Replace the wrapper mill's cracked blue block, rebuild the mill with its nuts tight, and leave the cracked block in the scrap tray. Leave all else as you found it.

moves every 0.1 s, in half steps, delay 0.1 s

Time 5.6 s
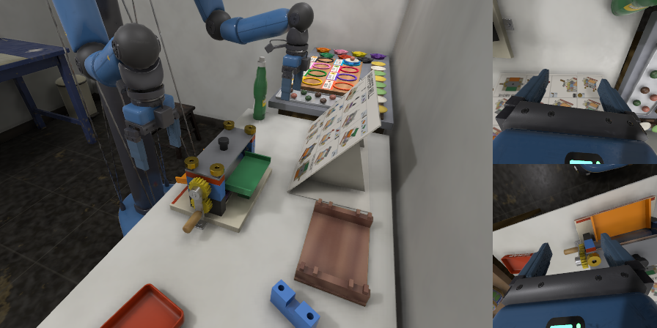C537 R449588377500600500548500588094e399553434 L537588471500600500548500587094e473543518

hold
R508488507498498495500 L507492509
R518472520494496487500 L519482522
R535466537491494479500 L537480544
R554468556487492472500 L554486563
R564472569487492472500 L564494575
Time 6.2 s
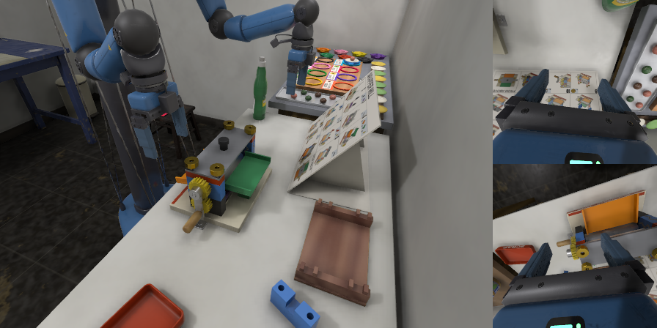C537 R457582384515599493544499590094e395554440 L545585480500600500548500587094e478542520

R568476574489492477500 L567500578
R570482577491490484500 L566506574
R567486578495490490500 L562512570
R567488578496490492500 L550518555
R566490580498490495500 L531522537
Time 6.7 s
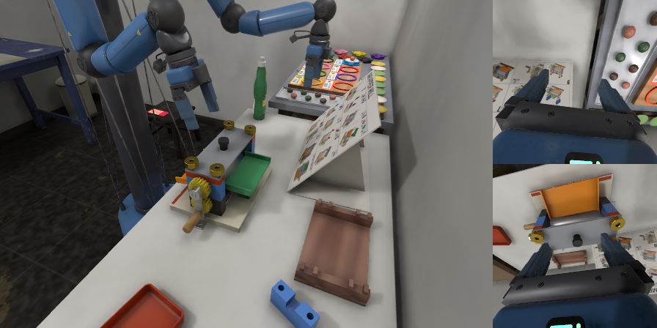C537 R474577404529595488537501593094e393555446 L561586498500600500548500587094e486539526

R566494582500490500500 L516516519
R564496581502490507500 L504506506
R561500582506490513500
R557506581510490519500 L500500500
R548510567512490519500
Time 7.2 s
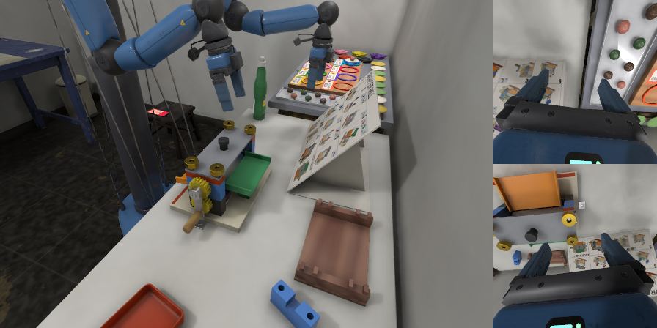C537 R492576427524597492528501596094e405553446 L564589502500600500549500587094e488537527

R534512547509492516500
R518510526505496508500
hold
R497500501
hold
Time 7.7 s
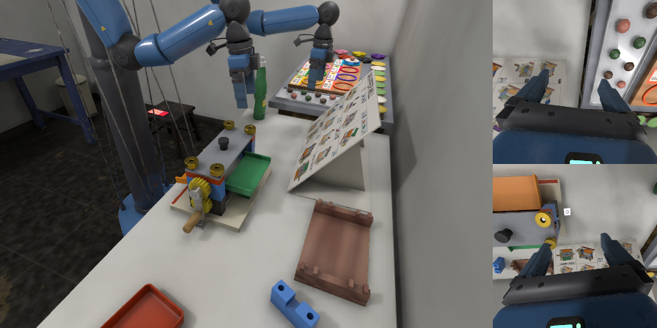C537 R499579436515599498524498597094e416550447 L564590502500600500548500587094e489537527

hold
B500497501
B499489502
B499479505
B498469507
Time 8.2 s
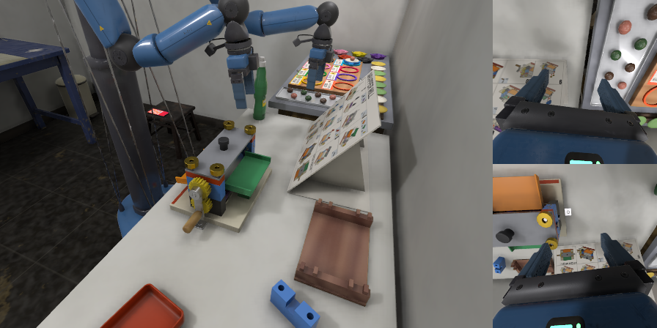C537 R497579434515599498523499597094e414550443 L562590500500600499548501588094e486537524

B497460509
B497453511
B497448512
B497445513
B496443513
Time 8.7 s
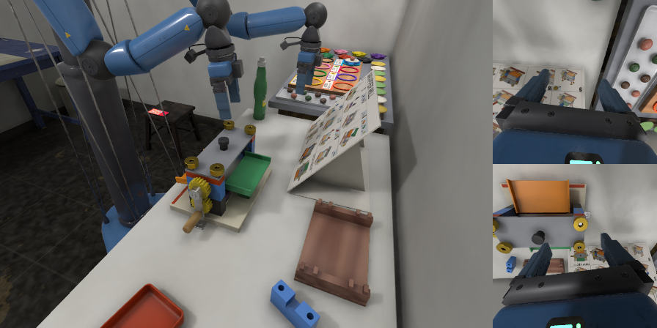C537 R487579417515599499520498598094e405550427 L549589485500600500545500590094e475537510

B497444513
B497447513
B497452512
B497457510
B498465508
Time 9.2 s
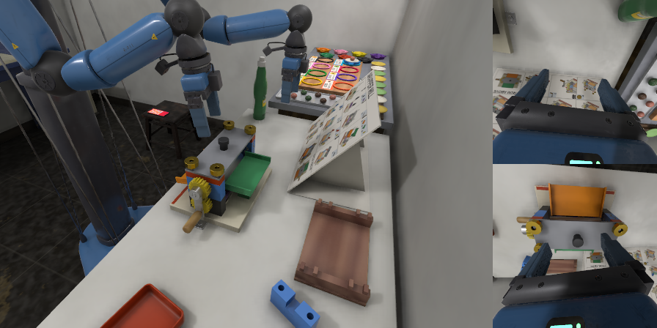C537 R475579396515599500515498599094e393550401 L534589468500600500540500592094e458537489

B498474506
B499484504
hold
hold
hold
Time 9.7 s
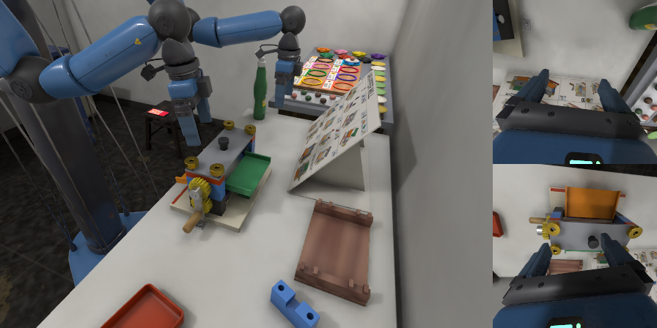C537 R472579388515599500513498599094e389550391 L529589461500600500539500592094e452537479

hold
hold
hold
R495496492502514501500 B500500500
R493492489505528504460
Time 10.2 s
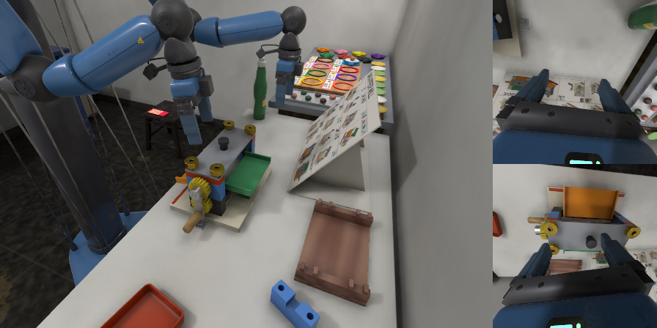C537 R472579389515599500514498599094e389550391 L530589462500600500539500592094e452537479

R496494488505532504460
R496498488505534504460
R493500485504534506500
R492502482502534505461
R492504482503534503500
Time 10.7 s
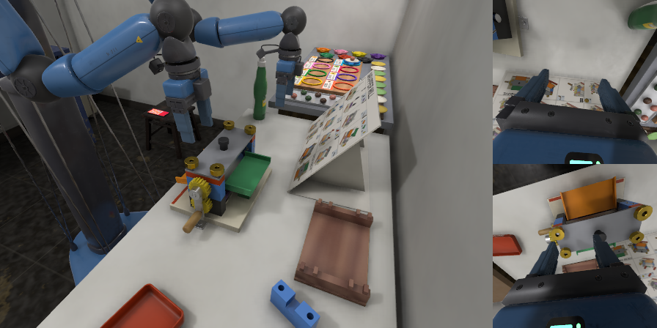C537 R470578385510599500548495588054e390550390 L530590462500600500539500592094e452537480

R491504484503534503500
R493506485503534503500
R494506487502532505500
R494506487502532505500
R495508485503534503500
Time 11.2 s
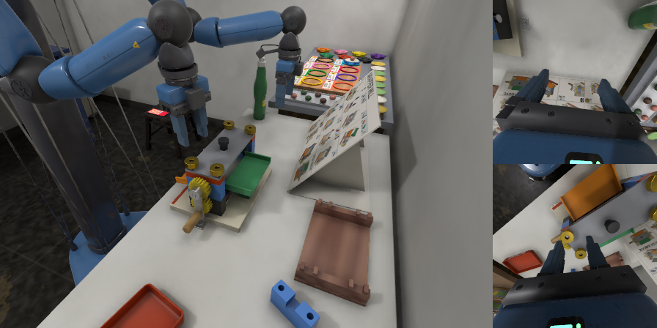C537 R468580381507600500571495570042e390549389 L530589462500600500539500592094e452537480

R492510486503534503500
R492510488500532504500
R493512489500534504500
R497512490500534504500
R496514492500532504500
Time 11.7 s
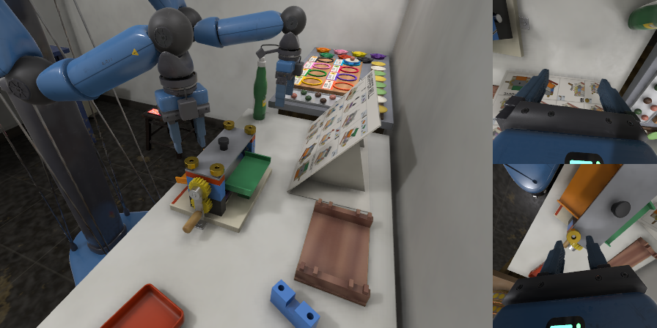C537 R467583377503600500590497543042e390549388 L530589462500600500539500592094e452537480

R498516495500532504500
R498520499501522503500
R498522499500512500500
R498514499
hold
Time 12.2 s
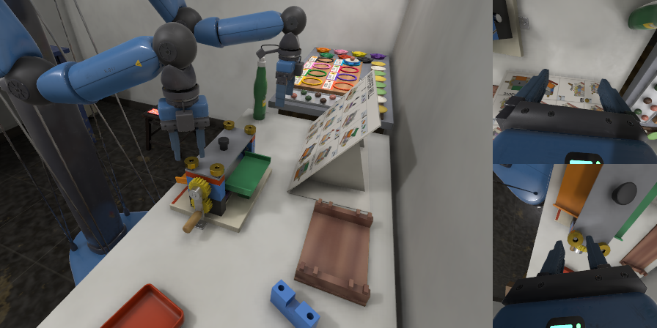C537 R466588376500600500597500522042e390550387 L530589462500600500539500592094e452537480

hold
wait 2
R499516502
R499530502
R499532502
R499526502
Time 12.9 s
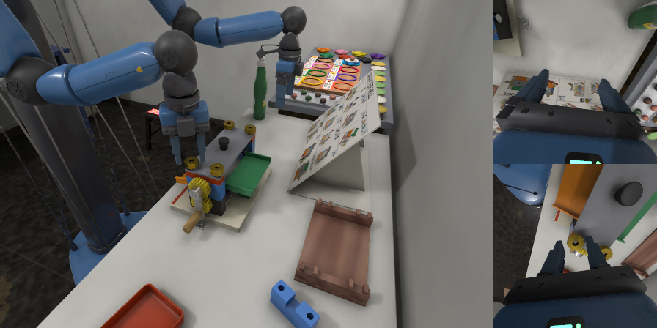C537 R466592377500600500597500523042e389550388 L530589462500600500539500592094e452537480

R499516502
hold
hold
R500498500500500500479
hold
hold
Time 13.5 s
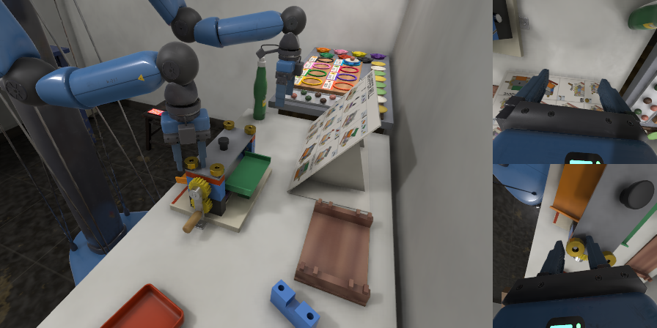C537 R466595377500600500597500523042e388550388 L530589462500600500539500592094e452537480

hold
hold
hold
R498500499499492502500
R498500499500454500500
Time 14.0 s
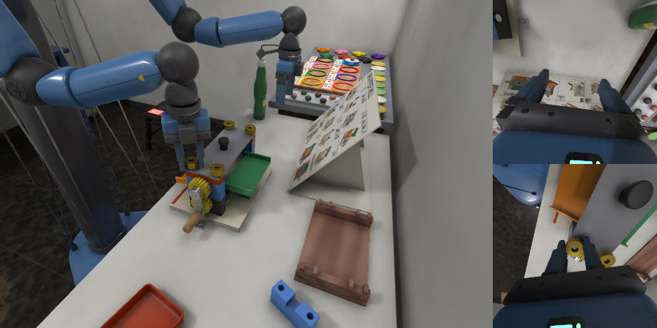C537 R466595377500600500597500525032e388550388 L530589462500600500539500592094e452537480

R498500499500414500500
R498500499499396502500
R498500499500394500500
R498500499500394500500
R498500499500392500500
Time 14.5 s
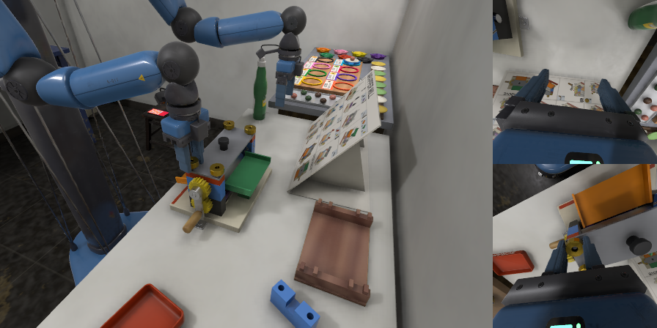C537 R466595377500600500537500593032e388550388 L530590462500600500539500592094e452537480

R498500499500392500500
R498500499500392500500
R498500499500392500500
R498500499500392500500
R498500499500392500500
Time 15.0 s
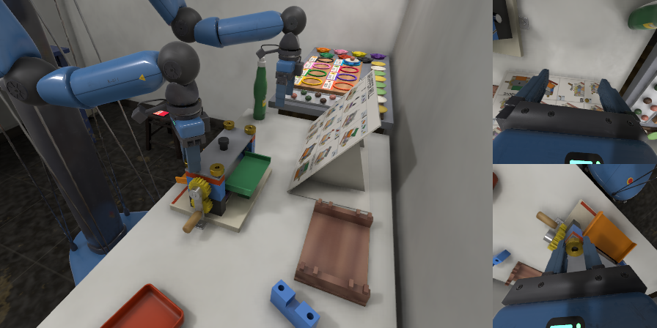C537 R466595377500600500447500585032e388550388 L530590462500600500539500592094e452537480

R499500497500394500500
R499500497500394500500
R499500497500392500500
R499500497501392498500
R499500497501392498500
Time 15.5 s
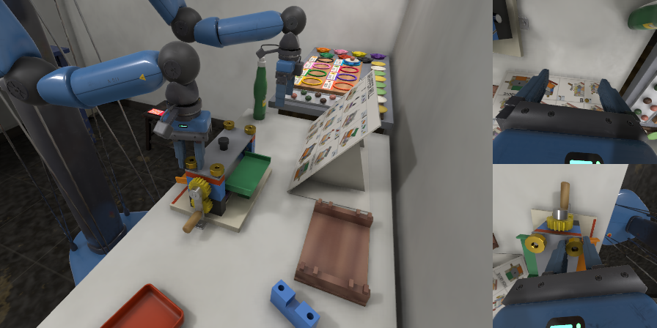C537 R466595377500600500400500498032e389550388 L530589462500600500539500592094e452537480

R499500497500394500500
R499500497500394500500
R499500497500392500500
R499500497502400501510
R499500497502438501508
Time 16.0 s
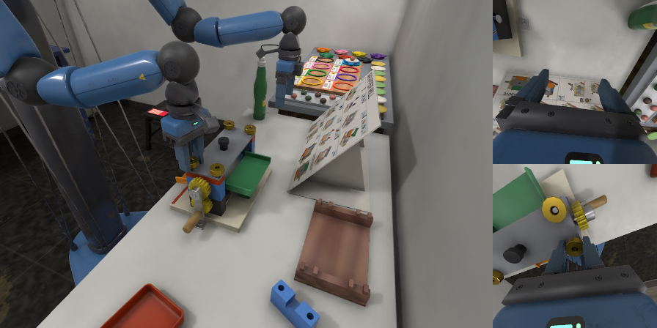C537 R466595377500600500449500414032e388550388 L530589462500600500539500592094e452537480

hold
hold
R500498500501500498500
hold
R499500502500500500500
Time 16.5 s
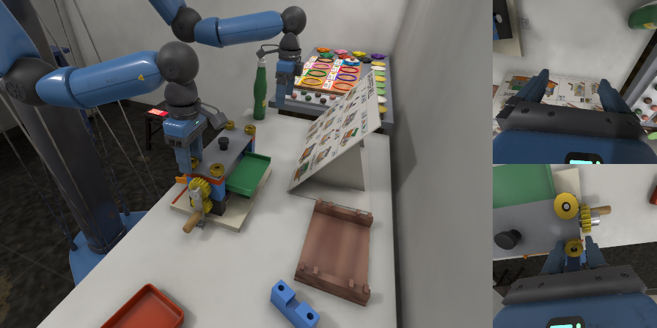C537 R466595377500600500466500406040e388550388 L530589462500600500539500592094e452537479

hold
hold
hold
hold
R500498500500546500500
R500498500500592500500
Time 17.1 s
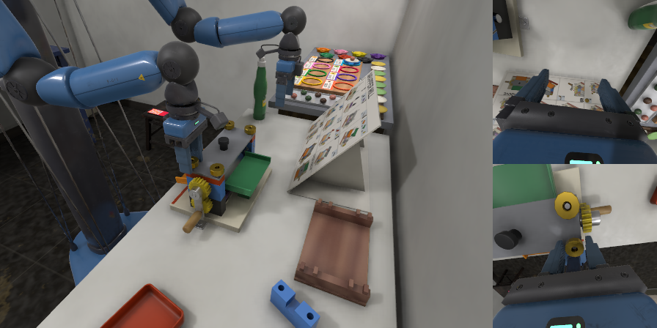C537 R466595377500600500466500406040e388550388 L530589462500600500539500592094e452537480

R500500500500608500500
R500500500500610500500
R500498500500608500500
R498498499500608500500
R498500499500608500500
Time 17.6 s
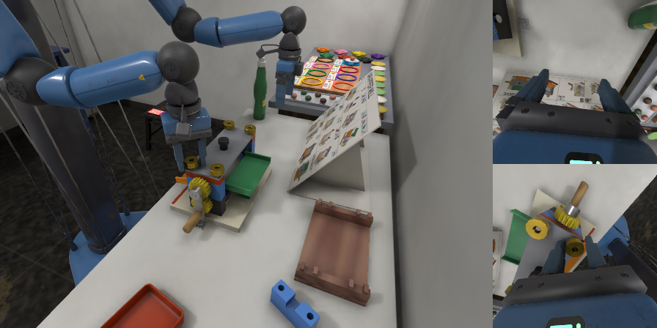C537 R466595377500600500403500476040e388550388 L530589462500600500539500592094e452537480

R500500500500608500500
R500500500500608500500
R500500500500608500500
R499500502500608500500
R499498502500608500500
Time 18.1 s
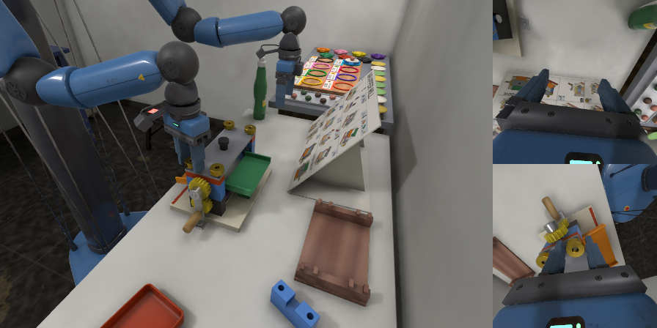C537 R466595377500600500430500571040e388550388 L530589462500600500539500592094e452537480

R498498499500610500500
R498500499500608500500
R500500500502608501500
R500500500502608501500
R500498500500608500500
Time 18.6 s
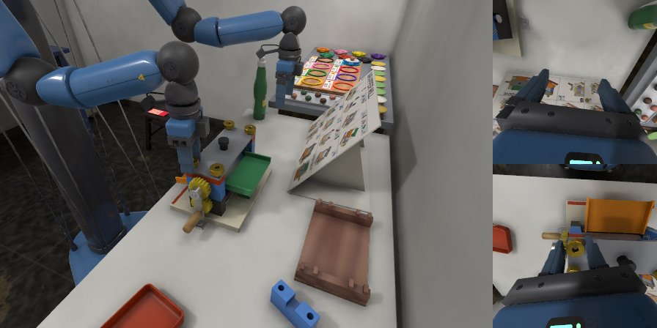C537 R466595377500600500536500593040e388550388 L530589462500600500539500592094e452537480

R500500500500608500500
R500500500500608500500
R498500499500608500500
R500498500500608500500
R500498500500608500500
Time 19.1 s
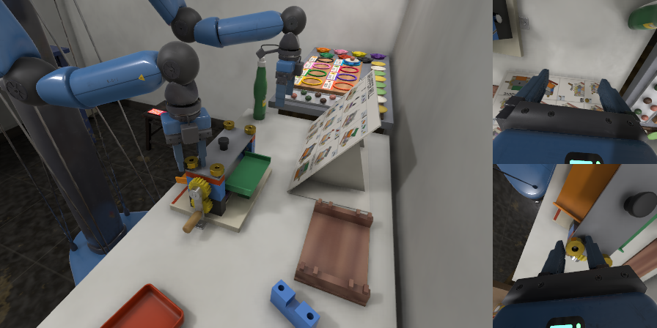C537 R466595377500600500597500526040e388550388 L530589462500600500539500592094e452537480

R500500500500610500500
R499500502500608500500
R499500502500608500500
R498498499500608500500
R498498499500608500500
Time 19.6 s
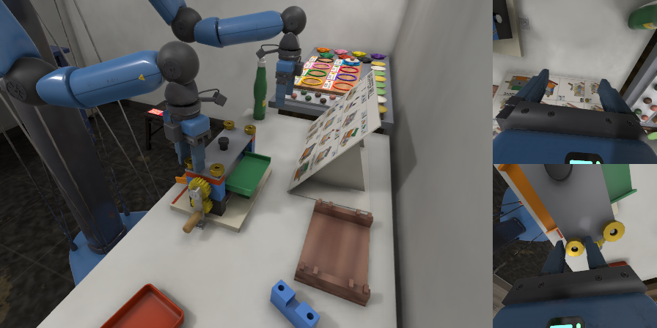C537 R466595377500600500571500430040e388550388 L530589462500600500539500592094e452537480

R500500500500600500481
R500500500500562500500
hold
R500500500500500500500
R500500500500490500500
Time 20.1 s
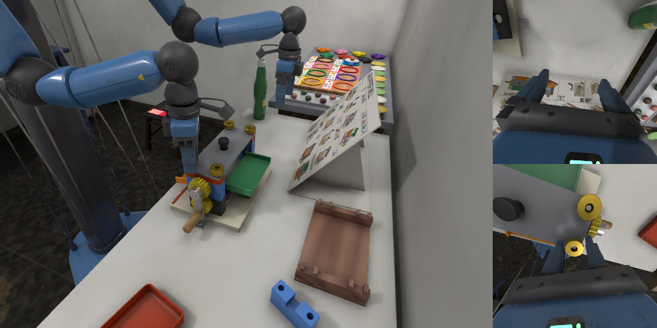C537 R466595377500600500510500401033e388550388 L530589462500600500539500592094e452537480

R501500498500452500500
R501500498500412500500
R500500500500394500500
R500500500500392500500
R500500500500392500500
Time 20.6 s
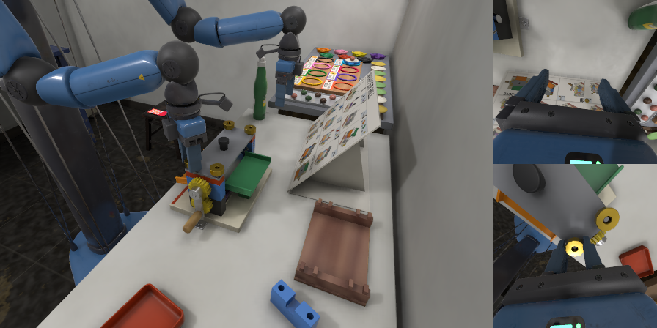C537 R466595377500600501562500422032e388550388 L530589462500600500539500592094e452537480

R498500499500392500500
R498500499500392500500
R498500499500392500500
R498500499501392498500
R498500499501392498500
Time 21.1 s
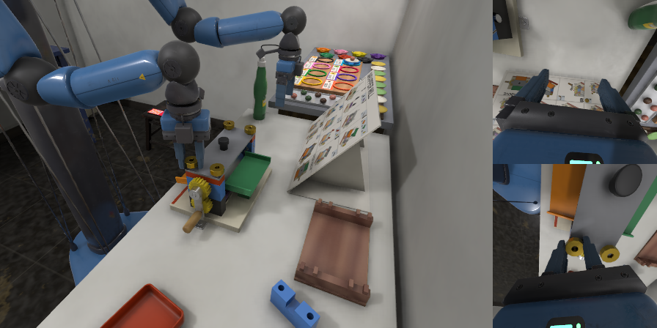C537 R466595377500600500599500514032e389550388 L530590462500600500539500592094e452537480

R498500499501392498500
R498500499501392498500
R498500499501392498500
R498500499501392498500
R498500499502392501500
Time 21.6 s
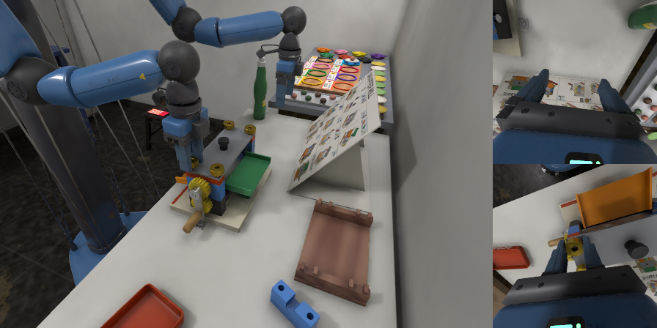C537 R467595377500600500529500596032e389550388 L530590462500600500539500592094e452537480

R498500499502392501500
R498500499502392501500
R498500499502392501500
R498500499502392501500
R498500499502392501500
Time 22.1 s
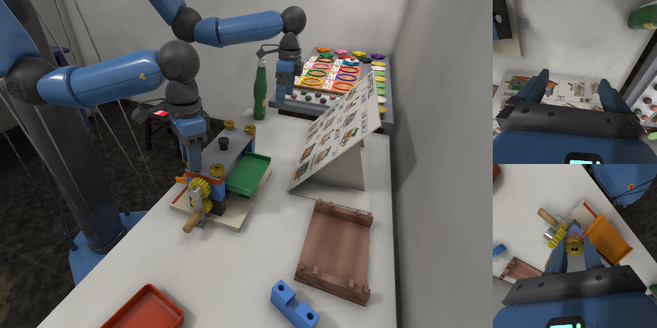C537 R467595377500600500440500580032e388550388 L530589462500600500539500592094e452537480

R499500497502392501500
R499500497502392501500
R499500497502392501500
R499500497502392501500
R499500497500392500500
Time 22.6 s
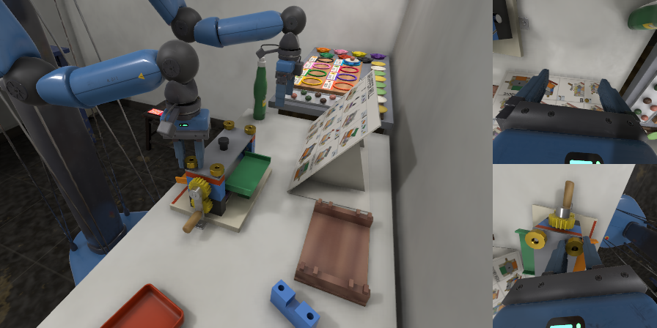C537 R466595377500600500401500489032e388550388 L530589462500600500539500592094e452537480

R499500497499392502500
R499500497499392502500
R499500497499400502510
R499500497499438502508
R499500497499478502500
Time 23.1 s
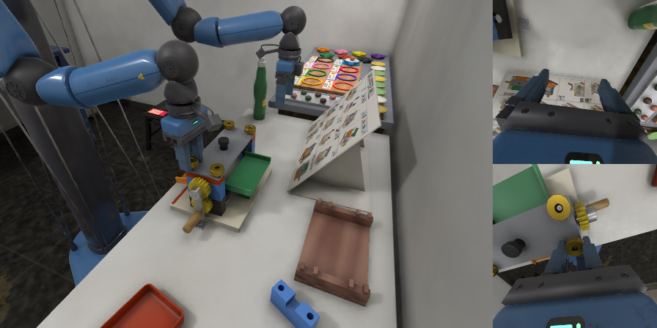C537 R466595377500600500462500408032e388550388 L530589462500600500539500592094e452537480

hold
hold
hold
hold
hold
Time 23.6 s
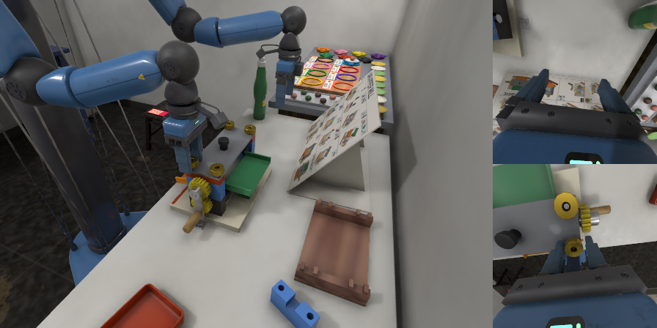C537 R466595377500600500466500406040e389550388 L530589462500600500539500592094e452537479

hold
R500498500500516500500
R502500501501536498500
R501500503500566500500
R499500502500592500500
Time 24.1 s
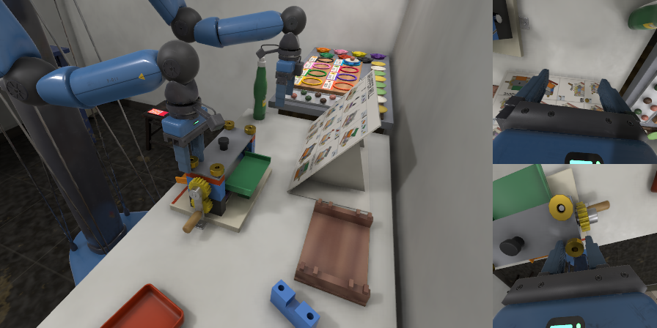C537 R466595377500600500448500415040e389550388 L530589462500600500539500592094e452537480

R500498500500602500500
R498498499500606500500
R498500499500606500500
R500500500500606500500
R500500500500606500500
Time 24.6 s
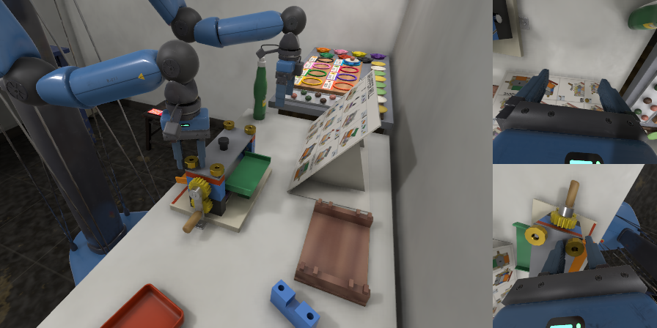C537 R466595377500600500400500497040e388550388 L530589462500600500539500592094e452537480

R500500500500606500500
R500500500500606500500
R500498500500604500500
R500498500500606500500
R499500502500606500500
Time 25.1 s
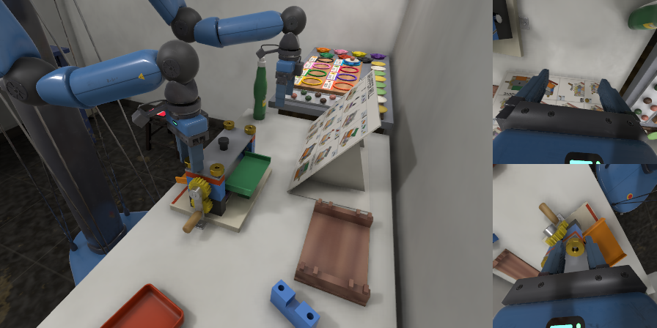C537 R467595377500600500445500583040e388550388 L530589462500600500539500592094e452537480

R497500501502606501500
R498500499502606501500
R500500500500604500500
R500500500500606500500
R500498500500606500500
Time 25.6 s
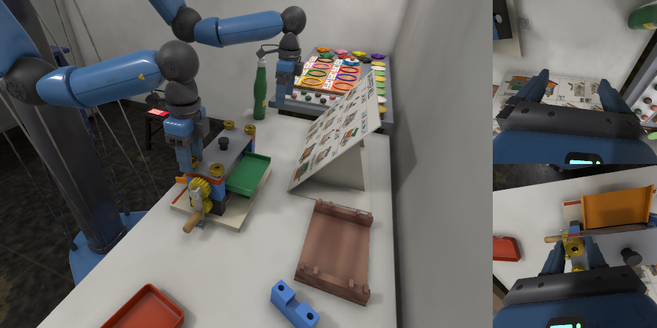C537 R466595377500600500542500591040e388550388 L530589462500600500539500592094e452537480

R500498500500606500500
R500500500500606500500
R498500499500606500500
R500500500500604500500
R500500500500606500500
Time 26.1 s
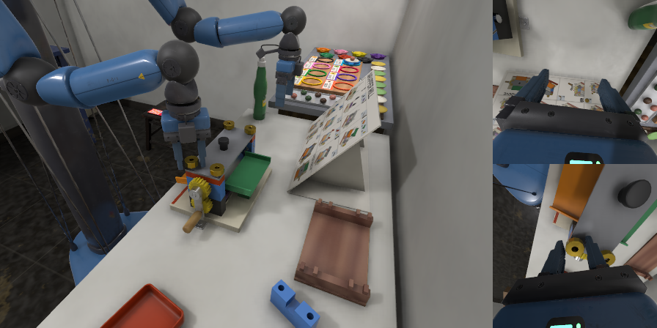C537 R466595377500600500599500512040e388550388 L530589462500600500539500592094e452537480

R500498500500606500500
R500498500500606500500
R500500500500606500500
R497500501500606500500
R498498499500606500500
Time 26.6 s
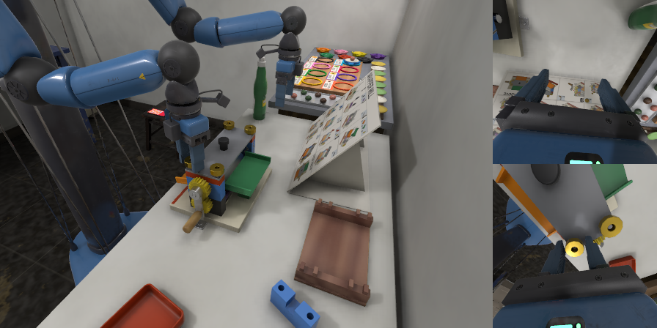C537 R467595377500600500562500422040e389550388 L530589462500600500539500592094e452537480

R500498500500598500481
R500500500500558500500
R499500502500518500500
hold
R500500500500490500500
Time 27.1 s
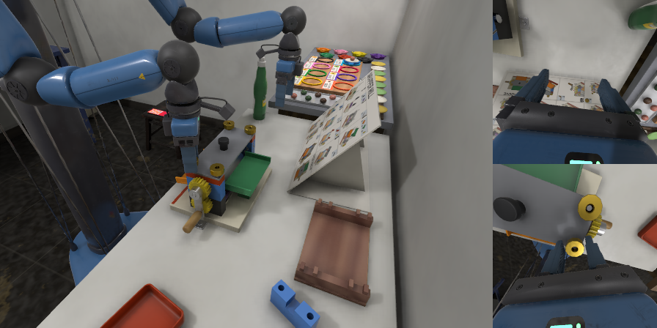C537 R466595377500600500510500401033e389550388 L530589462500600500539500592094e452537480

R500500500500452500500
R500500500500412500500
R500500500500396500500
R500500500500392500500
R500500500500392500500
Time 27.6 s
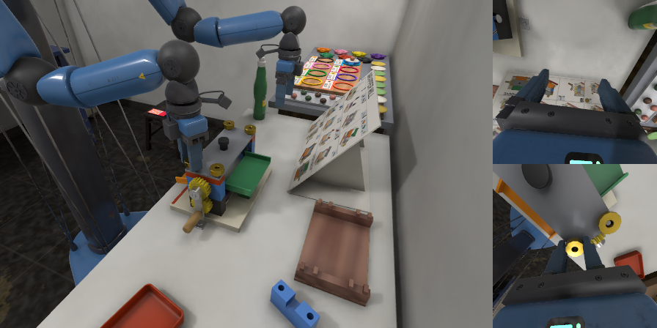C537 R466595377500600500570500428032e389550388 L530589462500600500539500592094e452537480

R500500500500392500500
R500500500500392500500
R500500500500392500500
R500500500500392500500
R500500500500390500500
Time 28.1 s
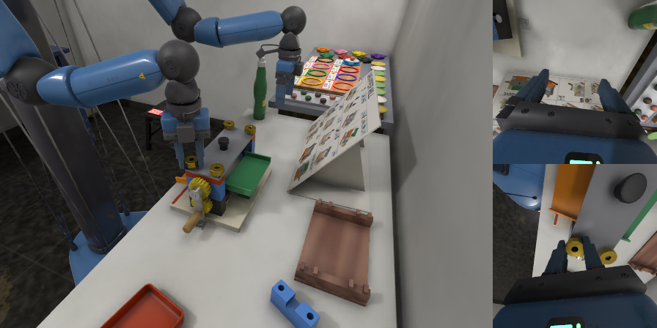C537 R466594377500600500597500523032e389550388 L530589462500600500539500592094e452537480

R500500500500392500500
R500500500502392501500
R500500500502392501500
R500500500500392500500
R500500500500392500500
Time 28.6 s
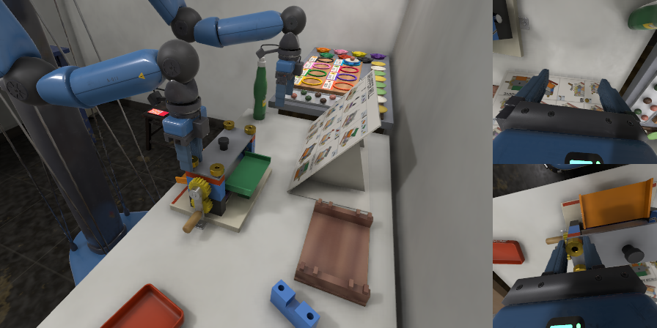C537 R466594377500600500529500596032e389550388 L530589462500600500539500592094e452537480

R500500500500392500500
R500500500500392500500
R500500500500392500500
R500500500500392500500
R500500500500392500500
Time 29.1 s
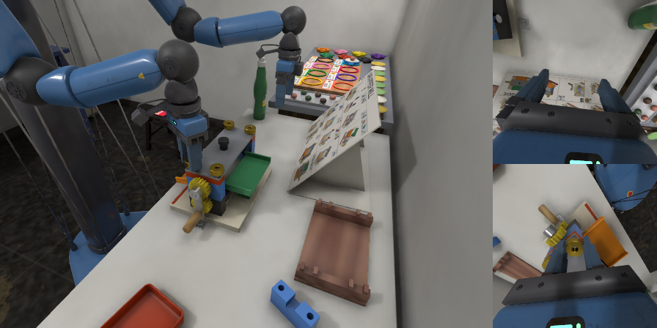C537 R466594377500600500425500566032e388550388 L530589462500600500539500592094e452537480

R500500500500392500500
R500500500500392500500
R500500500500392500500
R500500500500392500500
R500500500500392500500
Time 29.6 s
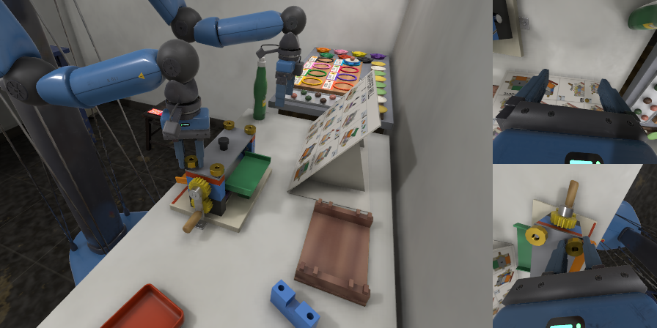C537 R466594377500600500402500479032e389550388 L530589462500600500539500592094e452537480

R500500500500392500500
R500500500500392500500
R500500500500398500510
R500500500500438500508
R500500500500480500500
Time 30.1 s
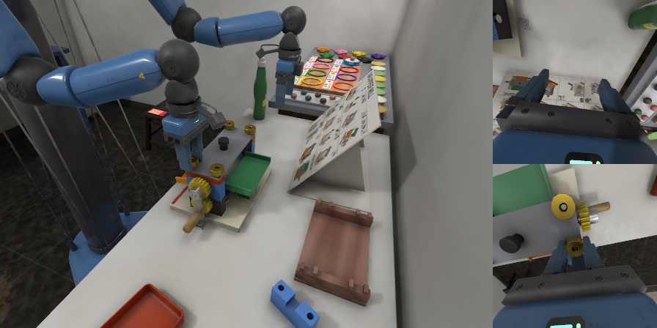C537 R466594377500600500462500407032e389550388 L530589462500600500539500592094e452537480

hold
R500498500500500500500
hold
hold
R498500499
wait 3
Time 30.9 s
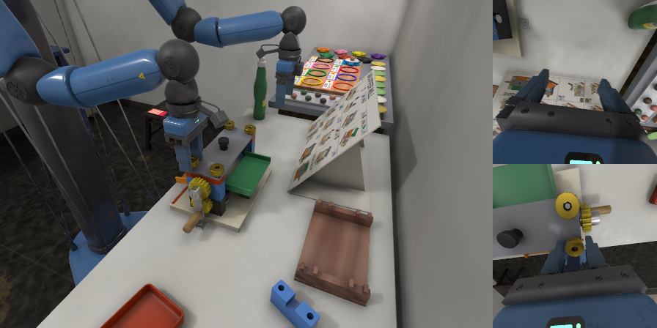C537 R466594377500600500466500406040e389550388 L530589462500600500539500592094e452537480

R500500500500544500500
R500500500500586500500
R499498502500600500500
R499498502500602500500
R500500500500602500500
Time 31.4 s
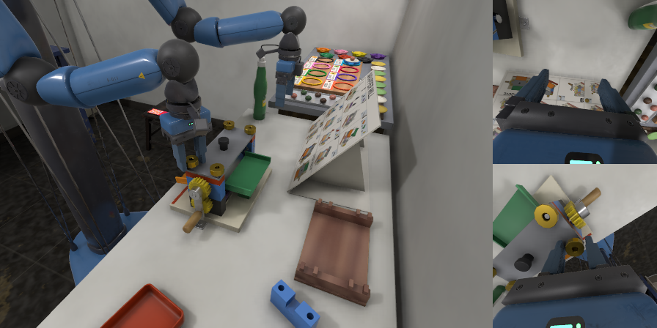C537 R466594377500600500418500443040e389550388 L530589462500600500539500592094e452537480

R500500500500602500500
R498500499500602500500
R498500499500602500500
R500500500500600500500
R500500500500600500500
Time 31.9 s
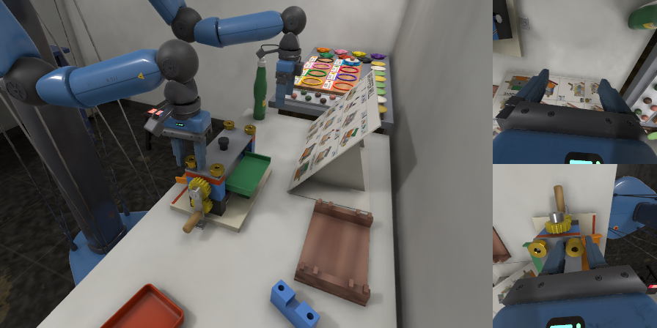C537 R466594377500600500407500537040e388550388 L530589462500600500539500592094e452537480

R500498500500602500500
R500498500500602500500
R500500500500602500500
R500500500502602501500
R499500502502600501500
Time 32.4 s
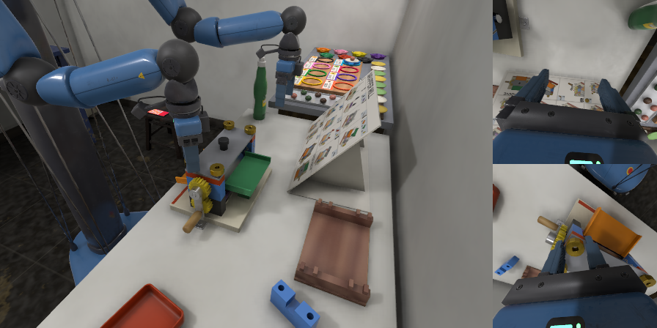C537 R466594377500600500478500598040e388550388 L530589462500600500539500592094e452537480

R498500499500600500500
R498500499500602500500
R500498500500602500500
R500498500500600500500
R500500500500602500500
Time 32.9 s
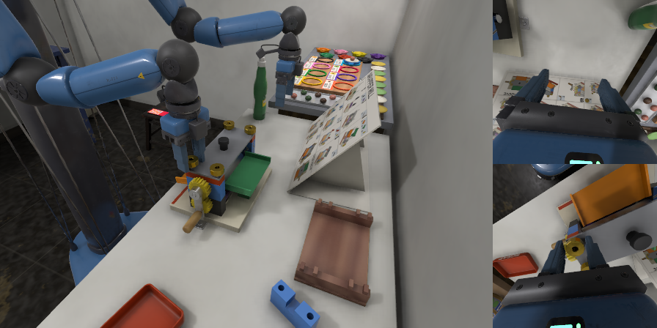C537 R466594377500600500575500566040e388550388 L530589462500600500539500592094e452537480

R499500502500602500500
R499500502500602500500
R500498500500602500500
R498498499500602500500
R498500499500600500500
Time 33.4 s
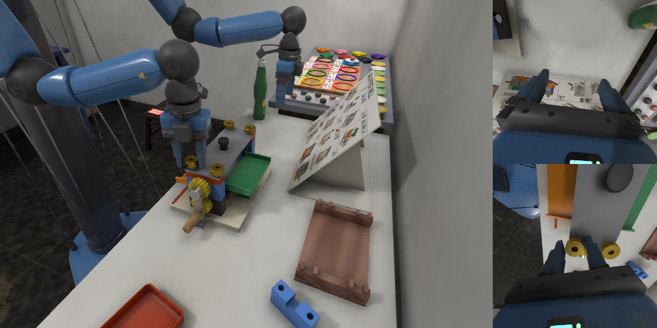C537 R467594377500600500599500484040e389550388 L530589462500600500539500592094e452537480

R500500500500600500500
R500500500500602500500
R500500500500602500500
R500500500500602500500
R500498500500594500481
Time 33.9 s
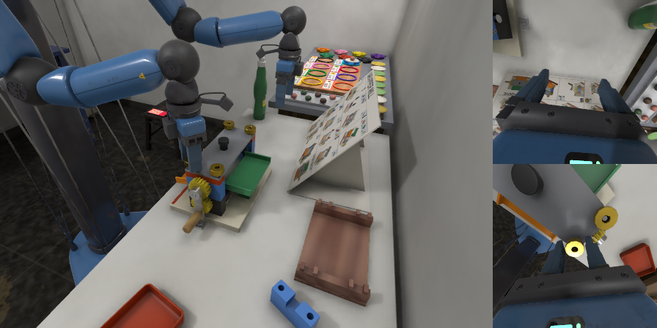C537 R466594377500600500533500406040e389550388 L530589462500600500539500592094e452537480

R500498500500556500500
hold
hold
R498500499500490500500
R498500499500452500500
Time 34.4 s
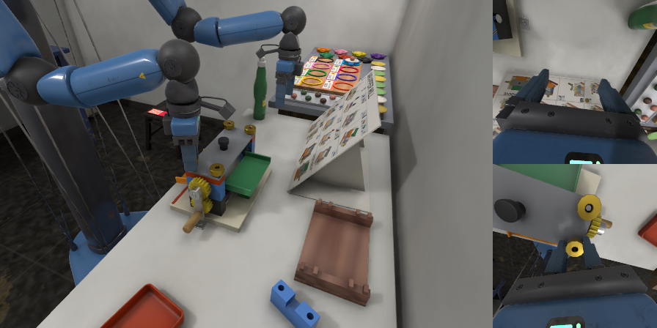C537 R466594377500600500511500401032e389550388 L530589462500600500539500592094e452537480

R498500499500412500500
R500500500500394500500
R500500500500392500500
R500500500501392498500
R498500499500392500500
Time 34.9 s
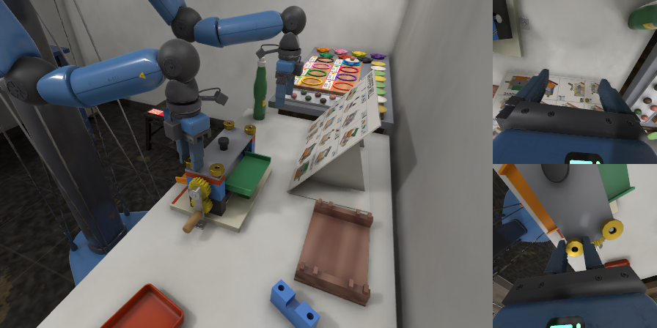C537 R466594377500600500582500443032e389550388 L530589462500600500539500592094e452537480

R498500499500392500500
R500500500500392500500
R500500500502392501500
R500500500502392501500
R500500500500392500500
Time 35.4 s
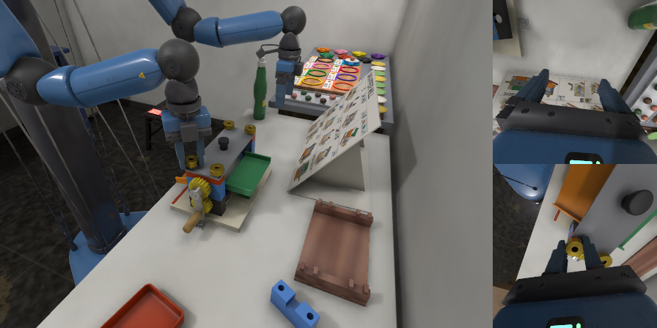C537 R466594377500600500591500542032e389550388 L530589462500600500539500592094e452537480

R500500500500392500500
R500500500502392501500
R500500500502392501500
R500500500500392500500
R500500500500392500500
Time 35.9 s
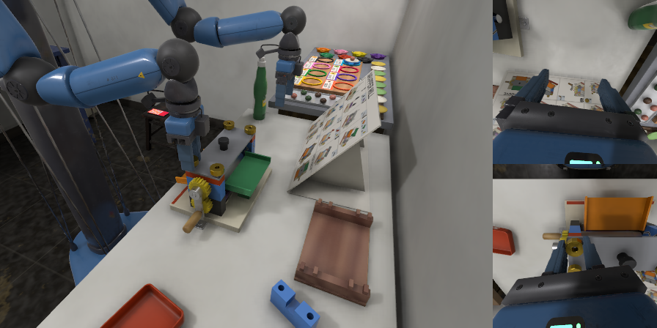C537 R466594377500600500510500599032e388550388 L530589462500600500539500592094e452537480

R500500500502392501500
R500500500500392500500
R500500500500392500500
R500500500500392500500
R500500500500392500500
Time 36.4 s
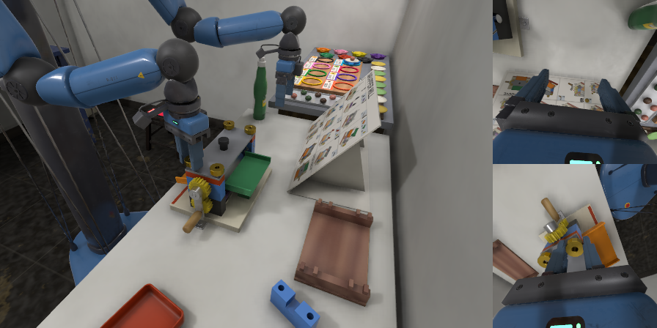C537 R466594377500600500414500551032e388550388 L530589462500600500539500592094e452537480

R500500500500392500500
R500500500500392500500
R500500500500392500500
R500500500500390500500
R500500500500390500500
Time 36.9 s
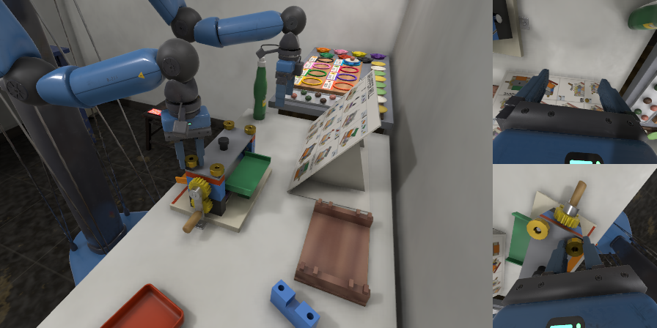C537 R466594377500600500408500461032e389550388 L530589462500600500539500592094e452537480

R500500500500392500500
R500498500500400500500
R500496500500438500500
R500494500
hold
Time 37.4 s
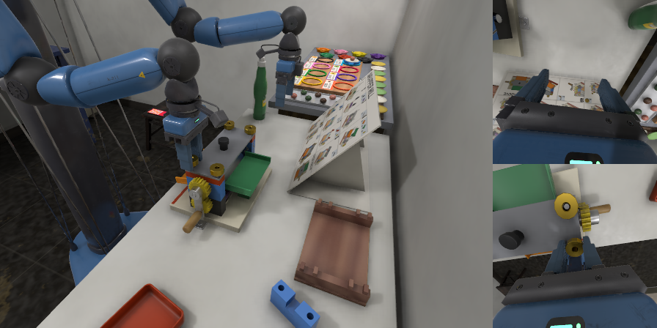C537 R467594377500600500464500407032e389550388 L530589462500600500539500592094e452537480

hold
hold
R498484499500504500500
R496470499500510500500
R491472495500522500500
R484484492500532500500
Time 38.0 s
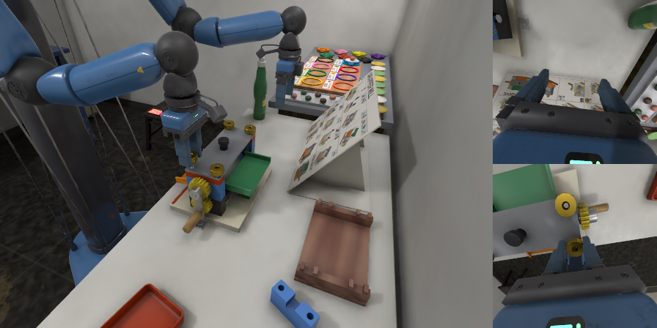C537 R466590377500600500461500408032e389550388 L530589462500600500539500592094e452537480

R478492490500534500500
R478496490500534500500
R479500488500536500500
R479504488500536500500
R478508490499536502500
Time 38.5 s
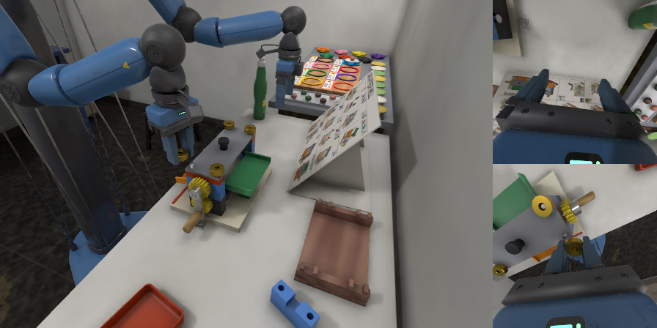C537 R461588374500600500433501426032e385551387 L530589462500600500539500592094e452537480

R478508490500534500500
R479510488500534500500
R481512489500536500500
R483512489500536500500
R482514491500534500500
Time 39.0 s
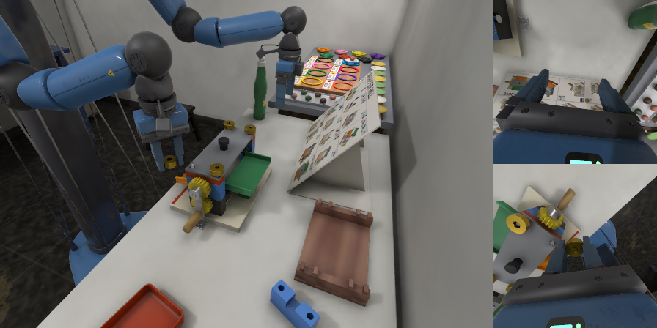C537 R455591371500600500410500456032e379553387 L530589462500600500539500592094e452537480

R484516492500534500500
R486518493500536500500
R486518493500536500500
R486518493498534499500
R488520493500534500500
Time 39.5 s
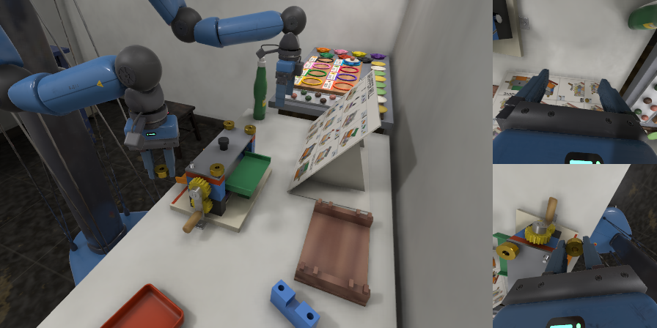C537 R451596368500600500401500489032e374554388 L530589462500600500539500592094e452537480

R489520494500536500500
R489520494500536500500
R489522494500534500500
R491522497500534500500
R491522497500536500500
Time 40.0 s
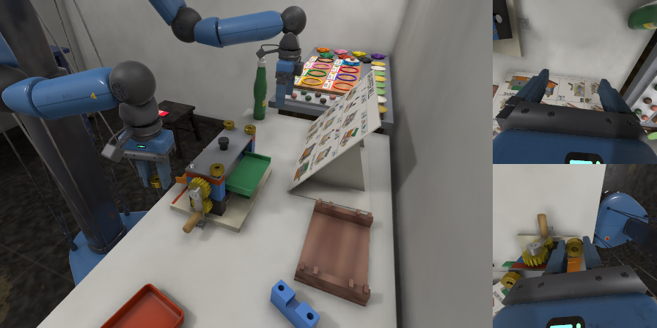C537 R448602367500600500402500520032e372554388 L530589462500600500539500592094e452537480

R491522497500536500500
R493522497500534500500
R493522495500534500500
R493522495500536500500
R494522498500536500500
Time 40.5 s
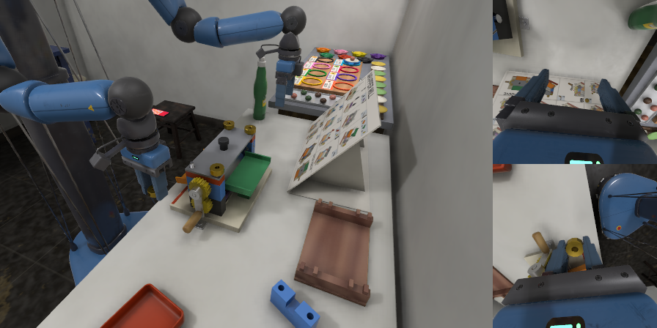C537 R446608366500600500414500551032e369555388 L530589462500600500539500592094e452537480

R494522498500534500500
R494524498500534500500
R496524499500536500500
R498522499500536500500
R496522499500534500500
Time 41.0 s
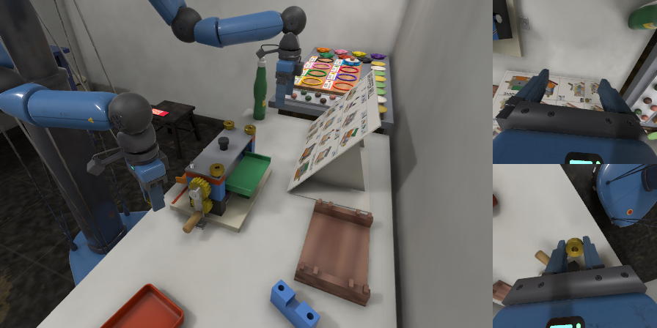C537 R444616365500600500440500580032e368555389 L530589462500600500539500592094e452537480

R496522499500534500500
R498524499500536500500
R498524499500536500500
R498524499500534500500
R498522499500534500500
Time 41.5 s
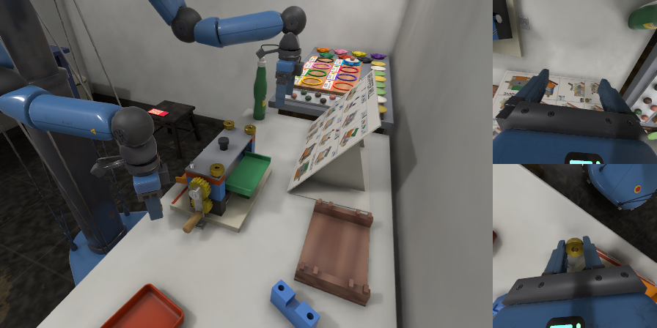C537 R444622365500600500467500594032e368555389 L530589462500600500539500592094e452537480

R500522500500534500500
R500526500500528500500
R500528500499520497500
R498522499499512497500
R497516501500504500510
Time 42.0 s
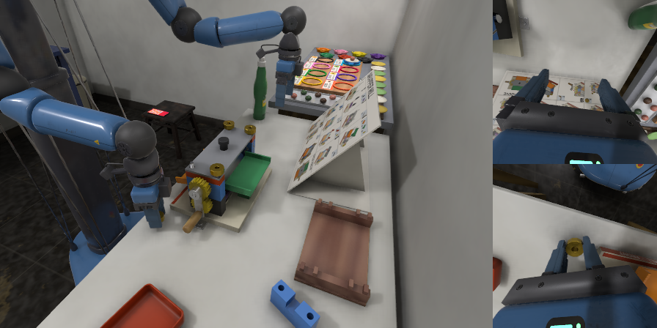C537 R444629365501600500495500600032e369555388 L530589462500600500539500592094e452537480

R500508500
R500502500
hold
hold
hold
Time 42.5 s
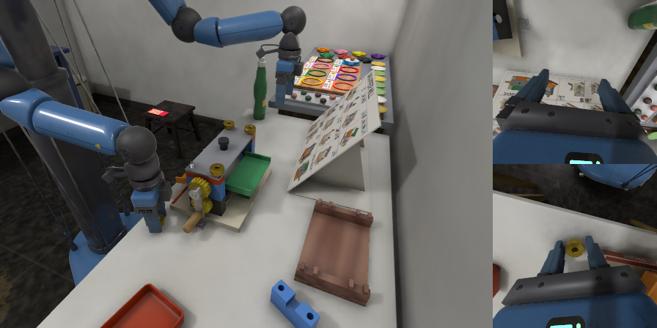C537 R444632365501600500497500600042e369555388 L530589462500600500539500592094e452537480

hold
hold
R500476500
R502452501500504500500
R503432503500514500500
R507416509500524500500
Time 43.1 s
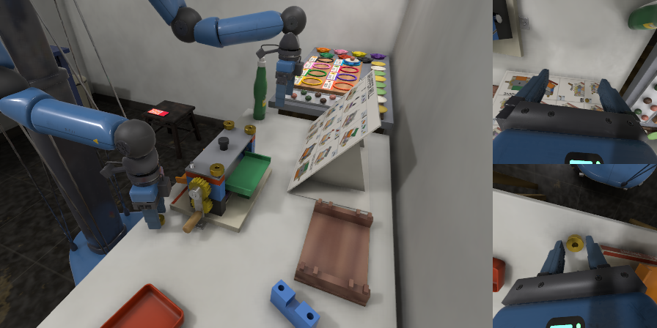C537 R444626365501600500498500600042e368555388 L530589462500600500539500592094e452537480

R517408517500528500500
R527408525502530501500
R538414535501530503500
R546422543499530502500
R554432550500530500500
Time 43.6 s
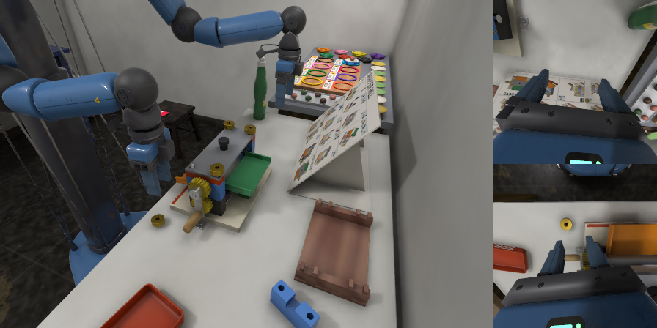C537 R450602370500600500524500597042e372554388 L530589462500600500539500592094e452537480

R559440554502530501500
R563450560502528501500
R566460563500528500500
R570468564500530500500
R571474567500530500500
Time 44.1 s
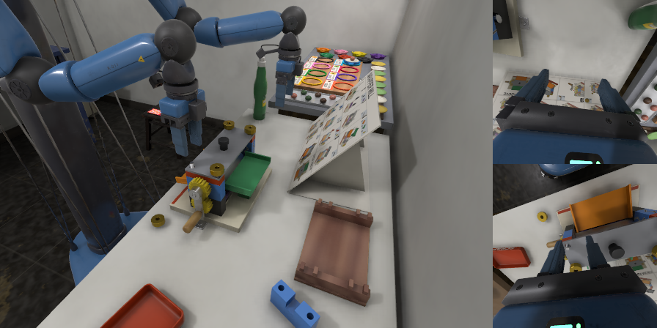C537 R467587386500600500550500587042e390550390 L530589462500600500539500592094e452537480

R571482567501530498500
R571488567503530499500
R573492568503530499500
R573498568501530498500
R569508566500528500500
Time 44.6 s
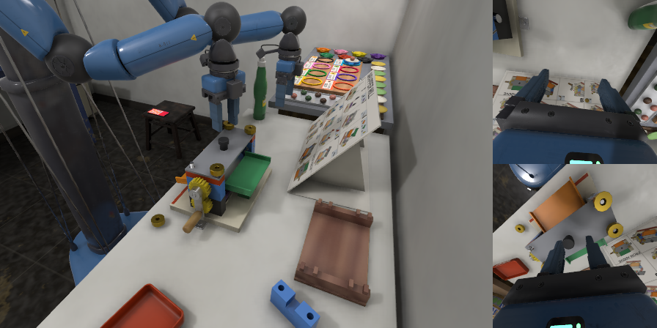C537 R487582404500600500573500568042e409539397 L530589462500600500539500592094e452537480

R565514560500526500500
R543522539501518498500
R521528518501510498500
R505520504
R501506498
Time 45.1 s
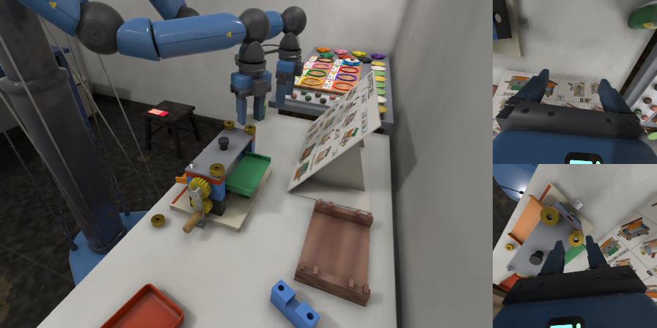C537 R501587418499600500585501552042e423527404 L530590462500600500539500592094e452537480

hold
R498500499
R500502500
R500514500
R500528500
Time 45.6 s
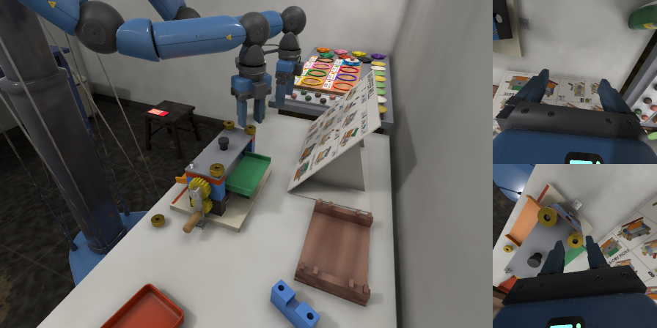C537 R501588417500600500585500552042e423527404 L530589462500600500539500592094e452537480

R498532499
R498524499
R498514499
R499504502
hold
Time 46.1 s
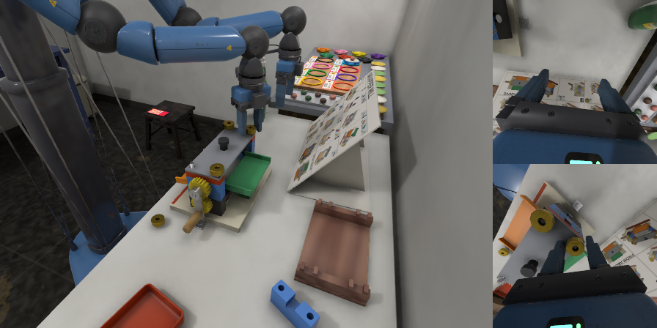C537 R501595417500600500585500552042e423526404 L530589462500600500539500592094e452537480

R500498500501500498479
hold
R498500499500500500500
hold
hold
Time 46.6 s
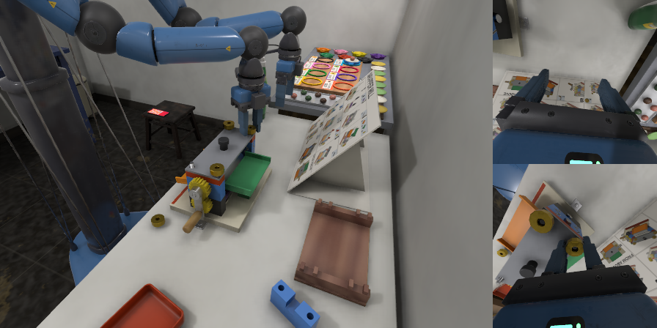C537 R501595418500600500585499552032e422527403 L530589462500600500539500592094e452537480

hold
R500500500500492500500
R500500500500454500500
R500500500500414500500
R500500500500396500500
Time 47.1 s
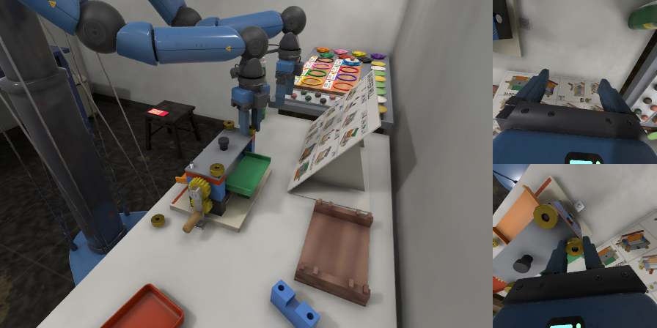C537 R501595418500600500563499578032e423527403 L530589462500600500539500592094e452537480

R500500500498394499500
R500500500498392499500
R500500500498392499500
R500500500498392499500
R500500500498394499500
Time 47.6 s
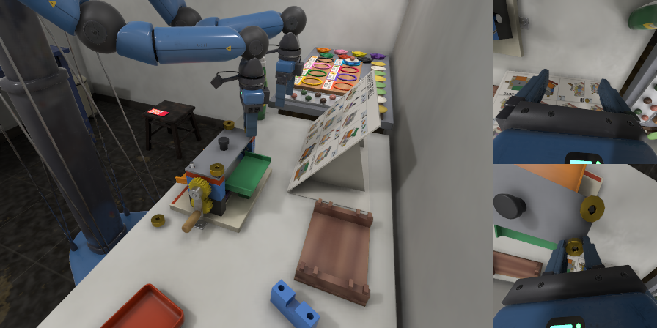C537 R501595417500600501475499597032e423527403 L530589462500600500539500592094e452537480

R500500500498394499500
R499500502498392499500
R499500502498392499500
R499500502501392498500
R499500502501392498500
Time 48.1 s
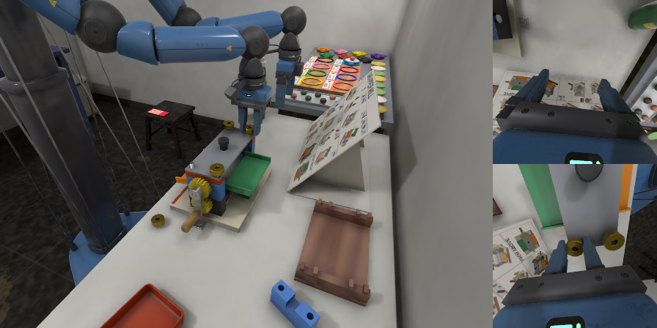C537 R501595417500600500404500529032e423526404 L530589462500600500539500592094e452537480

R499500502501392498500
R499500502501392498500
R499500502501392498500
R499500502501394498500
R499500502501394498500
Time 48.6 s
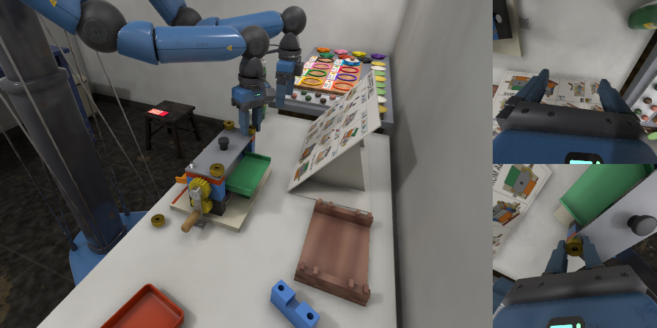C537 R501595417500600500434500425032e423526404 L530589462500600500539500592094e452537480

R497500501500392500500
R497500501500400500510
R497500501500438500508
R497500501500478500500
hold
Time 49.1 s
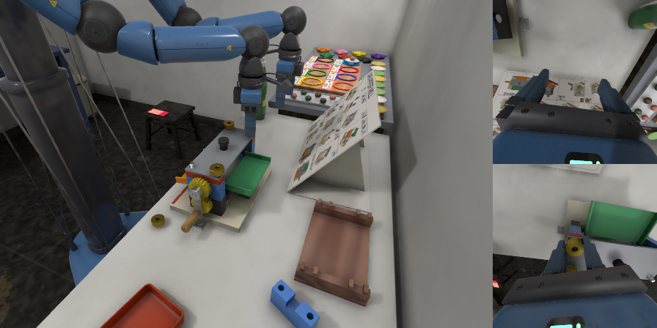C537 R501595418500600500497500400040e423527404 L530589462500600500539500592094e452537480

R500498500
hold
hold
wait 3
R500498500500546500500
R500498500500592500500
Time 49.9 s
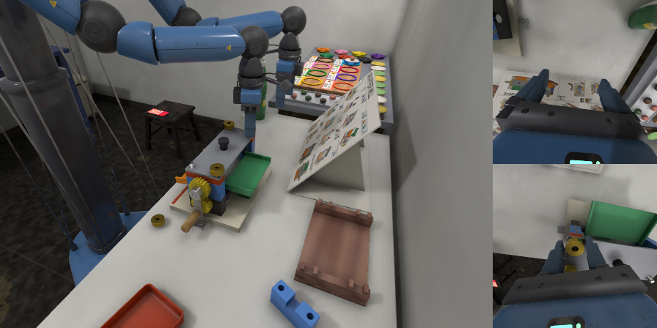C537 R501595418500600500492500400040e423527404 L530589462500600500539500592094e452537480

R500500500501608498500
R498500499501608498500
R498500499500608500500
R500500500500608500500
R500498500500608500500
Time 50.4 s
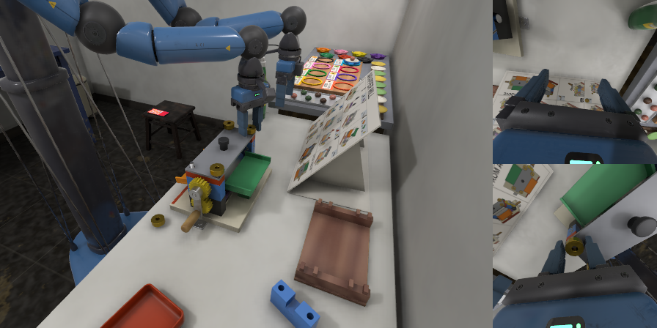C537 R501595417500600500416500446040e422527404 L530589462500600500539500592094e452537480

R500498500500608500500
R500500500500610500500
R499500502500610500500
R499500502500608500500
R498498499500608500500
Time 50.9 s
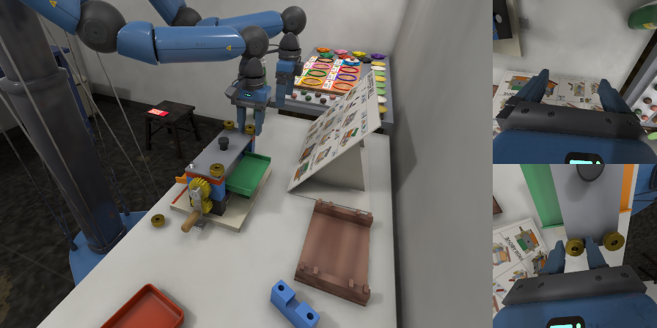C537 R501595418500600500417500555040e423526404 L530589462500600500539500592094e452537480

R498498499500608500500
R500500500501608498500
R500500500501608498500
R498500499500608500500
R500500500502608501500
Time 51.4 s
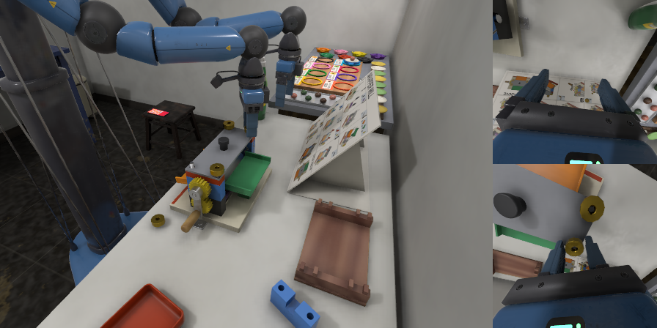C537 R501595418500600500495500600040e422527404 L530589462500600500539500592094e452537480

R500498500500608500500
R500498500500610500500
R500500500500608500500
R500500500500608500500
R500498500500608500500
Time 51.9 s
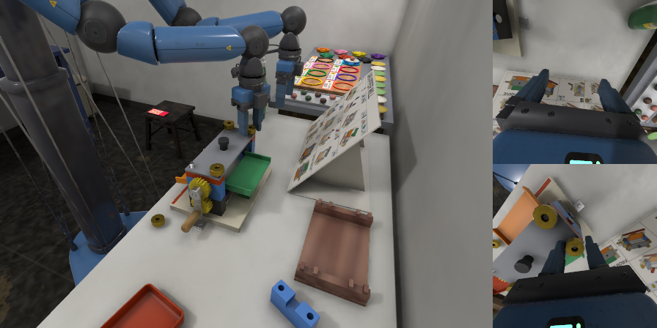C537 R501595417500600500584500555040e423527404 L530589462500600500539500592094e452537480

R498500499500608500500
R498500499501610498500
R499500502501610498500
R499498502500608500500
R500498500500608500500
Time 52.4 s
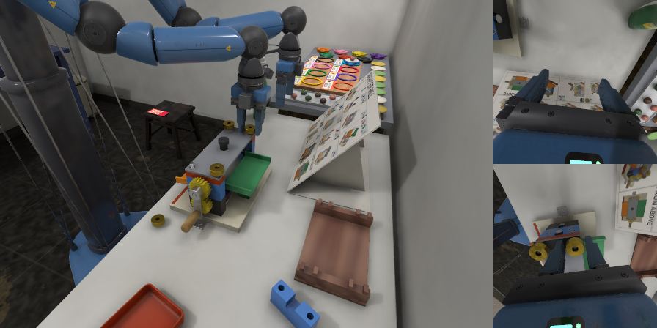C537 R501595418500600500584500446040e423527404 L530589462500600500539500592094e452537480

R500500500500600500481
R500500500500560500500
hold
hold
R497498501500490500500
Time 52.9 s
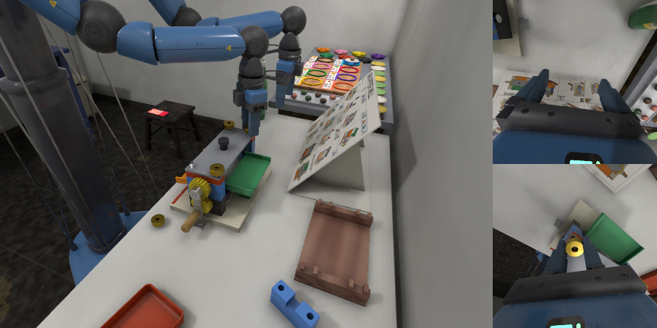C537 R501595417500600500540500409032e423527404 L530589462500600500539500592094e452537480

R498498499500452500500
R498498499500412500500
R498498499500394500500
R498498499500392500500
R498498499500392500500
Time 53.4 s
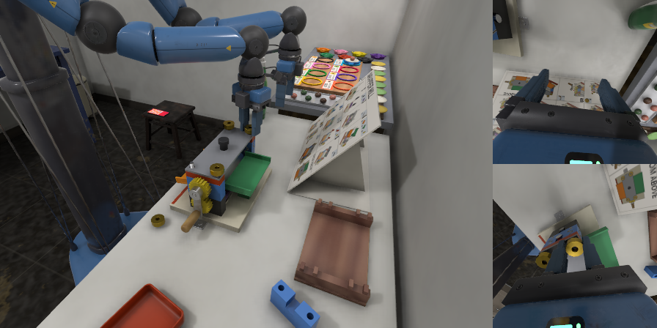C537 R501595418500600500583500445032e423527404 L530590462500600500539500592094e452537480

R498498499500392500500
R498498499500392500500
R500498500500392500500
R500498500500392500500
R500498500500392500500
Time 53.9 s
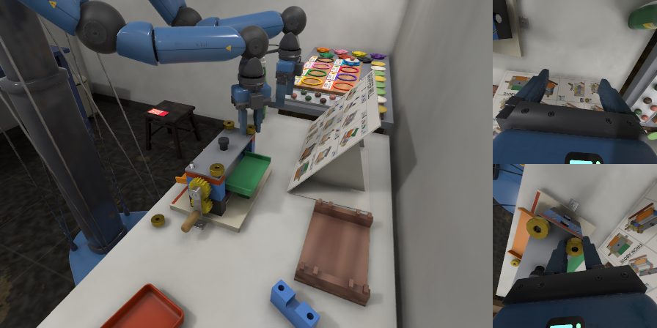C537 R501595418500600500585500552032e423527404 L530589462500600500539500592094e452537480

R500498500500392500500
R500498500500392500500
R500498500500392500500
R500498500500392500500
R500498500500392500500
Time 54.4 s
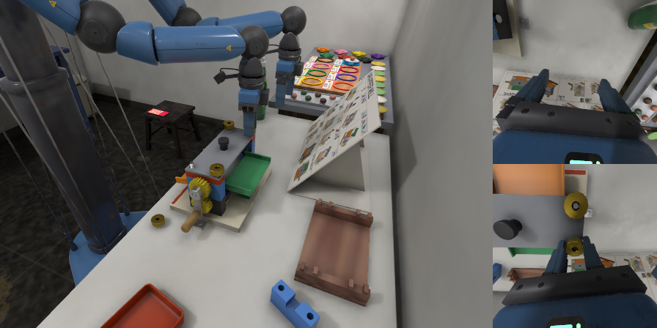C537 R501595417500600500508500600032e423527404 L530589462500600500539500592094e452537480

R500498500500392500500
R500498500500392500500
R499498502500392500500
R499498502500392500500
R499498502500390500500
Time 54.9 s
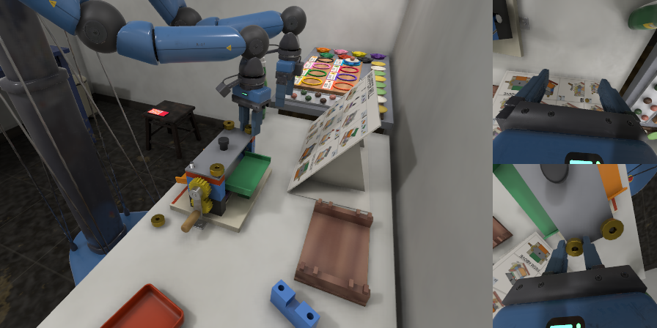C537 R501595417500600500418500558032e423527404 L530589462500600500539500592094e452537480

R499498502500392500500
R499498502500392500500
R499498502500392500500
R499498502500392500500
R499498502500392500500
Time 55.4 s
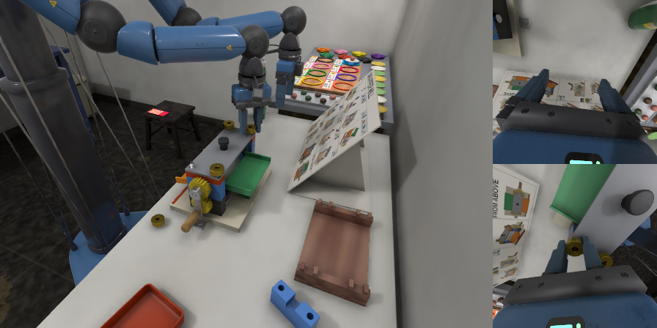C537 R501595417500600500409500459032e423527404 L530589462500600500539500592094e452537480

R497498501500392500500
R497498501500392500500
R497498501500400500510
R497498501500438500508
R497498501500478500500
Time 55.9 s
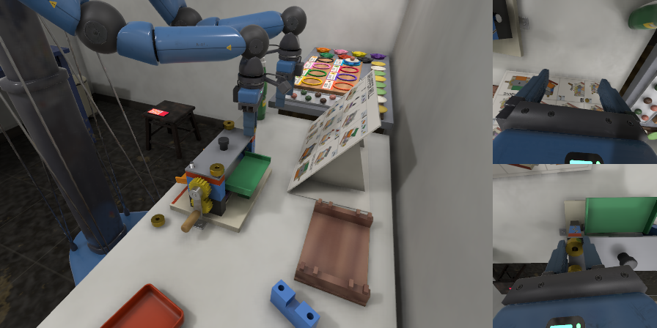C537 R501594417500600500493500400032e423527404 L530590462500600500539500592094e452537480

hold
hold
hold
hold
hold
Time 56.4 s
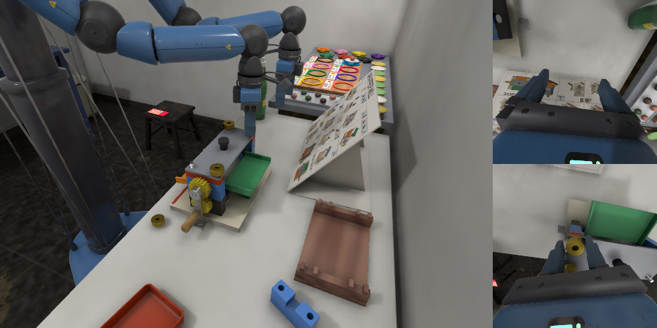C537 R501594418500600500497500400040e423527404 L530589462500600500539500592094e452537480

R501500498500516500500
R501500498500536500500
R500500500500566500500
R500500500500592500500
R500498500500604500500
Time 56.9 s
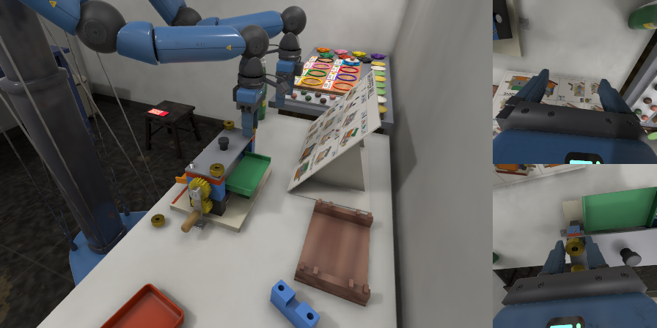C537 R501595417500600500460500409040e423527404 L530589462500600500539500592094e452537480

R500498500500606500500
R500500500500606500500
R500500500500606500500
R500498500500606500500
R498498499500606500500
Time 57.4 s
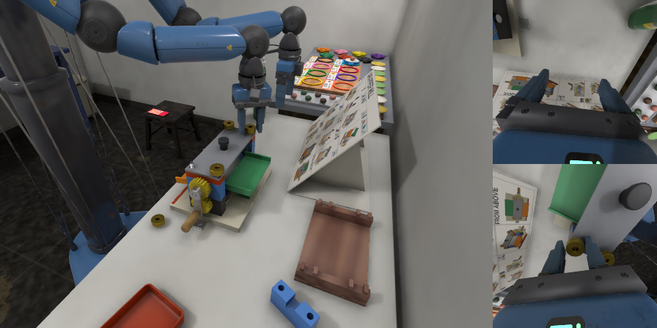C537 R501594417500600500401500486040e423526404 L530589462500600500539500592094e452537480

R497500501500606500500
R499500502500606500500
R500500500500604500500
R500500500500604500500
R498500499500606500500
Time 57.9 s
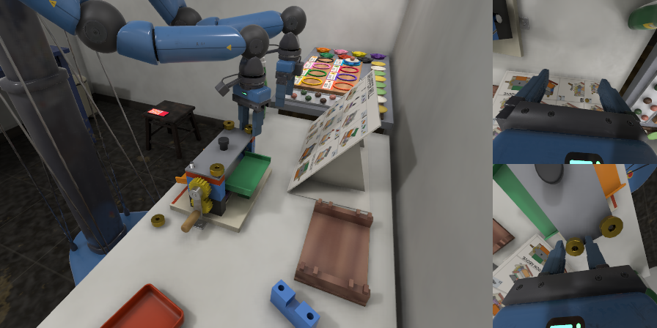C537 R501594417500600500436500577040e423527404 L530589462500600500539500592094e452537480

R500498500500606500500
R500498500500606500500
R500498500500606500500
R498500499500606500500
R498500499500606500500
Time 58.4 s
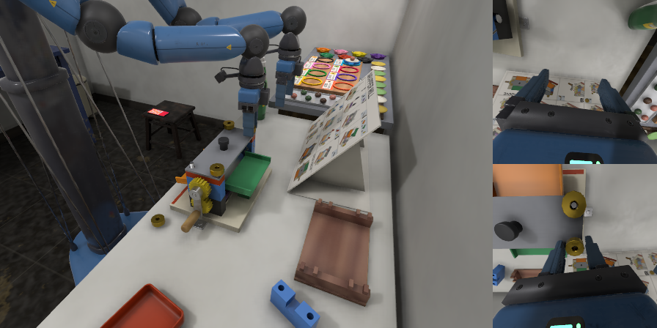C537 R501594417500600500532500595040e423527404 L530589462500600500539500592094e452537480

R500500500500606500500
R500500500500606500500
R500500500500606500500
R500500500500606500500
R500498500500606500500
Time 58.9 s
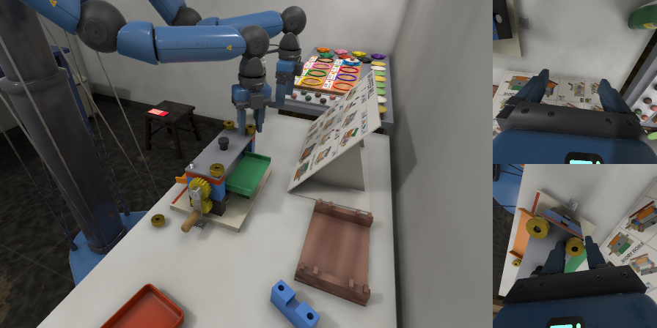C537 R501595417500600500597500523040e423526404 L530589462500600500539500592094e452537480

R497498501500606500500
R499498502501606498500
R500500500500606500500
R500500500500606500500
R500500500500598500482
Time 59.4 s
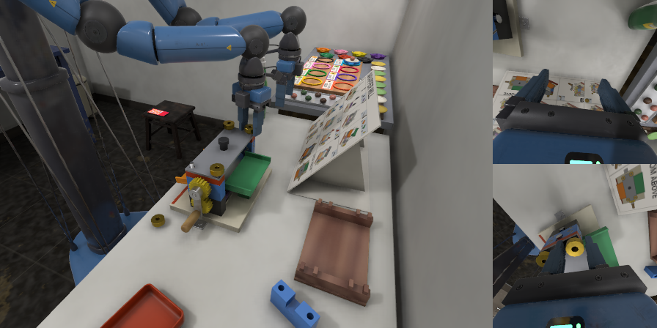C537 R501594417500600500570500429040e423527404 L530589462500600500539500592094e452537480

R498500499500560500500
hold
hold
R500498500500490500500
R500498500498452499500
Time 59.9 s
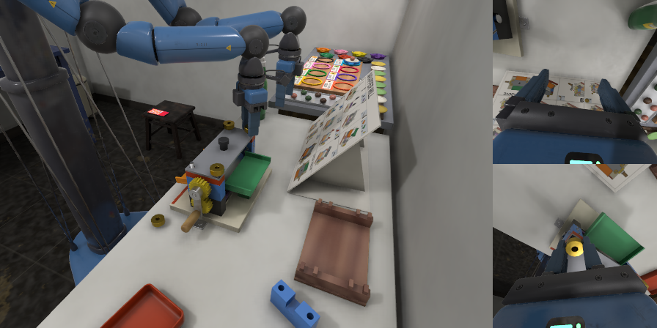C537 R501595417500600500541500409031e423527403 L530589462500600500539500592094e452537480

R500498500498412499500
R500498500500394500500
R500498500498392499500
R500498500500392500500
R500498500500392500500
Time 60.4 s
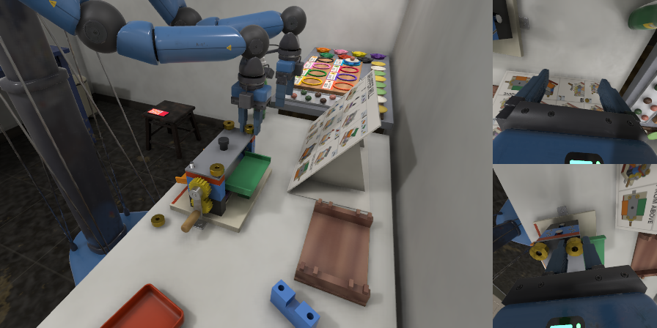C537 R501594417500600500596500472031e423527403 L530589462500600500539500592094e452537480

R500498500500392500500
R500498500500392500500
R500498500501392498500
R500498500501392498500
R500498500500392500500
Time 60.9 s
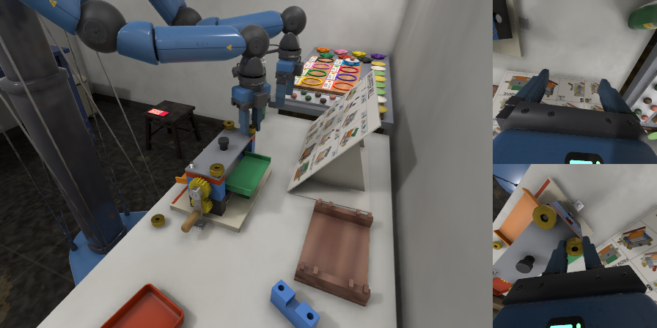C537 R501594417500600500573500569031e423527404 L530589462500600500539500592094e452537480

R500498500500390500500
R500498500501390498500
R500498500500392500500
R500498500500392500500
R500498500500392500500
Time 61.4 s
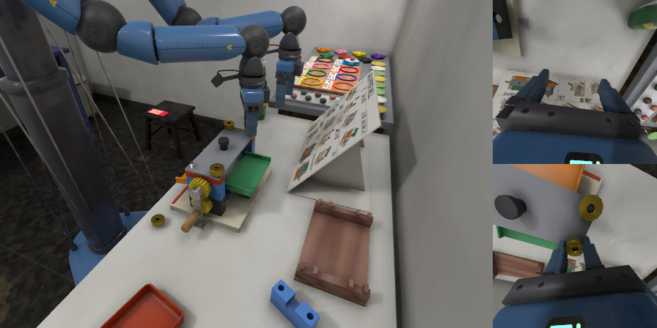C537 R501594417500600500477500597031e423527404 L530589462500600500539500592094e452537480

R500498500500392500500
R500498500500392500500
R500498500500392500500
R500498500500392500500
R500498500500392500500
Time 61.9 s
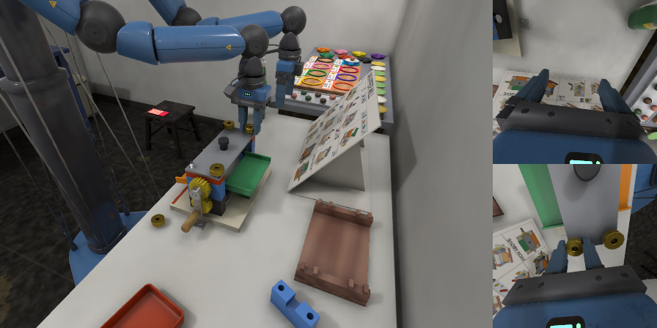C537 R501594417500600500405500530031e423527404 L530589462500600500539500592094e452537480

R500498500500392500500
R500498500500392500500
R500498500500392500500
R500498500500392500500
R500498500500392500500
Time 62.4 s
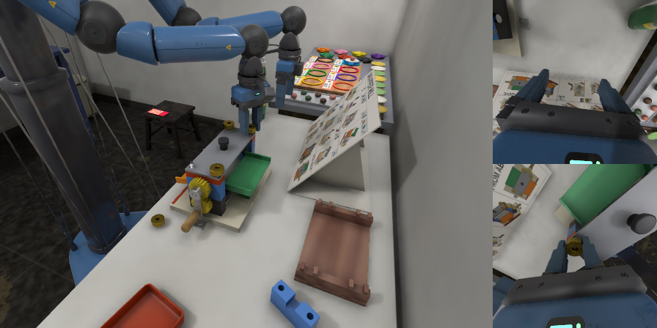C537 R501594417500600500426500433031e423527404 L530589462500600500539500592094e452537480

R500498500500390500500
R500498500500398500510
R500498500500438500508
hold
hold
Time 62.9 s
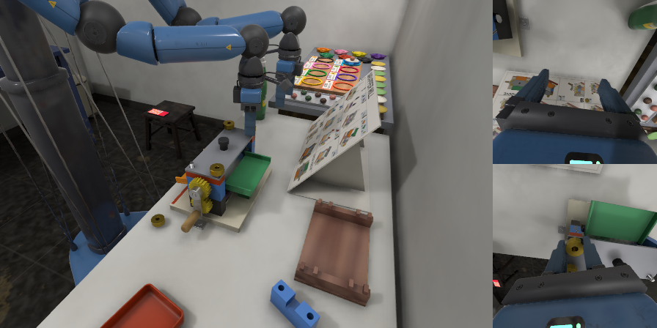C537 R501594417500600500496500400041e423527403 L530589462500600500539500592094e452537480

R498500499500500500500
hold
hold
hold
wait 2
R500500500500544500500
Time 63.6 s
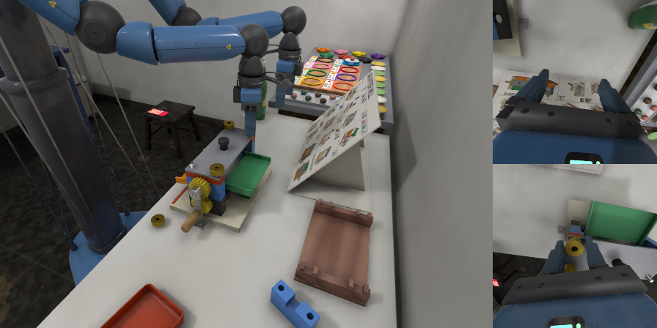C537 R501594417500600500496500400039e423527403 L530589462500600500539500592094e452537480

R500500500500586500500
R500500500500600500500
R500500500500602500500
R499498502500602500500
R499498502500600500500
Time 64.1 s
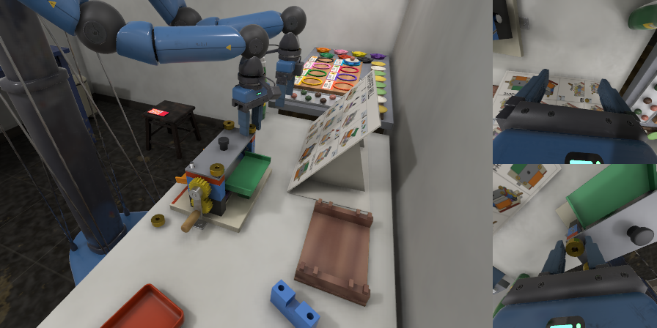C537 R501594417500600500425500434039e423527403 L530589462500600500539500592094e452537480

R498500499500600500500
R498500499500602500500
R500500500500602500500
R500498500500600500500
R500498500500600500500
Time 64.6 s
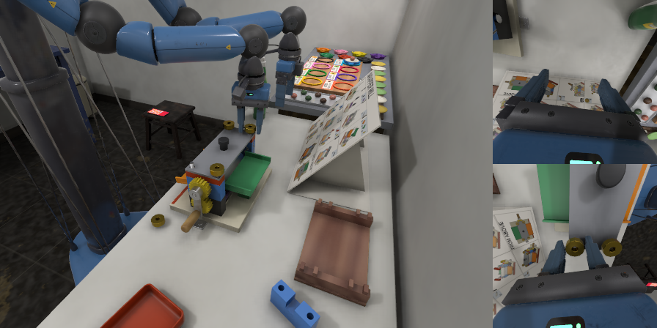C537 R501594417500600500403501525039e422527404 L530589462500600500539500592094e452537480

R498500499500602500500
R500500500502602501500
R500500500502602501500
R500498500500600500500
R498498499500600500500
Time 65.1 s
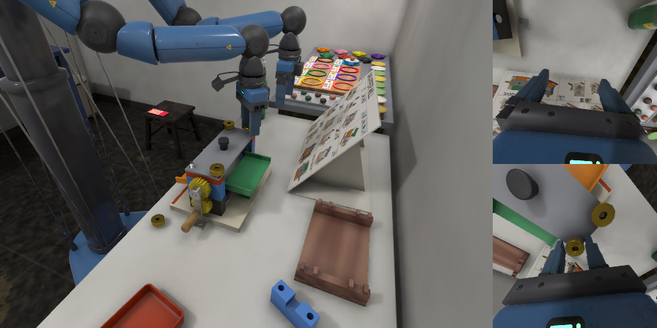C537 R501594417500600500467500594039e423527403 L530589462500600500539500592094e452537480

R498500499500602500500
R500500500500602500500
R499498502500602500500
R499500502500602500500
R500500500500600500500
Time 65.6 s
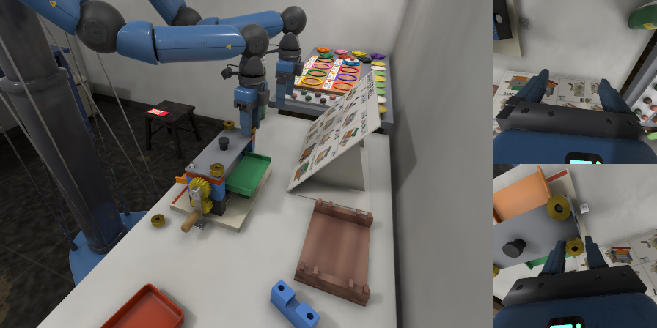C537 R501594418500600500560500580039e423527404 L530589462500600500539500592094e452537480

R500498500500600500500
R498498499500602500500
R498500499500602500500
R500500500500602500500
R500500500501602498500
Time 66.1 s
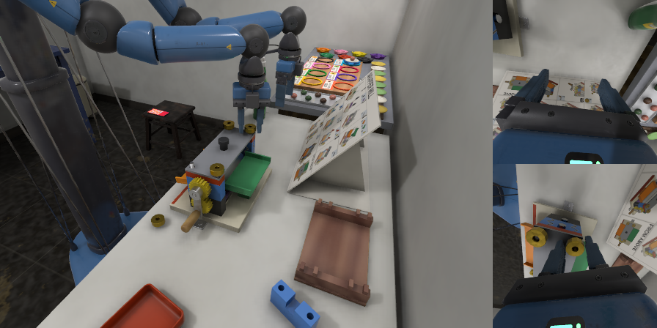C537 R501594417500600500600500496039e423527404 L530589462500600500539500592094e452537480

R500500500501600498500
R498500499500600500500
R500498500500602500500
R500498500500594500482
R500500500500556500500
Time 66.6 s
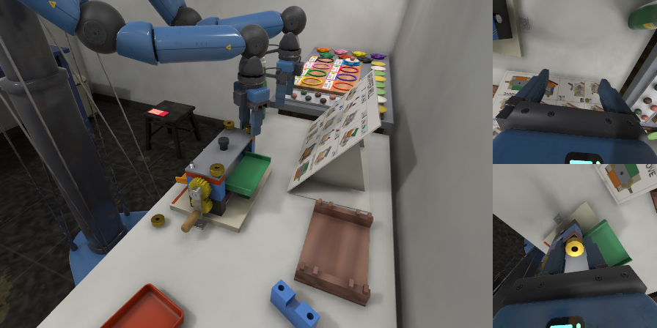C537 R501594417500600500553500416039e423527403 L530589462500600500539500592094e452537480

R500500500500518500500
hold
R500498500500490500500
R498498499500452500500
R498498499500412500500
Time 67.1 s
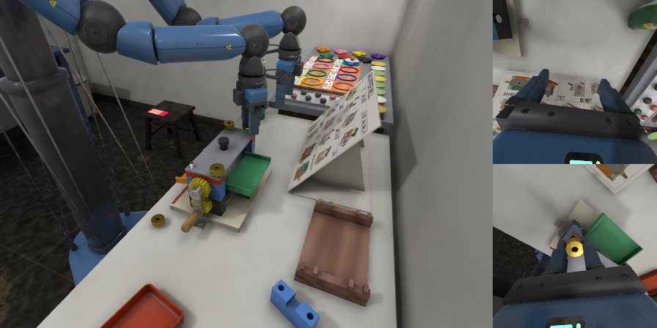C537 R501594417500600500546500411031e423527404 L530589462500600500539500592094e452537480

R498498499500396500500
R498498499500394500500
R500498500500394500500
R500498500500394500500
R500498500500394500500
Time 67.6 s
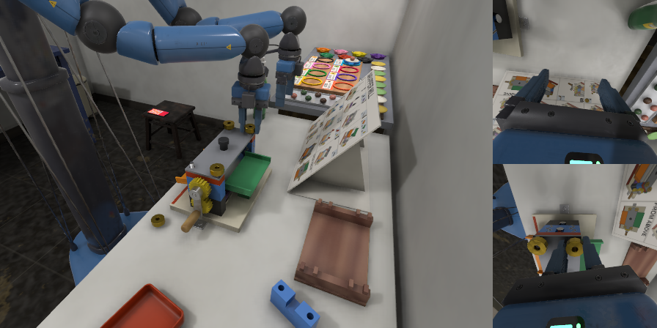C537 R501594418500600500600500490031e423527404 L530589462500600500539500592094e452537480

R500498500500392500500
R500498500500392500500
R500498500500394500500
R500498500500394500500
R500498500500394500500
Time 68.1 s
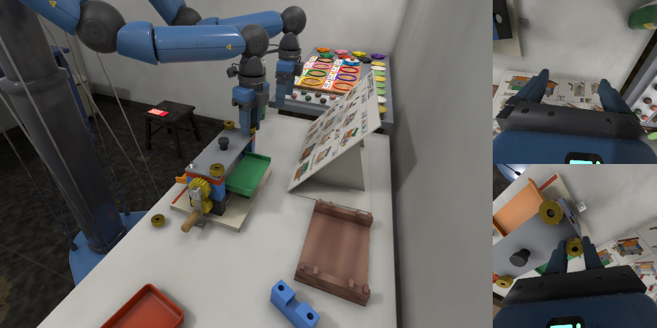C537 R501594418500600500560500580031e423527404 L530589462500600500539500592094e452537480

R500498500500392500500
R500498500500392500500
R500498500500394500500
R500498500500394500500
R500498500500394500500
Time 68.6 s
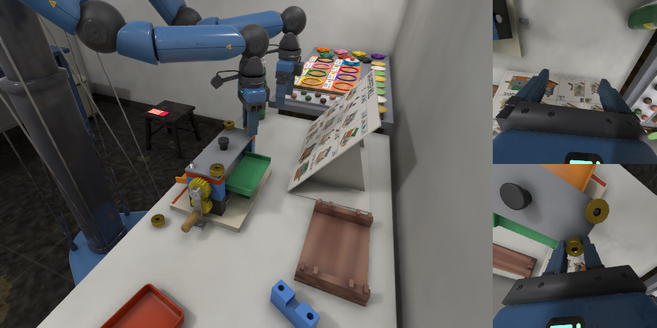C537 R501594417500600500463500593031e423527404 L530589462500600500539500592094e452537480

R500498500500394500500
R500498500500392500500
R500498500500400500500
R500496500500440500500
R500494500500480500500
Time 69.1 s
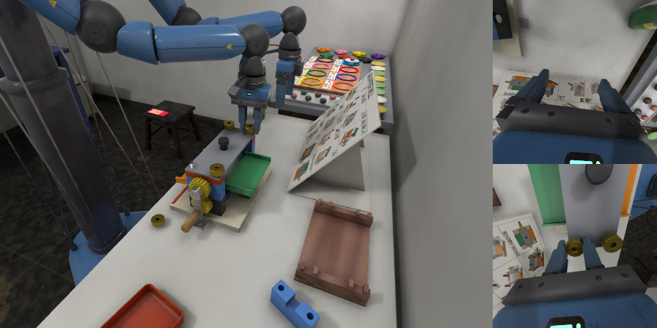C537 R501594417500600500403500523031e423527404 L530589462500600500539500592094e452537480

R500492500
hold
hold
R500496500
R500498500501494498500
R500498500501462498500
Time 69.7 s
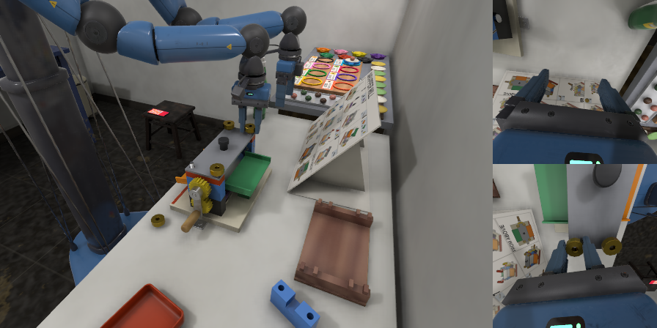C537 R501594417500600500402500519031e423527404 L530589462500600500539500592094e452537480

R500498500500428500500
R500498500500414500500
R500498500501412498500
R500498500500410500500
R500498500500410500500
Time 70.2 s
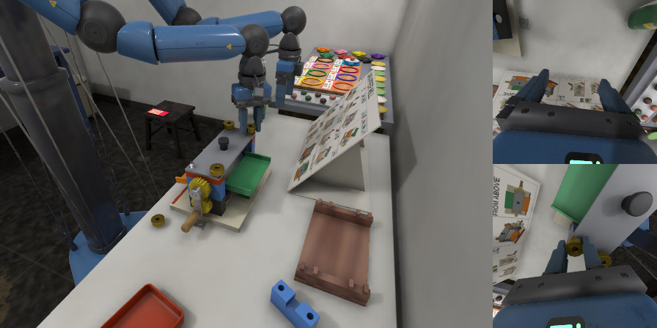C537 R501594417500600500409500458031e423527404 L530589462500600500539500592094e452537480

R500498500500410500500
R500498500500410500500
R500498500500410500500
R500498500500418500500
R497498501500450500500
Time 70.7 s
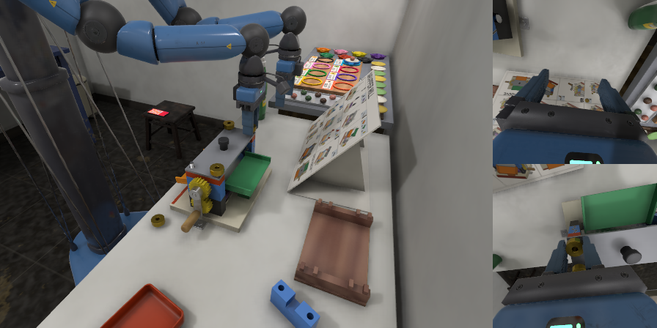C537 R501594417500600500473500404031e423527404 L530589462500600500539500592094e452537480

R498494499
R498496499500498500500
hold
hold
hold
R497482497500506500500
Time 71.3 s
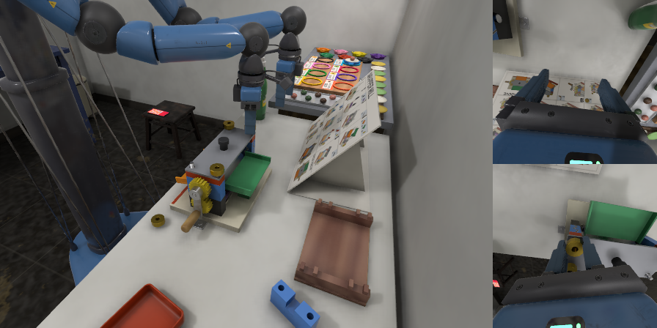C537 R501593417500600500495500400031e423527404 L530589462500600500539500592094e452537480

R490466492500512500500
R482470480500522500500
R474482471500532500500
R471486468500536500500
R469488467500536500500
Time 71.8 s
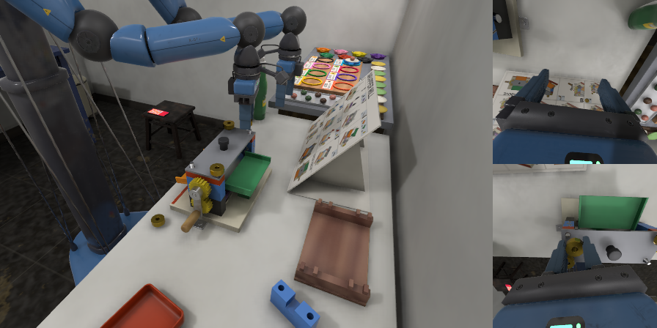C537 R498587414501600500479500402031e418532401 L530590462500600500539500592094e452537480

R470492465499536502500
R471494468499536502500
R471494468500536500500
R469496467500536500500
R470496465500536500500
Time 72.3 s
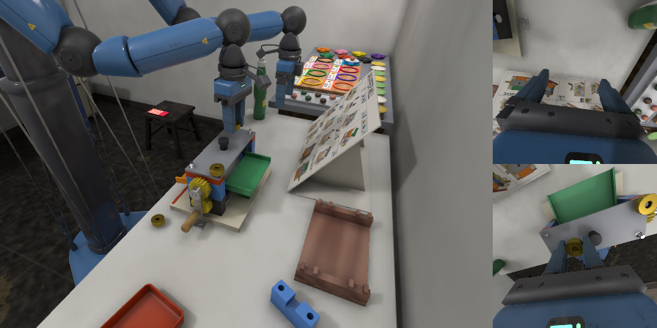C537 R489585404500600500446500416031e410538397 L530590462500600500539500592094e452537480

R470496465500536500500
R469498467500536500500
R469500467499536502500
R472498466499534502500
R470500465500534500500
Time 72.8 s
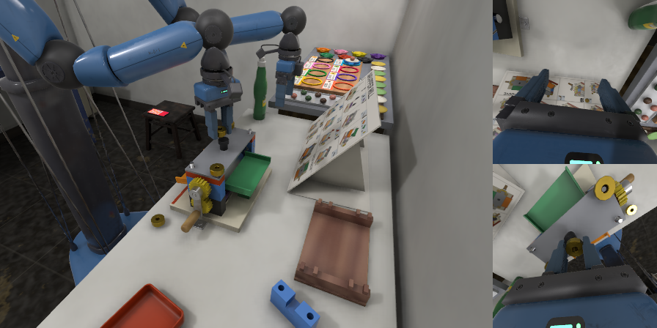C537 R481585395500600500420500440031e403543393 L530589462500600500539500592094e452537480

R469502467500536500500
R469502467500536500500
R469502467500536500500
R472504466500536500500
R471506468500536500500
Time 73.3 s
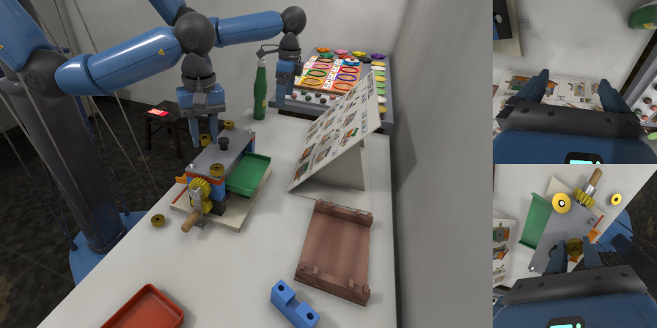C537 R473585386500600500404500470031e395547390 L530589462500600500539500592094e452537480

R471506468500536500500
R469508467499536502500
R470508465499534502500
R471510468500534500500
R471512468500536500500
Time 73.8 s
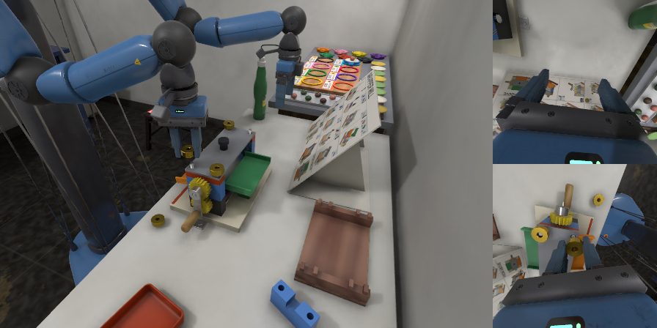C537 R465587376500600500400500505031e389550387 L530589462500600500539500592094e452537480

R471514468500536500500
R473514469500536500500
R473516469500536500500
R473518471500536500500
R473520471498536499500
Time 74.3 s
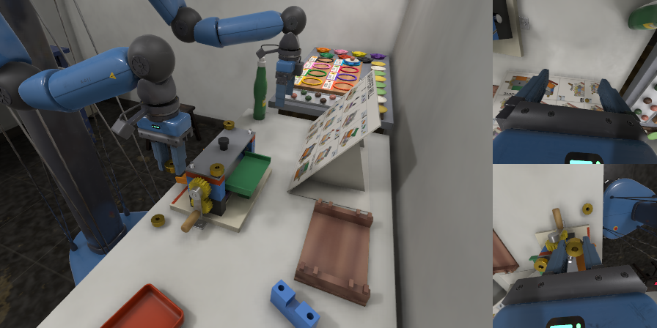C537 R456592366500600501409500542031e380552386 L530589462500600500539500592094e452537480

R474522471498536499500
R476524474499534502500
R477526475500536500500
R477528475500536500500
R479530477500536500500
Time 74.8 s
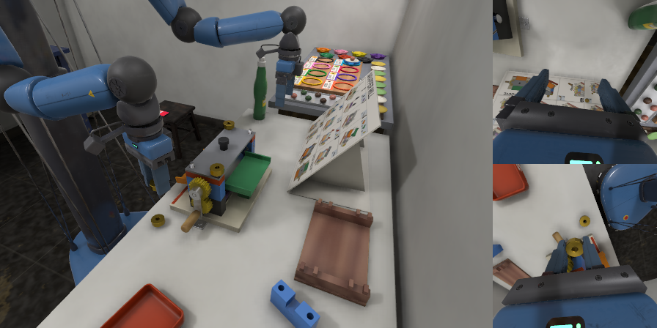C537 R449599359500600500429500571031e375554385 L530589462500600500539500592094e452537480

R481532478500536500500
R482534480500536500500
R483536483500536500500
R485536484498534499500
R487538484498534499500
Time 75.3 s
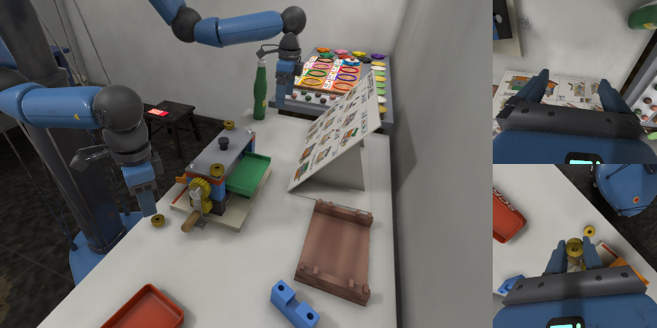C537 R445608354500600500455500589031e372554386 L530589462500600500539500592094e452537480

R490540488500536500500
R491542490500536500500
R494540493500536500500
R495542496500536500500
R495542496500534500500
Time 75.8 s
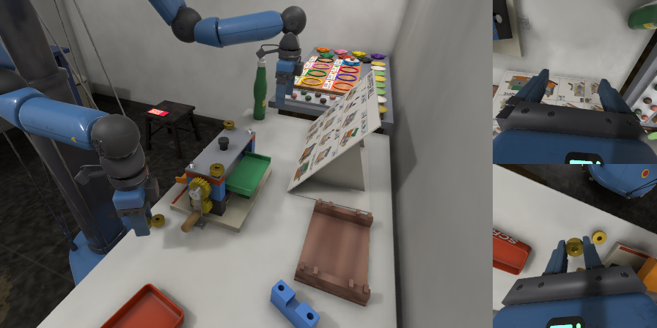C537 R442619350500600500488500599031e370554385 L530589462500600500539500592094e452537480

R495542496500530500500
R497540497500522500500
R498528499500512500500
R500518500500504500511
hold
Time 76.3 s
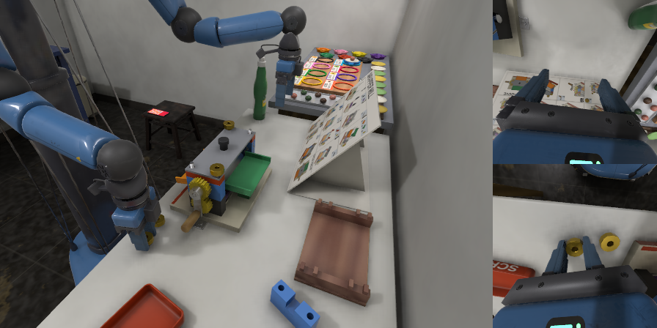C537 R441631350500600500513500599031e372554385 L530589462500600500539500592094e452537480

hold
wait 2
R500500500
hold
hold
R500478500
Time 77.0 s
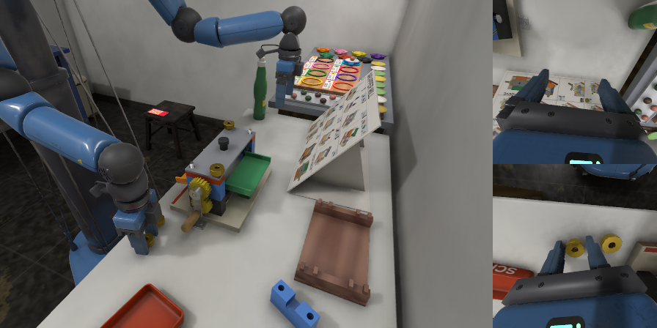C537 R441632350500600500513500599042e372554384 L530589462500600500539500592094e452537480

R502456501500504500500
R503444503500518500500
R507438505500530500500
R514438507500534500500
R519440511500534500500
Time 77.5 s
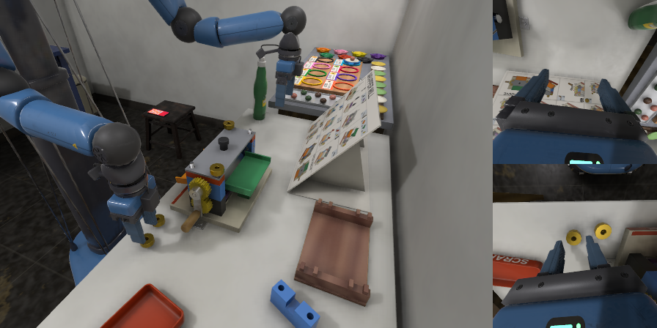C537 R442620350500600500525500597042e371554385 L530589462500600500539500592094e452537480

R525442513500534500500
R530446516500534500500
R534450519500532500500
R535452520500532500500
R539454521500534500500
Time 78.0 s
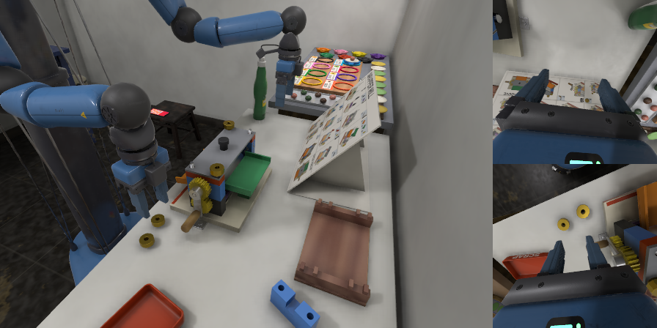C537 R449604354500600500555500584042e376553384 L530589462500600500539500592094e452537480

R543456522502534501500
R545460523502534501500
R548464526500534500500
R548466526500534500500
R550468527501534498500
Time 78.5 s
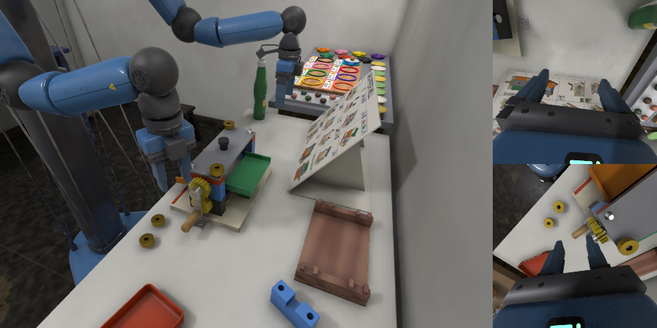C537 R462593360500600500579500561042e387550383 L530589462500600500539500592094e452537480

R552472528501534498500
R552476528500534500500
R553480528500534500500
R552488528500532500500
R535506520500522500500
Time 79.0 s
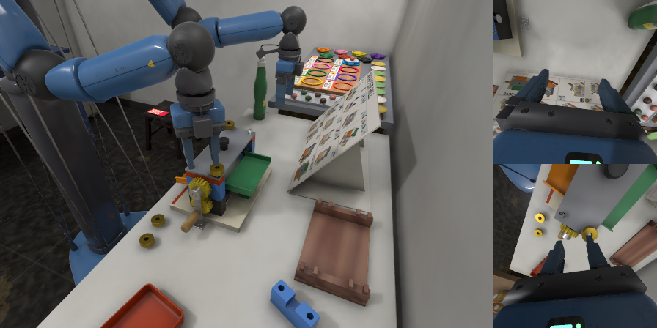C537 R478585369500600500596500529042e403543384 L530589462500600500539500592094e452537480

R518520509501512498500
R507516503501506498500
hold
hold
hold
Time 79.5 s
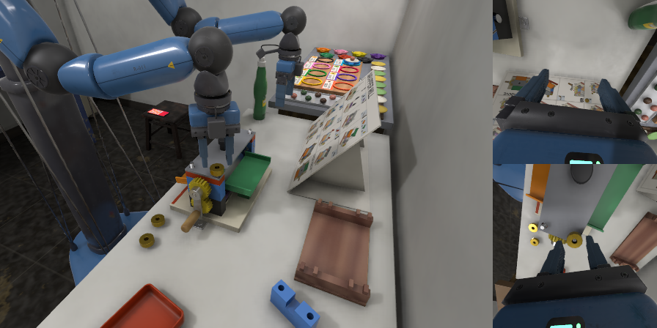C537 R482588371500600500598500520042e404542384 L530589462500600500539500592094e452537480

R499514502
R499530502
R498532499
R498526499
R498516499
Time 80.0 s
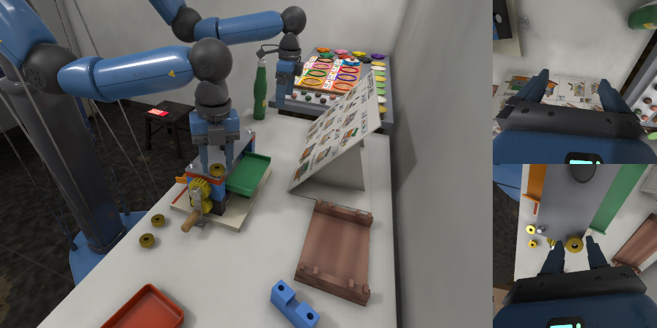C537 R482594371500600500598500520042e403543384 L530589462500600500539500592094e452537480

hold
hold
R500498500500500500479
hold
hold
hold
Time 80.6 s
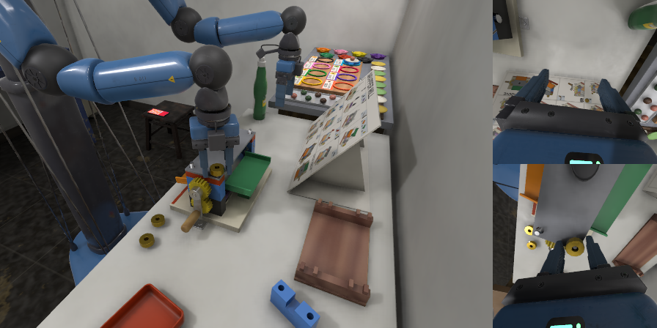C537 R482595371500600500598500520037e403543384 L530589462500600500539500592094e452537480

hold
hold
R500500500500492500500
R500500500500454500500
R500500500500414500500
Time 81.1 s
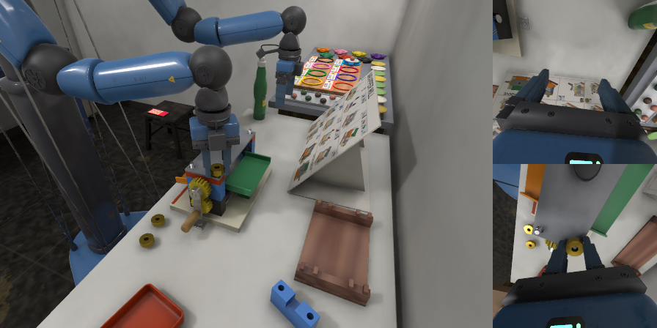C537 R482595371500600500596500527032e403543384 L530589462500600500539500592094e452537480

R500500500500396500500
R500500500500392500500
R500500500500392500500
R500500500500392500500
R500500500500392500500
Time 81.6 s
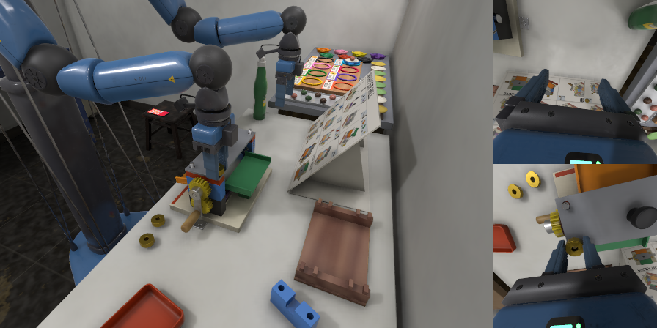C537 R482595371500600500519500598032e403543384 L530589462500600500539500592094e452537480

R500500500500394500500
R500500500500394500500
R500500500500392500500
R500500500500392500500
R500500500500392500500
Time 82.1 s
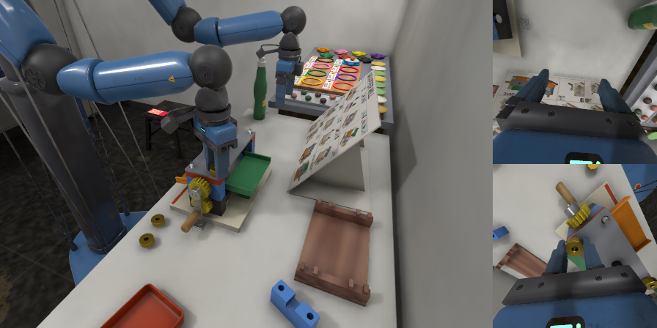C537 R482595371500600500433500574032e403543384 L530589462500600500539500592094e452537480

R500500500500392500500
R500500500500392500500
R500500500500394500500
R500500500500394500500
R500500500500392500500
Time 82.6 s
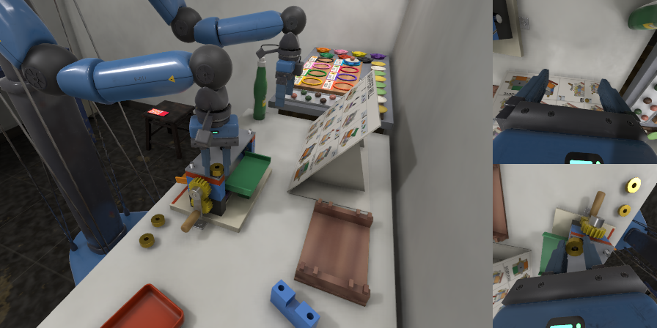C537 R482595371500600500402500481032e403543384 L530589462500600500539500592094e452537480

R500500500500392500500
R500500500500392500500
R500500500500400500510
R500500500500438500508
hold
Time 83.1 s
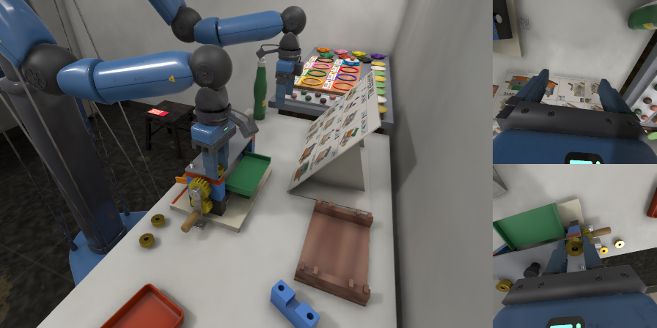C537 R482595371500600500460500408032e403543384 L530589462500600500539500592094e452537480

hold
R500500500500500500500
hold
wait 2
R498498499500546500500
R498498499500592500500
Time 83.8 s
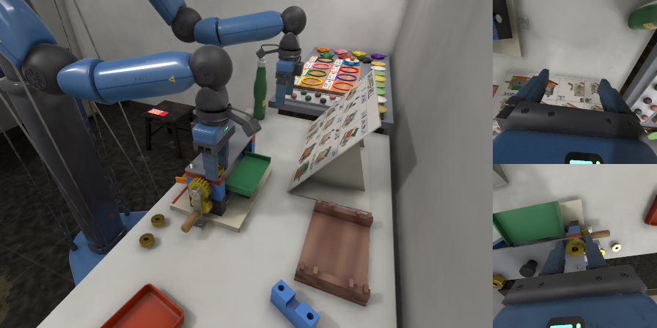C537 R482595371500600500459500409040e403543384 L530589462500600500539500592094e452537480

R500500500500608500500
R499500502500608500500
R499500502500608500500
R500500500500608500500
R500498500500610500500
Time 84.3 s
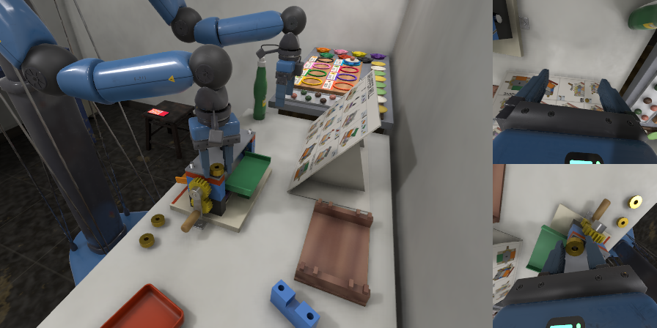C537 R482595371500600500402500478040e403543384 L530589462500600500539500592094e452537480

R500498500500608500500
R498500499500608500500
R498500499500610500500
R500500500500610500500
R500500500500608500500
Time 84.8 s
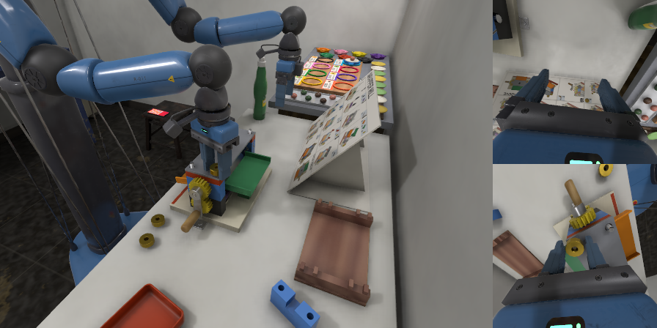C537 R482595371500600500432500574040e403543384 L530589462500600500539500592094e452537480

R500498500500608500500
R500498500500608500500
R500500500500608500500
R499500502500608500500
R499498502500608500500
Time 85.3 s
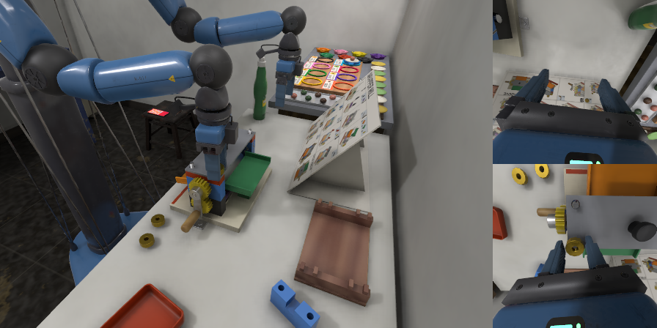C537 R482595371500600500529500596040e403543384 L530589462500600500539500592094e452537480

R498498499500608500500
R498500499500610500500
R500500500501610498500
R500500500501608498500
R498500499500608500500
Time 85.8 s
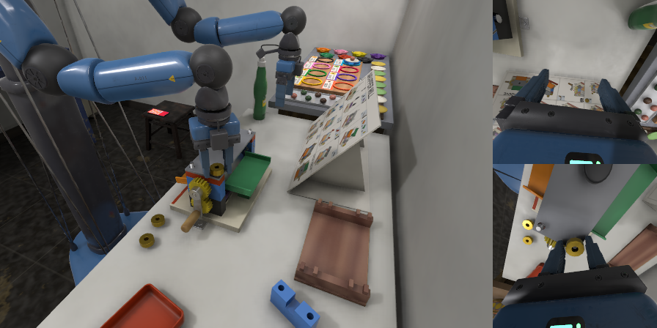C537 R482595371500600500597500522040e403543384 L530589462500600500539500592094e452537480

R500500500500608500500
R500498500500608500500
R500498500500608500500
R500500500500608500500
R500500500500608500500
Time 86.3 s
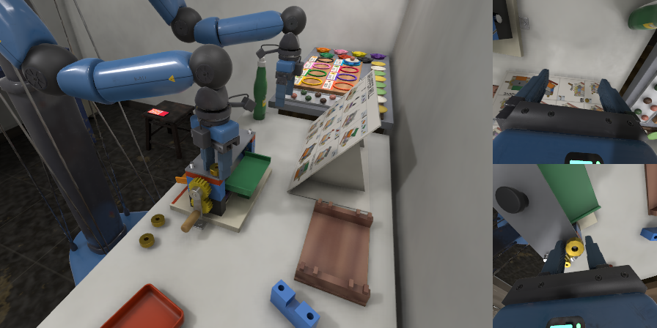C537 R482595371500600500569500427040e403543384 L530589462500600500539500592094e452537480

R500498500500602500481
R499498502500562500500
R497500501
R498500499500500500500
R498500499500490500500
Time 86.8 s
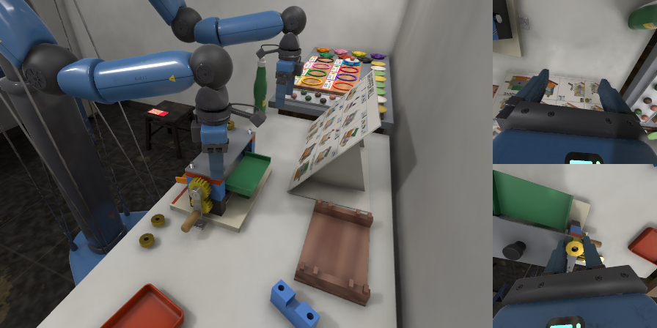C537 R482595371500600500507500400032e403543384 L530589462500600500539500592094e452537480

R498500499500452500500
R498500499500412500500
R498500499500394500500
R498500499500392500500
R498500499500392500500
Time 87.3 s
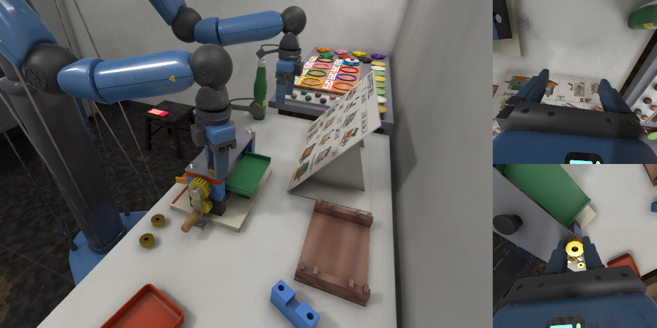C537 R482595371500600500567500426032e403543384 L530589462500600500539500592094e452537480

R498500499500392500500
R498500499500392500500
R498500499500392500500
R500500500500392500500
R500500500500392500500
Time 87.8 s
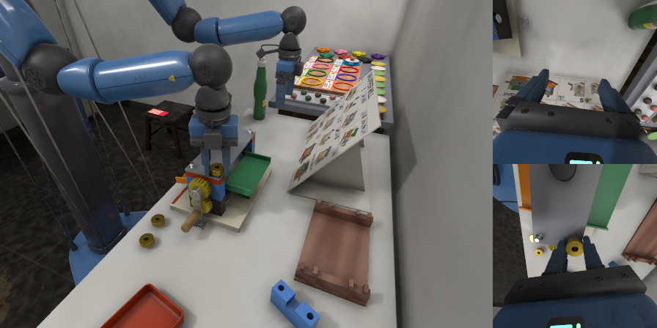C537 R482595371500600500599500510032e403543384 L530589462500600500539500592094e452537480

R500500500500392500500
R500500500500392500500
R500500500500392500500
R500500500500392500500
R500500500500392500500
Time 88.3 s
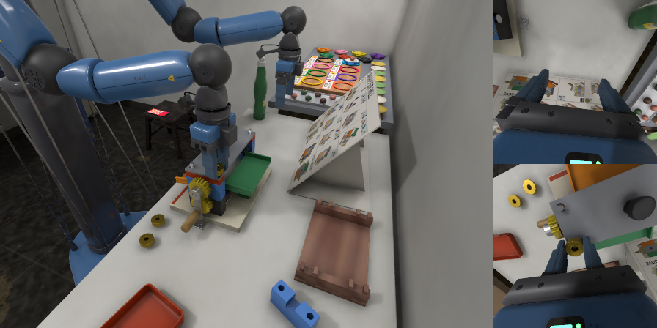C537 R482594371500600500542500591032e403543384 L530589462500600500539500592094e452537480

R500500500500392500500
R500500500500392500500
R500500500500392500500
R500500500500392500500
R500500500500392500500
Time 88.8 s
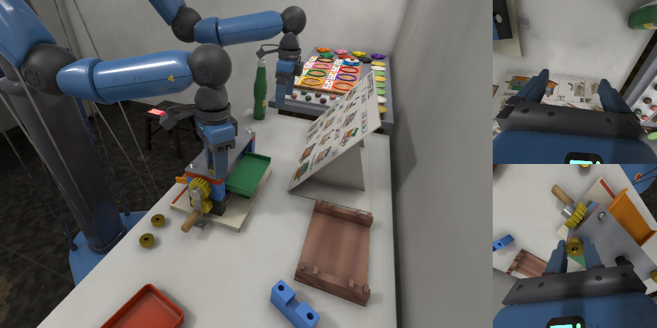C537 R482594371500600500443500582032e403543384 L530589462500600500539500592094e452537480

R500500500500390500500
R500500500500392500500
R499500502500392500500
R499500502500392500500
R499500502500392500500
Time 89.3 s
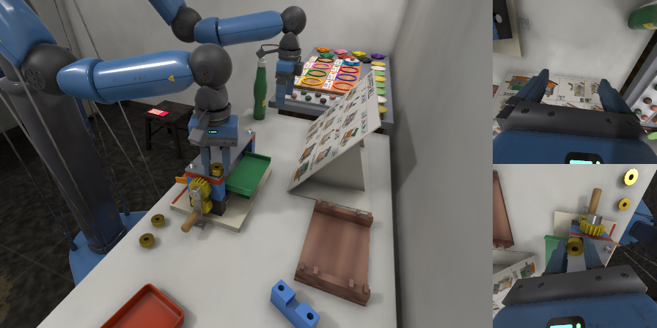C537 R482594371500600500400500492032e403543384 L530589462500600500539500592094e452537480

R499500502500392500500
R499500502500392500500
R499500502500398500510
R497500501500436500508
hold
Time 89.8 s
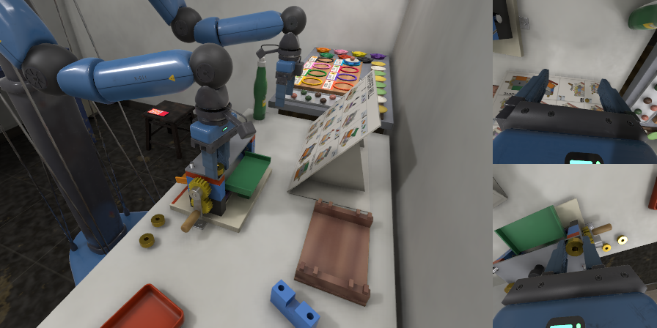C537 R482594371500600500454500411032e403543384 L530589462500600500539500592094e452537480

R500500500
hold
hold
hold
hold
R500498500500546500500
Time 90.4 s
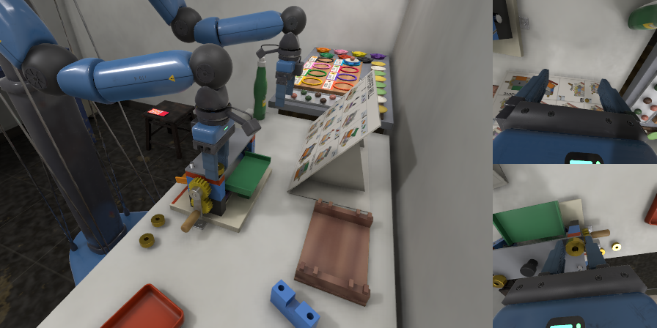C537 R482595371500600500463500407040e403543384 L530589462500600500539500592094e452537480

R500498500500592500500
R500500500500606500500
R498500499500608500500
R498500499500610500500
R500500500500608500500
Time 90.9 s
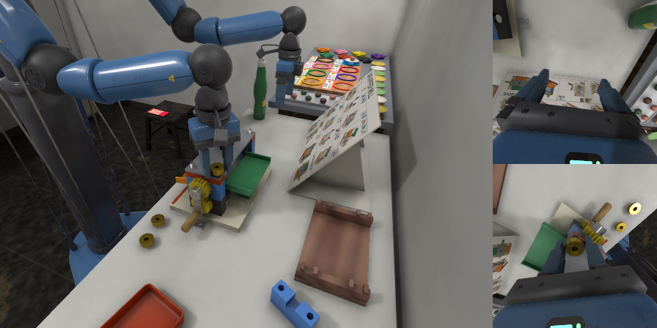C537 R482594371500600500405500468040e403543384 L530589462500600500539500592094e452537480

R500498500500608500500
R499498502500608500500
R499500502500608500500
R500500500500608500500
R498500499500608500500
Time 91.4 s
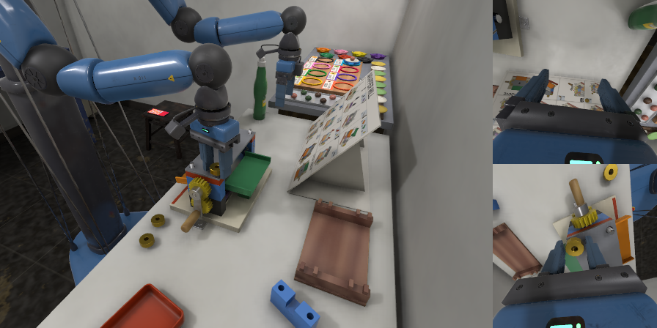C537 R482594371500600500425500566040e403543384 L530589462500600500539500592094e452537480

R500498500500608500500
R500498500500608500500
R500500500500610500500
R498500499500610500500
R500500500500608500500
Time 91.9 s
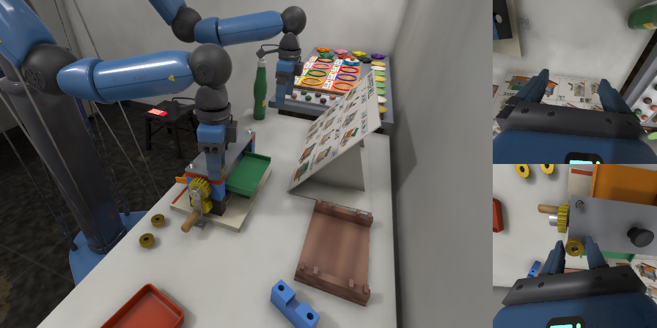C537 R482595371500600500520500598040e403543384 L530589462500600500539500592094e452537480

R500500500500608500500
R500498500500608500500
R498498499500608500500
R498500499501608498500
R500500500501608498500
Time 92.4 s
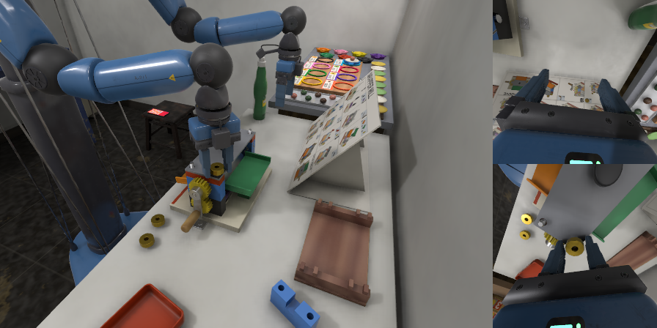C537 R482594371500600500594500533040e403543384 L530589462500600500539500592094e452537480

R499500502500610500500
R499498502500608500500
R500500500500608500500
R500500500500608500500
R500498500500608500500
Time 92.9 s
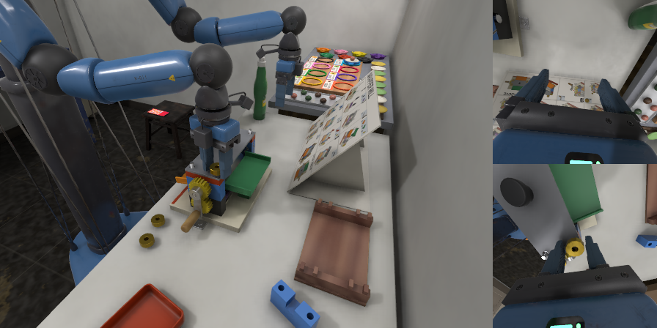C537 R482595371500600500576500435040e403543384 L530589462500600500539500592094e452537480

R500498500501610498500
R498500499501602498481
R498500499500560500500
hold
hold
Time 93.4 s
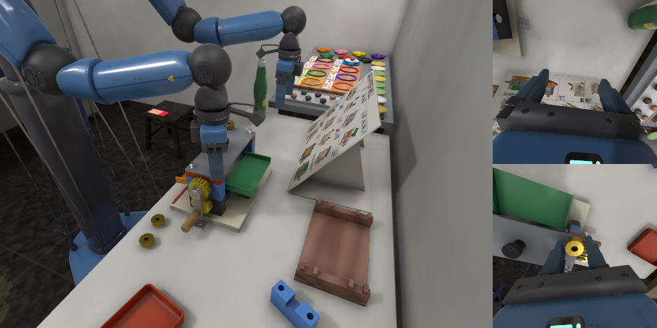C537 R482594371500600500507500400040e403543384 L530589462500600500539500592094e452537480

R499500502500490500500
R500500500500452500500
R500500500500412500500
R500500500500396500500
R500500500500392500500
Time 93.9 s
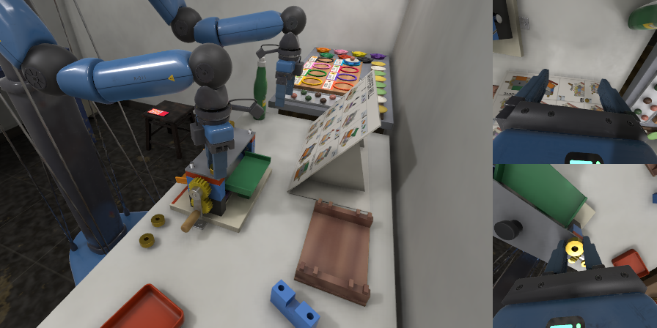C537 R482594371500600500551500414032e403543384 L530589462500600500539500592094e452537480

R500500500500392500500
R500500500500392500500
R500500500500392500500
R500500500500392500500
R500500500500392500500
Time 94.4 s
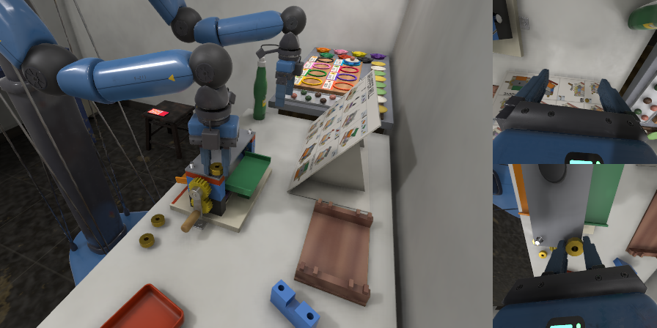C537 R482594371500600500599500511032e403543384 L530589462500600500539500592094e452537480

R500500500500392500500
R500500500500392500500
R500500500500392500500
R500500500500392500500
R500500500500392500500
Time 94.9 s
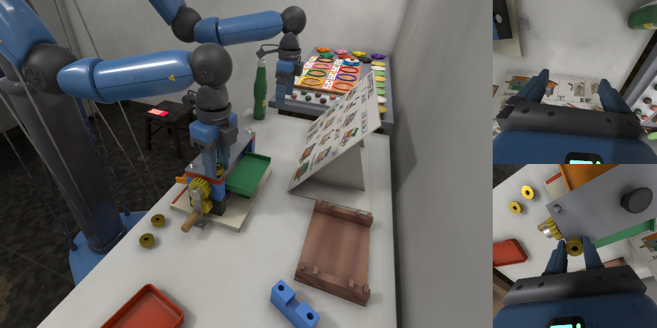C537 R482594371500600500550500586032e403543384 L530589462500600500539500592094e452537480

R500500500500392500500
R500500500500392500500
R500500500500392500500
R500500500500392500500
R500500500500392500500
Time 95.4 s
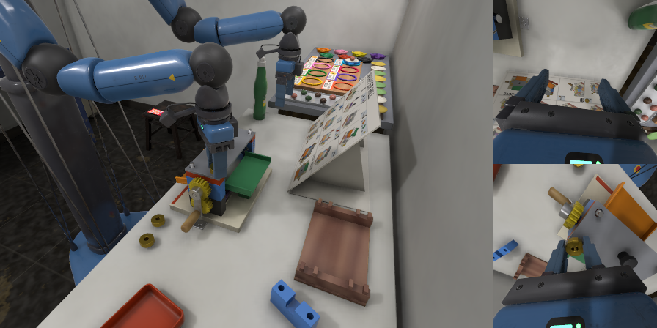C537 R482594371500600500451500587032e403543384 L530589462500600500539500592094e452537480

R500500500500392500500
R500500500500392500500
R500500500500392500500
R500500500500392500500
R500500500500392500500
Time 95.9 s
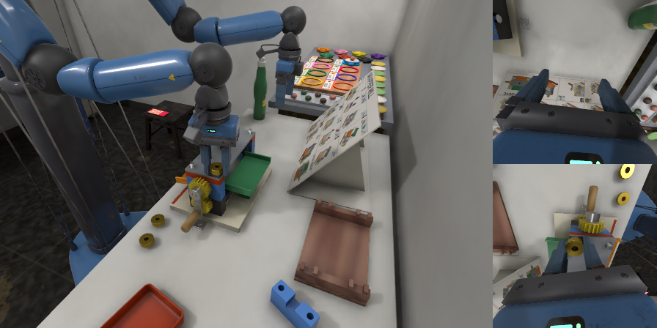C537 R482594371500600500400500502032e403543384 L530589462500600500539500592094e452537480

R500500500500392500500
R500500500500390500500
R500500500500392500500
R500500500500400500510
R500500500500438500508
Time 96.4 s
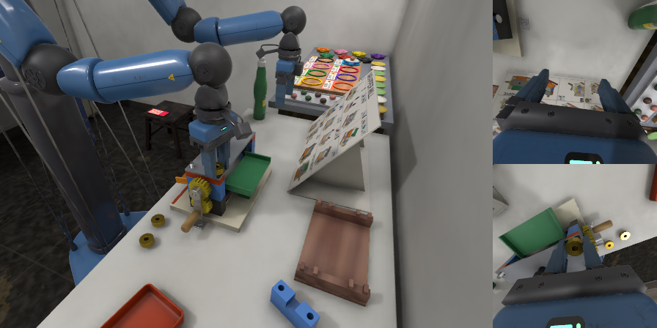C537 R482594371500600500454500411032e403543384 L530589462500600500539500592094e452537480

R500500500500478500500
hold
hold
hold
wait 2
R498498499500544500500
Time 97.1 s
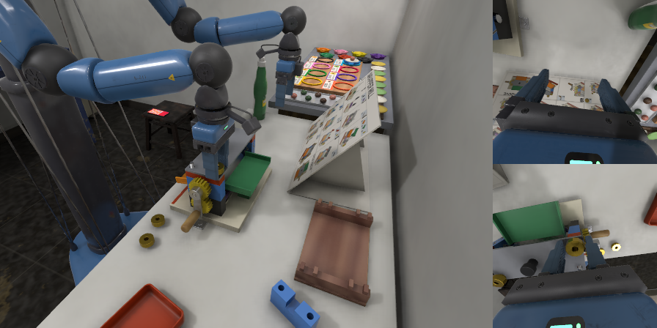C537 R482594371500600500463500407040e403543384 L530589462500600500539500592094e452537480

R500500500500588500500
R500500500500600500500
R500498500500600500500
R500498500500602500500
R499500502500602500500
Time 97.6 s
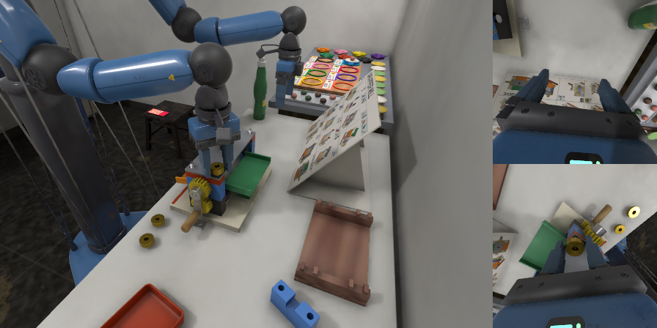C537 R482594371500600500407500463040e403543384 L530589462500600500539500592094e452537480

R497500501500602500500
R498500499500602500500
R500500500500602500500
R500500500500600500500
R500498500500602500500
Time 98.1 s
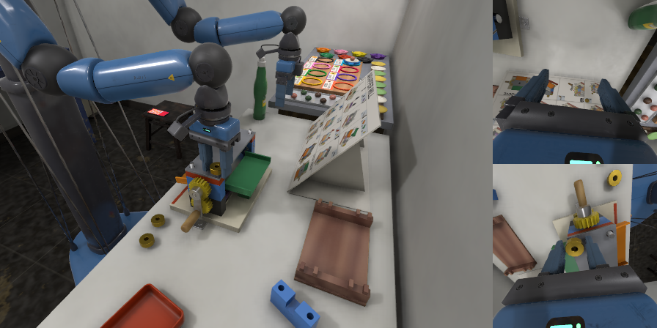C537 R482594371500600500417500556040e403543384 L530589462500600500539500592094e452537480

R500498500500602500500
R500500500500600500500
R498500499500602500500
R498498499500602500500
R500500500500600500500
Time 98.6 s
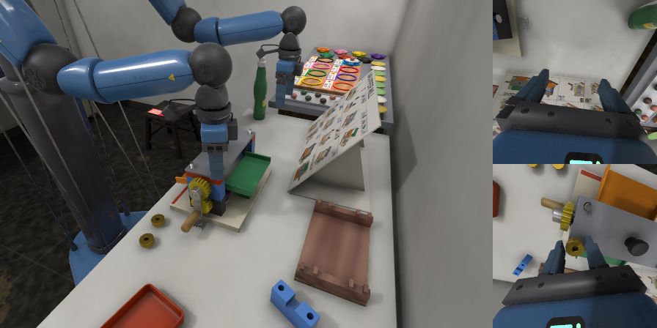C537 R482594371500600500501500600040e403543384 L530589462500600500539500592094e452537480

R500500500500600500500
R499500502500602500500
R499498502500602500500
R500500500501602498500
R500500500501602498500
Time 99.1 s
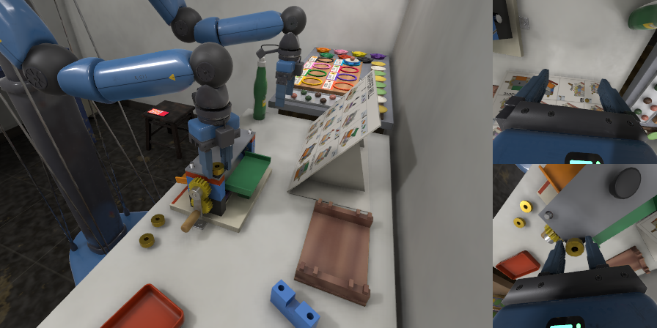C537 R482594371500600500588500547040e403543384 L530589462500600500539500592094e452537480

R498500499500602500500
R498498499500602500500
R500498500500602500500
R500500500500600500500
R500500500500600500500
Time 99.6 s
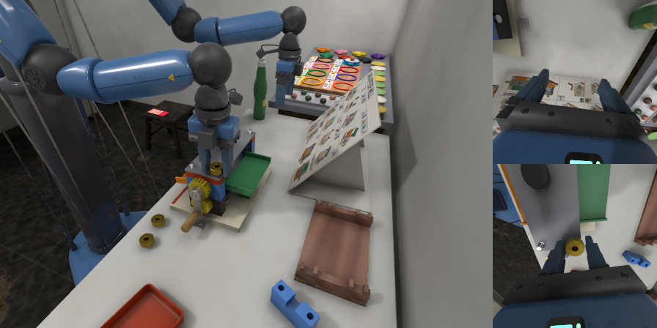C537 R482594371500600500589500454040e403543384 L530589462500600500539500592094e452537480

R500500500500602500500
R500498500500602500500
R500498500500602500500
R499500502500594500481
R497500501500558500500
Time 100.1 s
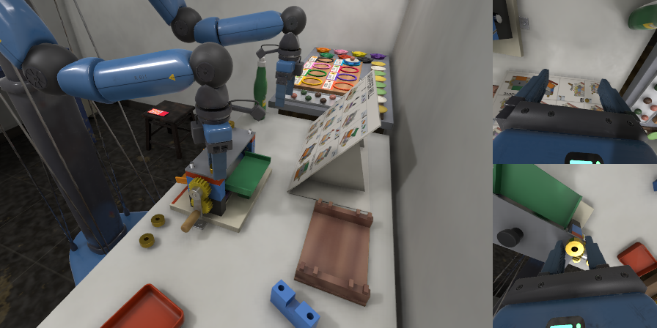C537 R482594371500600500521500402040e404543384 L530589462500600500539500592094e452537480

hold
R500500500500500500500
R500500500500490500500
R500500500500452500500
R500500500500412500500
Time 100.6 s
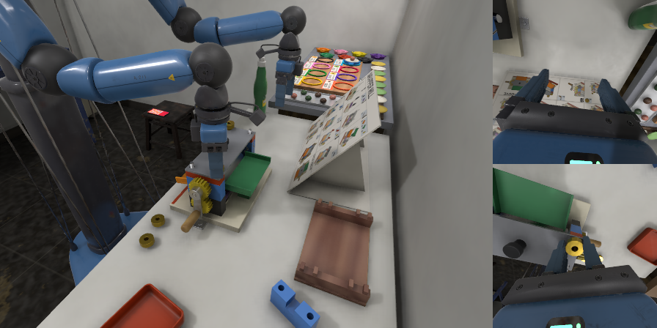C537 R482594371500600500513500401032e403543384 L530589462500600500539500592094e452537480

R500500500500394500500
R500500500500392500500
R500500500500392500500
R500500500500392500500
R499500502500392500500
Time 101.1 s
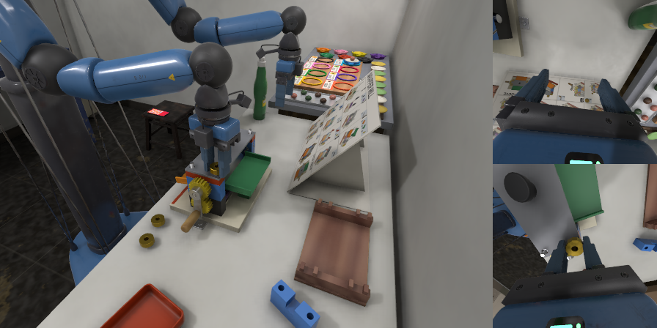C537 R482594371500600500591500458032e403543384 L530589462500600500539500592094e452537480

R499500502500392500500
R499500502500392500500
R499500502500390500500
R499500502500392500500
R499500502500392500500
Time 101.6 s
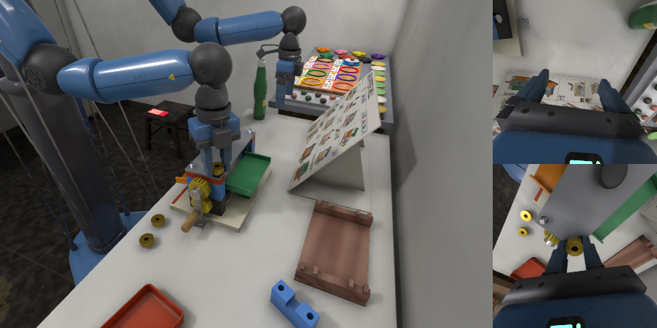C537 R482594371500600500582500557032e403543384 L530589462500600500539500592094e452537480

R497500501500392500500
R497500501500392500500
R497500501500392500500
R497500501500392500500
R498500499500392500500
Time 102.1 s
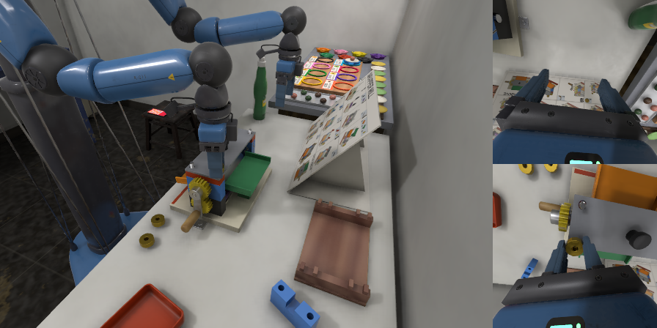C537 R482594371500600500493500600032e403543384 L530590462500600500539500592094e452537480

R498500499500392500500
R498500499500392500500
R498500499500392500500
R498500499500392500500
R498500499500392500500
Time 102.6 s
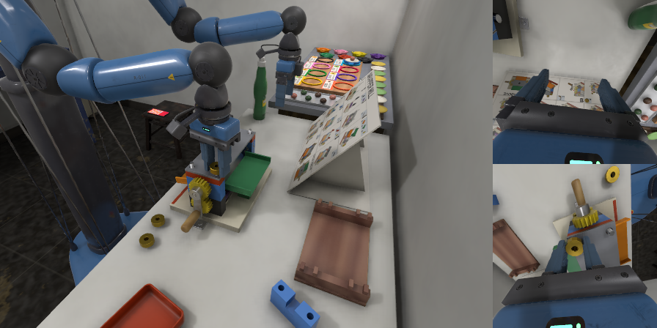C537 R482594371500600500406500535032e403543384 L530589462500600500539500592094e452537480

R498500499500392500500
R500500500500392500500
R500500500500392500500
R500500500500392500500
R500500500500392500500
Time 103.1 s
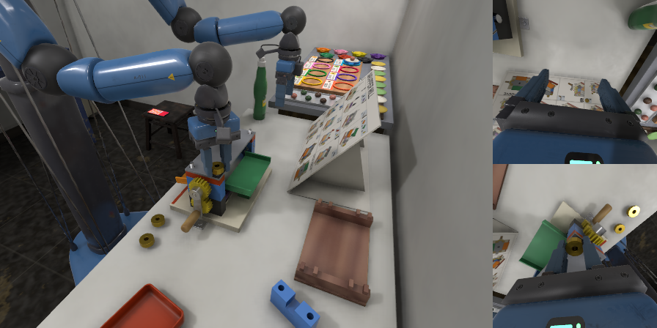C537 R482594371500600500416500445032e403543384 L530589462500600500539500592094e452537480

R500498500500400500500
R500496500500438500500
R500494500500478500500
R500494500
hold
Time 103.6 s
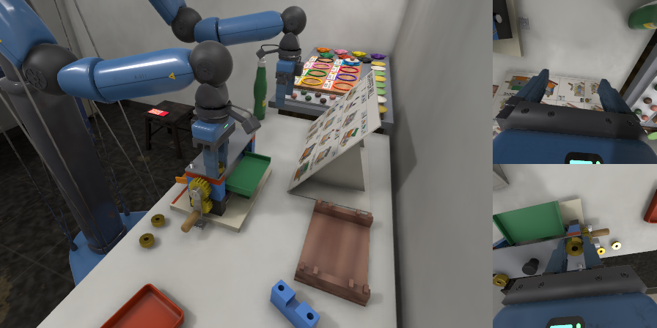C537 R482593371500600500462500408032e403543384 L530589462500600500539500592094e452537480

hold
hold
R499484497500506500500
R498472495500512500500
R495474490500522500500
R495484485500532500500
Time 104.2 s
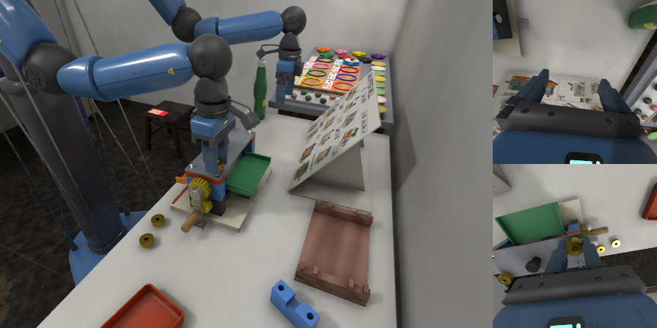C537 R482590370500600500457500410032e404542384 L530589462500600500539500592094e452537480

R492490482500536500500
R492494480498538499500
R491498478498538499500
R491500478500536500500
R493500478500536500500
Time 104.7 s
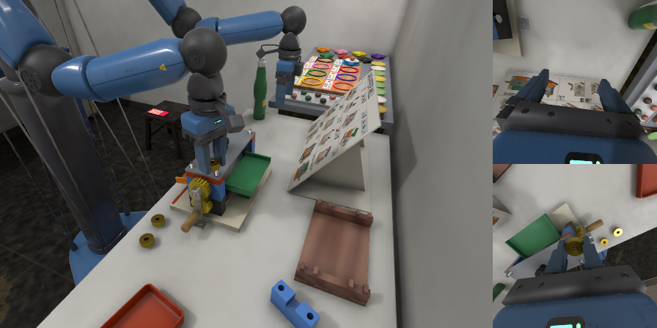C537 R479587364500600500427500432032e402543382 L530589462500600500539500592094e452537480

R493500478500536500500
R491502479500536500500
R491504479500536500500
R493504478500538500500
R493504478500538500500
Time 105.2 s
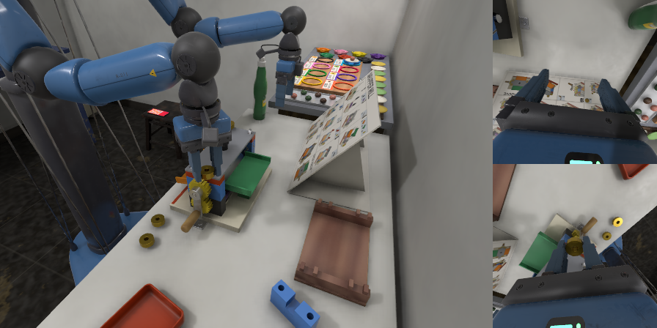C537 R478588359500600500409500458032e401543380 L530589462500600500539500592094e452537480

R492506480500536500500
R492508480500536500500
R492508480500536500500
R494508481500536500500
R494510481498536499500
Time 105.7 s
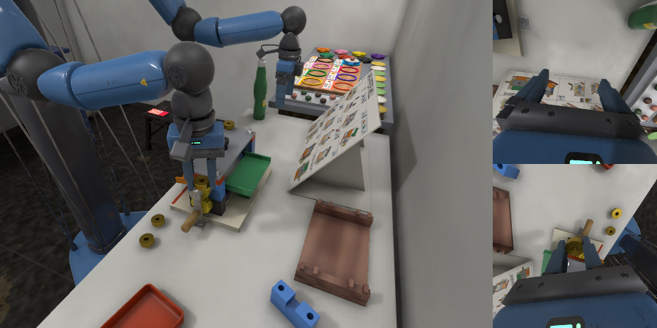C537 R475591353500600500400500496032e400543377 L530589462500600500539500592094e452537480

R492510482498536499500
R492512482500536500500
R494512483500536500500
R494512483500538500500
R494514483500538500500
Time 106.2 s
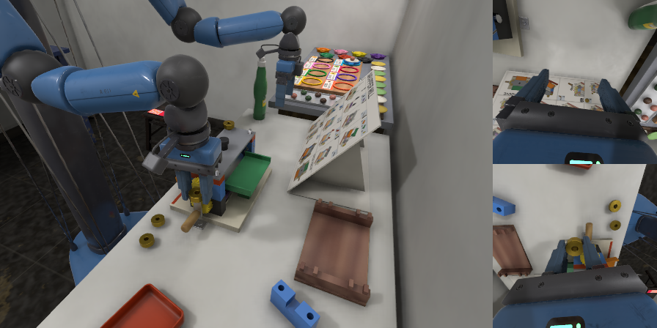C537 R474594348500600500405500532032e399544376 L530589462500600500539500592094e452537480

R495516485500536500500
R495516485500536500500
R495514485500536500500
R494514487500536500500
R494516487500536500500
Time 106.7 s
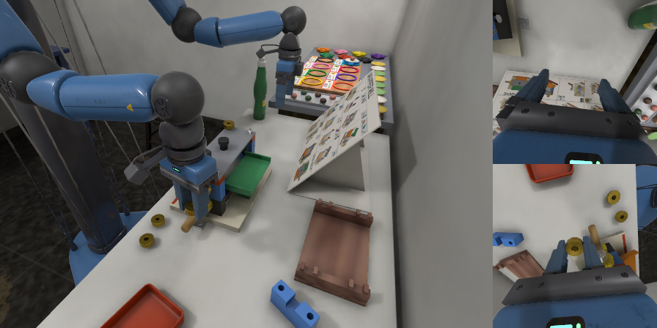C537 R472598344500600500420500560032e399544375 L530589462500600500539500592094e452537480

R494518487500536500500
R496518488499536497500
R498518489499536497500
R495520490500536500500
R495518490500538500500
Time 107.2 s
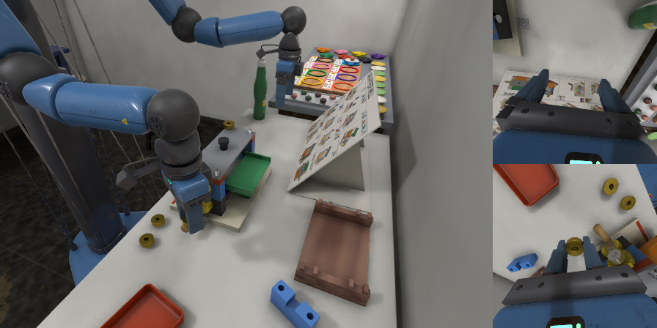C537 R471604340501600500446501584032e398544373 L530589462500600500539500592094e452537480

R496518492500538500500
R496520492500536500500
R496520492500536500500
R496520492500536500500
R498520493500536500500
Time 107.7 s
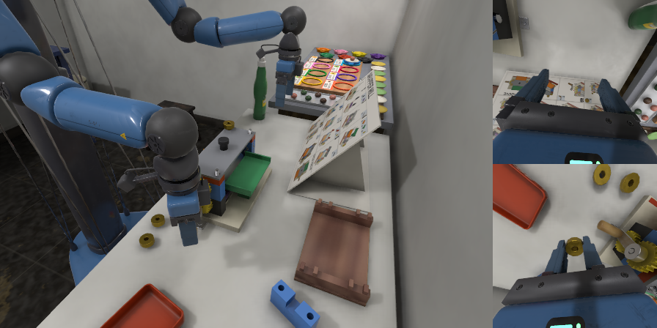C537 R470609338500600500479500598032e398543372 L530589462500600500539500592094e452537480

R498520493500536500500
R498520495500536500500
R497522497501536498500
R497522497501536498500
R497522497500536500500
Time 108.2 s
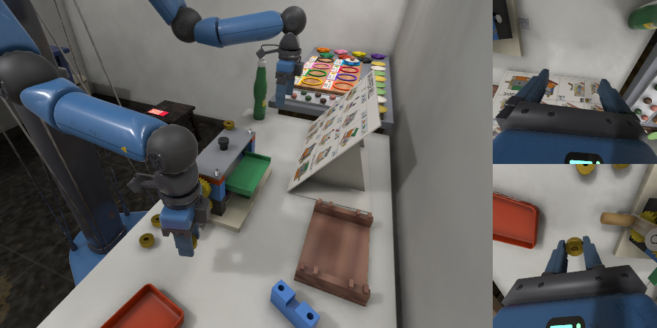C537 R470616336500600500515500599032e399543371 L530589462500600500539500592094e452537480

R499520497500536500500
R501520498498538499500
R501522498498538499500
R498522499500536500500
R499520497500536500500
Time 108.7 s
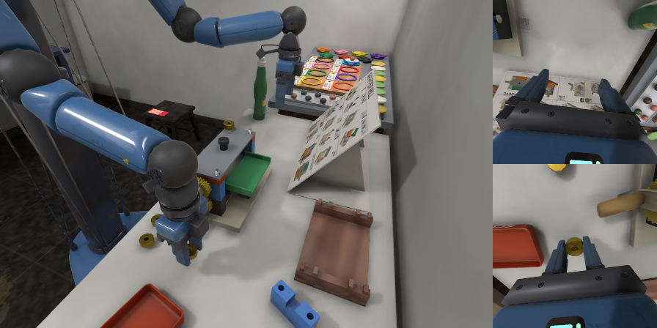C537 R469622335500600499549501587032e400542370 L530589462500600500539500592094e452537480

R499522497500534500500
R498524499501530498500
R500526500501524498500
R500522500500512500500
R500516500500504500510
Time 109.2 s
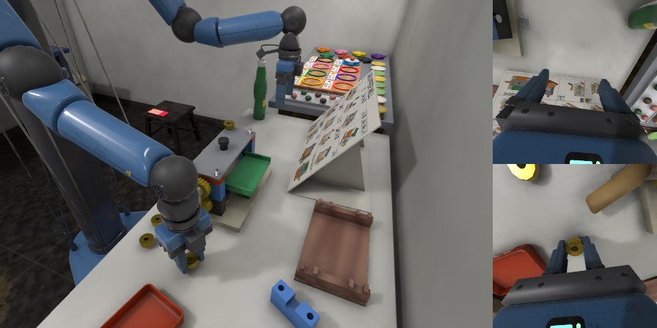C537 R469629335501600500573500569032e403540369 L530589462500600500539500592094e452537480

R500508500500500500500
hold
hold
hold
hold
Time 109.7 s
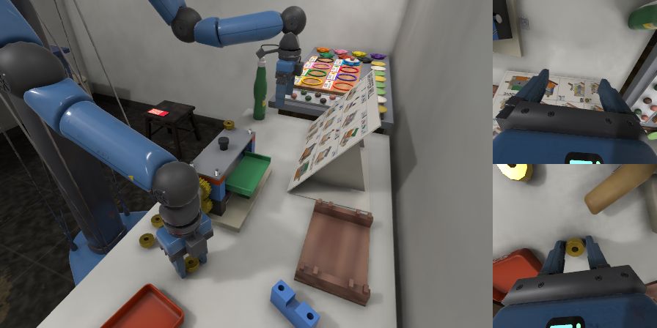C537 R469631335500600500574500567042e405538368 L530589462500600500539500592094e452537480

R499478502
R499454502
R501432509500502500500
R502416518
R503410531500502500500
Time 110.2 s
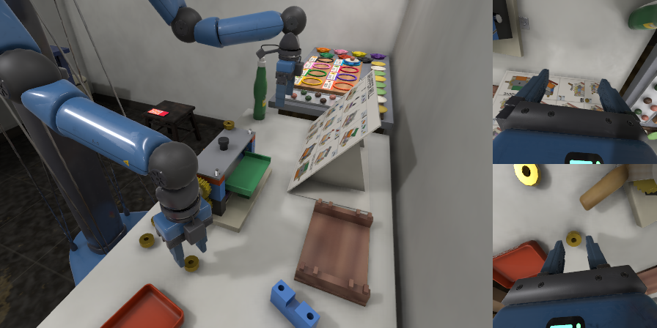C537 R470620336501600499574500567042e400542370 L530589462500600500539500592094e452537480

R507412545500504500500
R510420559
R512428571501504503500
R514436578
R514444582502502501500
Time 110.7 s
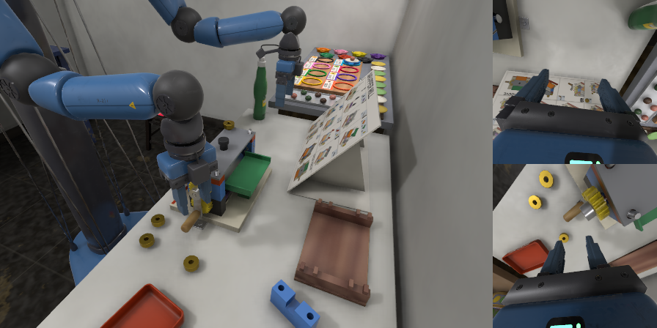C537 R472597351500600499576500564042e397545377 L530589462500600500539500592094e452537480

R515452587502504501500
R515458591500504500500
R517464592500502500500
R516470594502504501500
R516474595
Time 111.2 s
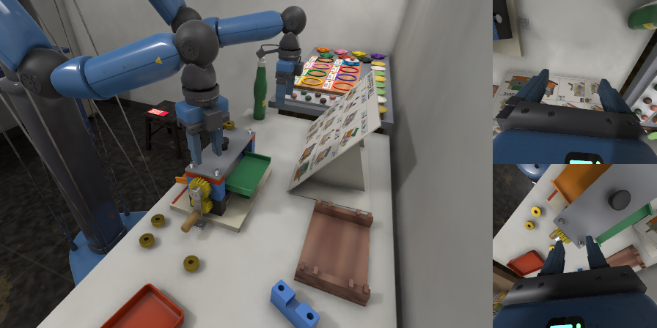C537 R477585376500600499578500562042e399545386 L530589462500600500539500592094e452537480

R517478598500502500500
R517484598500504500500
R517488598
R519492597502502501500
R518500596502504501500
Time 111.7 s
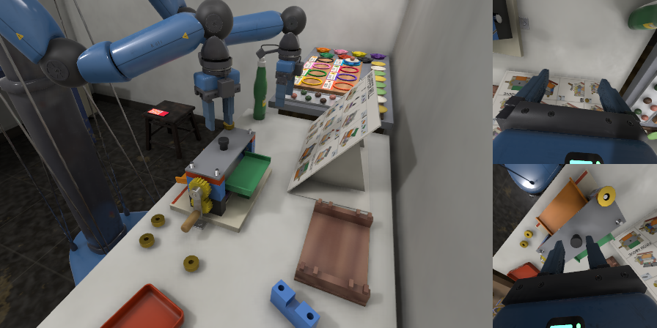C537 R482581403500600499580500560042e404543395 L530589462500600500539500592094e452537480

R516512594501504498500
R514522584501502498500
R508530552
R504534523
R500522504
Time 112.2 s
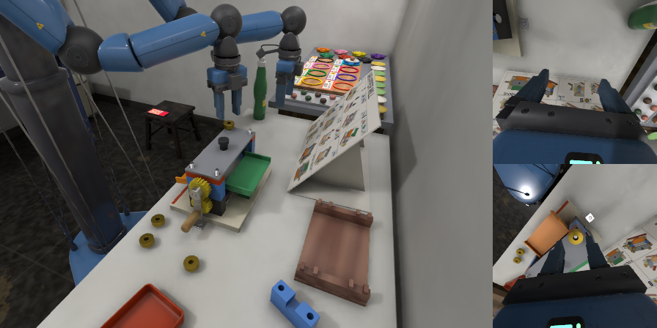C537 R486587424500600499582500558042e409539405 L530589462500600500539500592094e452537480

hold
R499498497500502500500
R500498500
hold
R500502500
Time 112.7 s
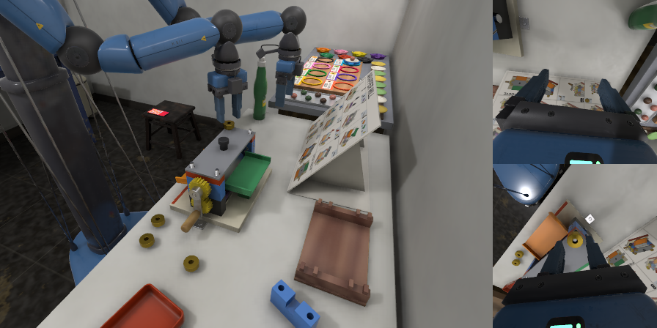C537 R486588424500600500582500557042e409539405 L530589462500600500539500592094e452537480

R500514500
R500528500
R500532500
R498526499
R498514499
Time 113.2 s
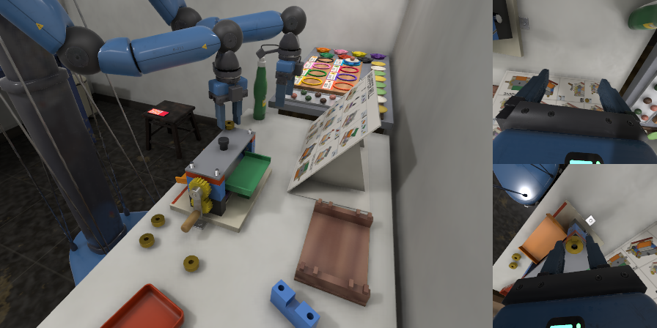C537 R486594424500600499582500557042e408539405 L530589462500600500539500592094e452537480

R500504500
hold
R500500500500500500479
hold
hold
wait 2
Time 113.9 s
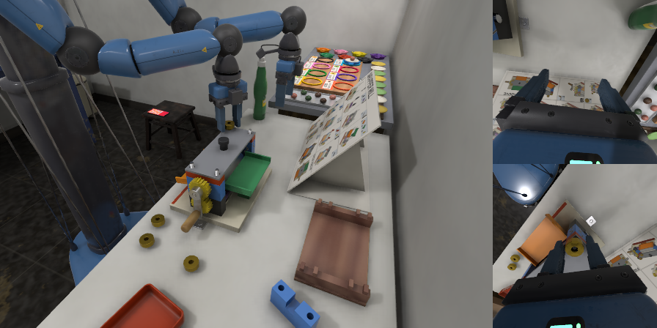C537 R486595424500600500582500557042e408539405 L530589462500600500539500592094e452537480

hold
R500498500500492500500
R500498500500454500500
R500498500500414500500
R500498500500396500500
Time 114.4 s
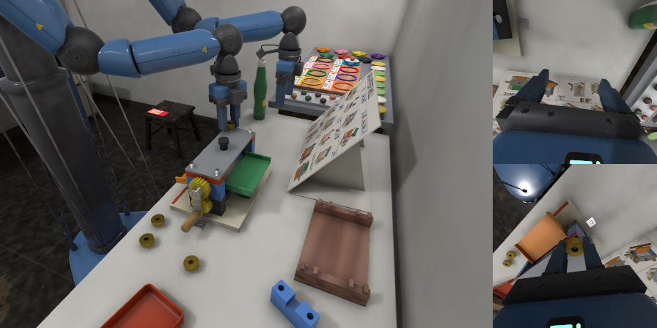C537 R486595424500600499572500569032e408539405 L530589462500600500539500592094e452537480

R500498500500392500500
R500498500500392500500
R500498500500392500500
R500498500500392500500
R500498500500394500500
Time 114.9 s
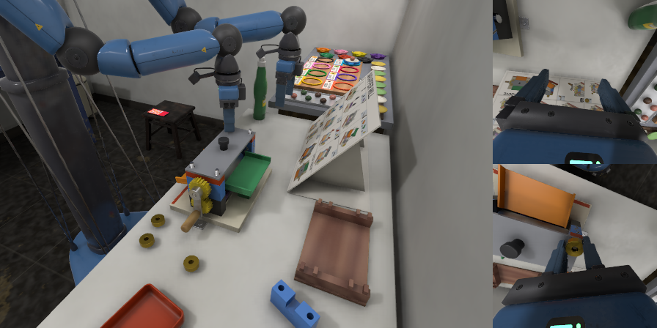C537 R486595424500600500479500598032e408539405 L530589462500600500539500592094e452537480

R500498500499392502500
R500498500499392502500
R500498500499392502500
R500498500499392502500
R500498500499394502500
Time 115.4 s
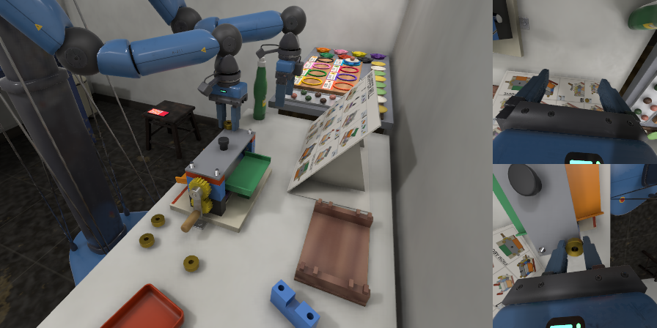C537 R486595424501600500405500531032e408539405 L530589462500600500539500592094e452537480

R500498500499394502500
R500498500498392499500
R500498500498392499500
R500498500498392499500
R500498500498392499500
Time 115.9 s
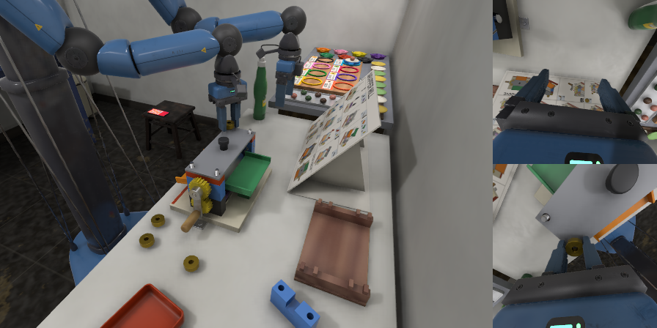C537 R486595424500600501424500435032e408539404 L530589462500600500539500592094e452537480

R500498500498392499500
R500498500498400499510
R500498500498438499508
hold
hold
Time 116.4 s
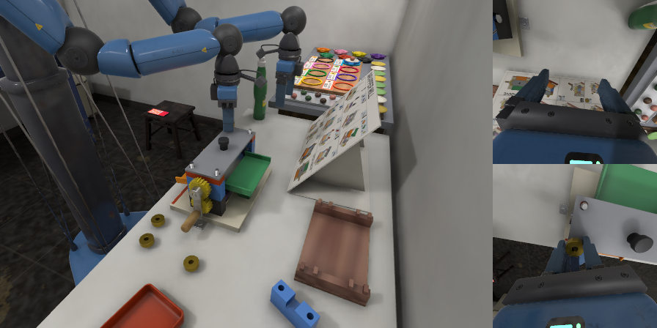C537 R486595424500600500502500400032e408539404 L530589462500600500539500592094e452537480

R500498500498500499500
hold
R500500500
hold
hold
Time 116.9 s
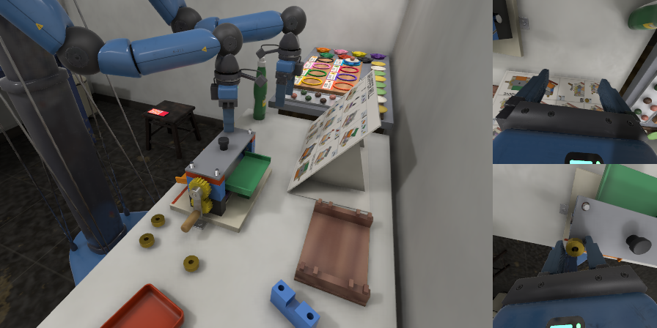C537 R486595424500600500504500400040e408539405 L530589462500600500539500592094e452537480

R500500500500546500500
R500500500500592500500
R498498499501608498500
R498498499501608498500
R498500499500608500500
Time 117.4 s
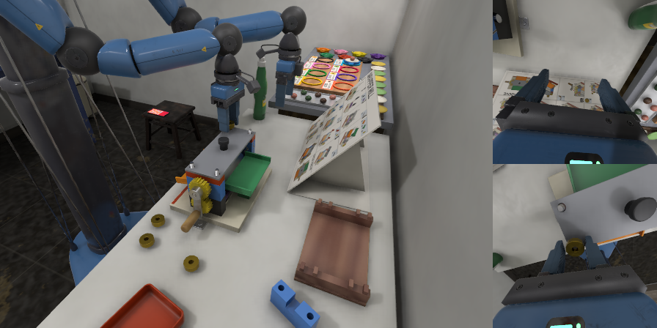C537 R486595424501600500442500419040e408539405 L530589462500600500539500592094e452537480

R500500500500610500500
R500500500500610500500
R499500502500608500500
R499498502500608500500
R500498500500608500500
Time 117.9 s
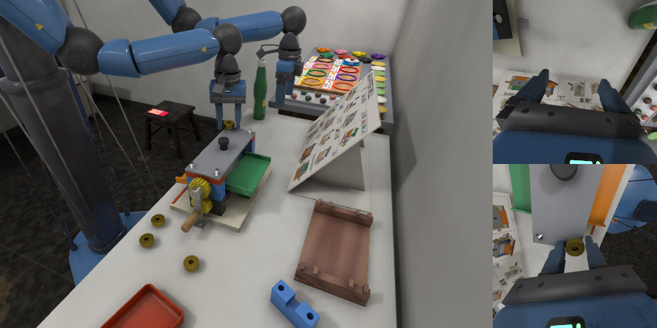C537 R486595424500600500400500510040e408539405 L530589462500600500539500592094e452537480

R500500500500608500500
R498500499500608500500
R498498499501608498500
R500500500501610498500
R500500500502608501500
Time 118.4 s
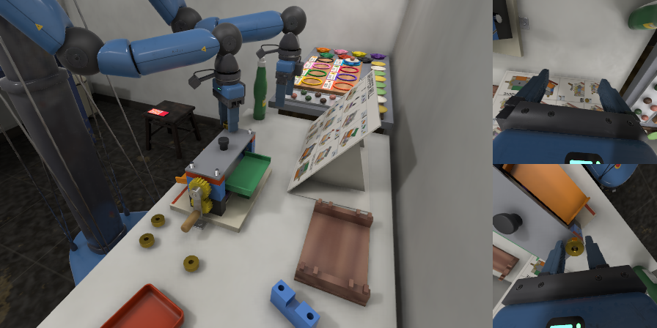C537 R486595424501600499468501595040e408539405 L530589462500600500539500592094e452537480

R500498500502608501500
R500498500500608500500
R500500500500608500500
R500500500500608500500
R500500500500608500500
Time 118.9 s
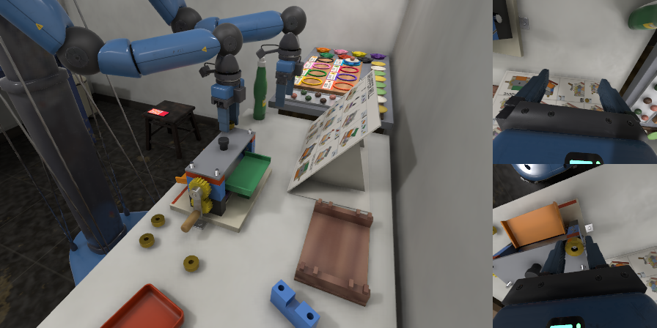C537 R486595424500600500558500582040e408539405 L530589462500600500539500592094e452537480

R498498499500608500500
R498498499500608500500
R500500500501610498500
R500500500501610498500
R500500500500608500500
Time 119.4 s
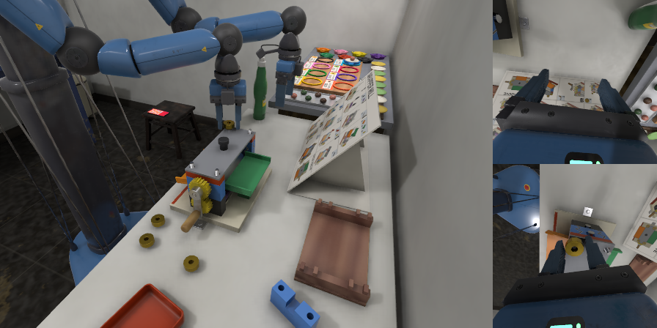C537 R486595424500600500600500491040e408539405 L530589462500600500539500592094e452537480

R500500500500608500500
R499498502500608500500
R497498501500600500481
R500500500500562500500
hold
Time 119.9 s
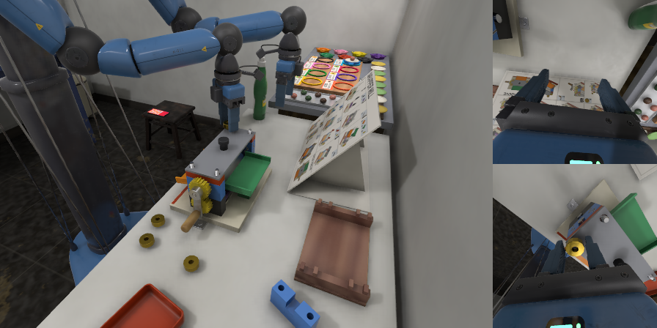C537 R486595424500600500549500413040e408539405 L530589462500600500539500592094e452537480

hold
R498498499500490500500
R498498499500452500500
R498498499500412500500
R498498499500394500500
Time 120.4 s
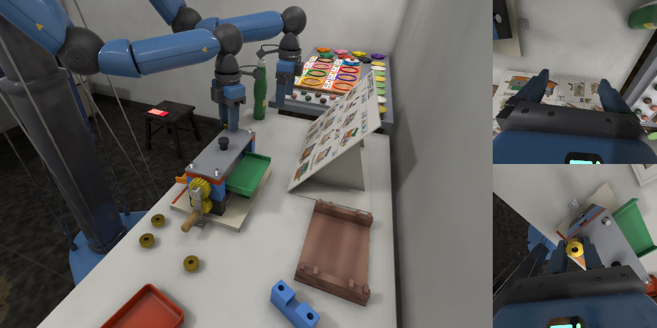C537 R486595424500600500567500426032e408539405 L530590462500600500539500592094e452537480

R500498500500392500500
R500498500500392500500
R500498500500392500500
R501498498500392500500
R501498498500392500500
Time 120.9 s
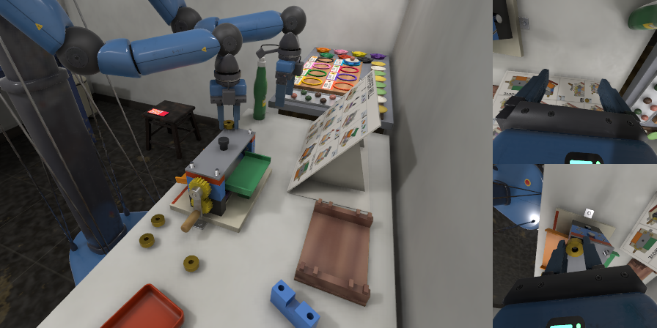C537 R486595424500600500598500520032e408539405 L530589462500600500539500592094e452537480

R501498498500392500500
R501498498500392500500
R501498498500392500500
R503498499500392500500
R502498501500392500500
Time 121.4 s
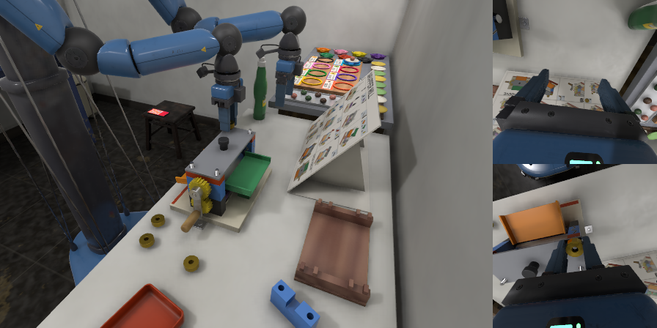C537 R485595424500600500522500598032e408539405 L530589462500600500539500592094e452537480

R502498501500392500500
R502498501500392500500
R502498501500392500500
R502498501500392500500
R502498501500392500500
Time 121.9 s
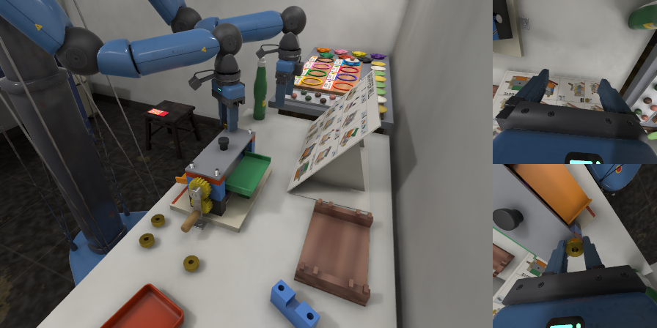C537 R486595424500600500435500576032e408539404 L530589462500600500539500592094e452537479

R502498501500392500500
R502498501500392500500
R501498503500392500500
R501498503500392500500
R499498502500392500500
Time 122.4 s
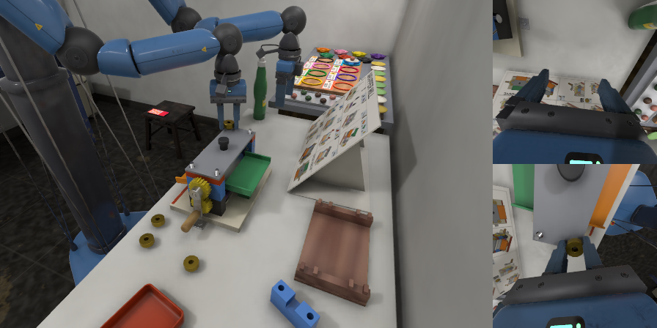C537 R486595424500600500402500482032e408539404 L530589462500600500539500592094e452537480

R499498502500392500500
R499498502500390500500
R499498502500392500500
R499498502500392500500
R499498502500398500510
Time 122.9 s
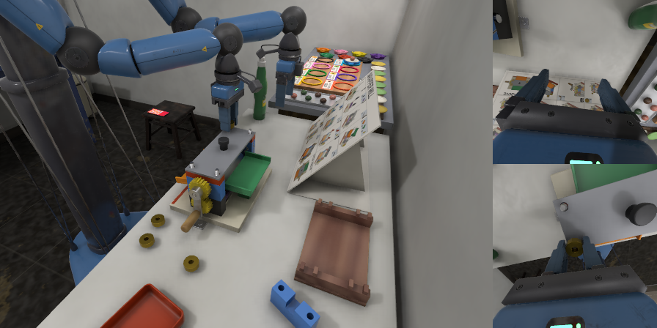C537 R486595424500600500465500406032e408539405 L530589462500600500539500592094e452537480

R499498502500438500508
R500498500500480500500
hold
hold
R498500499
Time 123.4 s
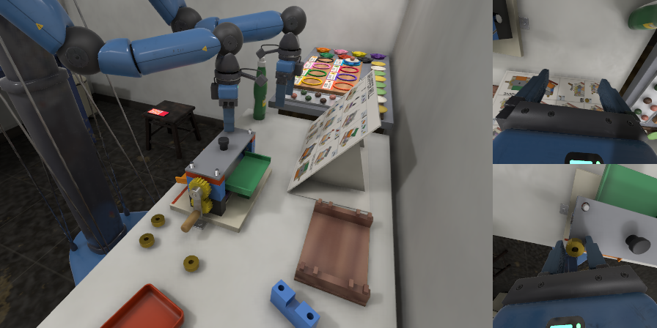C537 R486594424500600500503500400040e408539405 L530589462500600500539500592094e452537480

hold
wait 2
R500500500500546500500
R499500502500592500500
R499498502500608500500
R500498500500608500500
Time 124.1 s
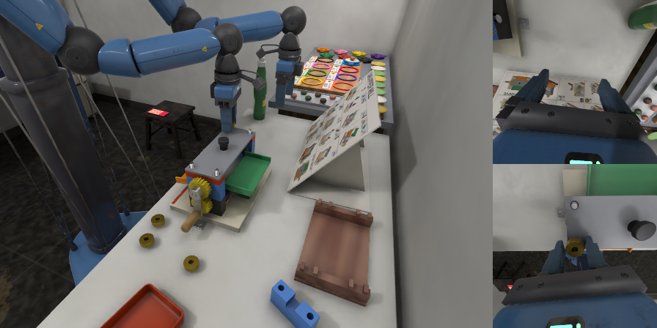C537 R486595424500600500469500405040e408539405 L530589462500600500539500592094e452537480

R498500499500608500500
R498500499500608500500
R500500500500608500500
R500498500500608500500
R500498500500608500500
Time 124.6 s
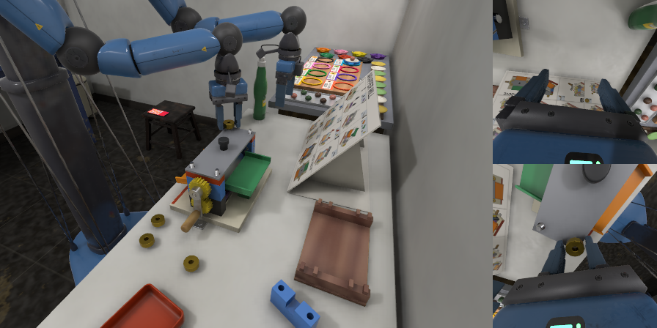C537 R486595424500600500402500479040e408539405 L530589462500600500539500592094e452537480

R500500500500608500500
R500500500500610500500
R498500499500610500500
R498498499500608500500
R500498500500608500500
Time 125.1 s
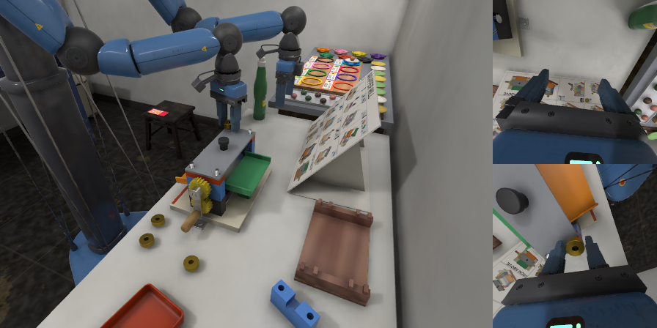C537 R486595424500600500433500574040e408539405 L530589462500600500539500592094e452537480

R500500500500608500500
R499500502500608500500
R499500502500608500500
R500498500500608500500
R500498500500608500500
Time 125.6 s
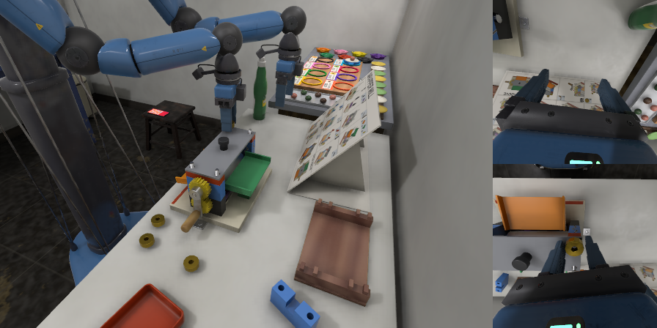C537 R486595424500600500530500595040e408539405 L530589462500600500539500592094e452537480

R500500500500608500500
R498500499501608498500
R498500499501610498500
R500500500500608500500
R500498500500608500500
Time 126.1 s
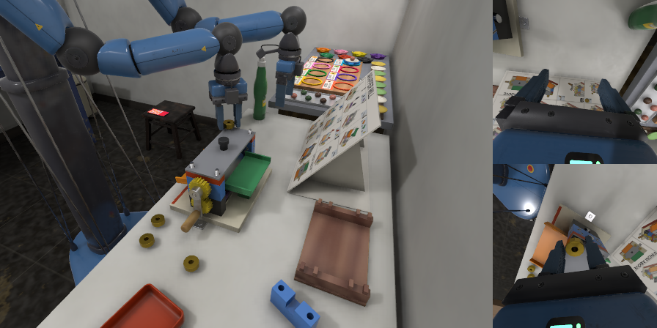C537 R486595424500600500598500522040e408539405 L530589462500600500539500592094e452537480

R500498500500608500500
R500500500500608500500
R500500500500610500500
R498500499501602498481
R498498499501560498500
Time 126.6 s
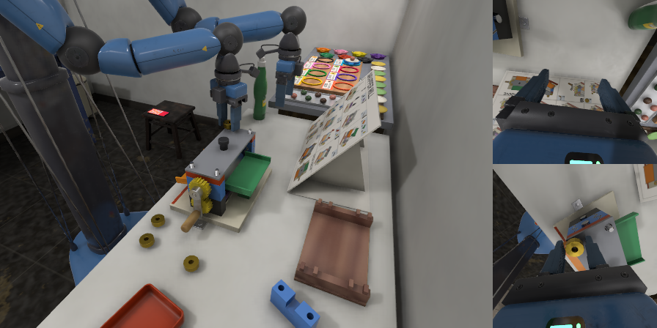C537 R486595424500600500568500427040e408539405 L530589462500600500539500592094e452537480

R500498500500518500500
R500500500
R500500500500490500500
R500500500500452500500
R500500500500412500500
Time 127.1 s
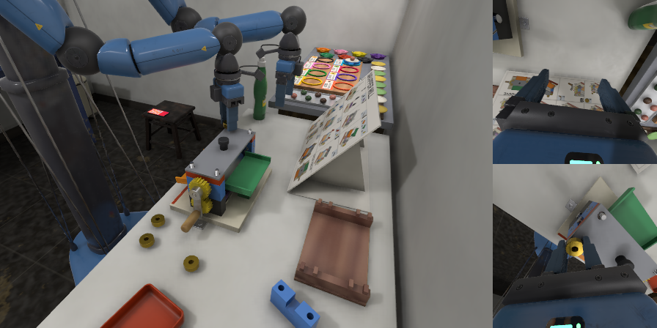C537 R486594424500600500549500413031e408539405 L530589462500600500539500592094e452537480

R500500500500394500500
R500500500500392500500
R500500500500392500500
R500500500500392500500
R500500500500392500500
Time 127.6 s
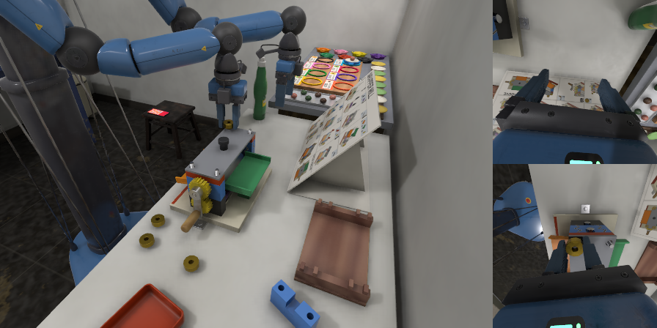C537 R486594424500600500599500489031e408539405 L530589462500600500539500592094e452537480

R500500500500392500500
R500500500500392500500
R500500500500392500500
R500500500500392500500
R500500500498392499500
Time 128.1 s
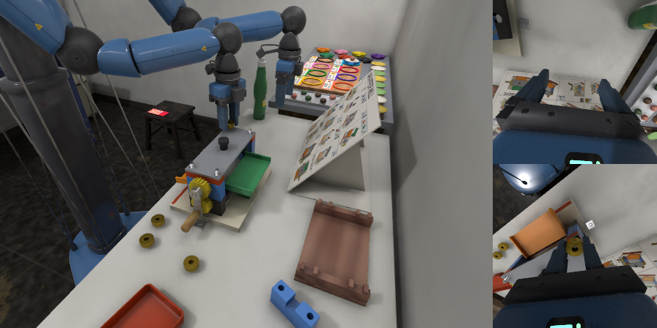C537 R486594424500600500551500586031e408539405 L530589462500600500539500592094e452537480

R500500500498392499500
R502500501500392500500
R502500501500392500500
R502500501500392500500
R502500501500392500500
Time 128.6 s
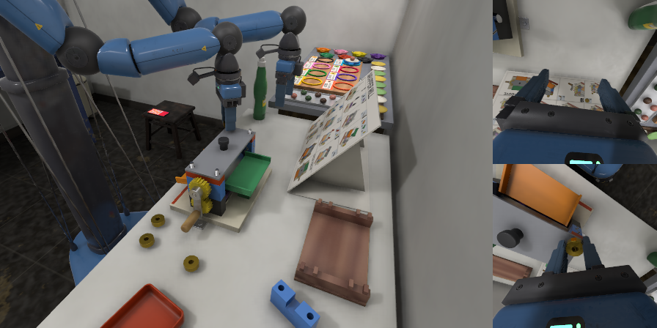C537 R486594424500600500461500592031e408539405 L530589462500600500539500592094e452537480

R502500501500392500500
R500500500500392500500
R500500500500392500500
R500500500500392500500
R499500502500392500500
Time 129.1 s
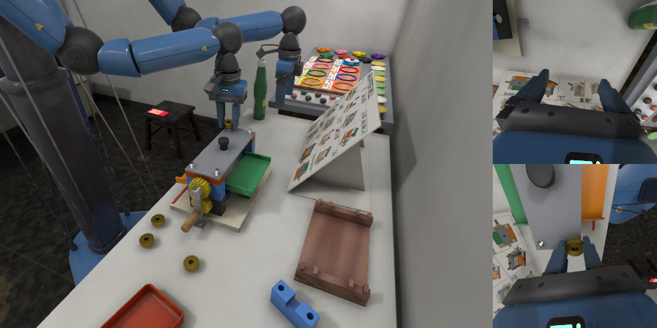C537 R486594424500600500401500513031e408539405 L530589462500600500539500592094e452537480

R499500502500390500500
R499500502500392500500
R500500500500392500500
R500500500500392500500
R500500500500392500500
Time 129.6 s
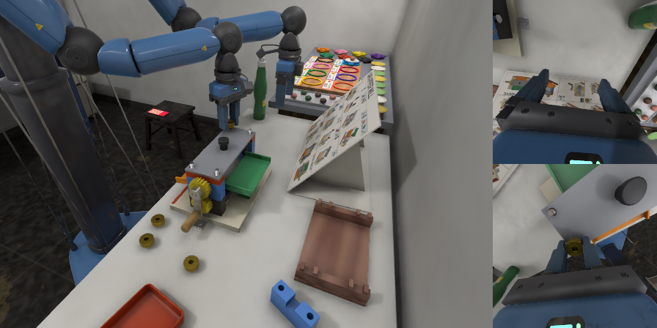C537 R486594424500600500438500421031e408539405 L530589462500600500539500592094e452537480

R500500500500400500510
R500500500500438500508
R500500500500478500500
hold
hold
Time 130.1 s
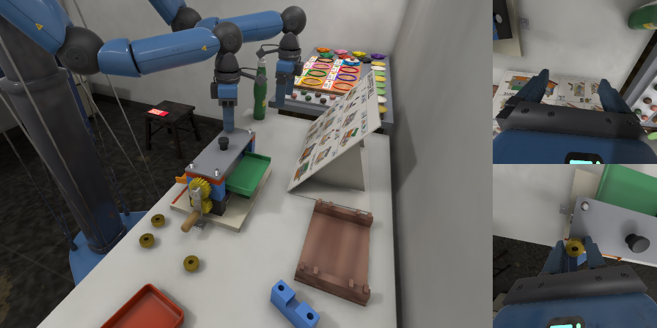C537 R486594424500600500503500400039e408539405 L530589462500600500539500592094e452537480

hold
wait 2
R500500500500544500500
R500500500500586500500
R500500500500600500500
R497498501500602500500
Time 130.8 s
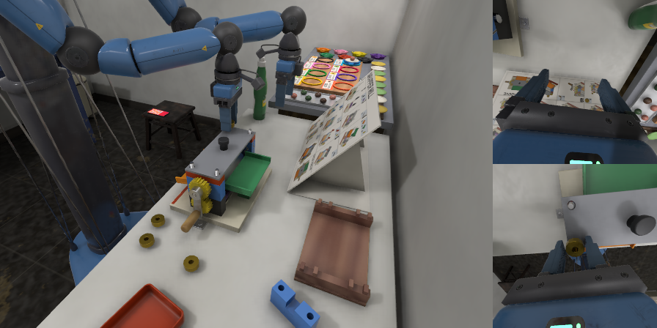C537 R486594424500600500462500407039e408539405 L530589462500600500539500592094e452537480

R497498501500602500500
R500500500500602500500
R500500500500600500500
R500500500500600500500
R500500500500602500500
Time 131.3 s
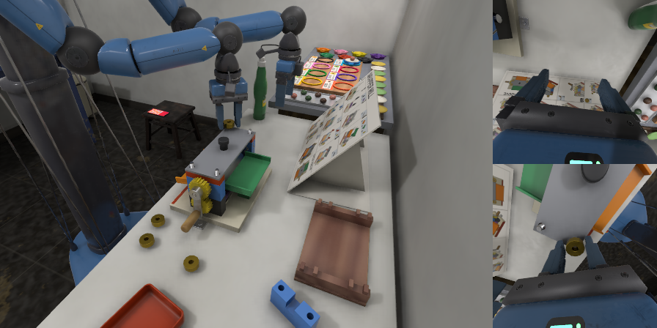C537 R486594424500600500402500480039e408539405 L530589462500600500539500592094e452537480

R500498500500602500500
R500498500500602500500
R498500499500602500500
R498500499500600500500
R500500500500602500500
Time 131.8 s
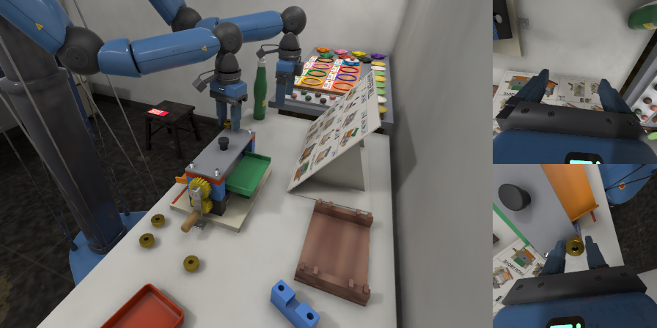C537 R486594424500600500429500570039e408539405 L530589462500600500539500592094e452537480

R500498500500602500500
R500498500500602500500
R500500500500602500500
R500500500500600500500
R498500499500600500500
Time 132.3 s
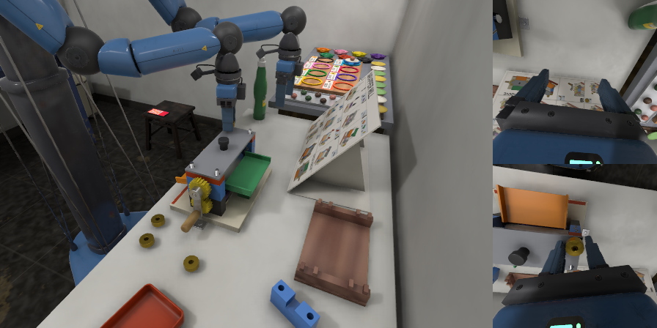C537 R486594424500600500518500598039e408539405 L530589462500600500539500592094e452537480

R498500499500602500500
R500500500500602500500
R499498502500602500500
R499498502500602500500
R500500500500600500500
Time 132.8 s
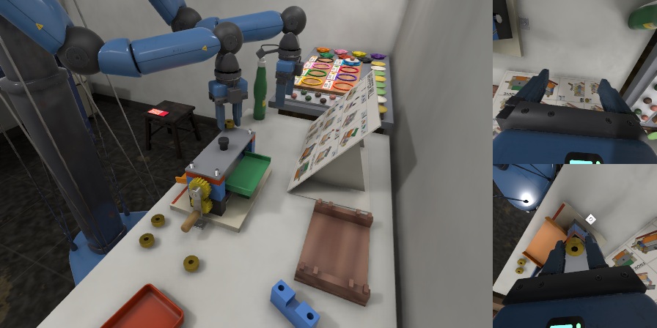C537 R486594424500600500592500540039e408539405 L530589462500600500539500592094e452537480

R500500500501600498500
R500500500501602498500
R498500499500602500500
R498498499500602500500
R500498500500602500500
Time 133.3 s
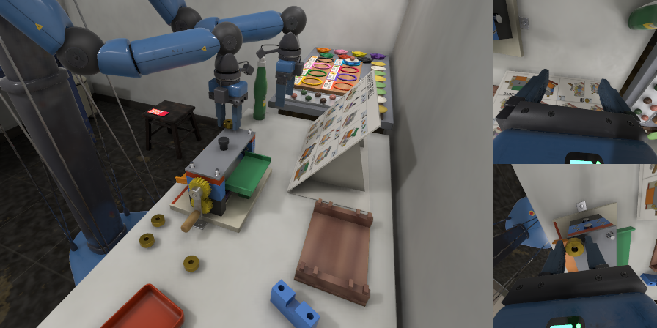C537 R486594424500600500585500447039e408539405 L530589462500600500539500592094e452537480

R500500500500594500482
R500500500500556500500
hold
hold
R500498500500490500500
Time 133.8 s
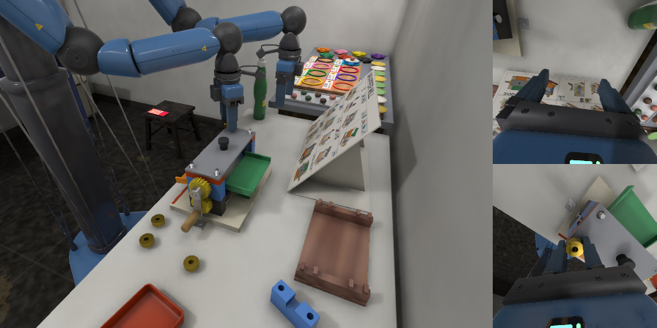C537 R486594424500600500545500411031e408539405 L530589462500600500539500592094e452537480

R500498500500452500500
R500498500500412500500
R500498500500394500500
R500498500500392500500
R500498500500392500500
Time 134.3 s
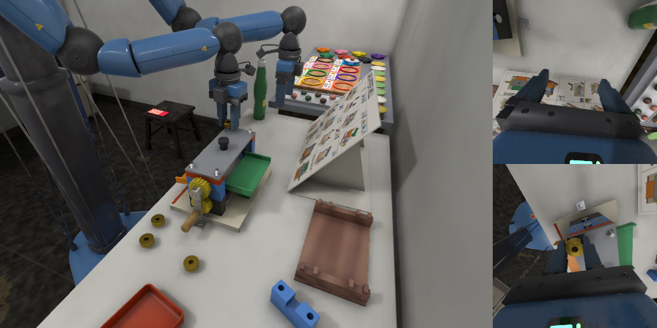C537 R486594424500600500591500458031e408539405 L530589462500600500539500592094e452537480

R500498500500392500500
R500498500500392500500
R500498500500392500500
R500498500500392500500
R500498500500392500500
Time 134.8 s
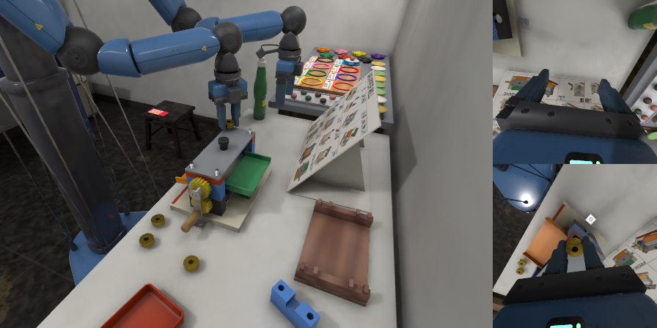C537 R486594424500600500583500557031e408539405 L530589462500600500539500592094e452537480

R500498500500392500500
R500498500500392500500
R500498500500392500500
R502498501500392500500
R502498501500392500500
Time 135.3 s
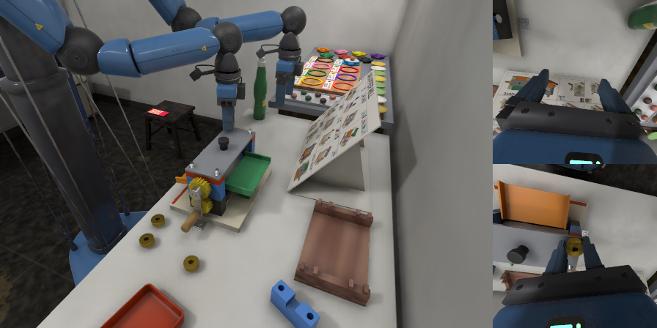C537 R486594424500600500493500600031e408539405 L530589462500600500539500592094e452537480

R502498501500392500500
R502498501500392500500
R502498501500392500500
R500498500500392500500
R500498500500392500500
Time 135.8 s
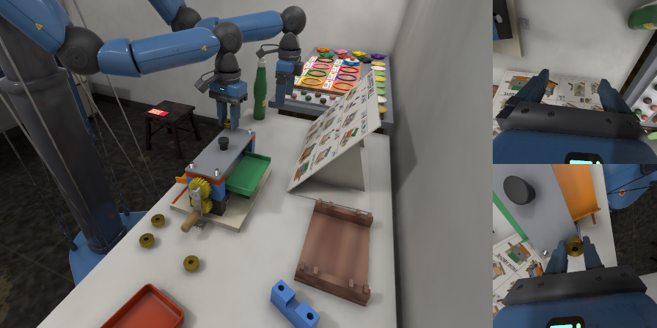C537 R486594424500600500411500545031e408539405 L530589462500600500539500592094e452537480

R500498500500392500500
R499498502500392500500
R499498502500392500500
R499498502500392500500
R499498502500392500500
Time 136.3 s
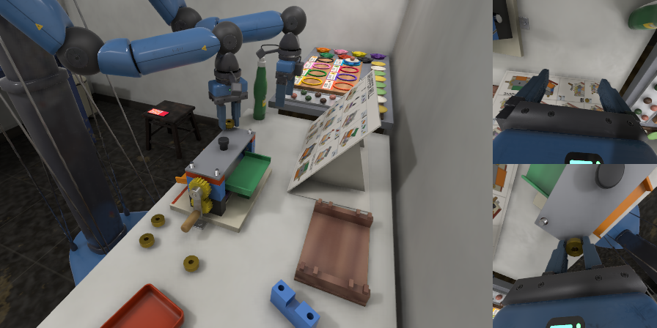C537 R486594424500600500416500446031e408539405 L530589462500600500539500592094e452537480

R500498500500392500500
R500498500500392500500
R500498500500400500500
R500496500500438500500
R498494499500478500500
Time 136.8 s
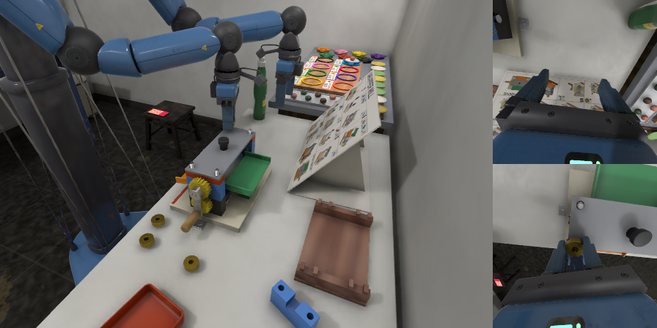C537 R486594424500600500497500400031e408539405 L530589462500600500539500592094e452537480

hold
hold
hold
R499480497500506500500
R496464492500514500500
R491464479500524500500
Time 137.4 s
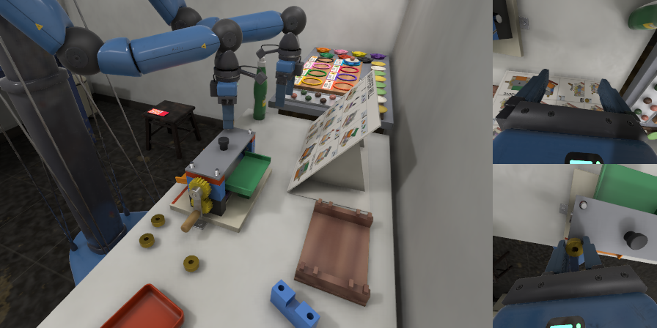C537 R486591424500600500499500400031e408539405 L530589462500600500539500592094e452537480

R487472467500532500500
R485480460500536500500
R484486456500536500500
R483492455500536500500
R483496455499536502500
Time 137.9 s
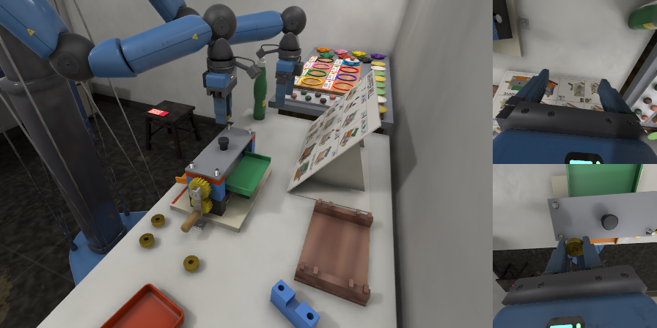C537 R482584415501600500470500405031e405542401 L530589462500600500539500592094e452537480

R484496456499536502500
R483496455500536500500
R482498457500534500500
R483500455500534500500 L496496499
R483502455500536500500 L490486488
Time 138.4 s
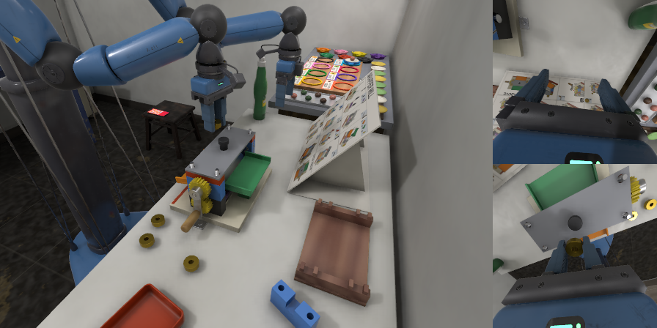C537 R478584402500600500439500420031e400545396 L530589462500600500539500592094e452537480

R483502455500536500500 L481476472500500500460
R483504455498536499500 L465472451500500500460
R483504455498536499500 L450474433500500500460
R483506455500536500500 L446480422500500500460
R484506456500536500500 L444486422500500500469
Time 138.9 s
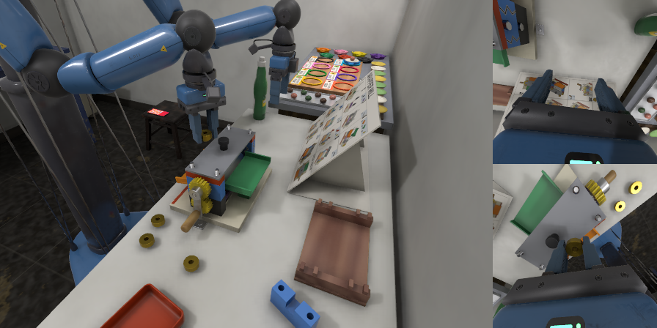C537 R473585390501600500416500446031e395547391 L523584452500600500539500592074e447540476

R484508456500536500500 L445488420
R484510458500534500500 L444492422
R484512458500534500500 L444494422
R484512458500536500500 L444494422
R484514458500536500500 L445496420
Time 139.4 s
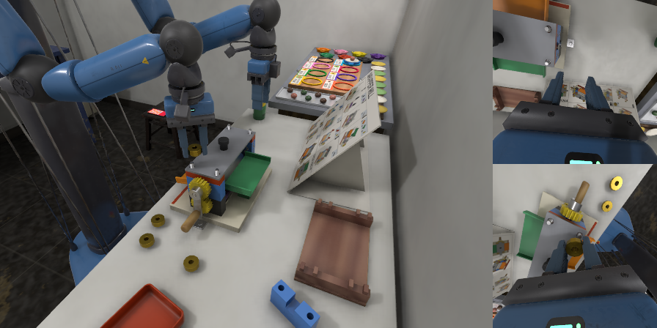C537 R468587377501600500402501478031e391549387 L507581430501600500538500592043e439543468

R484514458499536502500 L445498420
R484516458499536502500 L444500422
R485518460498536499500 L444502422
R485520460498536499500 L446506422
R485522460500534500500 L451512431
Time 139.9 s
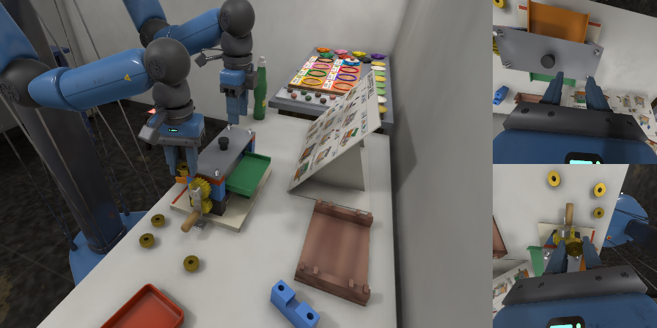C537 R464592366500600500401500513031e388550384 L491581408501600500538499592043e434542460

R486522463500534500500 L467520456
R485524465500536500500 L484526479
R487526465500536500500 L496518494
R489528466500536500500
R488532468498536499500
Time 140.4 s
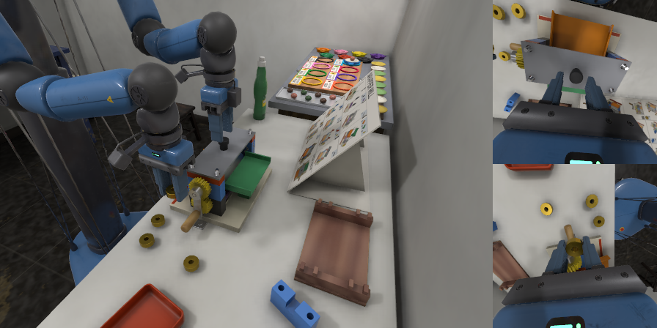C537 R460599355500600500411500546031e385551382 L483586397500600500538500592043e431542455

R488534470498536499500
R489534472500536500500
R489536472500534500500
R492538476500534500500
R494540483501536498500
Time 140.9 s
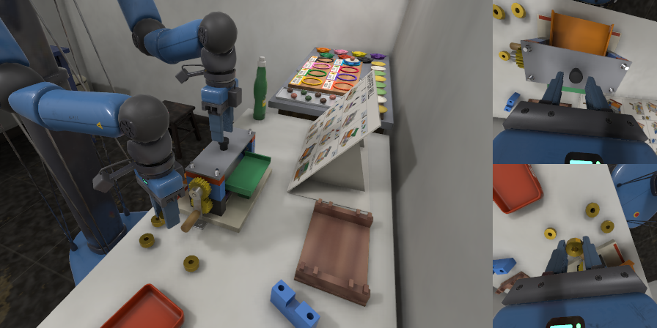C537 R457609346500600500432500574031e384551380 L483586397500600500539500592043e431542455

R495542485499536497500
R495544485498536499500
R495544490500536500500
R496544494500534500500
R498544495500528500500
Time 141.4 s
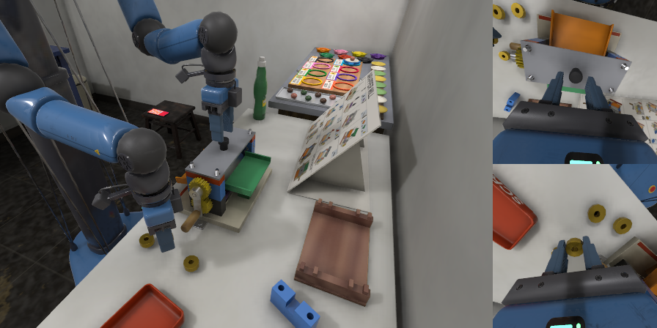C537 R455623342500600500465500594031e385550378 L483586397500600500539500592043e431542455

R500542496500522500500
R500530500500512500500
R500518500500504500511
hold
R497502501
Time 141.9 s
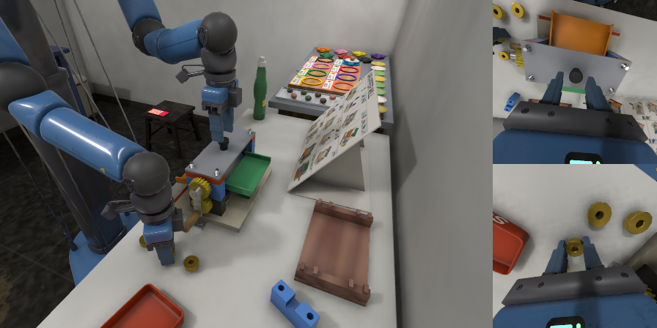C537 R455631341500600500479500598031e387549376 L483586397500600500539500592043e431542455

hold
hold
hold
hold
hold
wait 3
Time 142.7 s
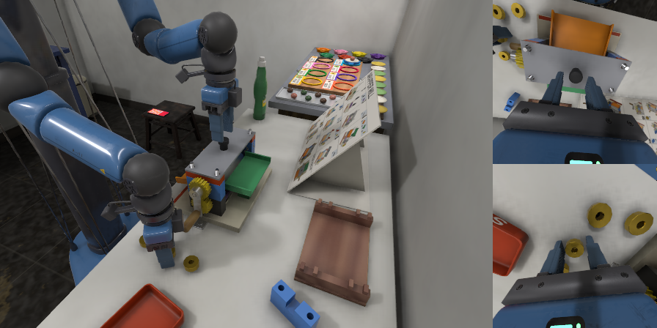C537 R455632341500600500479500598042e387549376 L483586397500600500539500592043e431542455

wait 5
L500512500
L501524503
L501530503
L502528501
L500526500
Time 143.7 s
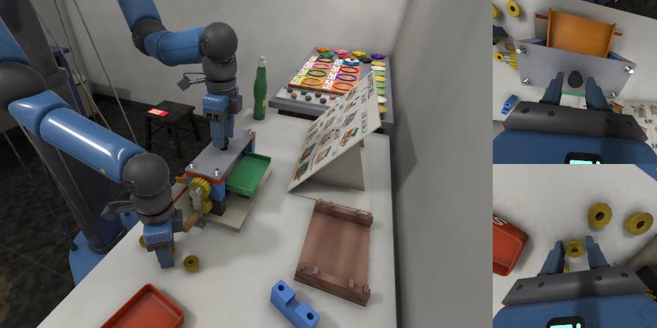C537 R455632341500600500479500598042e387549376 L484591397500600500539500592043e431542456

L499522502
L499512502
hold
hold
L498500499500500500473
hold
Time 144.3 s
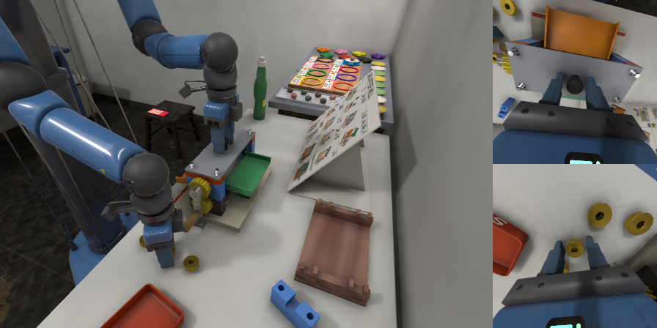C537 R455632341500600500479500598042e387549376 L484595397500600500539500592043e430543456

hold
hold
hold
hold
L500494500
L500484500
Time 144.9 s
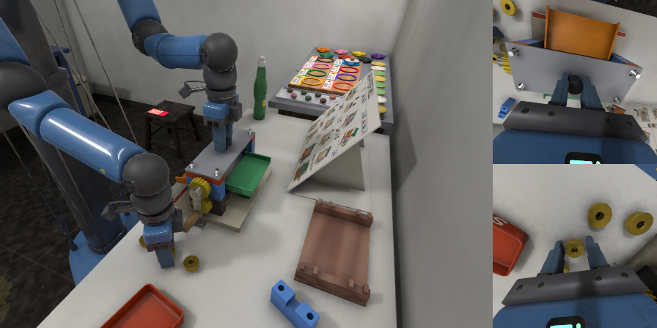C537 R455632341500600500479500598042e387549376 L484595397500600500539500592026e430543456

L500476500
L500470500
L500474500
hold
hold
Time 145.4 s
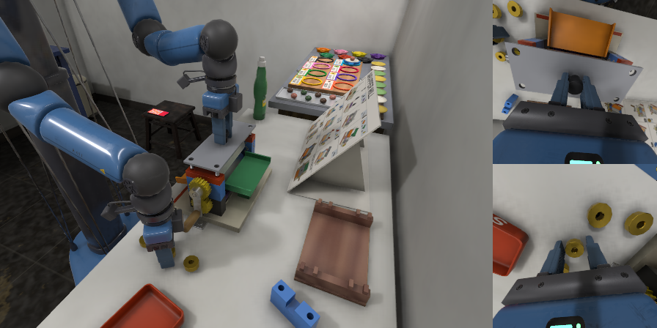C537 R455632341500600500479500598042e387549376 L484589397500600500539500592026e431542456

hold
R500476500 L503476510499498497500
R501448503500496500500 L508456524498500495500
R505424510500486500500 L514452554496500494500
R508410520500478500540 L521456580495500492500
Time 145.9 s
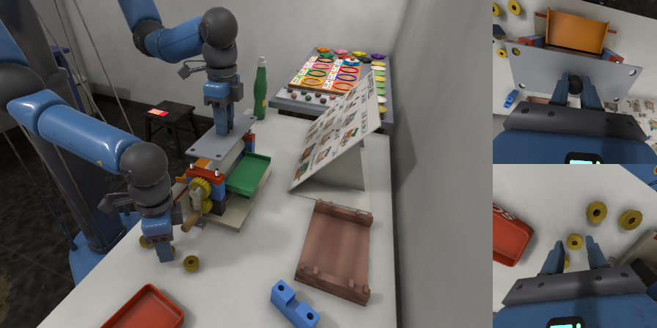C537 R455624342500600500476500597042e386550377 L485583401503600498538500592026e430543457

R515406535500474500540 L527470595495500490500
R522410551500474500540 L528486602496500492500
R530420562500474500540 L527502604498500495500
R536430571500472500532 L526512602
R538440580502472501500 L525524599501500498500
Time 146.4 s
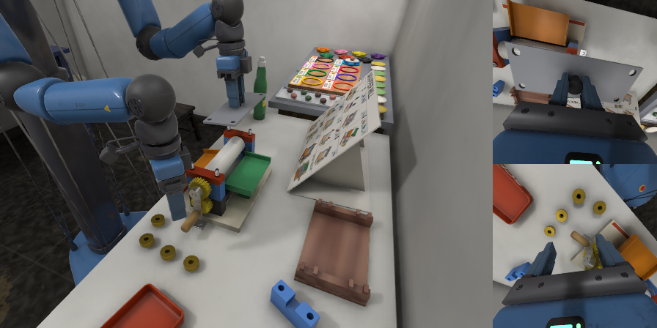C537 R461600354501600499453501588084e385550381 L492578428509599494538502592026e426549472

R541452586501474503500 L524534596
R541460590499474502500 L523544592
R542466593500472500500 L523554587
R544474593503472499500 L519566582
R544480593502474501500 L518576573502500501500
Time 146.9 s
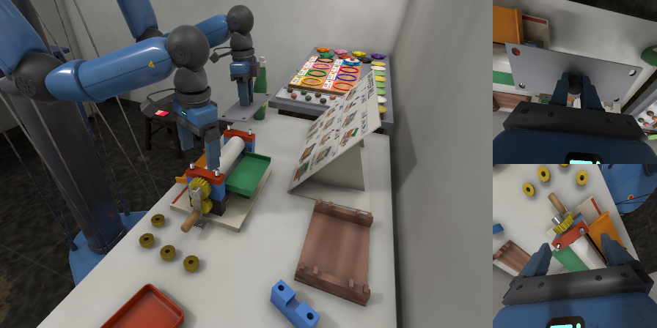C537 R473588379500600499431501573094e394548387 L499590454510599494539502592026e421552483

R546484594500474500500 L514586559505500504500
R545490596500474500500 L510592547505500508500
R545498596502474501500 L506596534505500508500
R546506594503474499500 L504596525507500509500
R543516591501474498500 L499586515506500507500
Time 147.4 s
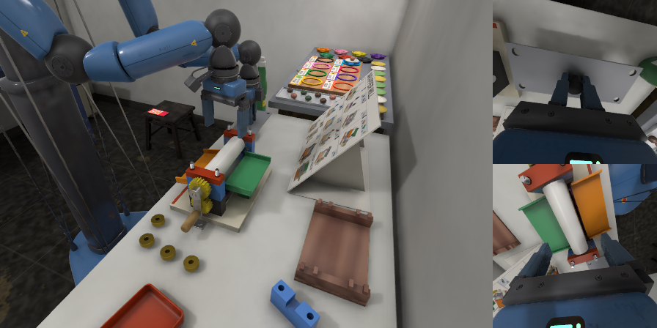C537 R487586408500600500414500551094e409539398 L503619468502600499539500592026e423552486

R540526583500474500500 L499566508503500503500
R525534554500482500500 L499542504501500503500
R509536522501492498500 L500520500500498500517
R500524504 L499506497
L497500497500500500500
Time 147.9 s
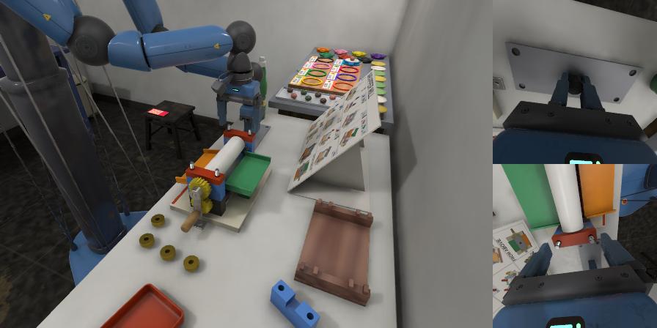C537 R493594421500600499408500538094e415534404 L503630470500600500538500593026e427551485

hold
hold
hold
hold
L499500502
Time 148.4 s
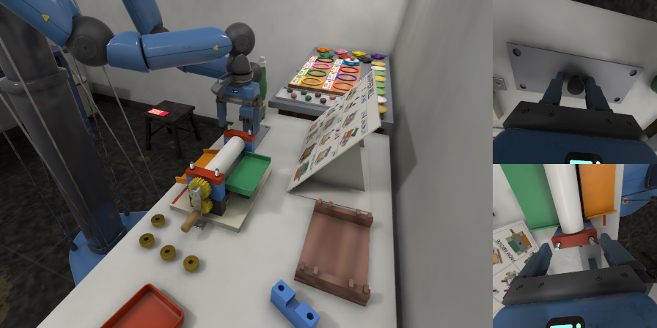C537 R493594421500600500408500539094e415534404 L502630469500600500538500592043e427551485

hold
hold
hold
hold
hold
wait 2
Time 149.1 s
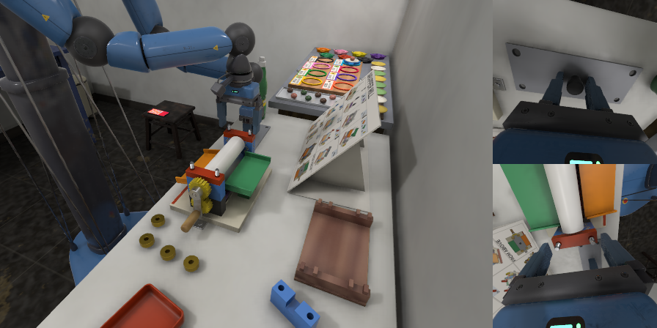C537 R493594421500600500408500539094e415534404 L502630469500600500538500592043e426551485

hold
R500506500
R500514500
R500518500
R500520500
R500520500
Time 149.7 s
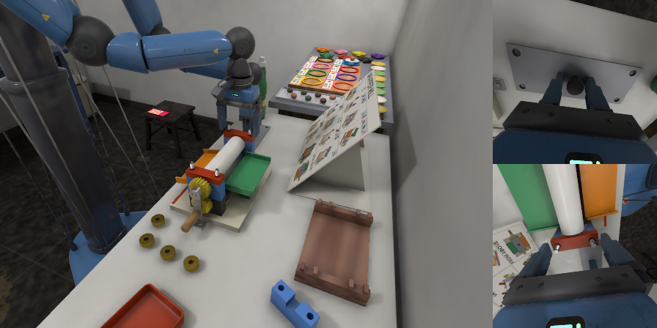C537 R493597421500600500408500539094e415534404 L502630469500600500538500592043e426551485

R498518499
R500512500
hold
R500498500
R498498499500498500485
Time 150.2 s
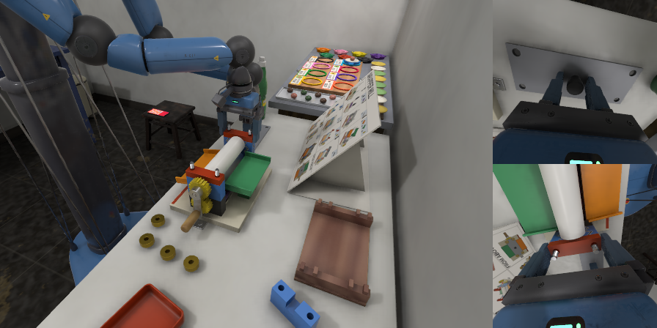C537 R493601421500600500408500539094e415533404 L502630469500600500538500592043e426551485

hold
R500500500
hold
hold
hold
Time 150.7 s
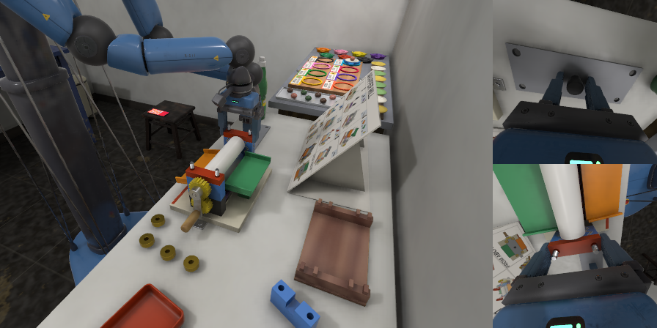C537 R493601421500600500407500538090e415534404 L502630469500600500538500592043e426551485

R500496500
R500490500
R500480500
R498472499
R498466499
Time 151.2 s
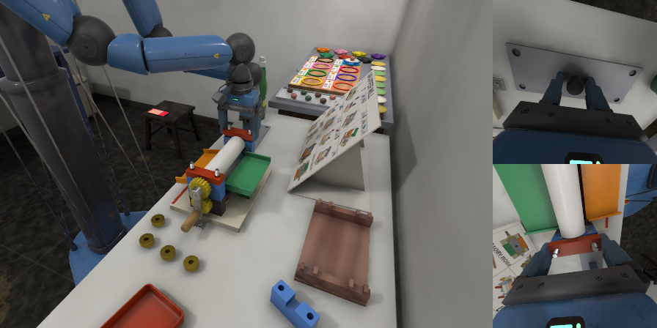C537 R493598421500600500407500538089e415534404 L502630469500600500538500592043e426551485

R500464500
R500468500
R500480500
hold
hold
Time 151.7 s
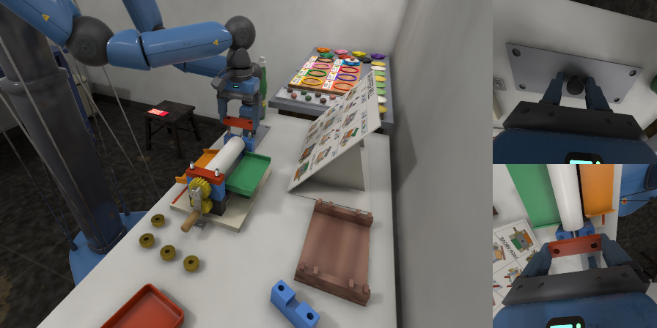C537 R493590421500600500407500538089e415534404 L502630469500600500538500592043e426551485

hold
R485492482500508500500
R470484459500518500500
R458486435500526500500
R447488418500530500500
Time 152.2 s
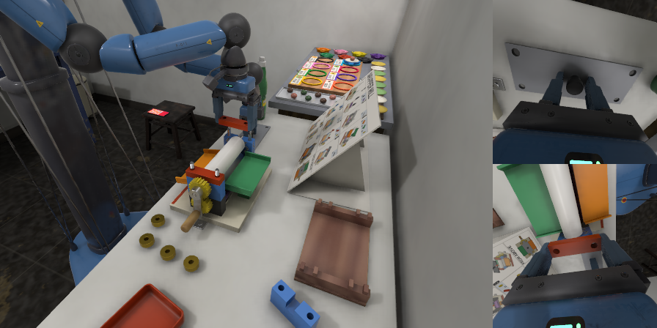C537 R489588415500600500411500546089e412537402 L503630469500600500538500592043e426551485

R442492410500532500500
R442496410500534500500
R442500410499534502500
R442502410499534502500
R442504410499534502500
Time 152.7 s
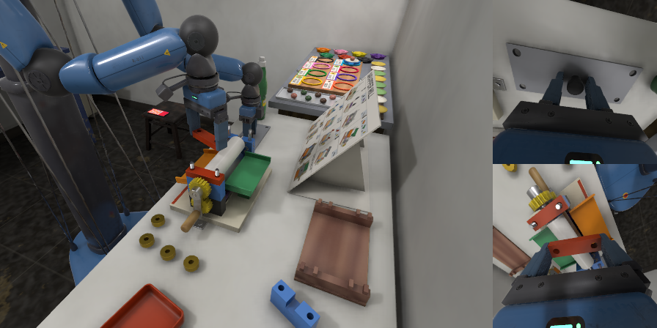C537 R473587390501600500430500572089e397547392 L502630469500600500538500592043e426551485

R442508410499534502500
R444510411500534500500
R444512411498532499500
R444514411497532501500
R442516410499534502500
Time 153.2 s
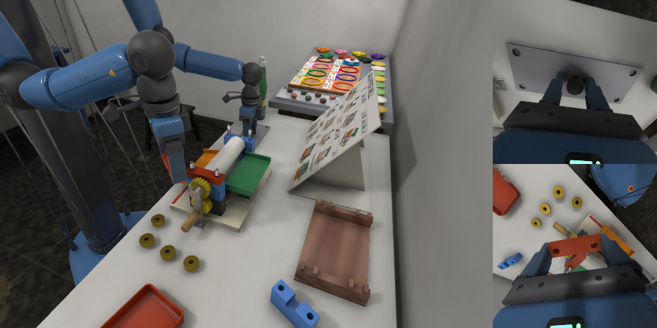C537 R457590365500600500457500590089e383552385 L502630469500600500538500592043e426551486

R443520413500534500500
R445524413498534499500
R445530413497534501500
R446536416499534502500
R447542418500534500500
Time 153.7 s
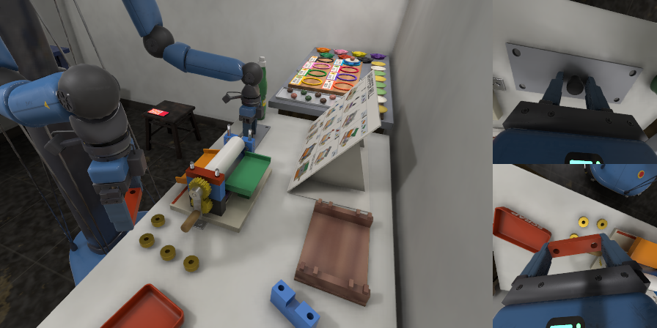C537 R441596340500600500489500599089e375553382 L502630469500600500538500592043e426551486

R448550421498532499500
R454560428498532499500
R460570434499534502500
R468580448499534502500
R476588461498532499500
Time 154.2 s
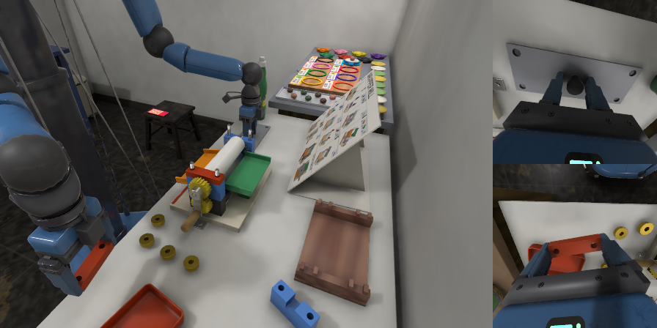C537 R428613320500600501522499598089e372553377 L502629469500600500538500592043e426551485

R486582475498524499500
R494566487498518499500
R499542497
R500522500498502499510
R502508501500500500500
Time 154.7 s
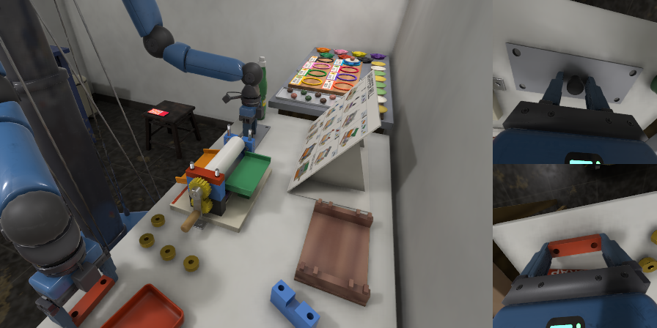C537 R425631315500600500538500592089e373552374 L502630469500600500538500592043e426551485

R500504500
hold
hold
hold
hold
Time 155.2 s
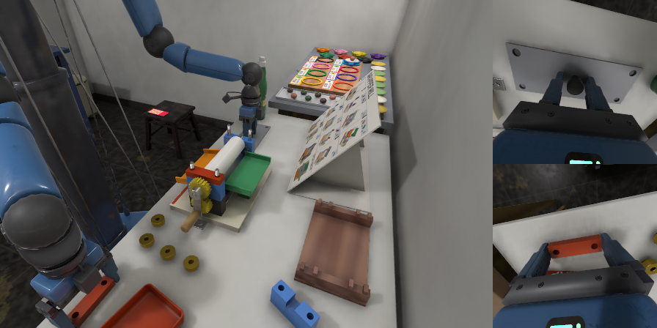C537 R425632315500600500538500592094e374552373 L502630469500600500538500592043e426551485

R501476503
R501452503500496500500
R505440508500482500500
R513438516500470500500
R521440525500466500500
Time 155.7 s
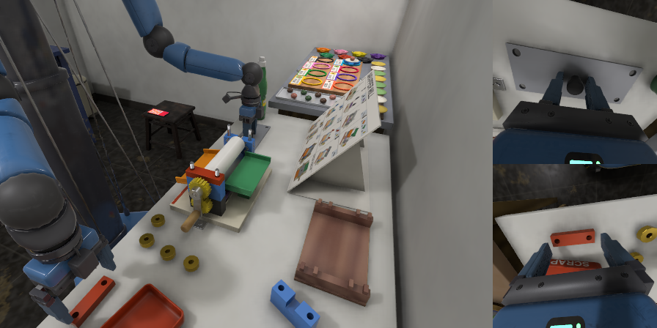C537 R426620317500600500526500596094e372553376 L502630469500600500538500592043e426551485

R526446533500464500500
R532452540500464500500
R535456543502466501500
R536462546502464501500
R538466546500464500500
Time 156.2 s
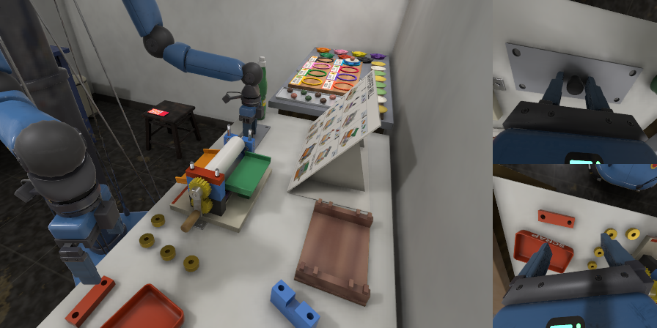C537 R434607327500600500496500600094e373553378 L502630469500600500538500592043e426551485

R539468549500466500500
R541470549500466500500
R541472549500464500500
R543474550502464501500
R543478552502464501500
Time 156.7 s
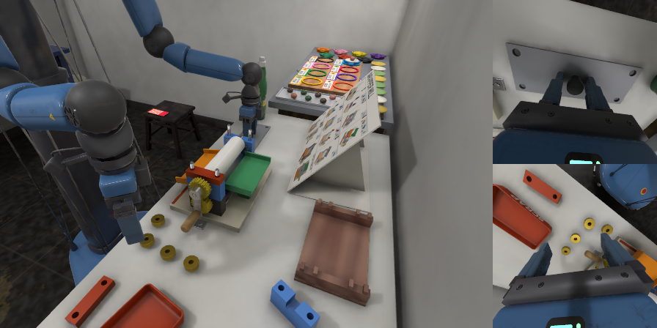C537 R447598342500600499459500591094e378552380 L502630469500600500538500592043e426551485

R543480552500466500500
R543480550501466498500
R543480552502464501500
R542482554500464500500
R544484553501466498500
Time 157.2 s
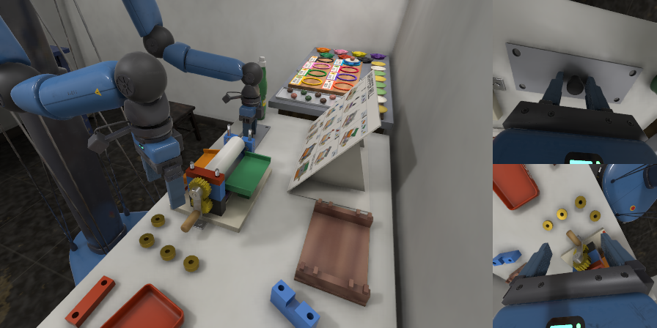C537 R458593355500600500433500574094e384551382 L502630469500600500538500592043e426551485

R544488553500466500500
R544490555500464500500
R544492555503464499500
R543498550502466501500
R531512537500476500500
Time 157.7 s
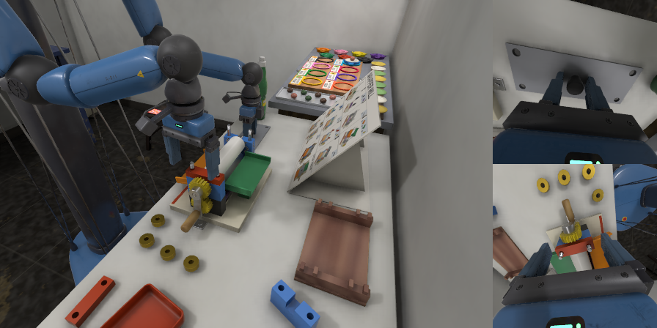C537 R471591370500600500412500547094e393548385 L502630469500600500538500592043e426551485

R516522521501486498500
R505516508
hold
R498500499500500500500
hold
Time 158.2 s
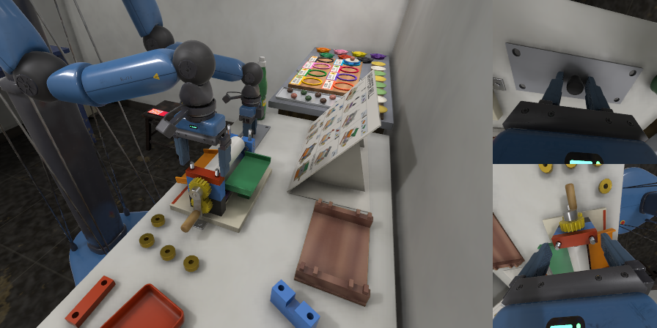C537 R474594374500600500408500538094e396547386 L502630469500600500538500592043e426551485

hold
R500506500
R500514500
R498518499
R498520499
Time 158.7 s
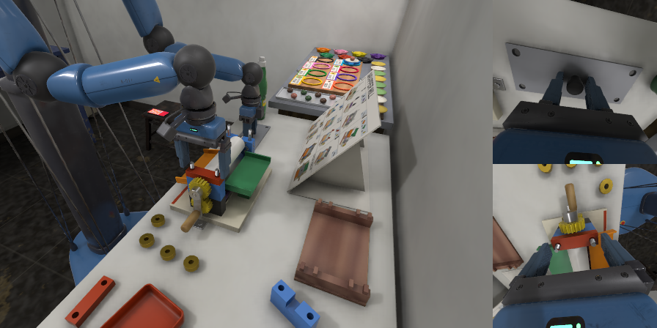C537 R474596374500600500408500538094e396547386 L502630469500600500538500592043e426551485

R500522500
R500518500
R500510500
hold
hold
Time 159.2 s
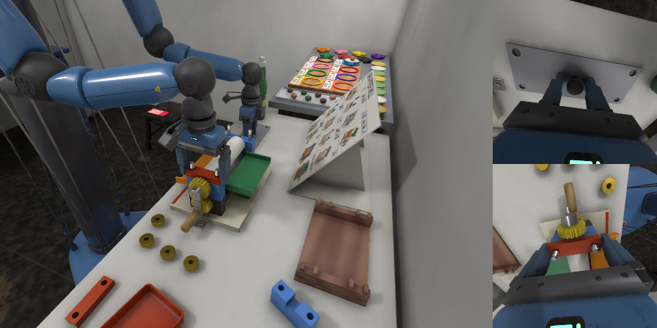C537 R474601374500600500408500538094e395547386 L502630469500600500538500592043e426551485

R500498500500500500485
hold
hold
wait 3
R500498500
R500490500
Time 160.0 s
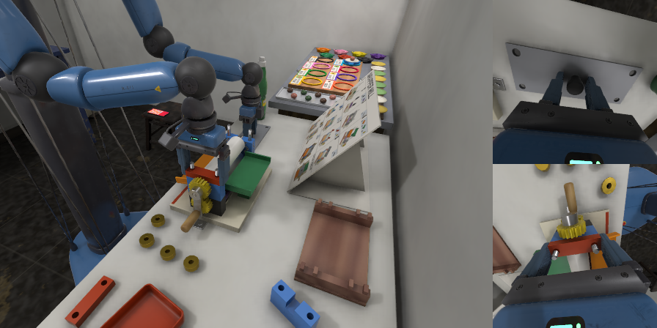C537 R474601374500600500408500538089e395547386 L502630469500600500538500592043e426551485

R500480500
R500472500
R498466499
R500464500
R500468500
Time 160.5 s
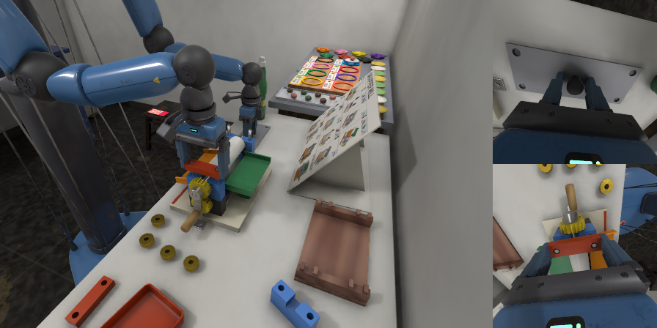C537 R474595374500600500408500538089e396547386 L502630469500600500538500592043e426551485

R497482501
R500494500
hold
hold
R483496483 L500476500
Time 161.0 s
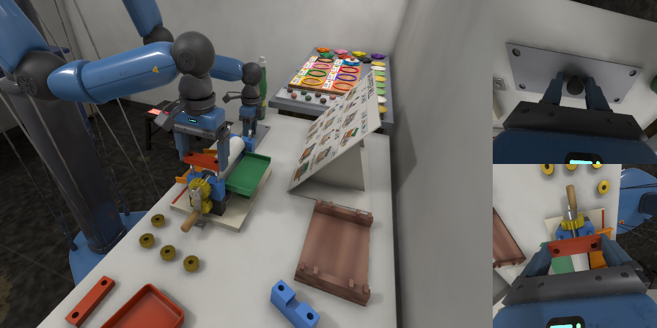C537 R474590374500600500408500538089e397546386 L502630469500600500538500592043e426551485

R465496463 L500452500500502500500
R446508446 L498434495500514500500
R433522433 L495426490500526500522
R431532427 L492424480500534500500
R434540426 L492428469502536501500
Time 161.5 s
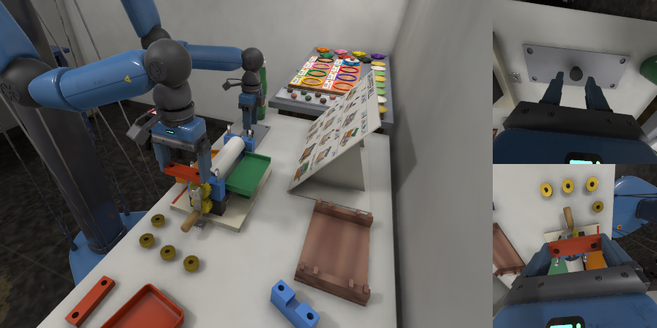C537 R463592363500600500408500538089e388550383 L502616468500600500547500588043e424552486

R436548431 L490434458502536501500
R437554434 L488440451499536502500
R442562438 L485448443499536502500
R446572444 L482454438500536500500
R456582452 L482460434500536500500
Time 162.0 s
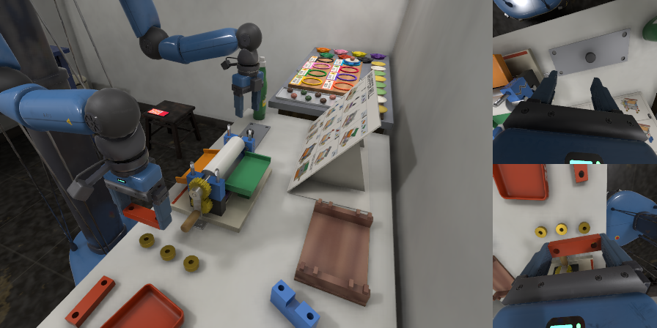C537 R445607344500600501408500538089e375553382 L499598456500600500575500566065e424552482

R465588463 L483464430499536502500
R479580477 L482470427499536502500
R493564491 L480476427500536500500
R499540497498500499500 L480480427500536500500
R500522500498500499510 L480484427499536502500
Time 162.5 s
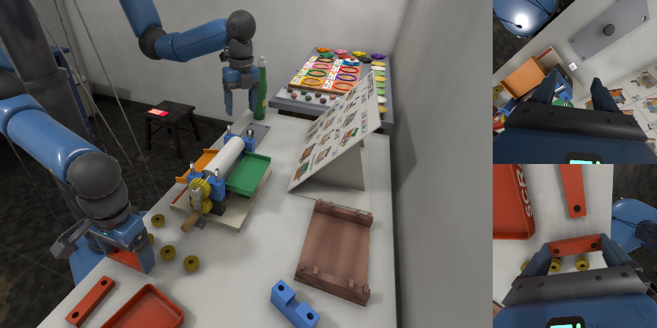C537 R437629335500600500408500538089e373553380 L494589437500600501593499536065e426550475

R499510502 L479486424497536501500
L479490424498536499500
L480494422500536500500
L480500422500536500500
L480504422500536500500
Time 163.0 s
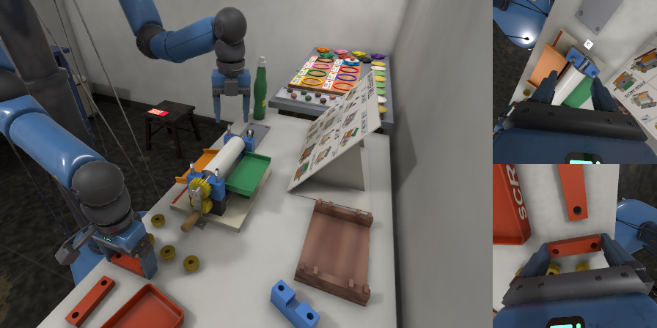C537 R437632335500600500408500538094e374553380 L487586413500600501600500498065e429546463

R500498500 L479508424500534500500
L480516427497536501500
L482526434497534501500
L487534455500524500500
L495536479500514500500
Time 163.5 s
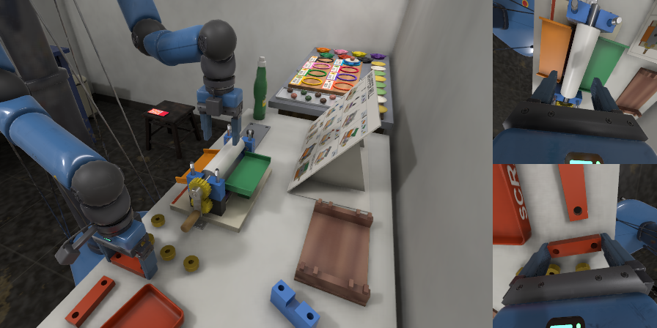C537 R437632335500600500408500538094e374553380 L482590395500600500595500468065e431541454

L500522496498506499500
L499506502
hold
hold
L501514498
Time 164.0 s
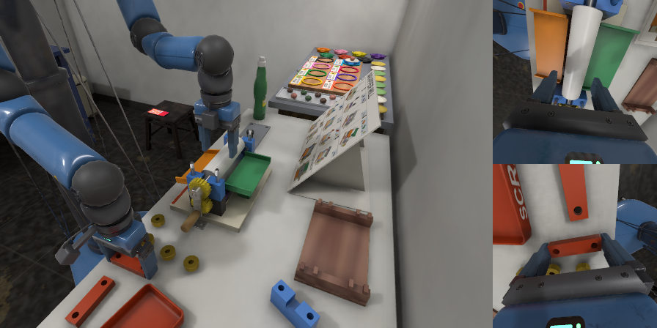C537 R437632335500600500408500538094e374553380 L481595392500600500592500462065e430541453

L501528496
L501532498
L500532500
L499530502
L499524502
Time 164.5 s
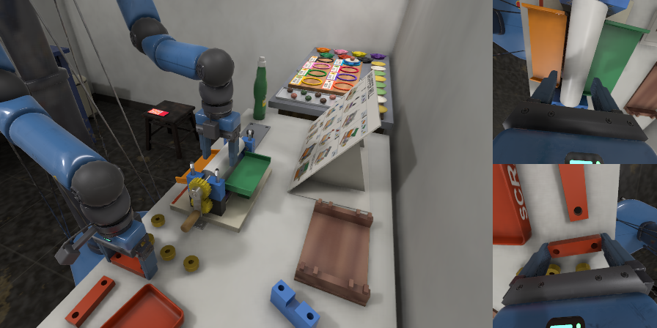C537 R437632335500600500408500538094e374553380 L482603392500600500592500462065e431541453

L498512499
hold
L500500500
L500500500500500500472
hold
hold
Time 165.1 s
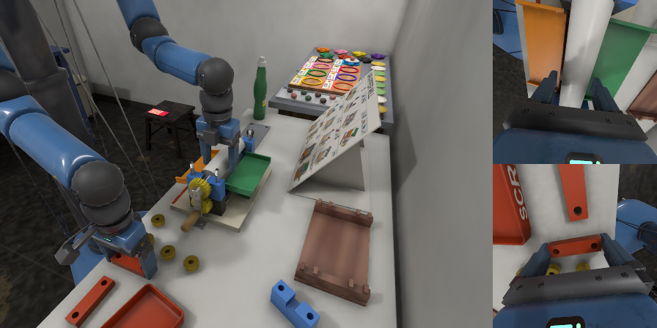C537 R437632335500600500408500538094e374553380 L481605391500600500592500462065e431541453

hold
hold
hold
hold
hold
L499498502
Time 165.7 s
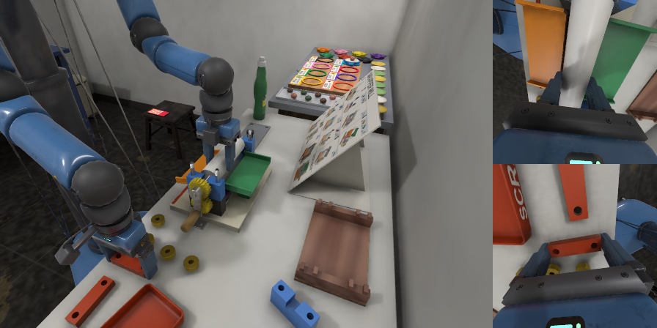C537 R437632335500600500408500538094e374553380 L481605391500600500592500462046e431541453

L499488502
L500478500
L503462499
L500454500
L498448499
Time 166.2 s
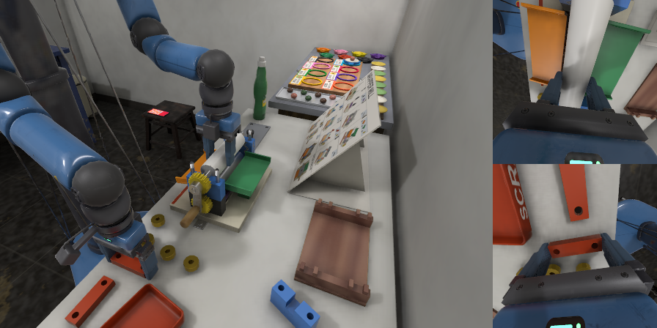C537 R437632335500600500408500538094e374553380 L482599392500600500592500462046e430541453

L498450499
L500454500
L500462500
L500476500
hold
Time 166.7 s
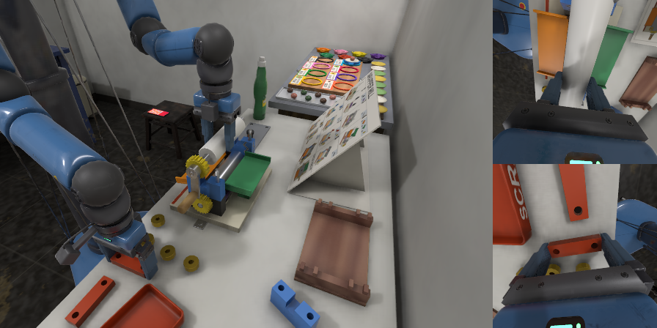C537 R437632335500600500408500538094e374553380 L482589392500600500592500462046e431540453

hold
R499476502 L501474503496498494500
R500450504 L506448507493494489500
R506428513503500499500 L513430518491492484500
R514414525 L523420530486490480500
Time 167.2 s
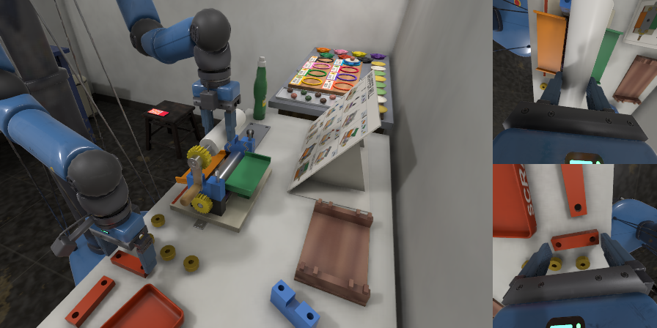C537 R438625336500600500408500538094e373554381 L483582392506600497593493465046e430541454

R524412543503500499500 L534422547484488479500
R534420557504500500500 L542434560486488480500
R543432567504500500500 L546452571488490485500
R551440576504500500500 L551464576491490490500
R553448582504500500500 L551478581494488493500
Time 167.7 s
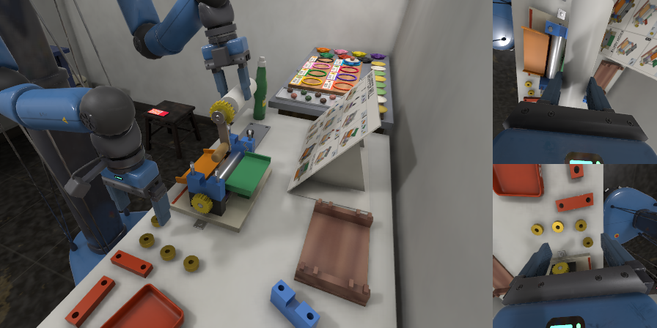C537 R447603350502600503408500538094e374554383 L494565408523596486594474477046e428546463

R553456582505500498500 L550490583495488496500
R552462583505500498500 L550500583495488496500
R553464586505500498500 L548504582495488496500
R555470587 L548514584496488499500
R555476587504500500500 L547522581496488499500
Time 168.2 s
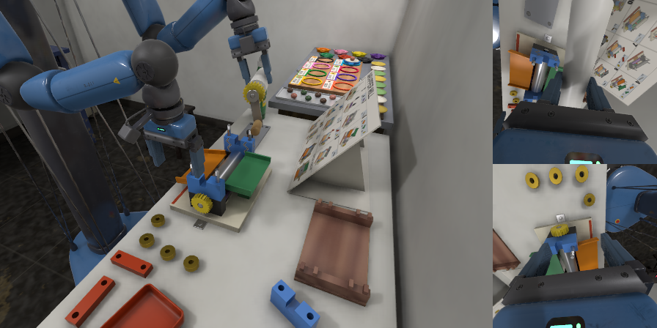C537 R462592373503600506408500538094e383552386 L508565431528594484595470489046e430548473

R556480589505500498500 L545532579497488501500
R556482589505500498500 L542540575500488506500
R556488589 L538550570505488510500
R556492589505500498500 L532558563508488514500
R556498589 L524568551507490515500
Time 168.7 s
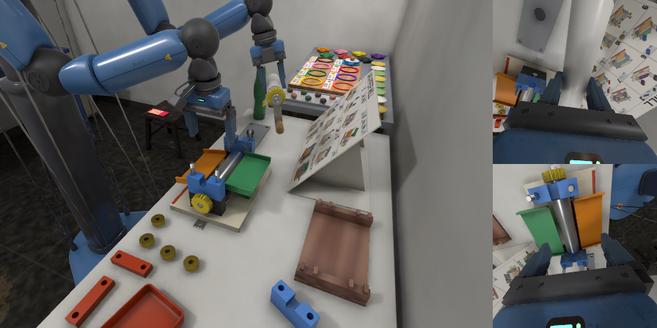C537 R479587398504599510408500538094e397547391 L521578452524596487597476500046e434548480

R555508587505500498500 L514570537507490515500
R551524581 L507556522507492511500
R545538568503500497500 L501538509504494506500
R527542542503500497500 L497516501
R509538516 L496500499502500501500
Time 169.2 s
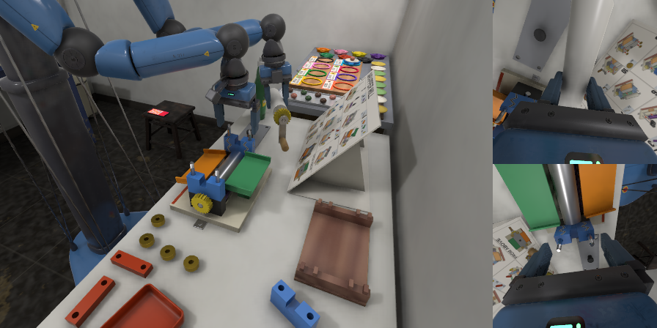C537 R493594420505599513408500538094e410538400 L524594459514599494599487506046e439546482

R499524502
hold
hold
hold
hold
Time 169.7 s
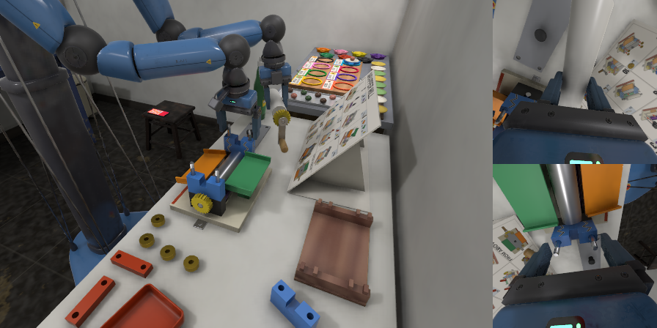C537 R494598421506599514408500538094e411537401 L524594459514599495599487506046e439546481

hold
hold
hold
hold
R498506499 L497494501
R498512499
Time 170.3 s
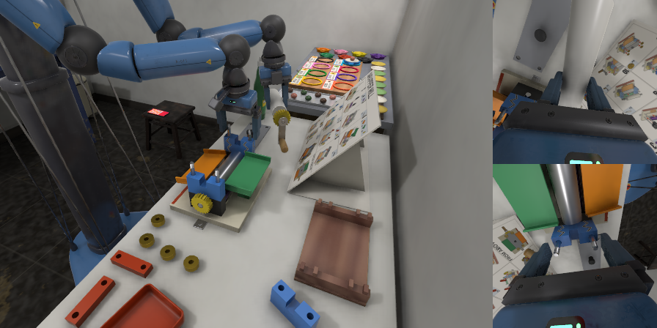C537 R494598421506599514408500538094e411537400 L524594459514599495599487506046e439546481

R498516499
R498518499 L500494500
R498520499
R500518500
hold
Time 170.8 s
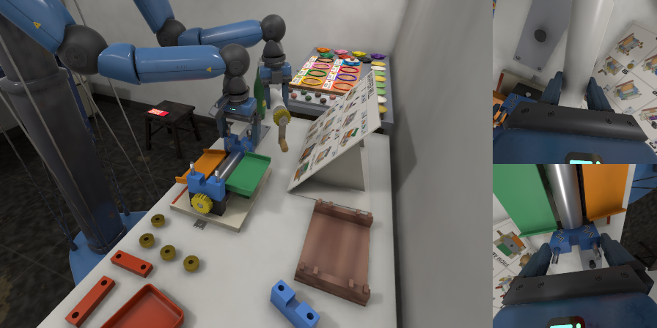C537 R493604421505599514408500538094e411537400 L524594459514599495599487506046e439546481

R497502501
R497500501500500500485
hold
hold
R498498499
hold
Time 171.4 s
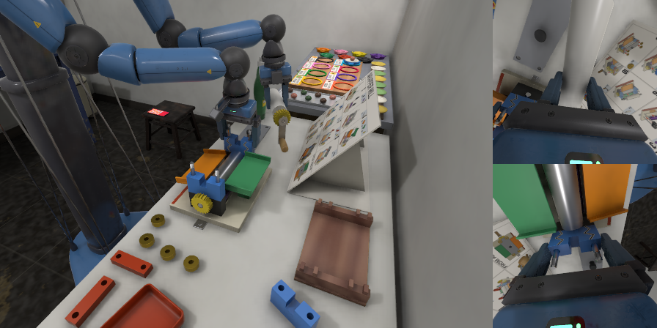C537 R494605421505599514408500538094e412537401 L524594459514599495599487506046e439546481

hold
R498496499
R498486499
R498472499
R499460502
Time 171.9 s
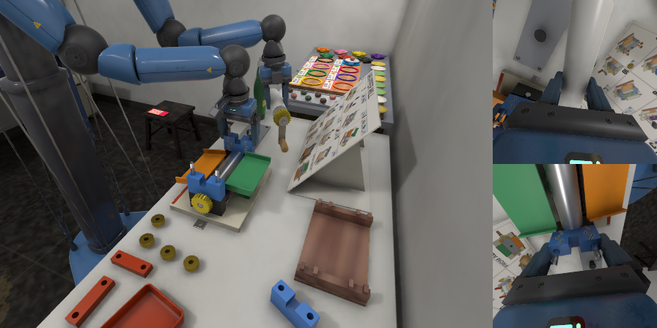C537 R494603421505599514408500538090e411537400 L524594459514599495599487506046e439546481

R497452501
R498448499
R498450499
R497450501
R497450501
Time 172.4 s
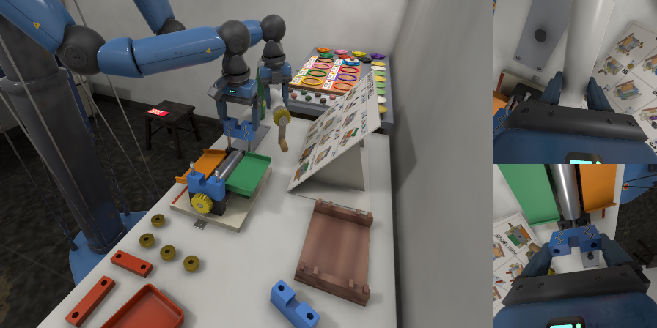C537 R494590421506599514408500539090e411537400 L524594459514599495599487506046e439546481

R498452499
R500458500
R500474500
hold
hold
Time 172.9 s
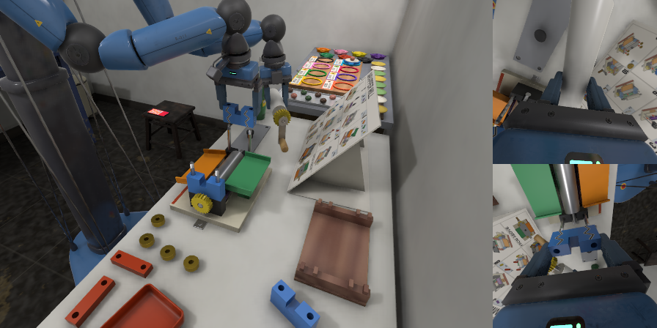C537 R494580421505599514408500538090e413536401 L524594459514599495599487506046e439546481

hold
hold
R496498500
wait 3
R489490479500508500500
R481484453500518500500
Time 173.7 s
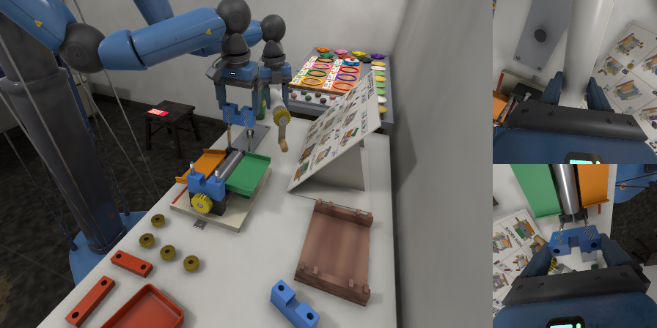C537 R493580420505599513408500539090e411537400 L524594459514599495599487506046e439546481

R473486430499526502500
R466492415497532503500
R465496406497536503500
R465498406499536504500
R465498406499536504500
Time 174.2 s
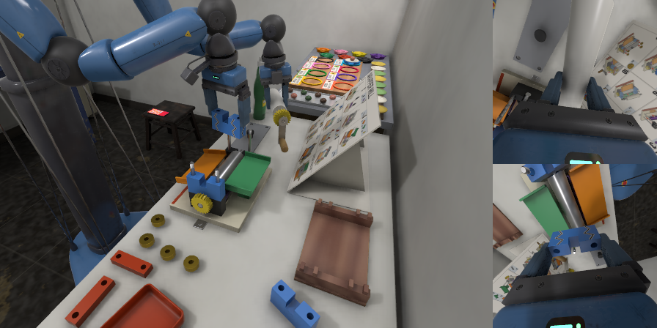C537 R486578401507599511421499561090e405542393 L524594459514599495599487506046e439546481

R465500406497536503500
R466504408497536501500
R466506408497536501500
R465506406497536501500
R465508406497536501500
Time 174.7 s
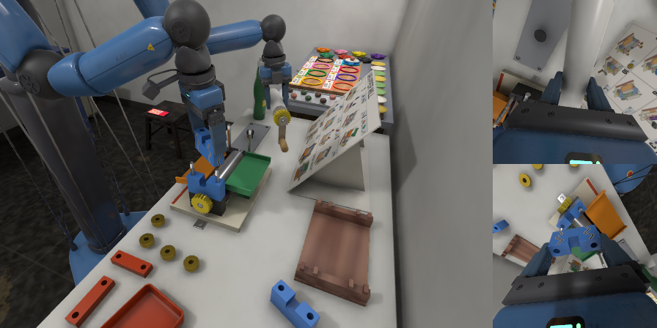C537 R477578375508599507447499585090e397546385 L524594459514599495599487506046e439546481

R466510408498534499500
R466512408498534499500
R466512408497536501500
R466514408497536501500
R466518408498536499500
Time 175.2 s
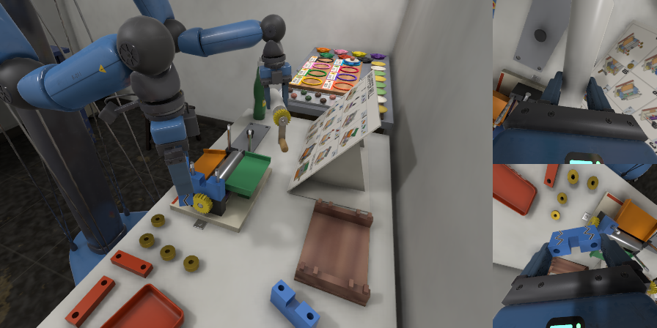C537 R467582349509600502479500598090e392548377 L524594459514599495599487506046e439546481

R465520410499536497500
R465524410499536497500
R467528411498536499500
R468532413498536499500
R467536415499536497500
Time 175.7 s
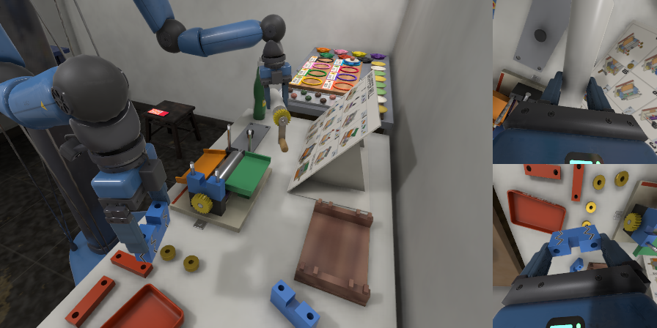C537 R458589324510599498514500599090e388547370 L524594459514599495599487506046e439546481

R470544421497536497500
R472554426497536497500
R478566439500534496500
R483572455500532496500
R490562475499524497500
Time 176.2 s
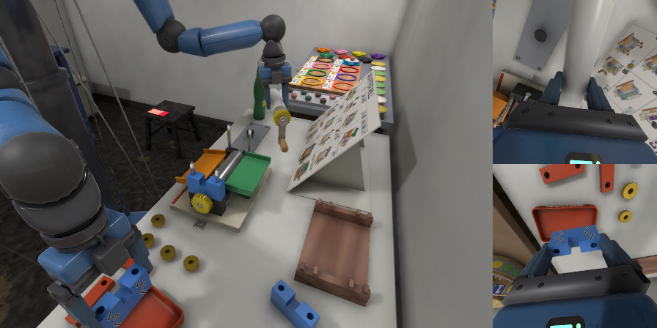C537 R450603302511599494547500588090e387545362 L524594459514599495599487506046e439546481

R495546490499514497500
R499522497498506499500
hold
R499498502
hold
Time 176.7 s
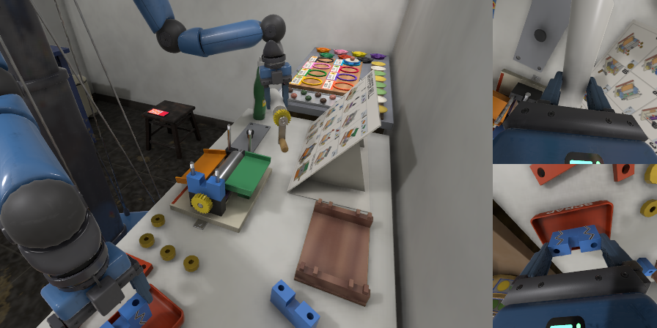C537 R449614299512599492558500582090e387545361 L524594459514599495599487506046e439546481

R500500500
R507506494
R510516489
R507524492
R501528498
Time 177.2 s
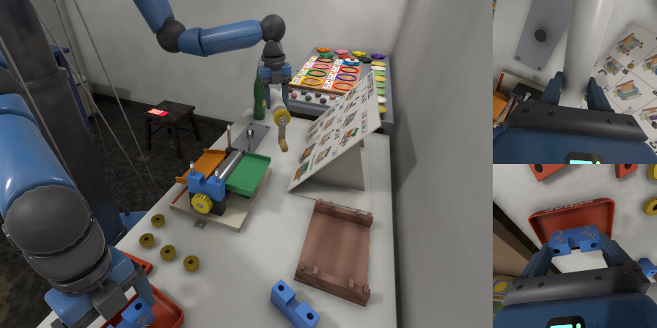C537 R451617297512599492557500582090e390543358 L524594459514599495599487506046e439546481

R497522501
R497514501500500500510
hold
hold
hold
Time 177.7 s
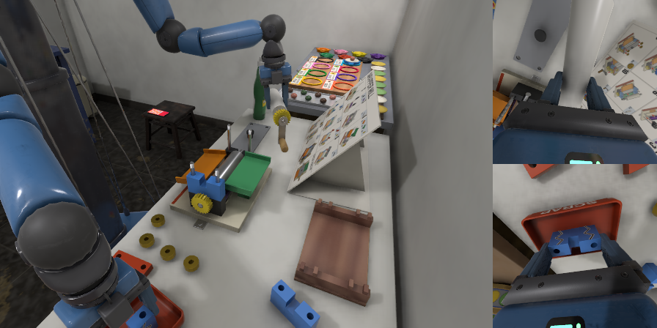C537 R451622297512599492557500582090e390542357 L524594459514599495599487506046e439546481

hold
hold
hold
hold
R498478499
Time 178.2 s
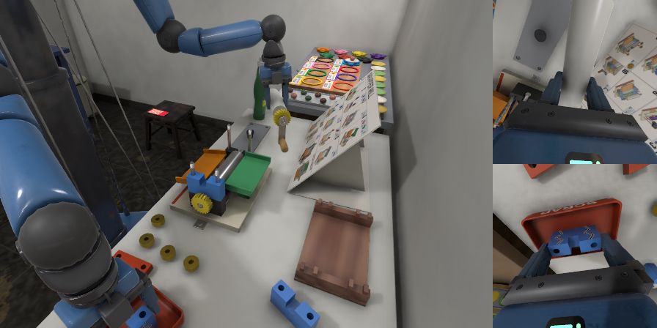C537 R451622297511599492557500582094e390542357 L524594459514599495599487506046e439546481

R498456499500498500500
R498446499501486503500
R498446499500472504500
R500444494500466506500
R500446489500466506500
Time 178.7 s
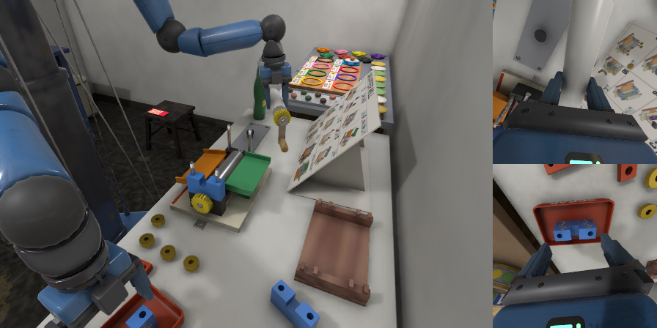C537 R451609297510599493545501589094e389543358 L524594459514599495599487506046e439546481

R502446484500466506500
R501448481500466506500
R501448479502466507500
R503450475502466507500
R505454470502468507500
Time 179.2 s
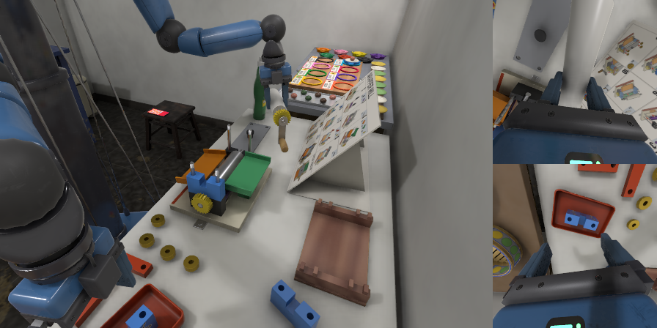C537 R452595292506600496513503599094e393539353 L524594459514599495599487506046e439546481

R504456467502468505500
R505458463502466505500
R508464462500466504500
R507476464501470503500
R505488470501476503500
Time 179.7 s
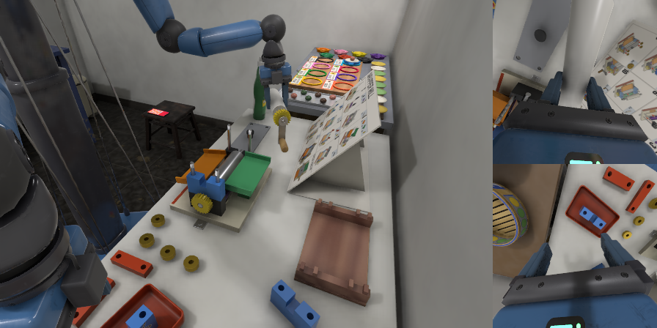C537 R454584281501600500478501598094e400527342 L524594459514599495599487506046e439546481

R503494482501488503500
hold
R497500501500500500500
hold
hold
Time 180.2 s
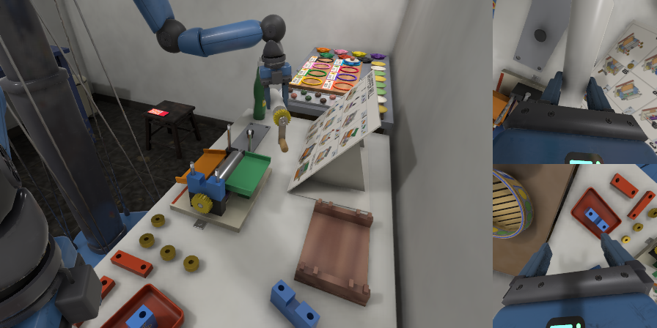C537 R454583279500600500473500596094e402524339 L524594459514599495599487506046e439546481

L499494497498500499500 B500500501
L500494496 B500499503
L500496494500502500500 B500498505
R498498499 L500496489 B501497506
L500494487500504500500 B501496508
L502494484 B501496510
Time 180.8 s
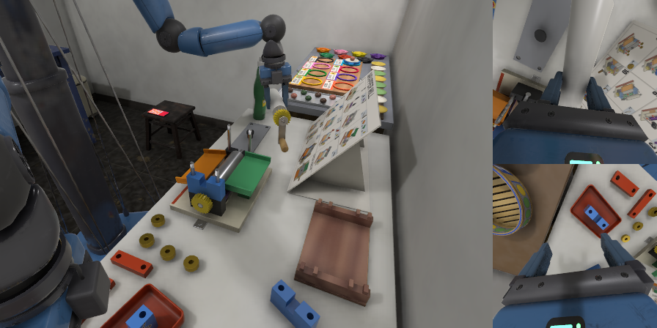C537 R456583279500600500471500596094e403524339 L524594459513599494599487506046e439545481

L503496482500504500500 B501495512
L503494482501506498500 B501494513
L503494480499508497500 B501494515
L503494475498506499500 B501494516
L503494474500506500500 B502493518
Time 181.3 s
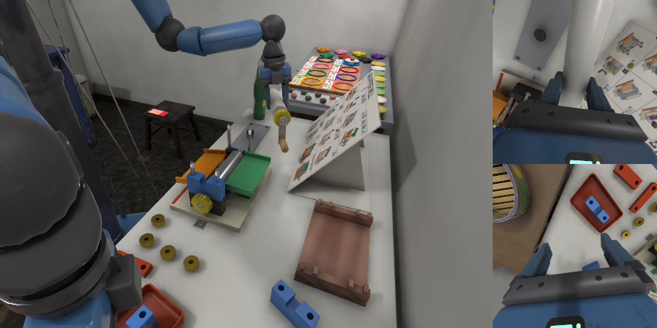C537 R464583281500600500467500594094e408524338 L524594459514599494599486506046e438544480

L504496472500508500500 B502492519
L504496472500508500500 B502491520
L506494468500508500500 B501491521
L504494467498508499500 B502491521
L503494469498510499500 B502491522
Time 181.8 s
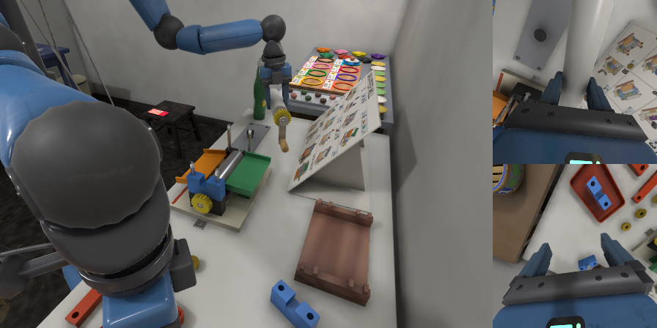C537 R475583285500600500460500592094e415524338 L524594459514599495599487506046e438542478

L504494467500510500500 B502491523
L506494466500508500500 B502490524
L506496466500508500500 B502490523
L507494464500510500500 B502490523
L504494465499510497500 B502491523
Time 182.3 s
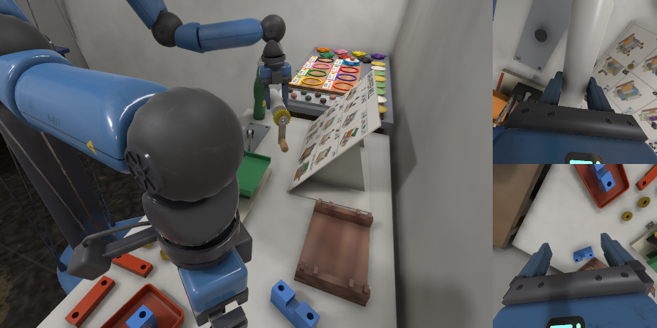C537 R490583291500600500451500587094e426524338 L524594459513599494599487506046e437539476

L504494467499510497500 B502490524
L504496467500508500500 B502490523
L506494468500508500500 B502491522
L506494468500508500500 B502492521
L505494470500508500500 B502491521
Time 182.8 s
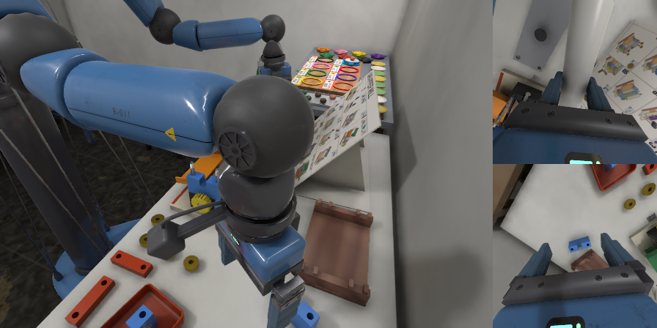C537 R501583297500600500444500583094e433524339 L524594459514599494599486506046e437538474

L504494472498508499500 B502491520
L503494474498508499500 B501492519
L503494475500508500500 B501493517
L502494477500506500500 B501494516
L503494480501506498500 B501494515
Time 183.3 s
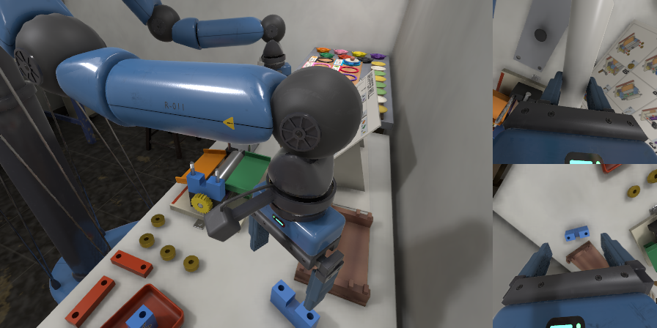C537 R512583304500600500438500579094e440524340 L524594459513599494599487506046e436535472

L503496482 B501494514
L502494484500504500500 B501495512
L502494484 B501496510
L500496487498504499500 B501497508
L499496491 B501497506
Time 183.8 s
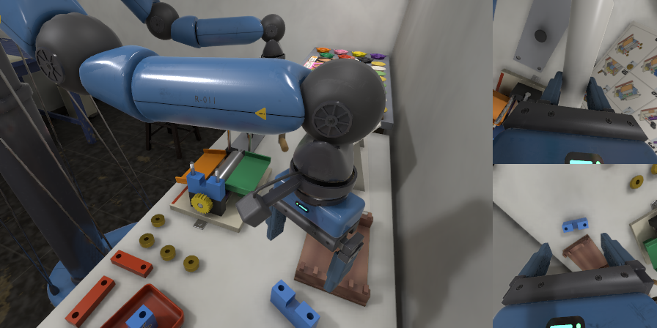C537 R519583309500600500434500575094e446524342 L524594459514599495599487507046e436534471

L500494496500502500500 B500498504
B500499502
hold
L498494499
hold
hold
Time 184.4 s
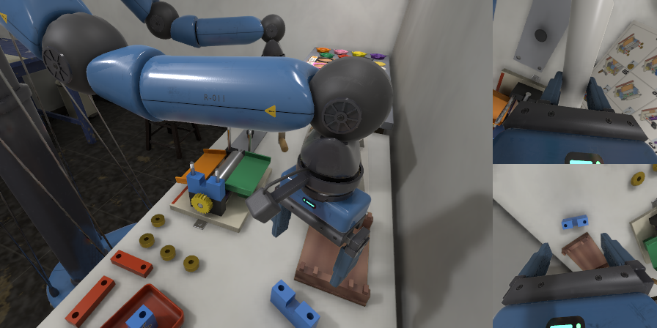C537 R520583310500600500433500574094e446524342 L524594459514599494599487506046e436533471

hold
R498500499
R498506499e500506500 Le500508500
R498512499e500514500 Le500516500
R498516499e500522500 L498492499e500522500
R498522499e500526500 Le500524500
R497528501e500530500 Le500528500
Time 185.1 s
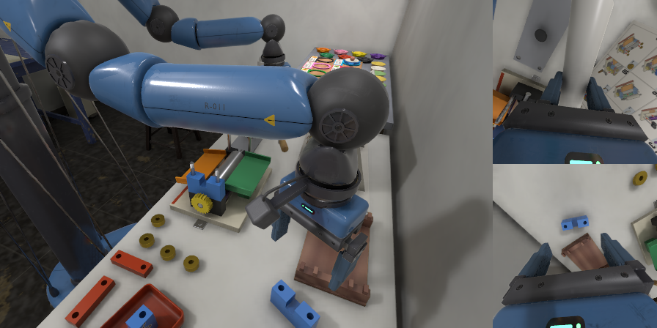C537 R520587310500600500433500574094e446528342 L524594459514599494599487506046e436538471

R497532501e500534500 Le502532501
R498534499e500538500 Le504534500
R498536499e500540500 Le504536500
R500538500e500540500 Le504536500
R500540500e500540500 Le506534500
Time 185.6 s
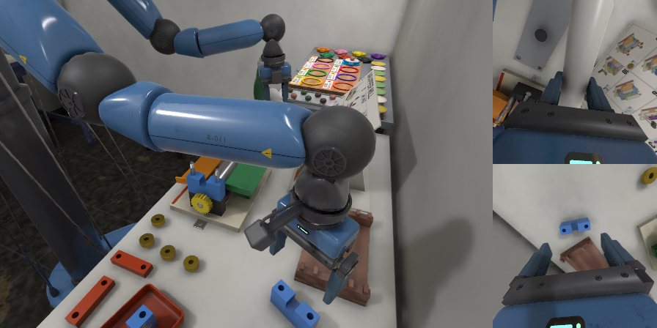C537 R520596310500600500433500574094e446536342 L524594459514599494599487506046e437545471

R498538499e500540500 Le506534500
R498536499e500540500 L497496501e506532500
R498534499e500538500 Le509532499
R497532501e500536500 Le509528499
R498526499e500530500 Le507522498
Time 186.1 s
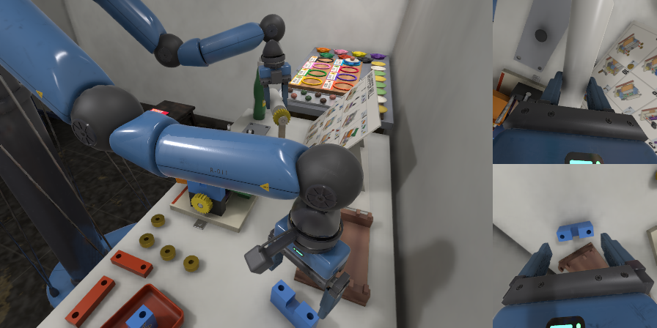C537 R520608310500600500433500574094e446549342 L524594459514599494599487506046e439556471

R498522499e500524500 L498496499e507518498
R498518499e500518500 Le504514500
R497512501e500512500
Re500506500 L498496499
hold
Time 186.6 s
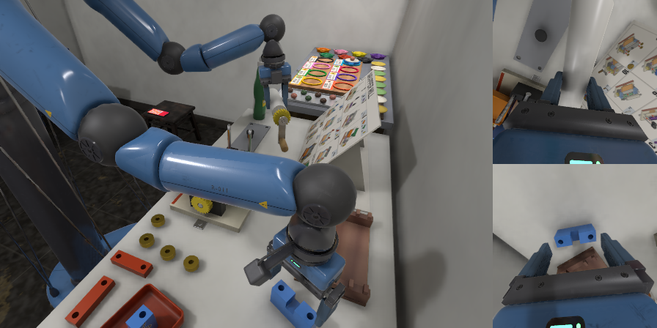C537 R520613310500600500433500574094e446554342 L524594459514599494599487506046e440560470

R498500499
hold
hold
R500500500501500498500
R499500497509500488500
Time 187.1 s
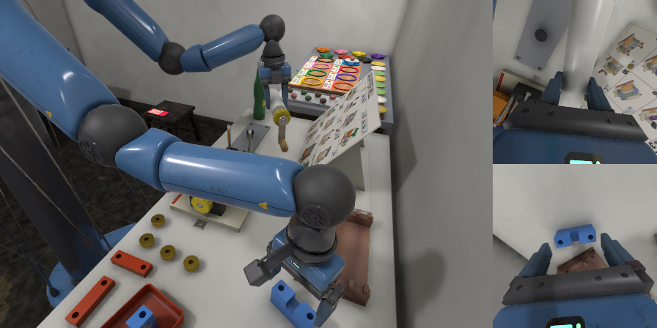C537 R520613310500600500433500574094e446554342 L524594459514599494599487506046e440560470

R499500497516502480500
R499510497514502484500
R499518497507500492500
R498512499503500497500
hold
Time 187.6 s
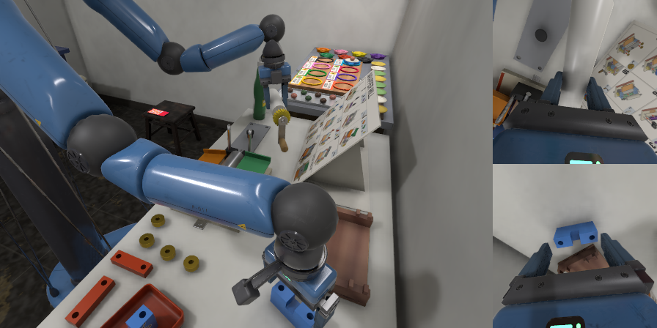C537 R520616309511599510434500575094e442557340 L524594459514599494599487506046e440560470

hold
hold
hold
hold
R500502504500498500500
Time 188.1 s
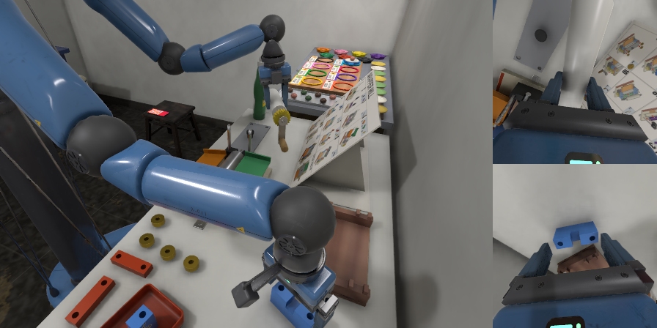C537 R520616310511599510434500575094e442557340 L524594459514599494599487506046e440560470

R501506509
R502510507
R499514502
R498516499
R498516499
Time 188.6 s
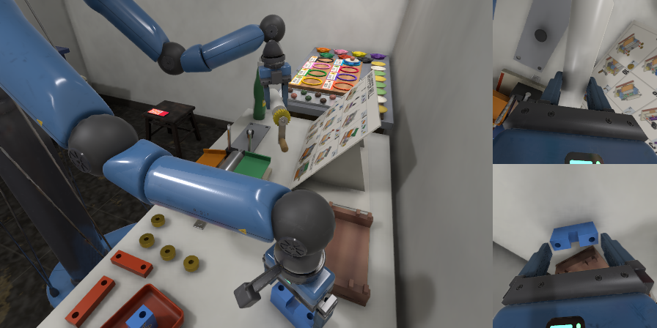C537 R521619311511599510433500574094e442557340 L524594459514599494599487506046e440560470

R498516499
R498514499
R498508499
hold
hold
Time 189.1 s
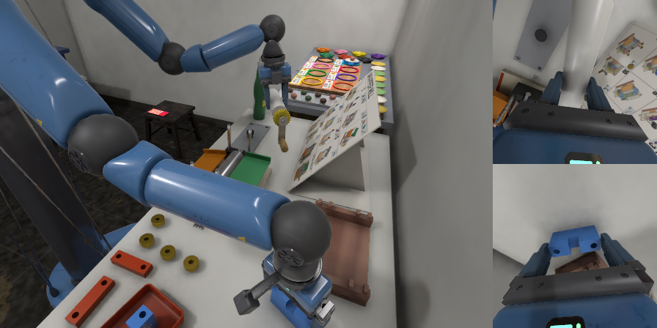C537 R521623311511599510433500575094e442557340 L524594459514599494599487506046e440560470

R498498499500500500485
hold
hold
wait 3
R499496502
R499488502
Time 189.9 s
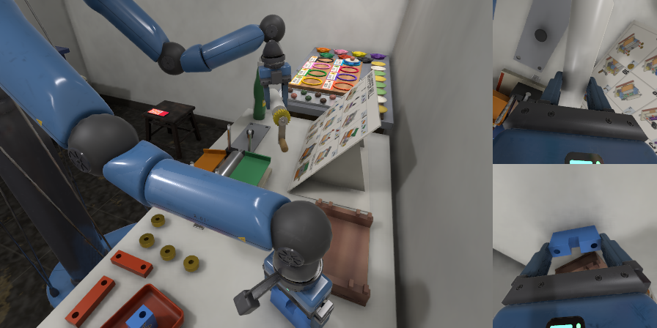C537 R520623311511599510433500575090e442557340 L524594459514599494599487506046e440560470

R498478499
R498474499
R498476499
hold
R498494499
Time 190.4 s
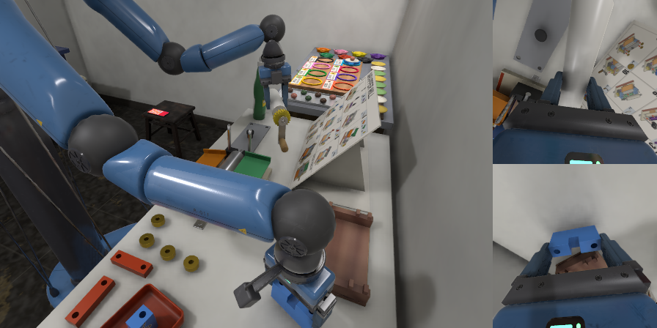C537 R521618311511599510433500574090e442557340 L524594459514599494599487506046e440560470

hold
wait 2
R497494501
R497488501e500492500 Le500492500
R498482499e500482500 L498496499e497486501
R498476499e502476501 Le496482500
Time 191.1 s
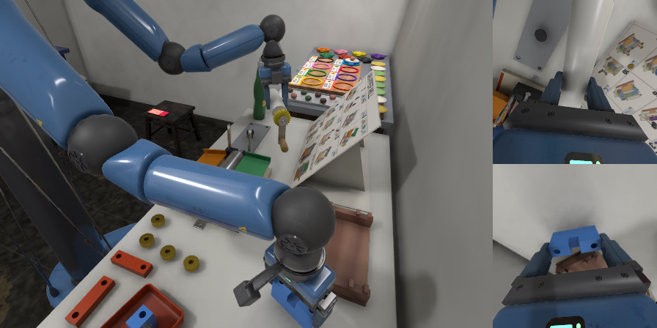C537 R520617311511599510433500575090e442557340 L524594459514599494599487506046e440559470

R498472499e500472500 Le494480500
R498466499e500468500 L497496501e493474502
R497462501e500464500 Le493470502
R497460501e500462500 Le493468502
R497458501e500460500 Le494466500
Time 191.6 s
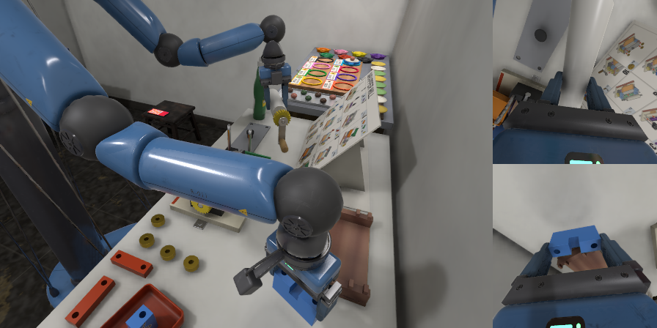C537 R521609311511599510433500575090e442549340 L524595459513599494599487506046e438553471

R498458499e500458500 Le494464500
R498458499e500458500 Le496464500
R498458499e500460500 Le496464500
R498460499e500462500 Le497466501
R498464499e500466500 L498492499e498468499
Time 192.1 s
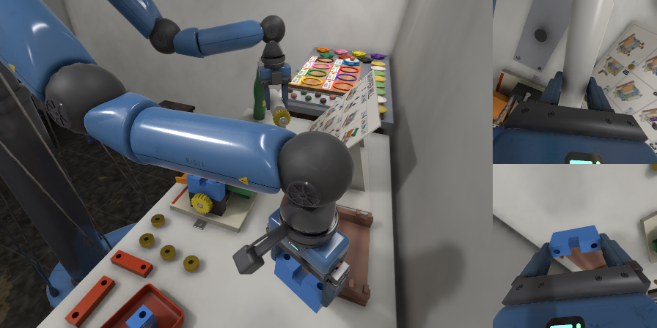C537 R521596311511599510433500575090e442535340 L524595459514599494599487506046e436541471

R498468499e500470500 Le500472500
R500472500e500474500 Le500474500
R497478501e500480500 Le500480500
R497484501e500488500
R498490499e500494500 L497492501
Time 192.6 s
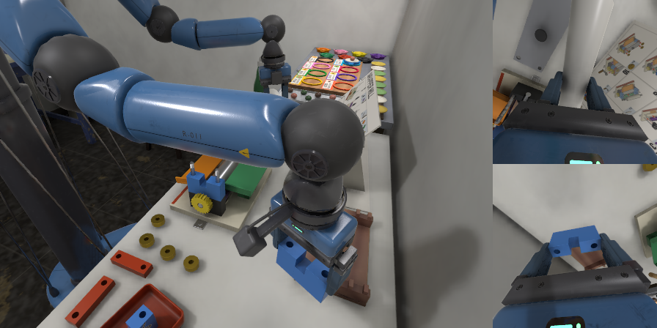C537 R521589311511599510433500575090e442529340 L524594459514599494599487506046e436535471

hold
hold
hold
R493480519500496500500
R487466540500494500500
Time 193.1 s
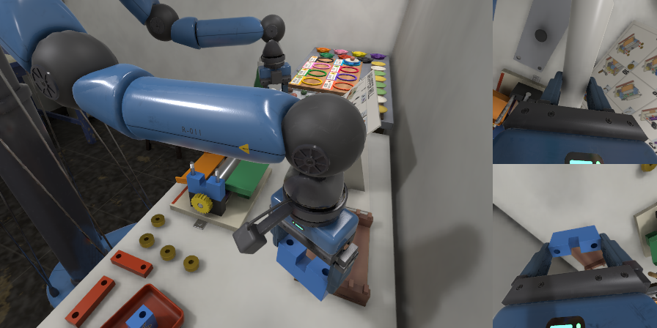C537 R520588311511599510433500574090e442529340 L524594459514599494599487506046e436535471

R481464568500492500500
R475468589500490500500
R472474598500488500500
R471478602500488500500
R472482603499488502500
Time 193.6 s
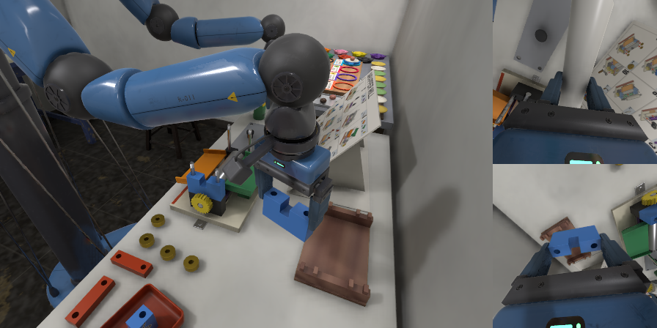C537 R514580336510599510426501567090e434540353 L524594459514599494599487506046e436535471

R472486603501488503500
R472488603502488501500
R472488603502488501500
R472490603500488500500
R470490604500488500500
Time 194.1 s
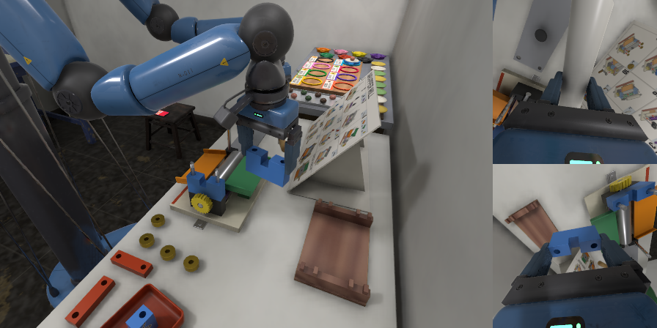C537 R508577361508599511419500559090e429544363 L524594459514599494599487506046e436535471

R470492604502488501500
R472494603502488501500
R472494603500488500500
R472494603500488500500
R472496603502488501500
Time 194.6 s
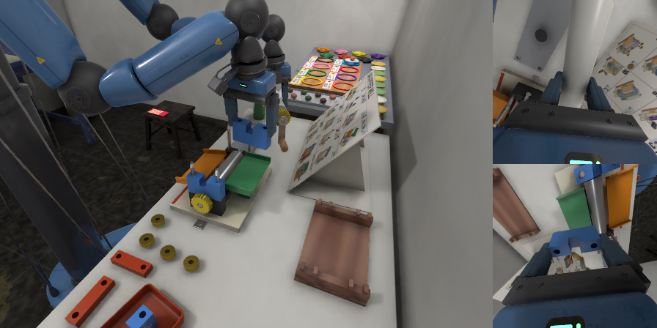C537 R501575391507599511413501549090e423547373 L524594459514599494599487506046e436535471

R471500600502488501500
R472502598500488500500
R474506593501490498500
R483516564503492499500
R491524531
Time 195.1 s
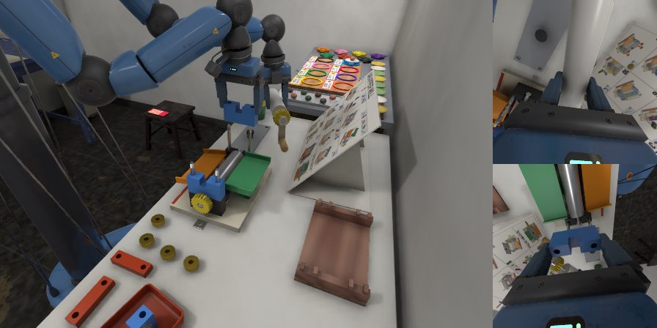C537 R494577418506599512408501540090e421547383 L524594459514599494599487506046e436535471

R497516509
hold
hold
R498498499
hold
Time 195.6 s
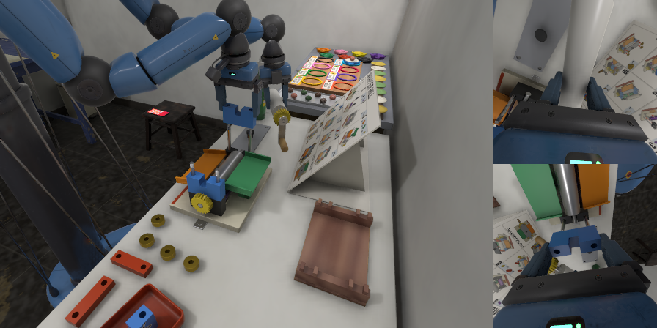C537 R493580420506599513408500539090e420548384 L524594459514599494599487506046e436535471

hold
hold
R497496501
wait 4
R497498501500498500500 L499496504 B500501498
R499498504 L498496506500498500500 B500502496
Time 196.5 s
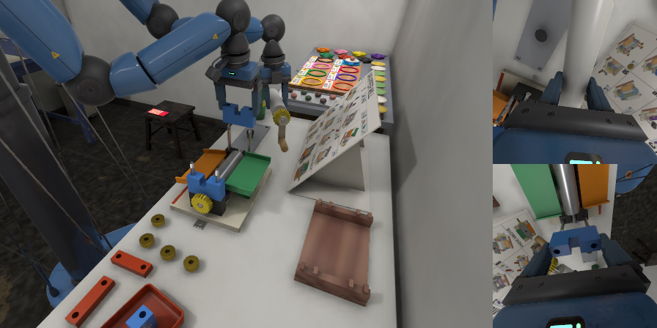C537 R493580420506599513408500539090e420548384 L524594459514599494599487506046e436535471

R500498506500498500500 L497494507 B499502494
R501498509500498500500 L496494511500496500500 B499503493
R498496510500496500500 L493494514 B499504491
R498496510500494500500 L492494516500496500500 B500505489
R501498513 L493496519500494500500 B499505488
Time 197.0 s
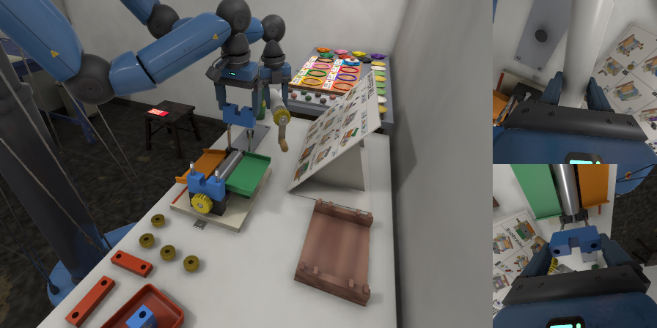C537 R493580420505599513408500539090e419547385 L524594460513599495599487506046e436535472

R503498516500496500500 L494496521501494498500 B499505486
R500498517500494500500 L494496523498494499500 B499506484
R500498517501492498500 L494494523498494499500 B499507483
R502498518501492498500 L493494525500492500500 B499508482
R503496520500492500500 L489494530502492501500 B499508481
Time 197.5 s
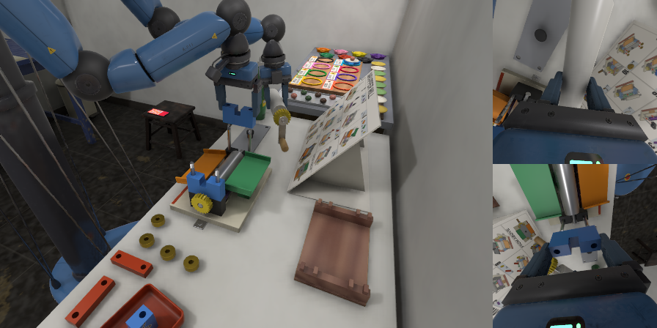C537 R493580420505599513408500539090e418546387 L524594459514599494599487506046e436537473

R502496522500492500500 L491494531500492500500 B499508480
R502498524500492500500 L491496531500492500500 B498509479
R502498522500492500500 L491494531501492498500 B498509478
R502496524500490500500 L489494534501490498500 B498509477
R502496524501490498500 L489496534500490500500 B499510477
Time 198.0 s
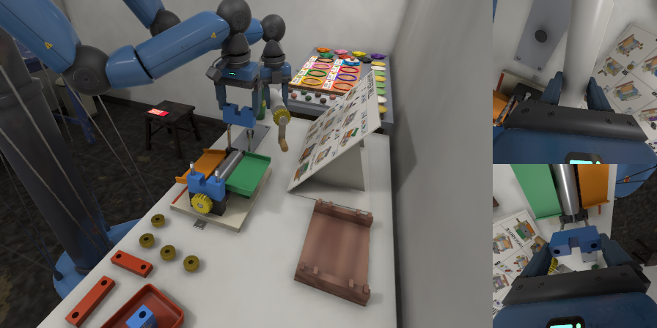C537 R493580420505599513408500539090e417544390 L524594460514599495599487506046e436539475

R502498524500490500500 L490496533500492500500 B499510477
R504498525500490500500 L489496534500492500500 B499510476
R504498525500492500500 L491496535500490500500 B498509476
R502498524500492500500 L491494535500490500500 B498510477
R502498524501490498500 L487494534500490500500 B498510477
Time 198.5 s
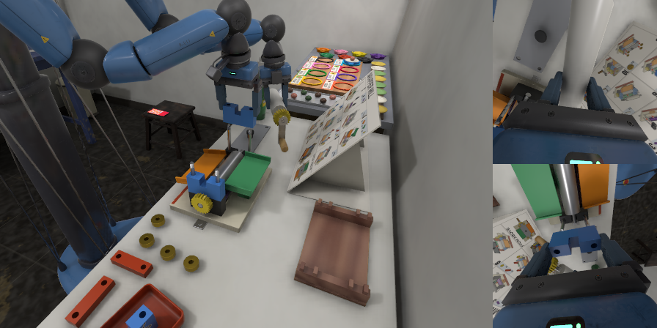C537 R493580420505599513408500539090e415542393 L524594460514599495599487507046e437542477

R502496524501490498500 L488494532500492500500 B499509477
R502496524500492500500 L490494533500492500500 B499509478
R502498522500492500500 L493496531500492500500 B499509479
R503500520500492500500 L491498529500492500500 B498509479
R503498520500492500500 L492494527500492500500 B498508480
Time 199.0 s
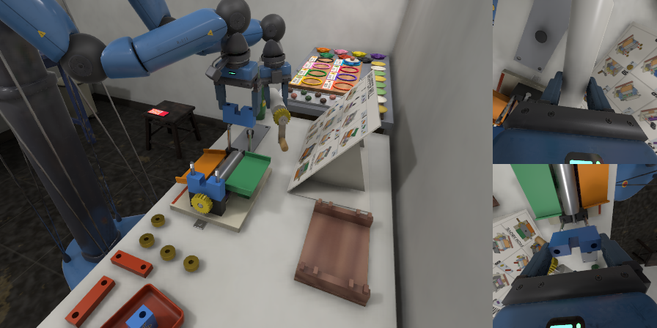C537 R493580420506599513408500539090e414540396 L524594460513599495599487506046e438544479

R501496520500492500500 L492492527501492498500 B499507482
R500496517500494500500 L490494526499492497500 B499507483
R501498515500494500500 L492496522500494500500 B499507484
R501498515501494498500 L494496521500496500500 B499506486
R501496515501494498500 L495494519500496500500 B499505487
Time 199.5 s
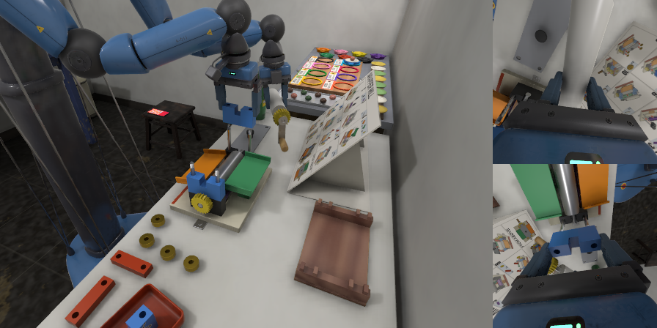C537 R493580420505599513408500539090e413538399 L524594460514599495599487507046e438546481

R500498511500496500500 L494496515500494500500 B499504489
R501498509500496500500 L493494512 B499504490
R500498506 L494494511500498500500 B500503492
R498496506500498500500 L497494507500498500500 B500503494
R499498504 L498496506 B500502496
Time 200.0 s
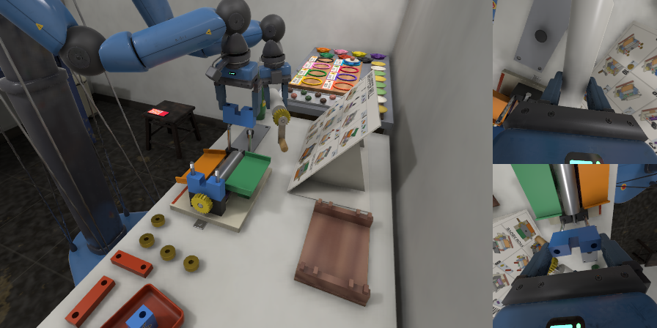C537 R493580420506599513408500539090e413538400 L524594459513599495599487506046e439547481

hold
R497498501 L497494501
hold
hold
hold
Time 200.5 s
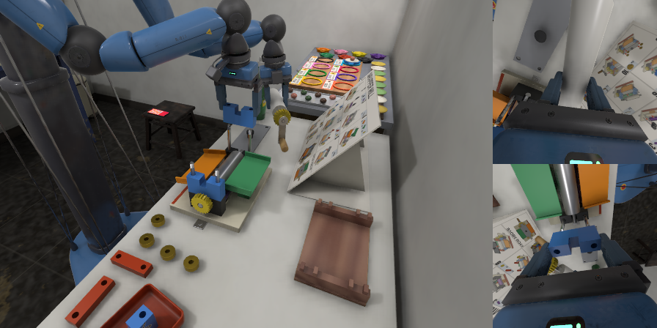C537 R494580420505599513408500539090e413537401 L524594460513599495599487506046e439547481

hold
hold
R497500501
R497504501
R497508501
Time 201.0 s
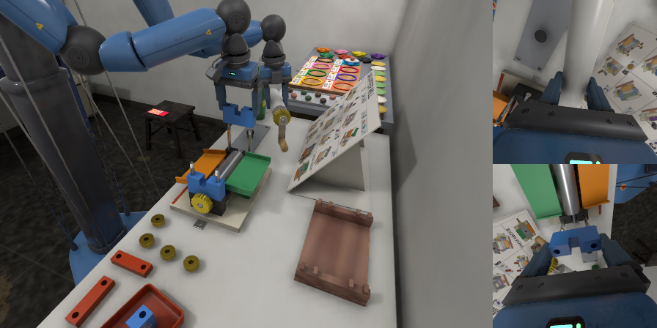C537 R493580420505599513408500539090e412538401 L524594460513599495599487506046e439547481

R497508501
R499508502
R499508502
R498508499
R498510499
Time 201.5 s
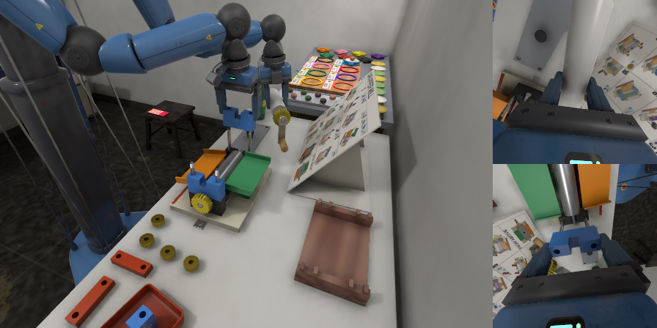C537 R493583421505599513408500539090e412538401 L524594460513599495599487506046e439547481

R498510499
R498508499
R498508499
R497508501
R497508501
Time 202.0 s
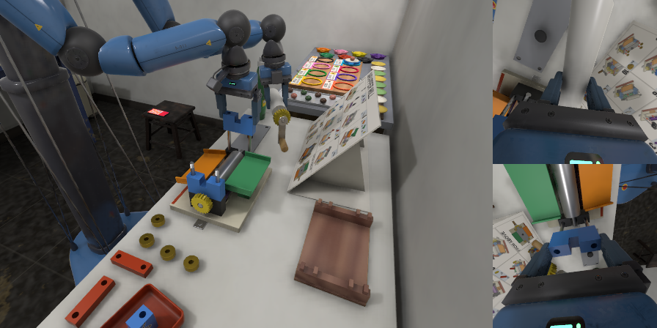C537 R493587421505599513408500539090e412538401 L524594460513599495599487506046e439547481

R498508499
R498508499
R498510499
R498510499
R498508499
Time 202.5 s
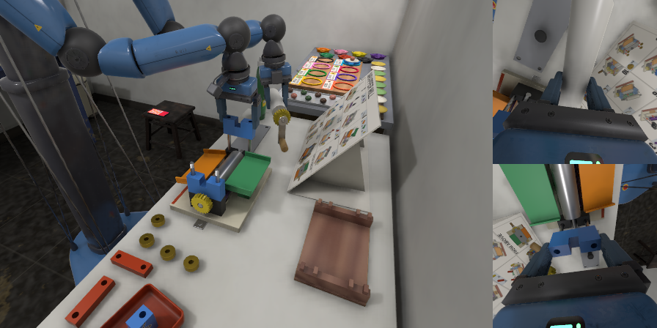C537 R493590421505599513408500539090e411538400 L524594460513599495599487506046e439547481

R497508501
R497508501
R497508501
R498508499
R498510499
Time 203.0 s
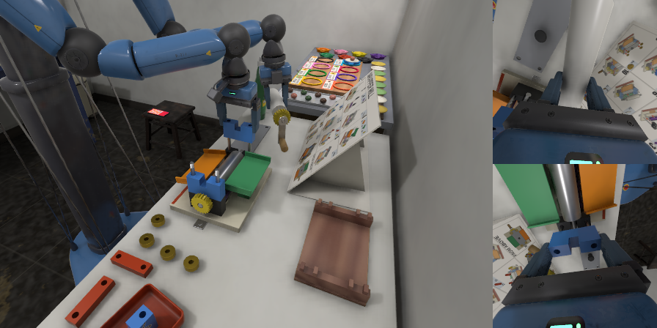C537 R493593421505599513408500539090e411539400 L524594460513599495599487506046e439547481

R498510499
R498508499
R498508499
R498508499
R497508501
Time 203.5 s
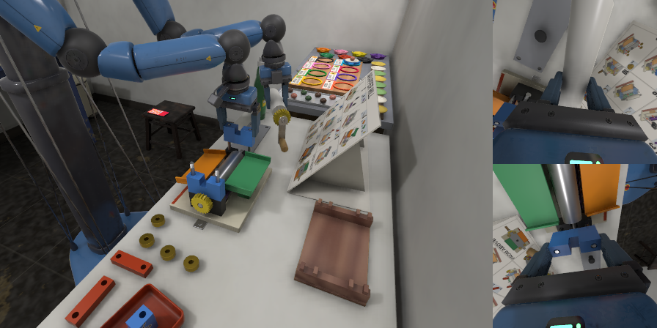C537 R493596421505599513408500539090e411539400 L524594460513599495599487506046e439547481

R497508501
R497510501
R498510499
R498508499
R498508499
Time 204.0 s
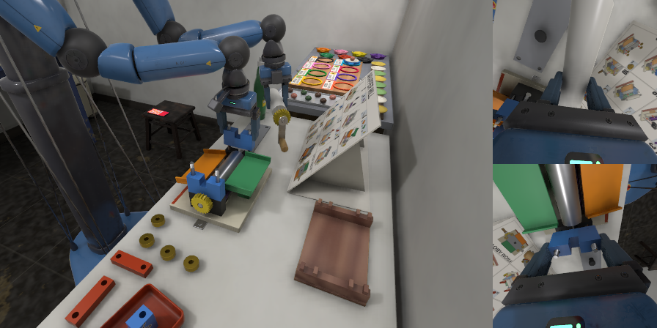C537 R493599421506599513408500539090e411539400 L524594460513599495599487506046e439547481

R498508499
R500508500
R500508500
R497508501
R497508501
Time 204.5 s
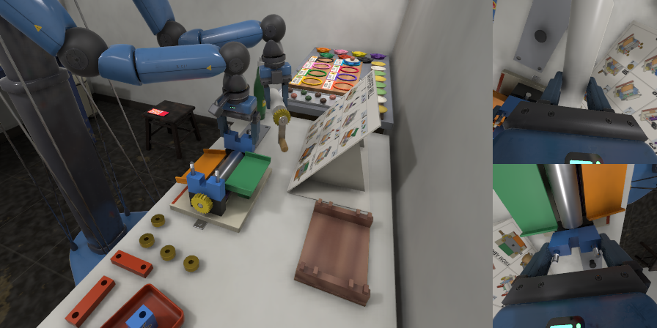C537 R493602421505599513408500539090e411538400 L524594460513599495599487506046e439547481

R498510499
R498508499
R498506499
hold
hold
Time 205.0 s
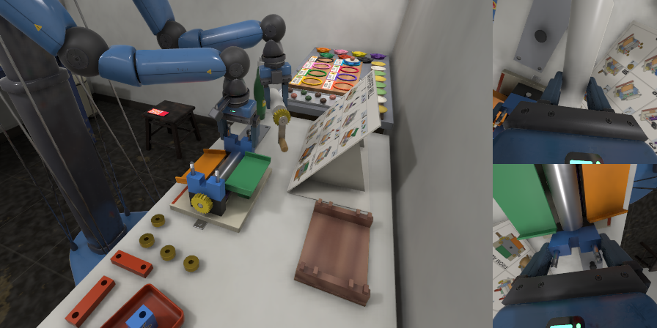C537 R493604421505599513408500539090e412538400 L524594460513599495599487506046e439547481

R497502501500500500510
hold
hold
hold
hold
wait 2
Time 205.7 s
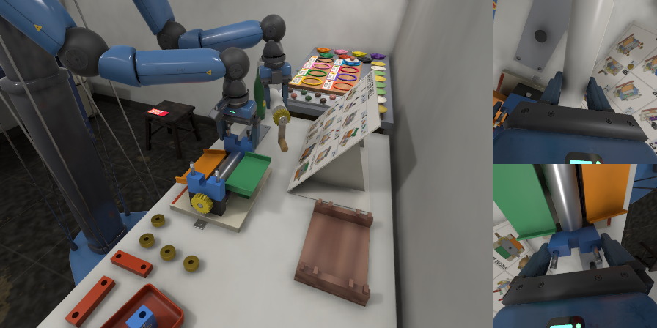C537 R493605421505599513408500539094e411538400 L524594460513599495599487506046e439547481

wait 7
R498496499
R498478499
R496456494 L498492499
R482442474 L497474497497502497500
R465438451497500501500 L493452489495506492500
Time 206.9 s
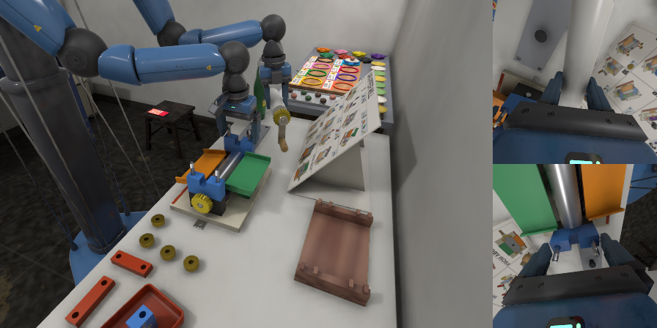C537 R493600420505599513408500539094e411539400 L524594460513599495599487506046e439547481

R451450431 L485434471494508487500
R443466417496498500500 L473424452493510485500
R440478409495498502500 L465424438492512482500
R438486409497500503500 L460432430494512483500
R438494409497500503500 L458446425496512488500
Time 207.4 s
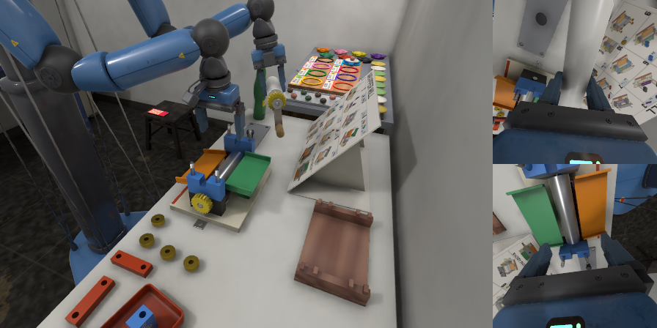C537 R481588401505599510408501538094e399546393 L519577450525596487597475499046e433549480

R440500409495500502500 L455454421500512496500
R440506407495500502500 L451462420503512499500
R440512407497500503500 L450468417502512501500
R440516409497500503500 L448476415504512501500
R439518411495500502500 L447480414504512501500
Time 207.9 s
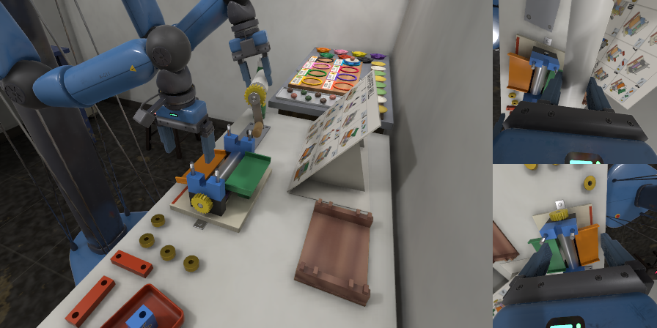C537 R462589374503600507408500538094e384552385 L505565426528595484595470487046e430549471

R440526414 L444490415504512501500
R444532415496500500500 L445502418505512504500
R445538418495500502500 L447516418509514510500
R448546421495500502500 L448530423512512515500
R452560427 L454550434512512519500
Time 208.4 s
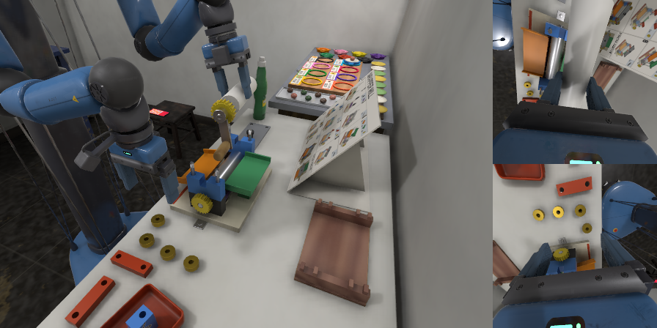C537 R448597352502600504408500538094e376554383 L491566404522597488594475475046e428547462

R458572435496500500500 L459566449513512522500
R467582451495500502500 L471574468513512522500
R476586468495500502500 L482574485512510519500
R487572482 L493562497506506513500
R496550494 L499542502
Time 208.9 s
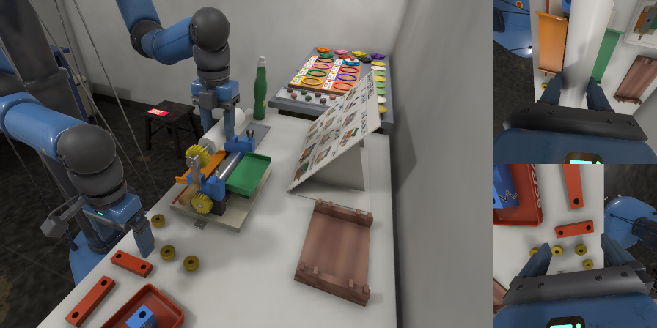C537 R438618336500600501408500538094e372555381 L481585392502600500593498463046e431542453

R498526499 L499520504
hold
hold
L500494500
L500496500
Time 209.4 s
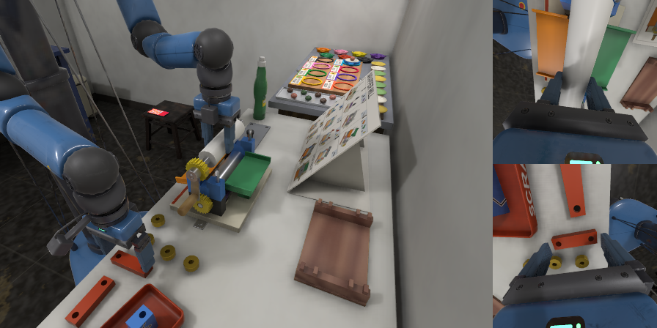C537 R437625335500600500408500538094e372555381 L481592392500600500592500462046e430542453

L500500500
L500504500
L500506500
L499506502
L497506501
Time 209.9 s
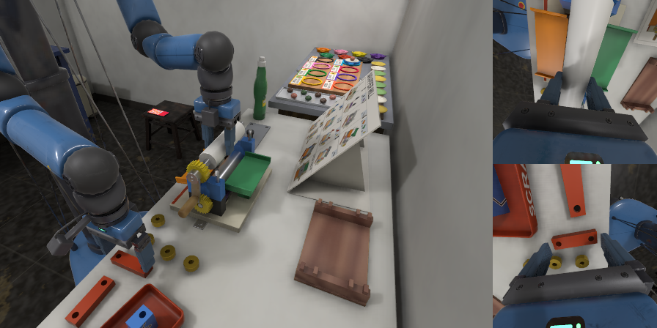C537 R437625335500600500408500538094e372555381 L482594392500600500593500462046e431542453

L497506501
L500506500
L500506500
L500506500
L497506501
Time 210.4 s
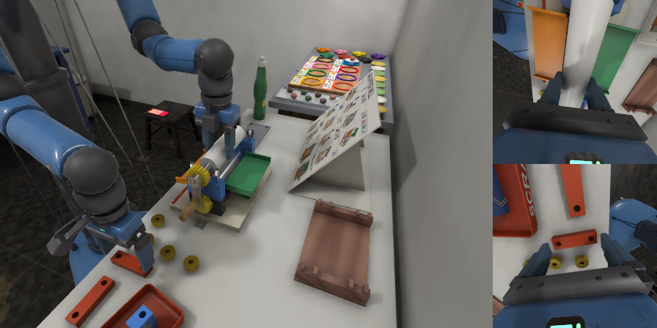C537 R437625335500600500408500538094e372555381 L482597392500600500593500462046e430542453

L497506501
L500506500
L500506500
L499506502
L497506501
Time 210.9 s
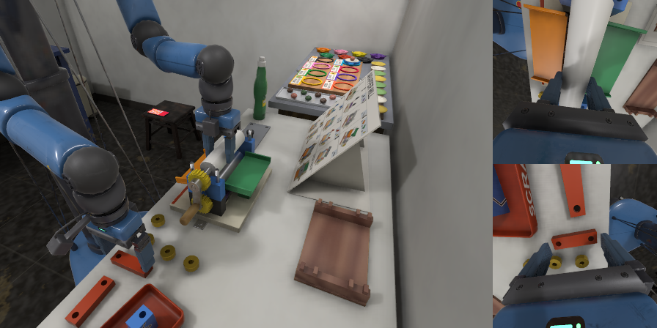C537 R437625335500600500408500538094e372555381 L482600392500600500593500462046e430542453

L500506500
L500506500
L499506502
L497506501
L497506501
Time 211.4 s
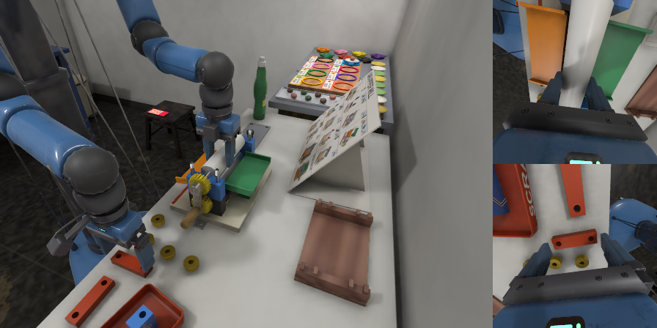C537 R437625335500600500408500538094e372555381 L482603392500600500592500462046e430543453

L500506500
L500506500
hold
L497498501500500500500
hold
hold
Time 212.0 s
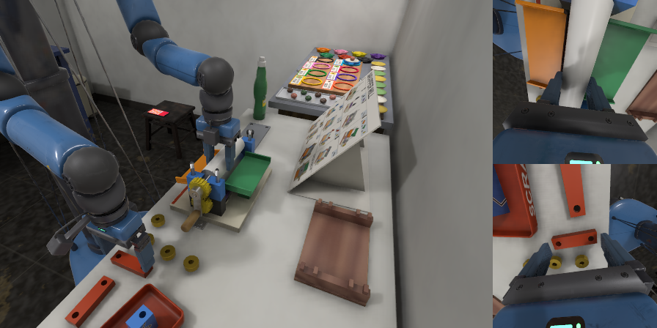C537 R437625335500600500408500538094e372555381 L481605392500600500593500462046e430542453

R500506500 L500498500500500500518
R500514500 L500502500
R500518500
R502520501
R503520499
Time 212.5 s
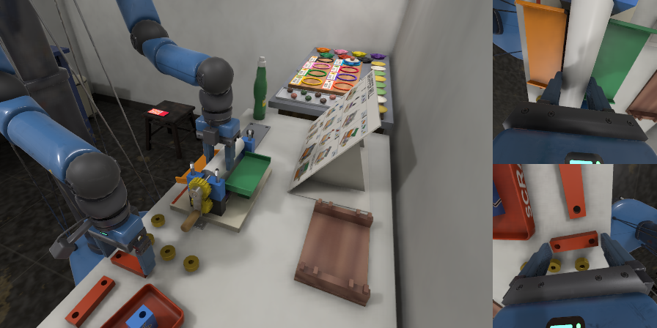C537 R437628335500600500408500538094e373555381 L481605392500600500593500462050e430542453

R501518498
R498512499
hold
hold
R499498502500500500485
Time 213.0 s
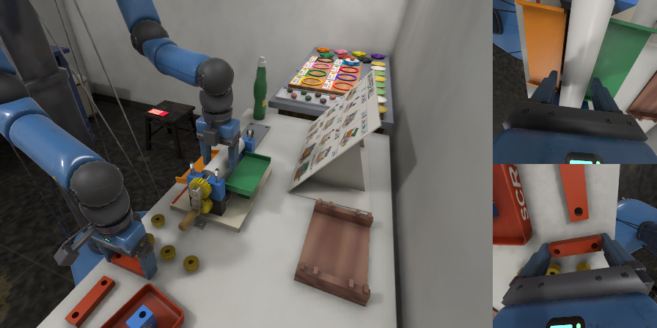C537 R437631335500600500408500538094e374555380 L481606392500600500593500462064e430542453

hold
hold
hold
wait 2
L500494500
L499476502
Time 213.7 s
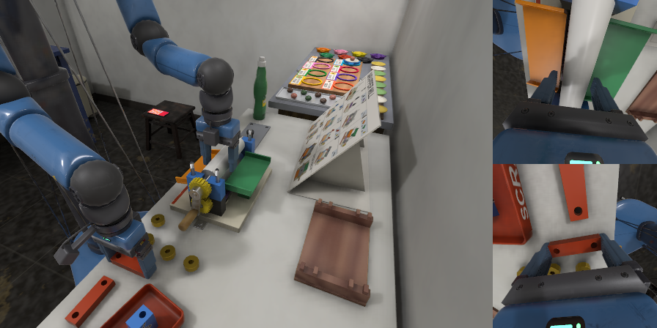C537 R437631335500600500408500538089e374555380 L481605392500600500593500462064e430542453

L500456504500498500500
L504444517500488500500
L509444533500476500479
L513456552500470500500
R500496500 L517470568502466501500
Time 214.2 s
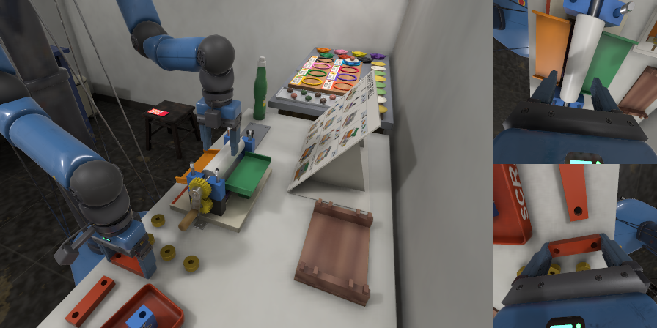C537 R437631335500600500408500538089e374555380 L483594395501600500596499471064e430544456

R501478503 L520480573502464501500
R504454506 L521488576500464500500
R512430513 L521492576500464500500
R521414523 L519494575500462500500
R532412535 L518496577500462500500
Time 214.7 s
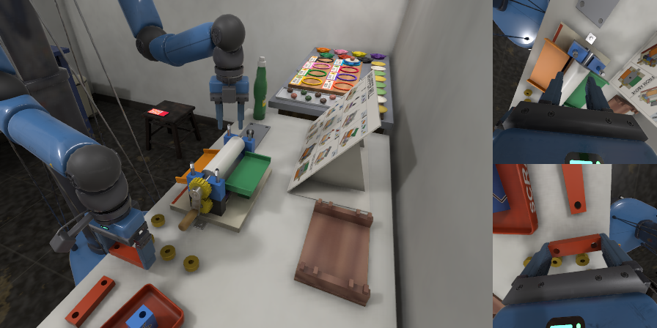C537 R438622336500600500408500538089e373555381 L488589415500600500600500505043e429548466

R542418543500500500500 L520500578502464501500
R550428550 L521506576502466501500
R554436556 L522510574500464500500
R558442562 L522512574500464500500
R561448565 L519518575500464500500
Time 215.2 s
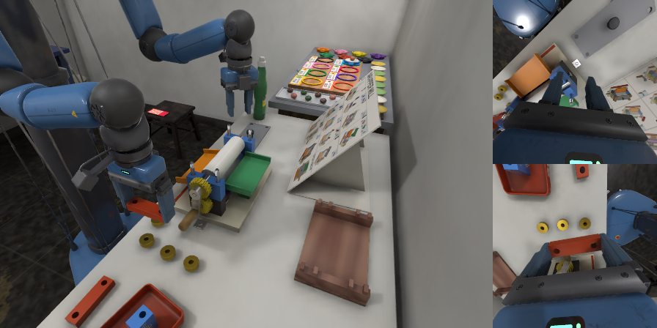C537 R450600349500600499408500538089e378554382 L494589437500600500592500540043e427551475

R562454568 L518522573500464500500
R564460569 L518528571502464501500
R564470569 L518536566502464501500
R559482565 L518544562501464498500
R541504545 L516552555501464498500
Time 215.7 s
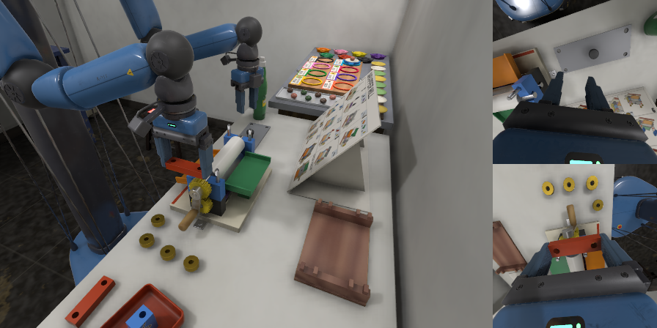C537 R468588368500600500408500538089e392549384 L499597457499600500572501569043e425553482

R520520520 L510558547500464500500
R506516507 L506564534500464500500
L504568523501466498500
L502560511501474498500
L500546506500484500500
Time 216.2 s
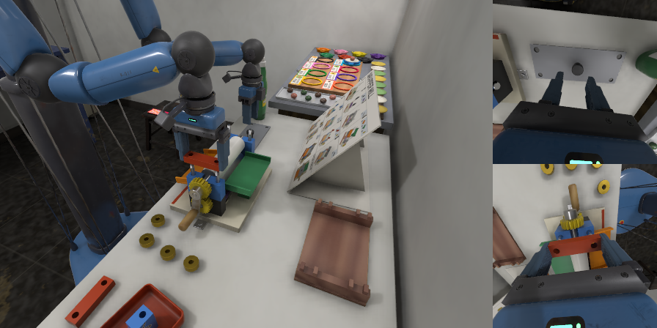C537 R474590374500600500408500538089e396548386 L502614468500600500545500590043e424553486

L501524503
hold
L500500500
R498500499
hold
hold
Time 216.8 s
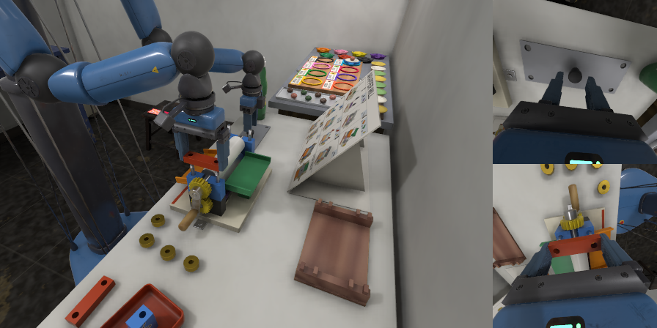C537 R474591374500600500408500538089e396548386 L503620469500600500538501592043e425553486

R501500498
hold
hold
hold
R500502500
R500506500
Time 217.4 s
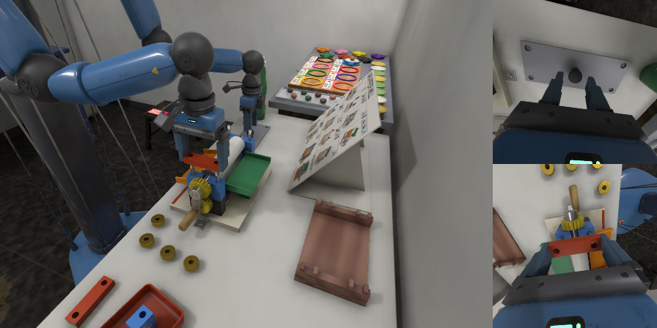C537 R474591374500600500408500538089e396548386 L503620469500600500538500592043e425553486

R500508500
R498510499
R498510499
R499510502
R500510500
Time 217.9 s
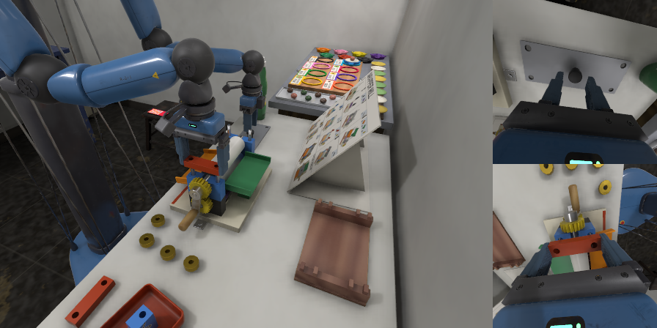C537 R474593374500600500408500538089e396548386 L503620469500600500538500592043e425553486

R500510500
R500510500
R500510500
R500508500
R498508499
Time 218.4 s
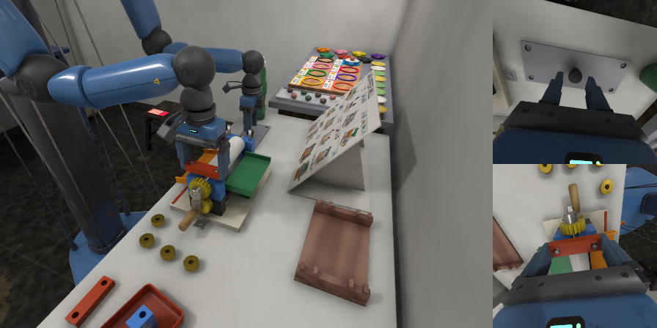C537 R474596374500600500408500538089e396548386 L503620469500600500538500592043e425553486

R497510501
R500510500
R500510500
R500508500
R500508500
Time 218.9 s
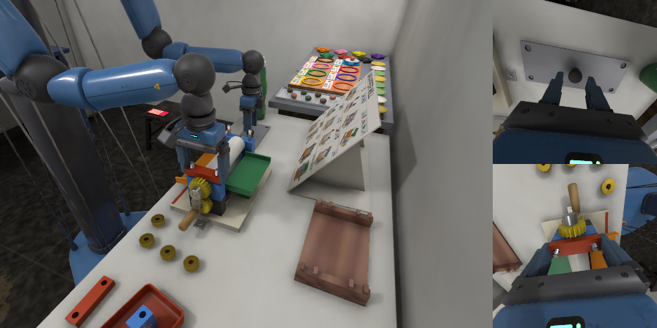C537 R474599374500600500408500538089e395548386 L503620469500600500538500592043e425553486

R500510500
R500508500
hold
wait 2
R500500500
hold
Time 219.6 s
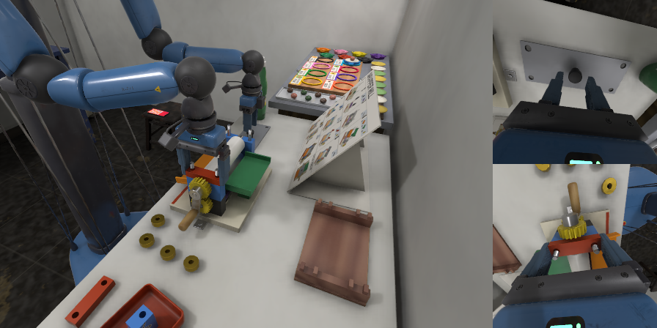C537 R474601374500600500408500538089e395548386 L503620469500600500538500592043e425553486

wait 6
R500500500500500500510
hold
hold
hold
hold
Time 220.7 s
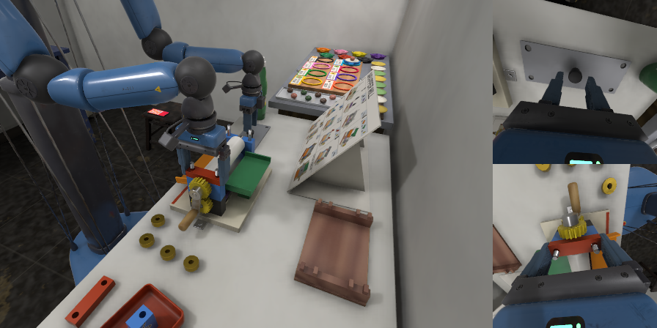C537 R474601374500600500408500538093e395548386 L503620469500600500538500592043e425553486

hold
R498494499
R498476499
R494464493500506500500
R479472475500518500500
R462486458500530500500
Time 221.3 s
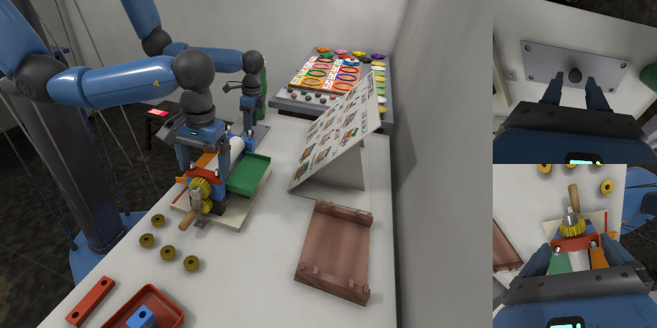C537 R474596373500600500408500540094e395548386 L503620469500600500538500592043e425553486

R457496450500536500500
R456502447500536500500
R456506447500534500500
R457508448499534502500
R457510450499536502500
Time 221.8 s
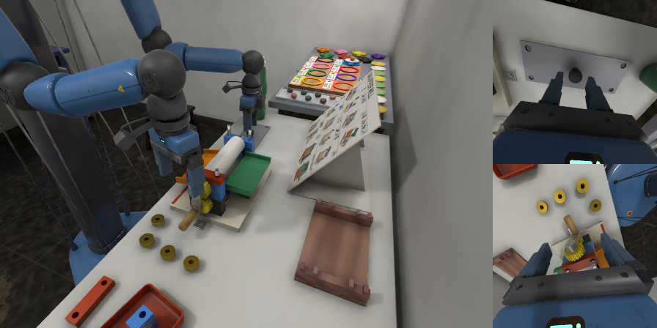C537 R462595360501600500425500567094e387551383 L503620469500600500538500592043e425553486

R459512451500536500500
R457514450500536500500
R457512448498536499500
R457514448498534499500
R459518451500534500500
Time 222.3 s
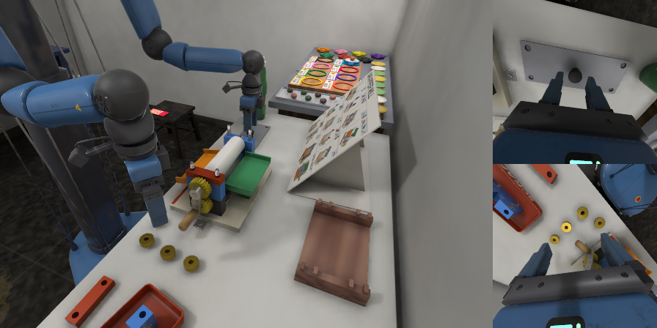C537 R449599344501600500456501590094e378554380 L503620469500600499538501592043e425553486

R459518451499536502500
R459520451499536502500
R460522453500534500500
R460524453500534500500
R460526453500536500500
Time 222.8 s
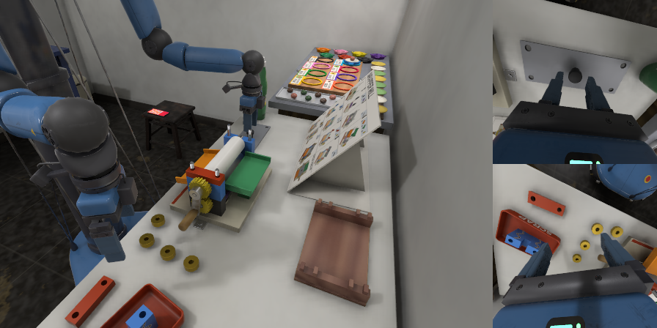C537 R439604332500600500485500599094e375554379 L503620469500600499538501592043e425553486

R462530454500536500500
R464534454498534499500
R467538458497534501500
R472546466499536502500
R477552475500534500500
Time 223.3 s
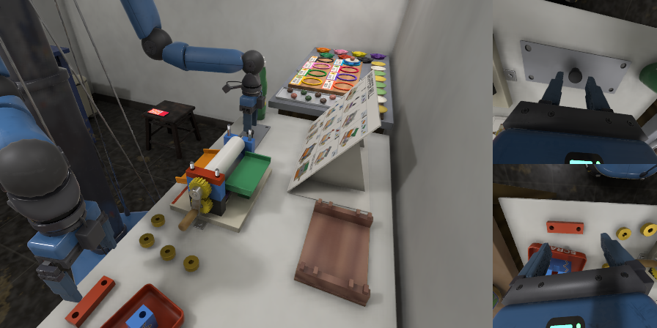C537 R428613319500600500519500598094e372554376 L503620469500600500538500592043e425553486

R487548484500524500500
R494538493500514500500
R498520499
R499506502
hold
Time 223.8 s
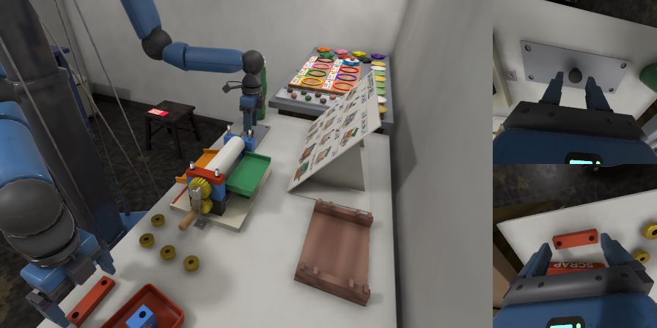C537 R425625315500600500538500592094e373554374 L503620469500600500538500592043e425553486

hold
R500506500
R500514500
R500518500
R500520500
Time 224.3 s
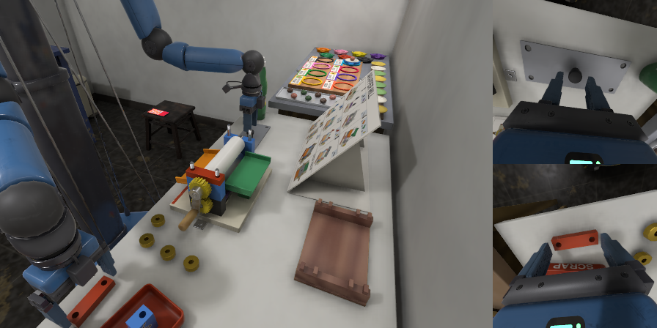C537 R425627315500600500538500592094e373554374 L503620469500600500538500592043e425553486

R500520500
R500518500
R500510500
hold
hold
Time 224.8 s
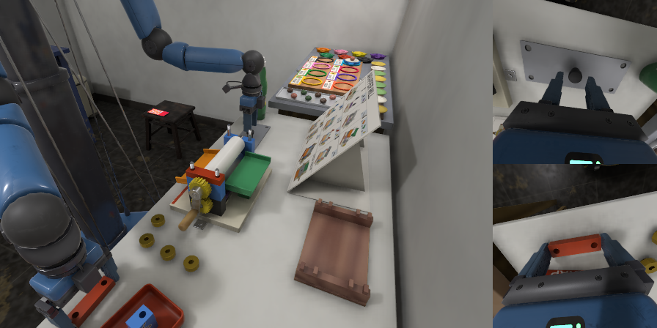C537 R425631315500600500538500592094e373553373 L503620469500600500538500592043e425553486

R500500500498500499485
hold
hold
hold
hold
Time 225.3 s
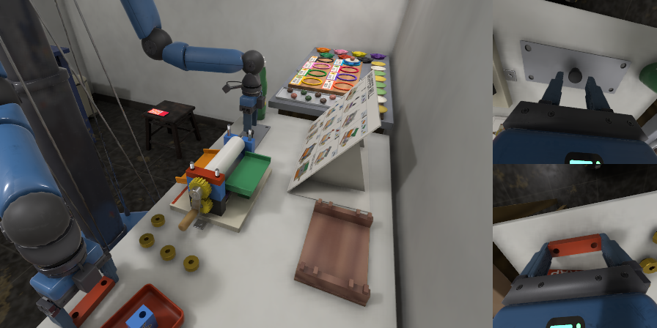C537 R425631315500600499538500592089e373554374 L503620469500600500538500592043e425553486

hold
R499486502500498500500
R500464504500494500500
R508442512500486500500
R515422523502476501500
R523414536502470501500
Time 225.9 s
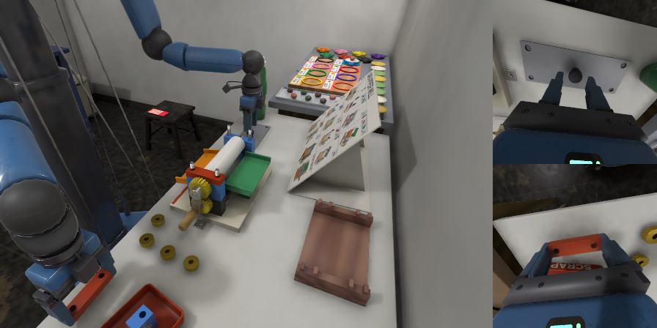C537 R426624316500600499533501594089e372554375 L503620469500600500538500592043e425553486

R532420550500466500500
R538432563500466500500
R542440571502468501500
R547448575502468501500
R552456577500468500500
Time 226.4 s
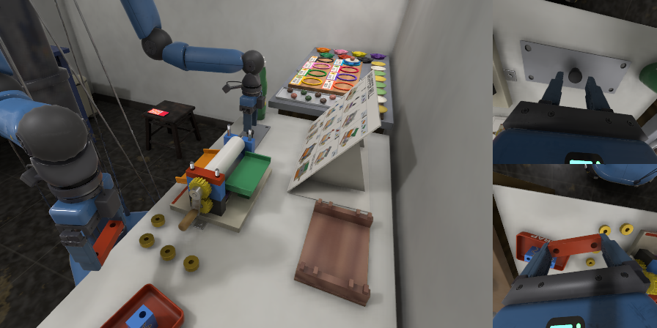C537 R436602333500600499500501600089e373555381 L503620469500600500538500592043e425553486

R554462580500466500500
R553466582502466501500
R552470583502468501500
R554474584500468500500
R554478584501468498500
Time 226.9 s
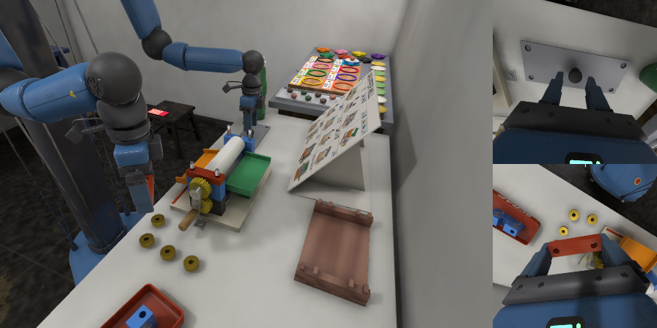C537 R450593353500600499471501596089e378554383 L503620469500600500538500592043e425553486

R553482586503468499500
R555484587502468501500
R556484585500468500500
R554486584500468500500
R553490586502468501500
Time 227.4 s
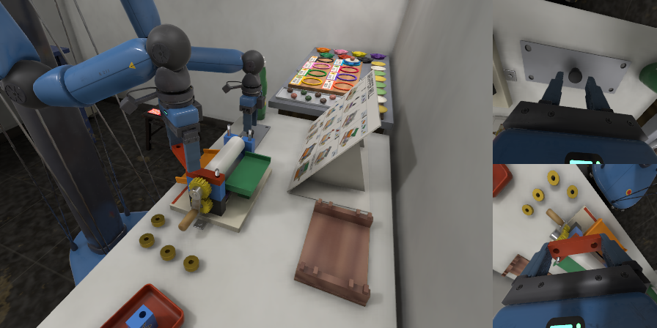C537 R465588377500600499443501582089e389551388 L503620469500600500538500592043e425553486

R555492587503468499500
R555494587501468498500
R556496585500468500500
R555498587500466500500
R553502586501468498500
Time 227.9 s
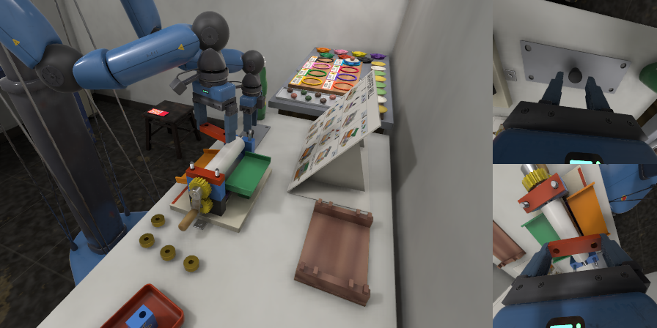C537 R481586401500600499420500561089e403544395 L503620469500600500538500592043e425553486

R553506582501470498500
R542512565503476499500
R525522537503486499500
R510522514501492498500
R501510503
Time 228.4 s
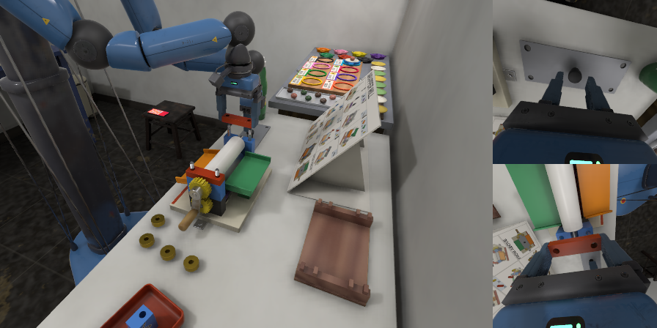C537 R493589420500600500408500539089e415535404 L503621469500600500538501592043e425553486

hold
hold
hold
R500502500
R500508500
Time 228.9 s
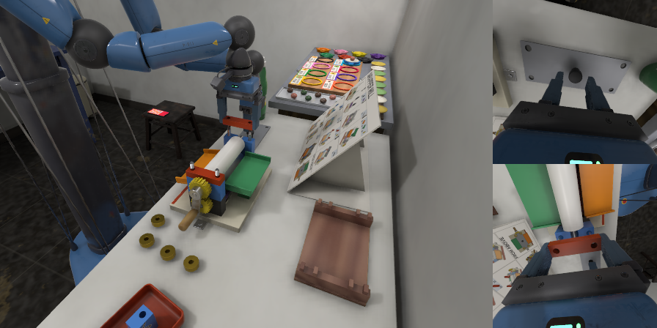C537 R493591421500600500407501538089e415535404 L503620469500600500538500592043e425553486

R500510500
R500510500
R500508500
R500508500
R500510500
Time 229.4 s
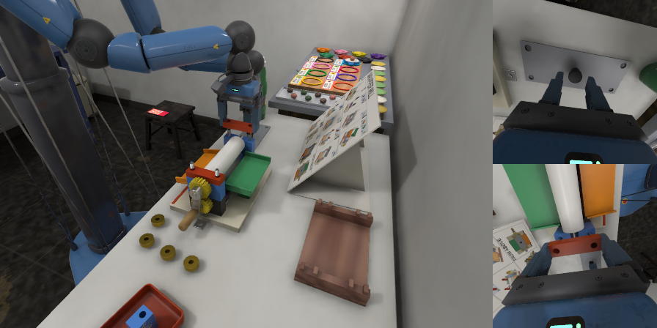C537 R493593421500600500407500538089e415535404 L503620469500600500538500592043e425553486

R500510500
R500510500
R500510500
R498510499
R498508499
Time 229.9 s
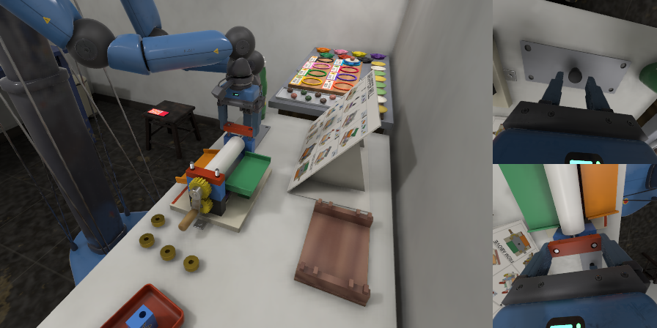C537 R493596421500600500407500538089e415535404 L503620469500600500538500592043e425553486

R500510500
R500510500
R500510500
R500510500
R500508500
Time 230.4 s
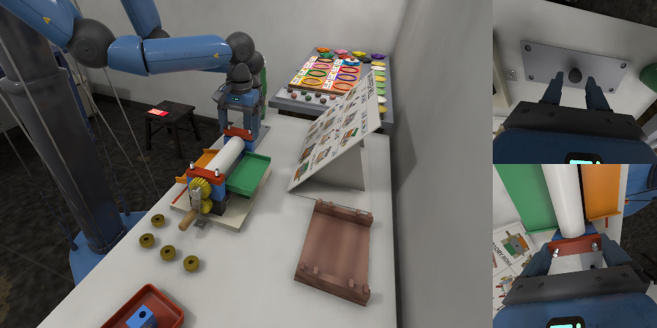C537 R493599421500600500407500538089e415535404 L503620469500600500538500592043e425553486

R500508500
R500508500
hold
R498504499
hold
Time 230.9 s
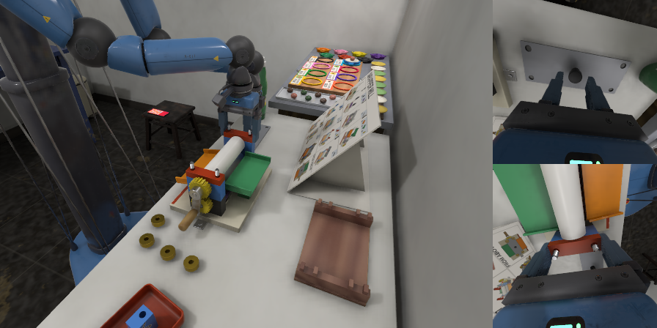C537 R494601421501600500407500538089e416534404 L502620469500600500538500592043e425553486

hold
R500500500
hold
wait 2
R500500500500500500510 L500512500
L502524501
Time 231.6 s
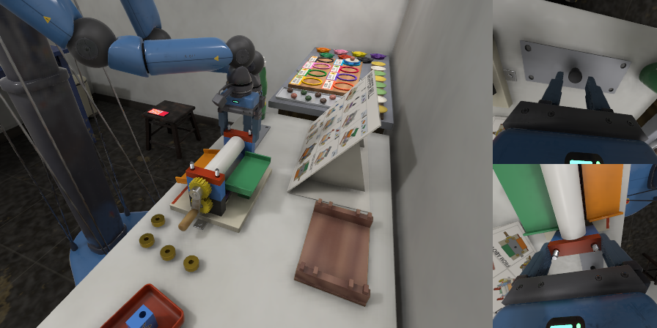C537 R494601421500600500407500538089e415535404 L503620469500600500538500592043e425553486

L502530501
L502528501
L500524500
L500520500501498498500
L498512499
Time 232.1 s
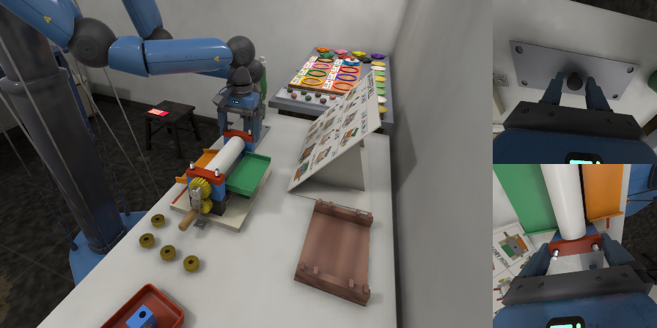C537 R494601421500600500407500538094e416535404 L503628469500600500538501592043e426552485

L498504499500500500500
hold
L500498500500500500473
hold
hold
hold
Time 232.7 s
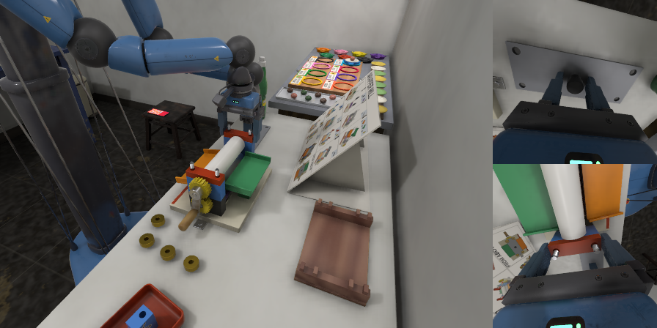C537 R494601421500600500407500538094e416535404 L503629469500600500538500593043e426552485

hold
hold
hold
hold
R500496500
R498480499
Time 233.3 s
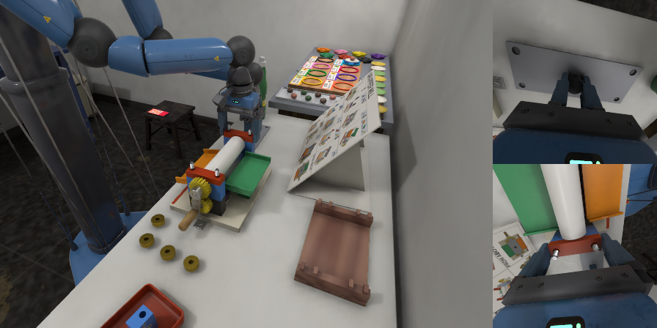C537 R494601421500600500407500538094e416535404 L503629469500600500538500593026e426552485

R494462498500502500500
R483446483500514500500
R470438465500524500460
R453448448500530500460
R441464435499532502460 L500496500
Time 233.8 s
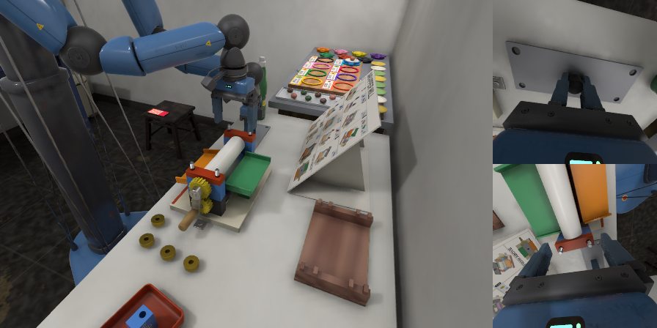C537 R487587414501600500414501552086e409540401 L503629469500600500538500593026e427552485

R435480427499534502460 L501476498
R434490424500534500471 L500450496499500497500
R432502424500534500500 L499424491496500492500
R432510426499534502500 L497408484495500492500
R434518426499532502500 L495402475495500492500
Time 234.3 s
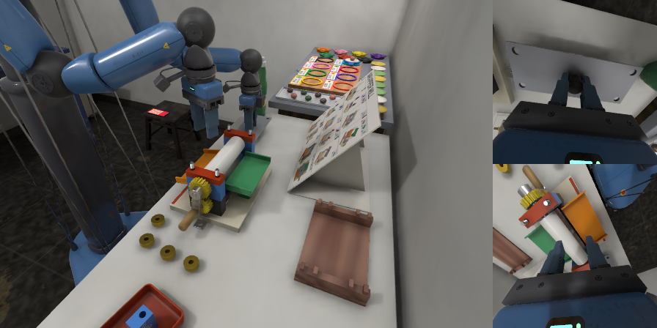C537 R471585395501600500433501574042e396548394 L503617468504600498538500593026e423553486

R437524428499532502500 L494404466495500492500
R440534431499532502500 L491408454496500494500
R442542433500532500500 L489414445497500497500
R446552437500532500500 L486422435
R451564443500534500500 L480428427
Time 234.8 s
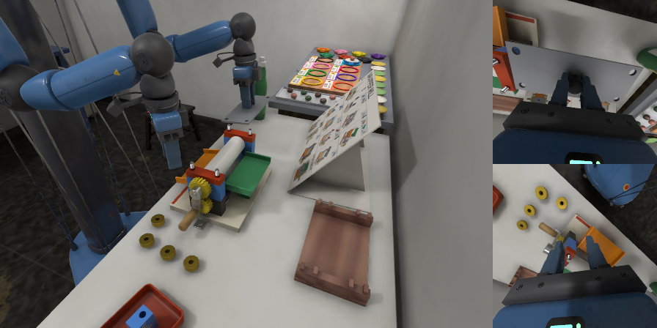C537 R453595374500600500462500593042e376555388 L500589454510599494538502593026e422554483

R458574452500534500500 L479440418
R465580461497532501500 L479452413
R476586474497530501500 L477462408
R485584484500528500500 L476470404
R493566491500520500500 L474480403499502502500
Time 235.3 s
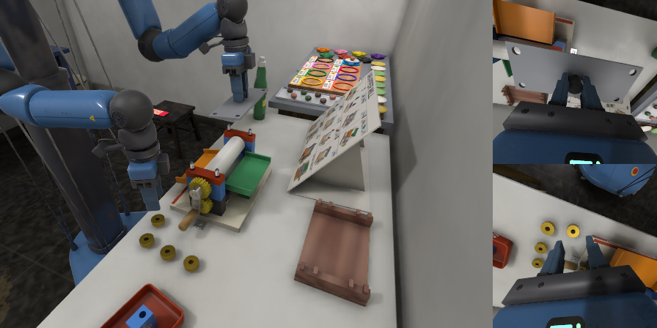C537 R444618365500600500492500600042e368556388 L493576429510599494538502593026e427551473

R497544497498510499500 L472492402502502505500
R500522500 L472504402504500508500
L473516405504500508500
L476536416505500508500
L480552433505500508500
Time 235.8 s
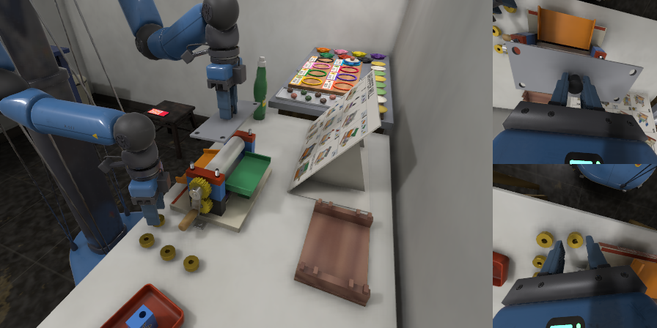C537 R444624364500600499496501600042e368556388 L486578405504600498538500592026e430546461

L487552461502500507500
L495542485
L500524500
hold
L499500502
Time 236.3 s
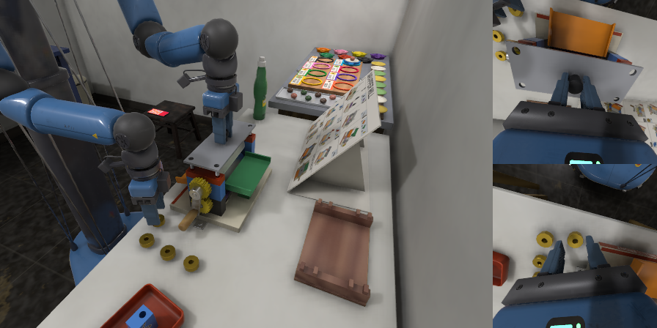C537 R444624364500600499496501600042e368556388 L484589397500600500538500592026e431543456

hold
hold
hold
L502500501
L502500501
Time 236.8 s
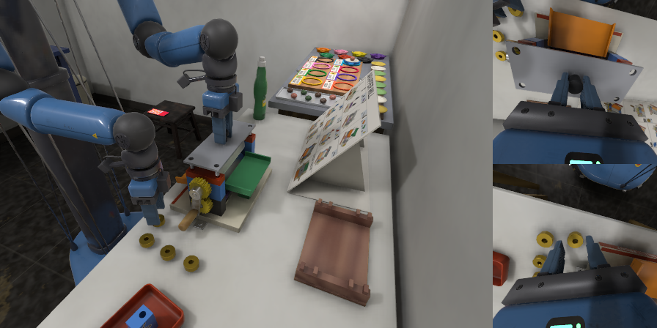C537 R444624364500600499496501600042e368556388 L484589397500600500538500592026e431543456

hold
hold
L498502499
L498506499
L500508500
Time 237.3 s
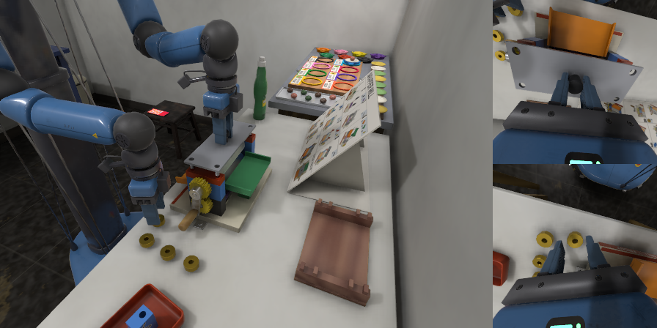C537 R444624364500600499496501600042e368556388 L484589397500600500538500592026e431543456

L500508500
L500508500
L500508500
L500508500
L500508500
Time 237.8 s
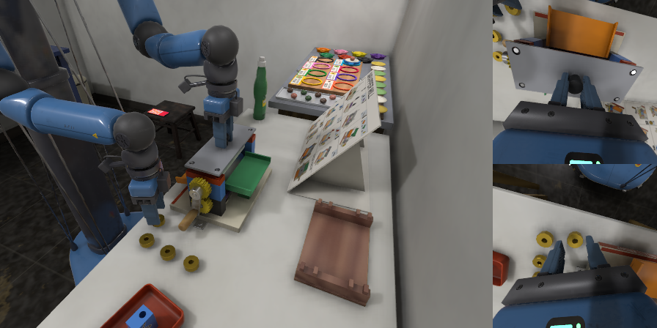C537 R444624364500600499496501600042e368556388 L484592397500600500538500592026e431544456

L499508502
L499508502
L500510500
L500510500
L498506499
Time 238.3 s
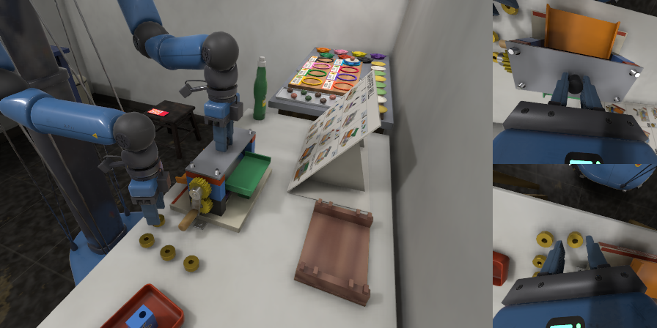C537 R444624364500600499496501600042e368556388 L484595397500600500538500592026e431544456

hold
hold
L500500500
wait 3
R500514500 L500500500500500500517
R500530500
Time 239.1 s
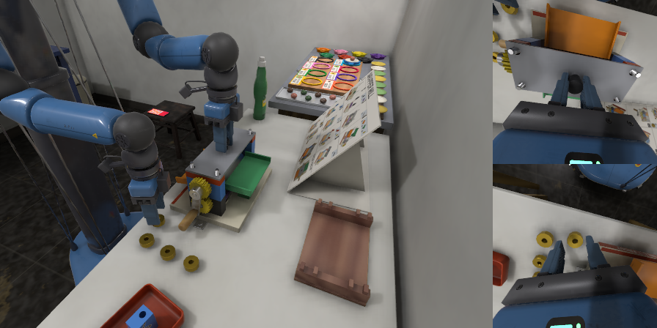C537 R444624364500600499496501600042e368556388 L484595397500600500538500592026e431544456

R498532499
R498526499
R500516500
hold
hold
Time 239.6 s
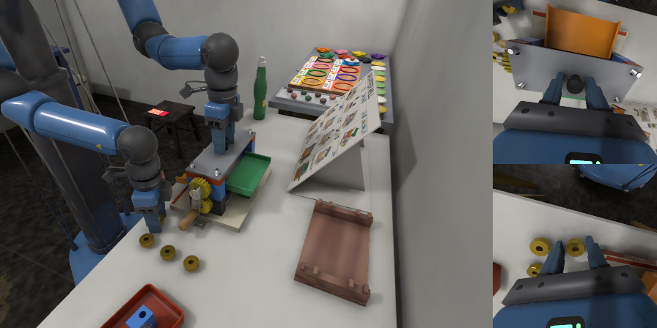C537 R444631364500600499496501600042e369556388 L484595397500600500538500592043e431544456

R500498500500502500479
hold
hold
hold
hold
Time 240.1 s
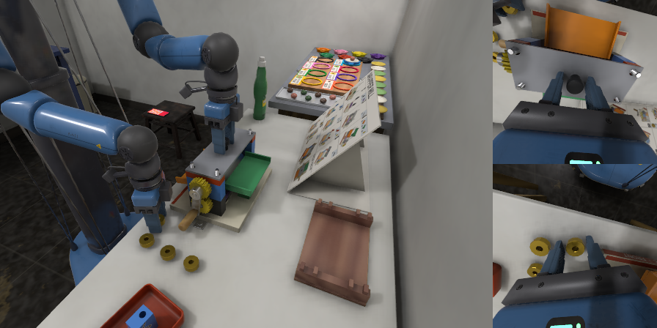C537 R444631364500600499497501600040e369556388 L484595397500600500538500592043e431544456

hold
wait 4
L500496500
L497478501
L499458504
L508442518497500497500
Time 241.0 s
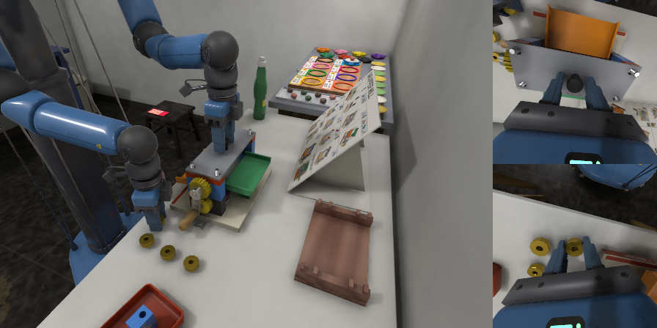C537 R444631364500600499497501600032e369556388 L484591397500600500538500592043e431544456

R500496500500498500500 L518436539495500492500
R499478502500492500500 L527452565495500490500
R501458503500484500500 L536470588495500490500
R503448503500476500500 L538484597495500492500
R507442505500470500500 L536494599498500495500
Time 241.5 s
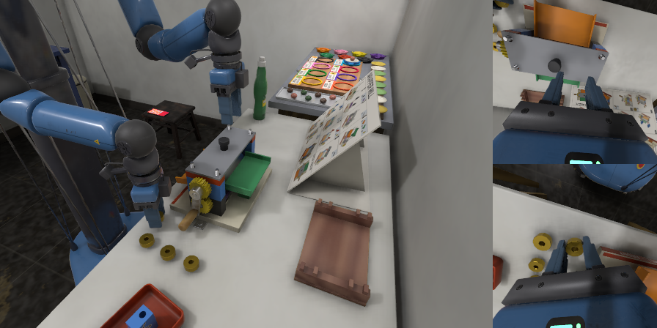C537 R444625364500600500488500599032e368556388 L491579413508600495538502592043e429548467

R511438506500466500500 L536502599
R512440507502466501500 L537506597501500498500
R516442508502466501500 L537510597
R521444512500466500500 L535514596
R524446515500466500500 L534516598503500503500
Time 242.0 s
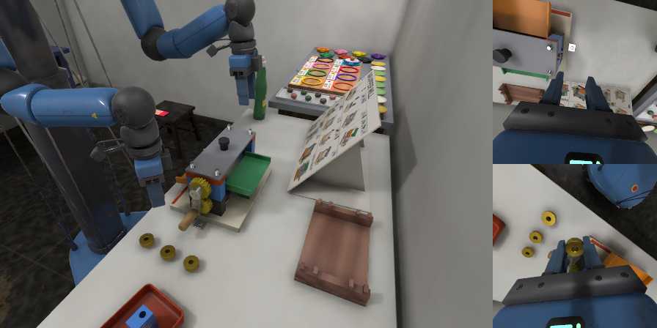C537 R447610366500600500460500592032e370556388 L500580438510599493538502592043e428551476

R526448516499466502500 L532520597505500508500
R530448517500466500500 L531524595507500511500
R534452519500466500500 L529526588509500510500
R537454520500466500500 L522526566508498507500
R539458521500466500500 L513524541504500506500
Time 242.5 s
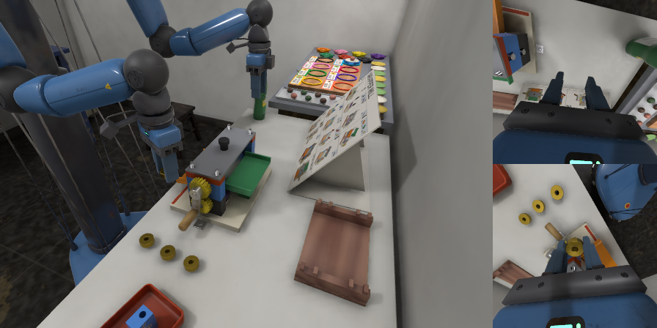C537 R455596371500600500432500573032e378554387 L509586464503600498539501592043e433550483

R541464522500468500500 L504514518
R542472524500468500500
R530496517500476500500
R515518510500488500500 L501498498
R505516504501496498500
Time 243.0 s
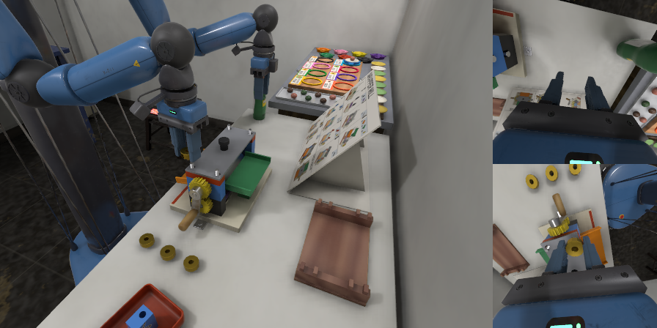C537 R466588377500600500414500550032e389551387 L511589470500600500539500592043e434549484

R502504501501498498500
hold
hold
hold
R500502500
R500506500
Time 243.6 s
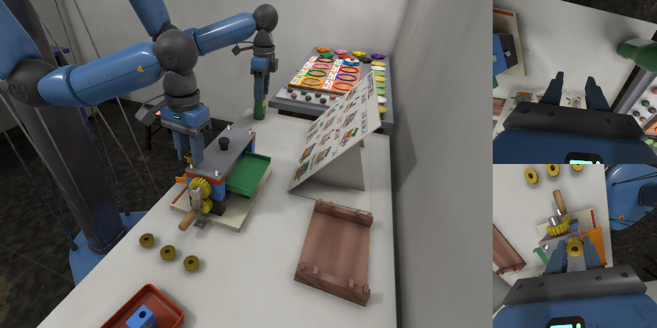C537 R466590377500600500412500548032e389551387 L511589470500600500539500592043e435549484

R500508500
R498508499
R498508499
R497508501
R500508500
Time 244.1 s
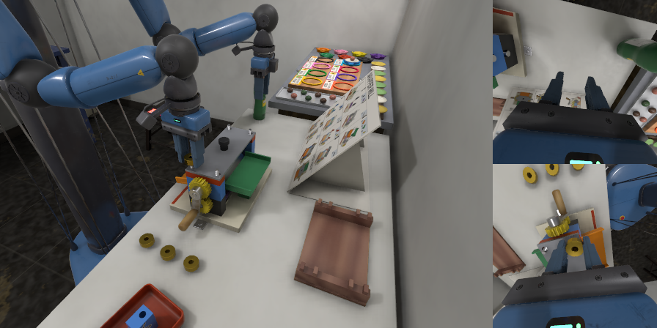C537 R466593377500600500412500548032e389551388 L511589470500600500539500592043e435549484

R500508500
hold
hold
R500504500500546500500
R500504500500592500500
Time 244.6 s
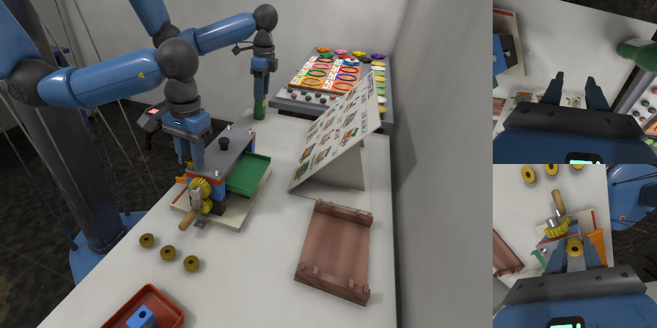C537 R466594377500600500412500548032e389551388 L511589470500600500539500592043e435549484

R500504500500606500500
R500504500500608500500
R500504500500608500500
R500504500500608500500
R501504498500608500500
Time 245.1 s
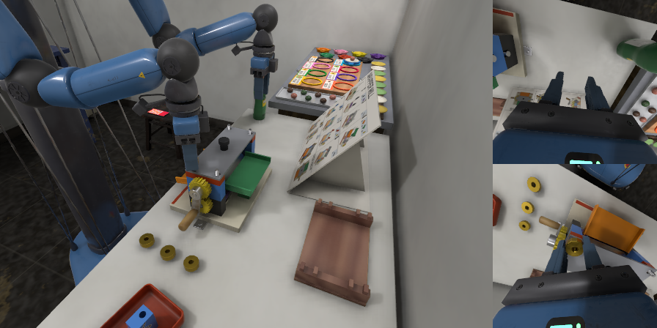C537 R466594377500600500489500599032e389551388 L511589470500600500539500592043e435549484

R501504498500610500500
R501504498500610500500
R501504498500608500500
R501504498500608500500
R501504498500608500500
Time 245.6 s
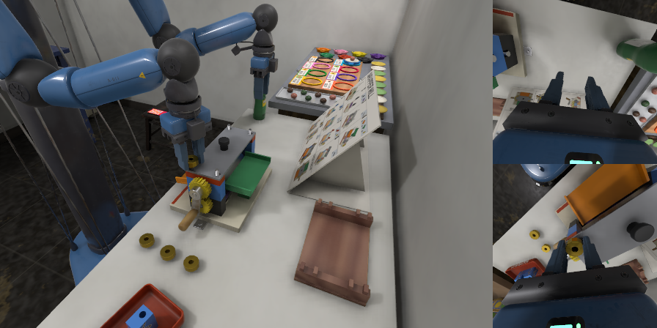C537 R466594377500600500586500552032e389551387 L511589470500600500539500592043e435549484

R501504498498610499500
R501504498498610499500
R501504498500608500500
R501504498498608499500
R501504498498610499500
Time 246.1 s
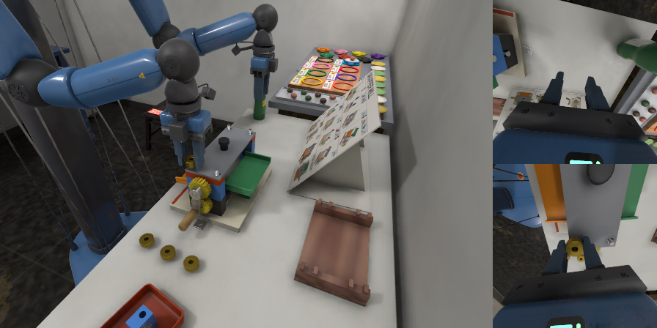C537 R466594377500600500593500462032e389551387 L511589470500600500539500592043e435549484

R501504498498610499500
R499504497498608499500
R499504497498600499510 L500500500
R498504499500564500508
hold
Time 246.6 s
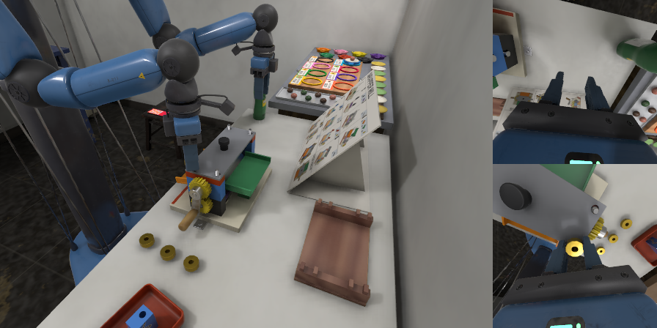C537 R466594377500600500518500402032e389551387 L511589470500600500539500592043e435549484

hold
R501502498
hold
hold
hold
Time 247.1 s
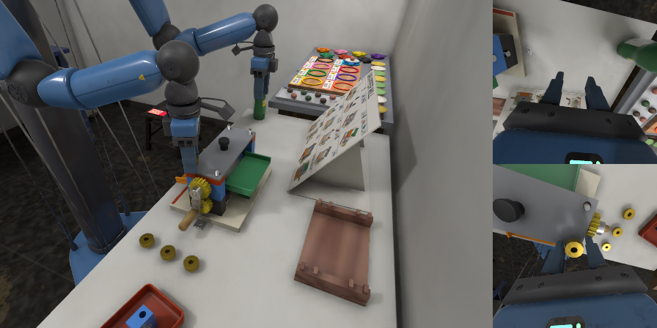C537 R466595377500600500508500400040e389551387 L511589470500600500539500592043e435549484

hold
R499500502500456500500
R500500500500410500500
R500498500500396500500
R500498500500396500500
R500498500500394500500
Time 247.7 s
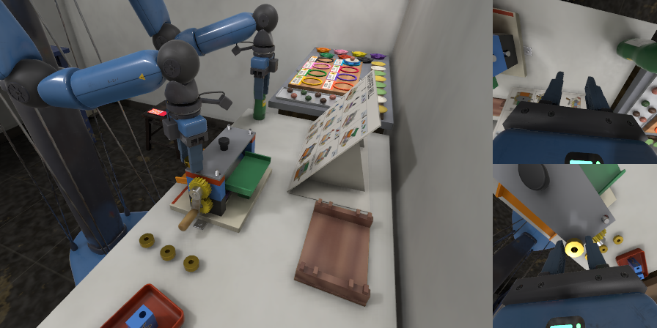C537 R467594377500600500573500432040e389551388 L511589470500600500539500592043e435549484

R498500499500394500500
R498500499500394500500
R500500500500394500500
R500498500500394500500
R500498500500394500500
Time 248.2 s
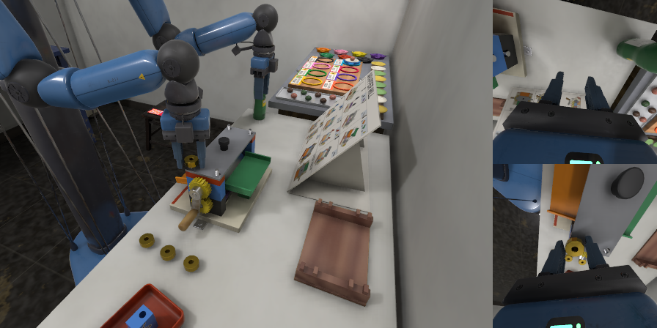C537 R466594377500600500599500517040e389551388 L511589470500600500539500592043e435549484

R499500502500394500500
R499500502500394500500
R500498500500394500500
R500498500500394500500
R500500500500394500500
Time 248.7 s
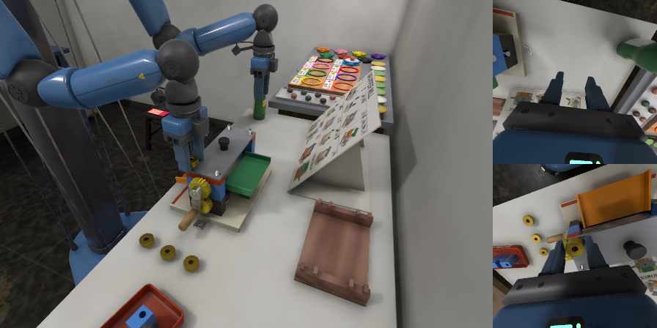C537 R467594377500600500538500593040e389551388 L511589470500600500539500592043e435549484

R498500499500394500500
R498498499500394500500
R500498500500394500500
R500500500500394500500
R500500500500394500500
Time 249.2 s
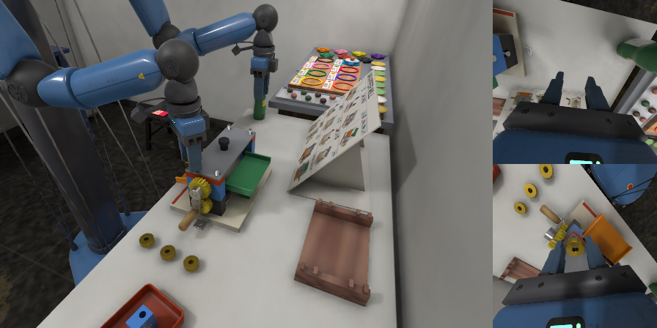C537 R466594377500600500441500581040e389551387 L511589470500600500539500592043e435549484

R500498500498394499500
R500498500498402499481
R500500500500440500500
hold
hold
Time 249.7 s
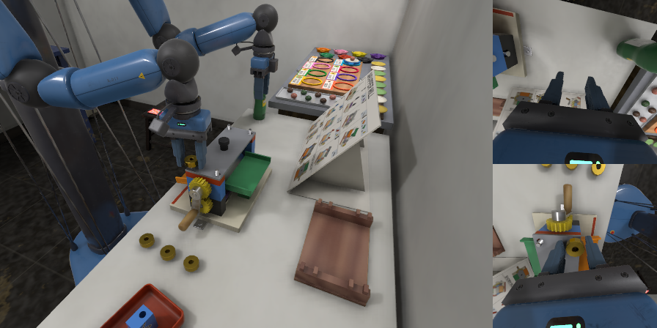C537 R467594377500600500401500516040e389551388 L511589470500600500539500592043e435549484

R498500499500510500500
R500500500500548500500
R500500500500586500500
R500500500500602500500
R500500500500606500500
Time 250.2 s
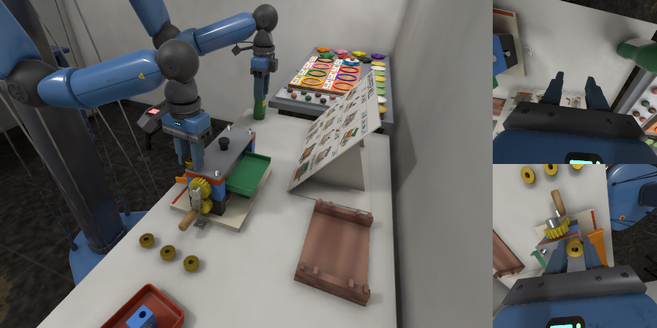C537 R466594377500600500424500565032e389551388 L511589470500600500539500592043e435549484

R500500500500606500500
R500500500500606500500
R500500500500606500500
R500500500500606500500
R501500498500606500500
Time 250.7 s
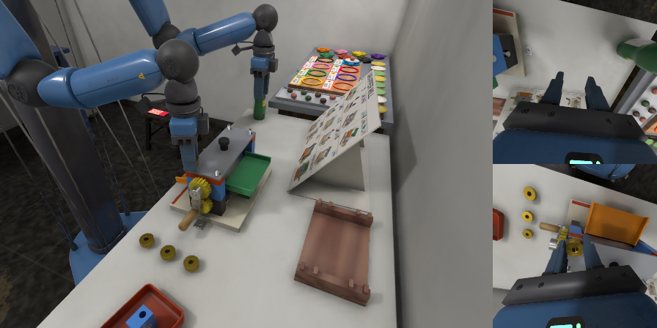C537 R466594377500600500506500600032e389551388 L511589470500600500539500592043e435549484

R501500498500604500500
R501500498500606500500
R501500498500606500500
R501500498500606500500
R501500498500606500500
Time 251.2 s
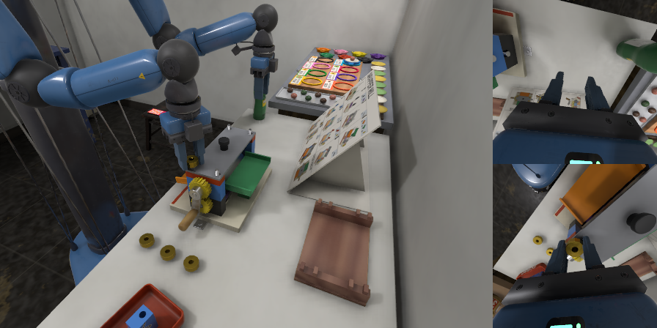C537 R466594377500600500588500548032e389551388 L511589470500600500539500592043e435549484

R501500498498606499500
R501500498500606500500
R499500497500606500500
R499500497500606500500
R499500497500606500500
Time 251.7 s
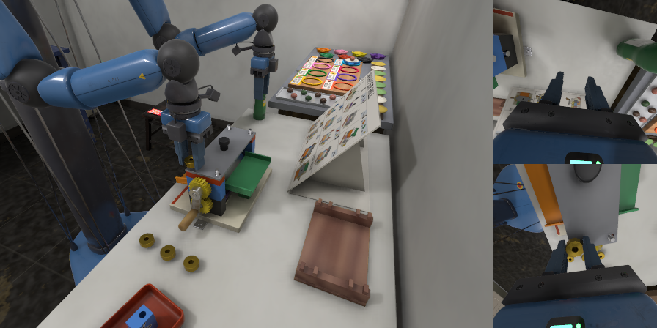C537 R467594377500600500587500450032e389551388 L511589470500600500539500592043e435549484

R499500497500604500500
R499500497500606500500
R499500497500598500510
R498500499500560500508
R498500499500522500500
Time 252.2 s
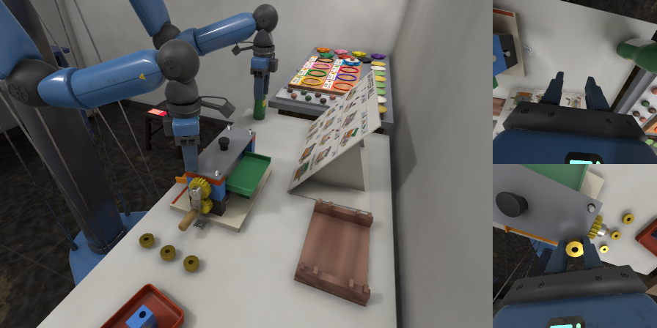C537 R467594377500600500511500401032e389551388 L511589470500600500539500592043e435549484

hold
hold
hold
R500498500
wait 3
R500500500500454500500
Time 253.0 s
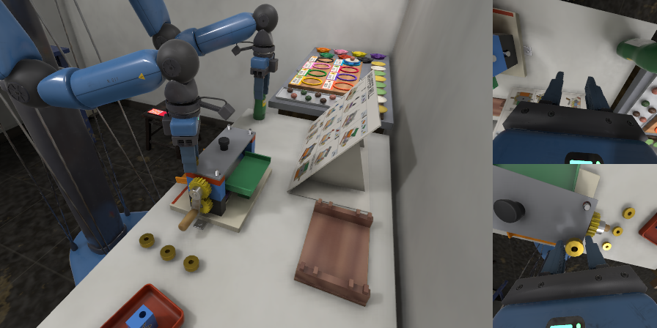C537 R466594377500600500507500400040e389551387 L511589470500600500539500592043e435549484

R500500500500408500500
R500500500500394500500
R500500500500394500500
R500498500500394500500
R497498501500394500500
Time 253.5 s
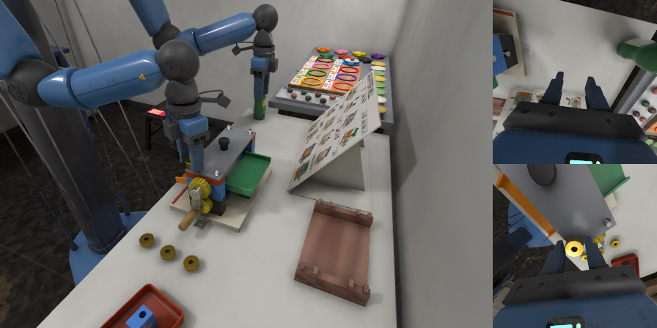C537 R467594377500600500573500432040e389551387 L511589470500600500539500592043e435549484

R497500501500394500500
R500500500500394500500
R500500500500394500500
R500500500500394500500
R500500500500392500500
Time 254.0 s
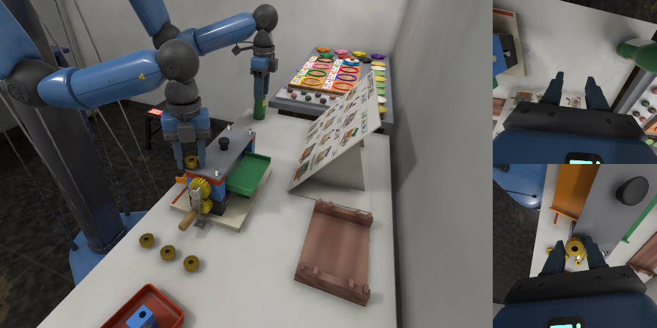C537 R466594377500600500596500527040e389551388 L511589470500600500539500592043e435549484

R500498500500394500500
R500498500500394500500
R500500500500394500500
R498500499500394500500
R498500499500394500500
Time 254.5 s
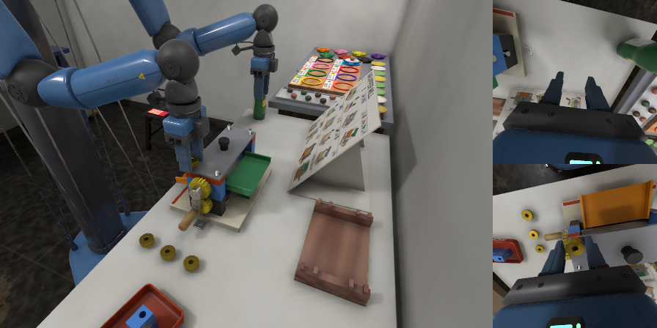C537 R467594377500600500527500596040e389551388 L511589470500600500539500592043e435549484

R500500500500394500500
R500500500500392500500
R500498500500394500500
R500498500498394499500
R500500500498394499500
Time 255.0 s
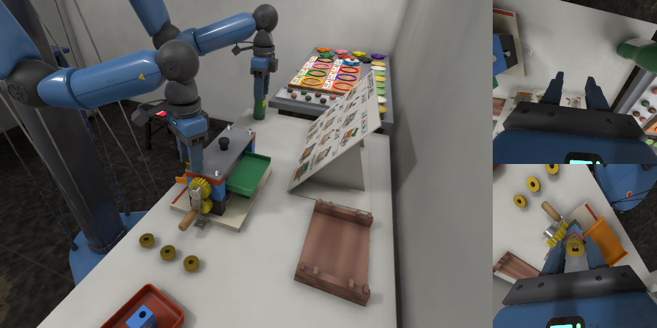C537 R466594377500600500432500573040e389551387 L511589470500600500539500592043e435549484

R497500501499402502482
R497500501500440500500
R500500500
hold
R500498500500510500500
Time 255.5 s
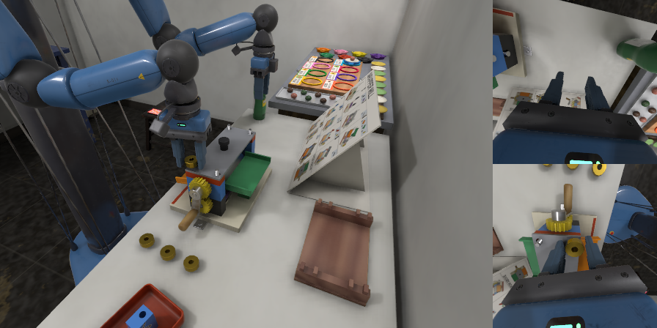C537 R466594377500600500401500515037e388551388 L511589470500600500539500592043e435549484

R500498500500548500500
R500498500500586500500
R500498500500602500500
R500498500500606500500
R500498500500606500500
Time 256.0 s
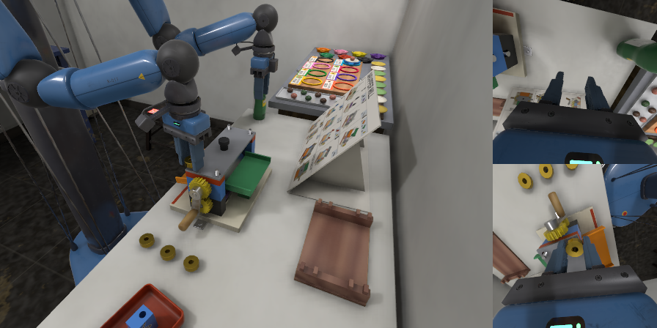C537 R466595377500600500424500565032e389551388 L511589470500600500539500592043e435549484

R500498500500606500500
R500498500500606500500
R500498500500606500500
R501498498500606500500
R501498498500606500500
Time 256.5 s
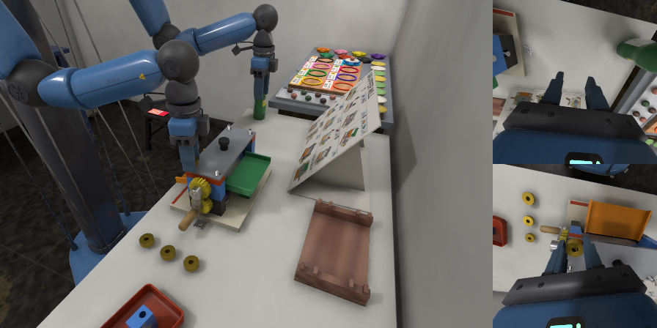C537 R466595377500600500515500599032e389551388 L511589470500600500539500592043e435549484

R501498498500606500500
R501498498500606500500
R501498498500604500500
R501498498498606499500
R501498498498606499500
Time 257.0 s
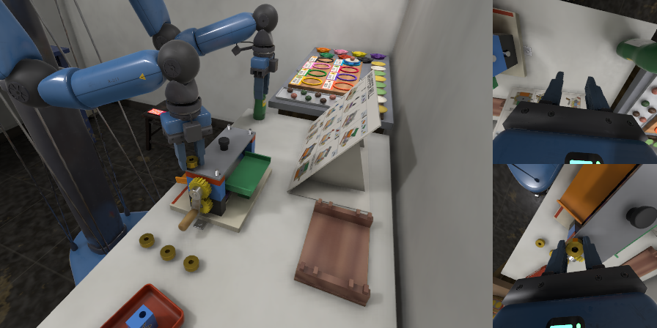C537 R466595377500600500592500540032e389551388 L511589470500600500539500592043e435549484

R501498498498606499500
R499498497498606499500
R499498497498606499500
R499498497498606499500
R499498497498606499500
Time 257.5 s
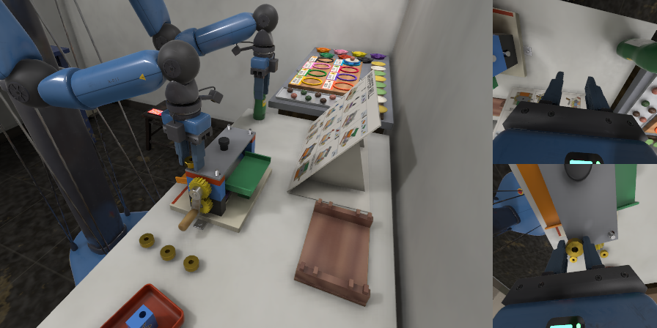C537 R467595377500600500582500443032e389551388 L511589470500600500539500592043e435549484

R499498497498606499500
R499498497498598499510
R498498499498560499508
hold
hold
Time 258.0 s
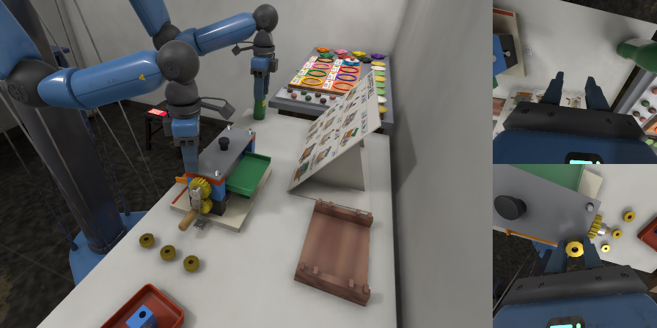C537 R467595377500600500510500400032e389551388 L511589470500600500539500592043e435549484

R498500499500500500500
hold
hold
hold
hold
R500500500500484500500
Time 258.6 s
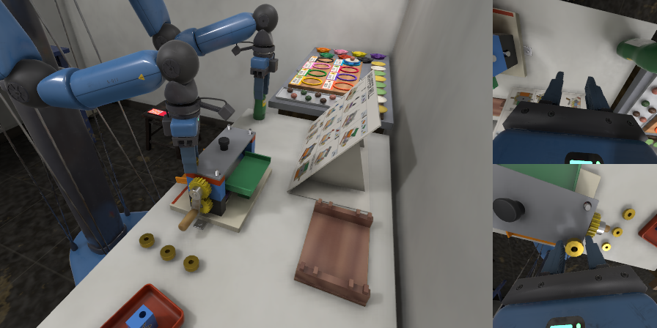C537 R466595377500600500508500400040e389551387 L511589470500600500539500592043e435549484

R499500502500464500500
R499498502500436500500
R500498500500412500500
R500500500500400500500
R500500500500398500500
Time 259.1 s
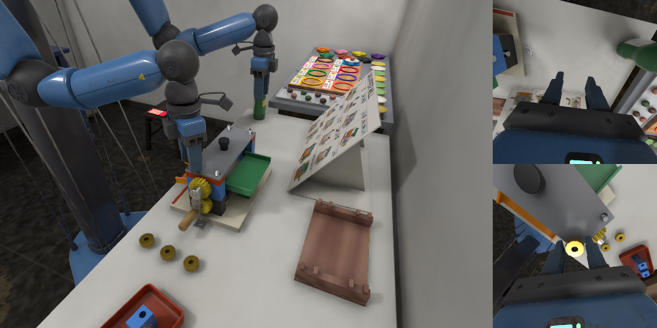C537 R467595377500600500560500420040e389551388 L511589470500600500539500592043e435549484

R498500499500396500500
R498498499500398500500
R500498500500398500500
R500500500500398500500
R500500500500398500500
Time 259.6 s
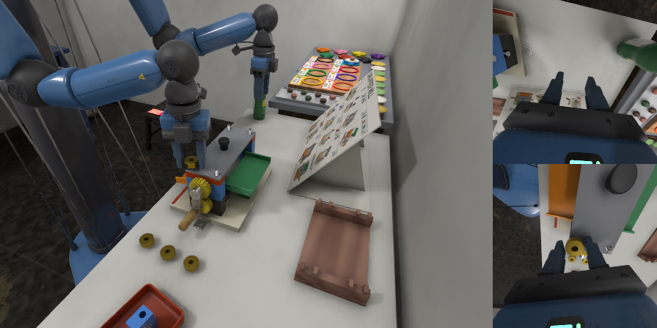C537 R466595377500600500600500506040e389551388 L511589470500600500539500592043e435549484

R500500500500396500500
R500500500500396500500
R500500500500398500500
R499498502500398500500
R499498502500398500500
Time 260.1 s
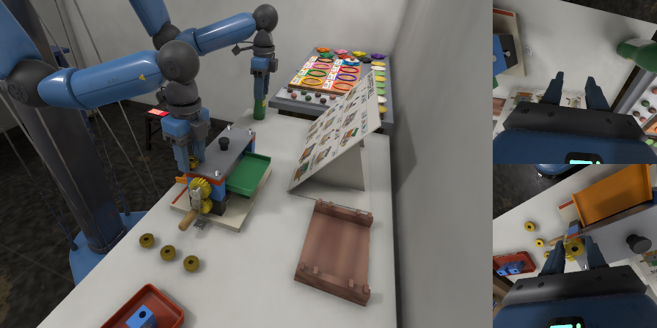C537 R467595377500600500550500587040e389551388 L511589470500600500539500592043e435549484

R498500499500398500500
R498500499500396500500
R500500500500398500500
R500500500500398500500
R500498500500396500500
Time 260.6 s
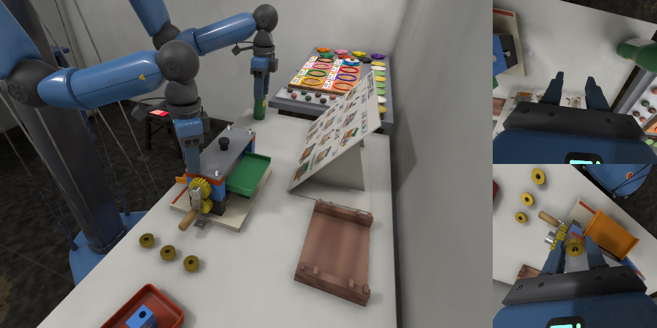C537 R466595377500600500455500589040e389551388 L511589470500600500539500592043e435549484

R500498500500398500500
R500500500498398499500
R500500500498404499481
R500500500500442500500
hold
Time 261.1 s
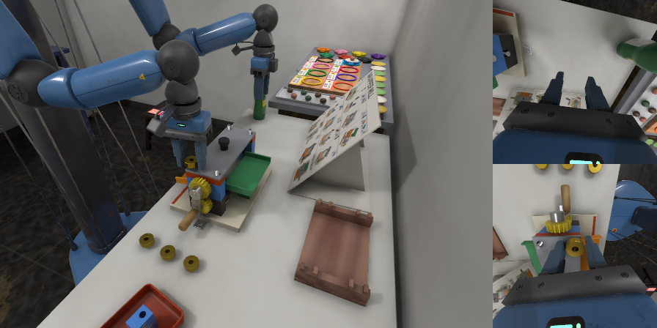C537 R467595377500600500401500516040e389551388 L511589470500600500539500592043e435549484

R498498499500500500500
R500498500500510500500
R500498500500548500500
R500498500500586500500
R500498500500602500500
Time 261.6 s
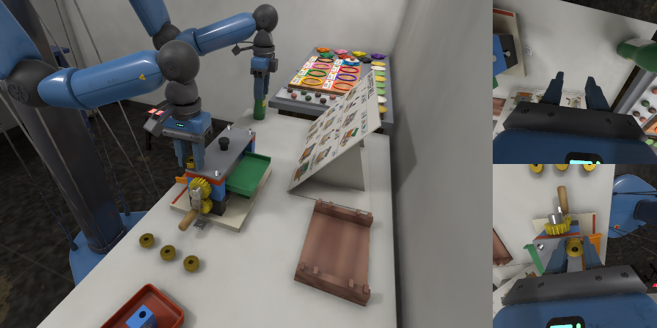C537 R466595377500600500408500540031e389551388 L511589470500600500539500592043e435549484

R500498500500606500500
R500498500500606500500
R500498500500606500500
R500498500500606500500
R500498500498606499500
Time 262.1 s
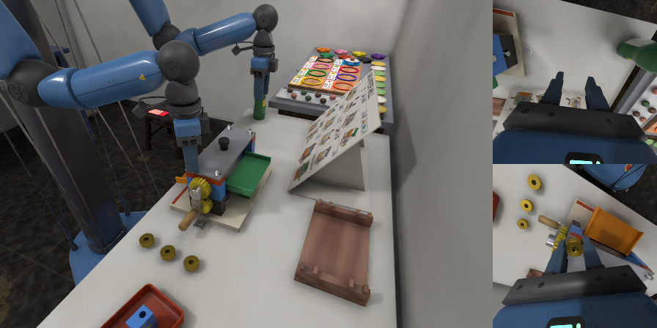C537 R466595377500600500485500599031e389551388 L511589470500600500539500592043e435549484

R500498500498604499500
R500498500498606499500
R500498500498606499500
R500498500498606499500
R500498500498606499500
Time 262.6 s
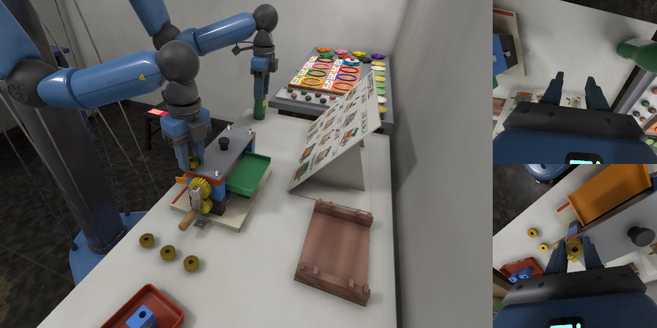C537 R466595377500600500576500565031e389551388 L511589470500600500539500592043e435549484

R500498500498606499500
R500498500500606500500
R500498500500604500500
R500498500500604500500
R500498500500606500500
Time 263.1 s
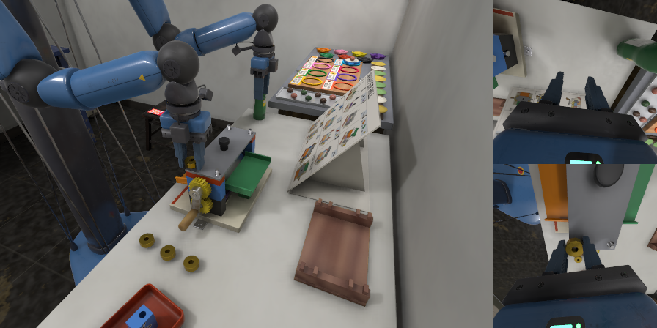C537 R466595377500600500595500470031e389551388 L511589470500600500539500592043e435549484

R500498500500606500500
R500498500500606500500
R500498500500606500500
R500498500500598500510
R500498500500560500508
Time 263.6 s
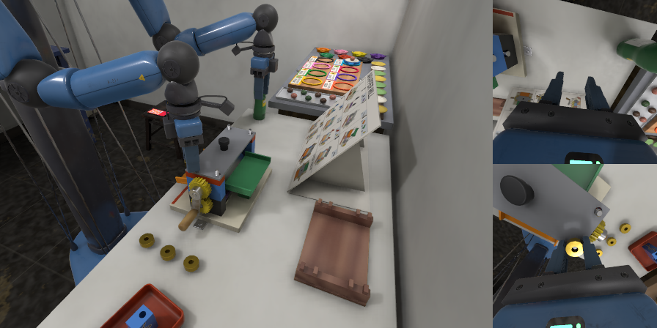C537 R466595377500600500525500403031e389551388 L511589470500600500539500592043e435549484

R500498500500520500500
hold
hold
hold
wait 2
R498500499500458500500
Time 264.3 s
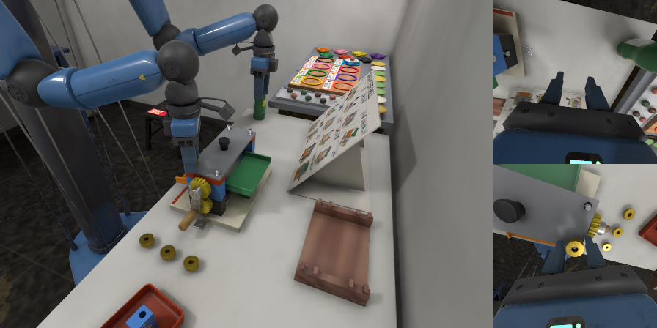C537 R467595377500600500508500400039e389551388 L511589470500600500539500592043e435549484

R498500499500414500500
R500500500500400500500
R500500500500398500500
R500500500500398500500
R500498500500398500500
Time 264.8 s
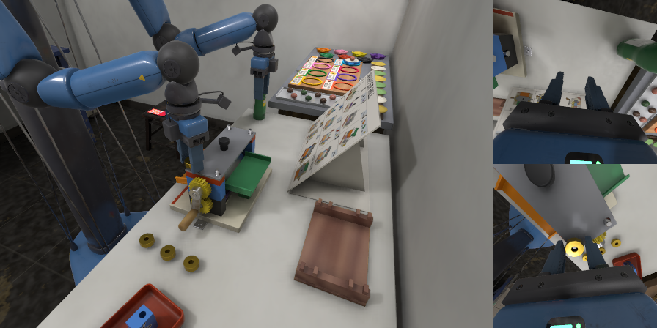C537 R467595377500600500571500430039e389551388 L511589470500600500539500592043e435549484

R500498500500398500500
R500500500500398500500
R497500501500400500500
R497498501500400500500
R500500500500398500500
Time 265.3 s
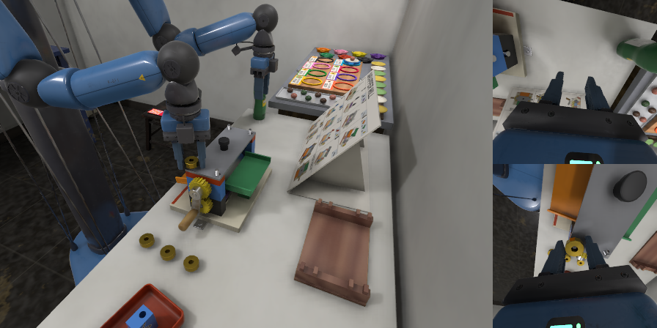C537 R466595377500600500598500520039e389551388 L511589470500600500539500592043e435549484

R500500500500398500500
R500500500500398500500
R500500500500398500500
R500498500500398500500
R500498500498400499500
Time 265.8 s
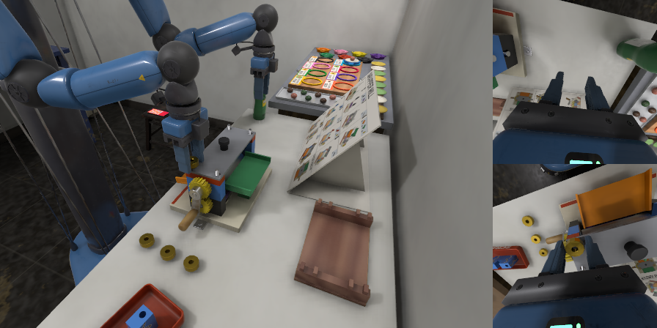C537 R466595377500600500529500596039e389551388 L511589470500600500539500592043e435549484

R500500500498400499500
R498500499499398502500
R498500499499398502500
R500500500500398500500
R500500500500398500500
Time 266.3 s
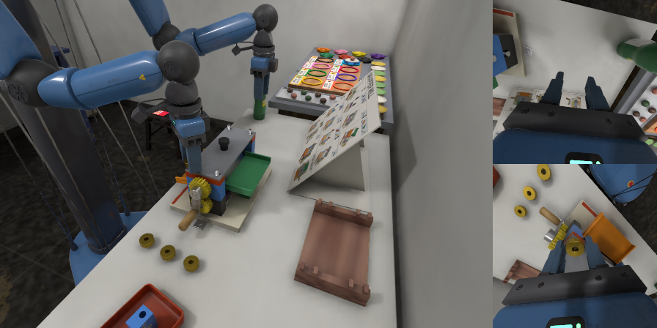C537 R466595377500600500445500583039e389551388 L511589470500600500539500592043e435549484

R500498500500400500500
R499498502500400500500
R500498500500398500500
R500500500500398500500
R500500500500398500500
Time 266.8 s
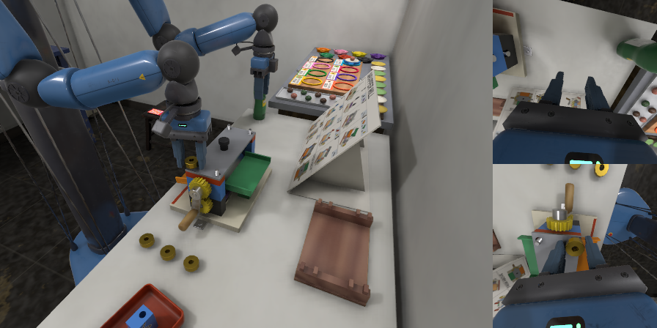C537 R466595377500600500400500501039e389551388 L511589470500600500539500592043e435549484

R498500499500398500500
R498500499500400500500
R500500500500398500500
R500500500500406500500
R499498502500442500500
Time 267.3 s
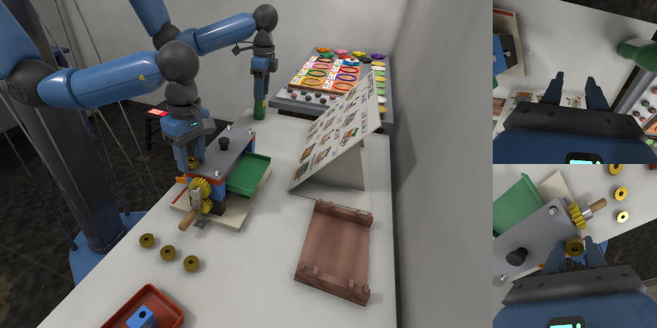C537 R466595377500600500451500413039e389551388 L511589470500600500539500592043e435549484

hold
hold
R500500500500500500482
hold
hold
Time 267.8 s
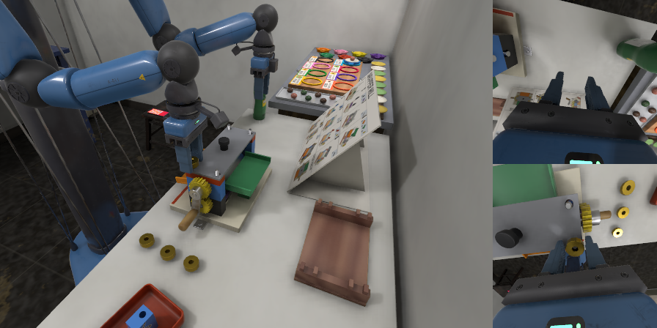C537 R466595377500600500466500406039e389551388 L511589470500600500539500592043e435549484

hold
hold
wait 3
R500500500500546500500
R500500500500592500500
R500500500500604500500
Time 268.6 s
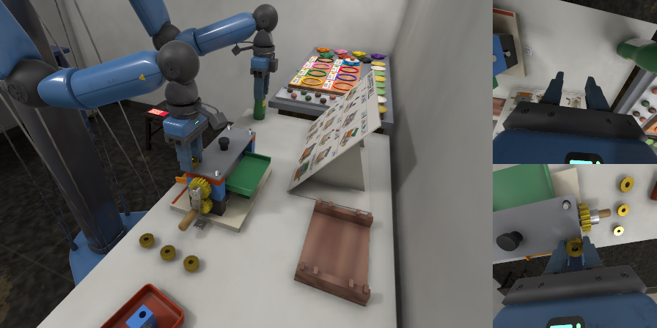C537 R466595377500600500453500412031e389551388 L511589470500600500539500592043e435549484

R500500500500604500500
R500500500500606500500
R500500500500608500500
R500500500500606500500
R500500500500606500500
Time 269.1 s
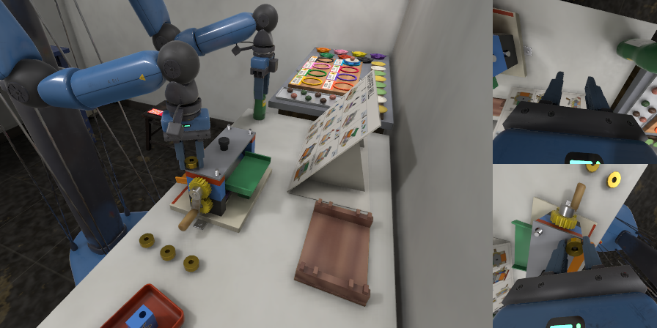C537 R466595377500600500400500493031e389551388 L511589470500600500539500592043e435549484

R500498500500606500500
R500498500500606500500
R500498500500608500500
R500498500500606500500
R500498500500606500500
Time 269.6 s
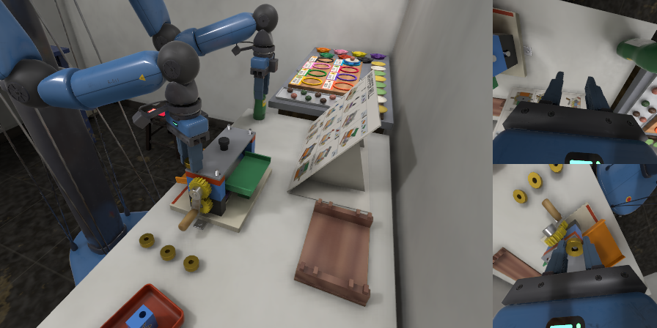C537 R466595377500600500442500582031e389551388 L511589470500600500539500592043e435549484

R500498500500606500500
R500498500498606499500
R500498500498606499500
R500498500500606500500
R500498500500608500500
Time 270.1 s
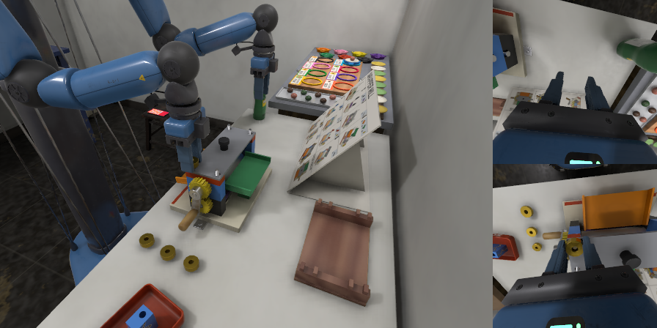C537 R466595377500600500539500592031e389551388 L511589470500600500539500592043e435549484

R500498500500608500500
R500498500500606500500
R500498500500606500500
R500498500500604500500
R500500500500486500500
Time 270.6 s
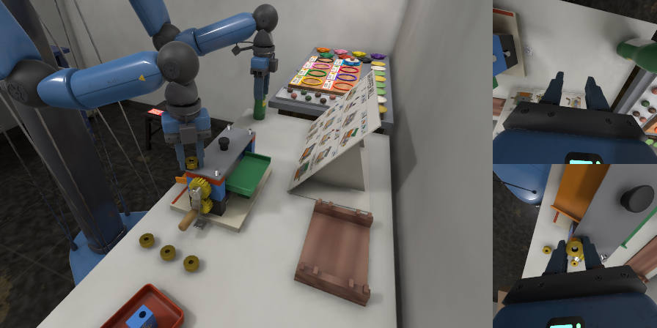C537 R466595377500600500599500517031e388551388 L511589470500600500539500592043e435549484

hold
hold
hold
hold
R500500500500526500500
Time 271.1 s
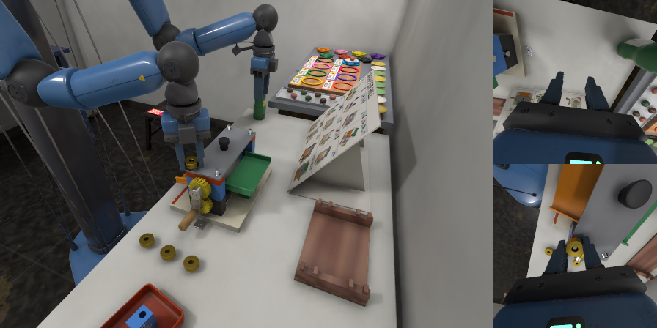C537 R466595377500600500598500520031e389551388 L511589470500600500539500592043e435549484

R500500500500560500500
R500500500500578500500
R500500500500476500500
hold
hold
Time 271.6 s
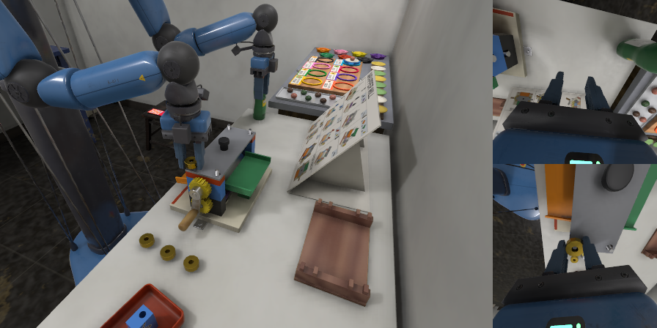C537 R466595377500600500600500500031e389551388 L511589470500600500539500592043e435549484

hold
hold
R500500500500532500500
R500500500500572500500
R500500500500594500500
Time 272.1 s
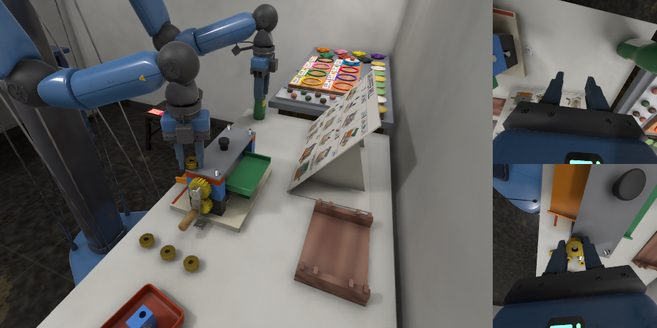C537 R466595377500600500600500502031e389551388 L511589470500600500539500592043e435549484

R500500500500594500511
R500500500500564500500
R500500500500530500500
hold
hold
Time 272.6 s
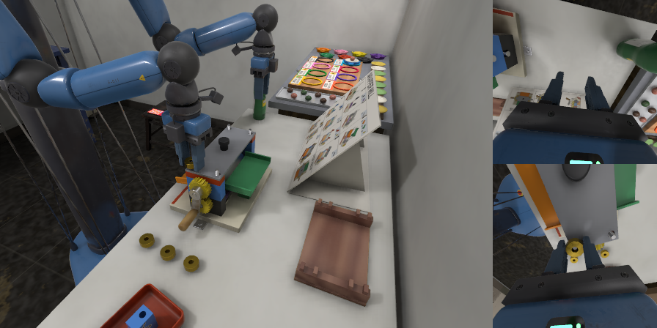C537 R467595377500600500586500449036e389551388 L511589470500600500539500592043e435549484

hold
R500496500
R498480499
R496464499500496500500
R491466490500484500500
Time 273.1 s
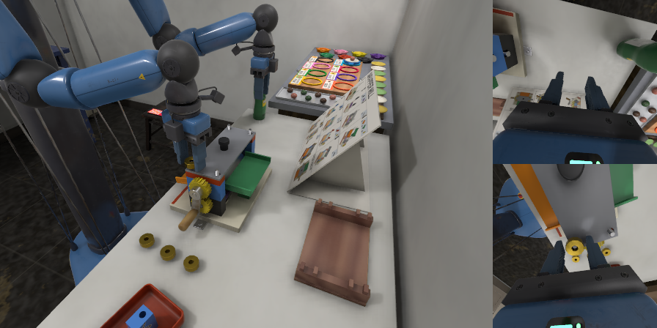C537 R466593377500600500584500446042e389551388 L511589470500600500539500592043e435549484

R485476482500470500500
R479488475500464500500
R476494472500462500500
R474500471500462500500
R476502472500464500500
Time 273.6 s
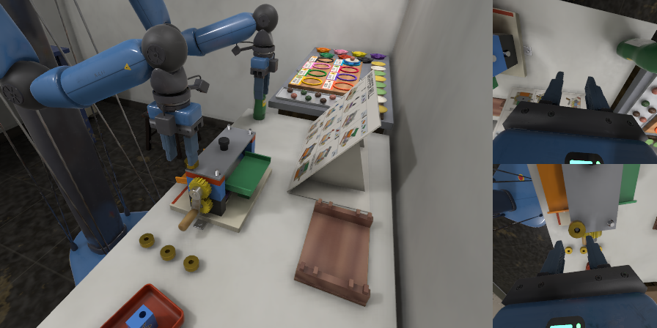C537 R462588372500600500595500470042e387552386 L511589470500600500539500592043e435549484

R477506475499464502500
R477508475500464500500
R478510473498464499500
R477512475498464499500
R477514475500462500500
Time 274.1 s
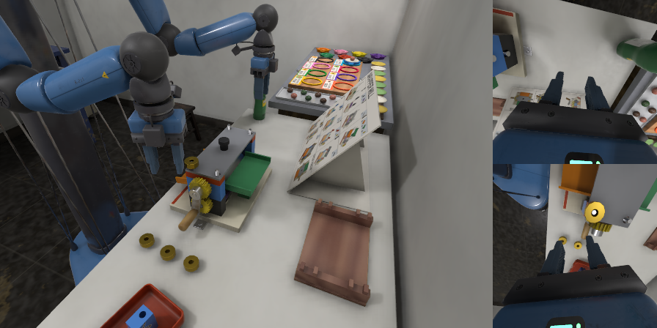C537 R456590364500600500600500505042e381553385 L511589470500600500539500592043e435549484

R477514475500462500500
R479518475500464500500
R481520478500464500500
R482522480499464502500
R484526481497464501500
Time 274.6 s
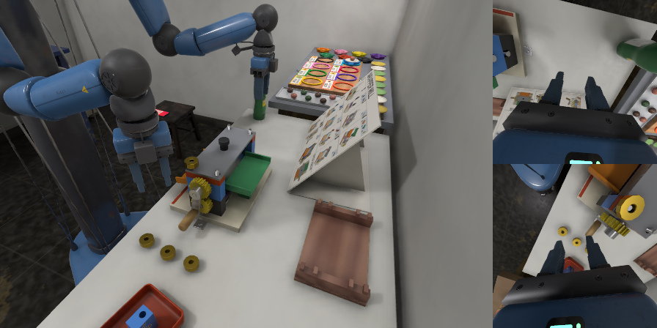C537 R449595357500600501590500543042e376555384 L511589470500600500539500592043e435549484

R484528481500464500500
R485528482500464500500
R487528484500462500500
R488530487500462500500
R490532488500464500500
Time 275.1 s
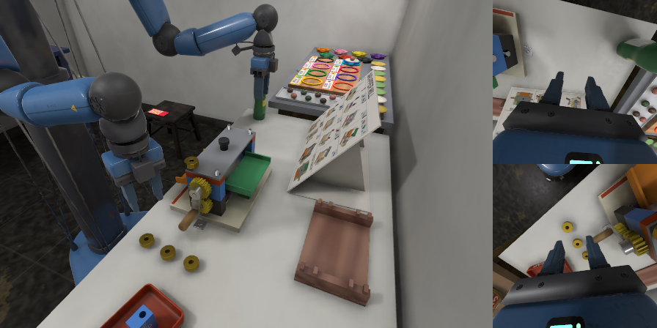C537 R445602353500600500572500570042e373555385 L511589470500600500539500592043e435549484

R492532488498464499500
R493534491498464499500
R492534493500464500500
R493534495500464500500
R495534496500464500500
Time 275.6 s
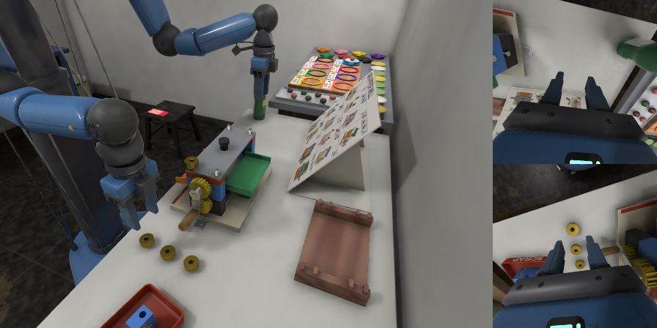C537 R443613350500600500540500592042e371555385 L511589470500600500539500592043e435549484

R497534497500464500500
R499534497500464500500
R499534497500474500500
R500532500500486500500
R500518500499492497500
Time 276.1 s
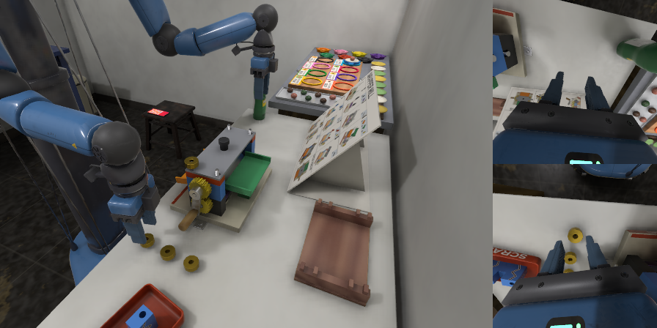C537 R442622349500600500512500599042e371555385 L511589470500600500539500592043e435549484

R500504500
R500500500500500500500
hold
hold
R495512502
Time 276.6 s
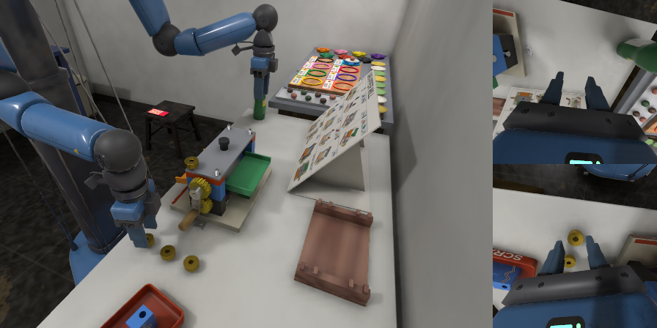C537 R442624349500600500509500600042e371555385 L511589470500600500539500592043e435549484

R492526505
R494530504
R497528503
R500516500
hold
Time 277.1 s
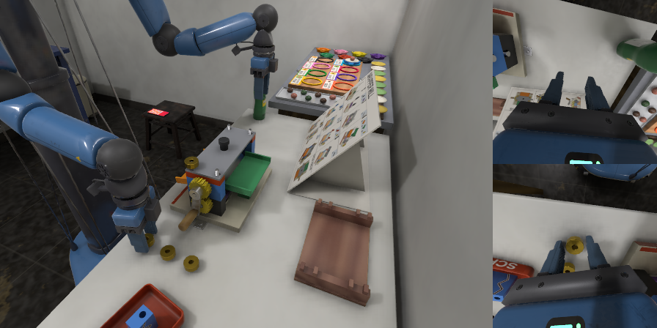C537 R441631350500600500509500600042e371555385 L511589470500600500539500592043e435549484

hold
R500500500500500500479
hold
hold
hold
hold
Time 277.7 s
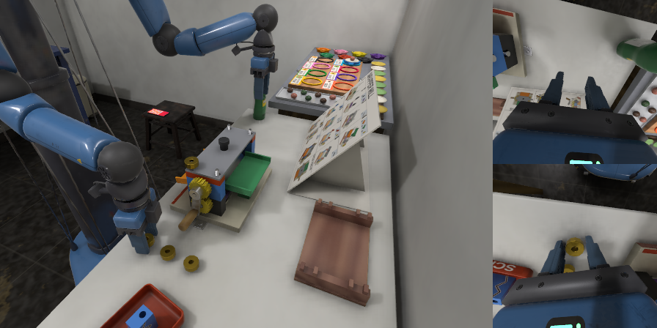C537 R441631349500600500509500600032e371555385 L511589470500600500539500592043e435549484

hold
R499494502
R499474502501494498500
R503450503500488496500
R508426507498478495500
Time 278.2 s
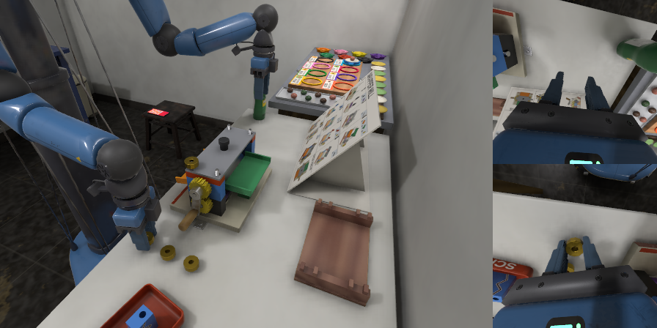C537 R441627350501600500506500600031e370556386 L511589470500600500539500592043e435549484

R512410513498470493500
R519406522499466491500
R527410529497464490500
R537418539496464492500
R544424548496466494500
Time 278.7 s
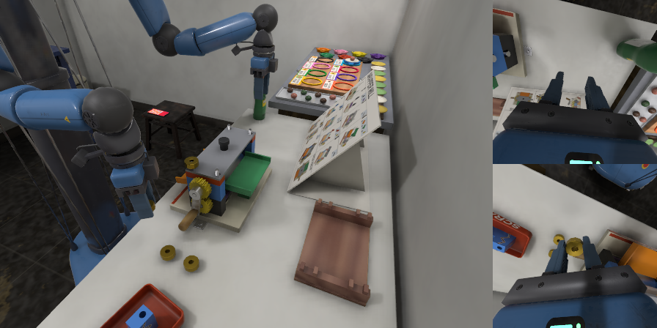C537 R446605354509600499479503598031e368556387 L511589470500600500539500592043e435549484

R550432555497464497500
R554438561496464499500
R558448567496464500500
R562456570497464501500
R565464573498464499500
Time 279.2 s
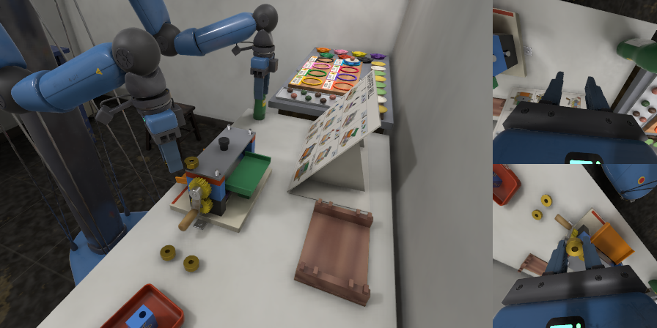C537 R460587370512599498447508585031e379554387 L511589470500600500539500592043e435549484

R566472576496464499500
R566480576496464500500
R566486576497464501500
R566492576499466504500
R564498575498466506500
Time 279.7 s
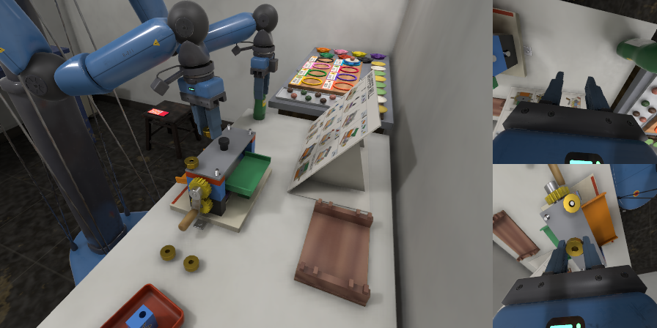C537 R481580393511599499419509558031e400546393 L511589470500600500539500592043e435549484

R564504575497464507500
R562510574499466508500
R559520571499466508500
R552532562499468508500
R532538540500478506500
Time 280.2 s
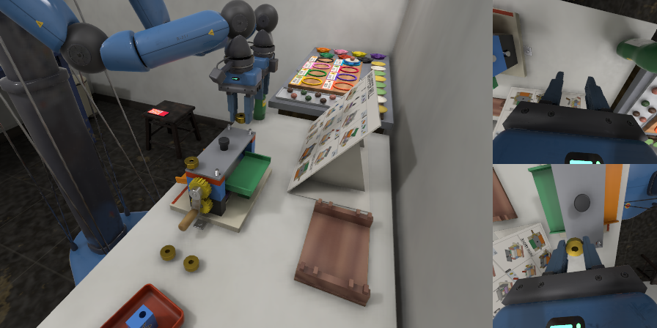C537 R496583412503600499405503531031e416534401 L511589470500600500539500592043e435549484

R513538518501488503500
R503524503
hold
R499500497
hold
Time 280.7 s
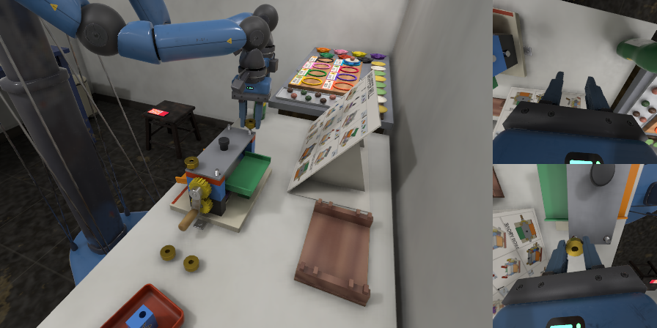C537 R501590418500600500402500520031e422528404 L511589470500600500539500592043e435549484

hold
R500502500
R500506500
R498508499
R498506499
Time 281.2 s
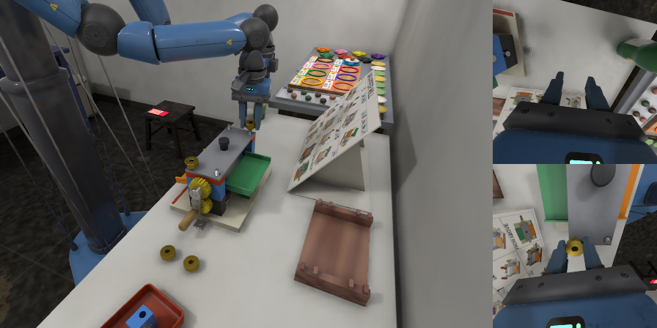C537 R501591417500600500402500520031e423528404 L511589470500600500539500592043e435549484

R498508499
R500508500
R500508500
R500506500
R500504500
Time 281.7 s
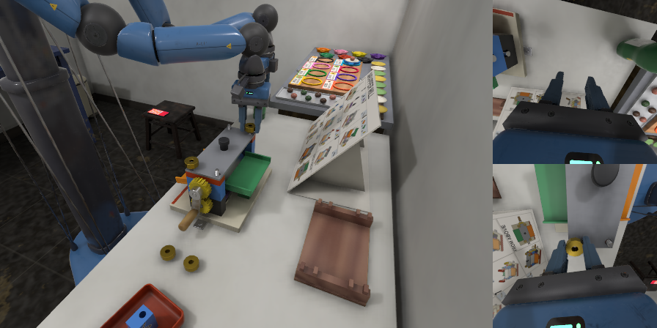C537 R501594417500600500402500520031e423528404 L511589470500600500539500592043e435549484

hold
hold
hold
R500502500500544500500
R500502500500590500500
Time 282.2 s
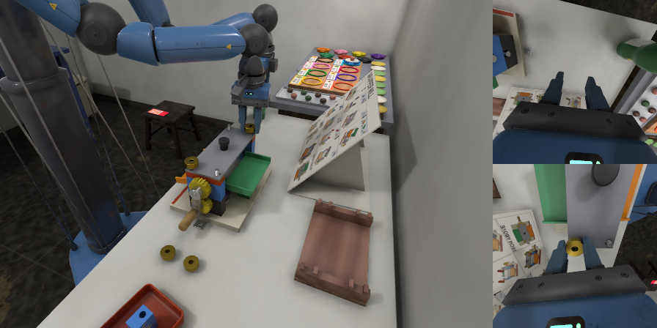C537 R501594417500600500403500525031e423528404 L511589470500600500539500592043e434549484

R500502500500606500500
R500502500500608500500
R500502500500608500500
R500502500500608500500
R500502500500608500500
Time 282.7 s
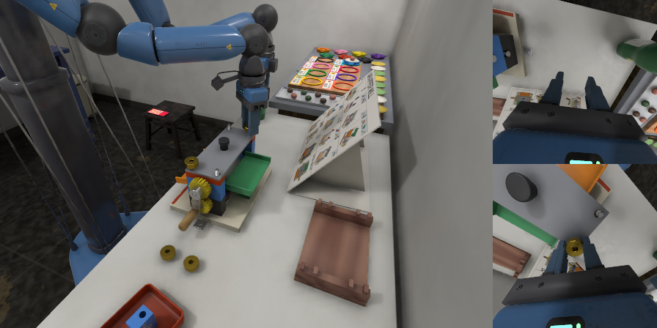C537 R501594417500600500480500598031e423528403 L511589470500600500539500592043e435549484

R500502500500608500500
R500502500500608500500
R500502500500608500500
R500502500500608500500
R500502500500606500500
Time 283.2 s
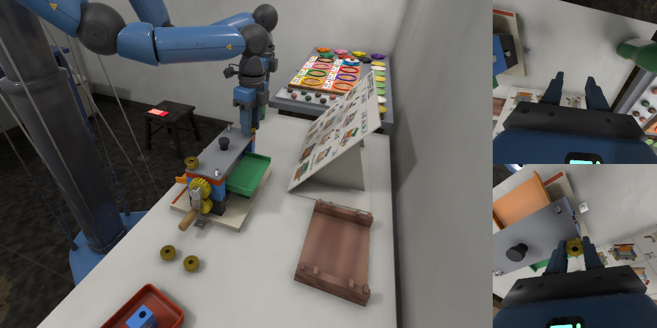C537 R501594417500600500566500575031e423528403 L511589470500600500539500592043e435549484

R500502500500606500500
R500502500500608500500
R500502500500608500500
R500502500500608500500
R500502500500608500500
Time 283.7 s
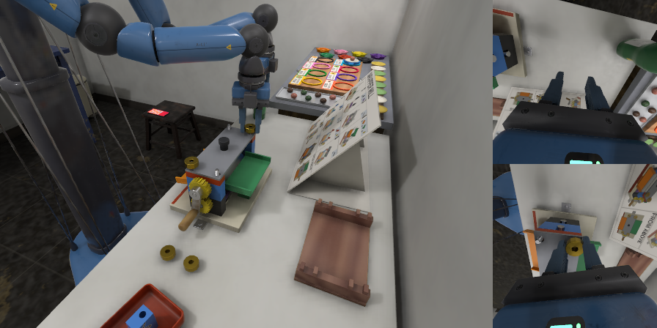C537 R501594417500600500598500482031e423528403 L511589470500600500539500592043e435549484

R500502500500606500500
R500502500500606500500
R500504500500600500510
R500504500500562500509
hold
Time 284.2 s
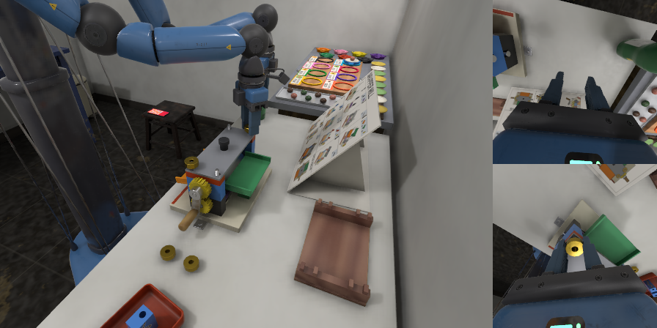C537 R501594417500600500539500408031e423528403 L511589470500600500539500592043e435549484

hold
R500500500500500500500
hold
hold
hold
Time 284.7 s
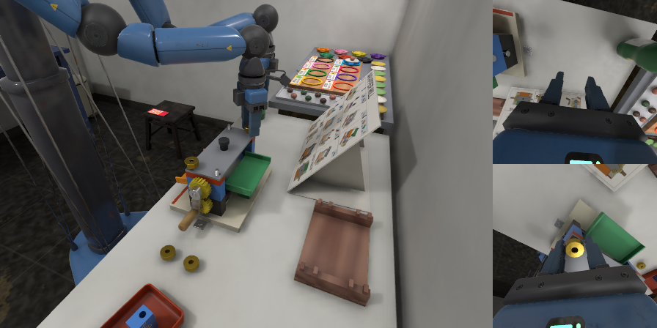C537 R501594417500600500538500407040e423528403 L511589470500600500539500592043e435549484

R498500499500484500500
R500500500500464500500
R500500500500436500500
R500498500500412500500
R500498500500402500500
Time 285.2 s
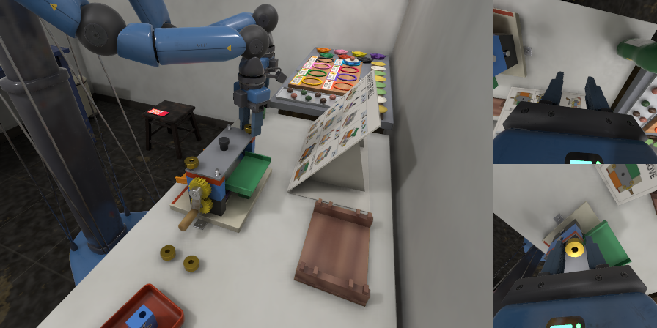C537 R501594417500600500569500428040e423528403 L511589470500600500539500592043e435549484

R500498500500398500500
R498500499500398500500
R498500499500400500500
R500500500500400500500
R500498500500398500500
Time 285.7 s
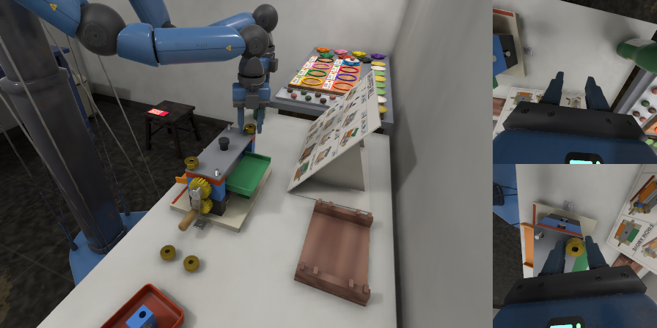C537 R501594417500600500599500516040e423528403 L511589470500600500539500592043e435549484

R499498502500398500500
R499500502500398500500
R500500500500398500500
R500498500500400500500
R498498499500400500500
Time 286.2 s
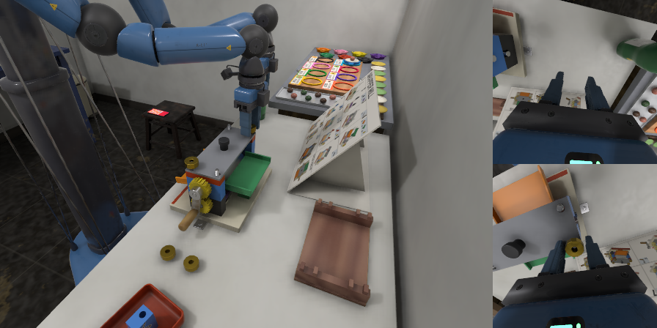C537 R501594418500600500542500591040e423528403 L511589470500600500539500592043e435549484

R498498499500398500500
R500500500500398500500
R500500500500398500500
R500498500500398500500
R500498500500400500500
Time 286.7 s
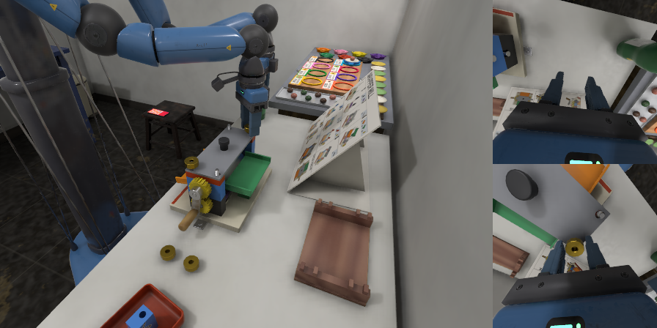C537 R501594417500600500448500586040e423528403 L511589470500600500539500592043e435549484

R500498500498400499500
R498500499498398499500
R498500499500398500500
R500500500500400500500
R500498500500400500500
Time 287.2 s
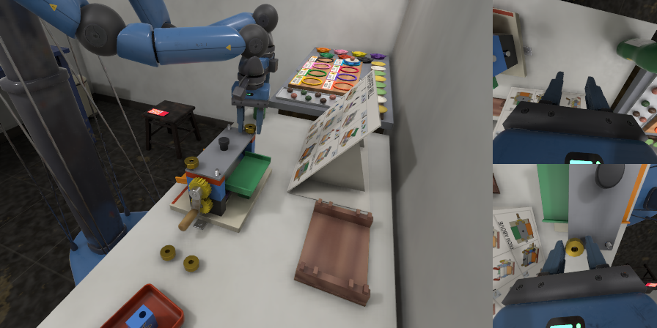C537 R501594417500600500400500506040e422528403 L511589470500600500539500592043e435549484

R500498500500406500481
R500500500500442500500
hold
R500498500500500500500
R500498500500512500500
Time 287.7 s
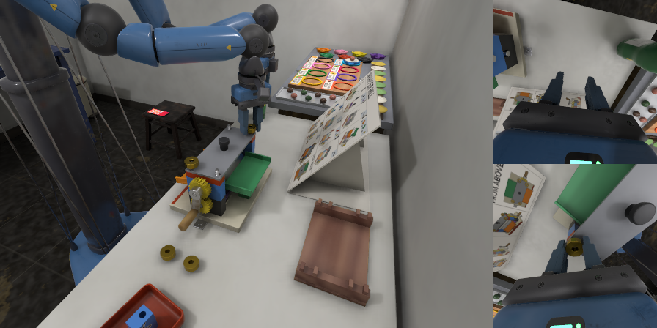C537 R501594417500600500412500453032e423528403 L511589470500600500539500592043e435549484

R500498500500548500500
R500498500500584500500
R500498500500600500500
R500498500500604500500
R500498500500604500500
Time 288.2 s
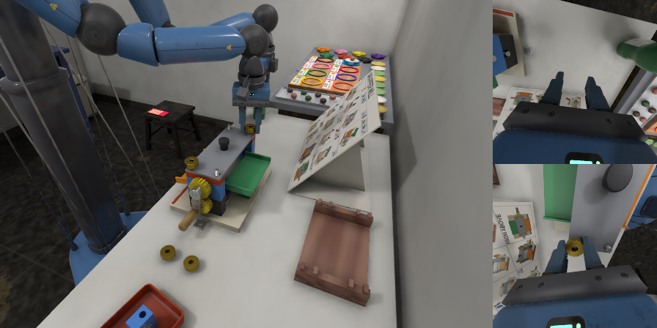C537 R501594417500600500401500516031e423528403 L511589470500600500539500592043e435549484

R500498500500604500500
R500498500500604500500
R500498500500604500500
R500498500500604500500
R500500500500604500500
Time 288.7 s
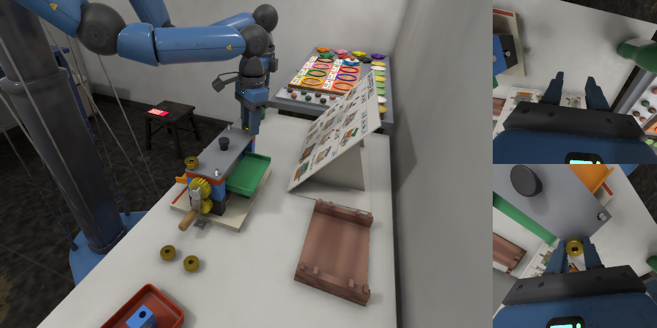C537 R501594417500600500460500592031e423528403 L511589470500600500539500592043e435549484

R500500500500604500500
R500500500500604500500
R500500500500604500500
R500500500500604500500
R500500500500604500500
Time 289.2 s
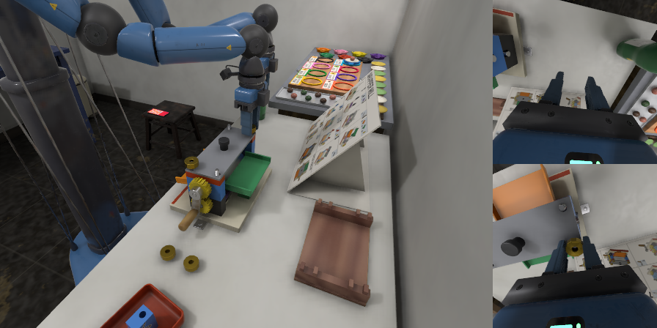C537 R501594417500600500556500583031e423528403 L511589470500600500539500592043e435549484

R500500500500604500500
R500500500500604500500
R500500500500604500500
R500500500498604499500
R500500500498602499500
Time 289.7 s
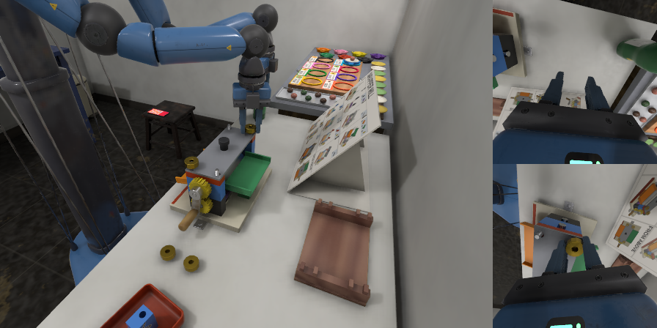C537 R501594417500600500600500498031e423528403 L511589470500600500539500592043e435549484

R500500500500604500500
R500500500500604500500
R500498500498604499500
R500498500500596500510
R500498500500560500508
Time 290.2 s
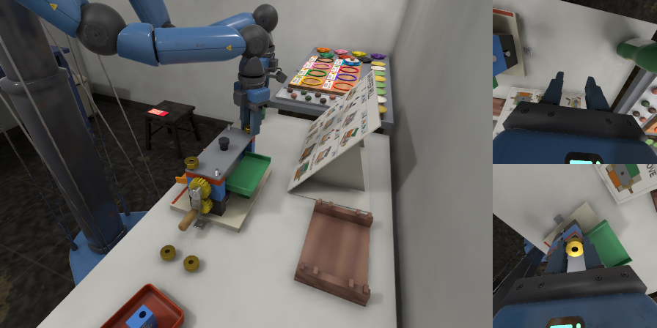C537 R501594417500600500546500411031e423528403 L511589470500600500539500592043e435549484

hold
hold
R498500499500500500500
hold
hold
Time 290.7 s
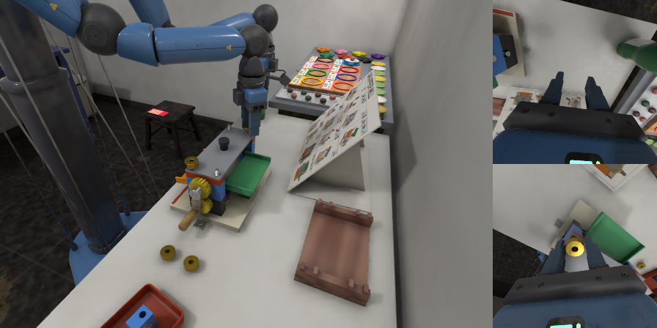C537 R501594417500600500538500407039e423528403 L511589470500600500539500592043e435549484

hold
R500498500500456500500
R500498500500410500500
R500500500500396500500
R500500500500396500500
R500500500500396500500
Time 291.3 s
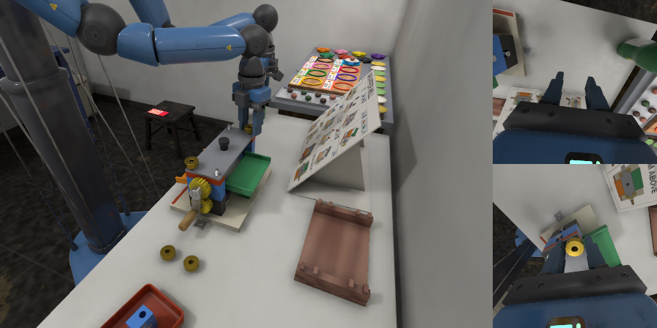C537 R501594417500600500580500440039e423528403 L511589470500600500539500592043e435549484

R497500501500396500500
R497498501500396500500
R500498500500396500500
R500500500500396500500
R500500500500396500500
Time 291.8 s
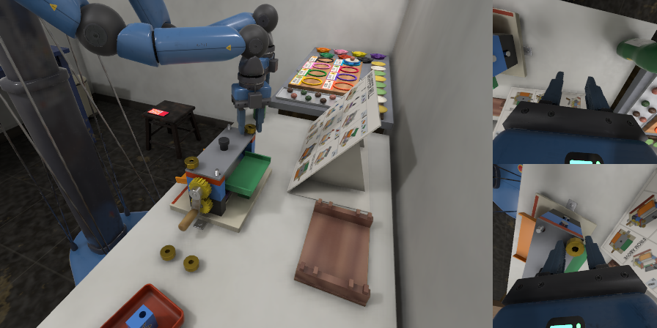C537 R501594418500600500590500544039e423528403 L511589470500600500539500592043e435549484

R500500500500396500500
R500498500500396500500
R498498499500396500500
R498500499500396500500
R500500500500396500500
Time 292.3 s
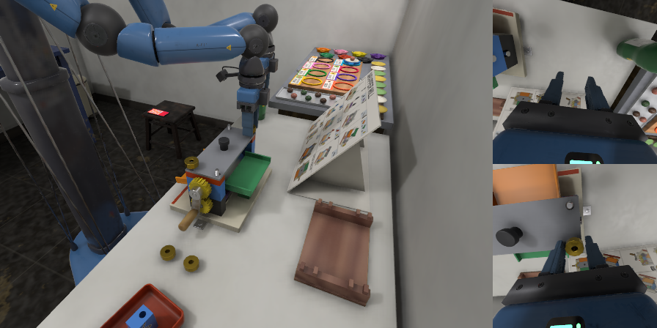C537 R501594417500600500521500598039e423528403 L511589470500600500539500592043e435549484

R500498500500396500500
R500498500500396500500
R500500500498396499500
R500500500498396499500
R498500499500394500500
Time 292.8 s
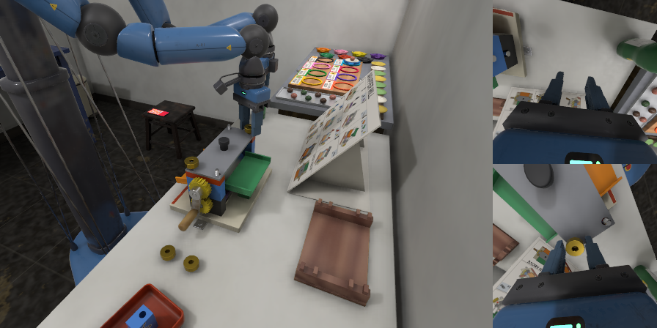C537 R501594417500600500429500570039e423528403 L511589470500600500539500592043e435549484

R498500499500396500500
R500500500500396500500
R500498500500396500500
R500498500500404500482
R499500502500442500500
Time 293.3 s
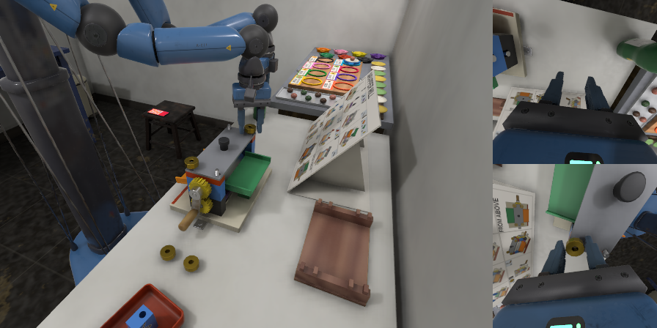C537 R501594417500600500403500477039e423528403 L511589470500600500539500592043e435549484

hold
hold
R500500500500510500500
R500500500500546500500
R500500500500584500500
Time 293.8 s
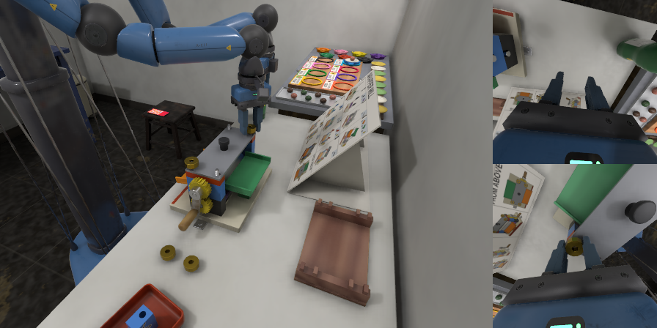C537 R501594417500600500410500456032e423528404 L511589470500600500539500592043e435549484

R500500500500602500500
R500500500500604500500
R500500500500604500500
R500500500500604500500
R500500500500604500500
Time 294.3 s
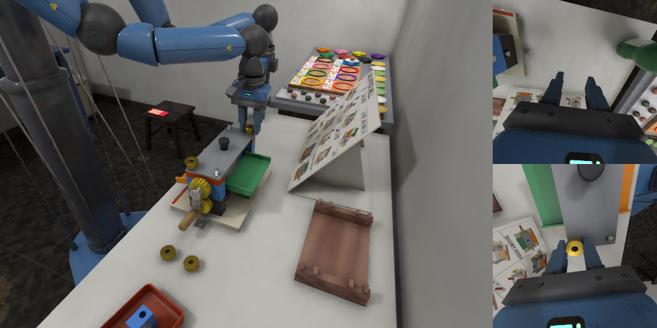C537 R501594417500600500410500544032e423528403 L511589470500600500539500592043e435549484

R500500500500604500500
R500500500500604500500
R500500500500604500500
R500500500500604500500
R500500500500604500500
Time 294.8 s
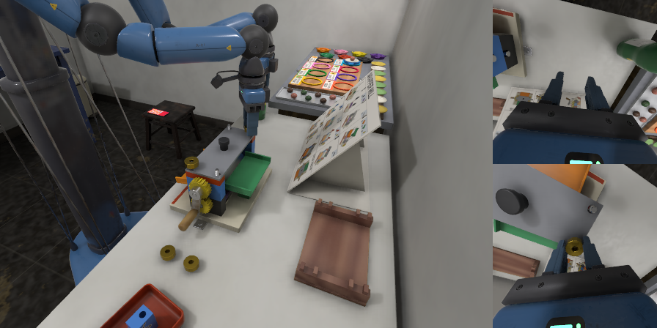C537 R501594417500600500489500599032e423528403 L511589470500600500539500592043e435549484

R500500500500604500500
R500500500500604500500
R500500500500604500500
R500500500500604500500
R500500500500604500500
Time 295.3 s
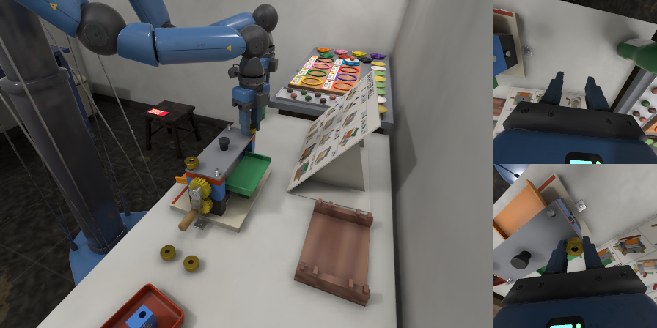C537 R501595417500600500577500563032e423528403 L511589470500600500539500592043e435549484

R500500500500604500500
R500500500500604500500
R500500500500604500500
R500500500500604500500
R500500500500604500500
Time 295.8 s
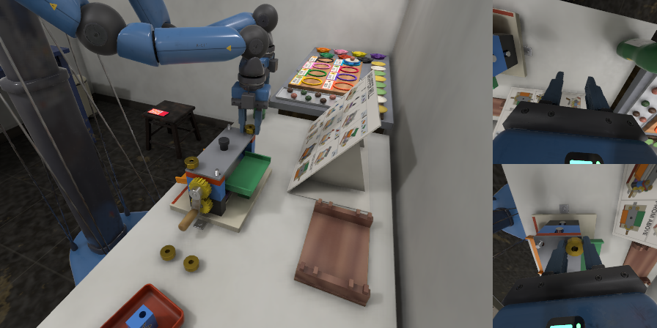C537 R501595417500600500595500469032e423528403 L511589470500600500539500592043e435549484

R500500500500604500500
R500500500500598500510
R500500500500560500508
R500500500500520500500
hold
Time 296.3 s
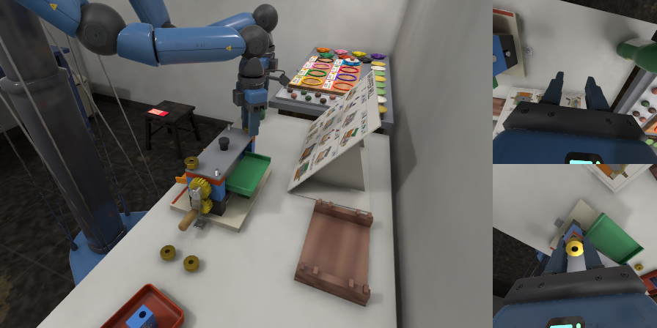C537 R501595417500600500539500408032e423528403 L511589470500600500539500592043e435549484

hold
hold
hold
hold
R500498500500456500500
R500498500500410500500
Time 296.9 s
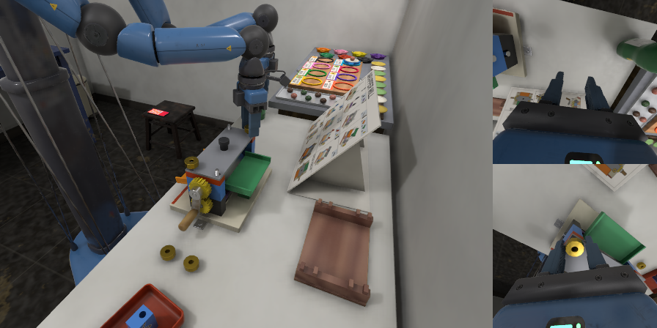C537 R501595417500600500542500409040e423528403 L511589470500600500539500592043e435549484

R500500500500396500500
R498500499500396500500
R497500501500396500500
R499500502500396500500
R500498500500396500500
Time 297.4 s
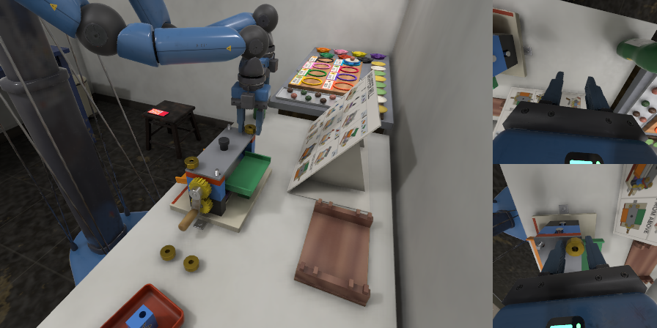C537 R501595418500600500600500496040e423528404 L511589470500600500539500592043e435549484

R500498500500396500500
R498500499500396500500
R500500500500396500500
R500500500500396500500
R500498500500396500500
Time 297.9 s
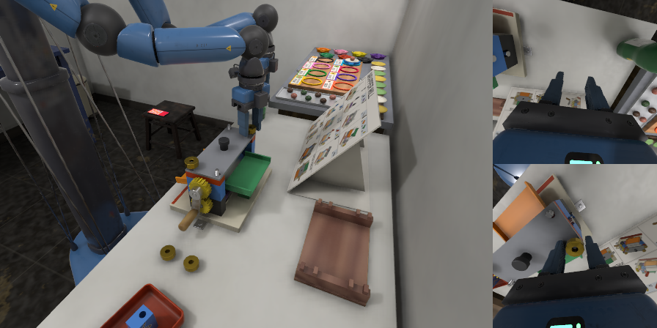C537 R501595418500600500565500576040e423528404 L511589470500600500539500592043e435549484

R498498499500396500500
R500500500500396500500
R500500500500396500500
R500498500500394500500
R498500499500396500500
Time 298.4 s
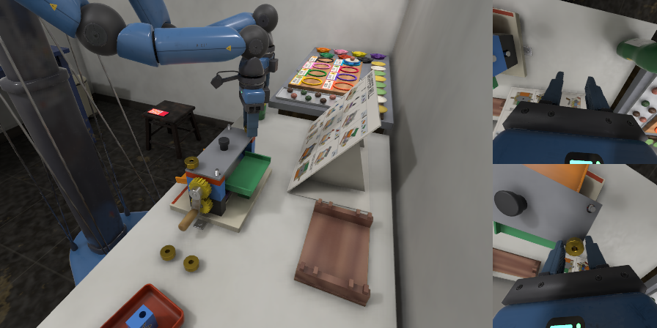C537 R501595417500600500471500596040e423528403 L511589470500600500539500592043e435549484

R498500499500396500500
R500498500498396499500
R500498500498396499500
R500500500500396500500
R500500500499396502500
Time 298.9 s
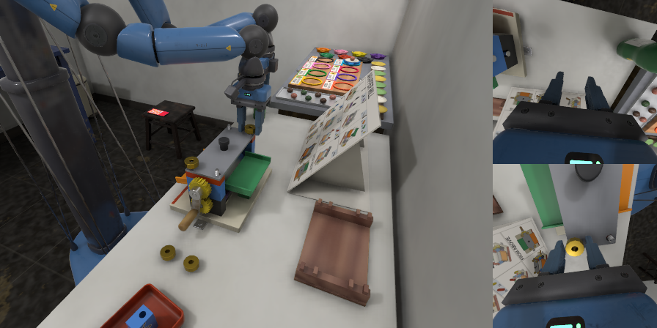C537 R501595417500600500404500527040e422528404 L511589470500600500539500592043e435549484

R500498500500396500500
R499500502500402500481
R498500499500440500500
hold
R498500499500500500500
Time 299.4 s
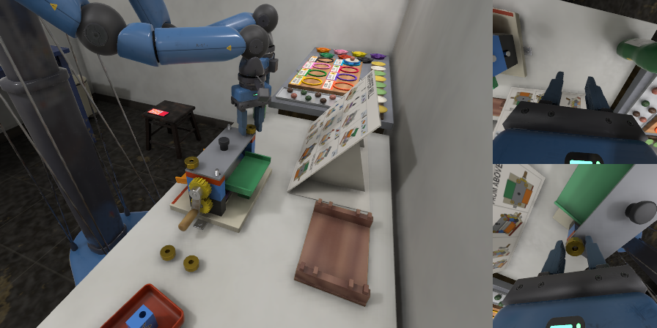C537 R501594417500600500412500453039e423528404 L511589470500600500539500592043e435549484

R500500500500510500500
R500500500500546500500
R500500500500586500500
R500500500500602500500
R500500500500604500500
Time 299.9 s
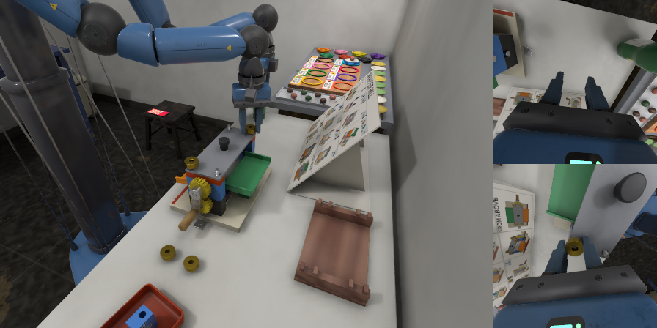C537 R501595417500600500400500496032e423528404 L511589470500600500539500592043e435549484

R500500500500604500500
R500500500500604500500
R500500500500604500500
R500500500500604500500
R500500500500604500500
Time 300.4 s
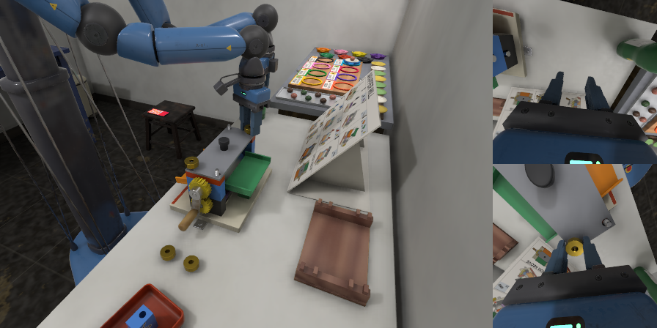C537 R501595417500600500451500587032e423528403 L511589470500600500539500592043e435549484

R500500500500604500500
R500500500500604500500
R500500500500604500500
R500500500500604500500
R500500500500604500500
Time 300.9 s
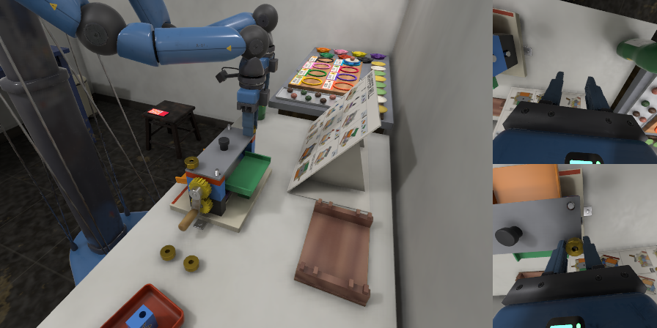C537 R501595417500600500538500593032e423528403 L511589470500600500539500592043e435549484

R500500500500604500500
R500500500498604499500
R500500500498604499500
R500500500500604500500
R500500500500604500500
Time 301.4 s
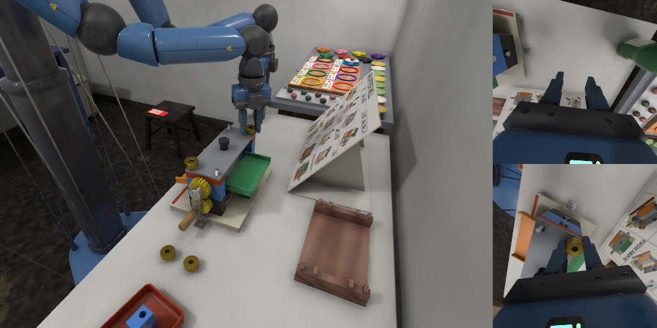C537 R501595417500600500598500518032e423528403 L511589470500600500539500592043e435549484

R500500500498604499500
R500500500500604500500
R500500500500604500500
R500500500500604500500
R500500500500596500510
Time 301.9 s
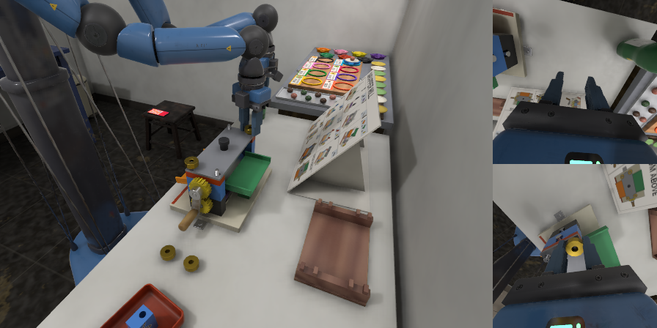C537 R501595417500600500568500427032e423528403 L511589470500600500539500592043e435549484

R500500500500558500508
R500500500500520500500
hold
hold
hold
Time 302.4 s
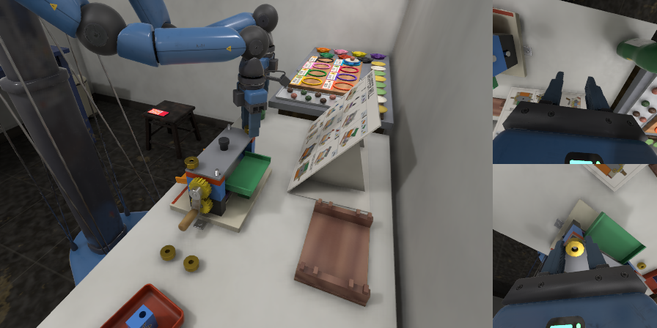C537 R501595417500600500538500407040e423528403 L511589470500600500539500592043e435549484

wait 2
R498500499500458500500
R498500499500414500500
R500500500500400500500
R500498500500400500500
R500498500500400500500
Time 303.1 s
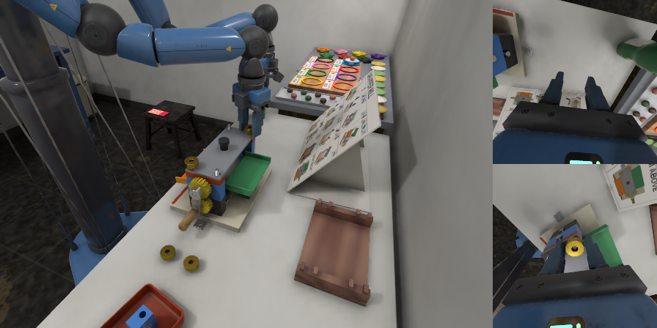C537 R501595417500600500579500438040e423528403 L511589470500600500539500592043e435549484

R498500499500400500500
R500500500500400500500
R500500500500400500500
R499498502500400500500
R497498501500398500500
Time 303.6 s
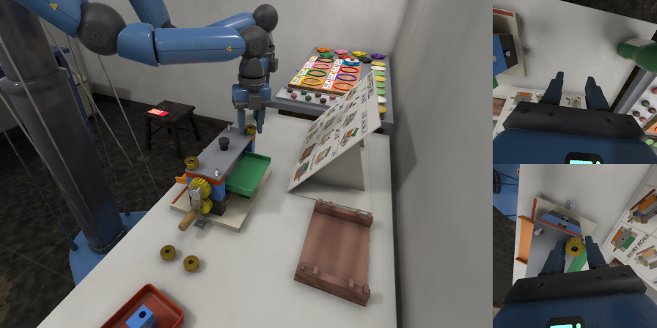C537 R501595417500600500596500529040e423528403 L511589470500600500539500592043e435549484

R498500499500398500500
R500500500500400500500
R500498500500400500500
R500498500500400500500
R500500500500400500500
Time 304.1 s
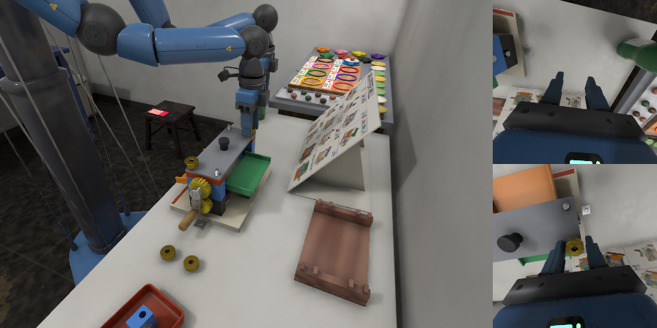C537 R501595418500600500530500596040e423528403 L511589470500600500539500592043e435549484

R500500500500400500500
R498500499498400499500
R498500499498400499500
R500500500499400502500
R500498500500400500500
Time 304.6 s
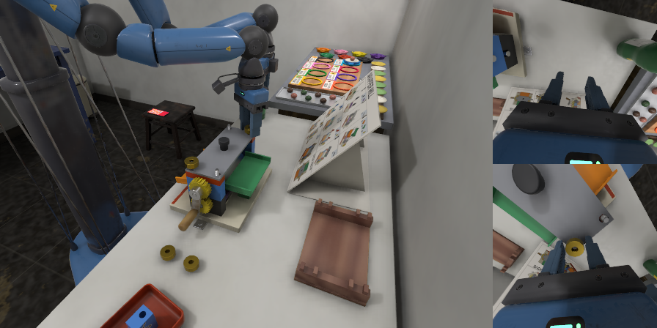C537 R501595417500600500439500579040e422528404 L511589470500600500539500592043e435549484

R500498500500400500500
R500500500500400500500
R500498500500398500500
R498500499500398500500
R500500500500400500500
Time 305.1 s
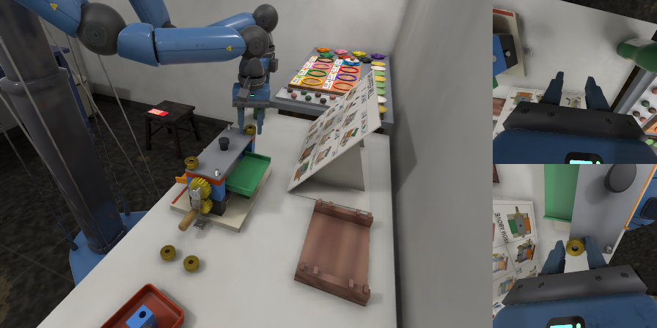C537 R501595417500600500400500494040e423528403 L511589470500600500539500592043e435549484

R500500500500408500500
R500498500500442500500
R498500499500480500500
hold
R499500502500500500481
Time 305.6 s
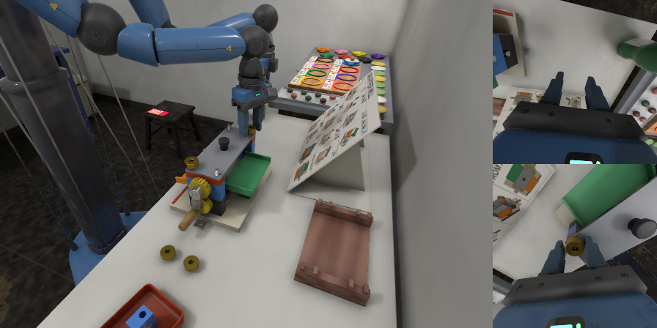C537 R501595417500600500424500435040e423528403 L511589470500600500539500592043e435549484

hold
R500498500
hold
hold
hold
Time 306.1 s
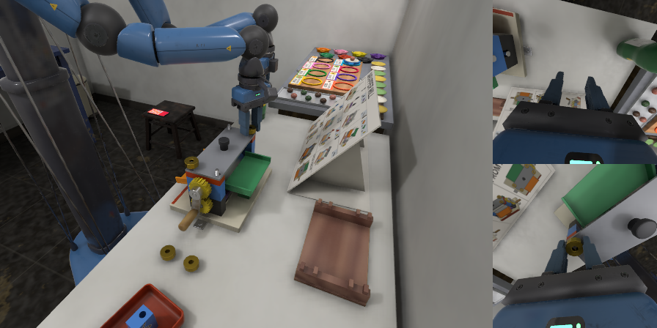C537 R501595417500600500424500435032e423528403 L511589470500600500539500592043e435549484

hold
hold
R500500500500546500500
R500500500500590500500
R500500500500604500500
R500500500500606500500
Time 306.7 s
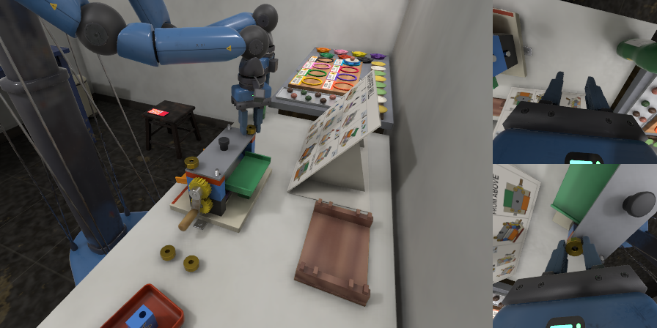C537 R501595417500600500404500474031e423528404 L511589470500600500539500592043e435549484

R500500500500606500500
R500500500500606500500
R500500500500606500500
R500500500500606500500
R500500500500606500500
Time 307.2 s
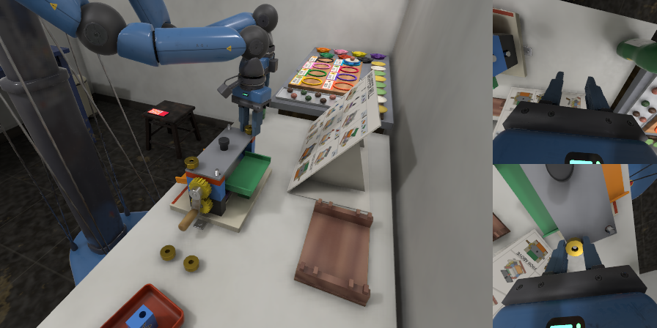C537 R501595417500600500427500568031e423528403 L511589470500600500539500592043e435549484

R500500500500606500500
R500500500500606500500
R500500500500606500500
R500500500498606499500
R500500500498606499500
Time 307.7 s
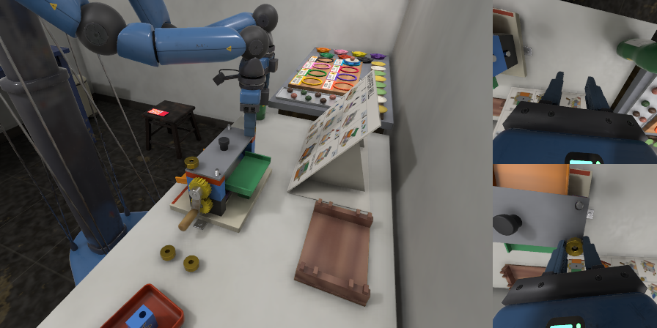C537 R501595417500600500520500598031e423528403 L511589470500600500539500592043e435549484

R500500500498606499500
R500500500500606500500
R500500500500610500500
R500500500500496500500
hold
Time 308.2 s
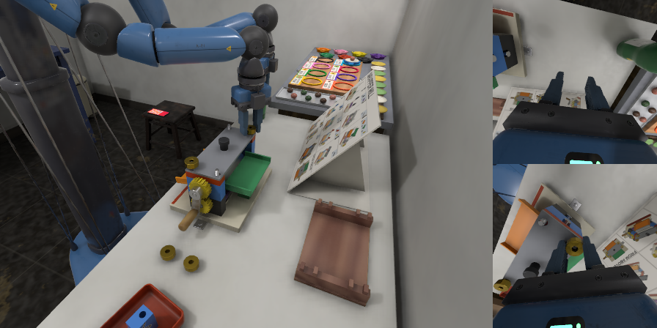C537 R501595417500600500588500547031e423528403 L511589470500600500539500592043e435549484

hold
hold
hold
R500500500500532500500
R500500500500572500500
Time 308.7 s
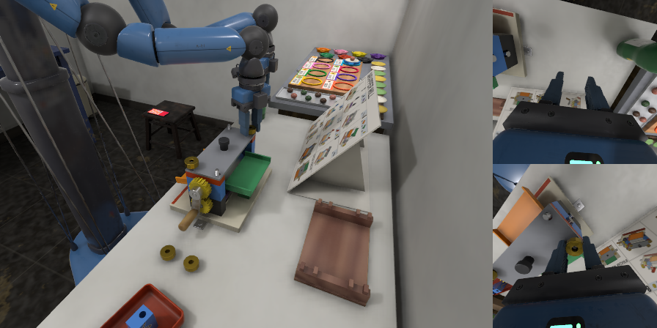C537 R501595417500600500583500556031e423528403 L511589470500600500539500592043e435549484

R500500500500594500500
R500500500500592500511
R500500500500564500500
hold
hold
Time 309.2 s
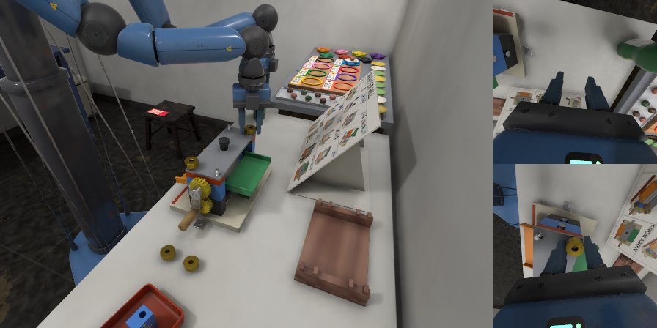C537 R501595417500600500600500504042e423528403 L511589470500600500539500592043e435549484

R500494500
R498476499
R495458492500498500500
R487454461500490500500
R475458429500484500500
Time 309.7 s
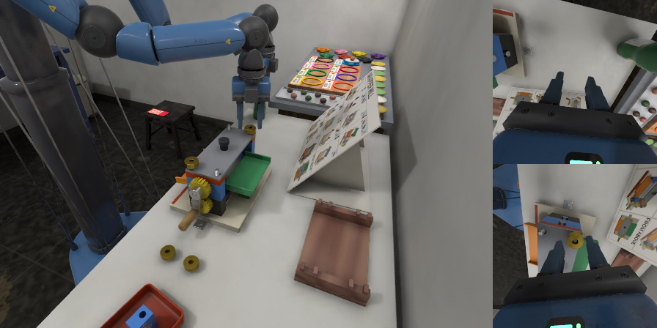C537 R500589416500600500600500503042e422529403 L511589470500600500539500592043e435549484

R467472411500480500500
R466486402500478500500
R465498399499478502500
R464504401499478502500
R466508402500478500500
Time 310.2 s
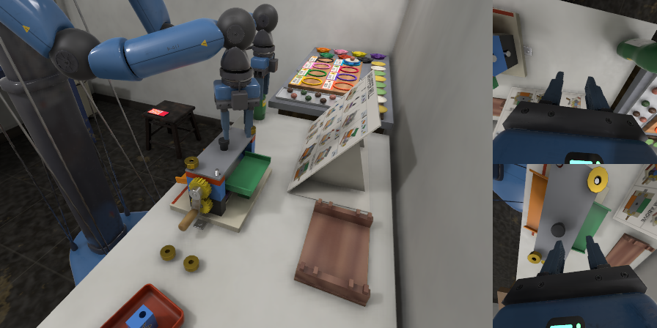C537 R491584390500600500598500522042e413537392 L511589470500600500539500592043e435549484

R466512402500478500500
R466520402499478502500
R465526404497478501500
R466532406498480499500
R468538407500480500500
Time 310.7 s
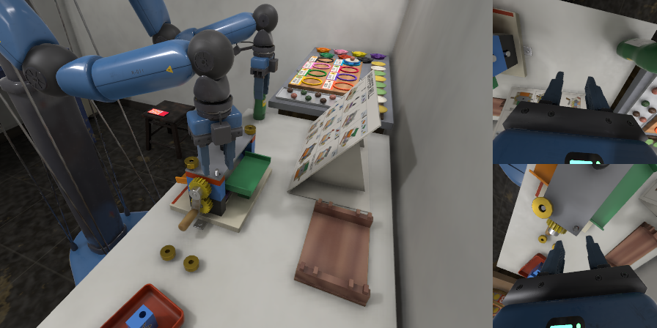C537 R481590360500600500590500544042e404543380 L511589470500600500539500592043e435549484

R469546412500478500500
R471554417498478499500
R474566426498478499500
R478578439500478500500
R484586456500480500500
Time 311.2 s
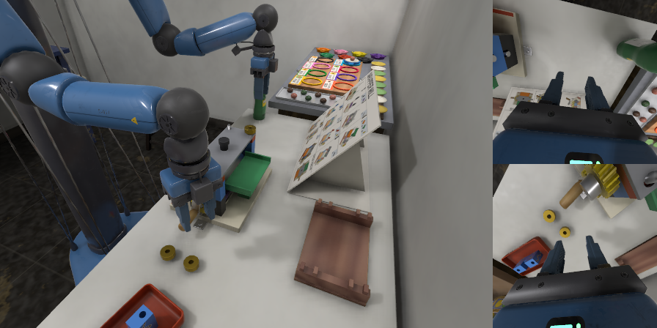C537 R473607339500600501579500562042e401543372 L511589470500600500539500592043e435549484

R490586471498482499500
R495570485498486499500
R498548495498492499500
R500524500
hold
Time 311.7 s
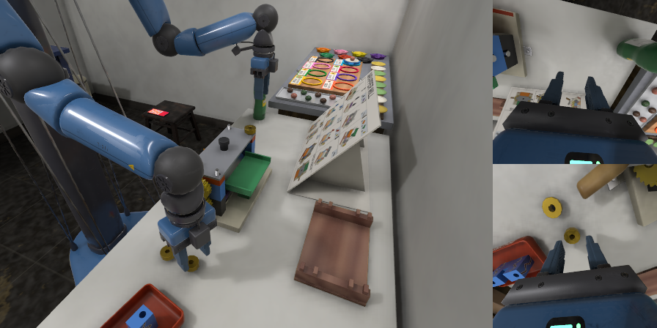C537 R471624334500600500572500570042e403541368 L511589470500600500539500592043e435549484

hold
hold
R492512504
R485524505
R488530504
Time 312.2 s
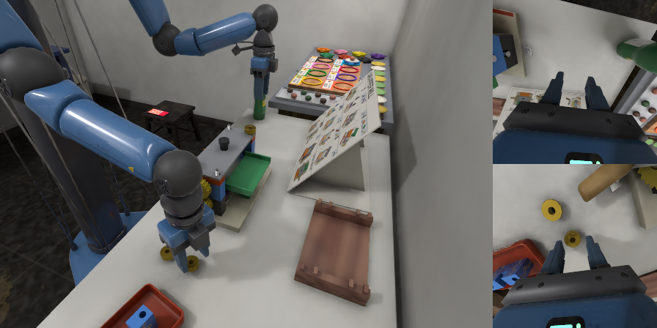C537 R470627335500600500572500570042e403541369 L511589470500600500539500592043e435549484

R496530500
R500518500
hold
hold
R500498500500500500479
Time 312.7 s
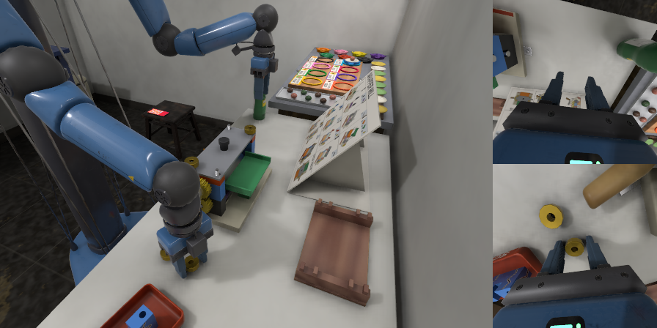C537 R469631335500600500572500570042e404540368 L511589470500600500539500592043e435549484

hold
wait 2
R500500500
hold
R500496500500498500500
R500482500500492500500
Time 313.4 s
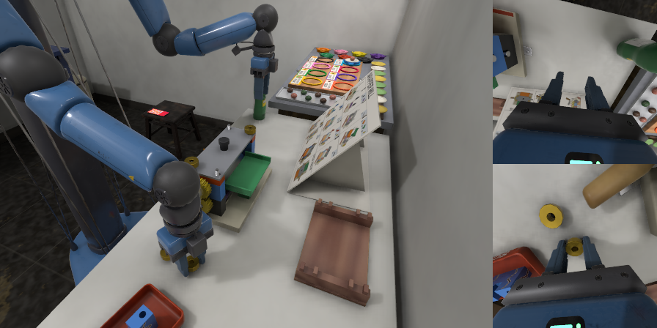C537 R469631335500600500572500570032e404540368 L511589470500600500539500592043e435549484

R499466502500484500500
R500460504500474500500
R502458507500466500500
R501456509500464500500
R503458510500464500500
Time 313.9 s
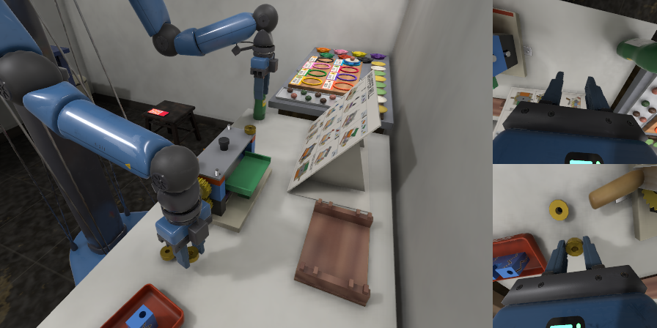C537 R470621336500600500554500584032e400543371 L511589470500600500539500592043e435549484

R504460512500462500500
R505460515501462503500
R506460517501464503500
R508462520500464500500
R506464524500464500500
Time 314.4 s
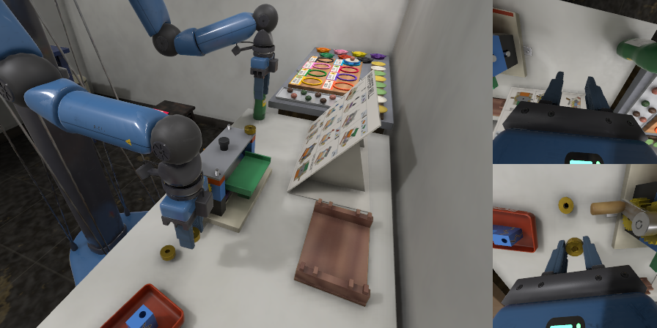C537 R471611339500600500524500597032e399544372 L511589470500600500539500592043e435549484

R506464524500464500500
R508466524500464500500
R509468527500464500500
R509468527500464500500
R509470529500464500500
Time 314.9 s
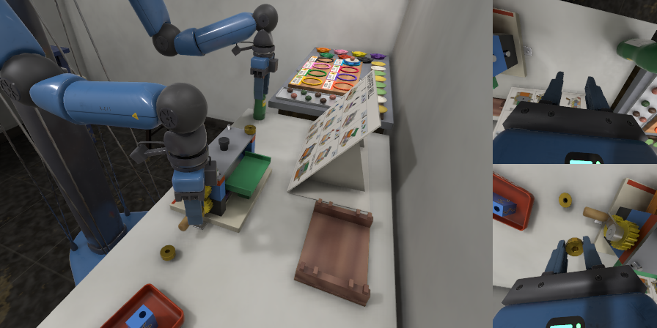C537 R473602346500600500489500599032e399545375 L511589470500600500539500592043e435549484

R510470531500464500500
R510472531502464501500
R512474532502464501500
R511474534500464500500
R513476535500464500500
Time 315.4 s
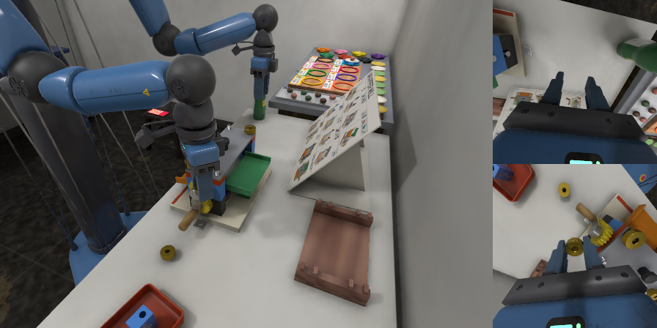C537 R476594355500600500455500589032e401545378 L511589470500600500539500592043e435549484

R513478535500464500500
R512480536500464500500
R511482538500464500500
R511486538500464500500
R512494536502464501500
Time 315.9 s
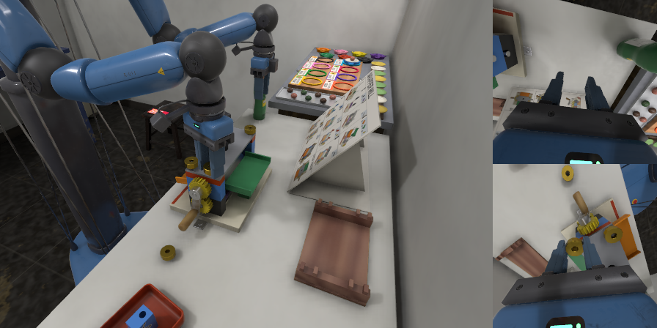C537 R480588365500600500427500568032e403544382 L511589470500600500539500592043e435549484

R507508526502474501500
R505520515501486498500
R502516505501494498500
R500506500
R498500499
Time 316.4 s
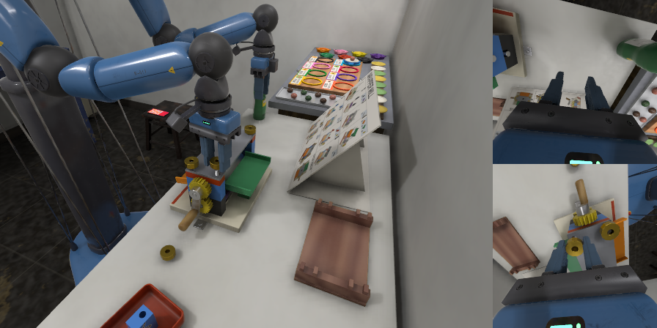C537 R482590371500600500414500551032e404543384 L511589470500600500539500592043e435549484

hold
hold
R500502500
R499506502
R499506502498500499500
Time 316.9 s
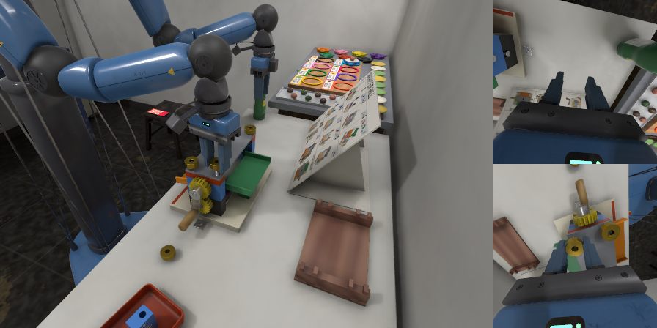C537 R482591371500600500414500552032e404544384 L511589470500600500539500592043e435549484

R498508499
R498508499
R498508499
R500508500
R500506500
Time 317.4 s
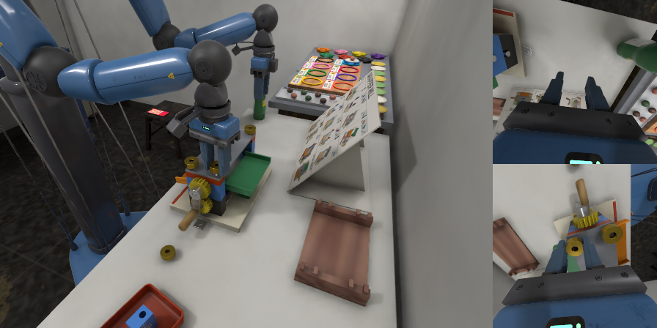C537 R482593371500600500414500552032e403544384 L511589470500600500539500592043e435549484

hold
hold
R500502500500544500500
R499502502500590500500
R500502500500608500500
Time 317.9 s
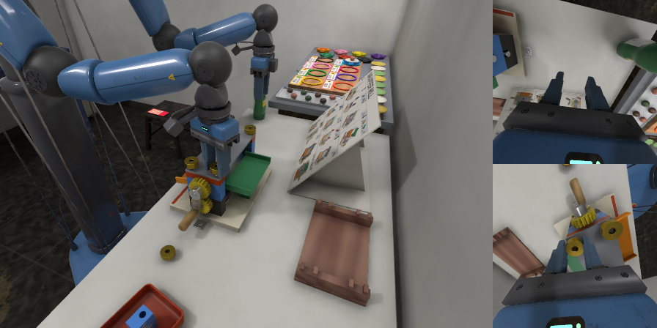C537 R482594371500600500428500570032e403544384 L511589470500600500539500592043e435549484

R500502500500608500500
R500502500500608500500
R500502500500610500500
R500502500500608500500
R500502500500608500500
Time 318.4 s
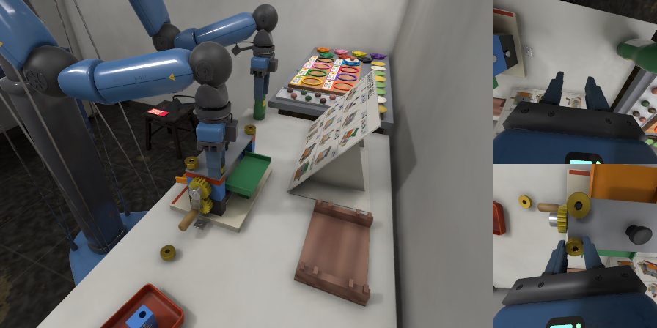C537 R482594371500600500523500597032e404544384 L511589470500600500539500592043e435549484

R500502500500610500500
R500502500500608500500
R500502500500608500500
R500502500500608500500
R500502500500608500500
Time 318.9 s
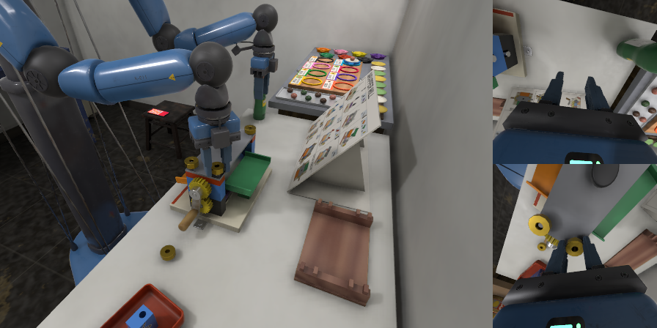C537 R482594371500600500595500530032e404544384 L511589470500600500539500592043e435549484

R500502500500610500500
R500502500498608499500
R500502500498608499500
R500502500500608500500
R500502500500608500500
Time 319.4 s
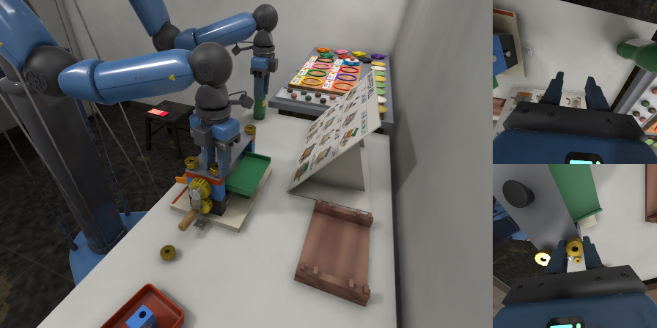C537 R482594371500600500575500434032e404544384 L511589470500600500539500592043e435549484

R500502500498608499500
R500504500500602500510
R500504500500564500508
hold
R500502500500504500500
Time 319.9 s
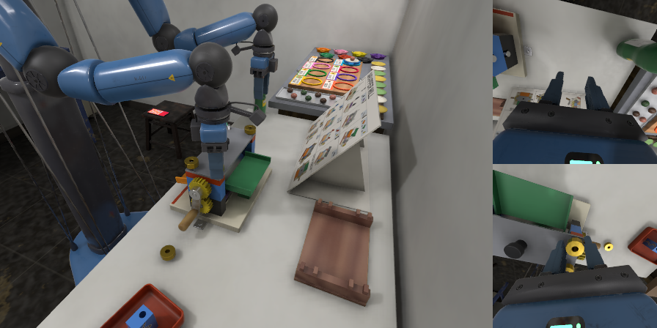C537 R482594371500600500505500400040e404544384 L511589470500600500539500592043e435549484

hold
hold
hold
R497500501500484500500
R498500499500464500500
R500498500500436500500
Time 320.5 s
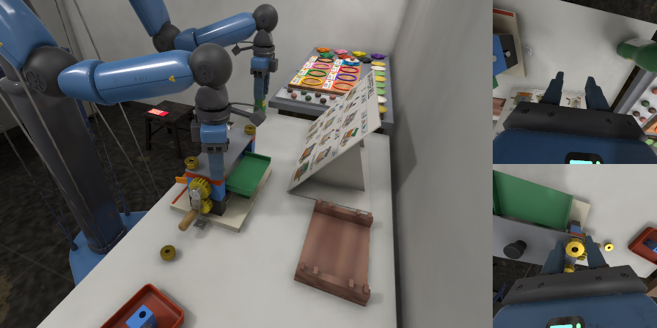C537 R482594371500600500510500400040e403544384 L511589470500600500539500592043e435549484

R500498500500412500500
R500500500500402500500
R500500500500400500500
R500498500500398500500
R500498500500398500500
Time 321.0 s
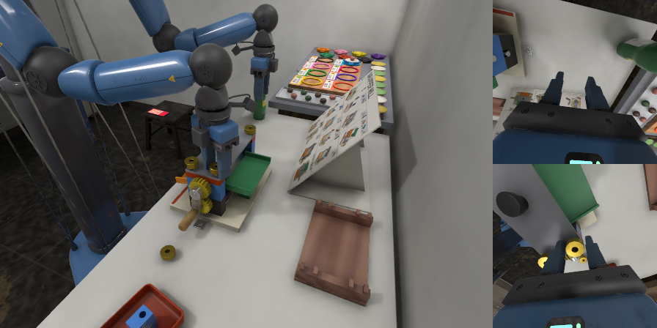C537 R482594371500600500578500438040e403544384 L511589470500600500539500592043e435549484

R500498500500398500500
R500500500500398500500
R498500499500400500500
R498500499500400500500
R500498500500398500500
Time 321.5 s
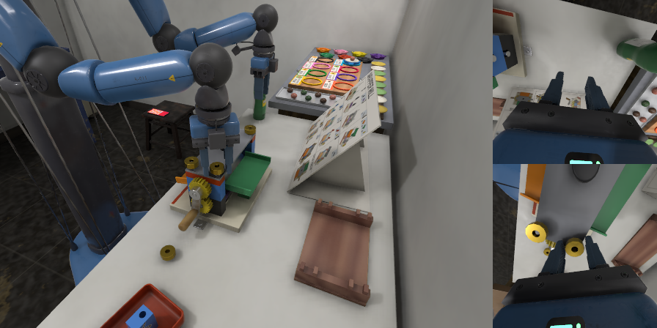C537 R482594371500600500595500530040e403544384 L511589470500600500539500592043e435549484

R499498502500398500500
R499500502500398500500
R500500500500400500500
R500498500500400500500
R500498500500398500500
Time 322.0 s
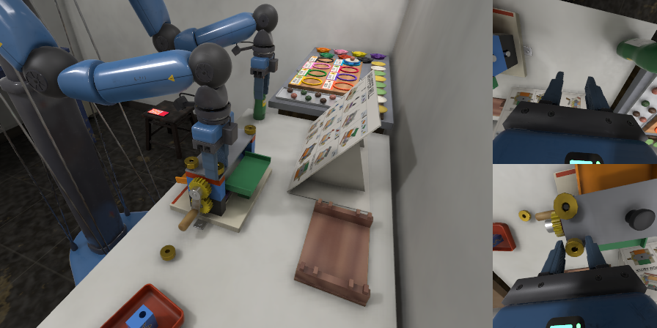C537 R482594371500600500529500596040e403544384 L511589470500600500539500592043e435549484

R498500499499398502500
R498500499499400502500
R500498500500400500500
R500498500500398500500
R500500500500398500500
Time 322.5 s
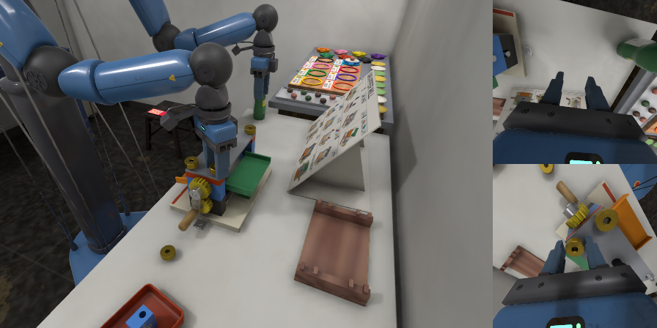C537 R482594371500600500437500578040e403544384 L511589470500600500539500592043e435549484

R500500500500398500500
R500498500500400500500
R500498500500408500481
R500500500500442500500
hold
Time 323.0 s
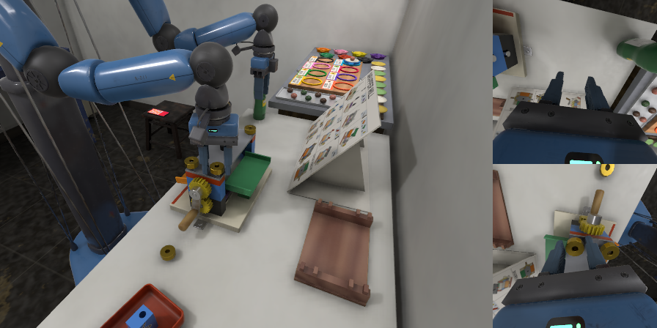C537 R482594371500600500400500494040e404544384 L511589470500600500539500592043e435549484

R497500501500500500500
R499498502500510500500
R499498502500546500500
R499498502501586498500
R500498500500602500500
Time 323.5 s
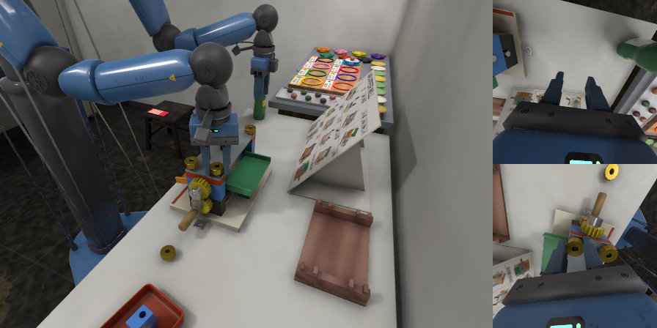C537 R482594371500600500401500510032e403544384 L511589470500600500539500592043e435549484

R500500500500604500500
R500500500501604498500
R500500500500604500500
R500500500498604499500
R500500500498604499500
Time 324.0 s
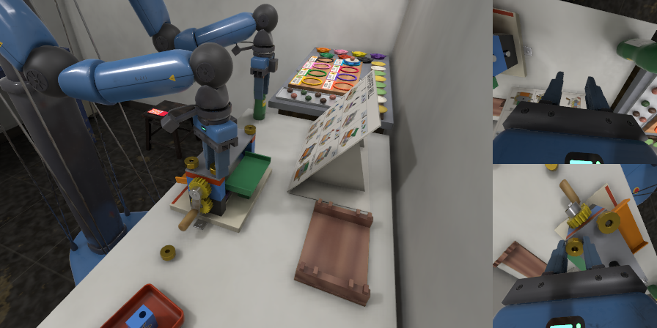C537 R482594371500600500455500589032e404544384 L511589470500600500539500592043e435549484

R500500500498604499500
R500500500498604499500
R500500500498604499500
R500500500498604499500
R500500500498604499500
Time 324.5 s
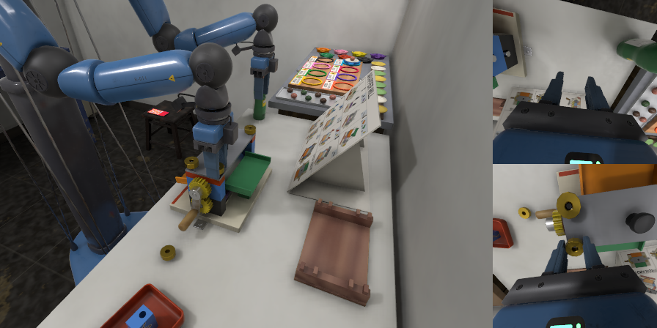C537 R482594371500600500542500591032e403544384 L511589470500600500539500592043e435549484

R500500500498604499500
R500500500500604500500
R500500500500604500500
R500500500499604502500
R500500500499604502500
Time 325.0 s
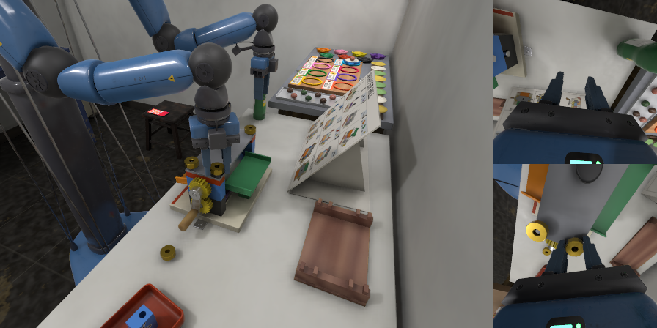C537 R482594371500600500599500514032e403544384 L511589470500600500539500592043e435549484

R498500499499604502500
R498500499499604502500
R498500499499604502500
R498500499500602500500
R498500499500604500500
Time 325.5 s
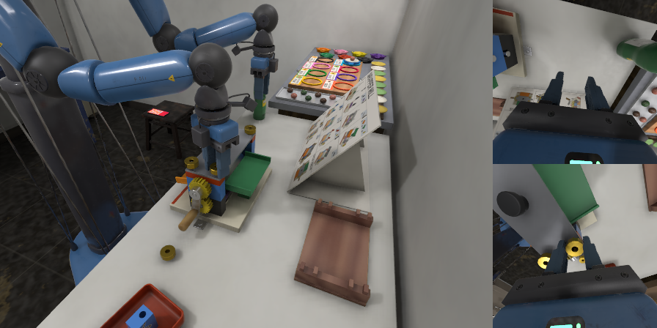C537 R482594371500600500565500424032e403544384 L511589470500600500539500592043e435549484

R500500500500598500510
R500500500500560500508
hold
hold
hold
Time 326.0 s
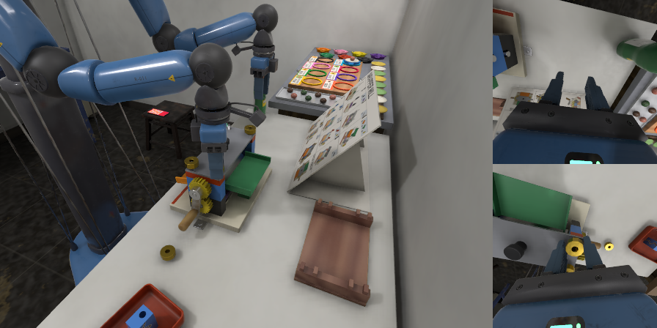C537 R482594371500600500505500400041e403544384 L511589470500600500539500592043e435549484

hold
R497498501
hold
hold
hold
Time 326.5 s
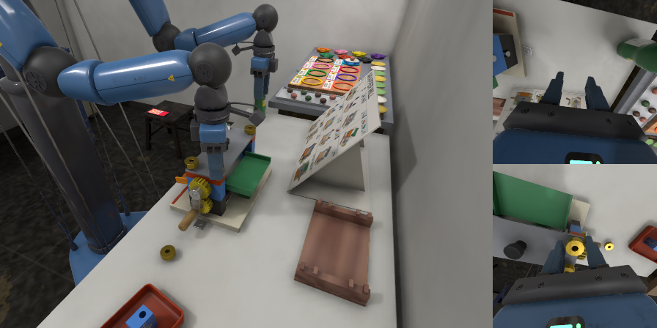C537 R482594371500600500505500400040e403544384 L511589470500600500539500592043e435549484

R500500500500456500500
R500500500500412500500
R500500500500398500500
R500498500500396500500
R500498500500396500500
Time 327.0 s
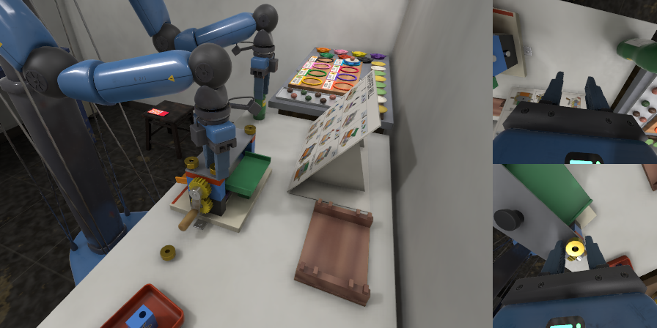C537 R482594371500600500563500422040e403544384 L511589470500600500539500592043e435549484

R500498500500396500500
R500500500499396502500
R500500500499394502500
R500500500500396500500
R500500500500396500500
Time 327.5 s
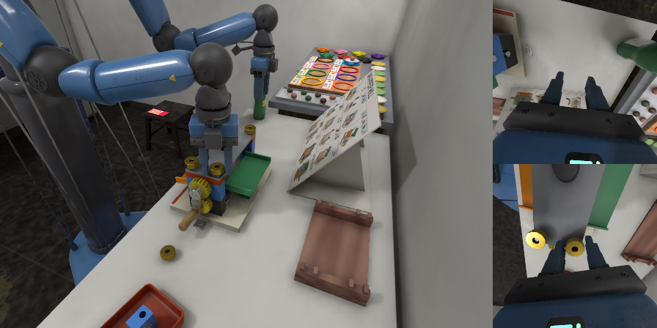C537 R482594371500600500599500512040e403544384 L511589470500600500539500592043e435549484

R498500499500396500500
R498498499500396500500
R500498500500396500500
R500500500500396500500
R500500500499396502500
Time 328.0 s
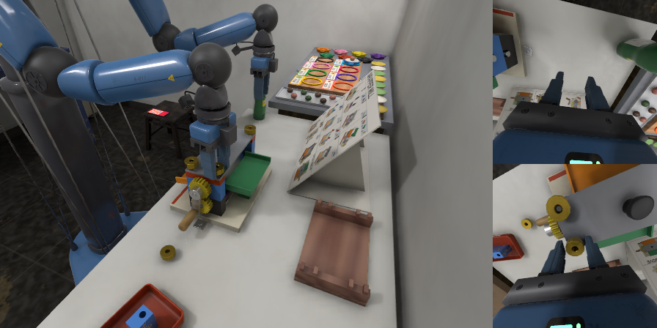C537 R482594371500600500544500590040e403544384 L511589470500600500539500592043e435549484

R500500500499396502500
R499498502500396500500
R497500501500396500500
R498500499500394500500
R500498500500396500500
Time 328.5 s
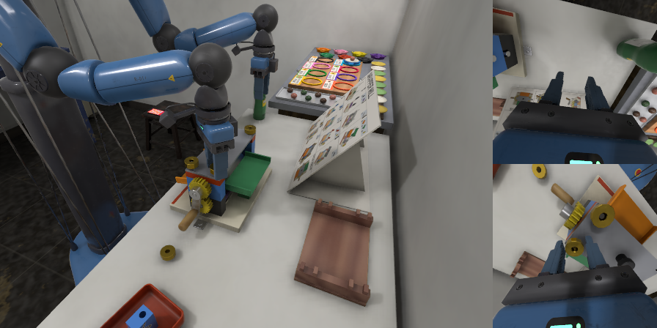C537 R482594371500600500448500585040e403544384 L511589470500600500539500592043e435549484

R500498500500396500500
R500500500500396500500
R500500500500396500500
R500500500500402500481
R500500500500440500500
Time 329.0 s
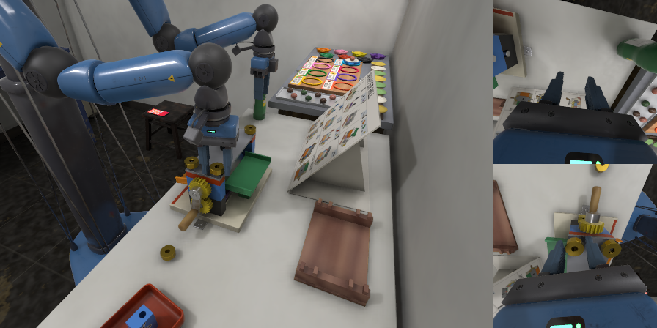C537 R482594371500600500400500502040e403544384 L511589470500600500539500592043e435549484

hold
R500498500500500500500
R500498500500510500500
R500498500500548500500
R500498500500586500500
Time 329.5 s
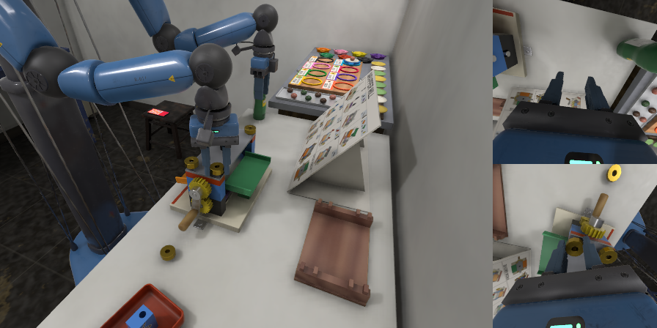C537 R482594371500600500400500494032e403544384 L511589470500600500539500592043e435549484

R500498500500600500500
R500498500500604500500
R500498500500604500500
R500498500500604500500
R498498499500604500500
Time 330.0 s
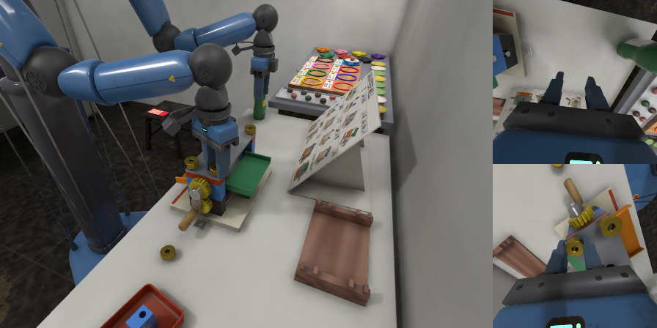C537 R482594371500600500438500578032e403544384 L511589470500600500539500592043e435549484

R498498499500604500500
R500498500500604500500
R500498500500604500500
R500498500500604500500
R500498500500604500500
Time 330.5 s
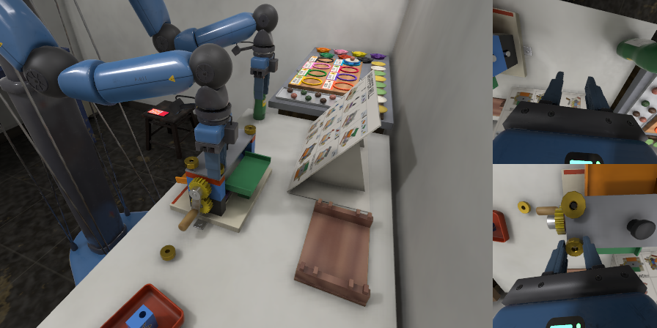C537 R482595371500600500533500594032e403544384 L511589470500600500539500592043e435549484

R500498500500604500500
R500498500500604500500
R500498500500604500500
R500498500500602500500
R500498500500604500500
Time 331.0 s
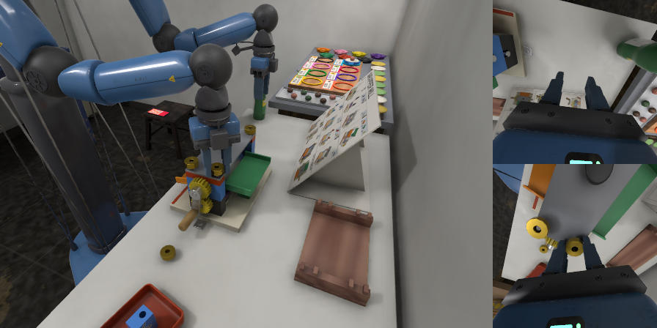C537 R482595371500600500597500524032e403544384 L511589470500600500539500592043e435549484

R500498500500604500500
R500498500500604500500
R500498500500604500500
R500498500500604500500
R500498500500604500500
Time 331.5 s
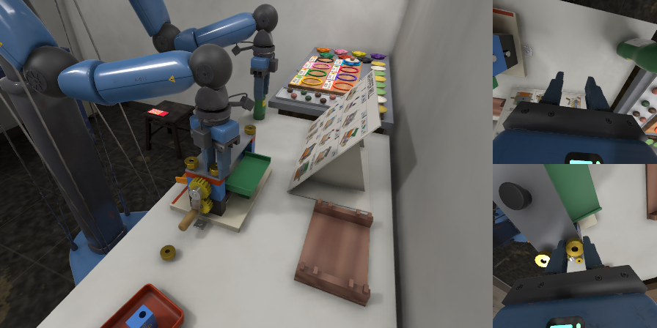C537 R482595371500600500572500431032e403544384 L511589470500600500539500592043e435549484

R500498500500604500500
R500498500500596500510
R500498500500560500508
hold
hold
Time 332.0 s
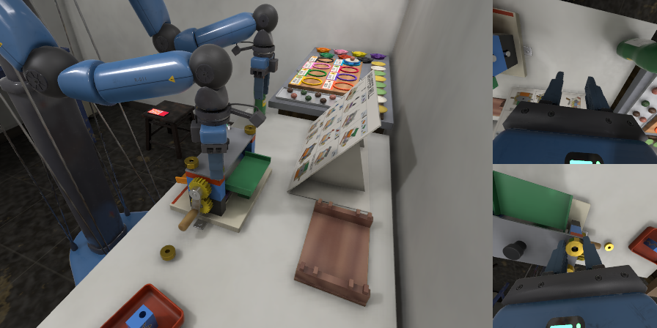C537 R482595371500600500505500400032e403544384 L511589470500600500539500592043e435549484

R500498500500500500500
hold
hold
hold
R497500501500456500500
R497500501500410500500
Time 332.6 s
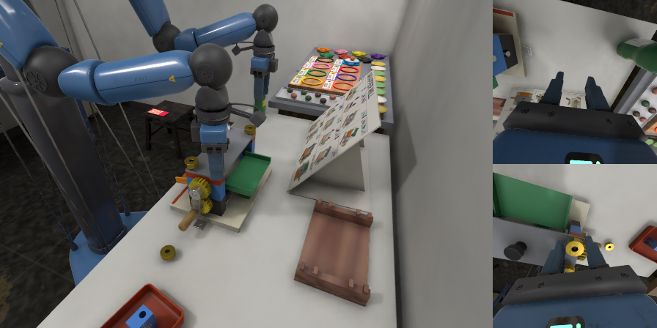C537 R482594371500600500509500400040e403544384 L511589470500600500539500592043e435549484

R500500500500396500500
R500500500500396500500
R500498500500396500500
R500498500500396500500
R500500500500396500500
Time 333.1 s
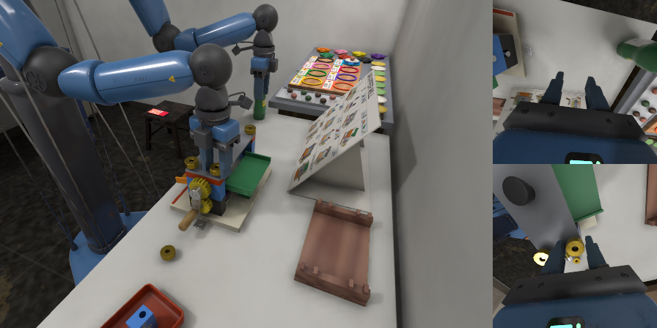C537 R482594371500600500593500462040e403544384 L511589470500600500539500592043e435549484

R500500500500396500500
R498500499500396500500
R498500499500396500500
R500500500500396500500
R500498500500396500500
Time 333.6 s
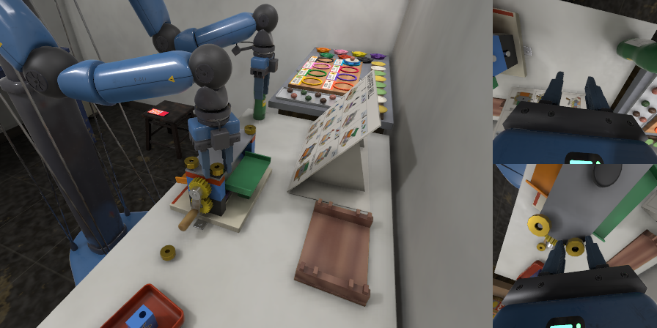C537 R482595371500600500587500549040e403544384 L511589470500600500539500592043e435549484

R500498500500396500500
R500500500500396500500
R500500500500396500500
R499498502500396500500
R497498501500396500500
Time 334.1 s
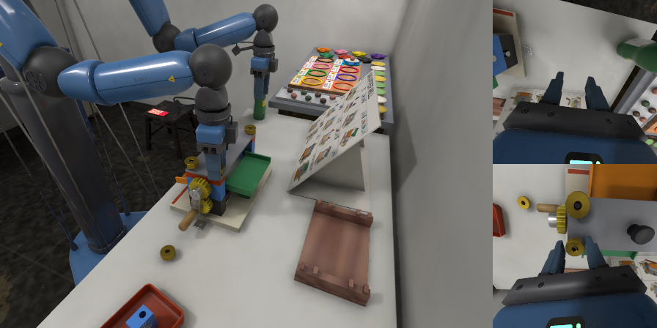C537 R482595371500600500505500600040e403544384 L511589470500600500539500592043e435549484

R498500499500396500500
R500500500500396500500
R500500500500396500500
R500500500498396499500
R500500500498396499500
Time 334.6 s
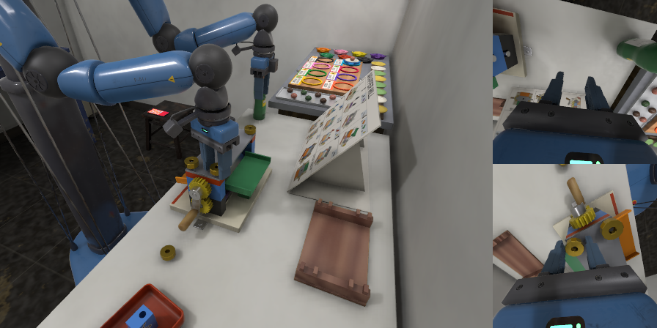C537 R482595371500600500419500558040e403544384 L511589470500600500539500592043e435549484

R500498500500396500500
R500498500500402500481
R500500500500440500500
hold
R500498500500500500500
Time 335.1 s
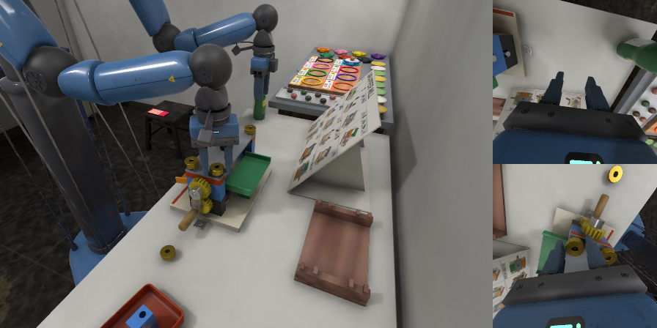C537 R482595371500600500401500486036e403544384 L511589470500600500539500592043e435549484

R500498500500510500500
R500498500500546500500
R500498500500586500500
R500498500500602500500
R500498500500604500500
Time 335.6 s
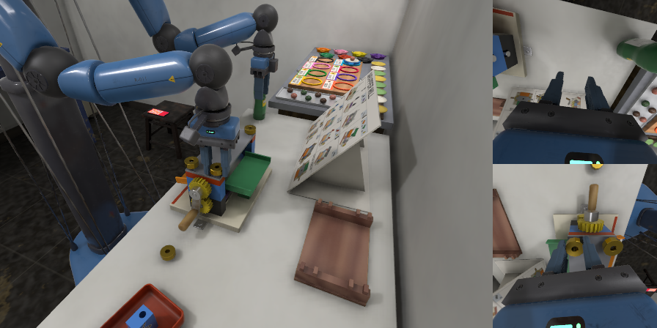C537 R482595371500600500405500530031e403544384 L511589470500600500539500592043e435549484

R500498500500604500500
R500498500500604500500
R500498500500602500500
R498498499500604500500
R498498499500604500500
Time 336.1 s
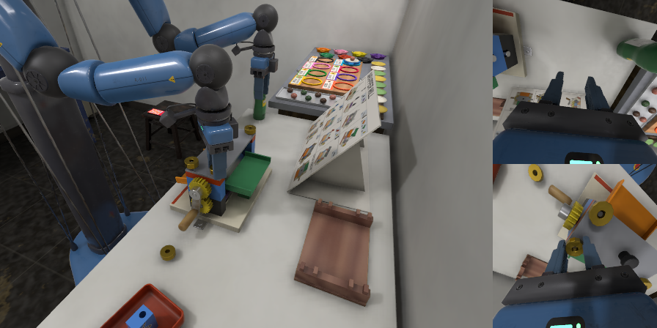C537 R482595371500600500473500596031e403544384 L511589470500600500539500592043e435549484

R500498500500604500500
R500498500500604500500
R500498500500604500500
R500498500500604500500
R500498500500604500500
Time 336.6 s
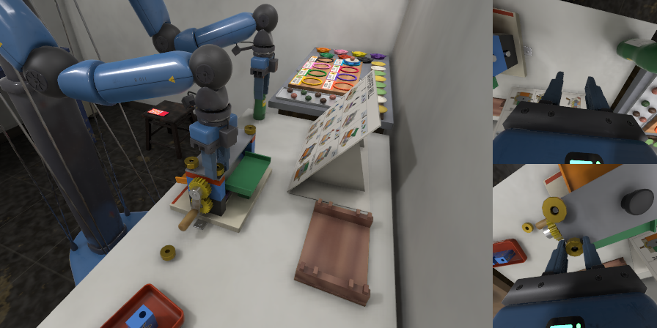C537 R482595371500600500574500568031e403544384 L511589470500600500539500592043e435549484

R500498500500604500500
R500498500500604500500
R500498500500604500500
R500498500500604500500
R500498500500604500500
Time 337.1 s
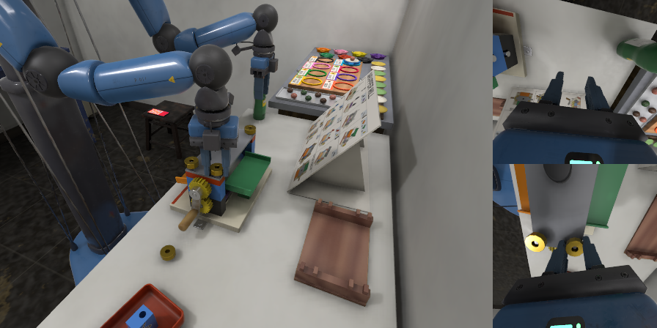C537 R482595371500600500599500484031e403544384 L511589470500600500539500592043e435549484

R500498500500604500500
R500498500500604500500
R500498500500604500500
R500498500500604500500
R500498500500596500510
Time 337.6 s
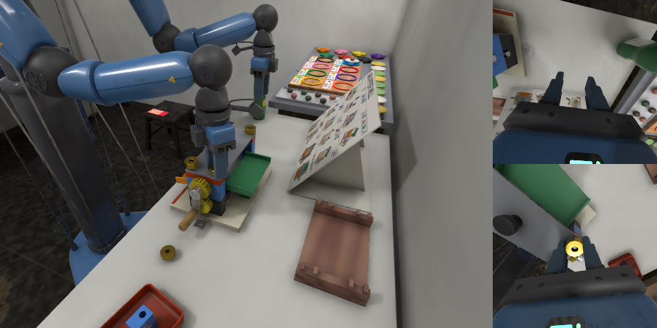C537 R482595371500600500531500405031e403544384 L511589470500600500539500592043e435549484

R500498500500560500508
hold
hold
R497500501500500500500
hold
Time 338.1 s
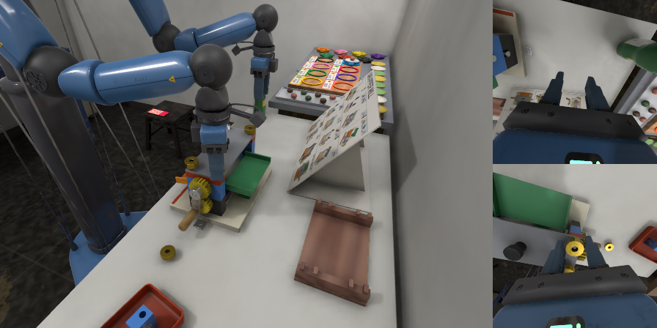C537 R482595371500600500504500400039e403544384 L511589470500600500539500592043e435549484

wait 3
R500500500
hold
hold
R500500500500456500500
R500500500500414500500
R498500499500402500500
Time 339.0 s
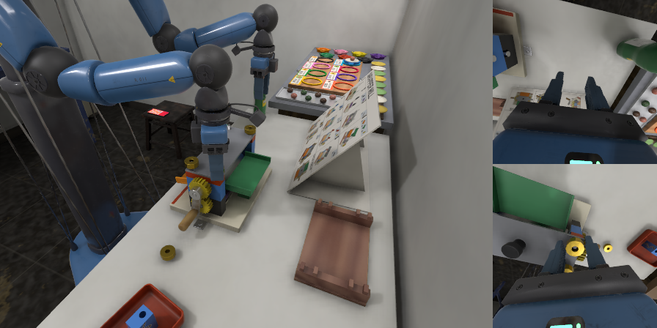C537 R482595371500600500518500402039e403544384 L511589470500600500539500592043e435549484

R498498499500400500500
R500498500500400500500
R500500500500400500500
R500500500500400500500
R500500500500400500500
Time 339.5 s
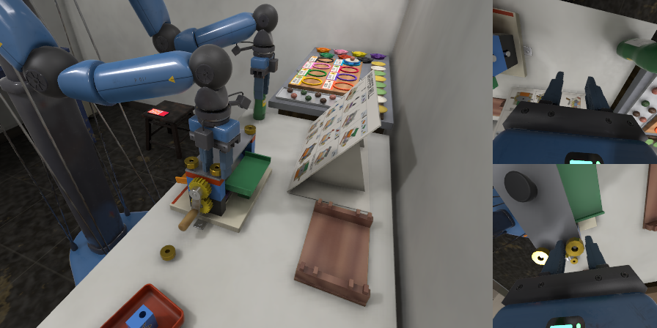C537 R482595371500600500591500458039e403544384 L511589470500600500539500592043e435549484

R500498500500398500500
R497498501500398500500
R497500501500400500500
R500500500500400500500
R500500500500400500500
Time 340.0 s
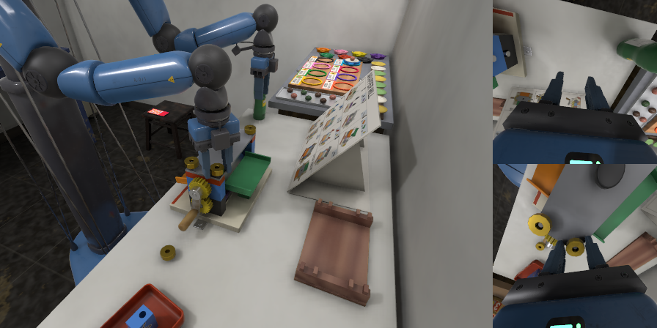C537 R482595371500600500580500560039e403544384 L511589470500600500539500592043e435549484

R500500500500400500500
R500500500499400502500
R500498500500400500500
R500498500500400500500
R498500499500400500500
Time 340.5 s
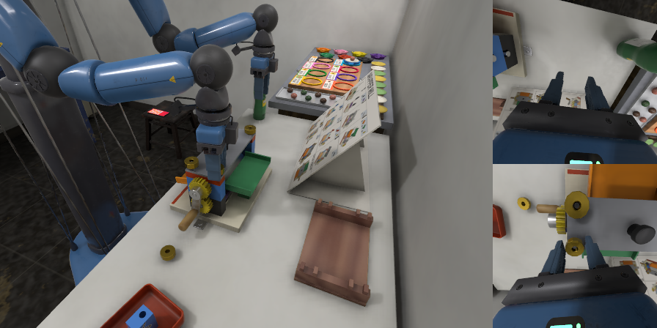C537 R482595371500600500507500600039e403544384 L511589470500600500539500592043e435549484

R500500500500400500500
R500500500500398500500
R500498500500398500500
R497498501500400500500
R500500500500400500500
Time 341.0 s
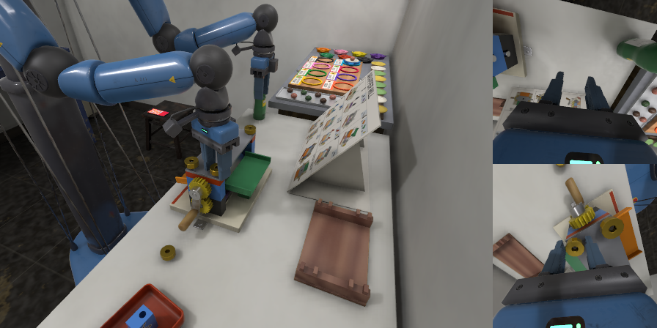C537 R482595371500600500416500554039e403544384 L511589470500600500539500592043e435549484

R500500500500400500500
R500498500500400500500
R498500499500406500500
R500500500500442500500
hold
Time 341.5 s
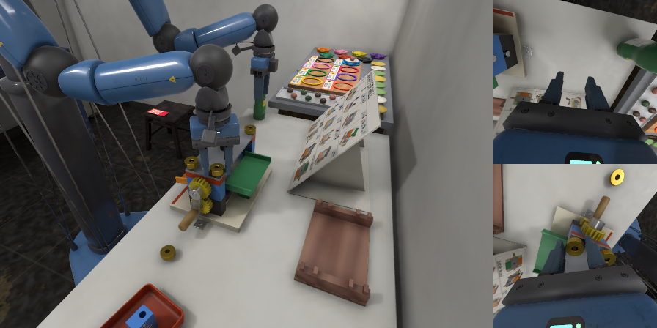C537 R482595371500600500404500473039e403544384 L511589470500600500539500592043e435549484

hold
R498500499500500500482
hold
hold
hold
hold
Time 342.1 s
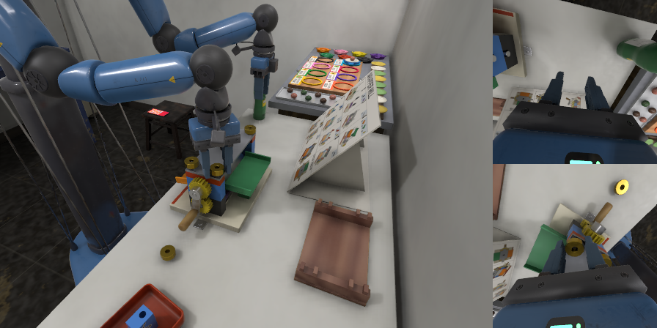C537 R482595371500600500407500464032e403544384 L511589470500600500539500592043e435549484

hold
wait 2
R499498502500544500500
R499498502500590500500
R499498502500604500500
R499498502500606500500
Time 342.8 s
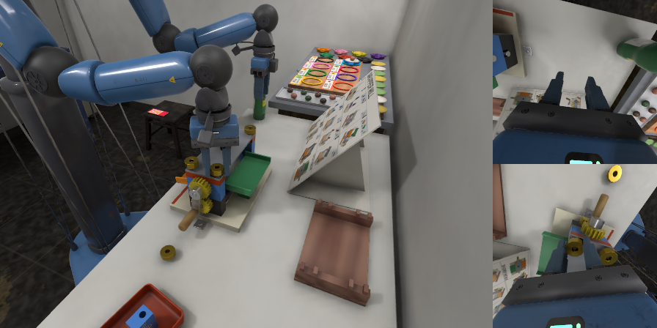C537 R482595371500600500400500507032e403544384 L511589470500600500539500592043e435549484

R500498500500606500500
R500498500500606500500
R500498500498606499500
R500498500498606499500
R500498500500606500500
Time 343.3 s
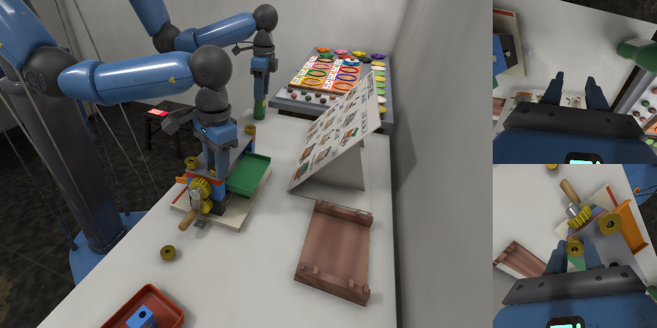C537 R482595371500600500445500584032e403544384 L511589470500600500539500592043e435549484

R500498500500606500500
R500498500500606500500
R500498500500606500500
R500498500500606500500
R500498500500606500500
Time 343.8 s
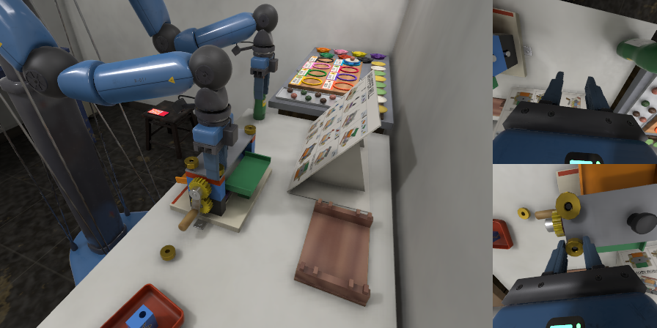C537 R482595371500600500542500591032e403544384 L511589470500600500539500592043e435549484

R500498500500606500500
R500498500500606500500
R500498500500606500500
R500498500500604500500
R500500500500492500500
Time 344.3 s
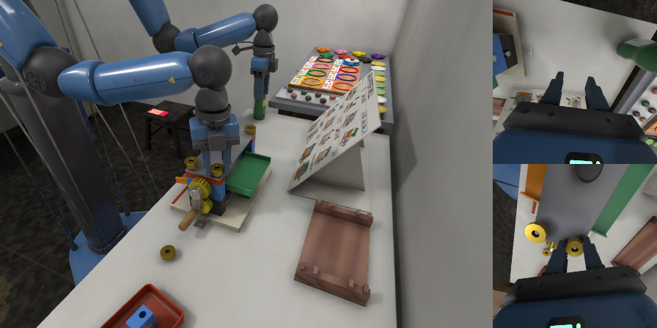C537 R482595371500600500600500505032e403544384 L511589470500600500539500592043e435549484

hold
hold
hold
hold
R500500500500532500500
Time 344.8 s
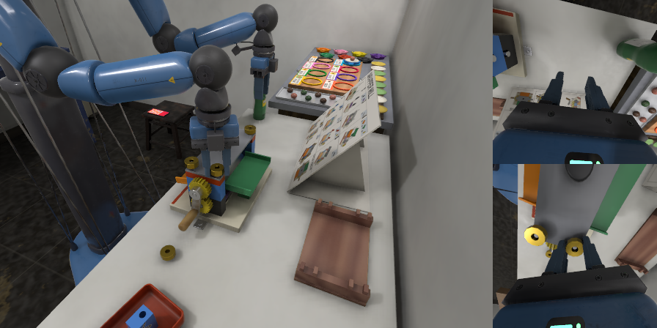C537 R482595371500600500599500515032e403544384 L511589470500600500539500592043e435549484

R500500500500572500500
R500500500500592500500
R500500500500590500510
R500500500500562500500
hold
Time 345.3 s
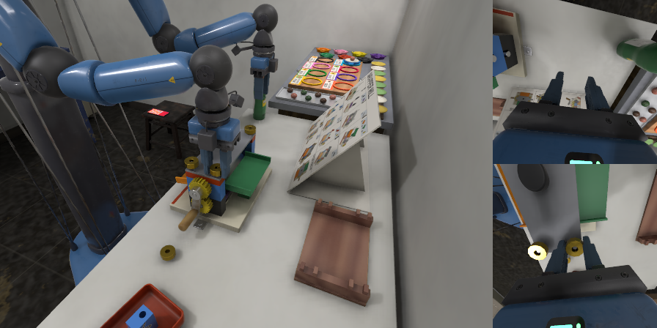C537 R482595371500600500592500461032e403544384 L511589470500600500539500592043e435549484

hold
hold
hold
R497496501
R497480501
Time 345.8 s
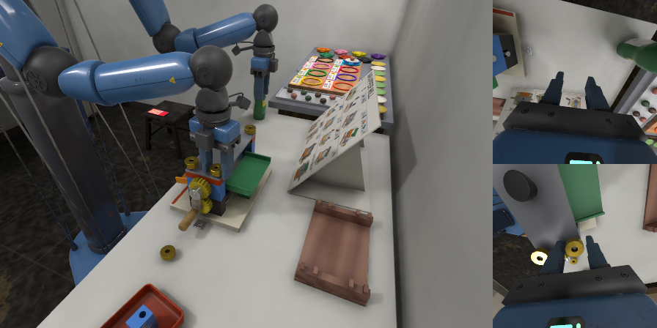C537 R482595371500600500587500451042e403544384 L511589470500600500539500592043e435549484

R498464499500498500500
R495466492500484500500
R487478482500470500500
R481488478500464500500
R477494476500462500500
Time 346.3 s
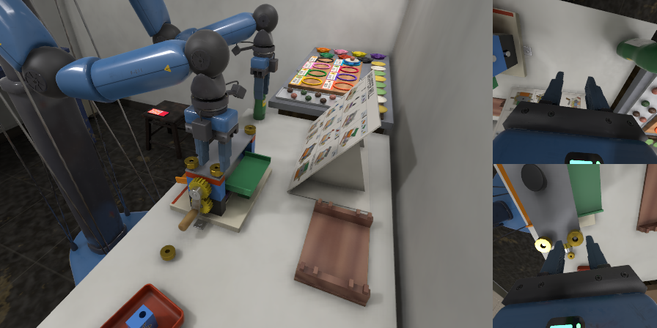C537 R480589369500600500592500461042e403544383 L511589470500600500539500592043e435549484

R477498475500462500500
R479500475500464500500
R479502475500464500500
R479504475500464500500
R479506475500464500500
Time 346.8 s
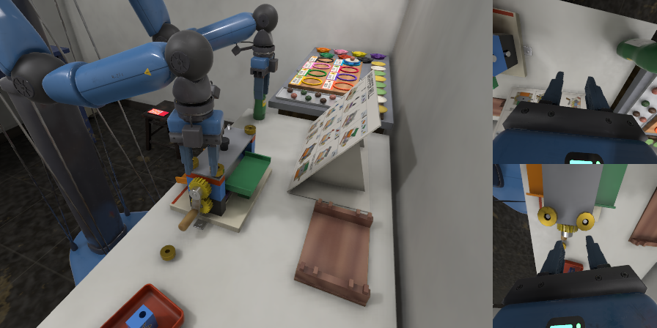C537 R474588362500600500600500496042e398546381 L511589470500600500539500592043e435549484

R477508475499464502500
R479510475499462502500
R479510475500462500500
R479512477500464500500
R481514478500464500500
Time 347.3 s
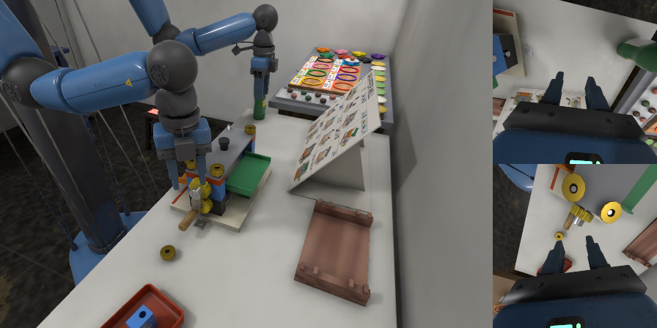C537 R468590355500600500595500532042e394548380 L511589470500600500539500592043e435549484

R482516479500464500500
R482518480500464500500
R482520480500464500500
R484520481498462499500
R485522482498462499500
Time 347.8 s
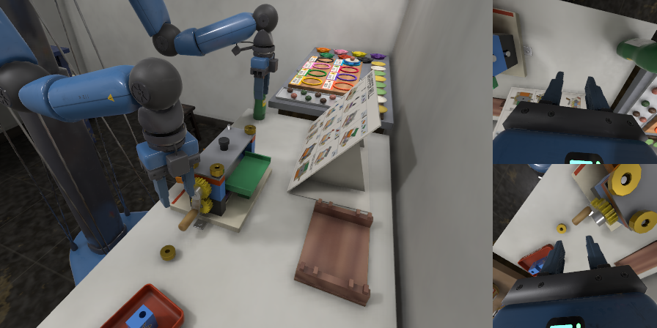C537 R463595349500600501578500562042e390550378 L511589470500600500539500592043e435549484

R485524482500464500500
R487524484500464500500
R486526486500464500500
R488528487500464500500
R490528488500464500500
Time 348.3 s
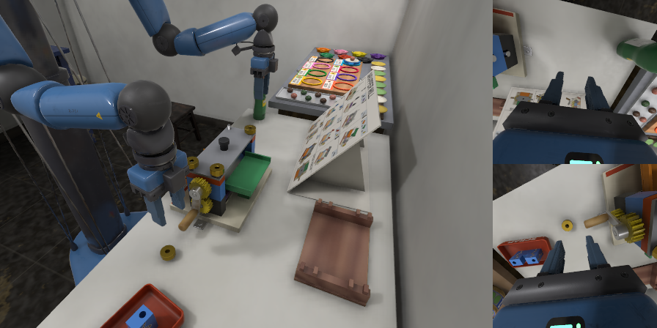C537 R459602345500600500551500586042e387551378 L511589470500600500539500592043e435549484

R491528490500464500500
R493530491500464500500
R494530493498462499500
R494530493498462499500
R495532496500464500500
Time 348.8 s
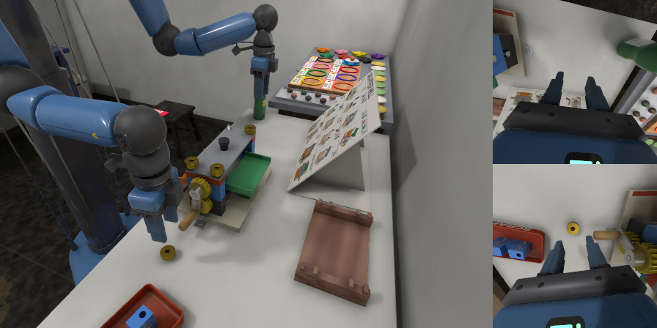C537 R457612342500600500514500599042e385551378 L511589470500600500539500592043e435549484

R497532497500464500500
R497532497500464500500
R499532497500466500500
R498532499500474500500
R498528499500484500500
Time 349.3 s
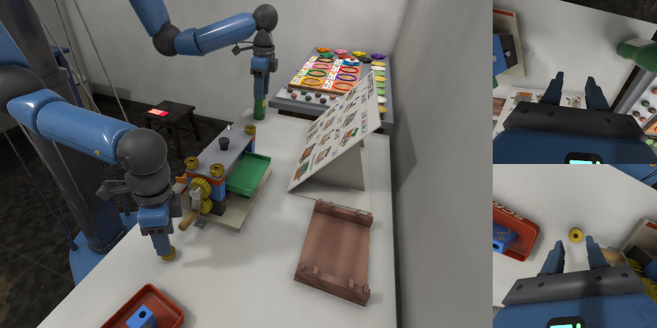C537 R456620341500600500483500598042e386551377 L511589470500600500539500592043e435549484

R500516500
hold
hold
hold
R497514503
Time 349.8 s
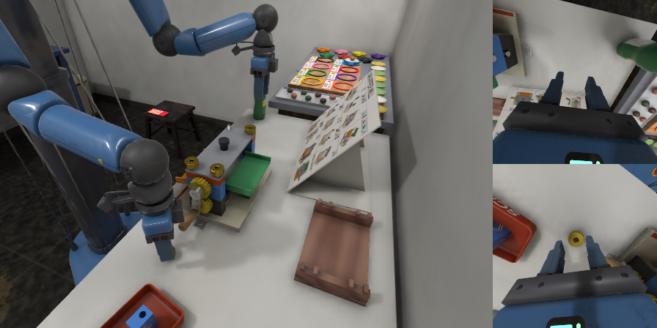C537 R456624341500600500476500597042e386551377 L511589470500600500539500592043e435549484

R494528504498500499500
R497532503
R499528502
R500516500
hold
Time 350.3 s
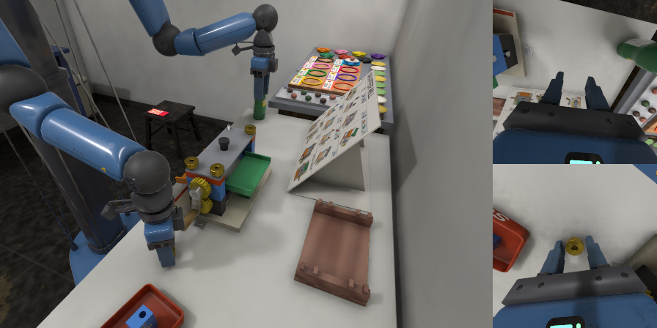C537 R455631341500600499476500597042e387550377 L511589470500600500539500592043e435549484

hold
R500498500501500498479
hold
hold
hold
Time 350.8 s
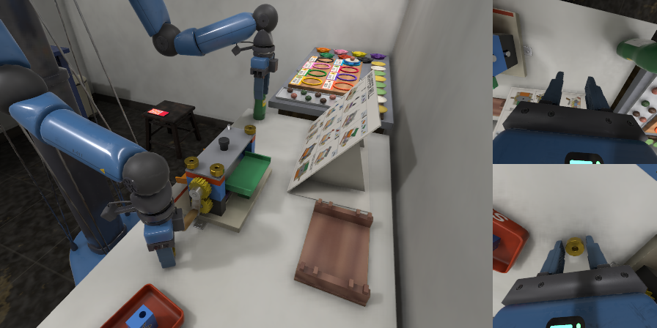C537 R455631341501600500476501597032e387551377 L511589470500600500539500592043e435549484

hold
hold
R497496501
R499478502500496500500
R503454503499490497500
R505428508498482493500
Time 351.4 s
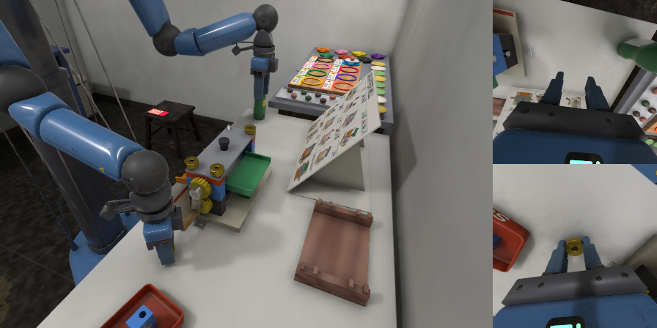C537 R455629341501600500474501597031e386551377 L511589470500600500539500592043e435549484

R504410517499474491500
R509406527499470491500
R515408535497470490500
R519414547496470492500
R523422558498470495500
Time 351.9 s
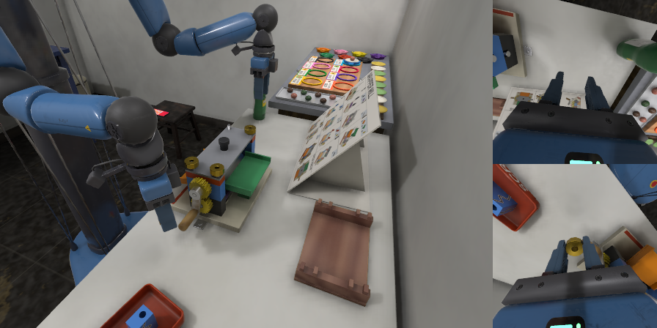C537 R458606347510600499453506588031e380553381 L511589470500600500539500592043e435549484

R526430567497472497500
R528438574498472499500
R530448579497470501500
R531456584497470501500
R531464588497470501500
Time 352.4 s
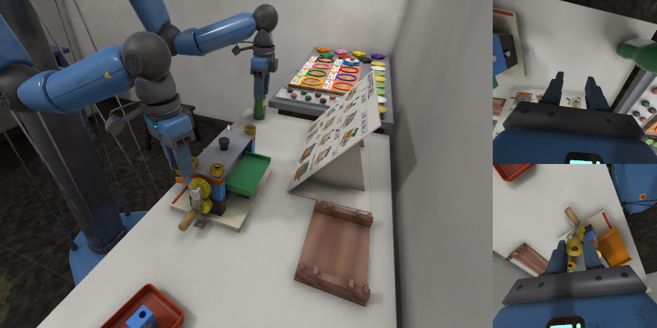C537 R465587366512599499430510571031e384553385 L511589470500600500539500592043e435549484

R532472591498470499500
R534480594498472499500
R534486594497472501500
R534492594497470503500
R532498593497470507500
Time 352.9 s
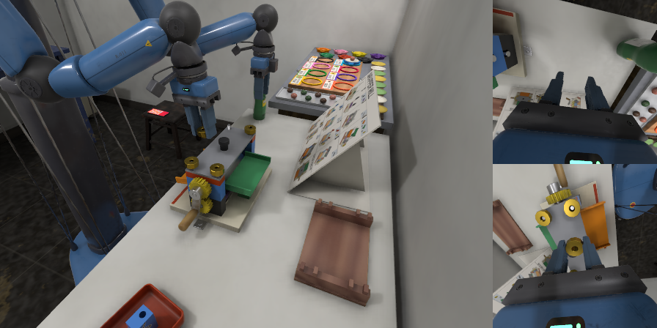C537 R476580394511599499412511545031e395549394 L511589470500600500539500592043e435549484

R531506595498472510500
R532512593501472509500
R527524587501472509500
R523532575501474509500
R515536546500482504500
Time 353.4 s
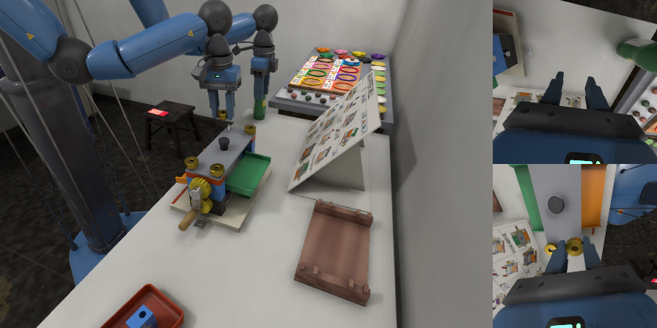C537 R483583417503600499402503522031e405542402 L511589470500600500539500592043e435549484

R506534519501490503500
R501522503
hold
hold
hold
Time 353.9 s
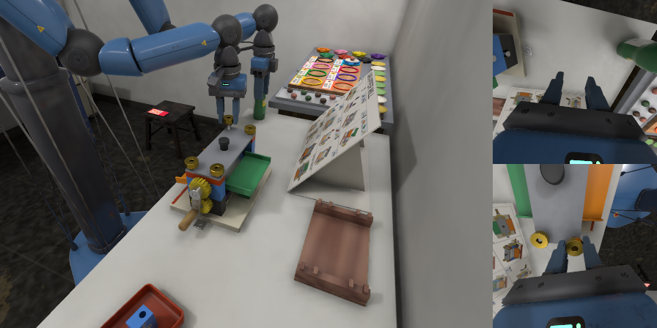C537 R486590424500600500401500513031e408540405 L511589470500600500539500592043e435549484

R499500502
R499504502
R499506502
R500506500
R500506500
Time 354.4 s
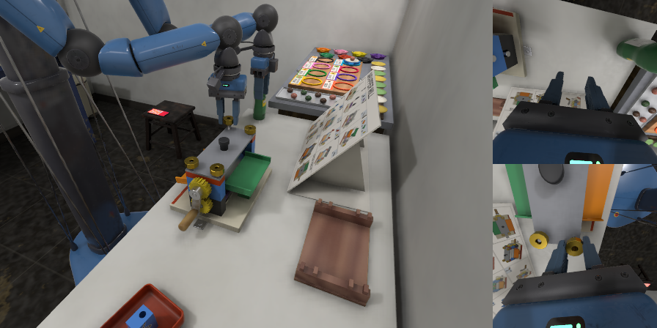C537 R486591424500600500401500513031e408540405 L511589470500600500539500592043e435549484

R500506500
R500508500
R500508500
R500506500
R499504502
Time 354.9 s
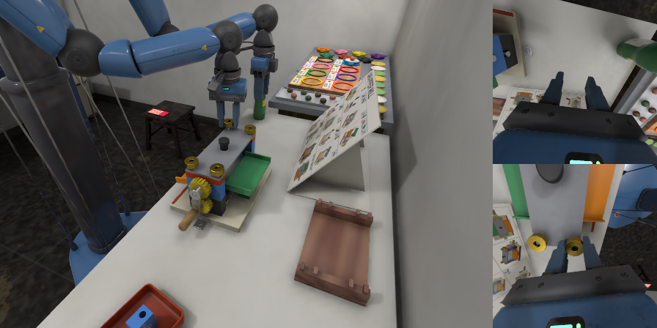C537 R486594424500600500401500513031e408540405 L511589470500600500539500592043e435549484

hold
hold
R500504500500546500500
R500504500500592500500
R499504502500606500500
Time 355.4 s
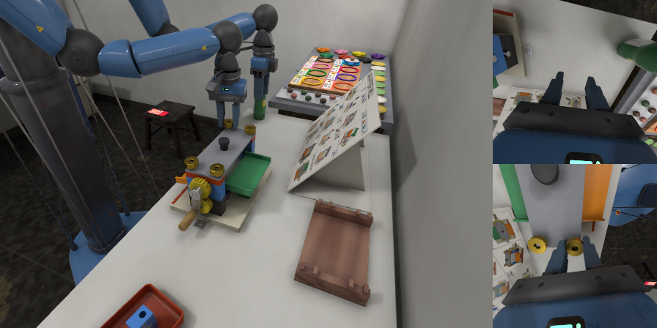C537 R486594424500600500404500527031e408540405 L511589470500600500539500592043e435549484

R499504502500608500500
R499504502500608500500
R499504502501608498500
R499504502501608498500
R499504502501608498500
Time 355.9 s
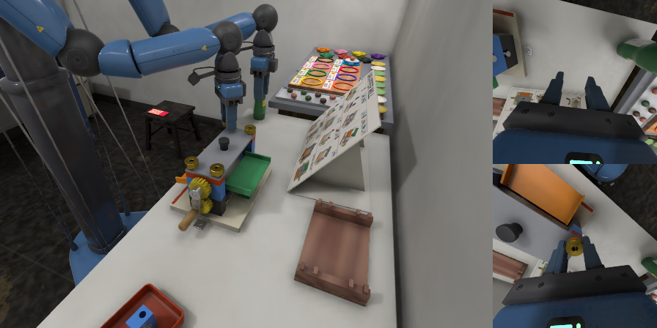C537 R486594424500600500472500596031e408540405 L511589470500600500539500592043e435549484

R499504502501608498500
R499504502501608498500
R499504502501610498500
R499504502501610498500
R499504502501608498500
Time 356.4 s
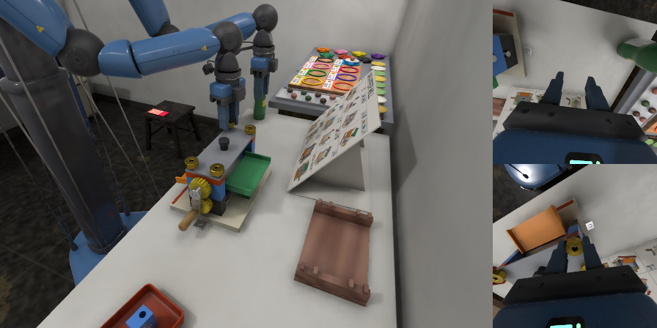C537 R486594424500600500568500573031e408540405 L511589470500600500539500592043e435549484

R499504502501608498500
R499504502501608498500
R499504502501608498500
R499504502499608497500
R499504502499610497500
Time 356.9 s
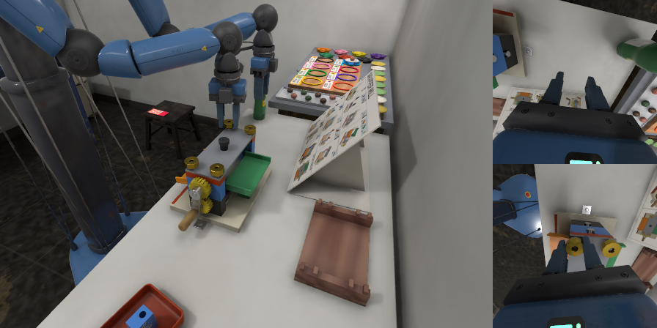C537 R486594424500600500598500479031e408540405 L511589470500600500539500592043e435549484

R499504502501610498500
R499504502500600500510
R499504502498562499509
hold
R499504502500504500500
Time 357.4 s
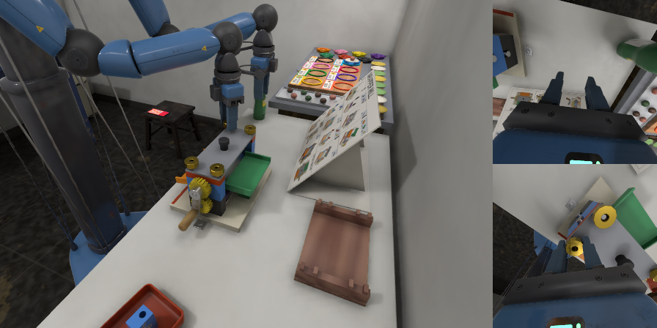C537 R486594424500600500546500411031e408540405 L511589470500600500539500592043e435549484

hold
hold
R500498500
hold
hold
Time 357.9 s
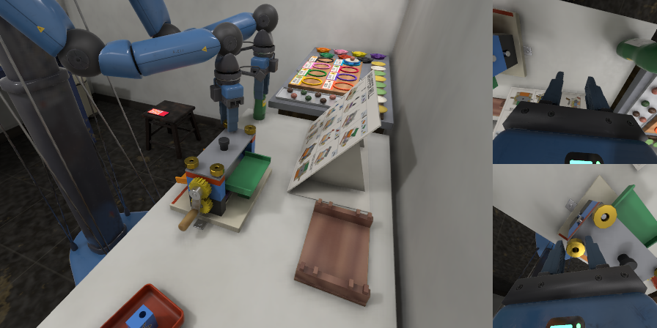C537 R486594424500600500544500410040e408540405 L511589470500600500539500592043e435549484

hold
hold
R500500500500484500500
R500500500500464500500
R499500497500438500500
R499498497500412500500
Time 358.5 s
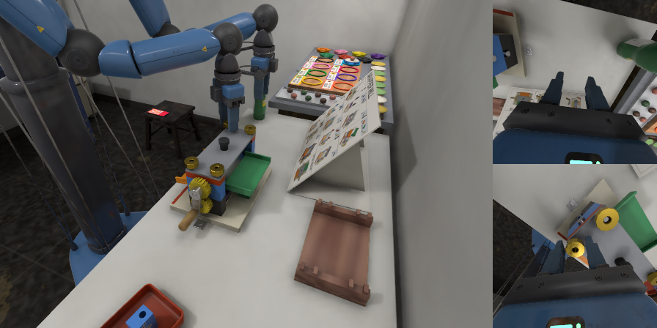C537 R486595424500600500556500417040e408540405 L511589470500600500539500592043e435549484

R500498500500402500500
R499500502500398500500
R500500500500398500500
R500500500500400500500
R500498500500400500500
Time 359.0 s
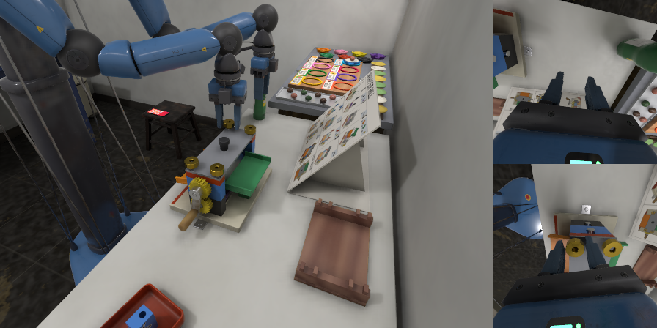C537 R486594424500600500600500494040e408540405 L511589470500600500539500592043e435549484

R500498500500398500500
R498498499500398500500
R498500499500400500500
R500500500500400500500
R500500500500398500500
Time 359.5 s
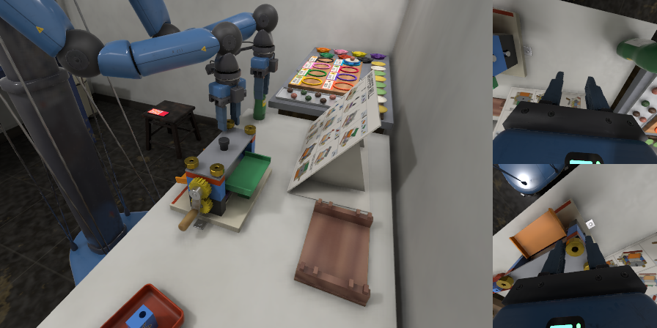C537 R486594424500600500561500579040e408540404 L511589470500600500539500592043e435549484

R500498500498398499500
R500498500498400499500
R499500502499398502500
R498500499499398502500
R500498500500400500500
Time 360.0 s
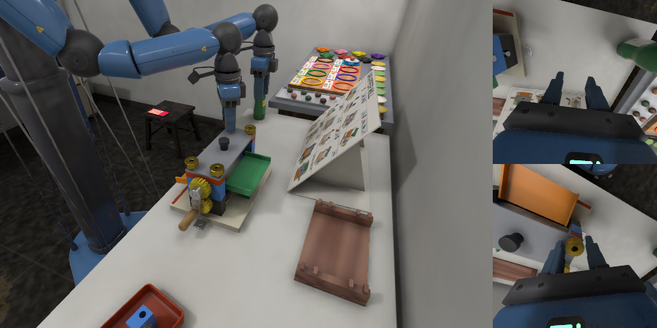C537 R486594424500600500469500595040e408540405 L511589470500600500539500592043e435549484

R500498500500400500500
R500500500500398500500
R500500500500398500500
R500498500500400500500
R500498500500400500500
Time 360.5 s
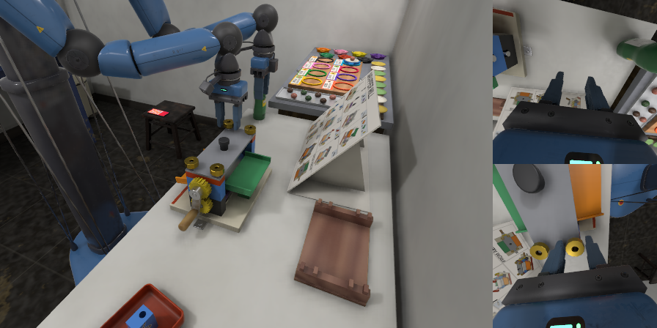C537 R486594424500600500404500528040e408540405 L511589470500600500539500592043e435549484

R498500499498398499500
R498500499498406499481
R499498502500444500500
R500498500
hold
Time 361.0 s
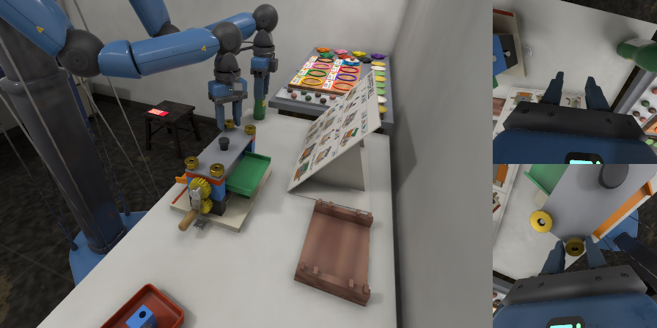C537 R486594424500600500415500448032e408540405 L511589470500600500539500592043e435549484

R500500500500510500500
R500500500500546500500
R500500500500584500500
R500500500500600500500
R500500500500604500500
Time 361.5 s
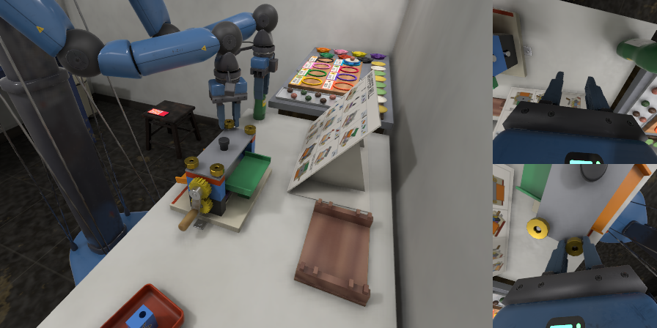C537 R486594424500600500402500479032e408540405 L511589470500600500539500592043e435549484

R500500500500604500500
R500500500501604498500
R500500500501604498500
R500500500501604498500
R500500500501604498500
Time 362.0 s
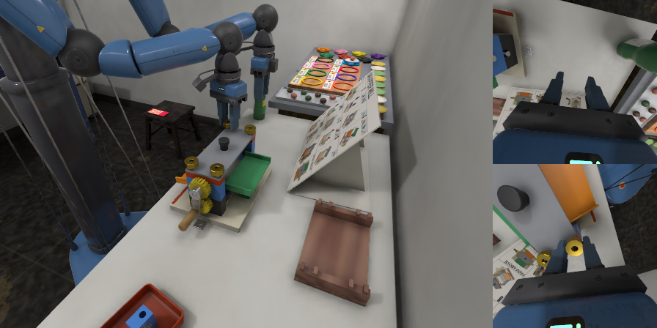C537 R486594424500600500430500571032e408540405 L511589470500600500539500592043e435549484

R500500500501604498500
R500500500501604498500
R500500500501604498500
R500500500501604498500
R500500500499604497500
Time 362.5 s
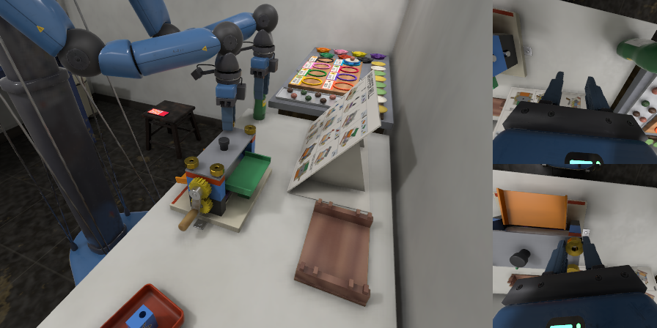C537 R486594424500600500522500598032e408540405 L511589470500600500539500592043e435549484

R499500502499604497500
R499500502501604498500
R499500502500604500500
R499500502498604499500
R499500502499604497500
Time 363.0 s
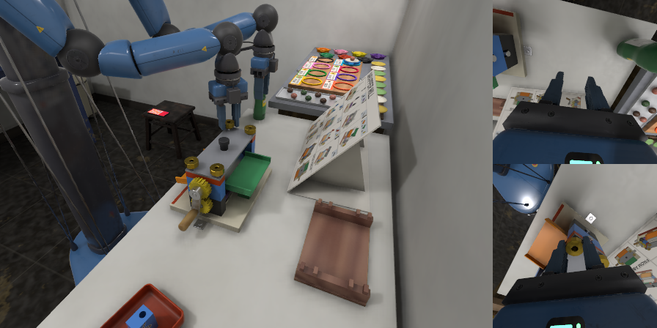C537 R486594424500600500594500534032e408540405 L511589470500600500539500592043e435549484

R499500502500604500500
R499500502500604500500
R499500502498604499500
R500500500500604500500
R500500500500596500510
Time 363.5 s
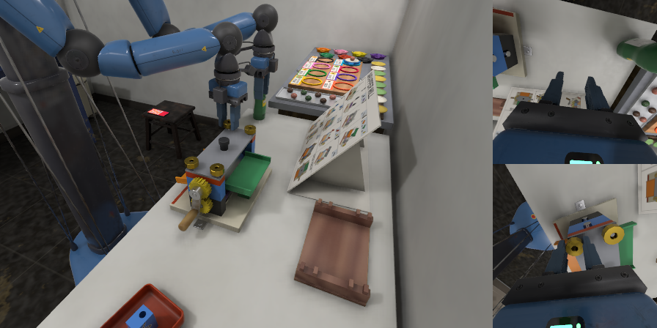C537 R486594424500600500580500440032e408540405 L511589470500600500539500592043e435549484

R500500500498558499508
R500500500498520499500
hold
hold
hold
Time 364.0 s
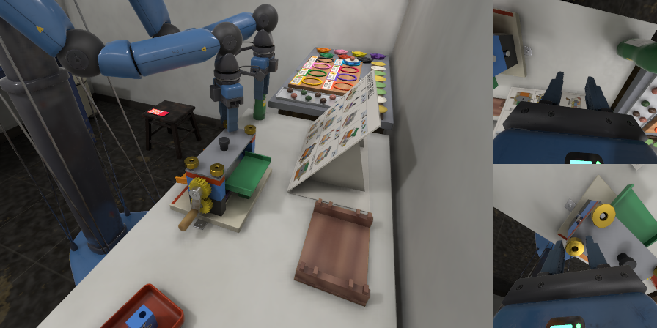C537 R486594424500600500544500410042e408540405 L511589470500600500539500592043e435549484

hold
hold
R500500500500456500500
R500500500500410500500
R500500500500396500500
R500498500500396500500
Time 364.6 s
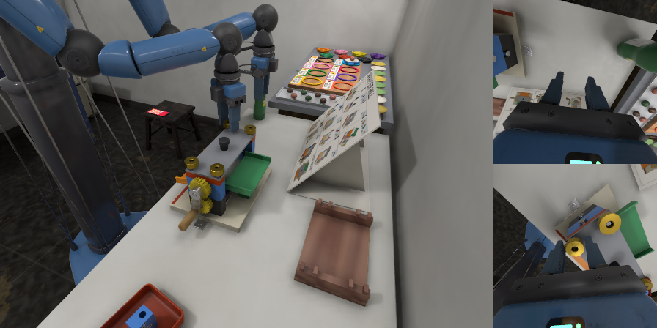C537 R486594424500600499571499430040e408540405 L511589470500600500539500592043e435549484

R499498502500396500500
R499500502499396502500
R498500499499396502500
R500500500500396500500
R500500500500396500500
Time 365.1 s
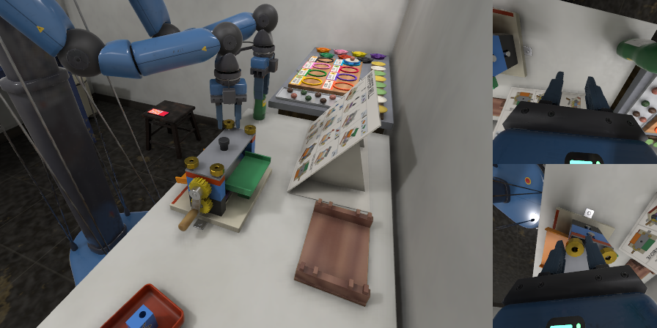C537 R486594424500600499597500522040e408540405 L511589470500600500539500592043e435549484

R500498500500396500500
R500498500500396500500
R498500499500396500500
R498500499499396502500
R500500500499396502500
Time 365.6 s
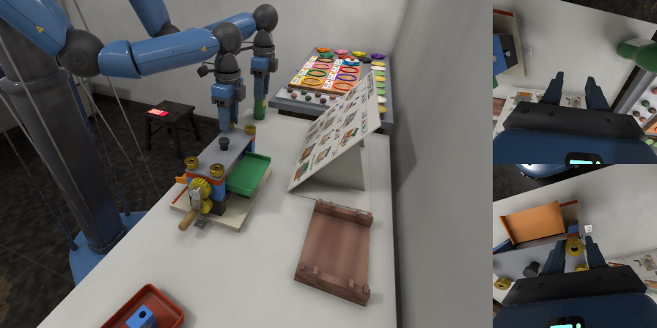C537 R486594424501600500534500594040e408540405 L511589470500600500539500592043e435549484

R500500500500396500500
R500498500500396500500
R500498500500396500500
R500500500500396500500
R498500499500396500500
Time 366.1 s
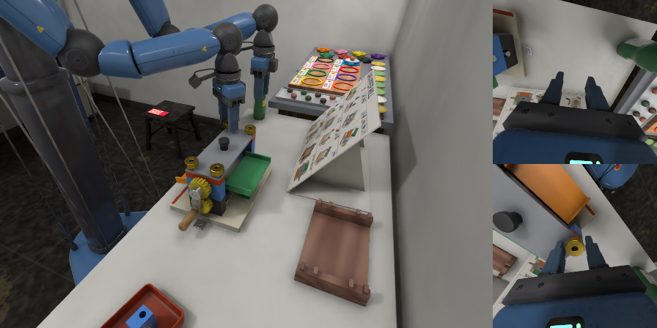C537 R486594424500600500439500579040e408540405 L511589470500600500539500592043e435549484

R500498500498394499500
R500498500498396499500
R500500500500396500500
R500500500500396500500
R500500500500404500482
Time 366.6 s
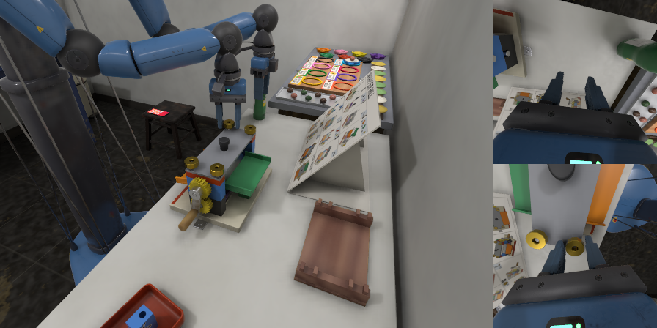C537 R486594424500600500400500491040e408540405 L511589470500600500539500592043e435549484

R498500499500442500500
hold
hold
R499498502500510500500
R499498502500546500500
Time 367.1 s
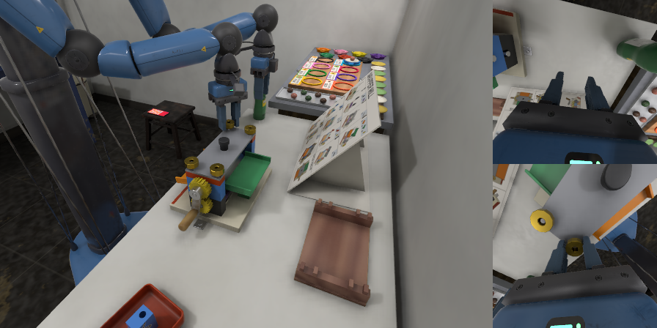C537 R486594424500600500415500448032e408540404 L511589470500600500539500592043e435549484

R500498500500584500500
R500500500500600500500
R500500500500604500500
R500500500500604500500
R500500500500604500500
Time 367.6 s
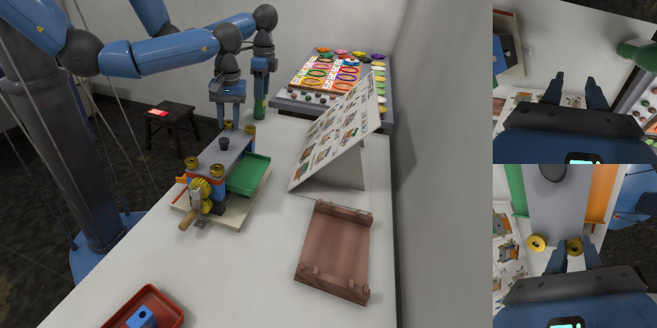C537 R486594424500600500402500519032e408540405 L511589470500600500539500592043e435549484

R500500500501604498500
R500500500501604498500
R500500500501604498500
R500500500501604498500
R500500500501604498500
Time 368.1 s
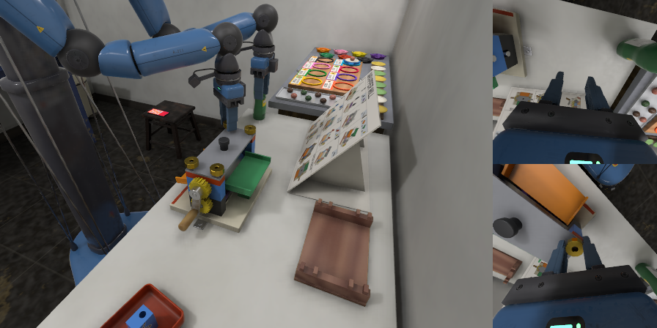C537 R486594424500600500463500593032e408540405 L511589470500600500539500592043e435549484

R500500500501604498500
R500500500501604498500
R500500500501604498500
R500500500499604497500
R500500500499604497500
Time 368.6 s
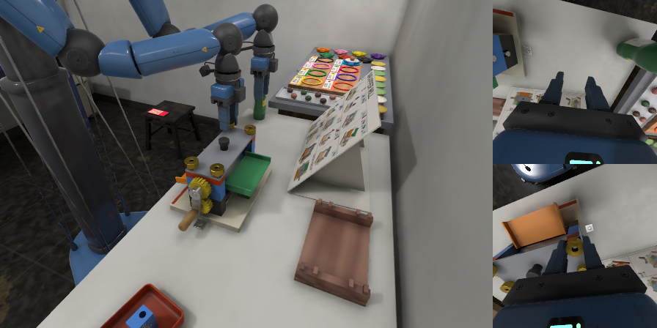C537 R486595424500600500566500575032e408540405 L511589470500600500539500592043e435549484

R500498500499604497500
R500498500499604497500
R500498500499604497500
R500498500498604499500
R500498500498604499500
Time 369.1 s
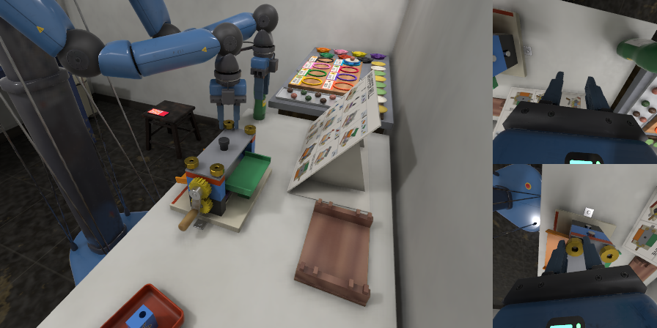C537 R486595424500600500600500495032e408540404 L511589470500600500539500592043e435549484

R500498500498604499500
R500498500498604499500
R500498500498596499510
R500498500498558499508
R500498500498520499500
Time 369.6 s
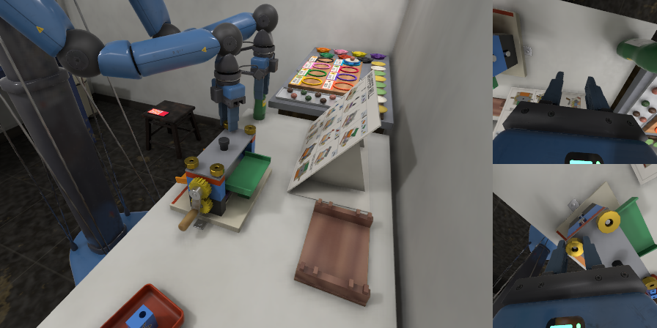C537 R486595424500600500552500415032e408540404 L511589470500600500539500592043e435549484

hold
hold
hold
hold
hold
R498500499500456500500
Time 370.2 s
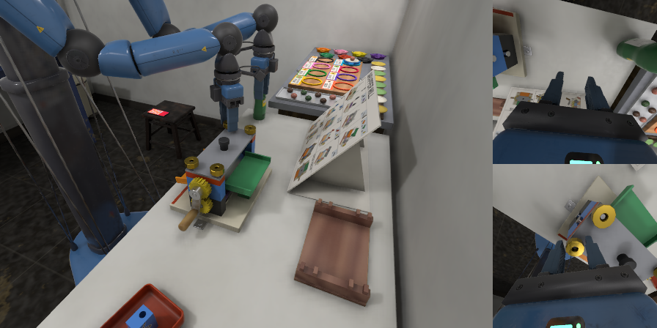C537 R486594424500600500544499410040e408540405 L511589470500600500539500592043e435549484

R498500499500410500500
R500500500500396500500
R500500500500396500500
R500500500500396500500
R500500500499396502500
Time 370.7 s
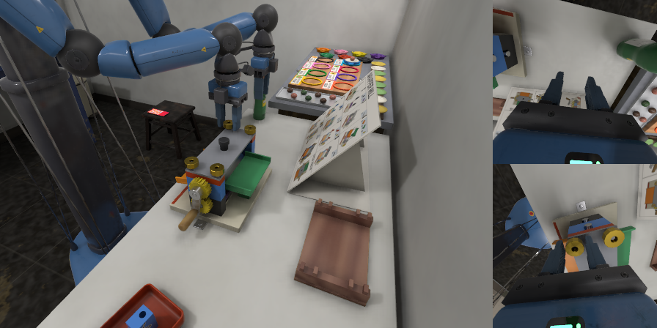C537 R486595424501600500593499463040e408540405 L511589470500600500539500592043e435549484

R500498500499396502500
R499498502500396500500
R498500499500396500500
R498500499500396500500
R500498500500396500500
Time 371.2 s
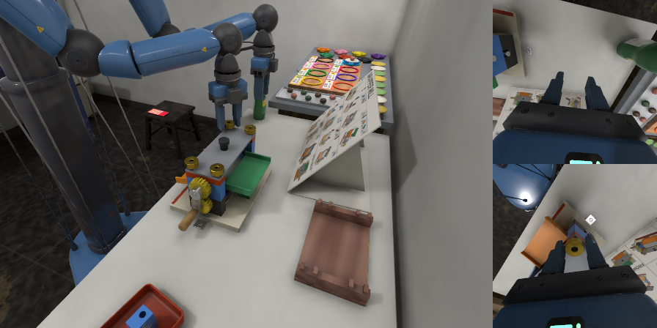C537 R486595424500600500581500559040e408540405 L511589470500600500539500592043e435549484

R500500500500396500500
R500500500500396500500
R500500500500396500500
R500498500498396499500
R500498500498396499500
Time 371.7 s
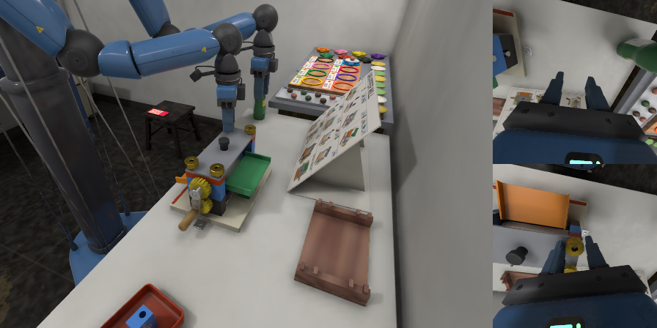C537 R486595424500600500494500600040e408540404 L511589470500600500539500592043e435549484

R497500501499396502500
R498500499499396502500
R500500500500396500500
R500500500500396500500
R500500500500396500500
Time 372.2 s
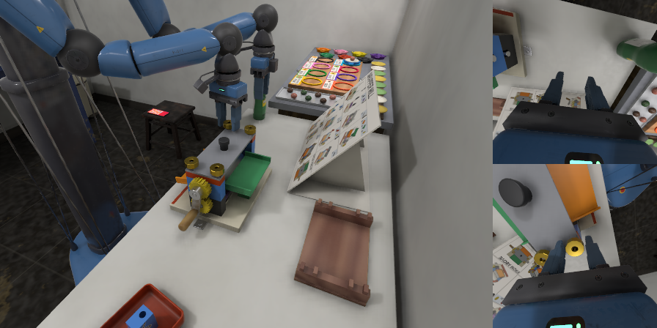C537 R486595424500600500408500540040e408540405 L511589470500600500539500592043e435549484

R500498500500396500500
R500498500500396500500
R500498500500402500481
R500500500500440500500
hold
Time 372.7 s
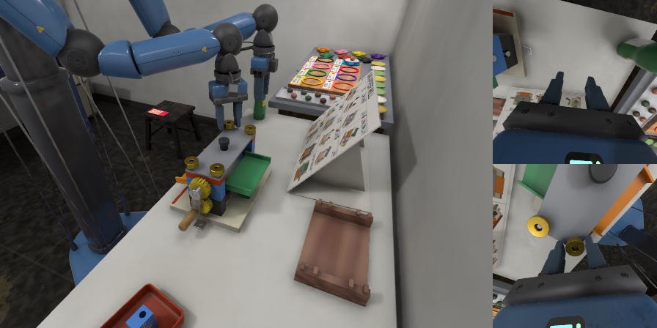C537 R486595424500600500411500454040e408540405 L511589470500600500539500592043e435549484

R498500499500500500500
R498498499500510500500
R500500500500546500500
R500500500500586500500
R500500500501602498500
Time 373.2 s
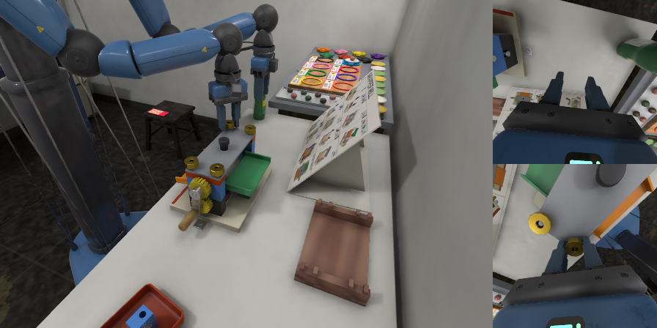C537 R486595424500600500408500461032e408540405 L511589470500600500539500592043e435549484

R500500500501604498500
R500500500501604498500
R500500500498604499500
R500500500498604499500
R500500500499604497500
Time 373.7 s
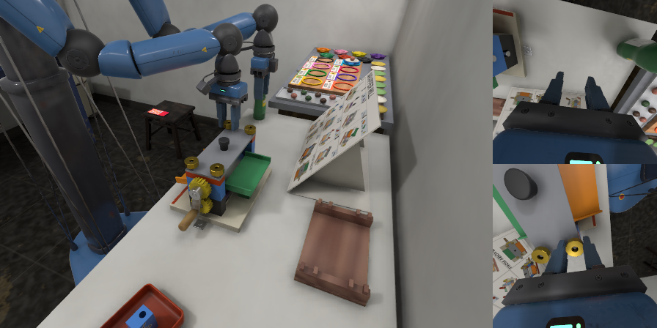C537 R486595424500600500417500556032e408540405 L511589470500600500539500592043e435549484

R500500500498604499500
R500500500498604499500
R500500500498604499500
R500500500498604499500
R500500500498602499500
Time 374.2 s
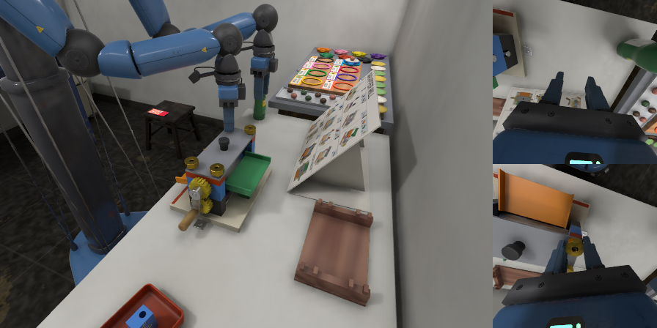C537 R486595424500600500502500600032e408540404 L511589470500600500539500592043e435549484

R500500500498604499500
R500500500498604499500
R500500500498604499500
R500500500498604499500
R500500500500604500500
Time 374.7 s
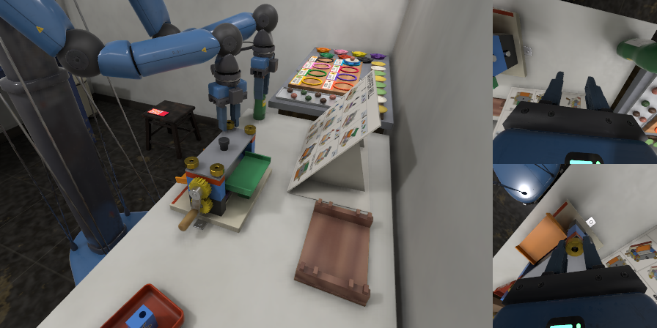C537 R486595424500600500585500553032e408540405 L511589470500600500539500592043e435549484

R500500500500604500500
R500500500500604500500
R500500500500604500500
R500500500500604500500
R500500500500604500500
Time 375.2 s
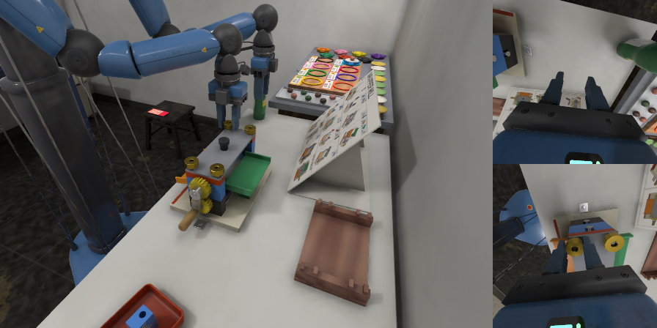C537 R486595424500600500585500448032e408540405 L511589470500600500539500592043e435549484

R500500500500596500510
R500500500500560500508
hold
hold
hold
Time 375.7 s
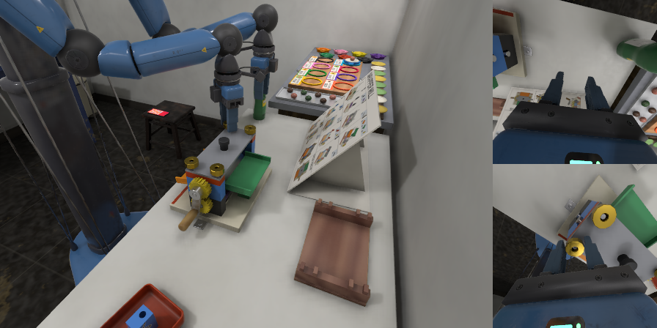C537 R486595424500600500544500410040e408540405 L511589470500600500539500592043e435549484

hold
hold
hold
R500498500500458500500
R500498500500414500500
R498500499500400500500
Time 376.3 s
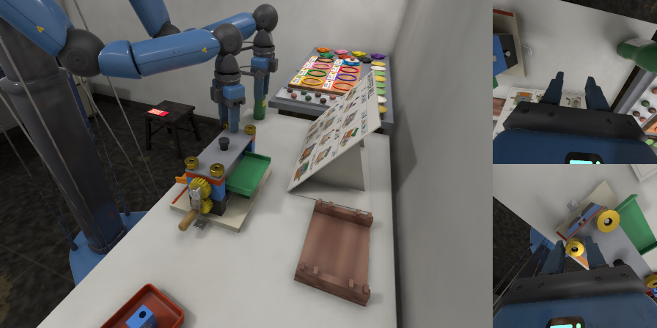C537 R486595424500600500563500423040e408540405 L511589470500600500539500592043e435549484

R498500499500400500500
R500498500500400500500
R500498500500400500500
R499500502500400500500
R499500502500400500500
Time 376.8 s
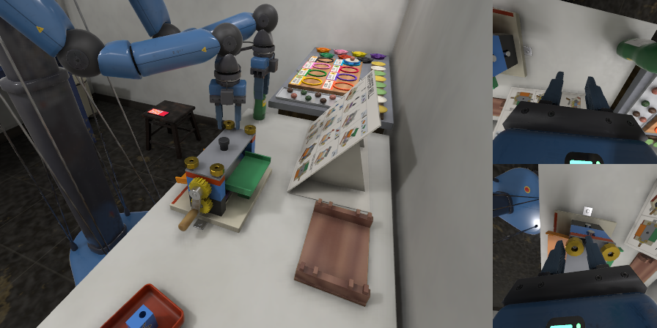C537 R486595424500600500598500518040e408540405 L511589470500600500539500592043e435549484

R500500500500400500500
R500500500500400500500
R498500499498400499500
R498498499498398499500
R500498500499398502500
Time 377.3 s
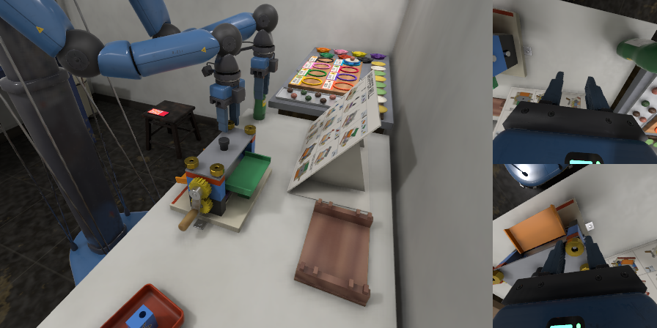C537 R486595424501600500550500586040e408540405 L511589470500600500539500592043e435549484

R500500500499400502500
R500500500500400500500
R500500500500400500500
R500498500500400500500
R500498500500400500500
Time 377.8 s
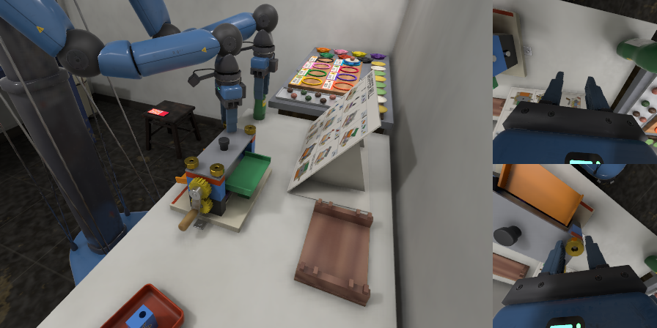C537 R486595424500600500457500590040e408540405 L511589470500600500539500592043e435549484

R498500499500400500500
R498500499500400500500
R500500500500400500500
R500500500498400499500
R500498500498400499500
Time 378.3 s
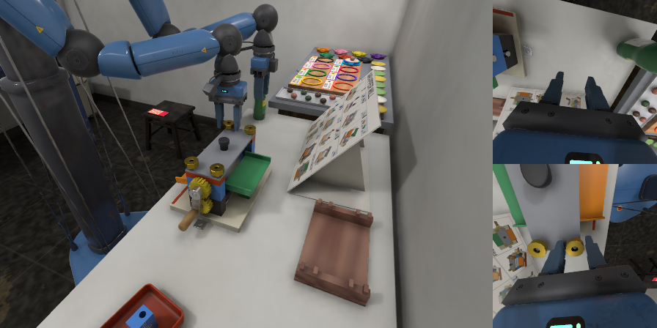C537 R486595424500600500401500516040e408540404 L511589470500600500539500592043e435549484

R500498500500398500500
R500500500500398500500
R500500500500406500500
R497500501500444500500
R500498500500482500500
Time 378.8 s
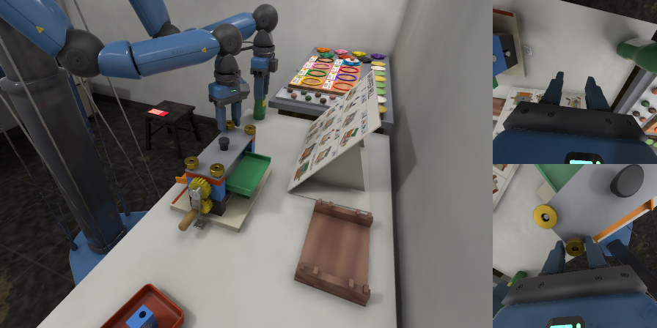C537 R486595424500600500426500433040e408540404 L511589470500600500539500592043e435549484

hold
R500500500500500500481
hold
hold
hold
hold
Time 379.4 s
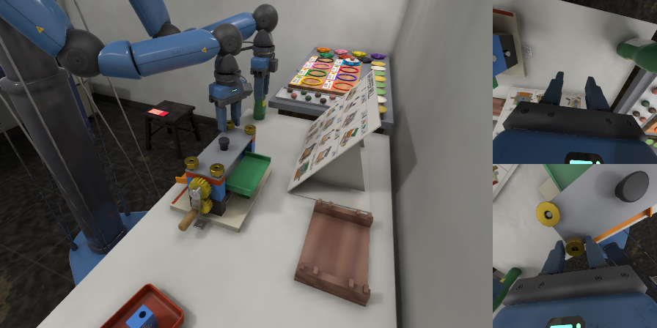C537 R486595424500600500428500430034e408540404 L511589470500600500539500592043e435549484

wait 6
R499498502
hold
hold
R499498502500544500500
R501498503500590500500
R501498503500604500500
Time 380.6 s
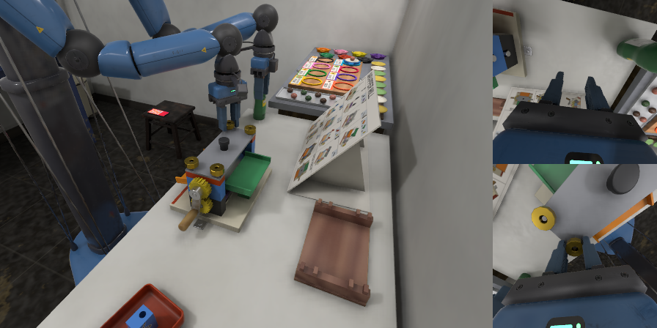C537 R486595424500600500414500449031e408540405 L511589470500600500539500592043e435549484

R501498503500606500500
R501498503500606500500
R501498503500606500500
R501498503500606500500
R501498503500606500500
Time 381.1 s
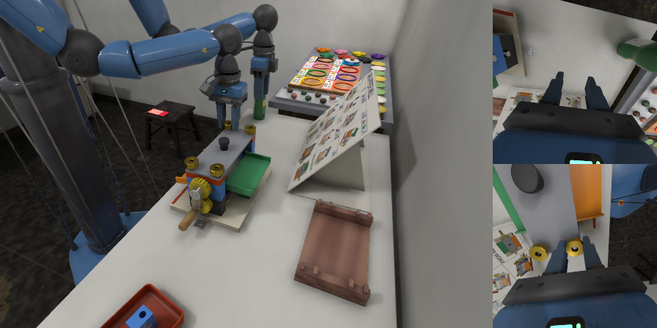C537 R486595424500600500411500546031e408540405 L511589470500600500539500592043e435549484

R501498503501608498500
R501498503501606498500
R501498503501606498500
R501498503501606498500
R501498503501606498500
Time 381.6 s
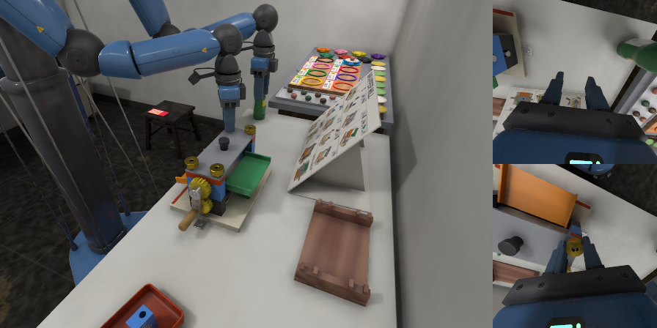C537 R486595424500600500493500600031e408540405 L511589470500600500539500592043e435549484

R501498503501606498500
R501498503501606498500
R501498503499606497500
R501498503499606497500
R501498503500604500500
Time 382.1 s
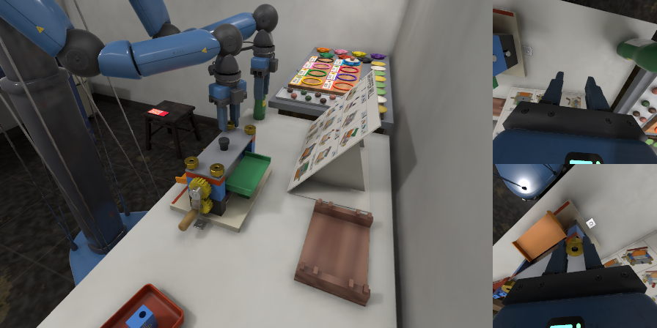C537 R486595424500600500580500560031e408540405 L511589470500600500539500592043e435549484

R499500502500486500500
hold
hold
R500500500500492500500
hold
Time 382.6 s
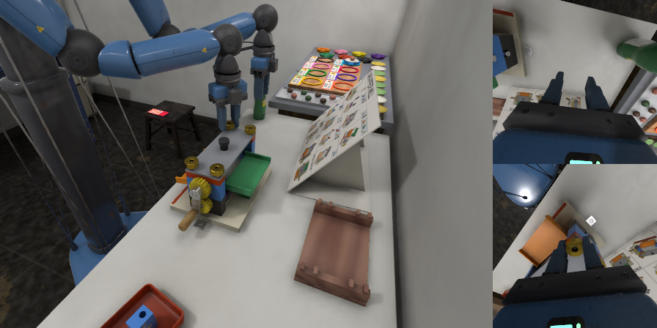C537 R486595424500600500584500555031e408540405 L511589470500600500539500592043e435549484

R500500500500498500500
R499500502500530500500
R499500502500568500500
R499500502500592500500
R500500500500596500511
R500500500500568500500
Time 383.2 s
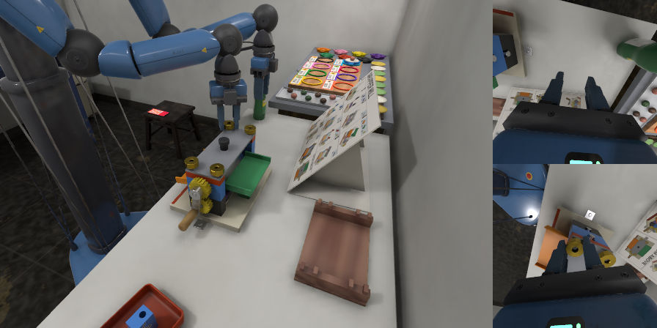C537 R486595424500600500599500513032e408540405 L511589470500600500539500592043e435549484

R500500500500534500500
hold
hold
hold
R498496499
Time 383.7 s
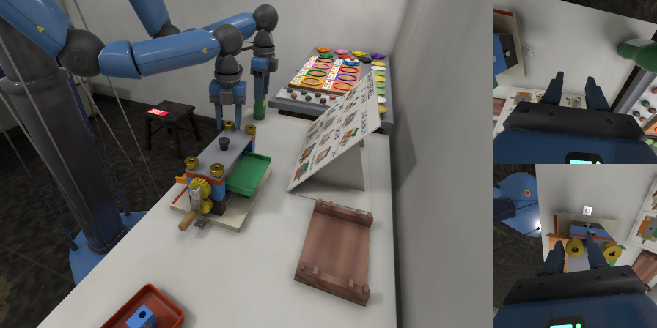C537 R486595424500600500600500491042e408540405 L511589470500600500539500592043e435549484

R498482499
R500464500500500500500
R499456497499488497500
R496456494496474494518
R491458490495470492500
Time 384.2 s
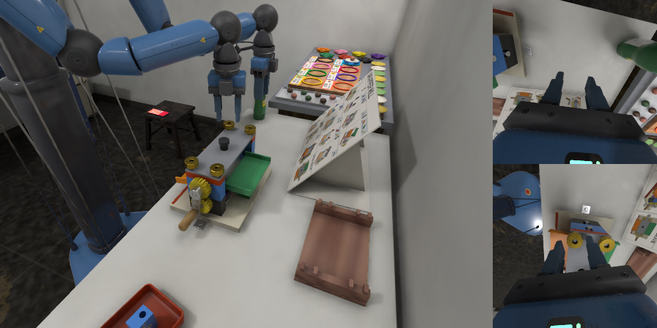C537 R485586423502600499600498500042e407541405 L511589470500600500539500592043e435549484

R488460485496470492500
R484464481496468494500
R481466478494468493500
R477472475494470493500
R476474472494470493500
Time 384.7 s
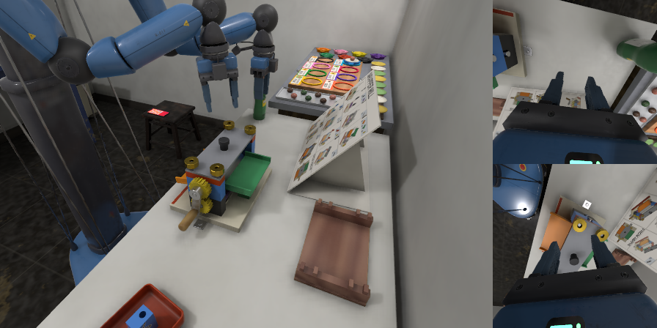C537 R481577419510599496596491527060e403544403 L511589470500600500539500592043e435549484

R475478469492468493500
R473484469492470493500
R476494474493474495500
R481502478493476495500
R490504488494486498500
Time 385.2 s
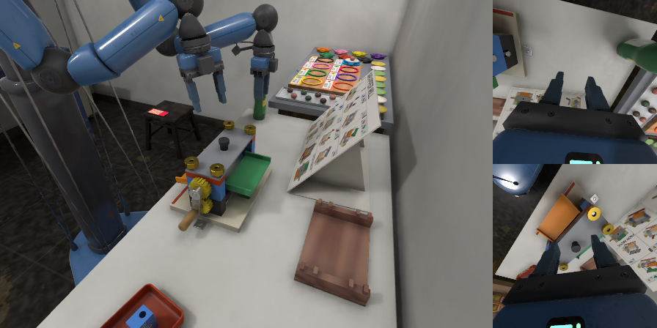C537 R474573410518598494582488556060e393549399 L511589470500600500539500592043e435549484

R497502497498496499500
R500500500
hold
hold
hold
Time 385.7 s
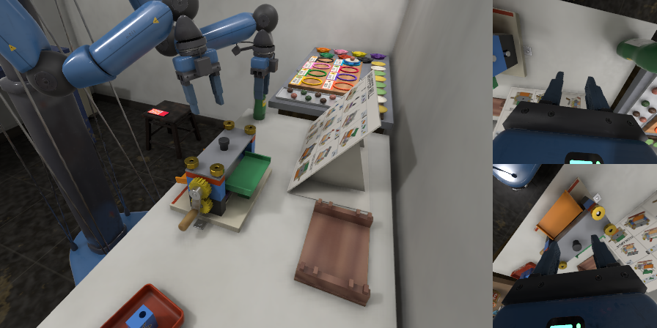C537 R474574410519598493581489557060e392550399 L511589470500600500539500592043e435549484

hold
hold
hold
hold
hold
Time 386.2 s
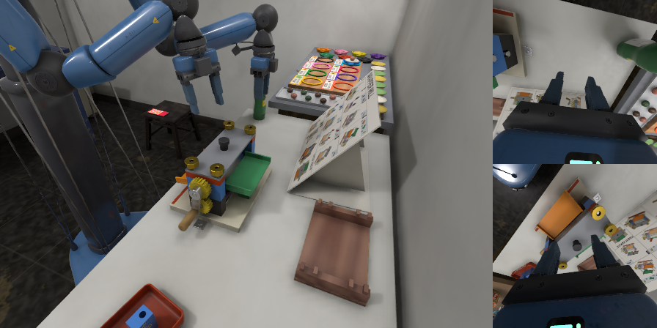C537 R474574410519598493581489557060e392550399 L511589470500600500539500592043e435549484

done
